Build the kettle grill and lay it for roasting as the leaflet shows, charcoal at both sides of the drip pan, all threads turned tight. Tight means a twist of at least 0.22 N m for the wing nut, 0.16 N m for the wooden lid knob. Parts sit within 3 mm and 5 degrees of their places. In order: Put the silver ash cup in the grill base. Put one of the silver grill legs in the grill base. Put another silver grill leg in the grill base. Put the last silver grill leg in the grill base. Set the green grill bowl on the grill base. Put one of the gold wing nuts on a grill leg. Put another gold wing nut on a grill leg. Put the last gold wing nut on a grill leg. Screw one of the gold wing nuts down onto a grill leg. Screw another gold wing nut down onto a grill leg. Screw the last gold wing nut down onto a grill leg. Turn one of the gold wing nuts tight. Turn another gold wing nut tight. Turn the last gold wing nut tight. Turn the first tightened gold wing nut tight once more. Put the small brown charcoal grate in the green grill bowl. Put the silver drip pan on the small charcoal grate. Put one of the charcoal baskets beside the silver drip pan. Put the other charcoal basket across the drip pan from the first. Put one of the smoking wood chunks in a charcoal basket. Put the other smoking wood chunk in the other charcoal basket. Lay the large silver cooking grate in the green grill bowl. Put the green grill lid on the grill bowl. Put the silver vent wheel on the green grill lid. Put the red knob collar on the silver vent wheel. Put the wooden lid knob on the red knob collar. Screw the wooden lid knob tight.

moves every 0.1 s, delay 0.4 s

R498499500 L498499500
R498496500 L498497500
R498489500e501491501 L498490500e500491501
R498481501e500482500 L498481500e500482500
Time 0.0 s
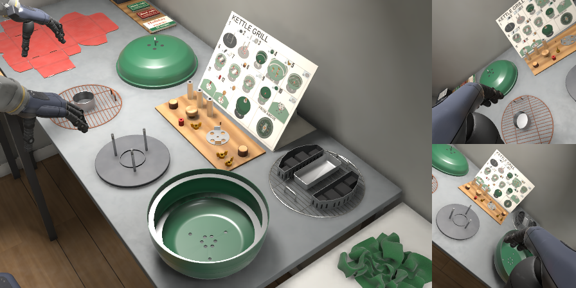C542 R414685454500600500575500566096t515488623i521606624m504606625r487607622l472604602e367686386 L377698566500600500425500434096t515512623i521394624m504394625r487393622l472396602e323699506

R498476500e501478501 L498475500e500477500
R498474500e502478501 L498474500e501476502
R498476500e501478501 L498477501e500477501
R498481500e500481499 L499482500e500481499
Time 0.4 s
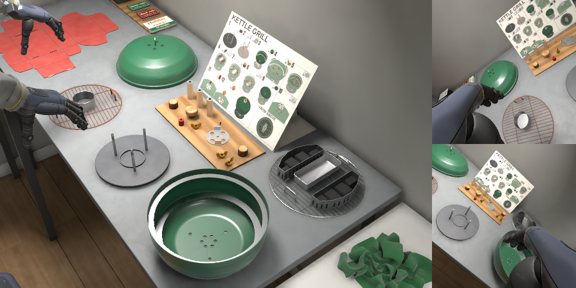C542 R414681454500600500575500566096t515488623i521606624m504606625r487607622l472604602e367682387 L377694566499600500425500434096t515512623i521394624m504394625r487393622l472396602e323695506

R499488500e499487499 L499489500e499487499
hold
R498499500 L498499500
hold
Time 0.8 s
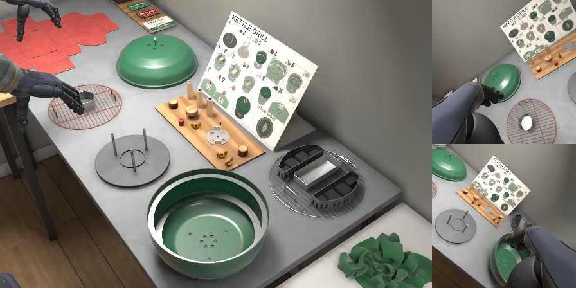C542 R414671454500600500575500566096t515488623i521606624m504606625r487607622l472604602e368672387 L377684566500600500425500434096t515512623i521394624m504394625r487393622l472396602e323685506

hold
hold
B502499500
B507496499
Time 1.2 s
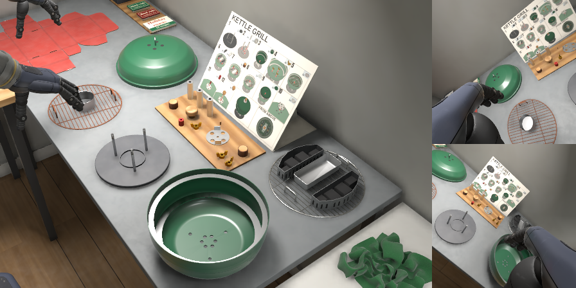C542 R414670454500600500575500566096t515488623i521606624m504606625r487607622l472604602e367671386 L378683566499600500425500434096t515512623i521394624m504394625r487393622l472396602e323684506

B515492497
B523487496
B531482495
B538478494
B544474492
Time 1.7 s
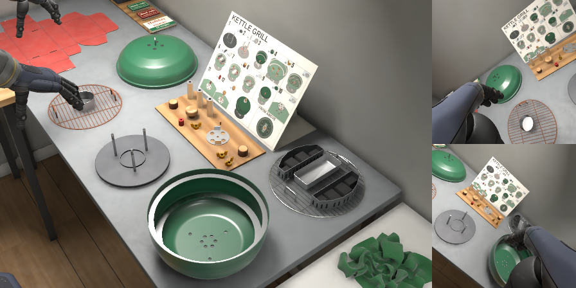C542 R415669454500600500575500566096t515488623i521606624m504606625r487607622l472604602e371671387 L379682566500600500425500434096t515512623i521394624m504394625r487393622l472396602e327684507

B549472491
B552470491
B554468491
B556467491
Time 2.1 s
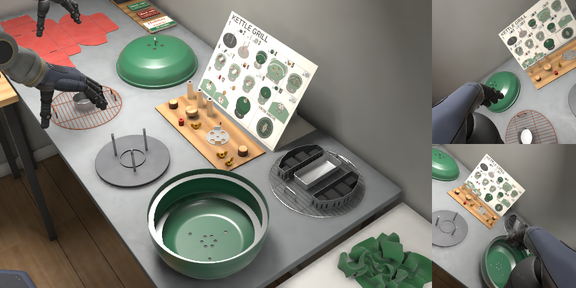C542 R432670455500600500576500565096t515488623i521606624m504606625r487607622l472604602e387671389 L398683567500600500424500435096t515512623i521394624m504394625r487393622l472396602e346684509

B557468490
B555469490
B552470491
B549471492
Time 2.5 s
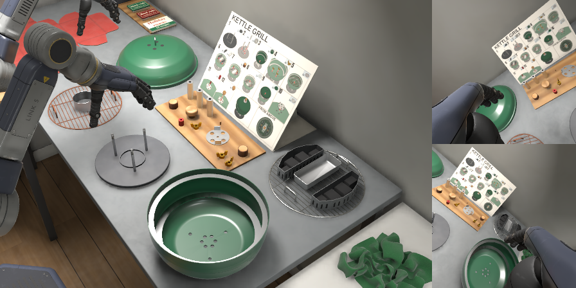C542 R458670456500600500578500563096t515488623i521606624m504606625r487607622l472604602e412671391 L427683569500600500422500437096t515512623i521394624m504394625r487393622l472396602e373684512

B544474492
B538478493
B532482495
B524486496
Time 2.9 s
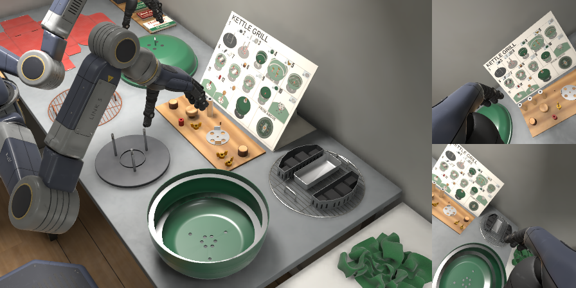C542 R485670456500600500580500561096t515488623i521606624m504606625r487607622l472604602e435671392 L457683570499600500420499440096t515512623i521394624m504394625r487393622l472396602e401684514

B516491497
B508496499
hold
hold
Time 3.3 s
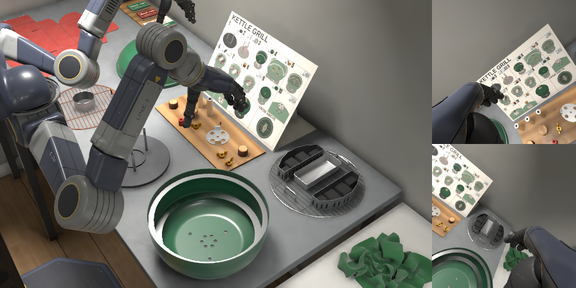C542 R503670455500600500581500559096t515488623i521606624m504606625r487607622l472604602e450671392 L477683570499600500419499441096t515512623i521394624m504394625r487393622l472396602e418684515

hold
hold
hold
hold
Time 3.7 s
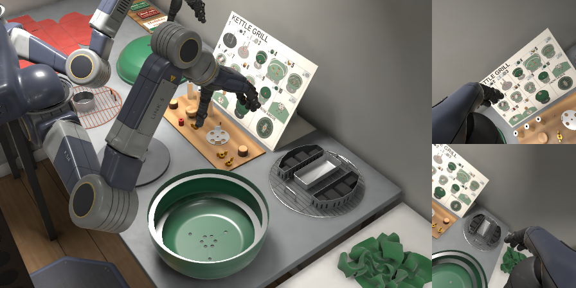C542 R505670455500600500581500559096t515488623i521606624m504606625r487607622l472604602e452671392 L480683570499600500419500441096t515512623i521394624m504394625r487393622l472396602e420684516

hold
hold
hold
hold
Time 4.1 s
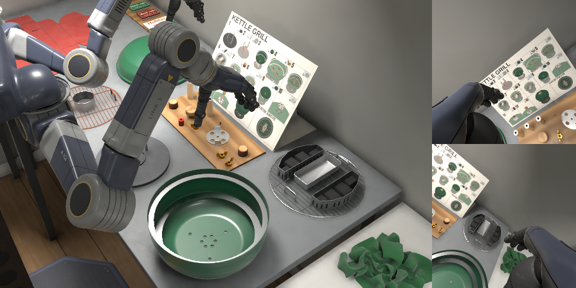C542 R506670455500600500581500559096t515488623i521606624m504606625r487607622l472604602e452671393 L480683570499600500419500441096t515512623i521394624m504394625r487393622l472396602e420684516

hold
L500499502500501499500
L500497503501502499500
L499495504501503498500e502504508
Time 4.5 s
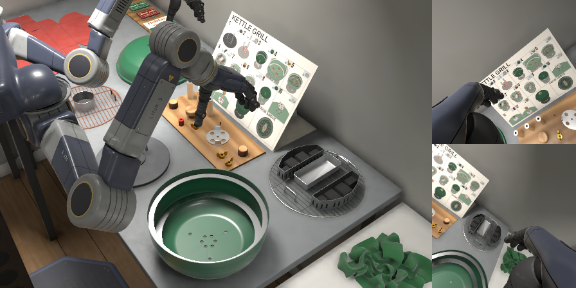C542 R505670455500600500581500559096t515488623i521606624m504606625r487607622l472604602e452671393 L480683570500600500419500441096t515512623i521394624m504394625r487393622l472396602e420684516

L500494505501504497500e502505509
L501493506502505496500e503503511
L502490507503506495500e503505513
L503489507504508495500e503506515
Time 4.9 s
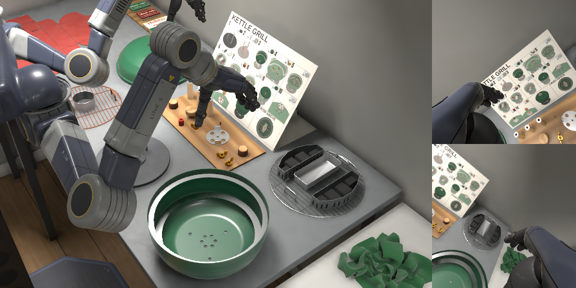C542 R506670455500600500581500559096t515488623i521606624m504606625r487607622l472604602e452671393 L480682571501600501418501443096t515512623i521394624m504394625r487393622l472396602e420684517

L503488508504509494500e503507518
L502487508505510493500e503507520
L502486508507512493500e502509521
L502485507508513493500e501510523
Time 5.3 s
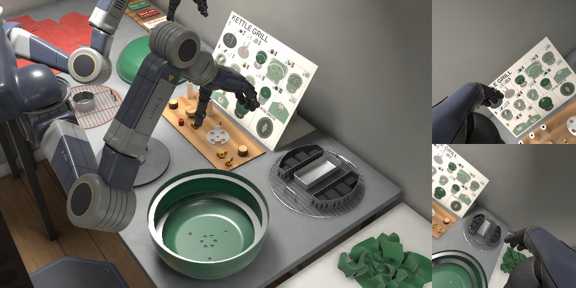C542 R505670455500600500581500559096t515488623i521606624m504606625r487607622l472604602e452671392 L482679574507600504414508450096t515512623i521394624m504394625r487393622l472396602e422686523

L501484506509514493500e501508526
L500484506510515493500e500509528
L499483505512516493500e499508531
L497483505514517493500e497508534
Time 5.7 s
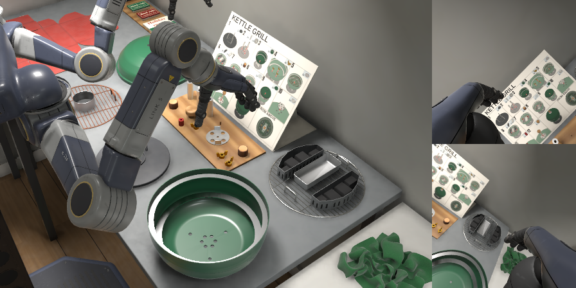C542 R505670455500600500581500559096t515488623i521606624m504606625r487607622l472604602e452671392 L484673577518598512408521467096t515512623i521394624m504394625r487393622l472396602e423690532

L495483505515518493500e494510537
L492483506516517494500e492508541
L488483509517516495500e489505545
L485483513517514495500e484503551
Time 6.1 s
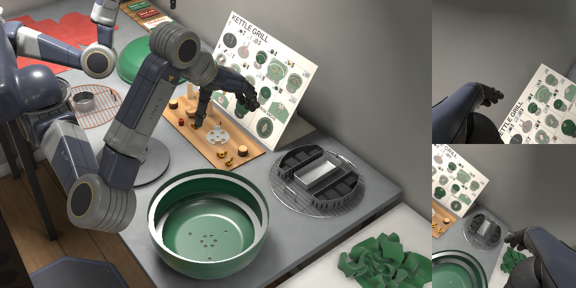C542 R505670455500600500581500559096t515488623i521606624m504606625r487607622l472604602e452671393 L486665580531592522406533494096t515512623i521394624m504394625r487393622l472396602e422694545

L482485517517512497500e480501552
L479489519517509499500e475498553
L476493520516508500500e471496551
L475499520514507503500e467495548
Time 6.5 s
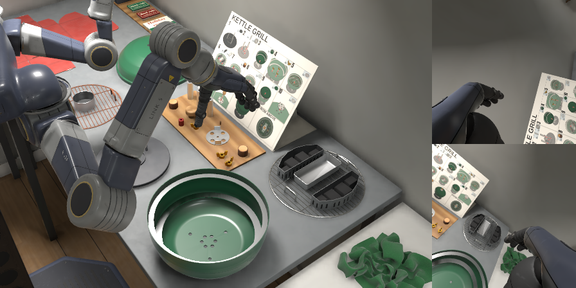C542 R505670455500600500581500559096t515488623i521606624m504606625r487607622l472604602e452671392 L483658583546582535411538526096t515512623i521394624m504394625r487393622l472396602e417697565

L474505520513506505500e463494545
L474512519512506507500e458495542
L472519518511506510500e454494539
L470525518509506512500e452493534
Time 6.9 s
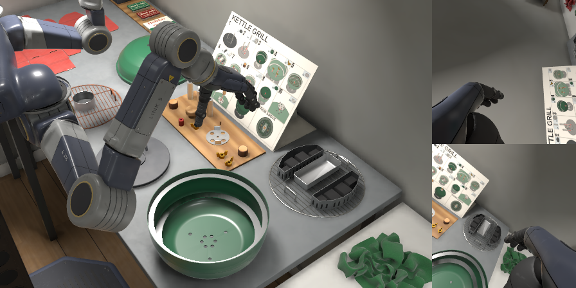C542 R505670455500600500581500559096t515488623i521606624m504606625r487607622l472604602e452671392 L475654592552571548417529547096t515512623i521394624m504394625r487393622l472396602e405695587

L468530518506505513500e450492529
L466534517503505515500e449493524
L463537515501505516500e448493519
L460539513499504516500e445493515
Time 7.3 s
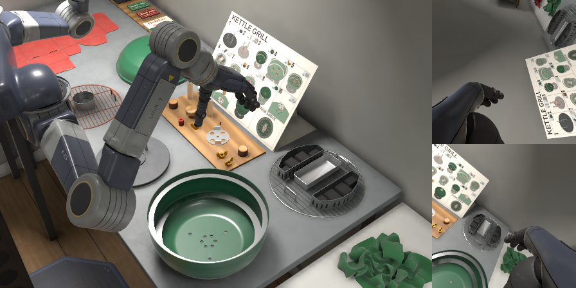C542 R505670455500600500581500559096t515488623i521606624m504606625r487607622l472604602e452671392 L463660600548567557419509558096t515512623i521394624m504394625r487393622l472396602e385693604

L458539511496503515500e446493510
L456539509494503515500e449494505
L455538506492502515500e451494501
L455536503491501514500e453494497
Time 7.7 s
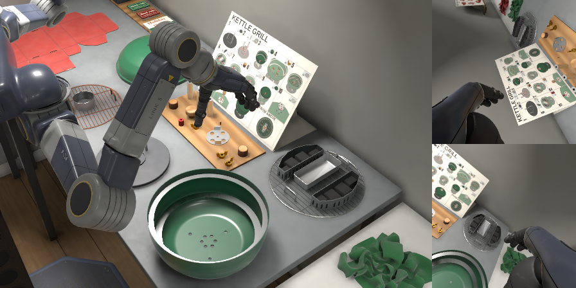C542 R505670455500600500581500559096t515488623i521606624m504606625r487607622l472604602e452671392 L448676607536574557424488564096t515512623i521394624m504394625r487393622l472396602e361690613

L456533500489500512500e455494494
L457530496488500511500e457495492
L458527494488499510500e461494490
L461523492488498509500e465493489
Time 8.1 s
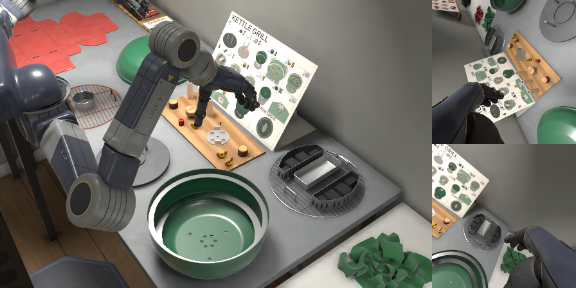C542 R505670455500600500581500559096t515488623i521606624m504606625r487607622l472604602e452671392 L429694610520585549430478568096t515512623i521394624m504394625r487393622l472396602e339688614

L464520491487498508500e468495488
L467517490487498506500e474495488
L471514489489498505500e476496488
L475511489490498504500e480495489
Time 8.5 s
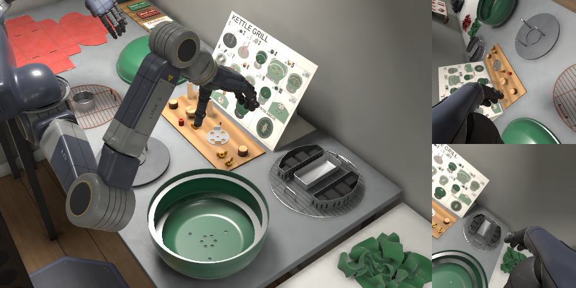C542 R505670455500600500581500559096t515488623i521606624m504606625r487607622l472604602e452671392 L410707608506594533433479571096t515512623i521394624m504394625r487393622l472396602e321685609

L478509490491498503500e482496489
L482507491492497503500e486498491
L486505492493498502500e490498493
L489503494495499501500e491497494
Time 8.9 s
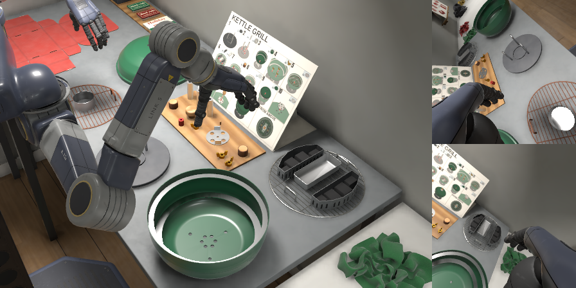C542 R505670455500600500581500559096t515488623i521606624m504606625r487607622l472604602e452671393 L396714603497599516433486573096t515512623i521394624m504394625r487393622l472396602e310683604

L492502496497499501500e494497496
L496501498498499500500
hold
hold
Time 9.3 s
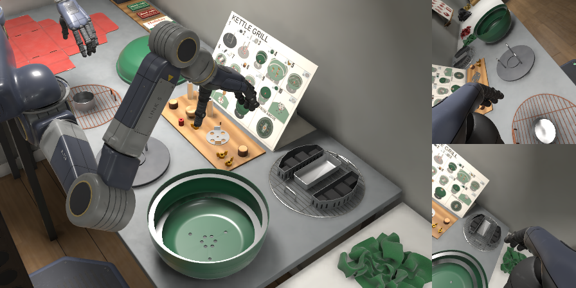C542 R505670455500600500581500559096t515488623i521606624m504606625r487607622l472604602e452671393 L389717599493600505431492572096t515512623i521394624m504394625r487393622l472396602e304682600

hold
hold
hold
L498499499
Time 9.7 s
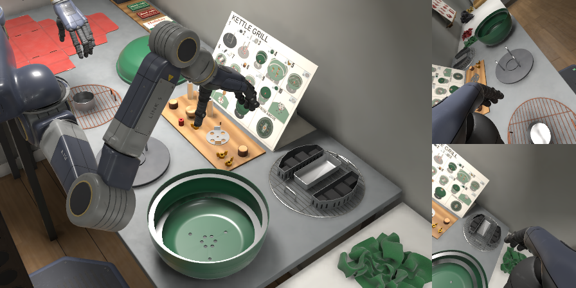C542 R505670455500600500581500559096t515488623i521606624m504606625r487607622l472604602e452671393 L387718598493600502430493571096t515512623i521394624m504394625r487393622l472396602e303683599

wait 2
L499511499t500499500i500501500m500502500r500502500l500501501
L499524499t500496501i500505501m500505500r500505500l500503502
L499536499i500505501m500505500r500505500e499517495
L499545500t500494501i500504501m500501500l500503501e500520494
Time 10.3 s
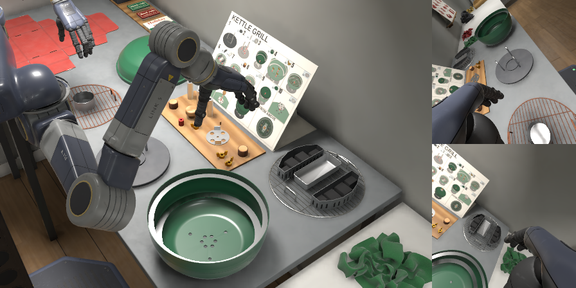C542 R505670455500600500581500559096t515488623i521606624m504606625r487607622l472604602e452671393 L387718598493600502430493571096t515512623i521394624m504394625r487393622l472396602e303683599

L498550500t500498500i500501500m500502500e499524492
L498551499500500500500t500499500r500501500e499525491
L499550499l501501501e502523492
L499547500
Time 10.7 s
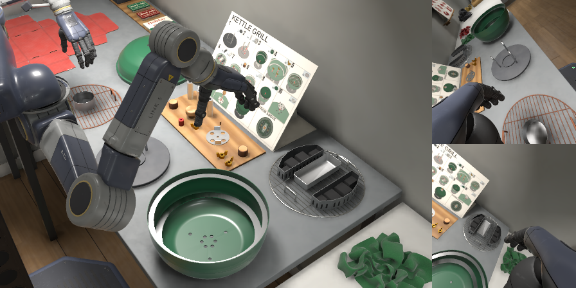C542 R505670455500600500581500559096t515488623i521606624m504606625r487607622l472604602e452671393 L387733598493600502430493571094t515508624i521400625m504398625r488398622l472399604e303690597

L499537499
L499524499501500500500l500499500
L499512500
hold
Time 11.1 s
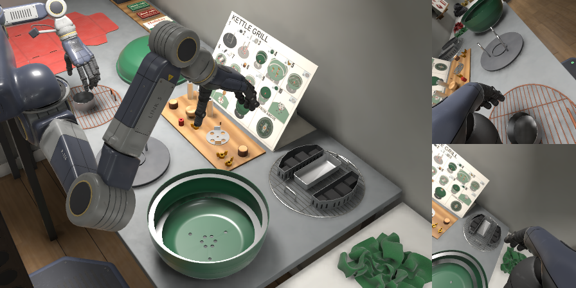C542 R505670455500600500581500559096t515488623i521606624m504606625r487607622l472604602e452671393 L387755598492600502430493571092t515507624i521400625m504400625r488399622l473400605e303701593

hold
hold
hold
L501507499t500495500i500505500m500504500r500504500l499504502
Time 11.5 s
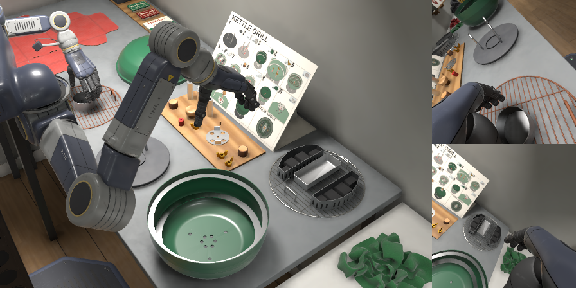C542 R505670455500600500581500559096t515488623i521606624m504606625r487607622l472604602e452671393 L387762598492600502430493571092t515507624i521400625m504400625r488399622l473401605e304704592

L502516498t500494500i500506500m500505500r500505500l500505502
L501518498t500494500i500505500m500505500r500505500
L500515499t500494500i500505500m500505500r500505500l500503501e502505499
L500509500t500494500i500506500m500505500r500505500l500506502e501502500
Lt500494500m500505500r500505500l500510502
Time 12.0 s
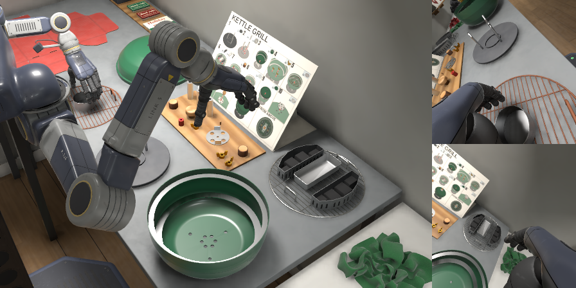C542 R505670455500600500581500559096t515488623i521606624m504606625r487607622l472604602e452671393 L388765598492600503430493571084t515503624i521404625m504403625r488402622l472405607e305706592

Lt500494500i500506500m500505500r500505500
Lt500494500i500506500m500505500r500505500l500505500
Lt499500500i500501500m500505500r500505500l500504500
Lm500505500r500505500l500504500
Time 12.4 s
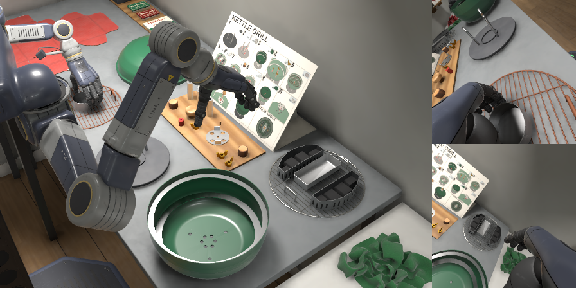C542 R505670455500600500581500559096t515488623i521606624m504606625r487607622l472604602e452671393 L388769598492600503430493571071t515496624i521411625m504409625r488409621l473412609e305707591

Lt500491500i500504500m500501500r500505500l500498500
Lt501482499i500509500m500502499
Lt502475498i500512500m500503499
Lt502478499m500506500
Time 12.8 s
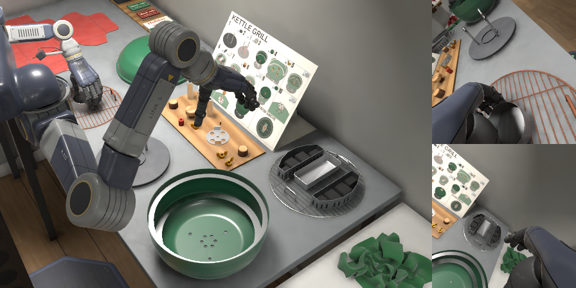C542 R505670455500600500581500559096t515488623i521606624m504606625r487607622l472604602e452671393 L388769598492600503430493571068t515496624i521412625m504413625r488415621l473419609e305707591

Lt502478498i499514499m500508499r500501500l500501500
L499498499
L501489496m500508499r500501500
L505479491
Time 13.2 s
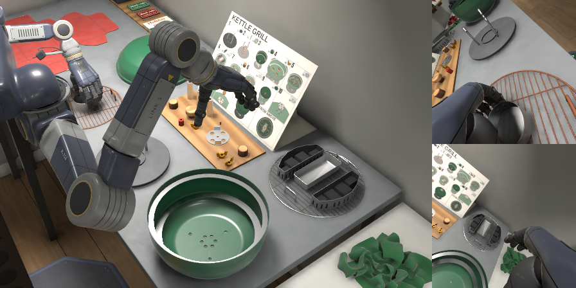C542 R505670455500600500581500559096t515488623i521606624m504606625r487607622l472604602e452671393 L388769598492600503430493571065t515492624i521412625m504412625r488418621l473416609e305707591

L515475478e505492509
L524476465500501500500e512495513
L528478459e519498516
L530479458e524499518
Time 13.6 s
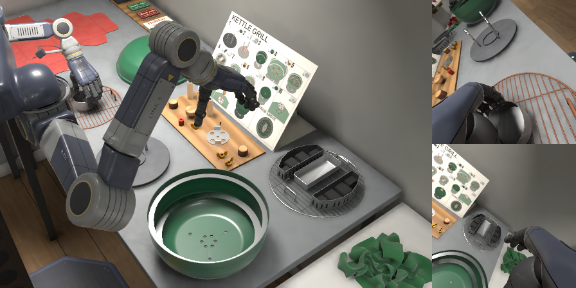C542 R505670455500600500581500559096t515488623i521606624m504606625r487607622l472604602e452671393 L389765596492600502430493571064t516492624i521412625m504413625r488419621l473417609e305706592

L529479458500501499500e530498519
L529478458
L528479458
L529479458499501500500
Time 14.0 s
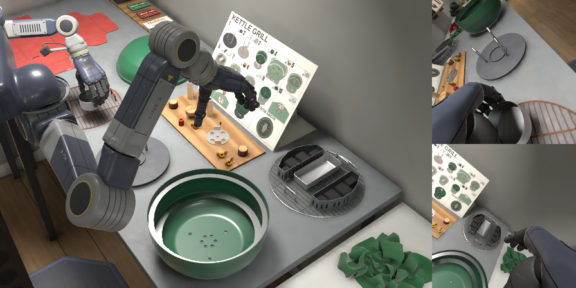C542 R505670455500600500581500559096t515488623i521606624m504606625r487607622l472604602e452671393 L401755580492600503431492572064t516492624i521412625m504413625r488419621l473417609e313704599

L529479458e554493517
L529479457t500479498
L529481457500501499500
L529485457
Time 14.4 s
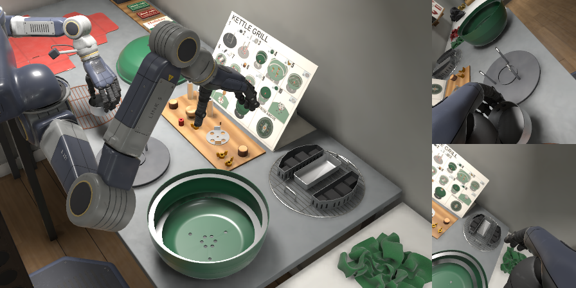C542 R505670455500600500581500559096t515488623i521606624m504606625r487607622l472604602e452671393 L414746561492600503432493573064t516492624i521412625m504413625r488419621l473417609e331704607

L530494457e561495494
L529504458e556499488
L521519468500501499500e536508487
L512533481e516516488
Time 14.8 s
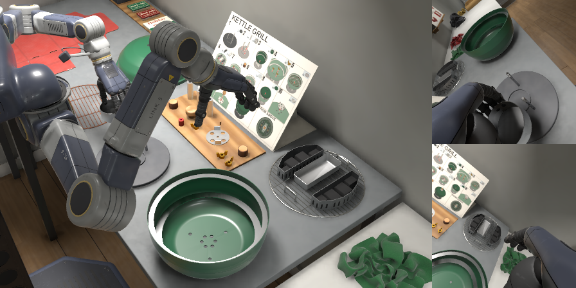C542 R505670455500600500581500559096t515488623i521606624m504606625r487607622l472604602e452671393 L428738542492600503433493574064t515492624i521412625m504413625r488419621l473417609e358700611

L504541492e500520491
L499543498e492521493
L498537501e490518494
L498527501e493513496
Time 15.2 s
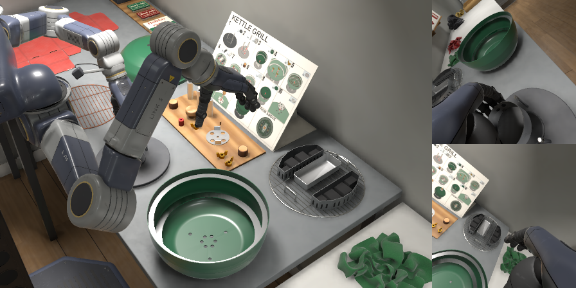C542 R506670455500600500581500559096t515488623i521606624m504606625r487607622l472604602e452671392 L438746528492600503434492575064t515492624i521412625m504413625r488419621l473417609e375702605

L499514501
hold
hold
hold
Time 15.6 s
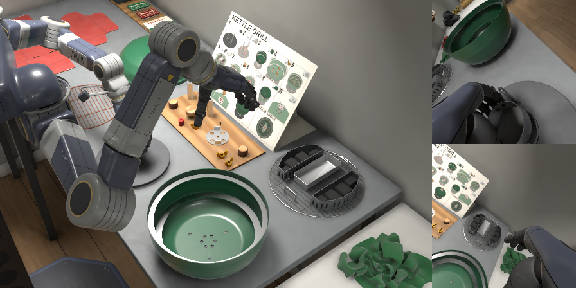C542 R505670455500600500581500559096t515488623i521606624m504606625r487607622l472604602e452671392 L438762528493600503434493575064t515492624i521412625m504413625r488419621l473417609e372710603

hold
L498499500
L498502500
L498506501
L498508501500500499500
L498508501
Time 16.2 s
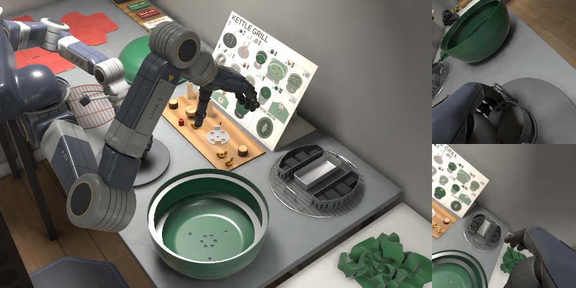C542 R505670455500600500581500559096t515488623i521606624m504606625r487607622l472604602e452671393 L438763528493600503434493575064t515492624i521412625m504413625r488419621l473417609e372710603

L498506501
hold
L499500500
hold
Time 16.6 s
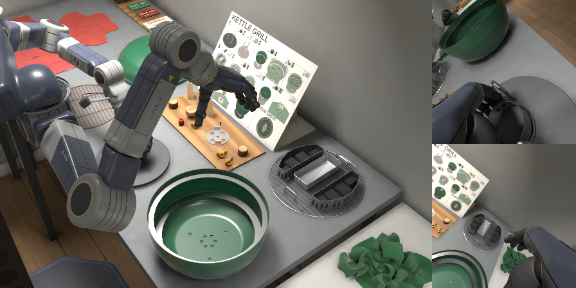C542 R505670455500600500581500559096t515488623i521606624m504606625r487607622l472604602e452671393 L438765528494600503434493575064t515492624i521412625m504413625r488419621l473417609e370712602

hold
Lt500489500i500507500m501504500
Lt501500500i500501500m500501500
Lt500501500i500498500m500498500r500498500l500498500
Lt500502500i500497500m500497500r500497500l500497500
Lt500503500i500496500m500496500r500495500l500495500
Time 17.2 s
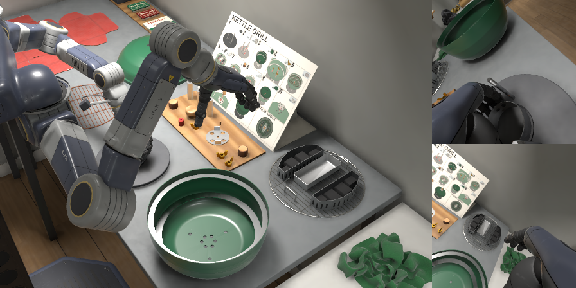C542 R505670455500600500581500559096t515488623i521606624m504606625r487607622l472604602e452671393 L438767528494600503434493575064t515492624i521412625m504413625r488419621l473417609e370712602

Lt500508500i500494500m500493500r500489500l500493499
Lt500506500i500496500m500496500r500489500l500493498
Ll500494498
hold
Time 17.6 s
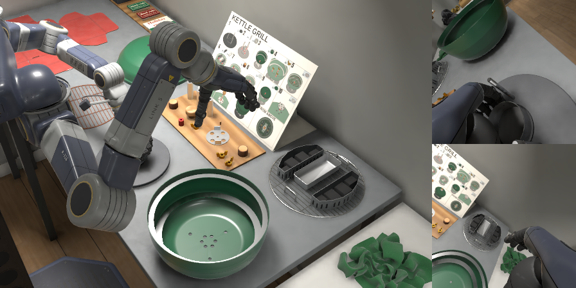C542 R505670455500600500581500559096t515488623i521606624m504606625r487607622l472604602e452671393 L438767528494600503434493575070t515495624i521410625m504410625r488417622l472414609e370712602

Li500501500
L499496500l500498499
L499489500
L499482500
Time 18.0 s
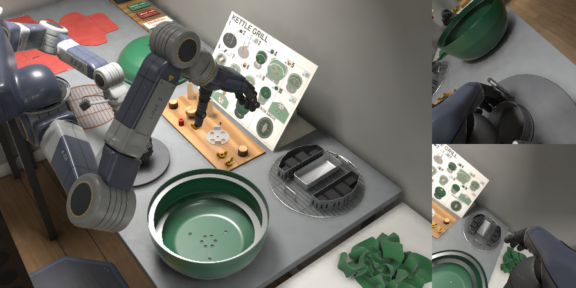C542 R505670455500600500581500559096t515488623i521606624m504606625r487607622l472604602e452671393 L438767528494600503434493575081t515501624i521405625m504405625r488406622l473407608e370712602

L498476500
L498475500
L499480500e506488504
L498488500
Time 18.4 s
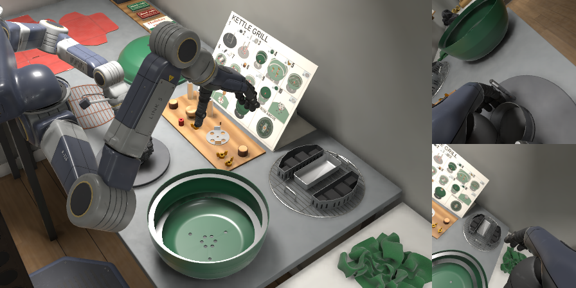C542 R505670455500600500581500559096t515488623i521606624m504606625r487607622l472604602e452671393 L438764528494600503434493575081t515501624i521406625m504405625r488405622l473406607e371711603

hold
hold
hold
hold
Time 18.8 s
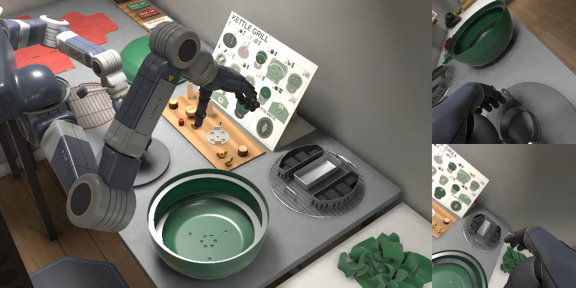C542 R505670455500600500581500559096t515488623i521606624m504606625r487607622l472604602e452671393 L438754528494600503434493575081t515501624i521406625m504405625r488405622l473407608e373707604

hold
L499500501
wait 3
L504492505500497500500t500492500i500510500m500508500r500508500l500509502
L510484511500494499500t500488500i500513500m500512500r500512500l500513502
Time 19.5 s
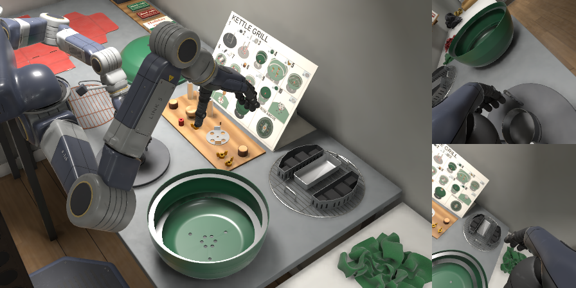C542 R505670455500600500581500559096t515488623i521606624m504606625r487607622l472604602e452671392 L438754528494600503434493575081t515501624i521406625m504405625r488405622l473407608e372707604

L518478519500490499500t500489500i500513500m500512500r500512500l499512501
L525476525500487499500t500489500i500513500m500512500r500512500
L531481530500486499500t500490500i500505500m500511500r500511500l499505499e505488504
L533489532500486498500t500490500i500505500m500505500r500505500l500502499e505491502
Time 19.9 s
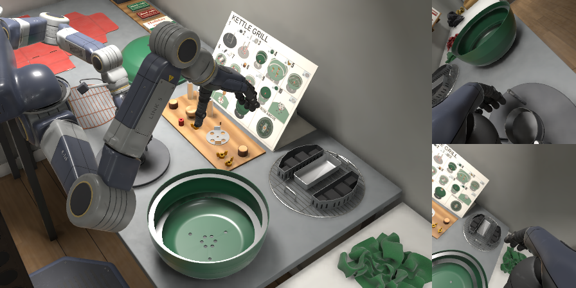C542 R505670455500600500581500559096t515488623i521606624m504606625r487607622l472604602e452671392 L440751531494600503431494572066t515495625i521414625m504412625r488412622l473415611e373705605

L534497533500486498500t500497500i500503500m500504500r500504500l500503500e506496499
L535503533500487498500t500497500e507499498
L535505534500487498500t500497500m500503500e509499497
L535505534500487498500t500498500m500501500e511498496
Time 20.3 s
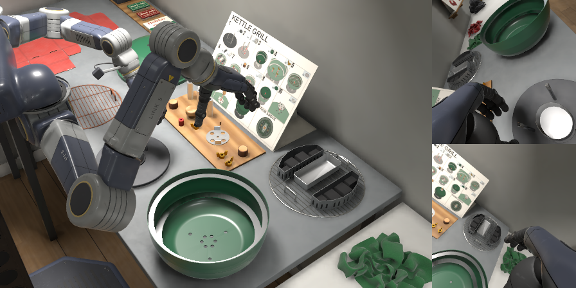C542 R505670455500600500581500559096t515488623i521606624m504606625r487607622l472604602e452671392 L453743543495600501417495556042t515482625i521424625m504425625r488425622l472424609e375701606

L534504534501486498500t500494499i500503500m500502500
L534504533501486498500t500500499i500501500m500499500
L534505533500487498500t500501500m500499500
L534506533500487498500i500499500m500499500e518497491
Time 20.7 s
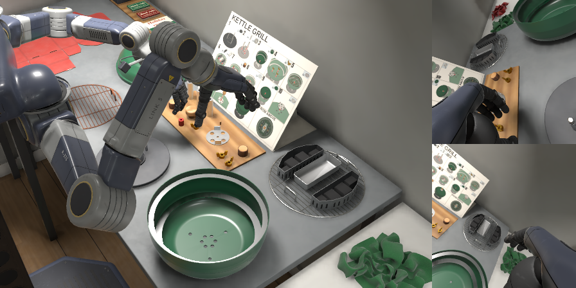C542 R505670455500600500581500559096t515488623i521606624m504606625r487607622l472604602e452671392 L469745558497600500408497539036t515479625i521427625m504428625r488427622l472425610e379700605

L533508532501487498500i500499500e520495490
L531509530501487498500e520497488
L524509523501490498500e516499489
L515507516501494498500
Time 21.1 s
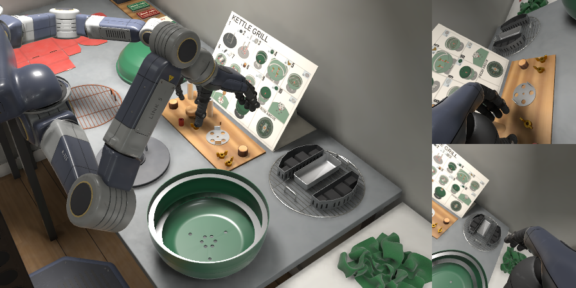C542 R505670455500600500581500559096t515488623i521606624m504606625r487607622l472604602e452671392 L485748572498600500402498519036t515478624i521429625m504427625r488427622l472425610e386699601

L506504508501497499500
L500501502500499499500
hold
hold
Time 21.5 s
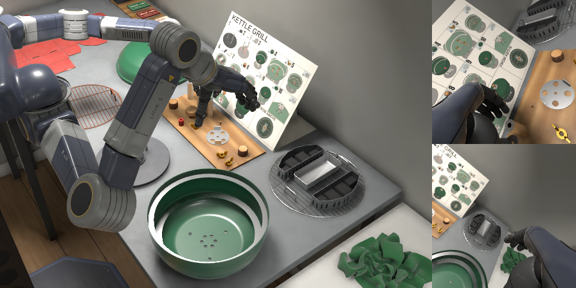C542 R506670455500600500581500559096t515488623i521606624m504606625r487607622l472604602e452671392 L496751583500600500400500504036t515479624i521428625m504427625r488427622l472425610e393698597

L499508499t500496500i500504500m500504500r500504500l500503500
L499517499t500495500m500505500r500505500l500504500
L498519499t500495500i500504500m500505500r500505500l500504500
L498517499t500496500i500504500m500505500r500505500l500505500
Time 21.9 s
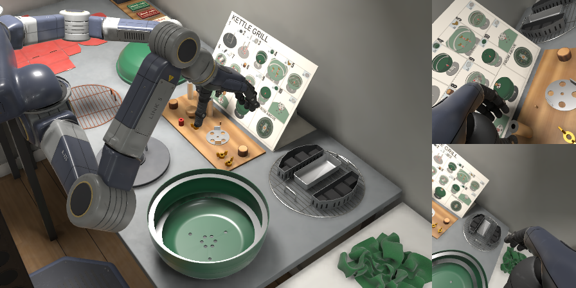C542 R505670455500600500581500559096t515488623i521606624m504606625r487607622l472604602e452671392 L497752583501600500400501503036t515479624i521428625m504427625r488427622l472425610e393698597

L498510500t500496500i500504500m500505500r500505500l500505500
Lt500496500i500505500m500505500r500505500l501506500
Lt500496500i500505500m500505500r500505500l501506500
Lt500496500i500505500m500505500r500505500l500506500
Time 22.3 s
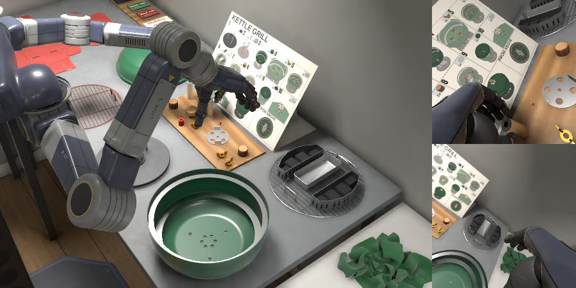C542 R506670455500600500581500559096t515488623i521606624m504606625r487607622l472604602e452671392 L497760583500600500400500503025t515473624i521433625m504433625r488433622l472430610e393702595

Lt500496500i500505500m500506500r500505500l500506500
Lt500496499i500502499m500501499r500505500
Lt501487496i500505498m500503498
Lt502479492i499509496m501505497
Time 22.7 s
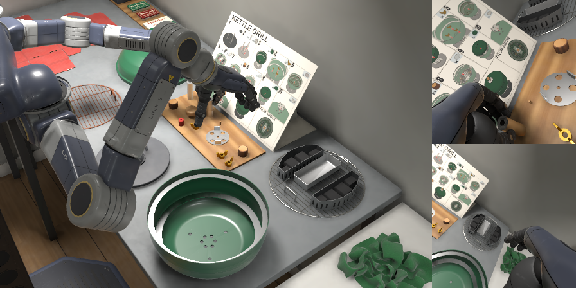C542 R505670455500600500581500559096t515488623i521606624m504606625r487607622l472604602e452671392 L497760583501600500400501503016t515470625i521438625m504439626r488439622l473438610e393703595

Lt502478492i499511496m501507497
Li499512496m501508497r500501500l500501500
Li499513496
L499498499
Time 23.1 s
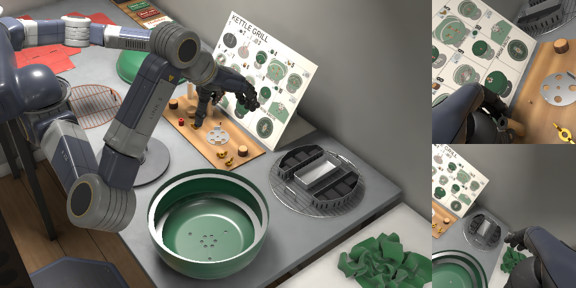C542 R505670455500600500581500559096t515488623i521606624m504606625r487607622l472604602e452671392 L497760583501600501400501503013t516467624i521439625m504439626r488444622l473442610e393703595

L499489500
L497479499t500487496i500509497m500507497
L490473493500503500500e495489509
L482472485500507500500e489489513
L471477476500511500500t501485495e483495514
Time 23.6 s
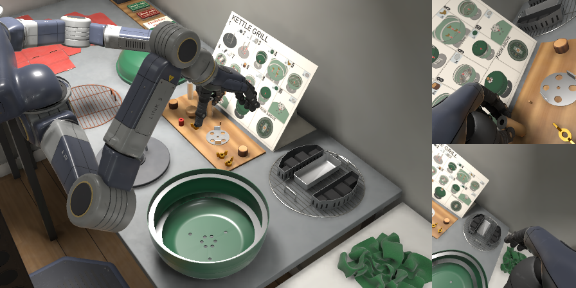C542 R505670455500600500581500559096t515488623i521606624m504606625r487607622l472604602e452671392 L497760582500600500400500503013t516467624i521439625m504439626r488445622l472442610e393702595

L464482469500514500500t502482494i499510497m501508497e479501513
L461485465500516500500t502480493i499511496e479502511
L460486464499516501500t502479493i499512496e481502509
L460486465499516501500m501509496e483501508
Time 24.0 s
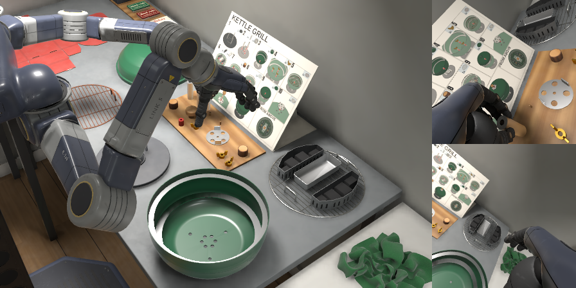C542 R505670455500600500581500559096t515488623i521606624m504606625r487607622l472604602e452671392 L492749578501600501401501511013t515467624i522440625m504439626r488445622l472443610e388698600

L460486465500516501500e485500507
L461485465500516500500e488499505
L461485465499516500500e490498504
L461487465499516501500e493497504
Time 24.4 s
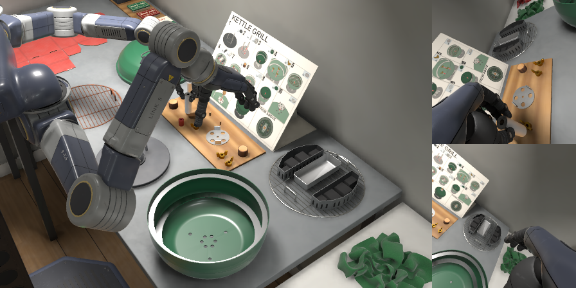C542 R505670455500600500581500559096t515488623i521606624m504606625r487607622l472604602e452671392 L476742563501600501406501533012t515466624i522439625m504439626r488445622l472443610e379699605

L462488466500515501500
L470493474500512501500
L479498482499509500500
L488501490
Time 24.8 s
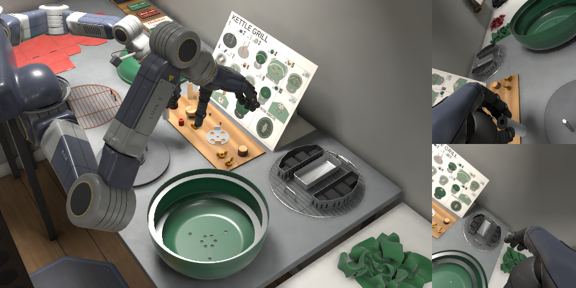C542 R505670455500600500581500559096t515488623i521606624m504606625r487607622l472604602e452671392 L459736548502600500416501554012t515467624i522439625m504438626r488445622l472443610e374698607

hold
L499500500500500501500
hold
hold
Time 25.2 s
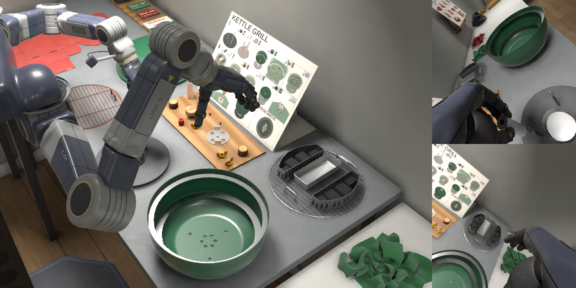C542 R505670455500600500581500559096t515488623i521606624m504606625r487607622l472604602e452671392 L448734538502600500426501567012t515467624i522439625m504438626r488445622l472443610e372699607

L498503501499500498500
L498506501499500497500
L498507500
L499507500
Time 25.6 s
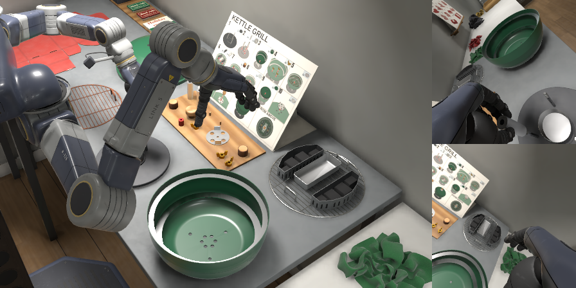C542 R505670455500600500581500559096t515488623i521606624m504606625r487607622l472604602e452671392 L448734537501600500426500567012t515467624i522439625m504438626r488445622l472443610e373699607

hold
hold
hold
hold
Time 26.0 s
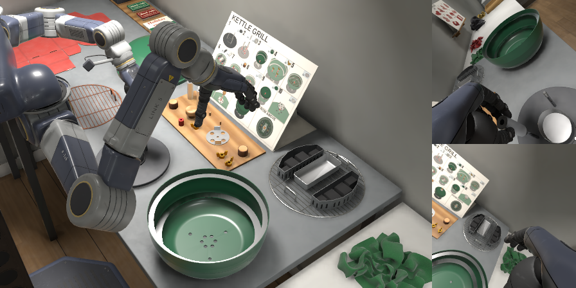C542 R505670455500600500581500559096t515488623i521606624m504606625r487607622l472604602e452671392 L447737537503600499426503567012t515467624i522439625m504438626r488445622l472443610e371702607

L498507501
L498516501
L499524500t503480493e494510497
L499529500e493512496
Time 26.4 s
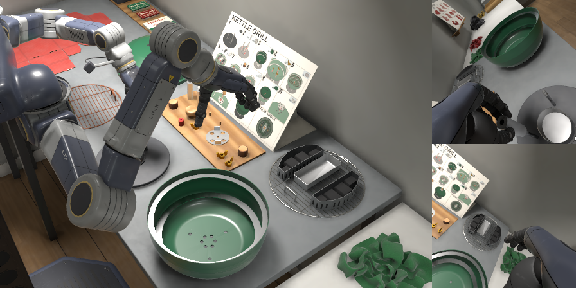C542 R505670455500600500581500559096t515488623i521606624m504606625r487607622l472604602e452671392 L448738537503600499426503567012t515467624i522439625m504438626r488445622l472443610e371702607

L498531500e493515495
L498530500e493515495
L498523500e495511495
L499516500e497507496
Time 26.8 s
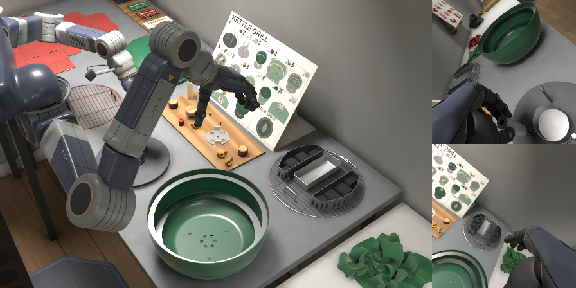C542 R505670455500600500581500559096t515488623i521606624m504606625r487607622l472604602e452671392 L448748537503600499426503568013t516467624i522439625m504439626r488445622l472443610e368707605

L499508500
hold
hold
Lt501490497i499506498m500505498
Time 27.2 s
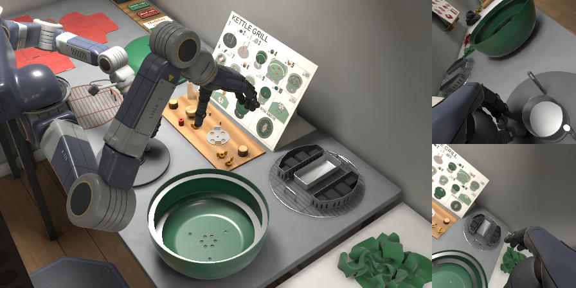C542 R505670455500600500581500559096t515488623i521606624m504606625r487607622l472604602e452671392 L448758537503600499426503567013t516467624i522440625m504439626r488445622l472443610e366712603

Lt501500500i500501500m500501500
Lt500501500i500498500m500498500r500498500l500498500
Lt500502500i500497500m500497500r500497500l500497500
Lt500503500i500496500m500496500r500495500l500495500
Lt499508500i500493500m500493500r500488500l501492500
Lt499509500i500491500m500492500l500489500
Lr500490500l501491500
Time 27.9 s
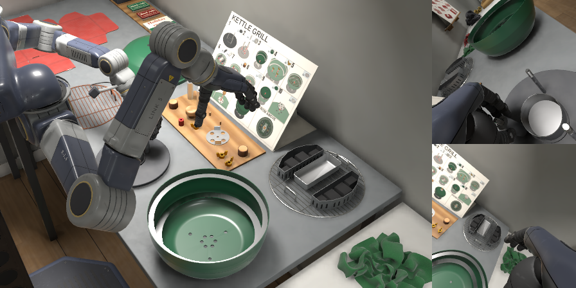C542 R505670455500600500581500559096t515488623i521606624m504606625r487607622l472604602e452671392 L448759537503600499426503568016t516469625i522438626m504437626r488444622l472442610e366712603

Lr500493500l500492500
hold
Li499500500
hold
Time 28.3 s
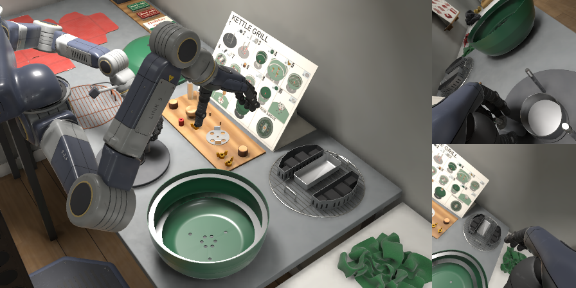C542 R505670455500600500581500559096t515488623i521606624m504606625r487607622l472604602e452671392 L448759537503600499426503567032t515477625i522430626m504429626r488433622l473431610e366712603

L499493500
L499481500
L502472505500499500500
L508468514500496500500
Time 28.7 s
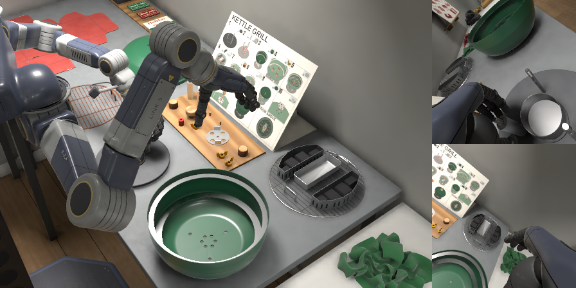C542 R505670455500600500581500559096t515488623i521606624m504606625r487607622l472604602e452671392 L448759537503600499426503567036t515479624i521427626m504428626r488427622l473426610e366712603

L517475526500493500500e505484507
L525490537501490500500e504488505
L529500543501487500500e504494502
L530503545500487500500e505497500
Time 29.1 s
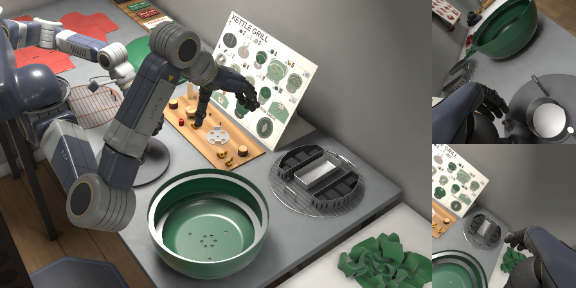C542 R505670455500600500581500559096t515488623i521606624m504606625r487607622l472604602e452671392 L449750539503600499425503566036t515479624i521428626m504428626r488427622l473425610e368708605

L530503545500487500500e508496499
L530502544501487500500e511495499
L530502544502487500500e514494498
L530502545502487499500e516494497
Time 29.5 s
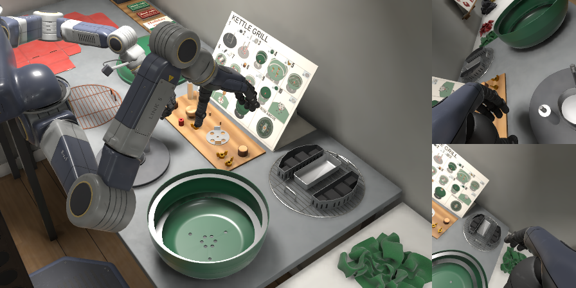C542 R505670455500600500581500559096t515488623i521606624m504606625r487607622l472604602e452671392 L460747555502600500415502553036t515479624i521428626m504428626r488427622l473425610e370704606

L530504544501487499500e517494495
L529506543501487499500e520495493
L525507537501489500500e520496492
L518507528501492500500e516497493
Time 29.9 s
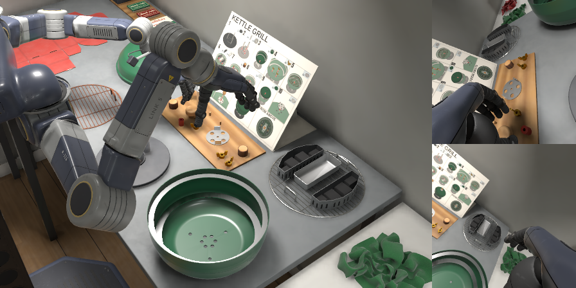C542 R505670455500600500581500559096t515488623i521606624m504606625r487607622l472604602e452671392 L474748575501600502407501536036t515479624i521428626m504428626r488427622l473425610e376701606

L510505516501495499500
L503501506
hold
hold
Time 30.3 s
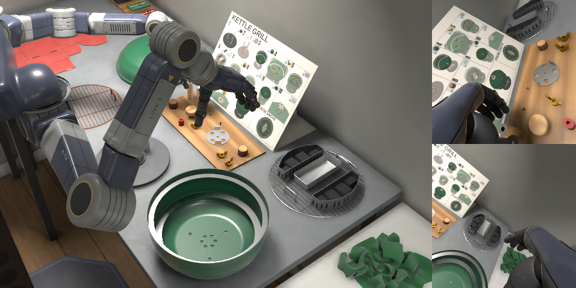C542 R505670455500600500581500559096t515488623i521606624m504606625r487607622l472604602e452671392 L486751592501600503402500519036t515479624i521428626m504428626r488427622l473425610e384699603

hold
L499509500t500494500i500506500m500506500r500505500l500503500
L499517500
L498520500i500506500m500506500r500505500l500503500
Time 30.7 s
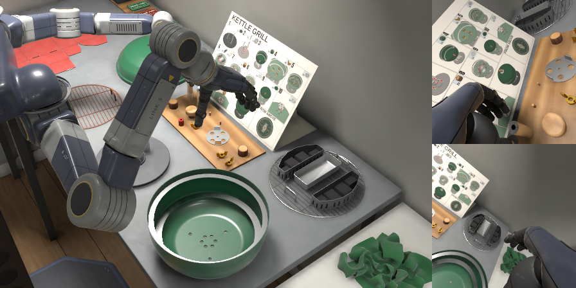C542 R505670455500600500581500559096t515488623i521606624m504606625r487607622l472604602e452671392 L488752595501600503401501516036t515479624i521428626m504428626r488427622l473425610e384699602

L498517500500499500500t500495500i500506500m500506500r500505500l500504500
L498510500t500496500i500506500m500506500r500505500l500504500
L498503500500500500500t500496500i500506500m500506500r500505500l500504500
Lt500496500i500506500m500506500r500505500l500506499
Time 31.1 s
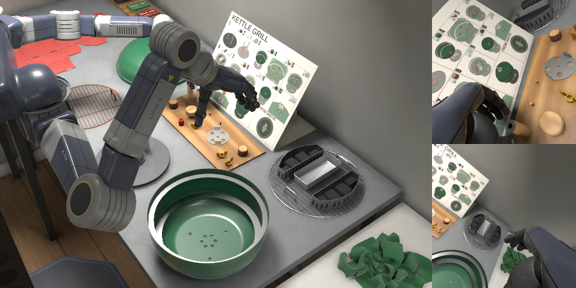C542 R505670455500600500581500559096t515488623i521606624m504606625r487607622l472604602e452671392 L488757595501600503401501516026t515474625i521433626m504433626r488431622l473428610e384702601

Lt500498499i500502499m500502499r500507500l500508499
Lt500490497i500505498m500502498r500507500l500510500
Lt501481493i500508496m500504497
L499499500t502476492i500511496m500506497
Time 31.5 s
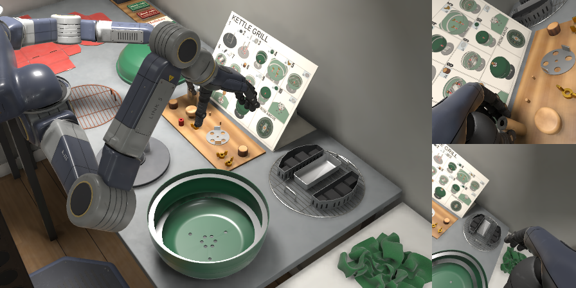C542 R505670455500600500581500559096t515488623i521606624m504606625r487607622l472604602e452671392 L488760595501600503401500516016t515471625i521439626m504439626r488437622l473433610e384704600

Lt502479493m500507497
Li499512496m500508497
L498497500
L498489500
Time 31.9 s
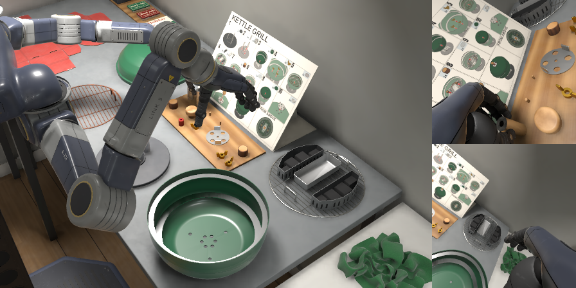C542 R505670455500600500581500559096t515488623i521606624m504606625r487607622l472604602e452671392 L488761595501600503401500516013t515468624i521440625m504439626r488445622l472443610e384704600

L498479499500501500500
L495471493500504500500
L490468484500507500500e495487508
L483471474500512500500e491489509
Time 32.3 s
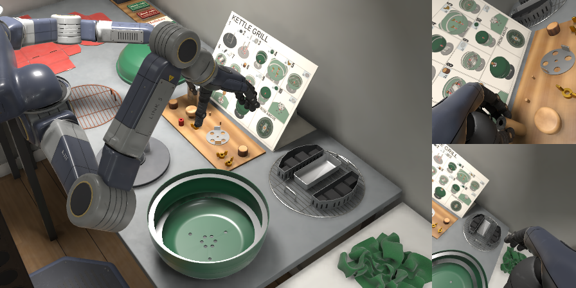C542 R505670455500600500581500559096t515488623i521606624m504606625r487607622l472604602e452671392 L488760595501600503401500516013t515467624i521440625m503439626r488445622l473444609e384703601

L477478465500517500500e490495507
L475484460500518500500e490500505
L474487459499518501500e493501503
L474488459499519501500e495501502
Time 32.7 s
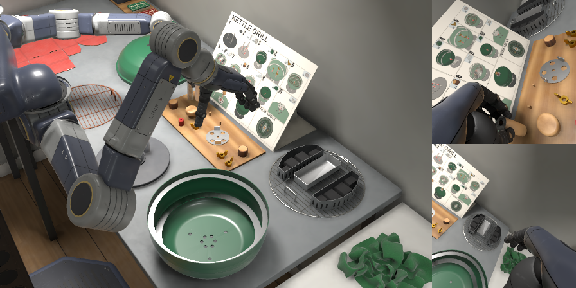C542 R505670455500600500581500559096t515488623i521606624m504606625r487607622l472604602e452671392 L486748590501600504403500523012t515467624i521440625m503439626r488445622l473444609e382698604

L474488458499519500500e497501501
L474489458500519500500t503481493m501509496e499501500
L474489458500519500500e502500499
L474488458499519501500e505499498
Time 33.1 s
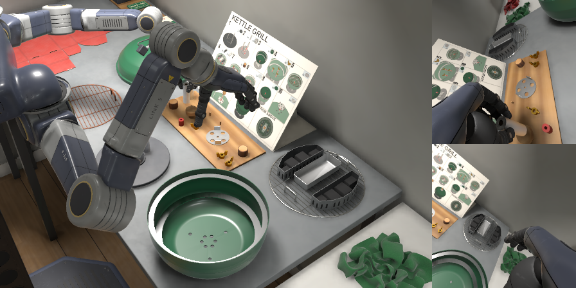C542 R505670455500600500581500559096t515488623i521606624m504606625r487607622l472604602e452671392 L475741573502600503413500549012t515467624i521440625m503439626r488445622l473444609e378698606

L474488458499518501500e508498497
L475489458500518500500e509498497
L474490459500519500500e512498495
L474494459500519500500e513499494
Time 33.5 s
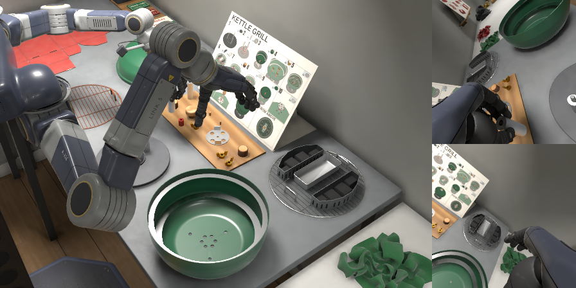C542 R505670455500600500581500559096t515488623i521606624m504606625r487607622l472604602e452671392 L464736554503600503430500571012t516467624i521440625m503439626r488445622l473444609e378698606

L474499459499518500500e513503492
L474503459499518501500e515505490
L476506461500517500500e516505489
L480506469500514500500e514504490
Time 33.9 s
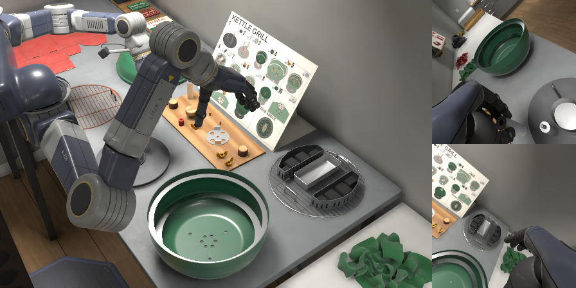C542 R505670455500600500581500559096t515488623i521606624m504606625r487607622l472604602e452671392 L454732536504600502453500588012t516467624i521440625m504439626r488445622l473444609e382697604

L486504479499509500500e509504492
L492502490499504500500t501481493i499513495e505501495
L497500497
hold
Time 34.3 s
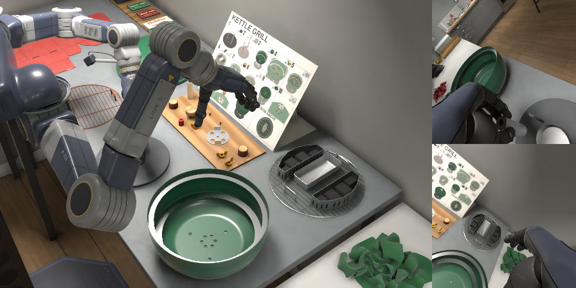C542 R505670455500600500581500559096t515488623i521606624m504606625r487607622l472604602e452671393 L443734519504600501477500597012t516467624i521440625m504439626r488445622l473444609e389699600

L499499501500500500500
L499500501
L498504500499500499500
L498507500
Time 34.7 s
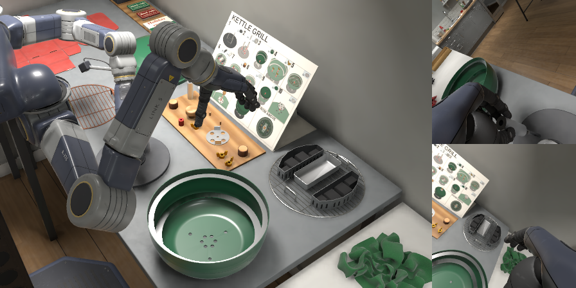C542 R505670455500600500581500559096t515488623i521606624m504606625r487607622l472604602e452671392 L441734515504600500483501599012t516467624i521440625m504439626r488445622l473444609e390699599

L498508501
L498507501
hold
hold
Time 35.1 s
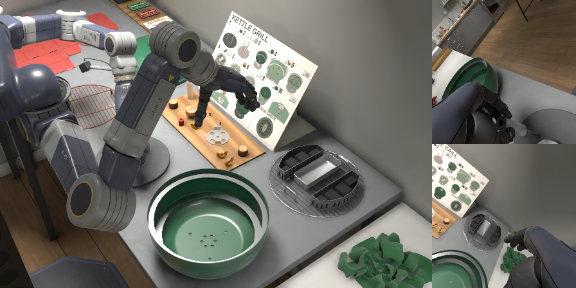C542 R506670455500600500581500559096t515488623i521606624m504606625r487607622l472604602e452671392 L441736515504600499483501599012t516467624i521440625m504439626r488445622l473444609e389701599

hold
L499507500
L499516500
L498525500
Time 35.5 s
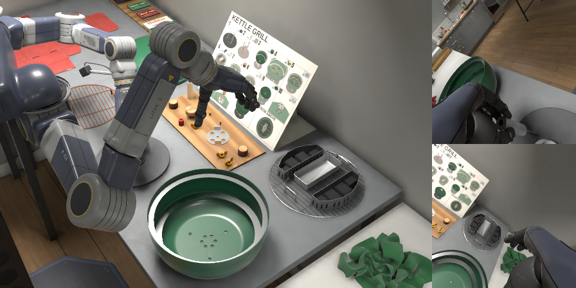C542 R505670455500600500581500559096t515488623i521606624m504606625r487607622l472604602e452671392 L441738515504600499483501599012t516467624i521440625m504439626r488445622l473444609e388702599

L498529500
L498531500t500481494e492513498
L499530501
L499523501
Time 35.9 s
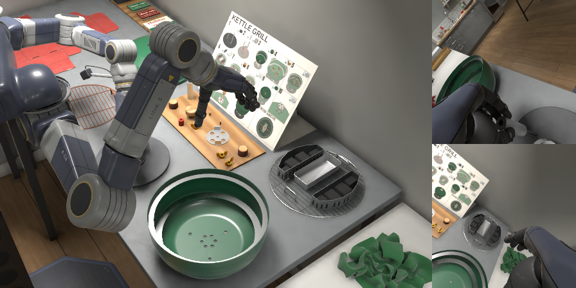C542 R505670455500600500581500559096t515488623i521606624m504606625r487607622l472604602e452671392 L441743515504600499483501599012t516467624i521440625m504439626r488445622l473444609e386706598

L498515500
L498507500
L499502500
hold
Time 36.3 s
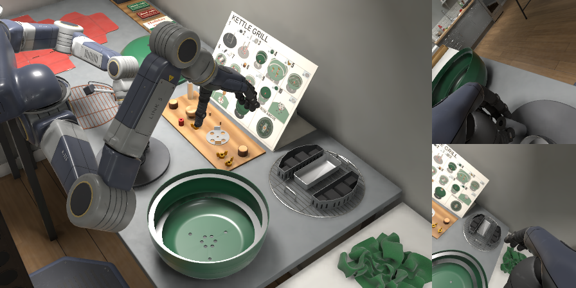C542 R505670455500600500581500559096t515488623i521606624m504606625r487607622l472604602e452671392 L441756515504600499483501599012t515467624i521440625m504439626r488445622l473444609e383711596

hold
Lt501490497i499506498m501505498
Lt500499500i500500501m500501500
Lt500501500i500498500m500498500r500498500l500498500
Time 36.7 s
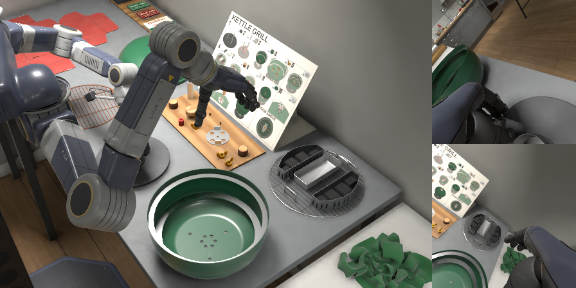C542 R505670455500600500581500559096t515488623i521606624m504606625r487607622l472604602e452671392 L441759515504600499483501599013t515468624i521440625m504439626r488445622l473444609e383712596

Lt500502500i500498500m500497500r500497500l500497500
Lt500503499i500496499m500496499r500495500l500495500
Lt500508500i500492500m500493500r500488500l500493500
Lt500509500i500490500m500491500l500489500
Lr500490500
Lm500497500r500493500l500491500
Lt500501500i500499500l500494500
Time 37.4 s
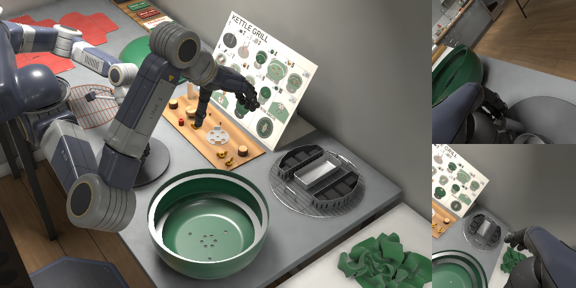C542 R505670455500600500581500559096t515488623i521606624m504606625r487607622l472604602e452671393 L441759515504600499483501599023t515472624i521435625m504434625r488439622l473438609e383712596

hold
hold
L499493500
L499482500
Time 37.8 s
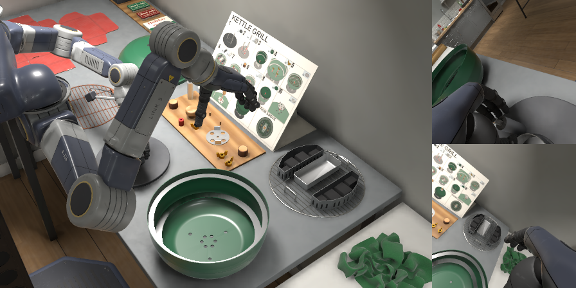C542 R505670455500600500581500559096t515488623i521606624m504606625r487607622l472604602e452671392 L441759515504600499483501599036t515479624i521428625m504428626r488428622l473427610e383712596

L500471505500498500500
L503463513500495500500e501481511
L509466525500491500500e495481514
L514477537499486500500e486488514
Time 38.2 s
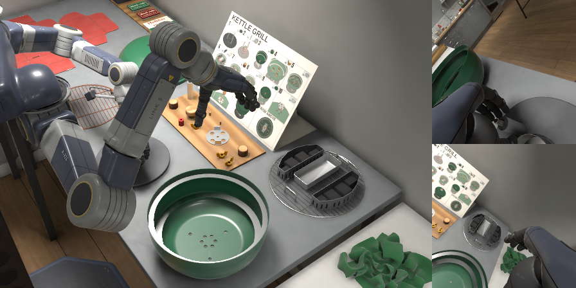C542 R505670455500600500581500559096t515488623i521606624m504606625r487607622l472604602e452671392 L441756515504600499483501599036t515479624i521428625m504428626r488427622l473426610e384711596

L517489545499482501500
L518496548500481501500
L519501548500482500500
L519505548500482500500e485499506
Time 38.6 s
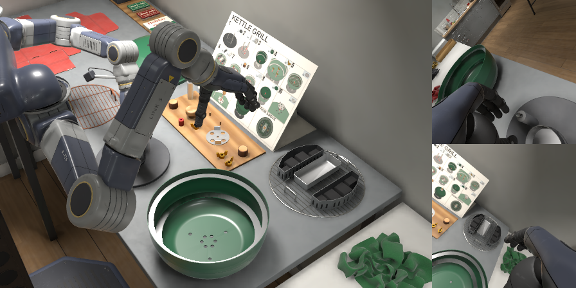C542 R505670455500600500581500559096t515488623i521606624m504606625r487607622l472604602e452671392 L445743525505600499470502595036t515479624i521428625m504428626r488427622l473426610e381704602

L519507548500482500500e487498505
L519507548500482500500e490499504
L519506548500481500500
L518506548500481500500
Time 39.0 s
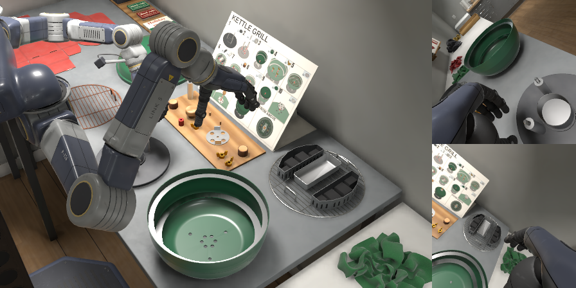C542 R505670455500600500581500559096t515488623i521606624m504606625r487607622l472604602e452671392 L454743546504600500445502583036t515479624i521428625m504428626r488427622l473426610e373704605

L518506548500482500500
L518507548500482500500e502496501
L519506548500482500500
L519506548500482500500
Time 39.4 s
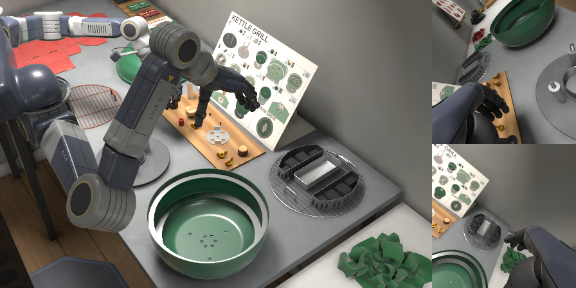C542 R505670455500600500581500559096t515488623i521606624m504606625r487607622l472604602e452671392 L463746567503600500424502564036t515479624i521428625m504428626r488427622l473426610e369704607

L519506547500481500500
L518506546500482500500
L515505540501485500500e513493498
L511504530501488500500e511493499
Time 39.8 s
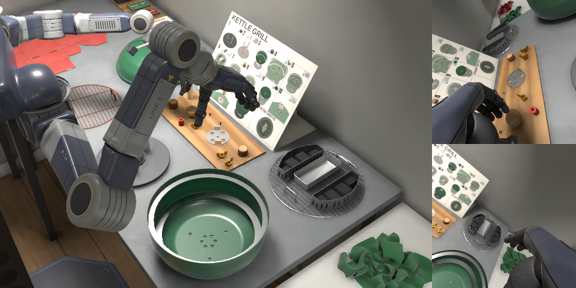C542 R505670455500600500581500559096t515488623i521606624m504606625r487607622l472604602e452671392 L472749588502600500409502541036t515479624i521428625m504428626r488427622l473426610e371703606

L507502518500493500500
L502500507500497500500
hold
L498499499501500499500
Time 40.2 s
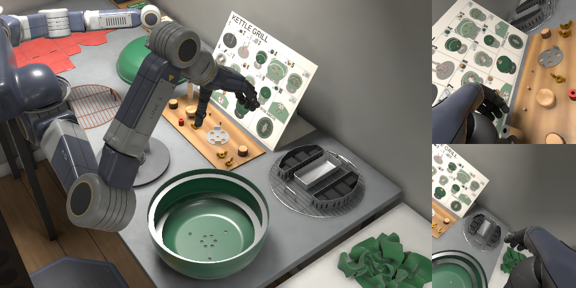C542 R505670455500600500581500559096t515488623i521606624m504606625r487607622l472604602e452671392 L479752605501600500402501519036t515479624i521428625m504428626r488427622l473426610e376701606

hold
hold
L498509500t500494500i500505500m500506500r500505500l500504500
L498517500
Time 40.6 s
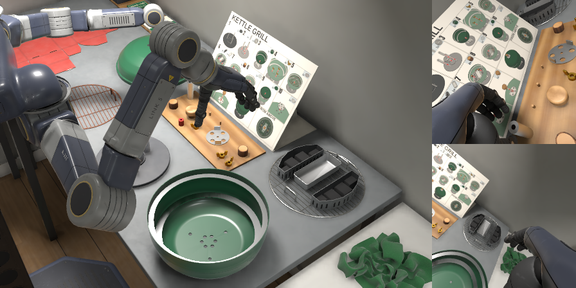C542 R505670455500600500581500559096t515488623i521606624m504606625r487607622l472604602e452671392 L480752607501600500401501516036t515479624i521428625m504428626r488427622l473426610e376701606

L498520499i500505500m500506500r500505500l500504500
L499517499t500496500i500505500m500506500r500505500l500505500
L499510500t500496500i500505500m500506500r500505500l500505500
Lt500496500i500505500m500506500r500505500l500505500
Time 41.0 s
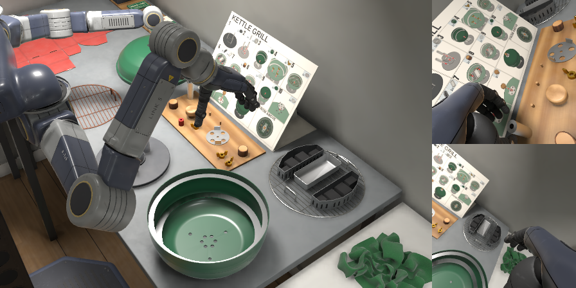C542 R505670455500600500581500559096t515488623i521606624m504606625r487607622l472604602e452671392 L479756607501600500401501516028t515475624i521431625m504432626r488431622l472428610e376703605

Lt500496500i500505500m500506500r500505500l500506500
L498499500t500501500i500505500m500501499r500505500l500506500
Li500505500r500505500l500506500
Lt501493498i500502499m501503499r500507500l500506500
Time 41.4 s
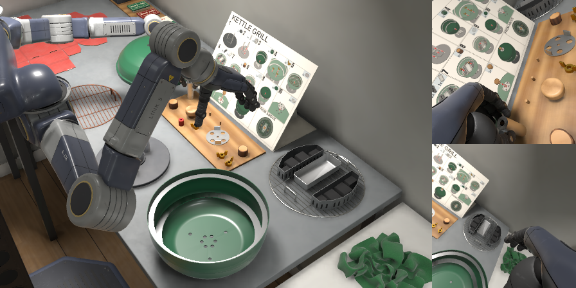C542 R505670455500600500581500559096t515488623i521606624m504606625r487607622l472604602e452671392 L479760607501600500401501516018t515471624i521437625m504439626r488436622l472434610e377705603

Lt502483496i499504498m501506499
hold
Lt501485496i499506498m500507498
L498498500t500486495i500508497m500508496
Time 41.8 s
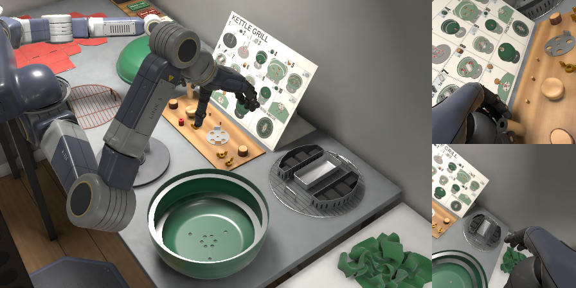C542 R505670455500600500581500559096t515488623i521606624m504606625r487607622l472604602e452671392 L479760607501600501401501516016t515472624i521441626m504440625r488443622l472442610e376705603

L499489500
L498479498500501500500e500489505
L491473490500504500500e494488508
L484473480500508500500t500484495e488492508
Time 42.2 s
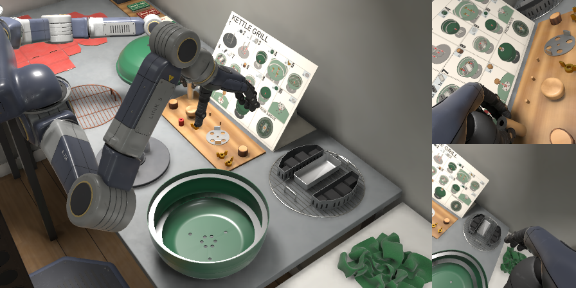C542 R505670455500600500581500559096t515488623i521606624m504606625r487607622l472604602e452671392 L479760607501600501401501516013t516468624i521440625m504440626r488446622l472444610e376705604

L475480469500513500500t500482494i499508497m501508496e483499506
L470486460500517500500t501480493i499510497m501509496e480503505
L467489457499518500500t501479493e481504504
L467490457499518501500e483505502
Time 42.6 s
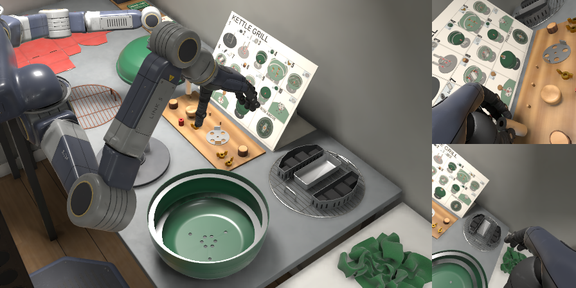C542 R505670455500600500581500559096t515488623i521606624m504606625r487607622l472604602e452671392 L476750603501600501403501523013t516468624i521441625m504440626r488446622l472444610e373701607

L467490456499519501500m500510496e486503501
L467490456499519500500e488502501
L468489456500518500500e491501501
L467489456500518501500e494501501
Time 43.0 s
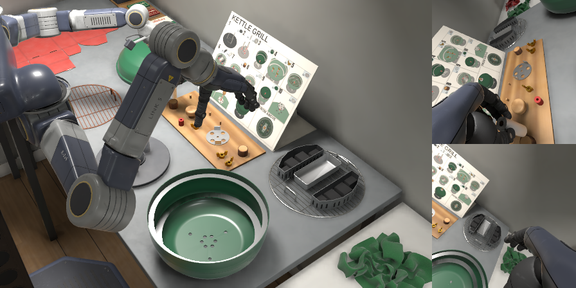C542 R505670455500600500581500559096t515488623i521606624m504606625r487607622l472604602e452671392 L463745585502600501412501547012t516468624i521441625m504440626r488446622l472444610e364703608

L467489456499519501500e497500501
L468489457499519500500e499500500
L468489457500518500500e502499500
L467490457500518501500e506499500
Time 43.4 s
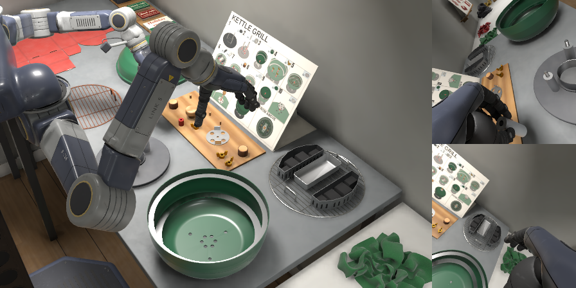C542 R505670455500600500581500559096t515488623i521606624m504606625r487607622l472604602e452671392 L449740566502600500428501569012t516467624i521440625m503440626r488446622l472444610e359703609

L468490457499518501500e510499499
L469491459499518500500e512499498
L475496468499514500500t499484495i500509497e510500498
L482501478500509500500t499486496i500508497
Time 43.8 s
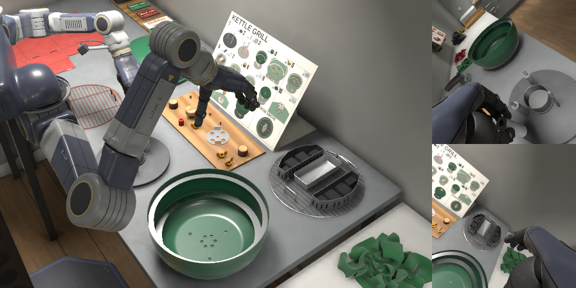C542 R505670455500600500581500559096t515488623i521606624m504606625r487607622l472604602e452671392 L435736547501600500450501586012t516467624i521440625m503440626r488446622l472444610e360703609

L491502489500505500500t499484495i499509497
Lt500486496i499506498m501509496
L499499500499500501500
hold
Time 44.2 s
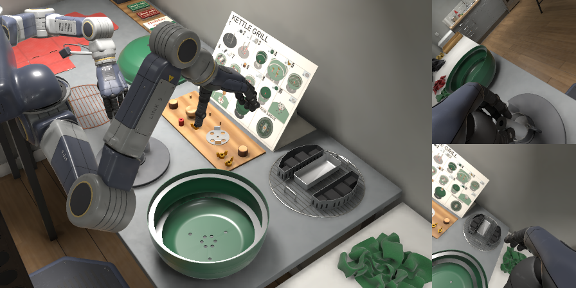C542 R505670455500600500581500559096t515488623i521606624m504606625r487607622l472604602e452671393 L425734533501600499469501595013t515468624i521441625m503440626r488446622l472444610e364703608

hold
L498503500501500498500
L498507499501500496500
L498508499
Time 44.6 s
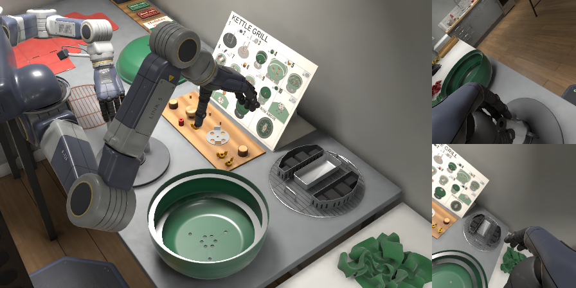C542 R505670455500600500581500559096t515488623i521606624m504606625r487607622l472604602e452671393 L424734532500600499470501595013t515469624i521441625m503440626r488446622l472444610e364703608

L498507500
hold
L499501500
hold
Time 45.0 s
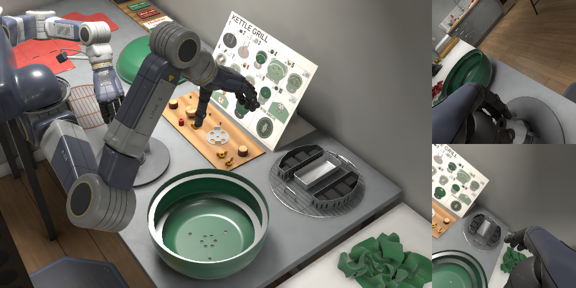C542 R505670455500600500581500559096t515488623i521606624m504606625r487607622l472604602e452671392 L424737531504600500470501596013t515469624i521441625m503440626r488446622l472444610e363705608

L498500500
L498501500
L498507500
L499515501
L499523501
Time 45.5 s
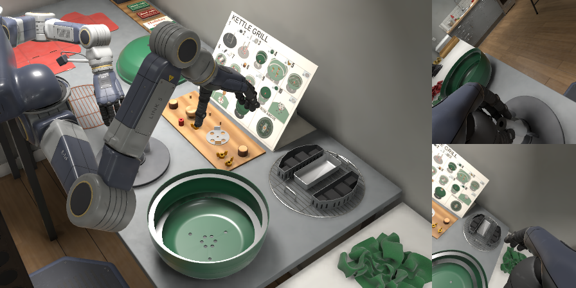C542 R505670455500600500581500559096t515488623i521606624m504606625r487607622l472604602e452671393 L424738531504600500470502595013t515469624i521441625m503440626r488446622l472444610e362706608

L499529500e491511496
L498531500t500484495m501510495
L498530500t500482494i500507498
L499523500t501480493i500508497m501511494
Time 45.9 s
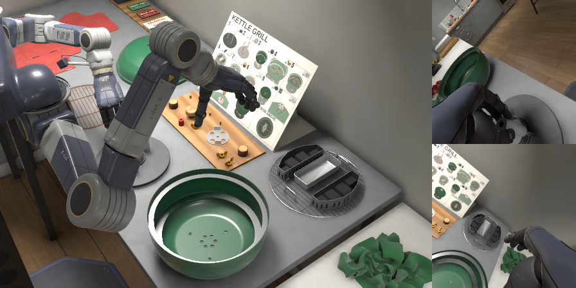C542 R505670455500600500581500559096t515488623i521606624m504606625r487607622l472604602e452671393 L424743531504600500470501595013t515469624i521441625m503440626r488446622l472444610e360709606

L499515500t501479493i500509497
L499508500t500483494i499507497m501511495
Lt500486496i499505499m501510496
hold
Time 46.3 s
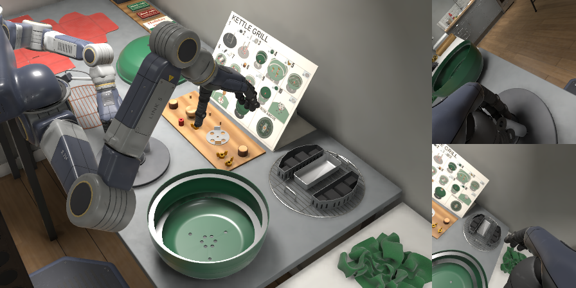C542 R505670455500600500581500559096t515488623i521606624m504606625r487607622l472604602e452671393 L424756531504600500470501595013t515468624i521441625m504440626r488446622l472444610e357714604

Lt500484495i499506498m500510495
Lt500487496i500505498m500508496
Lt500495499i500502499m500503499
Lt500501500i500499500m501499500r500499500l500499500
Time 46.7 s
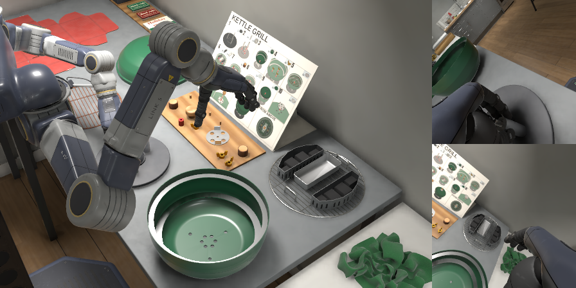C542 R505670455500600500581500559096t515488623i521606624m504606625r487607622l472604602e452671393 L424759531504600499470502595013t515469624i521441625m504440626r488446622l472444610e356715603

Lt500502500i500498500m501498500r500497500l500497500
Lt500503500i500496500m500497500r500496500l500496500
Lt500504500i500496500m500496500r500495500l500495500
Lt500506500i500493500m500493500r500492499l500491500
Lt500503500r500491500
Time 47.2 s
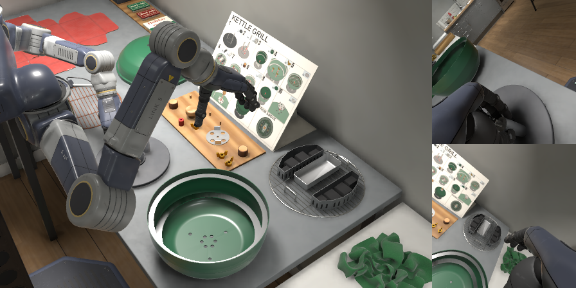C542 R505670455500600500581500559096t515488623i521606624m504606625r487607622l472604602e452671393 L424759531504600500470502595015t515470625i521440625m504439626r488446622l472444610e356715603

Lt500501500m500497500r500491500l501492500
hold
L498498500
L498492500
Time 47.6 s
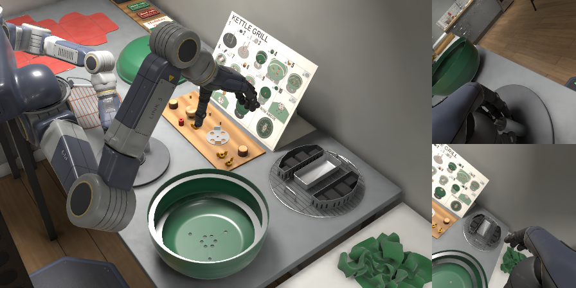C542 R505670455500600500581500559096t515488623i521606624m504606625r487607622l472604602e452671393 L424759531504600500470501595027t515475625i521434625m504433626r488439621l472435610e356715603

L499485500
L499477500
L499472500
L499475500e508487506
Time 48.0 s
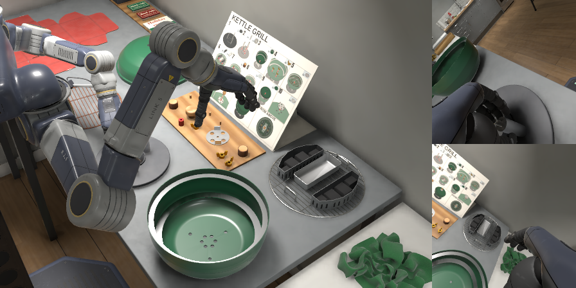C542 R505670455500600500581500559096t515488623i521606624m504606625r487607622l472604602e452671393 L424759531504600500470502595029t515475625i521432625m504432626r488431622l473430610e356714604

L498483500
L498491500
hold
hold
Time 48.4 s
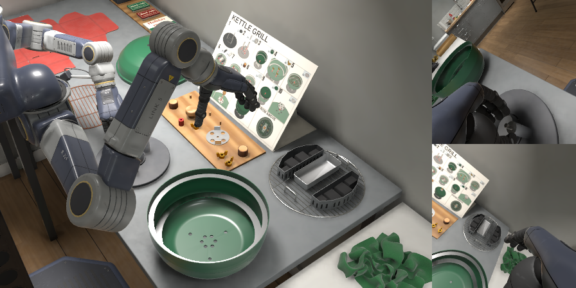C542 R505670455500600500581500559096t515488623i521606624m504606625r487607622l472604602e452671393 L424748531504600500470502595029t515475625i521432625m504432626r488431622l473430610e359710606

hold
R499507496500496500500t500508501i500492501m500492500r500492500l500494503 L508499495t500498500i500501500m500501500r500501500l499500500
R499516491500491500500t500512501i500488501m500488500r500488500l500491505 L517497487
R499525485499487499500t500512501i500487501m500488500r500488500 L527496479t500499500
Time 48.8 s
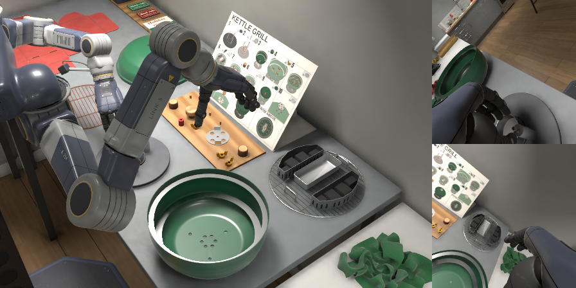C542 R505670455500600500581500559096t515488623i521606624m504606625r487607622l472604602e452671392 L424745531504600500470502596029t515475625i521432625m504432626r488431622l473430610e360709606

R500532481499483499500t500512500i500489500m500488500r500488500l501494503 L535495474500499500500
R500535479499481499500t500512500i500489500m500488500r500488500l501491503e488532497 L538494471e550490484
R499534479499481499500t500512500i500490500m500488500r500488500l501490502 L538494470e549488480
R498533480499482499500t500512500i500489500m500488500r500488500l500490501 L538494470500500500500e545489477
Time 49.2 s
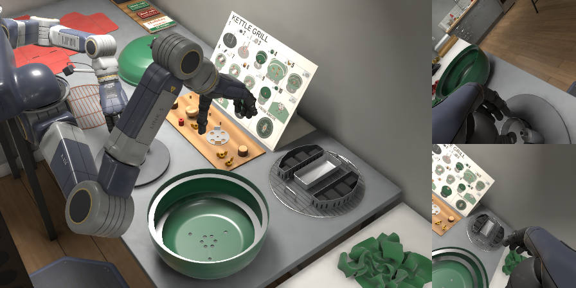C542 R505676452500600499573500568081t515499624i521594626m504595625r488595622l472597606e450678391 L431744526504600500470501595026t515474625i521433625m504432626r488432621l472430610e370708604

R498534481499482499500t500511500i500488500m500488500r500488500l500488500 L537494471e542489474
R499534480499481499500t500509500i500488500m500488500r500488500l500488500 L537494472500499500500
R499534480499481499500t500509500i500494500m500495500r500495500l500489500 L538493471
R499534480498481499500t500502500i500495500m500495500r500495500l500495500 L539493471
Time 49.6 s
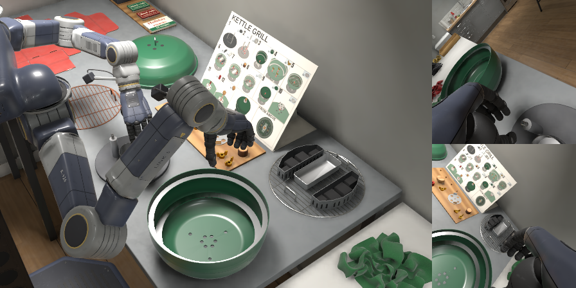C542 R506692443502600499552500586052t515513624i521580626m504581625r488581622l473585609e445692391 L449742513502600500470501595026t515474625i521433625m504433626r488432621l472430610e391704595

R499535480498481499500t500503500m500497500l500497500 L538495471e531487464
R499534480499482499500t500502499i500497499m500499499 L537497472500499500500e527488462
R499534480499482499500t501511498i500494499m500497499 L535498474e523490461
R499534480498481499500t500502500i500499500m500499500l500499500 L527500480e517492467
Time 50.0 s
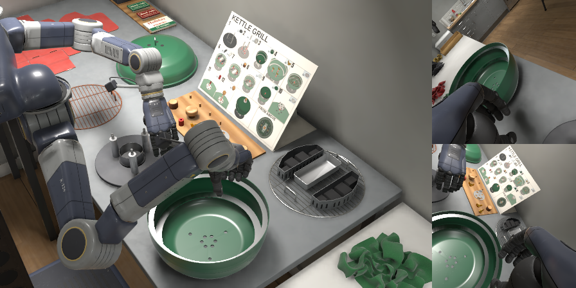C542 R506708434504600498525501597032t515524625i521570626m504570625r488570622l473572609e442701392 L466739500501600500469500595026t515474625i521433625m504433626r488432621l472430610e407699581

R499534481498481499500t500506499i500497499m500497500 L518501487e510495477
R499533481499482499500t499496501i500503500m500501500 L508501494
R499531482499482499500m500501500
R499524486499486499500i500503501e504497501
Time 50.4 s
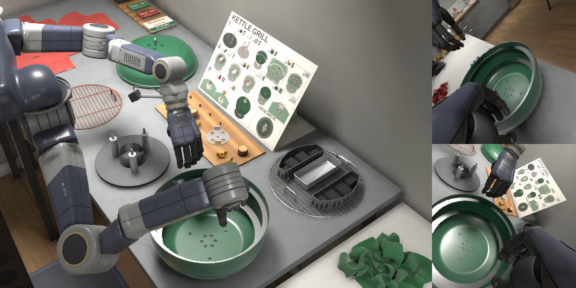C542 R507723425505600498497503600021t516530623i521564625m504567625r488568622l473570609e441705394 L481739489500600500468500595026t515474625i521433625m504433626r488432621l472430610e418694566

R498516490499490499500t500499500
R498508494
hold
hold
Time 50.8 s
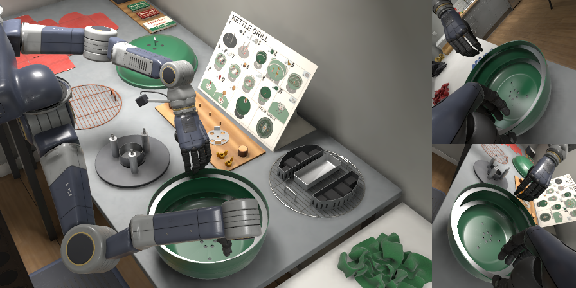C542 R507737417507600498473504596026t515526624i521567625m504567625r488568622l473570609e442706395 L483739487501600500468500595026t515474625i521433625m504433626r488432621l472430610e419694563

hold
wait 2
R498498501
hold
hold
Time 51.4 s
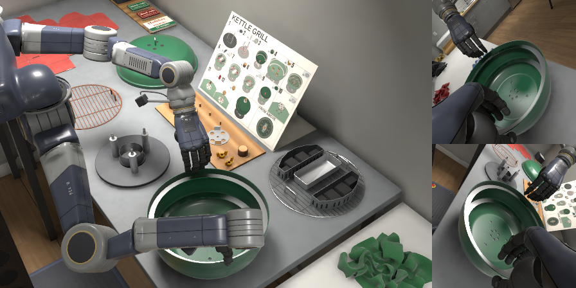C542 R507739415507600498469504595026t515527624i521567625m504567625r488568622l473570609e442705395 L483739487501600500468500595026t515474625i521433625m504433626r488432621l472430610e419694563

hold
Re501495497
Re499486492
R498498500e496479489
Re497478490
Re498477491
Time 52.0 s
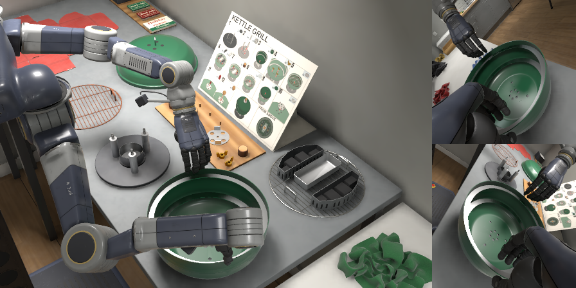C542 R507739416507600498469504595026t515527624i521567625m504567625r488568622l473570609e442705394 L483739487501600500468500595026t515474625i521433625m504433626r488432621l472430610e419694563

Re499476492
Re501483495
hold
hold
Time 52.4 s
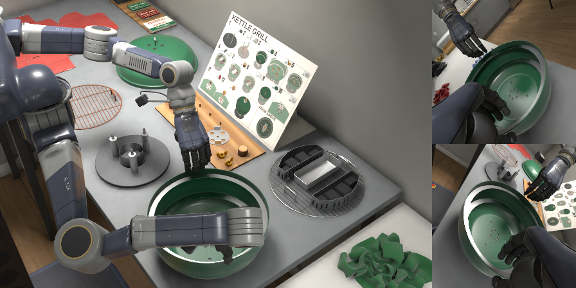C542 R507739416507600498469505595026t515527624i521567625m504567625r488568622l473570609e440695389 L483739487501600500468500595026t515474625i521433625m504433626r488432621l472430610e419694563

R498501500 L499500500
R499508500 L499507501
R499515500 L499515501
R499517501e503504502 L499517500499500500500
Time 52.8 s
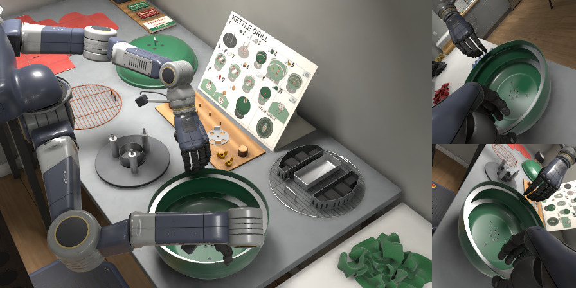C542 R507739416507600498469505595026t515527624i521567625m504567625r488568622l473570609e440691388 L483739487501600500468500595026t515474625i521433625m504433626r488432621l472430610e419694563

R499515501e503503502 L499515500
R499508500e503504502 L498509500
R498502500
hold
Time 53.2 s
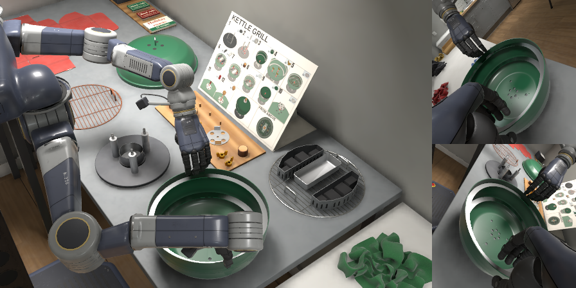C542 R507744416507600498469504595026t515527624i521567625m504567625r488568622l473570609e440693388 L484744487501600500468500595026t515474625i521433625m504433626r488432621l472430610e418697562

hold
hold
hold
Rt500504500i500495500m500496500r500495500l500495500 Lt500495500i500504500m500506500r500505500l500506500
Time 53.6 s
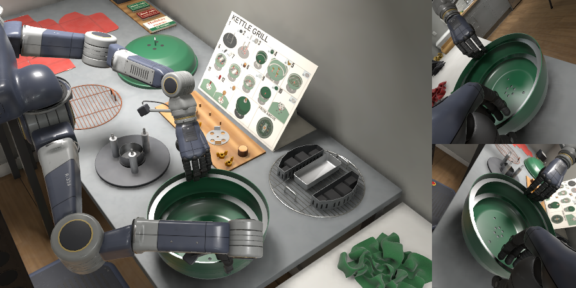C542 R507747416507600498469504595026t515527624i521567625m504567625r488568622l473570609e440694389 L484747487501600499468501595026t515474625i521433625m504433626r488432621l472430610e418698562

hold
Rt500504500i500494500m500496500r500495500l500495500 Lt500495500i500505500m500506500r500505500l501506499
Rt500503500i500494500m500496500r500495500l500495500 Lt500495500i500505500m500506500r500505500l501507499
Rt500503500i500494500m500496500r500495500l500495500 Lt500495500i500505500m500506500r500505500
Rt500503500i500494499m500496500r500494500l500495500 Lt500495500i500505500m500506500r500505500l500504500
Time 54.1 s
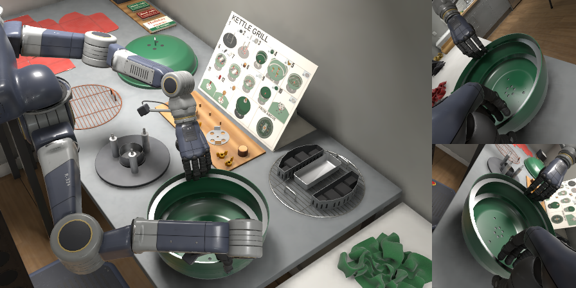C542 R507747416507600498469504595020t515529624i521564626m504565625r488564622l473566609e440694389 L484747487501600499468501595019t515470625i521435625m504437626r488436622l472434610e418698562

Rt500504500i500499499m500496500r500494500l500495500 Lt500495500i500505500m500506500r500505500l500504500
Rt500504500m500496500r500499500l500495500 Lt500495500i500505500m500501499r500501500l500504500
Rt500504500m500496500l500495500 Lt500495500i499500500m500500499r500499500l500504500
Rt500504500i500501500m500495500l500496500 Lt500496500i500501500m500502499r500501499l500505500
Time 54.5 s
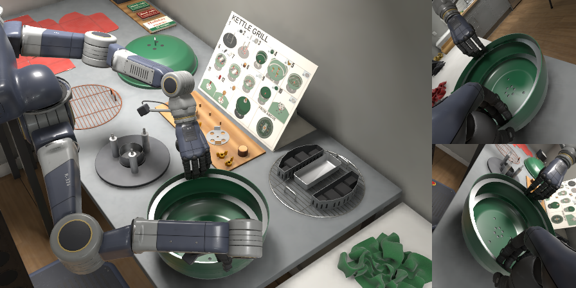C542 R507747416507600498469504595011t515533624i521558626m504560625r487559622l472560609e440694389 L484747487501600499468501595007t515465625i521441625m504443626r488441622l473441609e418698562

Rt500504500m500501500r500500499 Lt501487495i499509497m500506498r500502499l500505500
Rt500504500m500501499 Lt503476488i499517493m501510496r500504498
Rt500504500 Lt504468481i498522490m501513494r501505498
Rt500505498i500498499m500497499r500499499l500501500
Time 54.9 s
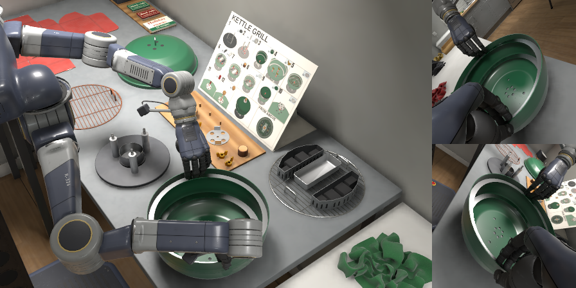C542 R507747416507600498468504595005t515538624i521559625m504556626r487558622l472554609e440694389 L484747487501600499468501595002t515460625i521442626m504444626r488442622l472446609e418698562

Rt502517493i499490497m500493498r501497499
Rt504528485i499484494m501489496r501495498
R498494500t504531483i499482493m501489495 L497494501r500503499
R498486501m501488495r500495498 L497486502
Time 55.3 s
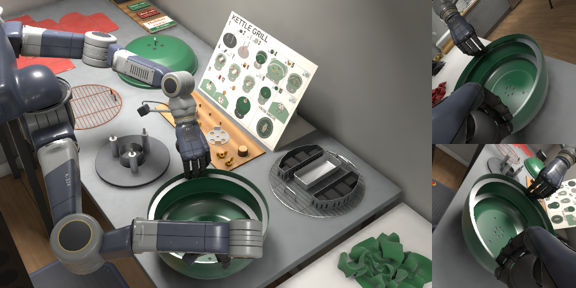C542 R507747416507600498469504595003t515541624i521559625m504558625r487559622l472553609e440694389 L484747487501600499468501595000t517458624i524445626m504446625r488443621l472449609e418698562

R494478507500499500500 L492477507
R486473517m500488494 L483473517500499500500
R479472528500498500500e490493494 L474472528500498500500e488491534
R473471536500498500500e490493494 L467473535500497500500e482492541
R471472540500498500500e491495496 L464474539500497500500e477494542
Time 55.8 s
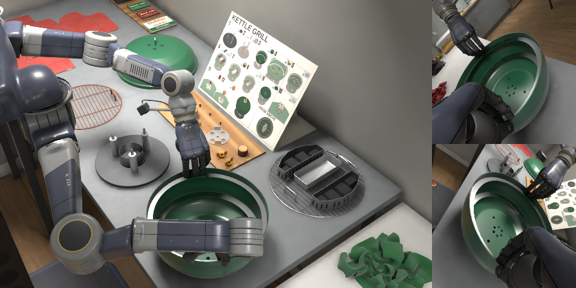C542 R507744416507600498468504595000t516543623i521557625m505557626r488559621l472554609e439693388 L483744487501600499468501595000t517458623i525445626m504447626r488443621l472449609e417697564

R471473541500498499500e494495497 L463473539500497500500
R471473541500497500500e498494498 L464473538501497501500
R471473540500497500500e502493499 L464474538501498501500
R472473540500498500500e506492500 L464474538500498501500
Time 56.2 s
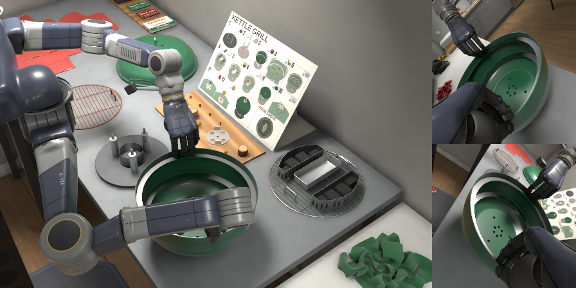C542 R498733429507600498465504594000t516543623i521557625m504556626r487558621l472554609e434691386 L472733499502600499465501594000t517458623i525445626m504447626r488443621l472449609e409695582

R471474541501498500500e510490502 L464474539500497501500t501469483i495521490m501512494r500504499
R470474541501497500500e513488503 L463474539501497500500
R470475542500497500500e517487504 L463476539501497500500
R469481542500498500500e520487507 L463481540500497501500i500520491r501505498
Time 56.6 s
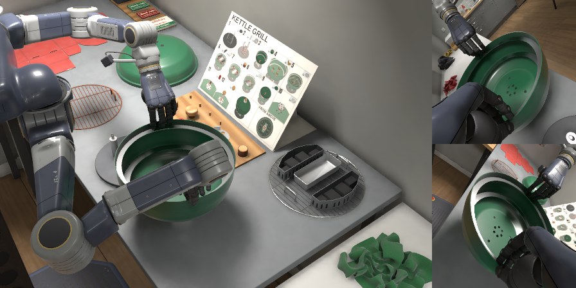C542 R486722447507600498460505592000t516543623i521557625m504556626r487558621l472554609e435688385 L457722516502600499461501592000t517458623i525445626m504447626r488443621l472450609e396693597

R468488544500498500500e524489510 L462488541500497501500
R468496544501498500500e526493513 L462497542500497501500
R469504544501497500500e528495514 L462505541500497501500
R472510539e528495518 L465511537501497501500
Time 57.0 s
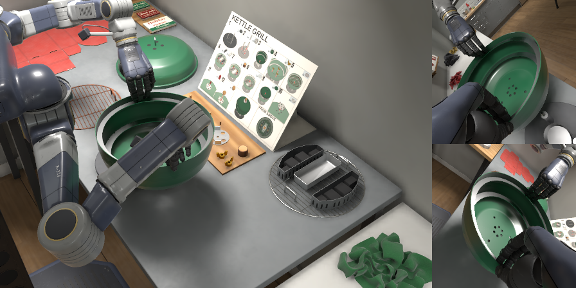C542 R474712465507600498456505590000t516543623i521557625m504556626r487558621l472554609e441682387 L442712533502600500457501590000t517458623i518445625m505446626r487443622l472450609e378691608

R476514533500498500500e526497517 L471514531
R482514524t502529484m501487493 L478514523500499500500t500469484m499513493
R488511516501499499500 L485511515500499500500
R493506508 L491506508
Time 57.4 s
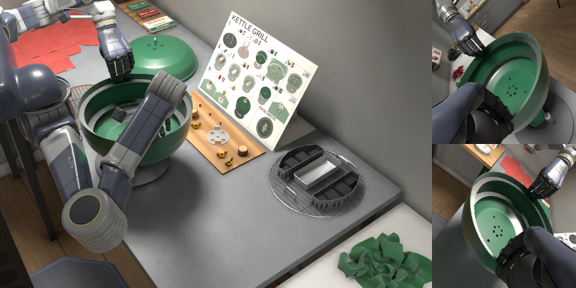C542 R461713484507600499452505588000t516543623i521557625m504557626r487558621l472554609e453679393 L426713550502600499453501588000t517458623i522445626m506447626r488444621l472450609e356698612

L496502503501499501500
R498499499
hold
hold
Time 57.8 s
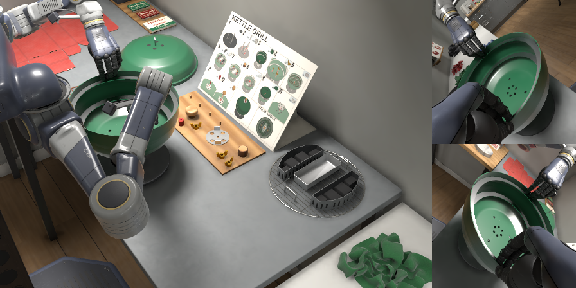C542 R455718494508600499450505587000t516543623i521557625m505556625r487558621l472554609e460680398 L418718559502600499451502587000t517459624i522445625m503447626r488444621l472450609e344704609

R499499499501501499500 L501499500501500499500t499469483m503513492
R499500498501502498500 L502500500501501498500
R499500497501502497500 L502500500501501497500
R499500498 L501500500502501498500i498519491m496511494
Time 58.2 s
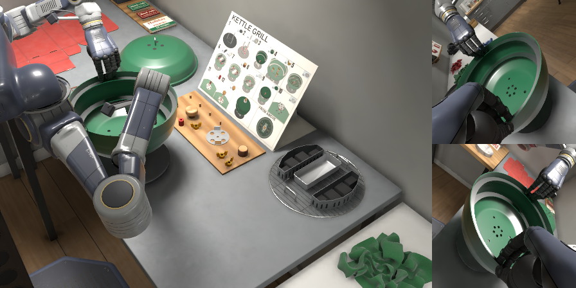C542 R454719494508600499450505587000t516543623i521557625m505556625r487558621l472554609e460680398 L418719560501600500451501587000t517459624i522445625m502447626r488444621l472450609e344704609

R499502498501501498500 L500502500
R500504498 L500504500
R500505499 L500504500m501513493
R499504499500500500500 L500504500
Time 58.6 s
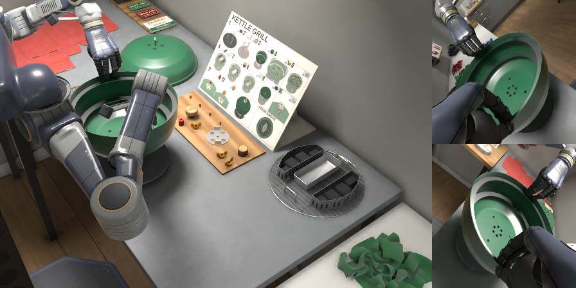C542 R454719494510599500452505588000t516543623i521557625m505556625r487558621l472554609e458681397 L419720560504600501452501588000t517459624i522446625m509447625r488444621l472450609e344704609

hold
hold
hold
R500503499 L499503500
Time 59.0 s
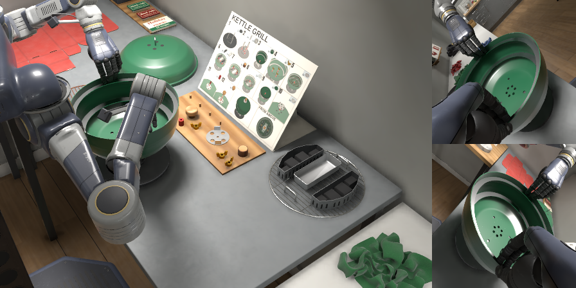C542 R454722494511599501452504588000t516543623i521557625m505556625r487558621l472554609e457683396 L419722560504600502453500588000t515459624i518445625m506447625r488444621l472450609e344706608

R500507499 L500507500
R499507499e499501500 L500507500
R499505499e499499499 L500505500
R499502499 L499503500
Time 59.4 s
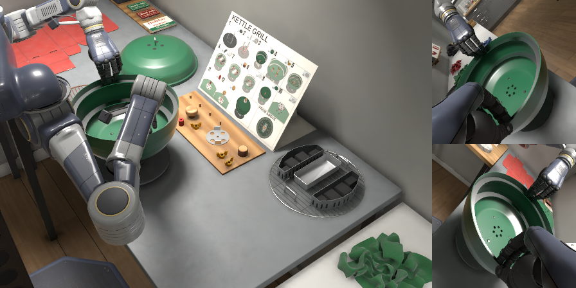C542 R454722494511599501452504588000t516543623i521557625m505556625r487558621l472554609e457683396 L419722560504600502453500588000t515459624i518446625m507447625r488444621l472450609e343706608

R499500499
hold
hold
R499500500500500500500
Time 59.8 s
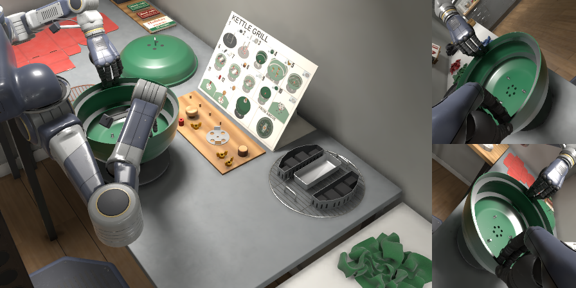C542 R454726494511599501452504588000t516543623i521557625m505556625r487558621l472554609e456684396 L419726560504600502453501588000t515459624i518446625m507447625r488444621l472450609e342708607

Lm498514492r500503499
R499499499
hold
Rt501525488i499485494m500489494r501497499
Rt500511496i500494498m500495498r500499500
Rt500499500i500501500m500501500r500501500
Rt500498500i500502500m500502500r500502500l500502500
Rt500497500i500503500m500503500r500503500l500504500
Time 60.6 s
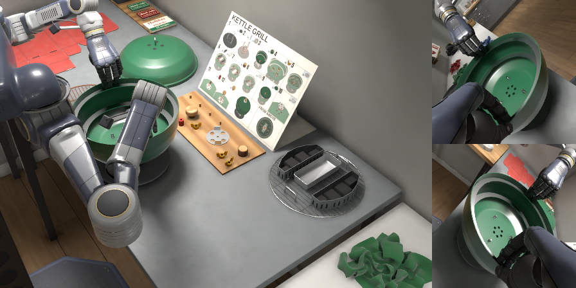C542 R454726494511599501452504588000t516542624i521557625m504556625r488558621l472554609e456684396 L419726560504600502453501588000t515459624i518446625m506447625r488444621l472450609e342708607

Rt500497500i500503500m500503500r500504500l500505500
Rt500490501i500508500m500507500r500507500l500509500
Rt500490501r500504500
Ri500503500l500508500
Rt499496500i500499500m500501500
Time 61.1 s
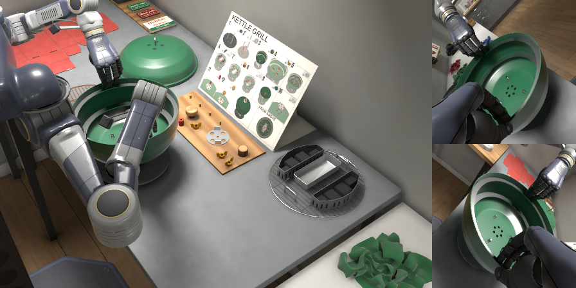C542 R454726494511599501452504588006t516539624i521561625m505560626r487562621l472558609e456684396 L419726560504600502453500588000t515459624i518446625m506447625r488444621l472450609e342708607

hold
hold
Rt500499500
R499492500
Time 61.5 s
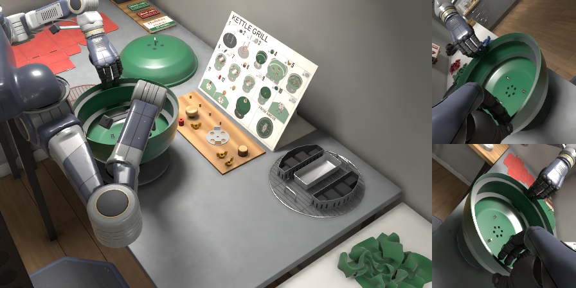C542 R454726494511599501452504588022t515530625i521566625m504566626r487566621l472567609e456684396 L419726560504600502453500588000t515459624i518446625m506447625r488444621l472450609e342708607

R499483499
R500479499
R500481500
R499488500
Li501519491m499515492
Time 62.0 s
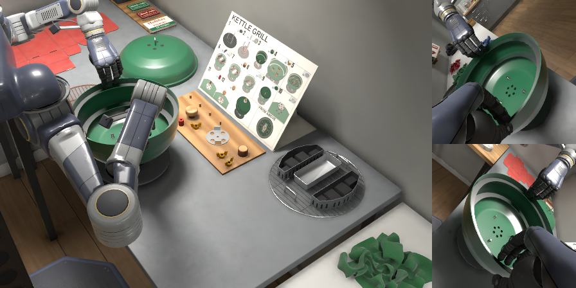C542 R454723494511599501452504588022t515528624i521565625m504566626r487566621l472568609e457683396 L419726560504600502453500588000t515459624i518446625m506447625r488444621l472450609e342708607

R499499500
Lm500514492
Li498515493m502510495
Lt501468483i497514494m503508496
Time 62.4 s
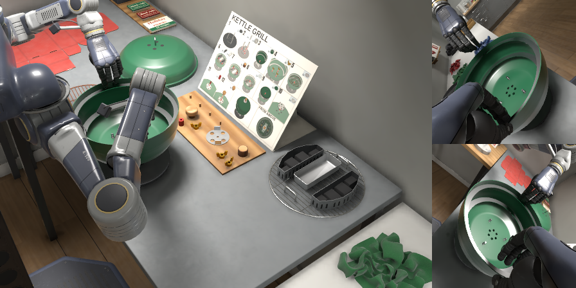C542 R454717494511599501452504588022t515528624i521565625m504566626r487566621l472568609e458680397 L419726560504600502453500588000t515459624i518446625m506447625r488444621l472450609e342708607

hold
R499500499 Li499517492m501511493
Lt501469484i499518492m501513493
Li498516493
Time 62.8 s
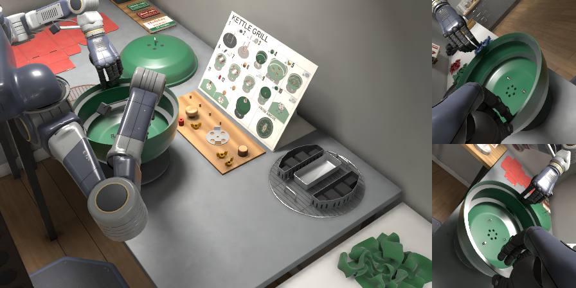C542 R454717494511599501452504588022t515528624i521565625m504566626r487566621l472568609e458680397 L419726560504600502453500588000t515459624i522446625m503448625r488445621l472450609e342708607

Li493510496m500513493
Lt499467483m497516490
Ri500501501 Li496513494
Rt500493501i499509502m500493495r500497499 Lt500468483i498516492
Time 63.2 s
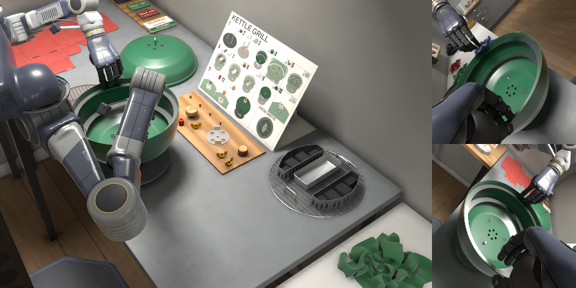C542 R454717494511599501452504588022t515528624i521565625m504566626r487566621l472568609e458680397 L419726560504600502452500588000t517460624i528446625m507448625r488445621l472450609e343708607

Rt499479502i497523502m500482480r501484488l503490496 Li498517492m500513493
Rt500468500i495533499m501481465r502476470l507474482 Lt502468483i497515493m501511494
Rt500469498i495530496m502488461r502479458l507471463 Li496513494
Rt501478497m502495474r501491459l504483461
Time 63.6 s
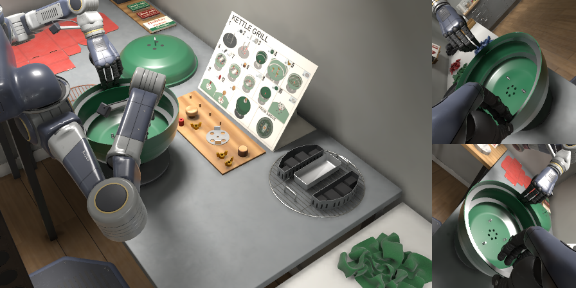C542 R454717494511599501452504588023t515528624i521566626m505565625r487566621l472568609e458680397 L419726560504600502453500588000t515459624i522445625m504448625r488444621l472450609e342708607

Rm500500486r501498478l500497471 Li497515494m500513493
Rm500499493
Rr500500498 L499499500m498515491
Rr500501497l500500497 Lm497517489
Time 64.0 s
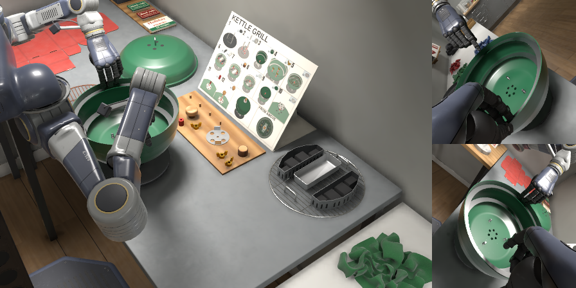C542 R454717494511599501452504588064t515495625i516602625m506545585r490540584l479538581e458680397 L419726560504600502453500588000t515459624i523445625m505447625r488445621l472450609e342708607

hold
Lt502468483i497515493m499514492
R503499502500501500500t500512502i500487502 Lt501480491i498509496m501508496r500502499
R511498509500504500500t500517502i500482502e509492507 Lt500496499i499502499m502502499r500501500
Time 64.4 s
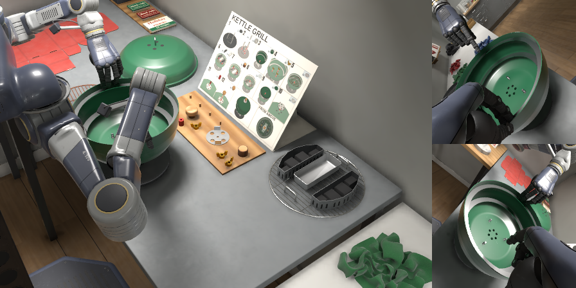C542 R454717494511599501452504588072t515488623i515606624m506544575r490539568l478539561e458680397 L419726560504600502453500588000t516459624i523446626m508447625r488445621l472450609e343708607

R521496516500506501500t500516501i500484501e516489513 Lt500501500i500499500m502499500r500499500l500499500
R532495524500508502500t500511500i500488500e523492520 Lt500502500i500497500m502497500r500497500l500497500
R538494529500510502500t500511500i500488500e526493526 Lt500503500i501497500m501496500r500496500l500496500
R541495531500512502500t500513500i500488500e525492528 Lt500506500i500494500m501494500r500494500l500492500
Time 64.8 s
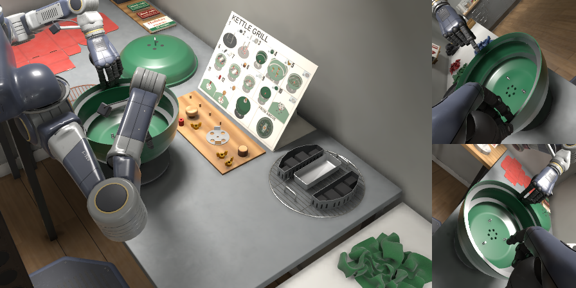C542 R456717494511599501453504588062t515494624i515598625m506543575r490540566l478539559e459679398 L419726560504600502453500588000t515460624i523445625m503448624r488445621l472450609e343708607

R540502529501512502500t500512500i500490500e521496527 Lt500509500i499492500m500490500r500492500l501490500
R536515526501511502500t500508500i500495500e516504522 Li498493500m499492501r500494500l500489500
R532527523501511501500t500503499i501493499m500500499e513512520 L498494499t499505500l500492500
R527537520502512501500t500499500i500499500e509518517 L499484499500498499500i499499500l500494500
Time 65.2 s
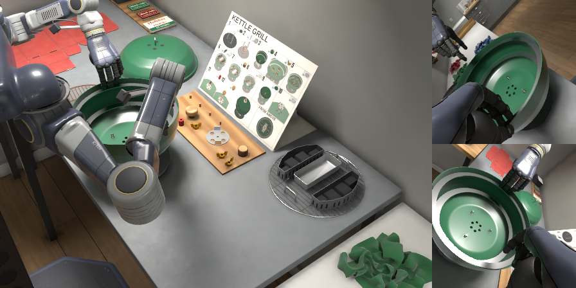C542 R470715505507600499465503594036t515511625i515580626m506543575r490540566l478539559e470675408 L419726560504600502452500588005t516463624i524442626m505444625r488441621l472446609e342708607

R523543517502511501500t500504499i500494499e506521513 L498478505500495500500i499500500
R522544515502511501500t501515497i501486497m500500498r500500497l501501498e505521514 L495479519499489500500
R522544515501511501500t499501500i499501500m500500501r499500500l501500500e505523517 L493485530499484500500
R521544516501511501500i499506501r500500501e504523517 L492492533499482500500
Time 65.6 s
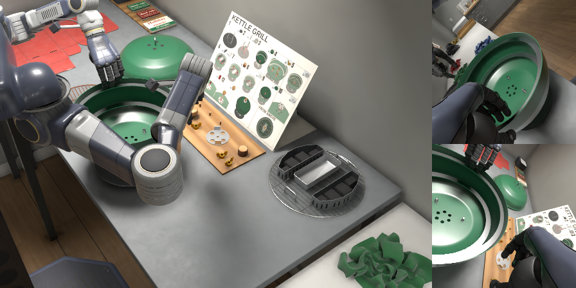C542 R486723517504600499482502598022t515520624i516571625m506543574r490540566l478539559e476680417 L419724560504600502452500588022t515471624i522434626m505435626r488434621l473434609e343706608

R521544517502511501500e503523518 L492496533499481501500
R521543516502511502500e503523521 L493497532500481501500
R519539513502510501500t500499500 L493497531500482500500
R515530510501508501500 L493498530500482500500
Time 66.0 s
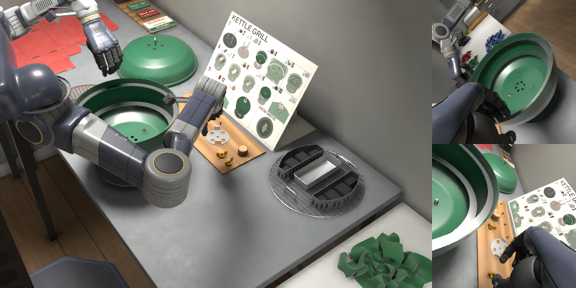C542 R496743524501600500498500600013t515527623i516566624m506543573r490540565l479539559e478689424 L417716569504600502437501578022t515472624i521434626m504435626r488434621l473432609e336704608

R509519506501505500500 L493497530500481500500
R503508502 L493497531500481501500
L493497531499482501500e487496497
L493497531500482500500e487495497
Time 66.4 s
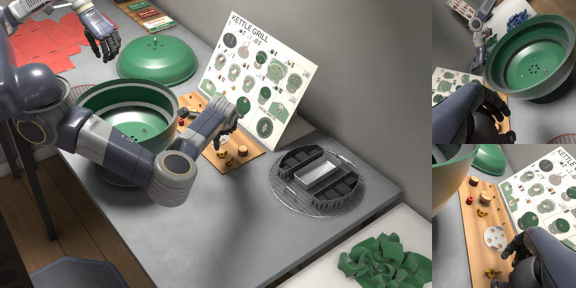C542 R505760531498600502514498599021t515521624i515572625m506543575r490540566l479539559e479697432 L414715584503600502418502557022t515472624i521434626m504435626r488434621l473432609e327704605

L493497531500481500500e489496497
L493497531500481500500e493495498
L493497531500482500500
L493497531500482500500
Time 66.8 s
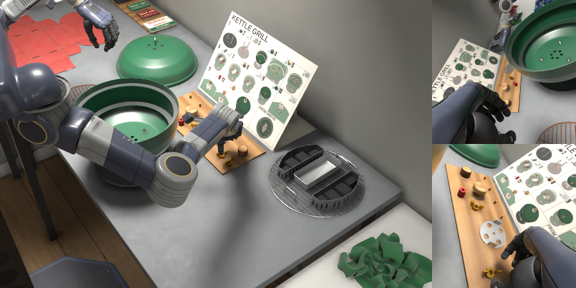C542 R507764532498600503517497599021t515521624i515572625m506543575r490540566l479539559e478699433 L412714598502600501405501531022t515472624i521434626m504435626r488434621l473432609e321703603

L493497531500482501500
L493497530500482501500
L494498527500483500500
L495498520500487500500e497494501
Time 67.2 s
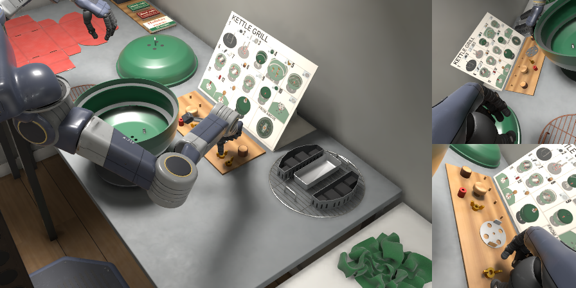C542 R507764532498600503517497599021t515521624i515572625m506543575r490540566l479539559e478699433 L409713612501600501400501504022t515472624i521434626m504435626r488434621l473432609e317702602

L496498512500492500500
L498499505
hold
hold
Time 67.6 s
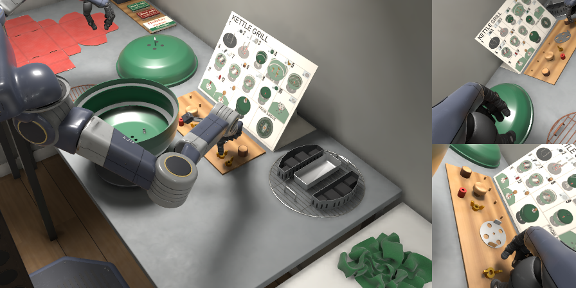C542 R507764532498600503516497599021t515521624i515572625m506543575r490540566l479539559e478699433 L406712625500600500403500478022t515472624i521434626m504435626r488434621l473432609e316700603

hold
L499499499
hold
R500499499
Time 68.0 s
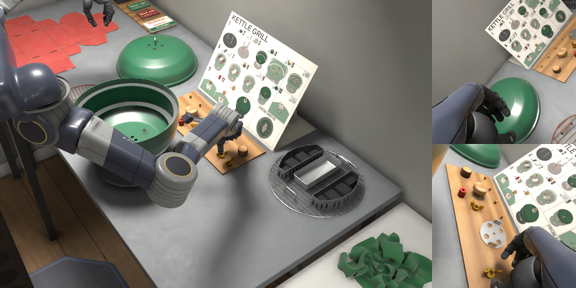C542 R507764532498600503516497599021t515521624i515572625m506543575r490540566l479539559e478699433 L406712627500600500404500473022t515472624i521434626m504435626r488434621l473432609e316699603

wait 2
R499509499t501502500i500498500
R499518499t501505500i500495500
R499521500t500505500e498509506
R500518500t500504500i500495500
R500510499t500504500i500495500
R499503499t500504500i500495500
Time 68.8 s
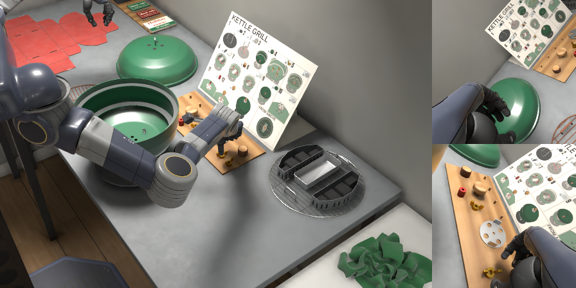C542 R507766532498600503516497599020t515522624i515571625m506543575r490540566l479539559e478701433 L406712627500600500404500473022t515472624i521434626m504435626r488434621l473432609e316699603

Ri500495500
Rt500505500i500495500
Rt500505500i500495500
Rt500506500i501494500
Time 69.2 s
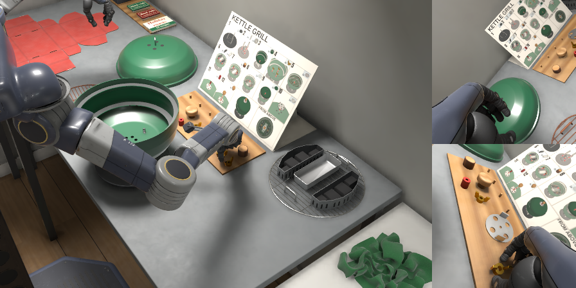C542 R507772532498600503517497599012t515527624i515565625m506543575r490540566l479539559e477703435 L406712627500600500404500473022t515472624i521434626m504435626r488434621l473432609e316699603

Rt500507500i501494500
Rt500504499i500498499
Rt501509497i501494497m500500499r500500499l500500499
R499501499t501514496i502489496m500500497r500500497l500500498
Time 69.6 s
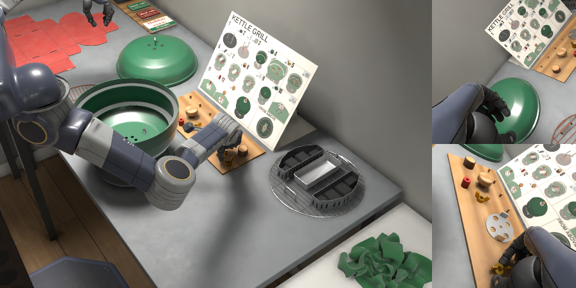C542 R507772532498600503517498599008t515529625i516559626m506543575r490540566l479539559e477703435 L406712627500600500404500473022t515472624i521434626m504435626r488434621l473432609e316699603

R498490499500499500500t501516495i502487495l501500497
R495477499500496500500m500500497r500500497
R489463499501491500500m500500497r500500497l501501497
R482454499501487500500m500500497r500500497e506480495
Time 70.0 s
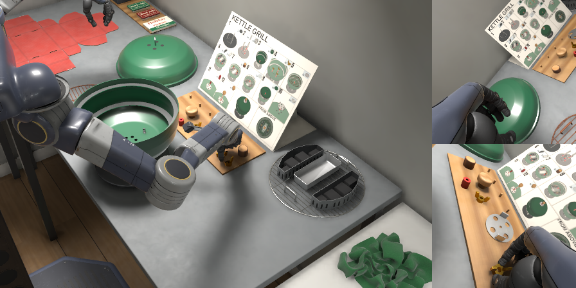C542 R507772532498600503517498599006t515530625i516557625m506543574r490540566l479539559e477703435 L406712627500600500404500473022t515472624i521434626m504435626r488434621l473432609e316699603

R477450499500484500500m500500497r500500497l500500498e507477497
R476451499499482500500m500500497r500500497l500500498e506479499
R477451500500481501500e506480503
R477450500500481501500m500500497r500501497l500501498e506480504
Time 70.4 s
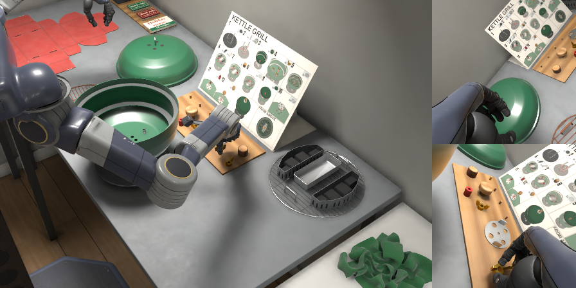C542 R504761532498600503507497600004t515531624i516558625m506544570r490540562l479540555e479697432 L406712627500600500404500473022t515472624i521434626m504435626r488434621l473432609e315699603

R476450500500481501500e506480506
R474452500500482501500t502514496m500500497e506480509
R471454500500482501500r499501499l500501499e506481512
R466461499500481500500e505483511
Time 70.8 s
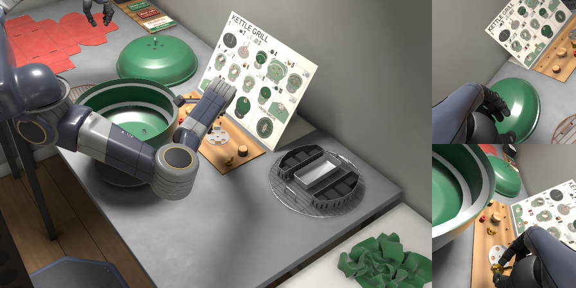C542 R494739532498600502480497598004t515531624i516558625m506544567r491540559l479540553e481688432 L406712627500600500404500473022t515472624i521434626m504435626r488434621l473432609e316699603

R461480499500481500500m500501498r499501499
R457499499499481501500
R455515499499482501500
R454524499500482500500r500502499e501514512
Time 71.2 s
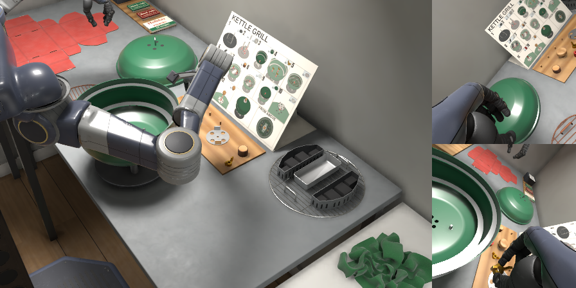C542 R482719532497600502454497589005t515531624i516558625m506544564r490541557l479541551e483679435 L406712627500600500404500473022t515472624i521434626m504435626r488434621l473432609e316699603

R453527499500482500500e501514514
R453527499500482501500e501514518
R453527499500481501500e501514520
R453527499501481500500
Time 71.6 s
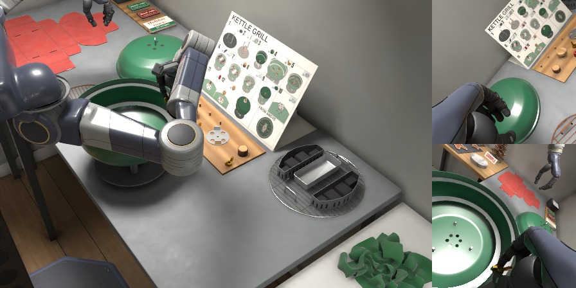C542 R464721532497600500431498573005t515531624i516558625m506545562r490542556l478541551e484683440 L406712627500600500404500473022t515472624i521434626m504435626r488434621l473432609e316699603

R454526499501482500500
R456525499500483500500
R465520499500487500500
R476513499500491500500e499504516
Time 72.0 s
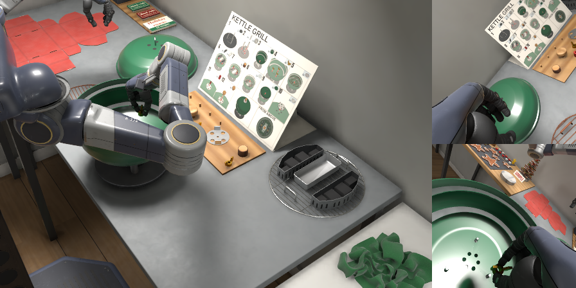C542 R443733532497600499414498550005t515531624i516558625m506545562r490543556l478541551e485689449 L406712627500600500404500473022t515472624i521434626m504435626r488434621l473432609e316699603

R489506498
R497501498
R500500498501500501500
hold
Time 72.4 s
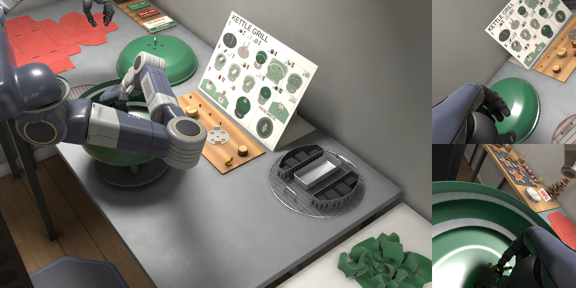C542 R426743532497600498404498530005t515531624i516558625m506545562r490543556l478541551e484694459 L406712627500600500404500473022t515472624i521434626m504435626r488434621l473432609e316699603

R500499499500500500500
hold
R500500499
R499505499
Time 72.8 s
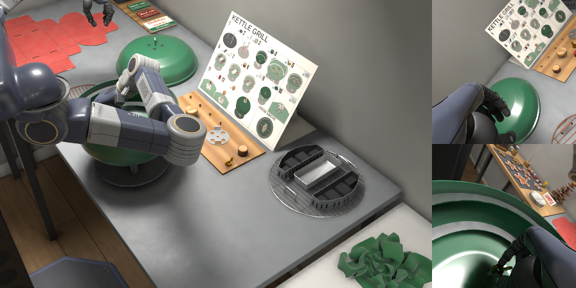C542 R425744532497600499404497527005t515531624i516558625m506545562r490543556l478541551e483695459 L406712627500600500404500473022t515472624i521434626m504435626r488434621l473432609e316699603

R499509499500500501500
R499510499
R499509499
R499507499
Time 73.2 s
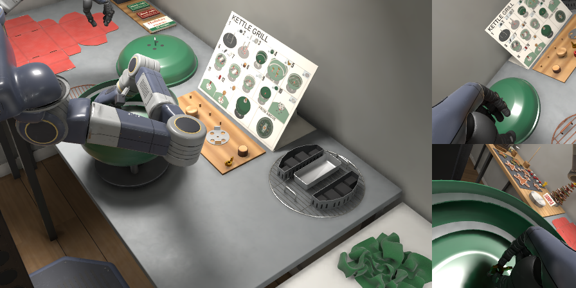C542 R425744532497600498404498527005t515531624i516558625m506545562r490543556l478541551e483695459 L406712627500600500404500473022t515472624i521434626m504435626r488434621l473432609e316699603

R500506499
R500506499
R500505499
R500503499
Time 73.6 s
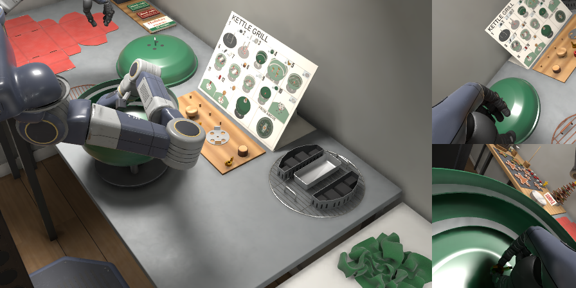C542 R424748532496600498404497527005t515531624i516558625m506545562r490543556l478541551e483697459 L406712627500600500404500473022t515472624i521434626m504435626r488434621l473432609e316699603

hold
hold
Rt502510497i502490497
Rt500504499i500497499
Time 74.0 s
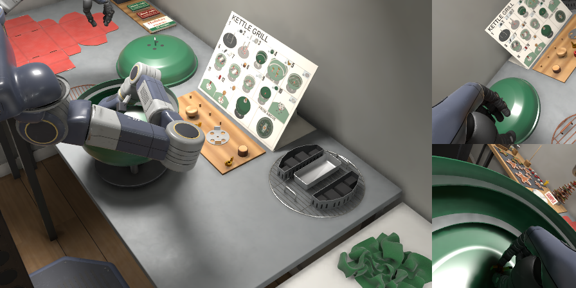C542 R424751533496600498404497527005t515531624i516558625m506545562r490543556l478541551e482699459 L406712627500600500404500473022t515472624i521434626m504435626r488434621l473432609e316699603

Rt500499500i500501500
Rt500498500i500502500
Rt500497500i500503500
Rt500496500i499504500
Rt500491500i499512500m500499505r500498504l500500503
R499500498t500494500m500499504l500499503
Rm500499507r500498507l501498506
Rm500500504r500500504l501498504
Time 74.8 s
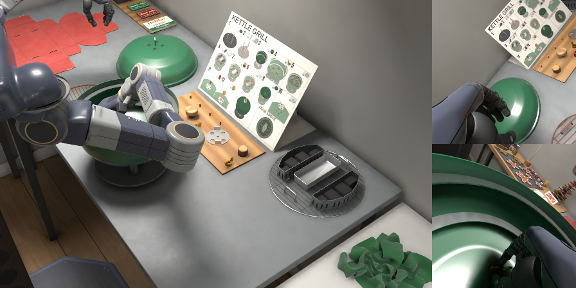C542 R424751533496600498404497527011t515527625i516561626m506545562r490543556l478541551e482699459 L406712627500600500404500473022t515472624i521434626m504435626r488434621l473432609e316699603

Rm500500506r500500504l500500503
Rm500500505r500500502l500500502
Rm500499503r500500502
Rm500500502r500500502
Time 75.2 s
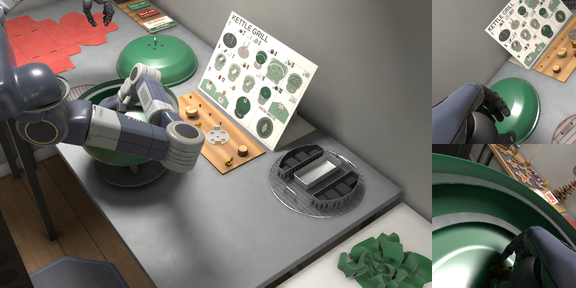C542 R424751532496600498404497527021t515522625i515572626m506543569r490541562l479539557e482699459 L406712627500600500404500473022t515472624i521434626m504435626r488434621l473432609e316699603

R500498499l500500501
R500491499r500499501
R500482499e504489501
R503469498500501500500e506483498
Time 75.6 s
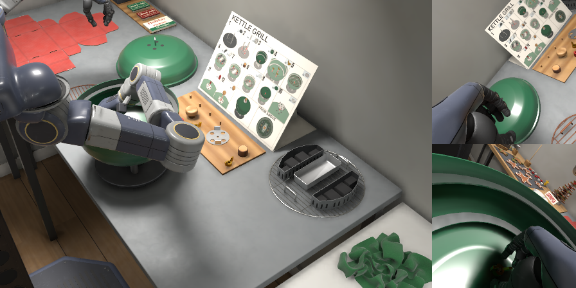C542 R424751532496600498404497527021t515521625i515572626m506543574r490541565l478539559e482699459 L406712627500600500404500473022t515472624i521434626m504435626r488434621l473432609e316699603

R509460497500504500500e506480494
R523463496501508500500l501500500e505482483
R538470495501511499500
R545474494501514499500
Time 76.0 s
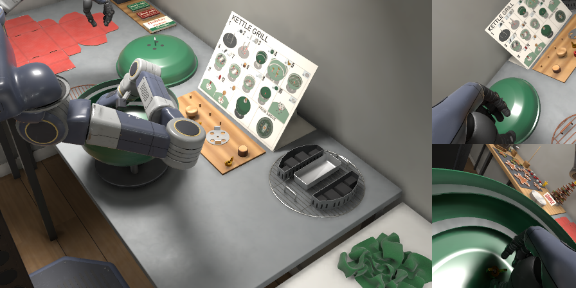C542 R425743533496600498404497528022t515521625i515572626m506543574r490540566l478539559e483695459 L406712627500600500404500473022t515472624i521434626m504435626r488434621l473432609e316699603

R547476493501515500500
R546476493500515500500e499487475
R546476494500515499500e499484479
R546477495501515499500e498487481
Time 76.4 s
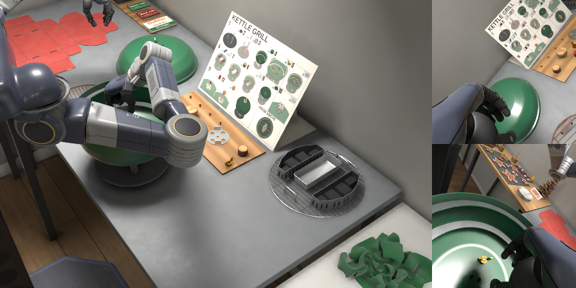C542 R439729531497600500410497543022t515521625i515572626m506543574r490540566l479539559e485688449 L406712627500600500404500473022t515472624i521434626m504435626r488434621l473432609e316699603

R546479495501515499500e498488486
R548484494500515499500e498491488
R549493494500515499500e498495491
R547507494501515498500e497503491
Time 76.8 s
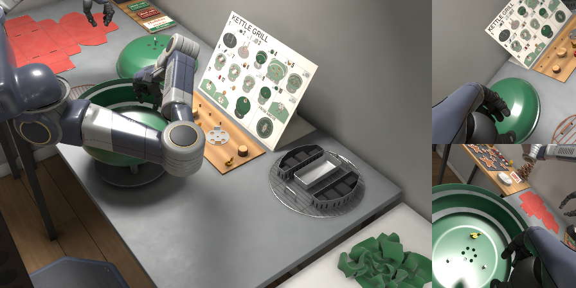C542 R460719529497600502422496562022t515521625i515572626m506543574r490540566l479539559e484683439 L406712627500600500404500473022t515472624i521434626m504435626r488434621l473432609e316699603

R542521494501515498500e496509490
R534534495500515499500e495515490
R528541496500515499500e495518493
R525544497501515498500e494520493
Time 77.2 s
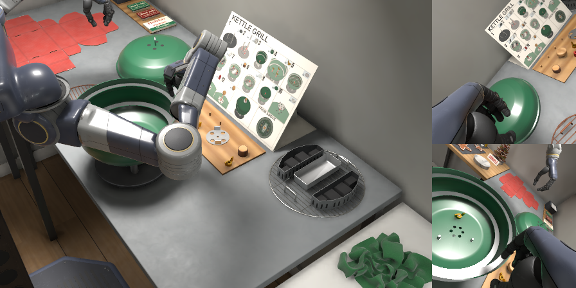C542 R481716527499600503438497578022t515521625i515572626m506543574r490540566l479539559e483681434 L406712627500600500404500473022t515472624i521434626m504435626r488434621l473432609e316699603

R525545496501515498500
R524545496500515498500
R525544497500515498500
R525543497501514498500e494519501
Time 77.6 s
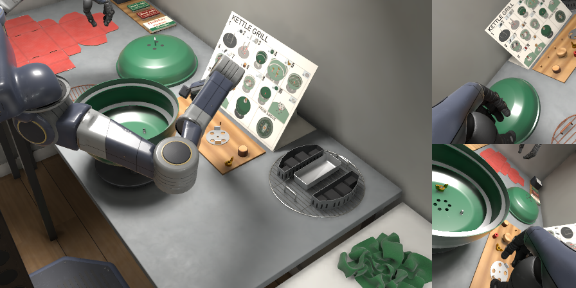C542 R495733525501600504457497590022t515521625i515572626m506543574r490540566l479539559e480688430 L406712627500600500404500473022t515472624i521434626m504435626r488434621l473432609e316699603

R523541497501513498500e495516503
R518533497500511499500
R511522498500508499500
R505510499
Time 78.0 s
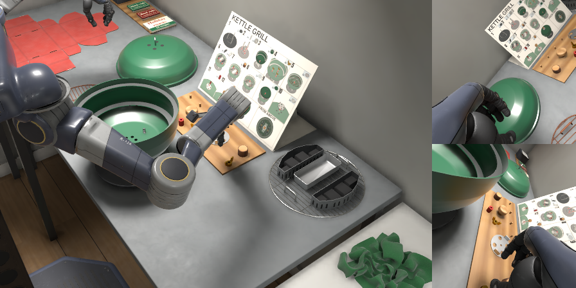C542 R506753524504600503478498598022t515521625i515572626m506543574r490540566l479539559e478698429 L406712627500600500404500473022t515472624i521434626m504435626r488434621l473432609e316699603

R501503499
hold
hold
R499508499t500505500i500495500
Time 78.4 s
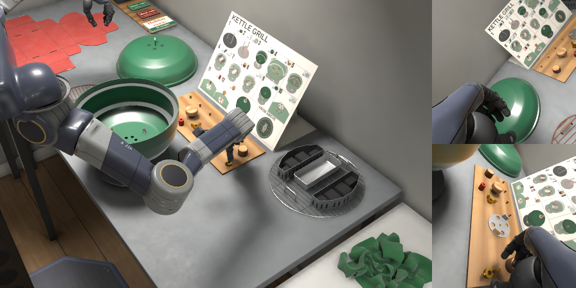C542 R512764523505600503490498599022t515521625i515572626m506543574r490540566l479539559e476702430 L406712627500600500404500473022t515472624i521434626m504435626r488434621l473432609e315699602

R500517500t500506500i500494500
R499520500i500494500
R499518500t500505500i500494500
R499511499t500505500i500494500
R500503499t500505500i501493500
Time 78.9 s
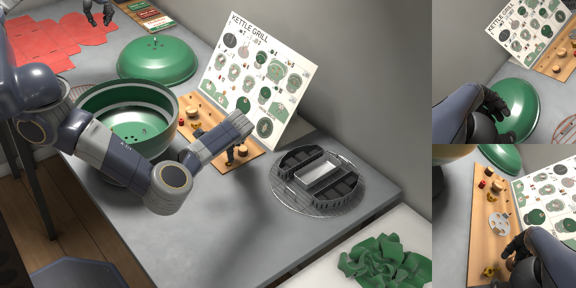C542 R512766523506600503490498599018t515524625i515570626m506543574r490540566l479539559e475705431 L406712627500600500404500473022t515472624i521434626m504435626r488434621l473432609e316699603

Rt500505500i501493500
Rt500506500i501493500
Rt500504499i500496499
Rt500509497i501492497m500500498r500500499l500500499
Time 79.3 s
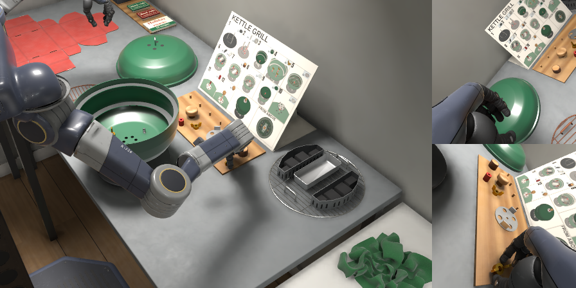C542 R512772524506600503490498599009t515529625i515563626m506543574r490540566l479539559e474707432 L406712627500600500404500473022t515472624i521434626m504435626r488434621l473432609e316699603

Rt501514495i502488495m500500497r500500497l500500497
Rt501516495i502487495m500500497
Rm500500497r500500497
R499499499m500500497r500500497l501501498e501498499
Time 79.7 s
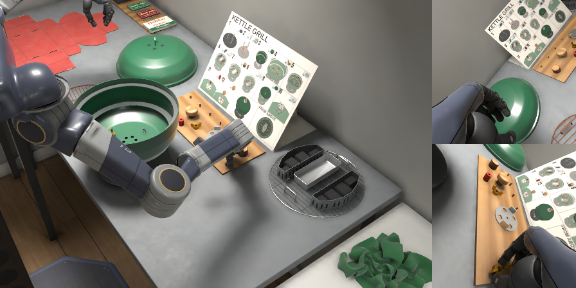C542 R512772524506600503490498599007t515530625i516559626m506543574r490540566l479539559e475707433 L406712627500600500404500473022t515472624i521434626m504435626r488434621l473432609e316699603

R497489499501498500500m500500497l501501498e503493497
R494476499501495500500t501513497i502490497m500500497r500500497l501501498e504488495
R486463498500491500500t500509498i501493498m500500497r500500497l500500498e505484494
R478455496500487500500t500507498i501494498m500500497r500501498l500500498e505481492
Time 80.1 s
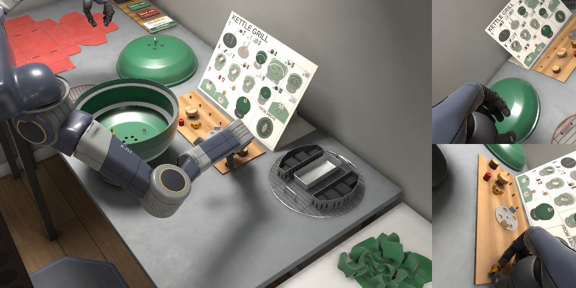C542 R512772524506600503490498599005t515531624i516557625m507544571r490540562l479539556e475707432 L406712627500600500404500473022t515472624i521434626m504435626r488434621l473432609e316699603

R474451495500484500500i501493498e505479492
R472451496500482500500t501509498i502491497m500501498r500501499l500501499e506479496
R472452496500481501500t501511498i501490497m500501498l500501499e507479500
R473452496500481501500t501512497i501489496r499501498l500501499e507479502
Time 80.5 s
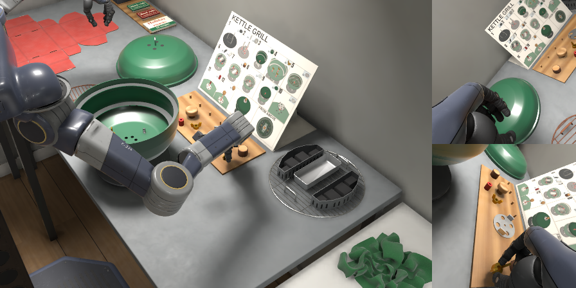C542 R508761523505600504480498598005t515532625i516559626m507544567r490540559l479540554e476700429 L406712627500600500404500473022t515472624i521434626m504435626r488434621l473432609e315699603

R473452496500481500500t502513496i502488496e507478504
R471452496500481500500t502514495i503486495m500500499l500500499e507478506
R469453496500481501500i502486495r500501499e507480509
R467458496499481501500t501513496e506480508
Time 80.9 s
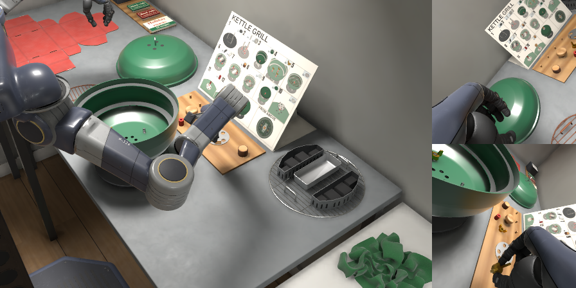C542 R497740522504600505455497589005t515532625i516559626m507545564r490541558l478541552e479691427 L406712627500600500404500473022t515472624i521434626m504435626r488434621l473432609e316699603

R460474495499481501500r500501499e504489507
R452492493500481501500e501500503
R451511493500481501500e500511503
R454524493500481500500t501511497i502488496e500516506
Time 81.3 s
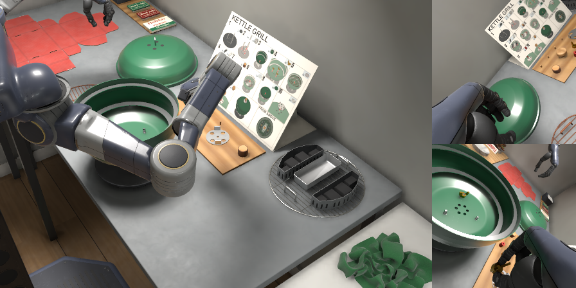C542 R484719520503600506431497573004t516532624i516558626m507545563r490542556l478542551e481682429 L406712627500600500404500473022t515472624i521434626m504435626r488434621l473432609e316699603

R458534494500481500500t501510497i502490496m500500499e500519509
R462539495500482501500t501511497i502488496e499522510
R464541495500482501500t501513496i502487495e499522512
R466539495500482500500e499520513
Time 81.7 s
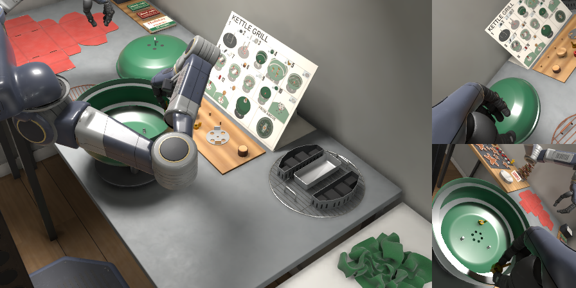C542 R464719518501600506414498550005t515532624i516558626m507545563r490543556l478541551e481685430 L406712627500600500404500473022t515472624i521434626m504435626r488434621l473432609e316699603

R474530496500486500500e499516512
R482520497500491500500e499511508
R490510497500495500500e499507505
Rt501510497i502491497e500502501
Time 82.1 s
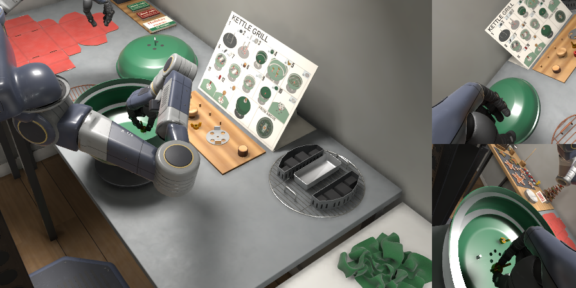C542 R448736516499600506403498524005t515532624i516558625m507545562r490543556l478541551e481694435 L406712627500600500404500473022t515472624i521434626m504435626r488434621l473432609e316699603

Rt501506499i501494499m500500501
R500500499m500500502r500500501l501500501
Ri501493498m500499503r500500502
Rl501499502
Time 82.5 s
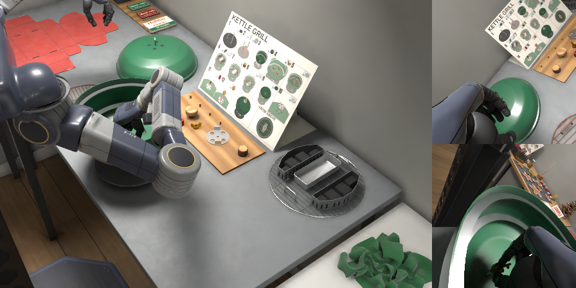C542 R441744515498600506401498512005t515532624i516558625m507545562r490543556l478541551e481697438 L406712627500600500404500473022t515472624i521434626m504435626r488434621l473432609e316699603

R500501499
R500505500500500502500
R500508501
R500507500500500502500
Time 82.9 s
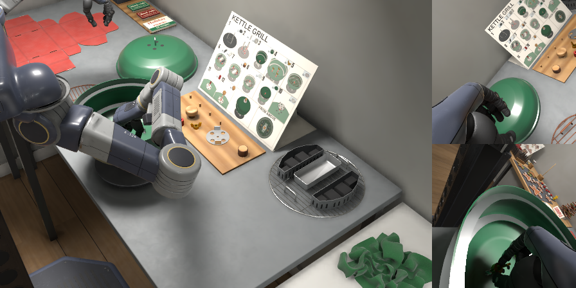C542 R441744515498600506401498512005t516531625i516559626m507544565r490542557l479541552e481697438 L406712627500600500404500473022t515472624i521434626m504435626r488434621l473432609e316699603

R500506500
R500506499
R500506499
R500506499
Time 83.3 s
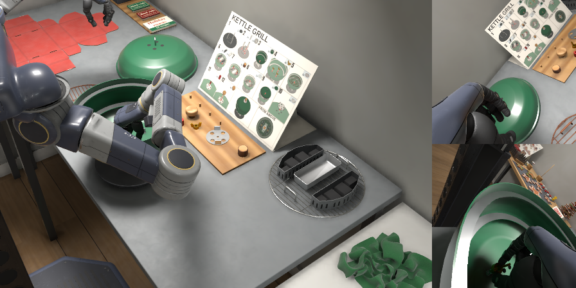C542 R441746516496600506401495512005t516531625i516558626m507544565r490542558l479541553e480699438 L406712627500600500404500473022t515472624i521434626m504435626r488434621l473432609e316699603

R500506499
R499505499
R499504499
hold
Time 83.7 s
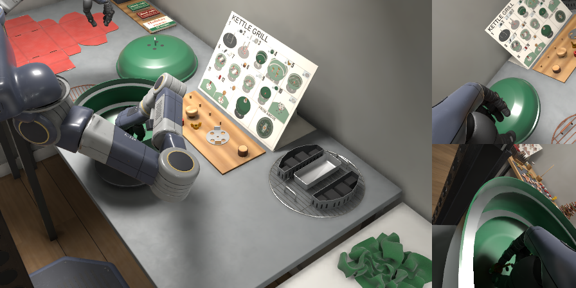C542 R441749516495600506401495512005t516531625i516558626m507544565r490542558l479541553e479701438 L406712627500600500404500473022t515472624i521434626m504435626r488434621l473432609e316699603

hold
Rt500505499i500495499
Rt500502500i500498500
Rt500499500i500501500
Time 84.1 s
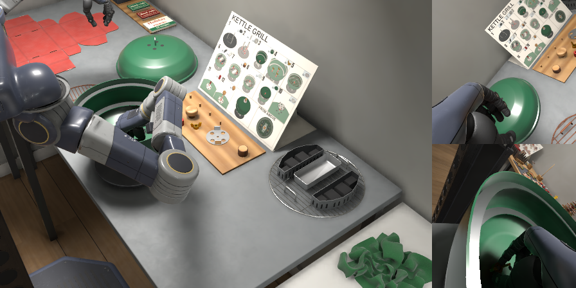C542 R441751516495600506401495512005t516531625i516559626m507544565r490542558l479541553e479702438 L406712627500600500404500473022t515472624i521434626m504435626r488434621l473432609e316699603

R500500499t500498500i500502500
Rt500496500i500503500
Rt501495500i500504500
Rt500490499i499512499m500500502r500498503l500499502
Rt500493499m500500504r500498504l500499504
Rt499496500i499507500m500500504r500499502
Ri500502500m499500506r500500502l500500503
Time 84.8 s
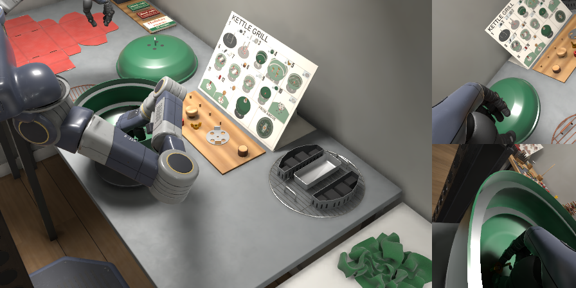C542 R441751516495600506401495512010t515528625i516562626m507544565r490542558l479541553e479702438 L406712627500600500404500473022t515472624i521434626m504435626r488434621l473432609e316699603

Rr500500502
Rm500500502l500500502
R499498499m500500502r500500502
R499490499r500500502e503493500
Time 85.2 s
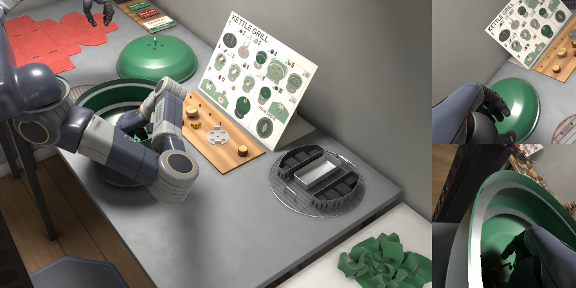C542 R441751516495600506401495512023t515521624i515573626m507544569r490541561l478540557e479702438 L406712627500600500404500473022t515472624i521434626m504435626r488434621l473432609e316699603

R500480499r500500502l501500501e505489500
R503467503500502500500r500500502e507483503
R508458508500503500500e508481508
R517460519500506500500e509480515
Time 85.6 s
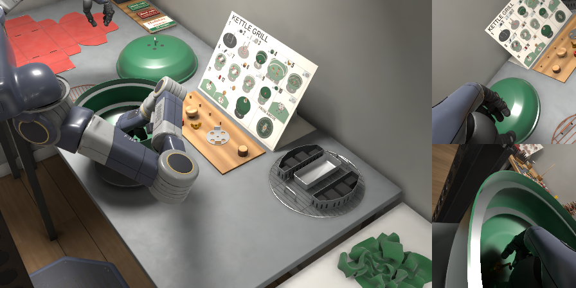C542 R441750516495600506401495512022t515521625i515573625m506543573r490541564l478539559e479700438 L406712627500600500404500473022t515472624i521434626m504435626r488434621l473432609e316699603

R526467530500509500500e509481522
R530470535500510500500e508481526
R531471535500510500500e507480527
R530471535500510499500e505481527
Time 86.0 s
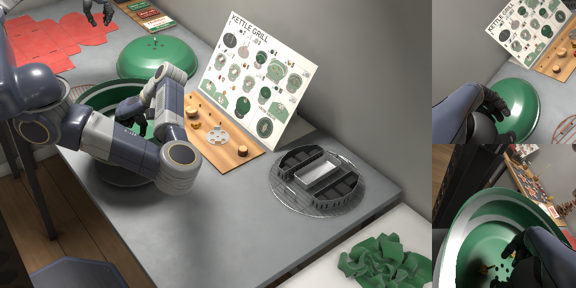C542 R444735519496600506401495515022t515521625i515573625m506543574r490541566l479539559e483693441 L406712627500600500404500473022t515472624i521434626m504435626r488434621l473432609e316699603

R530473535501511499500e503482527
R532482536501511499500e501485529
R533494537500511499500e499491531
R530514534500511499500e497501527
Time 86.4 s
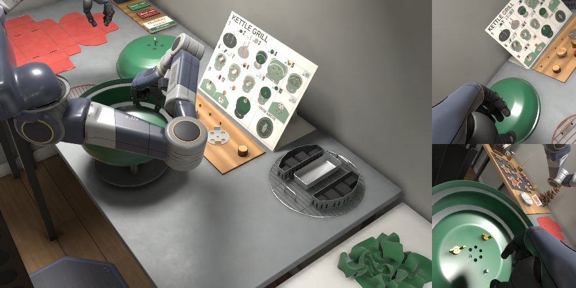C542 R457722534496600506405495530022t515521625i515573625m506543574r490541566l479539559e486684453 L406712627500600500404500473022t515472624i521434626m504435626r488434621l473432609e316699603

R525533528500511499500e496512521
R519545520500511499500e496518514
R514551514500511499500e495524508
R512553512501511498500e495524508
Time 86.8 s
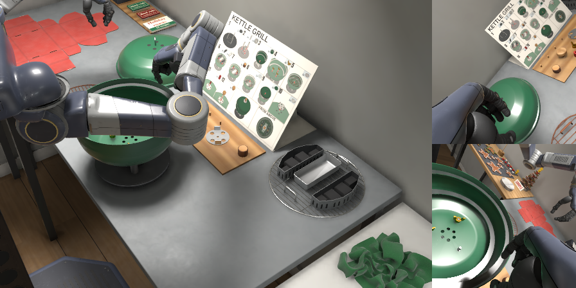C542 R471717551498600506411495546022t515521625i515573625m506543574r490541566l479539559e485680466 L406712627500600500404500473022t515472624i521434626m504435626r488434621l473432609e315699602

R511553512501510498500e493524509
R511552512500510499500e491524512
R511550512500510499500e490523514
R509540509501508499500e492518513
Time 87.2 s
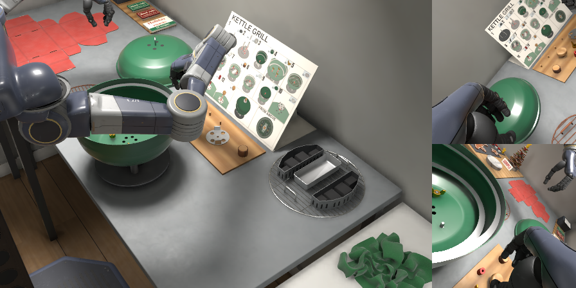C542 R479736560499600506420496560022t515521625i515573625m506543574r490541566l479539559e483689470 L406712627500600500404500473022t515472624i521434626m504435626r488434621l473432609e315699602

R506527505501506499500
R502513501
R500504499
R499500499500500500500
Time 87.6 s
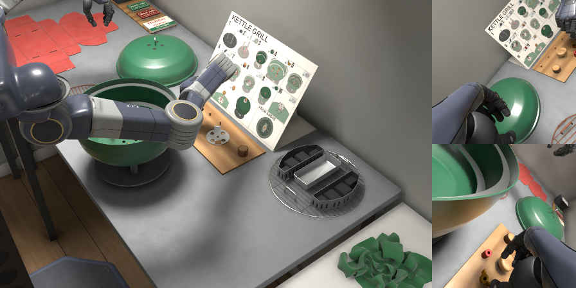C542 R485758566501600505430497571022t515521625i515573625m506543574r490541566l479539559e480698475 L406712627500600500404500473022t515472624i521434626m504435626r488434621l473432609e315699603

hold
hold
R500508498t500506500i500496500
R500517498i500495500
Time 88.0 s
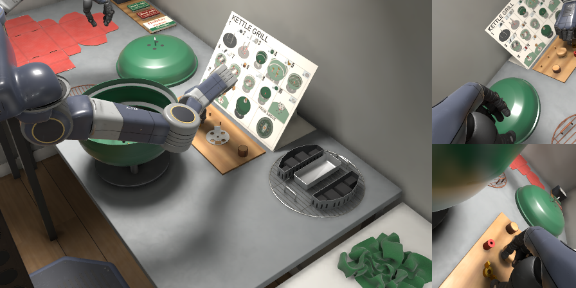C542 R486764567502600506432497574022t515521625i515573625m506543574r490541566l479539559e479700476 L406712627500600500404500473022t515472624i521434626m504435626r488434621l473432609e315699603

R499520499t500506500i500495500
R500518499t500506500i500495500
R499511498t500506500i500495500
Rt500505500i500495500
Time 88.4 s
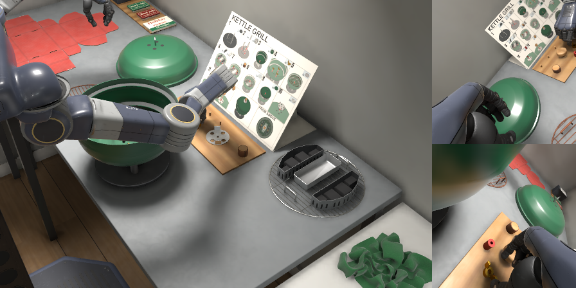C542 R486766567502600505432497574019t515524625i515571626m506543574r490541566l479539559e478702477 L406712627500600500404500473022t515472624i521434626m504435626r488434621l473432609e315699603

Rt500506500i500494500
Rt500507499i500494500
Rt500508499i500494500
Rt500505498i500497499
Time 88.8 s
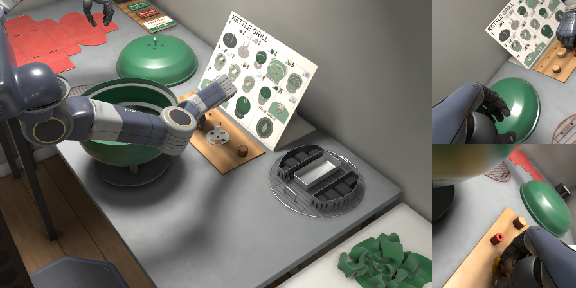C542 R486772567502600505432497574010t515529625i515565626m506543574r490541566l479539559e476704478 L406712627500600500404500473022t515472624i521434626m504435626r488434621l473432609e315699603

Rt501509497i501493497m500500499r500500499l500500499
Rt502514496i502489496m500500497r500500497l500500497
Rt502517495i502487495
R499500499m500500497r500500497
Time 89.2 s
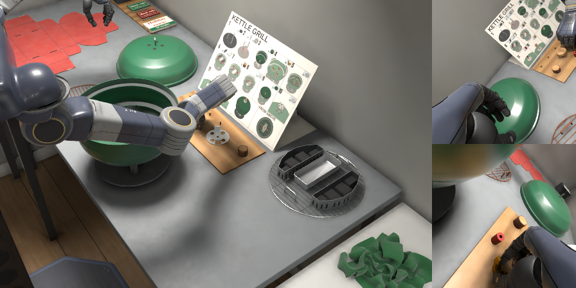C542 R486772567502600505432498574006t515532625i515560626m506544574r490541566l479539559e476704478 L406712627500600500404500473022t515472624i521434626m504435626r488434621l473432609e316699603

R499491499m500500497r500500497l501501498
R498479498i502488496m500500497l501501498e507488495
R497467496500502500500m500500497r500500497l501501498
R494459494500503500500t501511497i501491497m500500497l500500498
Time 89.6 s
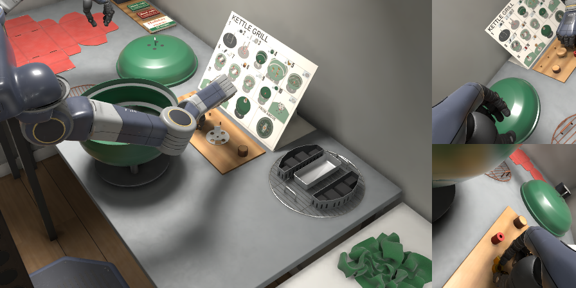C542 R486772567502600505432498574004t515532625i516559625m506544572r490540564l479540557e476704478 L406712627500600500404500473022t515472624i521434626m504435626r488434621l473432609e316699603

R490453491500505500500t501507498i501494498m500500497r500501497l500500498
R488449490500507500500m500500497e512476478
R487449489500508500500t501508498i501492498e511473480
R487449489500508501500t501509498i501491498r499501499l500501499e508474481
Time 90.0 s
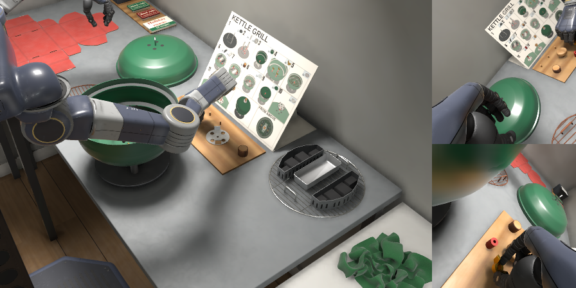C542 R485762567502600505434498575004t515533625i516560625m506544568r490541560l479541554e480698473 L406712627500600500404500473022t515472624i521434626m504435626r488434621l473432609e315699603

R487449489500507501500t501511497i502490497m500501499e506474484
R487449489500507500500t501512496i502488496m500501498r500501499l500501499e505472486
R486450489500508500500t501513496i502487496r500501499e503472487
R483453487500508501500t502515495i502486495l500500499e502472486
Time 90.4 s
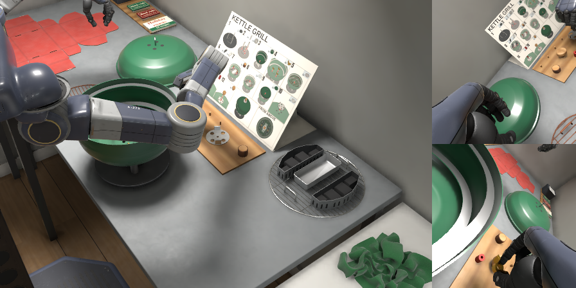C542 R480740563503600505442498581004t515533625i515560626m506544565r490541558l479541553e485687463 L406712627500600500404500473022t515472624i521434626m504435626r488434621l473432609e315699603

R474467480500508501500r500501499e500476479
R466486473500508500500e499484473 Le501502502
R465507471500507500500t501514496e498494474
R468526474500507501500e498501477
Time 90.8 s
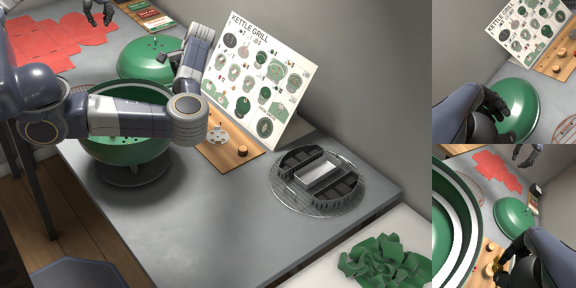C542 R474718558504600505452497588004t515533625i516560626m506545563r490542557l478542552e486674456 L406712627500600500404500473022t515472624i521434626m504435626r488434621l473432609e315699602

R471540477500508501500
R475542480500508500500t502512496i502489496
R478543483500507500500t502513496i502488496
R481542485500505500500t502514496i502487496e499515495 Le501500500
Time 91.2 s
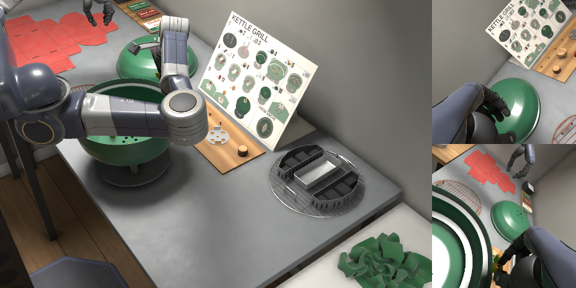C542 R460716548505600504462498592004t515534624i516559625m506545563r490543556l478542551e486670445 L406712627500600500404500473022t515472624i521434626m504435626r488434621l473432609e315699603

R488534490500503500500t502512496i502488496e500515497
R495525495t501513496i502486495e500514499
R498513498t501511497i502488496e500508501
Rt501507498i501492497
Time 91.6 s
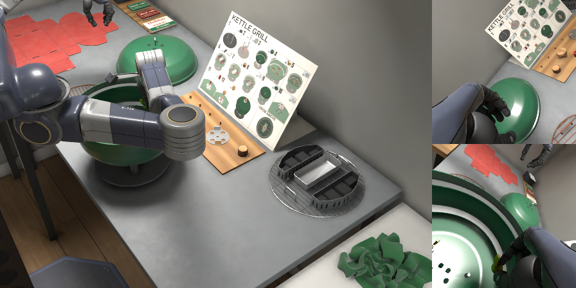C542 R450735540505600504473498596004t515534624i516559625m506545563r490543556l478542551e485676441 L406712627500600500404500473022t515472624i521434626m504435626r488434621l473432609e316699603

Rt501506498i501494498m500500501r500500501l501500501
R500500499m500499502r500499501
Rr500499502
R501503499501500501500l500499501
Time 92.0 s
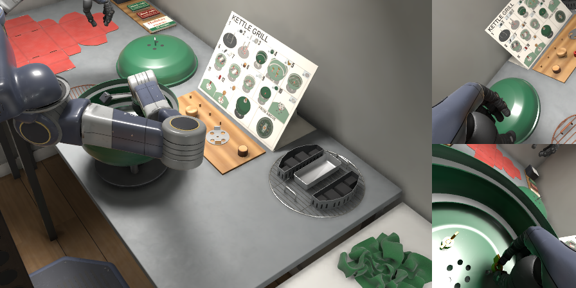C542 R448744538505600504474498597004t515534625i516559625m506545563r490543556l478542551e485679441 L406712627500600500404500473022t515472624i521434626m504435626r488434621l473432609e316699603

R502507499
R502508499
R501506499501500501500
R500505499
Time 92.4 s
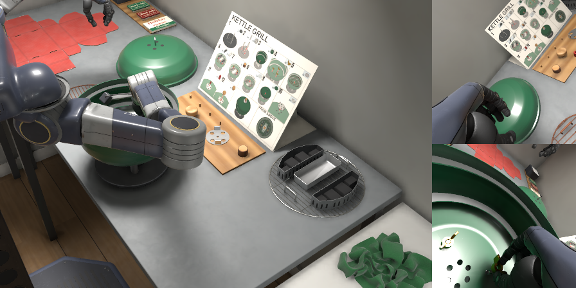C542 R448744538505600504474497597004t515533624i516560625m506544565r490542558l479541552e485680441 L406712627500600500404500473022t515472624i521434626m504435626r488434621l473432609e316699603

R500506498
R500506498
R500506499
R499505499
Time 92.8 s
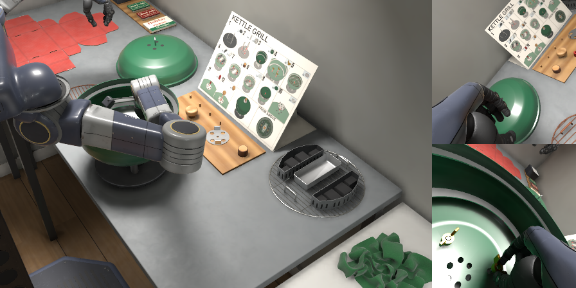C542 R449747538503600505474496597004t515533624i516560625m507544565r490542558l478541553e484682440 L406712627500600500404500473022t515472624i521434626m504435626r488434621l473432609e316699603

R499504499
R499503499
hold
hold
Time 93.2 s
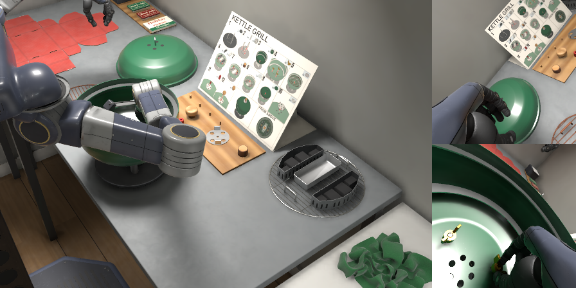C542 R449750538503600505474496597004t515533624i516560625m507544565r490542558l478541553e484684440 L406712627500600500404500473022t515472624i521434626m504435626r488434621l473432609e316699603

Rt501505499i501495499m500500501
Rt500502500i500498500
Rt500499500i500501500m500500499
Rt500498500i500502500m500500499
Rt500497500i499503500
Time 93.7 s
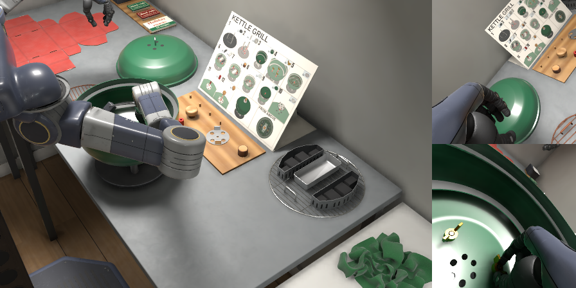C542 R449751538503600505474496597006t515532625i516560626m507544565r490542558l478541553e484685440 L406712627500600500404500473022t515472624i521434626m504435626r488434621l473432609e316699603

Rt500496500i499504500
Rt500496500i499504500m500499503r500500502l500500502
Ri500503500m500497504
Ri500502500m500500507r500497504l501498503
Rr500498504l501498503
Rm500501504l501499503
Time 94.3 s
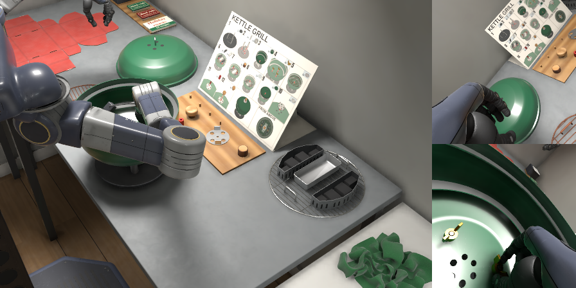C542 R449751538503600505474496597011t515528625i515564626m507544565r490542559l478541553e484685440 L406712627500600500404500473022t515472624i521434626m504435626r488434621l473432609e316699603

Rr500500502
R500498499m499500502r500500502l500500502
R500493499r500500502
R499487499
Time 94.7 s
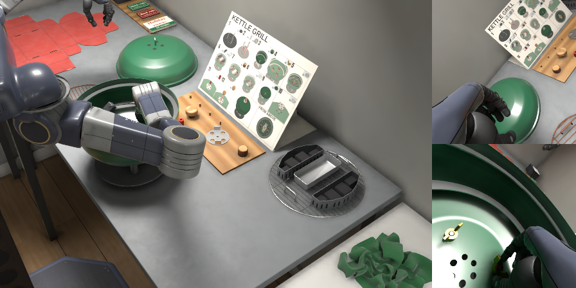C542 R449751538503600505474496597014t514527625i515567626m507543572r490540563l479539557e484685440 L406712627500600500404500473022t515472624i521434626m504435626r488434621l473432609e316699603

R499478499l500500501e502483501
R499471499
R499473499
R500481499
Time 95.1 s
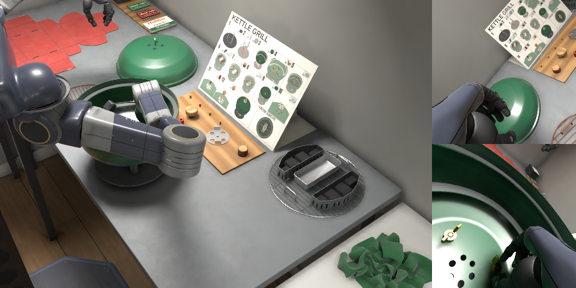C542 R449748538503600505474496597014t514527625i515567626m506543574r490540565l479539559e484683440 L406712627500600500404500473022t515472624i521434626m504435626r488434621l473432609e316699603

R500490499
hold
hold
hold
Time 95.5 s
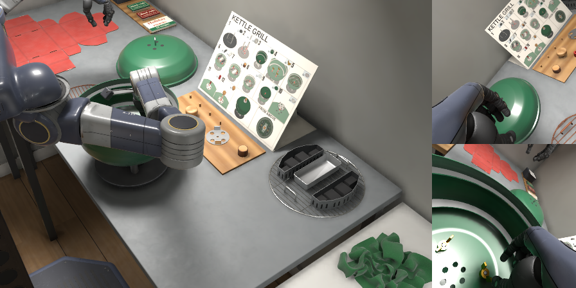C542 R449738538503600505474496597014t514527625i515567626m506543574r490540566l479539560e485676439 L406712627500600500404500473022t515472624i521434626m504435626r488434621l473432609e316699603

Rt505502500i500503500m500500502
Rt528515497i500519501m500500514r500499504l500500501
Rt547534485i501548492m498529545r498509534l500500514
Rt546550469i505563479m497581544r493550554l492523541
Rt521557457i510551475m497601515r493594533l481566536
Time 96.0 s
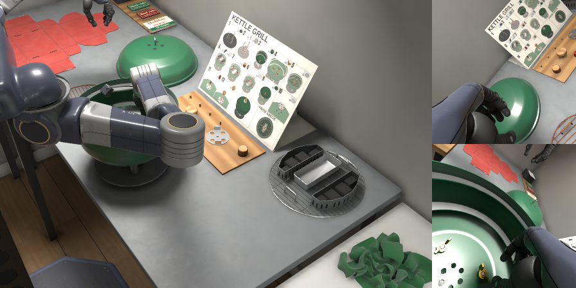C542 R449737538503600505474496597014t515527625i515567626m506543574r490540566l479539560e485676439 L406712627500600500404500473022t515472624i521434626m504435626r488434621l473432609e316699603

Rt495547462i509529479m501577487r494595496l480580510
Ri507512489m502533482l488560485
Rt493510492i502501499m501504497l497524485
R500495503t498494505i495478518m500479512r499500500l498512490
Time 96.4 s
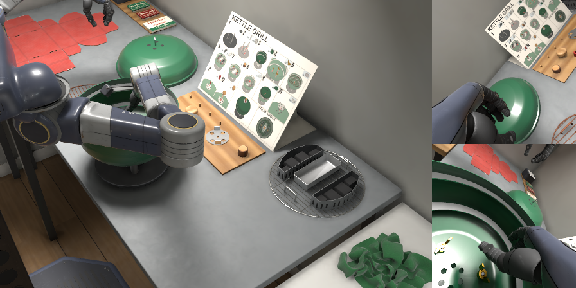C542 R449737538503600505474496597033t570576596i520631609m503615625r484587621l472562602e485676439 L406712627500600500404500473022t515472624i521434626m504435626r488434621l473432609e316699603

Rt494479513i491446529m499432514r501460517l500488505
Rt483465513i492420522m501406481r504415502l508449505
Rt471457503i497433508m502425454r506412465l512430480
Rt472462494i500461498m502465455r504445447l512445460
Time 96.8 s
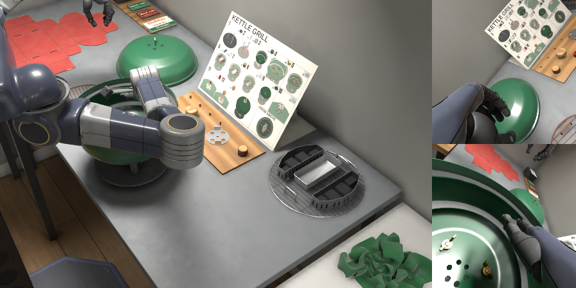C542 R448738536502600503475497597022t559601576i525636605m504641613r484639603l462613595e485676439 L406712626500600500404500473022t515472624i521434626m504435626r488434621l473432609e316699603

Rt481475495i500488498m501493478l509477461
Rt491490496i500498499m501499493
Rt498498498i500498500r500500496l501500494
R494502497500499500500t498498499i500496499
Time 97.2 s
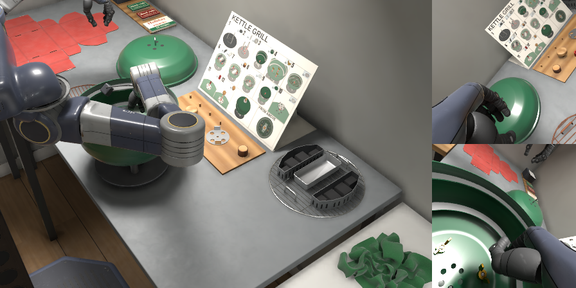C542 R449737539503600505474496597000t532557586i517555627m506545581r489542581l474542580e485676439 L406712627500600500404500473022t515472624i521434626m504435626r488434621l473432609e316699603

R485505494501496501500t498498499i500497499
R474510489502493502500t498498499e499509496
R464514484503491503500e498513495
R463513484503490504500
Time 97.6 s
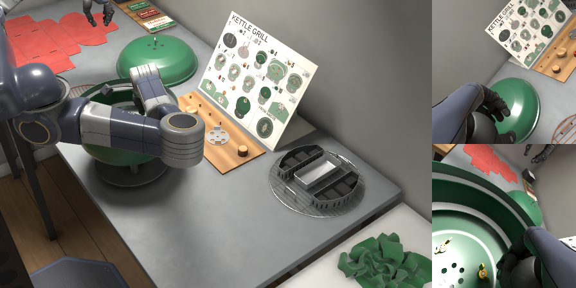C542 R448737538503600505474496596000t523546582i517551625m506544575r490540567l477539560e485676439 L406712627500600500404500473022t515472624i521434626m504435626r488434621l473432609e316699603

R471510488502492503500
R483506493501496502500
R492502497
hold
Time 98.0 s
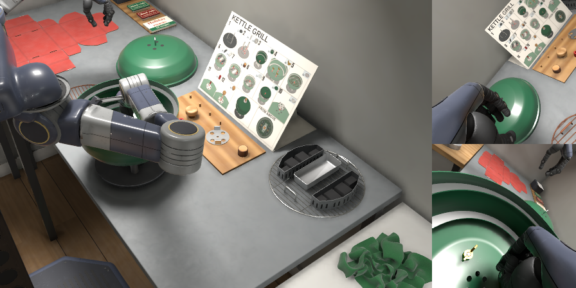C542 R434742533498600509462491592000t521544581i517548625m507544574r490540566l478539560e484682437 L406712627500600500404500473022t515472624i521434626m504435626r488434621l473432609e316699603

hold
hold
R500505498
R499510498
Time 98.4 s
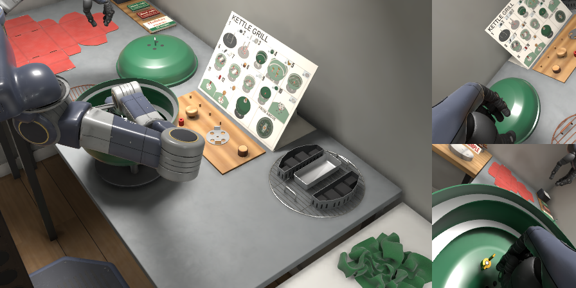C542 R430744531496599510459489591000t521544581i517548625m507544574r490540566l478539560e483684437 L406712627500600500404500473022t515472624i521434626m504435626r488434621l473432609e316699603

R499512499
R499511498
R496506492
R492502486
R485500489
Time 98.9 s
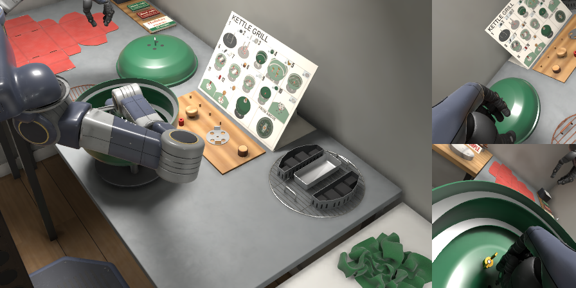C542 R430747531496599509459490591000t521544581i517548625m507544574r490540566l478539560e483687437 L406712627500600500404500473022t515472624i521434626m504435626r488434621l473432609e316699603

R480499498i500498500
R479500507500499500500
R483500514i500501500
R493499518i500502501
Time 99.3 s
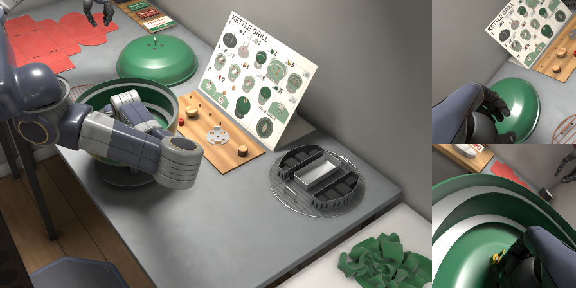C542 R428750528496599510459489591000t521544581i517549625m507544574r490540566l478539560e482690434 L406712627500600500404500473022t515472624i521434626m504435626r488434621l473432609e316699603

R502499518i500502501
R512499513e504490509
R519500506i499504501e504484498
R521500497i499505502e502484488
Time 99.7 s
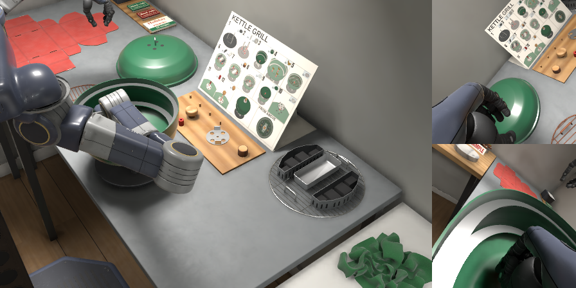C542 R421750531496599509458490590000t521543581i518543623m507544574r490540566l478539560e482696443 L406712627500600500404500473022t515472624i521434626m504435626r488434621l473432609e316699603

R520500489i499505501e500485481
R513500482i499503501e498488478
R504501479i499502500
R493500481i500498500
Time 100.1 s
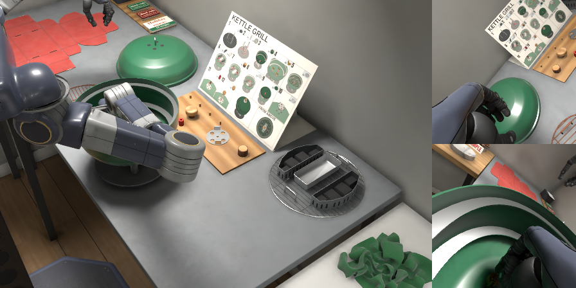C542 R426749536496599510458489590000t521544581i518547624m507544574r490540566l478539560e483691443 L405712627500600500404500473022t515472624i521434626m504435626r488434621l473432609e316699603

R485500486
R479500494i500495499
R475500501
R479500510i500497499
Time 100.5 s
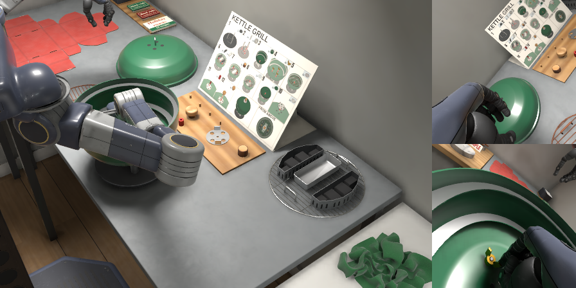C542 R430750530496599510459489590000t521544581i516555627m507544574r490540566l478539560e482688434 L406712627500600500404500473022t515472624i521434626m504435626r488434621l473432609e316699603

R486500517i500499500
R497500519
R508500517
R517500509i499504501
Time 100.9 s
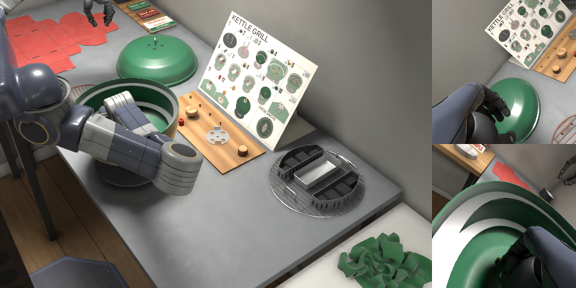C542 R423750529496599510459489590000t521544581i517546624m507544574r490540566l478539560e481695439 L406712627500600500404500473022t515472624i521434626m504435626r488434621l473432609e316699603

R521499501
R520500492
R516500485i499502501e499486479
R508500481i500499500e498488479
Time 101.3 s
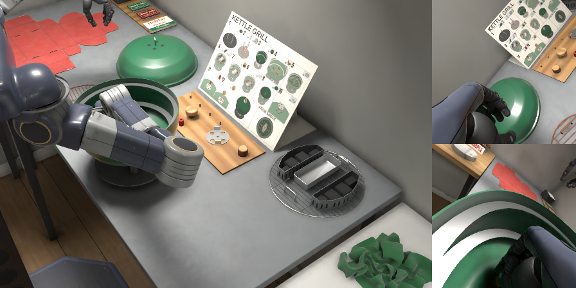C542 R423750536496599509458490590000t521544581i518544623m507544574r490540566l478539560e483695444 L406712627500600500404500473022t515472624i521434626m504435626r488434621l473432609e316699603

R499500479
R489500483
R481500490i500497499
R478500499i500496499
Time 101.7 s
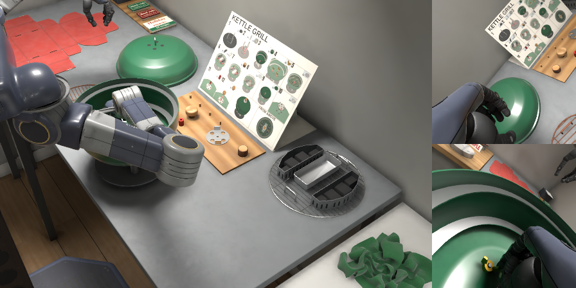C542 R430750533496599510459489590000t521544581i516553626m507544574r490540566l478539560e482689437 L406712627500600500404500473022t515472624i521434626m504435626r488434621l473432609e316699603

R478500507i500497499
R483500514i500498499
R492500518i499500500
R503500517i499503501
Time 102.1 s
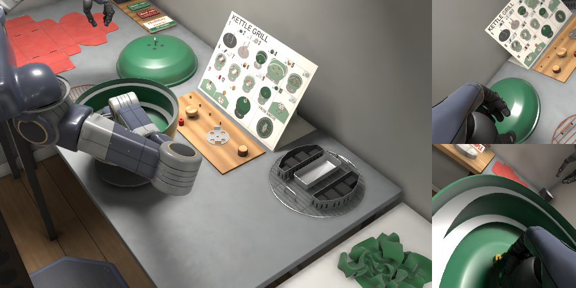C542 R426750528496599510459489590000t521544581i517551625m507544574r490540566l478539560e481693435 L406712627500600500404500473022t515472624i521434626m504435626r488434621l473432609e316699603

R512500514i499505502
R519500505
R522499497i499502501
R519500488i499503501
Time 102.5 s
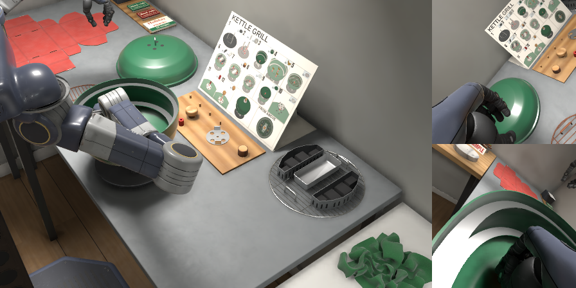C542 R421750534496599509458490590000t521544581i518543623m507544574r490540566l478539560e482698444 L406712627500600500404500473022t515472624i521434626m504435626r488434621l473432609e316699603

R513500482i500502500e499486477
R503500480
R493500481i500499500
R484500487i500495499
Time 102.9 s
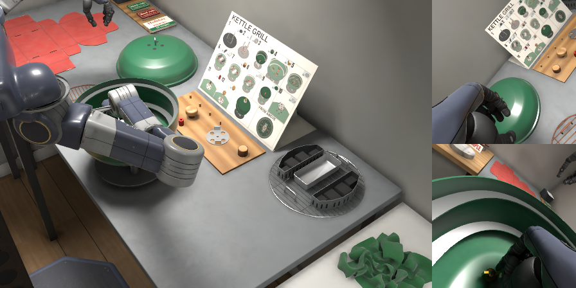C542 R428750535496599510458489590000t521544581i517548625m507544574r490540566l478539560e482693439 L406712627500600500404500473022t515472624i521434626m504435626r488434621l473432609e316699603

R479500494i501494498
R477500503i501494498
R478500510i500497499
R488499516i500501500
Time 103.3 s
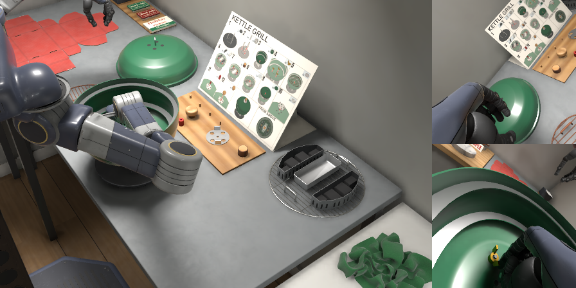C542 R429750528496599510459489590000t521544581i516553626m507544574r490540566l478539560e481692433 L406712627500600500404500473022t515472624i521434626m504435626r488434621l473432609e316699603

R498500518i499503501
R508500516i499504501
R516500510
R521500501
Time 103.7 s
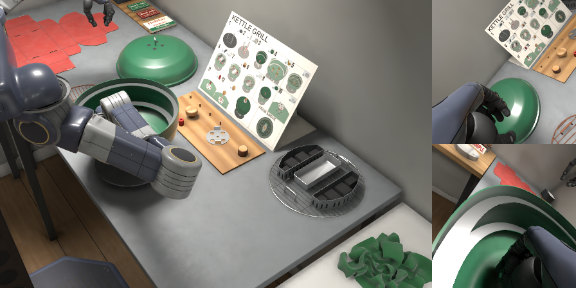C542 R421750531496599510458489590000t521544581i518544623m507544574r490540566l478539560e481699441 L406712627500600500404500473022t515472624i521434626m504435626r488434621l473432609e316699603

R521500492i499504501
R516500484i499503501e499486479
R508500480i501495498e498487479
R497500482i501491497e497496485
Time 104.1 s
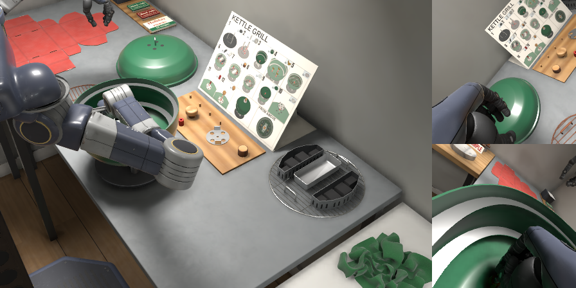C542 R425750536495599509458490590000t521544581i518546623m507544574r490540566l478539560e482696442 L406712627500600500404500473022t515472624i521434626m504435626r488434621l473432609e316699603

R489500487i502489496
R490500492i502489496
Ri502489496
Ri502488495
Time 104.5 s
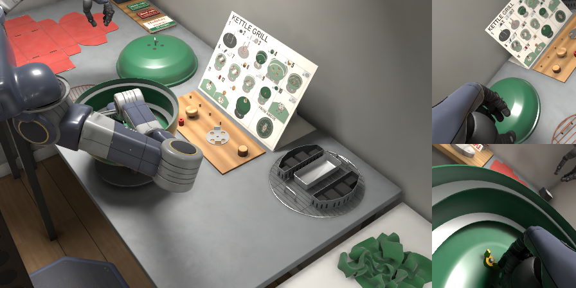C542 R430750531496599510459489590000t521544581i517552625m507544574r490540566l478539560e481692434 L406712627500600500404500473022t515472624i521434626m504435626r488434621l473432609e316699603

Ri502487495
R494498495i502489495
R497491496i502488495
R501483497500501501500i503487494
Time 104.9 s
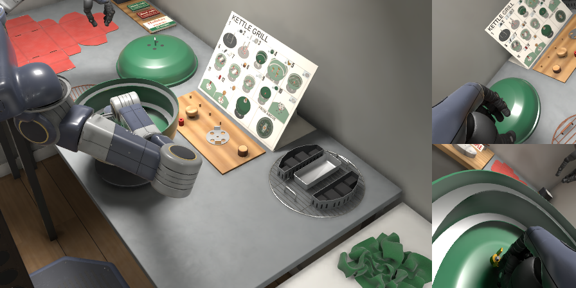C542 R429751529496599510459489591000t521544581i517549625m507544574r490540566l478539560e481693434 L406712628500600500404500473022t515472624i521434626m504435626r488434621l473432609e316699603

R504482499500507500500
R509488502500514499500i499504502
R511494504500518499500i498509504
R512498504500518498500i498509504
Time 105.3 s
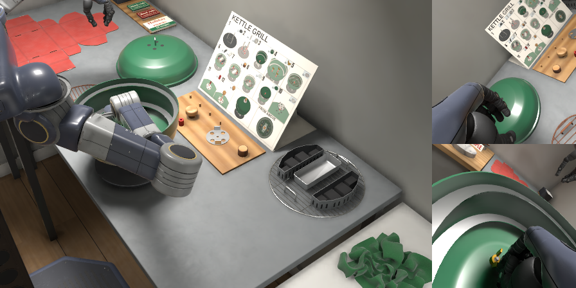C542 R429748529496599510459489591000t521544581i518541622m507544574r490540566l478539560e481691433 L406712627500600500404500473022t515472624i521434626m504435626r488434621l473432609e315699603

R511500503500518498500i499506503
R510500502500518498500
R511500502500518498500
R511500503500518498500e496516510
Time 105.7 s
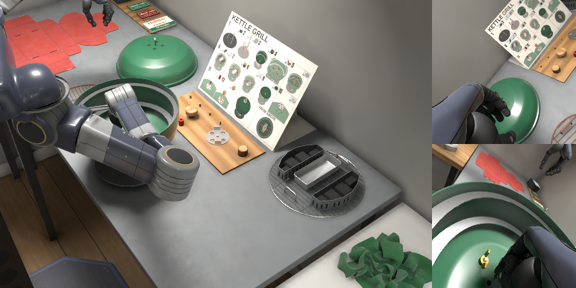C542 R433744530499599510479490597000t521544581i518543623m507544574r490540566l478539560e479697432 L406712627500600500404500473022t515472624i521434626m504435626r488434621l473432609e316699603

R510500503500518499500e496515512
R510500503500518499500e496516514
R510500503500517498500
R510500503500516498500
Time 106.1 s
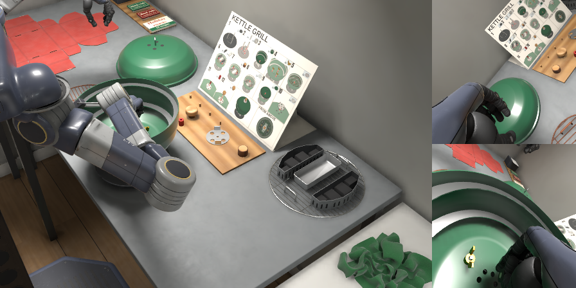C542 R438744532504599510506490599000t521544581i518546624m507544574r490540566l478539560e476705435 L406712627500600500404500473022t515472624i521434626m504435626r488434621l473432609e316699603

R508500502500513498500
R505500500500509499500
R502500500500505499500
hold
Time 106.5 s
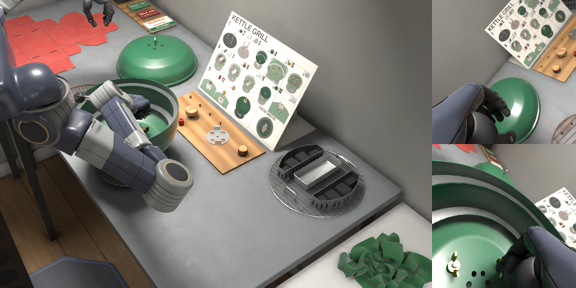C542 R443744533508599508532490594000t521544581i518546624m507544574r490540566l478539560e475712441 L406712627500600500404500473022t515472624i521434626m504435626r488434621l473432609e316699603

hold
hold
R500504499
R500509499
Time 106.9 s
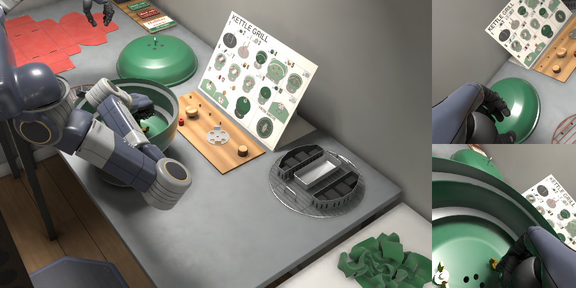C542 R445744534510599507543489590000t521544581i518546624m507544574r490540566l478539560e474714444 L406712627500600500404500473022t515472624i521434626m504435626r488434621l473432609e316699603

R500511499
R499511500
R496507507
R494502515
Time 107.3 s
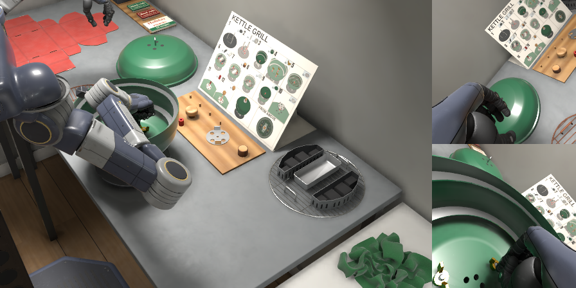C542 R445746534511599507542489590000t521544581i518546624m507544574r490540566l478539560e473715444 L406712627500600500404500473022t515472624i521434626m504435626r488434621l473432609e316699603

R499499518e503500520
R507499517i500502501e505496513
R515500509
R519500500i499503501
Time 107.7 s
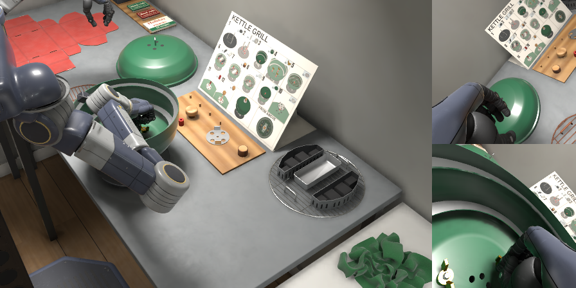C542 R444749537511599507542489590000t521544581i518546624m507544574r490540566l478539560e472717447 L406712627500600500404500473022t515472624i521434626m504435626r488434621l473432609e316699603

R518500490i499505502
R514500482
R506500478i499504501
R498500477
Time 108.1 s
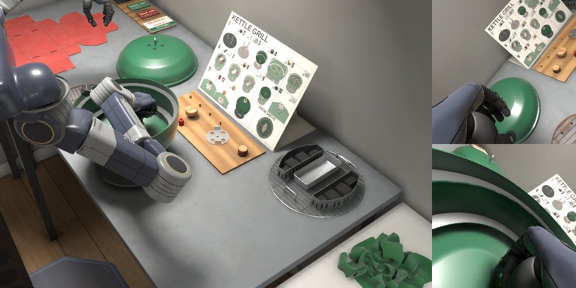C542 R448749543510599506542490590000t521544581i518544623m507544574r490540566l478539560e474715449 L406712627500600500404500473022t515472624i521434626m504435626r488434621l473432609e316699603

R489500482i499501500
R483500490
R480500500e501505513
R481500509
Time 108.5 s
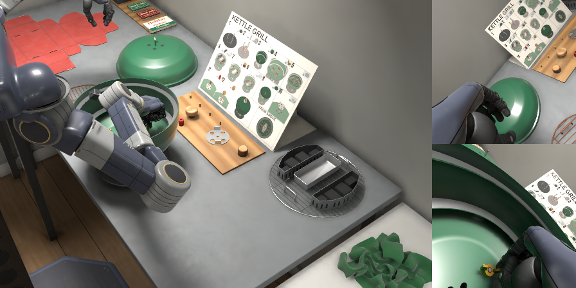C542 R452749536511599507542489590000t521544581i517550625m507544574r490540566l478539560e473714438 L406712627500600500404500473022t515472624i521434626m504435626r488434621l473432609e316699603

R486500516
R493500521i499503501
R503499520i499503501
R512499514
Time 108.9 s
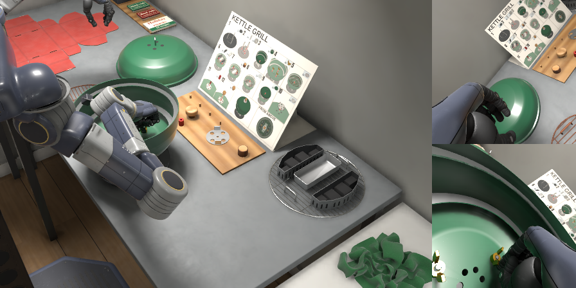C542 R446750534511599507543489590000t521544581i517549625m507544574r490540566l478539560e472716442 L406712627500600500404500473022t515472624i521434626m504435626r488434621l473432609e316699603

R518499504i499504501
R519500495i499504501
R516500486
R511500479i499502501e500493473
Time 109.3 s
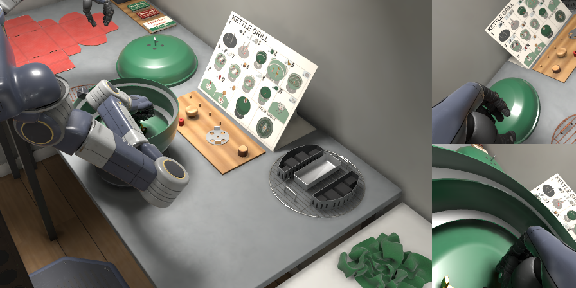C542 R445750542510599506542490590000t521544581i517546624m507544574r490540566l478539560e472717450 L405712627500600500404500473022t515472624i521434626m504435626r488434621l473432609e316699603

R502500477
R493500480
R485500487i500499500
R481500494i500498499
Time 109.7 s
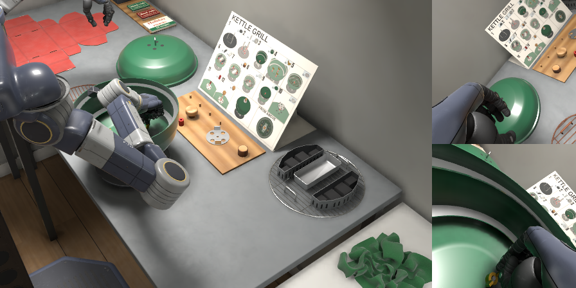C542 R452750539510599507542489590000t521544581i517550625m507544574r490540566l478539560e473715442 L406712627500600500404500473022t515472624i521434626m504435626r488434621l473432609e316699603

R480500504i500497499
R483500513i500495499
R490500520i500498499
R499500522
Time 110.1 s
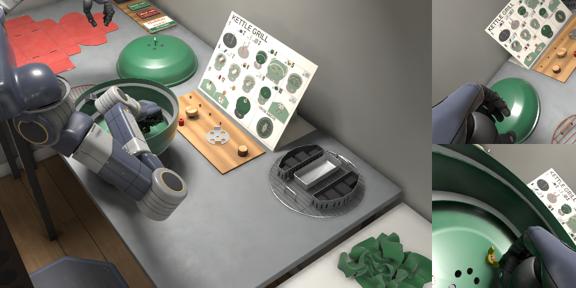C542 R449750533511599507543489590000t521544581i516554626m507544574r490540566l478539560e471716438 L406712627500600500404500473022t515472624i521434626m504435626r488434621l473432609e316699603

R508500517i499500500e505496512
R515500510i500501501
R519500499i499502501
R518499490i499504502
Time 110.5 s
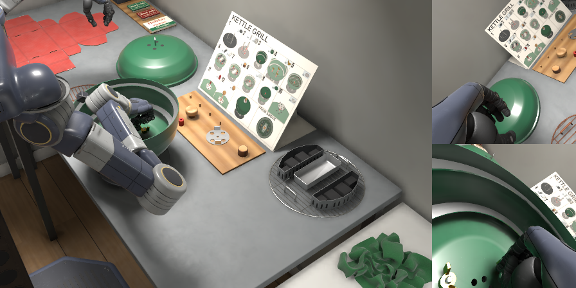C542 R444750539511599507542490590000t521544581i518544623m507544574r490540566l478539560e471719449 L406712627500600500404500473022t515472624i521434626m504435626r488434621l473432609e316699603

R513499482i499505502
R506500478i499505502
R497500478
R489500482
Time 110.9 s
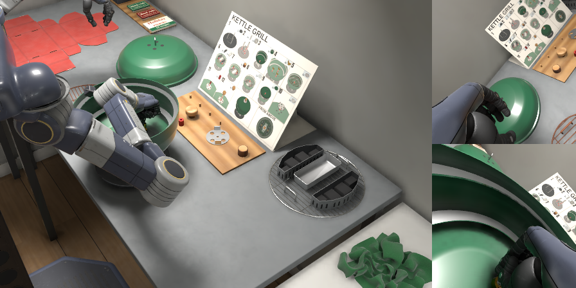C542 R450750542510599507542490590000t521544581i518544623m507544574r490540566l478539560e472717446 L406712627500600500404500473022t515472624i521434626m504435626r488434621l473432609e316699603

R483500491i500499500
R481500500
R481500509i500497499e501506522
R483500518i501495499e502506528
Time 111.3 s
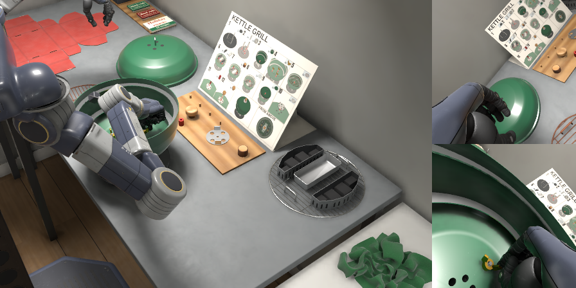C542 R451750534511599507542489590000t521544581i516554626m507544574r490540566l478539560e470717437 L406712627500600500404500473022t515472624i521434626m504435626r488434621l473432609e316699603

R493500522i501496499
R502500521i500499500
R512500514
R518500505i499504501
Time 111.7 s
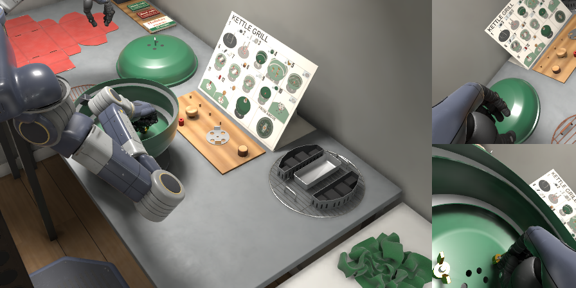C542 R446750535511599506543489590000t521544581i517549625m507544574r490540566l478539560e470720444 L406712627500600500404500473022t515472624i521434626m504435626r488434621l473432609e316699603

R519499494
R516499485i499503501
R510500480i499502501e499494474
R502500477i499502501e498495475
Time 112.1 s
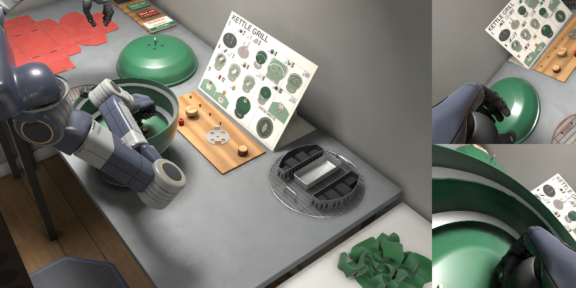C542 R447750543511599506542490590000t521544581i518543623m507544574r490540566l478539560e471719448 L405712627500600500404500473022t515472624i521434626m504435626r488434621l473432609e316699603

R493500480e496499483
R485500486i500499500e497503494
R481500496
R481500505i500496499
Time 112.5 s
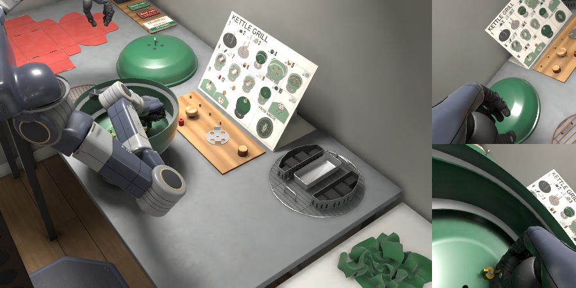C542 R452750537511599507542489590000t521544581i517550625m507544574r490540566l478539560e470717438 L406712627500600500404500473022t515472624i521434626m504435626r488434621l473432609e316699603

R485500513i501496499
R492500518i501496499
R494500514i500498499
Ri499502501
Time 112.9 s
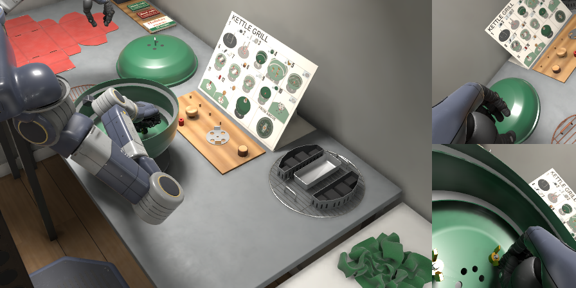C542 R447750533511599507543489590000t521544581i517551626m507544574r490540566l478539560e469720440 L406712627500600500404500473022t515472624i521434626m504435626r488434621l473432609e316699603

hold
Ri499506502
Ri499506502
Ri499507502 Lt501500500
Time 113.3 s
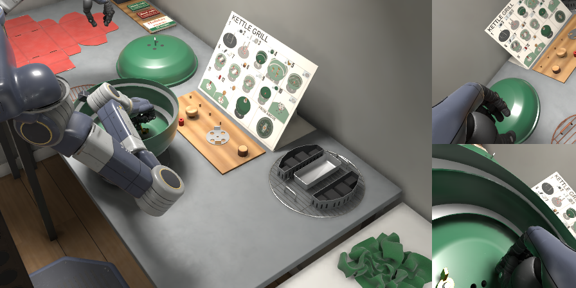C542 R444751538511599506542490590000t521544581i518542622m507544574r490540566l478539560e469721446 L406712627500600500404500473022t515472624i521434626m504435626r488434621l473432609e316699603

Ri498508503 Lt515494500i501487501m499495501r500499500
Lt539477492i502463498m499472505r499488502l498496501
Ri498508502 Lt549459477i504437483m499441497r497458500l494482499
Ri499506501 Lt535446462i504440474m500429482r496441490l490463490
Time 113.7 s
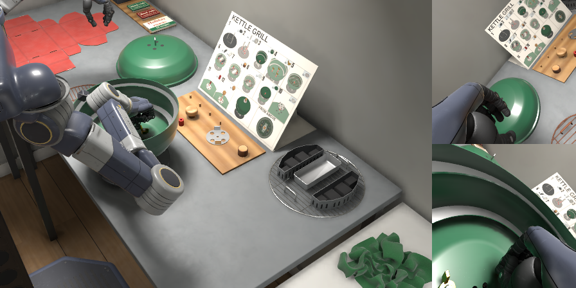C542 R444750538510599507542490590000t521544581i518543623m507544574r490540566l478539560e469721446 L406712627500600500404500473022t515472624i521434626m504435626r488434621l473432609e316699603

Lt503444456i503461475m501442472r496442478l490456481
Ri499506502 Ll494469482
Ri498509503 Lt494484485i500498498m501493494l498486490
Ri499503502 Lt498500500i496512511m500510508r500494495l499494494
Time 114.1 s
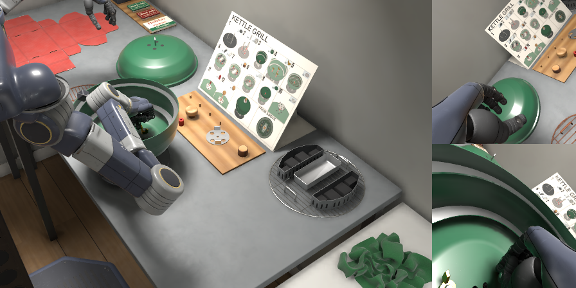C542 R444750539510599507542489590000t521544581i518545623m507544574r490540566l478539560e469721446 L406712627500600500404500473041t561443611i524384619m503391629r486406624l469420609e316699603

Ri498507503 Lt499516510i491541526m499547522r501519512l500504503
Ri500500501 Lt488529514i491570526m500589502r504571514l505540515
Ri500501500 Lt476541508i495577512m502591464r507596480l514574497
Ri500499499 Lt466542495i499550501m503556454r506573453l515569469
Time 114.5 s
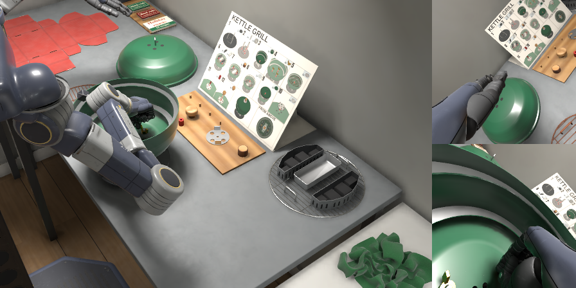C542 R444750538510599507542489590000t521544581i518546623m507544574r490540566l478539560e469721446 L406712627500600500404500473029t560398574i526359600m504350606r482361603l461382590e316699603

Lt475530492i501523497r504530453l505539460
Lt486515494r501504478l504510475
Lt496504498i500502500m500501494r500500492l504501492
R500498498 L500499496t499502499i500504499m500500494l502500495
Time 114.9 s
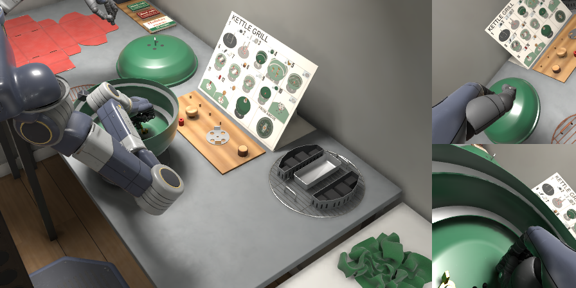C542 R444751539511599507542489590000t521544581i518545624m507544574r490540566l478539560e469721446 L406712627500600500404500473000t542432588i516437628m505450597r488447602l473440598e316699603

R499491494i500502501 L504500488500504500500t499502500l501499496
R499482489 L508501477500508500500
R508471482500500501500 L512501464500512499500
R519465477500501501500i499502501 L516501454500515499500t499500500e508504503
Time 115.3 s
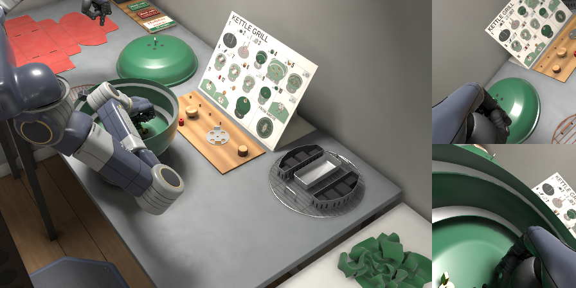C542 R444751539511599507542489590000t521543581i518544623m507544574r490540566l478539560e469721446 L406712627500600500404500473000t522454581i517449626m506456577r490460567l477462563e316699603

R526463473499502501500 L518500449500517499500e512502505
R529465472499502502500 L518500449500517499500e515502506
R530466471499502502500 L518502450499517498500e518503506
R530466471499502501500 L517502451499517498500
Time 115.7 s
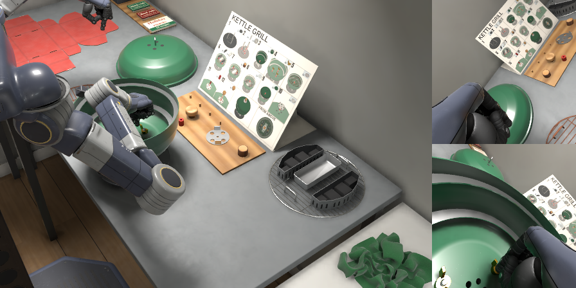C542 R447741534510599507543490590000t521544581i518546624m507544574r490540566l478539560e471717441 L410713616501600500401501487000t522456581i517452625m506456574r490460566l477461560e318701603

R530468470499502501500 L517501450500517499500
R531472469498503502500 L517501450500517499500
R534478467e488489469 L518502450499517498500e530499508
R536485465499502502500e481495468 L517504451499517498500
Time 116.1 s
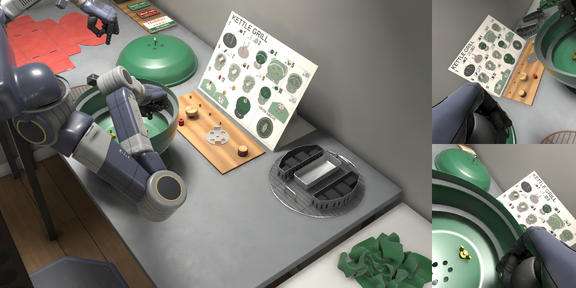C542 R459726521508600505546492588000t521544581i517546624m507544574r490540566l478539560e472709428 L418714594503600499401503512000t521456581i517452625m506456574r490460566l477461560e326702606

R537492464499503502500e478501470 L517509452499517499500
R538497463 L516514453499518499500
R538498463499502501500 L516520455499518498500
R538498464499503502500 L515524457499517498500
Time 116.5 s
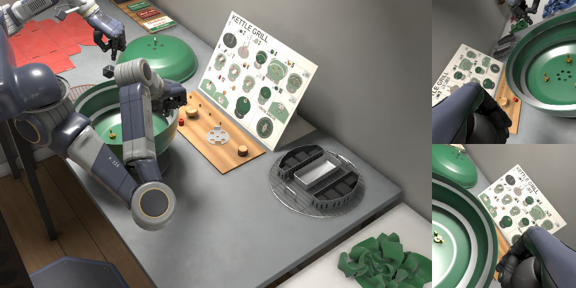C542 R474715508506600503549494587000t521544581i517546624m507544574r490540566l478539560e466705414 L426715572504600498407505538000t521456581i517452625m506456574r490460566l477461560e339702610

R538498464499503502500 L514526459499517499500
R537498464499502501500e492495490 L514526459499517499500e531510491
R536498464499502501500e495492491 L514526458499517499500e532509489
R535498466499502501500e499492494 L514525458499517498500e533510487
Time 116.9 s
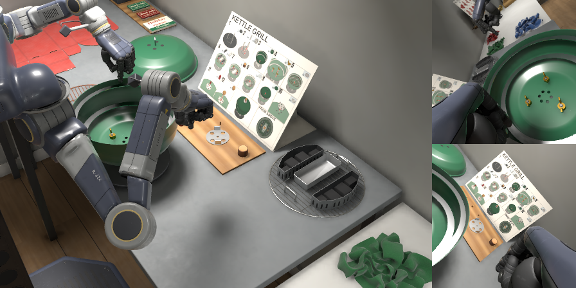C542 R491713492503600502552496585000t521544581i517546624m507544574r490540566l478539560e457706406 L433722552505600496421506561000t521456581i517452625m506456574r490460566l477461560e354706608

R527498473499502500500 L515525459498516498500e533510484
R518498482499501500500 L514524461498515499500e531508483
R508498491 L510519470499512499500
R501499498 L505513480499509499500
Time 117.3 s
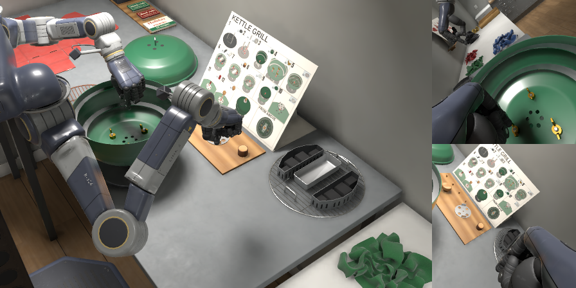C542 R507713476500600501555499584000t521544581i517546624m507544574r490540566l478539560e455704402 L440734533504600494440508579000t521456581i517452625m506456574r490460566l477461560e369710603

L502506491
L499501498500501499500
hold
hold
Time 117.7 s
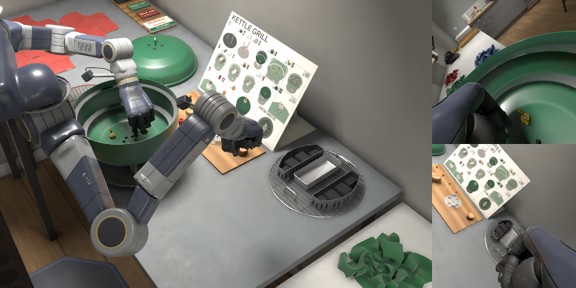C542 R515712469500600500556500583000t521544581i517546624m507544574r490540566l478539560e455703401 L446743518503600491457509590000t521456581i517452625m506456574r490460566l477461560e380713597

L499499500
hold
L499499500
R498499501 L499498500
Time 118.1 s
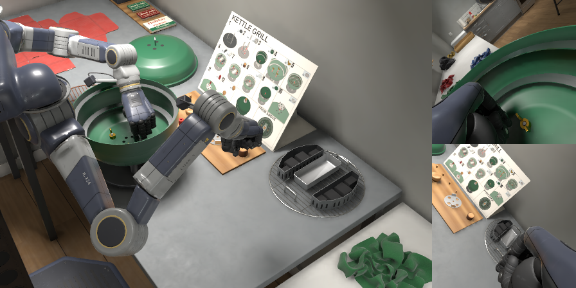C542 R515712469500600500556500583000t521544581i517546624m507544574r490540566l478539560e455703401 L446744517504600491460510591000t521456581i517452625m506456574r490460566l477461560e380713597

hold
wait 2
L498505500
L497510500
L497512501
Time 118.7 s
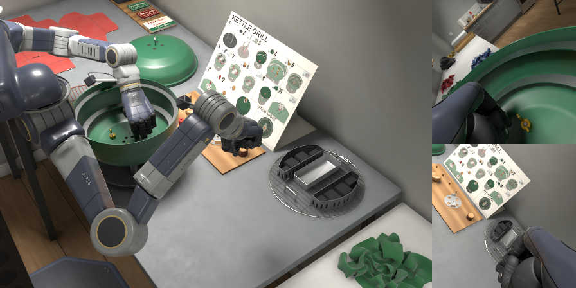C542 R515712469500600500556500583000t521544581i517546624m507544574r490540566l478539560e455703401 L446744517504600491460510591000t521456581i517452625m506456574r490460566l477461560e381713597

L498512499
L499507491
R498499500 L498502484
L490500486
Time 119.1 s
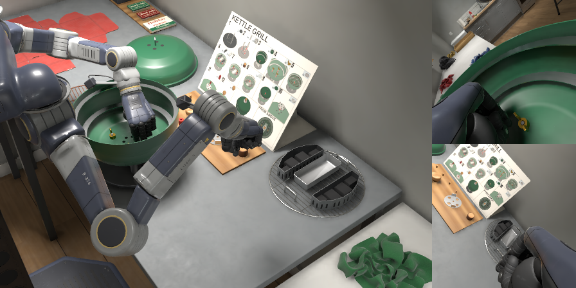C542 R515712469500600500556500583000t521544581i517546624m507544574r490540566l478539560e455703402 L446747517504600491460510591000t521456581i517452625m506456574r490460566l477461560e379715596

L482499491e494502502
L478499500e487502506
L478499508e481503508
L484500515e480502508
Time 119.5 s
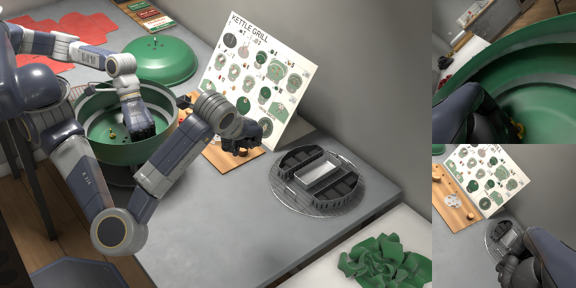C542 R515713469500600500556500583000t521544581i517546624m507544574r490540566l478539560e455703401 L445750512504600491460510591000t521456581i517452625m506456574r490460566l477461560e381716594

L493500519i501504499
L504500518
L513500515i501506498
L519500507i501506498
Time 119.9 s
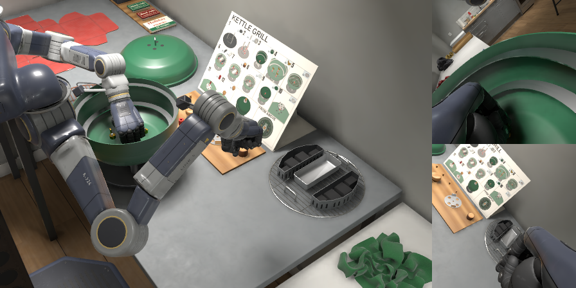C542 R514712469500600500556500583000t521544581i517546624m507544574r490540566l478539560e455703401 L437749514504599491459510591000t521456581i516448626m506456574r490460566l477461560e373717597

L521499499
L518499490i500502499
L511500484i499499500
L501500481
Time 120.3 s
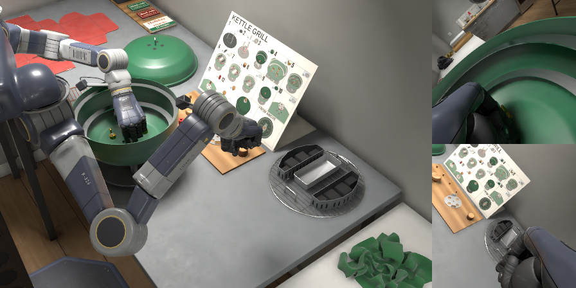C542 R514712469500600500556500583000t521544581i517546624m507544574r490540566l478539560e455703402 L441750520504600491460510591000t521456581i518455624m506456574r490460566l477461560e373716597

L492500482i499494503e506500497
L483500488i498493503e497502501
L478500495i499494502e488504504
L477499504i499496501e482504506
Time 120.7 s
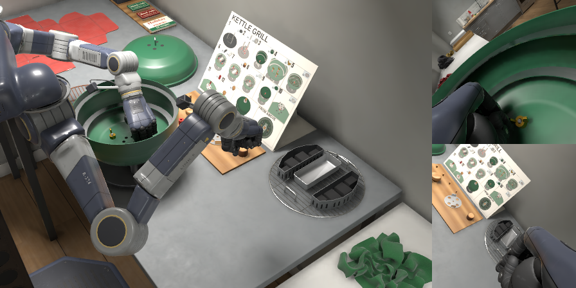C542 R515712469500600500556500583000t521544581i517546624m507544574r490540566l478539560e455703402 L447750514504600491459510591000t521456581i519461621m506456574r490460566l477461560e381716595

L479500512i499497501e479503507
L488500518i499495501e482501507
L498500519e489499506
L509500516i500501500e499497503
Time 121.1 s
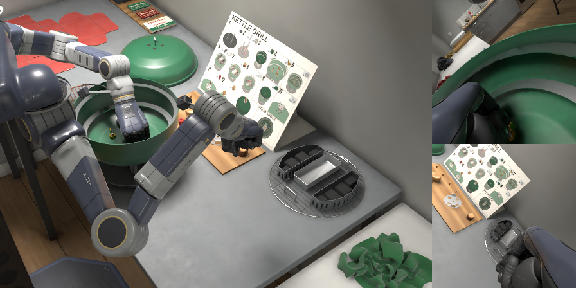C542 R515712469500600500556500583000t521544581i517546624m507544574r490540566l478539560e455703401 L440750512504599491460510591000t521456581i517450625m506456574r490460566l478461560e377717596

L517500512i501506499e508496500
L522500504i500505499e516495497
L523500495i500503499e520496494
L516500486i500503498e519497493
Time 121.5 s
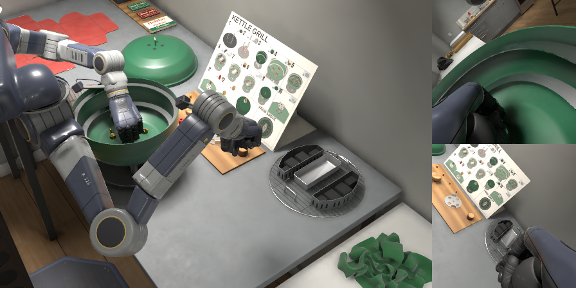C542 R514712469500600500556500583000t521544581i517546624m507544574r490540566l478539560e455703401 L438750518503599490460510591000t521456581i516445626m506456574r490460566l478461560e372717598

L507500481
L495500481
L486499484i499495502
L480499492i499495502
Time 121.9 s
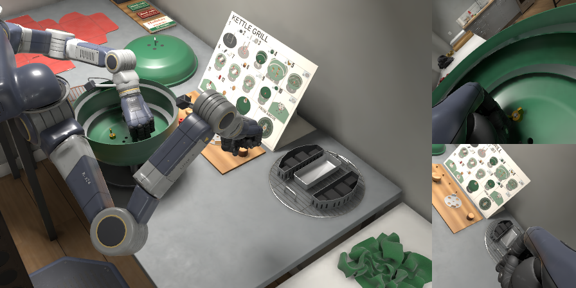C542 R515712469500600500556500583000t521544581i517546624m507544574r490540566l478539560e455703402 L446750517503600491460510591000t521456581i518456623m506456574r490460566l478461560e379715596

L477499500i500499501
L479500509i499499501
L484500516i501507498
L494501519i501509497e486498508
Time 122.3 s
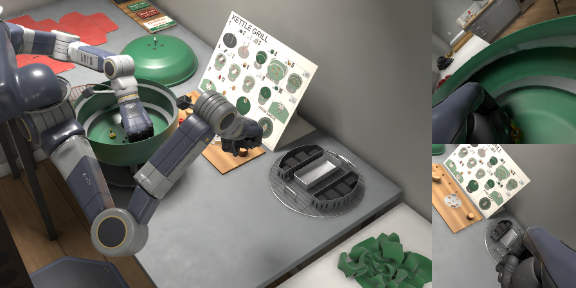C542 R515712469500600500556500583000t521544581i517546624m507544574r490540566l478539560e455703401 L443750511504600491459510591000t521456581i517453624m506456574r490460566l478461560e380716595

L503501518i502512495e494495506
L513500514e504495502
L519499507i501505498e513496498
L519500496i500500501e519496495
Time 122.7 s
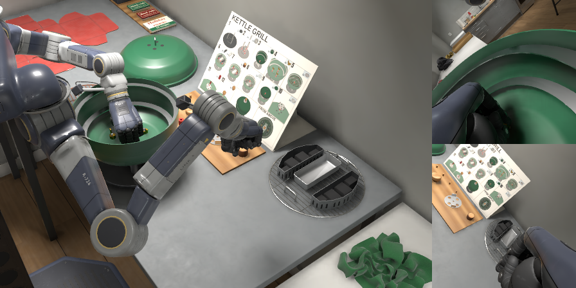C542 R514712469500600500556500583000t521544581i517546624m507544574r490540566l478539560e455703401 L437750516504599491460510591000t521456581i517452624m506456574r490460566l478461560e372717598

L516499488i499496502
L509499483i499497501
L501500482
L491500485i500498501
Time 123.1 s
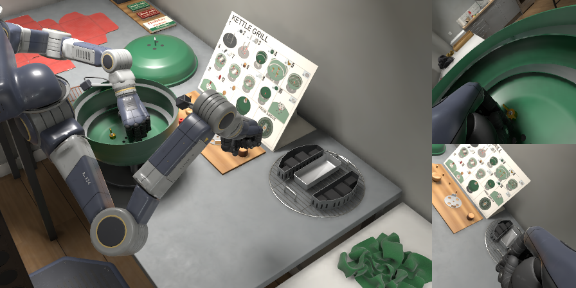C542 R515713469500600500556500583000t521544581i517546624m507544574r490540566l478539560e455703402 L444750519504600491460510591000t521456580i518458622m506456574r490460566l478461560e376715597

L483499490
L478499497
L477500504i499497501
L480500512e480501509
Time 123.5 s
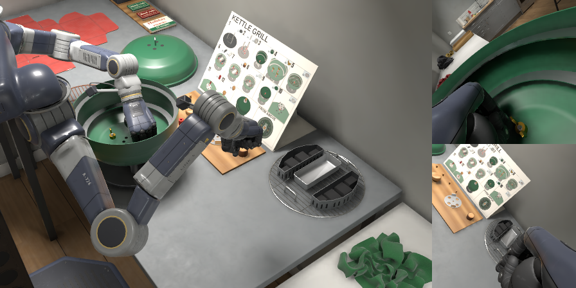C542 R515712469500600500556500583000t521544581i517546624m507544574r490540566l478539560e455703401 L446750512504600491460510591000t521456580i518456623m506456574r490460566l478461560e381715595

L488500518e482498509
L499500519e490497506
L508500517e499497503
L517500511i501504499e509496500
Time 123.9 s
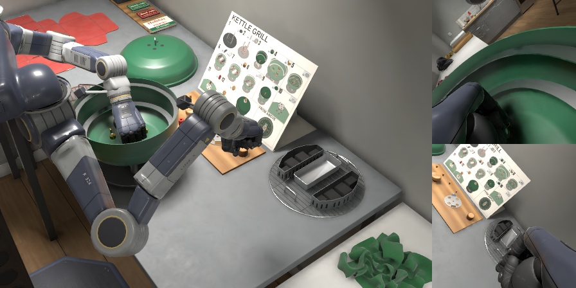C542 R515712469500600500556500583000t521544581i517546624m507544574r490540566l478539560e455703401 L438750513504599491460510591000t521456581i517449626m506456574r490460566l478461560e374717597

L521500502i501505499e516496497
L520500493e520496494
L515499486
L504499483i499498501
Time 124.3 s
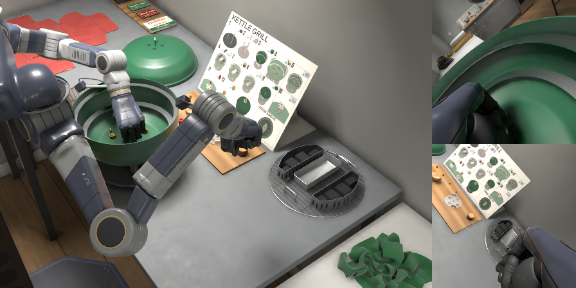C542 R514712469500600500556500583000t521544581i517546624m507544574r490540566l478539560e455703402 L440750520504600491460510591000t521456581i517452625m506456574r490460566l478461560e373716598

L494500484
L492500490i499496502
Li499494502
hold
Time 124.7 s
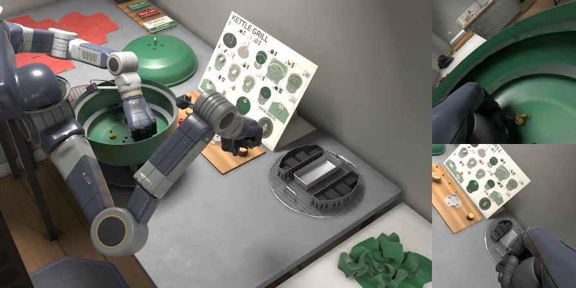C542 R515712469500600500556500583000t521544581i517546624m507544574r490540566l478539560e455703402 L447750515504600491460510591000t521456581i518458622m506456574r490460566l478461560e380715596

Li499496501
L497498499i499496501
L499492502i499495502
L501484504
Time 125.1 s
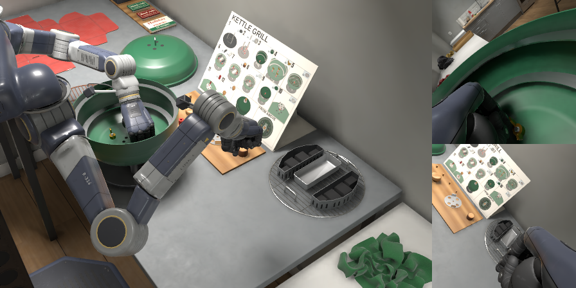C542 R515712469500600500556500583000t521544581i517546624m507544574r490540566l478539560e455703401 L446751513504600491459510591000t521456580i518454624m506456574r490460566l478461560e380715595

L501471504
L500460502i500501500e512479507
L499456501i500502499e514476507
L498458500e513478505
L498468500i500501500e510483503
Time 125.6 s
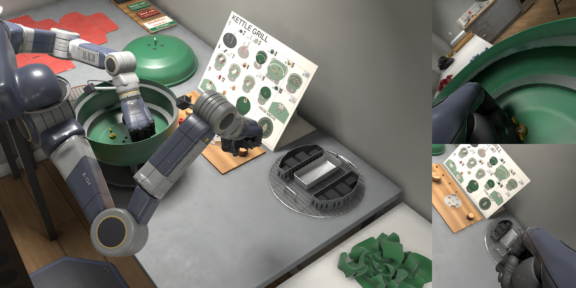C542 R514712469500600500556500583000t521544581i517546624m507544574r490540566l478539560e455703401 L446746514504600491460510591000t521456581i517450625m506456574r490460566l478461560e382712596

L499478500
L499489500
hold
hold
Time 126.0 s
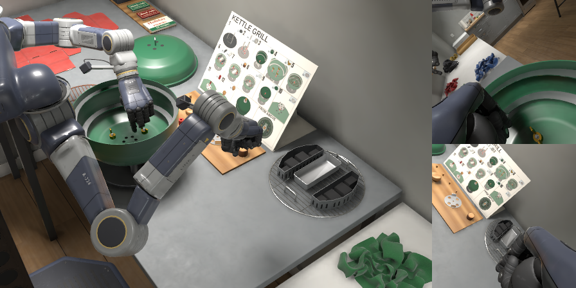C542 R515712469500600500556500583000t521544581i517546624m507544574r490540566l478539560e455703401 L446728514504599491460510591000t521456580i517454624m506456574r490460566l478461560e388703599

hold
hold
hold
L498500501
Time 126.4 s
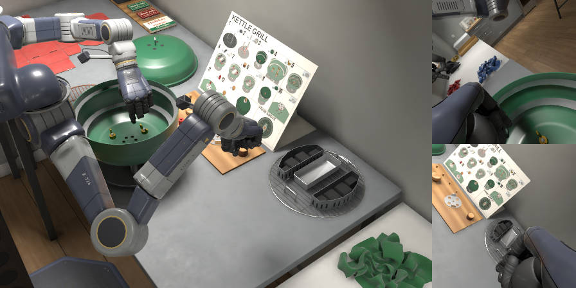C542 R515712469500600500556500583000t521544581i517546624m507544574r490540566l478539560e455703401 L446724514504600491460510591000t521456581i517452624m506456574r490460566l478461560e389701599

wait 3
Lt500500502i499497501
Lt499502518i498483504
Lt497519538i497462504
Lt496542540i499456500l501500500
Lt496552524i500460496
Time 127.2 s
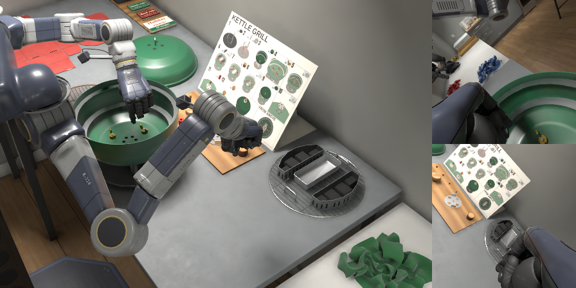C542 R515712469500600500556500583000t521544581i517546624m507544574r490540566l478539560e455703401 L446724514504600491460510591000t521456581i517452625m506456574r490460566l478461560e388701599

Lt498537506i501475495
Lt499518498
Lt499507498i500494498
hold
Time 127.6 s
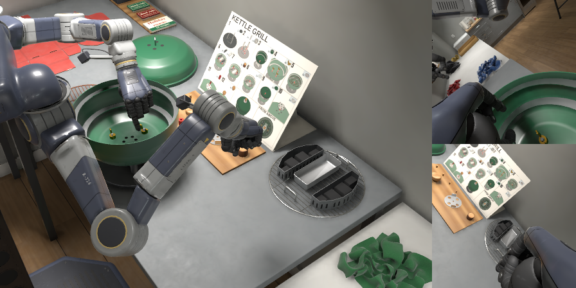C542 R515712469500600500556500583000t521544581i517546624m507544574r490540566l478539560e455703401 L446724514504600491460510591045t517493625i515409628m506456574r490460566l478461560e388701599

hold
hold
L495503502500496500500t500489502i500506501
L491506505500491500500t500483502i500512501
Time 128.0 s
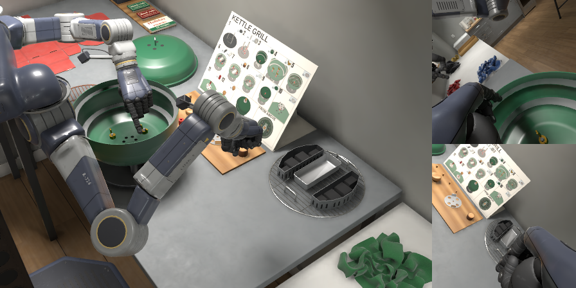C542 R515712469500600500556500583000t521544581i517546624m507544574r490540566l478539560e455703401 L446724514504600491460510591070t515512623i515397625m506456574r490460566l478461560e388701599

L487509509501486501500i500511500
L485511511501483501500t500489500i500506499
L485513511501482501500t500491499i500508499
L485514511501482502500t500489500i500512500e479506507
L485514511501481502500t500489500i500512500
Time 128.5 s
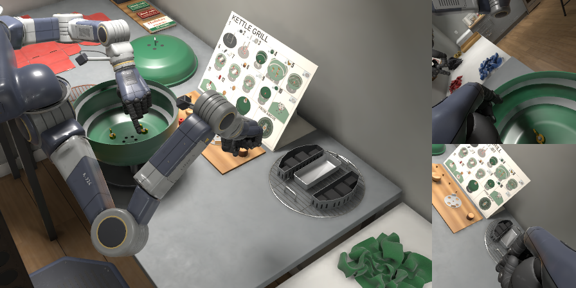C542 R515712469500600500556500583000t521544581i517546624m507544574r490540566l478539560e455703401 L444726516504600492451509587053t515499625i515407627m506456574r490460566l478461560e384703601

L485513511502481501500t500490500i500512500
L484513511502481501500t500491500i500512500
L484513512502482502500t500492500i500511500
L484513512501482502500t500492500i499505500
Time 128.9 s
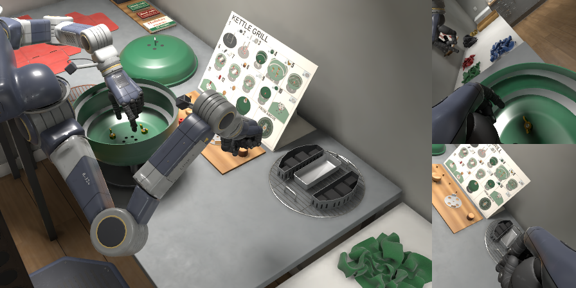C542 R514712469500600500556500583000t521544581i517546624m507544574r490540566l478539560e455703401 L438732521503600494429507570035t515487625i515419625m506456574r490460566l478461560e374707603

L485514511501481502500t500496500i499504500
L485514511502481502500t500499500i500502500
L485513511502483501500t500495498i501508498m500500499r500500499l501500499
L488510509501487501500t500499500i500501500m500500501r501500500l501500500
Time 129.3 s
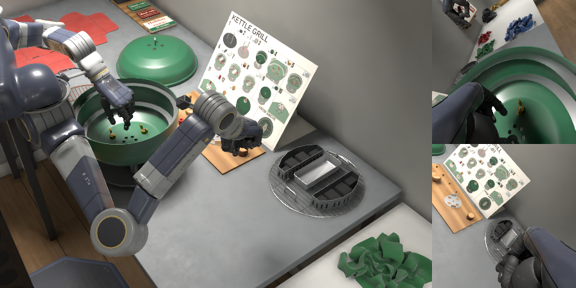C542 R514712469500600500556500583000t521544581i517546624m507544574r490540566l478539560e455703401 L432738526503600497412504548017t515476625i515432626m506456574r490460566l478461560e366712603

L491506506501491501500m500500501
L495503503501495501500
Li500499500r499500500
Lr499500500
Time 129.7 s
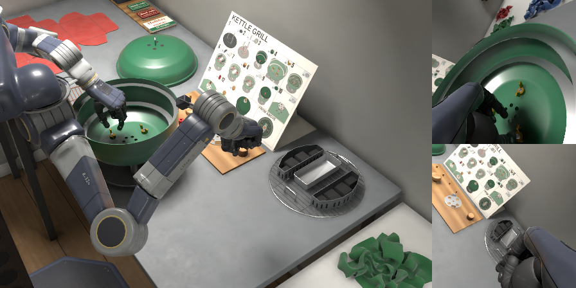C542 R515712469500600500556500583000t521544581i517546624m507544574r490540566l478539560e455703402 L426744531501600499403501523009t515471624i516437625m506456573r490460566l479461560e359718600

hold
L498501500t500498500i500501500
L499507500500501500500t501494499i501506499m500500499r500500499l500500499
L499513500500502500500t500499500i500501500m500501500r501500500e492499502
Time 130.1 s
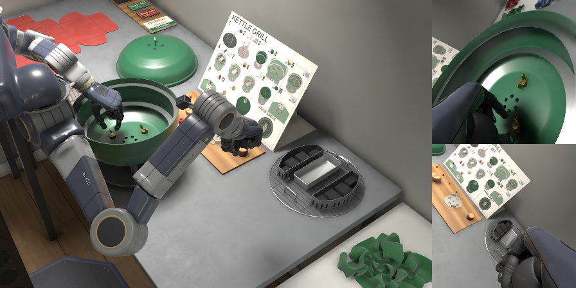C542 R515712469500600500556500583000t521544581i517546624m507544574r490540566l478539560e455703401 L425745532500600500401500516012t515472625i515435626m506456574r490460566l479461560e359719600

L500515500500503499500t500499500m500501500r500500501e491498503
L500514501500504499500i499498500m500500501r500500501
L499508501500509500500
L498502500500515500500l500500501
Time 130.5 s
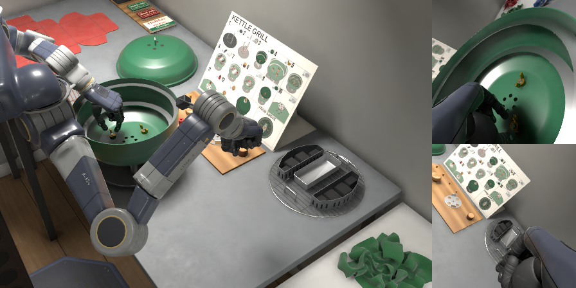C542 R514712469500600500556500583000t521544581i517546624m507544574r490540566l478539560e455703402 L425748532500600500402500518006t515469624i516438625m506456574r490460565l479461559e357719600

L499500500500520500500m500500499
L499500500500522500500
L499499500500523500500
L499499500499523500500
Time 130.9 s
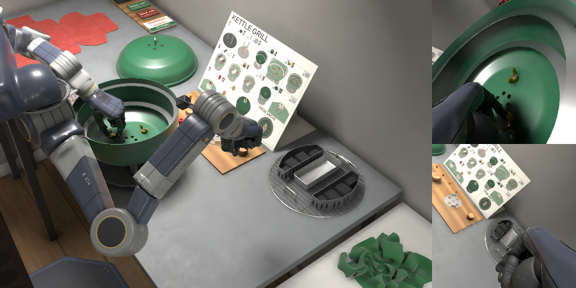C542 R514712469500600500556500583000t521544581i517546624m507544574r490540566l478539560e455703401 L425752532500600500405500531008t515470625i515437625m506456575r490460566l479461559e354716603

L499500501499524500500t499500500
L499500501500524500500
L499500500500523500500e512479506
L498499499499523500500t494500499i500502500
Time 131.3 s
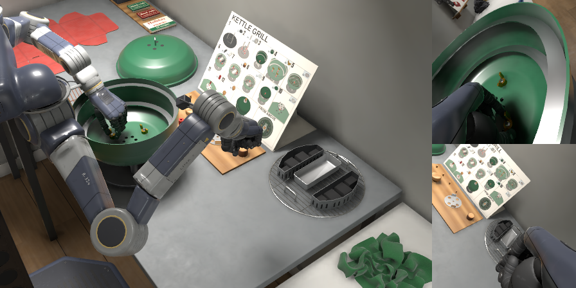C542 R514712469500600500556500583000t521544581i517546624m507544574r490540566l478539560e455703401 L425752532500600500421500561009t517470625i515436625m506456574r490460566l478461560e355705609

L498499499499524499500t492500499i500503500
L498500499500525499500t492499499
L498500499500524500500t491498499i501504500
L497500499500524501500t490497499i501505499
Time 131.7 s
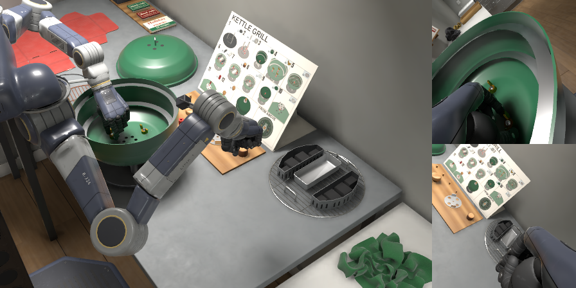C542 R515712469500600500556500583000t521544581i517546624m507544574r490540566l478539560e455703401 L425752532500600500447500584010t520470625i515434626m506456574r490460566l478461560e360696612

L496500498500525501500t495495499
L494500498500525501500t500497500i501506499
L492500499500525501500t504500501i501506499e521497495
L491500500500524501500
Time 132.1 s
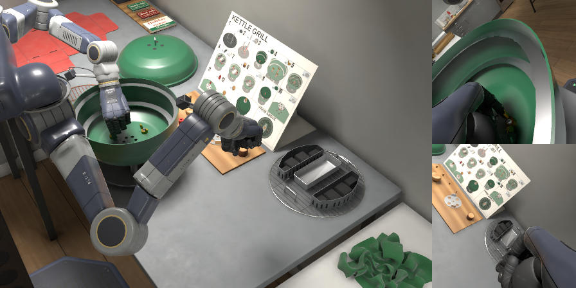C542 R515713469500600500556500583000t521544581i517546624m507544574r490540566l478539560e455703401 L426752533501600500479500598011t511471624i515434626m507457574r490460566l478461560e366696610

L491500501501520501500t503501500i501507498
L497500503501513500500t502500500
L499500502500507500500i501507498
L500500501500502500500t503500500
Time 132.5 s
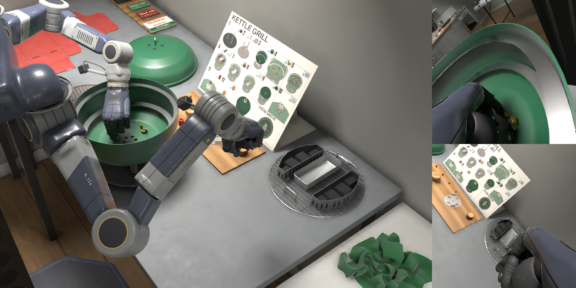C542 R515713469500600500556500583000t521544581i517546624m507544574r490540566l478539560e455703401 L426752531500600499515501599010t513470625i515433627m507457574r490460566l478461560e375696608

hold
L499500501i500503499
L499500501501501500500
L499500501500507500500t502499500i500502499
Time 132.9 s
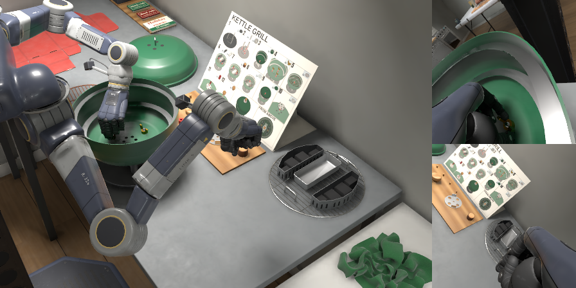C542 R514712469500600500556500583000t521544581i517546624m507544574r490540566l478539560e455703402 L425752532500600499527501596007t514470625i516439625m507457574r490460566l478461560e378696607

L499500501500515500500
L499500501500525500500t502499500i500502499e524496489
L499500501500531500500
L499500501500534500500t499500500i500502500e531492483
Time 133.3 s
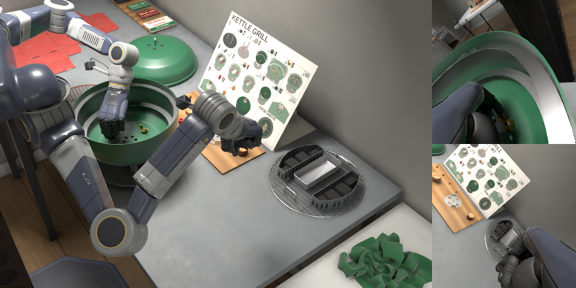C542 R514712469500600500556500583000t521544581i517546624m507544574r490540566l478539560e455703401 L425752532500600500531500595008t515470624i516438625m507457574r490460566l478461560e379696606

L498500501501534499500
L498500501501529499500i500502500
L499499500500522500500
L499499500500512500500
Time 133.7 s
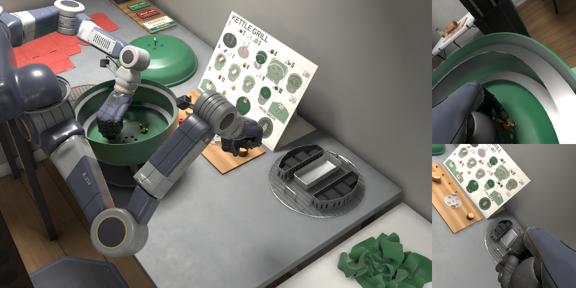C542 R515712469500600500556500583000t521544581i517546624m507544574r490540566l478539560e455703401 L425752532500600499569501573007t516469624i515437625m507457574r490460566l478461560e391694600

hold
Li500501499
hold
Ri500502501
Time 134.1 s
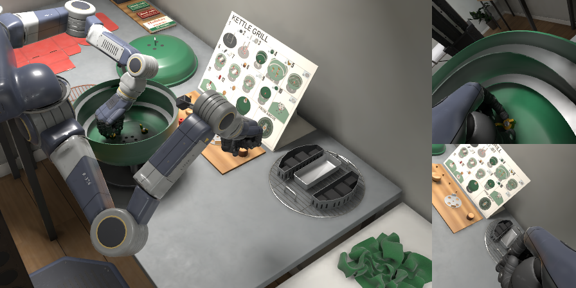C542 R515712469500600500556500583000t521544581i517546624m507544574r490540566l478539560e455703401 L425752532500600500589500546007t515469624i515437625m507457574r490460566l478461560e398692595

Rt499501507i498510503 Li500501500
Rt497493529i497529505
Rt495468542i497546502l501500499
Rt495450534i499544498 Li500501500
Rt497452514i501531495
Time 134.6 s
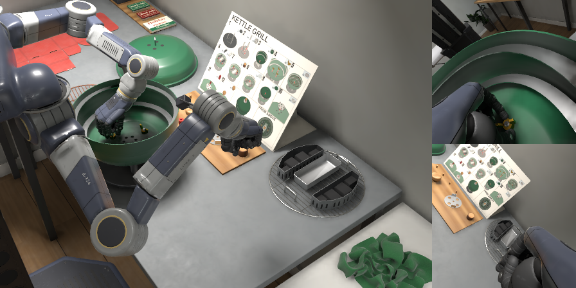C542 R514712469500600500556500583000t521544582i517549625m507544574r490540566l478539560e455703401 L425752532500600500589500546007t515469624i515437625m507457574r490460566l478461560e398692595

Rt499473500
Rt500488497
Rt500496499
hold
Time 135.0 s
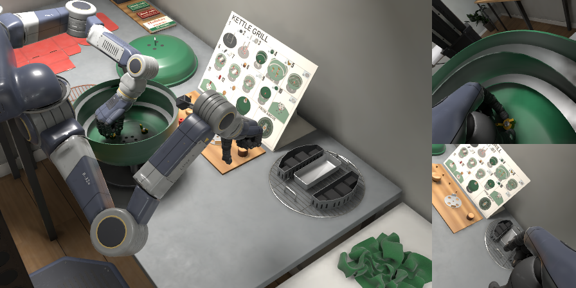C542 R514712469500600500556500583057t516499625i515600626m507544574r490540566l478539559e455703401 L425752532500600500589500546008t515469624i515437625m507457574r490460566l478461560e398692595

hold
hold
R497499501t500502501i500499500 Lt500501500i500499500
R490500506500496500500t500514501i500491501 L499500500500496500500t500502500i500498500e499497502
R482501512500492500500t500516501i500488501 L499500500500491500500i500497500
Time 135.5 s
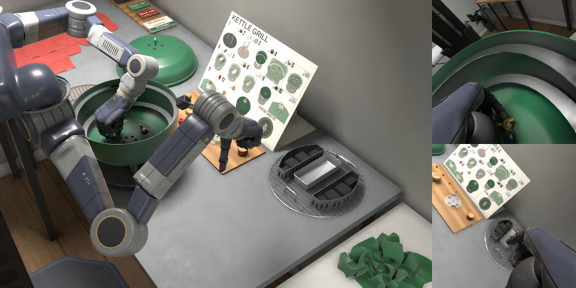C542 R514712469500600500556500583072t515488623i515605624m507544574r490540566l478539559e455703401 L425752532500600500589500546008t515469624i515437625m507457574r490460566l478461560e398692595

R472501519500487500500t500513501i500485501 L498499501500486500500i500498500
R464501524500483500500i500486500 L498498501500483500500t500501500
R461502526500481500500i500487500 L498499500500482500500
R461502526500481500500t500500498i500488500e505503506 L499497500500482500500e486501510
R462502526500481500500t500506499i500488500e507501507 L499485500500485500500
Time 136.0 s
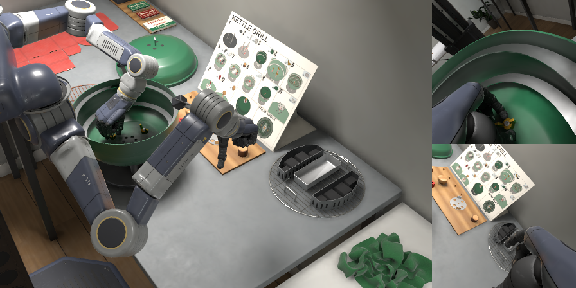C542 R510713473500600500549500587054t515500624i515594625m507544574r490540566l478539559e455704402 L425752532500600500584500554010t515471624i515435625m507457574r490460566l478461560e396692597

R462502526500481500500t500509499i500488500e509502510 L498473502500488500500
R462502526500481501500t500510500i500490500e511503512 L497468508499487499500
R462502526500481501500t500511500i500495500e513502514 L495469514499483499500
R461502526500482500500t500511500i500497500e514501515 L495472517500481500500
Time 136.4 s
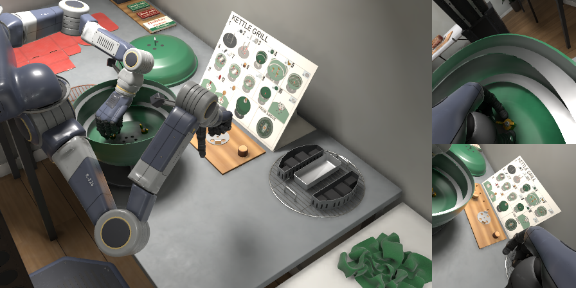C542 R493714484501600500523500597041t515505625i515578625m507544574r490540566l478539559e457706405 L425751532500600500567500574011t515472624i515435625m507457574r490460566l478461560e390692601

R461502526500482500500t500511500e515501517 L495475518500481500500
R462504525500481500500t500500499i500498500e516501520 L495477517500482500500
R463505525500481500500t500504499i500493499m500500499r500500499e516501523 L495477516500482500500
R464509524501481501500t500502500i499500500m499500500r501500500e514503524 L496477516500481500500
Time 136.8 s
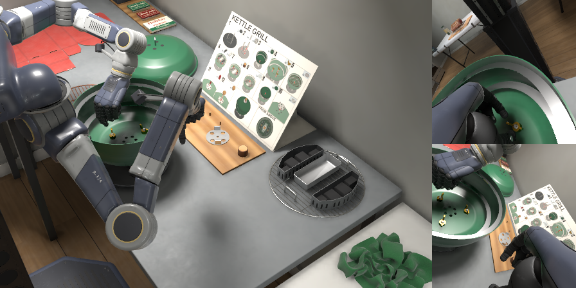C542 R477715495500600500494500600023t515517625i515567625m507544574r490540566l478539559e462707411 L424737536500600500548500588011t515472624i515435625m507457574r490460566l478461560e381687608

R465514523501481501500t500506500i500497499m500500499r500500499 L495478517500481501500
R466518522500481500500t500501500i500503500m500500501r500500501 L495479518500481500500
R468521522500482500500t500501500i500499500m500500501r499500500 L495480519500481500500e471489505
R469524522501482500500t500505499i501495499m500500498r500500499l501500499 L494484521500482500500e469488504
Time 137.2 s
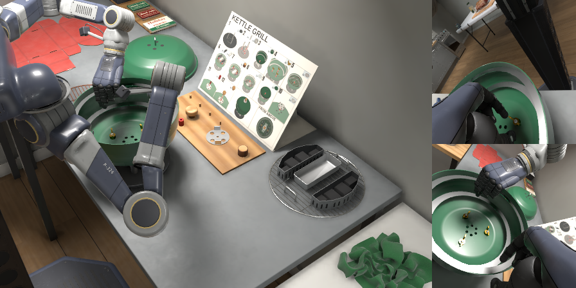C542 R461717506501600499466501594015t515524624i516562625m507544574r490540566l478539559e468707420 L423727544501600500522500598011t515472624i515435625m507457574r490460566l478461560e368682613

R469525521501481500500t500501500i500501500m500500499r500500499l501500500 L494487523500482500500
R469525520500481500500i499503501r500500501 L494490525500481500500
R469525520500482500500t500499501i499505501m500500501r500500501l500500501 L494494526500481500500
R469525521501482500500e503505532 L493497526500482500500
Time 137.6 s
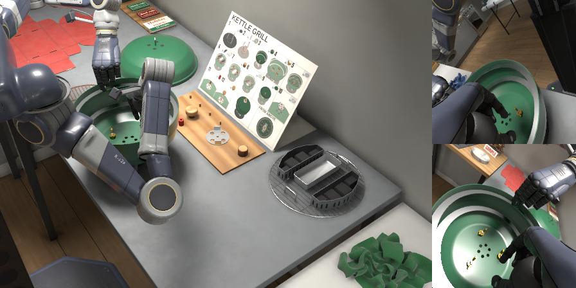C542 R447726517500600499441500581012t515527624i515563625m506544575r490540566l478539559e472711432 L421718552500600500493500600011t515472624i515435625m507457574r490460566l478461560e355677615

R470523519501483500500 L493498527500482500500
R477518515500486500500 L494499527500481500500e469497495
R484512510500490500500 L494499526500481500500e472495493
R492506504501495500500 L494498526501481500500
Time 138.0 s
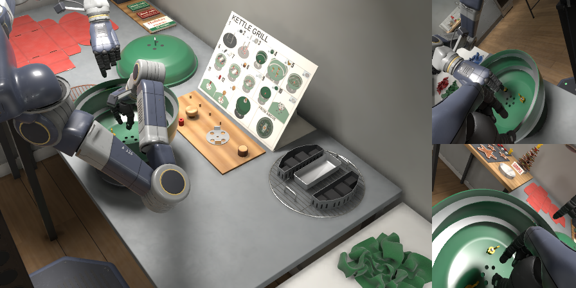C542 R434737526500600499420500560011t515528624i515565625m506544574r490540566l479539559e474715446 L419715563500600500465500594011t515472624i515435625m507457574r490460566l478461560e340677615

L494498526501481500500
L493499526500482500500
L494499526500482500500e480495492
L494499527501481500500
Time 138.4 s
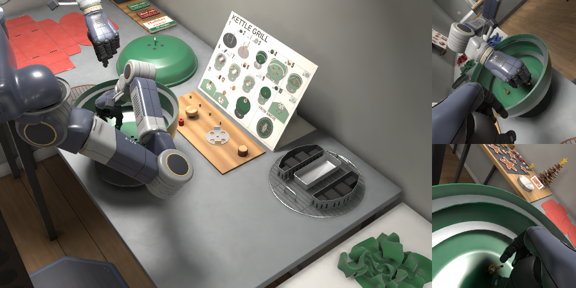C542 R425745532500600499410501544011t515528625i515565625m506544574r490540566l479539560e474715455 L416714576500600499440501580011t515472624i515435625m507457574r490460566l478461560e327675612

L494498527501481500500
R499499499 L494498526500481500500
L494499527500481500500
L494499526500481500500e489494493
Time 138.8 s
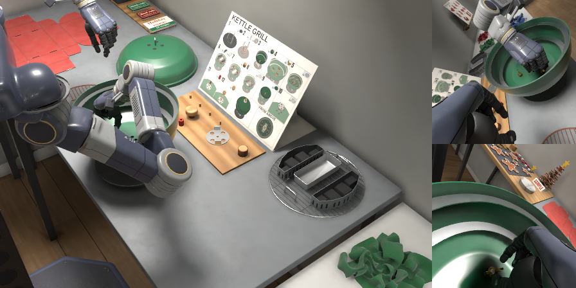C542 R425745532500600500410500544011t515528625i515565625m506544574r490540566l479539560e474716455 L413714588500600500420500560011t515472624i515435625m507457574r490460566l478461560e317674608

L494498526501482500500e489490493
L494498526501482500500e491492494
L494499526500481500500e491493494
L494499526500481500500e494491495
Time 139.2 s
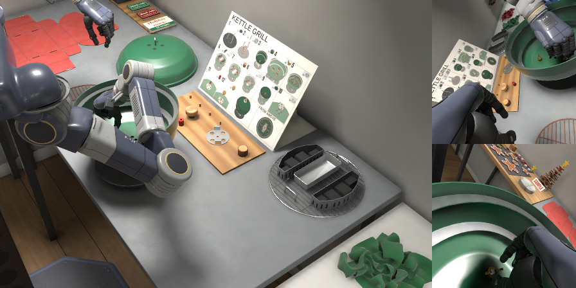C542 R424745532500600500410500544011t515528625i515565625m506544574r490540566l479539560e474716455 L411713600500600499406501534011t515472624i515435625m507457574r490460566l478461560e311673605

L494498527501481500500e496491496
L494497526501481500500e496489496
L494498524501482500500e498489497
L496499519501486500500e498492498
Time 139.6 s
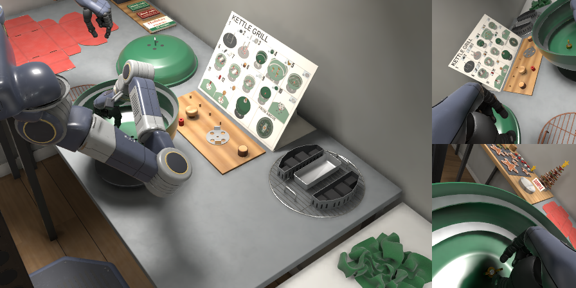C542 R425745532500600500410500544011t515528625i515565625m506544574r490540566l479539560e474716455 L409713612500600499400500506011t515472624i515435625m507457574r490460566l478461560e306669602

L497499513500491500500e501495500
L498499506500495500500
hold
hold
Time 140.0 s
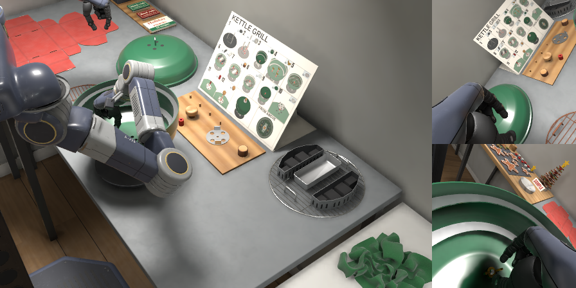C542 R424745532500600500410500544011t515528625i515565625m506544574r490540566l479539560e474716455 L406713624500600500402500479011t515472624i515435625m507457574r490460566l478461560e305665600

hold
hold
R500500498 L501499497
R501500497 L501498496
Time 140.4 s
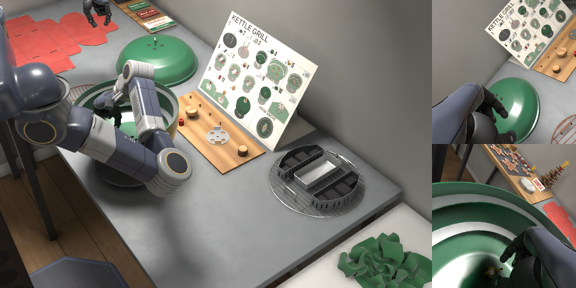C542 R424745532500600500410500544011t515528625i515565625m506544574r490540566l479539560e474716455 L406713627500600500404500473011t515472624i515435625m507457574r490460566l478461560e305664600

hold
L500499498
hold
hold
R499507499t500502500i500499500
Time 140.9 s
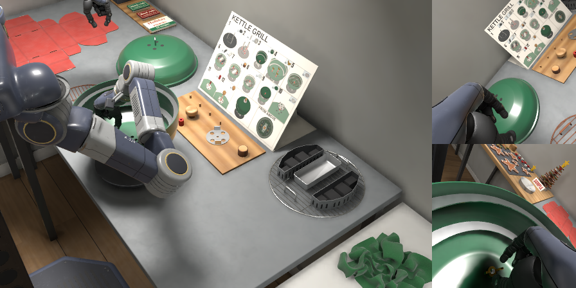C542 R425745532500600500410500544011t515528625i515565625m506544574r490540566l479539560e474716454 L406712626500600500404500473011t515472624i515435625m507457574r490460566l478461560e305664600

R499514500t500507499i501495499m500500499r500500499l500500499
R500515500t500502500i500499500m500500501r500500499l501500500
R500513500500501500500r500499500
R499508499500507500500m500500501r500500501l500500501
R499503498501516500500
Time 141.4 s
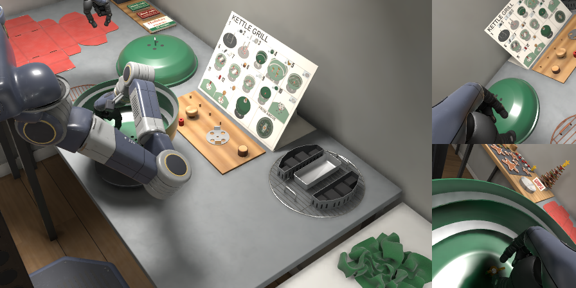C542 R425748532500600500410500544008t515531624i516563625m506544574r490540566l479539559e473717454 L406712626500600500404500473011t515472624i515435625m507457574r490460566l478461560e305664600

R499500498501526500500
R499499498500534500500e487512478
R499499499500537500500
R499499499500537500500
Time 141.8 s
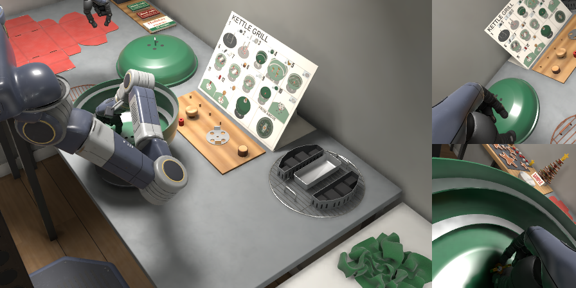C542 R425752532500600500416500554009t515530625i515564625m507544575r490540566l479539560e470721450 L406712626500600500404500473011t515472624i515435625m507457574r490460566l478461560e305664600

R500499499500531500500i500499500
R500499499501523500500i499499500
R501499499501513500500t509503500i499498500
R498499498500505500500t509504499i499495499
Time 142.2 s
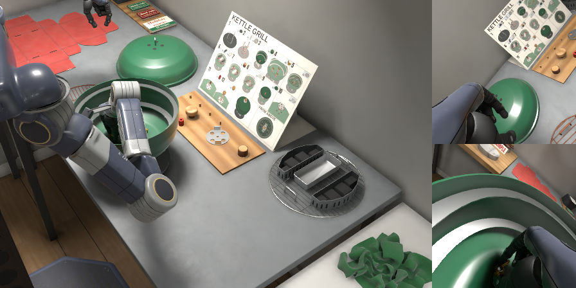C542 R424752532500600500455500589010t511529625i516564625m507544575r490540567l478539560e463727442 L406712626500600500404500473011t515472624i515435625m507457574r490460566l478461560e305664600

Rt510504499i500495499
Rt509504499i500494499
R496499497499500500500t509504499
R496499497499507500500t510505499i501494498
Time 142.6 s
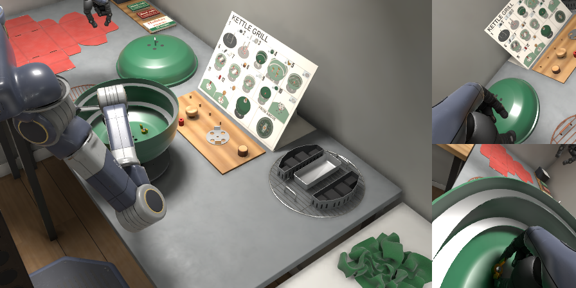C542 R426752533500600501476499597012t511528624i515567626m507544575r490540567l478539560e458731440 L406712626500600500404500473011t515472624i515435625m507457574r490460566l478461560e305664600

R495499497500515500500i500493498
R494499497500525501500t511505500i501493498
R493499498500532501500t508502500i500497499
R492499499500530501500t505506499i500496499m500500498r500500498l501500499
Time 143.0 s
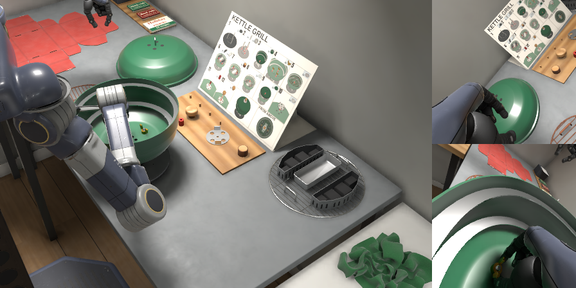C542 R426752533501600500481500598011t512529624i515565626m507544575r490540567l478539560e457731441 L406712626500600500404500473011t515472624i515435625m507457574r490460566l478461560e305664600

R491499499500523500500t506510497i501494498m500500497r500500497l501500497
R494499501500513499500t504513497i501494498m500500497r500500497
R496500501t503512498i501495499m500500497r500500497l501500497
Rt497503499m500500497r500500497l501500497
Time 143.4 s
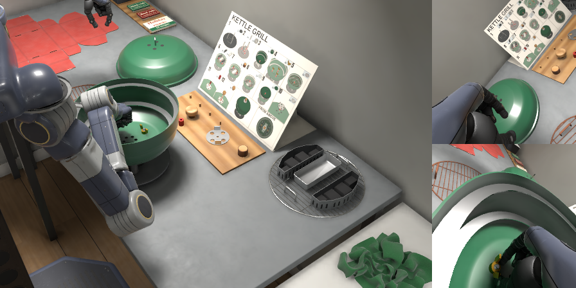C542 R426752532500600500522500597011t511526625i516560624m507544574r490540566l479539560e448739443 L407712626500600500404500473011t515472624i515435625m507457574r490460566l478461560e305664600

Rm500500497r500500497
R500500499500500500500t497502499i501497499m500500497r500500497l500500498
Rm500500497r500501498l500501499
hold
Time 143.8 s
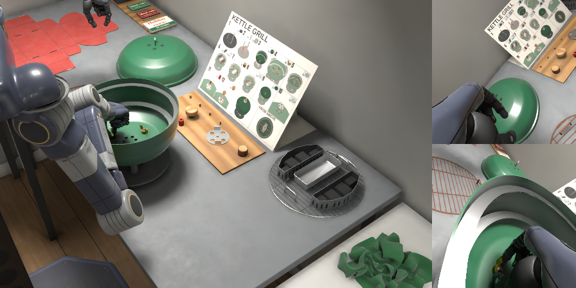C542 R425751532500600501534499594005t516532624i516559625m507544570r490540562l479539556e444741446 L406712626500600500404500473011t515472624i515435625m507457574r490460566l478461560e305664600

hold
R499500499499494500500
R498501499499490500500t499501500i500499500
R498500499500486500500t500499500i500501500
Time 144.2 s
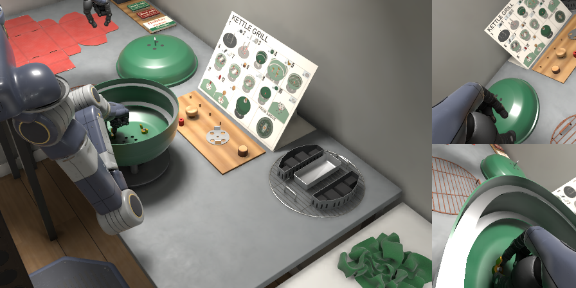C542 R425751532500600501535499594006t516531624i516559624m507544567r490541560l479540554e444741446 L406712626500600500404500473011t515472624i515435625m507457574r490460566l478461560e305664600

R498500499500483501500t499498500i500501500
R498500499500481501500
R498497499500481500500
R497487499500485500500
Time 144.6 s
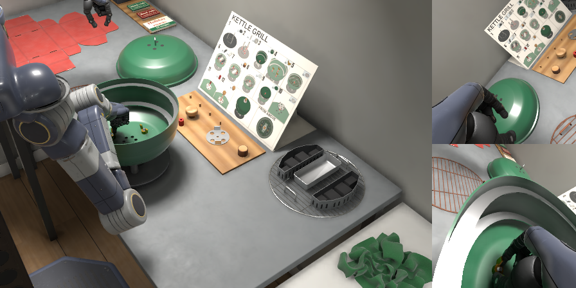C542 R425751532501600500523500597007t518531624i516560625m507544567r490541560l479540554e447739445 L406712626500600500404500473011t515472624i515435625m507457574r490460566l478461560e305664600

R496477499501488501500t493499500
R497480499501485501500t492500500
R499490499500482500500t496501499i501498499m500500501
R501496499500482500500t500501500i500502500m500500502r500500502l500500502
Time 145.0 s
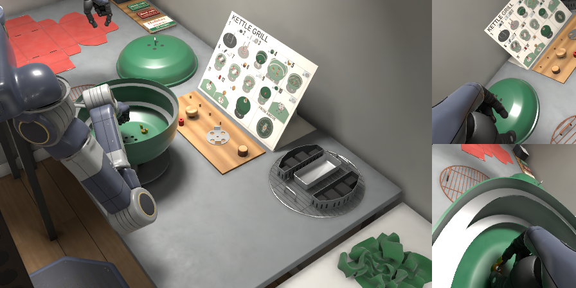C542 R425750532501600499498501600010t521528624i515563625m507544567r490541560l479540554e454735444 L406712626500600500404500473011t515472624i515435625m507457574r490460566l478461560e305664600

R501498498500482500500i499504501m500501504l500500503
R500499498500482500500t501500501l500500503
R500499499500481500500m499501503r500500502l500500503
R500499499501481500500i500501500e512489502
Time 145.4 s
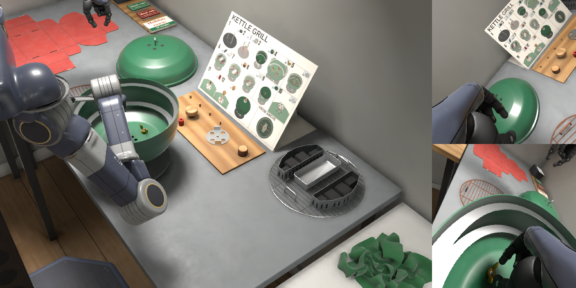C542 R424744532500600500474500597009t514529623i516561624m507544567r490541560l479540554e460730446 L406712626500600500404500473011t515472624i515435625m507457574r490460566l478461560e305664600

R500500498501482500500t500499500m500500502r500500502
R500500498500482500500r500500502l500500501
R500500499500482500500
R500501499500482501500m500499501r500500502l500499501
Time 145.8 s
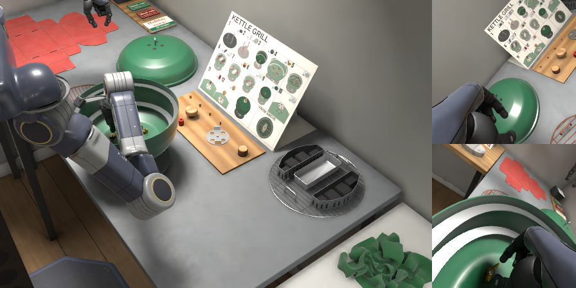C542 R425744532500600500448500585011t515529624i515565626m506545571r490541563l479540558e465726446 L406712626500600500404500473011t515472624i515435625m507457574r490460566l478461560e305664600

R500501498500481500500
R500501498500482500500m500499501
R499502498500483500500m500500501
R499501498500486500500
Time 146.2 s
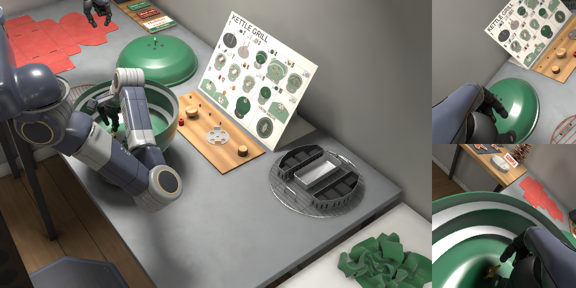C542 R425744532500600500427500568012t515528624i515565625m507545572r490541565l478540559e468722449 L406712626500600500404500473011t515472624i515435625m507457574r490460566l478461560e305664600

R500500498500491500500
R500500499500496500500
hold
hold
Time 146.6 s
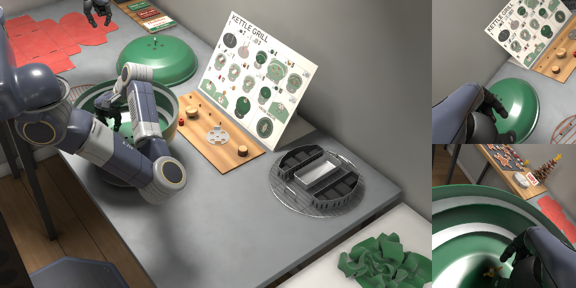C542 R425745532500600500412500547012t515528624i515565625m507544574r490541566l478539560e471720454 L406712626500600500404500473011t515472624i515435625m507457574r490460566l478461560e305664600

R500500498500500500500
R500501498
R500507499500499500500t501506499i501494499l501500499
R500513499500498500500t500502500i500498500l501500500
R499515499500498500500t501507498i501493498m500500499r500500499l500500499
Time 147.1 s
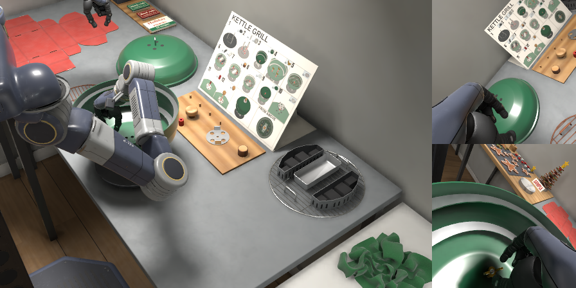C542 R425745532500600500410500544012t515528624i515565625m507544574r490541566l478539560e471720455 L406712626500600500404500473011t515472624i515435625m507457574r490460566l478461560e305664600

R499514499t500498500i499501500m500500501r499500500l500500501e498502497
R499508499500506500500t500499501
R500502499500515500500r500500501
R500500499500524500500t500501500i500499500m499500500l500500499
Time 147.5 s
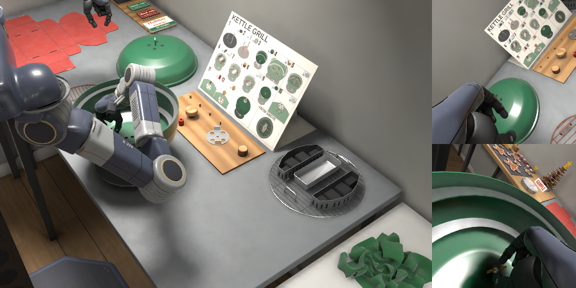C542 R425750532500600500409500542006t515532624i516562625m507544574r491541566l479539559e470721454 L406712626500600500404500473011t515472624i515435625m507457574r490460566l478461560e305664600

R499500498500530500500t500501500i500501500l500500499
R499500498501532500500
R499499499501532500500
R499499499500533500500
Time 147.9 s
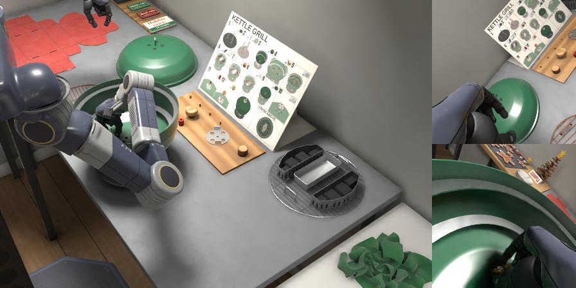C542 R425752532500600499420500559008t515530625i515562625m506544575r490540566l479539560e467724449 L406712626500600500404500473011t515472624i515435625m507457574r490460566l478461560e305664600

R500499499500533500500t504501500i499501501
R501499499500533499500t507502500
R501499500500532499500t510502500
R501499499500527500500t513502500
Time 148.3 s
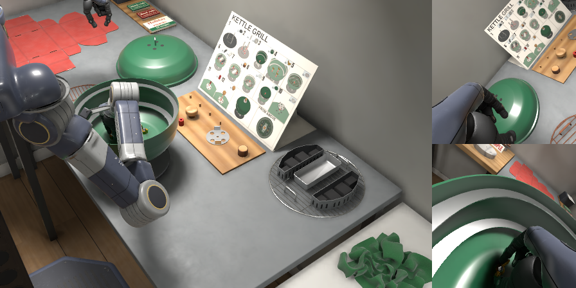C542 R424752532499600500457500590010t509529624i516563625m506544574r490540566l478539559e458731442 L406712626500600500404500473011t515472624i515435625m507457574r490460566l478461560e305664600

R502499499500521499500t515504500
R502499499500513499500t517504500i497501500
R501499498t519505500
Rt521506500i497502500
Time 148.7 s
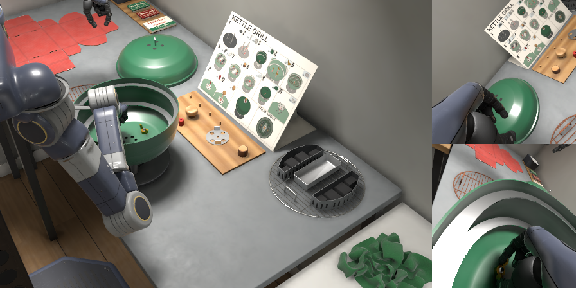C542 R424752532499600500499500600011t506528624i517563626m506544574r490540566l478539559e448738442 L406712626500600500404500473011t515472624i515435625m507457574r490460566l478461560e305664600

Rt522507499i496502499
Rt523507499
Rt524508498
Rt525508498i496501500
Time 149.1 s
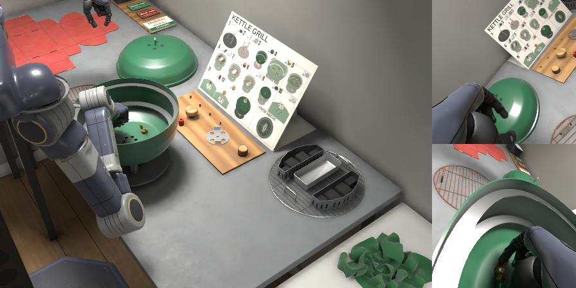C542 R424752532499600500509500600011t507528624i517563626m506544574r490540566l478539559e446739442 L406712626500600500404500473011t515472624i515435625m507457574r490460566l478461560e305664600

R501499499500501500500t525507498i495502500
R494499499500496501500t519507497
R491499499500491500500t516506497i498499499
R490499500500486501500t514505497i500499499
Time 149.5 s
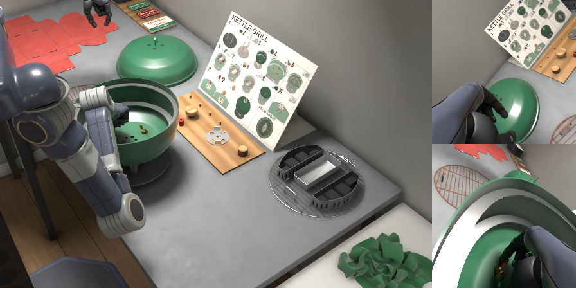C542 R426752532501600500510500599013t515528625i515567626m506544574r490540566l478539559e446739442 L406712626500600500404500473011t515472624i515435625m507457574r490460566l478461560e305664600

R491498500500483501500t512505498
R491498500500481501500t510504498i500498500
R491495499500481502500t500503499i501496499
R492484498500484502500t496507498i502491498m500500498r500500498l500501499
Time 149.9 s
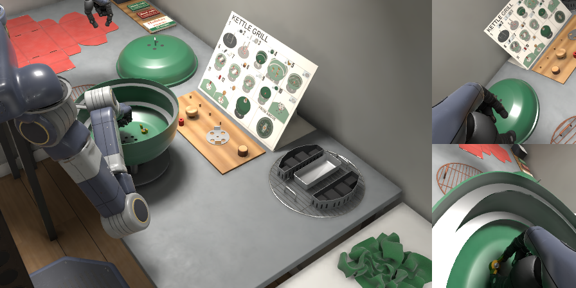C542 R427752532501600500499500600011t521530624i515567625m506544574r490540566l478539559e449737441 L407712626500600500404500473011t515472624i515435625m507457574r490460566l478461560e305664600

R494474497500486501500t496512497i502487496m500500497r500500497l501500497
R501475493501485500500i502487496l501501497
R509484489500483500500i501494498m500500497r500500497
R512491488500482501500t498490503i498509503m500500502r500500502l500500502
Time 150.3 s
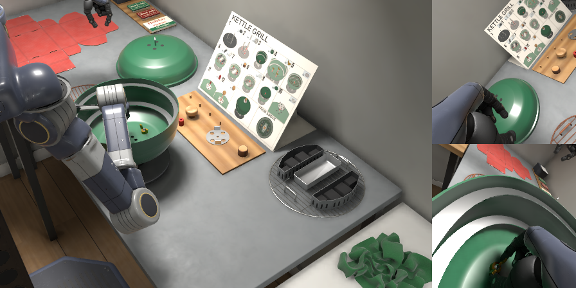C542 R425749532500600500473500596011t518529624i515567625m506544574r490540566l478539559e456733443 L406712626500600500404500473011t515472624i515435625m507457574r490460566l478461560e305664600

R511495488500481501500r500500502l500500502
R510497488500481500500m500500502e511487494
R510498488500481500500m500500501r500500502l500500502
R510499488500481500500
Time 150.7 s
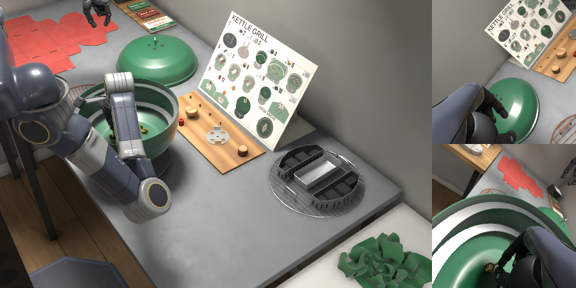C542 R428741529500600500450500587000t516538622i517556623m506544571r490540563l479540557e463727443 L406712626500600500404500473011t515472624i515435625m507457574r490460566l478461560e305664600

R510501489500481500500
R510503489500481500500
R510504488499481500500
R510505488499481500500
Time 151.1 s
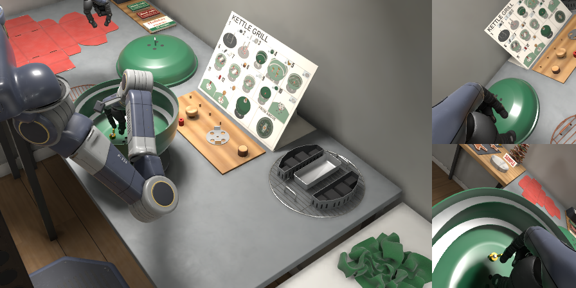C542 R432740524500600500427500569011t515529625i515564625m506544574r490540566l479539559e467723441 L406712626500600500404500473011t515472624i515435625m507457574r490460566l478461560e305664600

R509505489500481500500
R509505489500481500500
R509505489500482500500
R507504491500485500500
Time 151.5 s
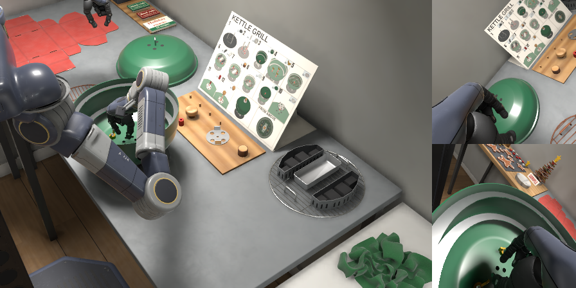C542 R437742520500600500411500545011t515529625i515564625m506544574r490540566l479539560e469720441 L406712626500600500404500473011t515472624i515435625m507457574r490460566l478461560e305664600

R505502493500490500500
R502501496500495500500
hold
hold
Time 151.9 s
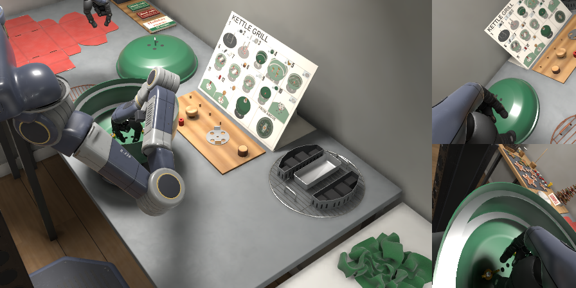C542 R441744516500600500402500520011t515529625i515564625m506544574r490540566l479539560e471718442 L406712626500600500404500473011t515472624i515435625m507457574r490460566l478461560e305664600

hold
R500507499500500499500t500504499i500498500r500500499e500499499
R500514500t501508498i501494499m500500498r500500498l500500498e499501499
R499516500t500503500i500499500m500499500r499500500l500499500
R499513499500501500500t500498501m500500501
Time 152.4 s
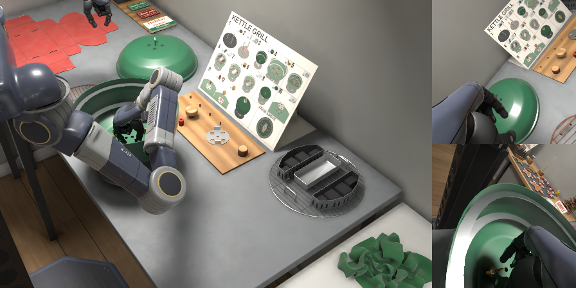C542 R441745515499600500401499516011t515529625i515564625m506544574r490540566l479539560e471718443 L406712626500600500404500473011t515472624i515435625m507457574r490460566l478461560e305664600

R499508499500508500500r500500501l500500501
R499502499500516500500
R499500499500523500500
R500500499500528500500
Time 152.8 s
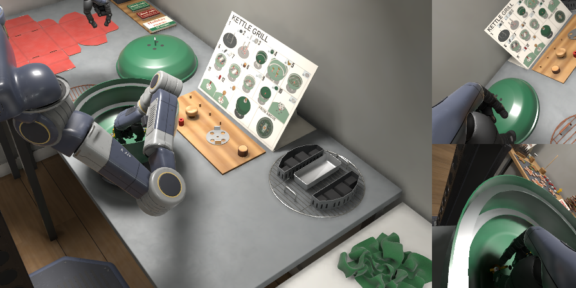C542 R441750515500600500401500516004t515533624i516561625m506543573r490540566l479539559e470719442 L406712626500600500404500473011t515472624i515435625m507457574r490460566l478461560e305664600

R500499498500530500500
R499499498500530500500e477512479
R499500499500530500500
R500500499500530499500t501501499
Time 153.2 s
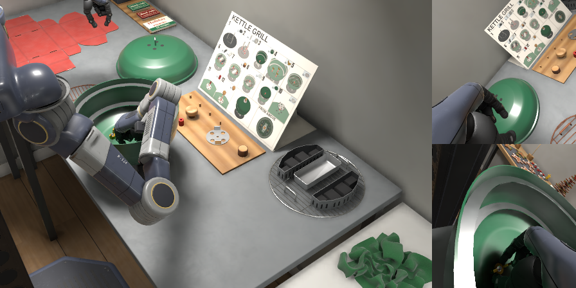C542 R441752515500600499409500542009t515530625i515563625m506544574r490540566l478539560e463724434 L406712626500600500404500473011t515472624i515435625m507457574r490460566l478461560e305664600

R499499499501531499500
R499499499501531500500t502501499
R499499499500530500500t502502500
R499499499500530500500t502502500
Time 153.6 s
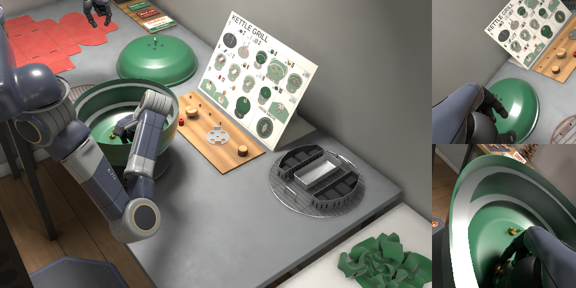C542 R441752515500600499437501578010t514529625i515564625m506544574r490540566l478539560e452730426 L406712626500600500404500473011t515472624i515435625m507457574r490460566l478461560e305664600

R499499499500530500500t502506499i500495499m500500499r500500499l501500499
R499499499500529500500t502510498i501491498m500500497r500500497l501500497
R499499499500524500500t502510497i501490497
R499500499500517500500t502508498i501494498m500500497r500500497l501500497
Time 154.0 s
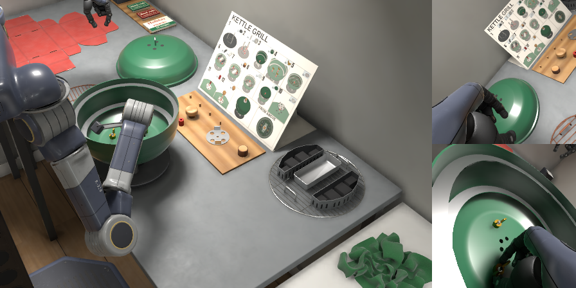C542 R441752515500600499478501598010t514529624i515564625m506544574r490540566l478539560e439736422 L406712626500600500404500473011t515472624i515435625m507457574r490460566l478461560e305664600

R499500499500509500500t502505499i500497499m500500497r500500497l500500498
Rt502504500i500499500m500500497r500500497l500500498
Rt503503499i500500501m500500497r500501498l500501498
Rt503502499i500501500m500500499l500501499
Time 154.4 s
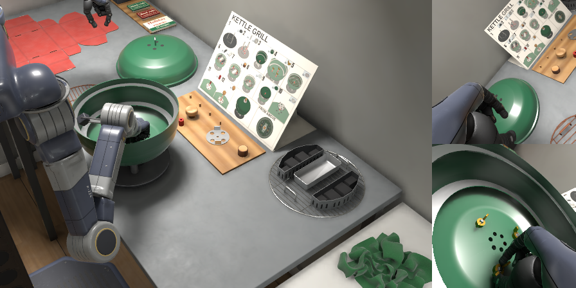C542 R441751515500600500518500598005t513532624i516559624m506544572r490540563l479539557e432738422 L406712626500600500404500473011t515472624i515435625m507457574r490460566l478461560e305664600

Rt503502500m500499501r500501501l500500501
Rt503501500r500500502l500500502
Rt502501500m500500501 L500499497500501500500
R499500499500496500500t501500500m500501499r500500499l500500499 L502499489500504500500
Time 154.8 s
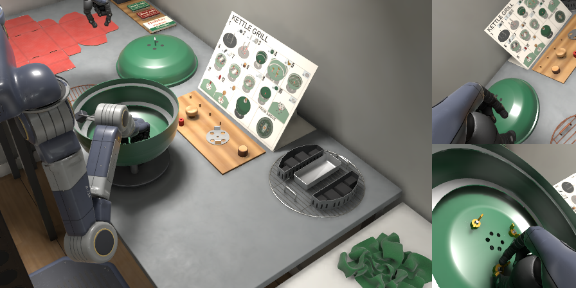C542 R441751515500600500522500597006t513531624i516560625m506544568r490541560l479540554e431738422 L406712626500600500404500473011t515472624i515435625m507457574r490460566l478461560e305664600

R499500499500491500500t500499499 L506500478500508500500
R499500499500487500500t500498499i500502500 L510500466500513500500e505502504
R499499499500483500500t500498500e509497501 L513500457500517500500e508502506
R500499499500481500500 L515500454500518500500e510503508
R500497499500482500500t501500501i500502501m500499501r500500502l500500501 L515501453500518500500e515504510
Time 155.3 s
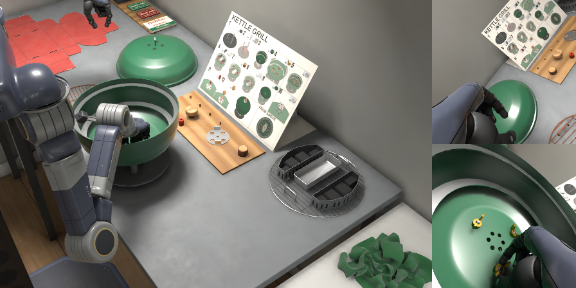C542 R441752515500600500516500599007t513530624i516561625m506544569r491541561l478540555e433738422 L407712622500600500402500479011t515472624i515435625m507457574r490460566l478461560e306665601

R500486499500487500500i499502501m500500502l500500502 L515501453500518500500e517503511
R502472498500492500500m500500502r500499503 L514501453500518500500e521503512
R509462493500500500500t501500500i499501500m500500502r500499503l500500502 L514501453500519500500e523502513
R517456487500507500500m500500502 L514501453499519500500e528500513
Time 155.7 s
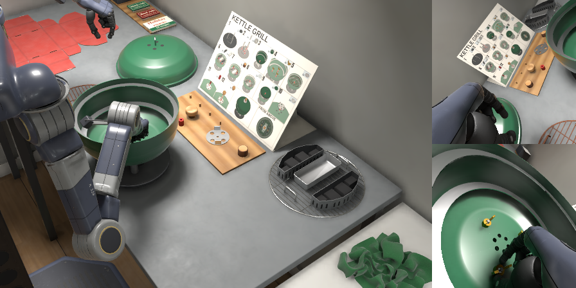C542 R441751515500600499489501599010t513528624i516563625m506544569r491541561l478540555e438736423 L414713603500600500400500505011t515472624i515435625m507457574r490460566l478461560e310666604

R523454484500511500500m500500502r499500502l500500502 L514500452499518500500
R526455482500513500500m500500502l501499502 L514500452500518499500
R530461479500514500500l501500501 L514502454500518499500e538502511
R535468477500514500500m500500502l501500501 L513505455500518500500e543500509
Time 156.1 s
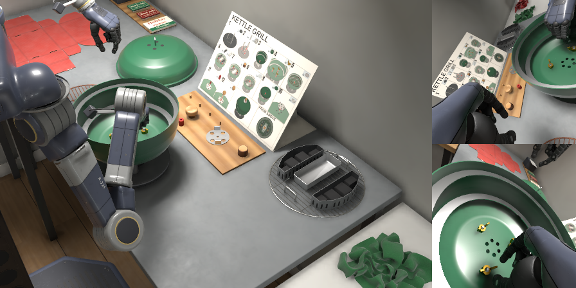C542 R445736513500600499487501599011t514529624i515565626m506544571r491540564l478540557e451731426 L420714583500600500406500533011t515472624i515435625m507457574r490460566l478461560e321666609

R541479474500514500500 L513510456500518500500e543504508
R544488471500513500500 L513515458499518500500e545510505
R545494470500513500500 L512520459499518500500e546514502
R545496470499513500500 L511524461500518499500e546515498
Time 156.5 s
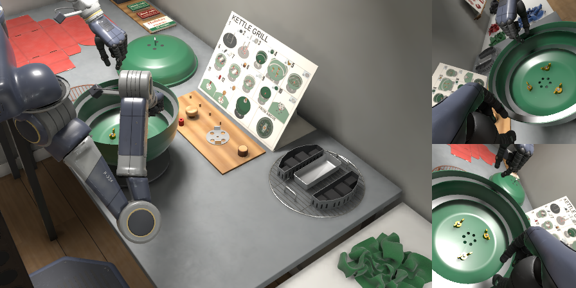C542 R458718504500600500507500600011t515529624i515565625m507544573r490540566l479539559e460721423 L426715562500600501418500557011t515472624i515435625m507457574r490460566l478461560e338666614

R545497470499512500500 L511526462500518499500e547517495
R545496470500512500500 L511526462500518500500e547520491
R545496471500513499500 L511526462500518500500e547520487
R545496471499513499500 L511526462500518499500e544520484
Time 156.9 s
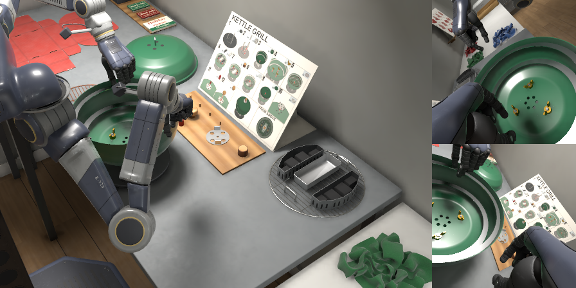C542 R478715492500600500526500597011t515529624i515565625m507544574r490540566l479539559e457719416 L432724545500600500437500578011t515472624i515435625m507457574r490460566l478461560e358671615

R544496471500512499500 L511526462499518499500e542519481
R542496473500511499500 L509525464499517499500
R532497479500509500500 L507519472500513500500
R521497486499507499500 L504512482500509500500
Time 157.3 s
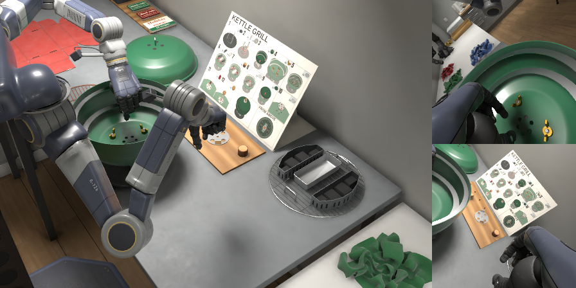C542 R499714479499600500544500590011t515529624i515565625m507544574r490540566l479539559e456716412 L438735528500600501461499592011t515472624i515435625m507457574r490460566l478461560e378680610

R509498493 L501506492500505499500
R501498499500501499500
hold
hold
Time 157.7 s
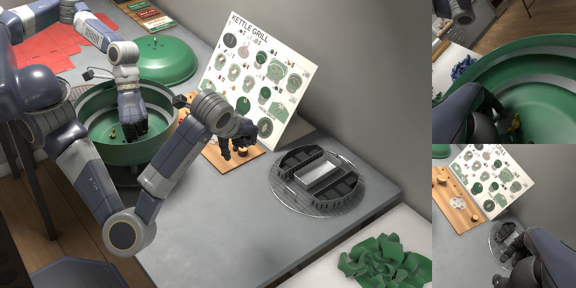C542 R514713469499600500556500583011t515529624i515565625m507544574r490540566l479539559e458712410 L442744515499600500481500598011t515472624i515435625m507457574r490460566l478461560e392686602

hold
hold
hold
R497499502 L498499501
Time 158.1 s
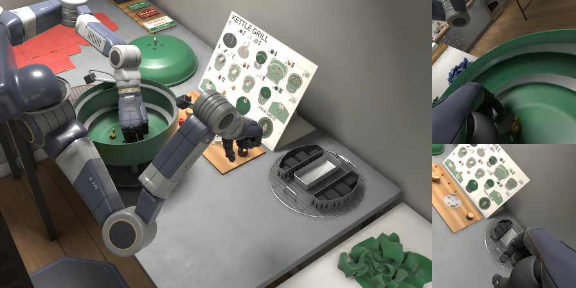C542 R514712469500600500556500583011t515529624i515565625m507544574r490540566l479539559e458712410 L442745515500600500482500598011t515472624i515435625m507457574r490460566l478461560e392687601

hold
hold
hold
hold
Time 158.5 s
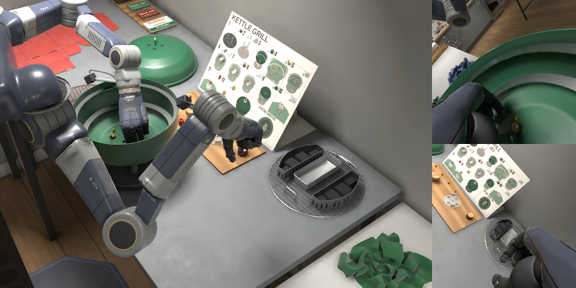C542 R514712469500600500556500583011t515529624i515565625m507544574r490540566l479539559e458712410 L442745515500600500482500598011t515472624i515435625m507457574r490460566l478461560e392687601

L499507500t500497500i500502500
L499514500t501491498i501508498m500500499r500500498l500499498
L499516500499501500500t500497499i500502499m499500500r500500499l500500499
L499514500499502500500t501492498i501507498m500500498r500500498l501500498
L499508500500508500500t499504501i499497501m500500501r500500501l501500501e505504495
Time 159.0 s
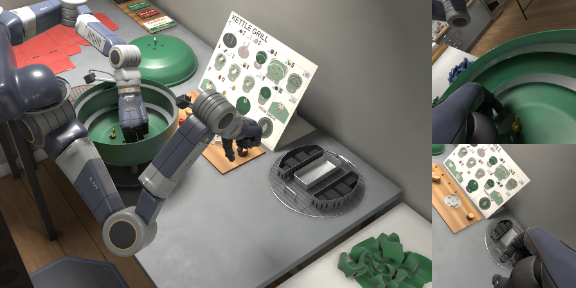C542 R514712469500600500556500583011t515529624i515565625m507544574r490540566l479539559e458712410 L442745515500600500482500598011t515472624i515435625m507457574r490460566l478461560e392687601

L499502500500516500500
L498502500500526500500t499500500i500499500m500500501r500500501l500500501
L498501500500534500500t501495499i501504499m500500498r500500498l500500498
L499499500500537500500t501493498i501506498m500500497r500500497e526499477
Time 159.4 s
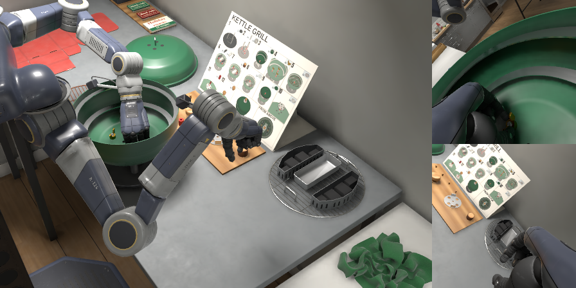C542 R514712469500600500556500583011t515529624i515565625m507544574r490540566l479539559e458712410 L442751515500600499485501599002t516466623i516440624m506456573r490460565l479461558e392691600

L499499500500538500500t500492498i501507498m500500497r500500497l501500497
L499499500500538500500t499496499i500504499m500500497r500500497l501499497
L498499500500538500500i500505499m500500497r500500497e526493470
L499499500500538499500t498497499i500504499m500500497r500500497l500500498
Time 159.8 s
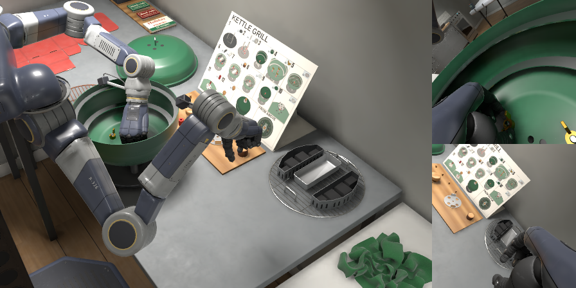C542 R514712469500600500556500583011t515529624i515565625m507544574r490540566l479539559e458712410 L442752515500600500527500596005t516467624i516438625m506456573r490460565l479461558e400693593

L499499500500536499500t498498499i500503499m500500497l500499498
L499499500501530500500t498499500i500502500r500499499e517491474
L499499500501523500500l500499500
L499499500500512500500l500500501
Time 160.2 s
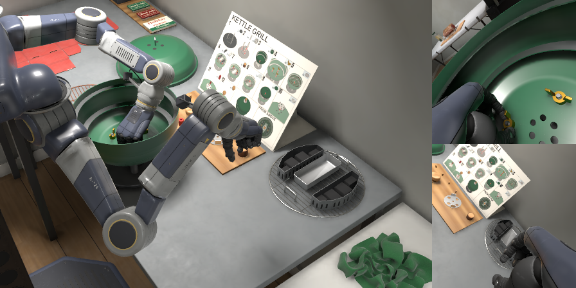C542 R514712469500600500556500583011t515529624i515565625m507544574r490540566l479539559e458712410 L442752515500600499575501567005t516467624i515438625m507456569r490460561l479460555e411691580

L499499500500504500500t498497499i501504499m500500501
Lt498498499
Li501503499m500500502r499500501l500501501
Lt498500500i500502499r500500502l500501502
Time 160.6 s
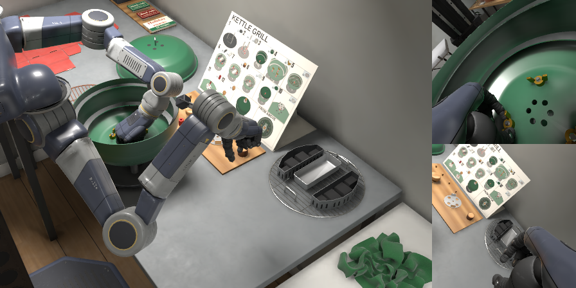C542 R514712469500600500556500583011t515529624i515565625m507544574r490540566l479539559e458712410 L442752515499600500595501531006t516467624i515437625m507456567r490459560l479459554e416688572

L498499500500499499500t499500500i500501500m500500502
L498499501500496499500i500501500m499500500r500500499l500499500
L499499501500492500500t500501500i500499500m500500499l500499499
L498499500500487500500t500502500i500499500
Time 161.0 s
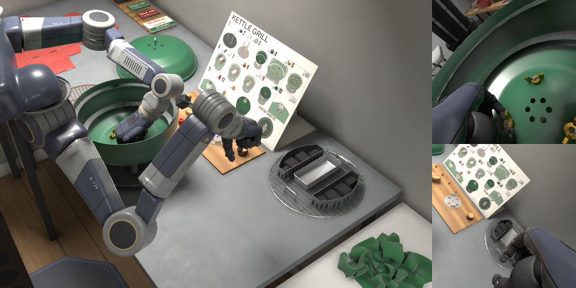C542 R514712469500600500556500583011t515529624i515565625m507544574r490540566l479539559e458712410 L442752515499600500595501530005t516467624i516437625m507456568r490459560l478460555e417688572

L498499500500483500500i500499500
L498499501500482500500e492501514
L499498500500482500500t500502500m500500502r500500502l500500501
L499487500500485500500r500500503l500500502
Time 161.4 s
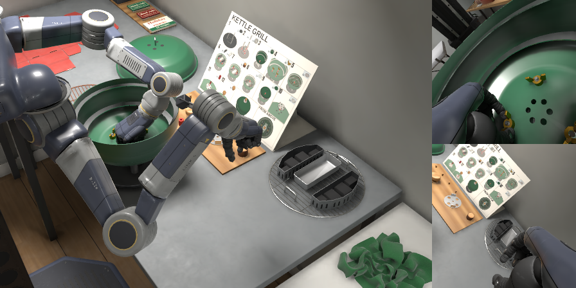C542 R514712469500600500556500583011t515529624i515565625m507544574r490540566l479539559e458712410 L442752515500600500592500538007t515468624i516436625m506456568r490459560l478459555e415689575

L498475500500489500500r500499503
L498477500500489499500t500501500m500500502r500500502l500500502
L498488500500486500500r500500502e492496512
L498496501499483500500m499500502r500500502e490498514
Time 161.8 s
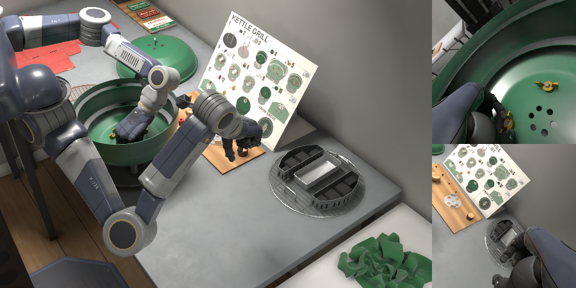C542 R514712469500600500556500583011t515529624i515565625m507544574r490540566l479539559e458712410 L442751515499600500579500561009t515470624i516435625m507457569r490459561l478459555e411689581

L499499501499481500500m499500502r500500502
L499499501500481500500m500500502l501501501
L498499500500481500500m500500502r500501501
L498500500500481500500
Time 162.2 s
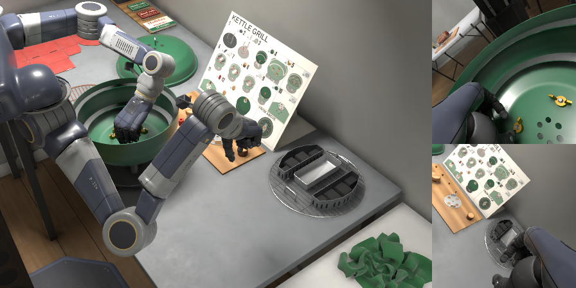C542 R514712469500600500556500583011t515529624i515565625m507544574r490540566l479539559e458712410 L442743515500600500565500576010t515471624i516435625m507457571r490459564l478459558e408687586

L498501500500482499500l500501501e488499512
L498500500500482499500
L499500501500481500500
L498500500499481500500l501500500
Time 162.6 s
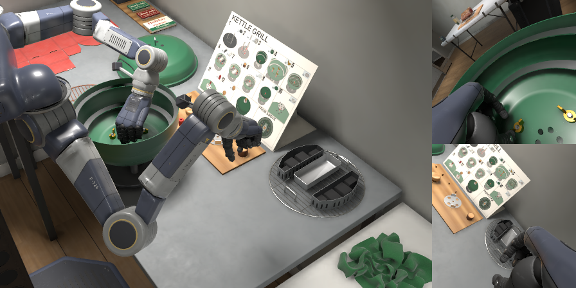C542 R514712469500600500556500583011t515529624i515565625m507544574r490540566l479539559e458712410 L442743515499600500541500591010t515471624i516435625m506457573r490460566l478460559e402688592

L498500500499481500500e488498510
L498500501500482500500
L499500501500482499500
L499500500500481499500e491493508
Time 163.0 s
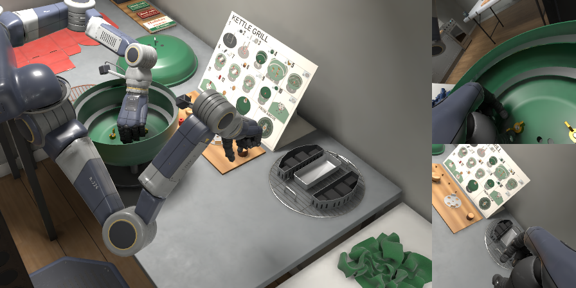C542 R514712469500600500556500583011t515529624i515565625m507544574r490540566l479539559e458712410 L442743515500600500513500599010t515471624i516435625m506457574r490460566l478461560e396688598

L498500500500481500500
L498500500500481500500
L498500500500481500500e496485505
L498499500500481500500
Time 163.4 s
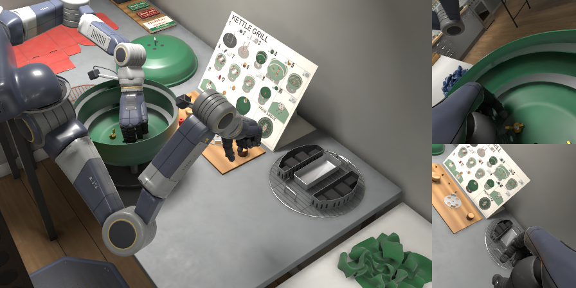C542 R514712469500600500556500583011t515529624i515565625m507544574r490540566l479539559e458712410 L442743515500600500485500599010t515471624i516435625m506457574r490460566l479461559e392685601

L499499500500481500500
L499500500500481500500
L498500501500481499500
L498500500500481499500
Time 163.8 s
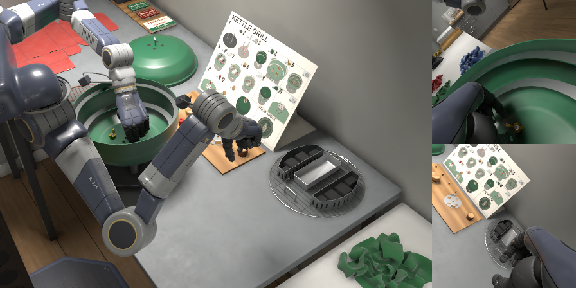C542 R514712469500600500556500583011t515529624i515565625m507544574r490540566l479539559e458712410 L442744515500600500458500591010t515471624i516435625m506457574r490460566l479461559e390679603

L499500500500481500500
L499500500500481500500
L498500500500481500500
L498500500500481500500
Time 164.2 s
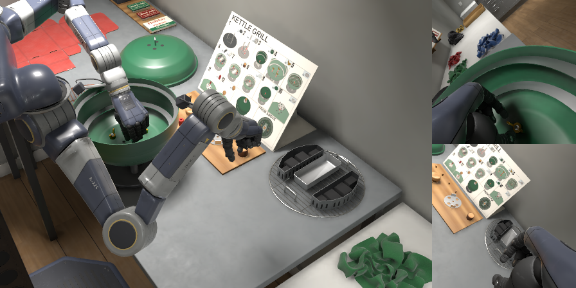C542 R514712469500600500556500583011t515529624i515565625m507544574r490540566l479539559e458712410 L442744515500600500434500575010t515471624i516435625m506457574r490460566l479461559e390677604

L499500500500481500500
L499500500500481500500e509510492
L498500500500481500500
L498500500500481500500
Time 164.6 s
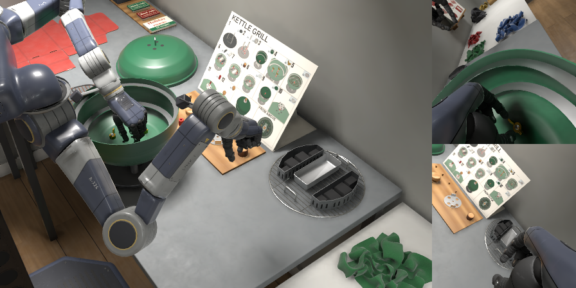C542 R514712469500600500556500583011t515529624i515565625m507544574r490540566l479539559e458712410 L442744515500600500415500553010t515471624i516435625m506457574r490460566l479461559e392683602

L498500500500481500500
L499500500500482500500
L499501500501482500500e515506485
L498501500501481500500
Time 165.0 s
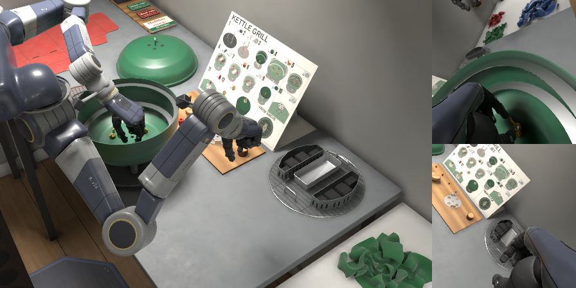C542 R514712469500600500556500583011t515529624i515565625m507544574r490540566l479539559e458712410 L442744515500600500404500527010t515471624i516435625m506457574r490460566l479461559e396688598

L498500500500481500500
L498500500500481500500
L499500500501481500500e514507482
L499500500501482500500
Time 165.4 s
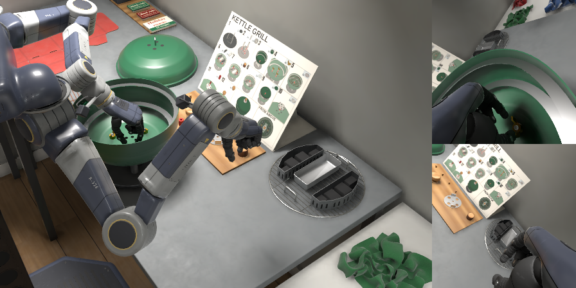C542 R514712469500600500556500583011t515529624i515565625m507544574r490540566l479539559e458712410 L442744515500600500400500499010t515471624i516435625m506457574r490460566l479461559e401692592

L498500500500482500500
L498500500500481500500e510507483
L498500500501482500500e512499483
L499500500501486500500e511494487
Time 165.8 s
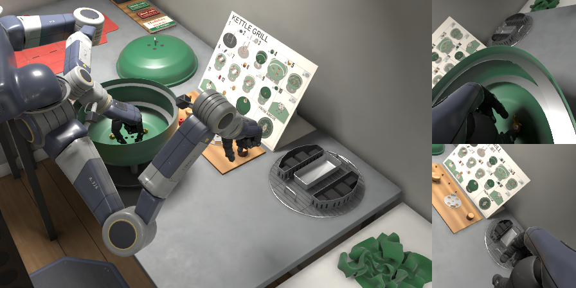C542 R514712469500600500556500583011t515529624i515565625m507544574r490540566l479539559e458712410 L442745515500600500405500470010t515471624i516435625m506457574r490460566l479461559e407695584

L499500500500490500500e508493490
L498500500500495500500
hold
hold
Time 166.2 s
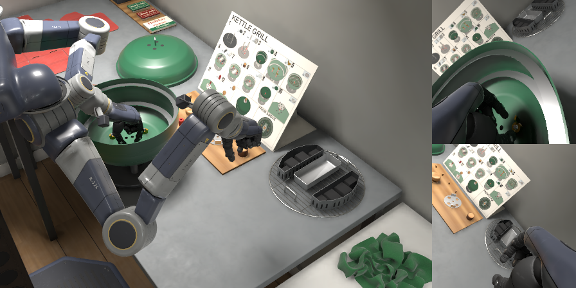C542 R514712469500600500556500583011t515529624i515565625m507544574r490540566l479539559e458712410 L441745515500600500416500446010t515471624i516435625m506457574r490460566l479461559e411696577

hold
L499506500t500499500i500502500e501495501
L499513500t500497500i500504499r500500499e503490501
L498515501t500499500i500501500r500499500e501496501
L498513501500502499500t500496499i500504499r500500499e498503502
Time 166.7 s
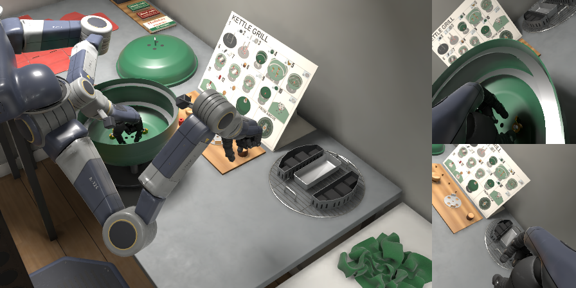C542 R514712469500600500556500583011t515529624i515565625m507544574r490540566l479539559e458712410 L441745515500600500420500440010t515471624i516435625m506457574r490460566l479461559e412695576

L498508500500508499500t500501500i500499500r500500501e496500508
L498502500500515500500t500496499i500504499r500500499e495492512
L498500501500519500500t500502501i500498501r500500501
L498500501500521500500t500499500i500501500r500500499e488495520
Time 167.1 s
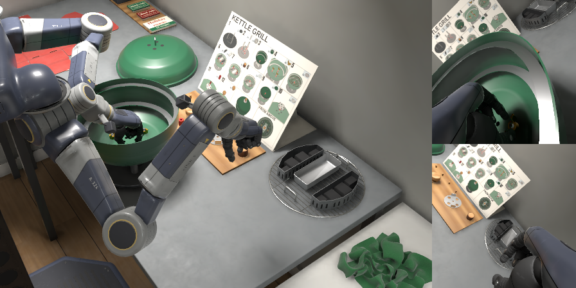C542 R514712469500600500556500583011t515529624i515565625m507544574r490540566l479539559e458712410 L441750515500600500419500441007t515469624i516437625m506457574r490460566l479461559e413694576

L498499500500521500500t500495499i500506498m500500498r500500498l500500498
L499499500499520500500m500500497r500500497
L499499501499520500500i501506499m500500497r500500497l501500497
L498499501500521500500t499497499i501504499m500500497r500500497
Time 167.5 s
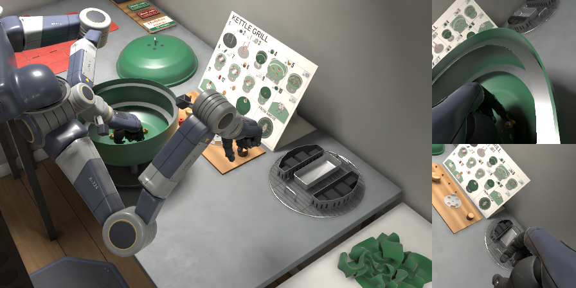C542 R514712469500600500556500583011t515529624i515565625m507544574r490540566l479539559e458712410 L441752515500600500408501461007t515469624i516437625m506457574r490460566l479461559e409691583

L498499500500521500500i501503499m500500497r500500497l500500498e488486515
L498500500500520500500t498499500m500500497r500499498l500499499
L498499500499520500500t498500500i500502500m500500499
L498499500499521500500t498499500r499499500e488483513
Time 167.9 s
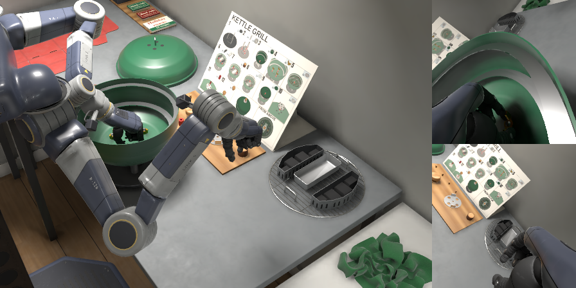C542 R514712469500600500556500583011t515529624i515565625m507544574r490540566l479539559e458712410 L441752515500600500400500491005t517468624i515439625m506457571r490460563l479461557e404687591

L498500500500521500500m500500501
L499500500500521500500t498500500r500500501
L499500501499520500500i500502499m500500502l500500501e493479507
L498500501499520500500t498501500r500500502
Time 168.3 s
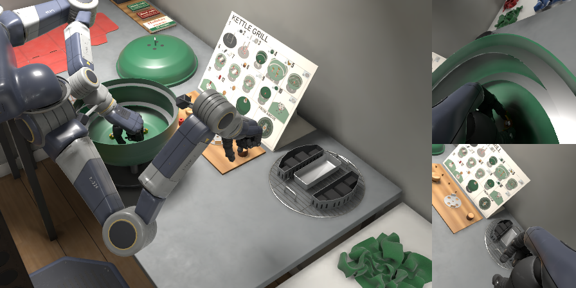C542 R514712469500600500556500583011t515529624i515565625m507544574r490540566l479539559e458712410 L441752515500600500402500522006t516468624i516437625m506456568r490459561l479460555e399681597

L498500500500521500500i500501500m500500502l500500502
L498500500500520500500t499501500
L498499500500516500500m500500502r500500501
L498499500500511500500t499500500l500501501e505475490
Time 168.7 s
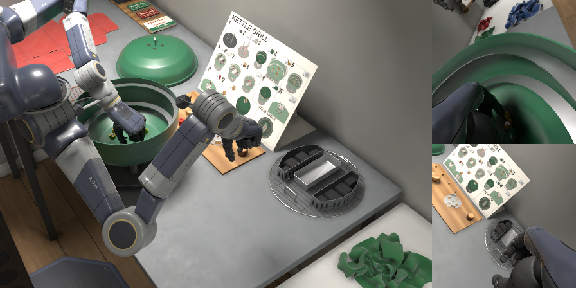C542 R514712469500600500556500583011t515529624i515565625m507544574r490540566l479539559e457712410 L441752515500600500414500551006t516468624i515437625m506457570r490459562l479460556e396671600

L498499500500506500500i500502499r500500501
hold
hold
Lm500500501
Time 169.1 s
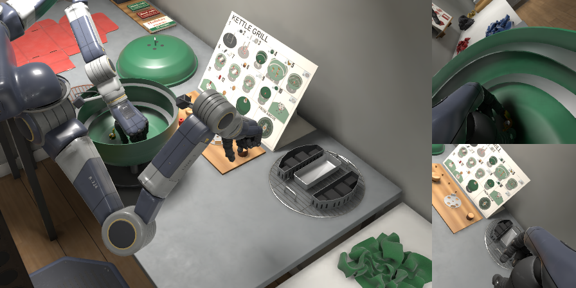C542 R514712469500600500556500583011t515529624i515565625m507544574r490540566l479539559e457712410 L441752515500600500430500572008t516469624i515436626m507457572r490459563l479460557e398660596

hold
Lt499499500
Lm500500499
L497500499
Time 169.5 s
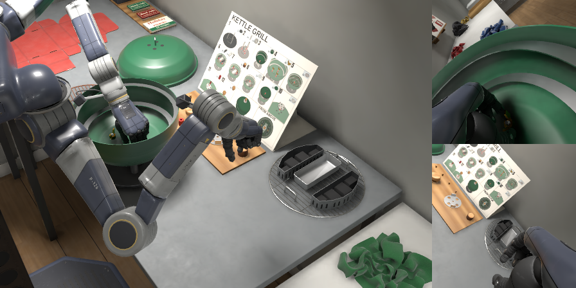C542 R514712469500600500556500583011t515529624i515565625m507544574r490540566l479539559e458712410 L441752515500600500433500574008t516469624i515436626m507457573r490459564l478461558e398658596

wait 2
L497500499500508500500e503491495
L497500499500515500500e504489493
L498500499500517499500t499500500e497511506
L497499499500518499500m500500501
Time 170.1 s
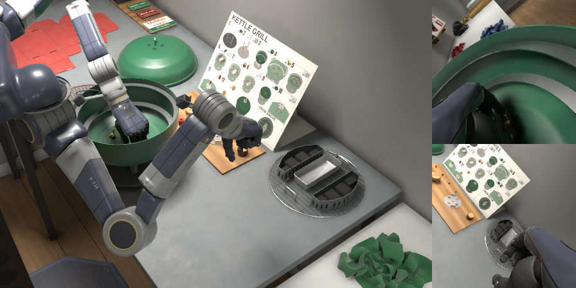C542 R514712469500600500556500583011t515529624i515565625m507544574r490540566l479539559e458712410 L441752515500600500433500574007t517469624i515436625m507457572r490459564l478461558e398659596

L497499500499520500500i500501500
L497499500499521501500
L497499499500520500500r500500501
L497500499500520500500
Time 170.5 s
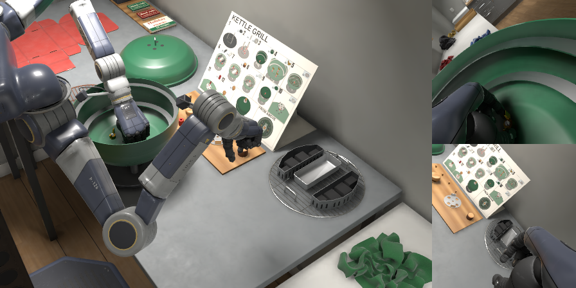C542 R514712469500600500556500583011t515529624i515565625m507544574r490540566l479539559e458712410 L441752515500600501452500588008t516469625i515436625m507457572r490459564l478461558e397662597

L496500499500520500500
L496500499500520500500e506516494
L496500499500517501500e508509493
L496500500500512501500
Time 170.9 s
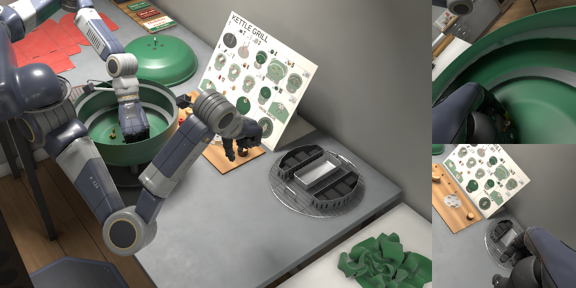C542 R514712469500600500556500583011t515529624i515565625m507544574r490540566l479539559e458712410 L442752515500600500479500598008t517469625i515435626m507457573r490459565l478461558e395676600

L495500500501507500500
L495500500501504500500
hold
hold
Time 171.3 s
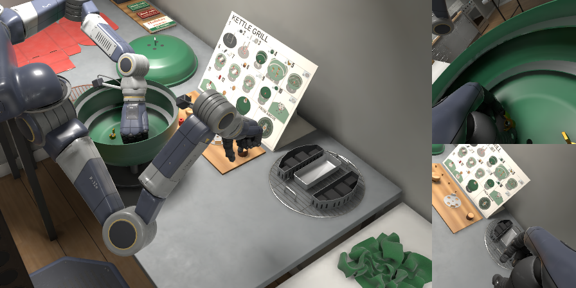C542 R514713469500600500556500583011t515529624i515565625m507544574r490540566l479539559e457712410 L442752515500600499503501600009t518470625i515435626m507457573r490459565l478461558e397680598

L495500500500508501500
L495500500500517501500
L495500500501523500500
L495500500501525500500e517504483
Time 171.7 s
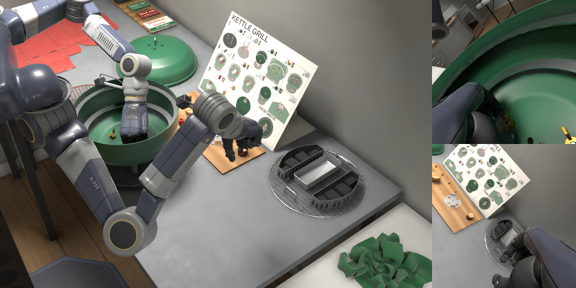C542 R514712469500600500556500583011t515529624i515565625m507544574r490540566l479539559e458712410 L442752515501600499505501600009t518470625i515435626m507457573r490459565l478461558e398680598

L495500500501525501500e518500482
L495500500501522501500
L494499501501514501500
hold
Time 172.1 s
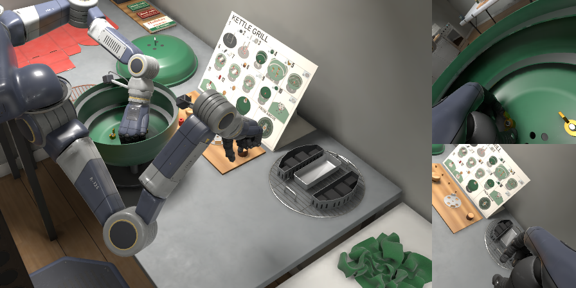C542 R515713469500600500556500583011t515529624i515565625m507544574r490540566l479539559e458712410 L442752515501600499534500594009t519470625i515435626m507457573r490459565l478461558e402683593

L494500502
hold
L497499500500500500500
hold
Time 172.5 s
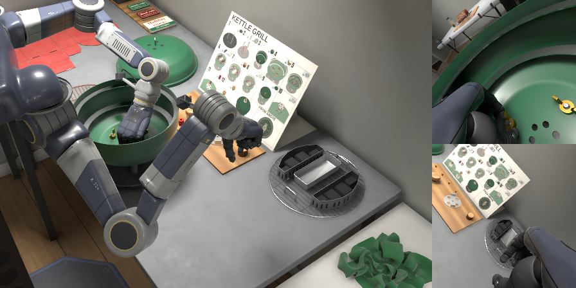C542 R515713469500600500556500583011t515529624i515565625m507544574r490540566l479539559e458712410 L442752515500600499551501586009t521471625i515435626m507457573r490459565l478461558e406684589

L497499501
hold
L499499500500500500500
hold
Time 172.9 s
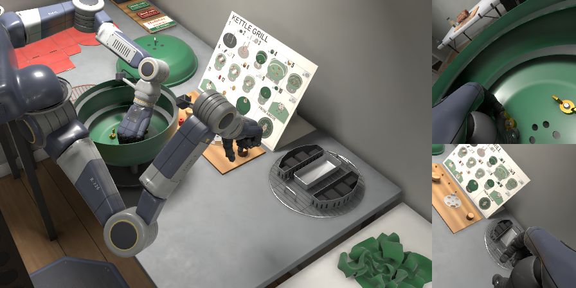C542 R514712469500600500556500583011t515529624i515565625m507544574r490540566l479539559e458712410 L442751514500600499550501586009t522471625i515436626m507457573r490459565l478461558e406684589

L498499500
hold
L499500500500500500500
hold
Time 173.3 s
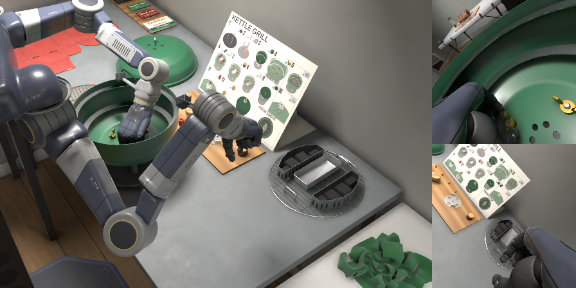C542 R514712469500600500556500583011t515529624i515565625m507544574r490540566l479539559e458712410 L442751514500600498550501587009t522471625i515436626m507457573r490459565l478461558e406684589

hold
hold
hold
R494499505500496500500 L496499501501499500500t493499499l501500501
R488500510500491500500 L494499501502495500500t493500500i500501500
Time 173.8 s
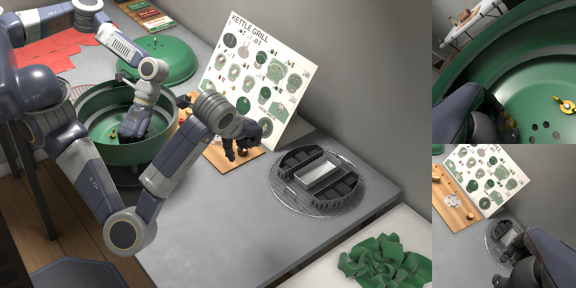C542 R514712469500600500556500583011t515529624i515565625m507544574r490540566l479539559e458712410 L442752514500600498549501587009t522470625i515436626m507457573r490459565l478461558e406684589

R482500516500486500500 L494499501501489501500t494501500i500499500m500500501r500501501
R477499521500483500500 L494499501500484501500
R475499523500482500500 L495499502500481500500t495500499e488495513
R476500523500481500500 L496496502500481500500i500500499e489491512
R477501522500481500500 L498483502500485500500e490486511
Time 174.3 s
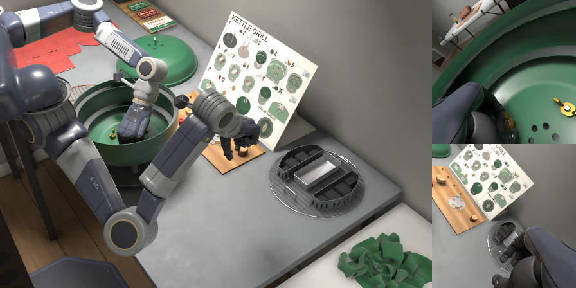C542 R512713472500600500549500587011t515529624i515565625m507544574r490540566l479539559e459713412 L442752515500600500544500590010t520471625i515436626m507457573r490459565l479461559e404684591

R477501522500482500500 L498470504500488500500t500501500e489482511
R477500523500482500500e508494507 L494467516500487500500t501500500i501502499e479479518
R476500523500481500500e510488502 L490471528500484500500i500501500e467478524
R476500523500481500500e511490504 L488475534500482500500e460479525
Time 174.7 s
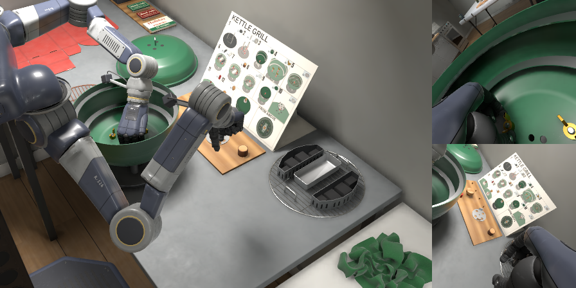C542 R502713482500600500523500597011t515529624i515565625m507544574r490540566l479539559e461714415 L441750515500600500519500598012t514471624i515433626m507457574r490460566l479461559e399680597

R477500522500481500500e511495511 L488476534500481500500e458480522
R477500522500482500500e512498516 L488477533500481500500e457480518
R477501522500482501500e512498517 L488477533500481500500e456480514
R477501522500481501500e512497519 L488477533500481500500e454481510
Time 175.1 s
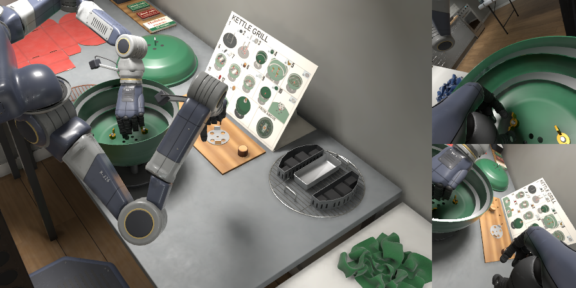C542 R492714492500600499494501600011t515529624i515565625m507544574r490540566l479539559e465710417 L438737523500600500497500600011t515472624i515435625m507457574r490460566l479461559e386670606

R477500522501481500500e512497520 L488477533500481500500
R477500522501482500500e512496521 L488479534500481500500e455494506
R477500522500482500500e512494522 L488481534500481501500e456508505
R477501522500481500500e513487518 L488485536500481501500e458511503
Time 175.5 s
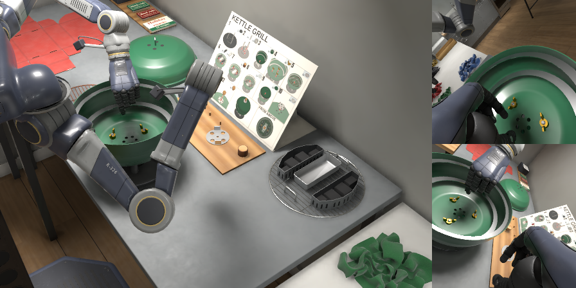C542 R483714502500600499467501594011t515529624i515565625m507544574r490540566l479539559e470709425 L434727538500600500468500595011t515472624i515435625m507457574r490460566l479461559e366661613

R477502522500481500500e513485518 L488489537500481500500e458503499
R478505521500482500500e510492522 L487493538500481500500e458497494
R479509520501482500500e508499526 L487496539500481500500e461494493
R481513518501481500500 L487497539500481500500
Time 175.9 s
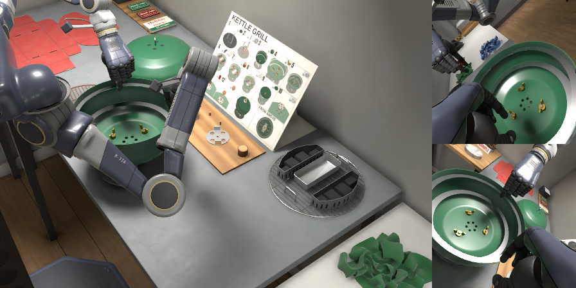C542 R473714511500600499441501581011t515529624i515565625m507544574r490540566l479539559e476706433 L429718553500600500442500581011t515472624i515435625m507457574r490460566l479461559e347662614

R482517516500481500500 L487498539501481500500
R484521515500482500500 L487498539501481500500
R485523513500482500500 L487497539500481500500e474494488
R486524512500481500500 L487497539500481500500e478491487
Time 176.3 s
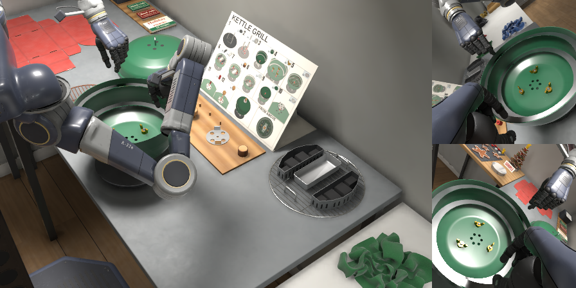C542 R464718521501600500421501561011t515529624i515565625m507544574r490540566l479539559e479704443 L424715571500600499421501561011t515472624i515435625m507457574r490460566l479461559e328660611

R486524512500481500500 L487498539501481501500e482494489
R486524513500482500500 L487498538501481501500e483505492
R486524513501482500500 L487497539500481500500e485508493
R486523513501482500500 L487497539500481500500e487500492
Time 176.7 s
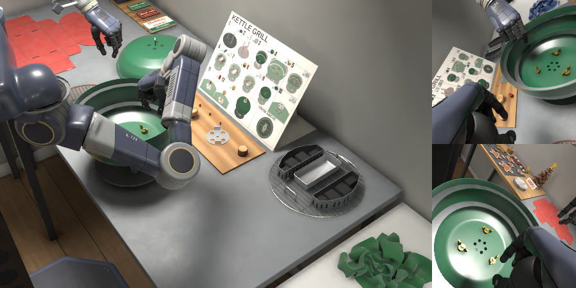C542 R457727528501600499407501537011t515529624i515565625m507544574r490540566l479539559e479706454 L418714588501600499407501536011t515472624i515435625m507457574r490460566l479461559e316658606

R487522512500483500500 L487497539501480500500e491493492
R490517509500486500500 L487497538501481500500e493491493
R493512505500490500500 L488497535500482500500
R496506501 L491498528500485500500e499501499
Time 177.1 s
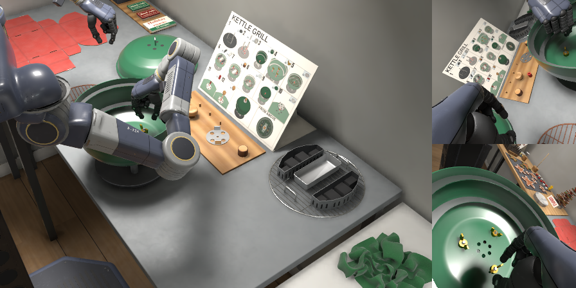C542 R451738534500600500400500509011t515529624i515565625m507544574r490540566l479539559e478708464 L413713606500600499400500507011t515472624i515435625m507457574r490460566l479461559e309659602

R499502499501499500500 L494498519501490500500e498509501
L497498509501495500500e500508502
hold
hold
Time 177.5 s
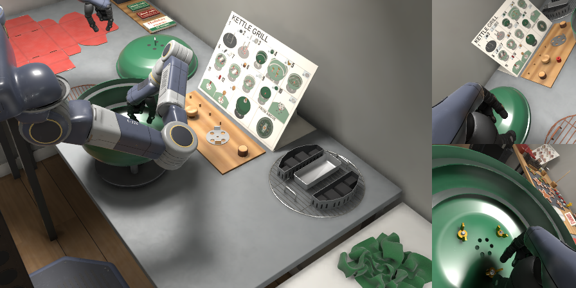C542 R447745538500600499400500490011t515529624i515565625m507544574r490540566l479539559e477708470 L407713623500600499402500479011t515472624i515435625m507457574r490460566l479461559e306657599

hold
hold
hold
R501499498 L501499497
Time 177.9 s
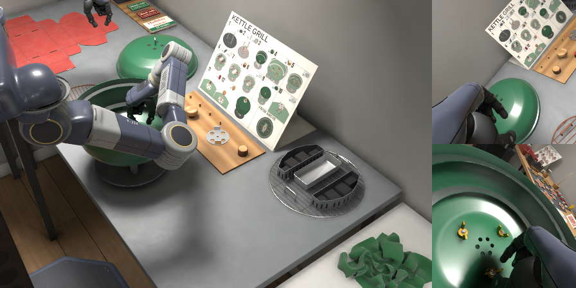C542 R447745538500600500400500490011t515529624i515565625m507544574r490540566l479539559e477708470 L406712627501600500404500473011t515472624i515435625m507457574r490460566l479461559e306660600

hold
hold
hold
Re503494500
Re508484499
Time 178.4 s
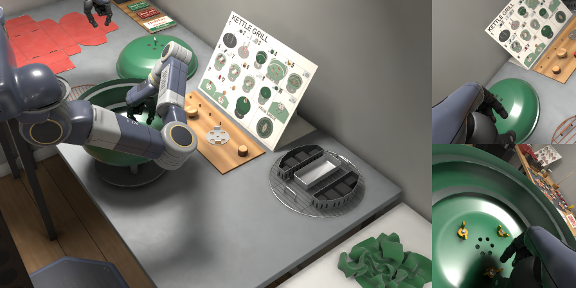C542 R448745538500600500400500490011t515529624i515565625m507544574r490540566l479539559e477708470 L407712626500600500404500473011t515472624i515435625m507457574r490460566l479461559e306659600

Re511477498
Re510476499
Re508478500
hold
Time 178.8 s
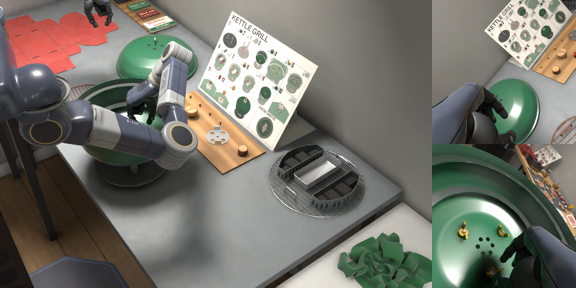C542 R448745538500600500400500490011t515529624i515565625m507544574r490540566l479539559e478705470 L407712626500600500404500473011t515472624i515435625m507457574r490460566l479461559e306659600

hold
hold
R500506499t501502500i501497500
R500513499t501507498i501492498m500500498r500500499l500500499e499503502
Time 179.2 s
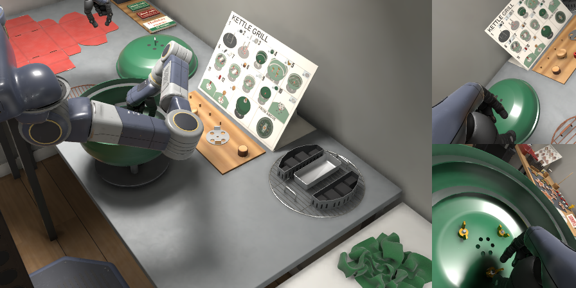C542 R448745538501600500400501490011t515529624i515565625m507544574r490540566l479539559e482697469 L407712626500600500404500473011t515472624i515435625m507457574r490460566l479461559e306659600

R499516499500499500500t500502499i500497499m499500500r501500500l500499500
R499514499500500500500t500499500i500501500
R500508500500507500500i499504501m500500501r500500501l500500501
R500502499500516500500t500498501
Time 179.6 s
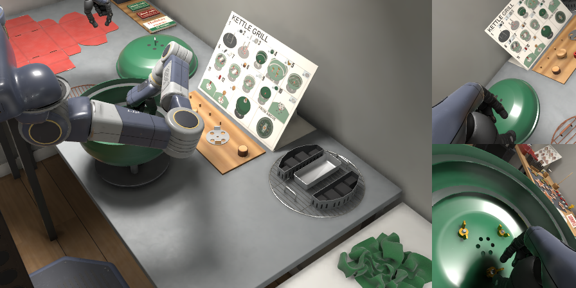C542 R448747538500600500400500490009t515530624i515563625m507544574r490540566l479539559e481698469 L407712626500600500404500473011t515472624i515435625m507457574r490460566l479461559e306659600

R500500498500523500500i500501500
R499499498501527500500i500501500e500506474
R500499498501528500500
R500500498500529500500
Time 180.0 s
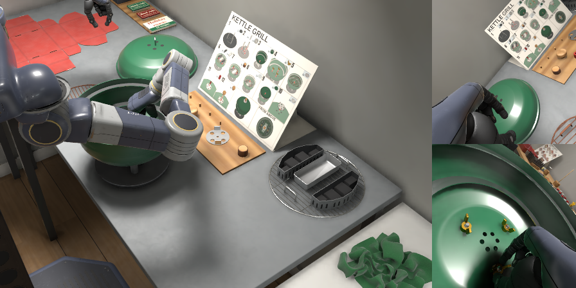C542 R448752538500600499400500497008t515530624i515562625m506544574r490540566l479539559e481701466 L407712626500600500404500473011t515472624i515435625m507457574r490460566l479461559e306659600

R499500499500529500500e498505474
R499499499500529500500t502501500
R500500498500529500500
R500500499501529500500t503502500
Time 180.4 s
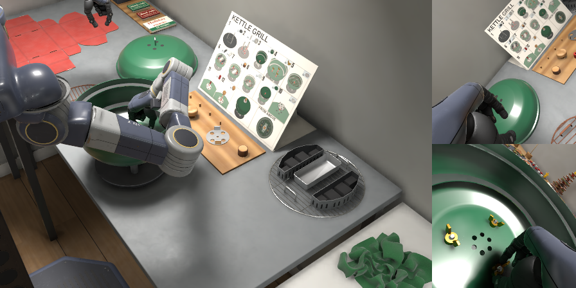C542 R448752538500600500407500537009t514530624i515563625m506544574r490540566l478539560e480704454 L407712626500600500404500473011t515472624i515435625m507457574r490460566l479461559e306659600

R499500499501529500500e496501481
R500500499500530500500t505502500
R500500499500530500500t506503500
R500500499500530500500t507503500i499499500
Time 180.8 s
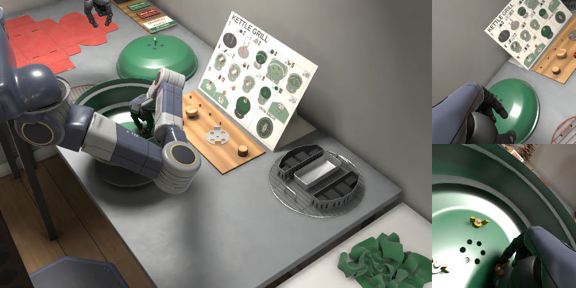C542 R448752538500600499432501573010t513529624i516564625m506544574r490540566l478539560e479705444 L407712626500600500404500473011t515472624i515435625m507457574r490460566l479461559e306659600

R500500498500530500500
R500500498500529500500t509504500i498499501
R500500499500524500500t510504500
R500500499500518500500t512504500
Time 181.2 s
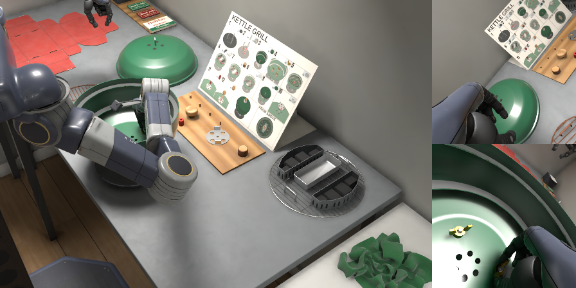C542 R448752538500600500469500595010t511529624i516564625m506544574r490540566l478539560e477707439 L407712626500600500404500473011t515472624i515435625m507457574r490460566l479461559e306659600

R500500499500511500500t514504500i498499499
Rt515505500i498499499
Rt516505499
Rt517506499
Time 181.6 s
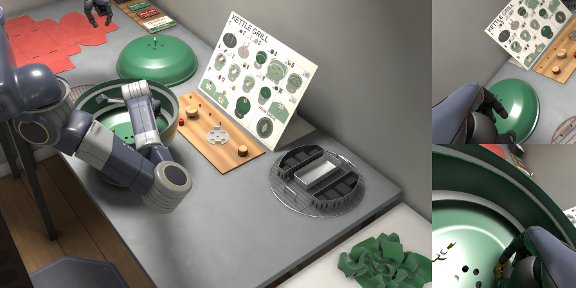C542 R447752538500600500506500600010t509529624i516564626m506544574r490540566l478539560e474713439 L407712626500600500404500473011t515472624i515435625m507457574r490460566l479461559e306659600

R500500498500500499500t518504499i497501499
R500500498500497499500t519504499
R500500498500494500500
R500499499500489500500t519503498
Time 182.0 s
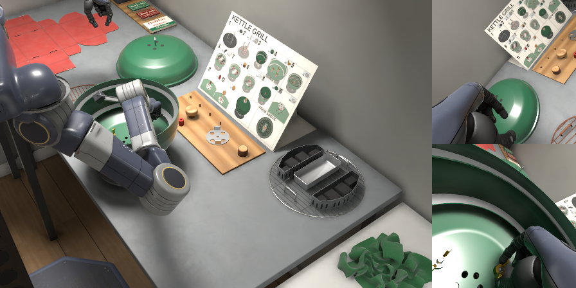C542 R447752538499600500511500599010t509529624i516564626m506544574r490540566l478539560e473714440 L407712626500600500404500473011t515472624i515435625m507457574r490460566l479461559e306659600

R499499499500486500500t519503498
R499499499500484500500t518503498e508485500
R498496499500484500500i497501500
R497488499500486500500
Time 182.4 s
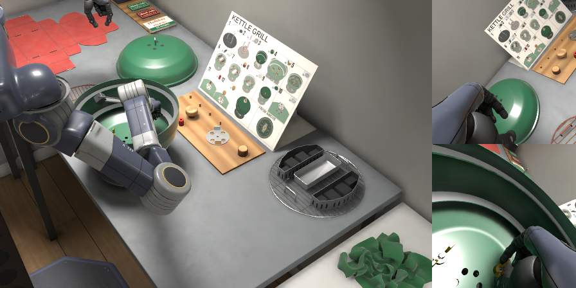C542 R448752538500600500503500600010t512529624i515565625m506544574r490540566l478539560e475711439 L407712626500600500404500473011t515472624i515435625m507457574r490460566l479461559e306659600

R495480498501488501500t511503499
R485478496501488501500
R475481494500486500500t495503500i499500499
R470489492500484500500t489498502i500499500e505492509
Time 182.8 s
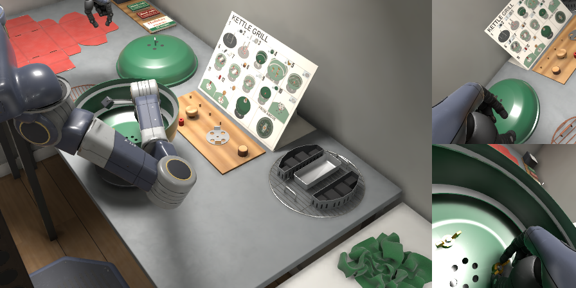C542 R448751538501600499478501598012t521528624i515566626m506544574r490540566l478539560e478705439 L407712626500600500404500473011t515472624i515435625m507457574r490460566l479461559e306659600

R469497491500483500500t487497501
R468502490500483500500
R469504490500484500500t495499500
R476505492500487500500
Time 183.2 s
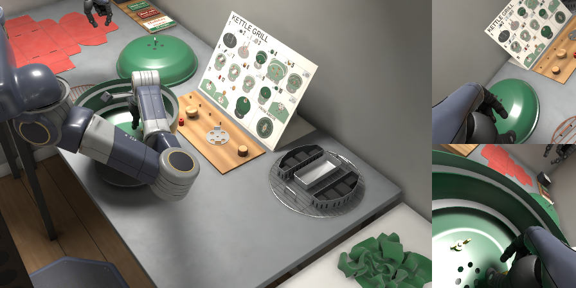C542 R441743536500600500459500591009t527531623i515565625m506544574r490540566l478539560e480701442 L407712626500600500404500473011t515472624i515435625m507457574r490460566l479461559e306659600

R484505494500491501500
R492503497500495501500
hold
R500499499
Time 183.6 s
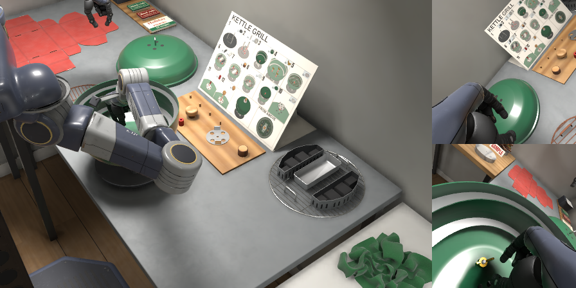C542 R428744533501600500438501578011t516528624i515565626m506544574r490540566l478539560e481702446 L407712626500600500404500473011t515472624i515435625m507457574r490460566l479461559e306659600

hold
R500501499t500501500i500498500
R500507499500501500500t500506499i501494499m500500499r500500499l500500499
R500513499t500501500i500498500m500499500l501500500
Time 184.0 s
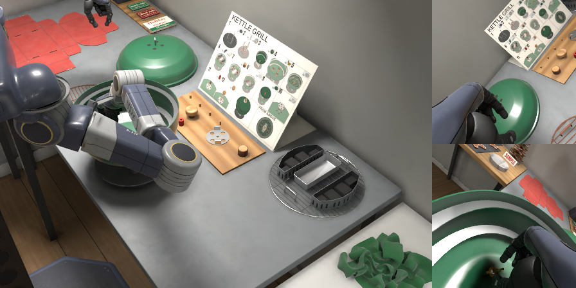C542 R425745532500600500433500574011t515528624i515565626m506544574r490540566l478539560e480703447 L407712626500600500404500473011t515472624i515435625m507457574r490460566l479461559e306659600

R500516500500501500500t500501500e498505498
R500514500500503500500i500502500m500500501
R500508499500509499500
R499502499501516499500i500501500
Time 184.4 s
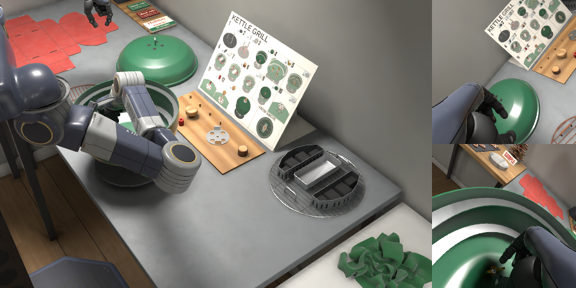C542 R425748532500600500433500575006t515531624i516561625m507544574r490540566l479539559e480704446 L407712626500600500404500473011t515472624i515435625m507457574r490460566l479461559e306659600

R499500499501522500500
R499499498500526500500
R499499498500527500500
R499499499500528500500
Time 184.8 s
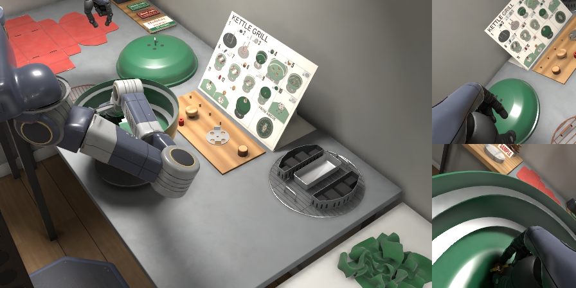C542 R425752533501600500444501583008t515530624i516563625m507544575r490540566l479539560e478707444 L407712626500600500404500473011t515472624i515435625m507457574r490460566l479461559e306659600

R499500499500528500500
R500500500500527500500
R501500499500524499500t505502500
R501500499500520499500t508503500
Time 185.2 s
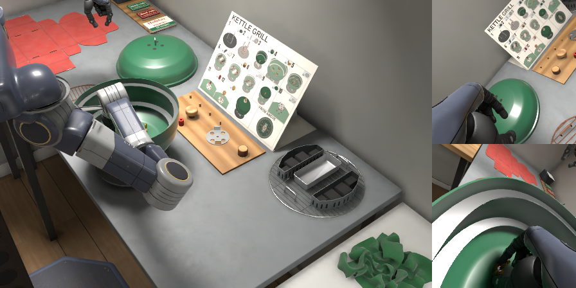C542 R425752532500600500481500598009t513529624i516564626m507544575r490540566l479539560e473715443 L407712626500600500404500473011t515472624i515435625m507457574r490460566l479461559e306659600

R501500499500512499500t511503500
R498499498t512504500i499496499
Ri499495499
Rt511505500
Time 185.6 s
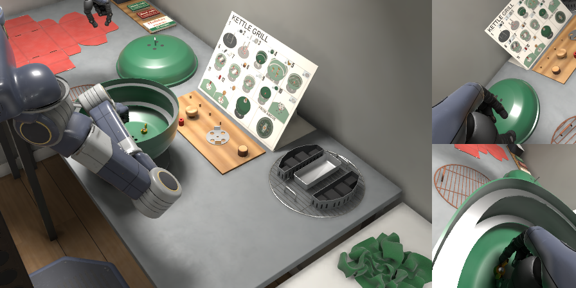C542 R425752533500600500516500599012t508528624i516567626m507544575r490540566l479539560e466725446 L407712626500600500404500473011t515472624i515435625m507457574r490460566l479461559e306659600

R498499499500500500500t511505499i500495498
Ri500495498
Rt510505499i500496499
Rt509505499i500500501
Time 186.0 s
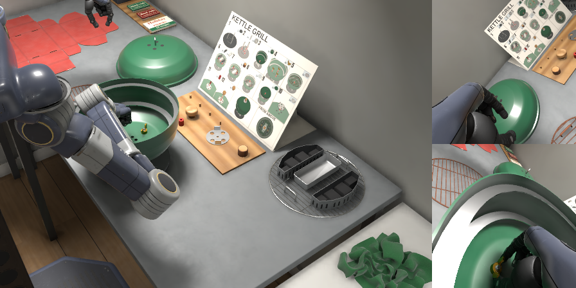C542 R426752532501600500520500598011t512529625i515565626m507544575r490540566l479539560e466725447 L407712626500600500404500473011t515472624i515435625m507457574r490460566l479461559e306659600

Rt508503499i499503501
R494499501500495501500t508503499i499504500
R492499501500490501500
R492499501500486501500t508503499i500502500
R493499500501483501500
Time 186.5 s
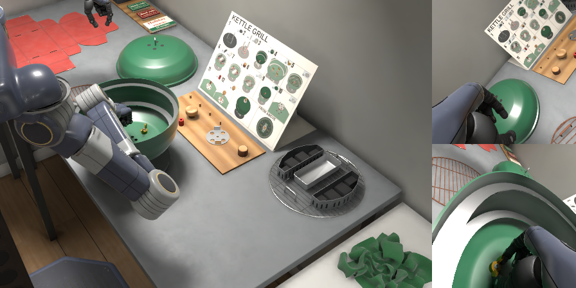C542 R427752532501600500521500598008t515529625i515562625m507544575r490540566l479539560e466725446 L407712626500600500404500473011t515472624i515435625m507457574r490460566l479461559e306659600

R493498499501481501500t508503499
R494497499500480501500
R495487499500483501500i500497500
R495475499501488501500
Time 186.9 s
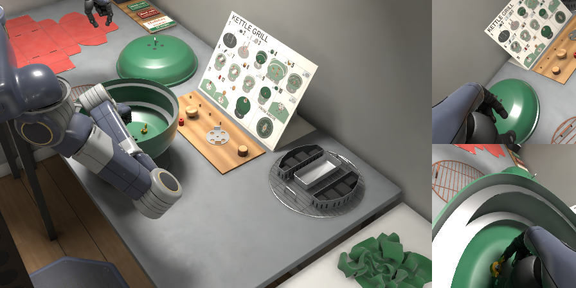C542 R426752532501600499506501600012t515529624i515567625m507544575r490540566l479539560e469721444 L407712626500600500404500473011t515472624i515435625m507457574r490460566l479461559e306659600

R496477499501487501500
R498488498500483500500t501501500
R500496499500481500500t494498501
R500499499500481501500t493497501i500501500
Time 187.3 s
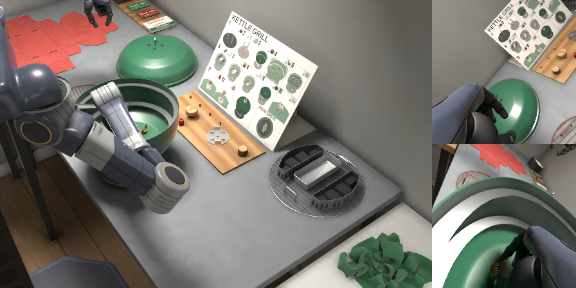C542 R426749533501600500481501598013t518528624i515569626m507544575r490540566l479539560e474714444 L407712626500600500404500473011t515472624i515435625m507457574r490460566l479461559e306659600

R500500499500481501500e507487502
R500501498500482500500
R500501498501485500500
R499501498501490500500t499500500
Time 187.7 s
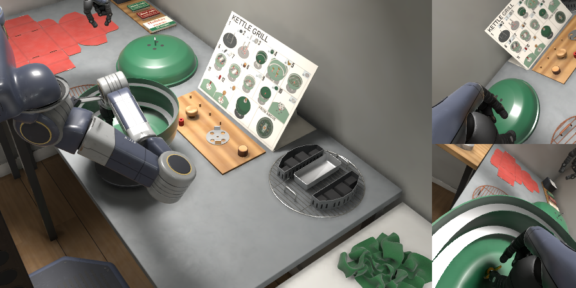C542 R425744532501600500457500590010t519530624i515565626m507544575r490540566l479539560e478708445 L407712626500600500404500473011t515472624i515435625m507457574r490460566l479461559e306659600

R499501499500495500500
hold
hold
hold
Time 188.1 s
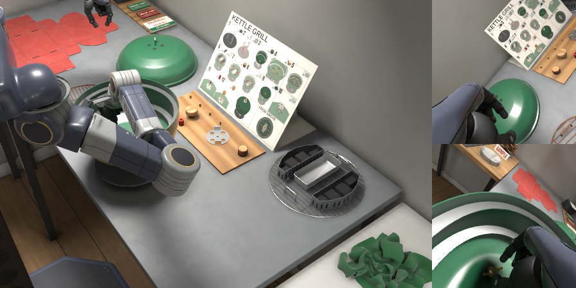C542 R425744532500600500437500577011t516528624i515566626m507544575r490540566l479539560e479705446 L407712626500600500404500473011t515472624i515435625m507457574r490460566l479461559e306659600

hold
R500500498
R500500497500499500500
hold
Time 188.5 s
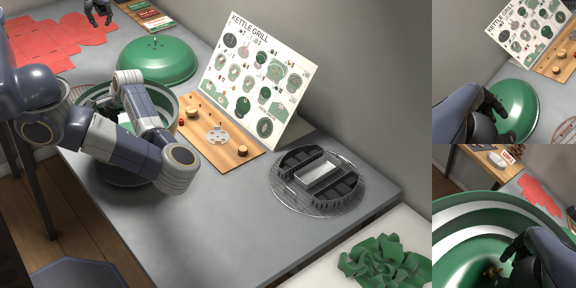C542 R425745532500600500435500576011t515528624i515566626m507544575r490540566l479539560e479705447 L407712626500600500404500473011t515472624i515435625m507457574r490460566l479461559e306659600

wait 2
Re502494501
Re507484501
Re510475502
Re510472503
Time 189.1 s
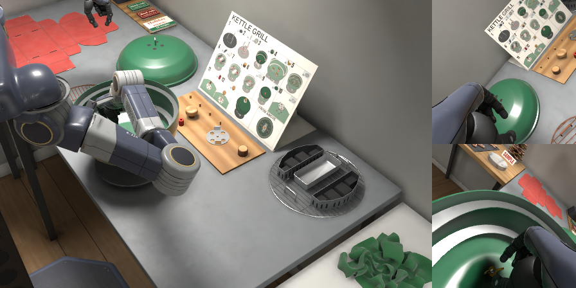C542 R425745532500600500434500575011t515528624i515566626m507544575r490540566l479539560e479705446 L407712626500600500404500473011t515472624i515435625m507457574r490460566l479461559e306659600

Re507477503
hold
hold
hold
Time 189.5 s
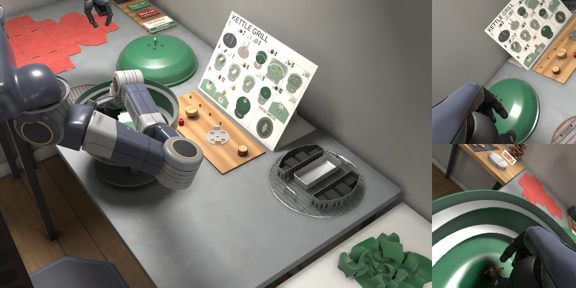C542 R425745532500600500434500575011t515528624i515566626m507544575r490540566l479539560e483695447 L407712626500600500404500473011t515472624i515435625m507457574r490460566l479461559e306659600

R500507499t500503499i500495499m500500499
R500514500t501508498i501491498m500500497r500501498l500500498
R500516500500501500500t500503499i500497499m499500500r500501500l499500500
R500514500500502500500t501505499i501496499m500500499r500500499l500500499e499505500
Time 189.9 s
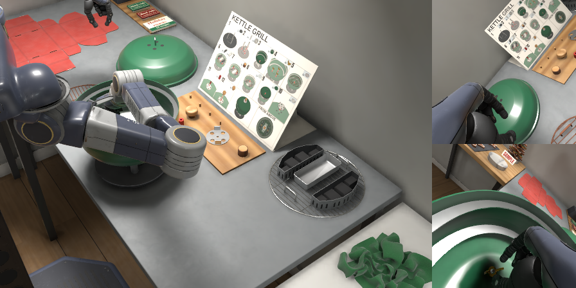C542 R425745532500600500434500575011t515528624i515566626m507544575r490540566l479539560e484693448 L407712626500600500404500473011t515472624i515435625m507457574r490460566l479461559e306659600

R500509499500508500500t499497501i499504501m500500502r500500501l500500501
R499503498500515500500m500500501
R499502498500521500500t500497501i499504501r500500501
R499500499501525500500
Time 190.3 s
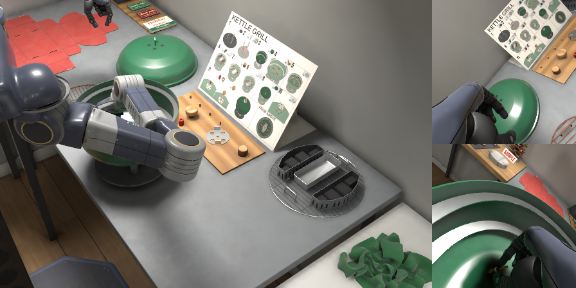C542 R425751532500600500435500576003t515533623i516560624m506544573r490541565l478539559e483696448 L407712626500600500404500473011t515472624i515435625m507457574r490460566l479461559e306659600

R499499499501526500500i500501500
R499499499500526500500
R499499499500526499500
R500499499500526499500t502501500
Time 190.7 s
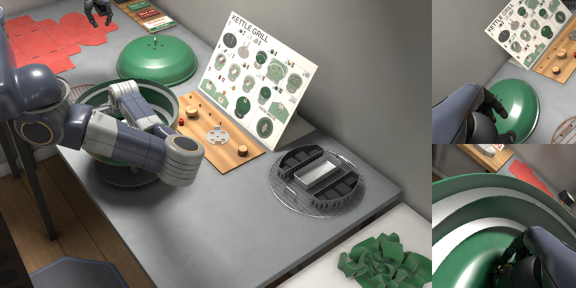C542 R425752532500600499455500589008t515530624i515563625m506544574r490540566l478539559e481701445 L407712626500600500404500473011t515472624i515435625m507457574r490460566l479461559e306659600

R500499499500527500500t504502500
R501500499500527500500t507503500i499499500
R501499499500527499500t510504500e485523520
R497499498500525500500t510504500i499496499
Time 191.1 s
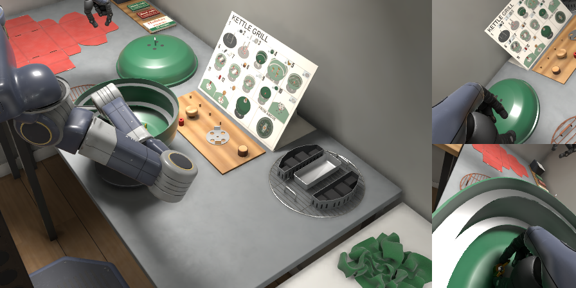C542 R425752532500600500493500600011t511528624i516564625m506544575r490540566l478539559e475713446 L407712626500600500404500473011t515472624i515435625m507457574r490460566l479461559e306659600

R495500499500521500500t511505500i500495499
R494499500500515500500
R494499501500507500500t513505500i500499500
Rt511508499i500501500
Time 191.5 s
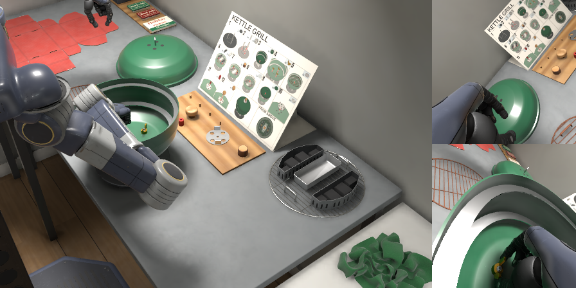C542 R426752532500600500532500595012t510528624i515565626m506544574r490540566l478539559e468723452 L407712626500600500404500473011t515472624i515435625m507457574r490460566l479461559e306659600

R498500502500500500500t505509498
Rt497502499
R500500499500500500500t496501499
Rt494501499
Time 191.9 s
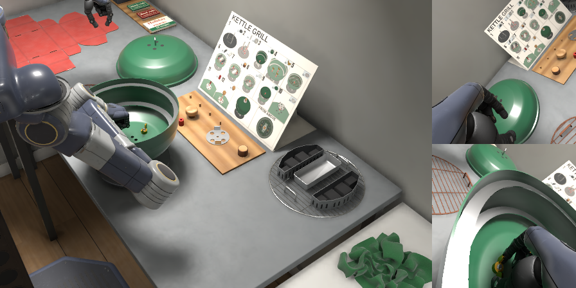C542 R425752532500600500549500587012t518527625i515563626m506544574r490540566l478539559e465727456 L407712626500600500404500473011t515472624i515435625m507457574r490460566l479461559e306659600

Rt494501499
Rt493501500
R500499499t493500500
Rt493499500i500501500
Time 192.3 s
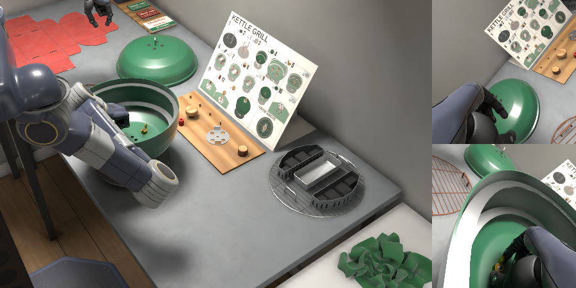C542 R425752532500600500550500586007t521531624i515563625m506544574r490540566l478539559e465727456 L407712626500600500404500473011t515472624i515435625m507457574r490460566l479461559e306659600

R499499499500496500500t492498499i500502500
R498499500500492500500t491498499
R498499500500487500500t491498500i500501500 L500499498
R500499498500483500500t491498500
R502499497500481500500
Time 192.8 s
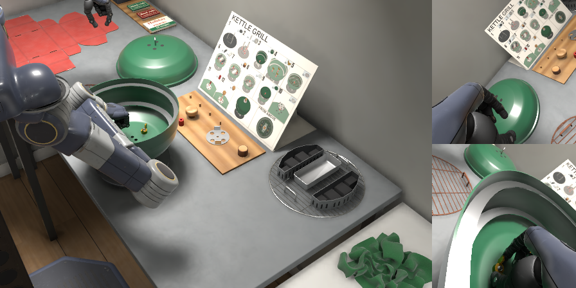C542 R425752532500600500550500587008t519531624i515564625m506544575r490540566l478539559e465727456 L407712626500600500404500473011t515472624i515435625m507457574r490460566l479461559e306659600

R503499497500481500500i500498500
R503491497500483500500e515479490
R504478497500487500500t490498499e515479499
R504476498500488499500i500497499e514481500
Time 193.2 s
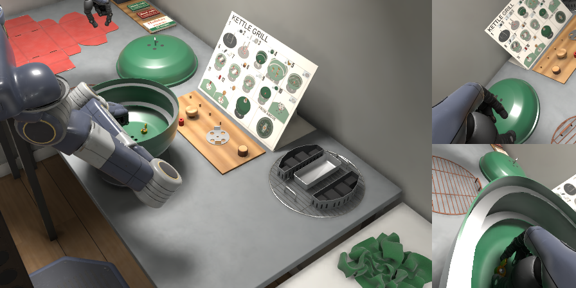C542 R424752533500600500531500595012t516529624i515567626m506544575r490540566l478539559e469722451 L406712626501600500404500473011t515472624i515435625m507457574r490460566l479461559e306659600

R505486498500484499500t489498499e511481494
R500495498500481500500t503500501i500500499e510483489
R499498499500481501500t506501501i500501500
R499499499500481501500t507501501
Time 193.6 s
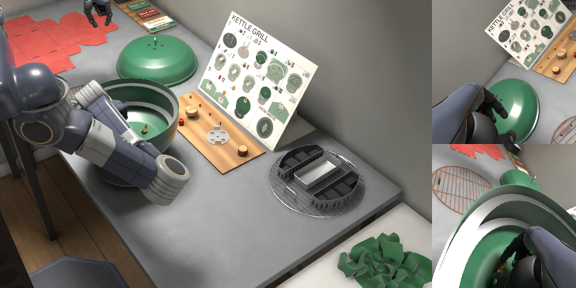C542 R424746533500600500509500600012t512528624i515566626m506544574r490540566l478539559e475714450 L407712626501600500404500473011t515472624i515435625m507457574r490460566l479461559e306659600

R499499499501481500500
R499500499501481500500
R500500498500481500500
R501501498500481500500
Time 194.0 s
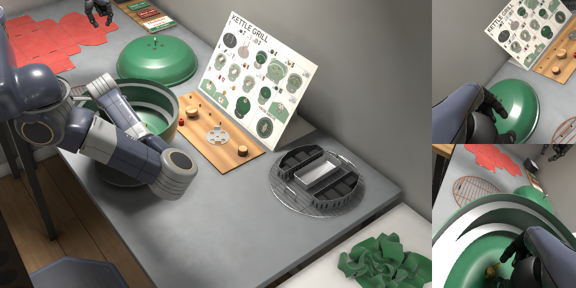C542 R425744532500600499481501598012t513528624i515565625m506544574r490540566l478539559e478707446 L407712626500600500404500473011t515472624i515435625m507457574r490460566l479461559e306659600

R500502499500481501500
R499501499500484501500
R499500498500488500500
R499500498501493500500
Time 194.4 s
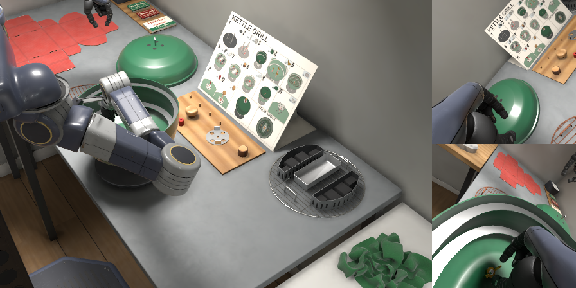C542 R425744532500600500454500589012t515528625i515565625m506544574r490540566l478539559e481701445 L407712626500600500404500473011t515472624i515435625m507457574r490460566l479461559e306659600

R500500499501497500500
Re501496501
hold
hold
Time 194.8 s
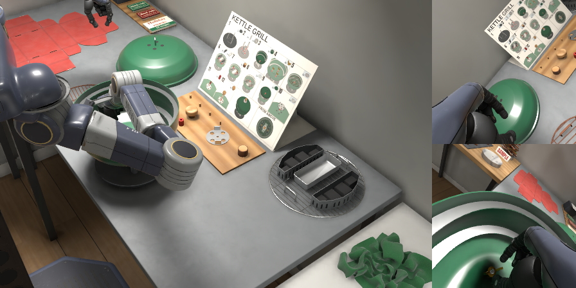C542 R425745532500600500436500577012t515528625i515565625m506544574r490540566l478539559e481700446 L407712626500600500404500473011t515472624i515435625m507457574r490460566l479461559e306659600

hold
R499500498e503492501
Re507478504
Re509468506
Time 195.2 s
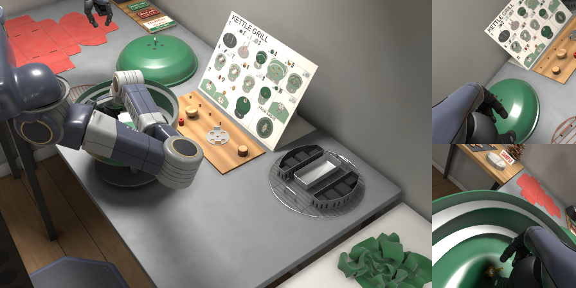C542 R425745532500600500435500576012t515528625i515565625m506544574r490540566l478539559e481699446 L407712626500600500404500473011t515472624i515435625m507457574r490460566l479461559e306659600

R500500499500500500500e508467507
Re506467508
Re504470508
hold
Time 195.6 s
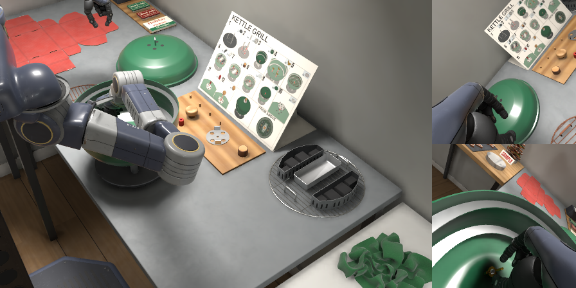C542 R425745532500600500435500576012t515528625i515565625m506544574r490540566l478539559e484691448 L407712626500600500404500473011t515472624i515435625m507457574r490460566l479461559e306659600

R500499498500500500500
Re500497501
hold
R499500499
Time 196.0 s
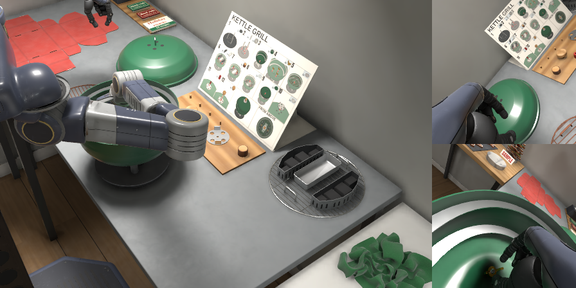C542 R425745532500600500435500576012t515528625i515565625m506544574r490540566l478539559e486679450 L407712626500600500404500473011t515472624i515435625m507457574r490460566l479461559e306659600

Rt500502500i500499500
R499506499t500505499i500497500
R500513499t500502500i500499500
R500516499t500505499i500497499
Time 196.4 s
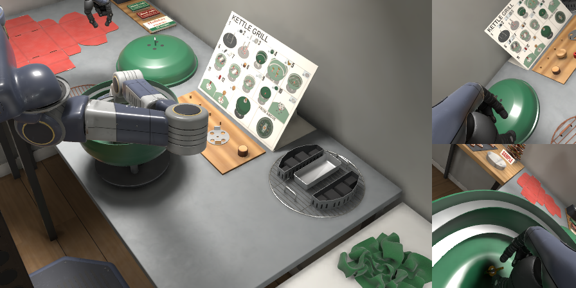C542 R425745532500600500435500576012t515528625i515565625m506544574r490540566l478539559e486678451 L407712626500600500404500473011t515472624i515435625m507457574r490460566l479461559e306659600

R500515500t500499500i499500500
R500510499500506499500
R499504499500514499500i500501501
R499500498500518500500t500499500
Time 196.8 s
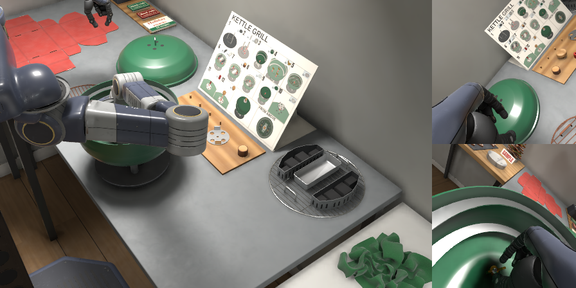C542 R425749532500600500435500576008t515531624i515563625m506544574r490540566l478539559e486681451 L407712626500600500404500473011t515472624i515435625m507457574r490460566l479461559e306659600

R499500498500518500500
R499500499500519500500
R500500499500519500500
R500500499500519500500
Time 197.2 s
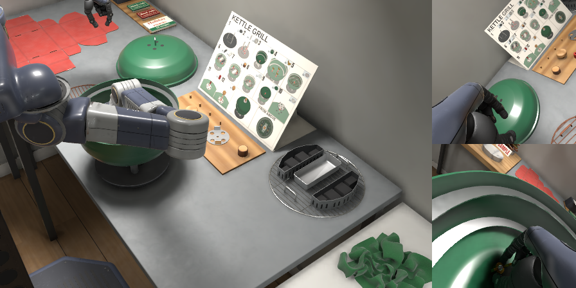C542 R425752532500600500446501584009t515530624i515563625m506544574r490540566l478539559e486684450 L407712626500600500404500473011t515472624i515435625m507457574r490460566l479461559e306659600

R500500499500519500500
R500500499500519499500t501501500
R500500499500519499500t503502500i499500499e492522506
R500500499500520500500
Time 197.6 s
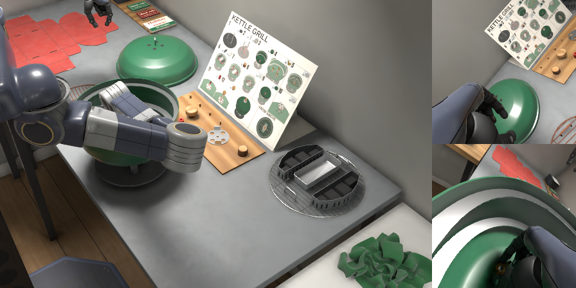C542 R425752532500600499471500596009t514529624i516563626m506544574r490540566l478539559e483694448 L407712626500600500404500473011t515472624i515435625m507457574r490460566l479461559e306659600

R501500499500520500500t507503500
R502499499500520499500i498501500
R502499499500520499500t509507499i499496499m500500499
R502500499500520499500t510512498i500490498m500500497r500500497l501500498e490518518
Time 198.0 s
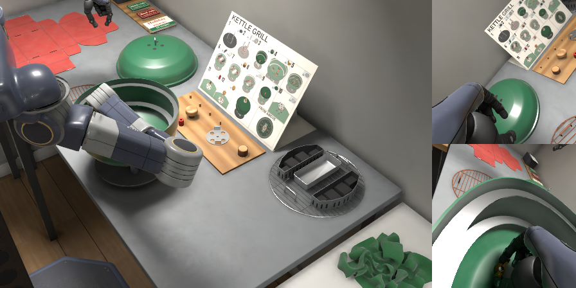C542 R424752532500600500499500600010t509528624i516564625m506544574r490540566l478539559e480705450 L407712626500600500404500473011t515472624i515435625m507457574r490460566l479461559e306659600

R497500499500519500500t507517496i502486496
R495499500500519500500m500500497r500500497l501500497
R494499501500518500500t506512497i501494498m500500497r500500497l501500497
R494499502500515500500t507509498i500496499m500500497
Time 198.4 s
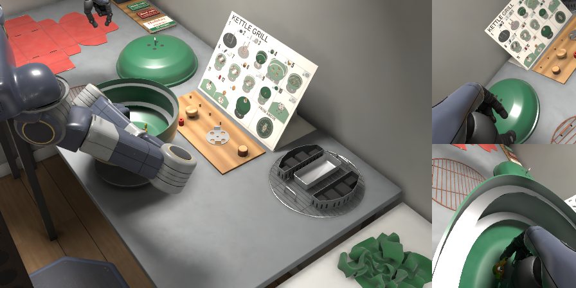C542 R426752532500600500529500596012t509528624i515565625m506544574r490540566l478539559e475713455 L407712626500600500404500473011t515472624i515435625m507457574r490460566l479461559e306659600

R494499502500511500500t508507499i500497499m500500497r500500497l500500498
R495498502500506500500t510506500i500498500m500500497r500500497l500500498
Rt511505500i500501500m500500497r500501498l500501498
R495499502t511504500l500501499
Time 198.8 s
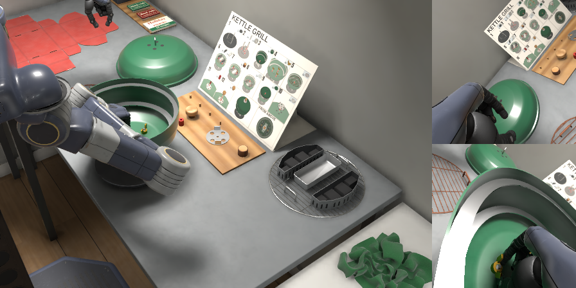C542 R426752531500600500554500584005t506532623i516559624m506544570r490540562l479539556e470721462 L407712626500600500404500473011t515472624i515435625m507457574r490460566l479461559e306659600

Ri500501500m500500501r499501501l500501501
R499500500500500500500t510505500i500501500m500500502r499501502l500500502
Rt506506499m500500503r500500503l500500502
Rt504506499m500500503l500499502
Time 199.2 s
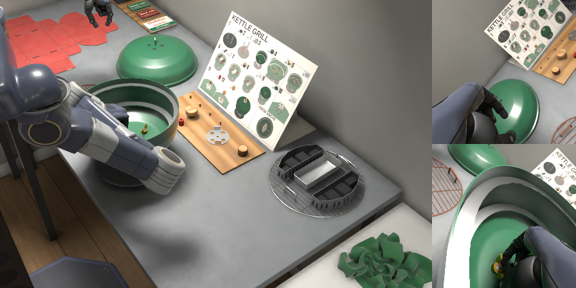C542 R426752531500600500561500579008t506529624i516561625m506544566r491541559l479540553e469722464 L407712626500600500404500473011t515472624i515435625m507457574r490460566l479461559e306659600

Rt505506499
R500500499500500500500r500500501
Rm500500501
hold
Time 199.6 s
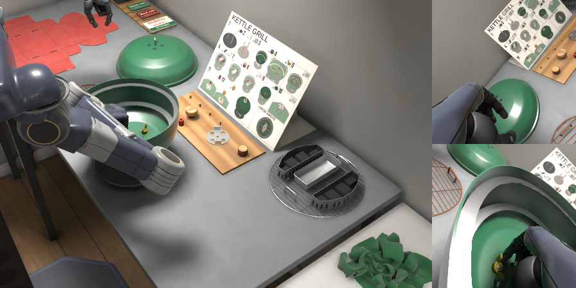C542 R426752531500600500562500579012t510527625i516562625m507544568r490541561l478540555e468722463 L407712626500600500404500473011t515472624i515435625m507457574r490460566l479461559e306659600

hold
hold
R497499502500494501500r500500501l501500501
R495499504500489501500t503504499i499501500m500500502r500500502l501500502
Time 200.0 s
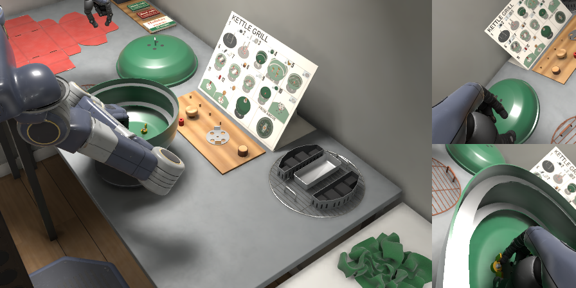C542 R426752531500600500562500578011t512527625i516562625m507544570r490541562l478539556e468722463 L407712626500600500404500473011t515472624i515435625m507457574r490460566l479461559e306659600

R496499503501484500500t503502500i499502501
R497498502501481500500i499503501m500500502r500500502l500500502
R498498501500480500500t505504500m500500502r500500502
R498496500500481501500i500501500e514480485
R497485500500484501500t504507499r500499501l500500501e513479492
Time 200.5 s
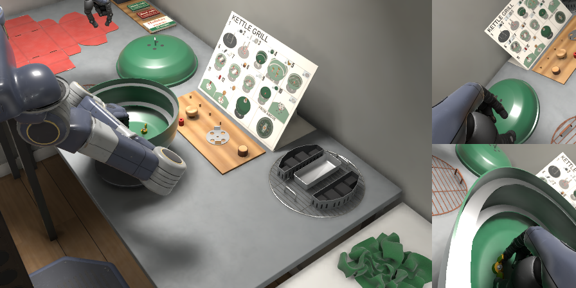C542 R425752532500600500551500586014t511525625i515564625m507543572r490541564l479539558e471720461 L407712626500600500404500473011t515472624i515435625m507457574r490460566l479461559e306659600

R497475500500487500500t503508498i501498499e512482498
R498480500501486500500t502510498i501496499e509482494
R498491499500482500500t500506498
R499497498500481501500t499499500
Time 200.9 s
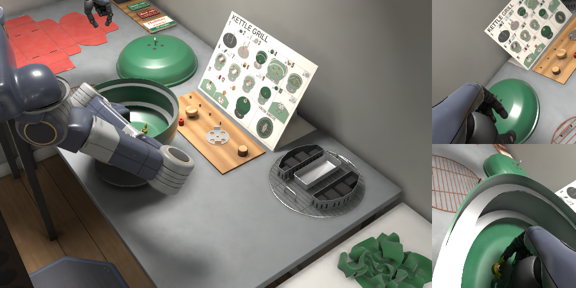C542 R425750532500600499528501596019t515522626i514569626m507543574r490541566l479539559e476712455 L407712626500600500404500473011t515472624i515435625m507457574r490460566l479461559e306659600

R500498498500481501500t498497501
R501499498500481500500
R500499499500481500500
R500500499500481501500
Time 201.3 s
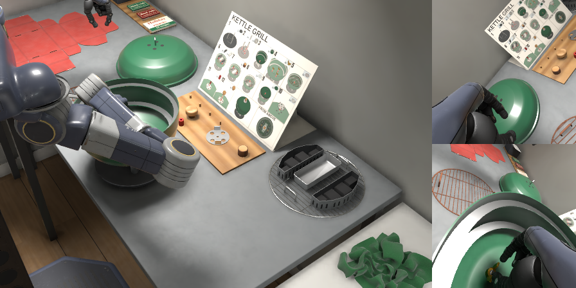C542 R425744532500600499503501600009t516531623i515565625m507543574r490540566l479539560e480705451 L407712626500600500404500473011t515472624i515435625m507457574r490460566l479461559e306659600

R499500498501481501500
R500500498501481500500
R500501498500481500500
R499501498500481500500
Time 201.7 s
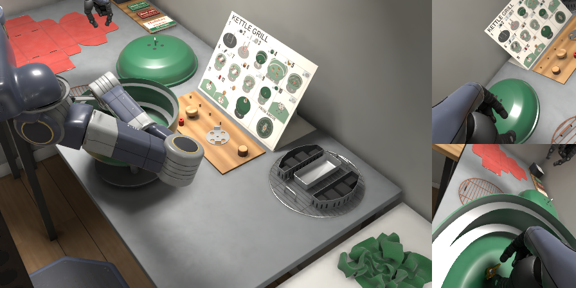C542 R425744532500600499474501597011t515528625i515565625m507543574r490540566l479539560e482697447 L407712626500600500404500473011t515472624i515435625m507457574r490460566l479461559e306659600

R499501499500482500500e504489504
R500501499500486500500
R500501499500490500500
hold
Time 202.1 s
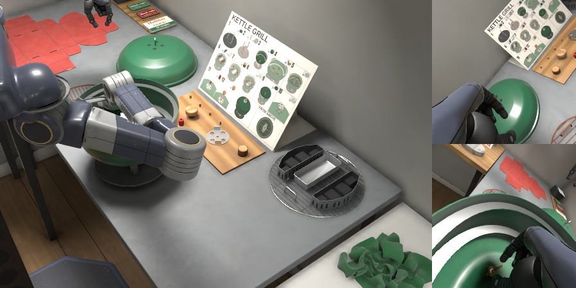C542 R425745532500600500448500585011t515528625i515565625m507543574r490540566l479539560e484692447 L407712626500600500404500473011t515472624i515435625m507457574r490460566l479461559e306659600

R499500498500498500500
hold
hold
hold
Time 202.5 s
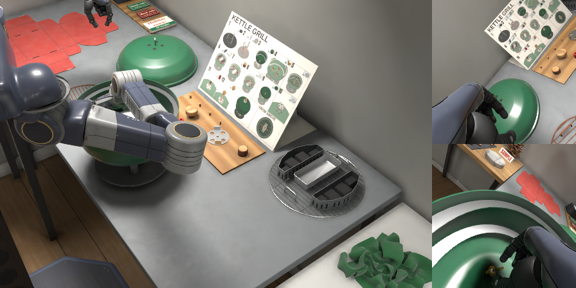C542 R425745532500600500436501576011t515528625i515565625m507543574r490540566l479539560e484690448 L407712626500600500404500473011t515472624i515435625m507457574r490460566l479461559e306659600

hold
hold
R499499500
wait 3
R500507499t500503500i500499500
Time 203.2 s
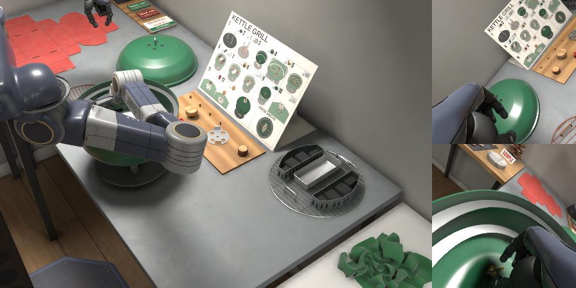C542 R425745532500600499435501576011t515528625i515565625m507543574r490540566l479539560e484690448 L407712626500600500404500473011t515472624i515435625m507457574r490460566l479461559e306659600

R500515499501501500500t501509498i501493498m500500499r500501498l500500499
R500516499t500503499i500498499m499500501r499500500
R500514499500502500500t501508498i501493498m500500499r500500498l500500498
R500508499500508500500t499499500i499502501m500500501r500500501l501500500e499503498
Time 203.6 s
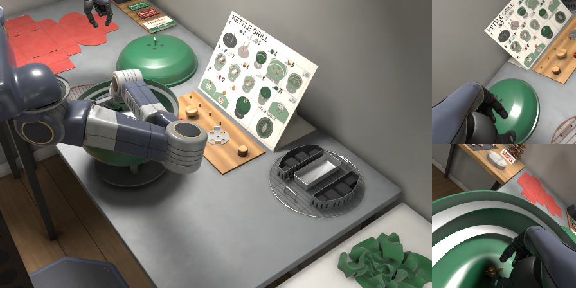C542 R425746532500600499435501576011t515529625i515565625m507543574r490540566l479539560e484691449 L407712626500600500404500473011t515472624i515435625m507457574r490460566l479461559e306659600

R499503499500515500500t500504499i500498500m500500499r500500499l501500499e499504495
R499502499500520500500m500500498r500501498l500500499
R498501499500523500500m500500497r500500497l500500498
R498501499500524500500t503505499m500500497l500500498
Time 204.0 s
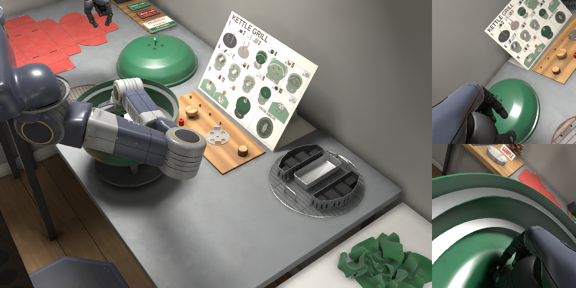C542 R425751532500600500439500580003t515534623i516560624m507543573r490540565l479539558e483694448 L407712626500600500404500473011t515472624i515435625m507457574r490460566l479461559e306659600

R498501499500525500500t504506499i500497499m500500497r500500497l500501498
R499501499500525500500t505507499i500496499m500500497l501501498
R500501500501525500500t503505499i500498499m500500497r500501498l501501498
R500500500501525500500t504507499i500496499m500500497r500501498l500501498
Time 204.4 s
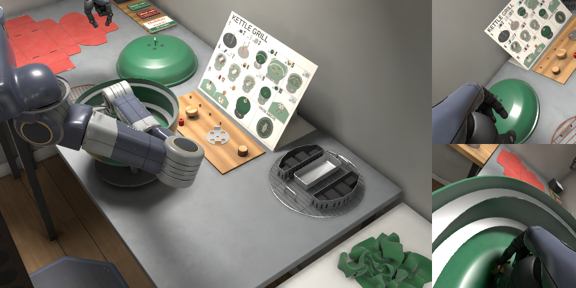C542 R425752532500600500468500595004t512533623i516561624m507544571r490540563l479539557e481700445 L407712626500600500404500473011t515472624i515435625m507457574r490460566l479461559e306659600

R501500500500525500500t506506499i500497499m500500497r500501498l500500498
R501500500500526499500i499498500m500501498e487523518
R502500499500525499500t510505500i499499500
R502500498500521499500t511504500i498501500m500500501
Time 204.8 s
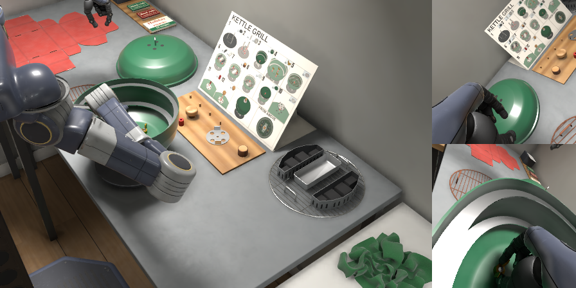C542 R424752532499600500503500600005t508532623i517561624m507544567r490541560l479541554e475713447 L407712626500600500404500473011t515472624i515435625m507457574r490460566l479461559e306659600

R503500498500516499500t514501501m500500502r500500501l500500501
R503500498500510499500t515500502i498502501m500499503r500500502l500500502
Rt515499502i498503501m500500503r500499503l500499503
Rt515500502i498503501m500500503
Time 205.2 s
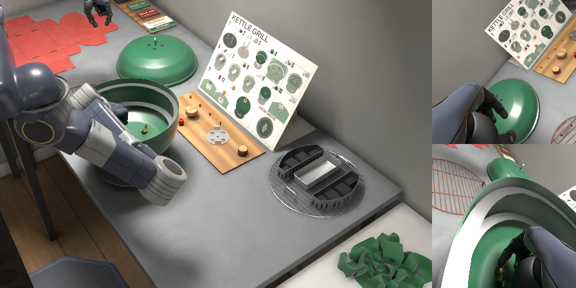C542 R424752533499600501536500593004t500533622i518559624m507544565r490542558l479540553e469722453 L407712626501600500404500473011t515472624i515435625m507457574r490460566l479461559e306659600

Rt515500502r500500502
R500500498500500500500t515499502m500500502l501500501
Rr500500502
Rl500500501
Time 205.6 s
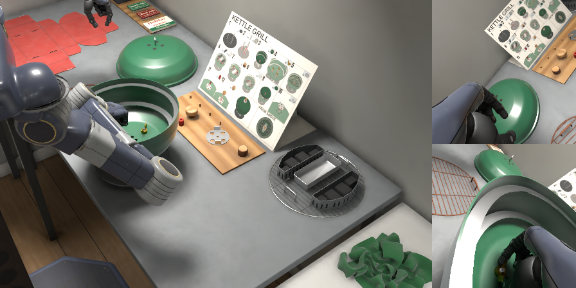C542 R424752533500600501542499591004t500533622i518559624m507544569r490541561l478540556e468724455 L407712626500600500404500473011t515472624i515435625m507457574r490460566l479461559e306659600

Rm500500501
R500500499500500500500
hold
hold
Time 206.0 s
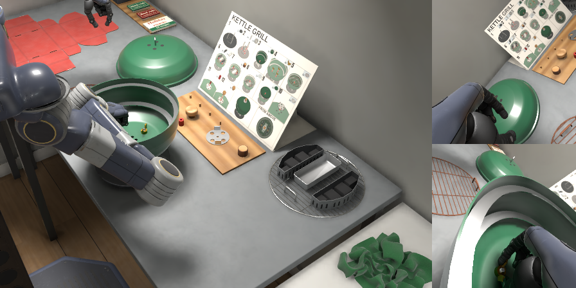C542 R424752533499600501540500591004t500533622i518559625m507544571r491541563l479540557e468723455 L407712626500600500404500473011t515472624i515435625m507457574r490460566l479461559e306659600

Rt515502502
Rt511501502
R500500498500501499500t511500502i498503501l501500501
R501500498500499499500t511498502i498504501m500500502r500500501
R502500498499495499500t511497502i498505501r499500502l500500502
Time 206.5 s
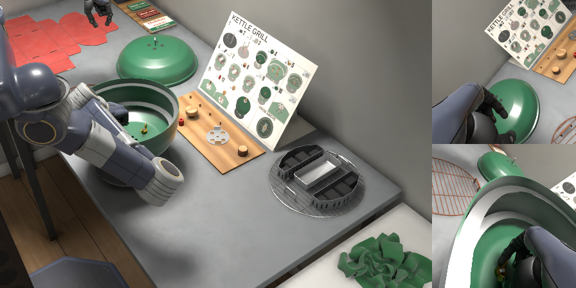C542 R424752533499600501539500592004t500532622i518559625m507544571r491541564l478539557e468723454 L407712626500600500404500473011t515472624i515435625m507457574r490460566l479461559e306659600

R502500498500490499500i498506501m500500502
R502500497500486499500t513497502i497507501
R502499497500484500500t515497502i497508501
R502496498500485500500t517496502i497508501
R501491499500487500500t518495501i496508500
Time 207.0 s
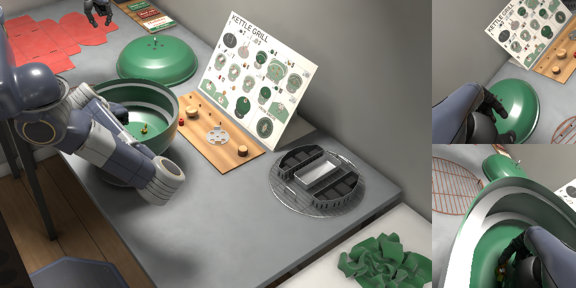C542 R424752533500600500530500595006t502531623i517560625m507544573r490541565l479539559e470720452 L407712626501600500404500473011t515472624i515435625m507457574r490460566l479461559e306659600

R501478500501491499500t517496500e512481504
R500461499501496500500t516499500e513478513
R496451498t505504500i500499500
R498450499500500500500t494511498i501490498m500500499r500500499l501500499
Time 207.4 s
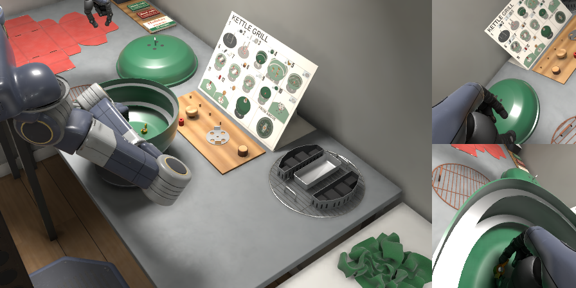C542 R425751532500600499507501600013t511527624i516566626m507544574r490541565l478539559e475714448 L407712626500600500404500473011t515472624i515435625m507457574r490460566l479461559e306659600

R499451499t491502500i501496500m499500500r500500501l501500500
R499453499t494508498i501492498m500500499r501500500e510471525
R499460499t498514496i502486496m500500497r500500497l500500498e508472520
R500471499t499496501i500502501m500500501r500499500l500500501
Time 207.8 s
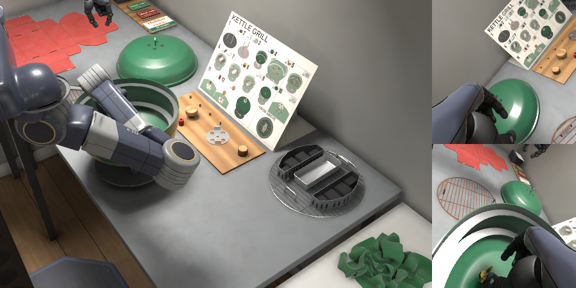C542 R425732532500600500503500600011t522529624i515567625m507544574r490541565l478539559e480705455 L407712626500600500404500473011t515472624i515435625m507457574r490460566l479461559e306659600

R500484499i499507502
R499494498t499489503r500500502
hold
hold
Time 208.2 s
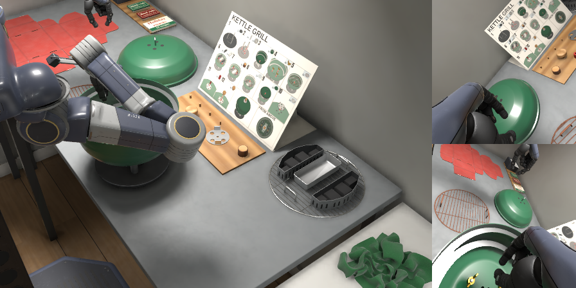C542 R425714533500600500503500600000t516540622i516556623m507544572r490540564l479539558e483694464 L407712626500600500404500473011t515472624i515435625m507457574r490460566l479461559e306659600

hold
hold
R500500499
R501500499
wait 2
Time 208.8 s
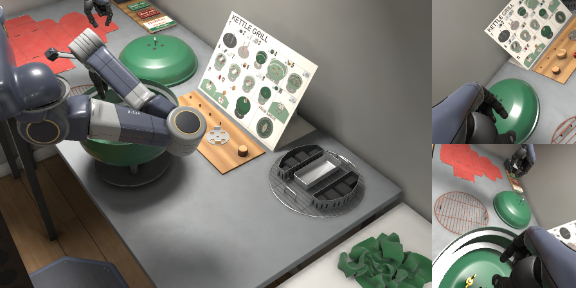C542 R425713533500600500503500600011t515528625i515565625m506544574r490540566l479539560e483693465 L407712626500600500404500473011t515472624i515435625m507457574r490460566l479461559e306659600

hold
Le501507502
Le501517504
Le502521505
hold
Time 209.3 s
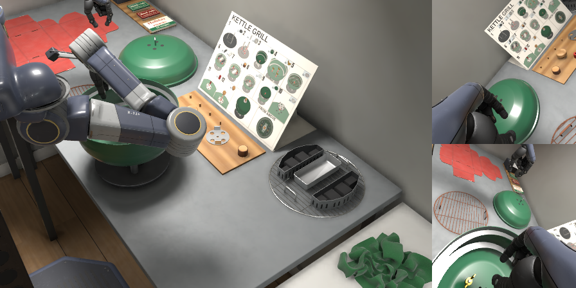C542 R425713533500600500503500600011t515528625i515565625m506544574r490540566l479539560e483693464 L407712626500600500404500473011t515472624i515435625m507457574r490460566l479461559e306659600

Le502506502
hold
hold
hold
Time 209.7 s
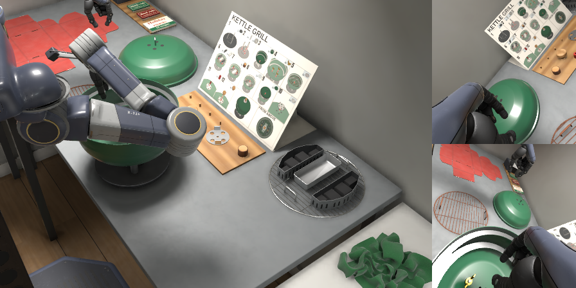C542 R425713533500600500503500600011t515528625i515565625m506544574r490540566l479539560e483693465 L407712626501600500404500473011t515472624i515435625m507457574r490460566l479461559e306665601

B498501500
B491504500
R499499498 B479509500
B467515500
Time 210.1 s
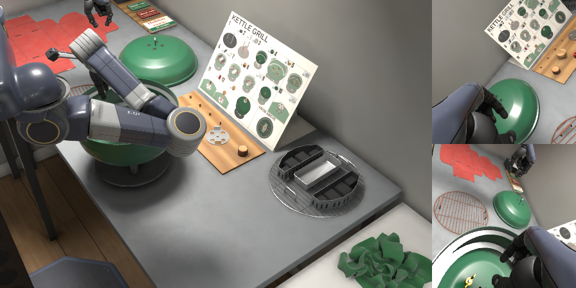C542 R425713533500600500503500600011t515528625i515565625m506544574r490540566l479539560e483693465 L407712626500600500404500473011t515472624i515435625m507457574r490460566l479461559e306666601

B457520500
B450523500
B445525500
B444525500
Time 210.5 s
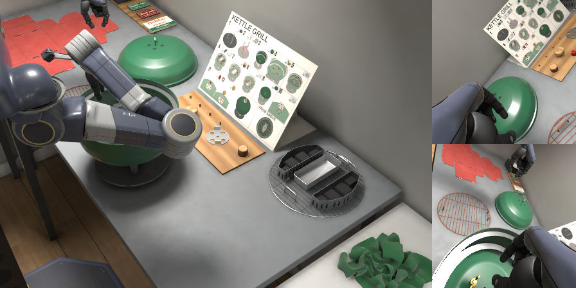C542 R418713531499600500504500600011t515529625i515565625m506544574r490540566l479539560e475693463 L400713624500600500404500473011t515472624i515435625m507457574r490460566l479461559e296666599

B445524499
B449523499
B456520500
B465516500
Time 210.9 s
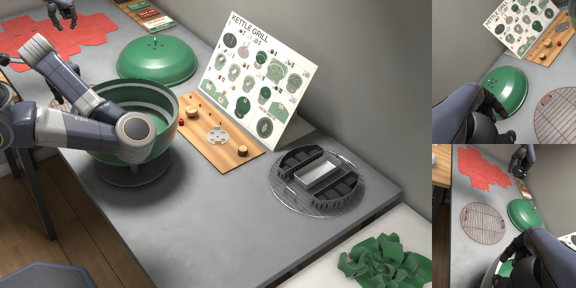C542 R390713525500600500503500600011t515529625i515565625m506544574r490540566l479539560e450693458 L372712619501600500404501473011t515472624i515435625m507457574r490460566l479461559e272666594

B476511500
B489505500
hold
hold
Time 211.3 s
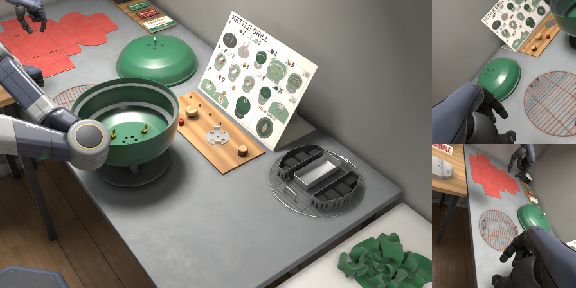C542 R369713521500600500504500600011t515529625i515565625m506544574r490540566l479539560e428693453 L351712615501600500404501473011t515472624i515435625m507457574r490460566l479461559e251666590

hold
hold
hold
hold
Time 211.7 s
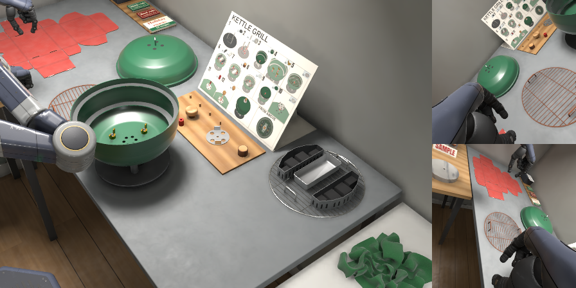C542 R368713520500600500504500600011t515529625i515565625m506544574r490540566l479539560e425693452 L350712614500600500404500473011t515472624i515435625m507457574r490460566l479461559e248666589

hold
hold
hold
hold
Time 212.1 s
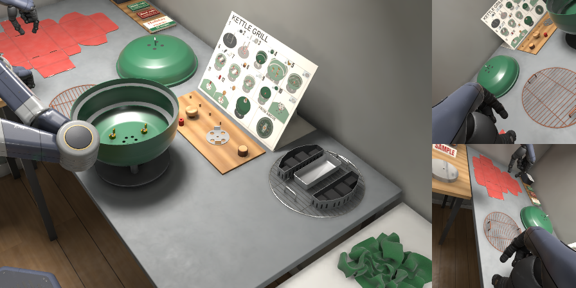C542 R367713520500600500503500600011t515529625i515565625m506544574r490540566l479539560e426693452 L349712614501600500404501473011t515472624i515435625m507457574r490460566l479461559e248666589

Re503489496
Re507474490
Re507466488
Re506461486
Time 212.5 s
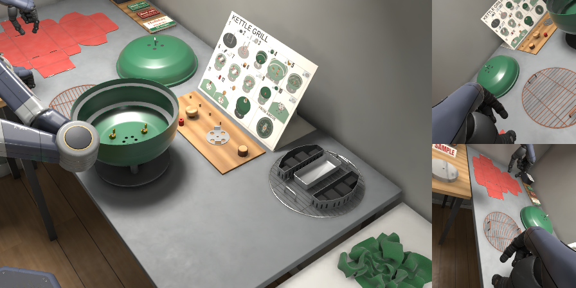C542 R367713521500600500504500600011t515529625i515565625m506544574r490540566l479539560e426693452 L349712614500600500404500473011t515472624i515435625m507457574r490460566l479461559e248666589

Re504462487
Re501463488
Re498460489
Re496459489
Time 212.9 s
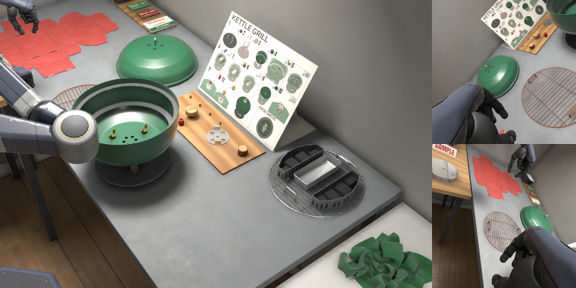C542 R367713521500600500503500600011t515529625i515565625m506544574r490540566l479539560e428679448 L349712614500600500404500473011t515472624i515435625m507457574r490460566l479461559e248666589

Re493462491
Re494473494
hold
hold
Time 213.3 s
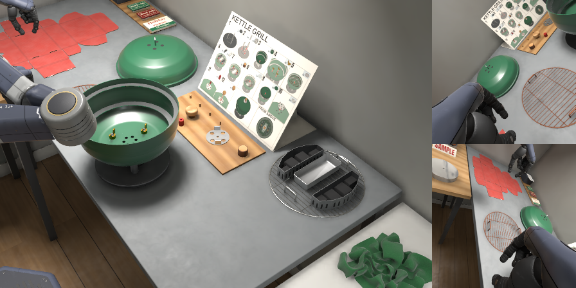C542 R367713521500600500504500600011t515529625i515565625m506544574r490540566l479539560e428661444 L349712614500600500404500473011t515472624i515435625m507457574r490460566l479461559e248666589

hold
hold
R500501500i500499500 L501500498
R500507508500503503500 L507506498499498498500t500498500i500502500
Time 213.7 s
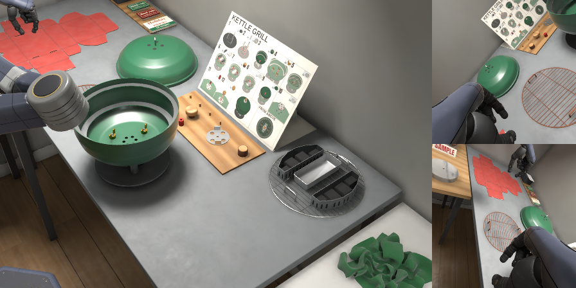C542 R367713521500600500504500600011t515529625i515565625m506544574r490540566l479539560e426654442 L349712614500600500404500473011t515472624i515435625m507457574r490460566l479461559e248666589

R501515518499507506500 L516515498497495495500t500492498i501507498m500500498r500499498l500500499
R502524529499510510500 L526525499496492492500t500498500i500502500m499500500r500499500l500500501
R502531537499512512500e503527528 L533531500495490490500t501493498i501506498m499500499r500500498l500500499
R503534540499514513500e500530530 L536534499495490489500t500504501i499496501m500500502r500500501l500500501e518524511
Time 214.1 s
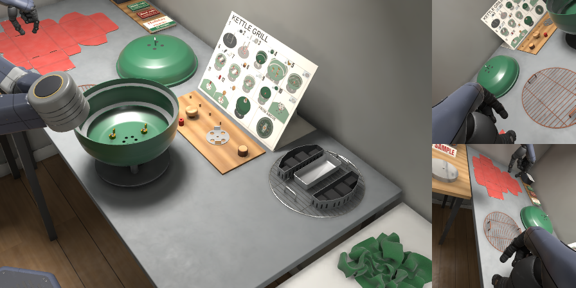C542 R367714522498600500505500600011t515528625i515564625m506544574r490540566l479539560e426656444 L351713614502600499404501472010t515471624i515435625m507457574r490460566l479461559e249667590

R503535540499514513500e498533529 L536535498495489488500e520526510
R502535539499514513500 L536534497495489488500
R502534539499514513500 L537534496495489488500
R502534540499514512500 L537534498495489489500
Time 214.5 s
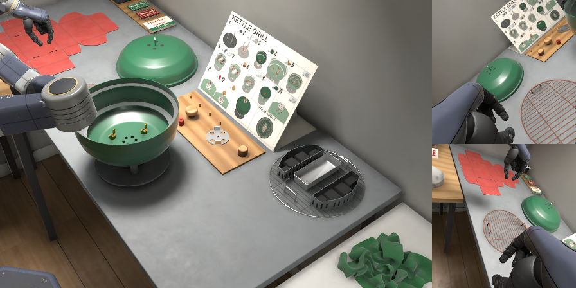C542 R368727538481598499522505597011t515529625i515564625m506544574r490540566l479539560e427667456 L365726614516599493409511459002t516466623i516440624m506457573r490460565l479461559e255676594

R503535540499514513500e488532524 L537535498495489489500
R503535540499514513500e486531522 L537535498495489488500
R503534540500515513500e483532522 L537535498495489488500
R502533539500515513500e481528523 L536535498495489488500
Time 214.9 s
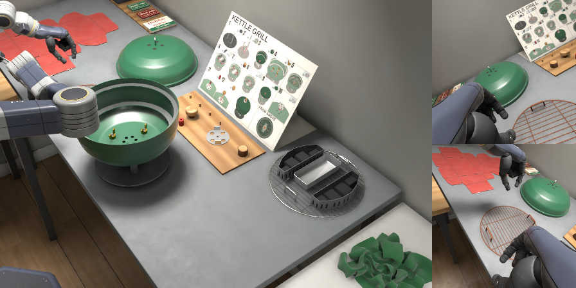C542 R368742555462593502540514591011t515529625i515564625m506544574r490540566l479539560e424682467 L381742613533594488420521444009t515471624i515436625m507457575r490460566l479461560e265692596

R502532537499514512500 L534533498495489489500
R502525530500511510500 L526526498496491492500
R501517520500508507500 L517519498498494495500
R501508509 L508509499500496497500
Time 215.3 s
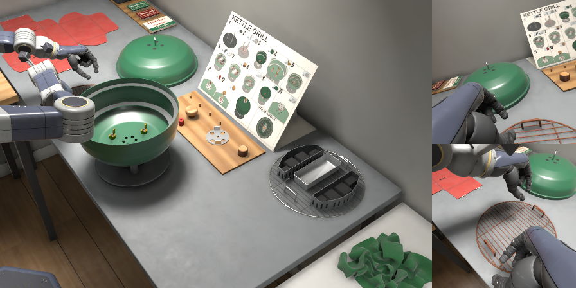C542 R368758574446584510554525580011t515529625i515564625m506544574r490540566l479539560e417695477 L398757613551585487434529430009t515471624i515436625m507457575r490460566l479461560e277717588

R500501502
hold
R499499499
L500499499
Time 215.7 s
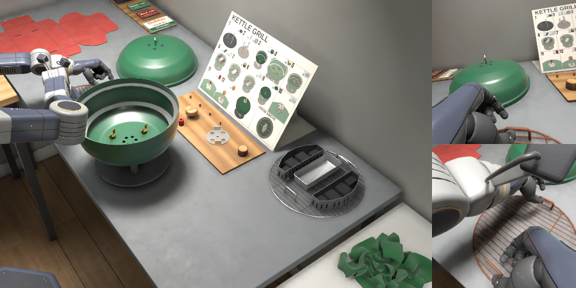C542 R369766583439578515559533573011t515529625i515564625m506544574r490540566l479539560e411701483 L407766612559580489444530423009t515471624i515436625m507457575r490460566l479461560e286729579

hold
hold
R499498499
hold
hold
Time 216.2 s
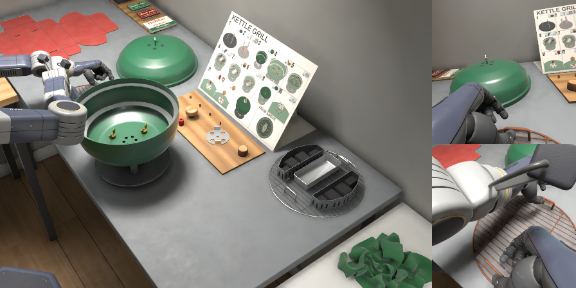C542 R369766584439578516560532573011t515529625i515564625m506544574r490540566l479539560e411702483 L407766613559580489444531423009t515471624i515436625m507457575r490460566l479461560e286730578

hold
R495505500 L504506498
R491512500 L509512497
R490514501 L510514497
R492512501 L509512497
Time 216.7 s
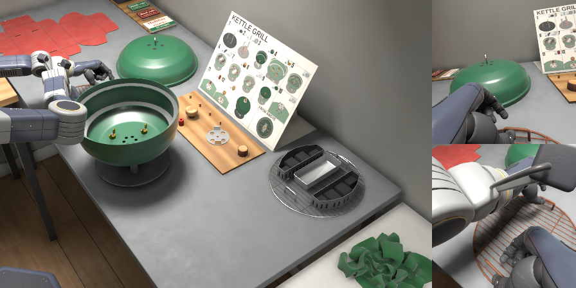C542 R369766584439578516560532573011t515529625i515564625m506544574r490540566l479539560e411701483 L407765612559580489444531423009t515471624i515436625m507457575r490460566l479461560e286730578

R494506500 L505507498499499500500
R498501499501500500500
hold
hold
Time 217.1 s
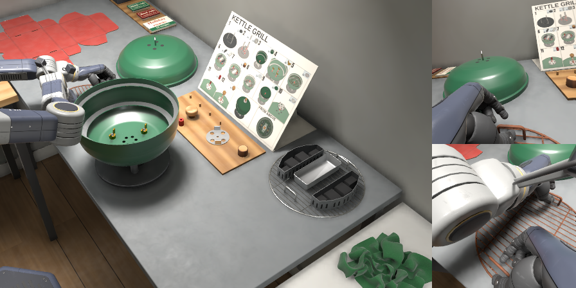C542 R365771585439578515560532573011t515529625i515564625m506544574r490540566l479539560e408704485 L411771612559580489444531423009t515471624i515436625m507457575r490460566l479461560e290731577

hold
hold
hold
L500498499
R499499498
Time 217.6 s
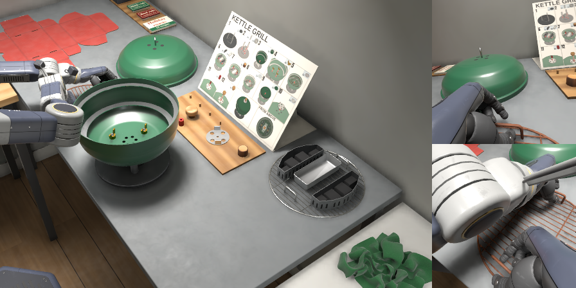C542 R364772585439577516560532574011t515529625i515564625m506544574r490540566l479539560e408705485 L412772612559580489445530422009t515471624i515436625m507457575r490460566l479461560e291732577

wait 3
Rt500506499i500496500 Lt500495500i500504500
hold
Rt500506500i500496500
Ri500496500 Lt500496500i501504500
Rt500503500i501496500 Li501504500
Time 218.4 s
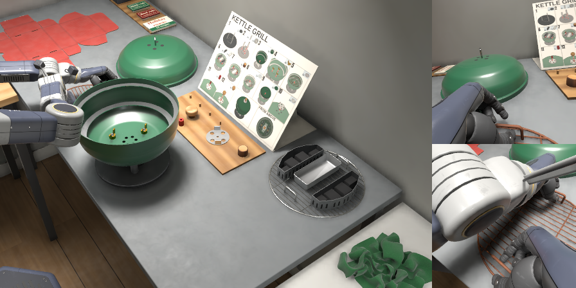C542 R364772585439577516560532574010t515529625i515564625m506544574r490540566l479539560e408705485 L412772612559580489445530422009t515471624i515436625m507457575r490460566l479461560e291731577

Rt500505500i501495500 Lt500501500i501504500
Rt500505500i501495500 Li500504500
Rt500504500i500495500 Li500504500
Rt500505500i500495500 Li500504500
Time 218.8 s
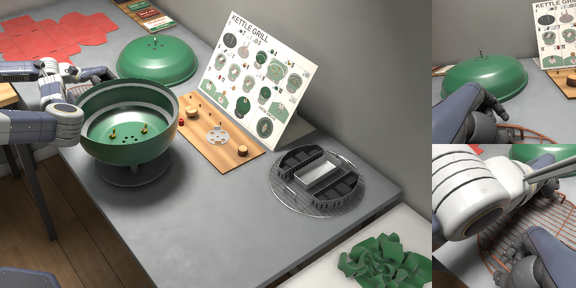C542 R364772585439577516560532574001t515535625i516559625m506544574r490540566l479539560e408705485 L412772612559580489445530422002t515465624i516441625m507457575r490460566l479461560e291731577

Rt500504498i500496498m500500499l500500499 Li500504500
Rt501508497i502492497m500500497r500500497l500500497 Lt500495499i500503499m500500499l500500499
Rt500505498i501494498l501500497 Lt500497500i500502500l501500500
Rt500503499i501496499m500500497r500500497 Lt500495500i500501500
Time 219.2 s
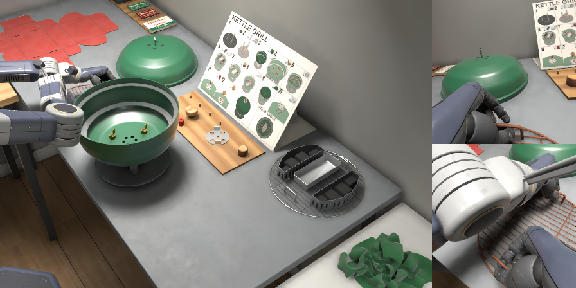C542 R364772585439577516560532574000t515540625i516554626m506544574r490540566l479539560e408705485 L412772612559580489445530422000t515467624i516446625m507457575r490460566l479461560e291731577

Rt500503499m500500497r500500497l500500498 Lt501498499i501503499
R500495498m500500497r500501498 L500495499t501494498i501508497m500500497r500500497l500500498
R500489498r500501498l500501498e504492500 L500489499t501493497i501507497l500500497
R500481498500499500500e506488500 L500480498i501506498m500500497r500500497
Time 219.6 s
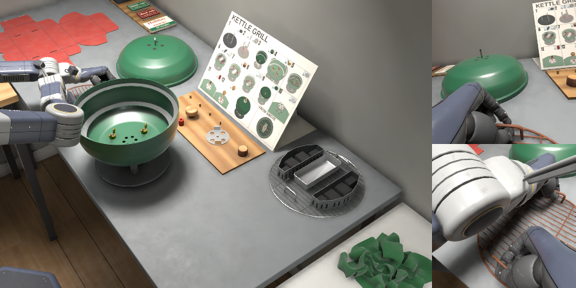C542 R364772585439578516560532574000t515542624i517553626m506544572r490540563l479539557e408705485 L412772612559580489445530422000t515465624i517449626m507457574r490460566l479461559e291731577

R501473496e508487498 L500473497501499499500t501496499i500502499m500500497r500500497l501500497
R503465493500498500500t500504499i500495498e511484495 L502465495t501498500i500501500m500500497r500500497
R505458490500498500500t500505499i500494498m500500499e514481491 L503459493500498500500t501499500i500499500m500500504r500500503l500500503
R507453488500497500500t501506498i501493497m500500498r500501499l500500499e515479490 L505453492500497500500t501497500i500501500m500500503r500500503l500500502e507490511
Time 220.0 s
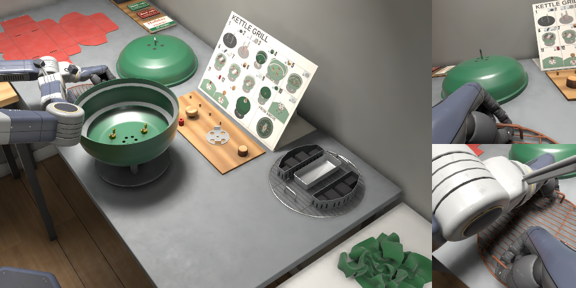C542 R365769585439577516560532574000t515542624i517554626m506544568r490541561l478540555e409702485 L412769612559580489445530422000t514464624i517453624m507457571r490460563l479461557e291731578

R508451487500496500500t501507498r500501498l500500498e514478489 L505451492500497500500t502493498i501505498m500499500r500499500l500499500
R509450487500496500500i502491497m500500497r500501498e513477488 L505448492500497500500t501494498i500502499m500500497r500500497l500500498
R508449487500496501500t501507497r500501497l500501498e511478489 L505448491500497500500t502494498i501503499m500500497l500500498
R509448485500496501500m500501497e510477489 L505449490500497500500t502494498i501504498m500500497r499500497l500500498
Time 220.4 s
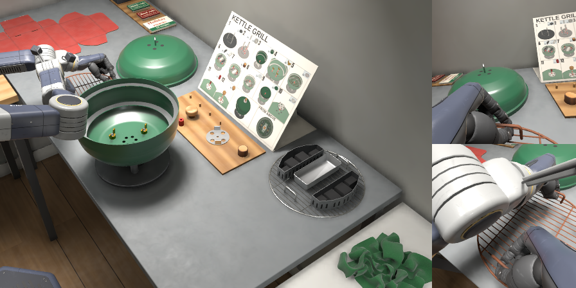C542 R366753582439578514558532575000t515542624i516553626m506544568r490541560l479540555e415694482 L413753610560579491447531421000t514465624i517452624m507457571r490460563l479461557e291729580

R510450483500496500500i501491497l500501498e510478486 L506450488500497500500t502493498i501505498m500500497l501499498
R513455479500496500500e510482482 L510454484500496500500m500500497r500500497l501499498
R518462473500496500500e511486476 L515461477500496500500i501505498m500500497r500499497l500499498
R524471466500496500500r499501499 L520471471500496500500m500500497l500499498
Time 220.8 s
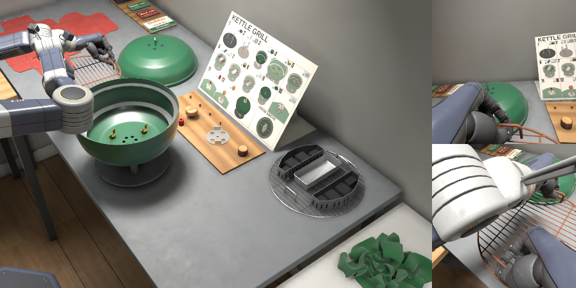C542 R370732577437577511553532578000t515543624i517553626m506544565r490543557l478541552e420684476 L415731608560579494451531418000t514463624i517452625m507456569r491460561l479461556e296722586

R528482460500496500500 L524482465500497500500m500499498
R531491456500496501500e510505457 L527490461501497500500i500505498m500499498r500499499l500499499e540489493
R531496455500496501500 L528495459501496500500l500499499e540489490
R531498455500497500500 L528497459500496500500r500499499e541490486
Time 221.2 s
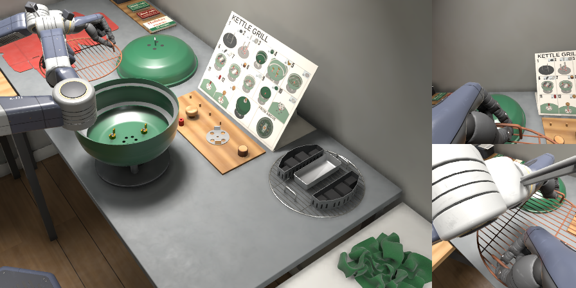C542 R377713567438578508549532581000t515542624i517553626m506545563r490543556l478542551e425677465 L420713600561579497456531416000t514463624i518453624m507456565r490459558l479460553e309714589

R531499455499497500500 L527499459500497500500r500499499e540490482
R531499455499496500500 L527499460500497500500e539489479
R531499455500496500500 L527499460500497500500e538488476
R531502456500496500500 L527501460500497500500e536489473
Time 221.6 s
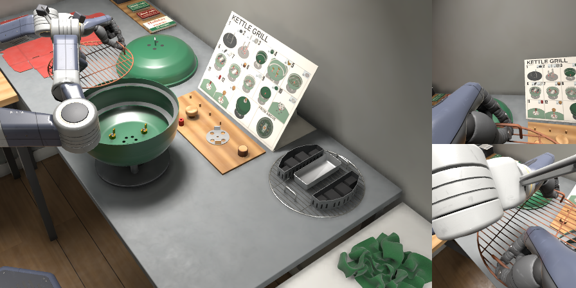C542 R391710548437577505545532584000t515542623i517553626m506545563r489543556l478542551e428680445 L433709583561580500460531414000t514463624i517453624m507455563r490458557l478458551e326710585

R530505457499496500500 L526505461500496500500e533490471
R528511460499497500500 L524511464500497500500e529493470
R520514471500498500500 L517513473500498500500e519497476
R508508487 L506507488
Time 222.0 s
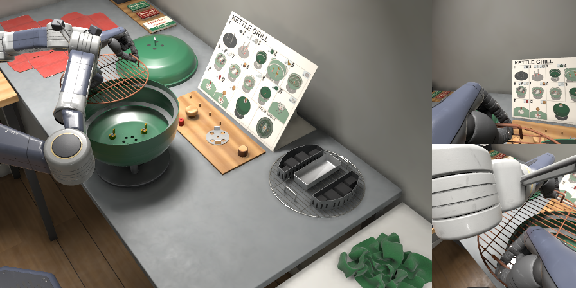C542 R405710528437577502541532586000t515542623i517553626m506545563r489543556l478542551e426684427 L445710566560580503464530412000t514463624i517453624m507455563r490457556l478458551e342705575

Li501504499
R497499502499499499500 Lt502494499m500500501
L498499502
Lt502491498i501506497r500500501
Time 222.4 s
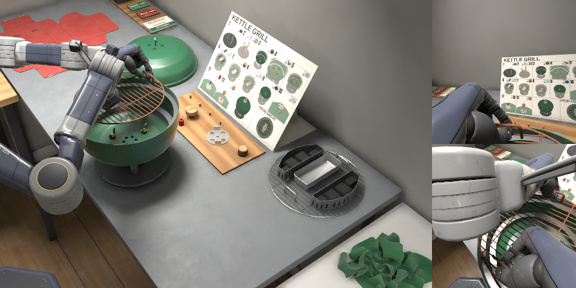C542 R417715513436577499537532587000t515542623i517553626m506545563r489543556l478542551e422689417 L455714552560580506468530410000t514463624i517453624m507455563r490457556l478458551e350704565

Li501507497
Lt502490497
Lr499500500
hold
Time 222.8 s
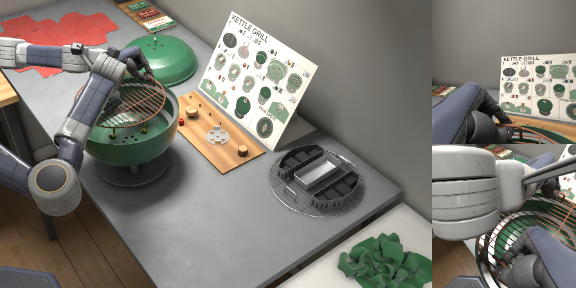C542 R416715514437577498537532587000t515542623i517553626m506545563r489543556l478542551e422688417 L454714553560580505468530410000t514464624i518453624m507455563r490457556l478458551e350704565

R499500499 L499500499i501507497
R503503493 L502504494m500500499r500499499
R506509488500499500500 L505509490500499500500
R506520489 L504519490
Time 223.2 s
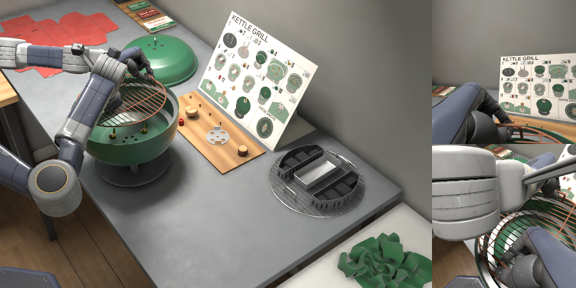C542 R416715513437577498537532587000t515542623i517553626m506545563r489543556l478542551e422688417 L455714552560580505468530410000t514463624i518453624m507455563r490457557l478458551e350704565

R503528494500499500500 L502527494
R500530498e495515498 L500531499
R498528500e495513498 L498528501
R498521501e496511500 L497521501
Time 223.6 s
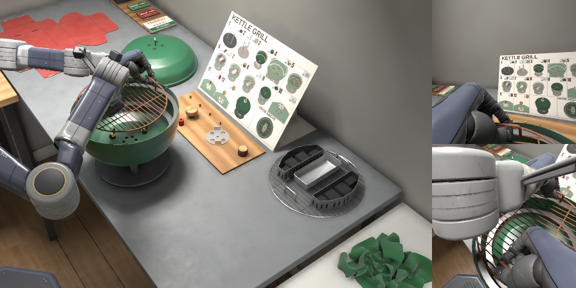C542 R419718510437577498536532588000t515542623i517553626m506545563r489543556l478542551e421692415 L456718550560580506468530410000t514463624i518454624m507455563r490457556l478458551e352705562

R498513500e498507501 L498512500
R498506499e499502500 L498506500
hold
L499498500
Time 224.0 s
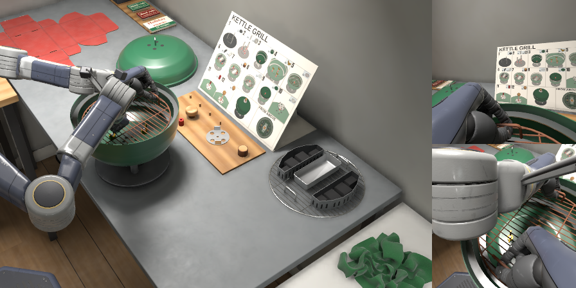C542 R419731509436577497535532588000t515542623i517553626m506545563r489543556l478542551e418698414 L457731549560580506468530410000t514463624i518454624m507455563r490457556l478458551e350710560

hold
hold
hold
R498499501 L498498501
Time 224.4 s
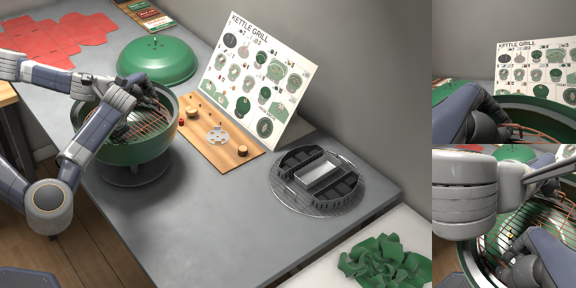C542 R419734509437577497535532588000t515542623i517553626m506545563r489543556l478542551e418698414 L457733549560580506468530410000t514463624i518454624m507455563r490457556l478458551e349710560

L497498502
hold
hold
R498498500
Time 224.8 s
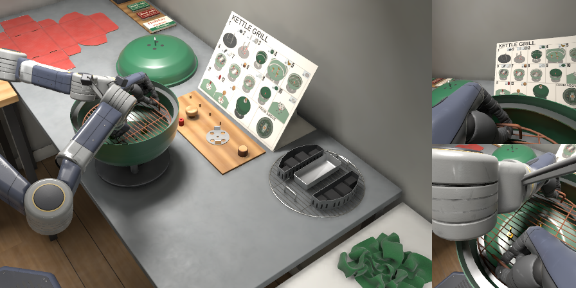C542 R419734509437577497535532588000t515542623i517553626m506545563r489543556l478542551e418698414 L457733549560580506468530410000t514463624i518454624m507455563r490457556l478458551e349710560

hold
R498500500 L499500500
R498503500 L499503499
R497505499500501500500 L499504499
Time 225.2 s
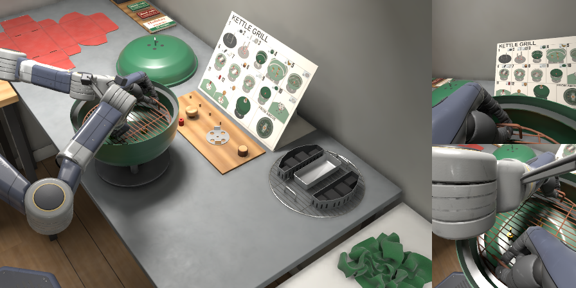C542 R419734509437577497535532588000t515542623i517553626m506545563r489543556l478542551e418698414 L457733549560580506468530410000t514463624i518454624m507455563r490457556l478458551e349710560

R498505499 L499504499500501500500
R498504499 L499504499
R498503500500501500500 L499504499
R498504500 L499504499
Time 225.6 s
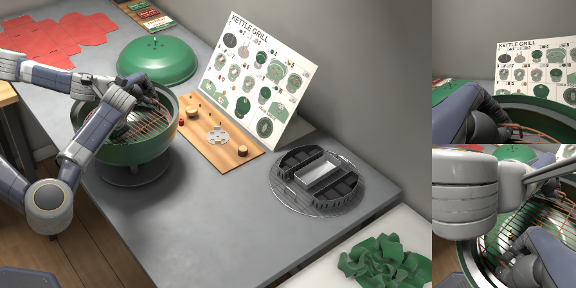C542 R419735509437577497536532588000t515542623i517553626m506545563r489543556l478542551e418699414 L457734549560580506468530410000t514463624i518454624m507455563r490457556l478458551e349711560

R498504500 L499504499
R498504499 L498504500500501500500
R498504499 L498504500
R498504500 L498504500
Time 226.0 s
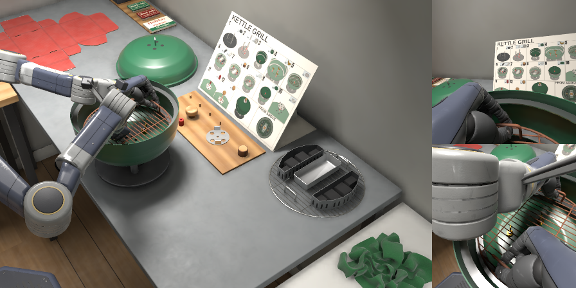C542 R419737509436577498537533587000t515542623i517553626m506545563r489543556l478542551e417700413 L457736548560580505468530410000t514463624i518454624m507455563r490457556l478458551e349712559

R498504501 L499503500
R498503500 L499502501
hold
hold
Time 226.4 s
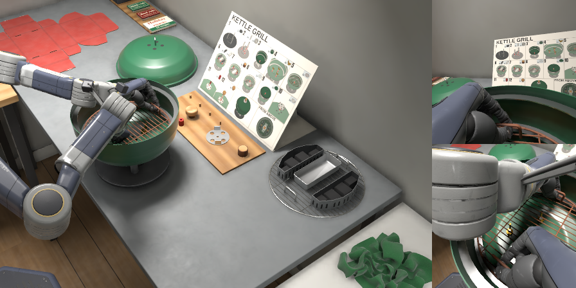C542 R419739509436577498537532587000t515542623i517553626m506545563r489543556l478542551e416702413 L457739548560580505467530411000t513463624i518454624m507455563r490457556l478458551e348713559

Rm500500499 L498499500
hold
hold
L498500500
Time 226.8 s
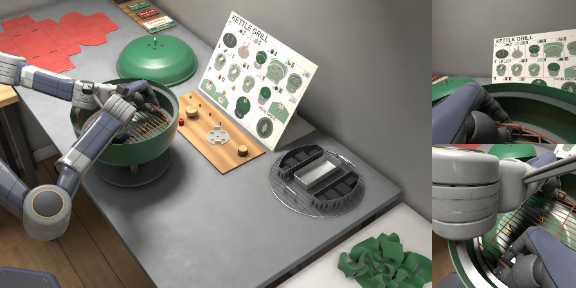C542 R419740509436577498537532587000t515542623i517553626m506545563r489543556l478542551e416702413 L457740548560580505467530411000t514462624i518454624m507455563r490457556l478458551e348713559

hold
Rt500506498i501492497 Lt502491498
Rt500502500i500496499m500500502r500499501l501500501 L498499500t502494499i500502500m500500501
Rm500499503r500499502l501499502 Lt502495499i500501500m500500503r500501502l501501502
Ri501497499m500500502 Lt502496499i500501500m500501503
Rt500498499i500501499m500500502r500500502l500500503 Lt502500499i499497500m500501505r500502504l501501504
Rt500491500i499508500m500500506r501497504l500499503 Lt502505500i498487502m500500506r500500504l500501503
Rt500488500i498511500m500499505r500499504l501498506 Lt501508500i497484501m500500506r500500504l500501506
Rm500500503r500497504 Li498484501m500500506r500500504l500501505
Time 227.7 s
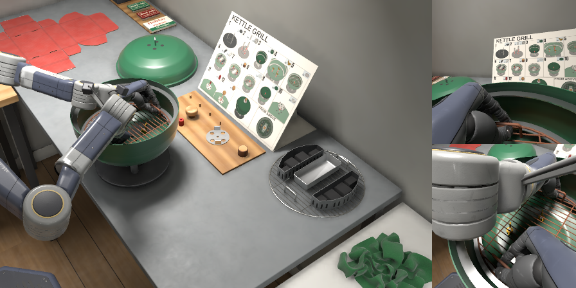C542 R419740509436577498537532587000t515541624i516553626m506544565r490542558l478541552e416702413 L457740548560580505467530411000t513462624i518451625m507456565r490458558l479459552e348713559

Ri499506500m500500502r500499503l501499504 Li499490499l501501503
Rm500500502r500499503 Li500497499l500500501
Rm500500502l500500501 Lr500501501
R500498501m500500502 L497497500e501497503
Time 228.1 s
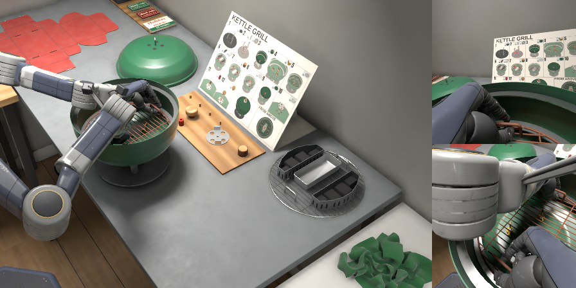C542 R419740509436577498537532587007t515531624i515562625m506544570r490540562l479539558e416702413 L457740548560580505467530411007t515469624i515438626m507456572r490458563l478460558e348713559

R505491501i500502500r500501501 L491490499i500501500r500501501
R509482501 L486480500r500501501
R509471500m500499501e508482502 L485470502500501500500
R506462500e509478503 L482463506500503502500
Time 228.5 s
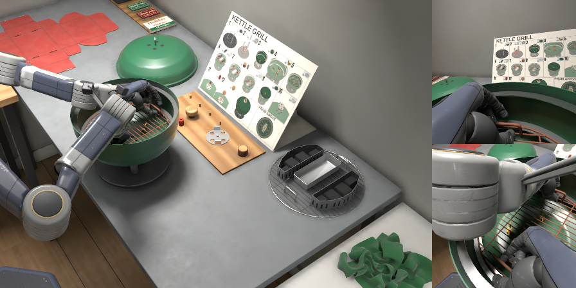C542 R419740509436577498537532587010t515529624i515564625m506544572r490539565l479539560e416702413 L457740548560580505467530411010t515470624i515435626m507456574r490459565l478461559e348713559

R503455501e509476503 L474462515499506505500
R499454501 L465466523499508507500
R498462501 L459473528500510508500e472497534
R498475500500500500500 L456480529500510508500e468497533
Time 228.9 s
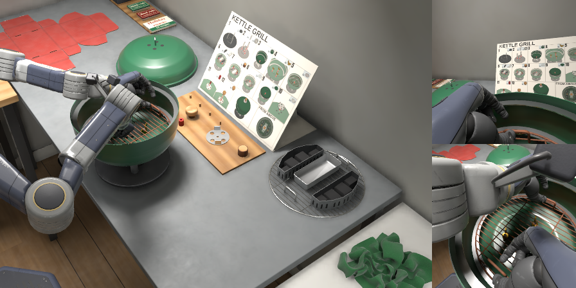C542 R423728509437577498537532587010t515529624i515565625m507544574r490540566l479539560e419695415 L451728549559581504465530411009t515470624i515436626m507456574r490460566l478461559e346711565

R498488500 L455488529501510508500e463500530
L454492529501511508500e460503526
L453495530502511509500e457503523
L453497531502510508500e456502519
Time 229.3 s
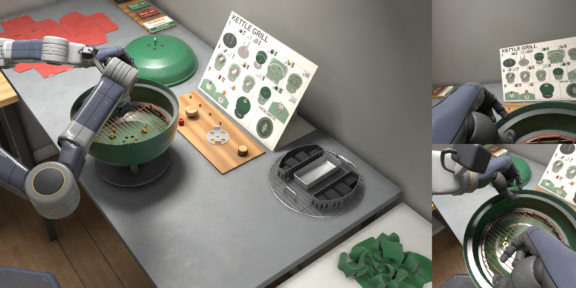C542 R424713509437577498537532587010t515529624i515565625m507543574r490540566l479539560e422687416 L434716559550587496450525417009t515470624i515436626m507456574r490460566l478461559e334710579

L453498530503510508500e456501516
L453498530503511508500e455501513
L454498530503511508500e455500510
L454498529503511507500e456499506
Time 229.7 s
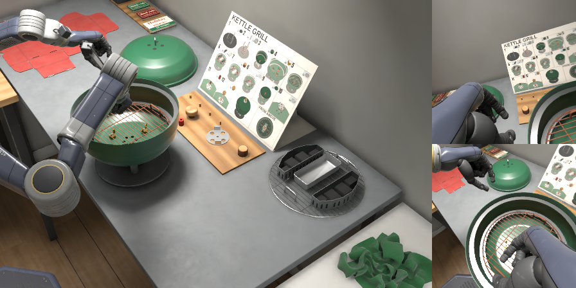C542 R424712509436577499537532587010t515529624i515565625m507543574r490540566l479539560e422687416 L414714572538592492435521427009t515470624i515436626m507456574r490460566l478461559e316711589

L454498529504511507500e457498503
L454498529504511508500e460497501
L453499529504511508500e462496499
L454499529504510508500e464495498
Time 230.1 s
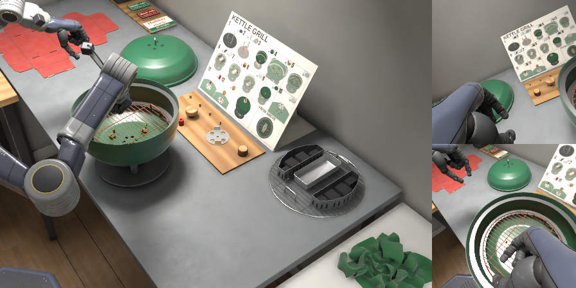C542 R423712509436577499537532587010t515529624i515565625m507543574r490540566l479539560e422687416 L394713585527596492422516439009t515470624i515436626m507456574r490460566l478461559e296712593

L454498529504510508500
L454498529504511508500
L455499529503511507500
L458499526503510507500
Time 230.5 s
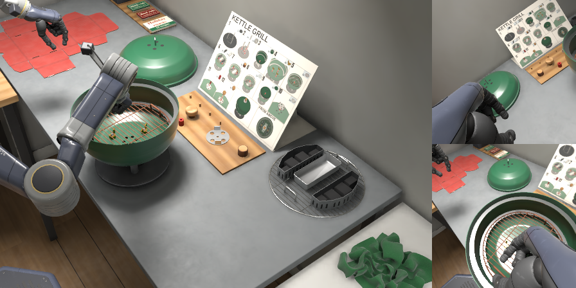C542 R423712509436577498537532587010t515529624i515565625m507543574r490540566l479539560e422687416 L373713598515599494412511453009t515470624i515436626m507456574r490460566l478461559e278710593

L467499520503508505500e483492497
L478499512502505503500
L490499505501502502500
L497499501
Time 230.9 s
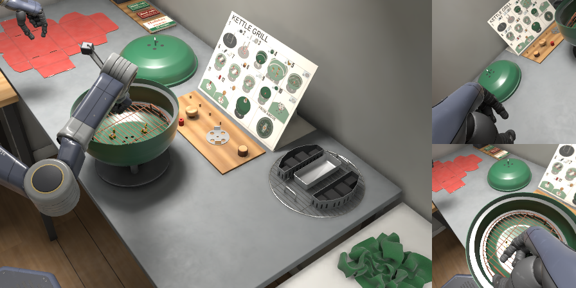C542 R423712509437577498537532587010t515529624i515565625m507543574r490540566l479539560e422687416 L354713611504600498405503468009t515470624i515436626m507456574r490460566l478461559e266709590

hold
hold
hold
hold
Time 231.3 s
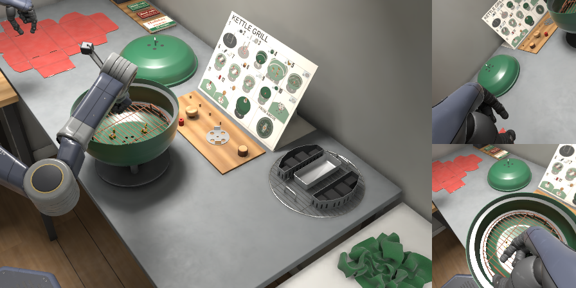C542 R423712509437577498537532587010t515529624i515565625m507543574r490540566l479539560e422687416 L348713615501600500404500473009t515470624i515436626m507456574r490460566l478461559e263707590

R500500498 L500500498
L501500498
hold
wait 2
B501499500
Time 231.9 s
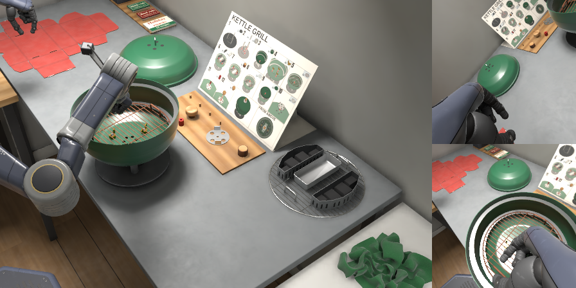C542 R424712509437577498537532587010t515529624i515565625m507543574r490540566l479539560e422687416 L348713615500600500404500473009t515470624i515436626m507456574r490460566l478461559e263707590

B504495500
B509488500
B515480500
B521473500
B526467500
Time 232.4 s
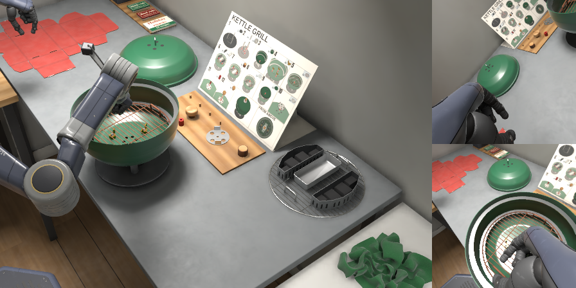C542 R424712509437577498537532587010t515529624i515565625m507543574r490540566l479539560e423687416 L348713615500600500404500473009t515470624i515436626m507456574r490460566l478461559e264707589

B530461500
B534456500
B537452500
B539449500
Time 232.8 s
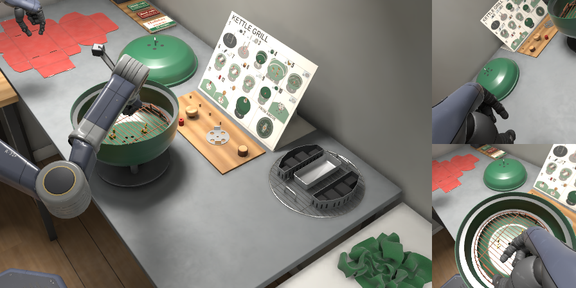C542 R435712506437577498537532587010t515529624i515565625m507543574r490540566l479539560e436687412 L360713611501600500404501473009t515470624i515436626m507456574r490460566l478461559e278707586

B541447501
B542446501
B542446500
B541447500
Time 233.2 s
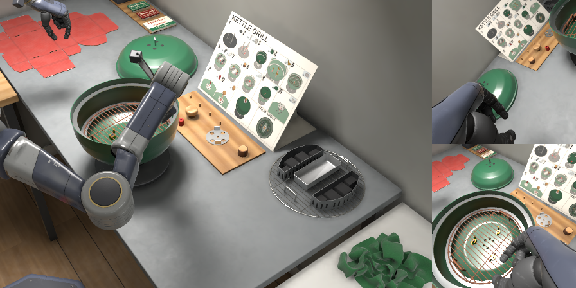C542 R459712499437577498537532587010t515529624i515565625m507543574r490540566l479539560e461687404 L384713604501600500404500473009t515470624i515436626m507456574r490460566l478461559e303707578

B539450500
B536453500
B533457500
B529462500
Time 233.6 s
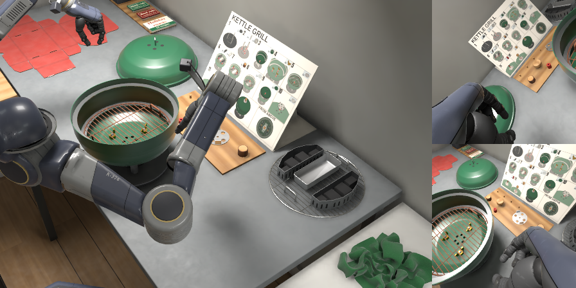C542 R488712490436577498537532587010t515529624i515565625m507543574r490540566l479539560e490687396 L413713596500600500404500472009t515470624i515436626m507456574r490460566l478461559e331707570

B525468500
B520475500
B514482500
B508489500
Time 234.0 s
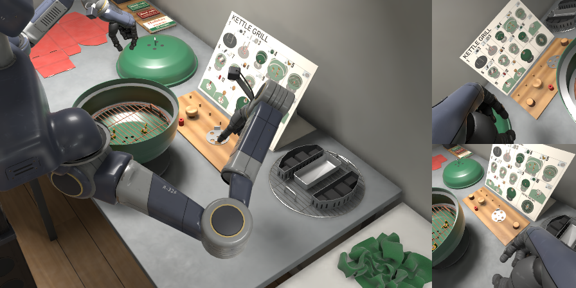C542 R513712483436577498537532587010t515529624i515565625m507543574r490540566l479539560e513687389 L437713588500600500404500472009t515470624i515436626m507456574r490460566l478461559e354707563

hold
hold
hold
hold
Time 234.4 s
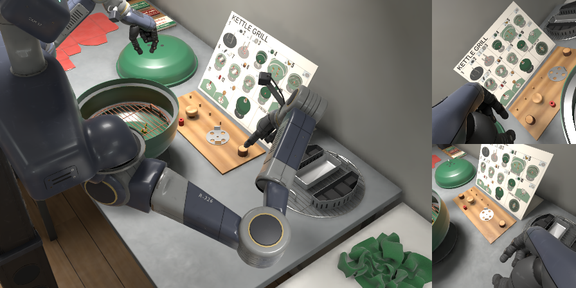C542 R525712479436577498537532587010t515529624i515565625m507543574r490540566l479539560e524687386 L450713585500600500404500472009t515470624i515436626m507456574r490460566l478461559e364707560

hold
hold
hold
hold
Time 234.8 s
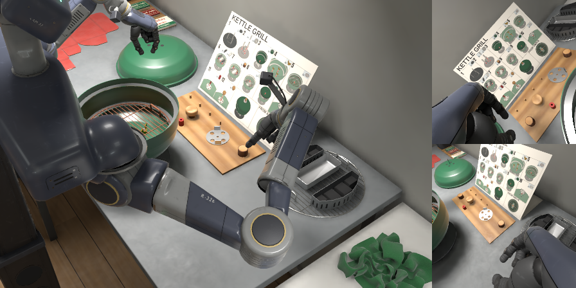C542 R524712479437577498537532587010t515529624i515565625m507543574r490540566l479539560e524687386 L449713585501600500404501472009t515470624i515436626m507456574r490460566l478461559e364707560

hold
hold
L500500499
R500505499e501505501 L500504499e501504501
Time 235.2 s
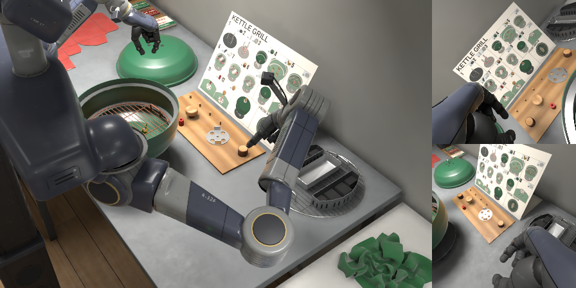C542 R525712479436577498537532587010t515529624i515565625m507543574r490540566l479539560e524687386 L450713585500600500404500472009t515470624i515436626m507456574r490460566l478461559e365707560

R499511499e501512501 L499511499e501511501
R499517499e501518501 L499517499e501518501
R499522499e500522501 L499522499e501522500
R499527499e500526501 L499527499e501525498
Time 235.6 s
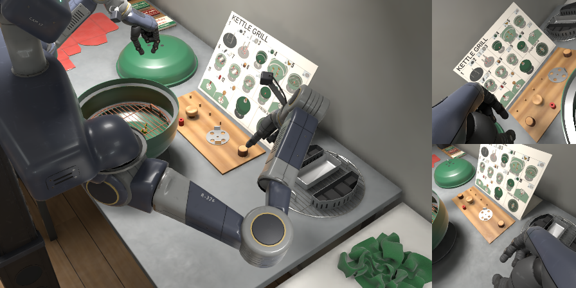C542 R525712479437577498537532587010t515529624i515565625m507543574r490540566l479539560e524688386 L450713585500600500404500472009t515470624i515436626m507456574r490460566l478461559e365708560

R499526499e500525501 L499526499e501525498
R500522499e500522501 L500522499e501522500
R500519499e501520501 L500519499e501520501
R499520499e501521501 L499520499e501520501
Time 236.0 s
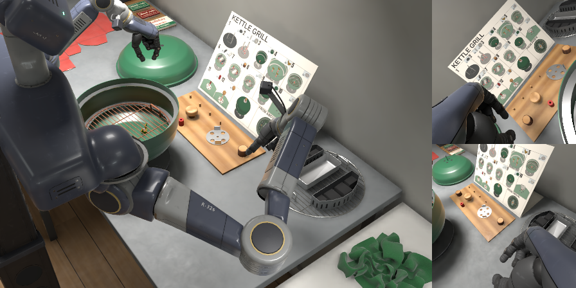C542 R525721479437577498537532587010t515529624i515565625m507543574r490540566l479539560e523697386 L449722585500600500404500472009t515470624i515436626m507456574r490460566l478461559e364717559

R499521499e500521501 L499521499e501522500
R499520499e500520501 L499520499e501520500
R499518499e501519501 L499518499e501518501
R499519499e501520501 L499519499e501519501
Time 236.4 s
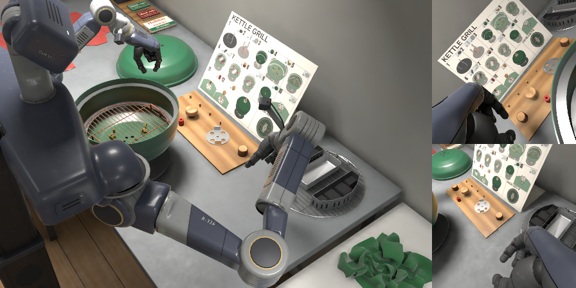C542 R525731479436577498537532587010t515529624i515565625m507543574r490540566l479539560e523707386 L450732585500600500404500472009t515470624i515436626m507456574r490460566l478461559e364727559

R500518499e501520502 L499518500e501519502
R500514500e502517502 L500514500e502517503
R499508500e501510502 L500508499e502510503
hold
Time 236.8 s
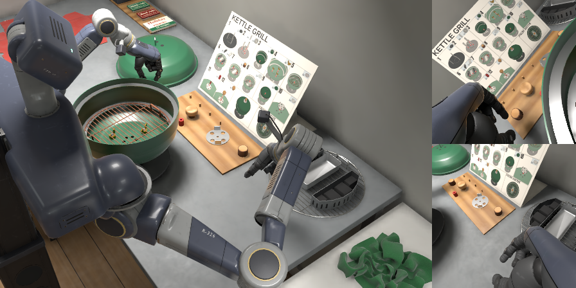C542 R525740479436577498537532587010t515529624i515565625m507543574r490540566l479539560e523716386 L449741585500600500404500472009t515470624i515436626m507456574r490460566l478461559e364736559

hold
hold
hold
hold
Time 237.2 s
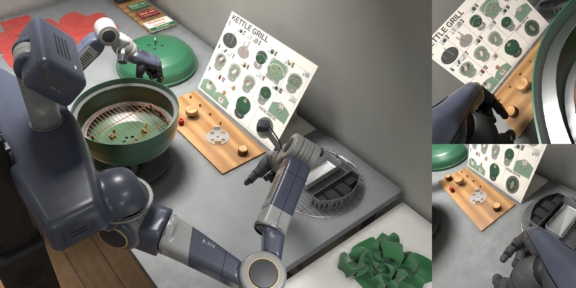C542 R525746480437577498537532587010t515529624i515565625m507543574r490540566l479539560e524720386 L450747585500600500404500472009t515470624i515436626m507456574r490460566l478461559e365741560

R504501502501497498500t500490500i499510500 L492494505
R508501505502494495500 L484487510
R512502509503491491500i500508500 L476481517
R516503512504489489500 L470477522
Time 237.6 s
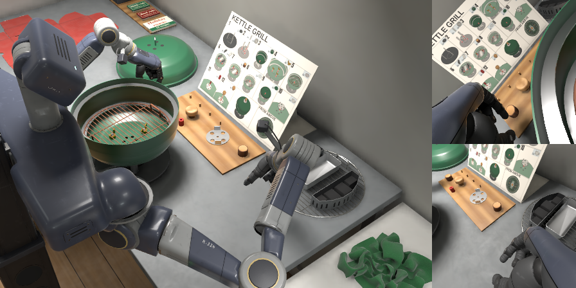C542 R525746480437577498537532587010t515529624i515565625m507543574r490540566l479539560e524720386 L450746585500600500404500472009t515470624i515436626m507456574r490460566l478461559e365741560

R517503513504488488500 L468474524
R518504513504487488500i500499500 L467473524e489479503
R518504512504487488500 L466473524e489477503
R518504512504487488500 L467473524e492476504
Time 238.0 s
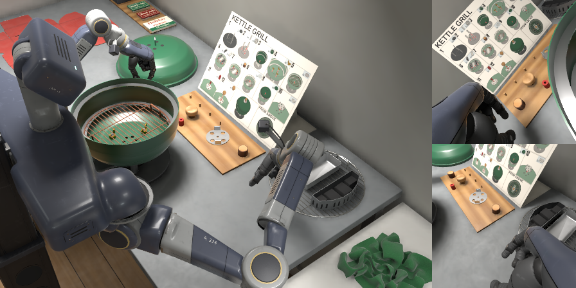C542 R531747483446584494529525593025t515519624i515575625m507543574r490540566l479539560e526720392 L440739592501600500404501472009t515470624i515436626m507456574r490460566l478460559e361736560

R517503512505487488500 L467473524
R517504512505488488500 L467474524
R518504512504488487500e503495515 L468474523
R518504512504487488500 L470475521
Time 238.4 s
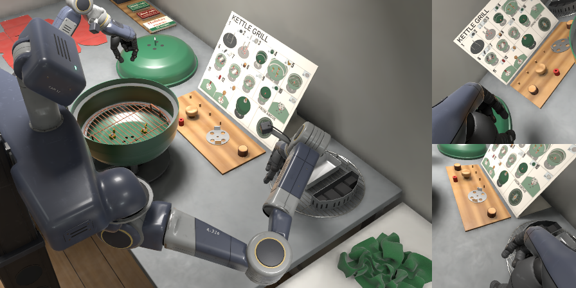C542 R540749489464593490513516598025t515519624i515574625m507543574r490540566l479539560e528719399 L426727603501600500404501472009t515470624i515436626m507456574r490460566l478461559e357727561

R518504511505487488500 L476481516
R518505511505488488500 L484487510
R518505511504488488500 L492493505
R518505511504487488500
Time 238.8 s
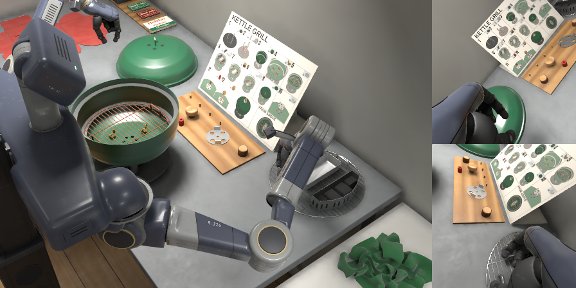C542 R548751495483598491496508600025t515519624i515574625m507543574r490540566l479539560e529718406 L412716614501600500404501473009t515470624i515436626m507456574r490460566l478461559e355717563

R518505511506487488500
R518505511507488489500
R519506511508488489500e499503509
R519507511508487489500
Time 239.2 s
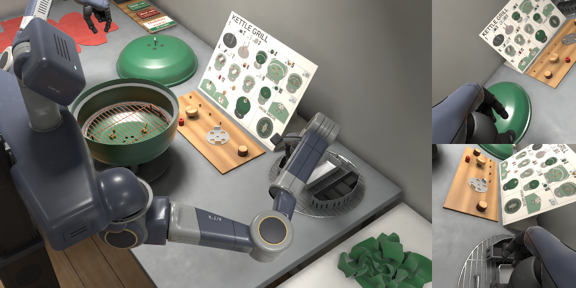C542 R557753500502600496478504597025t515519624i515574625m507543574r490540566l479539560e529718412 L408713617501600500404501473009t515470624i515436626m507456574r490460566l478460559e355713563

R519507510507487489500
R518508510507488489500
R518508510508488489500
R518509509508489490500
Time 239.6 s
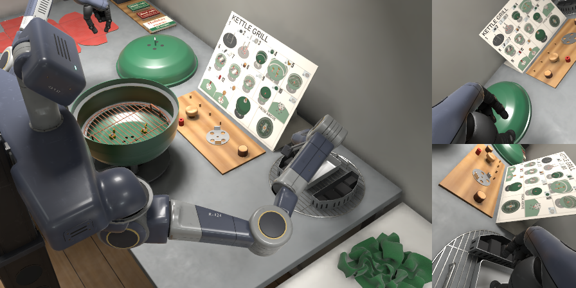C542 R566756506518598509460499592025t515519624i515574625m507543574r490540566l479539560e529720416 L408713617500600500404500472009t515470624i515436626m507456574r490460566l478461559e355713563

R514506507506491492500
R509504504504494495500
R504502502503497497500
hold
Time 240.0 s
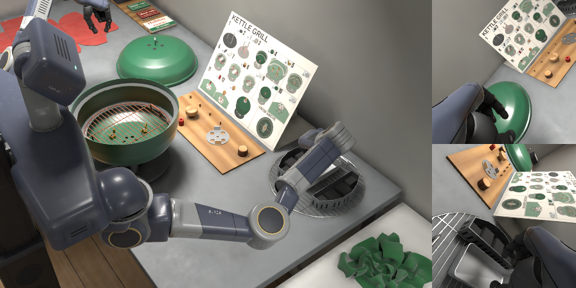C542 R575760512530592524444497583025t515519624i515574625m507543574r490540566l479539560e528723422 L408713617500600500404500472009t515470624i515436626m507456574r490460566l478460559e355713563

hold
hold
hold
hold
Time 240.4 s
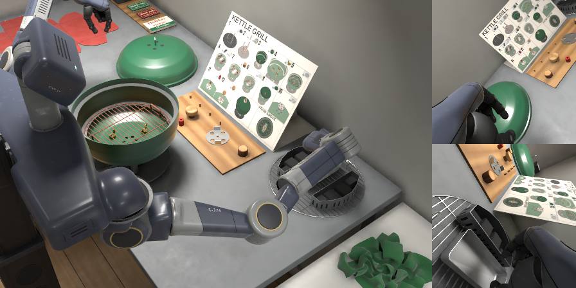C542 R578761514533590530439496579025t515519624i515574625m507543574r490540566l479539560e527724425 L408713617500600500404500472009t515470624i515436626m507456574r490460566l478461559e355713563

R499505498
R499510497
R499511497
R499509498
R499505498
hold
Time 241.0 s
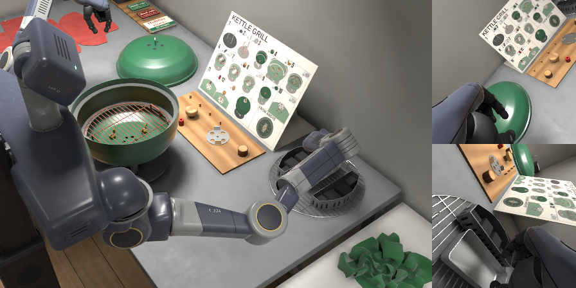C542 R578763514533590529439496579025t515519624i515574625m507543574r490540566l479539560e527725424 L408713617500600500404500472009t515470624i515436626m507456574r490460566l478460559e355713563

hold
Rt500496500i500505500
Rt500487500i500513500
hold
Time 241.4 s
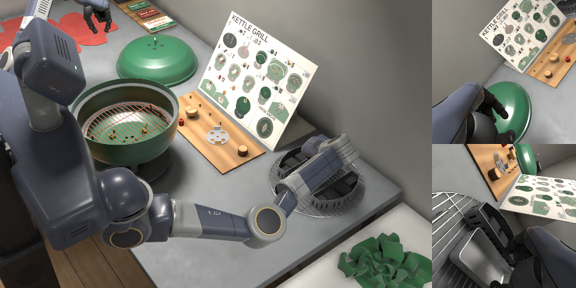C542 R577766513533590529439496579025t515519624i515574625m507543574r490540566l479539560e527726424 L408713617500600500404500472009t515470624i515436626m507456574r490460566l478461559e355713563

hold
Ri500504500
hold
hold
hold
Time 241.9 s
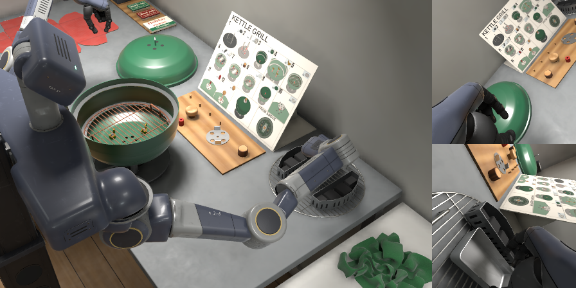C542 R577766513533590529439496579042t515508624i515585625m507543574r490540566l479539560e527726424 L408713617500600500404500472009t515470624i515436626m507456574r490460566l478461559e355713563

hold
Ri500502500
hold
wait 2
R499506499500499500500t500503501i500498500
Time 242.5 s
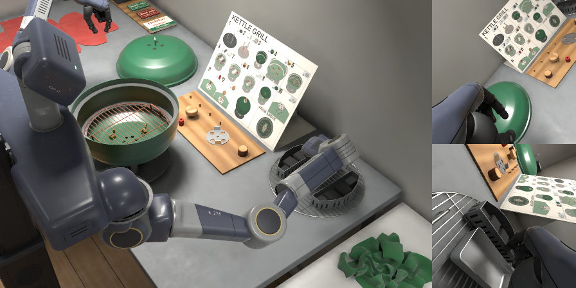C542 R577766513533590529439496579044t515506624i515587626m507543574r490540566l479539560e527726424 L408713617500600500404500472009t515470624i515436626m507456574r490460566l478461559e355713563

R499511498t500505500i500497500l500500499
R499508498t500509500i500493500m500500497r500500497l500500498
R500502499t501509500i501493500l501500497
Rt500498500i500501500m500500501r500500501l500500501
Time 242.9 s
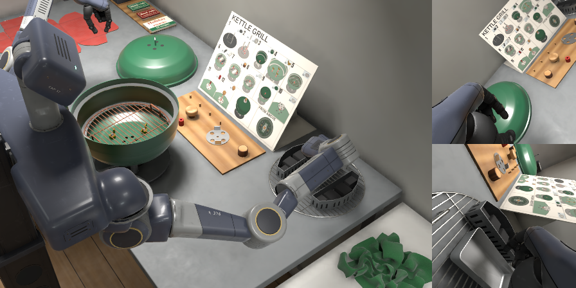C542 R577767513533590530439496579044t515506624i515588626m507543574r490540566l479539560e527727425 L408713617500600500404500472009t515470624i515436626m507456574r490460566l478461559e355713563

Rr500500502
Rt500499500i500499500
Rt500507500i500493500m500500499r500500499l500501499
Rt501512499i501488499m500500497r500500497l501500497
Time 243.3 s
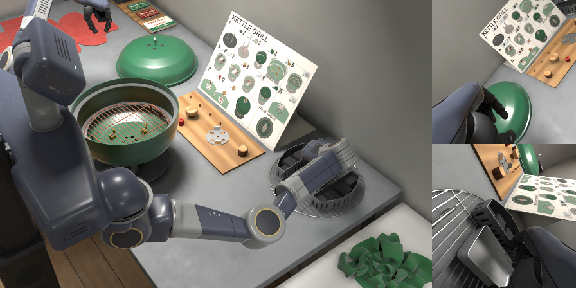C542 R577769513533590530439496579036t515512625i515583626m507543572r490540564l479539558e526728425 L408713617500600500404500472009t515470624i515436626m507456574r490460566l478460559e355713563

Rt501512499i501489499l501501497
R499498498t501512499i501488499m500500497r500500497l501501497
R499489498t500512499m500500497r500500497
R499478498m500500497l500500498e504486498
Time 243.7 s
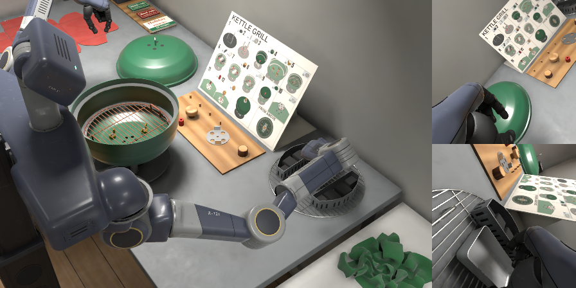C542 R577769513533590530439496579035t515513625i515581626m507543573r490540564l478539558e526728425 L408713617500600500404500472009t515470624i515436626m507456574r490460566l478461559e355713563

R495469499m500500497r500500497l500500498e505484497
R489466500e504487495
R474468501m500500497r500501497l500501498
R459471503500499500500
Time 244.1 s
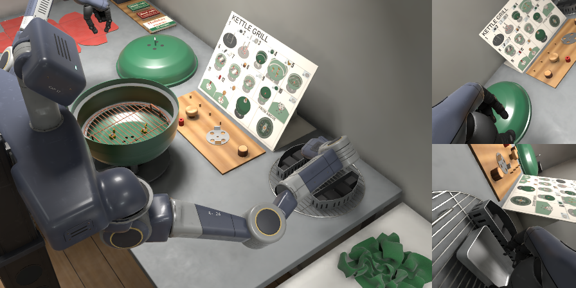C542 R577765513533590530438497579034t515513625i515580626m507543569r490540561l479540555e527725424 L408713617500600500404500472009t515470624i515436626m507456574r490460566l478461559e355713563

R453472503m500500497l500501498
R452472503500499500500m500501498r499501499e502493487
R452472504e502490491
R452472504500498501500e502488496
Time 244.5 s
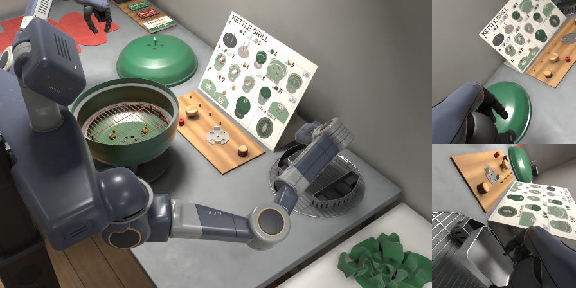C542 R567751515533590530438497579034t515513625i515580626m507543566r490541558l478541553e529722418 L408713617500600500404500472009t515470624i515436626m507456574r490460566l478461559e355713563

R452472504m500501499r500501499e502486500
R452473503
R452472503501499500500
R452472503500498500500
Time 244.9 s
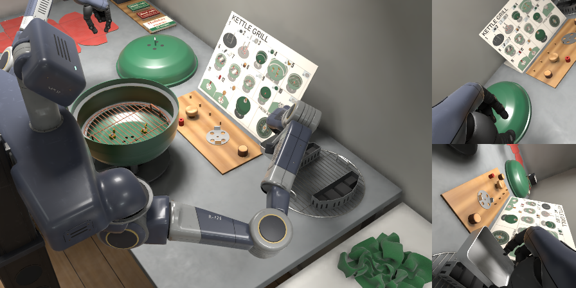C542 R546739517533590530437497578034t515513625i515580626m507544564r490542557l478541552e529718413 L408713617500600500404500472009t515470624i515436626m507456574r490460566l478461559e355713563

R452472504e501479511
R453472504e500477513
R453472504501499500500e499477514
R452473503501498500500e497476518
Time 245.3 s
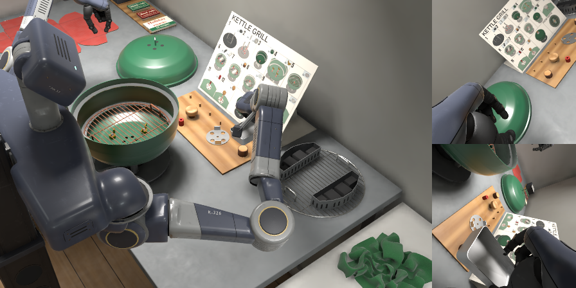C542 R525727519532590531436497576035t515513625i515580626m507545563r490542556l478541551e530712415 L408713617500600500404500472009t515470624i515436626m507456574r490460566l478461559e355713563

R451475503e496476519
R450478504500499501500e494476522
R448484504500499501500e492477524
R446492504500498500500e490479526
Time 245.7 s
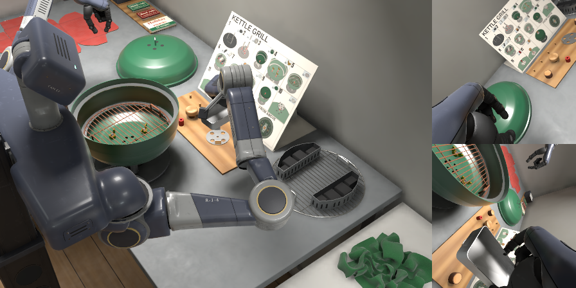C542 R504715521532589532434497575035t515513625i515580626m507545563r490542556l478541551e530701421 L408713617500600500404500472009t515470624i515436626m507456574r490460566l478461559e355713563

R445497504
R445499504
R446503504500499500500
R447507504e484498537
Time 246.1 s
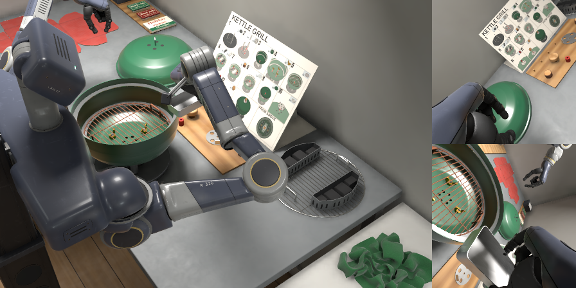C542 R481709524531590532433497574035t515513625i515580626m507545563r490542556l478541551e526690431 L408713617500600500404500472009t515470624i515436626m507456574r490460566l478460559e355713563

R452519503501499501500e485507535 L500499498
R459531502501498501500
R466539501
R471541501500499500500
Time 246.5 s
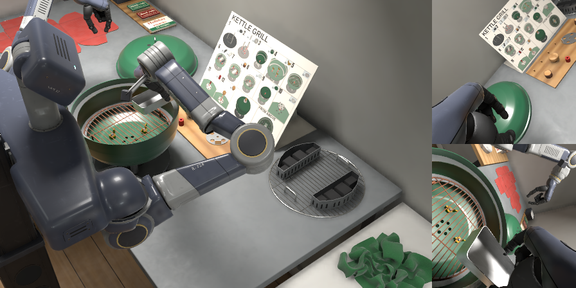C542 R457710526531590532432498573035t515513625i515580626m507545563r490542556l478541551e519685446 L408713617500600500404500472009t515470624i515436626m507456574r490460566l478460559e355713563

R478534500e491510517
R485523499501499500500e493507511
R492512499e497504505
hold
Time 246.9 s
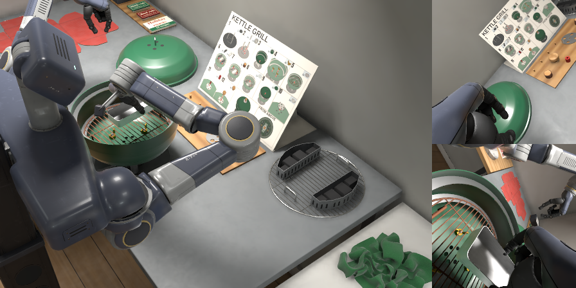C542 R442726528530590532431497572035t515513625i515580626m507545563r490542556l478541551e514690457 L408713617500600500404500472009t515470624i515436626m507456574r490460566l478461559e355713563

hold
hold
hold
hold
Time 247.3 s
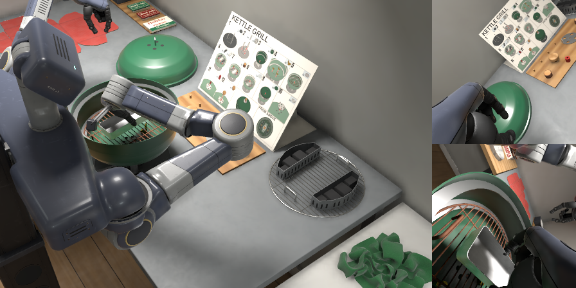C542 R437733528530589533430497572035t515513625i515580626m507545563r490542556l478541551e512691460 L408713617500600500404500472009t515470624i515436626m507456574r490460566l478460559e355713563

hold
R501499498
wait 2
Rt502512499r500501499
hold
R500502499
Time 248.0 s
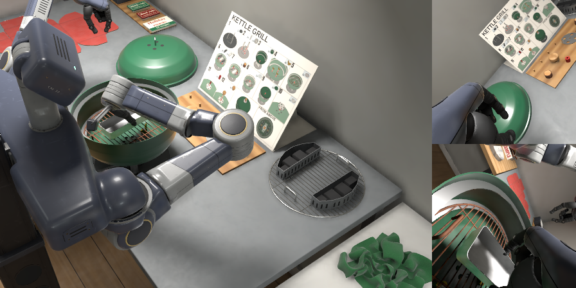C542 R438732528530589533430496572035t515513625i515580626m507545563r490542556l478541551e512691460 L408713617500600500404500472009t515470624i515436626m507456574r490460566l478460559e355713563

R500507498499500501500
R500509498
R500509498
R500506499
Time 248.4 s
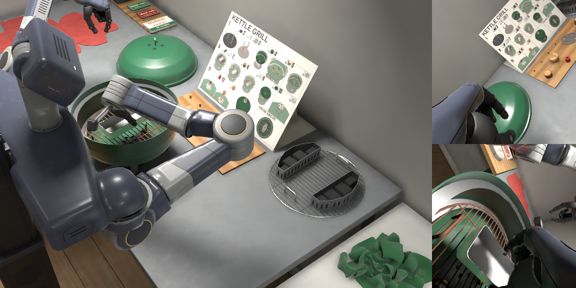C542 R438733528530589533430496572035t516513625i515580626m507545563r490543556l478541551e512691460 L408713617500600500404500472009t515470624i515436626m507456574r490460566l478460559e355713563

hold
Rt500512499
hold
hold
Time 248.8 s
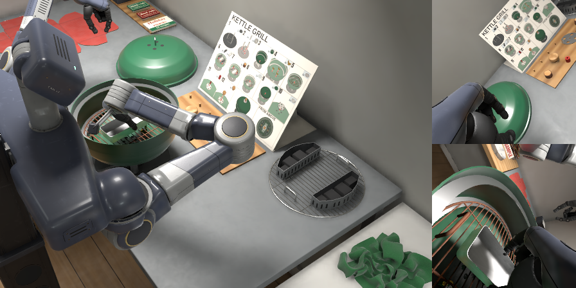C542 R438737528529590532430497572035t516513625i515580626m507545563r490543556l478541551e513694460 L408713617500600500404500472009t515470624i515436626m507456574r490460566l478461559e355713563

hold
R500500498t500506500i500495500
Rt500499500i500501500
Rt500498500i500501500
Rt500497500i500502500
Rt500496500i500503500
Rt500492500i500509500m500499503r500498502l500499502
Rt500491500i500509500m500499506r500499504l501497503
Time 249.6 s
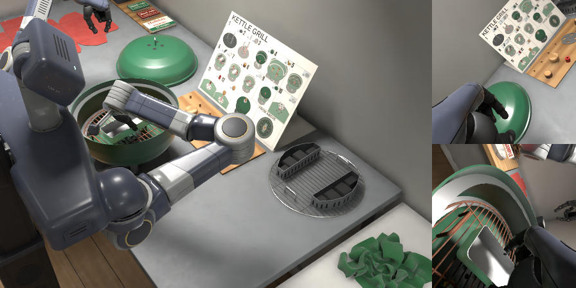C542 R438737528529590532430497572038t516511625i515582626m507545563r490543556l478541551e513694460 L408713617500600500404500472009t515470624i515436626m507456574r490460566l478460559e355713563

Rr500497505l501498505
Rt499497500m500500506r500499506
Rm500500506l500500503
Rr500500504
Rl500500502
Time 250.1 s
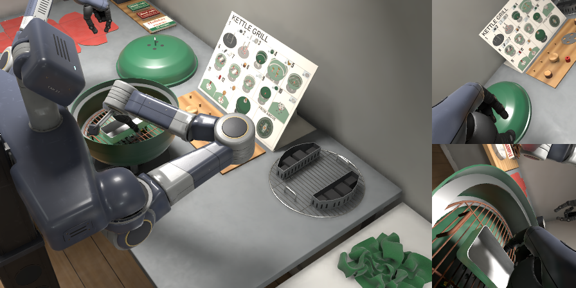C542 R438737528529590532430497572050t516503625i515591626m507544567r490542559l478539554e513694460 L408713617500600500404500472009t515470624i515436626m507456574r490460566l478461559e355713563

R499492498r500500502
R499481498l501500502
R506470499r500500501e501486494
R515462499499500500500e506486488
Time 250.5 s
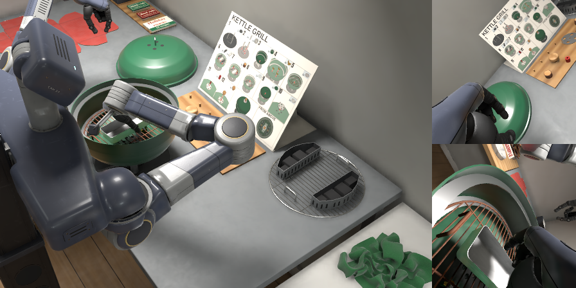C542 R438737528529590532430497572052t515501625i515592626m507544573r490540564l478539557e513694460 L408713617500600500404500472009t515470624i515436626m507456574r490460566l478460559e355713563

R529465499499500501500e512492480
R542475498499501501500
R549482498499502501500
R551485498499502501500
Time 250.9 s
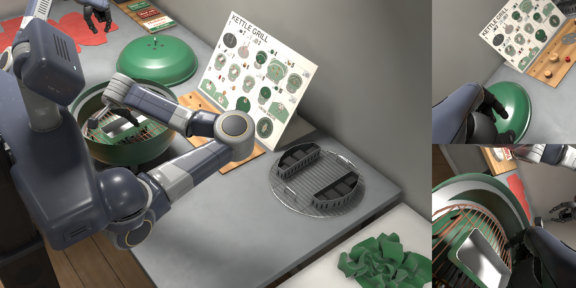C542 R440727528529590532430497572052t515501625i515592626m507544574r490540566l479539559e514689457 L408713617500600500404500472009t515470624i515436626m507456574r490460566l478460559e355713563

R551490499499501501500e515510473
R552496499499501501500
R552502498499502501500
R552507498499502501500
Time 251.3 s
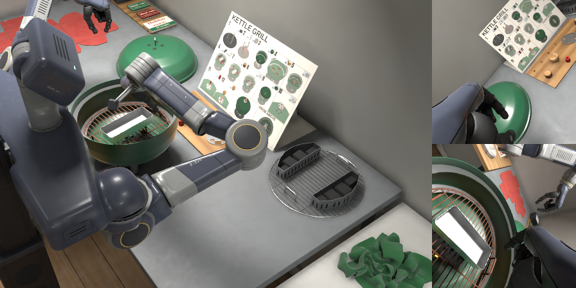C542 R458717528528591530432497573052t515501625i515592626m507544574r490540566l479539560e521691445 L408713617500600500404500472009t515470624i515436626m507456574r490460566l478460559e355713563

R551513499499501501500e508519480
R549519499499501501500
R547523498499502501500
R546525498499502501500
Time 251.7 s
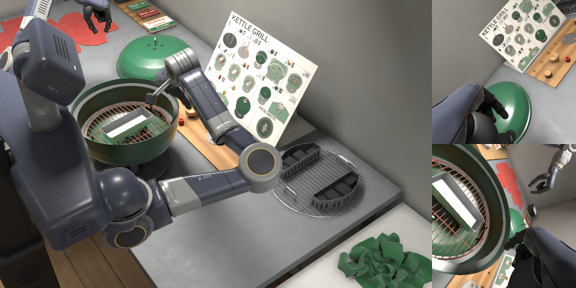C542 R481716528527592529433496574052t515501625i515592626m507544574r490540566l479539560e527699434 L408713617500600500404500472009t515470624i515436626m507456574r490460566l478461559e355713563

R545526498499502501500e502518488
R545526498
R546526498499501500500
R545527499499501501500
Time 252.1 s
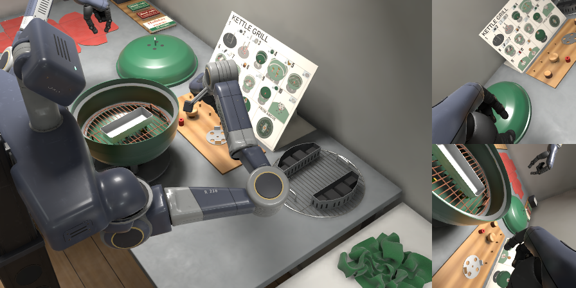C542 R502725527525593527435496576052t515501625i515592626m507544574r490540566l479539560e529708427 L408713617500600500404500472009t515470624i515436626m507456574r490460566l478461559e355713563

R545527499499502501500
R545526498499502501500e498510502
R545525498499502501500e498506505
R545526498
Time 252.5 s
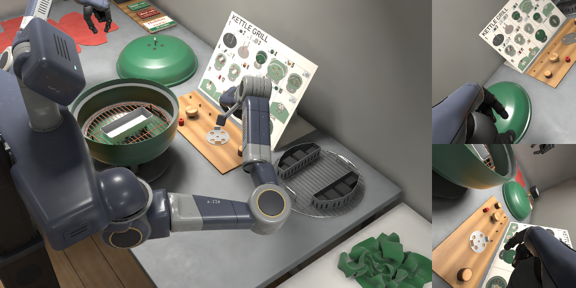C542 R523737527524594525436496577052t515501625i515592626m507544574r490540566l479539560e529716424 L408713617500600500404500472009t515470624i515436626m507456574r490460566l478461559e355713563

R544526499499501500500
R544525499499502500500
R537522499
R527516498500501500500
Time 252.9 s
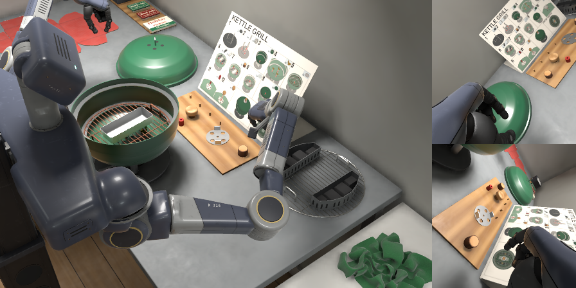C542 R543749527523595522438496579052t515501625i515592626m507544574r490540566l479539560e528720427 L408713617500600500404500472009t515470624i515436626m507456574r490460566l478461559e355713563

R515508498
hold
R500499498500500500500
hold
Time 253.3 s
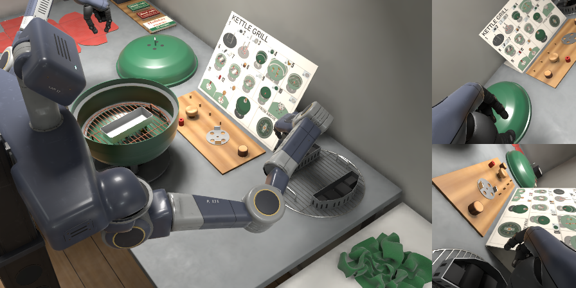C542 R560760527522595521439497579052t515501625i515592626m507544574r490540566l479539560e526721435 L408713617500600500404500472009t515470624i515436626m507456574r490460566l478460559e355713563

hold
R500500499t500499500i500501500
R500507499500499500500t500503500i500497500
R500514499500498500500
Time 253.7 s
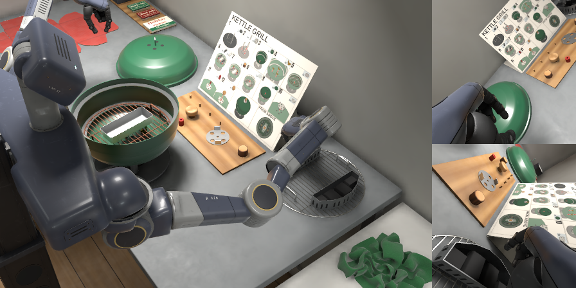C542 R563761527522595521440497580052t515501625i515592626m507544574r490540566l479539560e526721436 L408713617500600500404500472009t515470624i515436626m507456574r490460566l478461559e355713563

R500517499500498500500
R500515499500498500500t500503500i500497500
R500508499i500497500
Rt500503500
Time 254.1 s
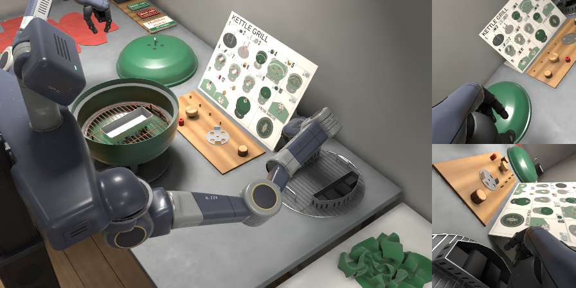C542 R563764527521595521438497579049t515503625i515590626m507544574r490540566l479539560e525722437 L408713617500600500404500472009t515470624i515436626m507456574r490460566l478461559e355713563

Ri500497500
Rt500502500i500497500
Rt500502500i500497500
Rt500502500i500497500
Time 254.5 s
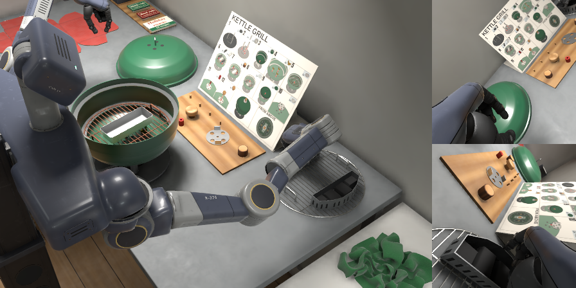C542 R563768527521595521437497578044t515506625i515586626m507544574r490540566l479539560e524723438 L408713617500600500404500472009t515470624i515436626m507456574r490460566l478461559e355713563

Rt500502500i500496500
Rt500503500
Ri500496500
Rt500503500i500500499
Rt500499500i500499500
Rt501506499i501493499m500500499r500500499l500500499
Rt501513499i501485499m500500497r500500497l500500498
R499497498t501518498i501481497l501500497
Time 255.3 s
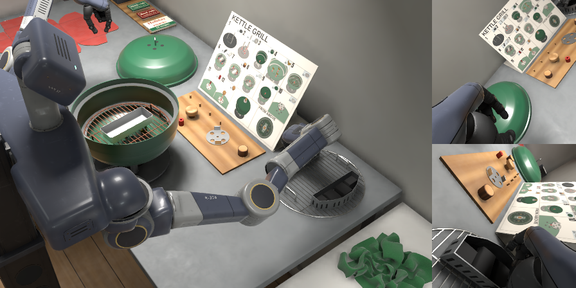C542 R563768527521595521437497578037t515510625i515581625m507544574r490540566l479539559e524723438 L408713617500600500404500472009t515470624i515436626m507456574r490460566l478460559e355713563

R498487498i501482497m500500497r500500497
R497474499t501521497i502480496m500500497r500500497l501501497e503486498
R492459499i502481497m500500497r500500497e505480495
R487449499500499500500m500500497r500500497l500500498e504478495
R483445500m500500497r500500497l500500498e503476498
R480447501500499500500
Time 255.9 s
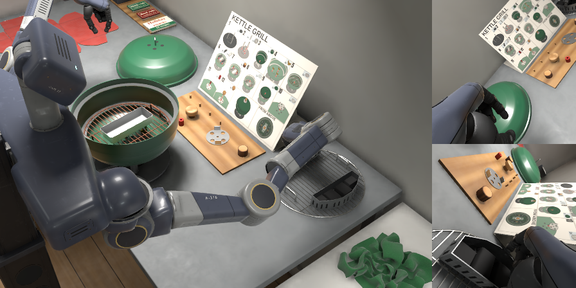C542 R563763527521595521437497578035t515511624i515578625m507544570r490540562l480539556e525721437 L408713617500600500404500472009t515470624i515436626m507456574r490460566l478461559e355713563

R473452502i502480496m500500497r500501497l500501498
R465458502500499500500
R457466503
R451474503500499500500m500501498r499501499l500501499e501491494
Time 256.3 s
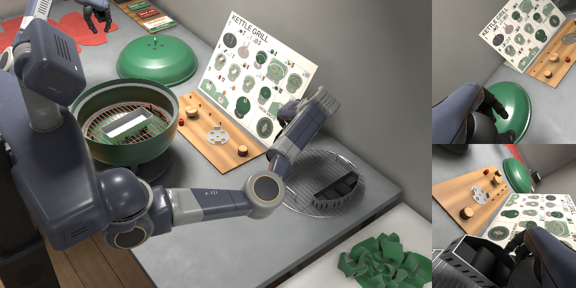C542 R556741528521595521436497577035t515512624i515579625m507544566r490540559l479540553e527711435 L408713617500600500404500472009t515470624i515436626m507456574r490460566l478461559e355713563

R449478503e501490498
R448479504500499501500e499490501
R447479504r500502499l500501499e498489504
R448480504500499500500e497489507
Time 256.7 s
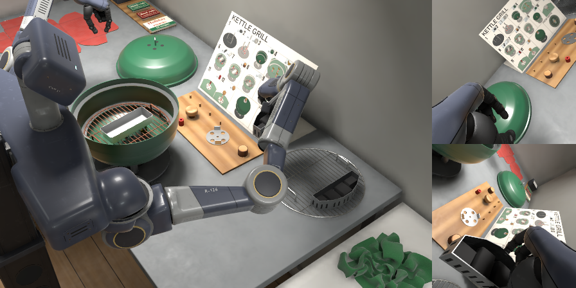C542 R538726530521595522435497576035t515511624i515579625m507544563r490541557l479541552e528706433 L408713617500600500404500472009t515470624i515436626m507456574r490460566l478461559e355713563

R449477505501499500500e496487510
R448479504e494485513
R447481504500498501500e492484516
R447483504
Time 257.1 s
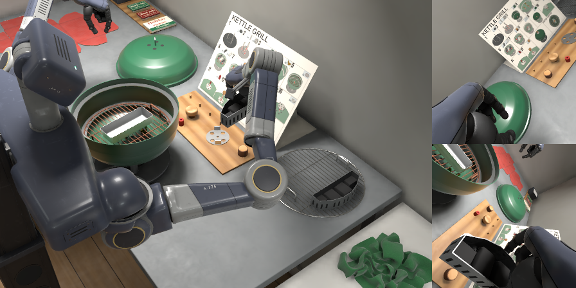C542 R515717532521595522434497575036t515511624i515579625m507545562r490543556l478542551e527701434 L408713617500600500404500472009t515470624i515436626m507456574r490460566l478460559e355713563

R447487504500499500500
R445492504
R445497504e487487521
R445501504501499500500e485487522
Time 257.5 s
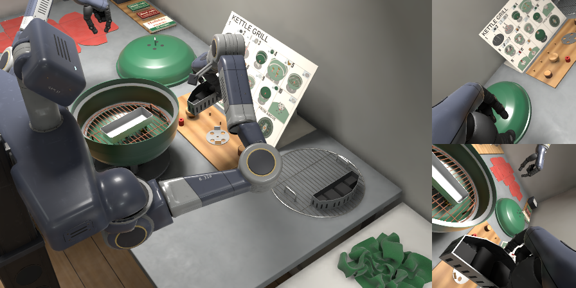C542 R492710535520595522433497574036t515511624i515579625m507545562r490543556l478542550e524694440 L408713617500600500404500472009t515470624i515436626m507456574r490460566l478461559e355713563

R445502504e483489524
R445503503500499501500e480490526
R446507504e478491526
R447513504500499500500
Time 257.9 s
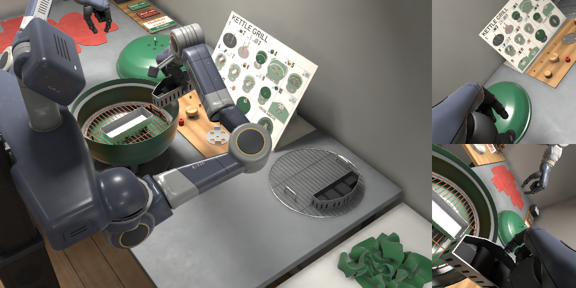C542 R468708538520595523432497574036t515511624i515579625m507545562r490543556l478542550e518688449 L408713617500600500404500472009t515470624i515436626m507456574r490460566l478460559e355713563

R449518503t500520497
R451523503501499500500
R458529502e479506522
R467533501501499500500e484509517
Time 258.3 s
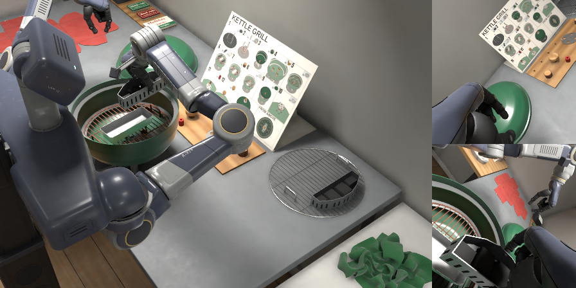C542 R445712540520596522432497573036t515511624i515579625m507545562r490543556l478542550e509685461 L408713617500600500404500472009t515470624i515436626m507456574r490460566l478460559e355713563

R482531500e491510511
R494524499
R500513498
hold
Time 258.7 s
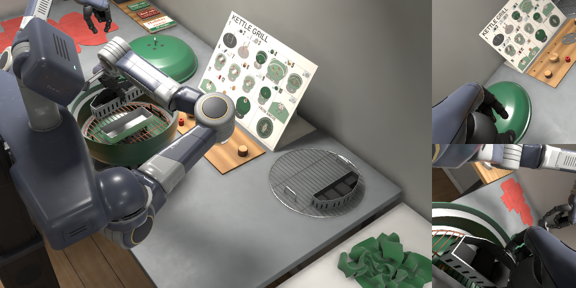C542 R426725542520595523431497572036t515511624i515578625m507545562r490543556l478542550e500687470 L408713617500600500404500472009t515470624i515436626m507456574r490460566l478460559e355713563

R500499498
hold
R500499498499500500500
R500502499498500501500
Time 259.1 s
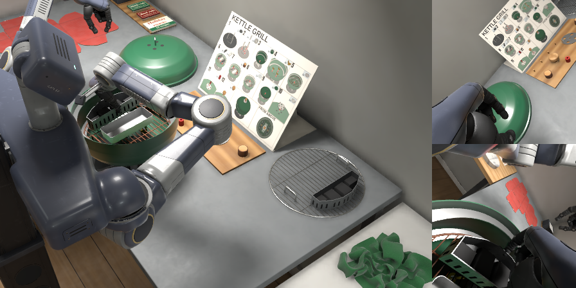C542 R425732542519595523431496572036t515511624i515578625m507545562r490543556l478542550e500690471 L408713617500600500404500472009t515470624i515436626m507456574r490460566l478460559e355713563

R501506500498501502500
R501508500498501502500
R501508500498501502500
hold
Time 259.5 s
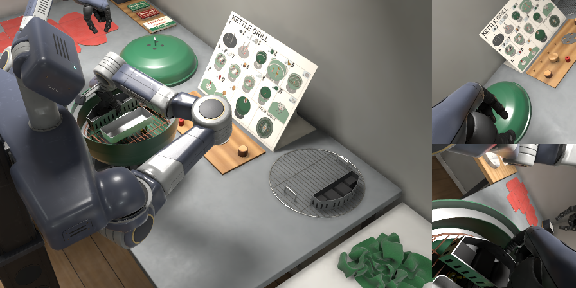C542 R425732542519596522431497572036t515511624i515578625m507545562r490543556l478542550e500690471 L408713617500600500404500472009t515470624i515436626m507456574r490460566l478460559e355713563

hold
hold
R499500498t500510499i501490499
Rt501500500i500499500
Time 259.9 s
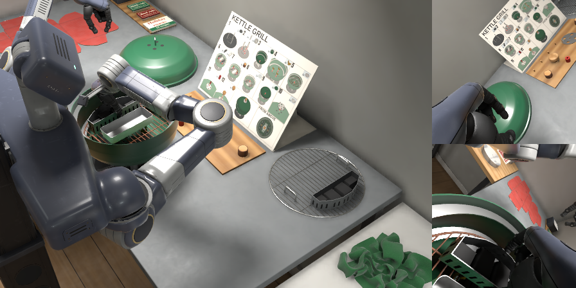C542 R425736543517597519432497573036t515511624i515578625m507545562r490543556l478542550e501693472 L408713617500600500404500472009t515470624i515436626m507456574r490460566l478460559e355713563

R500499498t500499500i500502500
Rt500498500i500503500
Rt500497500i500503500
hold
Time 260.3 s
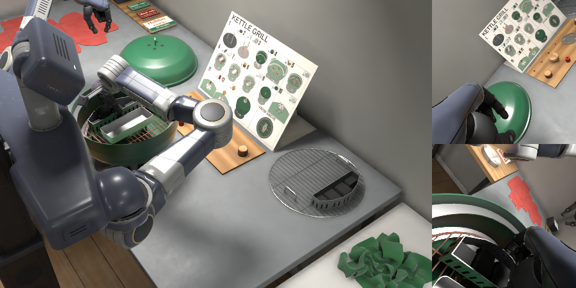C542 R425736543517597519432497573038t515509624i515579625m507545562r490543556l478542550e500693472 L408713617500600500404500472009t515470624i515436626m507456574r490460566l478460559e355713563

Rt500499500i500503500m500499503r500499502l500499501
Rt500501500m500499506r500496504l501498505
Rt500502500r500499505l500498504
Rm500500506r500499503l501498506
R500496499m500500506r500501504
R500489499l501500504
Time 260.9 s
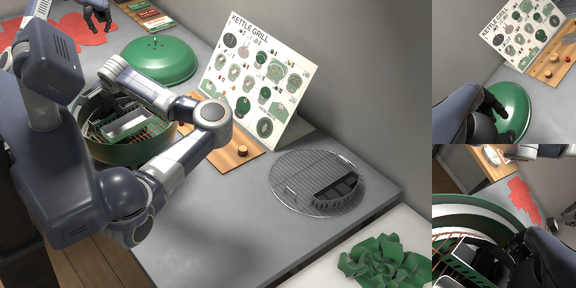C542 R425736543517597519432497573042t515507624i515584625m507544565r490542558l478541552e501693472 L408713617500600500404500472009t515470624i515436626m507456574r490460566l478460559e355713563

R499482498m500500503r500501503l500500502
R499476498r500500502e496487499
R500476498
R500480498r500499501
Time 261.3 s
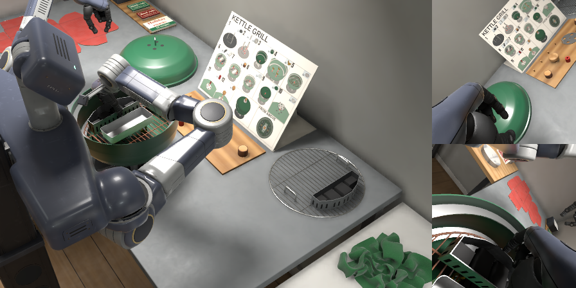C542 R425734543517597519432497573041t515509624i515584625m507544573r490541563l479539558e500692472 L408713617500600500404500472009t515470624i515436626m507456574r490460566l478461559e355713563

R500488498r500499501
R500495499
hold
hold
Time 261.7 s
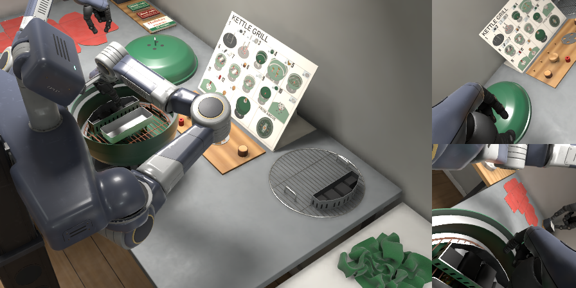C542 R425725542517597519432497573041t515509624i515584625m507544574r490541565l478539559e499688471 L408713617500600500404500472009t515470624i515436626m507456574r490460566l478460559e355713563

hold
R511497495t500493500i500508500
R525494491500500499500
R539491486501501499500e525498477
R547489483501501499500e529498470
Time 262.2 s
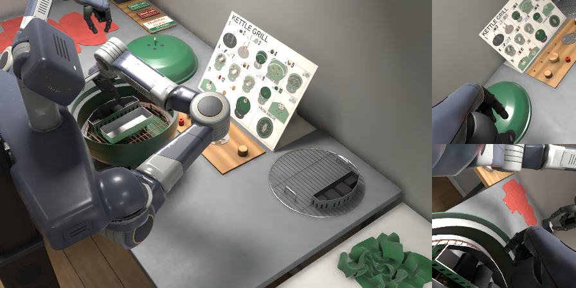C542 R425723543517597519432497573041t515509624i515584625m507544574r490540566l478539559e499687471 L408713617500600500404500472009t515470624i515436626m507456574r490460566l478460559e355713563

R551488482501501498500
R551488482500501498500
R550489483500501498500
R551492483500501498500e521506467
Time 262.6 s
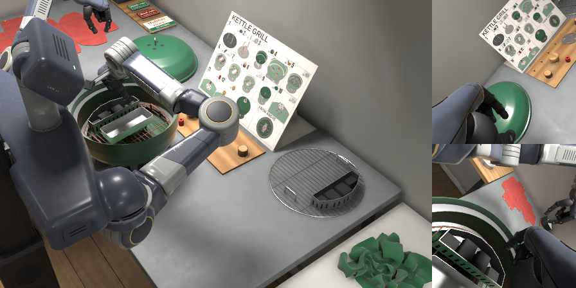C542 R438721539518596520432497574051t515502624i515592625m507544574r490540566l478539559e509687461 L408713617500600500404500472009t515470624i515436626m507456574r490460566l478460559e355713563

R552495482500501498500e519507466
R553498482501501498500e517510465
R552503482501501498500e515514466
R551507482500501498500e513518468
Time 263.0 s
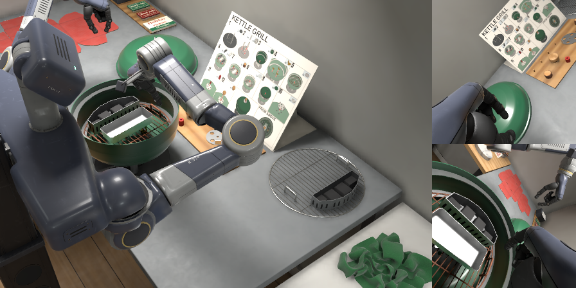C542 R460716532521596521433498574051t515502624i515592625m507544574r490540566l478539559e520690446 L408713617500600500404500472009t515470624i515436626m507456574r490460566l478460559e355713563

R550512483500501498500e510518470
R550516483500501498500e508519470
R549519483500501498500e506522472
R548521483501501498500e504522473
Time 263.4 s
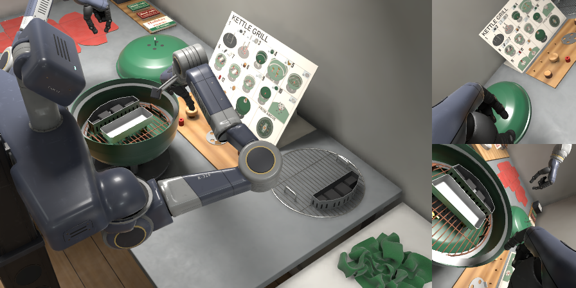C542 R483716524523595522434499575051t515502624i515592625m507544574r490540566l478539559e527696431 L408713617500600500404500472009t515470624i515436626m507456574r490460566l478460559e355713563

R548521483501501498500e502521475
R548521484500501498500e501518478
R548521484500501498500 Le499497500
R548521484501501498500
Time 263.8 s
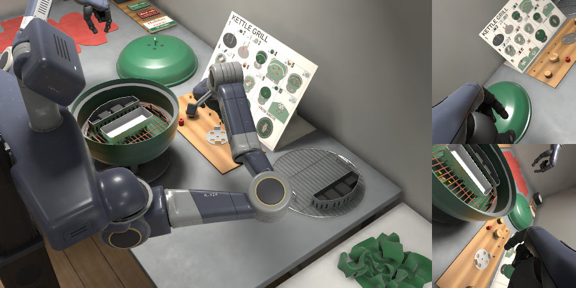C542 R505724517526594522435500576051t515502624i515592625m507544574r490540566l478539559e530705418 L408713617500600500404500472009t515470624i515436626m507456574r490460566l478461559e355713563

R548521483501502498500
R548522483
R548520484500501498500
R548521484501501498500
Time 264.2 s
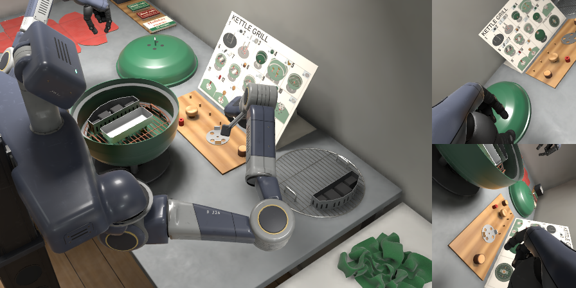C542 R527733511529593522436501577051t515502624i515592625m507544574r490540566l478539559e530712408 L408713617500600500404500472009t515470624i515436626m507456574r490460566l478460559e355712563

R548521483501501498500
R548521483501501498500e499506501
R548521484501501497500e501501505
R548521484
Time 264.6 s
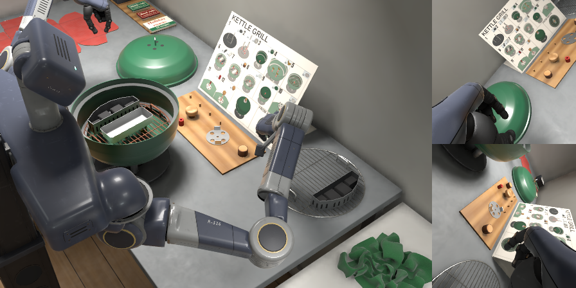C542 R548743504531592523438502578051t515502624i515592625m507544574r490540566l478539559e529720405 L408713617500600500404500472009t515470624i515436626m507456574r490460566l478460559e355713563

R547521484500501498500
R545519485500501498500
R536515487501501498500
R524510491501501498500
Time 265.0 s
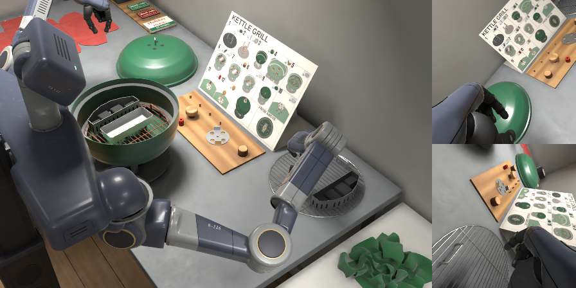C542 R570752497534591524439503579051t515502624i515592625m507544574r490540566l478539559e528722407 L408713617500600500404500472009t515470624i515436626m507456574r490460566l478460559e355713563

R512504495
hold
R500499498
hold
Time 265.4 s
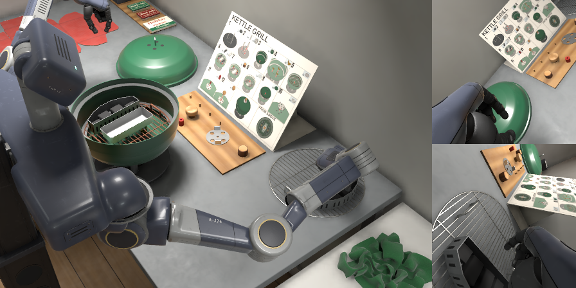C542 R587760492536590524440503580051t515502624i515592625m507544574r490540566l478539559e529721414 L408713617500600500404500472009t515470624i515436626m507456574r490460566l478460559e355713563

R500501499t500504500i500496500
R499508499t500505500i500495500
R499515499t501505500i500495500
R499517499t501505500i500495500
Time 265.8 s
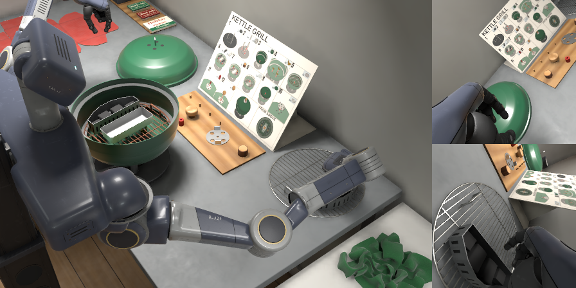C542 R590761491537590524440503580051t515502624i515592625m507544574r490540566l478539559e529721415 L408713617500600500404500472009t515470624i515436626m507456574r490460566l478460559e355713563

R499514500t500505500i500495500
R499508499t500505500i500495500
Rt500504500i500495500
Rt500504500i500495500
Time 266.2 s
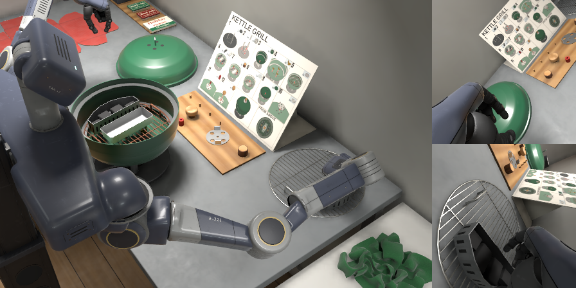C542 R590766491537590524440503580043t515507624i515586625m507544574r490540566l478539559e528724415 L408713617500600500404500472009t515470624i515436626m507456574r490460566l478460559e355713563

Rt500500501i500499500
Rt500507500i500492500m500500499r500500499
R500500499t501515498i501486498m500500497r500500497l501501498
Rt501519497i501481497
Ri502482497m500500497r500500497l501501497
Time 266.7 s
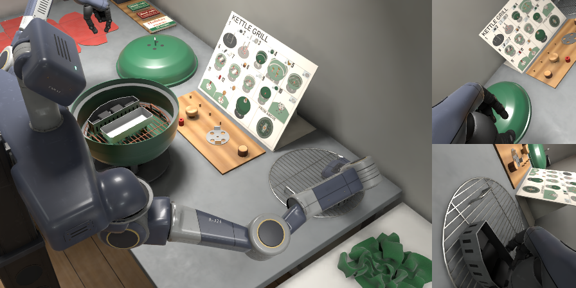C542 R589769491537590524440503580037t515511625i515581625m507544574r490540565l478539559e528725415 L408713617500600500404500472009t515470624i515436626m507456574r490460566l478460559e355713563

Rt501520497i502480497m500500497r500500497
R499497499m500500497l500500498
R496488499m500500497r500500497l500500498
R492477500e503490493
R480468502m500500497r500501497l500501498e503489484
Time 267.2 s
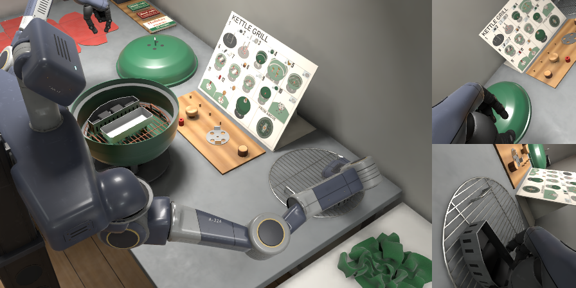C542 R590769491537590524440503580035t515513624i515580625m507544570r490540562l479540556e528725416 L408713617500600500404500472009t515470624i515436626m507456574r490460566l478460559e355713563

R467464504500499500500
R458465505m500500497l500501498
R455469506500499500500r499501498l500501498
R454473507
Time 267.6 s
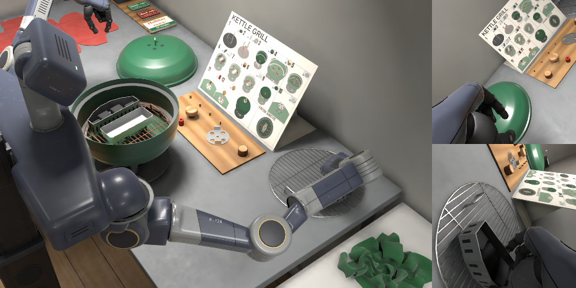C542 R586761492537590524440504580034t515513624i515580625m507544567r490540559l479540554e529722411 L408713617500600500404500472009t515470624i515436626m507456574r490460566l478460559e355713563

R453475507500498501500m500501499e499494489
R452476507e500492492
R451477507e500491493
R451477507500498500500e501489497
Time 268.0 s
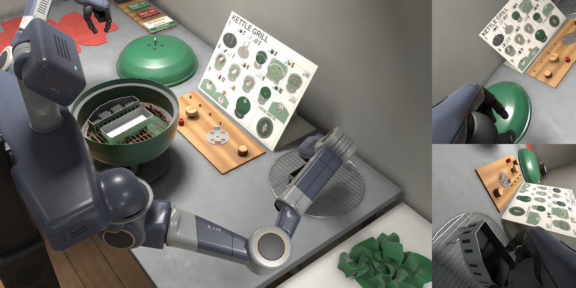C542 R567747495537590524439504579034t515513624i515580625m507544564r490542556l478542551e528721402 L408713617500600500404500472009t515470624i515436626m507456574r490460566l478460559e355713563

R452476507r500501500
R452476507
R452476507501499501500
R452477506501498501500e502484508
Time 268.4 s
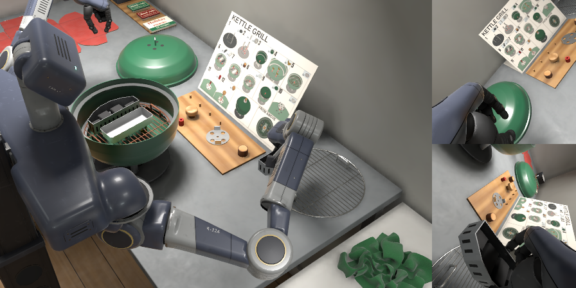C542 R546737499537590524437505578035t515513624i515580625m507545563r490542556l478542551e528716399 L408713617500600500404500472009t515470624i515436626m507456574r490460566l478460559e355713563

R452477506500498501500e503480512
R452476506e502477516
R451477507500499500500e501476520
R452476507500498500500e500474521
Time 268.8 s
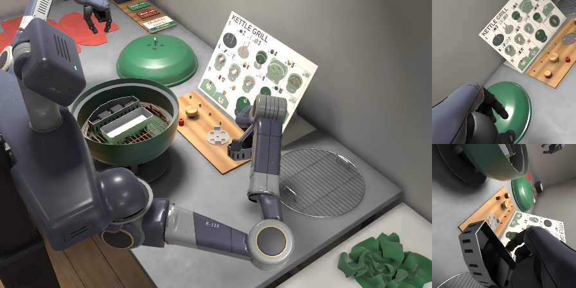C542 R525727502536590525436504576035t515513624i515580625m507545563r490542556l478542551e529710401 L408713617500600500404500472009t515470624i515436626m507456574r490460566l478460559e355712563

R452476506
R452478506
R451480506501498500500
R450484507e492474528
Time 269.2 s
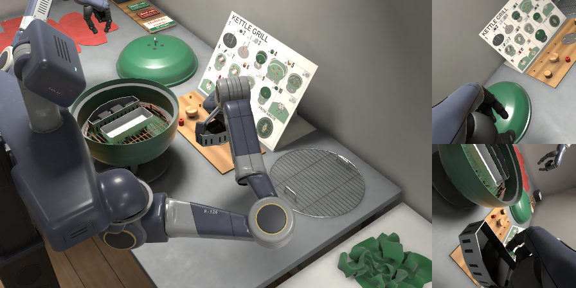C542 R504717506535590526434504575035t515513624i515580625m507545563r490542556l478542551e529699409 L408713617500600500404500472009t515470624i515436626m507456574r490460566l478460559e355713563

R449490507e490476531
R448497507500499501500e490489540
R448505507500498500500e491502546
R454518506500498500500e490510544
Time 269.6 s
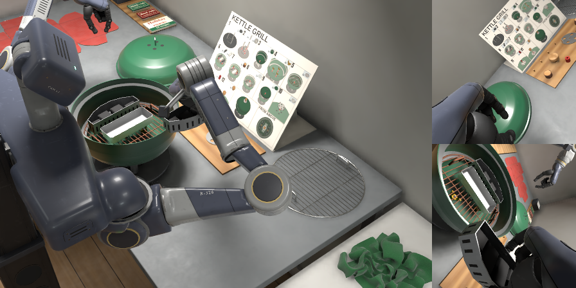C542 R482709509535590527433504574035t515513624i515580625m507545563r490542556l478542551e527688421 L408713617500600500404500472009t515470624i515436626m507456574r490460566l478460559e355713563

R461530505e491509533
R471539502e495510521
R480541500501499500500e498513514
R490534499e500514508
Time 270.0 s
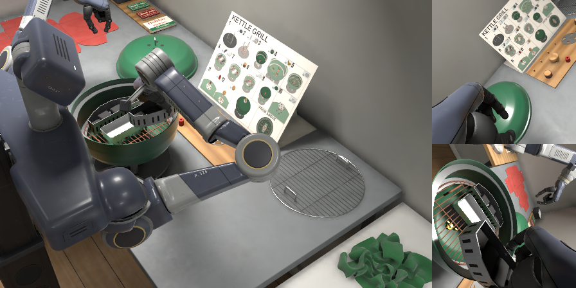C542 R460712513534590527431504572035t515513624i515580625m507545563r490542556l478542551e522686439 L408713617500600500404500472009t515470624i515436626m507456574r490460566l478460559e355713563

R497525498e502512502
R500513498e502506499
R500503499
hold
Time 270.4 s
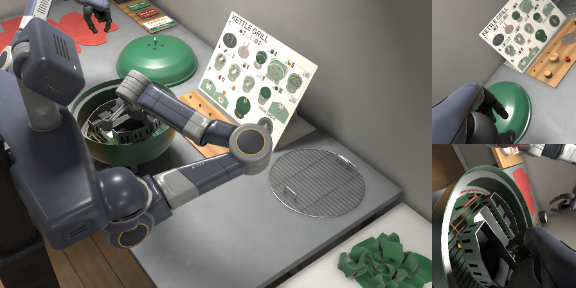C542 R451728515534590527431504572035t515513624i515580625m507545563r490542556l478542551e521691446 L408713617500600500404500472009t515470624i515436626m507456574r490460566l478460559e355713563

hold
R500503498500499502500
R501508498
R501509498500500502500
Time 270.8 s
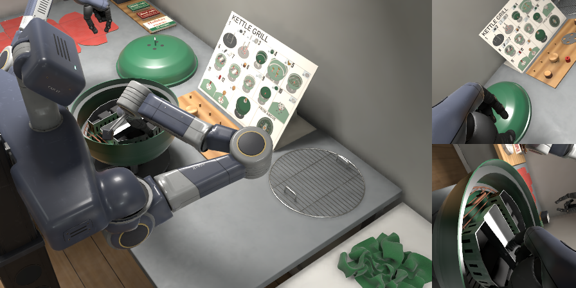C542 R451732515534590528431504572035t515513624i515580625m507545563r490542556l478542551e521692446 L408713617500600500404500472009t515470624i515436626m507456574r490460566l478460559e355713563

R500507499
hold
R499500498
hold
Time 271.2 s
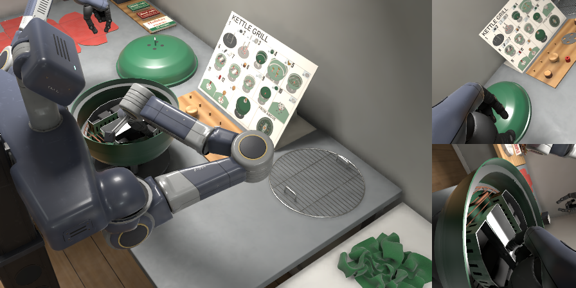C542 R451735515532591528430503571035t515513624i515580625m507545563r490542556l478542551e522695445 L408713617500600500404500472009t515470624i515436626m507456574r490460566l478460559e355713563

hold
hold
R500499499t500514498i501486498
Rt500504500i500496500
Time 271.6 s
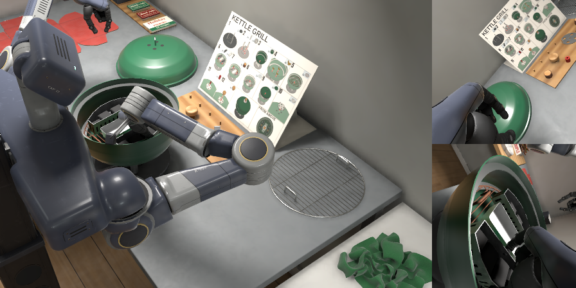C542 R451736515531591528430502571035t515513624i515580625m507545563r490542556l478542551e522696445 L408713617500600500404500472009t515470624i515436626m507456574r490460566l478460559e355713563

Rt500499500i500501500
Rt500498500i500502500
Rt500497500i500503500
R500500498
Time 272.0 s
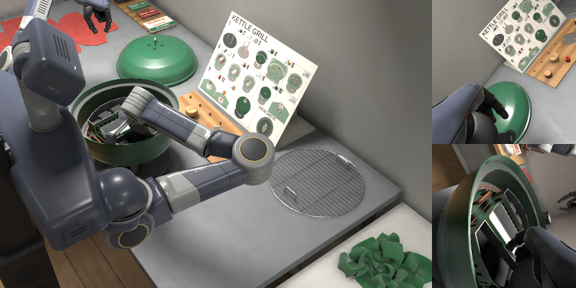C542 R451736515531591528430502571036t515512624i515581625m507545563r490542556l478542551e522696445 L408713617500600500404500472009t515470624i515436626m507456574r490460566l478460559e355713563

hold
Ri500501500m500499505r500500503l501498502
Rm500500506r500499504l500499503
Rm500500506r500498507l501498506
R500498498t500501500m500500506r500499504
R500492499r500501503l500500503
R500485499m500499504r500500502l500500502
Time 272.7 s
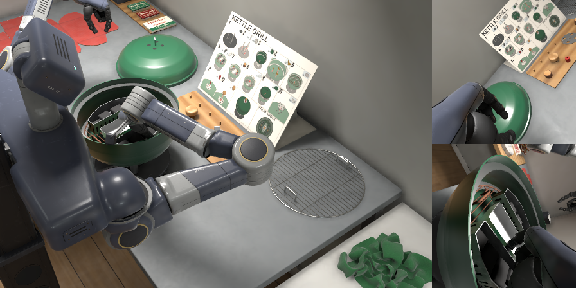C542 R451736515531591528430502571041t515508624i515584625m507544566r490542558l479541552e522696445 L408713617500600500404500472009t515470624i515436626m507456574r490460566l478460559e355713563

R499478498r500500502l500500502
R499475498e497487500
R500478499r500499501e498488499
R500485499r500499501
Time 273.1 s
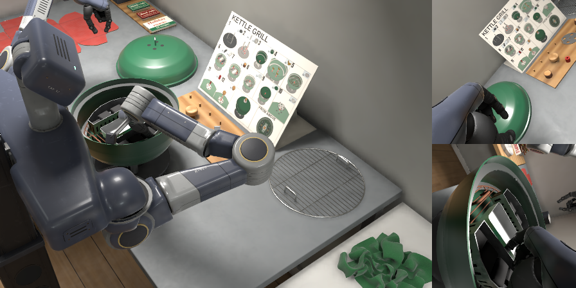C542 R451734515531591528430502572040t515509624i515584625m507544573r490542563l478540557e522695445 L408713617500600500404500472009t515470624i515436626m507456574r490460566l478460559e355713563

R500492498
hold
hold
R501499499i500499500
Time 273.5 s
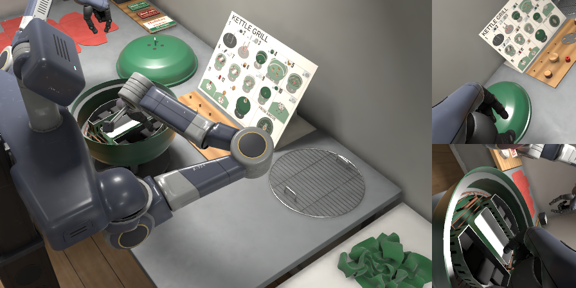C542 R451725515531591528430502571040t515509624i515584625m507543574r490541565l478539559e521690445 L408713617500600500404500472009t515470624i515436626m507456574r490460566l478460559e355713563

R508494501500498500500t500504500i500495500
R518487504500497501500
R531482507500496502500t500504500
R541481510500494502500t500504500i500496500e510514482
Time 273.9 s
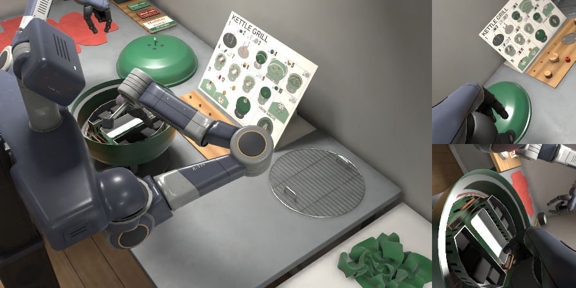C542 R451723515531591528430502571040t515509624i515584625m507543574r490540566l478539559e521690445 L408713617500600500404500472009t515470624i515436626m507456574r490460566l478460559e355713563

R547485512500493502500t500502500i500499500e509516483
R549492512499494502500t500504500i500495500m500500499e507519488
R549498513499494502500t500499500i500501500m499500500e505520492
R548504513499493502500t500499500i500502500e503520496
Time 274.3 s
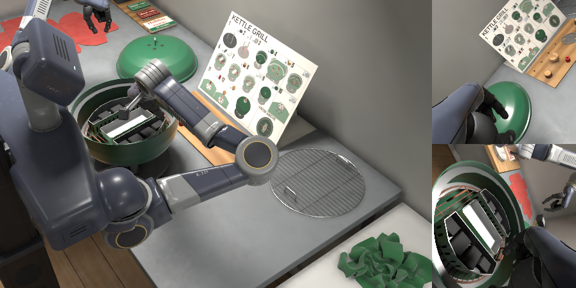C542 R464717518527592530425501567033t515514624i515579625m507543574r490540566l479539559e525695439 L408713617500600500404500472009t515470624i515436626m507456574r490460566l478460559e355713563

R542518511500493502500m500500501e502522497
R536531508500494502500
R532538507499494501500
R531540507499494501500
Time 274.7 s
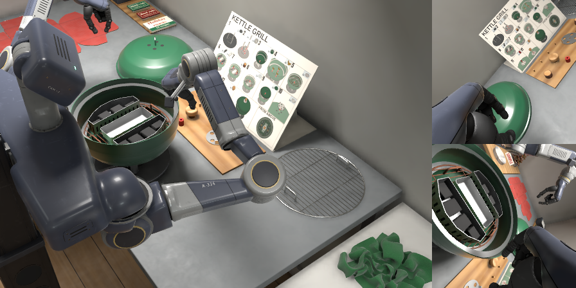C542 R485716524521593530419499559031t515515624i515578625m506543574r490540566l478539559e527703435 L408713617500600500404500472009t515470624i515436626m507456574r490460566l478460559e355713563

R530540507499494502500
R530541507499493502500e496520504
R529541507499493501500e495516506
R529540507500494501500e494515510
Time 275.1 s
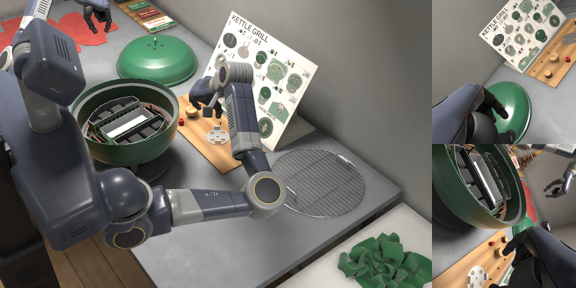C542 R500731529515594531414497551032t515514624i515579625m506543575r490540566l478539559e527715433 L408713617500600500404500472009t515470624i515436626m507456574r490460566l478460559e355713563

R529539507500494502500e493512514
R528537507499494502500
R522529505499495501500
R514519503500497500500
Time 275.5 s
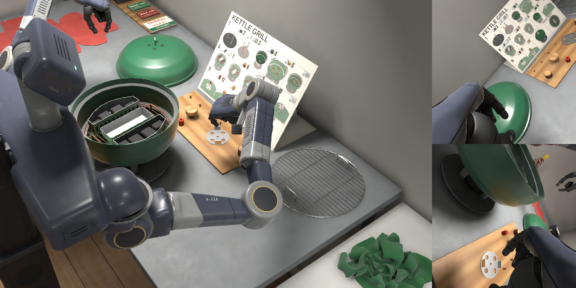C542 R513750532509595531409495542032t515514624i515579625m506543575r490540566l479539559e525723436 L408713617500600500404500472009t515470624i515436626m507456574r490460566l478460559e355713563

R507509500
hold
hold
R499499499
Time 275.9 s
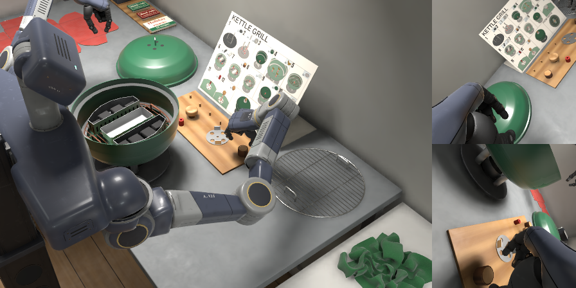C542 R522763535504595530407493535032t515514624i515579625m506543575r490540566l478539559e522726442 L408713617500600500404500472009t515470624i515436626m507456574r490460566l478460559e355713563

R500501499t500505500i500496500
R500506499i500495500
R499512499t500505500i500495500
R499514499t500504500i500495500
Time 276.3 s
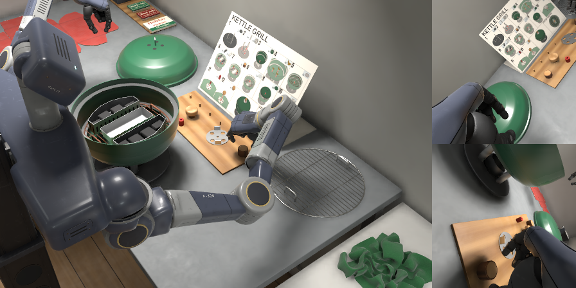C542 R523764535504595530407493535032t515514624i515579625m506543575r490540566l479539559e522726442 L408713617500600500404500472009t515470624i515436626m507456574r490460566l478460559e355713563

R500512499t500504500i500495500
R500507499t500504500i500495500
Rt500504500i500495500
Rt500504500i500495500
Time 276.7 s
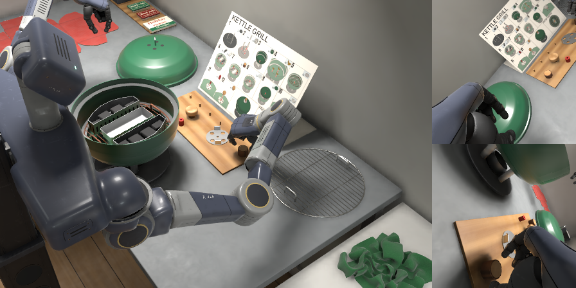C542 R523768535504595530407493535024t515520624i515574625m506543575r490540566l479539559e521729443 L408713617500600500404500472009t515470624i515436626m507456574r490460566l478460559e355713563

Rt500505500i500495500
Rt500502499i500497499
Rt500506498i501493498m500500498r500500499l500500499
Rt500510497i501489497m500500497r500500497l501500497
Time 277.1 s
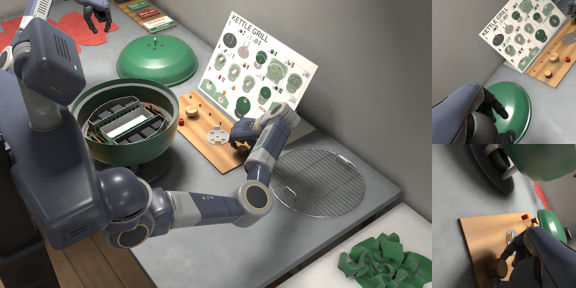C542 R523770535504595530407493535017t515524625i515568626m506543575r490540566l479539559e521730443 L408713617500600500404500472009t515470624i515436626m507456574r490460566l478460559e355713563

Rt501512497m500500497
Rm500500497r500500497
R499498498i502489497m500500497r500500497l501500498
R498489498500499500500t501511498m500500497l500500498
R495478497500497500500m500500497r500500497l500500498
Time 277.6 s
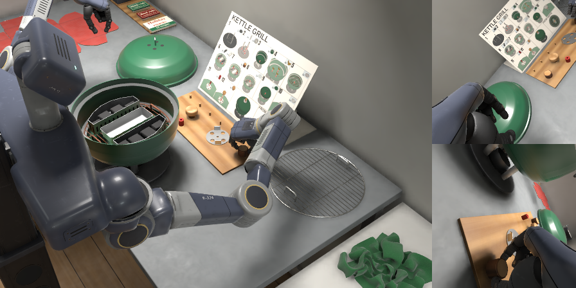C542 R523770535504595530407493535015t515525624i515567625m506544572r490540563l479539557e521730443 L408713617500600500404500472009t515470624i515436626m507456574r490460566l478460559e355713563

R486468495500494500500m500500497l500500498e504484501
R476462492500492500500m500500497r500501497l500501498
R471460490500490500500
R469460490500489500500m500500497l500501498
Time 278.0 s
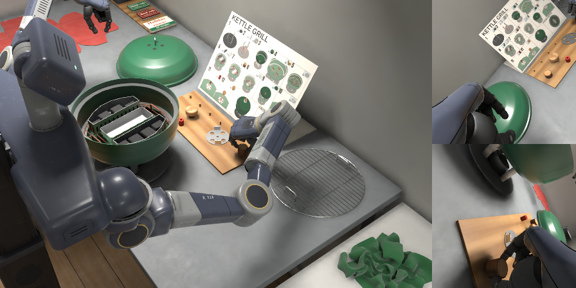C542 R522765535504595530406493533015t515525624i516566625m507544568r490540560l479540554e521728443 L408713617500600500404500472009t515470624i515436626m507456574r490460566l478460559e355713563

R469460490500488500500r500501499
R469460490500488500500e500481508
R469460490500489501500m500501499l500501499e499480510
R469461490499489501500r499501499e497480510
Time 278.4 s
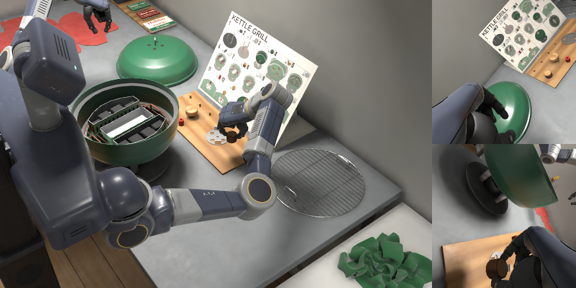C542 R510749532500595531402494520015t515525624i516566625m507544565r490541558l479541552e523722443 L408713617500600500404500472009t515470624i515436626m507456574r490460566l478460559e355713563

R469460490500488500500
R469460490500488500500
R469461489500488500500
R467464489500489500500e491481516
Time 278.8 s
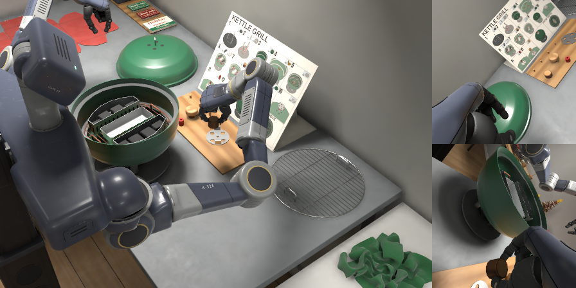C542 R497731528494595530400493503016t515525624i516566625m507544563r490542557l478542551e523713446 L408713617500600500404500472009t515470624i515436626m507456574r490460566l478460559e355712563

R461476488500488501500e492487513
R457492487500488501500e493499511
R457511486500488500500e495510508
R460524487500489500500
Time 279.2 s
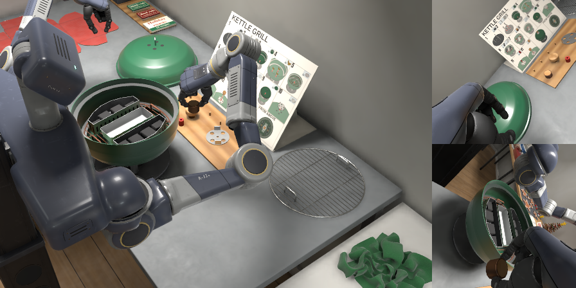C542 R483715524490595529401494485016t515525624i516566625m507545563r490542556l478542551e520705452 L408713617500600500404500472009t515470624i515436626m507456574r490460566l478460559e355713563

R462529488500489501500
R465528489500489501500
R472523490500491500500
R481515493500494500500e496508504
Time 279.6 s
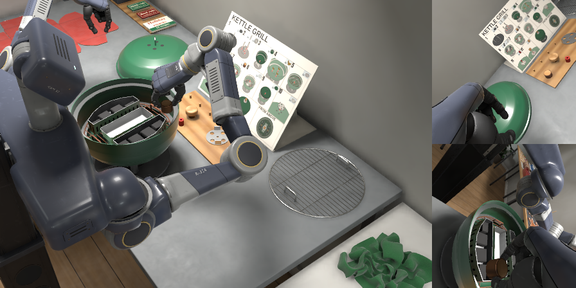C542 R464718519485595526406494467016t515525624i516566625m507545563r490542556l478542551e517708456 L408713617500600500404500472009t515470624i515436626m507456574r490460566l478461559e355713563

R491507496
hold
R500500498
hold
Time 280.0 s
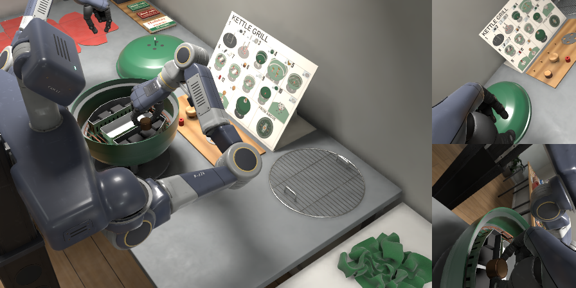C542 R452728515481595524411494455016t515525624i516566625m507545563r490542556l478542551e515715459 L408713617500600500404500472009t515470624i515436626m507456574r490460566l478460559e355713563

hold
R499504499
R499509499
R500511498501500501500
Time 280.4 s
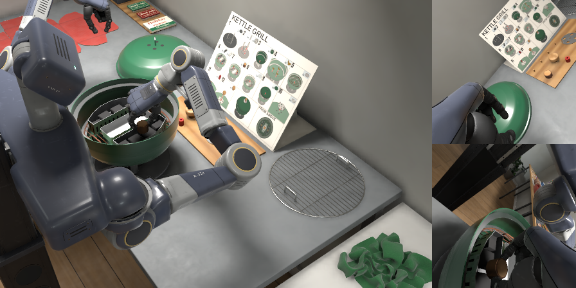C542 R451728515481595524411494455016t515525624i516566625m507545563r490542556l478542551e515715459 L408713617500600500404500472009t515470624i515436626m507456574r490460566l478460559e355713563

R501509498t502512498i501490498r500501500
R500505498
hold
hold
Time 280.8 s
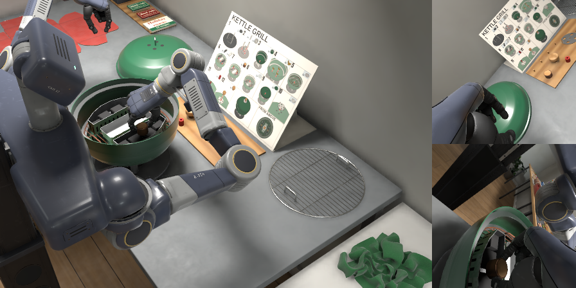C542 R451732515480595524411493455016t515525624i516566625m507545563r490542556l478542551e515717458 L408713617500600500404500472009t515470624i515436626m507456574r490460566l478460559e355713563

Rt501508498i501491498 L508506496499499500500t501504500i500496500
Rt500503499i500497499 L517515492499497499500t501513500i500488500
Rt500499500i500501500 L527524489498494498500t500515500i499485500
R500498499t500498500i500502500 L533529486497492498500
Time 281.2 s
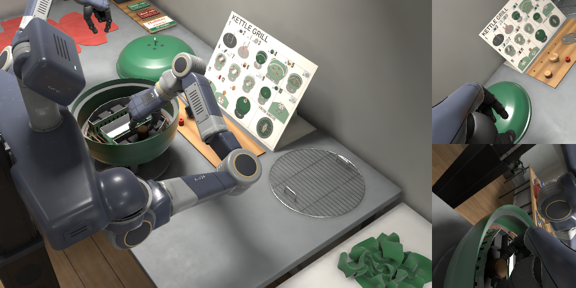C542 R451733515480595525411493455015t516526624i515567626m507545563r490543556l478542551e515719458 L408713617500600500404500472009t515470624i515436626m507456574r490460566l478460559e355713563

R500487499t500497500i500503500 L537532485496492497500i500495500
R501475498500501500500t500496500i500504500 L538532484496492497500
R508467492499507499500i500504500m500499505r500498503l500498504e506480495 L537532484496491497500e508525496
R516466486499513499500m500498507r500497504l500499503e513480484 L537532484496491497500
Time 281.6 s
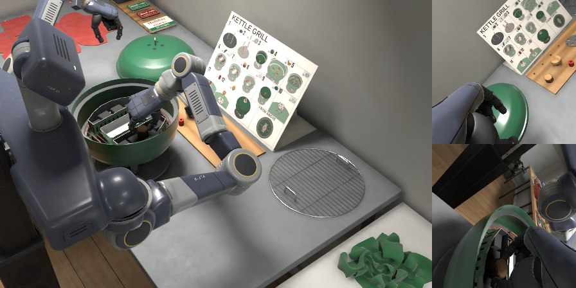C542 R451733515480595524411493455018t515524624i515569626m507545563r490543556l478542551e515718458 L419723613502600497406501465030t515484624i515422626m507456574r490460566l478461559e357722563

R521473482499517499500m500499508r500498506l501498506e516486477 L537532484497492497500
R522483480498519500500m500500506l501500503e517491472 L537532484497492497500
R523489480497519500500m500501504l500500503 L537533485496492497500
R524492481497519500500r500500502l500500502 L537533486496492497500
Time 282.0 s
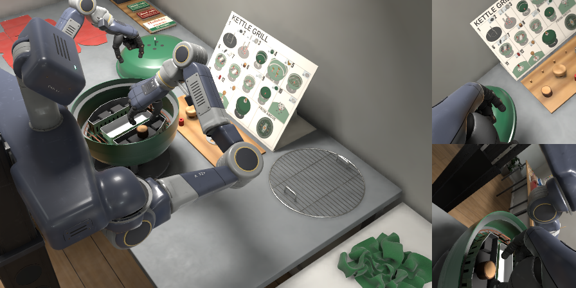C542 R455720513484595525407494464023t515520624i515573626m507543567r490541559l478540553e517711455 L435737607508599491412502453033t515486624i515421626m507456574r490460566l478460559e360733561

R524495481498519500500r500500502 L536532486497492497500
R524498480498518500500r500500502 L534530486497492498500
R525499479498518500500m500500501r500500502l501500501e510502463 L527523488498493498500
R525499479497519500500e508500463 L518516491499495498500
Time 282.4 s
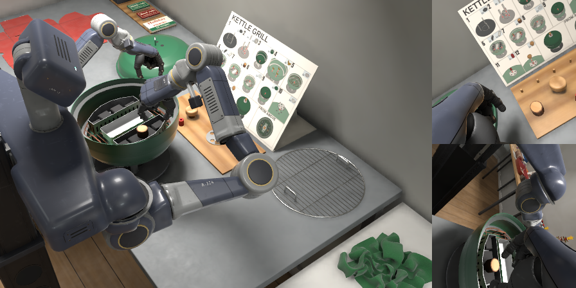C542 R465714505491596525401493492024t515520624i515574626m507544573r490540563l478540557e525709442 L452752600513598486418503442033t515486624i515421626m507456574r490460566l478460559e367744559

R525499480497519500500e506500463 L509507495
R525499480498518500500l500499501e504502463 L502502498
R525499480498518501500e502503464
R525499480497519501500e500502466
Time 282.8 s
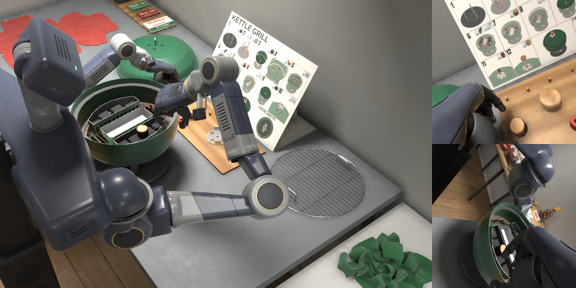C542 R477714496498597523402493521024t515520624i515574626m507544574r490540566l479540559e529710426 L464763596517597484425503434033t515486624i515421626m507456574r490460566l478460559e373750557

R525499481497519500500e498499468 L500498499
R525499481498519500500e497500468
R525500480498519500500e495501469 Le500499503
R525499480497518501500e494498470
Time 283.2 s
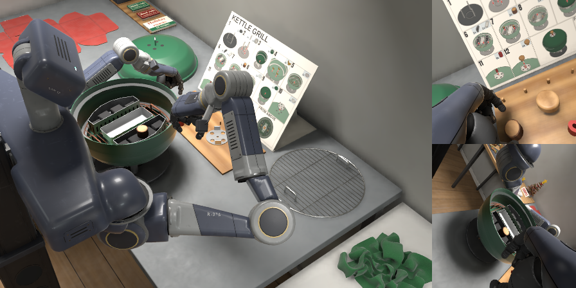C542 R488714488503598520412493548024t515520624i515574626m507544574r490540566l478539560e530710410 L465764595518597484425503434033t515486624i515421626m507456574r490460566l478460559e373751557

R525498481498518501500e493499471
R525500480498519501500e492501473
R525499480498519501500e491499473
R525499481498518501500
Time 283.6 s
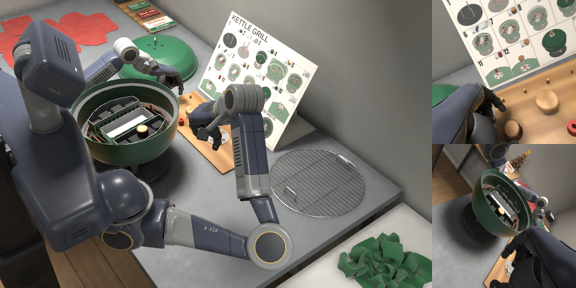C542 R500713479507599514430495571024t515520624i515574626m507544574r490540566l478539560e528710396 L465763595518597484425503434033t515486624i515421626m507456574r490460566l478460559e373750557

R525499481499518501500
R525499481499519501500
R525499480499519502500
R525499480499519502500e489497481
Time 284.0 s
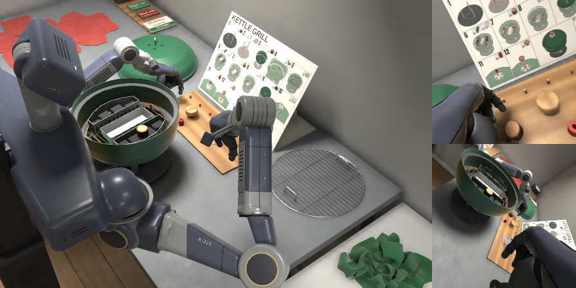C542 R511713471509599509453496588024t515520624i515574626m507544574r490540566l478539560e524710384 L465764595518597484425503434033t515486624i515421626m507456574r490460566l478460559e373750557

R526499480499519502500e489496482
R526499481499519502500e489497482
R525499481499519502500
R525499481499518502500
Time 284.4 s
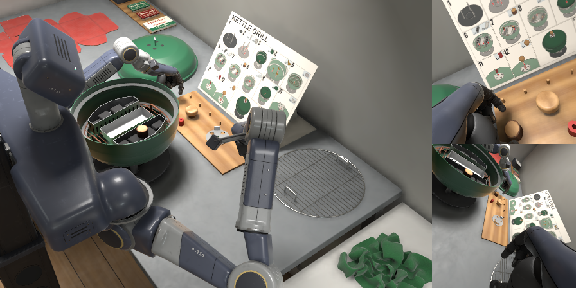C542 R522713462508600506480496598024t515520624i515574626m507544574r490540566l478539560e519710375 L465763595518597484425503434033t515486624i515421626m507456574r490460566l478460559e373750557

R525499481500518502500
R525499481500519502500
R525499480499519502500e492492488
R525498480499519501500
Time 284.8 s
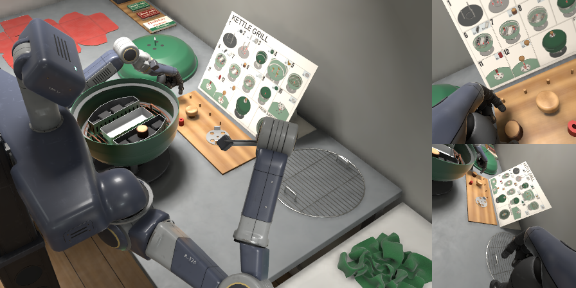C542 R534713454505600502508497600024t515520624i515574626m507544574r490540566l478539560e515709368 L465763595518597484425503434033t515486624i515421626m507456574r490460566l478460559e373750557

R525498481499519501500
R524499482499517502500
R519499485500514502500
R513499490500510501500
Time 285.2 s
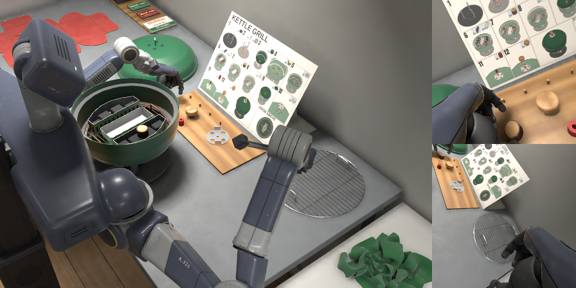C542 R545713446502600501537498593024t515520624i515574626m507544574r490540566l478539560e511707363 L465763595518597484425503434033t515486624i515421626m507456574r490460566l478460559e373750557

R506500495
hold
hold
hold
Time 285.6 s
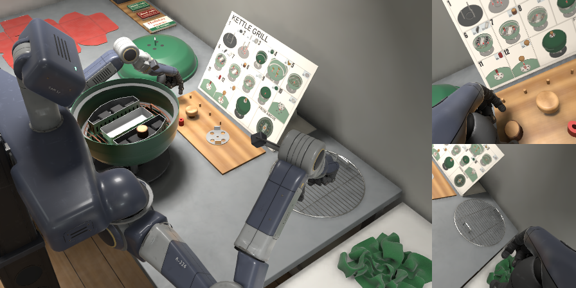C542 R554712439500600500556500583024t515520624i515574626m507544574r490540566l478539560e509705362 L465763595518597484425503434033t515486624i515421626m507456574r490460566l478460559e373750557

hold
hold
R498499500
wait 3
L499506499t500494500i500505500
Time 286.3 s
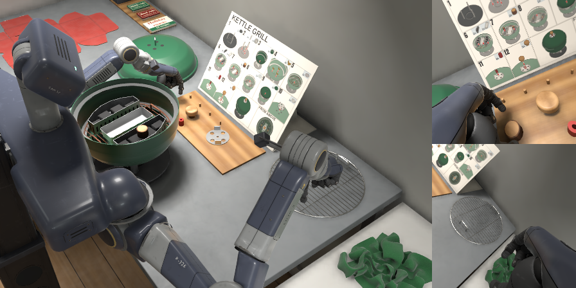C542 R554713439500600500556500583024t515520624i515574626m507544574r490540566l478539560e509705362 L465763595518597484425503434033t515486624i515421626m507456574r490460566l478460559e373750557

L499513499
L498515500i500506500
L498513500t500496500i500506500
Lt500496500i500506500
L499502499i500506499
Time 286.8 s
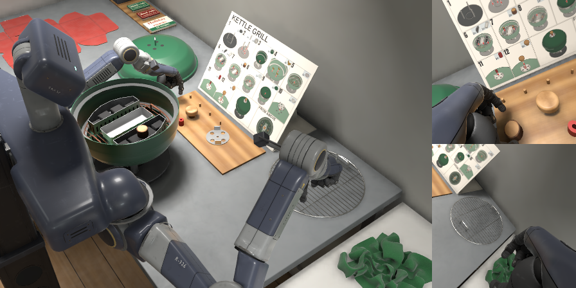C542 R554713439500600500556500583024t515520624i515574626m507544574r490540566l478539560e509705362 L465765595518597484425503434029t515484624i515423626m507456574r490460566l478460559e373752556

Lt500496500i500506500
Lt500496500i500506500
Lt501500500i500501500
Lt501496499i501504498m500500499
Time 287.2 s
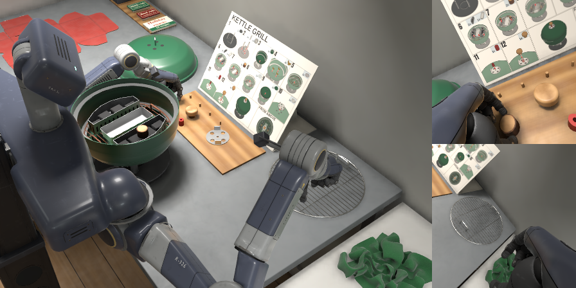C542 R554713439500600500556500583024t515520624i515574626m507544574r490540566l478539560e509705362 L465770595518597484425503434020t515478624i515430626m507456574r490460566l478460559e372754554

Lt501491498i501508497m500500497r500500497l501500498
Lt500488497i501510497
Lt500489498m500500497r500500497l501499497
L499497499i501510498m500500497r500500497
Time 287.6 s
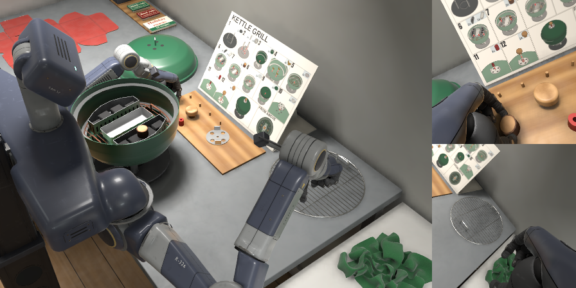C542 R554713439500600500556500583024t515520624i515574626m507544574r490540566l478539560e509705362 L465770595518597484425503434018t515477625i515433626m507456574r490460566l478460559e372754554

L498487498500501500500m500500497l500500498
L497475496500502500500m500500497r500500497l500500498
L492464490500503500500m500500497l500500498
L488455484500505500500m500500497r500499497l500499498e493479512
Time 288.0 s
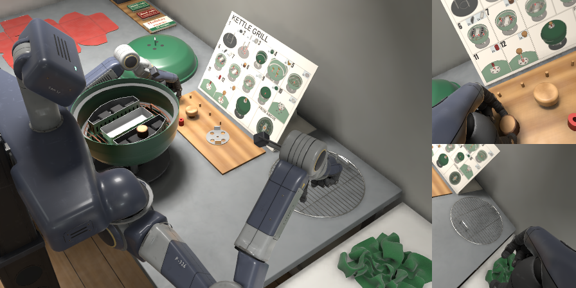C542 R554713439500600500556500583024t515520624i515574626m507544574r490540566l478539560e509705362 L465770595518597484425503434016t515476624i515434625m507456571r490460563l479460557e372754554

L485452481500506500500e492475513
L484451480499507500500m500500497r500499498l500499498e494475513
L484451480499508500500e496475513
Re499497499 L484451480500508500500e497473512
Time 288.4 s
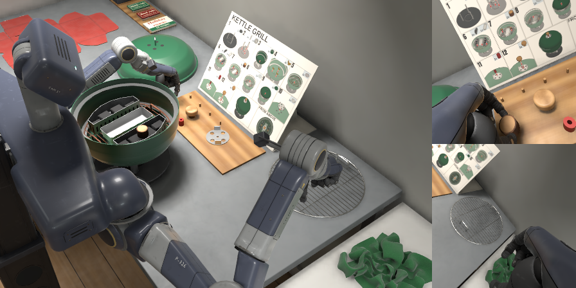C542 R554713439500600500556500583024t515520624i515574626m507544574r490540566l478539560e509705362 L463758592517597484423503437016t515476624i515434625m507456567r490460560l479460554e371747558

L484451479500507500500m500499499r500499499l500500499e499470512
L484451479499507500500e499470511
L482455476499508500500e495471508
L478461471499508500500r499499499e486468503
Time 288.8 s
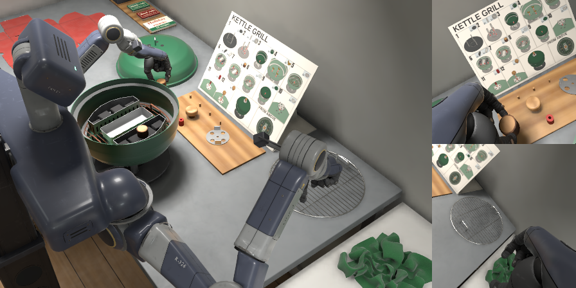C542 R554713439500600500556500583024t515520624i515574626m507544574r490540566l478539560e509705362 L456737584515597482416503445016t515476624i515434625m507456564r490459557l478458552e368736563

L473476465499507500500e473477494
L470493460500507500500e467490486
L469510459499508500500e470510481
L471522461499508500500
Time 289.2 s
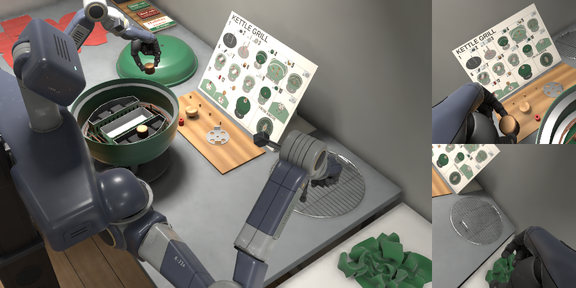C542 R554713439500600500556500583024t515520624i515574626m507544574r490540566l478539560e509705362 L449717574513597480411503455016t515476624i515434625m507455563r490458556l478459551e365723566

L473528463499507500500
L474529465499507500500
L479523473499506500500
L486516481499504500500
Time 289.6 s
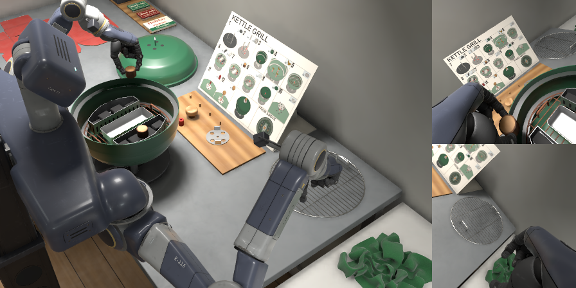C542 R554712439500600500556500583024t515520624i515574626m507544574r490540566l478539560e509705362 L436716557511597479406503465016t515476624i515434625m507455563r490458556l478458551e352726559

L493508490
L497503497500501500500
hold
hold
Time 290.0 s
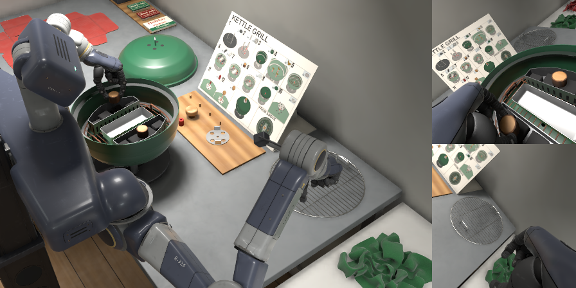C542 R554713439500600500556500583024t515520624i515574626m507544574r490540566l478539560e509705362 L426727544509597478404503473016t515476624i515434625m507455563r490458556l478458551e348739549

hold
hold
L500504499499500500500e498502497
L500509499
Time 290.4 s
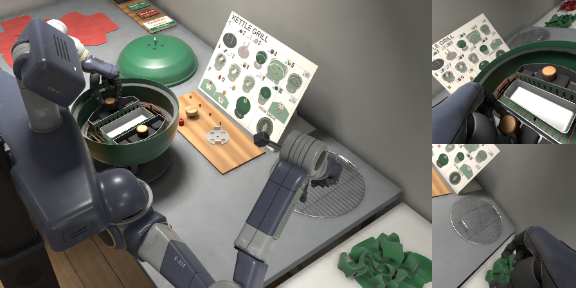C542 R554713439500600500556500583024t515520624i515574626m507544574r490540566l478539560e509705362 L425728542509597478403503475016t515476624i515434625m507455563r490458556l478458551e348740548

L499510499499500500500
L499508499
L499505500
hold
hold
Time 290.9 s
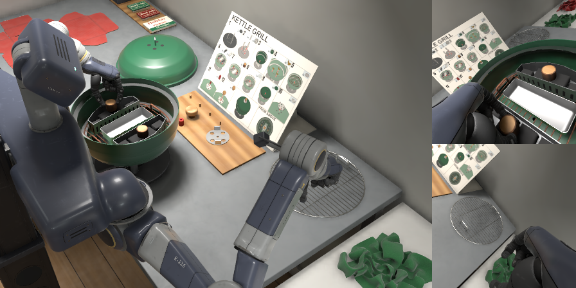C542 R554713439500600500556500583024t515520624i515574626m507544574r490540566l478539560e509705362 L426731542508597477403502475016t515476624i515434625m507455563r490458556l478458551e347743546

Lt500492498i501508498r500499500
Lt500497499i500503499r500499500
Lt500501500i500499500r500501500
Lt500502500i500498500r500501500
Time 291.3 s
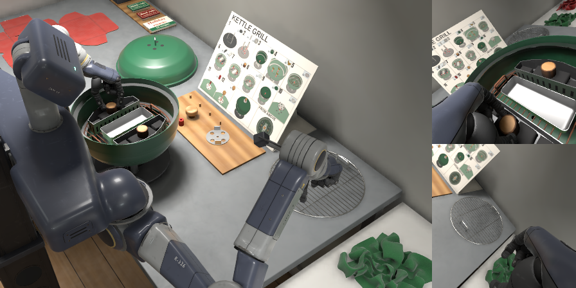C542 R554713439500600500556500583024t515520624i515574626m507544574r490540566l478539560e509705362 L425733542508597476403502475018t515477624i515433625m507455563r490458556l478458551e347744546

Lt500503500i500497500
Lt500504500i500496500
Lt500503500i500495500m500500501r500500501l500500501
Lt500501500m500501505r500500503
L499498499m499500506r500501504l501502505
L499487499m499500506r500501507l501501503
L499476500m499500506l501502505
L499473500m500501504r500501504l501501504
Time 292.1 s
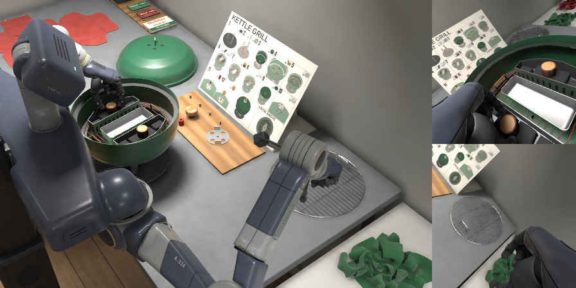C542 R554713439500600500556500583024t515520624i515574626m507544574r490540566l478539560e509705362 L425733542508597476403502475024t515481624i515428625m507455564r490458557l478459552e347744546

L499476499m500501503r500500502
L499486499r500500502
L499495500m500500501l500500501
L499499500
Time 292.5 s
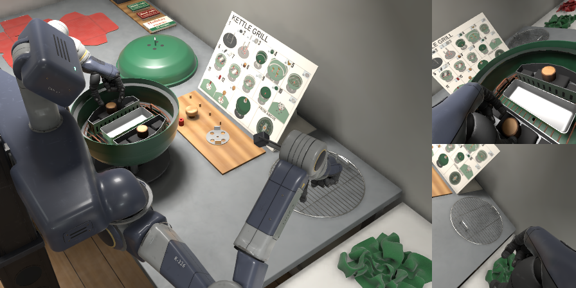C542 R554713439500600500556500583024t515520624i515574626m507544574r490540566l478539560e509705362 L425726542508597477403502475024t515480624i515426625m506456572r490459564l479461557e347736551

hold
Lm500500501
hold
hold
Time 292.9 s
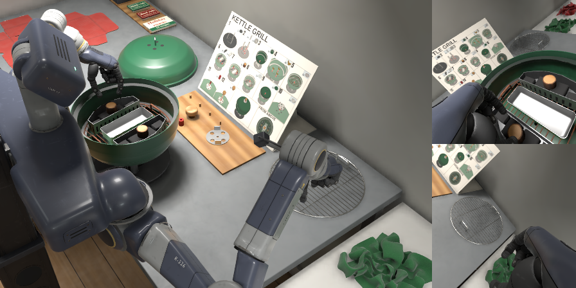C542 R554713439500600500556500583024t515520624i515574626m507544574r490540566l478539560e509705362 L425721542508597476403502475024t515480624i515426625m506457573r490460566l479461559e347733553

L499501500
hold
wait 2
R499497499 L499497500
R499491499e500491500 L499491500e498490499
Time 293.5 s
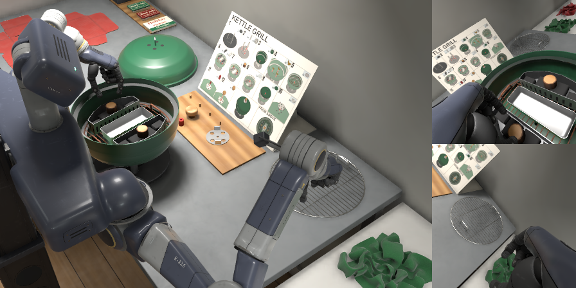C542 R554713439500600500556500583024t515520624i515574626m507544574r490540566l478539560e509705362 L425721542508597476403502475024t515480624i515426625m506457574r490460566l479461559e348733553

R499483500e500482500 L499483499e498482498
R498476500e500477500 L499477499e499477499
R498473499e501476501 L499474499e500474502
R499474499e501476501 L499474500e500475503
R500478500e501479501 L499477500e501479501
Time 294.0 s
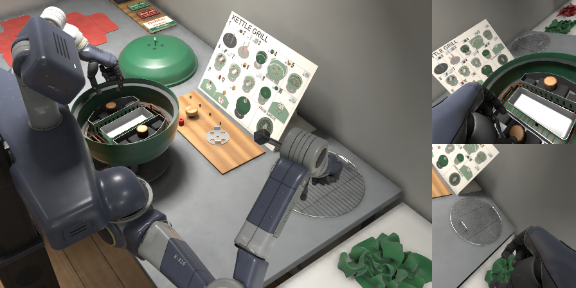C542 R554708439500600500556500583024t515520624i515574626m507544574r490540566l478539560e509701362 L425717542508597476403502475024t515480624i515426625m506457574r490460566l479461559e347729552

R499483500e500482500 L499482499e500483498
R499489499e499487499 L499490499e500490497
R499496499
hold
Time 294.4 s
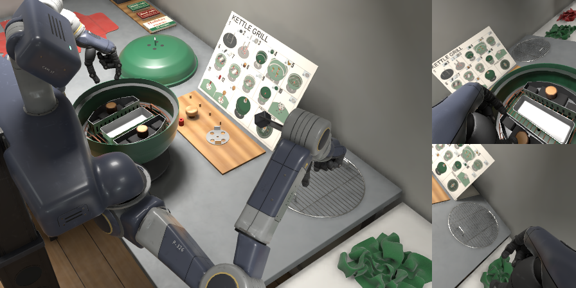C542 R554698439500600500556500583024t515520624i515574626m507544574r490540566l478539560e509690362 L425706542508597476403502475024t515480624i515426625m506457574r490460566l479461559e347718553

hold
hold
hold
Le493494496
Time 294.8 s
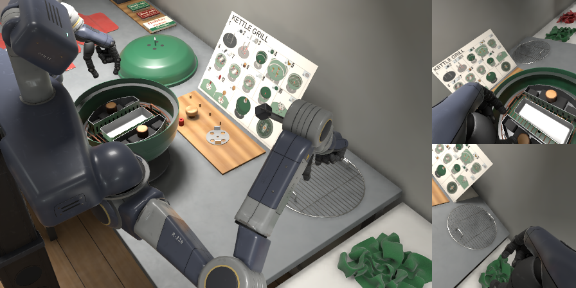C542 R554695439500600500556500583024t515520624i515574626m507544574r490540566l478539560e509687362 L425704542508597476403502475024t515480624i515426625m506457574r490460566l479461559e347716552

Le481484489
Le474476484
Le472473481
Le475470480
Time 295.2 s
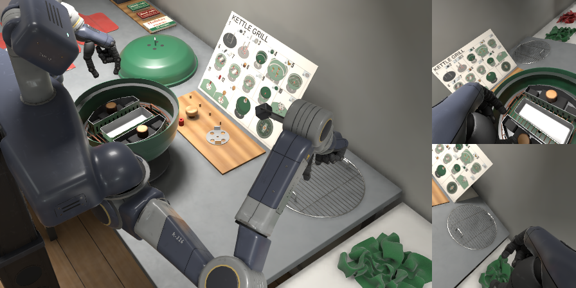C542 R554695439500600500556500583024t515520624i515574626m507544574r490540566l478539560e509687362 L426704542508597476403502475024t515480624i515426625m506457574r490460566l479461559e346714552

Le479473481
hold
hold
R503506508502502499500t500503500i500497500 L510502496499499500500t500498500i500502500e507500510
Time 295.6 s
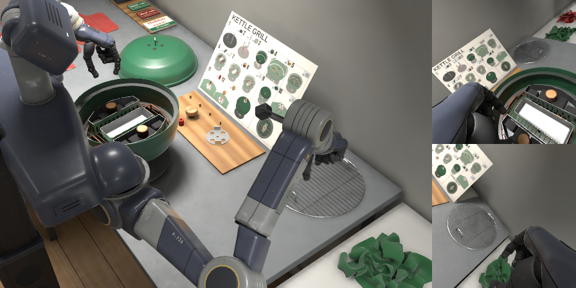C542 R554695439500600500556500583024t515520624i515574626m507544574r490540566l478539560e509687362 L425704542508597477403502475024t515480624i515426625m506457574r490460566l479461559e334703544

R508514517504504499500t500505500i500494500 L522505492499497501500t500490500i500505500e519500524
R514524525505505499500i500494500 L535508487498495502500e533498537
R518530532507506499500t500504500i500494500 L545509484497494502500t500496500i500505500e537488540
R520532535508507499500t500504500i500495500 L549510483497494503500t500498500i500505500
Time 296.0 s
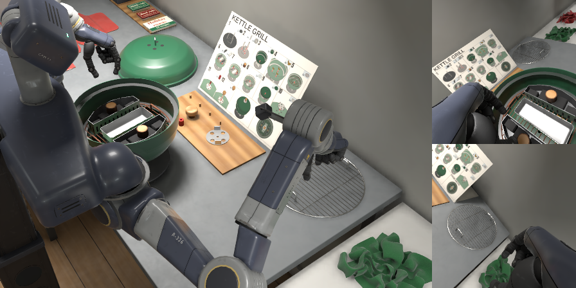C542 R555696440500600501557499582023t515520624i515573626m507544574r490540566l478539560e509688362 L427704542508597476403502474023t515480624i515426625m506457574r490460566l479461559e333699543

R519531535508508498500t500504500i500497500 L548510482497493503500t500501500i500503500
R518531535508508498500i501496499 L547510481497493502500t501496499i501504499m500500499r500500499
R518531535508508498500t500507498i501492498m500500498r500500498l500501498e509522518 L548510482497493501500t500499500i500502500m500499500r500501500e553467524
R519532535509508498500t500501500i499500500m499500500r501500500l500501500e508521519 L548511483497493502500t500498500i500504500r500500499e557472520
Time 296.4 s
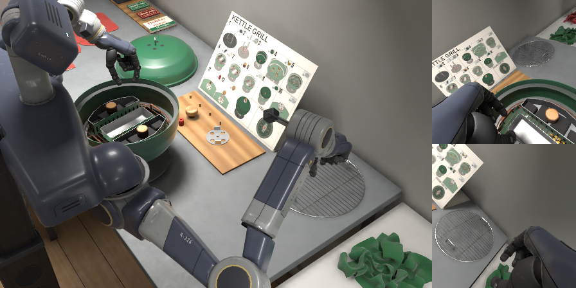C542 R562708454501599510564491576014t516526624i515566626m507544574r490540566l478539560e514696367 L445708535506596472406496467013t515472624i515432625m506457574r490460566l479461559e349693559

R519532535509507498500r500500501 L548512483497493502500t500495499i500507498m500500498r500500498l500499498e566491517
R519532536508507498500t499498501i499505501r500500501l501500501 L548514483497493502500t500500501i499500500m500500501r500500501l501500500e567500512
R519532536508508497500i500502500 L547517483497493501500m500500501r500500501l500500501e561499505
R519532536508508497500 L544522484497493501500t500503501i499496501e555498499
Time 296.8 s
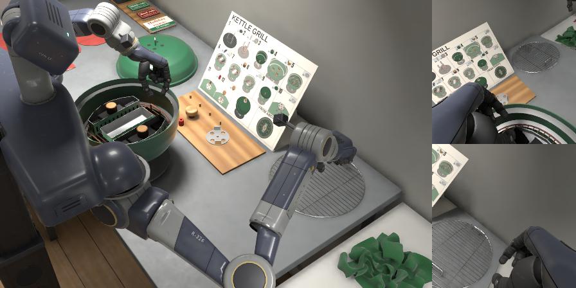C542 R571722470505598521572482567005t516532623i516560625m507544573r490540565l478539559e518705375 L467713527505595468410491458009t515470624i515436625m506456574r490460566l479461559e372679570

R519532535508508498500 L542525485497493501500
R519531535508508498500 L542527486496492501500
R519532536508508498500 L542528486496492502500
R519532536509508498500 L542528486496493502500
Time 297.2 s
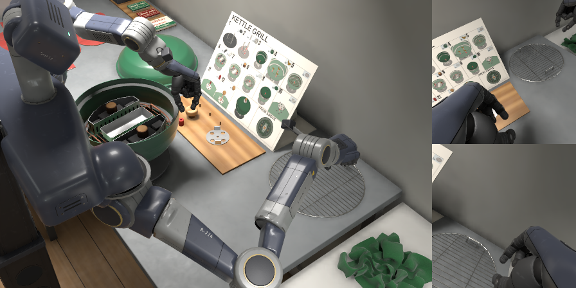C542 R580737487510594532578473556009t515529624i515564625m506544574r490540566l479539560e521715386 L488721520505593464415485450009t515470625i515436625m506456574r490460566l478461560e399679573

R519532536509508498500 L542529486497493501500e542514485
R519532535508508498500e496515543 L541529486497493501500e541514482
R518530533508508498500e495511544 L541528486496493501500e539517479
R514523526506506498500 L541529486496492501500
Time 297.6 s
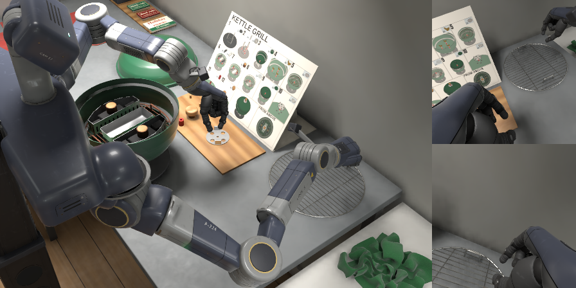C542 R589751503516590541583465543009t515529625i515564625m506544574r490540566l479539560e521724401 L506733513506591459421479443010t515471625i515436625m506456574r490460566l478461560e420684569

R509516518504504498500 L541529487497492501500
R505507508 L541529486497493501500e533518471
R500502501501502500500 L541529486496493501500e534517466
L541528486496492502500
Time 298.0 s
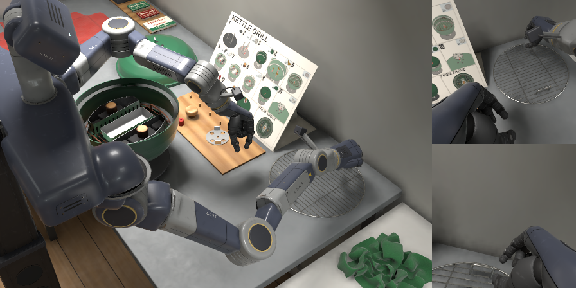C542 R597764517522585548586460531009t515529625i515564625m506544574r490540566l479539560e519729418 L525746506508589454427474436010t515471625i515436625m506456574r490460566l478461560e437691559

L539527488497493501500
R499499500 L530522491497494501500
L520515495
L509507499499498500500
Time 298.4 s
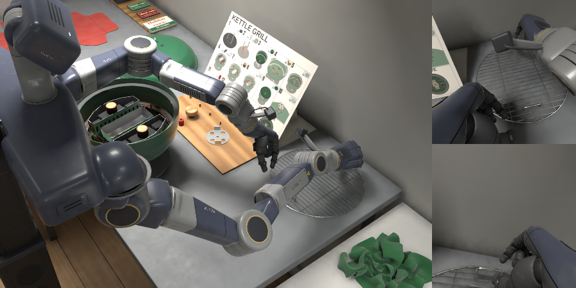C542 R598765519524584550587459528009t515529625i515564625m506544574r490540566l479539560e518730422 L544758499510586450435468431010t515471625i515436625m506456574r490460566l478461560e452698545

hold
L498499501500499499500
hold
hold
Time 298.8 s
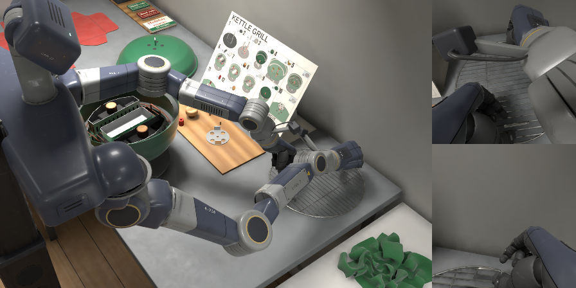C542 R599766519524584550587459528009t515529625i515564625m506544574r490540566l479539560e518730422 L554765496512585448439465429010t515471625i515436625m506456574r490460566l478461560e458703534

hold
hold
L498499501
L498498501
hold
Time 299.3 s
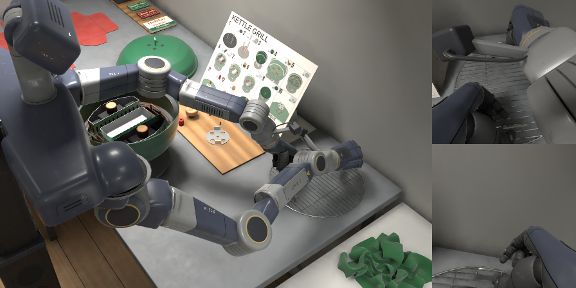C542 R599766519524584550587459528009t515529625i515564625m506544574r490540566l479539560e518730422 L554765496513585448440465428010t515471625i515436625m506456574r490460566l478461560e458703534

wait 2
R500505504 L499507497
R502512508500500499500 L500514494
R502514510 L500516492
R502512509 L500513493
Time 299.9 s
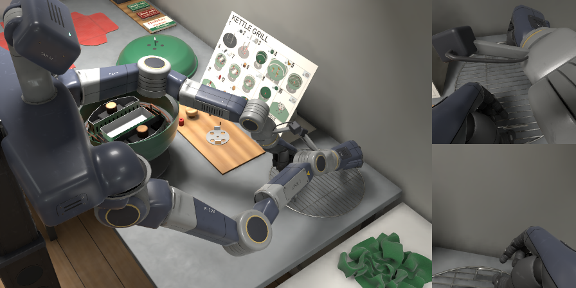C542 R599765519524584550587459528009t515529625i515564625m506544574r490540566l479539560e518730422 L554765496513585448440465428010t515471625i515436625m506456574r490460566l478461560e458703534

R501506505 L499507496
L498502498
Rt500499500
hold
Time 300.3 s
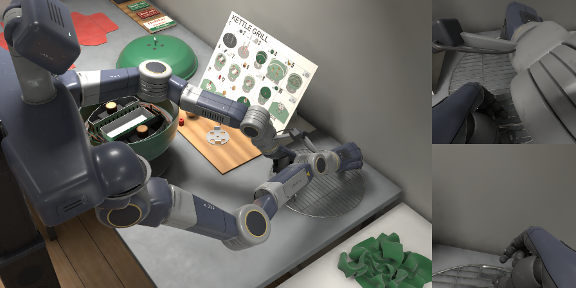C542 R600771523524583549586458528009t515529625i515564625m506544574r490540566l479539560e517729429 L555770494512585448440465428010t515471625i515436625m506456574r490460566l478461560e459706531

Rt500504500i500497500 L499499500t500495500i500503500
Rt500505500i500496500 Lt500494500i500504500
Ri500496500 Lt500494500i500504500
Rt500505500i500496500 Lt500495500i501505500
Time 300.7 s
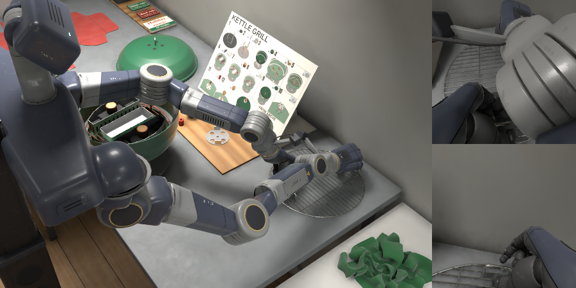C542 R601772523524583550586458528009t515530624i515564625m506544574r490540566l479539560e517729429 L555772493513585448440465428010t515471625i515436625m506456574r490460566l478461560e459706530

Rt500504500i500496500 Lt500495500i501504500
Rt500504500i501496500 Lt500495500i501505500
Rt500504500i501495500 Lt500495500i500505500
Rt500504500i501495500 Lt500498500i500505500
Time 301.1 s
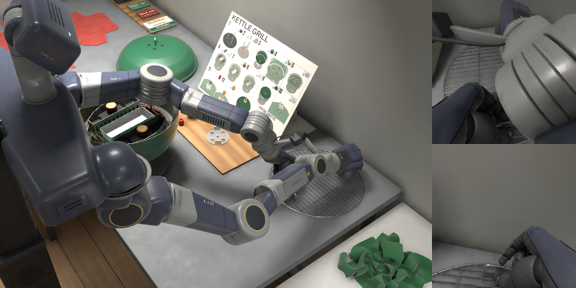C542 R601772523524583550586458528002t515535624i516559625m506544574r490540566l479539560e517729429 L555772493513585448440465428001t515464625i516440625m506456574r490460566l478461560e459706530

R498498500t500505500i500495500 L498498501t500500499i500505500
R498492500t500503499i500497499 L498492501t501494498i501503498m500500499r500500499l501500499e503494500
R498483500t501507497i501494497m501500497r500500497l500500498 L499484500t501488497i501508497m500500497r500500497l501500497
R498472500t501509496i501493496l500500497 L498474499t501488497
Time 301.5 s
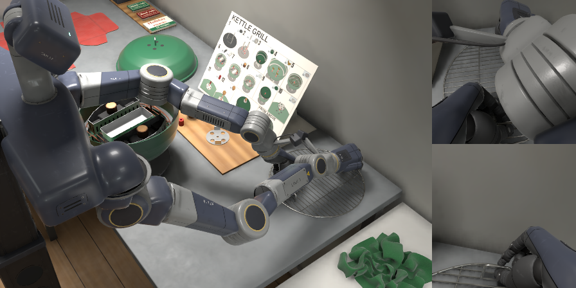C542 R601772523524583550586458528000t515539625i517554626m506544574r490540566l479539560e517729429 L555772493513585448440465428000t515460625i516446626m506456574r490460566l478461560e459706530

R497465500t501511497i501495498m500500497r500500497 L498465500m500500497r500500497l501500497
R497457500t501512498i501493498m500500497r500500497l501500498e511483493 L498456501t502492497i502509496m500500497r500500497l501500497
R497450500t501510498i501492498m500500497r500500497l501500498e513478494 L498449501t502493498i502509497m500500497e502474503
R498446500t502510497i502490497m500500497r500500497l500501498 L498446500m500500497r500500497l500500498e502473501
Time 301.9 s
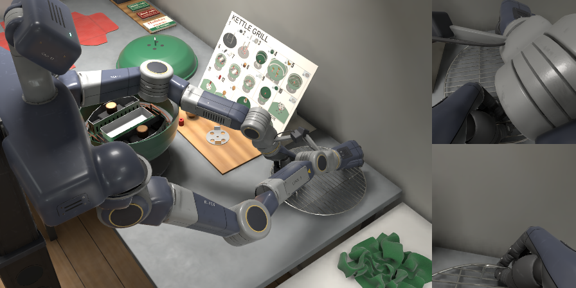C542 R601766524525583550586458528000t515540624i517551625m506544572r490540564l479539558e518728427 L555766493513585448440465428000t514457624i516447625m506456572r490460564l479461557e459703532

R498445500t502511496i502489496m500500497r500500497l500500498e506484500 L498445500t502492497m500500497r500499497l500500498e502474498
R498444500m500500497l500500498e510475500 L498445500m500500497l500500498e502474496
R498445500m500500497r500501498l500501498e511469500 L498445500500500500500m500500497r500499498l500499498e502474494
R498446499m500500497r500501498l500501498e509471503 L498447500e502476492
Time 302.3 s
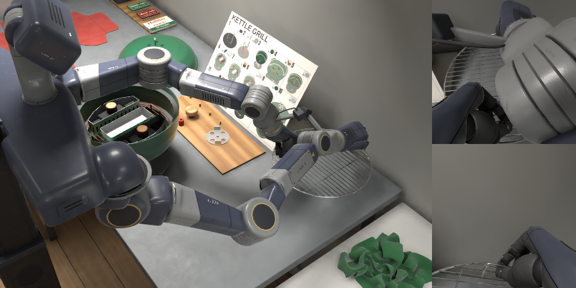C542 R601746524525583550586458528000t514542625i517552626m506544568r490540561l479540555e523720424 L555745493513585449440466428000t515457624i517448625m506456569r490460561l479461555e460692534

R497451500e506475505 L497452500m500499497r500499498e502478491
R498458500 L498459501e502482490
R498467500m500501499r499501499l500501499 L498467501t502492498l500499499e503484490
R498476500 L498476500r499499499
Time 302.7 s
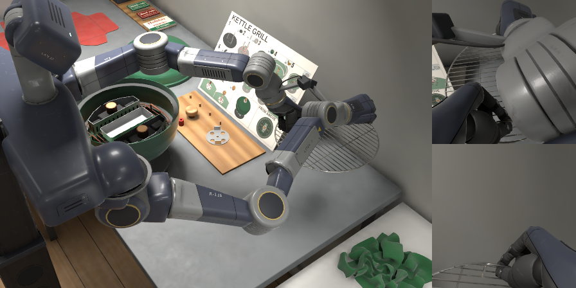C542 R601722523525583550586458528000t514542625i517552626m506544565r490541558l479541553e527710424 L555722493513585449440466428000t515457624i517448625m506456565r490459558l479460552e460681532

R498483500 L498484500
R498491500r500502499 L498492500
hold
hold
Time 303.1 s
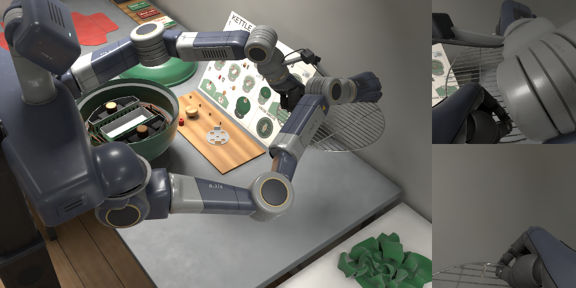C542 R600708524524583549586458528000t514542625i517552626m506545563r490541557l478542551e528702425 L555708493513585449440465428000t515457624i517448626m506455563r490458556l478459551e460674529

hold
hold
R497498500
L497499500
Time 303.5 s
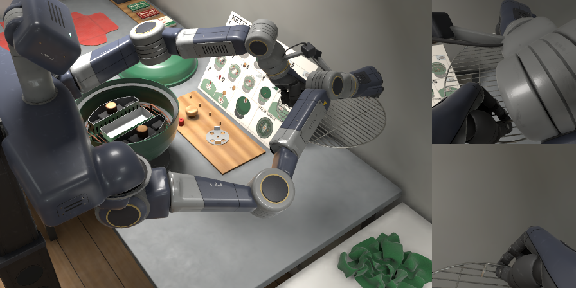C542 R601706524524583550586458528000t514542625i517552626m506545563r490543556l478542551e528701425 L555706493512585449440465428000t515457625i517447626m506455563r490458556l478459551e460673529

hold
hold
hold
Lt503492497i500507497r500499500l500499500 B493501500
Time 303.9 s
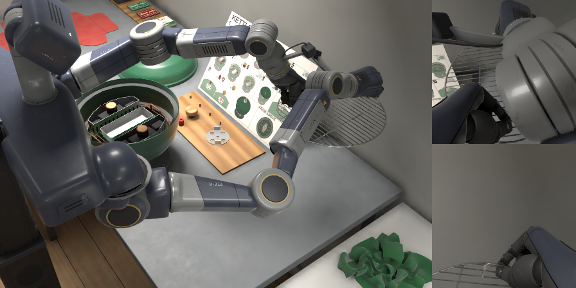C542 R600706524524583550586458528000t514542625i517552626m506545563r490543556l478542551e528701425 L555706493513585449440465428000t515457625i517447626m506455563r490458556l478459551e460673529

B482503500
B469505500
B458506500
Rt503511496i501491497 B449507500
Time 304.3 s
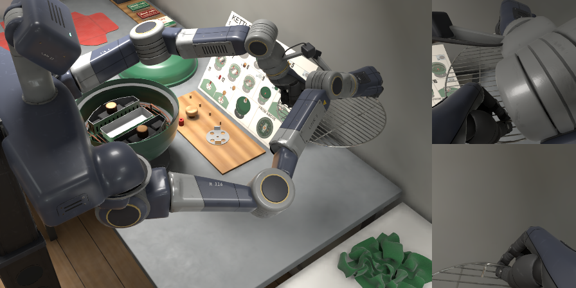C542 R600706524524583549587458528000t514542625i517552626m506545563r490543556l478542551e528701425 L554706493512585449440465428000t515457624i517447626m506455563r490458556l478459551e459673528

B443509500
B439509500
L499500502 B438509500
B440509500
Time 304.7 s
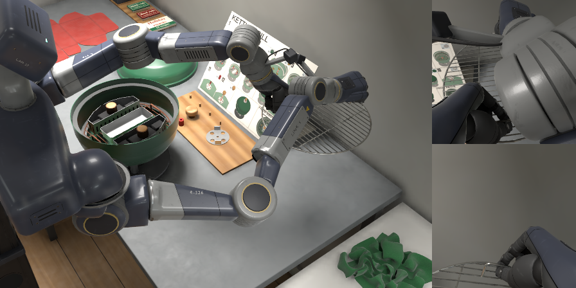C542 R584706515524583550586458528000t514542625i517552626m506545563r490543556l478542551e512701416 L538706484513585449440465428000t515456624i516447625m506455563r490457556l478458551e443673521

B445509499
B452507500
B462505500
B473504500
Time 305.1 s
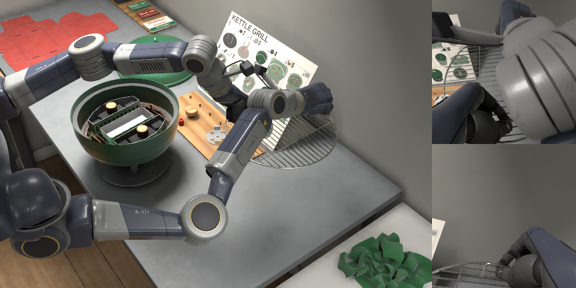C542 R560706503525583550586458528000t514542625i516552626m506545563r490543556l478542551e488701404 L514706472513585449440465428000t515456624i516447625m506455563r490457556l478458551e420673508

B486502500
hold
hold
hold
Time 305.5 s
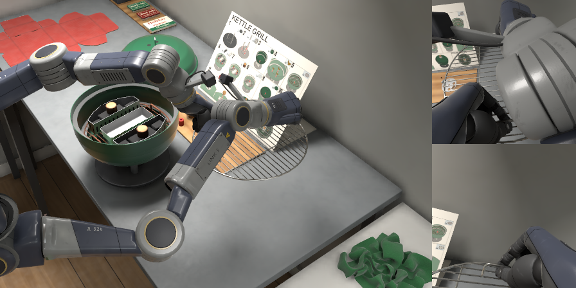C542 R544705494525583550586458528000t514542625i516552626m506545563r490543556l478542551e473701397 L498705463513585449440466428000t515456624i516447625m506455563r490457556l478458551e404673500

hold
hold
hold
hold
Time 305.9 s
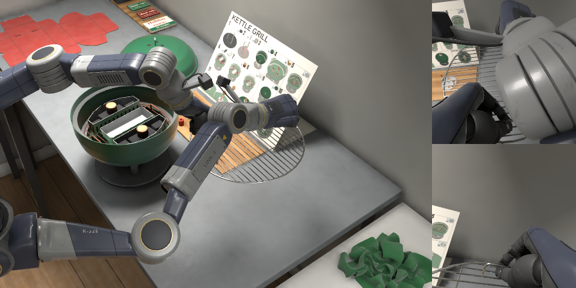C542 R545707495524584549587458528000t514542625i516552626m506545563r490543556l478542551e472701396 L499707464512585448440465428000t515456624i516447625m506455563r490457556l478458551e404673499

hold
L499500501
hold
R493498501 L493498502
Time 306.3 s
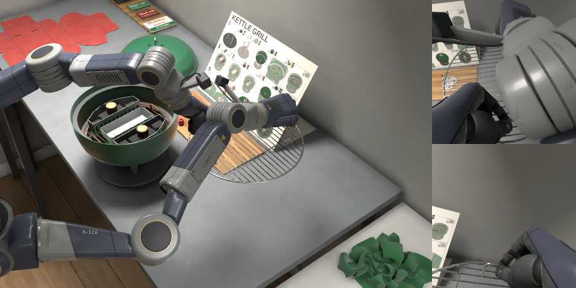C542 R544706494525583550586458528000t514542625i516552626m506545563r490543556l478542551e472701396 L498705463513585449440466428000t515456624i516447625m506455563r490457556l478458551e403673499

R487498505 L488498505
R480499511500499500500 L481499510500499500500
R473500517500498500500 L474500515500498500500
R466500522 L467500519500498500500
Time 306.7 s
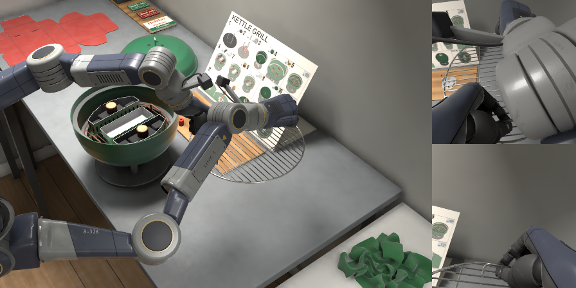C542 R543706494524583550586458528000t514542625i516552626m506545563r490543556l478542551e472701396 L497706463512585449440465428000t515456624i516447625m506455563r490457556l478458551e403673500

R459500525500498500500e497502512 L460500522500498500500e473499536
R453499527500497500500e497500515 L456501524499498500500e468499537
R451500528e495501519 L454501525500498500500e465501535
R451501530500498500500e494501523 L453501526500498501500e463502532
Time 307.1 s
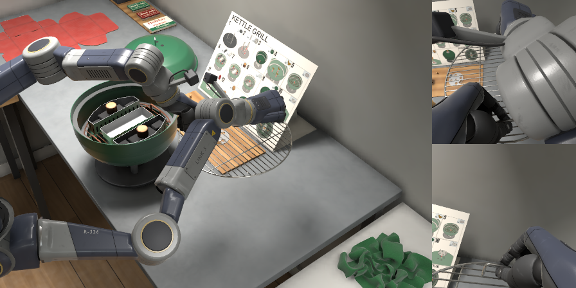C542 R533706501524583550586458529000t514542625i516552626m506545563r490543556l478542551e471703398 L488706469514585449441466427000t515456624i516447625m506455563r490457556l478458551e396673512

R451500530500497500500e493500524 L453501526500498501500e460503530
R452500529499497500500e491499526 L454501526500498501500e459504526
R452500529499497500500e490498528 L454501525499498501500e459505523
R452500529500498500500e488497528 L454501525500498501500e457506520
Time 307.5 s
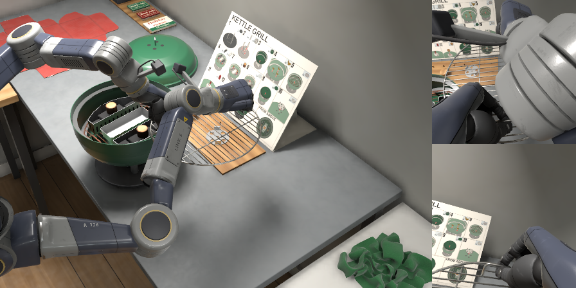C542 R513707514522583551585458532000t514542625i517552626m506545563r490543556l478542551e469703405 L468707480516585450444466424000t515456624i516447625m506455563r490457556l478458551e380673528

R451500529500498500500e486497529 L454501525500498500500e454507517
R451501529500497500500e484497530 L454501525500498500500t500493498e452509514
R452502529500497500500e482497530 L455502525500498501500e452511511
R454504527500498500500e480497529 L457504523500498501500e452512507
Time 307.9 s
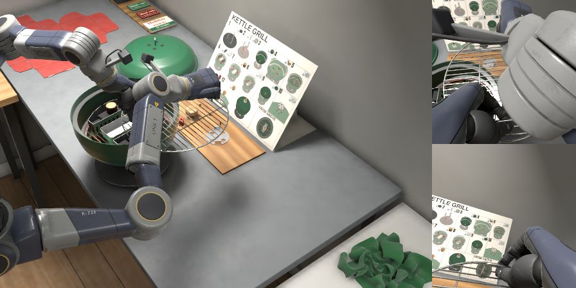C542 R492708527520583551584458535000t514542625i517552626m506545563r490543556l478542551e465703416 L449708492518585450447466423000t515456624i516447625m506455563r490457556l478458551e361675539

R457505525500498500500e479498527 L459506522t501492497e453514503
R464508521e481501522 L465509518500499500500t502492497e458515501
R474514514501499500500e486503515 L475514512
R485516507e491507508 L486516506500499501500
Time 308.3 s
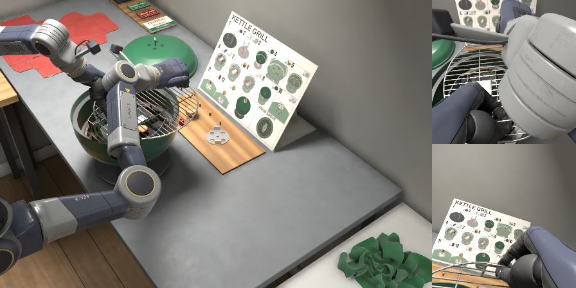C542 R471709540518584552582458539000t514542625i517552626m506545563r490543556l478542551e458701429 L429709504519585451450466421000t514456624i516447625m506455563r490457556l478458551e339679544

R495514502500499500500e496507502 L495514501
R500509499 L499509498
L500504498
hold
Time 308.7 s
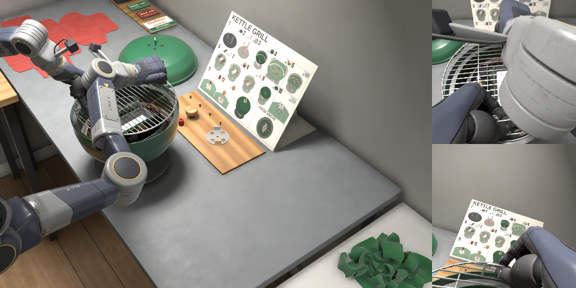C542 R459715548517583553581458540000t514542625i517552626m506545563r490543556l478542551e451703436 L418715510520585451451465420000t514455624i516446625m506455563r490457556l478458551e325685543

R498498498t503512496i502490497
hold
hold
R500499498t503513496i501491497
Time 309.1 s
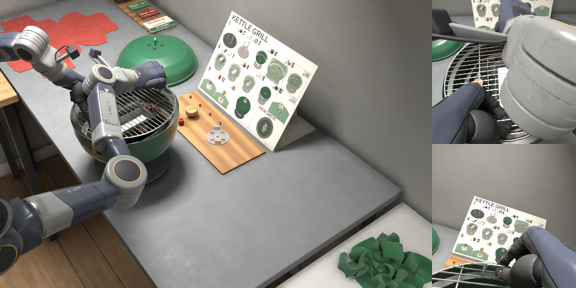C542 R459718548517583552581458541000t514541625i517551626m506545563r490543556l478542551e451704436 L418718510520585451451465420000t514455624i516446626m506455563r490457556l478458551e324687543

R501499497 L501498497
L502498497
hold
R500498498
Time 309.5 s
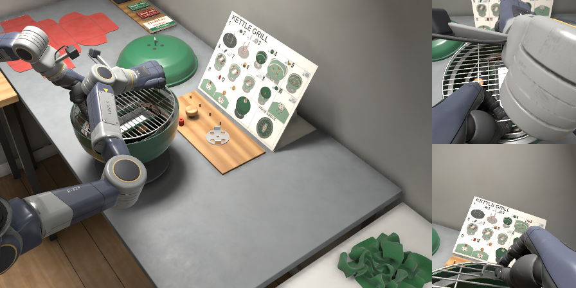C542 R459718548517583552581458541000t515541625i517551625m506545563r490543556l478542551e451704436 L418718510520585451451465420000t514455624i516446625m506455563r490457556l478458551e324687543

L499499499
hold
R500500497 L499501498
R500502496501501500500 L499503497
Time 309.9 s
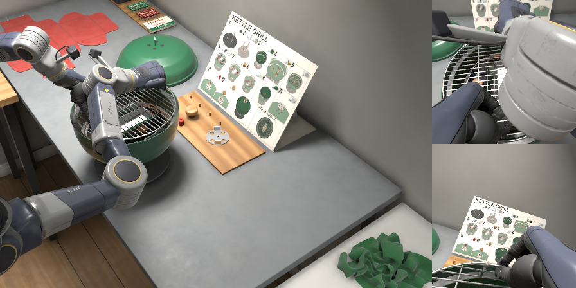C542 R459718548517583552581458541000t515541625i517551626m506545563r490543556l478542551e451704436 L418718510520585451451465420000t514455624i516446625m506455563r490457556l478458551e325687543

R500504495 L499504497501501499500
R500504495500501500500 L499504497
R500504496500501500500 L498504498500501500500
R499503497500501500500 L499504498
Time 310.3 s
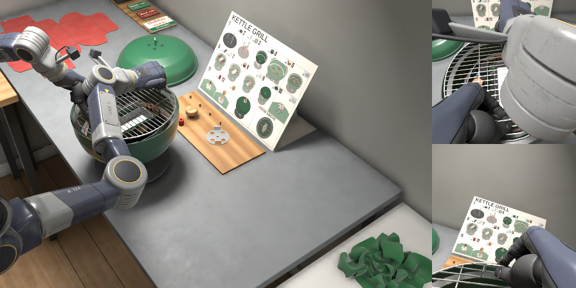C542 R459718547517583553581458540000t515541625i517551626m506545563r490543556l478542551e451705435 L418719510520585451451465420000t514455624i516446625m506455563r490457556l478458551e325687543

R499504497 L499504498
R499504498 L499504498
R500504498 L499503499
R500503498 L500503499
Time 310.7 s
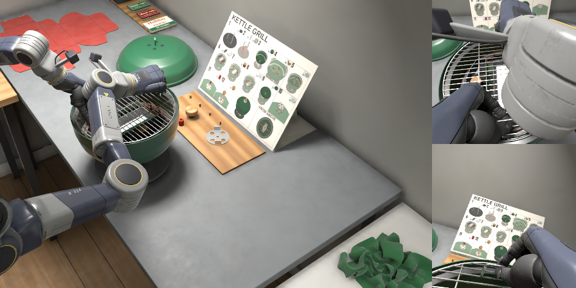C542 R459720546518583552582458539000t515541625i517551626m506545563r490543556l478542551e452706435 L418721510519585451450465421000t514455624i516446625m506455563r490457556l478458551e324689543

R499503498 L499504498
R499503498 L499504498
R499502499 L499503499i501509497
hold
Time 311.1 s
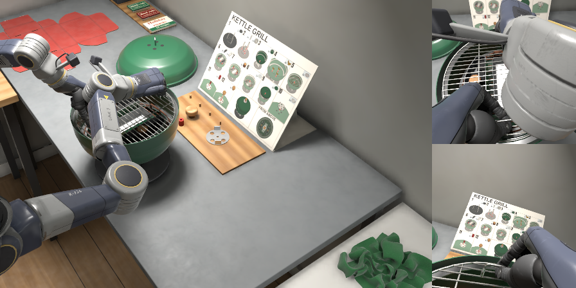C542 R459723546518583552582458539000t515541625i517551626m506545563r490543556l478542551e451707435 L418723510520585451450465421000t514455624i516446625m506455563r490457556l478458551e323690543

hold
Rt502512496i501492497
Rt501505499i500496499 Lt501496498i501507497m500500501r500500501l501501501
Rt500499500i500501500 Lt501505500i500499499m500500502r500502504l501502503
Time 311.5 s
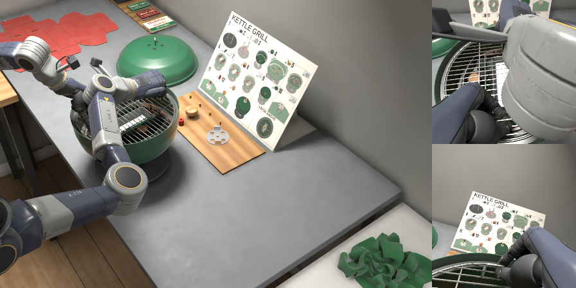C542 R459724547518583552582458539000t514541625i517551626m506545563r490543556l478542551e451708435 L417725510519585451450465421000t514456624i516446626m506455563r490457556l478458551e323691543

R499500498t500498500i500502500 Lt501512501i499491500m500503508r500502508l501501505
Rt501498499i500503500 Lt501513500i499489500m500501506r500501504l501502507
Rt501497500i500505501 Lt500510500r500500502
Rt501492500i499512500m500499504r500499502l500499501 Lm500500502r500500502
Rt500491500i497520500m500500506r500498506l501498505 Lm500500502
Rt500493499i497514499m500500506r500499504l500499503 Li499498501m500500502r500500502l500500501
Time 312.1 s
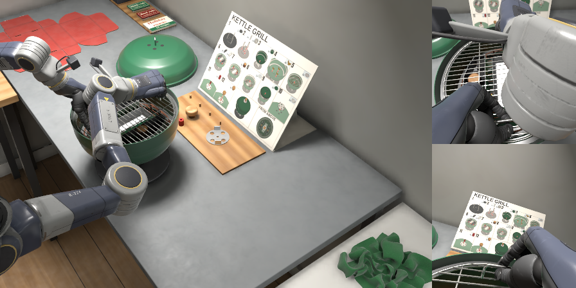C542 R459724547518583552582458539000t514538625i517552626m506545563r490543556l478542551e451708435 L417725510520585451450465421002t515466625i516440625m506457569r490459563l479460556e323691543

Ri499504499m500500504r500497504l501498503 Lm500500502r500500502
Rt500497500i500497500m500500502r500498504l500499504 Lm500500502
R499495496t500497500m500500502 L499496501m500500502r500501501
R498489492i500498500m500500502 L497490504i499497500
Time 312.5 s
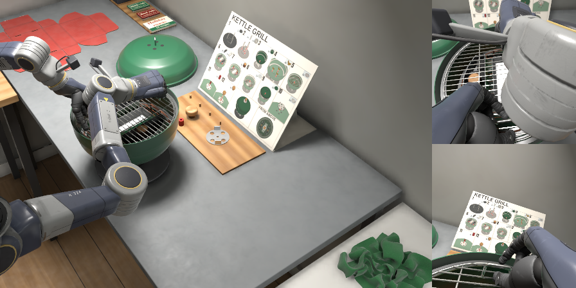C542 R459724546518583552582458539010t515532624i515568626m506544568r490541560l478540555e451708435 L417725510520585451450466421009t515471624i516437625m507457571r490459564l479461559e323691543

R497483490t500499500m500500502r500501502l501500502 L496483506i500499500
R497479489t500501500m500500502 L496479506i500501500
R497479492e504489499 L498479504e499488500
R499482496m500500502 L499482501
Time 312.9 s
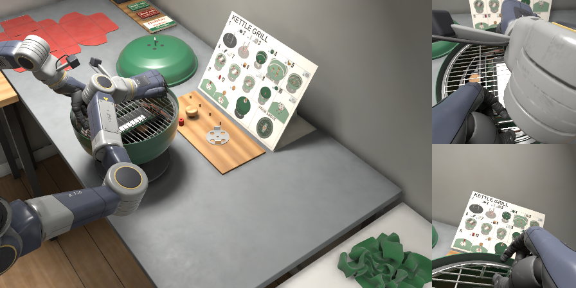C542 R459722545518583552582458539012t515528624i515565626m507544571r490539564l478539558e452708434 L417723511520585451450466421010t515471624i515435626m507457574r490460566l479461560e322691543

R500488498 L500488500
hold
hold
hold
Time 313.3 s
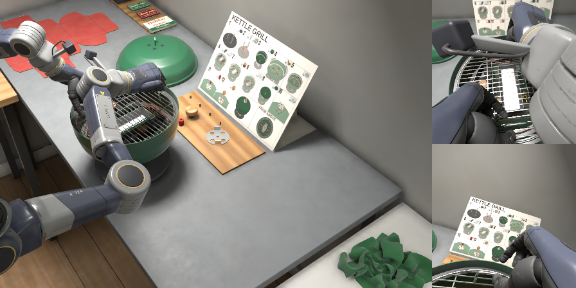C542 R458714542518583552582458539011t515529624i515565626m507544573r490540566l479539560e453704433 L416714513520585451450466421010t515471624i515436626m507457574r490460566l479461560e322686543

R500497498 L499497498
R500492498e500492500 L499492498e500492500
R500484498e500484500 L500485498e500485500
R499478498e499479501 L500479498e501480500
R499474498e499477501 L500474498e502478500
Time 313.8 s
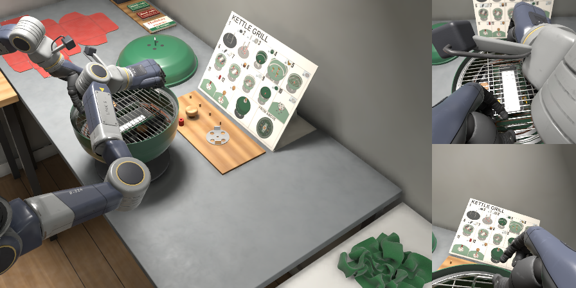C542 R458713543518583552582458539010t515529624i515565626m507544574r490540566l479539560e453703434 L416713513519585451450465421010t515471624i515436626m507457574r490460566l479461560e322686543

R499473498e499476502 L500472498e502476500
R500478498e499479501 L500478498e501480500
R500479499e499480501 L500479498e501481500
R500480499e499481501 L500480498e501482500
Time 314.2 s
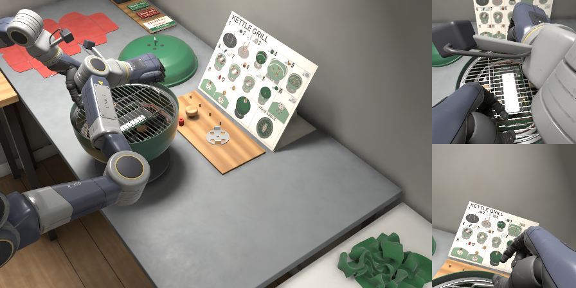C542 R458705543518583552582458539010t515529624i515565626m507544574r490540566l479539560e453695434 L416706513520585451450466421010t515471624i515436626m507457574r490460566l479461560e322677543

R500480498e499481501 L499480499e501482500
R500478498e500479500 L499479498e500480500
R500479498e500480500 L500480498e500480500
R500481498e499482500 L500482498e501482500
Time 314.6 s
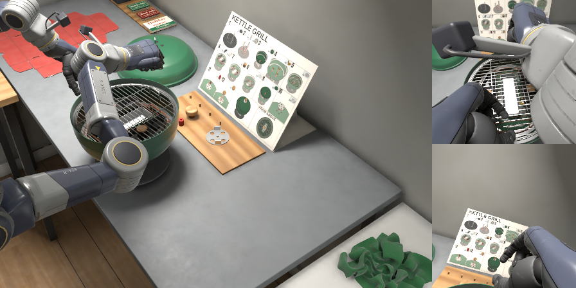C542 R458695543518583552582458539010t515529624i515565626m507544574r490540566l479539560e453686434 L416696513520585451450466421010t515471624i515436626m507457574r490460566l479461560e322668543

R500480498e499481500 L500480499e501481500
R499480498e499479500 L500480498e500480500
R499484498e500480500 L499483498e499481500
R500490498e500487500 L499489498e500489500
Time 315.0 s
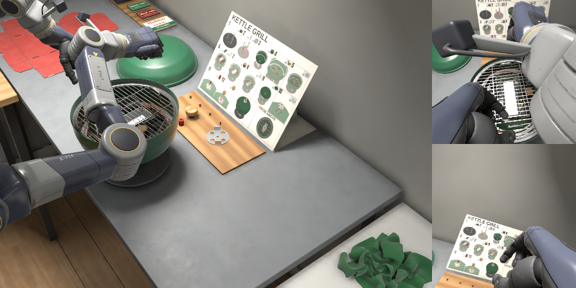C542 R458687543518583552582458539010t515529624i515565626m507544574r490540566l479539560e453677434 L416687513520585451450466421010t515471624i515436626m507457574r490460566l479461560e322659543

Le502496500
hold
hold
hold
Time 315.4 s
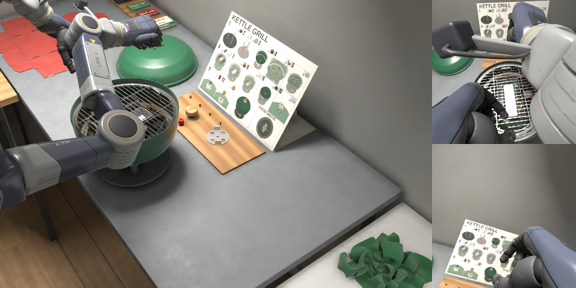C542 R458679543518583552582458539010t515529624i515565626m507544574r490540566l479539560e454669434 L416680513520585451450465421010t515471624i515436626m507457574r490460566l479461560e322652543

R499498498
B501501500
B506506500
B515514500
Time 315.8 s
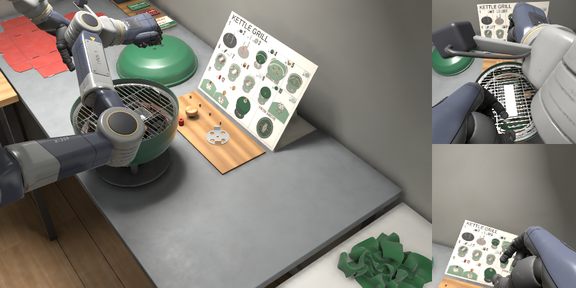C542 R458679543518583552582458539010t515529624i515565626m507544574r490540566l479539560e454669434 L416679513519585451450465421010t515471624i515436626m507457574r490460566l479461560e322652543

B524523500
B532530500
L500502506 B538535499
B543540499
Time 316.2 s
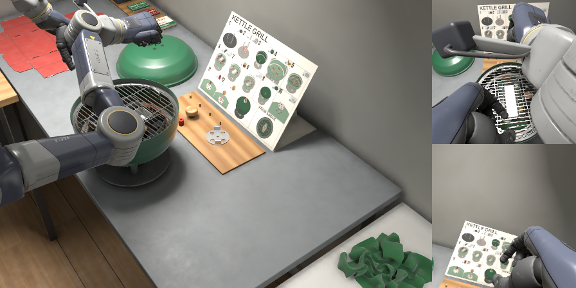C542 R458678545518583553582458539010t515529624i515565626m507544574r490540566l479539560e454669438 L416679516520585451450466420010t515471624i515436626m507457574r490460566l479461560e323652547

B546543499
B547544500
B546543500
B544541500
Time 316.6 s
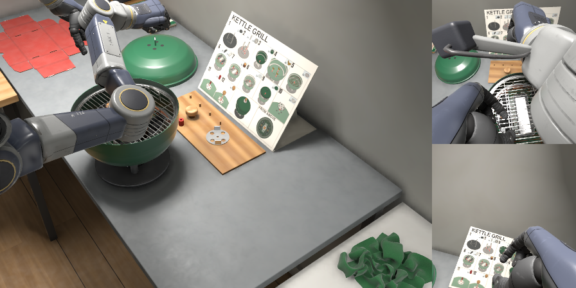C542 R463679568518583552582458539010t515529624i515565626m507544574r490540566l479539560e458669459 L421680539519585451450465421010t515471624i515436626m507457574r490460566l479461560e327652568

B540537499
B535532499
B528526500
B520519500
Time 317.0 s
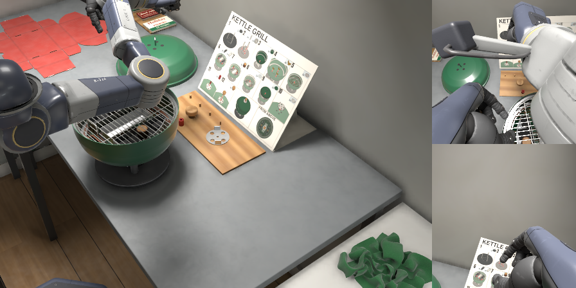C542 R468679595518583552582458539010t515529624i515565626m507544574r490540566l479539560e464669486 L426679566519585451450465421010t515471624i515436626m507457574r490460566l479461560e332652595

B511510500
hold
hold
hold
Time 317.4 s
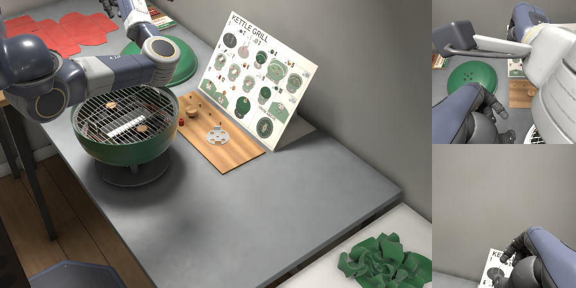C542 R472679613518583552582458539010t515529624i515565626m507544574r490540566l479539560e468669502 L430680583519585450449465421010t515471624i515436626m507457574r490460566l479461560e336652612

hold
hold
hold
hold
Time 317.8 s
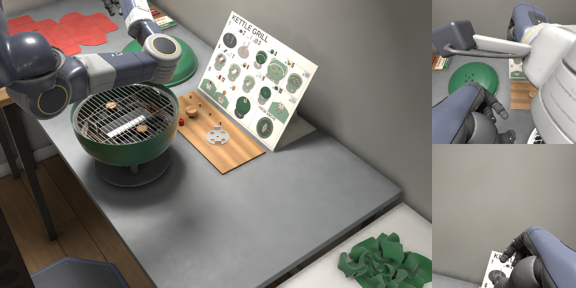C542 R472678612518583553582458538010t515529624i515565626m507544574r490540566l479539560e468669503 L430679582519585451449466421010t515471624i515436626m507457574r490460566l479461560e336651613

hold
hold
hold
Lt500501500i500498500
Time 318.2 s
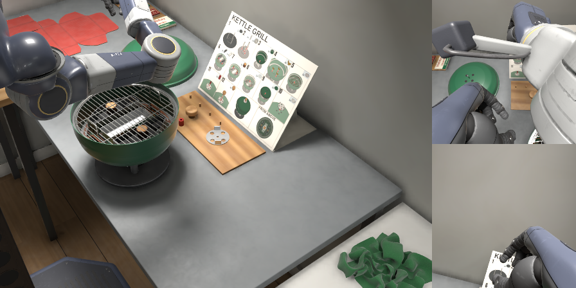C542 R472679613518583552582458539010t515529624i515565626m507544574r490540566l479539560e467669504 L430680584519585450450465421010t515471624i515436626m507457574r490460566l479461560e336652613

L500500500t500508502i499489502
Lt500523503i499475502
Lt500534500i499469499
Lt500532497i501471496
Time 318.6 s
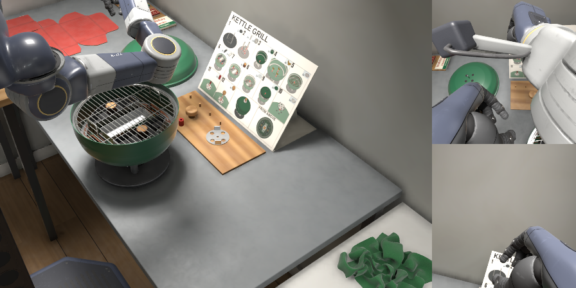C542 R472679613518583552582458538010t515529624i515565626m507544574r490540566l479539560e468669504 L430679583519585451449466421010t515471624i515435626m507457574r490460566l479461560e336652613

hold
hold
hold
hold
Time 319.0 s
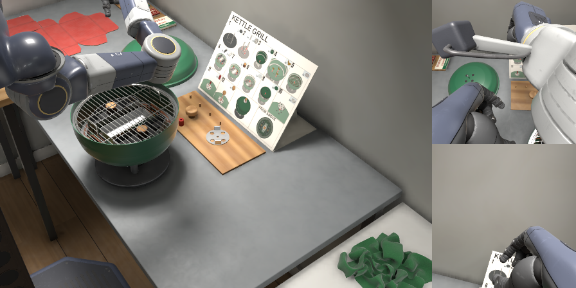C542 R472679613518583552582458539010t515529624i515565626m507544574r490540566l479539560e468669504 L430679584519585451449465421058t515503626i514403626m507457574r490460566l479461560e336652613

hold
hold
hold
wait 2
R503501487499499500500 Lt501491501i500509501
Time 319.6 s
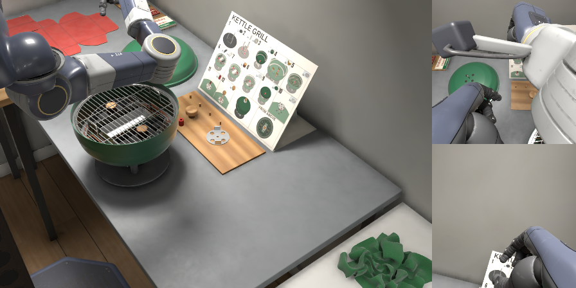C542 R472679613518583552582458539010t515529624i515565626m507544574r490540566l479539560e468669504 L430679584519585451449465421071t515512623i515395624m507457574r490460566l479461560e336652613

R507503475497498500500 Lt501485501i500516500
R511506462496497501500 Lt500486499i500515497
R514508452495496501500e523509462 L500500499t500489494i500514488
R516508448494495501500e523508456 L501506506502501500500t500489487i501512484
R515508448493495501500e519509455 L503514516504502500500t500489484i501510487
R515509449493496501500e515509455 L505523527505503499500t500490488i501510494
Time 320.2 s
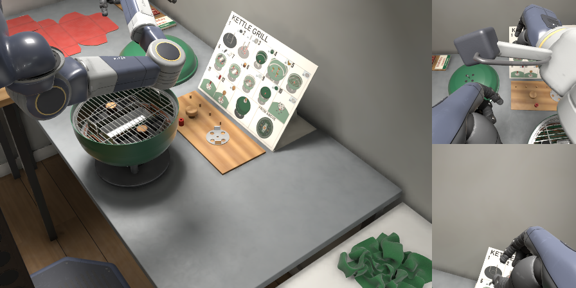C542 R475681604516585550581460542010t515529624i515565626m507544574r490540566l479539560e473672496 L430679584519585451449465421050t516498624i515410624m507457574r490460566l479461560e336652613

R515509450494496501500e512509453 L506529535507503498500t501488494i501510499
R515509449494495501500e508508452 L507532538508503498500t501490498i501511500
R515509448493495501500e505507451 L507532538508504499500t502489499i501505500
R515508448493495501500e501506452 L507532538508504499500i501504500
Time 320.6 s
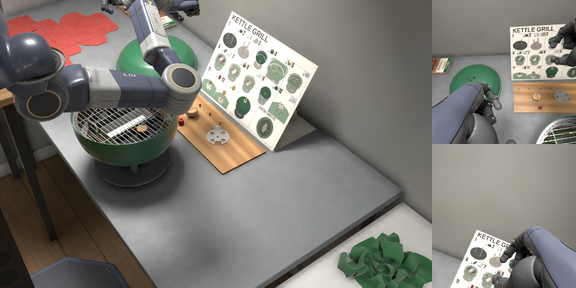C542 R482685581513589543579465551010t515529624i515565626m507544574r490540566l479539560e481676476 L432685591518587454447469421028t516484608i516425608m507457574r490460566l479461560e335656613

R515509449494496501500e497507452 L507532538509504499500t500497500i500501500
R515509449494496501500e494506452 L507532539509503498500t499506500i500505499m500500499r500500499l500500499
R515509449493495501500e491505452 L507532539508503498500t500503500i500501500m499500500r500500501l501500500
R515508449493495501500e487504454 L507533539508504499500i500501500r500500501
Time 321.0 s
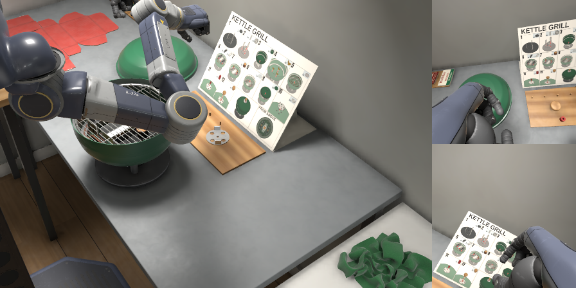C542 R488689559509593535575471559010t515529624i515565626m507544574r490540566l479539560e484680455 L435700609517591463442479421011t518471606i518434608m507457574r490460566l479461560e333664612

R515508449494496501500e484504456 L507533539509504499500t500496499i500502499m500500499r500500499l500500499
R515509449494496501500e481504458 L507532539509504498500t500497500i500499500m500500501r500499500l499500500
R515509450494496501500e479503461 L508532539508504498500t500498499i500502499m501500500r500500499l500500499
R514508450494495501500 L507532539508503498500t500498500i500499500m500500501r500500501l500500501
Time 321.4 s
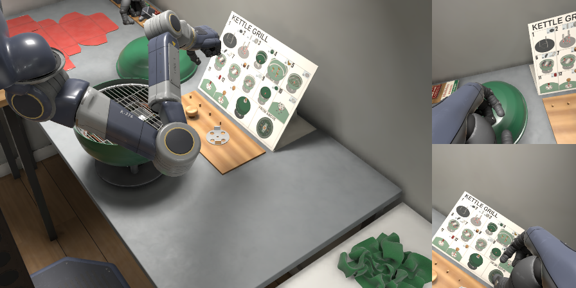C542 R495693537506596527571477566010t515529624i515565626m507544574r490540566l479539560e479683433 L438715626517595472437489423012t517474606i518437608m506457574r490460566l479461560e334671611

R514509450493495501500 L507532539508503498500
R515509449493496501500 L507532539509503498500t500499501
R515509449494496501500e478500474 L507530537508503498500
R515508450494495501500e479498476 L506523529506503499500
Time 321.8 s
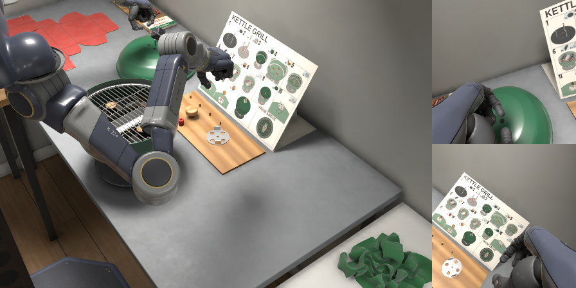C542 R501697515503598519567484573010t515529624i515565626m507544574r490540566l479539560e470685415 L442729644517597482432499426008t517471606i518438607m507457574r490460566l478461559e339678611

R515508450494495500500e481498481 L504515520505502499500
R514509450494496500500 L502507509
R513509452494496501500 L500502502
R510506463495497501500
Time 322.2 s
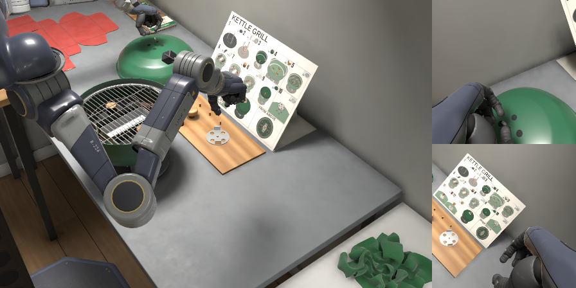C542 R508701492501599510562492578010t515529624i515565626m507544574r490540566l479539560e459685404 L445743660518598491428507431008t517470607i518437607m506457574r490460566l478461560e347684610

R507503475496498500500
R503502487
hold
hold
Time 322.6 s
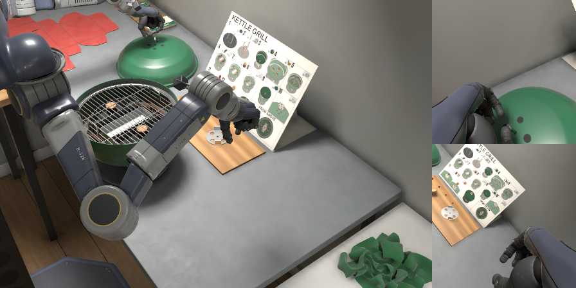C542 R514705473499600502557498582010t515529624i515565626m507544574r490540566l479539560e452686398 L445745663519598494428509431008t517470607i518437607m506457574r490460566l478461560e349685609

R499499500
hold
hold
R499499500 L499498500
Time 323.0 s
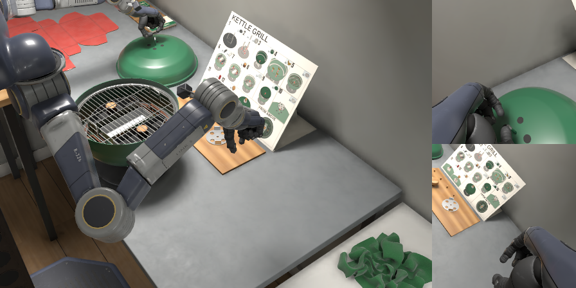C542 R515705469500600500557500582010t515529624i515565626m507544574r490540566l479539560e451685397 L445745663519598494428509431008t517470607i518437607m506457574r490460566l478461560e349685609

L498498500
L498499500
R498500500
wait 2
R499499500 L500507499
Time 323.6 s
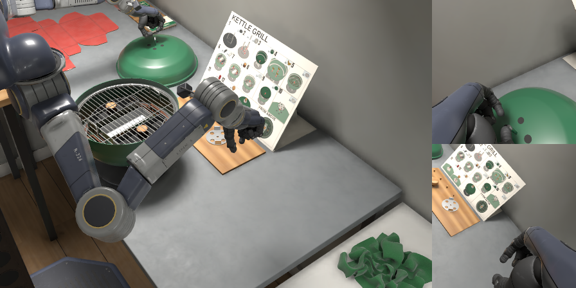C542 R515705470500600500557500582010t515529624i515565626m507544574r490540566l479539560e452685397 L445744663519598494428509431008t517470607i518437607m506457574r490460566l478461560e349685609

L500514500e506504498
L500519500e507506497
L499520499e508508496
L499517499
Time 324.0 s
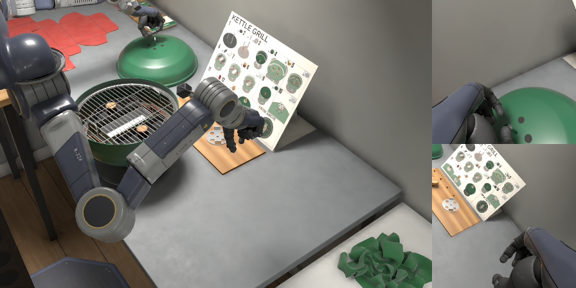C542 R515705470500600500557500582010t515529624i515565626m507544574r490540566l479539560e452685397 L445745663519598494428509431008t517470607i518437607m506457574r490460566l478461560e349686609

L499513500
L499508499
hold
hold
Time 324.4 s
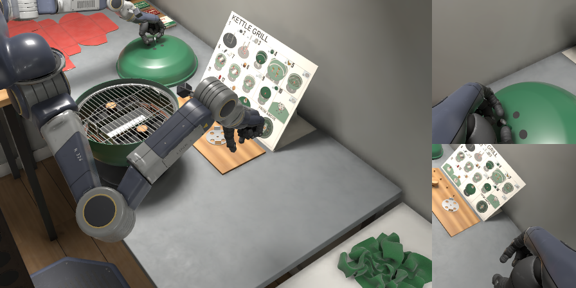C542 R515705470500600500557500582010t515529624i515565626m507544574r490540566l479539560e452685397 L445753663519598494428509431008t517470607i518437607m506457574r490460566l478461560e352689607

Lt500496500i500504501
Lt500495500
Li500505500
Li501506500
Lt500499500i501506500
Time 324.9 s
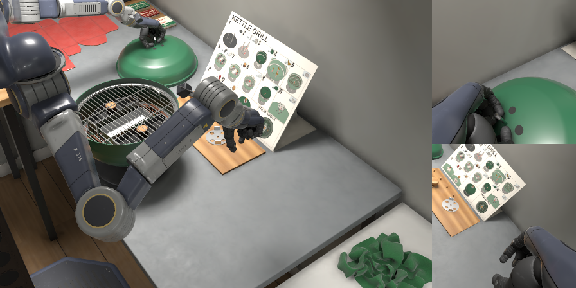C542 R515705470500600500557500582010t515529624i515565626m507544574r490540566l479539560e451685397 L445756663519598494428509431008t517470607i518437607m506457574r490460566l478461560e353690607

Lt500498500i501505500
Lt500498500
Lt500497500i500500499
Lt501495496i501508495m500500499r500500499l501500499
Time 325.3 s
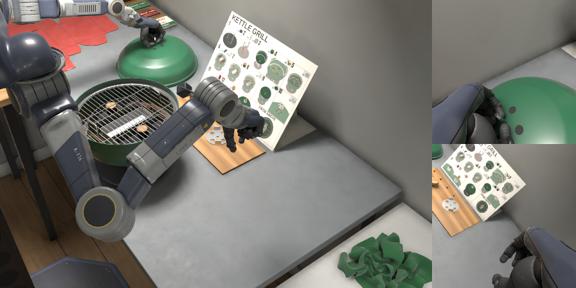C542 R515705470500600500557500582010t515529624i515565626m507544574r490540566l479539560e451685397 L445756663519598494428509431000t517465607i519443608m506457574r490460566l478461560e353690607

Lt502488491i503514490m500500497r500500497l501500497
L499498499t503483487i505519486
L499491498i504518487m500500497r500500497l501500497
L499482496t502482488i504519487m500500497r500500497l501499497
L499472489m500500497r500500497
L498464480m500500497r500500497l500500498
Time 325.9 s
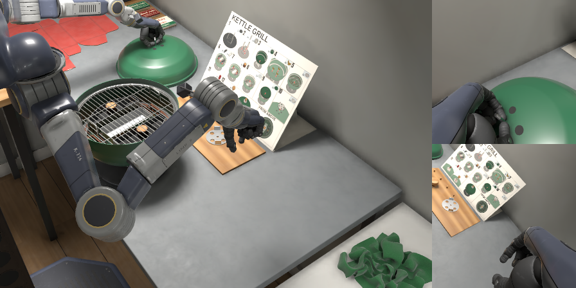C542 R515705470500600500557500582010t515529624i515565626m507544574r490540566l479539560e451685397 L445756663519598494428509431000t518463606i519447608m506457571r490460564l479461558e353690607

L497460471t503481487m500500497r500500497l500500498e480482507
L497459465
L498460462500499500500i504518485m500500497r500499497l500499498
L498459461
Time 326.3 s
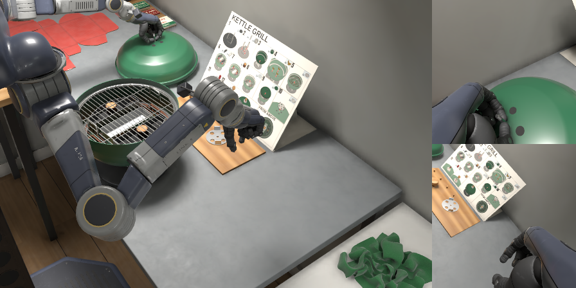C542 R515705470500600500557500582010t515529624i515565626m507544574r490540566l479539560e451685397 L445747659519598494428509431000t517463607i519448609m506457568r490460561l479460555e347687608

L498458461e490485503
L498458461m500499498r499499499l500499499e494483504
L498458461e497484504
L498459461e500482505
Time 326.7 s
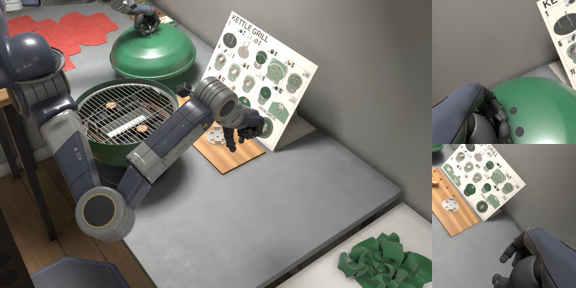C542 R515705470500600500557500582010t515529624i515565626m507544574r490540566l479539560e451685397 L444730643519598495429510430000t517463607i519448609m506457564r490459557l479460552e338680610

L498458462500499500500m500499500r500498499e503479506
L497459461e507481505
L498460459e511481505
L498463457499500500500e512478506
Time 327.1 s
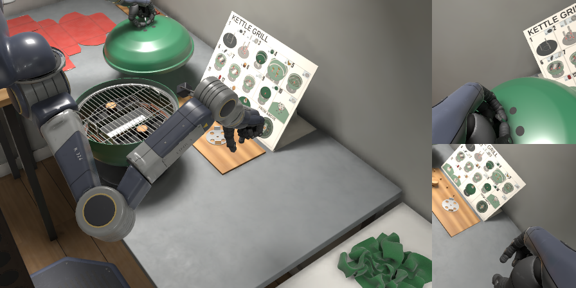C542 R515705470500600500557500582010t515529624i515565626m507544574r490540566l479539560e451685397 L443714626519598495429510430000t517463607i519448609m506456563r490459556l478459551e335674611

L498470453e518480505
L497478450e524484503
L497485447500499500500e527486504
L497490446e533488503
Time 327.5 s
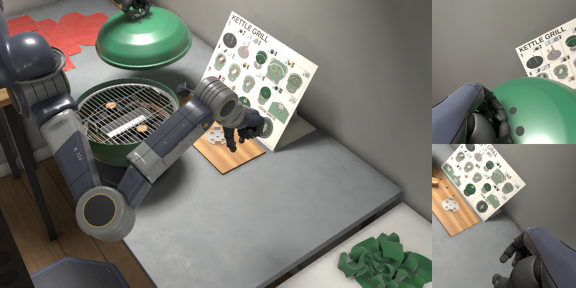C542 R515705470500600500557500582010t515529624i515565626m507544574r490540566l479539560e452685397 L443698609519598495430510429000t517463607i519448609m506455563r490457556l478459551e338665613

L498494445e540489501
R499499499 L498496445e547488498
L497497445e551487494
L496497445499499501500e558490488
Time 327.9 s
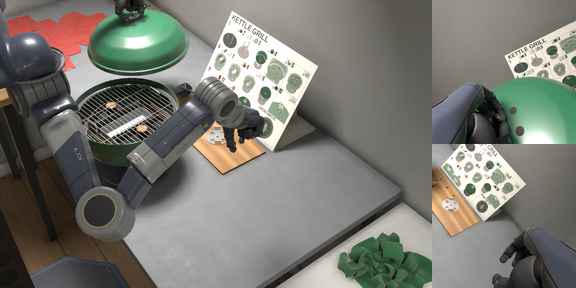C542 R515705470500600500557500582010t515529624i515565626m507544574r490540566l479539560e452685397 L441692587520598496431511428000t517463607i519448609m506455563r490457556l478459551e349659615

L496497445e559479482
L497498446e556462473
L496501448e550454467
L496504451500499500500e548464462
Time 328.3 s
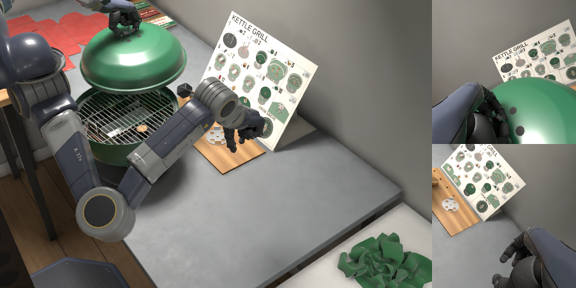C542 R515705470500600500557500582010t515529624i515565626m507544574r490540566l479539560e452685397 L441691563519598495431510428000t517463607i519448609m506455563r490457556l478459551e371654612

L496507459e542485464
L497509468e531493470
L497509478e520493477
L497506487e511492485
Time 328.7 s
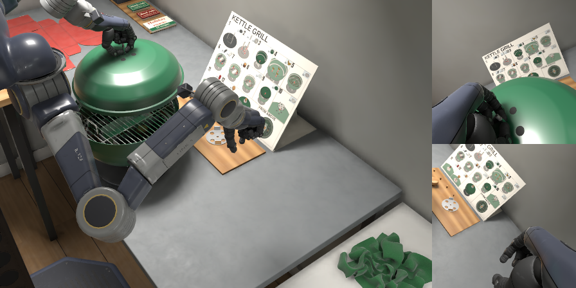C542 R515705469500600500557500582010t515529624i515565626m507544574r490540566l479539560e452685397 L440693540519598496432510428000t517463607i519448609m506455563r490457556l478459551e395638598

L497502494e504494493
hold
L498497500
hold
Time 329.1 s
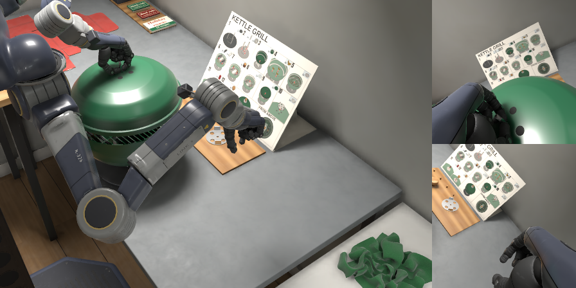C542 R515705469500600500557500582010t515529624i515565626m507544574r490540566l479539560e452685397 L439697529519598496432510427000t517463607i519448609m506455563r490457556l478459551e405635587

L498498500
L498503500499500500500
L497508501
L497510501499499500500
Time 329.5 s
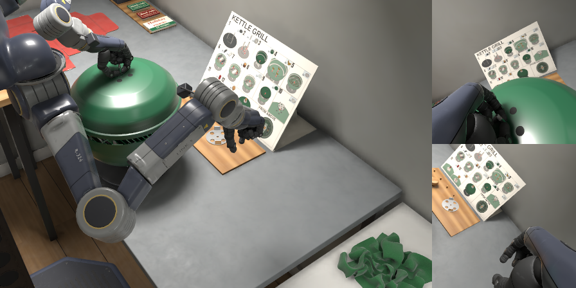C542 R515705470500600500557500582010t515529624i515565626m507544574r490540566l479539560e452685397 L439697529519598496432510427000t517463607i519448609m506455563r490457556l478459551e405634587

L497509501
L498507500499500499500
L498506500
L498504500
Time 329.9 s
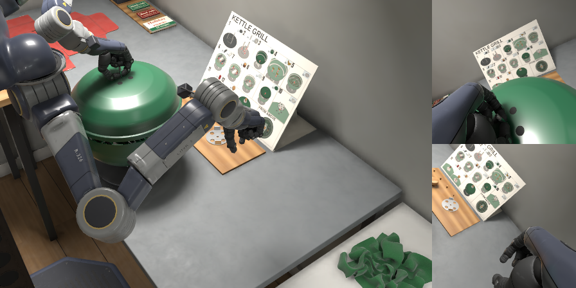C542 R515705469500600500557500582010t515529624i515565626m507544574r490540566l479539560e452685397 L439701529519598495432509427000t517463607i519448609m506455563r490457556l478459551e406637587

L498503500e501501498
L497501500e500498499
L497499500
hold
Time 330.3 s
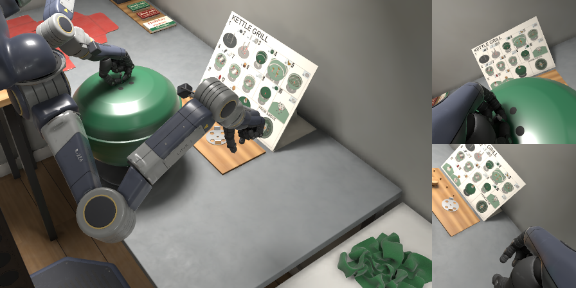C542 R515705470500600500557500582010t515529624i515565626m507544574r490540566l479539560e452685397 L439705529519598494433509427000t517463607i519448609m506455563r490457556l478459551e407639587

hold
hold
hold
L498498501
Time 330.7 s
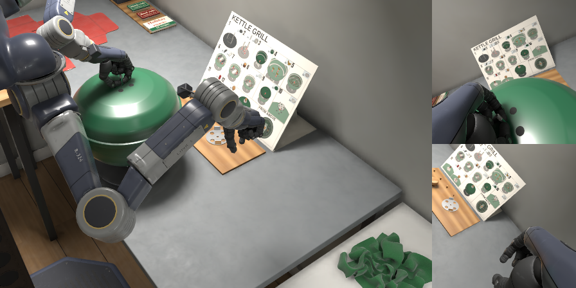C542 R515705469500600500557500582010t515529624i515565626m507544574r490540566l479539560e452685397 L439706529519598494433509427000t517463607i519448609m506455563r490457556l478459551e407639587

hold
hold
L497498500
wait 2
R497505510500498500500t500496500i500504500 L498500500t502485491i503514489
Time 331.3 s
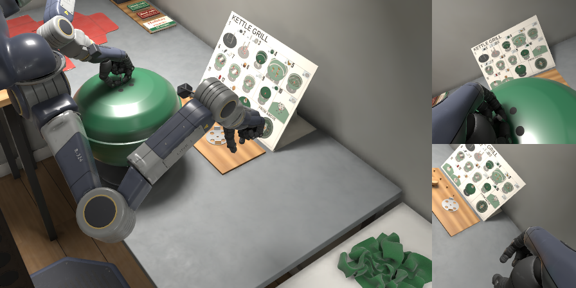C542 R515705470500600500557500582010t515529624i515565626m507544574r490540566l479539560e452685397 L439706529519598494433509427000t517463607i519448609m506455563r490457556l478459551e407639587

R495513521500495500500t500487500i500513500e508504508 Lt501495497i501505497
R494521532500493501500t500479500i500520500e511508512 Lt500501500i500499500
R494527539501492501500t500475500i500525500e514511518 Lt500502500i500498500
R493529543501491500500t500478500i500522500e515512521 Lt500504500i500497500
R493529543500490500500e516512523 L498497500t500504500i499496500
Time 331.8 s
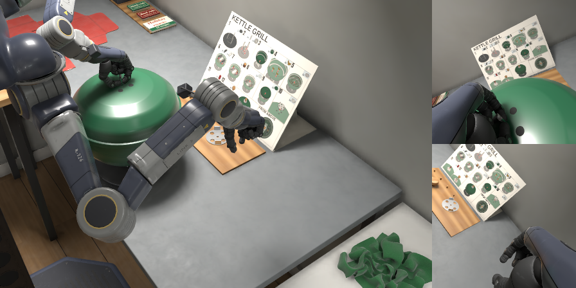C542 R515707472499600500555500584013t515527624i515567626m507544574r490540566l479539560e453686399 L439706529519598494433509427000t517463607i519447609m506455563r490457556l478459551e407639587

R492529544501490500500e516512525 L498488500t500508501i498491499m500501505r500502504l500500503
R492529544501491500500e515511526 L498476502t500503500i499493499m500501506l500501503
R493529543501491500500e515510528 L496465507500501501500t500500499m500500506r500502507l501502506
R493529543501491500500e515509530 L493462514501503501500m500500506r500500504
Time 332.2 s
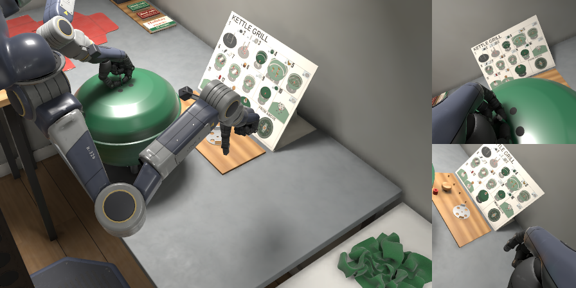C542 R513719489498600501544500590056t515499625i515596626m507544574r490540566l479539560e460691408 L439706529519598494433509427001t517466607i519445609m506455563r490457556l478459551e407639587

R492529544501491500500 L489478530501505501500m500501505r500500504l500500503
R492529544501490500500 L485498544501507502500m500501504r500500502l500500502
R493529544500490500500 L482507551501508503500r500500502
R493529544500491500500 L481508552501508503500r500500502e423529539
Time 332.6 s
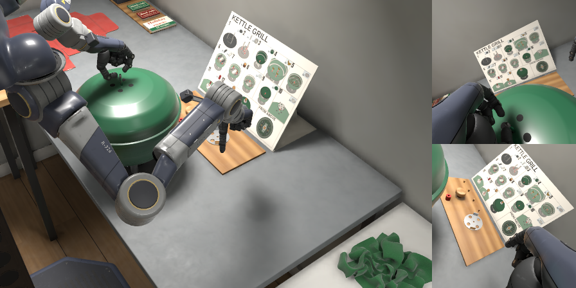C542 R510733508497600501530500595061t515496624i515599626m507544574r490540566l479539560e466695420 L438694531518598494432508428008t517470607i518437608m506456569r490459562l479460556e400632591

R493529543501491500500 L481508550502508502500l500500501
R493528542502491500500 L482508549502508502500r500501501
R493528541502491501500 L483508549502508502500
R494527539501492500500e504499546 L482508550502508502500e418519492
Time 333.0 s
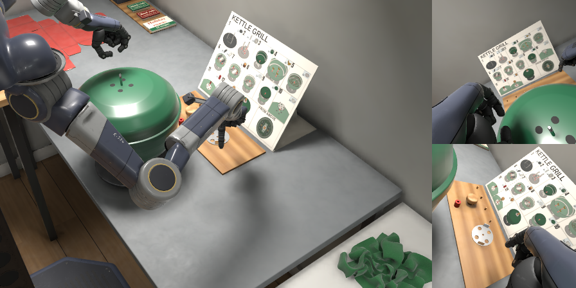C542 R508746528496600501516500599061t515496624i515599626m507544574r490540566l479539560e471698436 L432693550514599494424507435007t517469606i518437608m506457574r490459565l478461559e371639610

R496521531501494500500 L482508551502508502500e426516484
R497513521501496500500 L482508551502508502500e440512479
R498506510501498500500 L483508549502508503500
R500501502 L483508549502509503500
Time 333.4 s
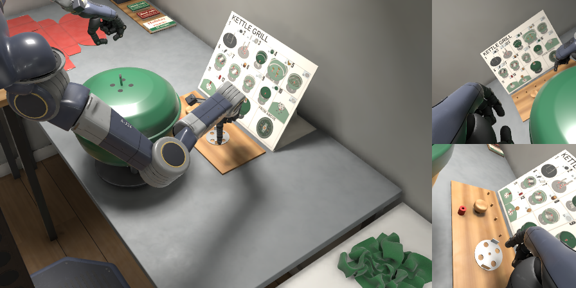C542 R505759547494600501502499600061t515496624i515599626m507544574r490540566l479539560e474700455 L425697572510599495416506445007t517469606i518437608m506457574r490460566l478461559e334649613

L483508549502509502500
L483508549503508502500e481510488
L483508548503508503500e490507493
L484507546502508503500e496509497
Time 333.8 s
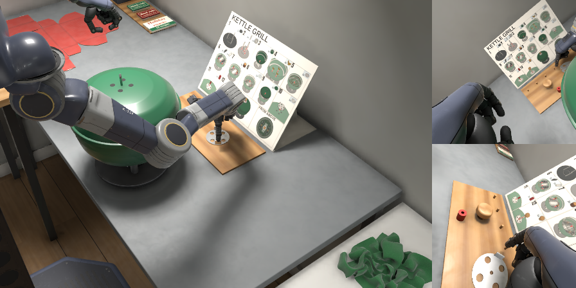C542 R504765555493600501496499600061t515496624i515599626m507544574r490540566l479539560e473699462 L417700595506600496410503456007t517469606i518437608m506457574r490460566l478461559e312654604

L488506536502507502500e501509500
L492504524502505501500e502506501
L495501511
hold
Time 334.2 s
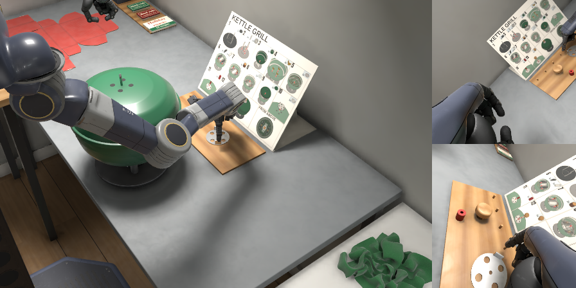C542 R504765555494600501496498600061t515496624i515599626m507544574r490540566l479539560e473699462 L410704617502600498405501467007t517469606i518437608m506457574r490460566l478461559e306659600

hold
hold
L500499499
hold
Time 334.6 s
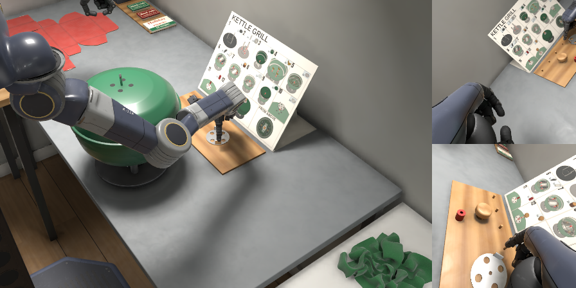C542 R504765555494600501496498600061t515496624i515599626m507544574r490540566l479539560e473699462 L407706626501600500404500473007t517469606i518437608m506457574r490460566l478461559e306661600

R499503499t500505500i500497500
R499511499500499499500
R500515499t500505500i500497499
R500515500t500505500i500497499
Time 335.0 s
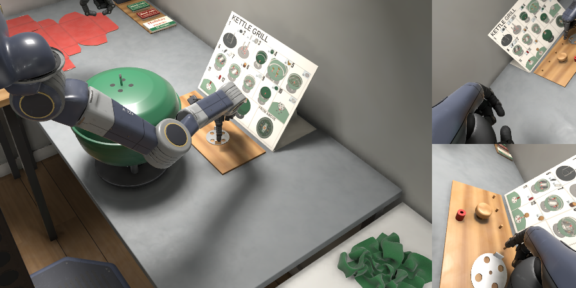C542 R504765555494600501496498600061t515496624i515599626m507544574r490540566l479539560e473699462 L407706626501600500404500473007t517469606i518437608m506457574r490460566l478461559e306661600

R500511499t500505500i500496500
R499505499t500505500i500494500
Rt500505500i500494500
Rt500505500
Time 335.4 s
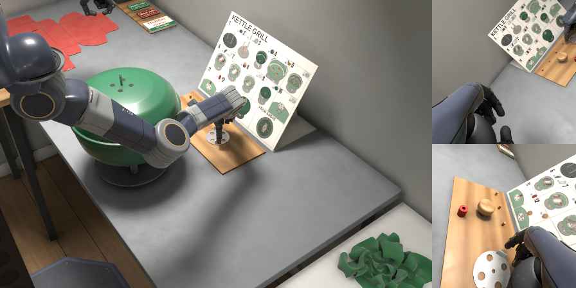C542 R504770555494600501496499600053t515501624i515595625m507544574r490540566l479539560e472701464 L407706626500600500404500473007t517469606i518437608m506457574r490460566l478461559e306661600

Rt500504500
Rt500508500i500492501m500499498r500500498l500500498
Rt501513500i501487501m500500497r500500497
Rt501513500m500500497l501500497
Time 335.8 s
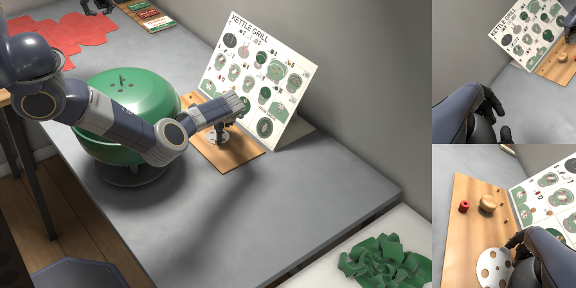C542 R504772555494600501495499600047t515505624i515590625m507544574r490540566l479539560e471702465 L407706626500600500404500473007t517469606i518437608m506457574r490460566l478461559e306661600

Rt501514500i501486500m500500497r500500497
Rm500500497r500500497l501501497
Rm500500497
Rm500500497r500500497l500500498
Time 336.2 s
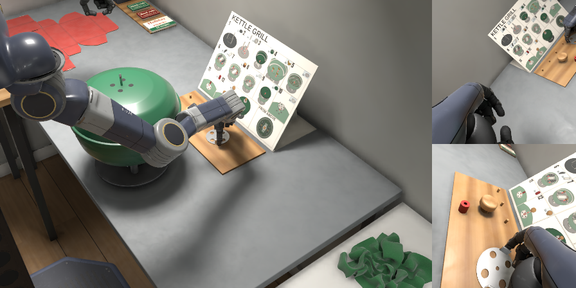C542 R504772555494600501496499600045t515507624i515589626m507544571r490540563l479539557e471702465 L407706626500600500404500473007t517469606i518437608m506457574r490460566l478461559e306661600

R499493498m500500497l500500498
R498481498500499500500m500500497r500501497l500500498
R494467497500497500500
R488456496500494500500m500500497l500501498e512486486
R484449494500491500500e513482486
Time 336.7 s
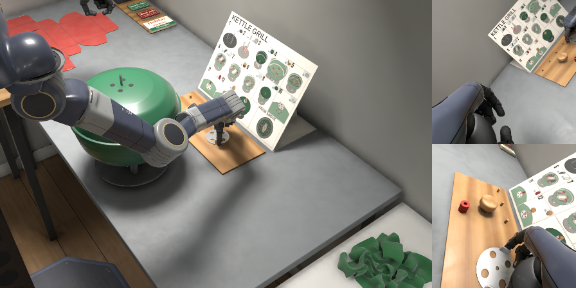C542 R504772555494600501495499600045t515507625i515589626m507544567r490540560l479540554e471701464 L407706626500600500404500473007t517469606i518437608m506457574r490460566l478461559e306661600

R482447493500490501500m500501498r499501499e512482489
R482447494500490501500e511482493
R482447495500489501500r500501499l500501499e511480496
R482446495500489500500
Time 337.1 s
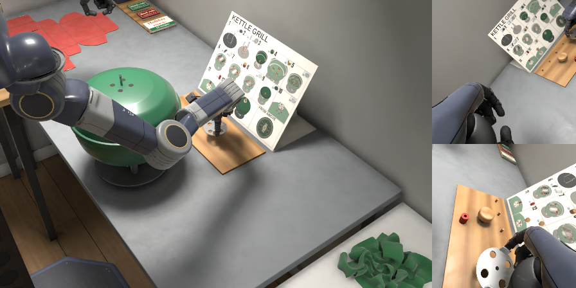C542 R501756554495600501489499599045t515507625i515589626m507544564r490541557l479540552e476696458 L407706626500600500404500473007t517469606i518437608m506457574r490460566l478461559e306661600

R482446494500490500500
R481447494500490501500r499501499
R481448493499490501500e509476504
R476450492499489501500e509474504
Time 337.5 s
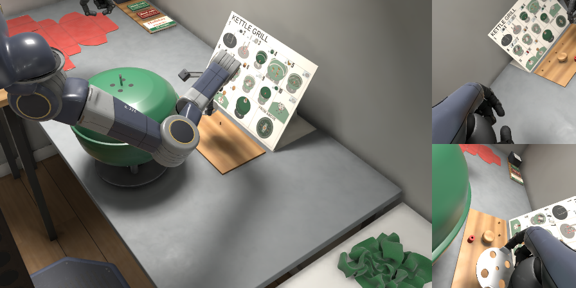C542 R493733552495600500474498596045t515507625i515589626m507545562r490542556l478541551e480688455 L407706626500600500404500473007t517469606i518437608m506457574r490460566l478461559e306661600

R469455491500489500500e506480502
R461462489500489500500e504486500
R456469486500490501500e503489500
R453474485500490501500e502492500
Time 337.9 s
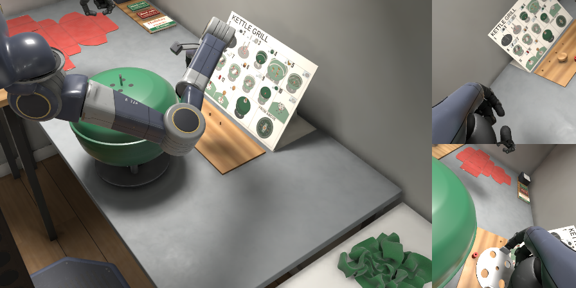C542 R485710549495600499459499591045t515507625i515589626m507545562r490543556l478542551e484678455 L407706626500600500404500473007t517469606i518437608m506457574r490460566l478461559e306661600

R451477485500490501500e501495503
R450480485500490501500e501494505
R450483485500490500500e501494508
R456488486500491500500e501496507
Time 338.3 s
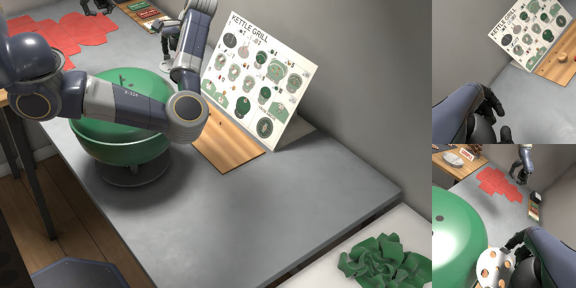C542 R467695545495600498445499584045t515507625i515589626m507545562r489543556l478542551e485673454 L407706626500600500404500473007t517469606i518437608m506457574r490460566l478461559e306661600

R466494489500493501500e500498507
R479497493500496501500
R492499496
R499500498
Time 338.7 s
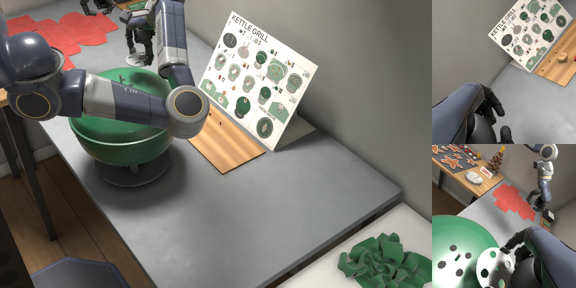C542 R446687539496600498433499575045t515507625i515589626m507545562r489543556l478542551e486671457 L407706626500600500404500473007t517469606i518437608m506457574r490460566l478461559e306661600

hold
hold
hold
hold
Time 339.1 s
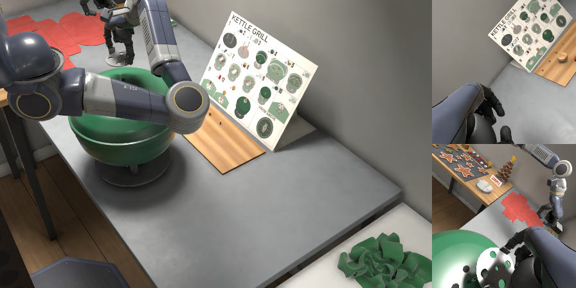C542 R439686537495600497430499571045t515507625i515589626m507545562r489543556l478542551e486671458 L407706626500600500404500473007t517469606i518437608m506457574r490460566l478461559e306660600

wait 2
R500502493
R500504488500499500500
R500505484
R499506483
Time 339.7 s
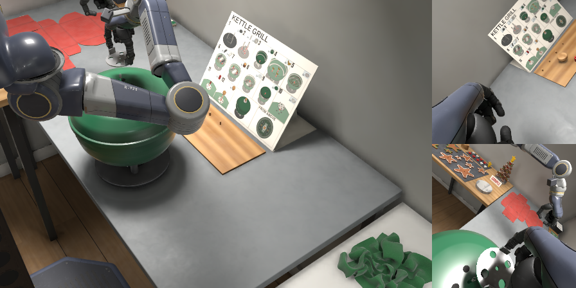C542 R439686537495600497430498571045t515507625i515589626m507545562r490543556l478542551e486671458 L407706626501600500404500473007t517469606i518437608m506457574r490460566l478461559e306660600

R500505485
R500504489
R499505494
R499506497
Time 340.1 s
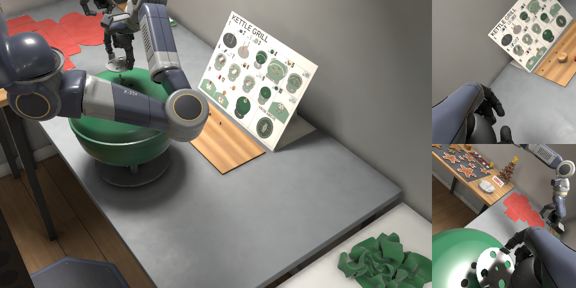C542 R439688531495600497429498571045t515507625i515589626m507545562r490543556l478542551e485674453 L407706626501600500404500473007t517469606i518437608m506457574r490460566l478461559e306660600

R500506499
R500506499
R500506499
R499505498
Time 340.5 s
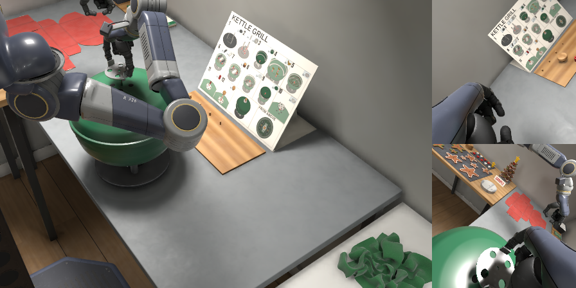C542 R439691528495600497429498571045t515507625i515589626m507545562r489543556l478542551e485676450 L407706626500600500404500473007t517469606i518437608m506457574r490460566l478461559e306660600

hold
hold
hold
R500508499e499502497
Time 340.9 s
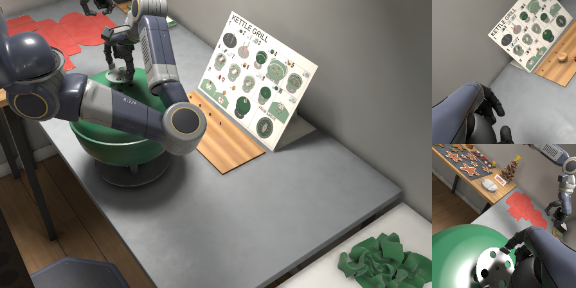C542 R439693529495600497429498571045t515507625i515589626m507545562r489543556l478542551e484678449 L407706626500600500404500473007t517469606i518437608m506457574r490460566l478461559e306660600

R500516499
R499518498
R499515498
R499509498
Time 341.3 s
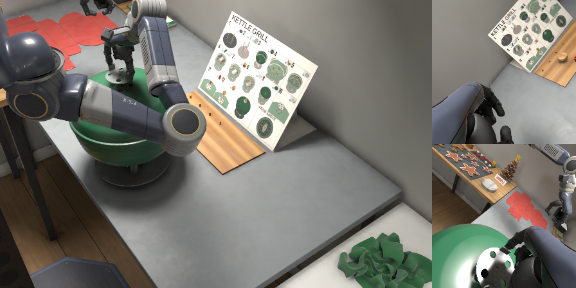C542 R439695529495600497429499571045t515507625i515589626m507545562r490543556l478542551e484678449 L407706626500600500404500473007t517469606i518437608m506457574r490460566l478461559e306660600

hold
hold
hold
Lt501503505i499496506m499500505
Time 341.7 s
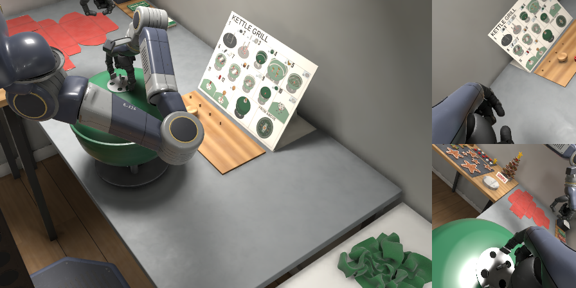C542 R439701529495600497429498571045t515507625i515589626m507545562r489543556l478542551e482683447 L407706626500600500404500473007t517469606i518437608m506457574r490460566l478461559e306660600

Lt501514514i499484515m499495523
Lt501526518i501469516m498472544
Lt498535512i503464508m499448544
Lt499529504i505478502m500449526
Lt497517499i505492500m503464507
Lt498507498i504497499m502482500
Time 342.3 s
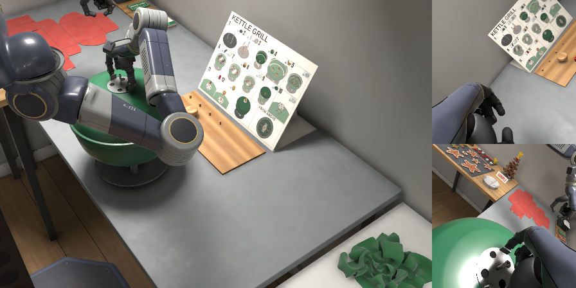C542 R439701529495600497429499571045t515507625i515589626m507545562r489543556l478542551e482683447 L407706626500600500404500473022t518477616i517426620m506456590r490460566l478461559e306660600

hold
hold
hold
hold
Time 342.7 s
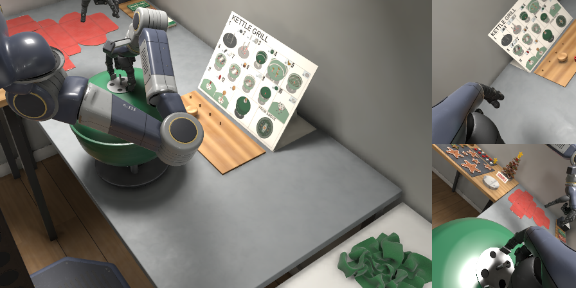C542 R439701529495600497429499571045t515507625i515589626m507545562r490543556l478542551e482683447 L407706626500600500404500473096t516510624i522397625m506399626r490460566l478461559e306660600

Ri501487500 L501500497500501500500t500498501i500501501m500501500
Rt500506500i500494500 L507506492500504500500t500486502i500514502m500509500
Rt500499500i500501500 L515513486500508500500t500484501i500516501m500512499
Rt500498500i500502500 L524520479501513500500t500487501m500511500
R500498499t500497500i500503500 L531526474501517499500t500494500i500509499m500512500e523516513
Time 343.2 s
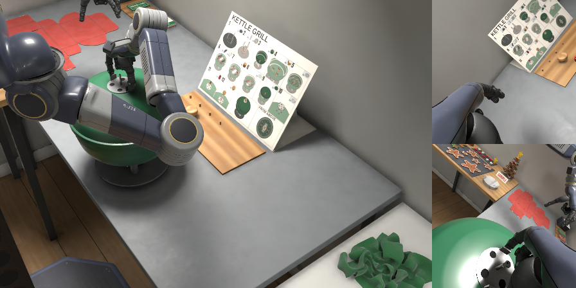C542 R439701529495600497429498571045t515507625i515589626m507545562r489543556l478542551e482683447 L407706626500600500404500473096t515512623i524394624m506394626r490460566l478461559e306661600

R500491499 L533528471501519499500i500512500m500512500e527518513
R501482498i500501500 L533528470501519499500t500499498i500513500m500512500e530520512
R507471493500503500500t500498500m500499505r500499504l500499504 L533528470501518499500t500493499i500512500m500512500e534519511
R513465487500508500500t500498500m500499506l500499503 L533529471501518499500t500490500i500505500m500512500e536517510
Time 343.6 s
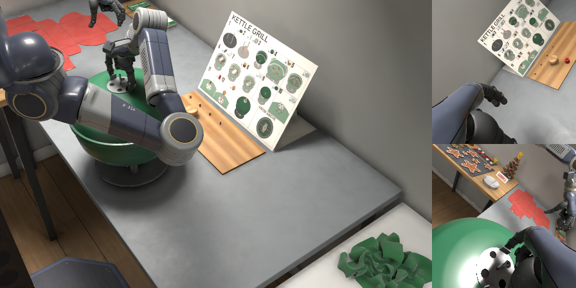C542 R439701529495600497429499571048t515505625i515591626m507545562r489543556l478542551e482683447 L415713619501600500401501488073t515496627i524410625m506406625r490460566l478461559e314666604

R523474480500513499500t500498500m500500507r500498507l501498506 L534528471501519498500t500489500i500505500m500507500
R531487474500516499500m500500506r500499503l500500503e494497464 L533528470501519498500t500489500i500504500m500505500
R535498471500518500500m500500505l500500503e488505457 L533528470501518499500t500494500i500501500m500501500
R535505470500519500500i500501500r500500502l500500502e484509458 L534528470501518499500t501493499i500505499m500506499r500500499l501500499
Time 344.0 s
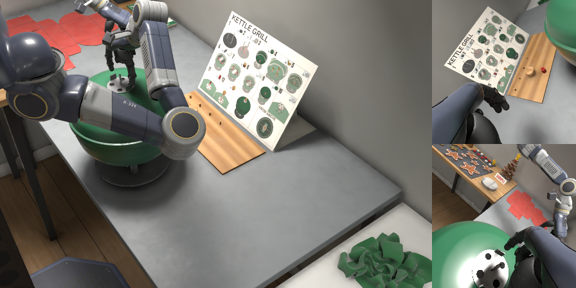C542 R441692527495600498432498573051t515503625i515592626m507544565r490542558l478541553e484676446 L430726607502600501401502516053t515492624i524426625m506422625r490460566l478461559e328674609

R534509471500518499500m500500502e481511461 L533529471501519499500t500498500i500501500m500502500r500499500l501500500
R534510472499518499500e480511466 L533529472501519498500t500493499i500503500m500503499
R534510473499518499500r500500502l501500501e480510471 L533528472501518498500t501483496i499507499m500507498r500499498l500500498
R534510473499518499500e479510472 L532528472501518499500t500499500i500499500m500499500r500501500l500501500
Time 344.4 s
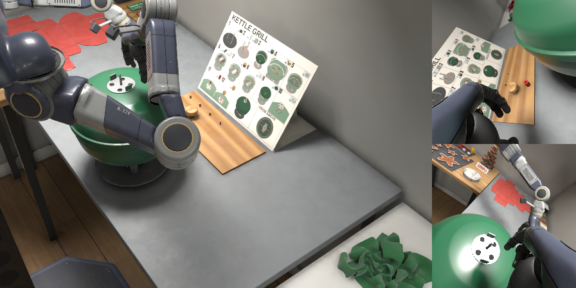C542 R455687516495600499452499588052t515501625i515592626m507544573r490541562l478540557e479677428 L445739595504600501410503544037t515481625i524429625m506428625r490460566l478461559e346682610

R534510472499518499500r500500502e479508475 L532528472501518499500m500497501r500501501
R534510472500519499500l500499501e479508478 L531526473501517498500
R534510472500519498500 L524521478501514498500l500500501
R534510472499518498500 L516514486501510499500
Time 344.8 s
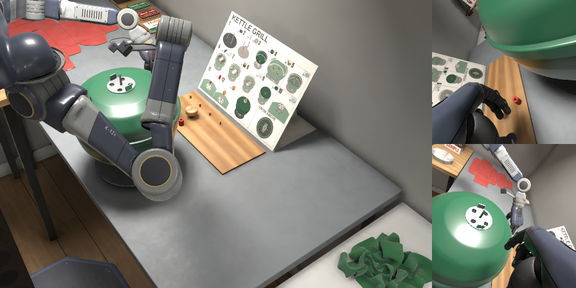C542 R470692504496600500478499598052t515501625i515593626m507544574r490540565l478540559e470682414 L460752582505600501426503567019t516469622i523435625m506434624r490459565l479460558e367689605

R533509473499518499500 L507507493
R533509474499518499500e486504489 L501501498500501499500
R533510474499518498500e487502490 L498499501
R533510473499519498500e489503493
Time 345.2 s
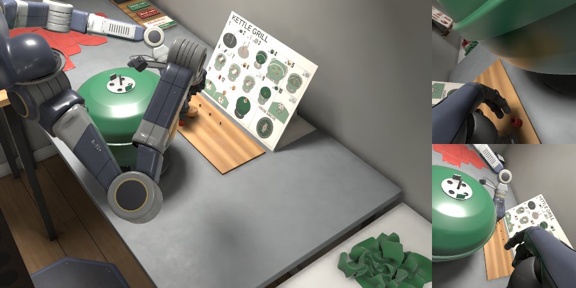C542 R486697492497600500506500600052t515501625i515593626m507544574r490540566l478539560e461686405 L472762572507600501444503583031t515476624i524430625m506430625r490460566l479461559e383693597

R533510473500519499500e491503495
R532509475500517499500
R525507480500513499500
R516504487500509499500
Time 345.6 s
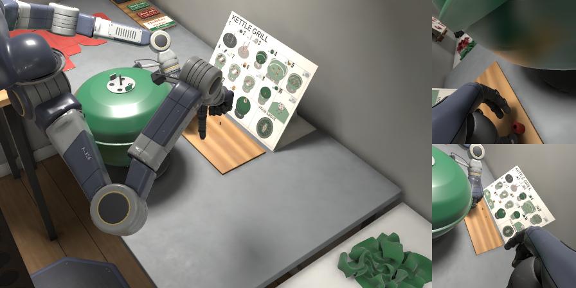C542 R501701480499600500533501594052t515501625i515593626m507544574r490540566l478539560e454688401 L473764571507600501446503584031t515476624i524430625m506430625r490460566l479461560e384693596

R507501494499505499500
hold
R498499500
hold
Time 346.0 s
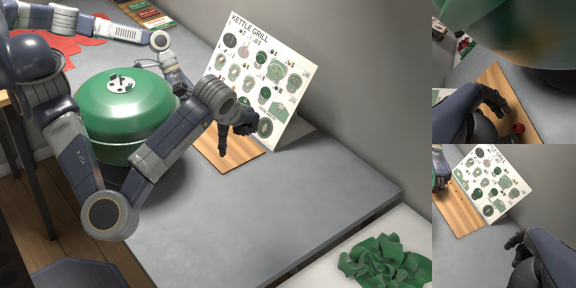C542 R514705470499600501554500584052t515501625i515593626m507544574r490540566l478539560e452689400 L474764571507600501446503584031t515476624i524430625m506430625r490460566l479461560e384693596

hold
hold
R498499501
R497498502 L499499501
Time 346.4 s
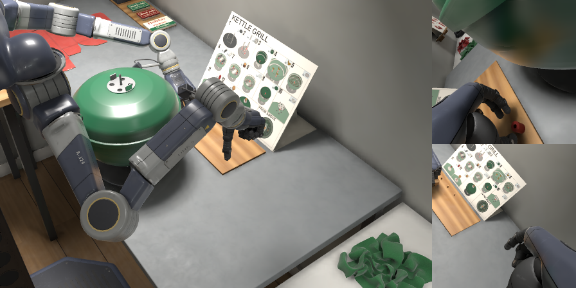C542 R515706469500600500556501583052t515501625i515593626m507544574r490540566l478539560e452689400 L474764571507600501446503584031t515476624i524430625m506430625r490460566l479461560e384693596

hold
R498499501 L499499500
hold
hold
L498507500t500495500i500504500m500504500
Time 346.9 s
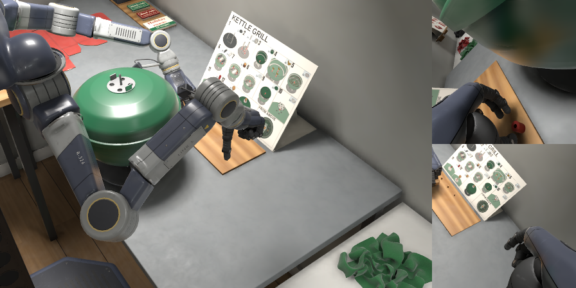C542 R515705470500600500556501583052t515501625i515593626m507544574r490540566l478539560e452689400 L474764571507600501446503584031t515476624i524430625m506430625r490460566l479461560e384693596

L497515500
L497517499i500504500m500505500
L498514499t500496500i500504500m500505500
L498508500i500504500m500505500
Lt500497500i500504500m500505500
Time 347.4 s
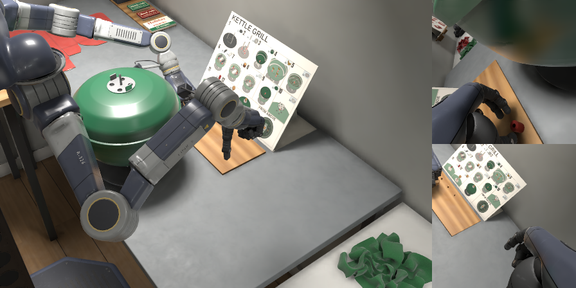C542 R515706470500600500556501583052t515501625i515593626m507544574r490540566l478539560e452689400 L473767571507600501446503584025t515473624i524433625m506433625r490460566l479461560e385695595

Lt500497500i500504500m500505500
Lt500496500i500504500m500505500
Lt500496500i500504500m500505500
Lt500501500i500505500m500500499
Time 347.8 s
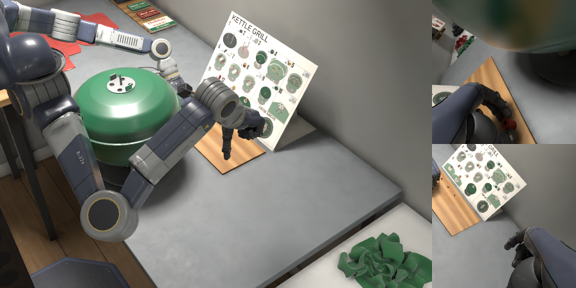C542 R515706470499600500556501583052t515501625i515593626m507544574r490540566l478539560e452689400 L473771571507600501446503584016t515469624i524438625m506439625r490460566l479461560e385697593

Lt500494498i499502499m500502498r500500499l500500499
Lt501487496i499504498m500505497r500500497l501500498
Lt501484495i499504498m500506498l501500497
Lt501489496r500500497
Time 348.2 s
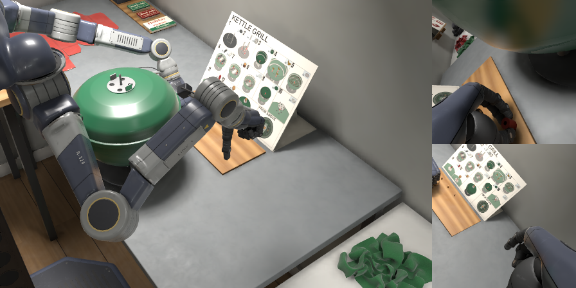C542 R515706470500600500556501583052t515501625i515593626m507544574r490540566l478539560e452689400 L473771571507600501446503584011t515468625i524441626m506442626r490460566l479461560e385697593

Lt501490497r500500497l501500497
L499498500r500500497
L498488500500501500500t501489497r500500497l500500498
L498476499500502500500i499506498r500500497l500500498e500487509
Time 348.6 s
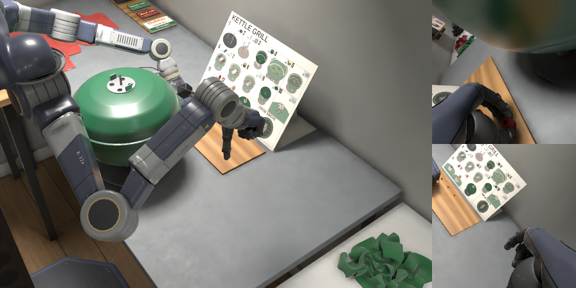C542 R515706470499600500556501583052t515501625i515593626m507544574r490540566l478539560e452689400 L473771571507600501446503584009t516465624i524441625m507442625r490460563l479461557e385697593

L496463498500505500500e499481513
L495454495500508500500r500499497l500499498e499478514
L493449494500509500500t501487496m499507497e500477513
L493448494500510500500t501485495i498507497e504478510
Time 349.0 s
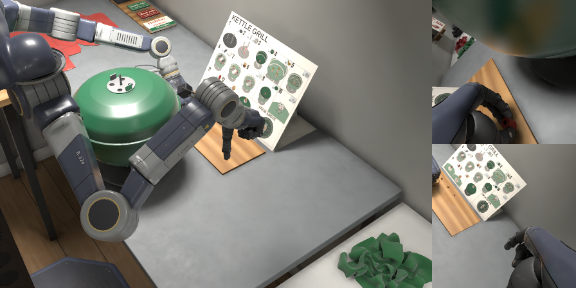C542 R515706470499600500556501583052t515501625i515593626m507544574r490540566l478539560e452689400 L473766571507600501447503585009t516466624i524441625m507442625r490460560l479461554e384694595

L494448494500511500500i498508497m499508497r499499499l500499499e505476508
L493448493500512500500t501485495e507475507
L493447494500511500500m500507497r500499499l500499499e508475505
L493448493500511501500r500498499l500499499e507475503
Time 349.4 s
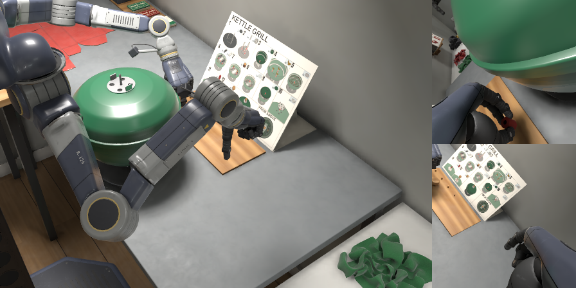C542 R515705470500600500556501583052t515501625i515593626m507544574r490540566l478539560e452689400 L471745568508600500459503591009t516466624i524441625m506443625r491460557l479460552e384685601

L491449491499511501500e508475502
L489451488499511500500e508478501
L484456482500511500500e505480501
L478461475500511500500e501483502
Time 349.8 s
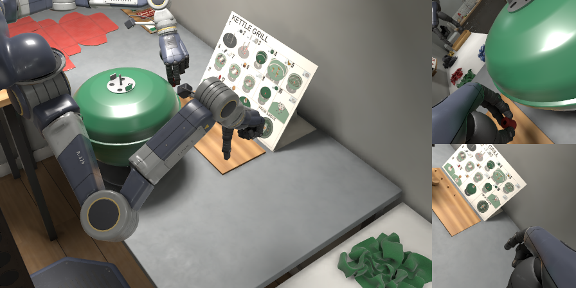C542 R515705470499600500556501583052t515501625i515593626m507544574r490540566l478539560e452689400 L469722565508600500475502597008t516466624i524441625m506443625r490458556l478459551e386673604

L473467470500511500500e499488502
L471472466500511501500e500489501
L470476464500511501500e501492500
L469480463499511500500e503492499
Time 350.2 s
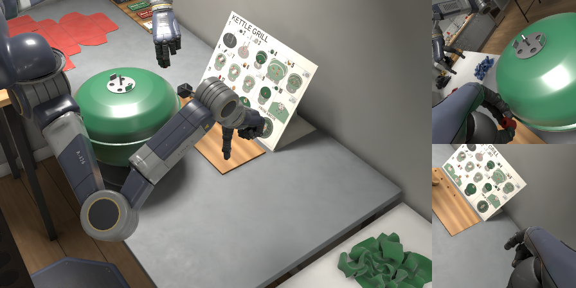C542 R515706470499600500556501583052t515501625i515593626m507544574r490540566l478539560e452689400 L462703557507600498492503600008t516466624i524441625m506443625r490457556l478459551e387664605

L468485462499511500500
L469489464500510500500
L475493471500508500500
L482497481499506501500e505499497
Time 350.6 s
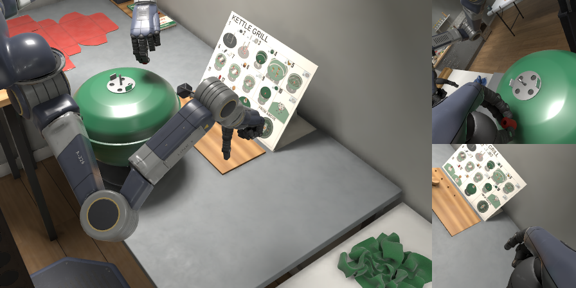C542 R515706470500600500556501583052t515501625i515593626m507544574r490540566l478539560e452689400 L450692542507600497509502600008t516466624i524441625m506443625r490457556l478459551e387660605

L490499490
hold
hold
hold
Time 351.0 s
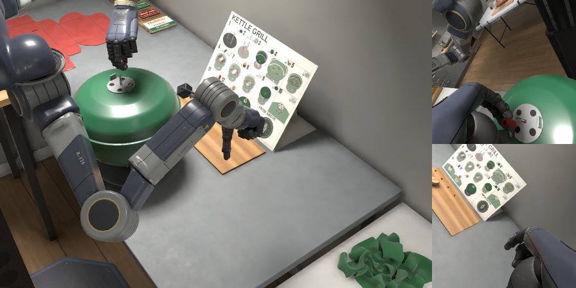C542 R515705470499600500556501583052t515501625i515593626m507544574r490540566l478539560e452689400 L439689529506600496521502598008t516466624i524441625m506443625r490457556l478459551e390659604

L498501501
L498503500500500499500
L498505500499500499500
L497506501499500499500
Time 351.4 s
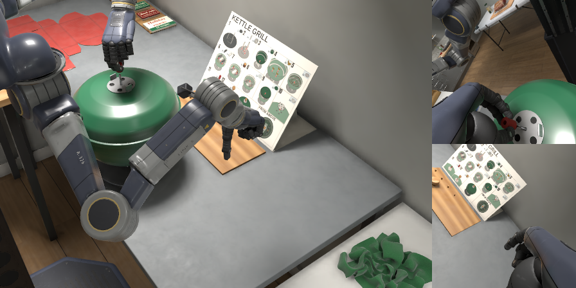C542 R515706470499600500556501583052t515501625i515593626m507544574r490540566l478539560e452689400 L439689528506600496522503598008t516466624i524441625m506443625r490457556l478459551e390659604

L497506501
L498505501
L499504500
L499504500
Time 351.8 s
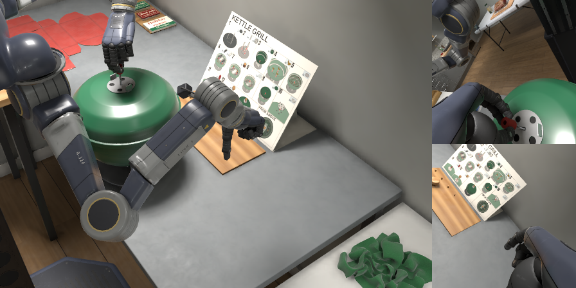C542 R515706470500600500556501583052t515501625i515593626m507544574r490540566l478539560e452689400 L438691528507600495522504598008t516466624i524441625m506443625r490457556l478459551e389661605

L498505500
L498505500
L498504500
L499504500
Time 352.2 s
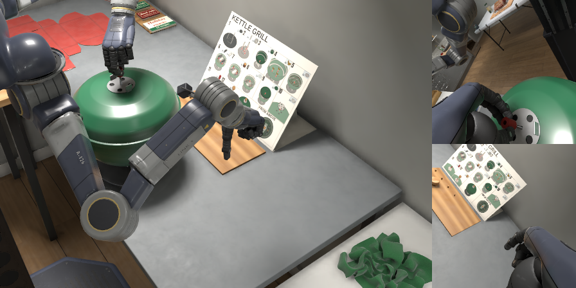C542 R515706470500600500556501583052t515501625i515593626m507544574r490540566l478539560e452689400 L438693528507600495522504598008t516466624i524441625m506443625r490457556l478459551e389662605

L499505500
L498505500
L498505500t500485495i499507498
L498505500
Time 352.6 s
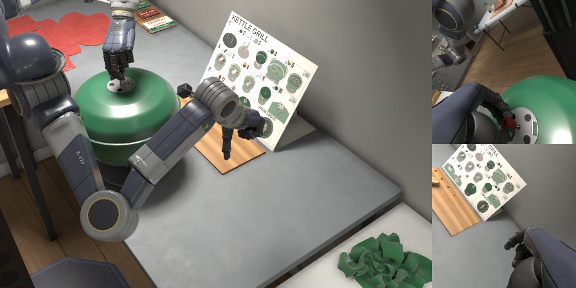C542 R515706470500600500556501583052t515501625i515593626m507544574r490540566l478539560e452689400 L438695528507600495522504598008t516466624i524441625m506443625r490457556l478459551e388664605

L498505500e500500500
L498504501e500499500
L498504501e498501501
L498504500
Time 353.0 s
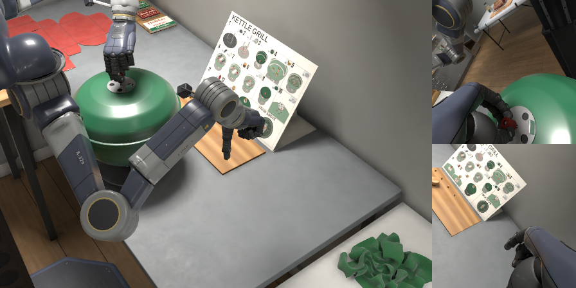C542 R515706470500600500556501583052t515501625i515593626m507544574r490540566l478539560e452689400 L438698528507600495522504598008t516466624i524441625m506443625r490457556l478459551e388665605

L499503500
hold
hold
L498500500t500486496
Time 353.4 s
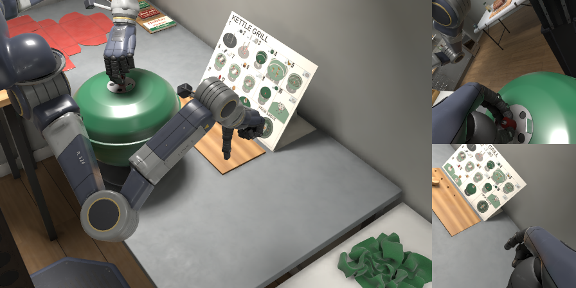C542 R515705470500600500556501583052t515501625i515593626m507544574r490540566l478539560e452689400 L438700528507600495522504598008t515466624i524442625m506443625r490457556l478459551e387666605

Lt500494498i499503499m500503499
Lt500501500i500499500m500499500
Lt500502500i500498500m500498500
Lt500502500i500497500m500497500
Lt500503500i500496500m500496500
Lt500509500i500490500m500488500r500502502l500501501
Lt500517500i500483500m500481500r500502506l501502505
Lt500519500i500480500m500479500r500500505l500501504
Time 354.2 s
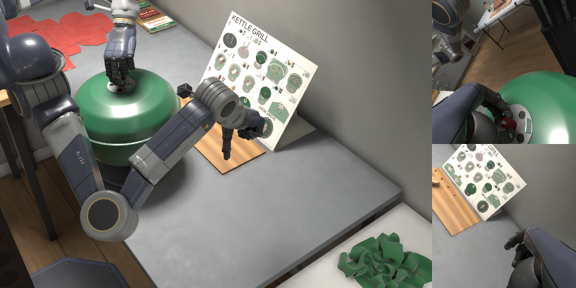C542 R515706470500600500556501583052t515501625i515593626m507544574r490540566l478539560e452689400 L438700528507600495522504598013t515468624i524439625m506441625r490457556l478459551e388666605

Lt500514500r500501503l501502504
Lr500500502l500501504
Lr500500502l501500504
Lr500500502
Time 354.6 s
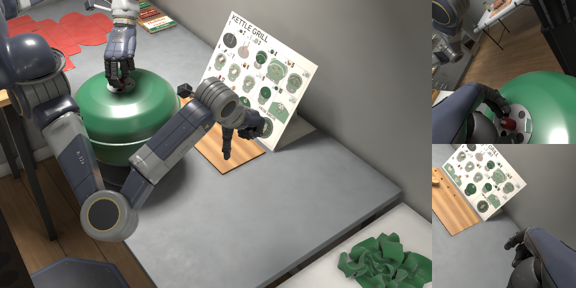C542 R515706470499600500556501583052t515501625i515593626m507544574r490540566l478539560e452689400 L438700528507600495522504598046t515483624i524423625m506422625r490459561l478460555e388666605

Lr500500502
Lr500500502l500500501
L498493501r500500502
L498485501
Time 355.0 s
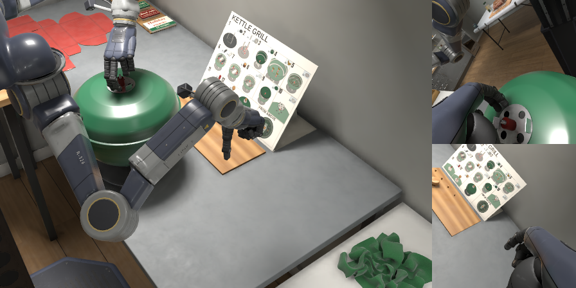C542 R515706470500600500556501583052t515501625i515593626m507544574r490540566l478539560e452689400 L438700528507600495522504598060t515491624i524416625m506416625r490459563l479461559e388666605

L502476504500496500500r500501501
L507470509501491500500e498482503
L511478516501487500500e493484505
L514493521501483501500e491491505
L516504522502481501500e489497506
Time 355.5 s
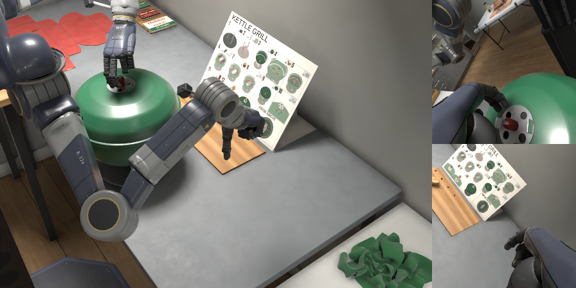C542 R515706470500600500556501583052t515501625i515593626m507544574r490540566l478539560e452689400 L439696529507600495521504598060t515491624i524416625m506416625r490459565l479461560e388663605

L517507522502481500500e490498505
L516508521501482500500e491499504
L515510521501481501500e491499504
L514513520502481501500e491500504
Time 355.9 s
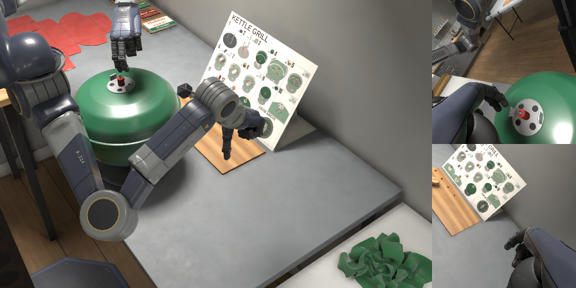C542 R515706470500600500556501583052t515501625i515593626m507544574r490540566l478539560e452689400 L445689536507600498499502600060t515491624i524416625m506416625r490460566l479461560e384658607

L514514519502481501500e493501503
L513515518501482501500e495500502
L513516518501482501500
L513517518501481501500
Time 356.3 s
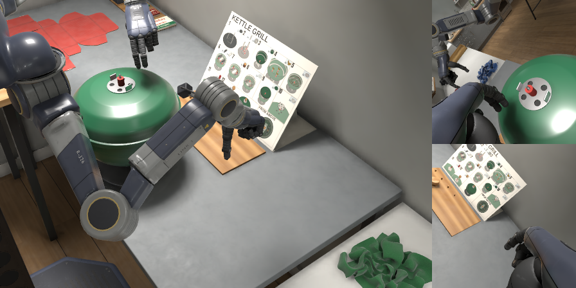C542 R515706470499600500556501583052t515501625i515593626m507544574r490540566l478539560e452689400 L452694545505600502471500596060t515491624i524416625m506416625r490460566l479461560e380658609

L513518517501481501500
L513518517501481501500
L512517517501481501500
L512518516501482501500e500498500
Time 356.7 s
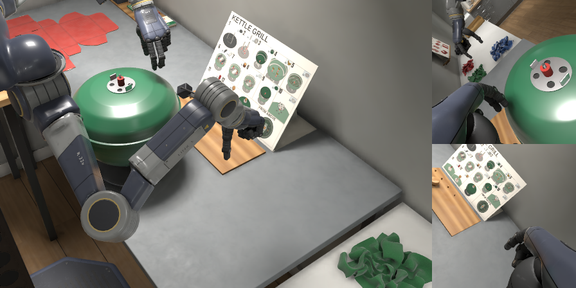C542 R515706470500600500556501583052t515501625i515593626m507544574r490540566l478539560e453689400 L459701553502600505445497584060t515491624i524416625m506416625r490460566l479461560e378658610

L512519516500482501500e502499499
L512519516500481501500e505500498
L510520514500481501500e505501498
L509521513501482501500
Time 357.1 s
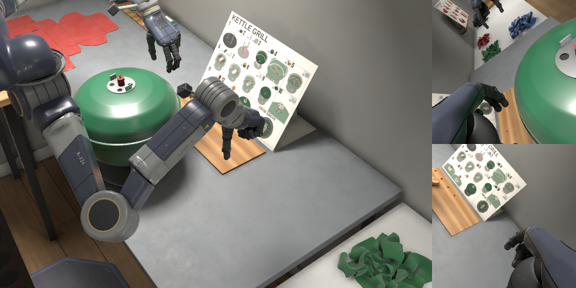C542 R515706470500600500556501583052t515501625i515593626m507544574r490540566l478539560e452689400 L465709561498600506424494565060t515491624i524416625m506416625r490460566l479461560e378658610

L509522512500482501500
L507524511500481502500
L506525510500481502500
L506526509500481501500e510505495
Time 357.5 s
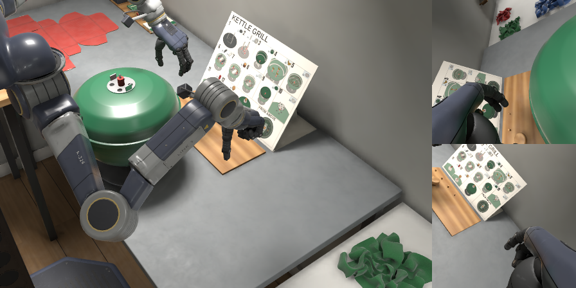C542 R515706470500600500556501583052t515501625i515593626m507544574r490540566l478539560e452689400 L470718567494600505409492541060t515491624i524416625m506416625r490460566l479461560e380659609

L506526508500481501500e511507494
L505526508500481501500e510509494
L505526508499481501500e511510493
L505526509499481501500
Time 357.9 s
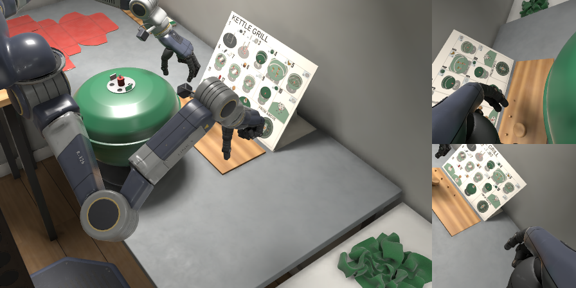C542 R515706470500600500556501583052t515501625i515593626m507544574r490540566l478539560e452689400 L474729572489599502401489513060t515491624i524416625m506416625r490460566l479461560e384661607

L505526509499482501500
L505526509500482501500
L505526509500481502500
L505526508499481502500e514512487
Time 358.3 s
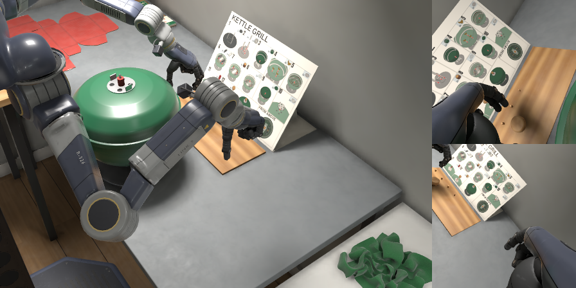C542 R515706470500600500556501583052t515501625i515593626m507544574r490540566l478539560e452689400 L477740575487599497402487485060t515491624i524416625m506416625r490460566l479461560e388666604

L505525508499482501500
L504521507500485501500
L502515505500489500500
L500507503500494500500
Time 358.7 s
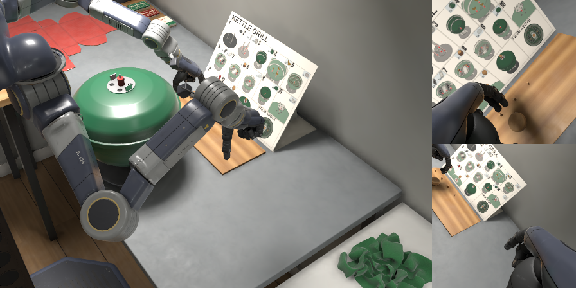C542 R515706470500600500556501583052t515501625i515593626m507544574r490540566l478539560e452689400 L480752579486599492411484458060t515491624i524416625m506416625r490460566l479461560e394672599

L499502501
hold
hold
L499506500t500498500i500502500m500502500
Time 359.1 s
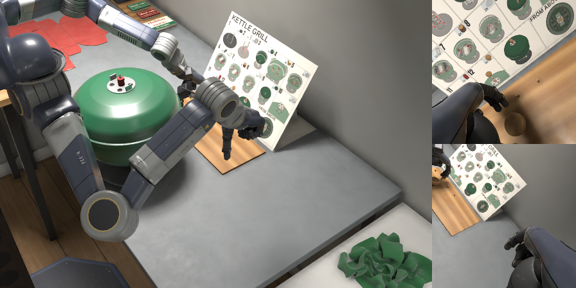C542 R515706470499600500556501583052t515501625i515593626m507544574r490540566l478539560e452689400 L482761582486598489421482441060t515491624i524416625m506416625r490460566l479461560e397676595

L499513500t500495500i500505500m500505500
L498515499t500495500i500505500
L498513499t500495500i500505500m500505500
L498508500t500496500i500505500m500505500
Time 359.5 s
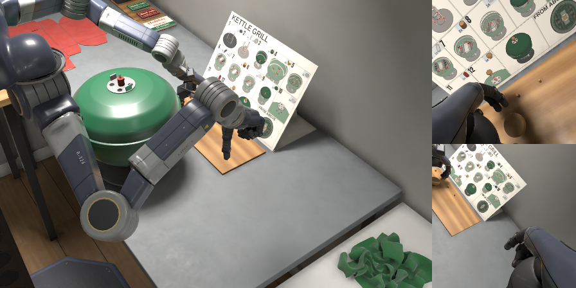C542 R515706470500600500556501583052t515501625i515593626m507544574r490540566l478539560e452689400 L482762582486598489421482441059t515490624i524416625m506416625r490460566l479461560e398677595

Lt500496500i500505500m500505500
Lt500496500i500505500m500505500
Lt500496500i500505500m500505500
Lt500496500i500505500m500505500
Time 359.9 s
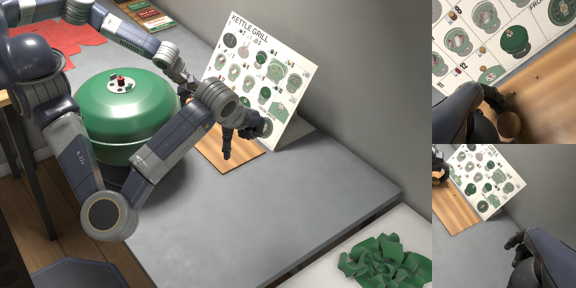C542 R515706470499600500556501583052t515501625i515593626m507544574r490540566l478539560e452689400 L482768581486598489421482441047t515485624i524423625m506422625r490460566l479461560e398680593

Lt500496500i500505500m500505500
Lt499500500i499500500m500501500
Lt500493499i499502500m500503499r500500499l500500499
Lt501486497i499505499m500505498r500500497l500500497
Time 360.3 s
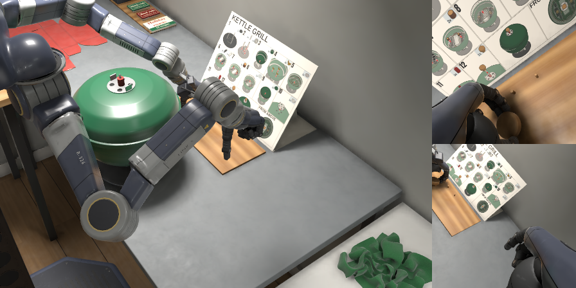C542 R515706470500600500556501583052t515501625i515593626m507544574r490540566l478539560e452689400 L482768582486598489421482441037t515481625i524429625m506428625r490460566l479461560e398681593

L499498500t501482496i499508498m500508497l501500497
L499494500r500500497
L499489500t501483496i499509498m500510497r500500497l501499498e501492502
L498488500l500500498
L498489500r500500497l500500498
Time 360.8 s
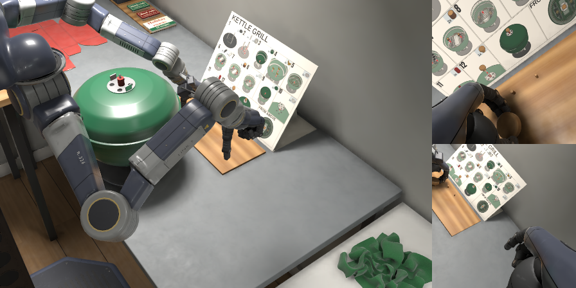C542 R515706470500600500556501583052t515501625i515593626m507544574r490540566l478539560e452689400 L482768582486598489421482441034t515479624i524429625m506429625r490460564l478461558e398680593

L499493500m499509497r500500497l500500498
hold
Lr500499498l500499498
hold
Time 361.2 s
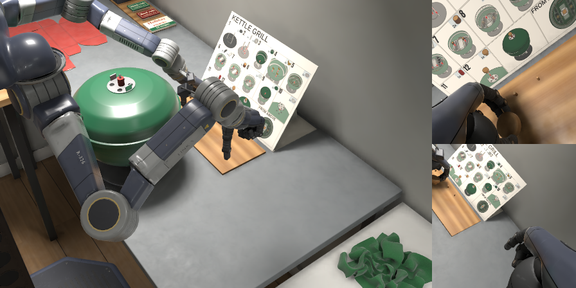C542 R515706470499600500556501583052t515501625i515593626m507544574r490540566l478539560e452689400 L482764581486598489421482441033t515478624i524430625m507430625r490460561l479460555e398677595

L498499500
R498494500e501494500 L498495500r499499499l500499499e501495499
R498487500e501487500 L498487500e501488499
R498480500e501480500 L498480500e501481499
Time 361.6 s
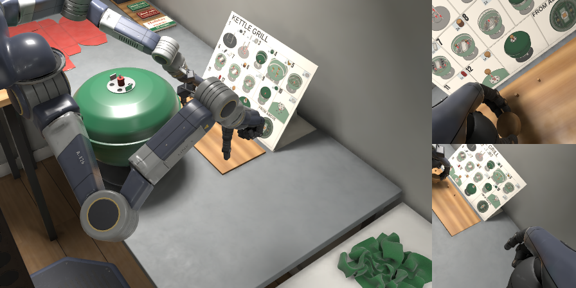C542 R515706470499600500556501583052t515501625i515593626m507544574r490540566l478539560e452689400 L482763582486598489421482441033t515478624i524430625m506430625r490460558l479460553e398677595

R498474500e502476500 L498475500r500499499l500499499e501477500
R498472500e503475500 L499472500e500476500
R499475501e503477501 L499474500e500478500
R499478501e502479501 L499478500e501480499
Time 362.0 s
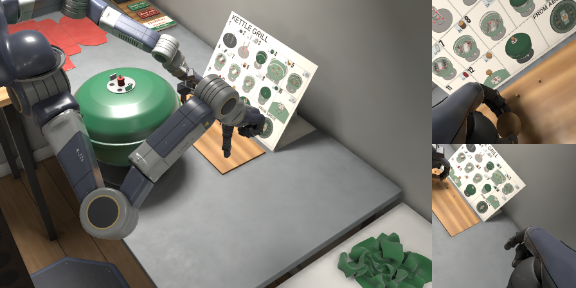C542 R515702470499600500556501583052t515501625i515593626m507544574r490540566l478539560e452684400 L482759581486598489421482441033t515478624i524430625m506430625r490459557l478459552e398672595

R498479500e501480501 L498479500e501480499
R498479500e501480501 L498479500e501480499
R498481500e500481501 L498481501e501481498
R498487500e499484501 L498487501e502485497
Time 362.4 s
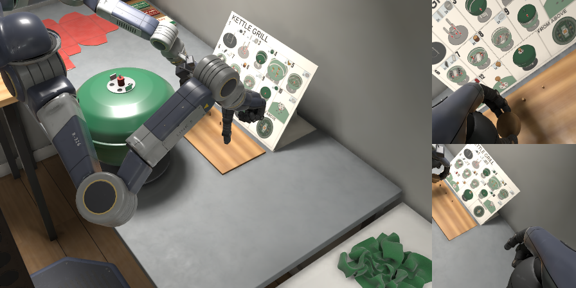C542 R515691470500600500556500583052t515501625i515593626m507544574r490540566l478539560e453674400 L482748581486598489421482441033t515478624i524430625m506430625r490458556l478458551e398662595

hold
hold
hold
L499498500
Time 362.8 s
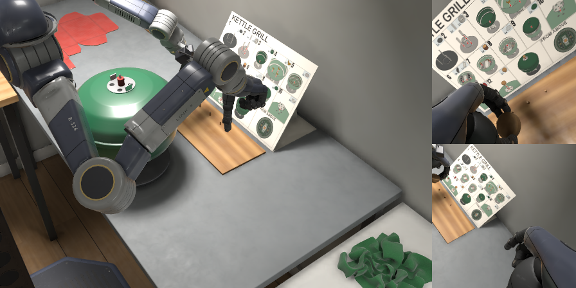C542 R515682470500600500556500583052t515501625i515593626m507544574r490540566l478539560e452666400 L482740582486598489421482441033t515478624i524430625m506430625r490458556l478458551e398654595

hold
L498495500
L498485500
L498473500
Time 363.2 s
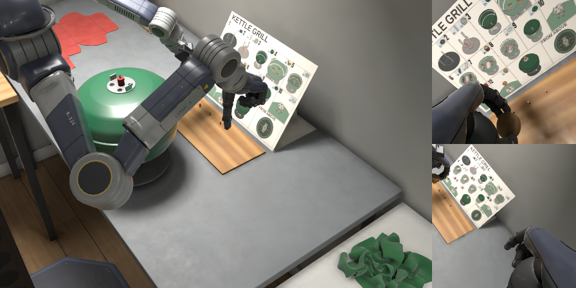C542 R515682470499600500556501583052t515501625i515593626m507544574r490540566l478539560e452665400 L482739582486598489421482441033t515478624i524430625m506430625r490458556l478458551e398654595

L498460500e498479508
L499451500t500483496r500499500e499473508
L499447500e496473508
L498448500500500500500e497475506
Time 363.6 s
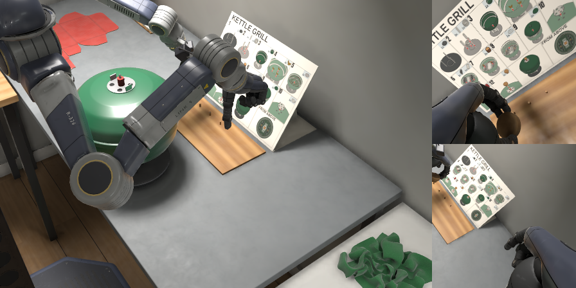C542 R515682470499600500556501583052t515501625i515593626m507544574r490540566l478539560e452665400 L482735581486598489421482441033t515478624i524430625m506430625r490458556l478458551e397651597

L498447500e496474505
Re502499501 L498447500e498473503
L498448500e499475501
L498453500e498477500
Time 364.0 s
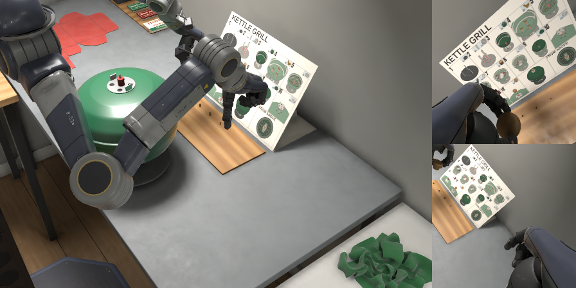C542 R515682470499600500556501583052t515501625i515593626m507544574r490540566l478539560e452665400 L482714581487599489421483441033t515478624i524430625m506430625r490457556l478458551e395639600

L498463500
L498476500
L498489501
L498497501
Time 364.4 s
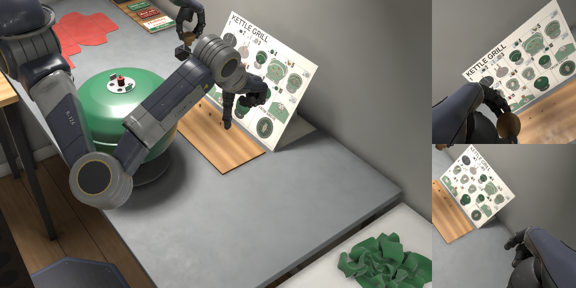C542 R515682470499600500556501583052t515501625i515593626m507544574r490540566l478539560e452665400 L482692581487599489421483441033t515478624i524431625m506430625r490457556l478458551e394628601

hold
hold
B498500500
B489501500
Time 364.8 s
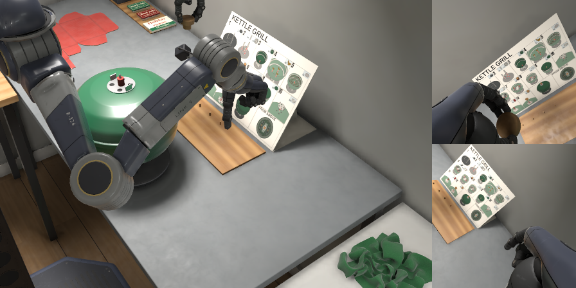C542 R515682469500600500556501583052t515501625i515593626m507544574r490540566l478539560e452665400 L482683581487598489421483441033t515478624i524431625m506430625r490457556l478458551e393625601

B474503500
B459505500
B449506500
B446507500
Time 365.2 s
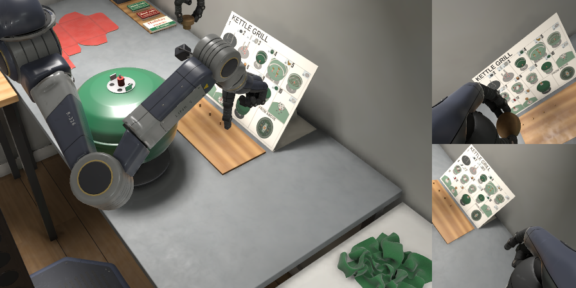C542 R515683469499600499556501583052t515501625i515593626m507544574r490540566l478539560e451665399 L481684581486598489421482441033t515478624i524431625m506430625r490457556l478458551e392625600

B450506501
B460505501
B475503500
B491501500
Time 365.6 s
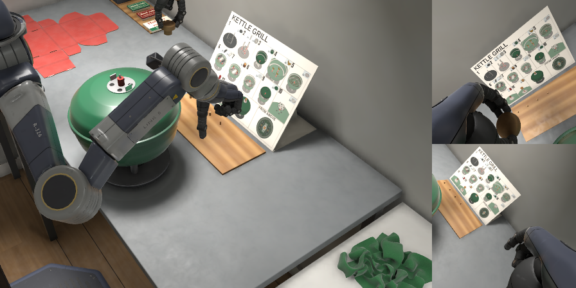C542 R495682458500600500556500583052t515501625i515593626m507544574r490540566l478539560e432666388 L461683570487599489421483441033t515478624i524431625m506430625r490457556l478458551e373624591

L507504505
hold
hold
hold
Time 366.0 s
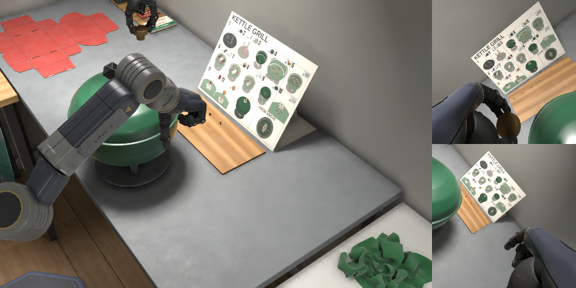C542 R484681452500600500556500583052t515501625i515593626m507544574r490540566l478539560e423665384 L450683564487599489421483441033t515478624i524431625m506430625r490457556l478458551e363625584

hold
hold
hold
hold
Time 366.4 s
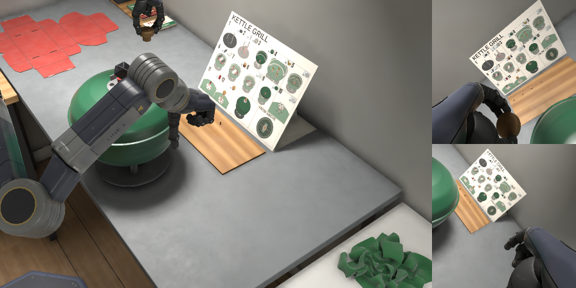C542 R486682454499600499556501583052t515501625i515593626m507544574r490540566l478539560e423665383 L453684566486598489421482441033t515478624i524431625m506430625r490457556l478458551e363625585

hold
L497491498500496500500
L493483492500492500500
L490486483500487499500
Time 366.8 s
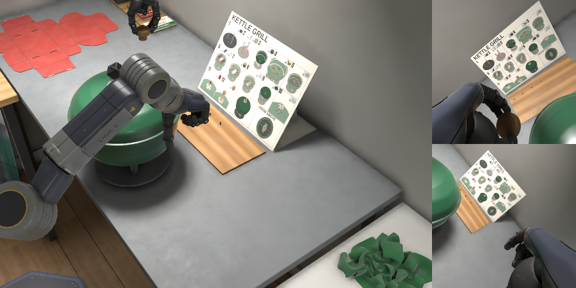C542 R485682453500600500556500583052t515501625i515593626m507544574r490540566l478539560e423665383 L452683565487598489421483441033t515478624i524431625m506430625r490457556l478458551e363625585

L489496475500483500500
L489501473500482500500
L490503476500481500500e515495487
L490504477500481500500
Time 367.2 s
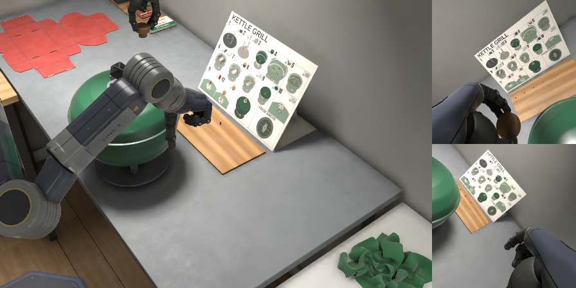C542 R485682453500600500556501583052t515501625i515593626m507544574r490540566l478539560e422665383 L450679562488598487429483432033t515478624i524431625m506430625r490457556l478458551e364622584

L490504477500481500500
L489503476500481500500
L488503476500481501500
L488503476500481501500e516502483
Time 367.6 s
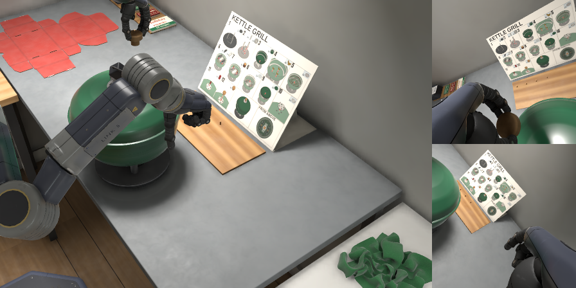C542 R486682453499600500556501583052t515501625i515593626m507544574r490540566l478539560e423665383 L446680550492599485451483415033t515478624i524431625m506430625r490457556l478458551e370620579

R498499500 L490503476500481500500e516502482
L490503476500481500500e515503482
L490504477499482500500e513501483
L491503482500486500500e510494484
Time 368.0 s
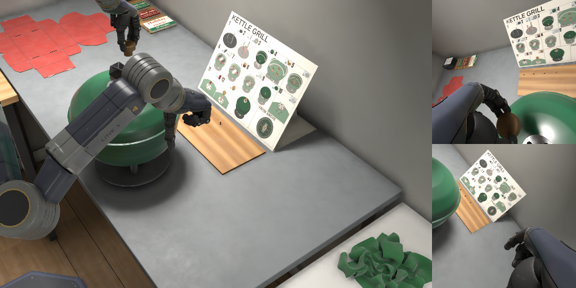C542 R485682453500600500556501583052t515501625i515593626m507544574r490540566l478539560e423665383 L442682540497599483477483404033t515478624i524431625m506430625r490457556l478458551e377621572

L493501488500490500500e507494488
Le504499494
L498499499
hold
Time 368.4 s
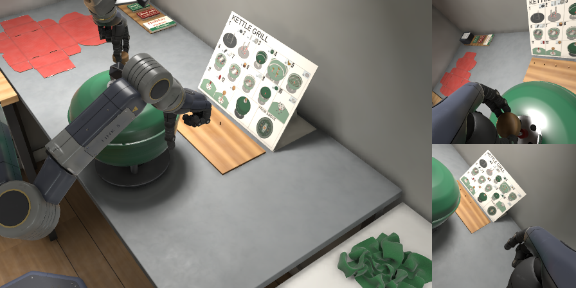C542 R485682453499600500556501583052t515501625i515593626m507544574r490540566l478539560e423665383 L439684530501599483503483402033t515478624i524431625m506430625r490457556l478458551e382621565

L498500500500500500500t501484497i499509498
hold
L498500500
L498505500501500499500
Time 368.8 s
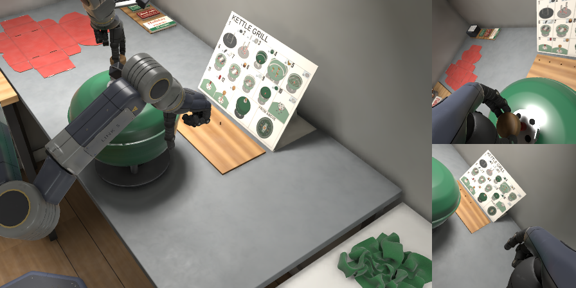C542 R485682453500600500556501583052t515501625i515593626m507544574r490540566l478539560e423665383 L439684529502598483507483402033t515478624i524431625m506430625r490457556l478458551e383620564

L497510500502500498500
L497511500
L498510501
L498509501501500500500
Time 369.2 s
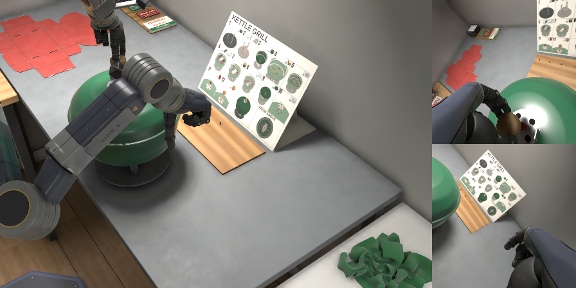C542 R485682453500600500556501583052t515501625i515593626m507544574r490540566l478539560e423665383 L439685529502599484507483402033t515478624i524431625m506430625r490457556l478458551e383621563

L498507500
L498503500
Lt502482496
hold
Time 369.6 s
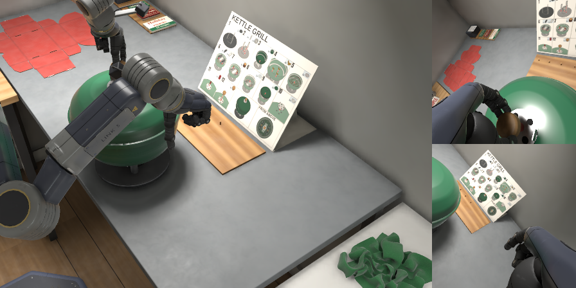C542 R485682453500600500556501583052t515501625i515593626m507544574r490540566l478539560e423665383 L438690529503599485507485401033t515478624i524431625m506430625r490457556l478458551e384623563

hold
L499502500499501500500t503473493i498513497m500513496l501501500
L499503500499503500500t504464488i498517495m500517494e500499500
L499504500500507500500t504464487e498497502
L499506500500514500500t504463486i498518494m500518493
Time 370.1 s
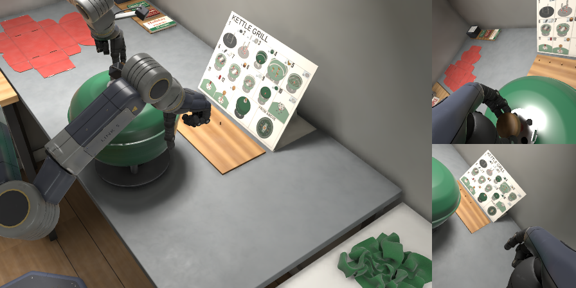C542 R485682453500600500556501583052t515501625i515593626m507544574r490540566l478539560e423665383 L438690529503599486507486401033t515479624i524431625m506430625r490457556l478458551e384624563

L500506500499526500500
L500506500499539500500e485497520
L501506499499550500500e480494524
L501506499500557501500e475497528
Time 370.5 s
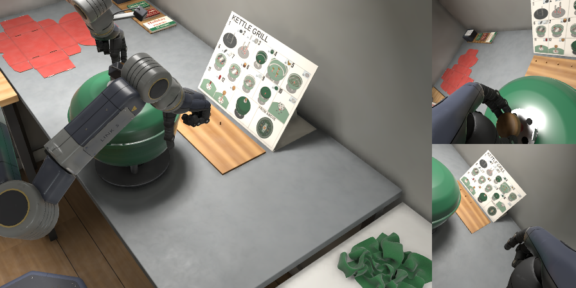C542 R485682453500600500556500583052t515501625i515593626m507544574r490540566l478539560e423665384 L438690529502599486496486401032t515478624i524432625m506431625r490457556l479459551e383622564

L500506498500560501500e472502529
L499506498500559501500t505462486m499516494e472506527
L498506498500554500500e475505522
L498506498499549500500e480507517
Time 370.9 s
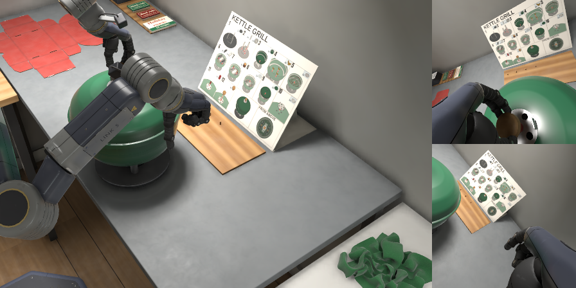C542 R485682453500600500556500583052t515501625i515593626m507544574r490540566l478539560e423665384 L439691529492599488433486427032t515479624i525433624m506432624r490457556l479459551e375620574

L498506498499547500500
L497505499500545500500
L497505499500544500500
L497506499500545501500e503528501
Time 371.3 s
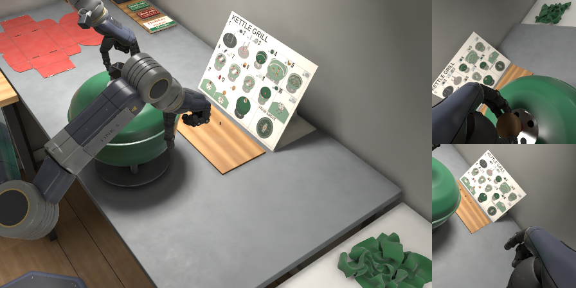C542 R485682453500600500556500583052t515501625i515593626m507544574r490540566l478539560e423665384 L439691528485599498401485498031t515479624i524433624m506432624r490457556l479459551e365621583

L497506499500546501500e509521495
L496506499500548500500e513516491
L496505500500552500500e521517484
L496505500500555501500e526514478
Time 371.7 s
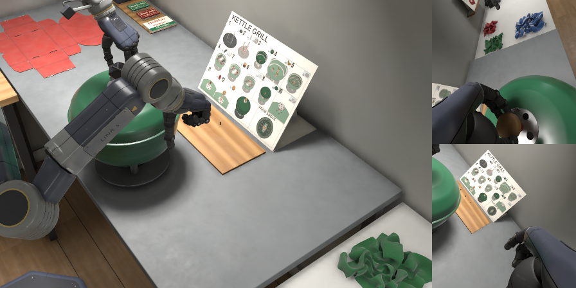C542 R485682453500600500556501583052t515501625i515593626m507544574r490540566l478539560e423665384 L439691528487599507421485559031t516479624i524433624m506432624r490457556l479459551e363631586

L496506501500558501500e530507472
L496505502500560500500e532504467
L496505502501560500500e531500464
L497506502501558500500t501462487i497517495m500515495e527497464
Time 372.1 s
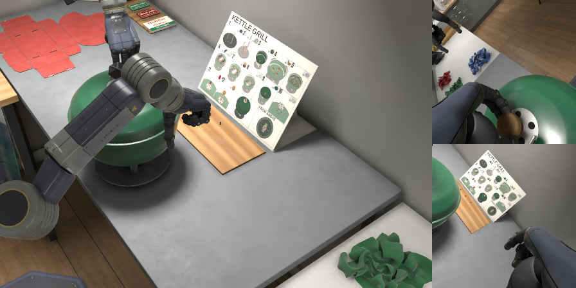C542 R485682453500600500556500583052t515501625i515593626m507544574r490540566l478539560e423665384 L438691527496599514483485597031t517479624i524433624m506433624r490457556l479459551e371636580

L497505503500548501500e522496469
L498505503500535501500
L499505502501519500500
hold
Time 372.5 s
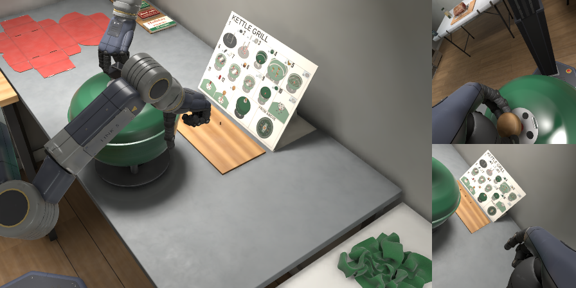C542 R485682453500600500556501583052t515501625i515593626m507544574r490540566l478539560e423665384 L438691527509599513564485575031t517479624i524433625m506432624r490457556l479459551e383635566

hold
hold
L500503501t500471491i498513496m500512496
L500502501t500490498i499505499m500504499
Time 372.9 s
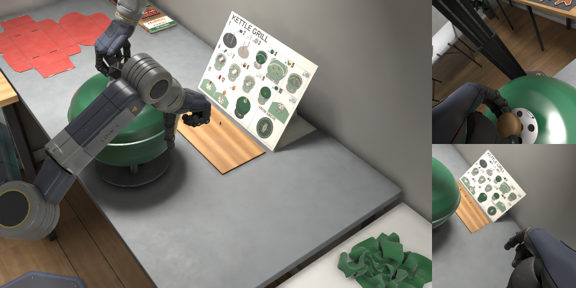C542 R485682453500600500556500583052t515501625i515593626m507544574r490540566l478539560e423665384 L437691528512599510585485551032t517479624i524432625m506432625r490457556l479459551e386634560

L500501501500496500500t500501500i500499500m500499500
L501500501500490499500t500502500i500498500m500498500
L501500501500474499500t500503500i500497500m500498500
L500500501500458499500t500504500i500497500m500497500e485504524
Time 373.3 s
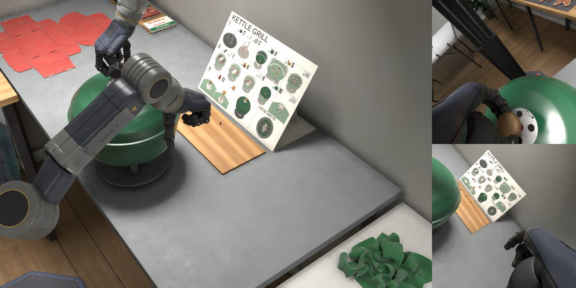C542 R485682453500600500556500583052t515501625i515593626m507544574r490540566l478539560e423665384 L438691528511599510585485551032t517479624i524432625m506431625r490457556l479459551e387634560

L499500501500450500500t499505500i499494500m500494500r500501502l500500503
L499499501500448500500t499503500i499493500m500493500r500502506l500501503e474504531
L499499500499447499500t499501500i499496500m500496500r500501504l501502506
L499499500499447499500t499499500i500499500m500499500l500501504e471499529
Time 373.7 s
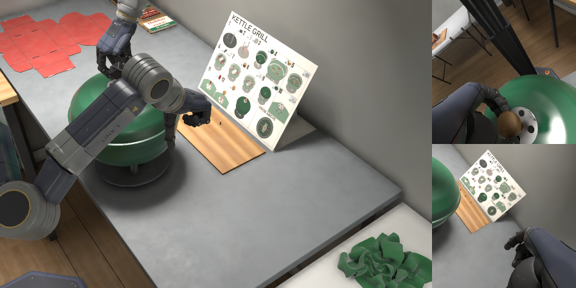C542 R486682453499600500556501583052t515501625i515593626m507544574r490540566l478539560e423665383 L438691528507599514561485578040t516482624i524427625m506427625r490457556l479459551e383636566

L499499500499447499500i500502500r500500502l500500503
L499499500500447499500l500500502e475486521
L499499501500450499500i500501500r500500502
L499499501499453499500r500500502e486476509
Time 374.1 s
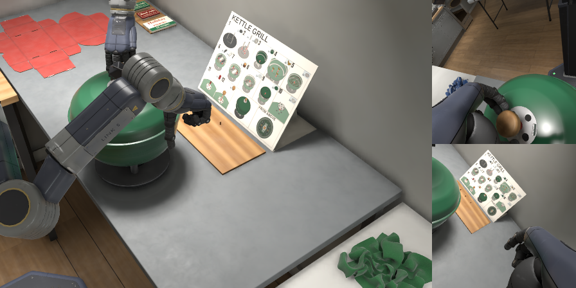C542 R485682453500600500556501583052t515501625i515593626m507544574r490540566l478539560e422665383 L438691528496599515488484598048t515485624i523421625m506422625r490459561l479460556e371637579

L499499501499455500500r500500502l500500501
L498500501499457500500r500500502e499471497
L498500501500457500500
L498499501500456500500r500501501l501501501
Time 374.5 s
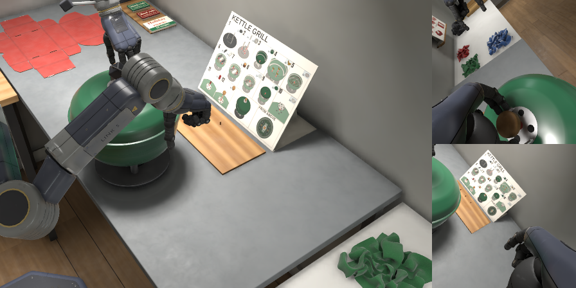C542 R485682453499600500556501583052t515501625i515593626m507544574r490540566l478539560e422665383 L439691528487599508424485563047t515484624i524423625m506422625r490459563l479460558e362629586

L499499501500456499500r500501501
L498500501500453499500
L498499501499449500500
L498499501499447500500e526496474
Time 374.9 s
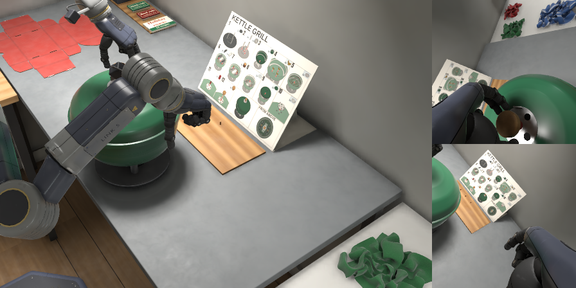C542 R485682453499600500556501583052t515501625i515593626m507544574r490540566l478539560e422665383 L438691528485599499401485504047t515484624i524423625m506422625r490459565l478461559e364617583

L498500501500447500500
L497499501500447500500e526503471
L496500500500447501500
L496500500500454501500e520508476
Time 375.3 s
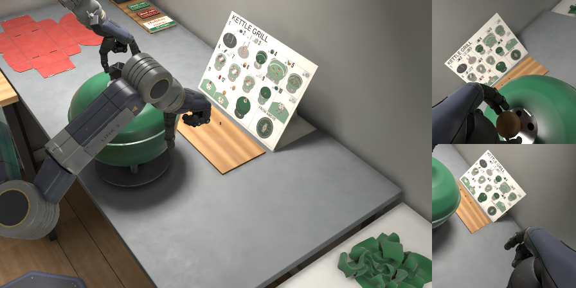C542 R485682453500600500556501583052t515501625i515593626m507544574r490540566l478539560e423665383 L438691528491599488424485436047t515484624i524423625m506422625r490460566l479461560e372614575

L496500500500465501500e514507482
L497500500500479500500e508505489
hold
hold
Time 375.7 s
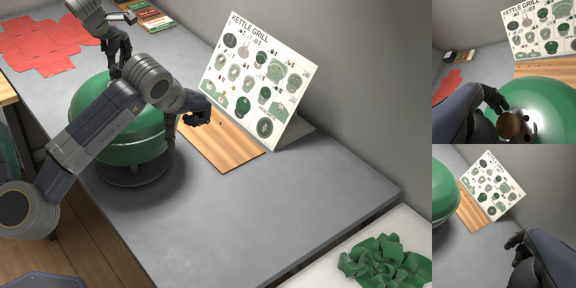C542 R485682453499600500556501583052t515501625i515593626m507544574r490540566l478539560e423665383 L438691528501599485488485402047t515484624i524423625m506422625r490460566l479461560e382616564

hold
hold
hold
hold
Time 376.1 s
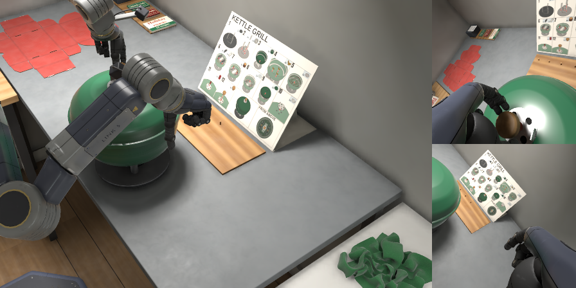C542 R485682453500600500556501583052t515501625i515593626m507544574r490540566l478539560e423665383 L438691528504599485507485401047t515484624i524423625m506422625r490460566l479461560e384617561

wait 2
Lt500495500i500504500m500505500
hold
Lt500495500i500504500m501505500
Lt500496500i500504500m501505500
L498499500500501500500t500496500i500504500m501500500
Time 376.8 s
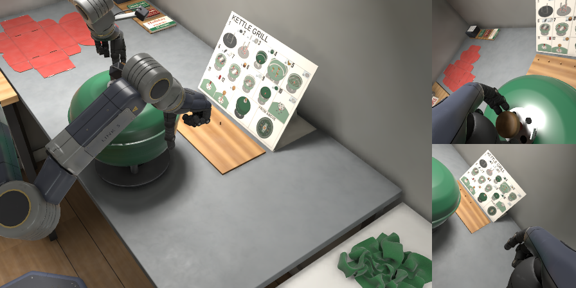C542 R485682453499600500556501583052t515501625i515593626m507544574r490540566l478539560e423665383 L438691528504599485507485401045t515483624i524424625m506423625r490460566l479461560e384617561

L498500499t500495499i500502500m500503499
L498501499t501481495i499508498m499509497r500500498l500500498
L498502500500502500500t503469489i498515496m499516494r500500497
L498503500500507500500t502476493i499512497m499513496l501500497
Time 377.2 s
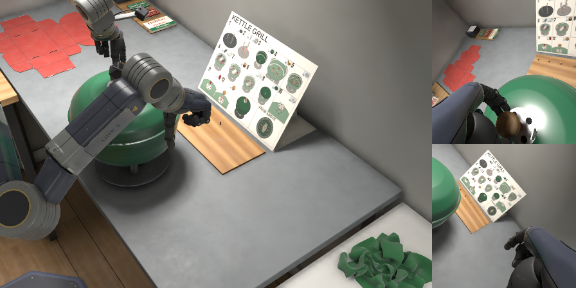C542 R485682453500600500556501583052t515501625i515593626m507544574r490540566l478539560e423665383 L438691528503599485506485401037t515479625i524428625m507427626r490460566l479461560e384617561

L498504500500513500500t502473492i498514497m500514496r500500497
L498504501499526500500t502470490i498515496m500515495r500500497l501499497
L499504501499539500500t502467487i498517495m500517494r500500497e486494518
L499504500500550501500r500500497l500500498e480493524
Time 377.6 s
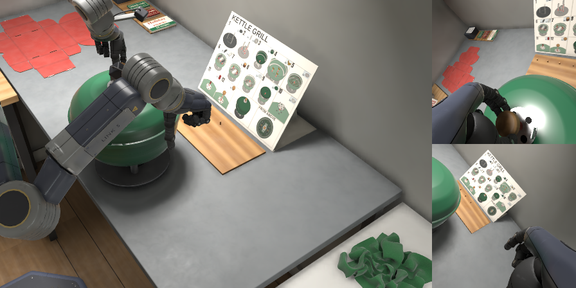C542 R485682453500600500556501583052t515501625i515593626m507544574r490540566l478539560e423665383 L438691528503599486501486401033t516476624i524428625m506428625r490460563l479461558e384617562

L499504500500556501500i498516496r500500497l500500498e476495527
L499504499500558500500t503467488m500516495l500500498e473500529
L498504499499557500500e473507528
L498504499499553500500r499499498l500499498e476507523
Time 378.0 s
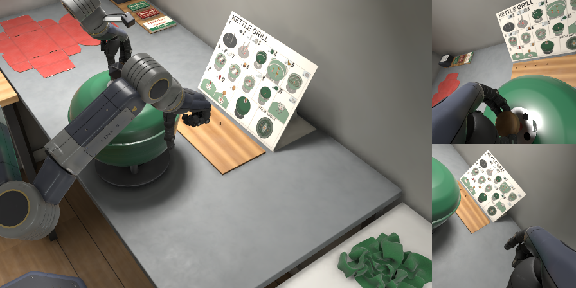C542 R485682453500600500556500583052t515501625i515593626m507544574r490540566l478539560e423665384 L438691528495599486450486414033t515476624i524429625m506429624r491460560l479461555e378614569

L498504499500548500500e482509517
L498504499500545500500e486516515
L498504499500543501500r500498499l500499499e490523513
L498504499500543501500e496531509
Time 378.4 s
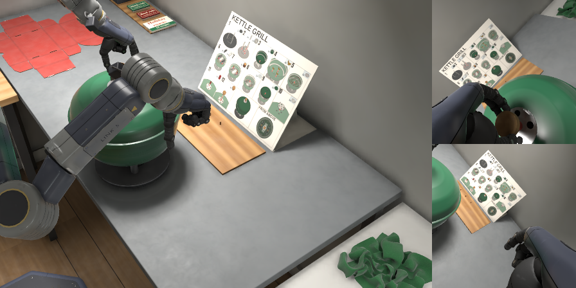C542 R485682453500600500556501583052t515501625i515593626m507544574r490540566l478539560e423665384 L438691528486599495403485479033t515477624i524429625m506429624r490460558l479460552e366614580

L497504499499543500500e501528504
L497504499499544500500e506525499
L497504499500545501500e510526495
L497504499500548501500e519524488
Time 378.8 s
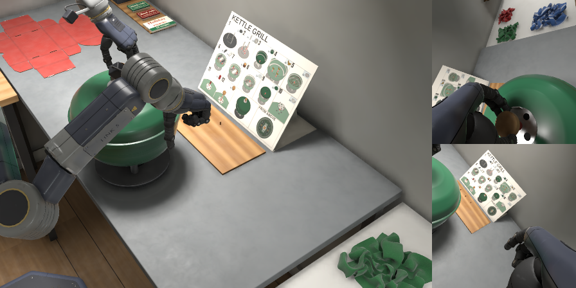C542 R485682453500600500556500583052t515501625i515593626m507544574r490540566l478539560e423665384 L438691528486599505410485542033t515477624i524429625m506429624r490458556l478459551e362623585

L497504499500553501500e524520481
L496504499500557500500e529514475
L496504499500559500500e532507469
L496504500501560501500e534501463
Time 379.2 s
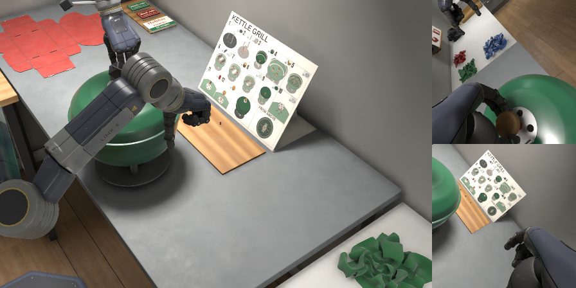C542 R485682453500600500556501583052t515501625i515593626m507544574r490540566l478539560e423665384 L438691528492599512456485589033t515477624i524429625m506429624r490458556l478459551e366632583

L496504500501561501500e532498460
L496504500501553501500e526498464
L497504500501540501500e517499473
L497504500500525500500e510499484
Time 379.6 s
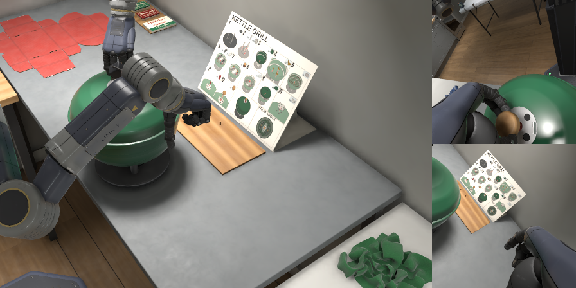C542 R485682453500600500556501583052t515501625i515593626m507544574r490540566l478539560e423666383 L438691528505599514539485591033t516477624i524429625m506429624r490458556l478459551e379635571

L497503500500511500500
hold
Lt501466487m500514495r500499500l500499500
Lt500468489i498515496
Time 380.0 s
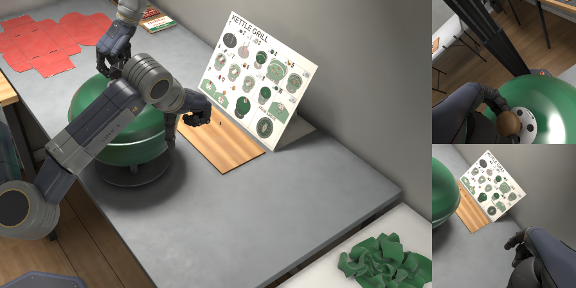C542 R485682453499600500556501583052t515501625i515593626m507544574r490540566l478539560e423666383 L438691528512599509584485552033t517477624i524429625m506430624r490458556l478459551e386633561

L497502500t500484496i499507498m500507498
L497500500t501500500i500499500m499500500r500501500l500501500
L498499500500498500500t501501500i500498500m500498500
L498498500500494500500t500502500i500497500m500497500
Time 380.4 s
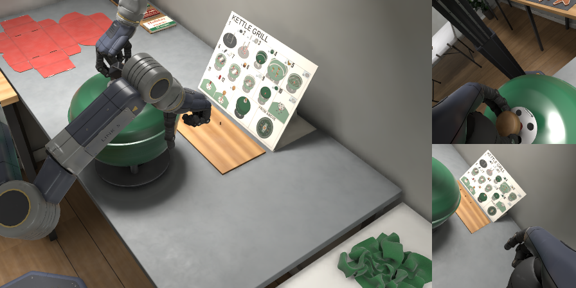C542 R485682453500600500556501583052t515501625i515593626m507544574r490540566l478539560e423665383 L438691528512599509585485550033t516477624i524429625m506429624r490457556l478458551e387633560

L498498500500481500500t500503500i500496500m500496500
L498499500500464500500t499506500i500495500m500495500r500501502l501501502
L499500500500452499500t499504500i500497501m500497501r500501503l501501503e481505528
L499499501500448499500t499502500r500501507l501502504
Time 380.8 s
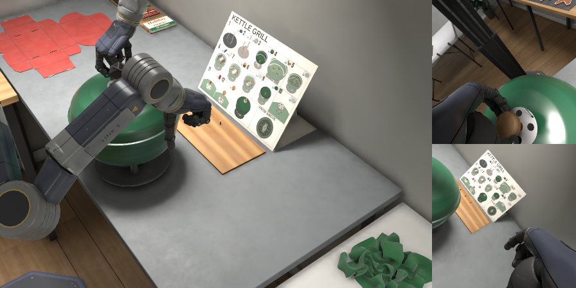C542 R485682453499600500556501583052t515501625i515593626m507544574r490540566l478539560e423665383 L438691528511599510583485554038t517480624i524427625m506427625r490458556l478459551e386633561

L499499501500448500500r500501506l501501505e474499530
L499499500499447500500t499499500
L499499500499447499500r500500502l500500503e473493526
L500499500500447499500r500500502
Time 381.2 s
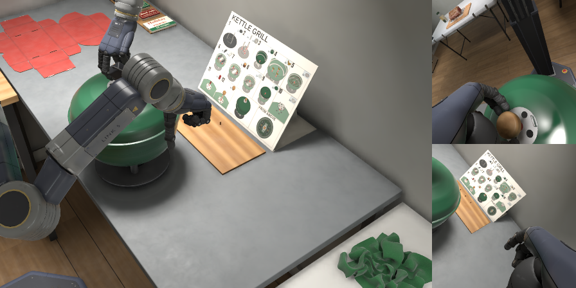C542 R485682453499600500556501583052t515501625i515593626m507544574r490540566l478539560e423665383 L438691528503599516534484593047t516485624i524423625m506423625r490459560l478460554e378635572

L499500501500449499500l500500502e478481516
L499500501499452499500r500500502e484470509
L499499501499455500500
L498499501499457500500e498463494
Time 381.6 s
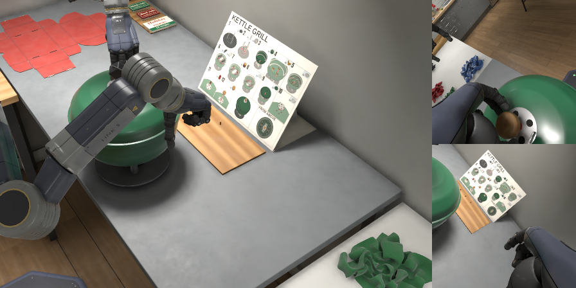C542 R485682453500600500556501583052t515501625i515593626m507544574r490540566l478539560e423665383 L438691528491599513457484589046t515484624i524423626m506423626r490460564l479461558e367632583

L498500501500458500500
L498500501500459500500
L498499501500458500500e510495491
L498499501500456500500e514514494
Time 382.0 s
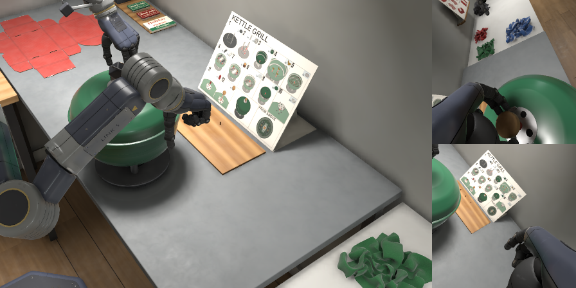C542 R485682453499600500556501583052t515501625i515593626m507544574r490540566l478539560e423665383 L438691528485599504410485542046t515484624i524423626m506423626r490460566l479461559e362617584

L498500502500452499500
L498500502500448499500
L498499501500447500500e527497473
L498500500500447501500
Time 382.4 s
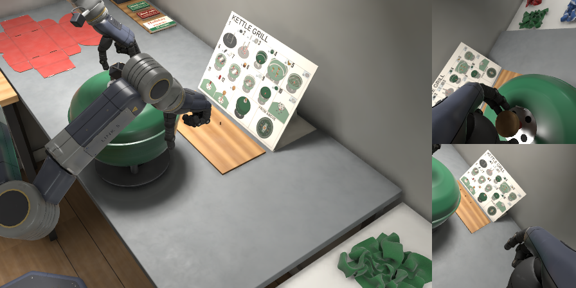C542 R485682453499600500556501583052t515501625i515593626m507544574r490540566l478539560e423665383 L438691528485599495403485481046t515484624i524423626m506423626r490460566l479461559e366613580

L497499500500447500500e526505471
L496500500500449500500
L496500500500458501500e517503476
L496500500500470501500e511500482
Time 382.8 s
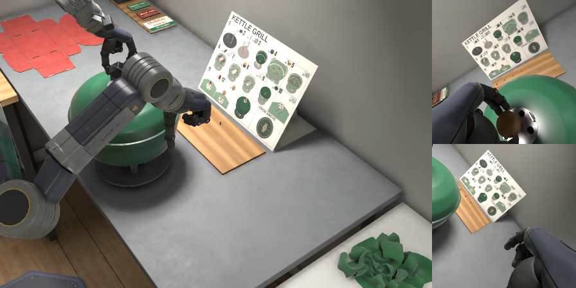C542 R485682453500600500556501583052t515501625i515593626m507544574r490540566l478539560e423665383 L438691528494599486444485418046t515484624i524423626m506423626r490460566l479461559e376613570

L497499501500485500500
hold
L498500500
hold
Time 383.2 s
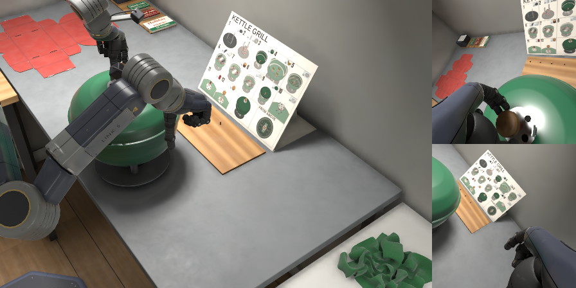C542 R485682453499600500556501583052t515501625i515593626m507544574r490540566l478539560e423665383 L438691528503599485503485401046t515484624i524423626m506423626r490460566l479461559e383614561

Lt500495500i500506500m500505500
hold
Li500506500m500505500
Lt500496500i500501500m500501500
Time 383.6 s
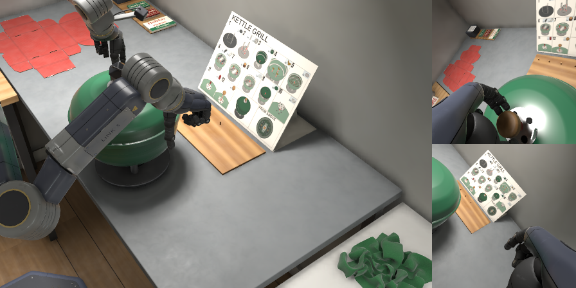C542 R485682453500600500556501583052t515501625i515593626m507544574r490540566l478539560e423665383 L438691528504599485507485401046t515484624i524423626m506423626r490460566l479461559e384615560

hold
Lt500498500i499504499m500502499
L498499500500501500500t501485497i498511498m500510497r500500498l500500499
L498501500t502472491i498518495m500516494r500500497l501500497
L498502500500503500500t503465487i498520494m499518493
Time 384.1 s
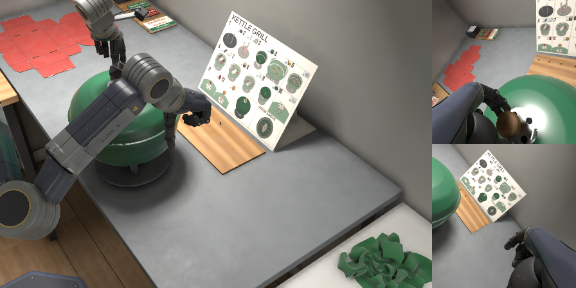C542 R485682453500600500556501583052t515501625i515593626m507544574r490540566l478539560e423665383 L438691528504599485506485401037t515479624i524427626m506427626r490460566l479461559e384615560

L499503499500508500500r500500497l501499497
L499504500500516500500t503465487i497520494m499517494r500500497l500500498
L499504500499529500500l500500498e491496512
L499504500499541500500r500500497l500500498e485492518
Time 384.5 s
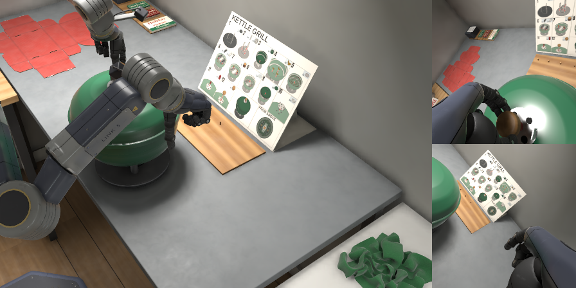C542 R485682453500600500556501583052t515501625i515593626m507544574r490540566l478539560e423665383 L438691528503599486504485401032t515477624i524429625m506430625r490460564l479461557e384615560

L500504499500551500500e480494524
L499505499500557501500m501517494r499500497l500499498e476498528
L499505499500558501500e473504531
L499504498500557500500e474509529
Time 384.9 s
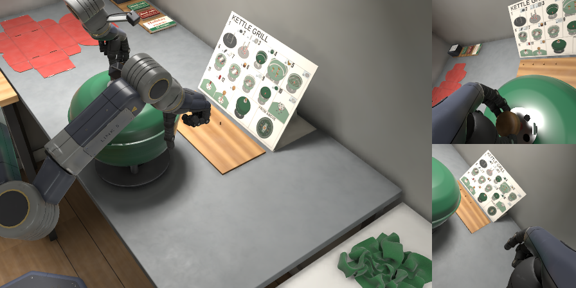C542 R485682453500600500556500583052t515501625i515593626m507544574r490540566l478539560e423665384 L438691528498599485465485407032t515477624i523429625m505430625r491460560l479461554e379612566

L498504498499552500500r500499499l500499499e477512524
L498504498499547500500e481515520
L497504498500544500500
L497504498500543500500r500499499l500499499
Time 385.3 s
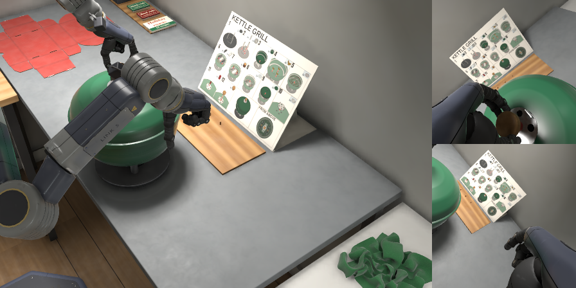C542 R485682453500600500556500583052t515501625i515593626m507544574r490540566l478539560e423665384 L438691528487599493408486465032t515477624i523430625m506430625r490460558l478460552e369612578

L497504498500543501500
L497504498500545501500
L497504498500547500500r500498499
L496504499500549500500
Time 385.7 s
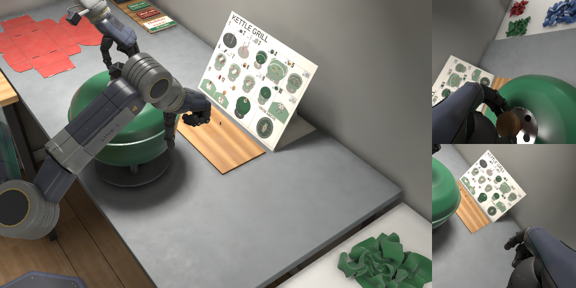C542 R485682453500600500556501583052t515501625i515593626m507544574r490540566l478539560e423665383 L439691528486599503406485530032t514477624i523430625m506430625r490459557l478459552e362620585

L496504499500552501500e521524484
L496505499500556501500e528514477
L496505500500558501500e532507471
L496504500500560501500e534503465
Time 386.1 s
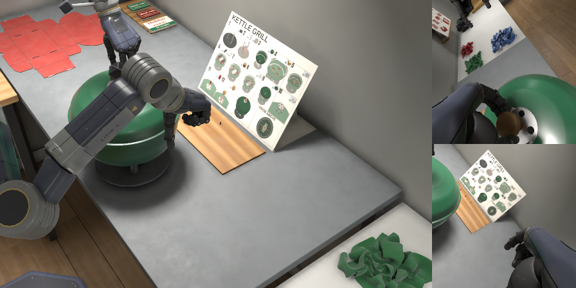C542 R485682453500600500556501583052t515501625i515593626m507544574r490540566l478539560e423665383 L438691528491599512446485583032t514477624i523430625m506430625r490457556l478458551e365633584

L496504501501560501500e531499463
L496504501501558500500e529496463
L497504501500548501500e520496469
L497504501500535501500t503464486m499515495
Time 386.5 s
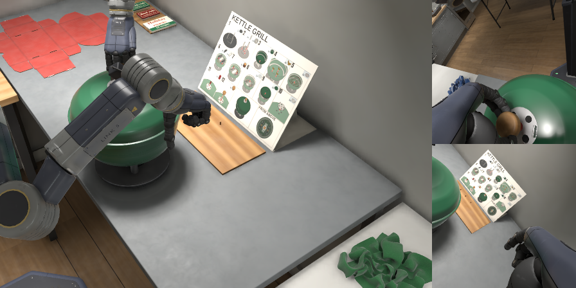C542 R485682453500600500556500583052t515501625i515593626m507544574r490540566l478539560e423665383 L438691528502599515527485595032t515478624i524430625m506431624r490457556l478458551e377636573

L498504501501519500500
hold
L498504500500501500500
hold
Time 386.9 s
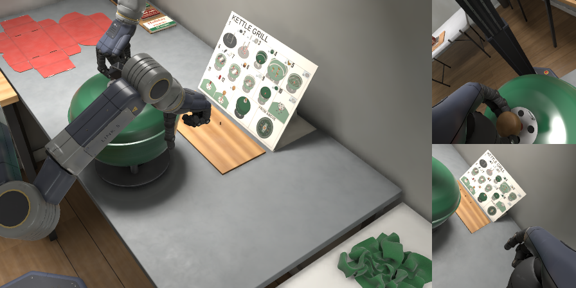C542 R485682453500600500556501583052t515501625i515593626m507544574r490540566l478539560e423666383 L438691528511599510582485555032t515478624i524430625m506431624r490457556l478458551e386634561

Lt502472492i499514497m500511497
L498502500t500490498i500505499m500504499
L498500500t500501500i500499500m500499500
L498499500500496500500t500502500i499498500m500498500
L499498500500490500500t500502500i499497500m500497500
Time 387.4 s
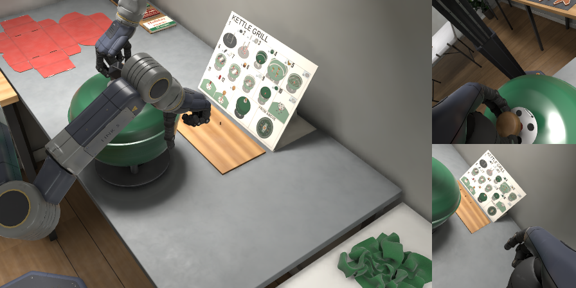C542 R485682453500600500556501583052t515501625i515593626m507544574r490540566l478539560e423666383 L438691528512599509585485551033t515478624i524430625m505431625r490457556l478458551e386634560

L499499500500474500500t500503500i500496500m500496500
L499499501500459500500t500505500i500493500m500494500r500502504l501502502e484505523
L498499501500451500500t500503500i500496500m501496500r500501503l500501503
L498500501500448499500r500502507l501502506e476504531
L499500500500447499500m501499500r500500504l500501503e472501531
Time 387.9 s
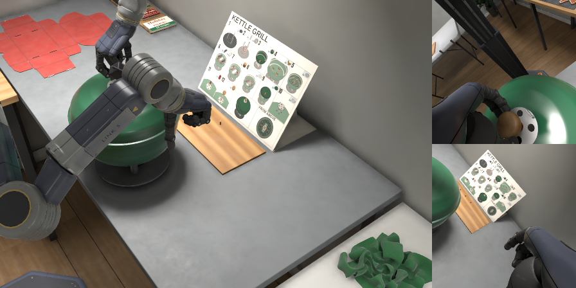C542 R485682453499600500556501583052t515501625i515593626m507544574r490540566l478539560e423666383 L438691527510599511579485560038t515481624i523427625m505428625r490457556l478458551e385635563

L500499500500447500500r500500504l501502503
L500499500499447500500t500499500r500500502l501501503e472493525
L499499501499448499500r500500502
L499499501500450499500r500500502
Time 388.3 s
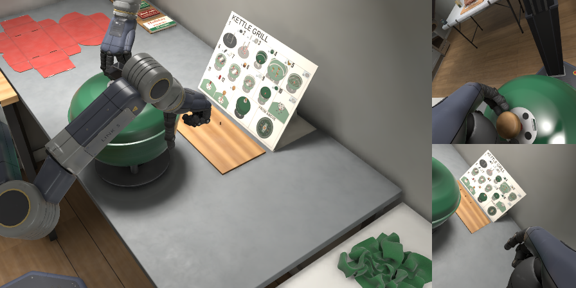C542 R485682453499600500556501583052t515501625i515593626m507544574r490540566l478539560e422665383 L438691528500599516517484597047t515484624i523422625m506423625r490459561l478460555e374637576

L499499501500452499500r500501501l500500501e487474508
L498500501500455500500r500501501
L498500501499457500500e498468497
L499500501499457500500
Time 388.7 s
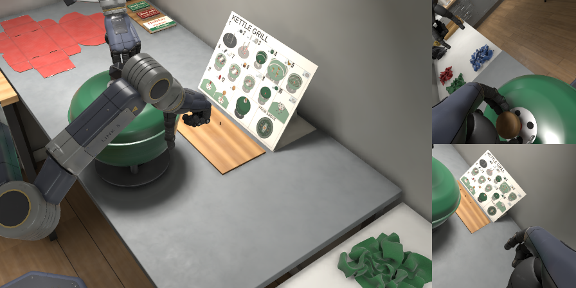C542 R485682453500600500556501583052t515501625i515593626m507544574r490540566l478539560e423666383 L438691528489599511443485581046t515484624i523422625m506423625r490459564l479461559e364632585

L499499501500457500500e509483490
L498499501500456500500
L498499501500452499500e518490483
L498499501500449499500e524490476
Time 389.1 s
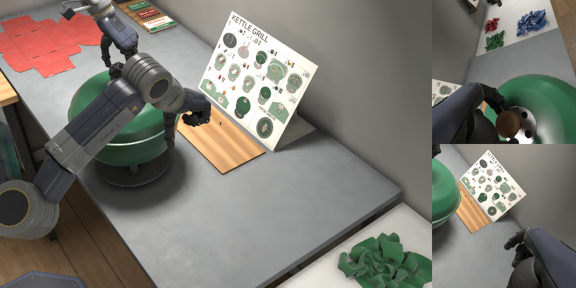C542 R485682453499600500556501583052t515501625i515593626m507544574r490540566l478539560e423665383 L438691528485599502405485528046t515484624i523422625m506423625r490460566l479461559e363618584

L497500501500447500500
L498499501500447500500e527499472
L497500500500447500500
L497500500500447501500e524507472
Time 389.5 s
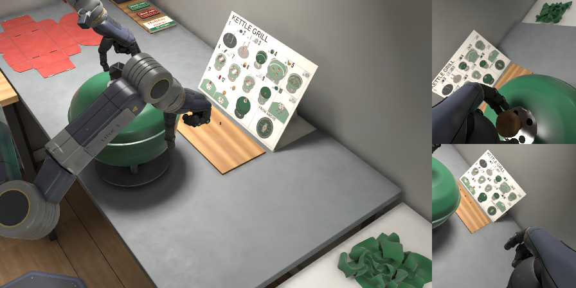C542 R485682453499600500556501583052t515501625i515593626m507544574r490540566l478539560e423665383 L438691528488599492409485461046t515484624i523422625m506423625r490460566l479461559e370614577

L496500500499455501500
L496500500500465500500
L497500500500479500500e508504489
L498499500500492501500
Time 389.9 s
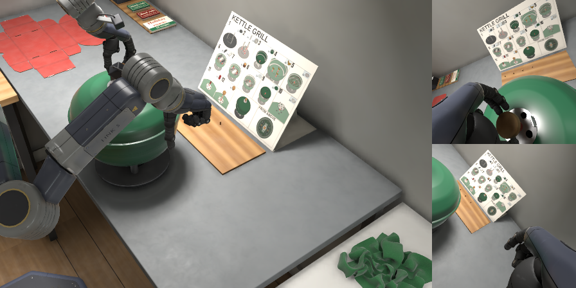C542 R485682453500600500556501583052t515501625i515593626m507544574r490540566l478539560e423665383 L438691528498599485464486408046t515484624i523422625m506423625r490460566l479461559e380615565

hold
hold
L498500500t500498500i500502500m500502500
Lt500495500i500505500m500504500
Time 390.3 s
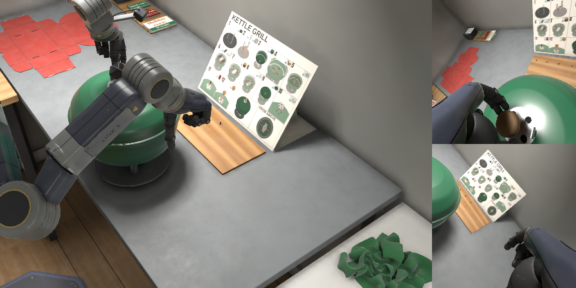C542 R485682453499600500556501583052t515501625i515593626m507544574r490540566l478539560e423665383 L438691528504599485507485401046t515484624i523422625m506423625r490460566l479461559e384616561

L498500500500501499500m500504500
Lt500496500i500505500m500504500
Lt500496500i501500500m500504500
Li500499500m500499500
L499501500500501500500t500494499i500504499m500502499
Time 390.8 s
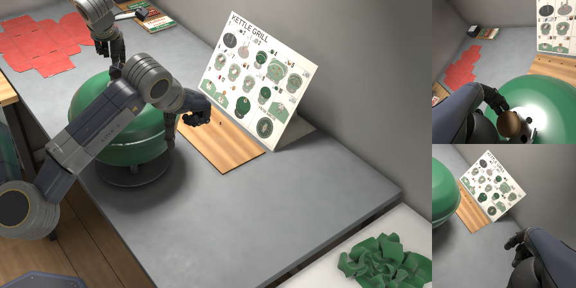C542 R485682453500600500556501583052t515501625i515593626m507544574r490540566l478539560e423665383 L438691528503599486507485401040t515481624i523425625m506425625r490460566l479461559e384616561

L499502500500502500500t501482495i499511498m500509497r500500498l500499498
L498503501500506500500t502476493i499514497m499513496r500500497l501500497
L498504501500513500500t502473492i498515497m499514496l501500497
L499504501499526500500t502470489i498516496m499515495r500500497l501500497
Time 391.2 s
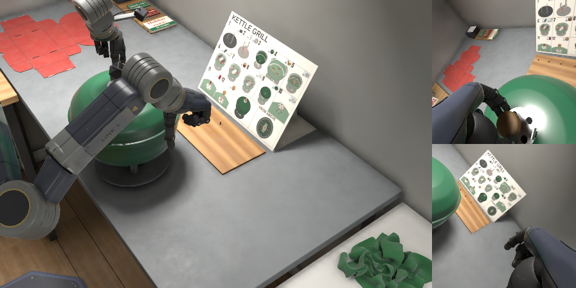C542 R485682453500600500556501583052t515501625i515593626m507544574r490540566l478539560e423665383 L438691528504599486506485401037t516478624i524426625m506426625r490460566l479461559e384616561

L500504501499539500500t503467488i498517496m500516495r500500497e486494518
L500504500500550500500m500515495l500500498e480492523
L500504500500557501500r500500497l500500498e476496527
L499504499500558501500t503466487l500500498e473502530
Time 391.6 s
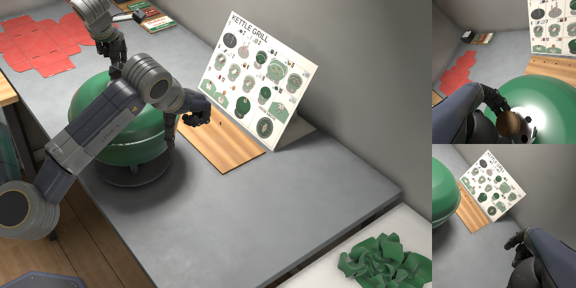C542 R485682453500600500556500583052t515501625i515593626m507544574r490540566l478539560e423665384 L438691528502599486491486401033t516477624i524428625m505429624r490460563l479461556e382616564

L499504499499557500500e473506528
L499504498499553500500r499499498l500499499e476505523
L498504498500548500500e482508517
L498504498500545500500e486516515
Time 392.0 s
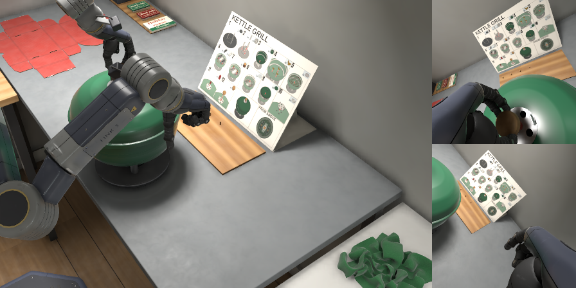C542 R485682453500600500556500583052t515501625i515593626m507544574r490540566l478539560e423665384 L438691528490599489426485435032t516476624i524429625m505429624r491460559l479461554e372613575

L498504498499543500500m501515495r500499499l500499499e489524514
L498504498499543500500
L497504498500543501500e500528505
L497504498500543501500t502466487r500499499l500499499e506525499
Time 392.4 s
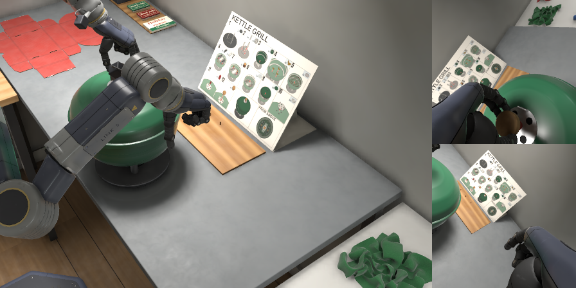C542 R485682454500600500556501583052t515501625i515593626m507544574r490540566l478539560e423666384 L438691528485599499401485504032t516476624i524429625m505429624r490459557l479460552e363616583

L497504498500543501500e512526494
L497504498500547500500e518525489
L496504499500553500500e524521482
L496504499500557501500e530516474
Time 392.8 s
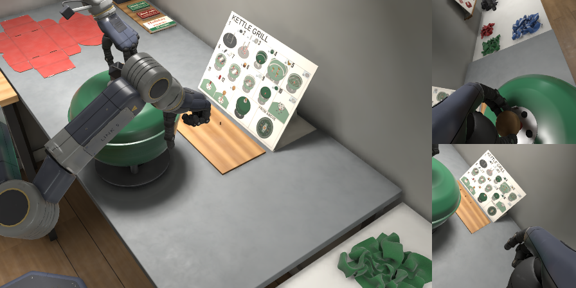C542 R485682454500600500556501583052t515501625i515593626m507544574r490540566l478539560e423666383 L438691528487599508423485562032t516476624i524429625m506429624r490458557l478459551e363627585

L496504499501559501500e533509468
L496504499501560501500e532501464
L496504500500560501500e531499461
L496504500500554501500e526498464
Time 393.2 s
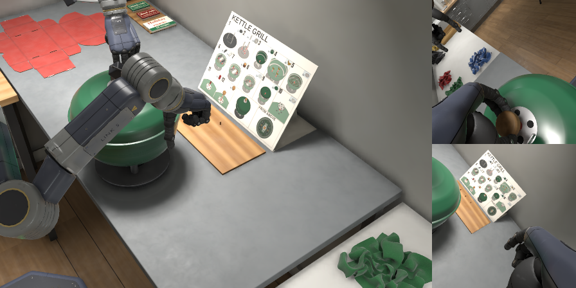C542 R485682453500600500556501583052t515501625i515593626m507544574r490540566l478539560e422665383 L438692528496599514483485598032t515477624i524429625m506429624r490458556l478458551e372635578

L496504500501542500500e517496474
L497504500501527500500
hold
L497504500500503500500
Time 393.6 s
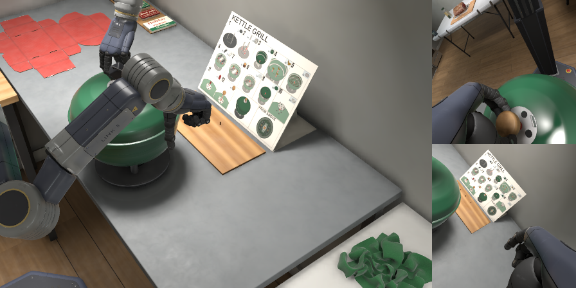C542 R485682453500600500556501583052t515501625i515593626m507544574r490540566l478539560e422665384 L438692528508599512564485575032t515477624i524429625m506429624r490458556l478458551e384634564

Lt504466487m500514495r500499500
hold
L498502500t502482495i499508498m500507498
L498500500t499500500i500501500m499500500r500501500
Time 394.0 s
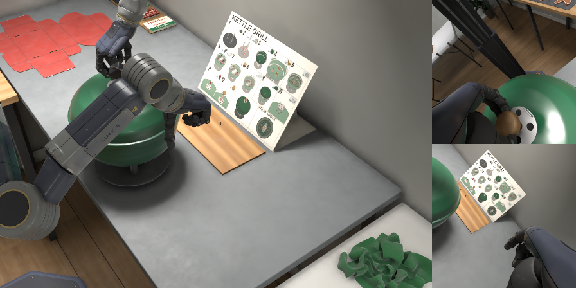C542 R485682453500600500556501583052t515501625i515593626m507544574r490540566l478539560e423665383 L438692528512599509585485551032t515477624i524429625m506429624r490458556l478458551e386633560

L498499500500498500500t500501500i500499500m500499500
L498498500500494500500t500502500i500497500m500497500
L498499500500483500500t500503500i500496500m500496500
L498499500500466500500t500506500i499494500m500494500r500501502l500501501e488503519
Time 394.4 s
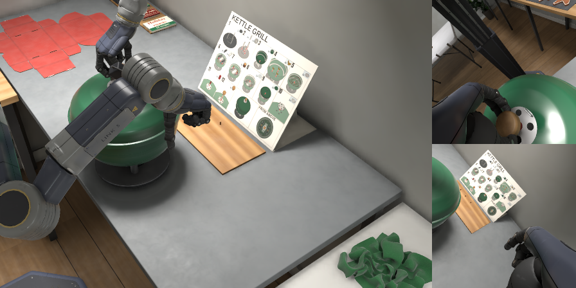C542 R485682453500600500556501583052t515501625i515593626m507544574r490540566l478539560e423665383 L438692528512599509585485550034t515478624i525429625m506429624r490457556l478458551e387633560

L499499500500453499500i499497500m500497501r500503503l501502505
L499499501500448499500t500502500r500501506l500501504e478502531
L499499501500447500500l501502504
L499499500500447500500r500501503l500501504
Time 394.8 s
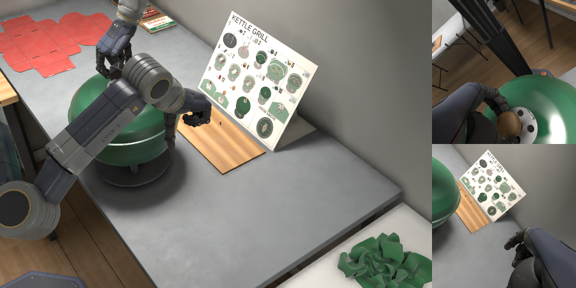C542 R486682453499600500556501583052t515501625i515593626m507544574r490540566l478539560e423665383 L438691528508599512568485572043t515482624i524424625m506424624r490458556l478459551e384634564

L499499500499448499500r500500502l501501504e473494526
L499499500499448499500r500500502
L499499501500449499500r500500502
L499500501500451499500r500500502l500500501e484470509
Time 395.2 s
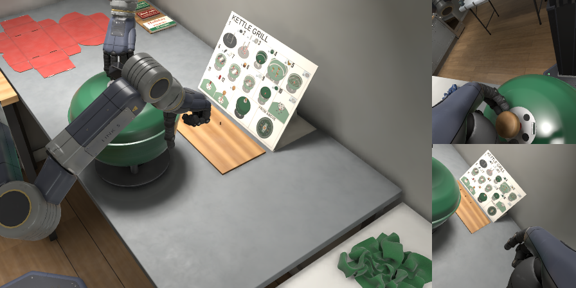C542 R485682453500600500556501583052t515501625i515593626m507544574r490540566l478539560e423666383 L438691528497599516497484599046t515484624i524423625m506423625r490460562l479461556e373635578

L499500501499454499500e491460501
L499500501499456500500
L499499501499458500500r500500501
L498499501500459500500
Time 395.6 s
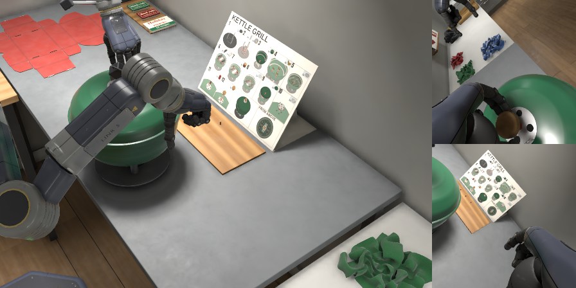C542 R485682453499600500556501583052t515501625i515593626m507544574r490540566l478539560e423666383 L438691528488599510430485569046t515484624i524423625m506423625r491460565l479461559e363626585

L498500501500458500500e509489490
L498499501500457500500e513510494
L498499501499453500500
L498500502500448500500
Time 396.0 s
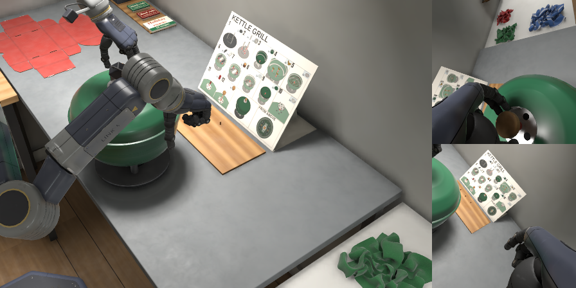C542 R485682453499600500556501583052t515501625i515593626m507544574r490540566l478539560e423665383 L438691528485599500402485514046t515484624i524423625m506423625r491460566l479461560e363611581

L498500501501446500500e527498473
L498499500500447500500
L497499500500447500500e525504472
L496500500500449501500
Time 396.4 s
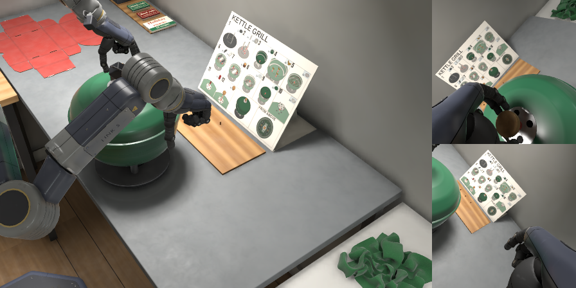C542 R485682454500600500556501583052t515501625i515593626m507544574r490540566l478539560e423665383 L438691528489599490416485448046t515484624i524423625m506423625r491460566l479461560e371613576

L496500500500457501500e517502476
L496500501500469500500e512500481
L497499501500484500500
L498500500500495501500
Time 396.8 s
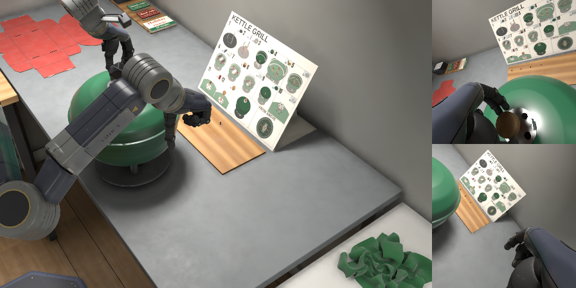C542 R485682453500600500556501583052t515501625i515593626m507544574r490540566l478539560e423665383 L438691528500599485478485404046t515484624i524423625m506423625r491460566l479461560e381614565

hold
L498499500500500500500
hold
Lt500495500i500505500m500505500
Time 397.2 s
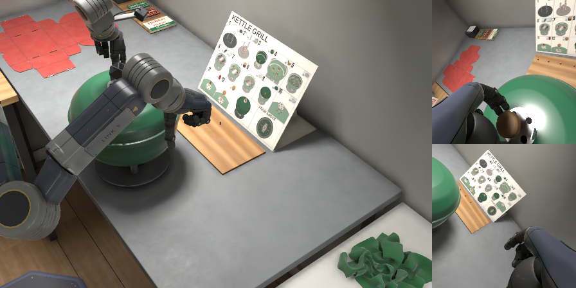C542 R485682453499600500556501583052t515501625i515593626m507544574r490540566l478539560e423665383 L438691528504599485507485401046t515484624i524423625m506423625r491460566l479461560e384614560

hold
Lt500495500i500505500m500505500
L498500500500501500500t500496500i500501500m500502500
Lt500497500i500499500m500499500
Lt500499500i500501500m500501500
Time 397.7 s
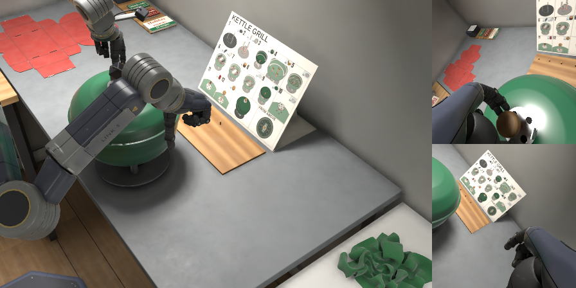C542 R485682453500600500556501583052t515501625i515593626m507544574r490540566l478539560e423665383 L438691528503599485507485401039t515481624i524426625m506427625r491460566l479461560e384614560

Lt501486497i499509498m500508497r500499498l500499499
L498501500500501500500t502473492i498516496m500516495r500500497l501500497
L498502500500502500500t503466488i498519495m499519493
L498503500500507500500m499517494r500500497l501500497
L499504500500515500500t503466487i498519495m500518493r500500497
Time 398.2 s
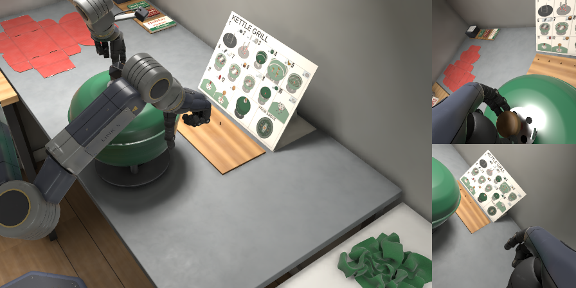C542 R485682453500600500556501583052t515501625i515593626m507544574r490540566l478539560e423665383 L438691528503599485506485401037t515478624i524427625m506427626r491460566l479461560e384614560

L499504500499528500500m500517494l500500498
L499504500499540500500r499500497l500500498e485494519
L500505500499550500500e480492523
L500505499500557500500r500499497l500499498e476496528
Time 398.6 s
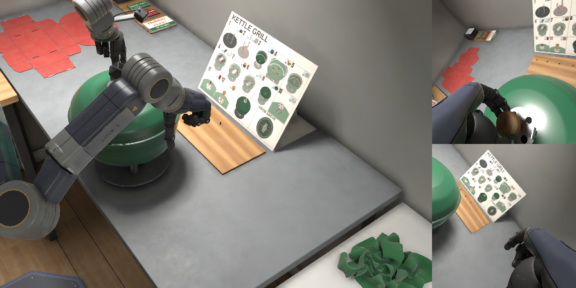C542 R485682453500600500556501583052t515501625i515593626m507544574r490540566l478539560e423665384 L438691528502599486498486401032t515477624i524429625m505430625r491460562l479461556e383614561

L499504499500559500500e473501530
L498505498499557501500e474509529
L498505498499552501500r499499499l500499498e477512525
L498504498500547500500e482516520
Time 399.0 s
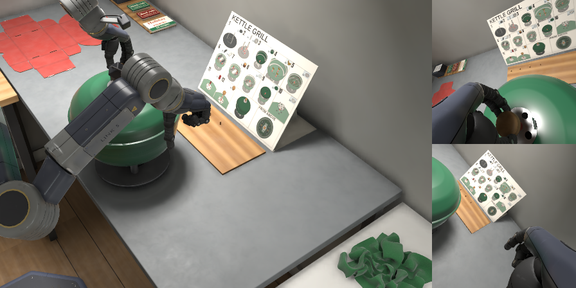C542 R485682453500600500556500583052t515501625i515593626m507544574r490540566l478539560e423665384 L438691528493599487440485421032t515477624i524430625m505430625r490460559l479461554e375610571

L497504498500544500500e486521517
L497504498499544500500i498517495r500499499l500499499e490526514
L497505499499543500500
L497504499500544500500
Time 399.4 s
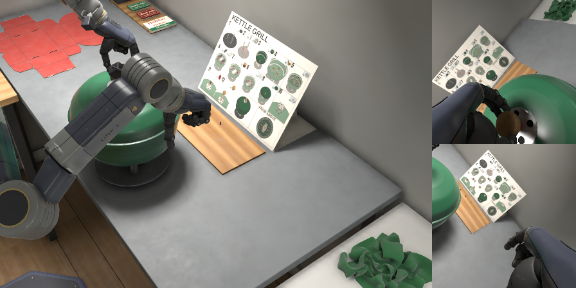C542 R485682453500600500556501583052t515501625i515593626m507544574r490540566l478539560e423666384 L438691528485599496402485489032t515477624i524430625m505430625r490459557l479459552e365614581

L497504499500546501500
L497505499500548501500
L496504499500552501500
L496504499500556501500e526518478
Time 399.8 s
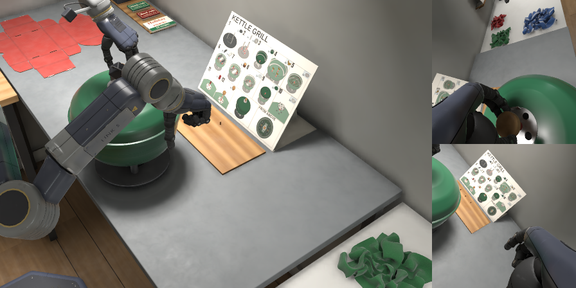C542 R485682453500600500556501583052t515501625i515593626m507544574r490540566l478539560e423666383 L438691528487599506415486550032t515477624i524430625m505430625r490458556l478458551e362626586

L496505500500558500500e532507472
L496504500500560500500e532503467
L496504501501560500500e533499463
L496504501501559501500e530497461
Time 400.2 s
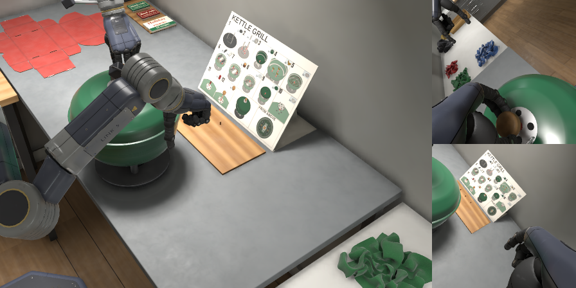C542 R485682453500600500556501583052t515501625i515593626m507544574r490540566l478539560e423665383 L438691528494599514471485595032t515477624i524430625m505430625r490458556l478458551e370636580

L497504501501549501500e523495467
L497504501500536501500
L497504501500520500500
L498504501501508500500
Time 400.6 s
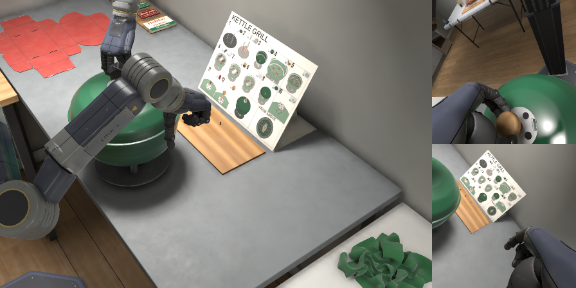C542 R485682453500600500556501583052t515501625i515593626m507544574r490540566l478539560e423665384 L438692528507599513554485583032t515477624i524430625m505431625r490458556l478458551e383636566

hold
hold
L498502500t501471491i498514497m500512496r500499500
L498500500500499500500t500489498i499505499m500505499
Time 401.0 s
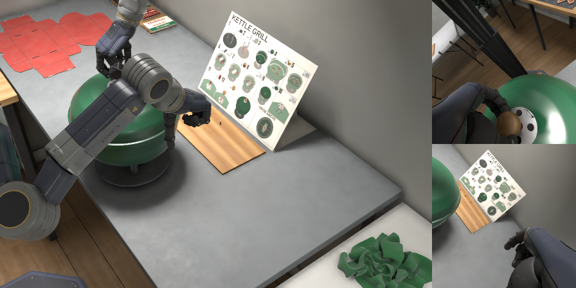C542 R485682453500600500556501583052t515501625i515593626m507544574r490540566l478539560e423666383 L438692528512599509585485551032t516477624i524430625m505431625r490458556l478458551e386634560

L498499500500496500500t500501500i500499500m500499500r500501500
L498499500500490500500t500502500i500498500m500498500r500501500
L499499500500474499500t501503500i500497500m500497500
L499499500500458499500t501503500i500496500m500497500e485503524
L498499501500450500500t500505500i500494500m500495500r500502502l500501501
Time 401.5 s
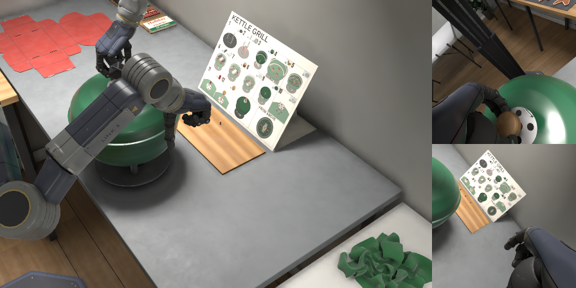C542 R485682453499600500556501583052t515501625i515593626m507544574r490540566l478539560e423666383 L438691528511599510585485551034t515478624i523429625m505430625r490457556l478458551e386634560

L498499501500448500500t500503500i500496500r500501506l501502505
L499500500499447499500i500499500m501497500r500501505l500502504e473503530
L500500500499447499500l501501506
L500499500499448500500r500500502e473492524
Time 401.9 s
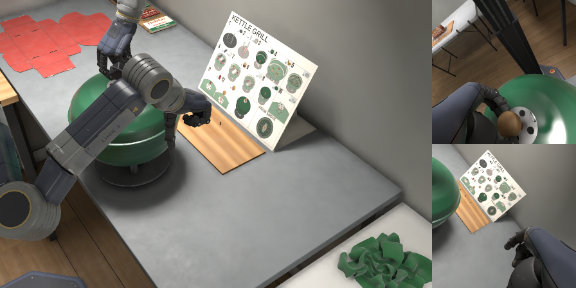C542 R485682453499600500556501583052t515501625i515593626m507544574r490540566l478539560e423666383 L438691528506599514553484583041t516482624i524425625m505426625r490458556l478458550e380636570

L499500500500448500500t499500500r500500502l501500504
L499499501500450499500r500500502l500500502e481480514
L499499501499453499500r500500502
L498499502499455500500r500500502e493471502
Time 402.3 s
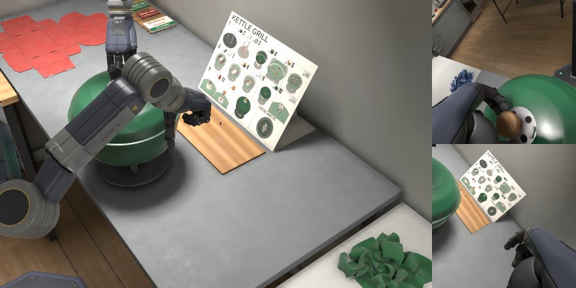C542 R485682453499600500556501583052t515501625i515593626m507544574r490540566l478539560e422665383 L438691528494599514478485596046t516484624i524423625m506423625r490460562l479461556e368635582

L498499501500456500500r500500502
L499500501500457500500
L499500500500457500500t500499500
L498499501500456500500
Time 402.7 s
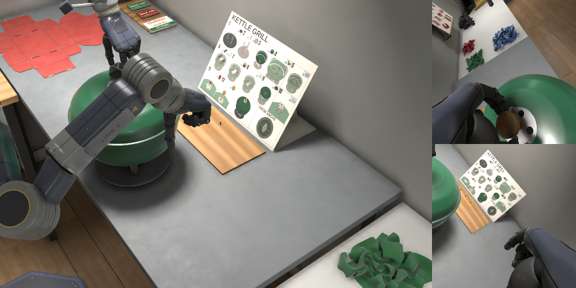C542 R485682453500600500556501583052t515501625i515593626m507544574r490540566l478539560e423665383 L438691528486599507419485557046t515484624i524423625m506423625r490460564l479461559e362624586

L498499501500452499500
L498500502500449499500
L498499502500447500500e525496475
L497499501500447500500
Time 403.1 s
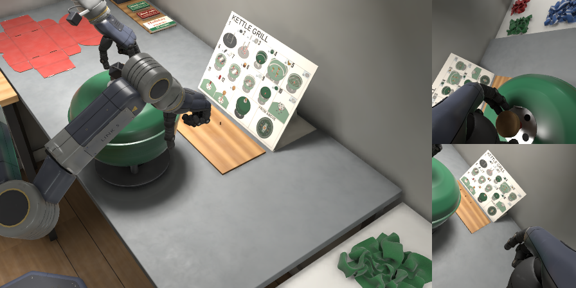C542 R485682453499600500556501583052t515501625i515593626m507544574r490540566l478539560e423665383 L438691528485599497401485496046t515484624i524423625m506423625r490460566l479461559e365614581

L497500500500447500500e526503471
L497500500499447500500
L496500500500454501500e519509477
L496500499500465501500e514507482
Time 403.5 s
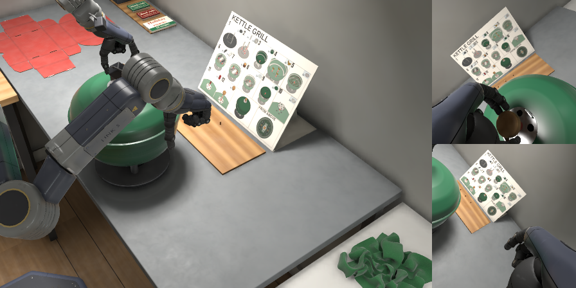C542 R485682453500600500556501583052t515501625i515593626m507544574r490540566l478539560e423665383 L438691528492599488431485429046t515484624i524423625m506423625r490460566l479461559e375613571

L497500500500480500500
L498500501500492500500
hold
hold
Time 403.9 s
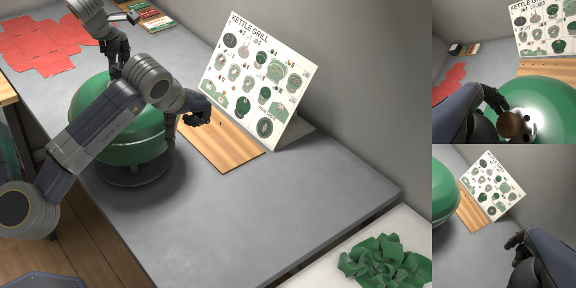C542 R485682453499600500556501583052t515501625i515593626m507544574r490540566l478539560e423665383 L438691528502599485495485401046t515484624i524423625m506423625r490460566l479461559e383615562

L498499499t500498500i500502500m500502500
L498499499500501500500t500495500i500504500m500505500
Li500504500
Lt500496500i500504500m500505500
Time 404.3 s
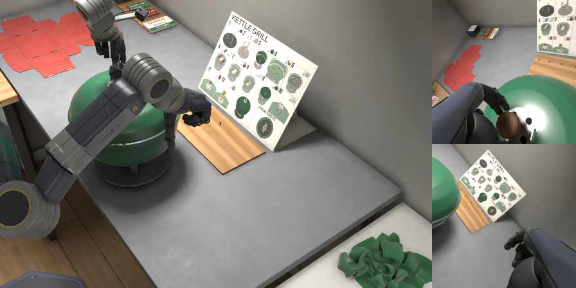C542 R485682453500600500556501583052t515501625i515593626m507544574r490540566l478539560e423665384 L438691528504599486507485401046t515484624i524423625m506423625r490460566l479461559e384616561

Lt500496500i500499500m500499500
L498500500500501500500i500499500m500499500
L498501500t501494499i500503500m500504499
L498502500500502500500t502481495i499511498m500511497r500500498l500500498
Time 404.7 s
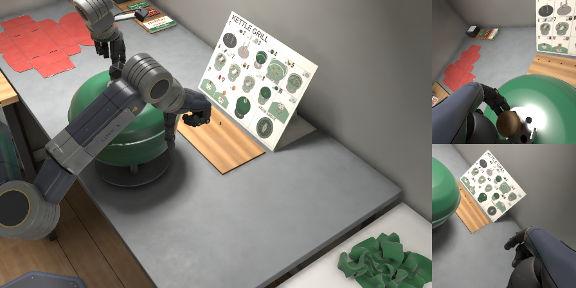C542 R485682453499600500556501583052t515501625i515593626m507544574r490540566l478539560e423665384 L438691528504599486507485401038t515479624i524426625m506426625r490460566l479461559e384616561

L498503501500506500500t503469489i498517496m499517494r500500497
L499504501500513500500t503466487i498518495m499517494l501500497
L499504500499526500500t503466487i498518495m499517494r500500497e492497511
L500503500499539500500r500500497l501499498e486492517
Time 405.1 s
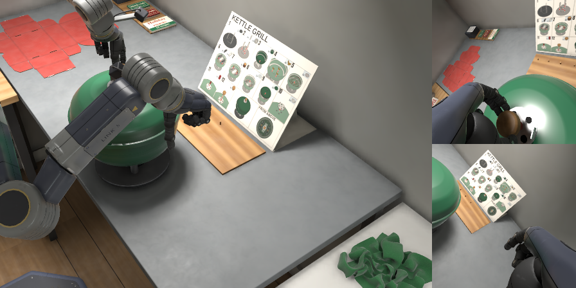C542 R485682453500600500556501583052t515501625i515593626m507544574r490540566l478539560e423665383 L438691528503599486505485401035t515477624i524427625m506427625r490460566l479461559e384616561

L500504500499550500500t502466487l500499498
L500504500500556500500r500500497l500500498e475499530
L500504499500558500500l500500498e473500529
L499504498500557500500r500499497l500499498e473505528
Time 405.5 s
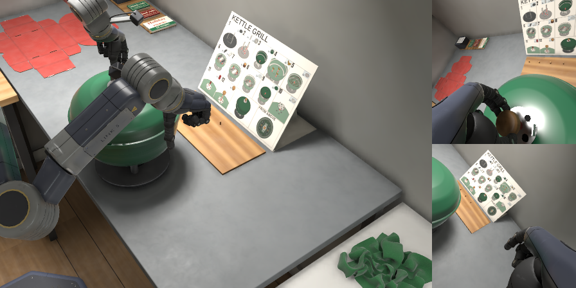C542 R485682453500600500556500583052t515501625i515593626m507544574r490540566l478539560e423665384 L438692528499599485477485404032t516476624i524428625m505429624r490460562l479460556e380614565

L499504498499553500500e477505522
L499504498499548500500e482508517
L498504498500544500500r499499499l500499498e487517515
L498504498500543500500e490525514
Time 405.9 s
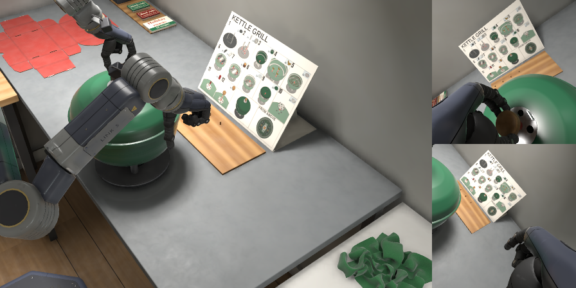C542 R485682453500600500556500583052t515501625i515593626m507544574r490540566l478539560e423665384 L438692528488599491414486451032t515476624i524428625m505429624r490460559l479460553e369613577

L498504498499543500500e495530510
L498503498499544500500r500499499e499542507
L498503498500546500500e506554500
L497504498500548501500e512552492
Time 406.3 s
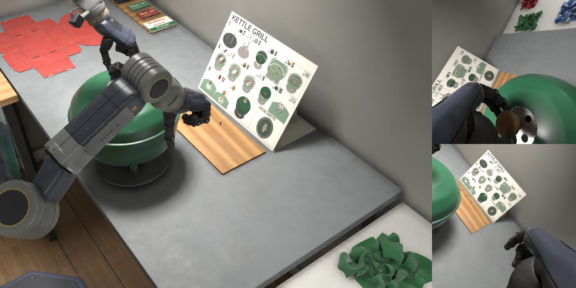C542 R485682453500600500556501583052t515501625i515593626m507544574r490540566l478539560e423665384 L438692528485599501403485518032t514476624i524428625m505429624r490459557l478458551e363618584

L497504498500551501500
L496504498500554501500
L496504498500548500500
L496504498500537501500e521501480
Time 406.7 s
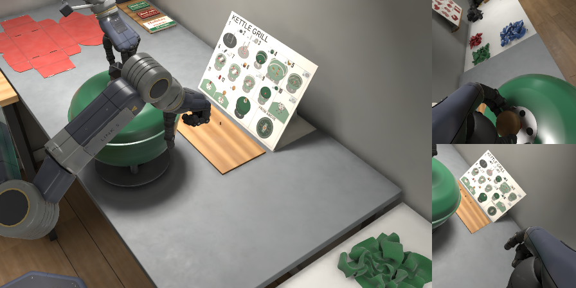C542 R485682453500600500556501583052t515501625i515593626m507544574r490540566l478539560e423665384 L438692528489599510435485574032t514476624i524429625m505429624r490458556l478458551e364637585

L497503499500522501500e513497487
hold
L497503499500502500500
hold
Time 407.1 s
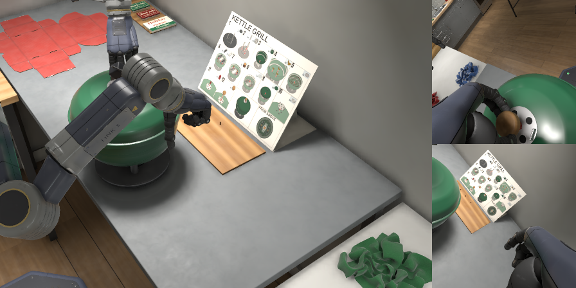C542 R485682453500600500556501583052t515501625i515593626m507544574r490540566l478539560e423665383 L438692528498599515500485599032t514477624i524429625m505430624r490458556l478458551e374641576

hold
L497503499500506501500
L497503499500514501500m501515495r500499500
L497503499500518500500
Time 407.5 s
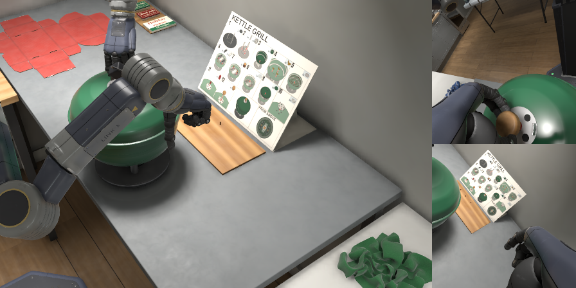C542 R485682453500600500556501583052t515501625i515593626m507544574r490540566l478539560e423665383 L438692528500599515513485598032t514477624i524429625m505430624r490458556l478458551e375640575

L497503499500518500500
L496503500500518500500
L496503500500518500500
L497503500500518501500
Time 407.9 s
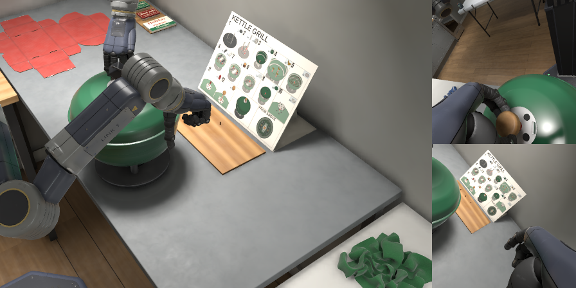C542 R485682453500600500556501583052t515501625i515593626m507544574r490540566l478539560e422665383 L438692528502599515525485596032t514477624i524429625m506430624r490457556l478458551e378640572

L497503500501519501500e510494486
L496503500501519500500
L496503500500518500500
L496503501500518500500
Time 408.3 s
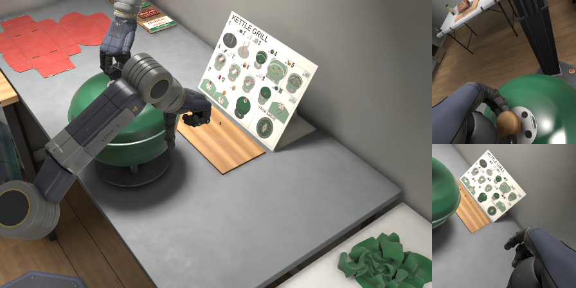C542 R485682453499600500556501583052t515501625i515593626m507544574r490540566l478539560e422665383 L438692528506599513549485586032t515477624i524429625m506430624r490457556l478458551e381640568

L496503501500519500500
L496503501501519501500
L496503501501518501500t497464486m500513496
L497503502500513500500
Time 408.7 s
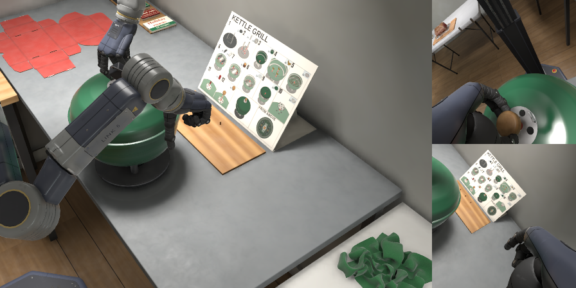C542 R485682453499600500556501583052t515501625i515593626m507544574r490540566l478539560e423665383 L438692528509599512570485570032t518477624i524429625m506431624r490457556l478458551e384638564

L497503502500506500500
Lt495465487
hold
Lt494465487
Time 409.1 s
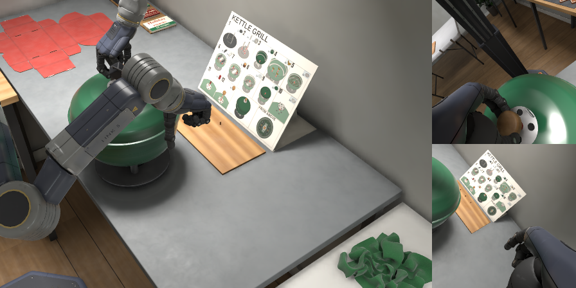C542 R485682453500600500556501583052t515501625i515593626m507544574r490540566l478539560e423665383 L438692527512599509585485550032t520477624i523429625m506431624r490457556l478458551e387637560

L497503501501497500500
L497503501501491500500t493465486
L497503501500487500500e498501505
L497503500500487500500
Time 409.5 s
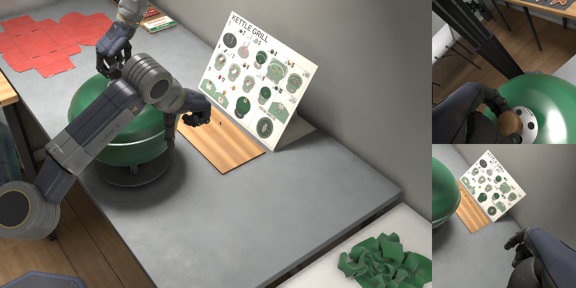C542 R485682453500600500556501583052t515501625i515593626m507544574r490540566l478539560e423665383 L438692527512599509586485548032t520477624i523429625m506431624r490457556l478458551e387637560

L498503500500491500500
hold
hold
L499500500500500500500t502464486i498515496m500515495
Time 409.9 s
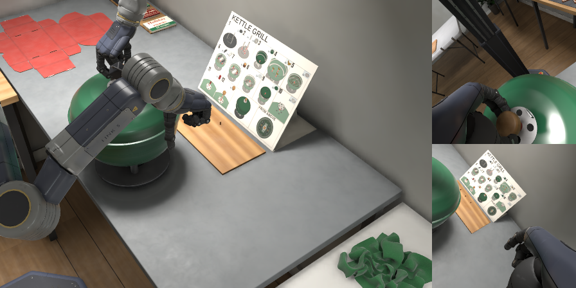C542 R485682453500600500556501583052t515501625i515593626m507544574r490540566l478539560e423665384 L438692528510599511578485560032t514477624i524430625m506430625r490457556l478458551e385637562

hold
L498500500
hold
Lt502467488i498515496
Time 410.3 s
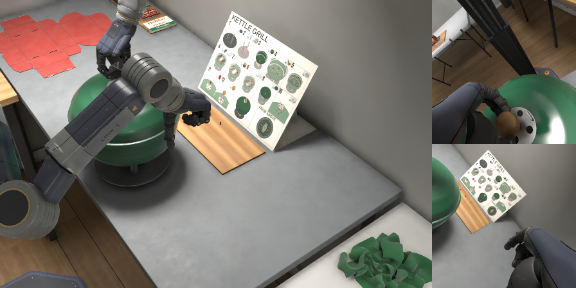C542 R485682453500600500556501583052t515501625i515593626m507544574r490540566l478539560e423665384 L438692528510599511575486565032t512477624i524430625m506429625r490457556l478458551e385638563

Lt501483496i499507499m500507498
Lt500501500i500499500m500500501
Lt500501500i500498500m500498500
Lt499502500i500497500m500497500
Lt500502500i500496500m500496500
Lt500509500i500491500m500492500r500501502l500501502
Lt502510500i500491500m500492500r500503504l500501503
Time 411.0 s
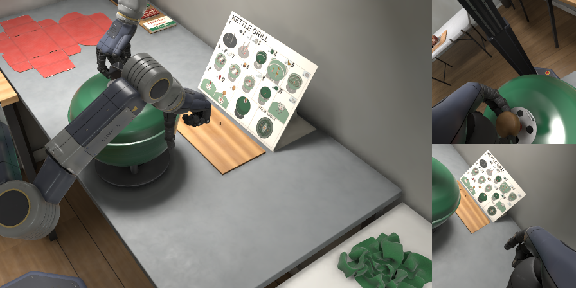C542 R485682453500600500556501583052t515501625i515593626m507544574r490540566l478539560e423665383 L438692528509599511575486565035t513479624i524429625m507428625r490457556l478458551e385638563

L498499500t502507500i500494500r500502506l501502506
Lr500500504l500501504
Lr500500503
L498498500r500500502l500500502
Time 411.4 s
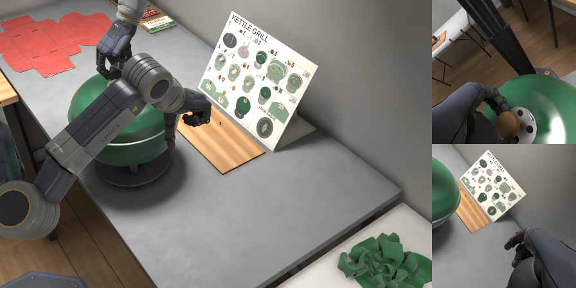C542 R485682453499600500556501583052t515501625i515593626m507544574r490540566l478539560e423665383 L438692528509599511575486565048t513484624i524422625m507422625r490458557l478459552e385638563

L498496499r500500502
L497487500500499500500r500500502
L496474501500497500500r500500502l500500501
L492472508500492500500
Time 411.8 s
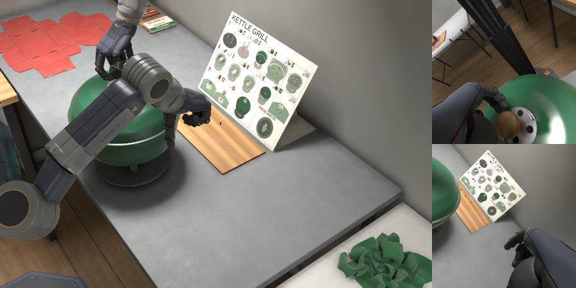C542 R485682453500600500556501583052t515501625i515593626m507544574r490540566l478539560e423665383 L438692528510599511575486565056t514489624i524418625m507418625r490459563l478460556e385638563

L486480517500486500500r500501501
L482489522499482500500l501500501e478498529
L482495522498481500500e477499528
L484498521499481500500l501501501
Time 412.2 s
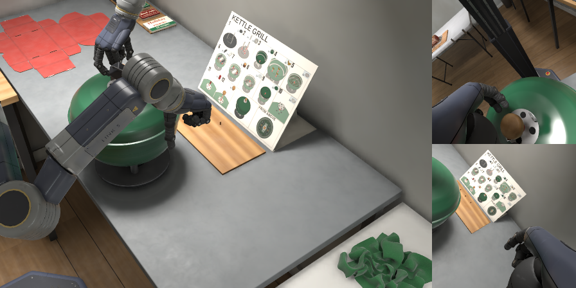C542 R485682453499600500556501583052t515501625i515593626m507544574r490540566l478539560e423665383 L437684528509599511572486567056t514489624i524418625m507418625r490459565l478460558e383634565

L484499519499481500500
L484499518498481500500
L484499519498481500500
L484500520499481500500
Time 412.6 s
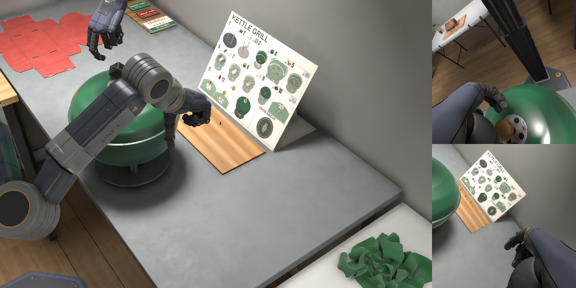C542 R485682454500600500556501583052t515501625i515593626m507544574r490540566l478539560e423665384 L431680537506599512552486584056t514489624i524418625m507418625r490460566l479460559e373634578

L483501521499481500500e472504517
L483501521499481500500e470502516
L483500520499481500500e470503514
L484500520499481500500e470504512
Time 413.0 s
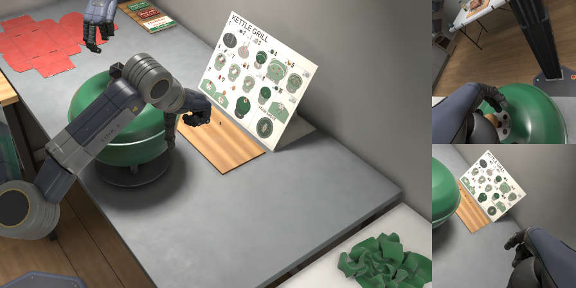C542 R485682453499600500556501583052t515501625i515593626m507544574r490540566l478539560e422665383 L425680545502599512526488596056t514489624i524418625m507418625r490460566l479461559e360638587

L484500520499481499500e468503511
L484501520498482499500
L484501520498482500500
L484500520499481500500
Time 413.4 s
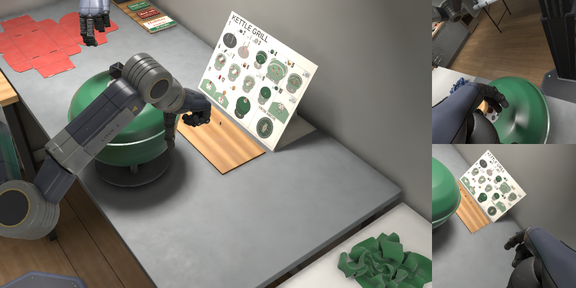C542 R485682453499600500556501583052t515501625i515593626m507544574r490540566l478539560e423665383 L418680554499599510497489599056t514489624i524418625m507418625r490460566l479461559e346639594

L484500520499481499500
L483500520499481499500e467501503
L483500520500481499500
L484500520500482500500
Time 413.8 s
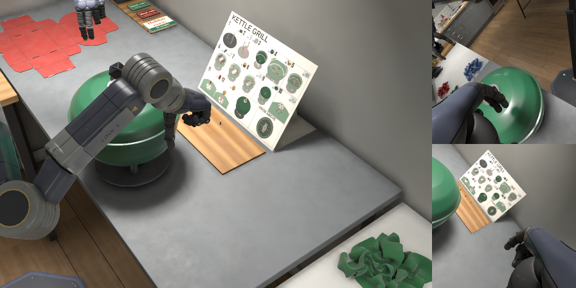C542 R485682453500600500556501583052t515501625i515593626m507544574r490540566l478539560e423666383 L411681563497600508469492595056t514489624i524418625m507418625r490460566l479461559e332641597

L484501519499482500500
L484501519499481499500
L484500520500481499500e471500496
L484500520500481499500e472498495
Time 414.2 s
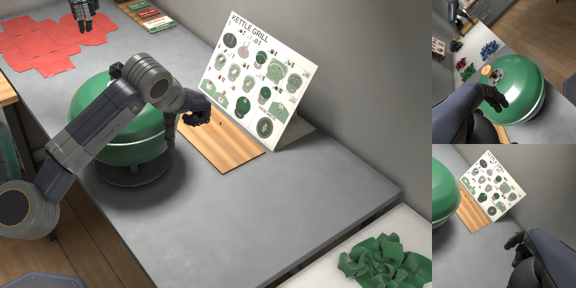C542 R485682453500600500556501583052t515501625i515593626m507544574r490540566l478539560e423666383 L405681572496600506443493582056t514489624i524418625m507418625r490460566l479461559e318642598

L484501519499481499500e475500494
L484501519500481499500e475501493
L484500519500482499500e475501492
L484500520500482499500e477500492
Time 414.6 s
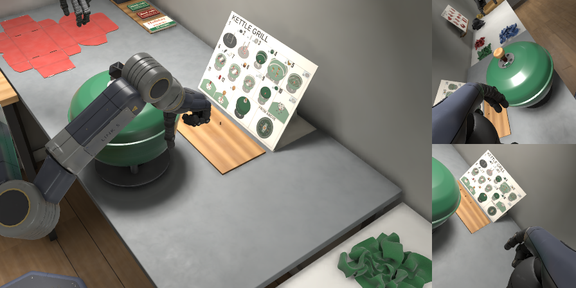C542 R485682453500600500556501583052t515501625i515593626m507544574r490540566l478539560e423665384 L398681581496600504422494562056t514489624i524418625m507418625r490460566l479461559e305642596

L484500520500481499500e477500491
L484500519500481499500e479499491
L484500519500481499500e481498491
L484501519500481499500e482497491
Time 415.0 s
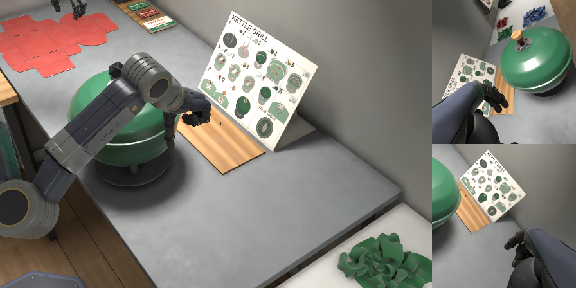C542 R485682453500600500556501583052t515501625i515593626m507544574r490540566l478539560e423665384 L392682589497600502408496538056t514489624i524418625m507418625r490460566l479461559e294643593

L484501519500481499500
L484500519500482499500
L484500519500482499500
L486500516500484499500
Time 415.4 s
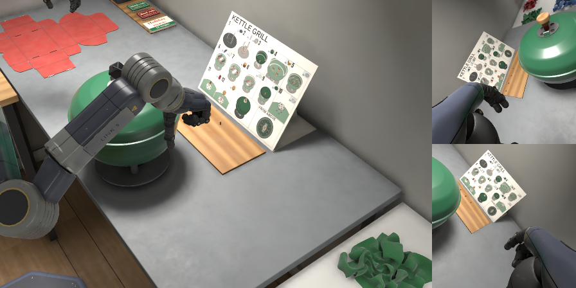C542 R485682454500600500556501583052t515501625i515593626m507544574r490540566l478539560e423665384 L385682598498600501400498509056t514489624i524418625m507418625r490460566l479461559e284642588

L490500511501488499500
L494500506501494500500
L497500502500498500500
hold
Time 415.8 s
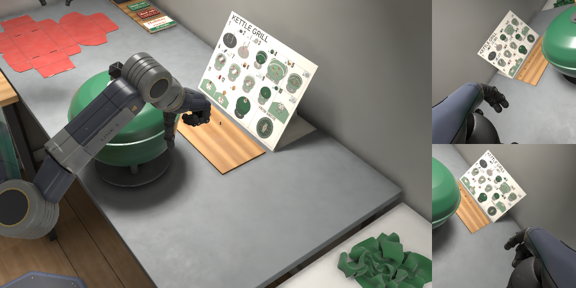C542 R485682454500600500556501583052t515501625i515593626m507544574r490540566l478539560e423665384 L379682607499600500402499482056t514489624i524418625m507418625r490460566l479461559e278642584

hold
R499501498
R499510494
R499520488
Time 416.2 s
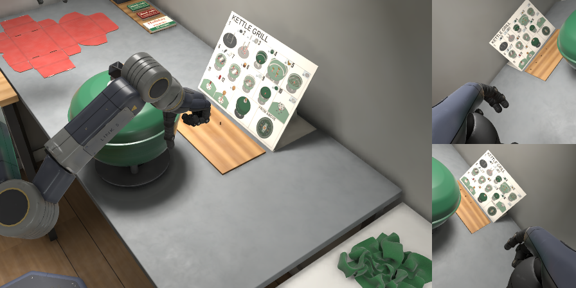C542 R485682454500600500556501583052t515501625i515593626m507544574r490540566l478539560e423665384 L377683609500600500404500474056t514489624i524418625m507418625r490460566l479461559e277642584

R499532481 L499499499
R499542476e474522499
R500546475e474521501
R500543476e477519503
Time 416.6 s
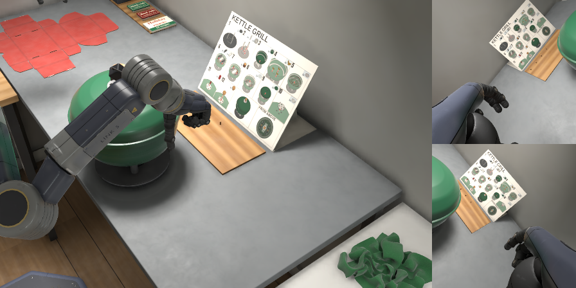C542 R485685452500600500556501583052t515501625i515593626m507544574r490540566l478539560e420668383 L377683609500600500404500474056t514489624i524418625m507418625r490460566l479461559e277642584

R499534481
R499523487 L499500500
R499511493
hold
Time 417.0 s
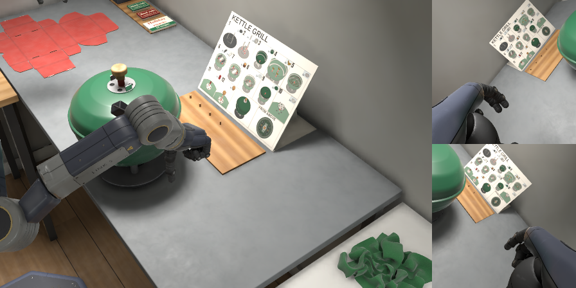C542 R485703442499600500556501583052t515501625i515593626m507544574r490540566l478539560e409678384 L377682609500600500404500474056t514489624i524418625m507418625r490460566l479461559e277642584

hold
hold
hold
hold
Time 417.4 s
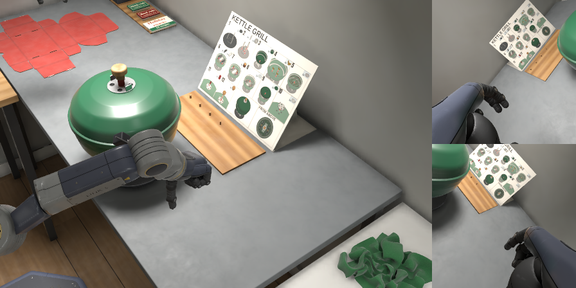C542 R485712438500600500556501583052t515501625i515593626m507544574r490540566l478539560e405681385 L377682609500600500404500474056t514489624i524418625m507418625r490460566l479461559e277642584

R500500499
hold
R500499499
R499499499
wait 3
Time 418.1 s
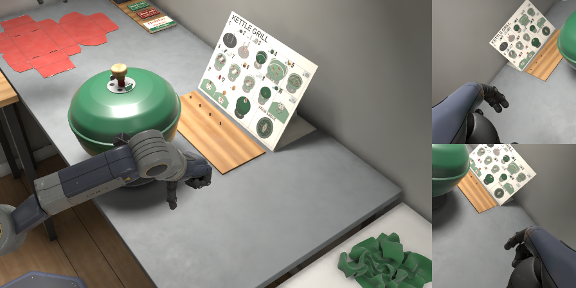C542 R486712437500600500556501583052t515501625i515593626m507544574r490540566l478539560e406680385 L377682609500600500404500474056t514489624i524418625m507418625r490460566l479461559e277642584

hold
hold
hold
hold
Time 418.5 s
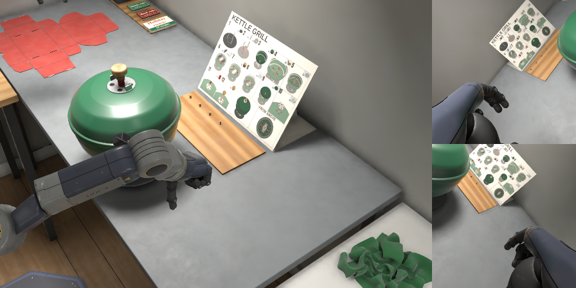C542 R486712437500600500556501583052t515501625i515593626m507544574r490540566l478539560e406680385 L377682609500600500404500474056t514489624i524418625m507418625r490460566l479461559e277642584

hold
hold
hold
hold
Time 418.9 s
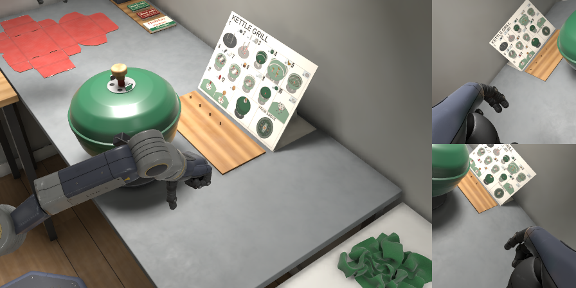C542 R486712437500600500556501583052t515501625i515593626m507544574r490540566l478539560e406680385 L377682609500600500404500474056t514489624i524418625m507418625r490460566l479461559e277642584

done
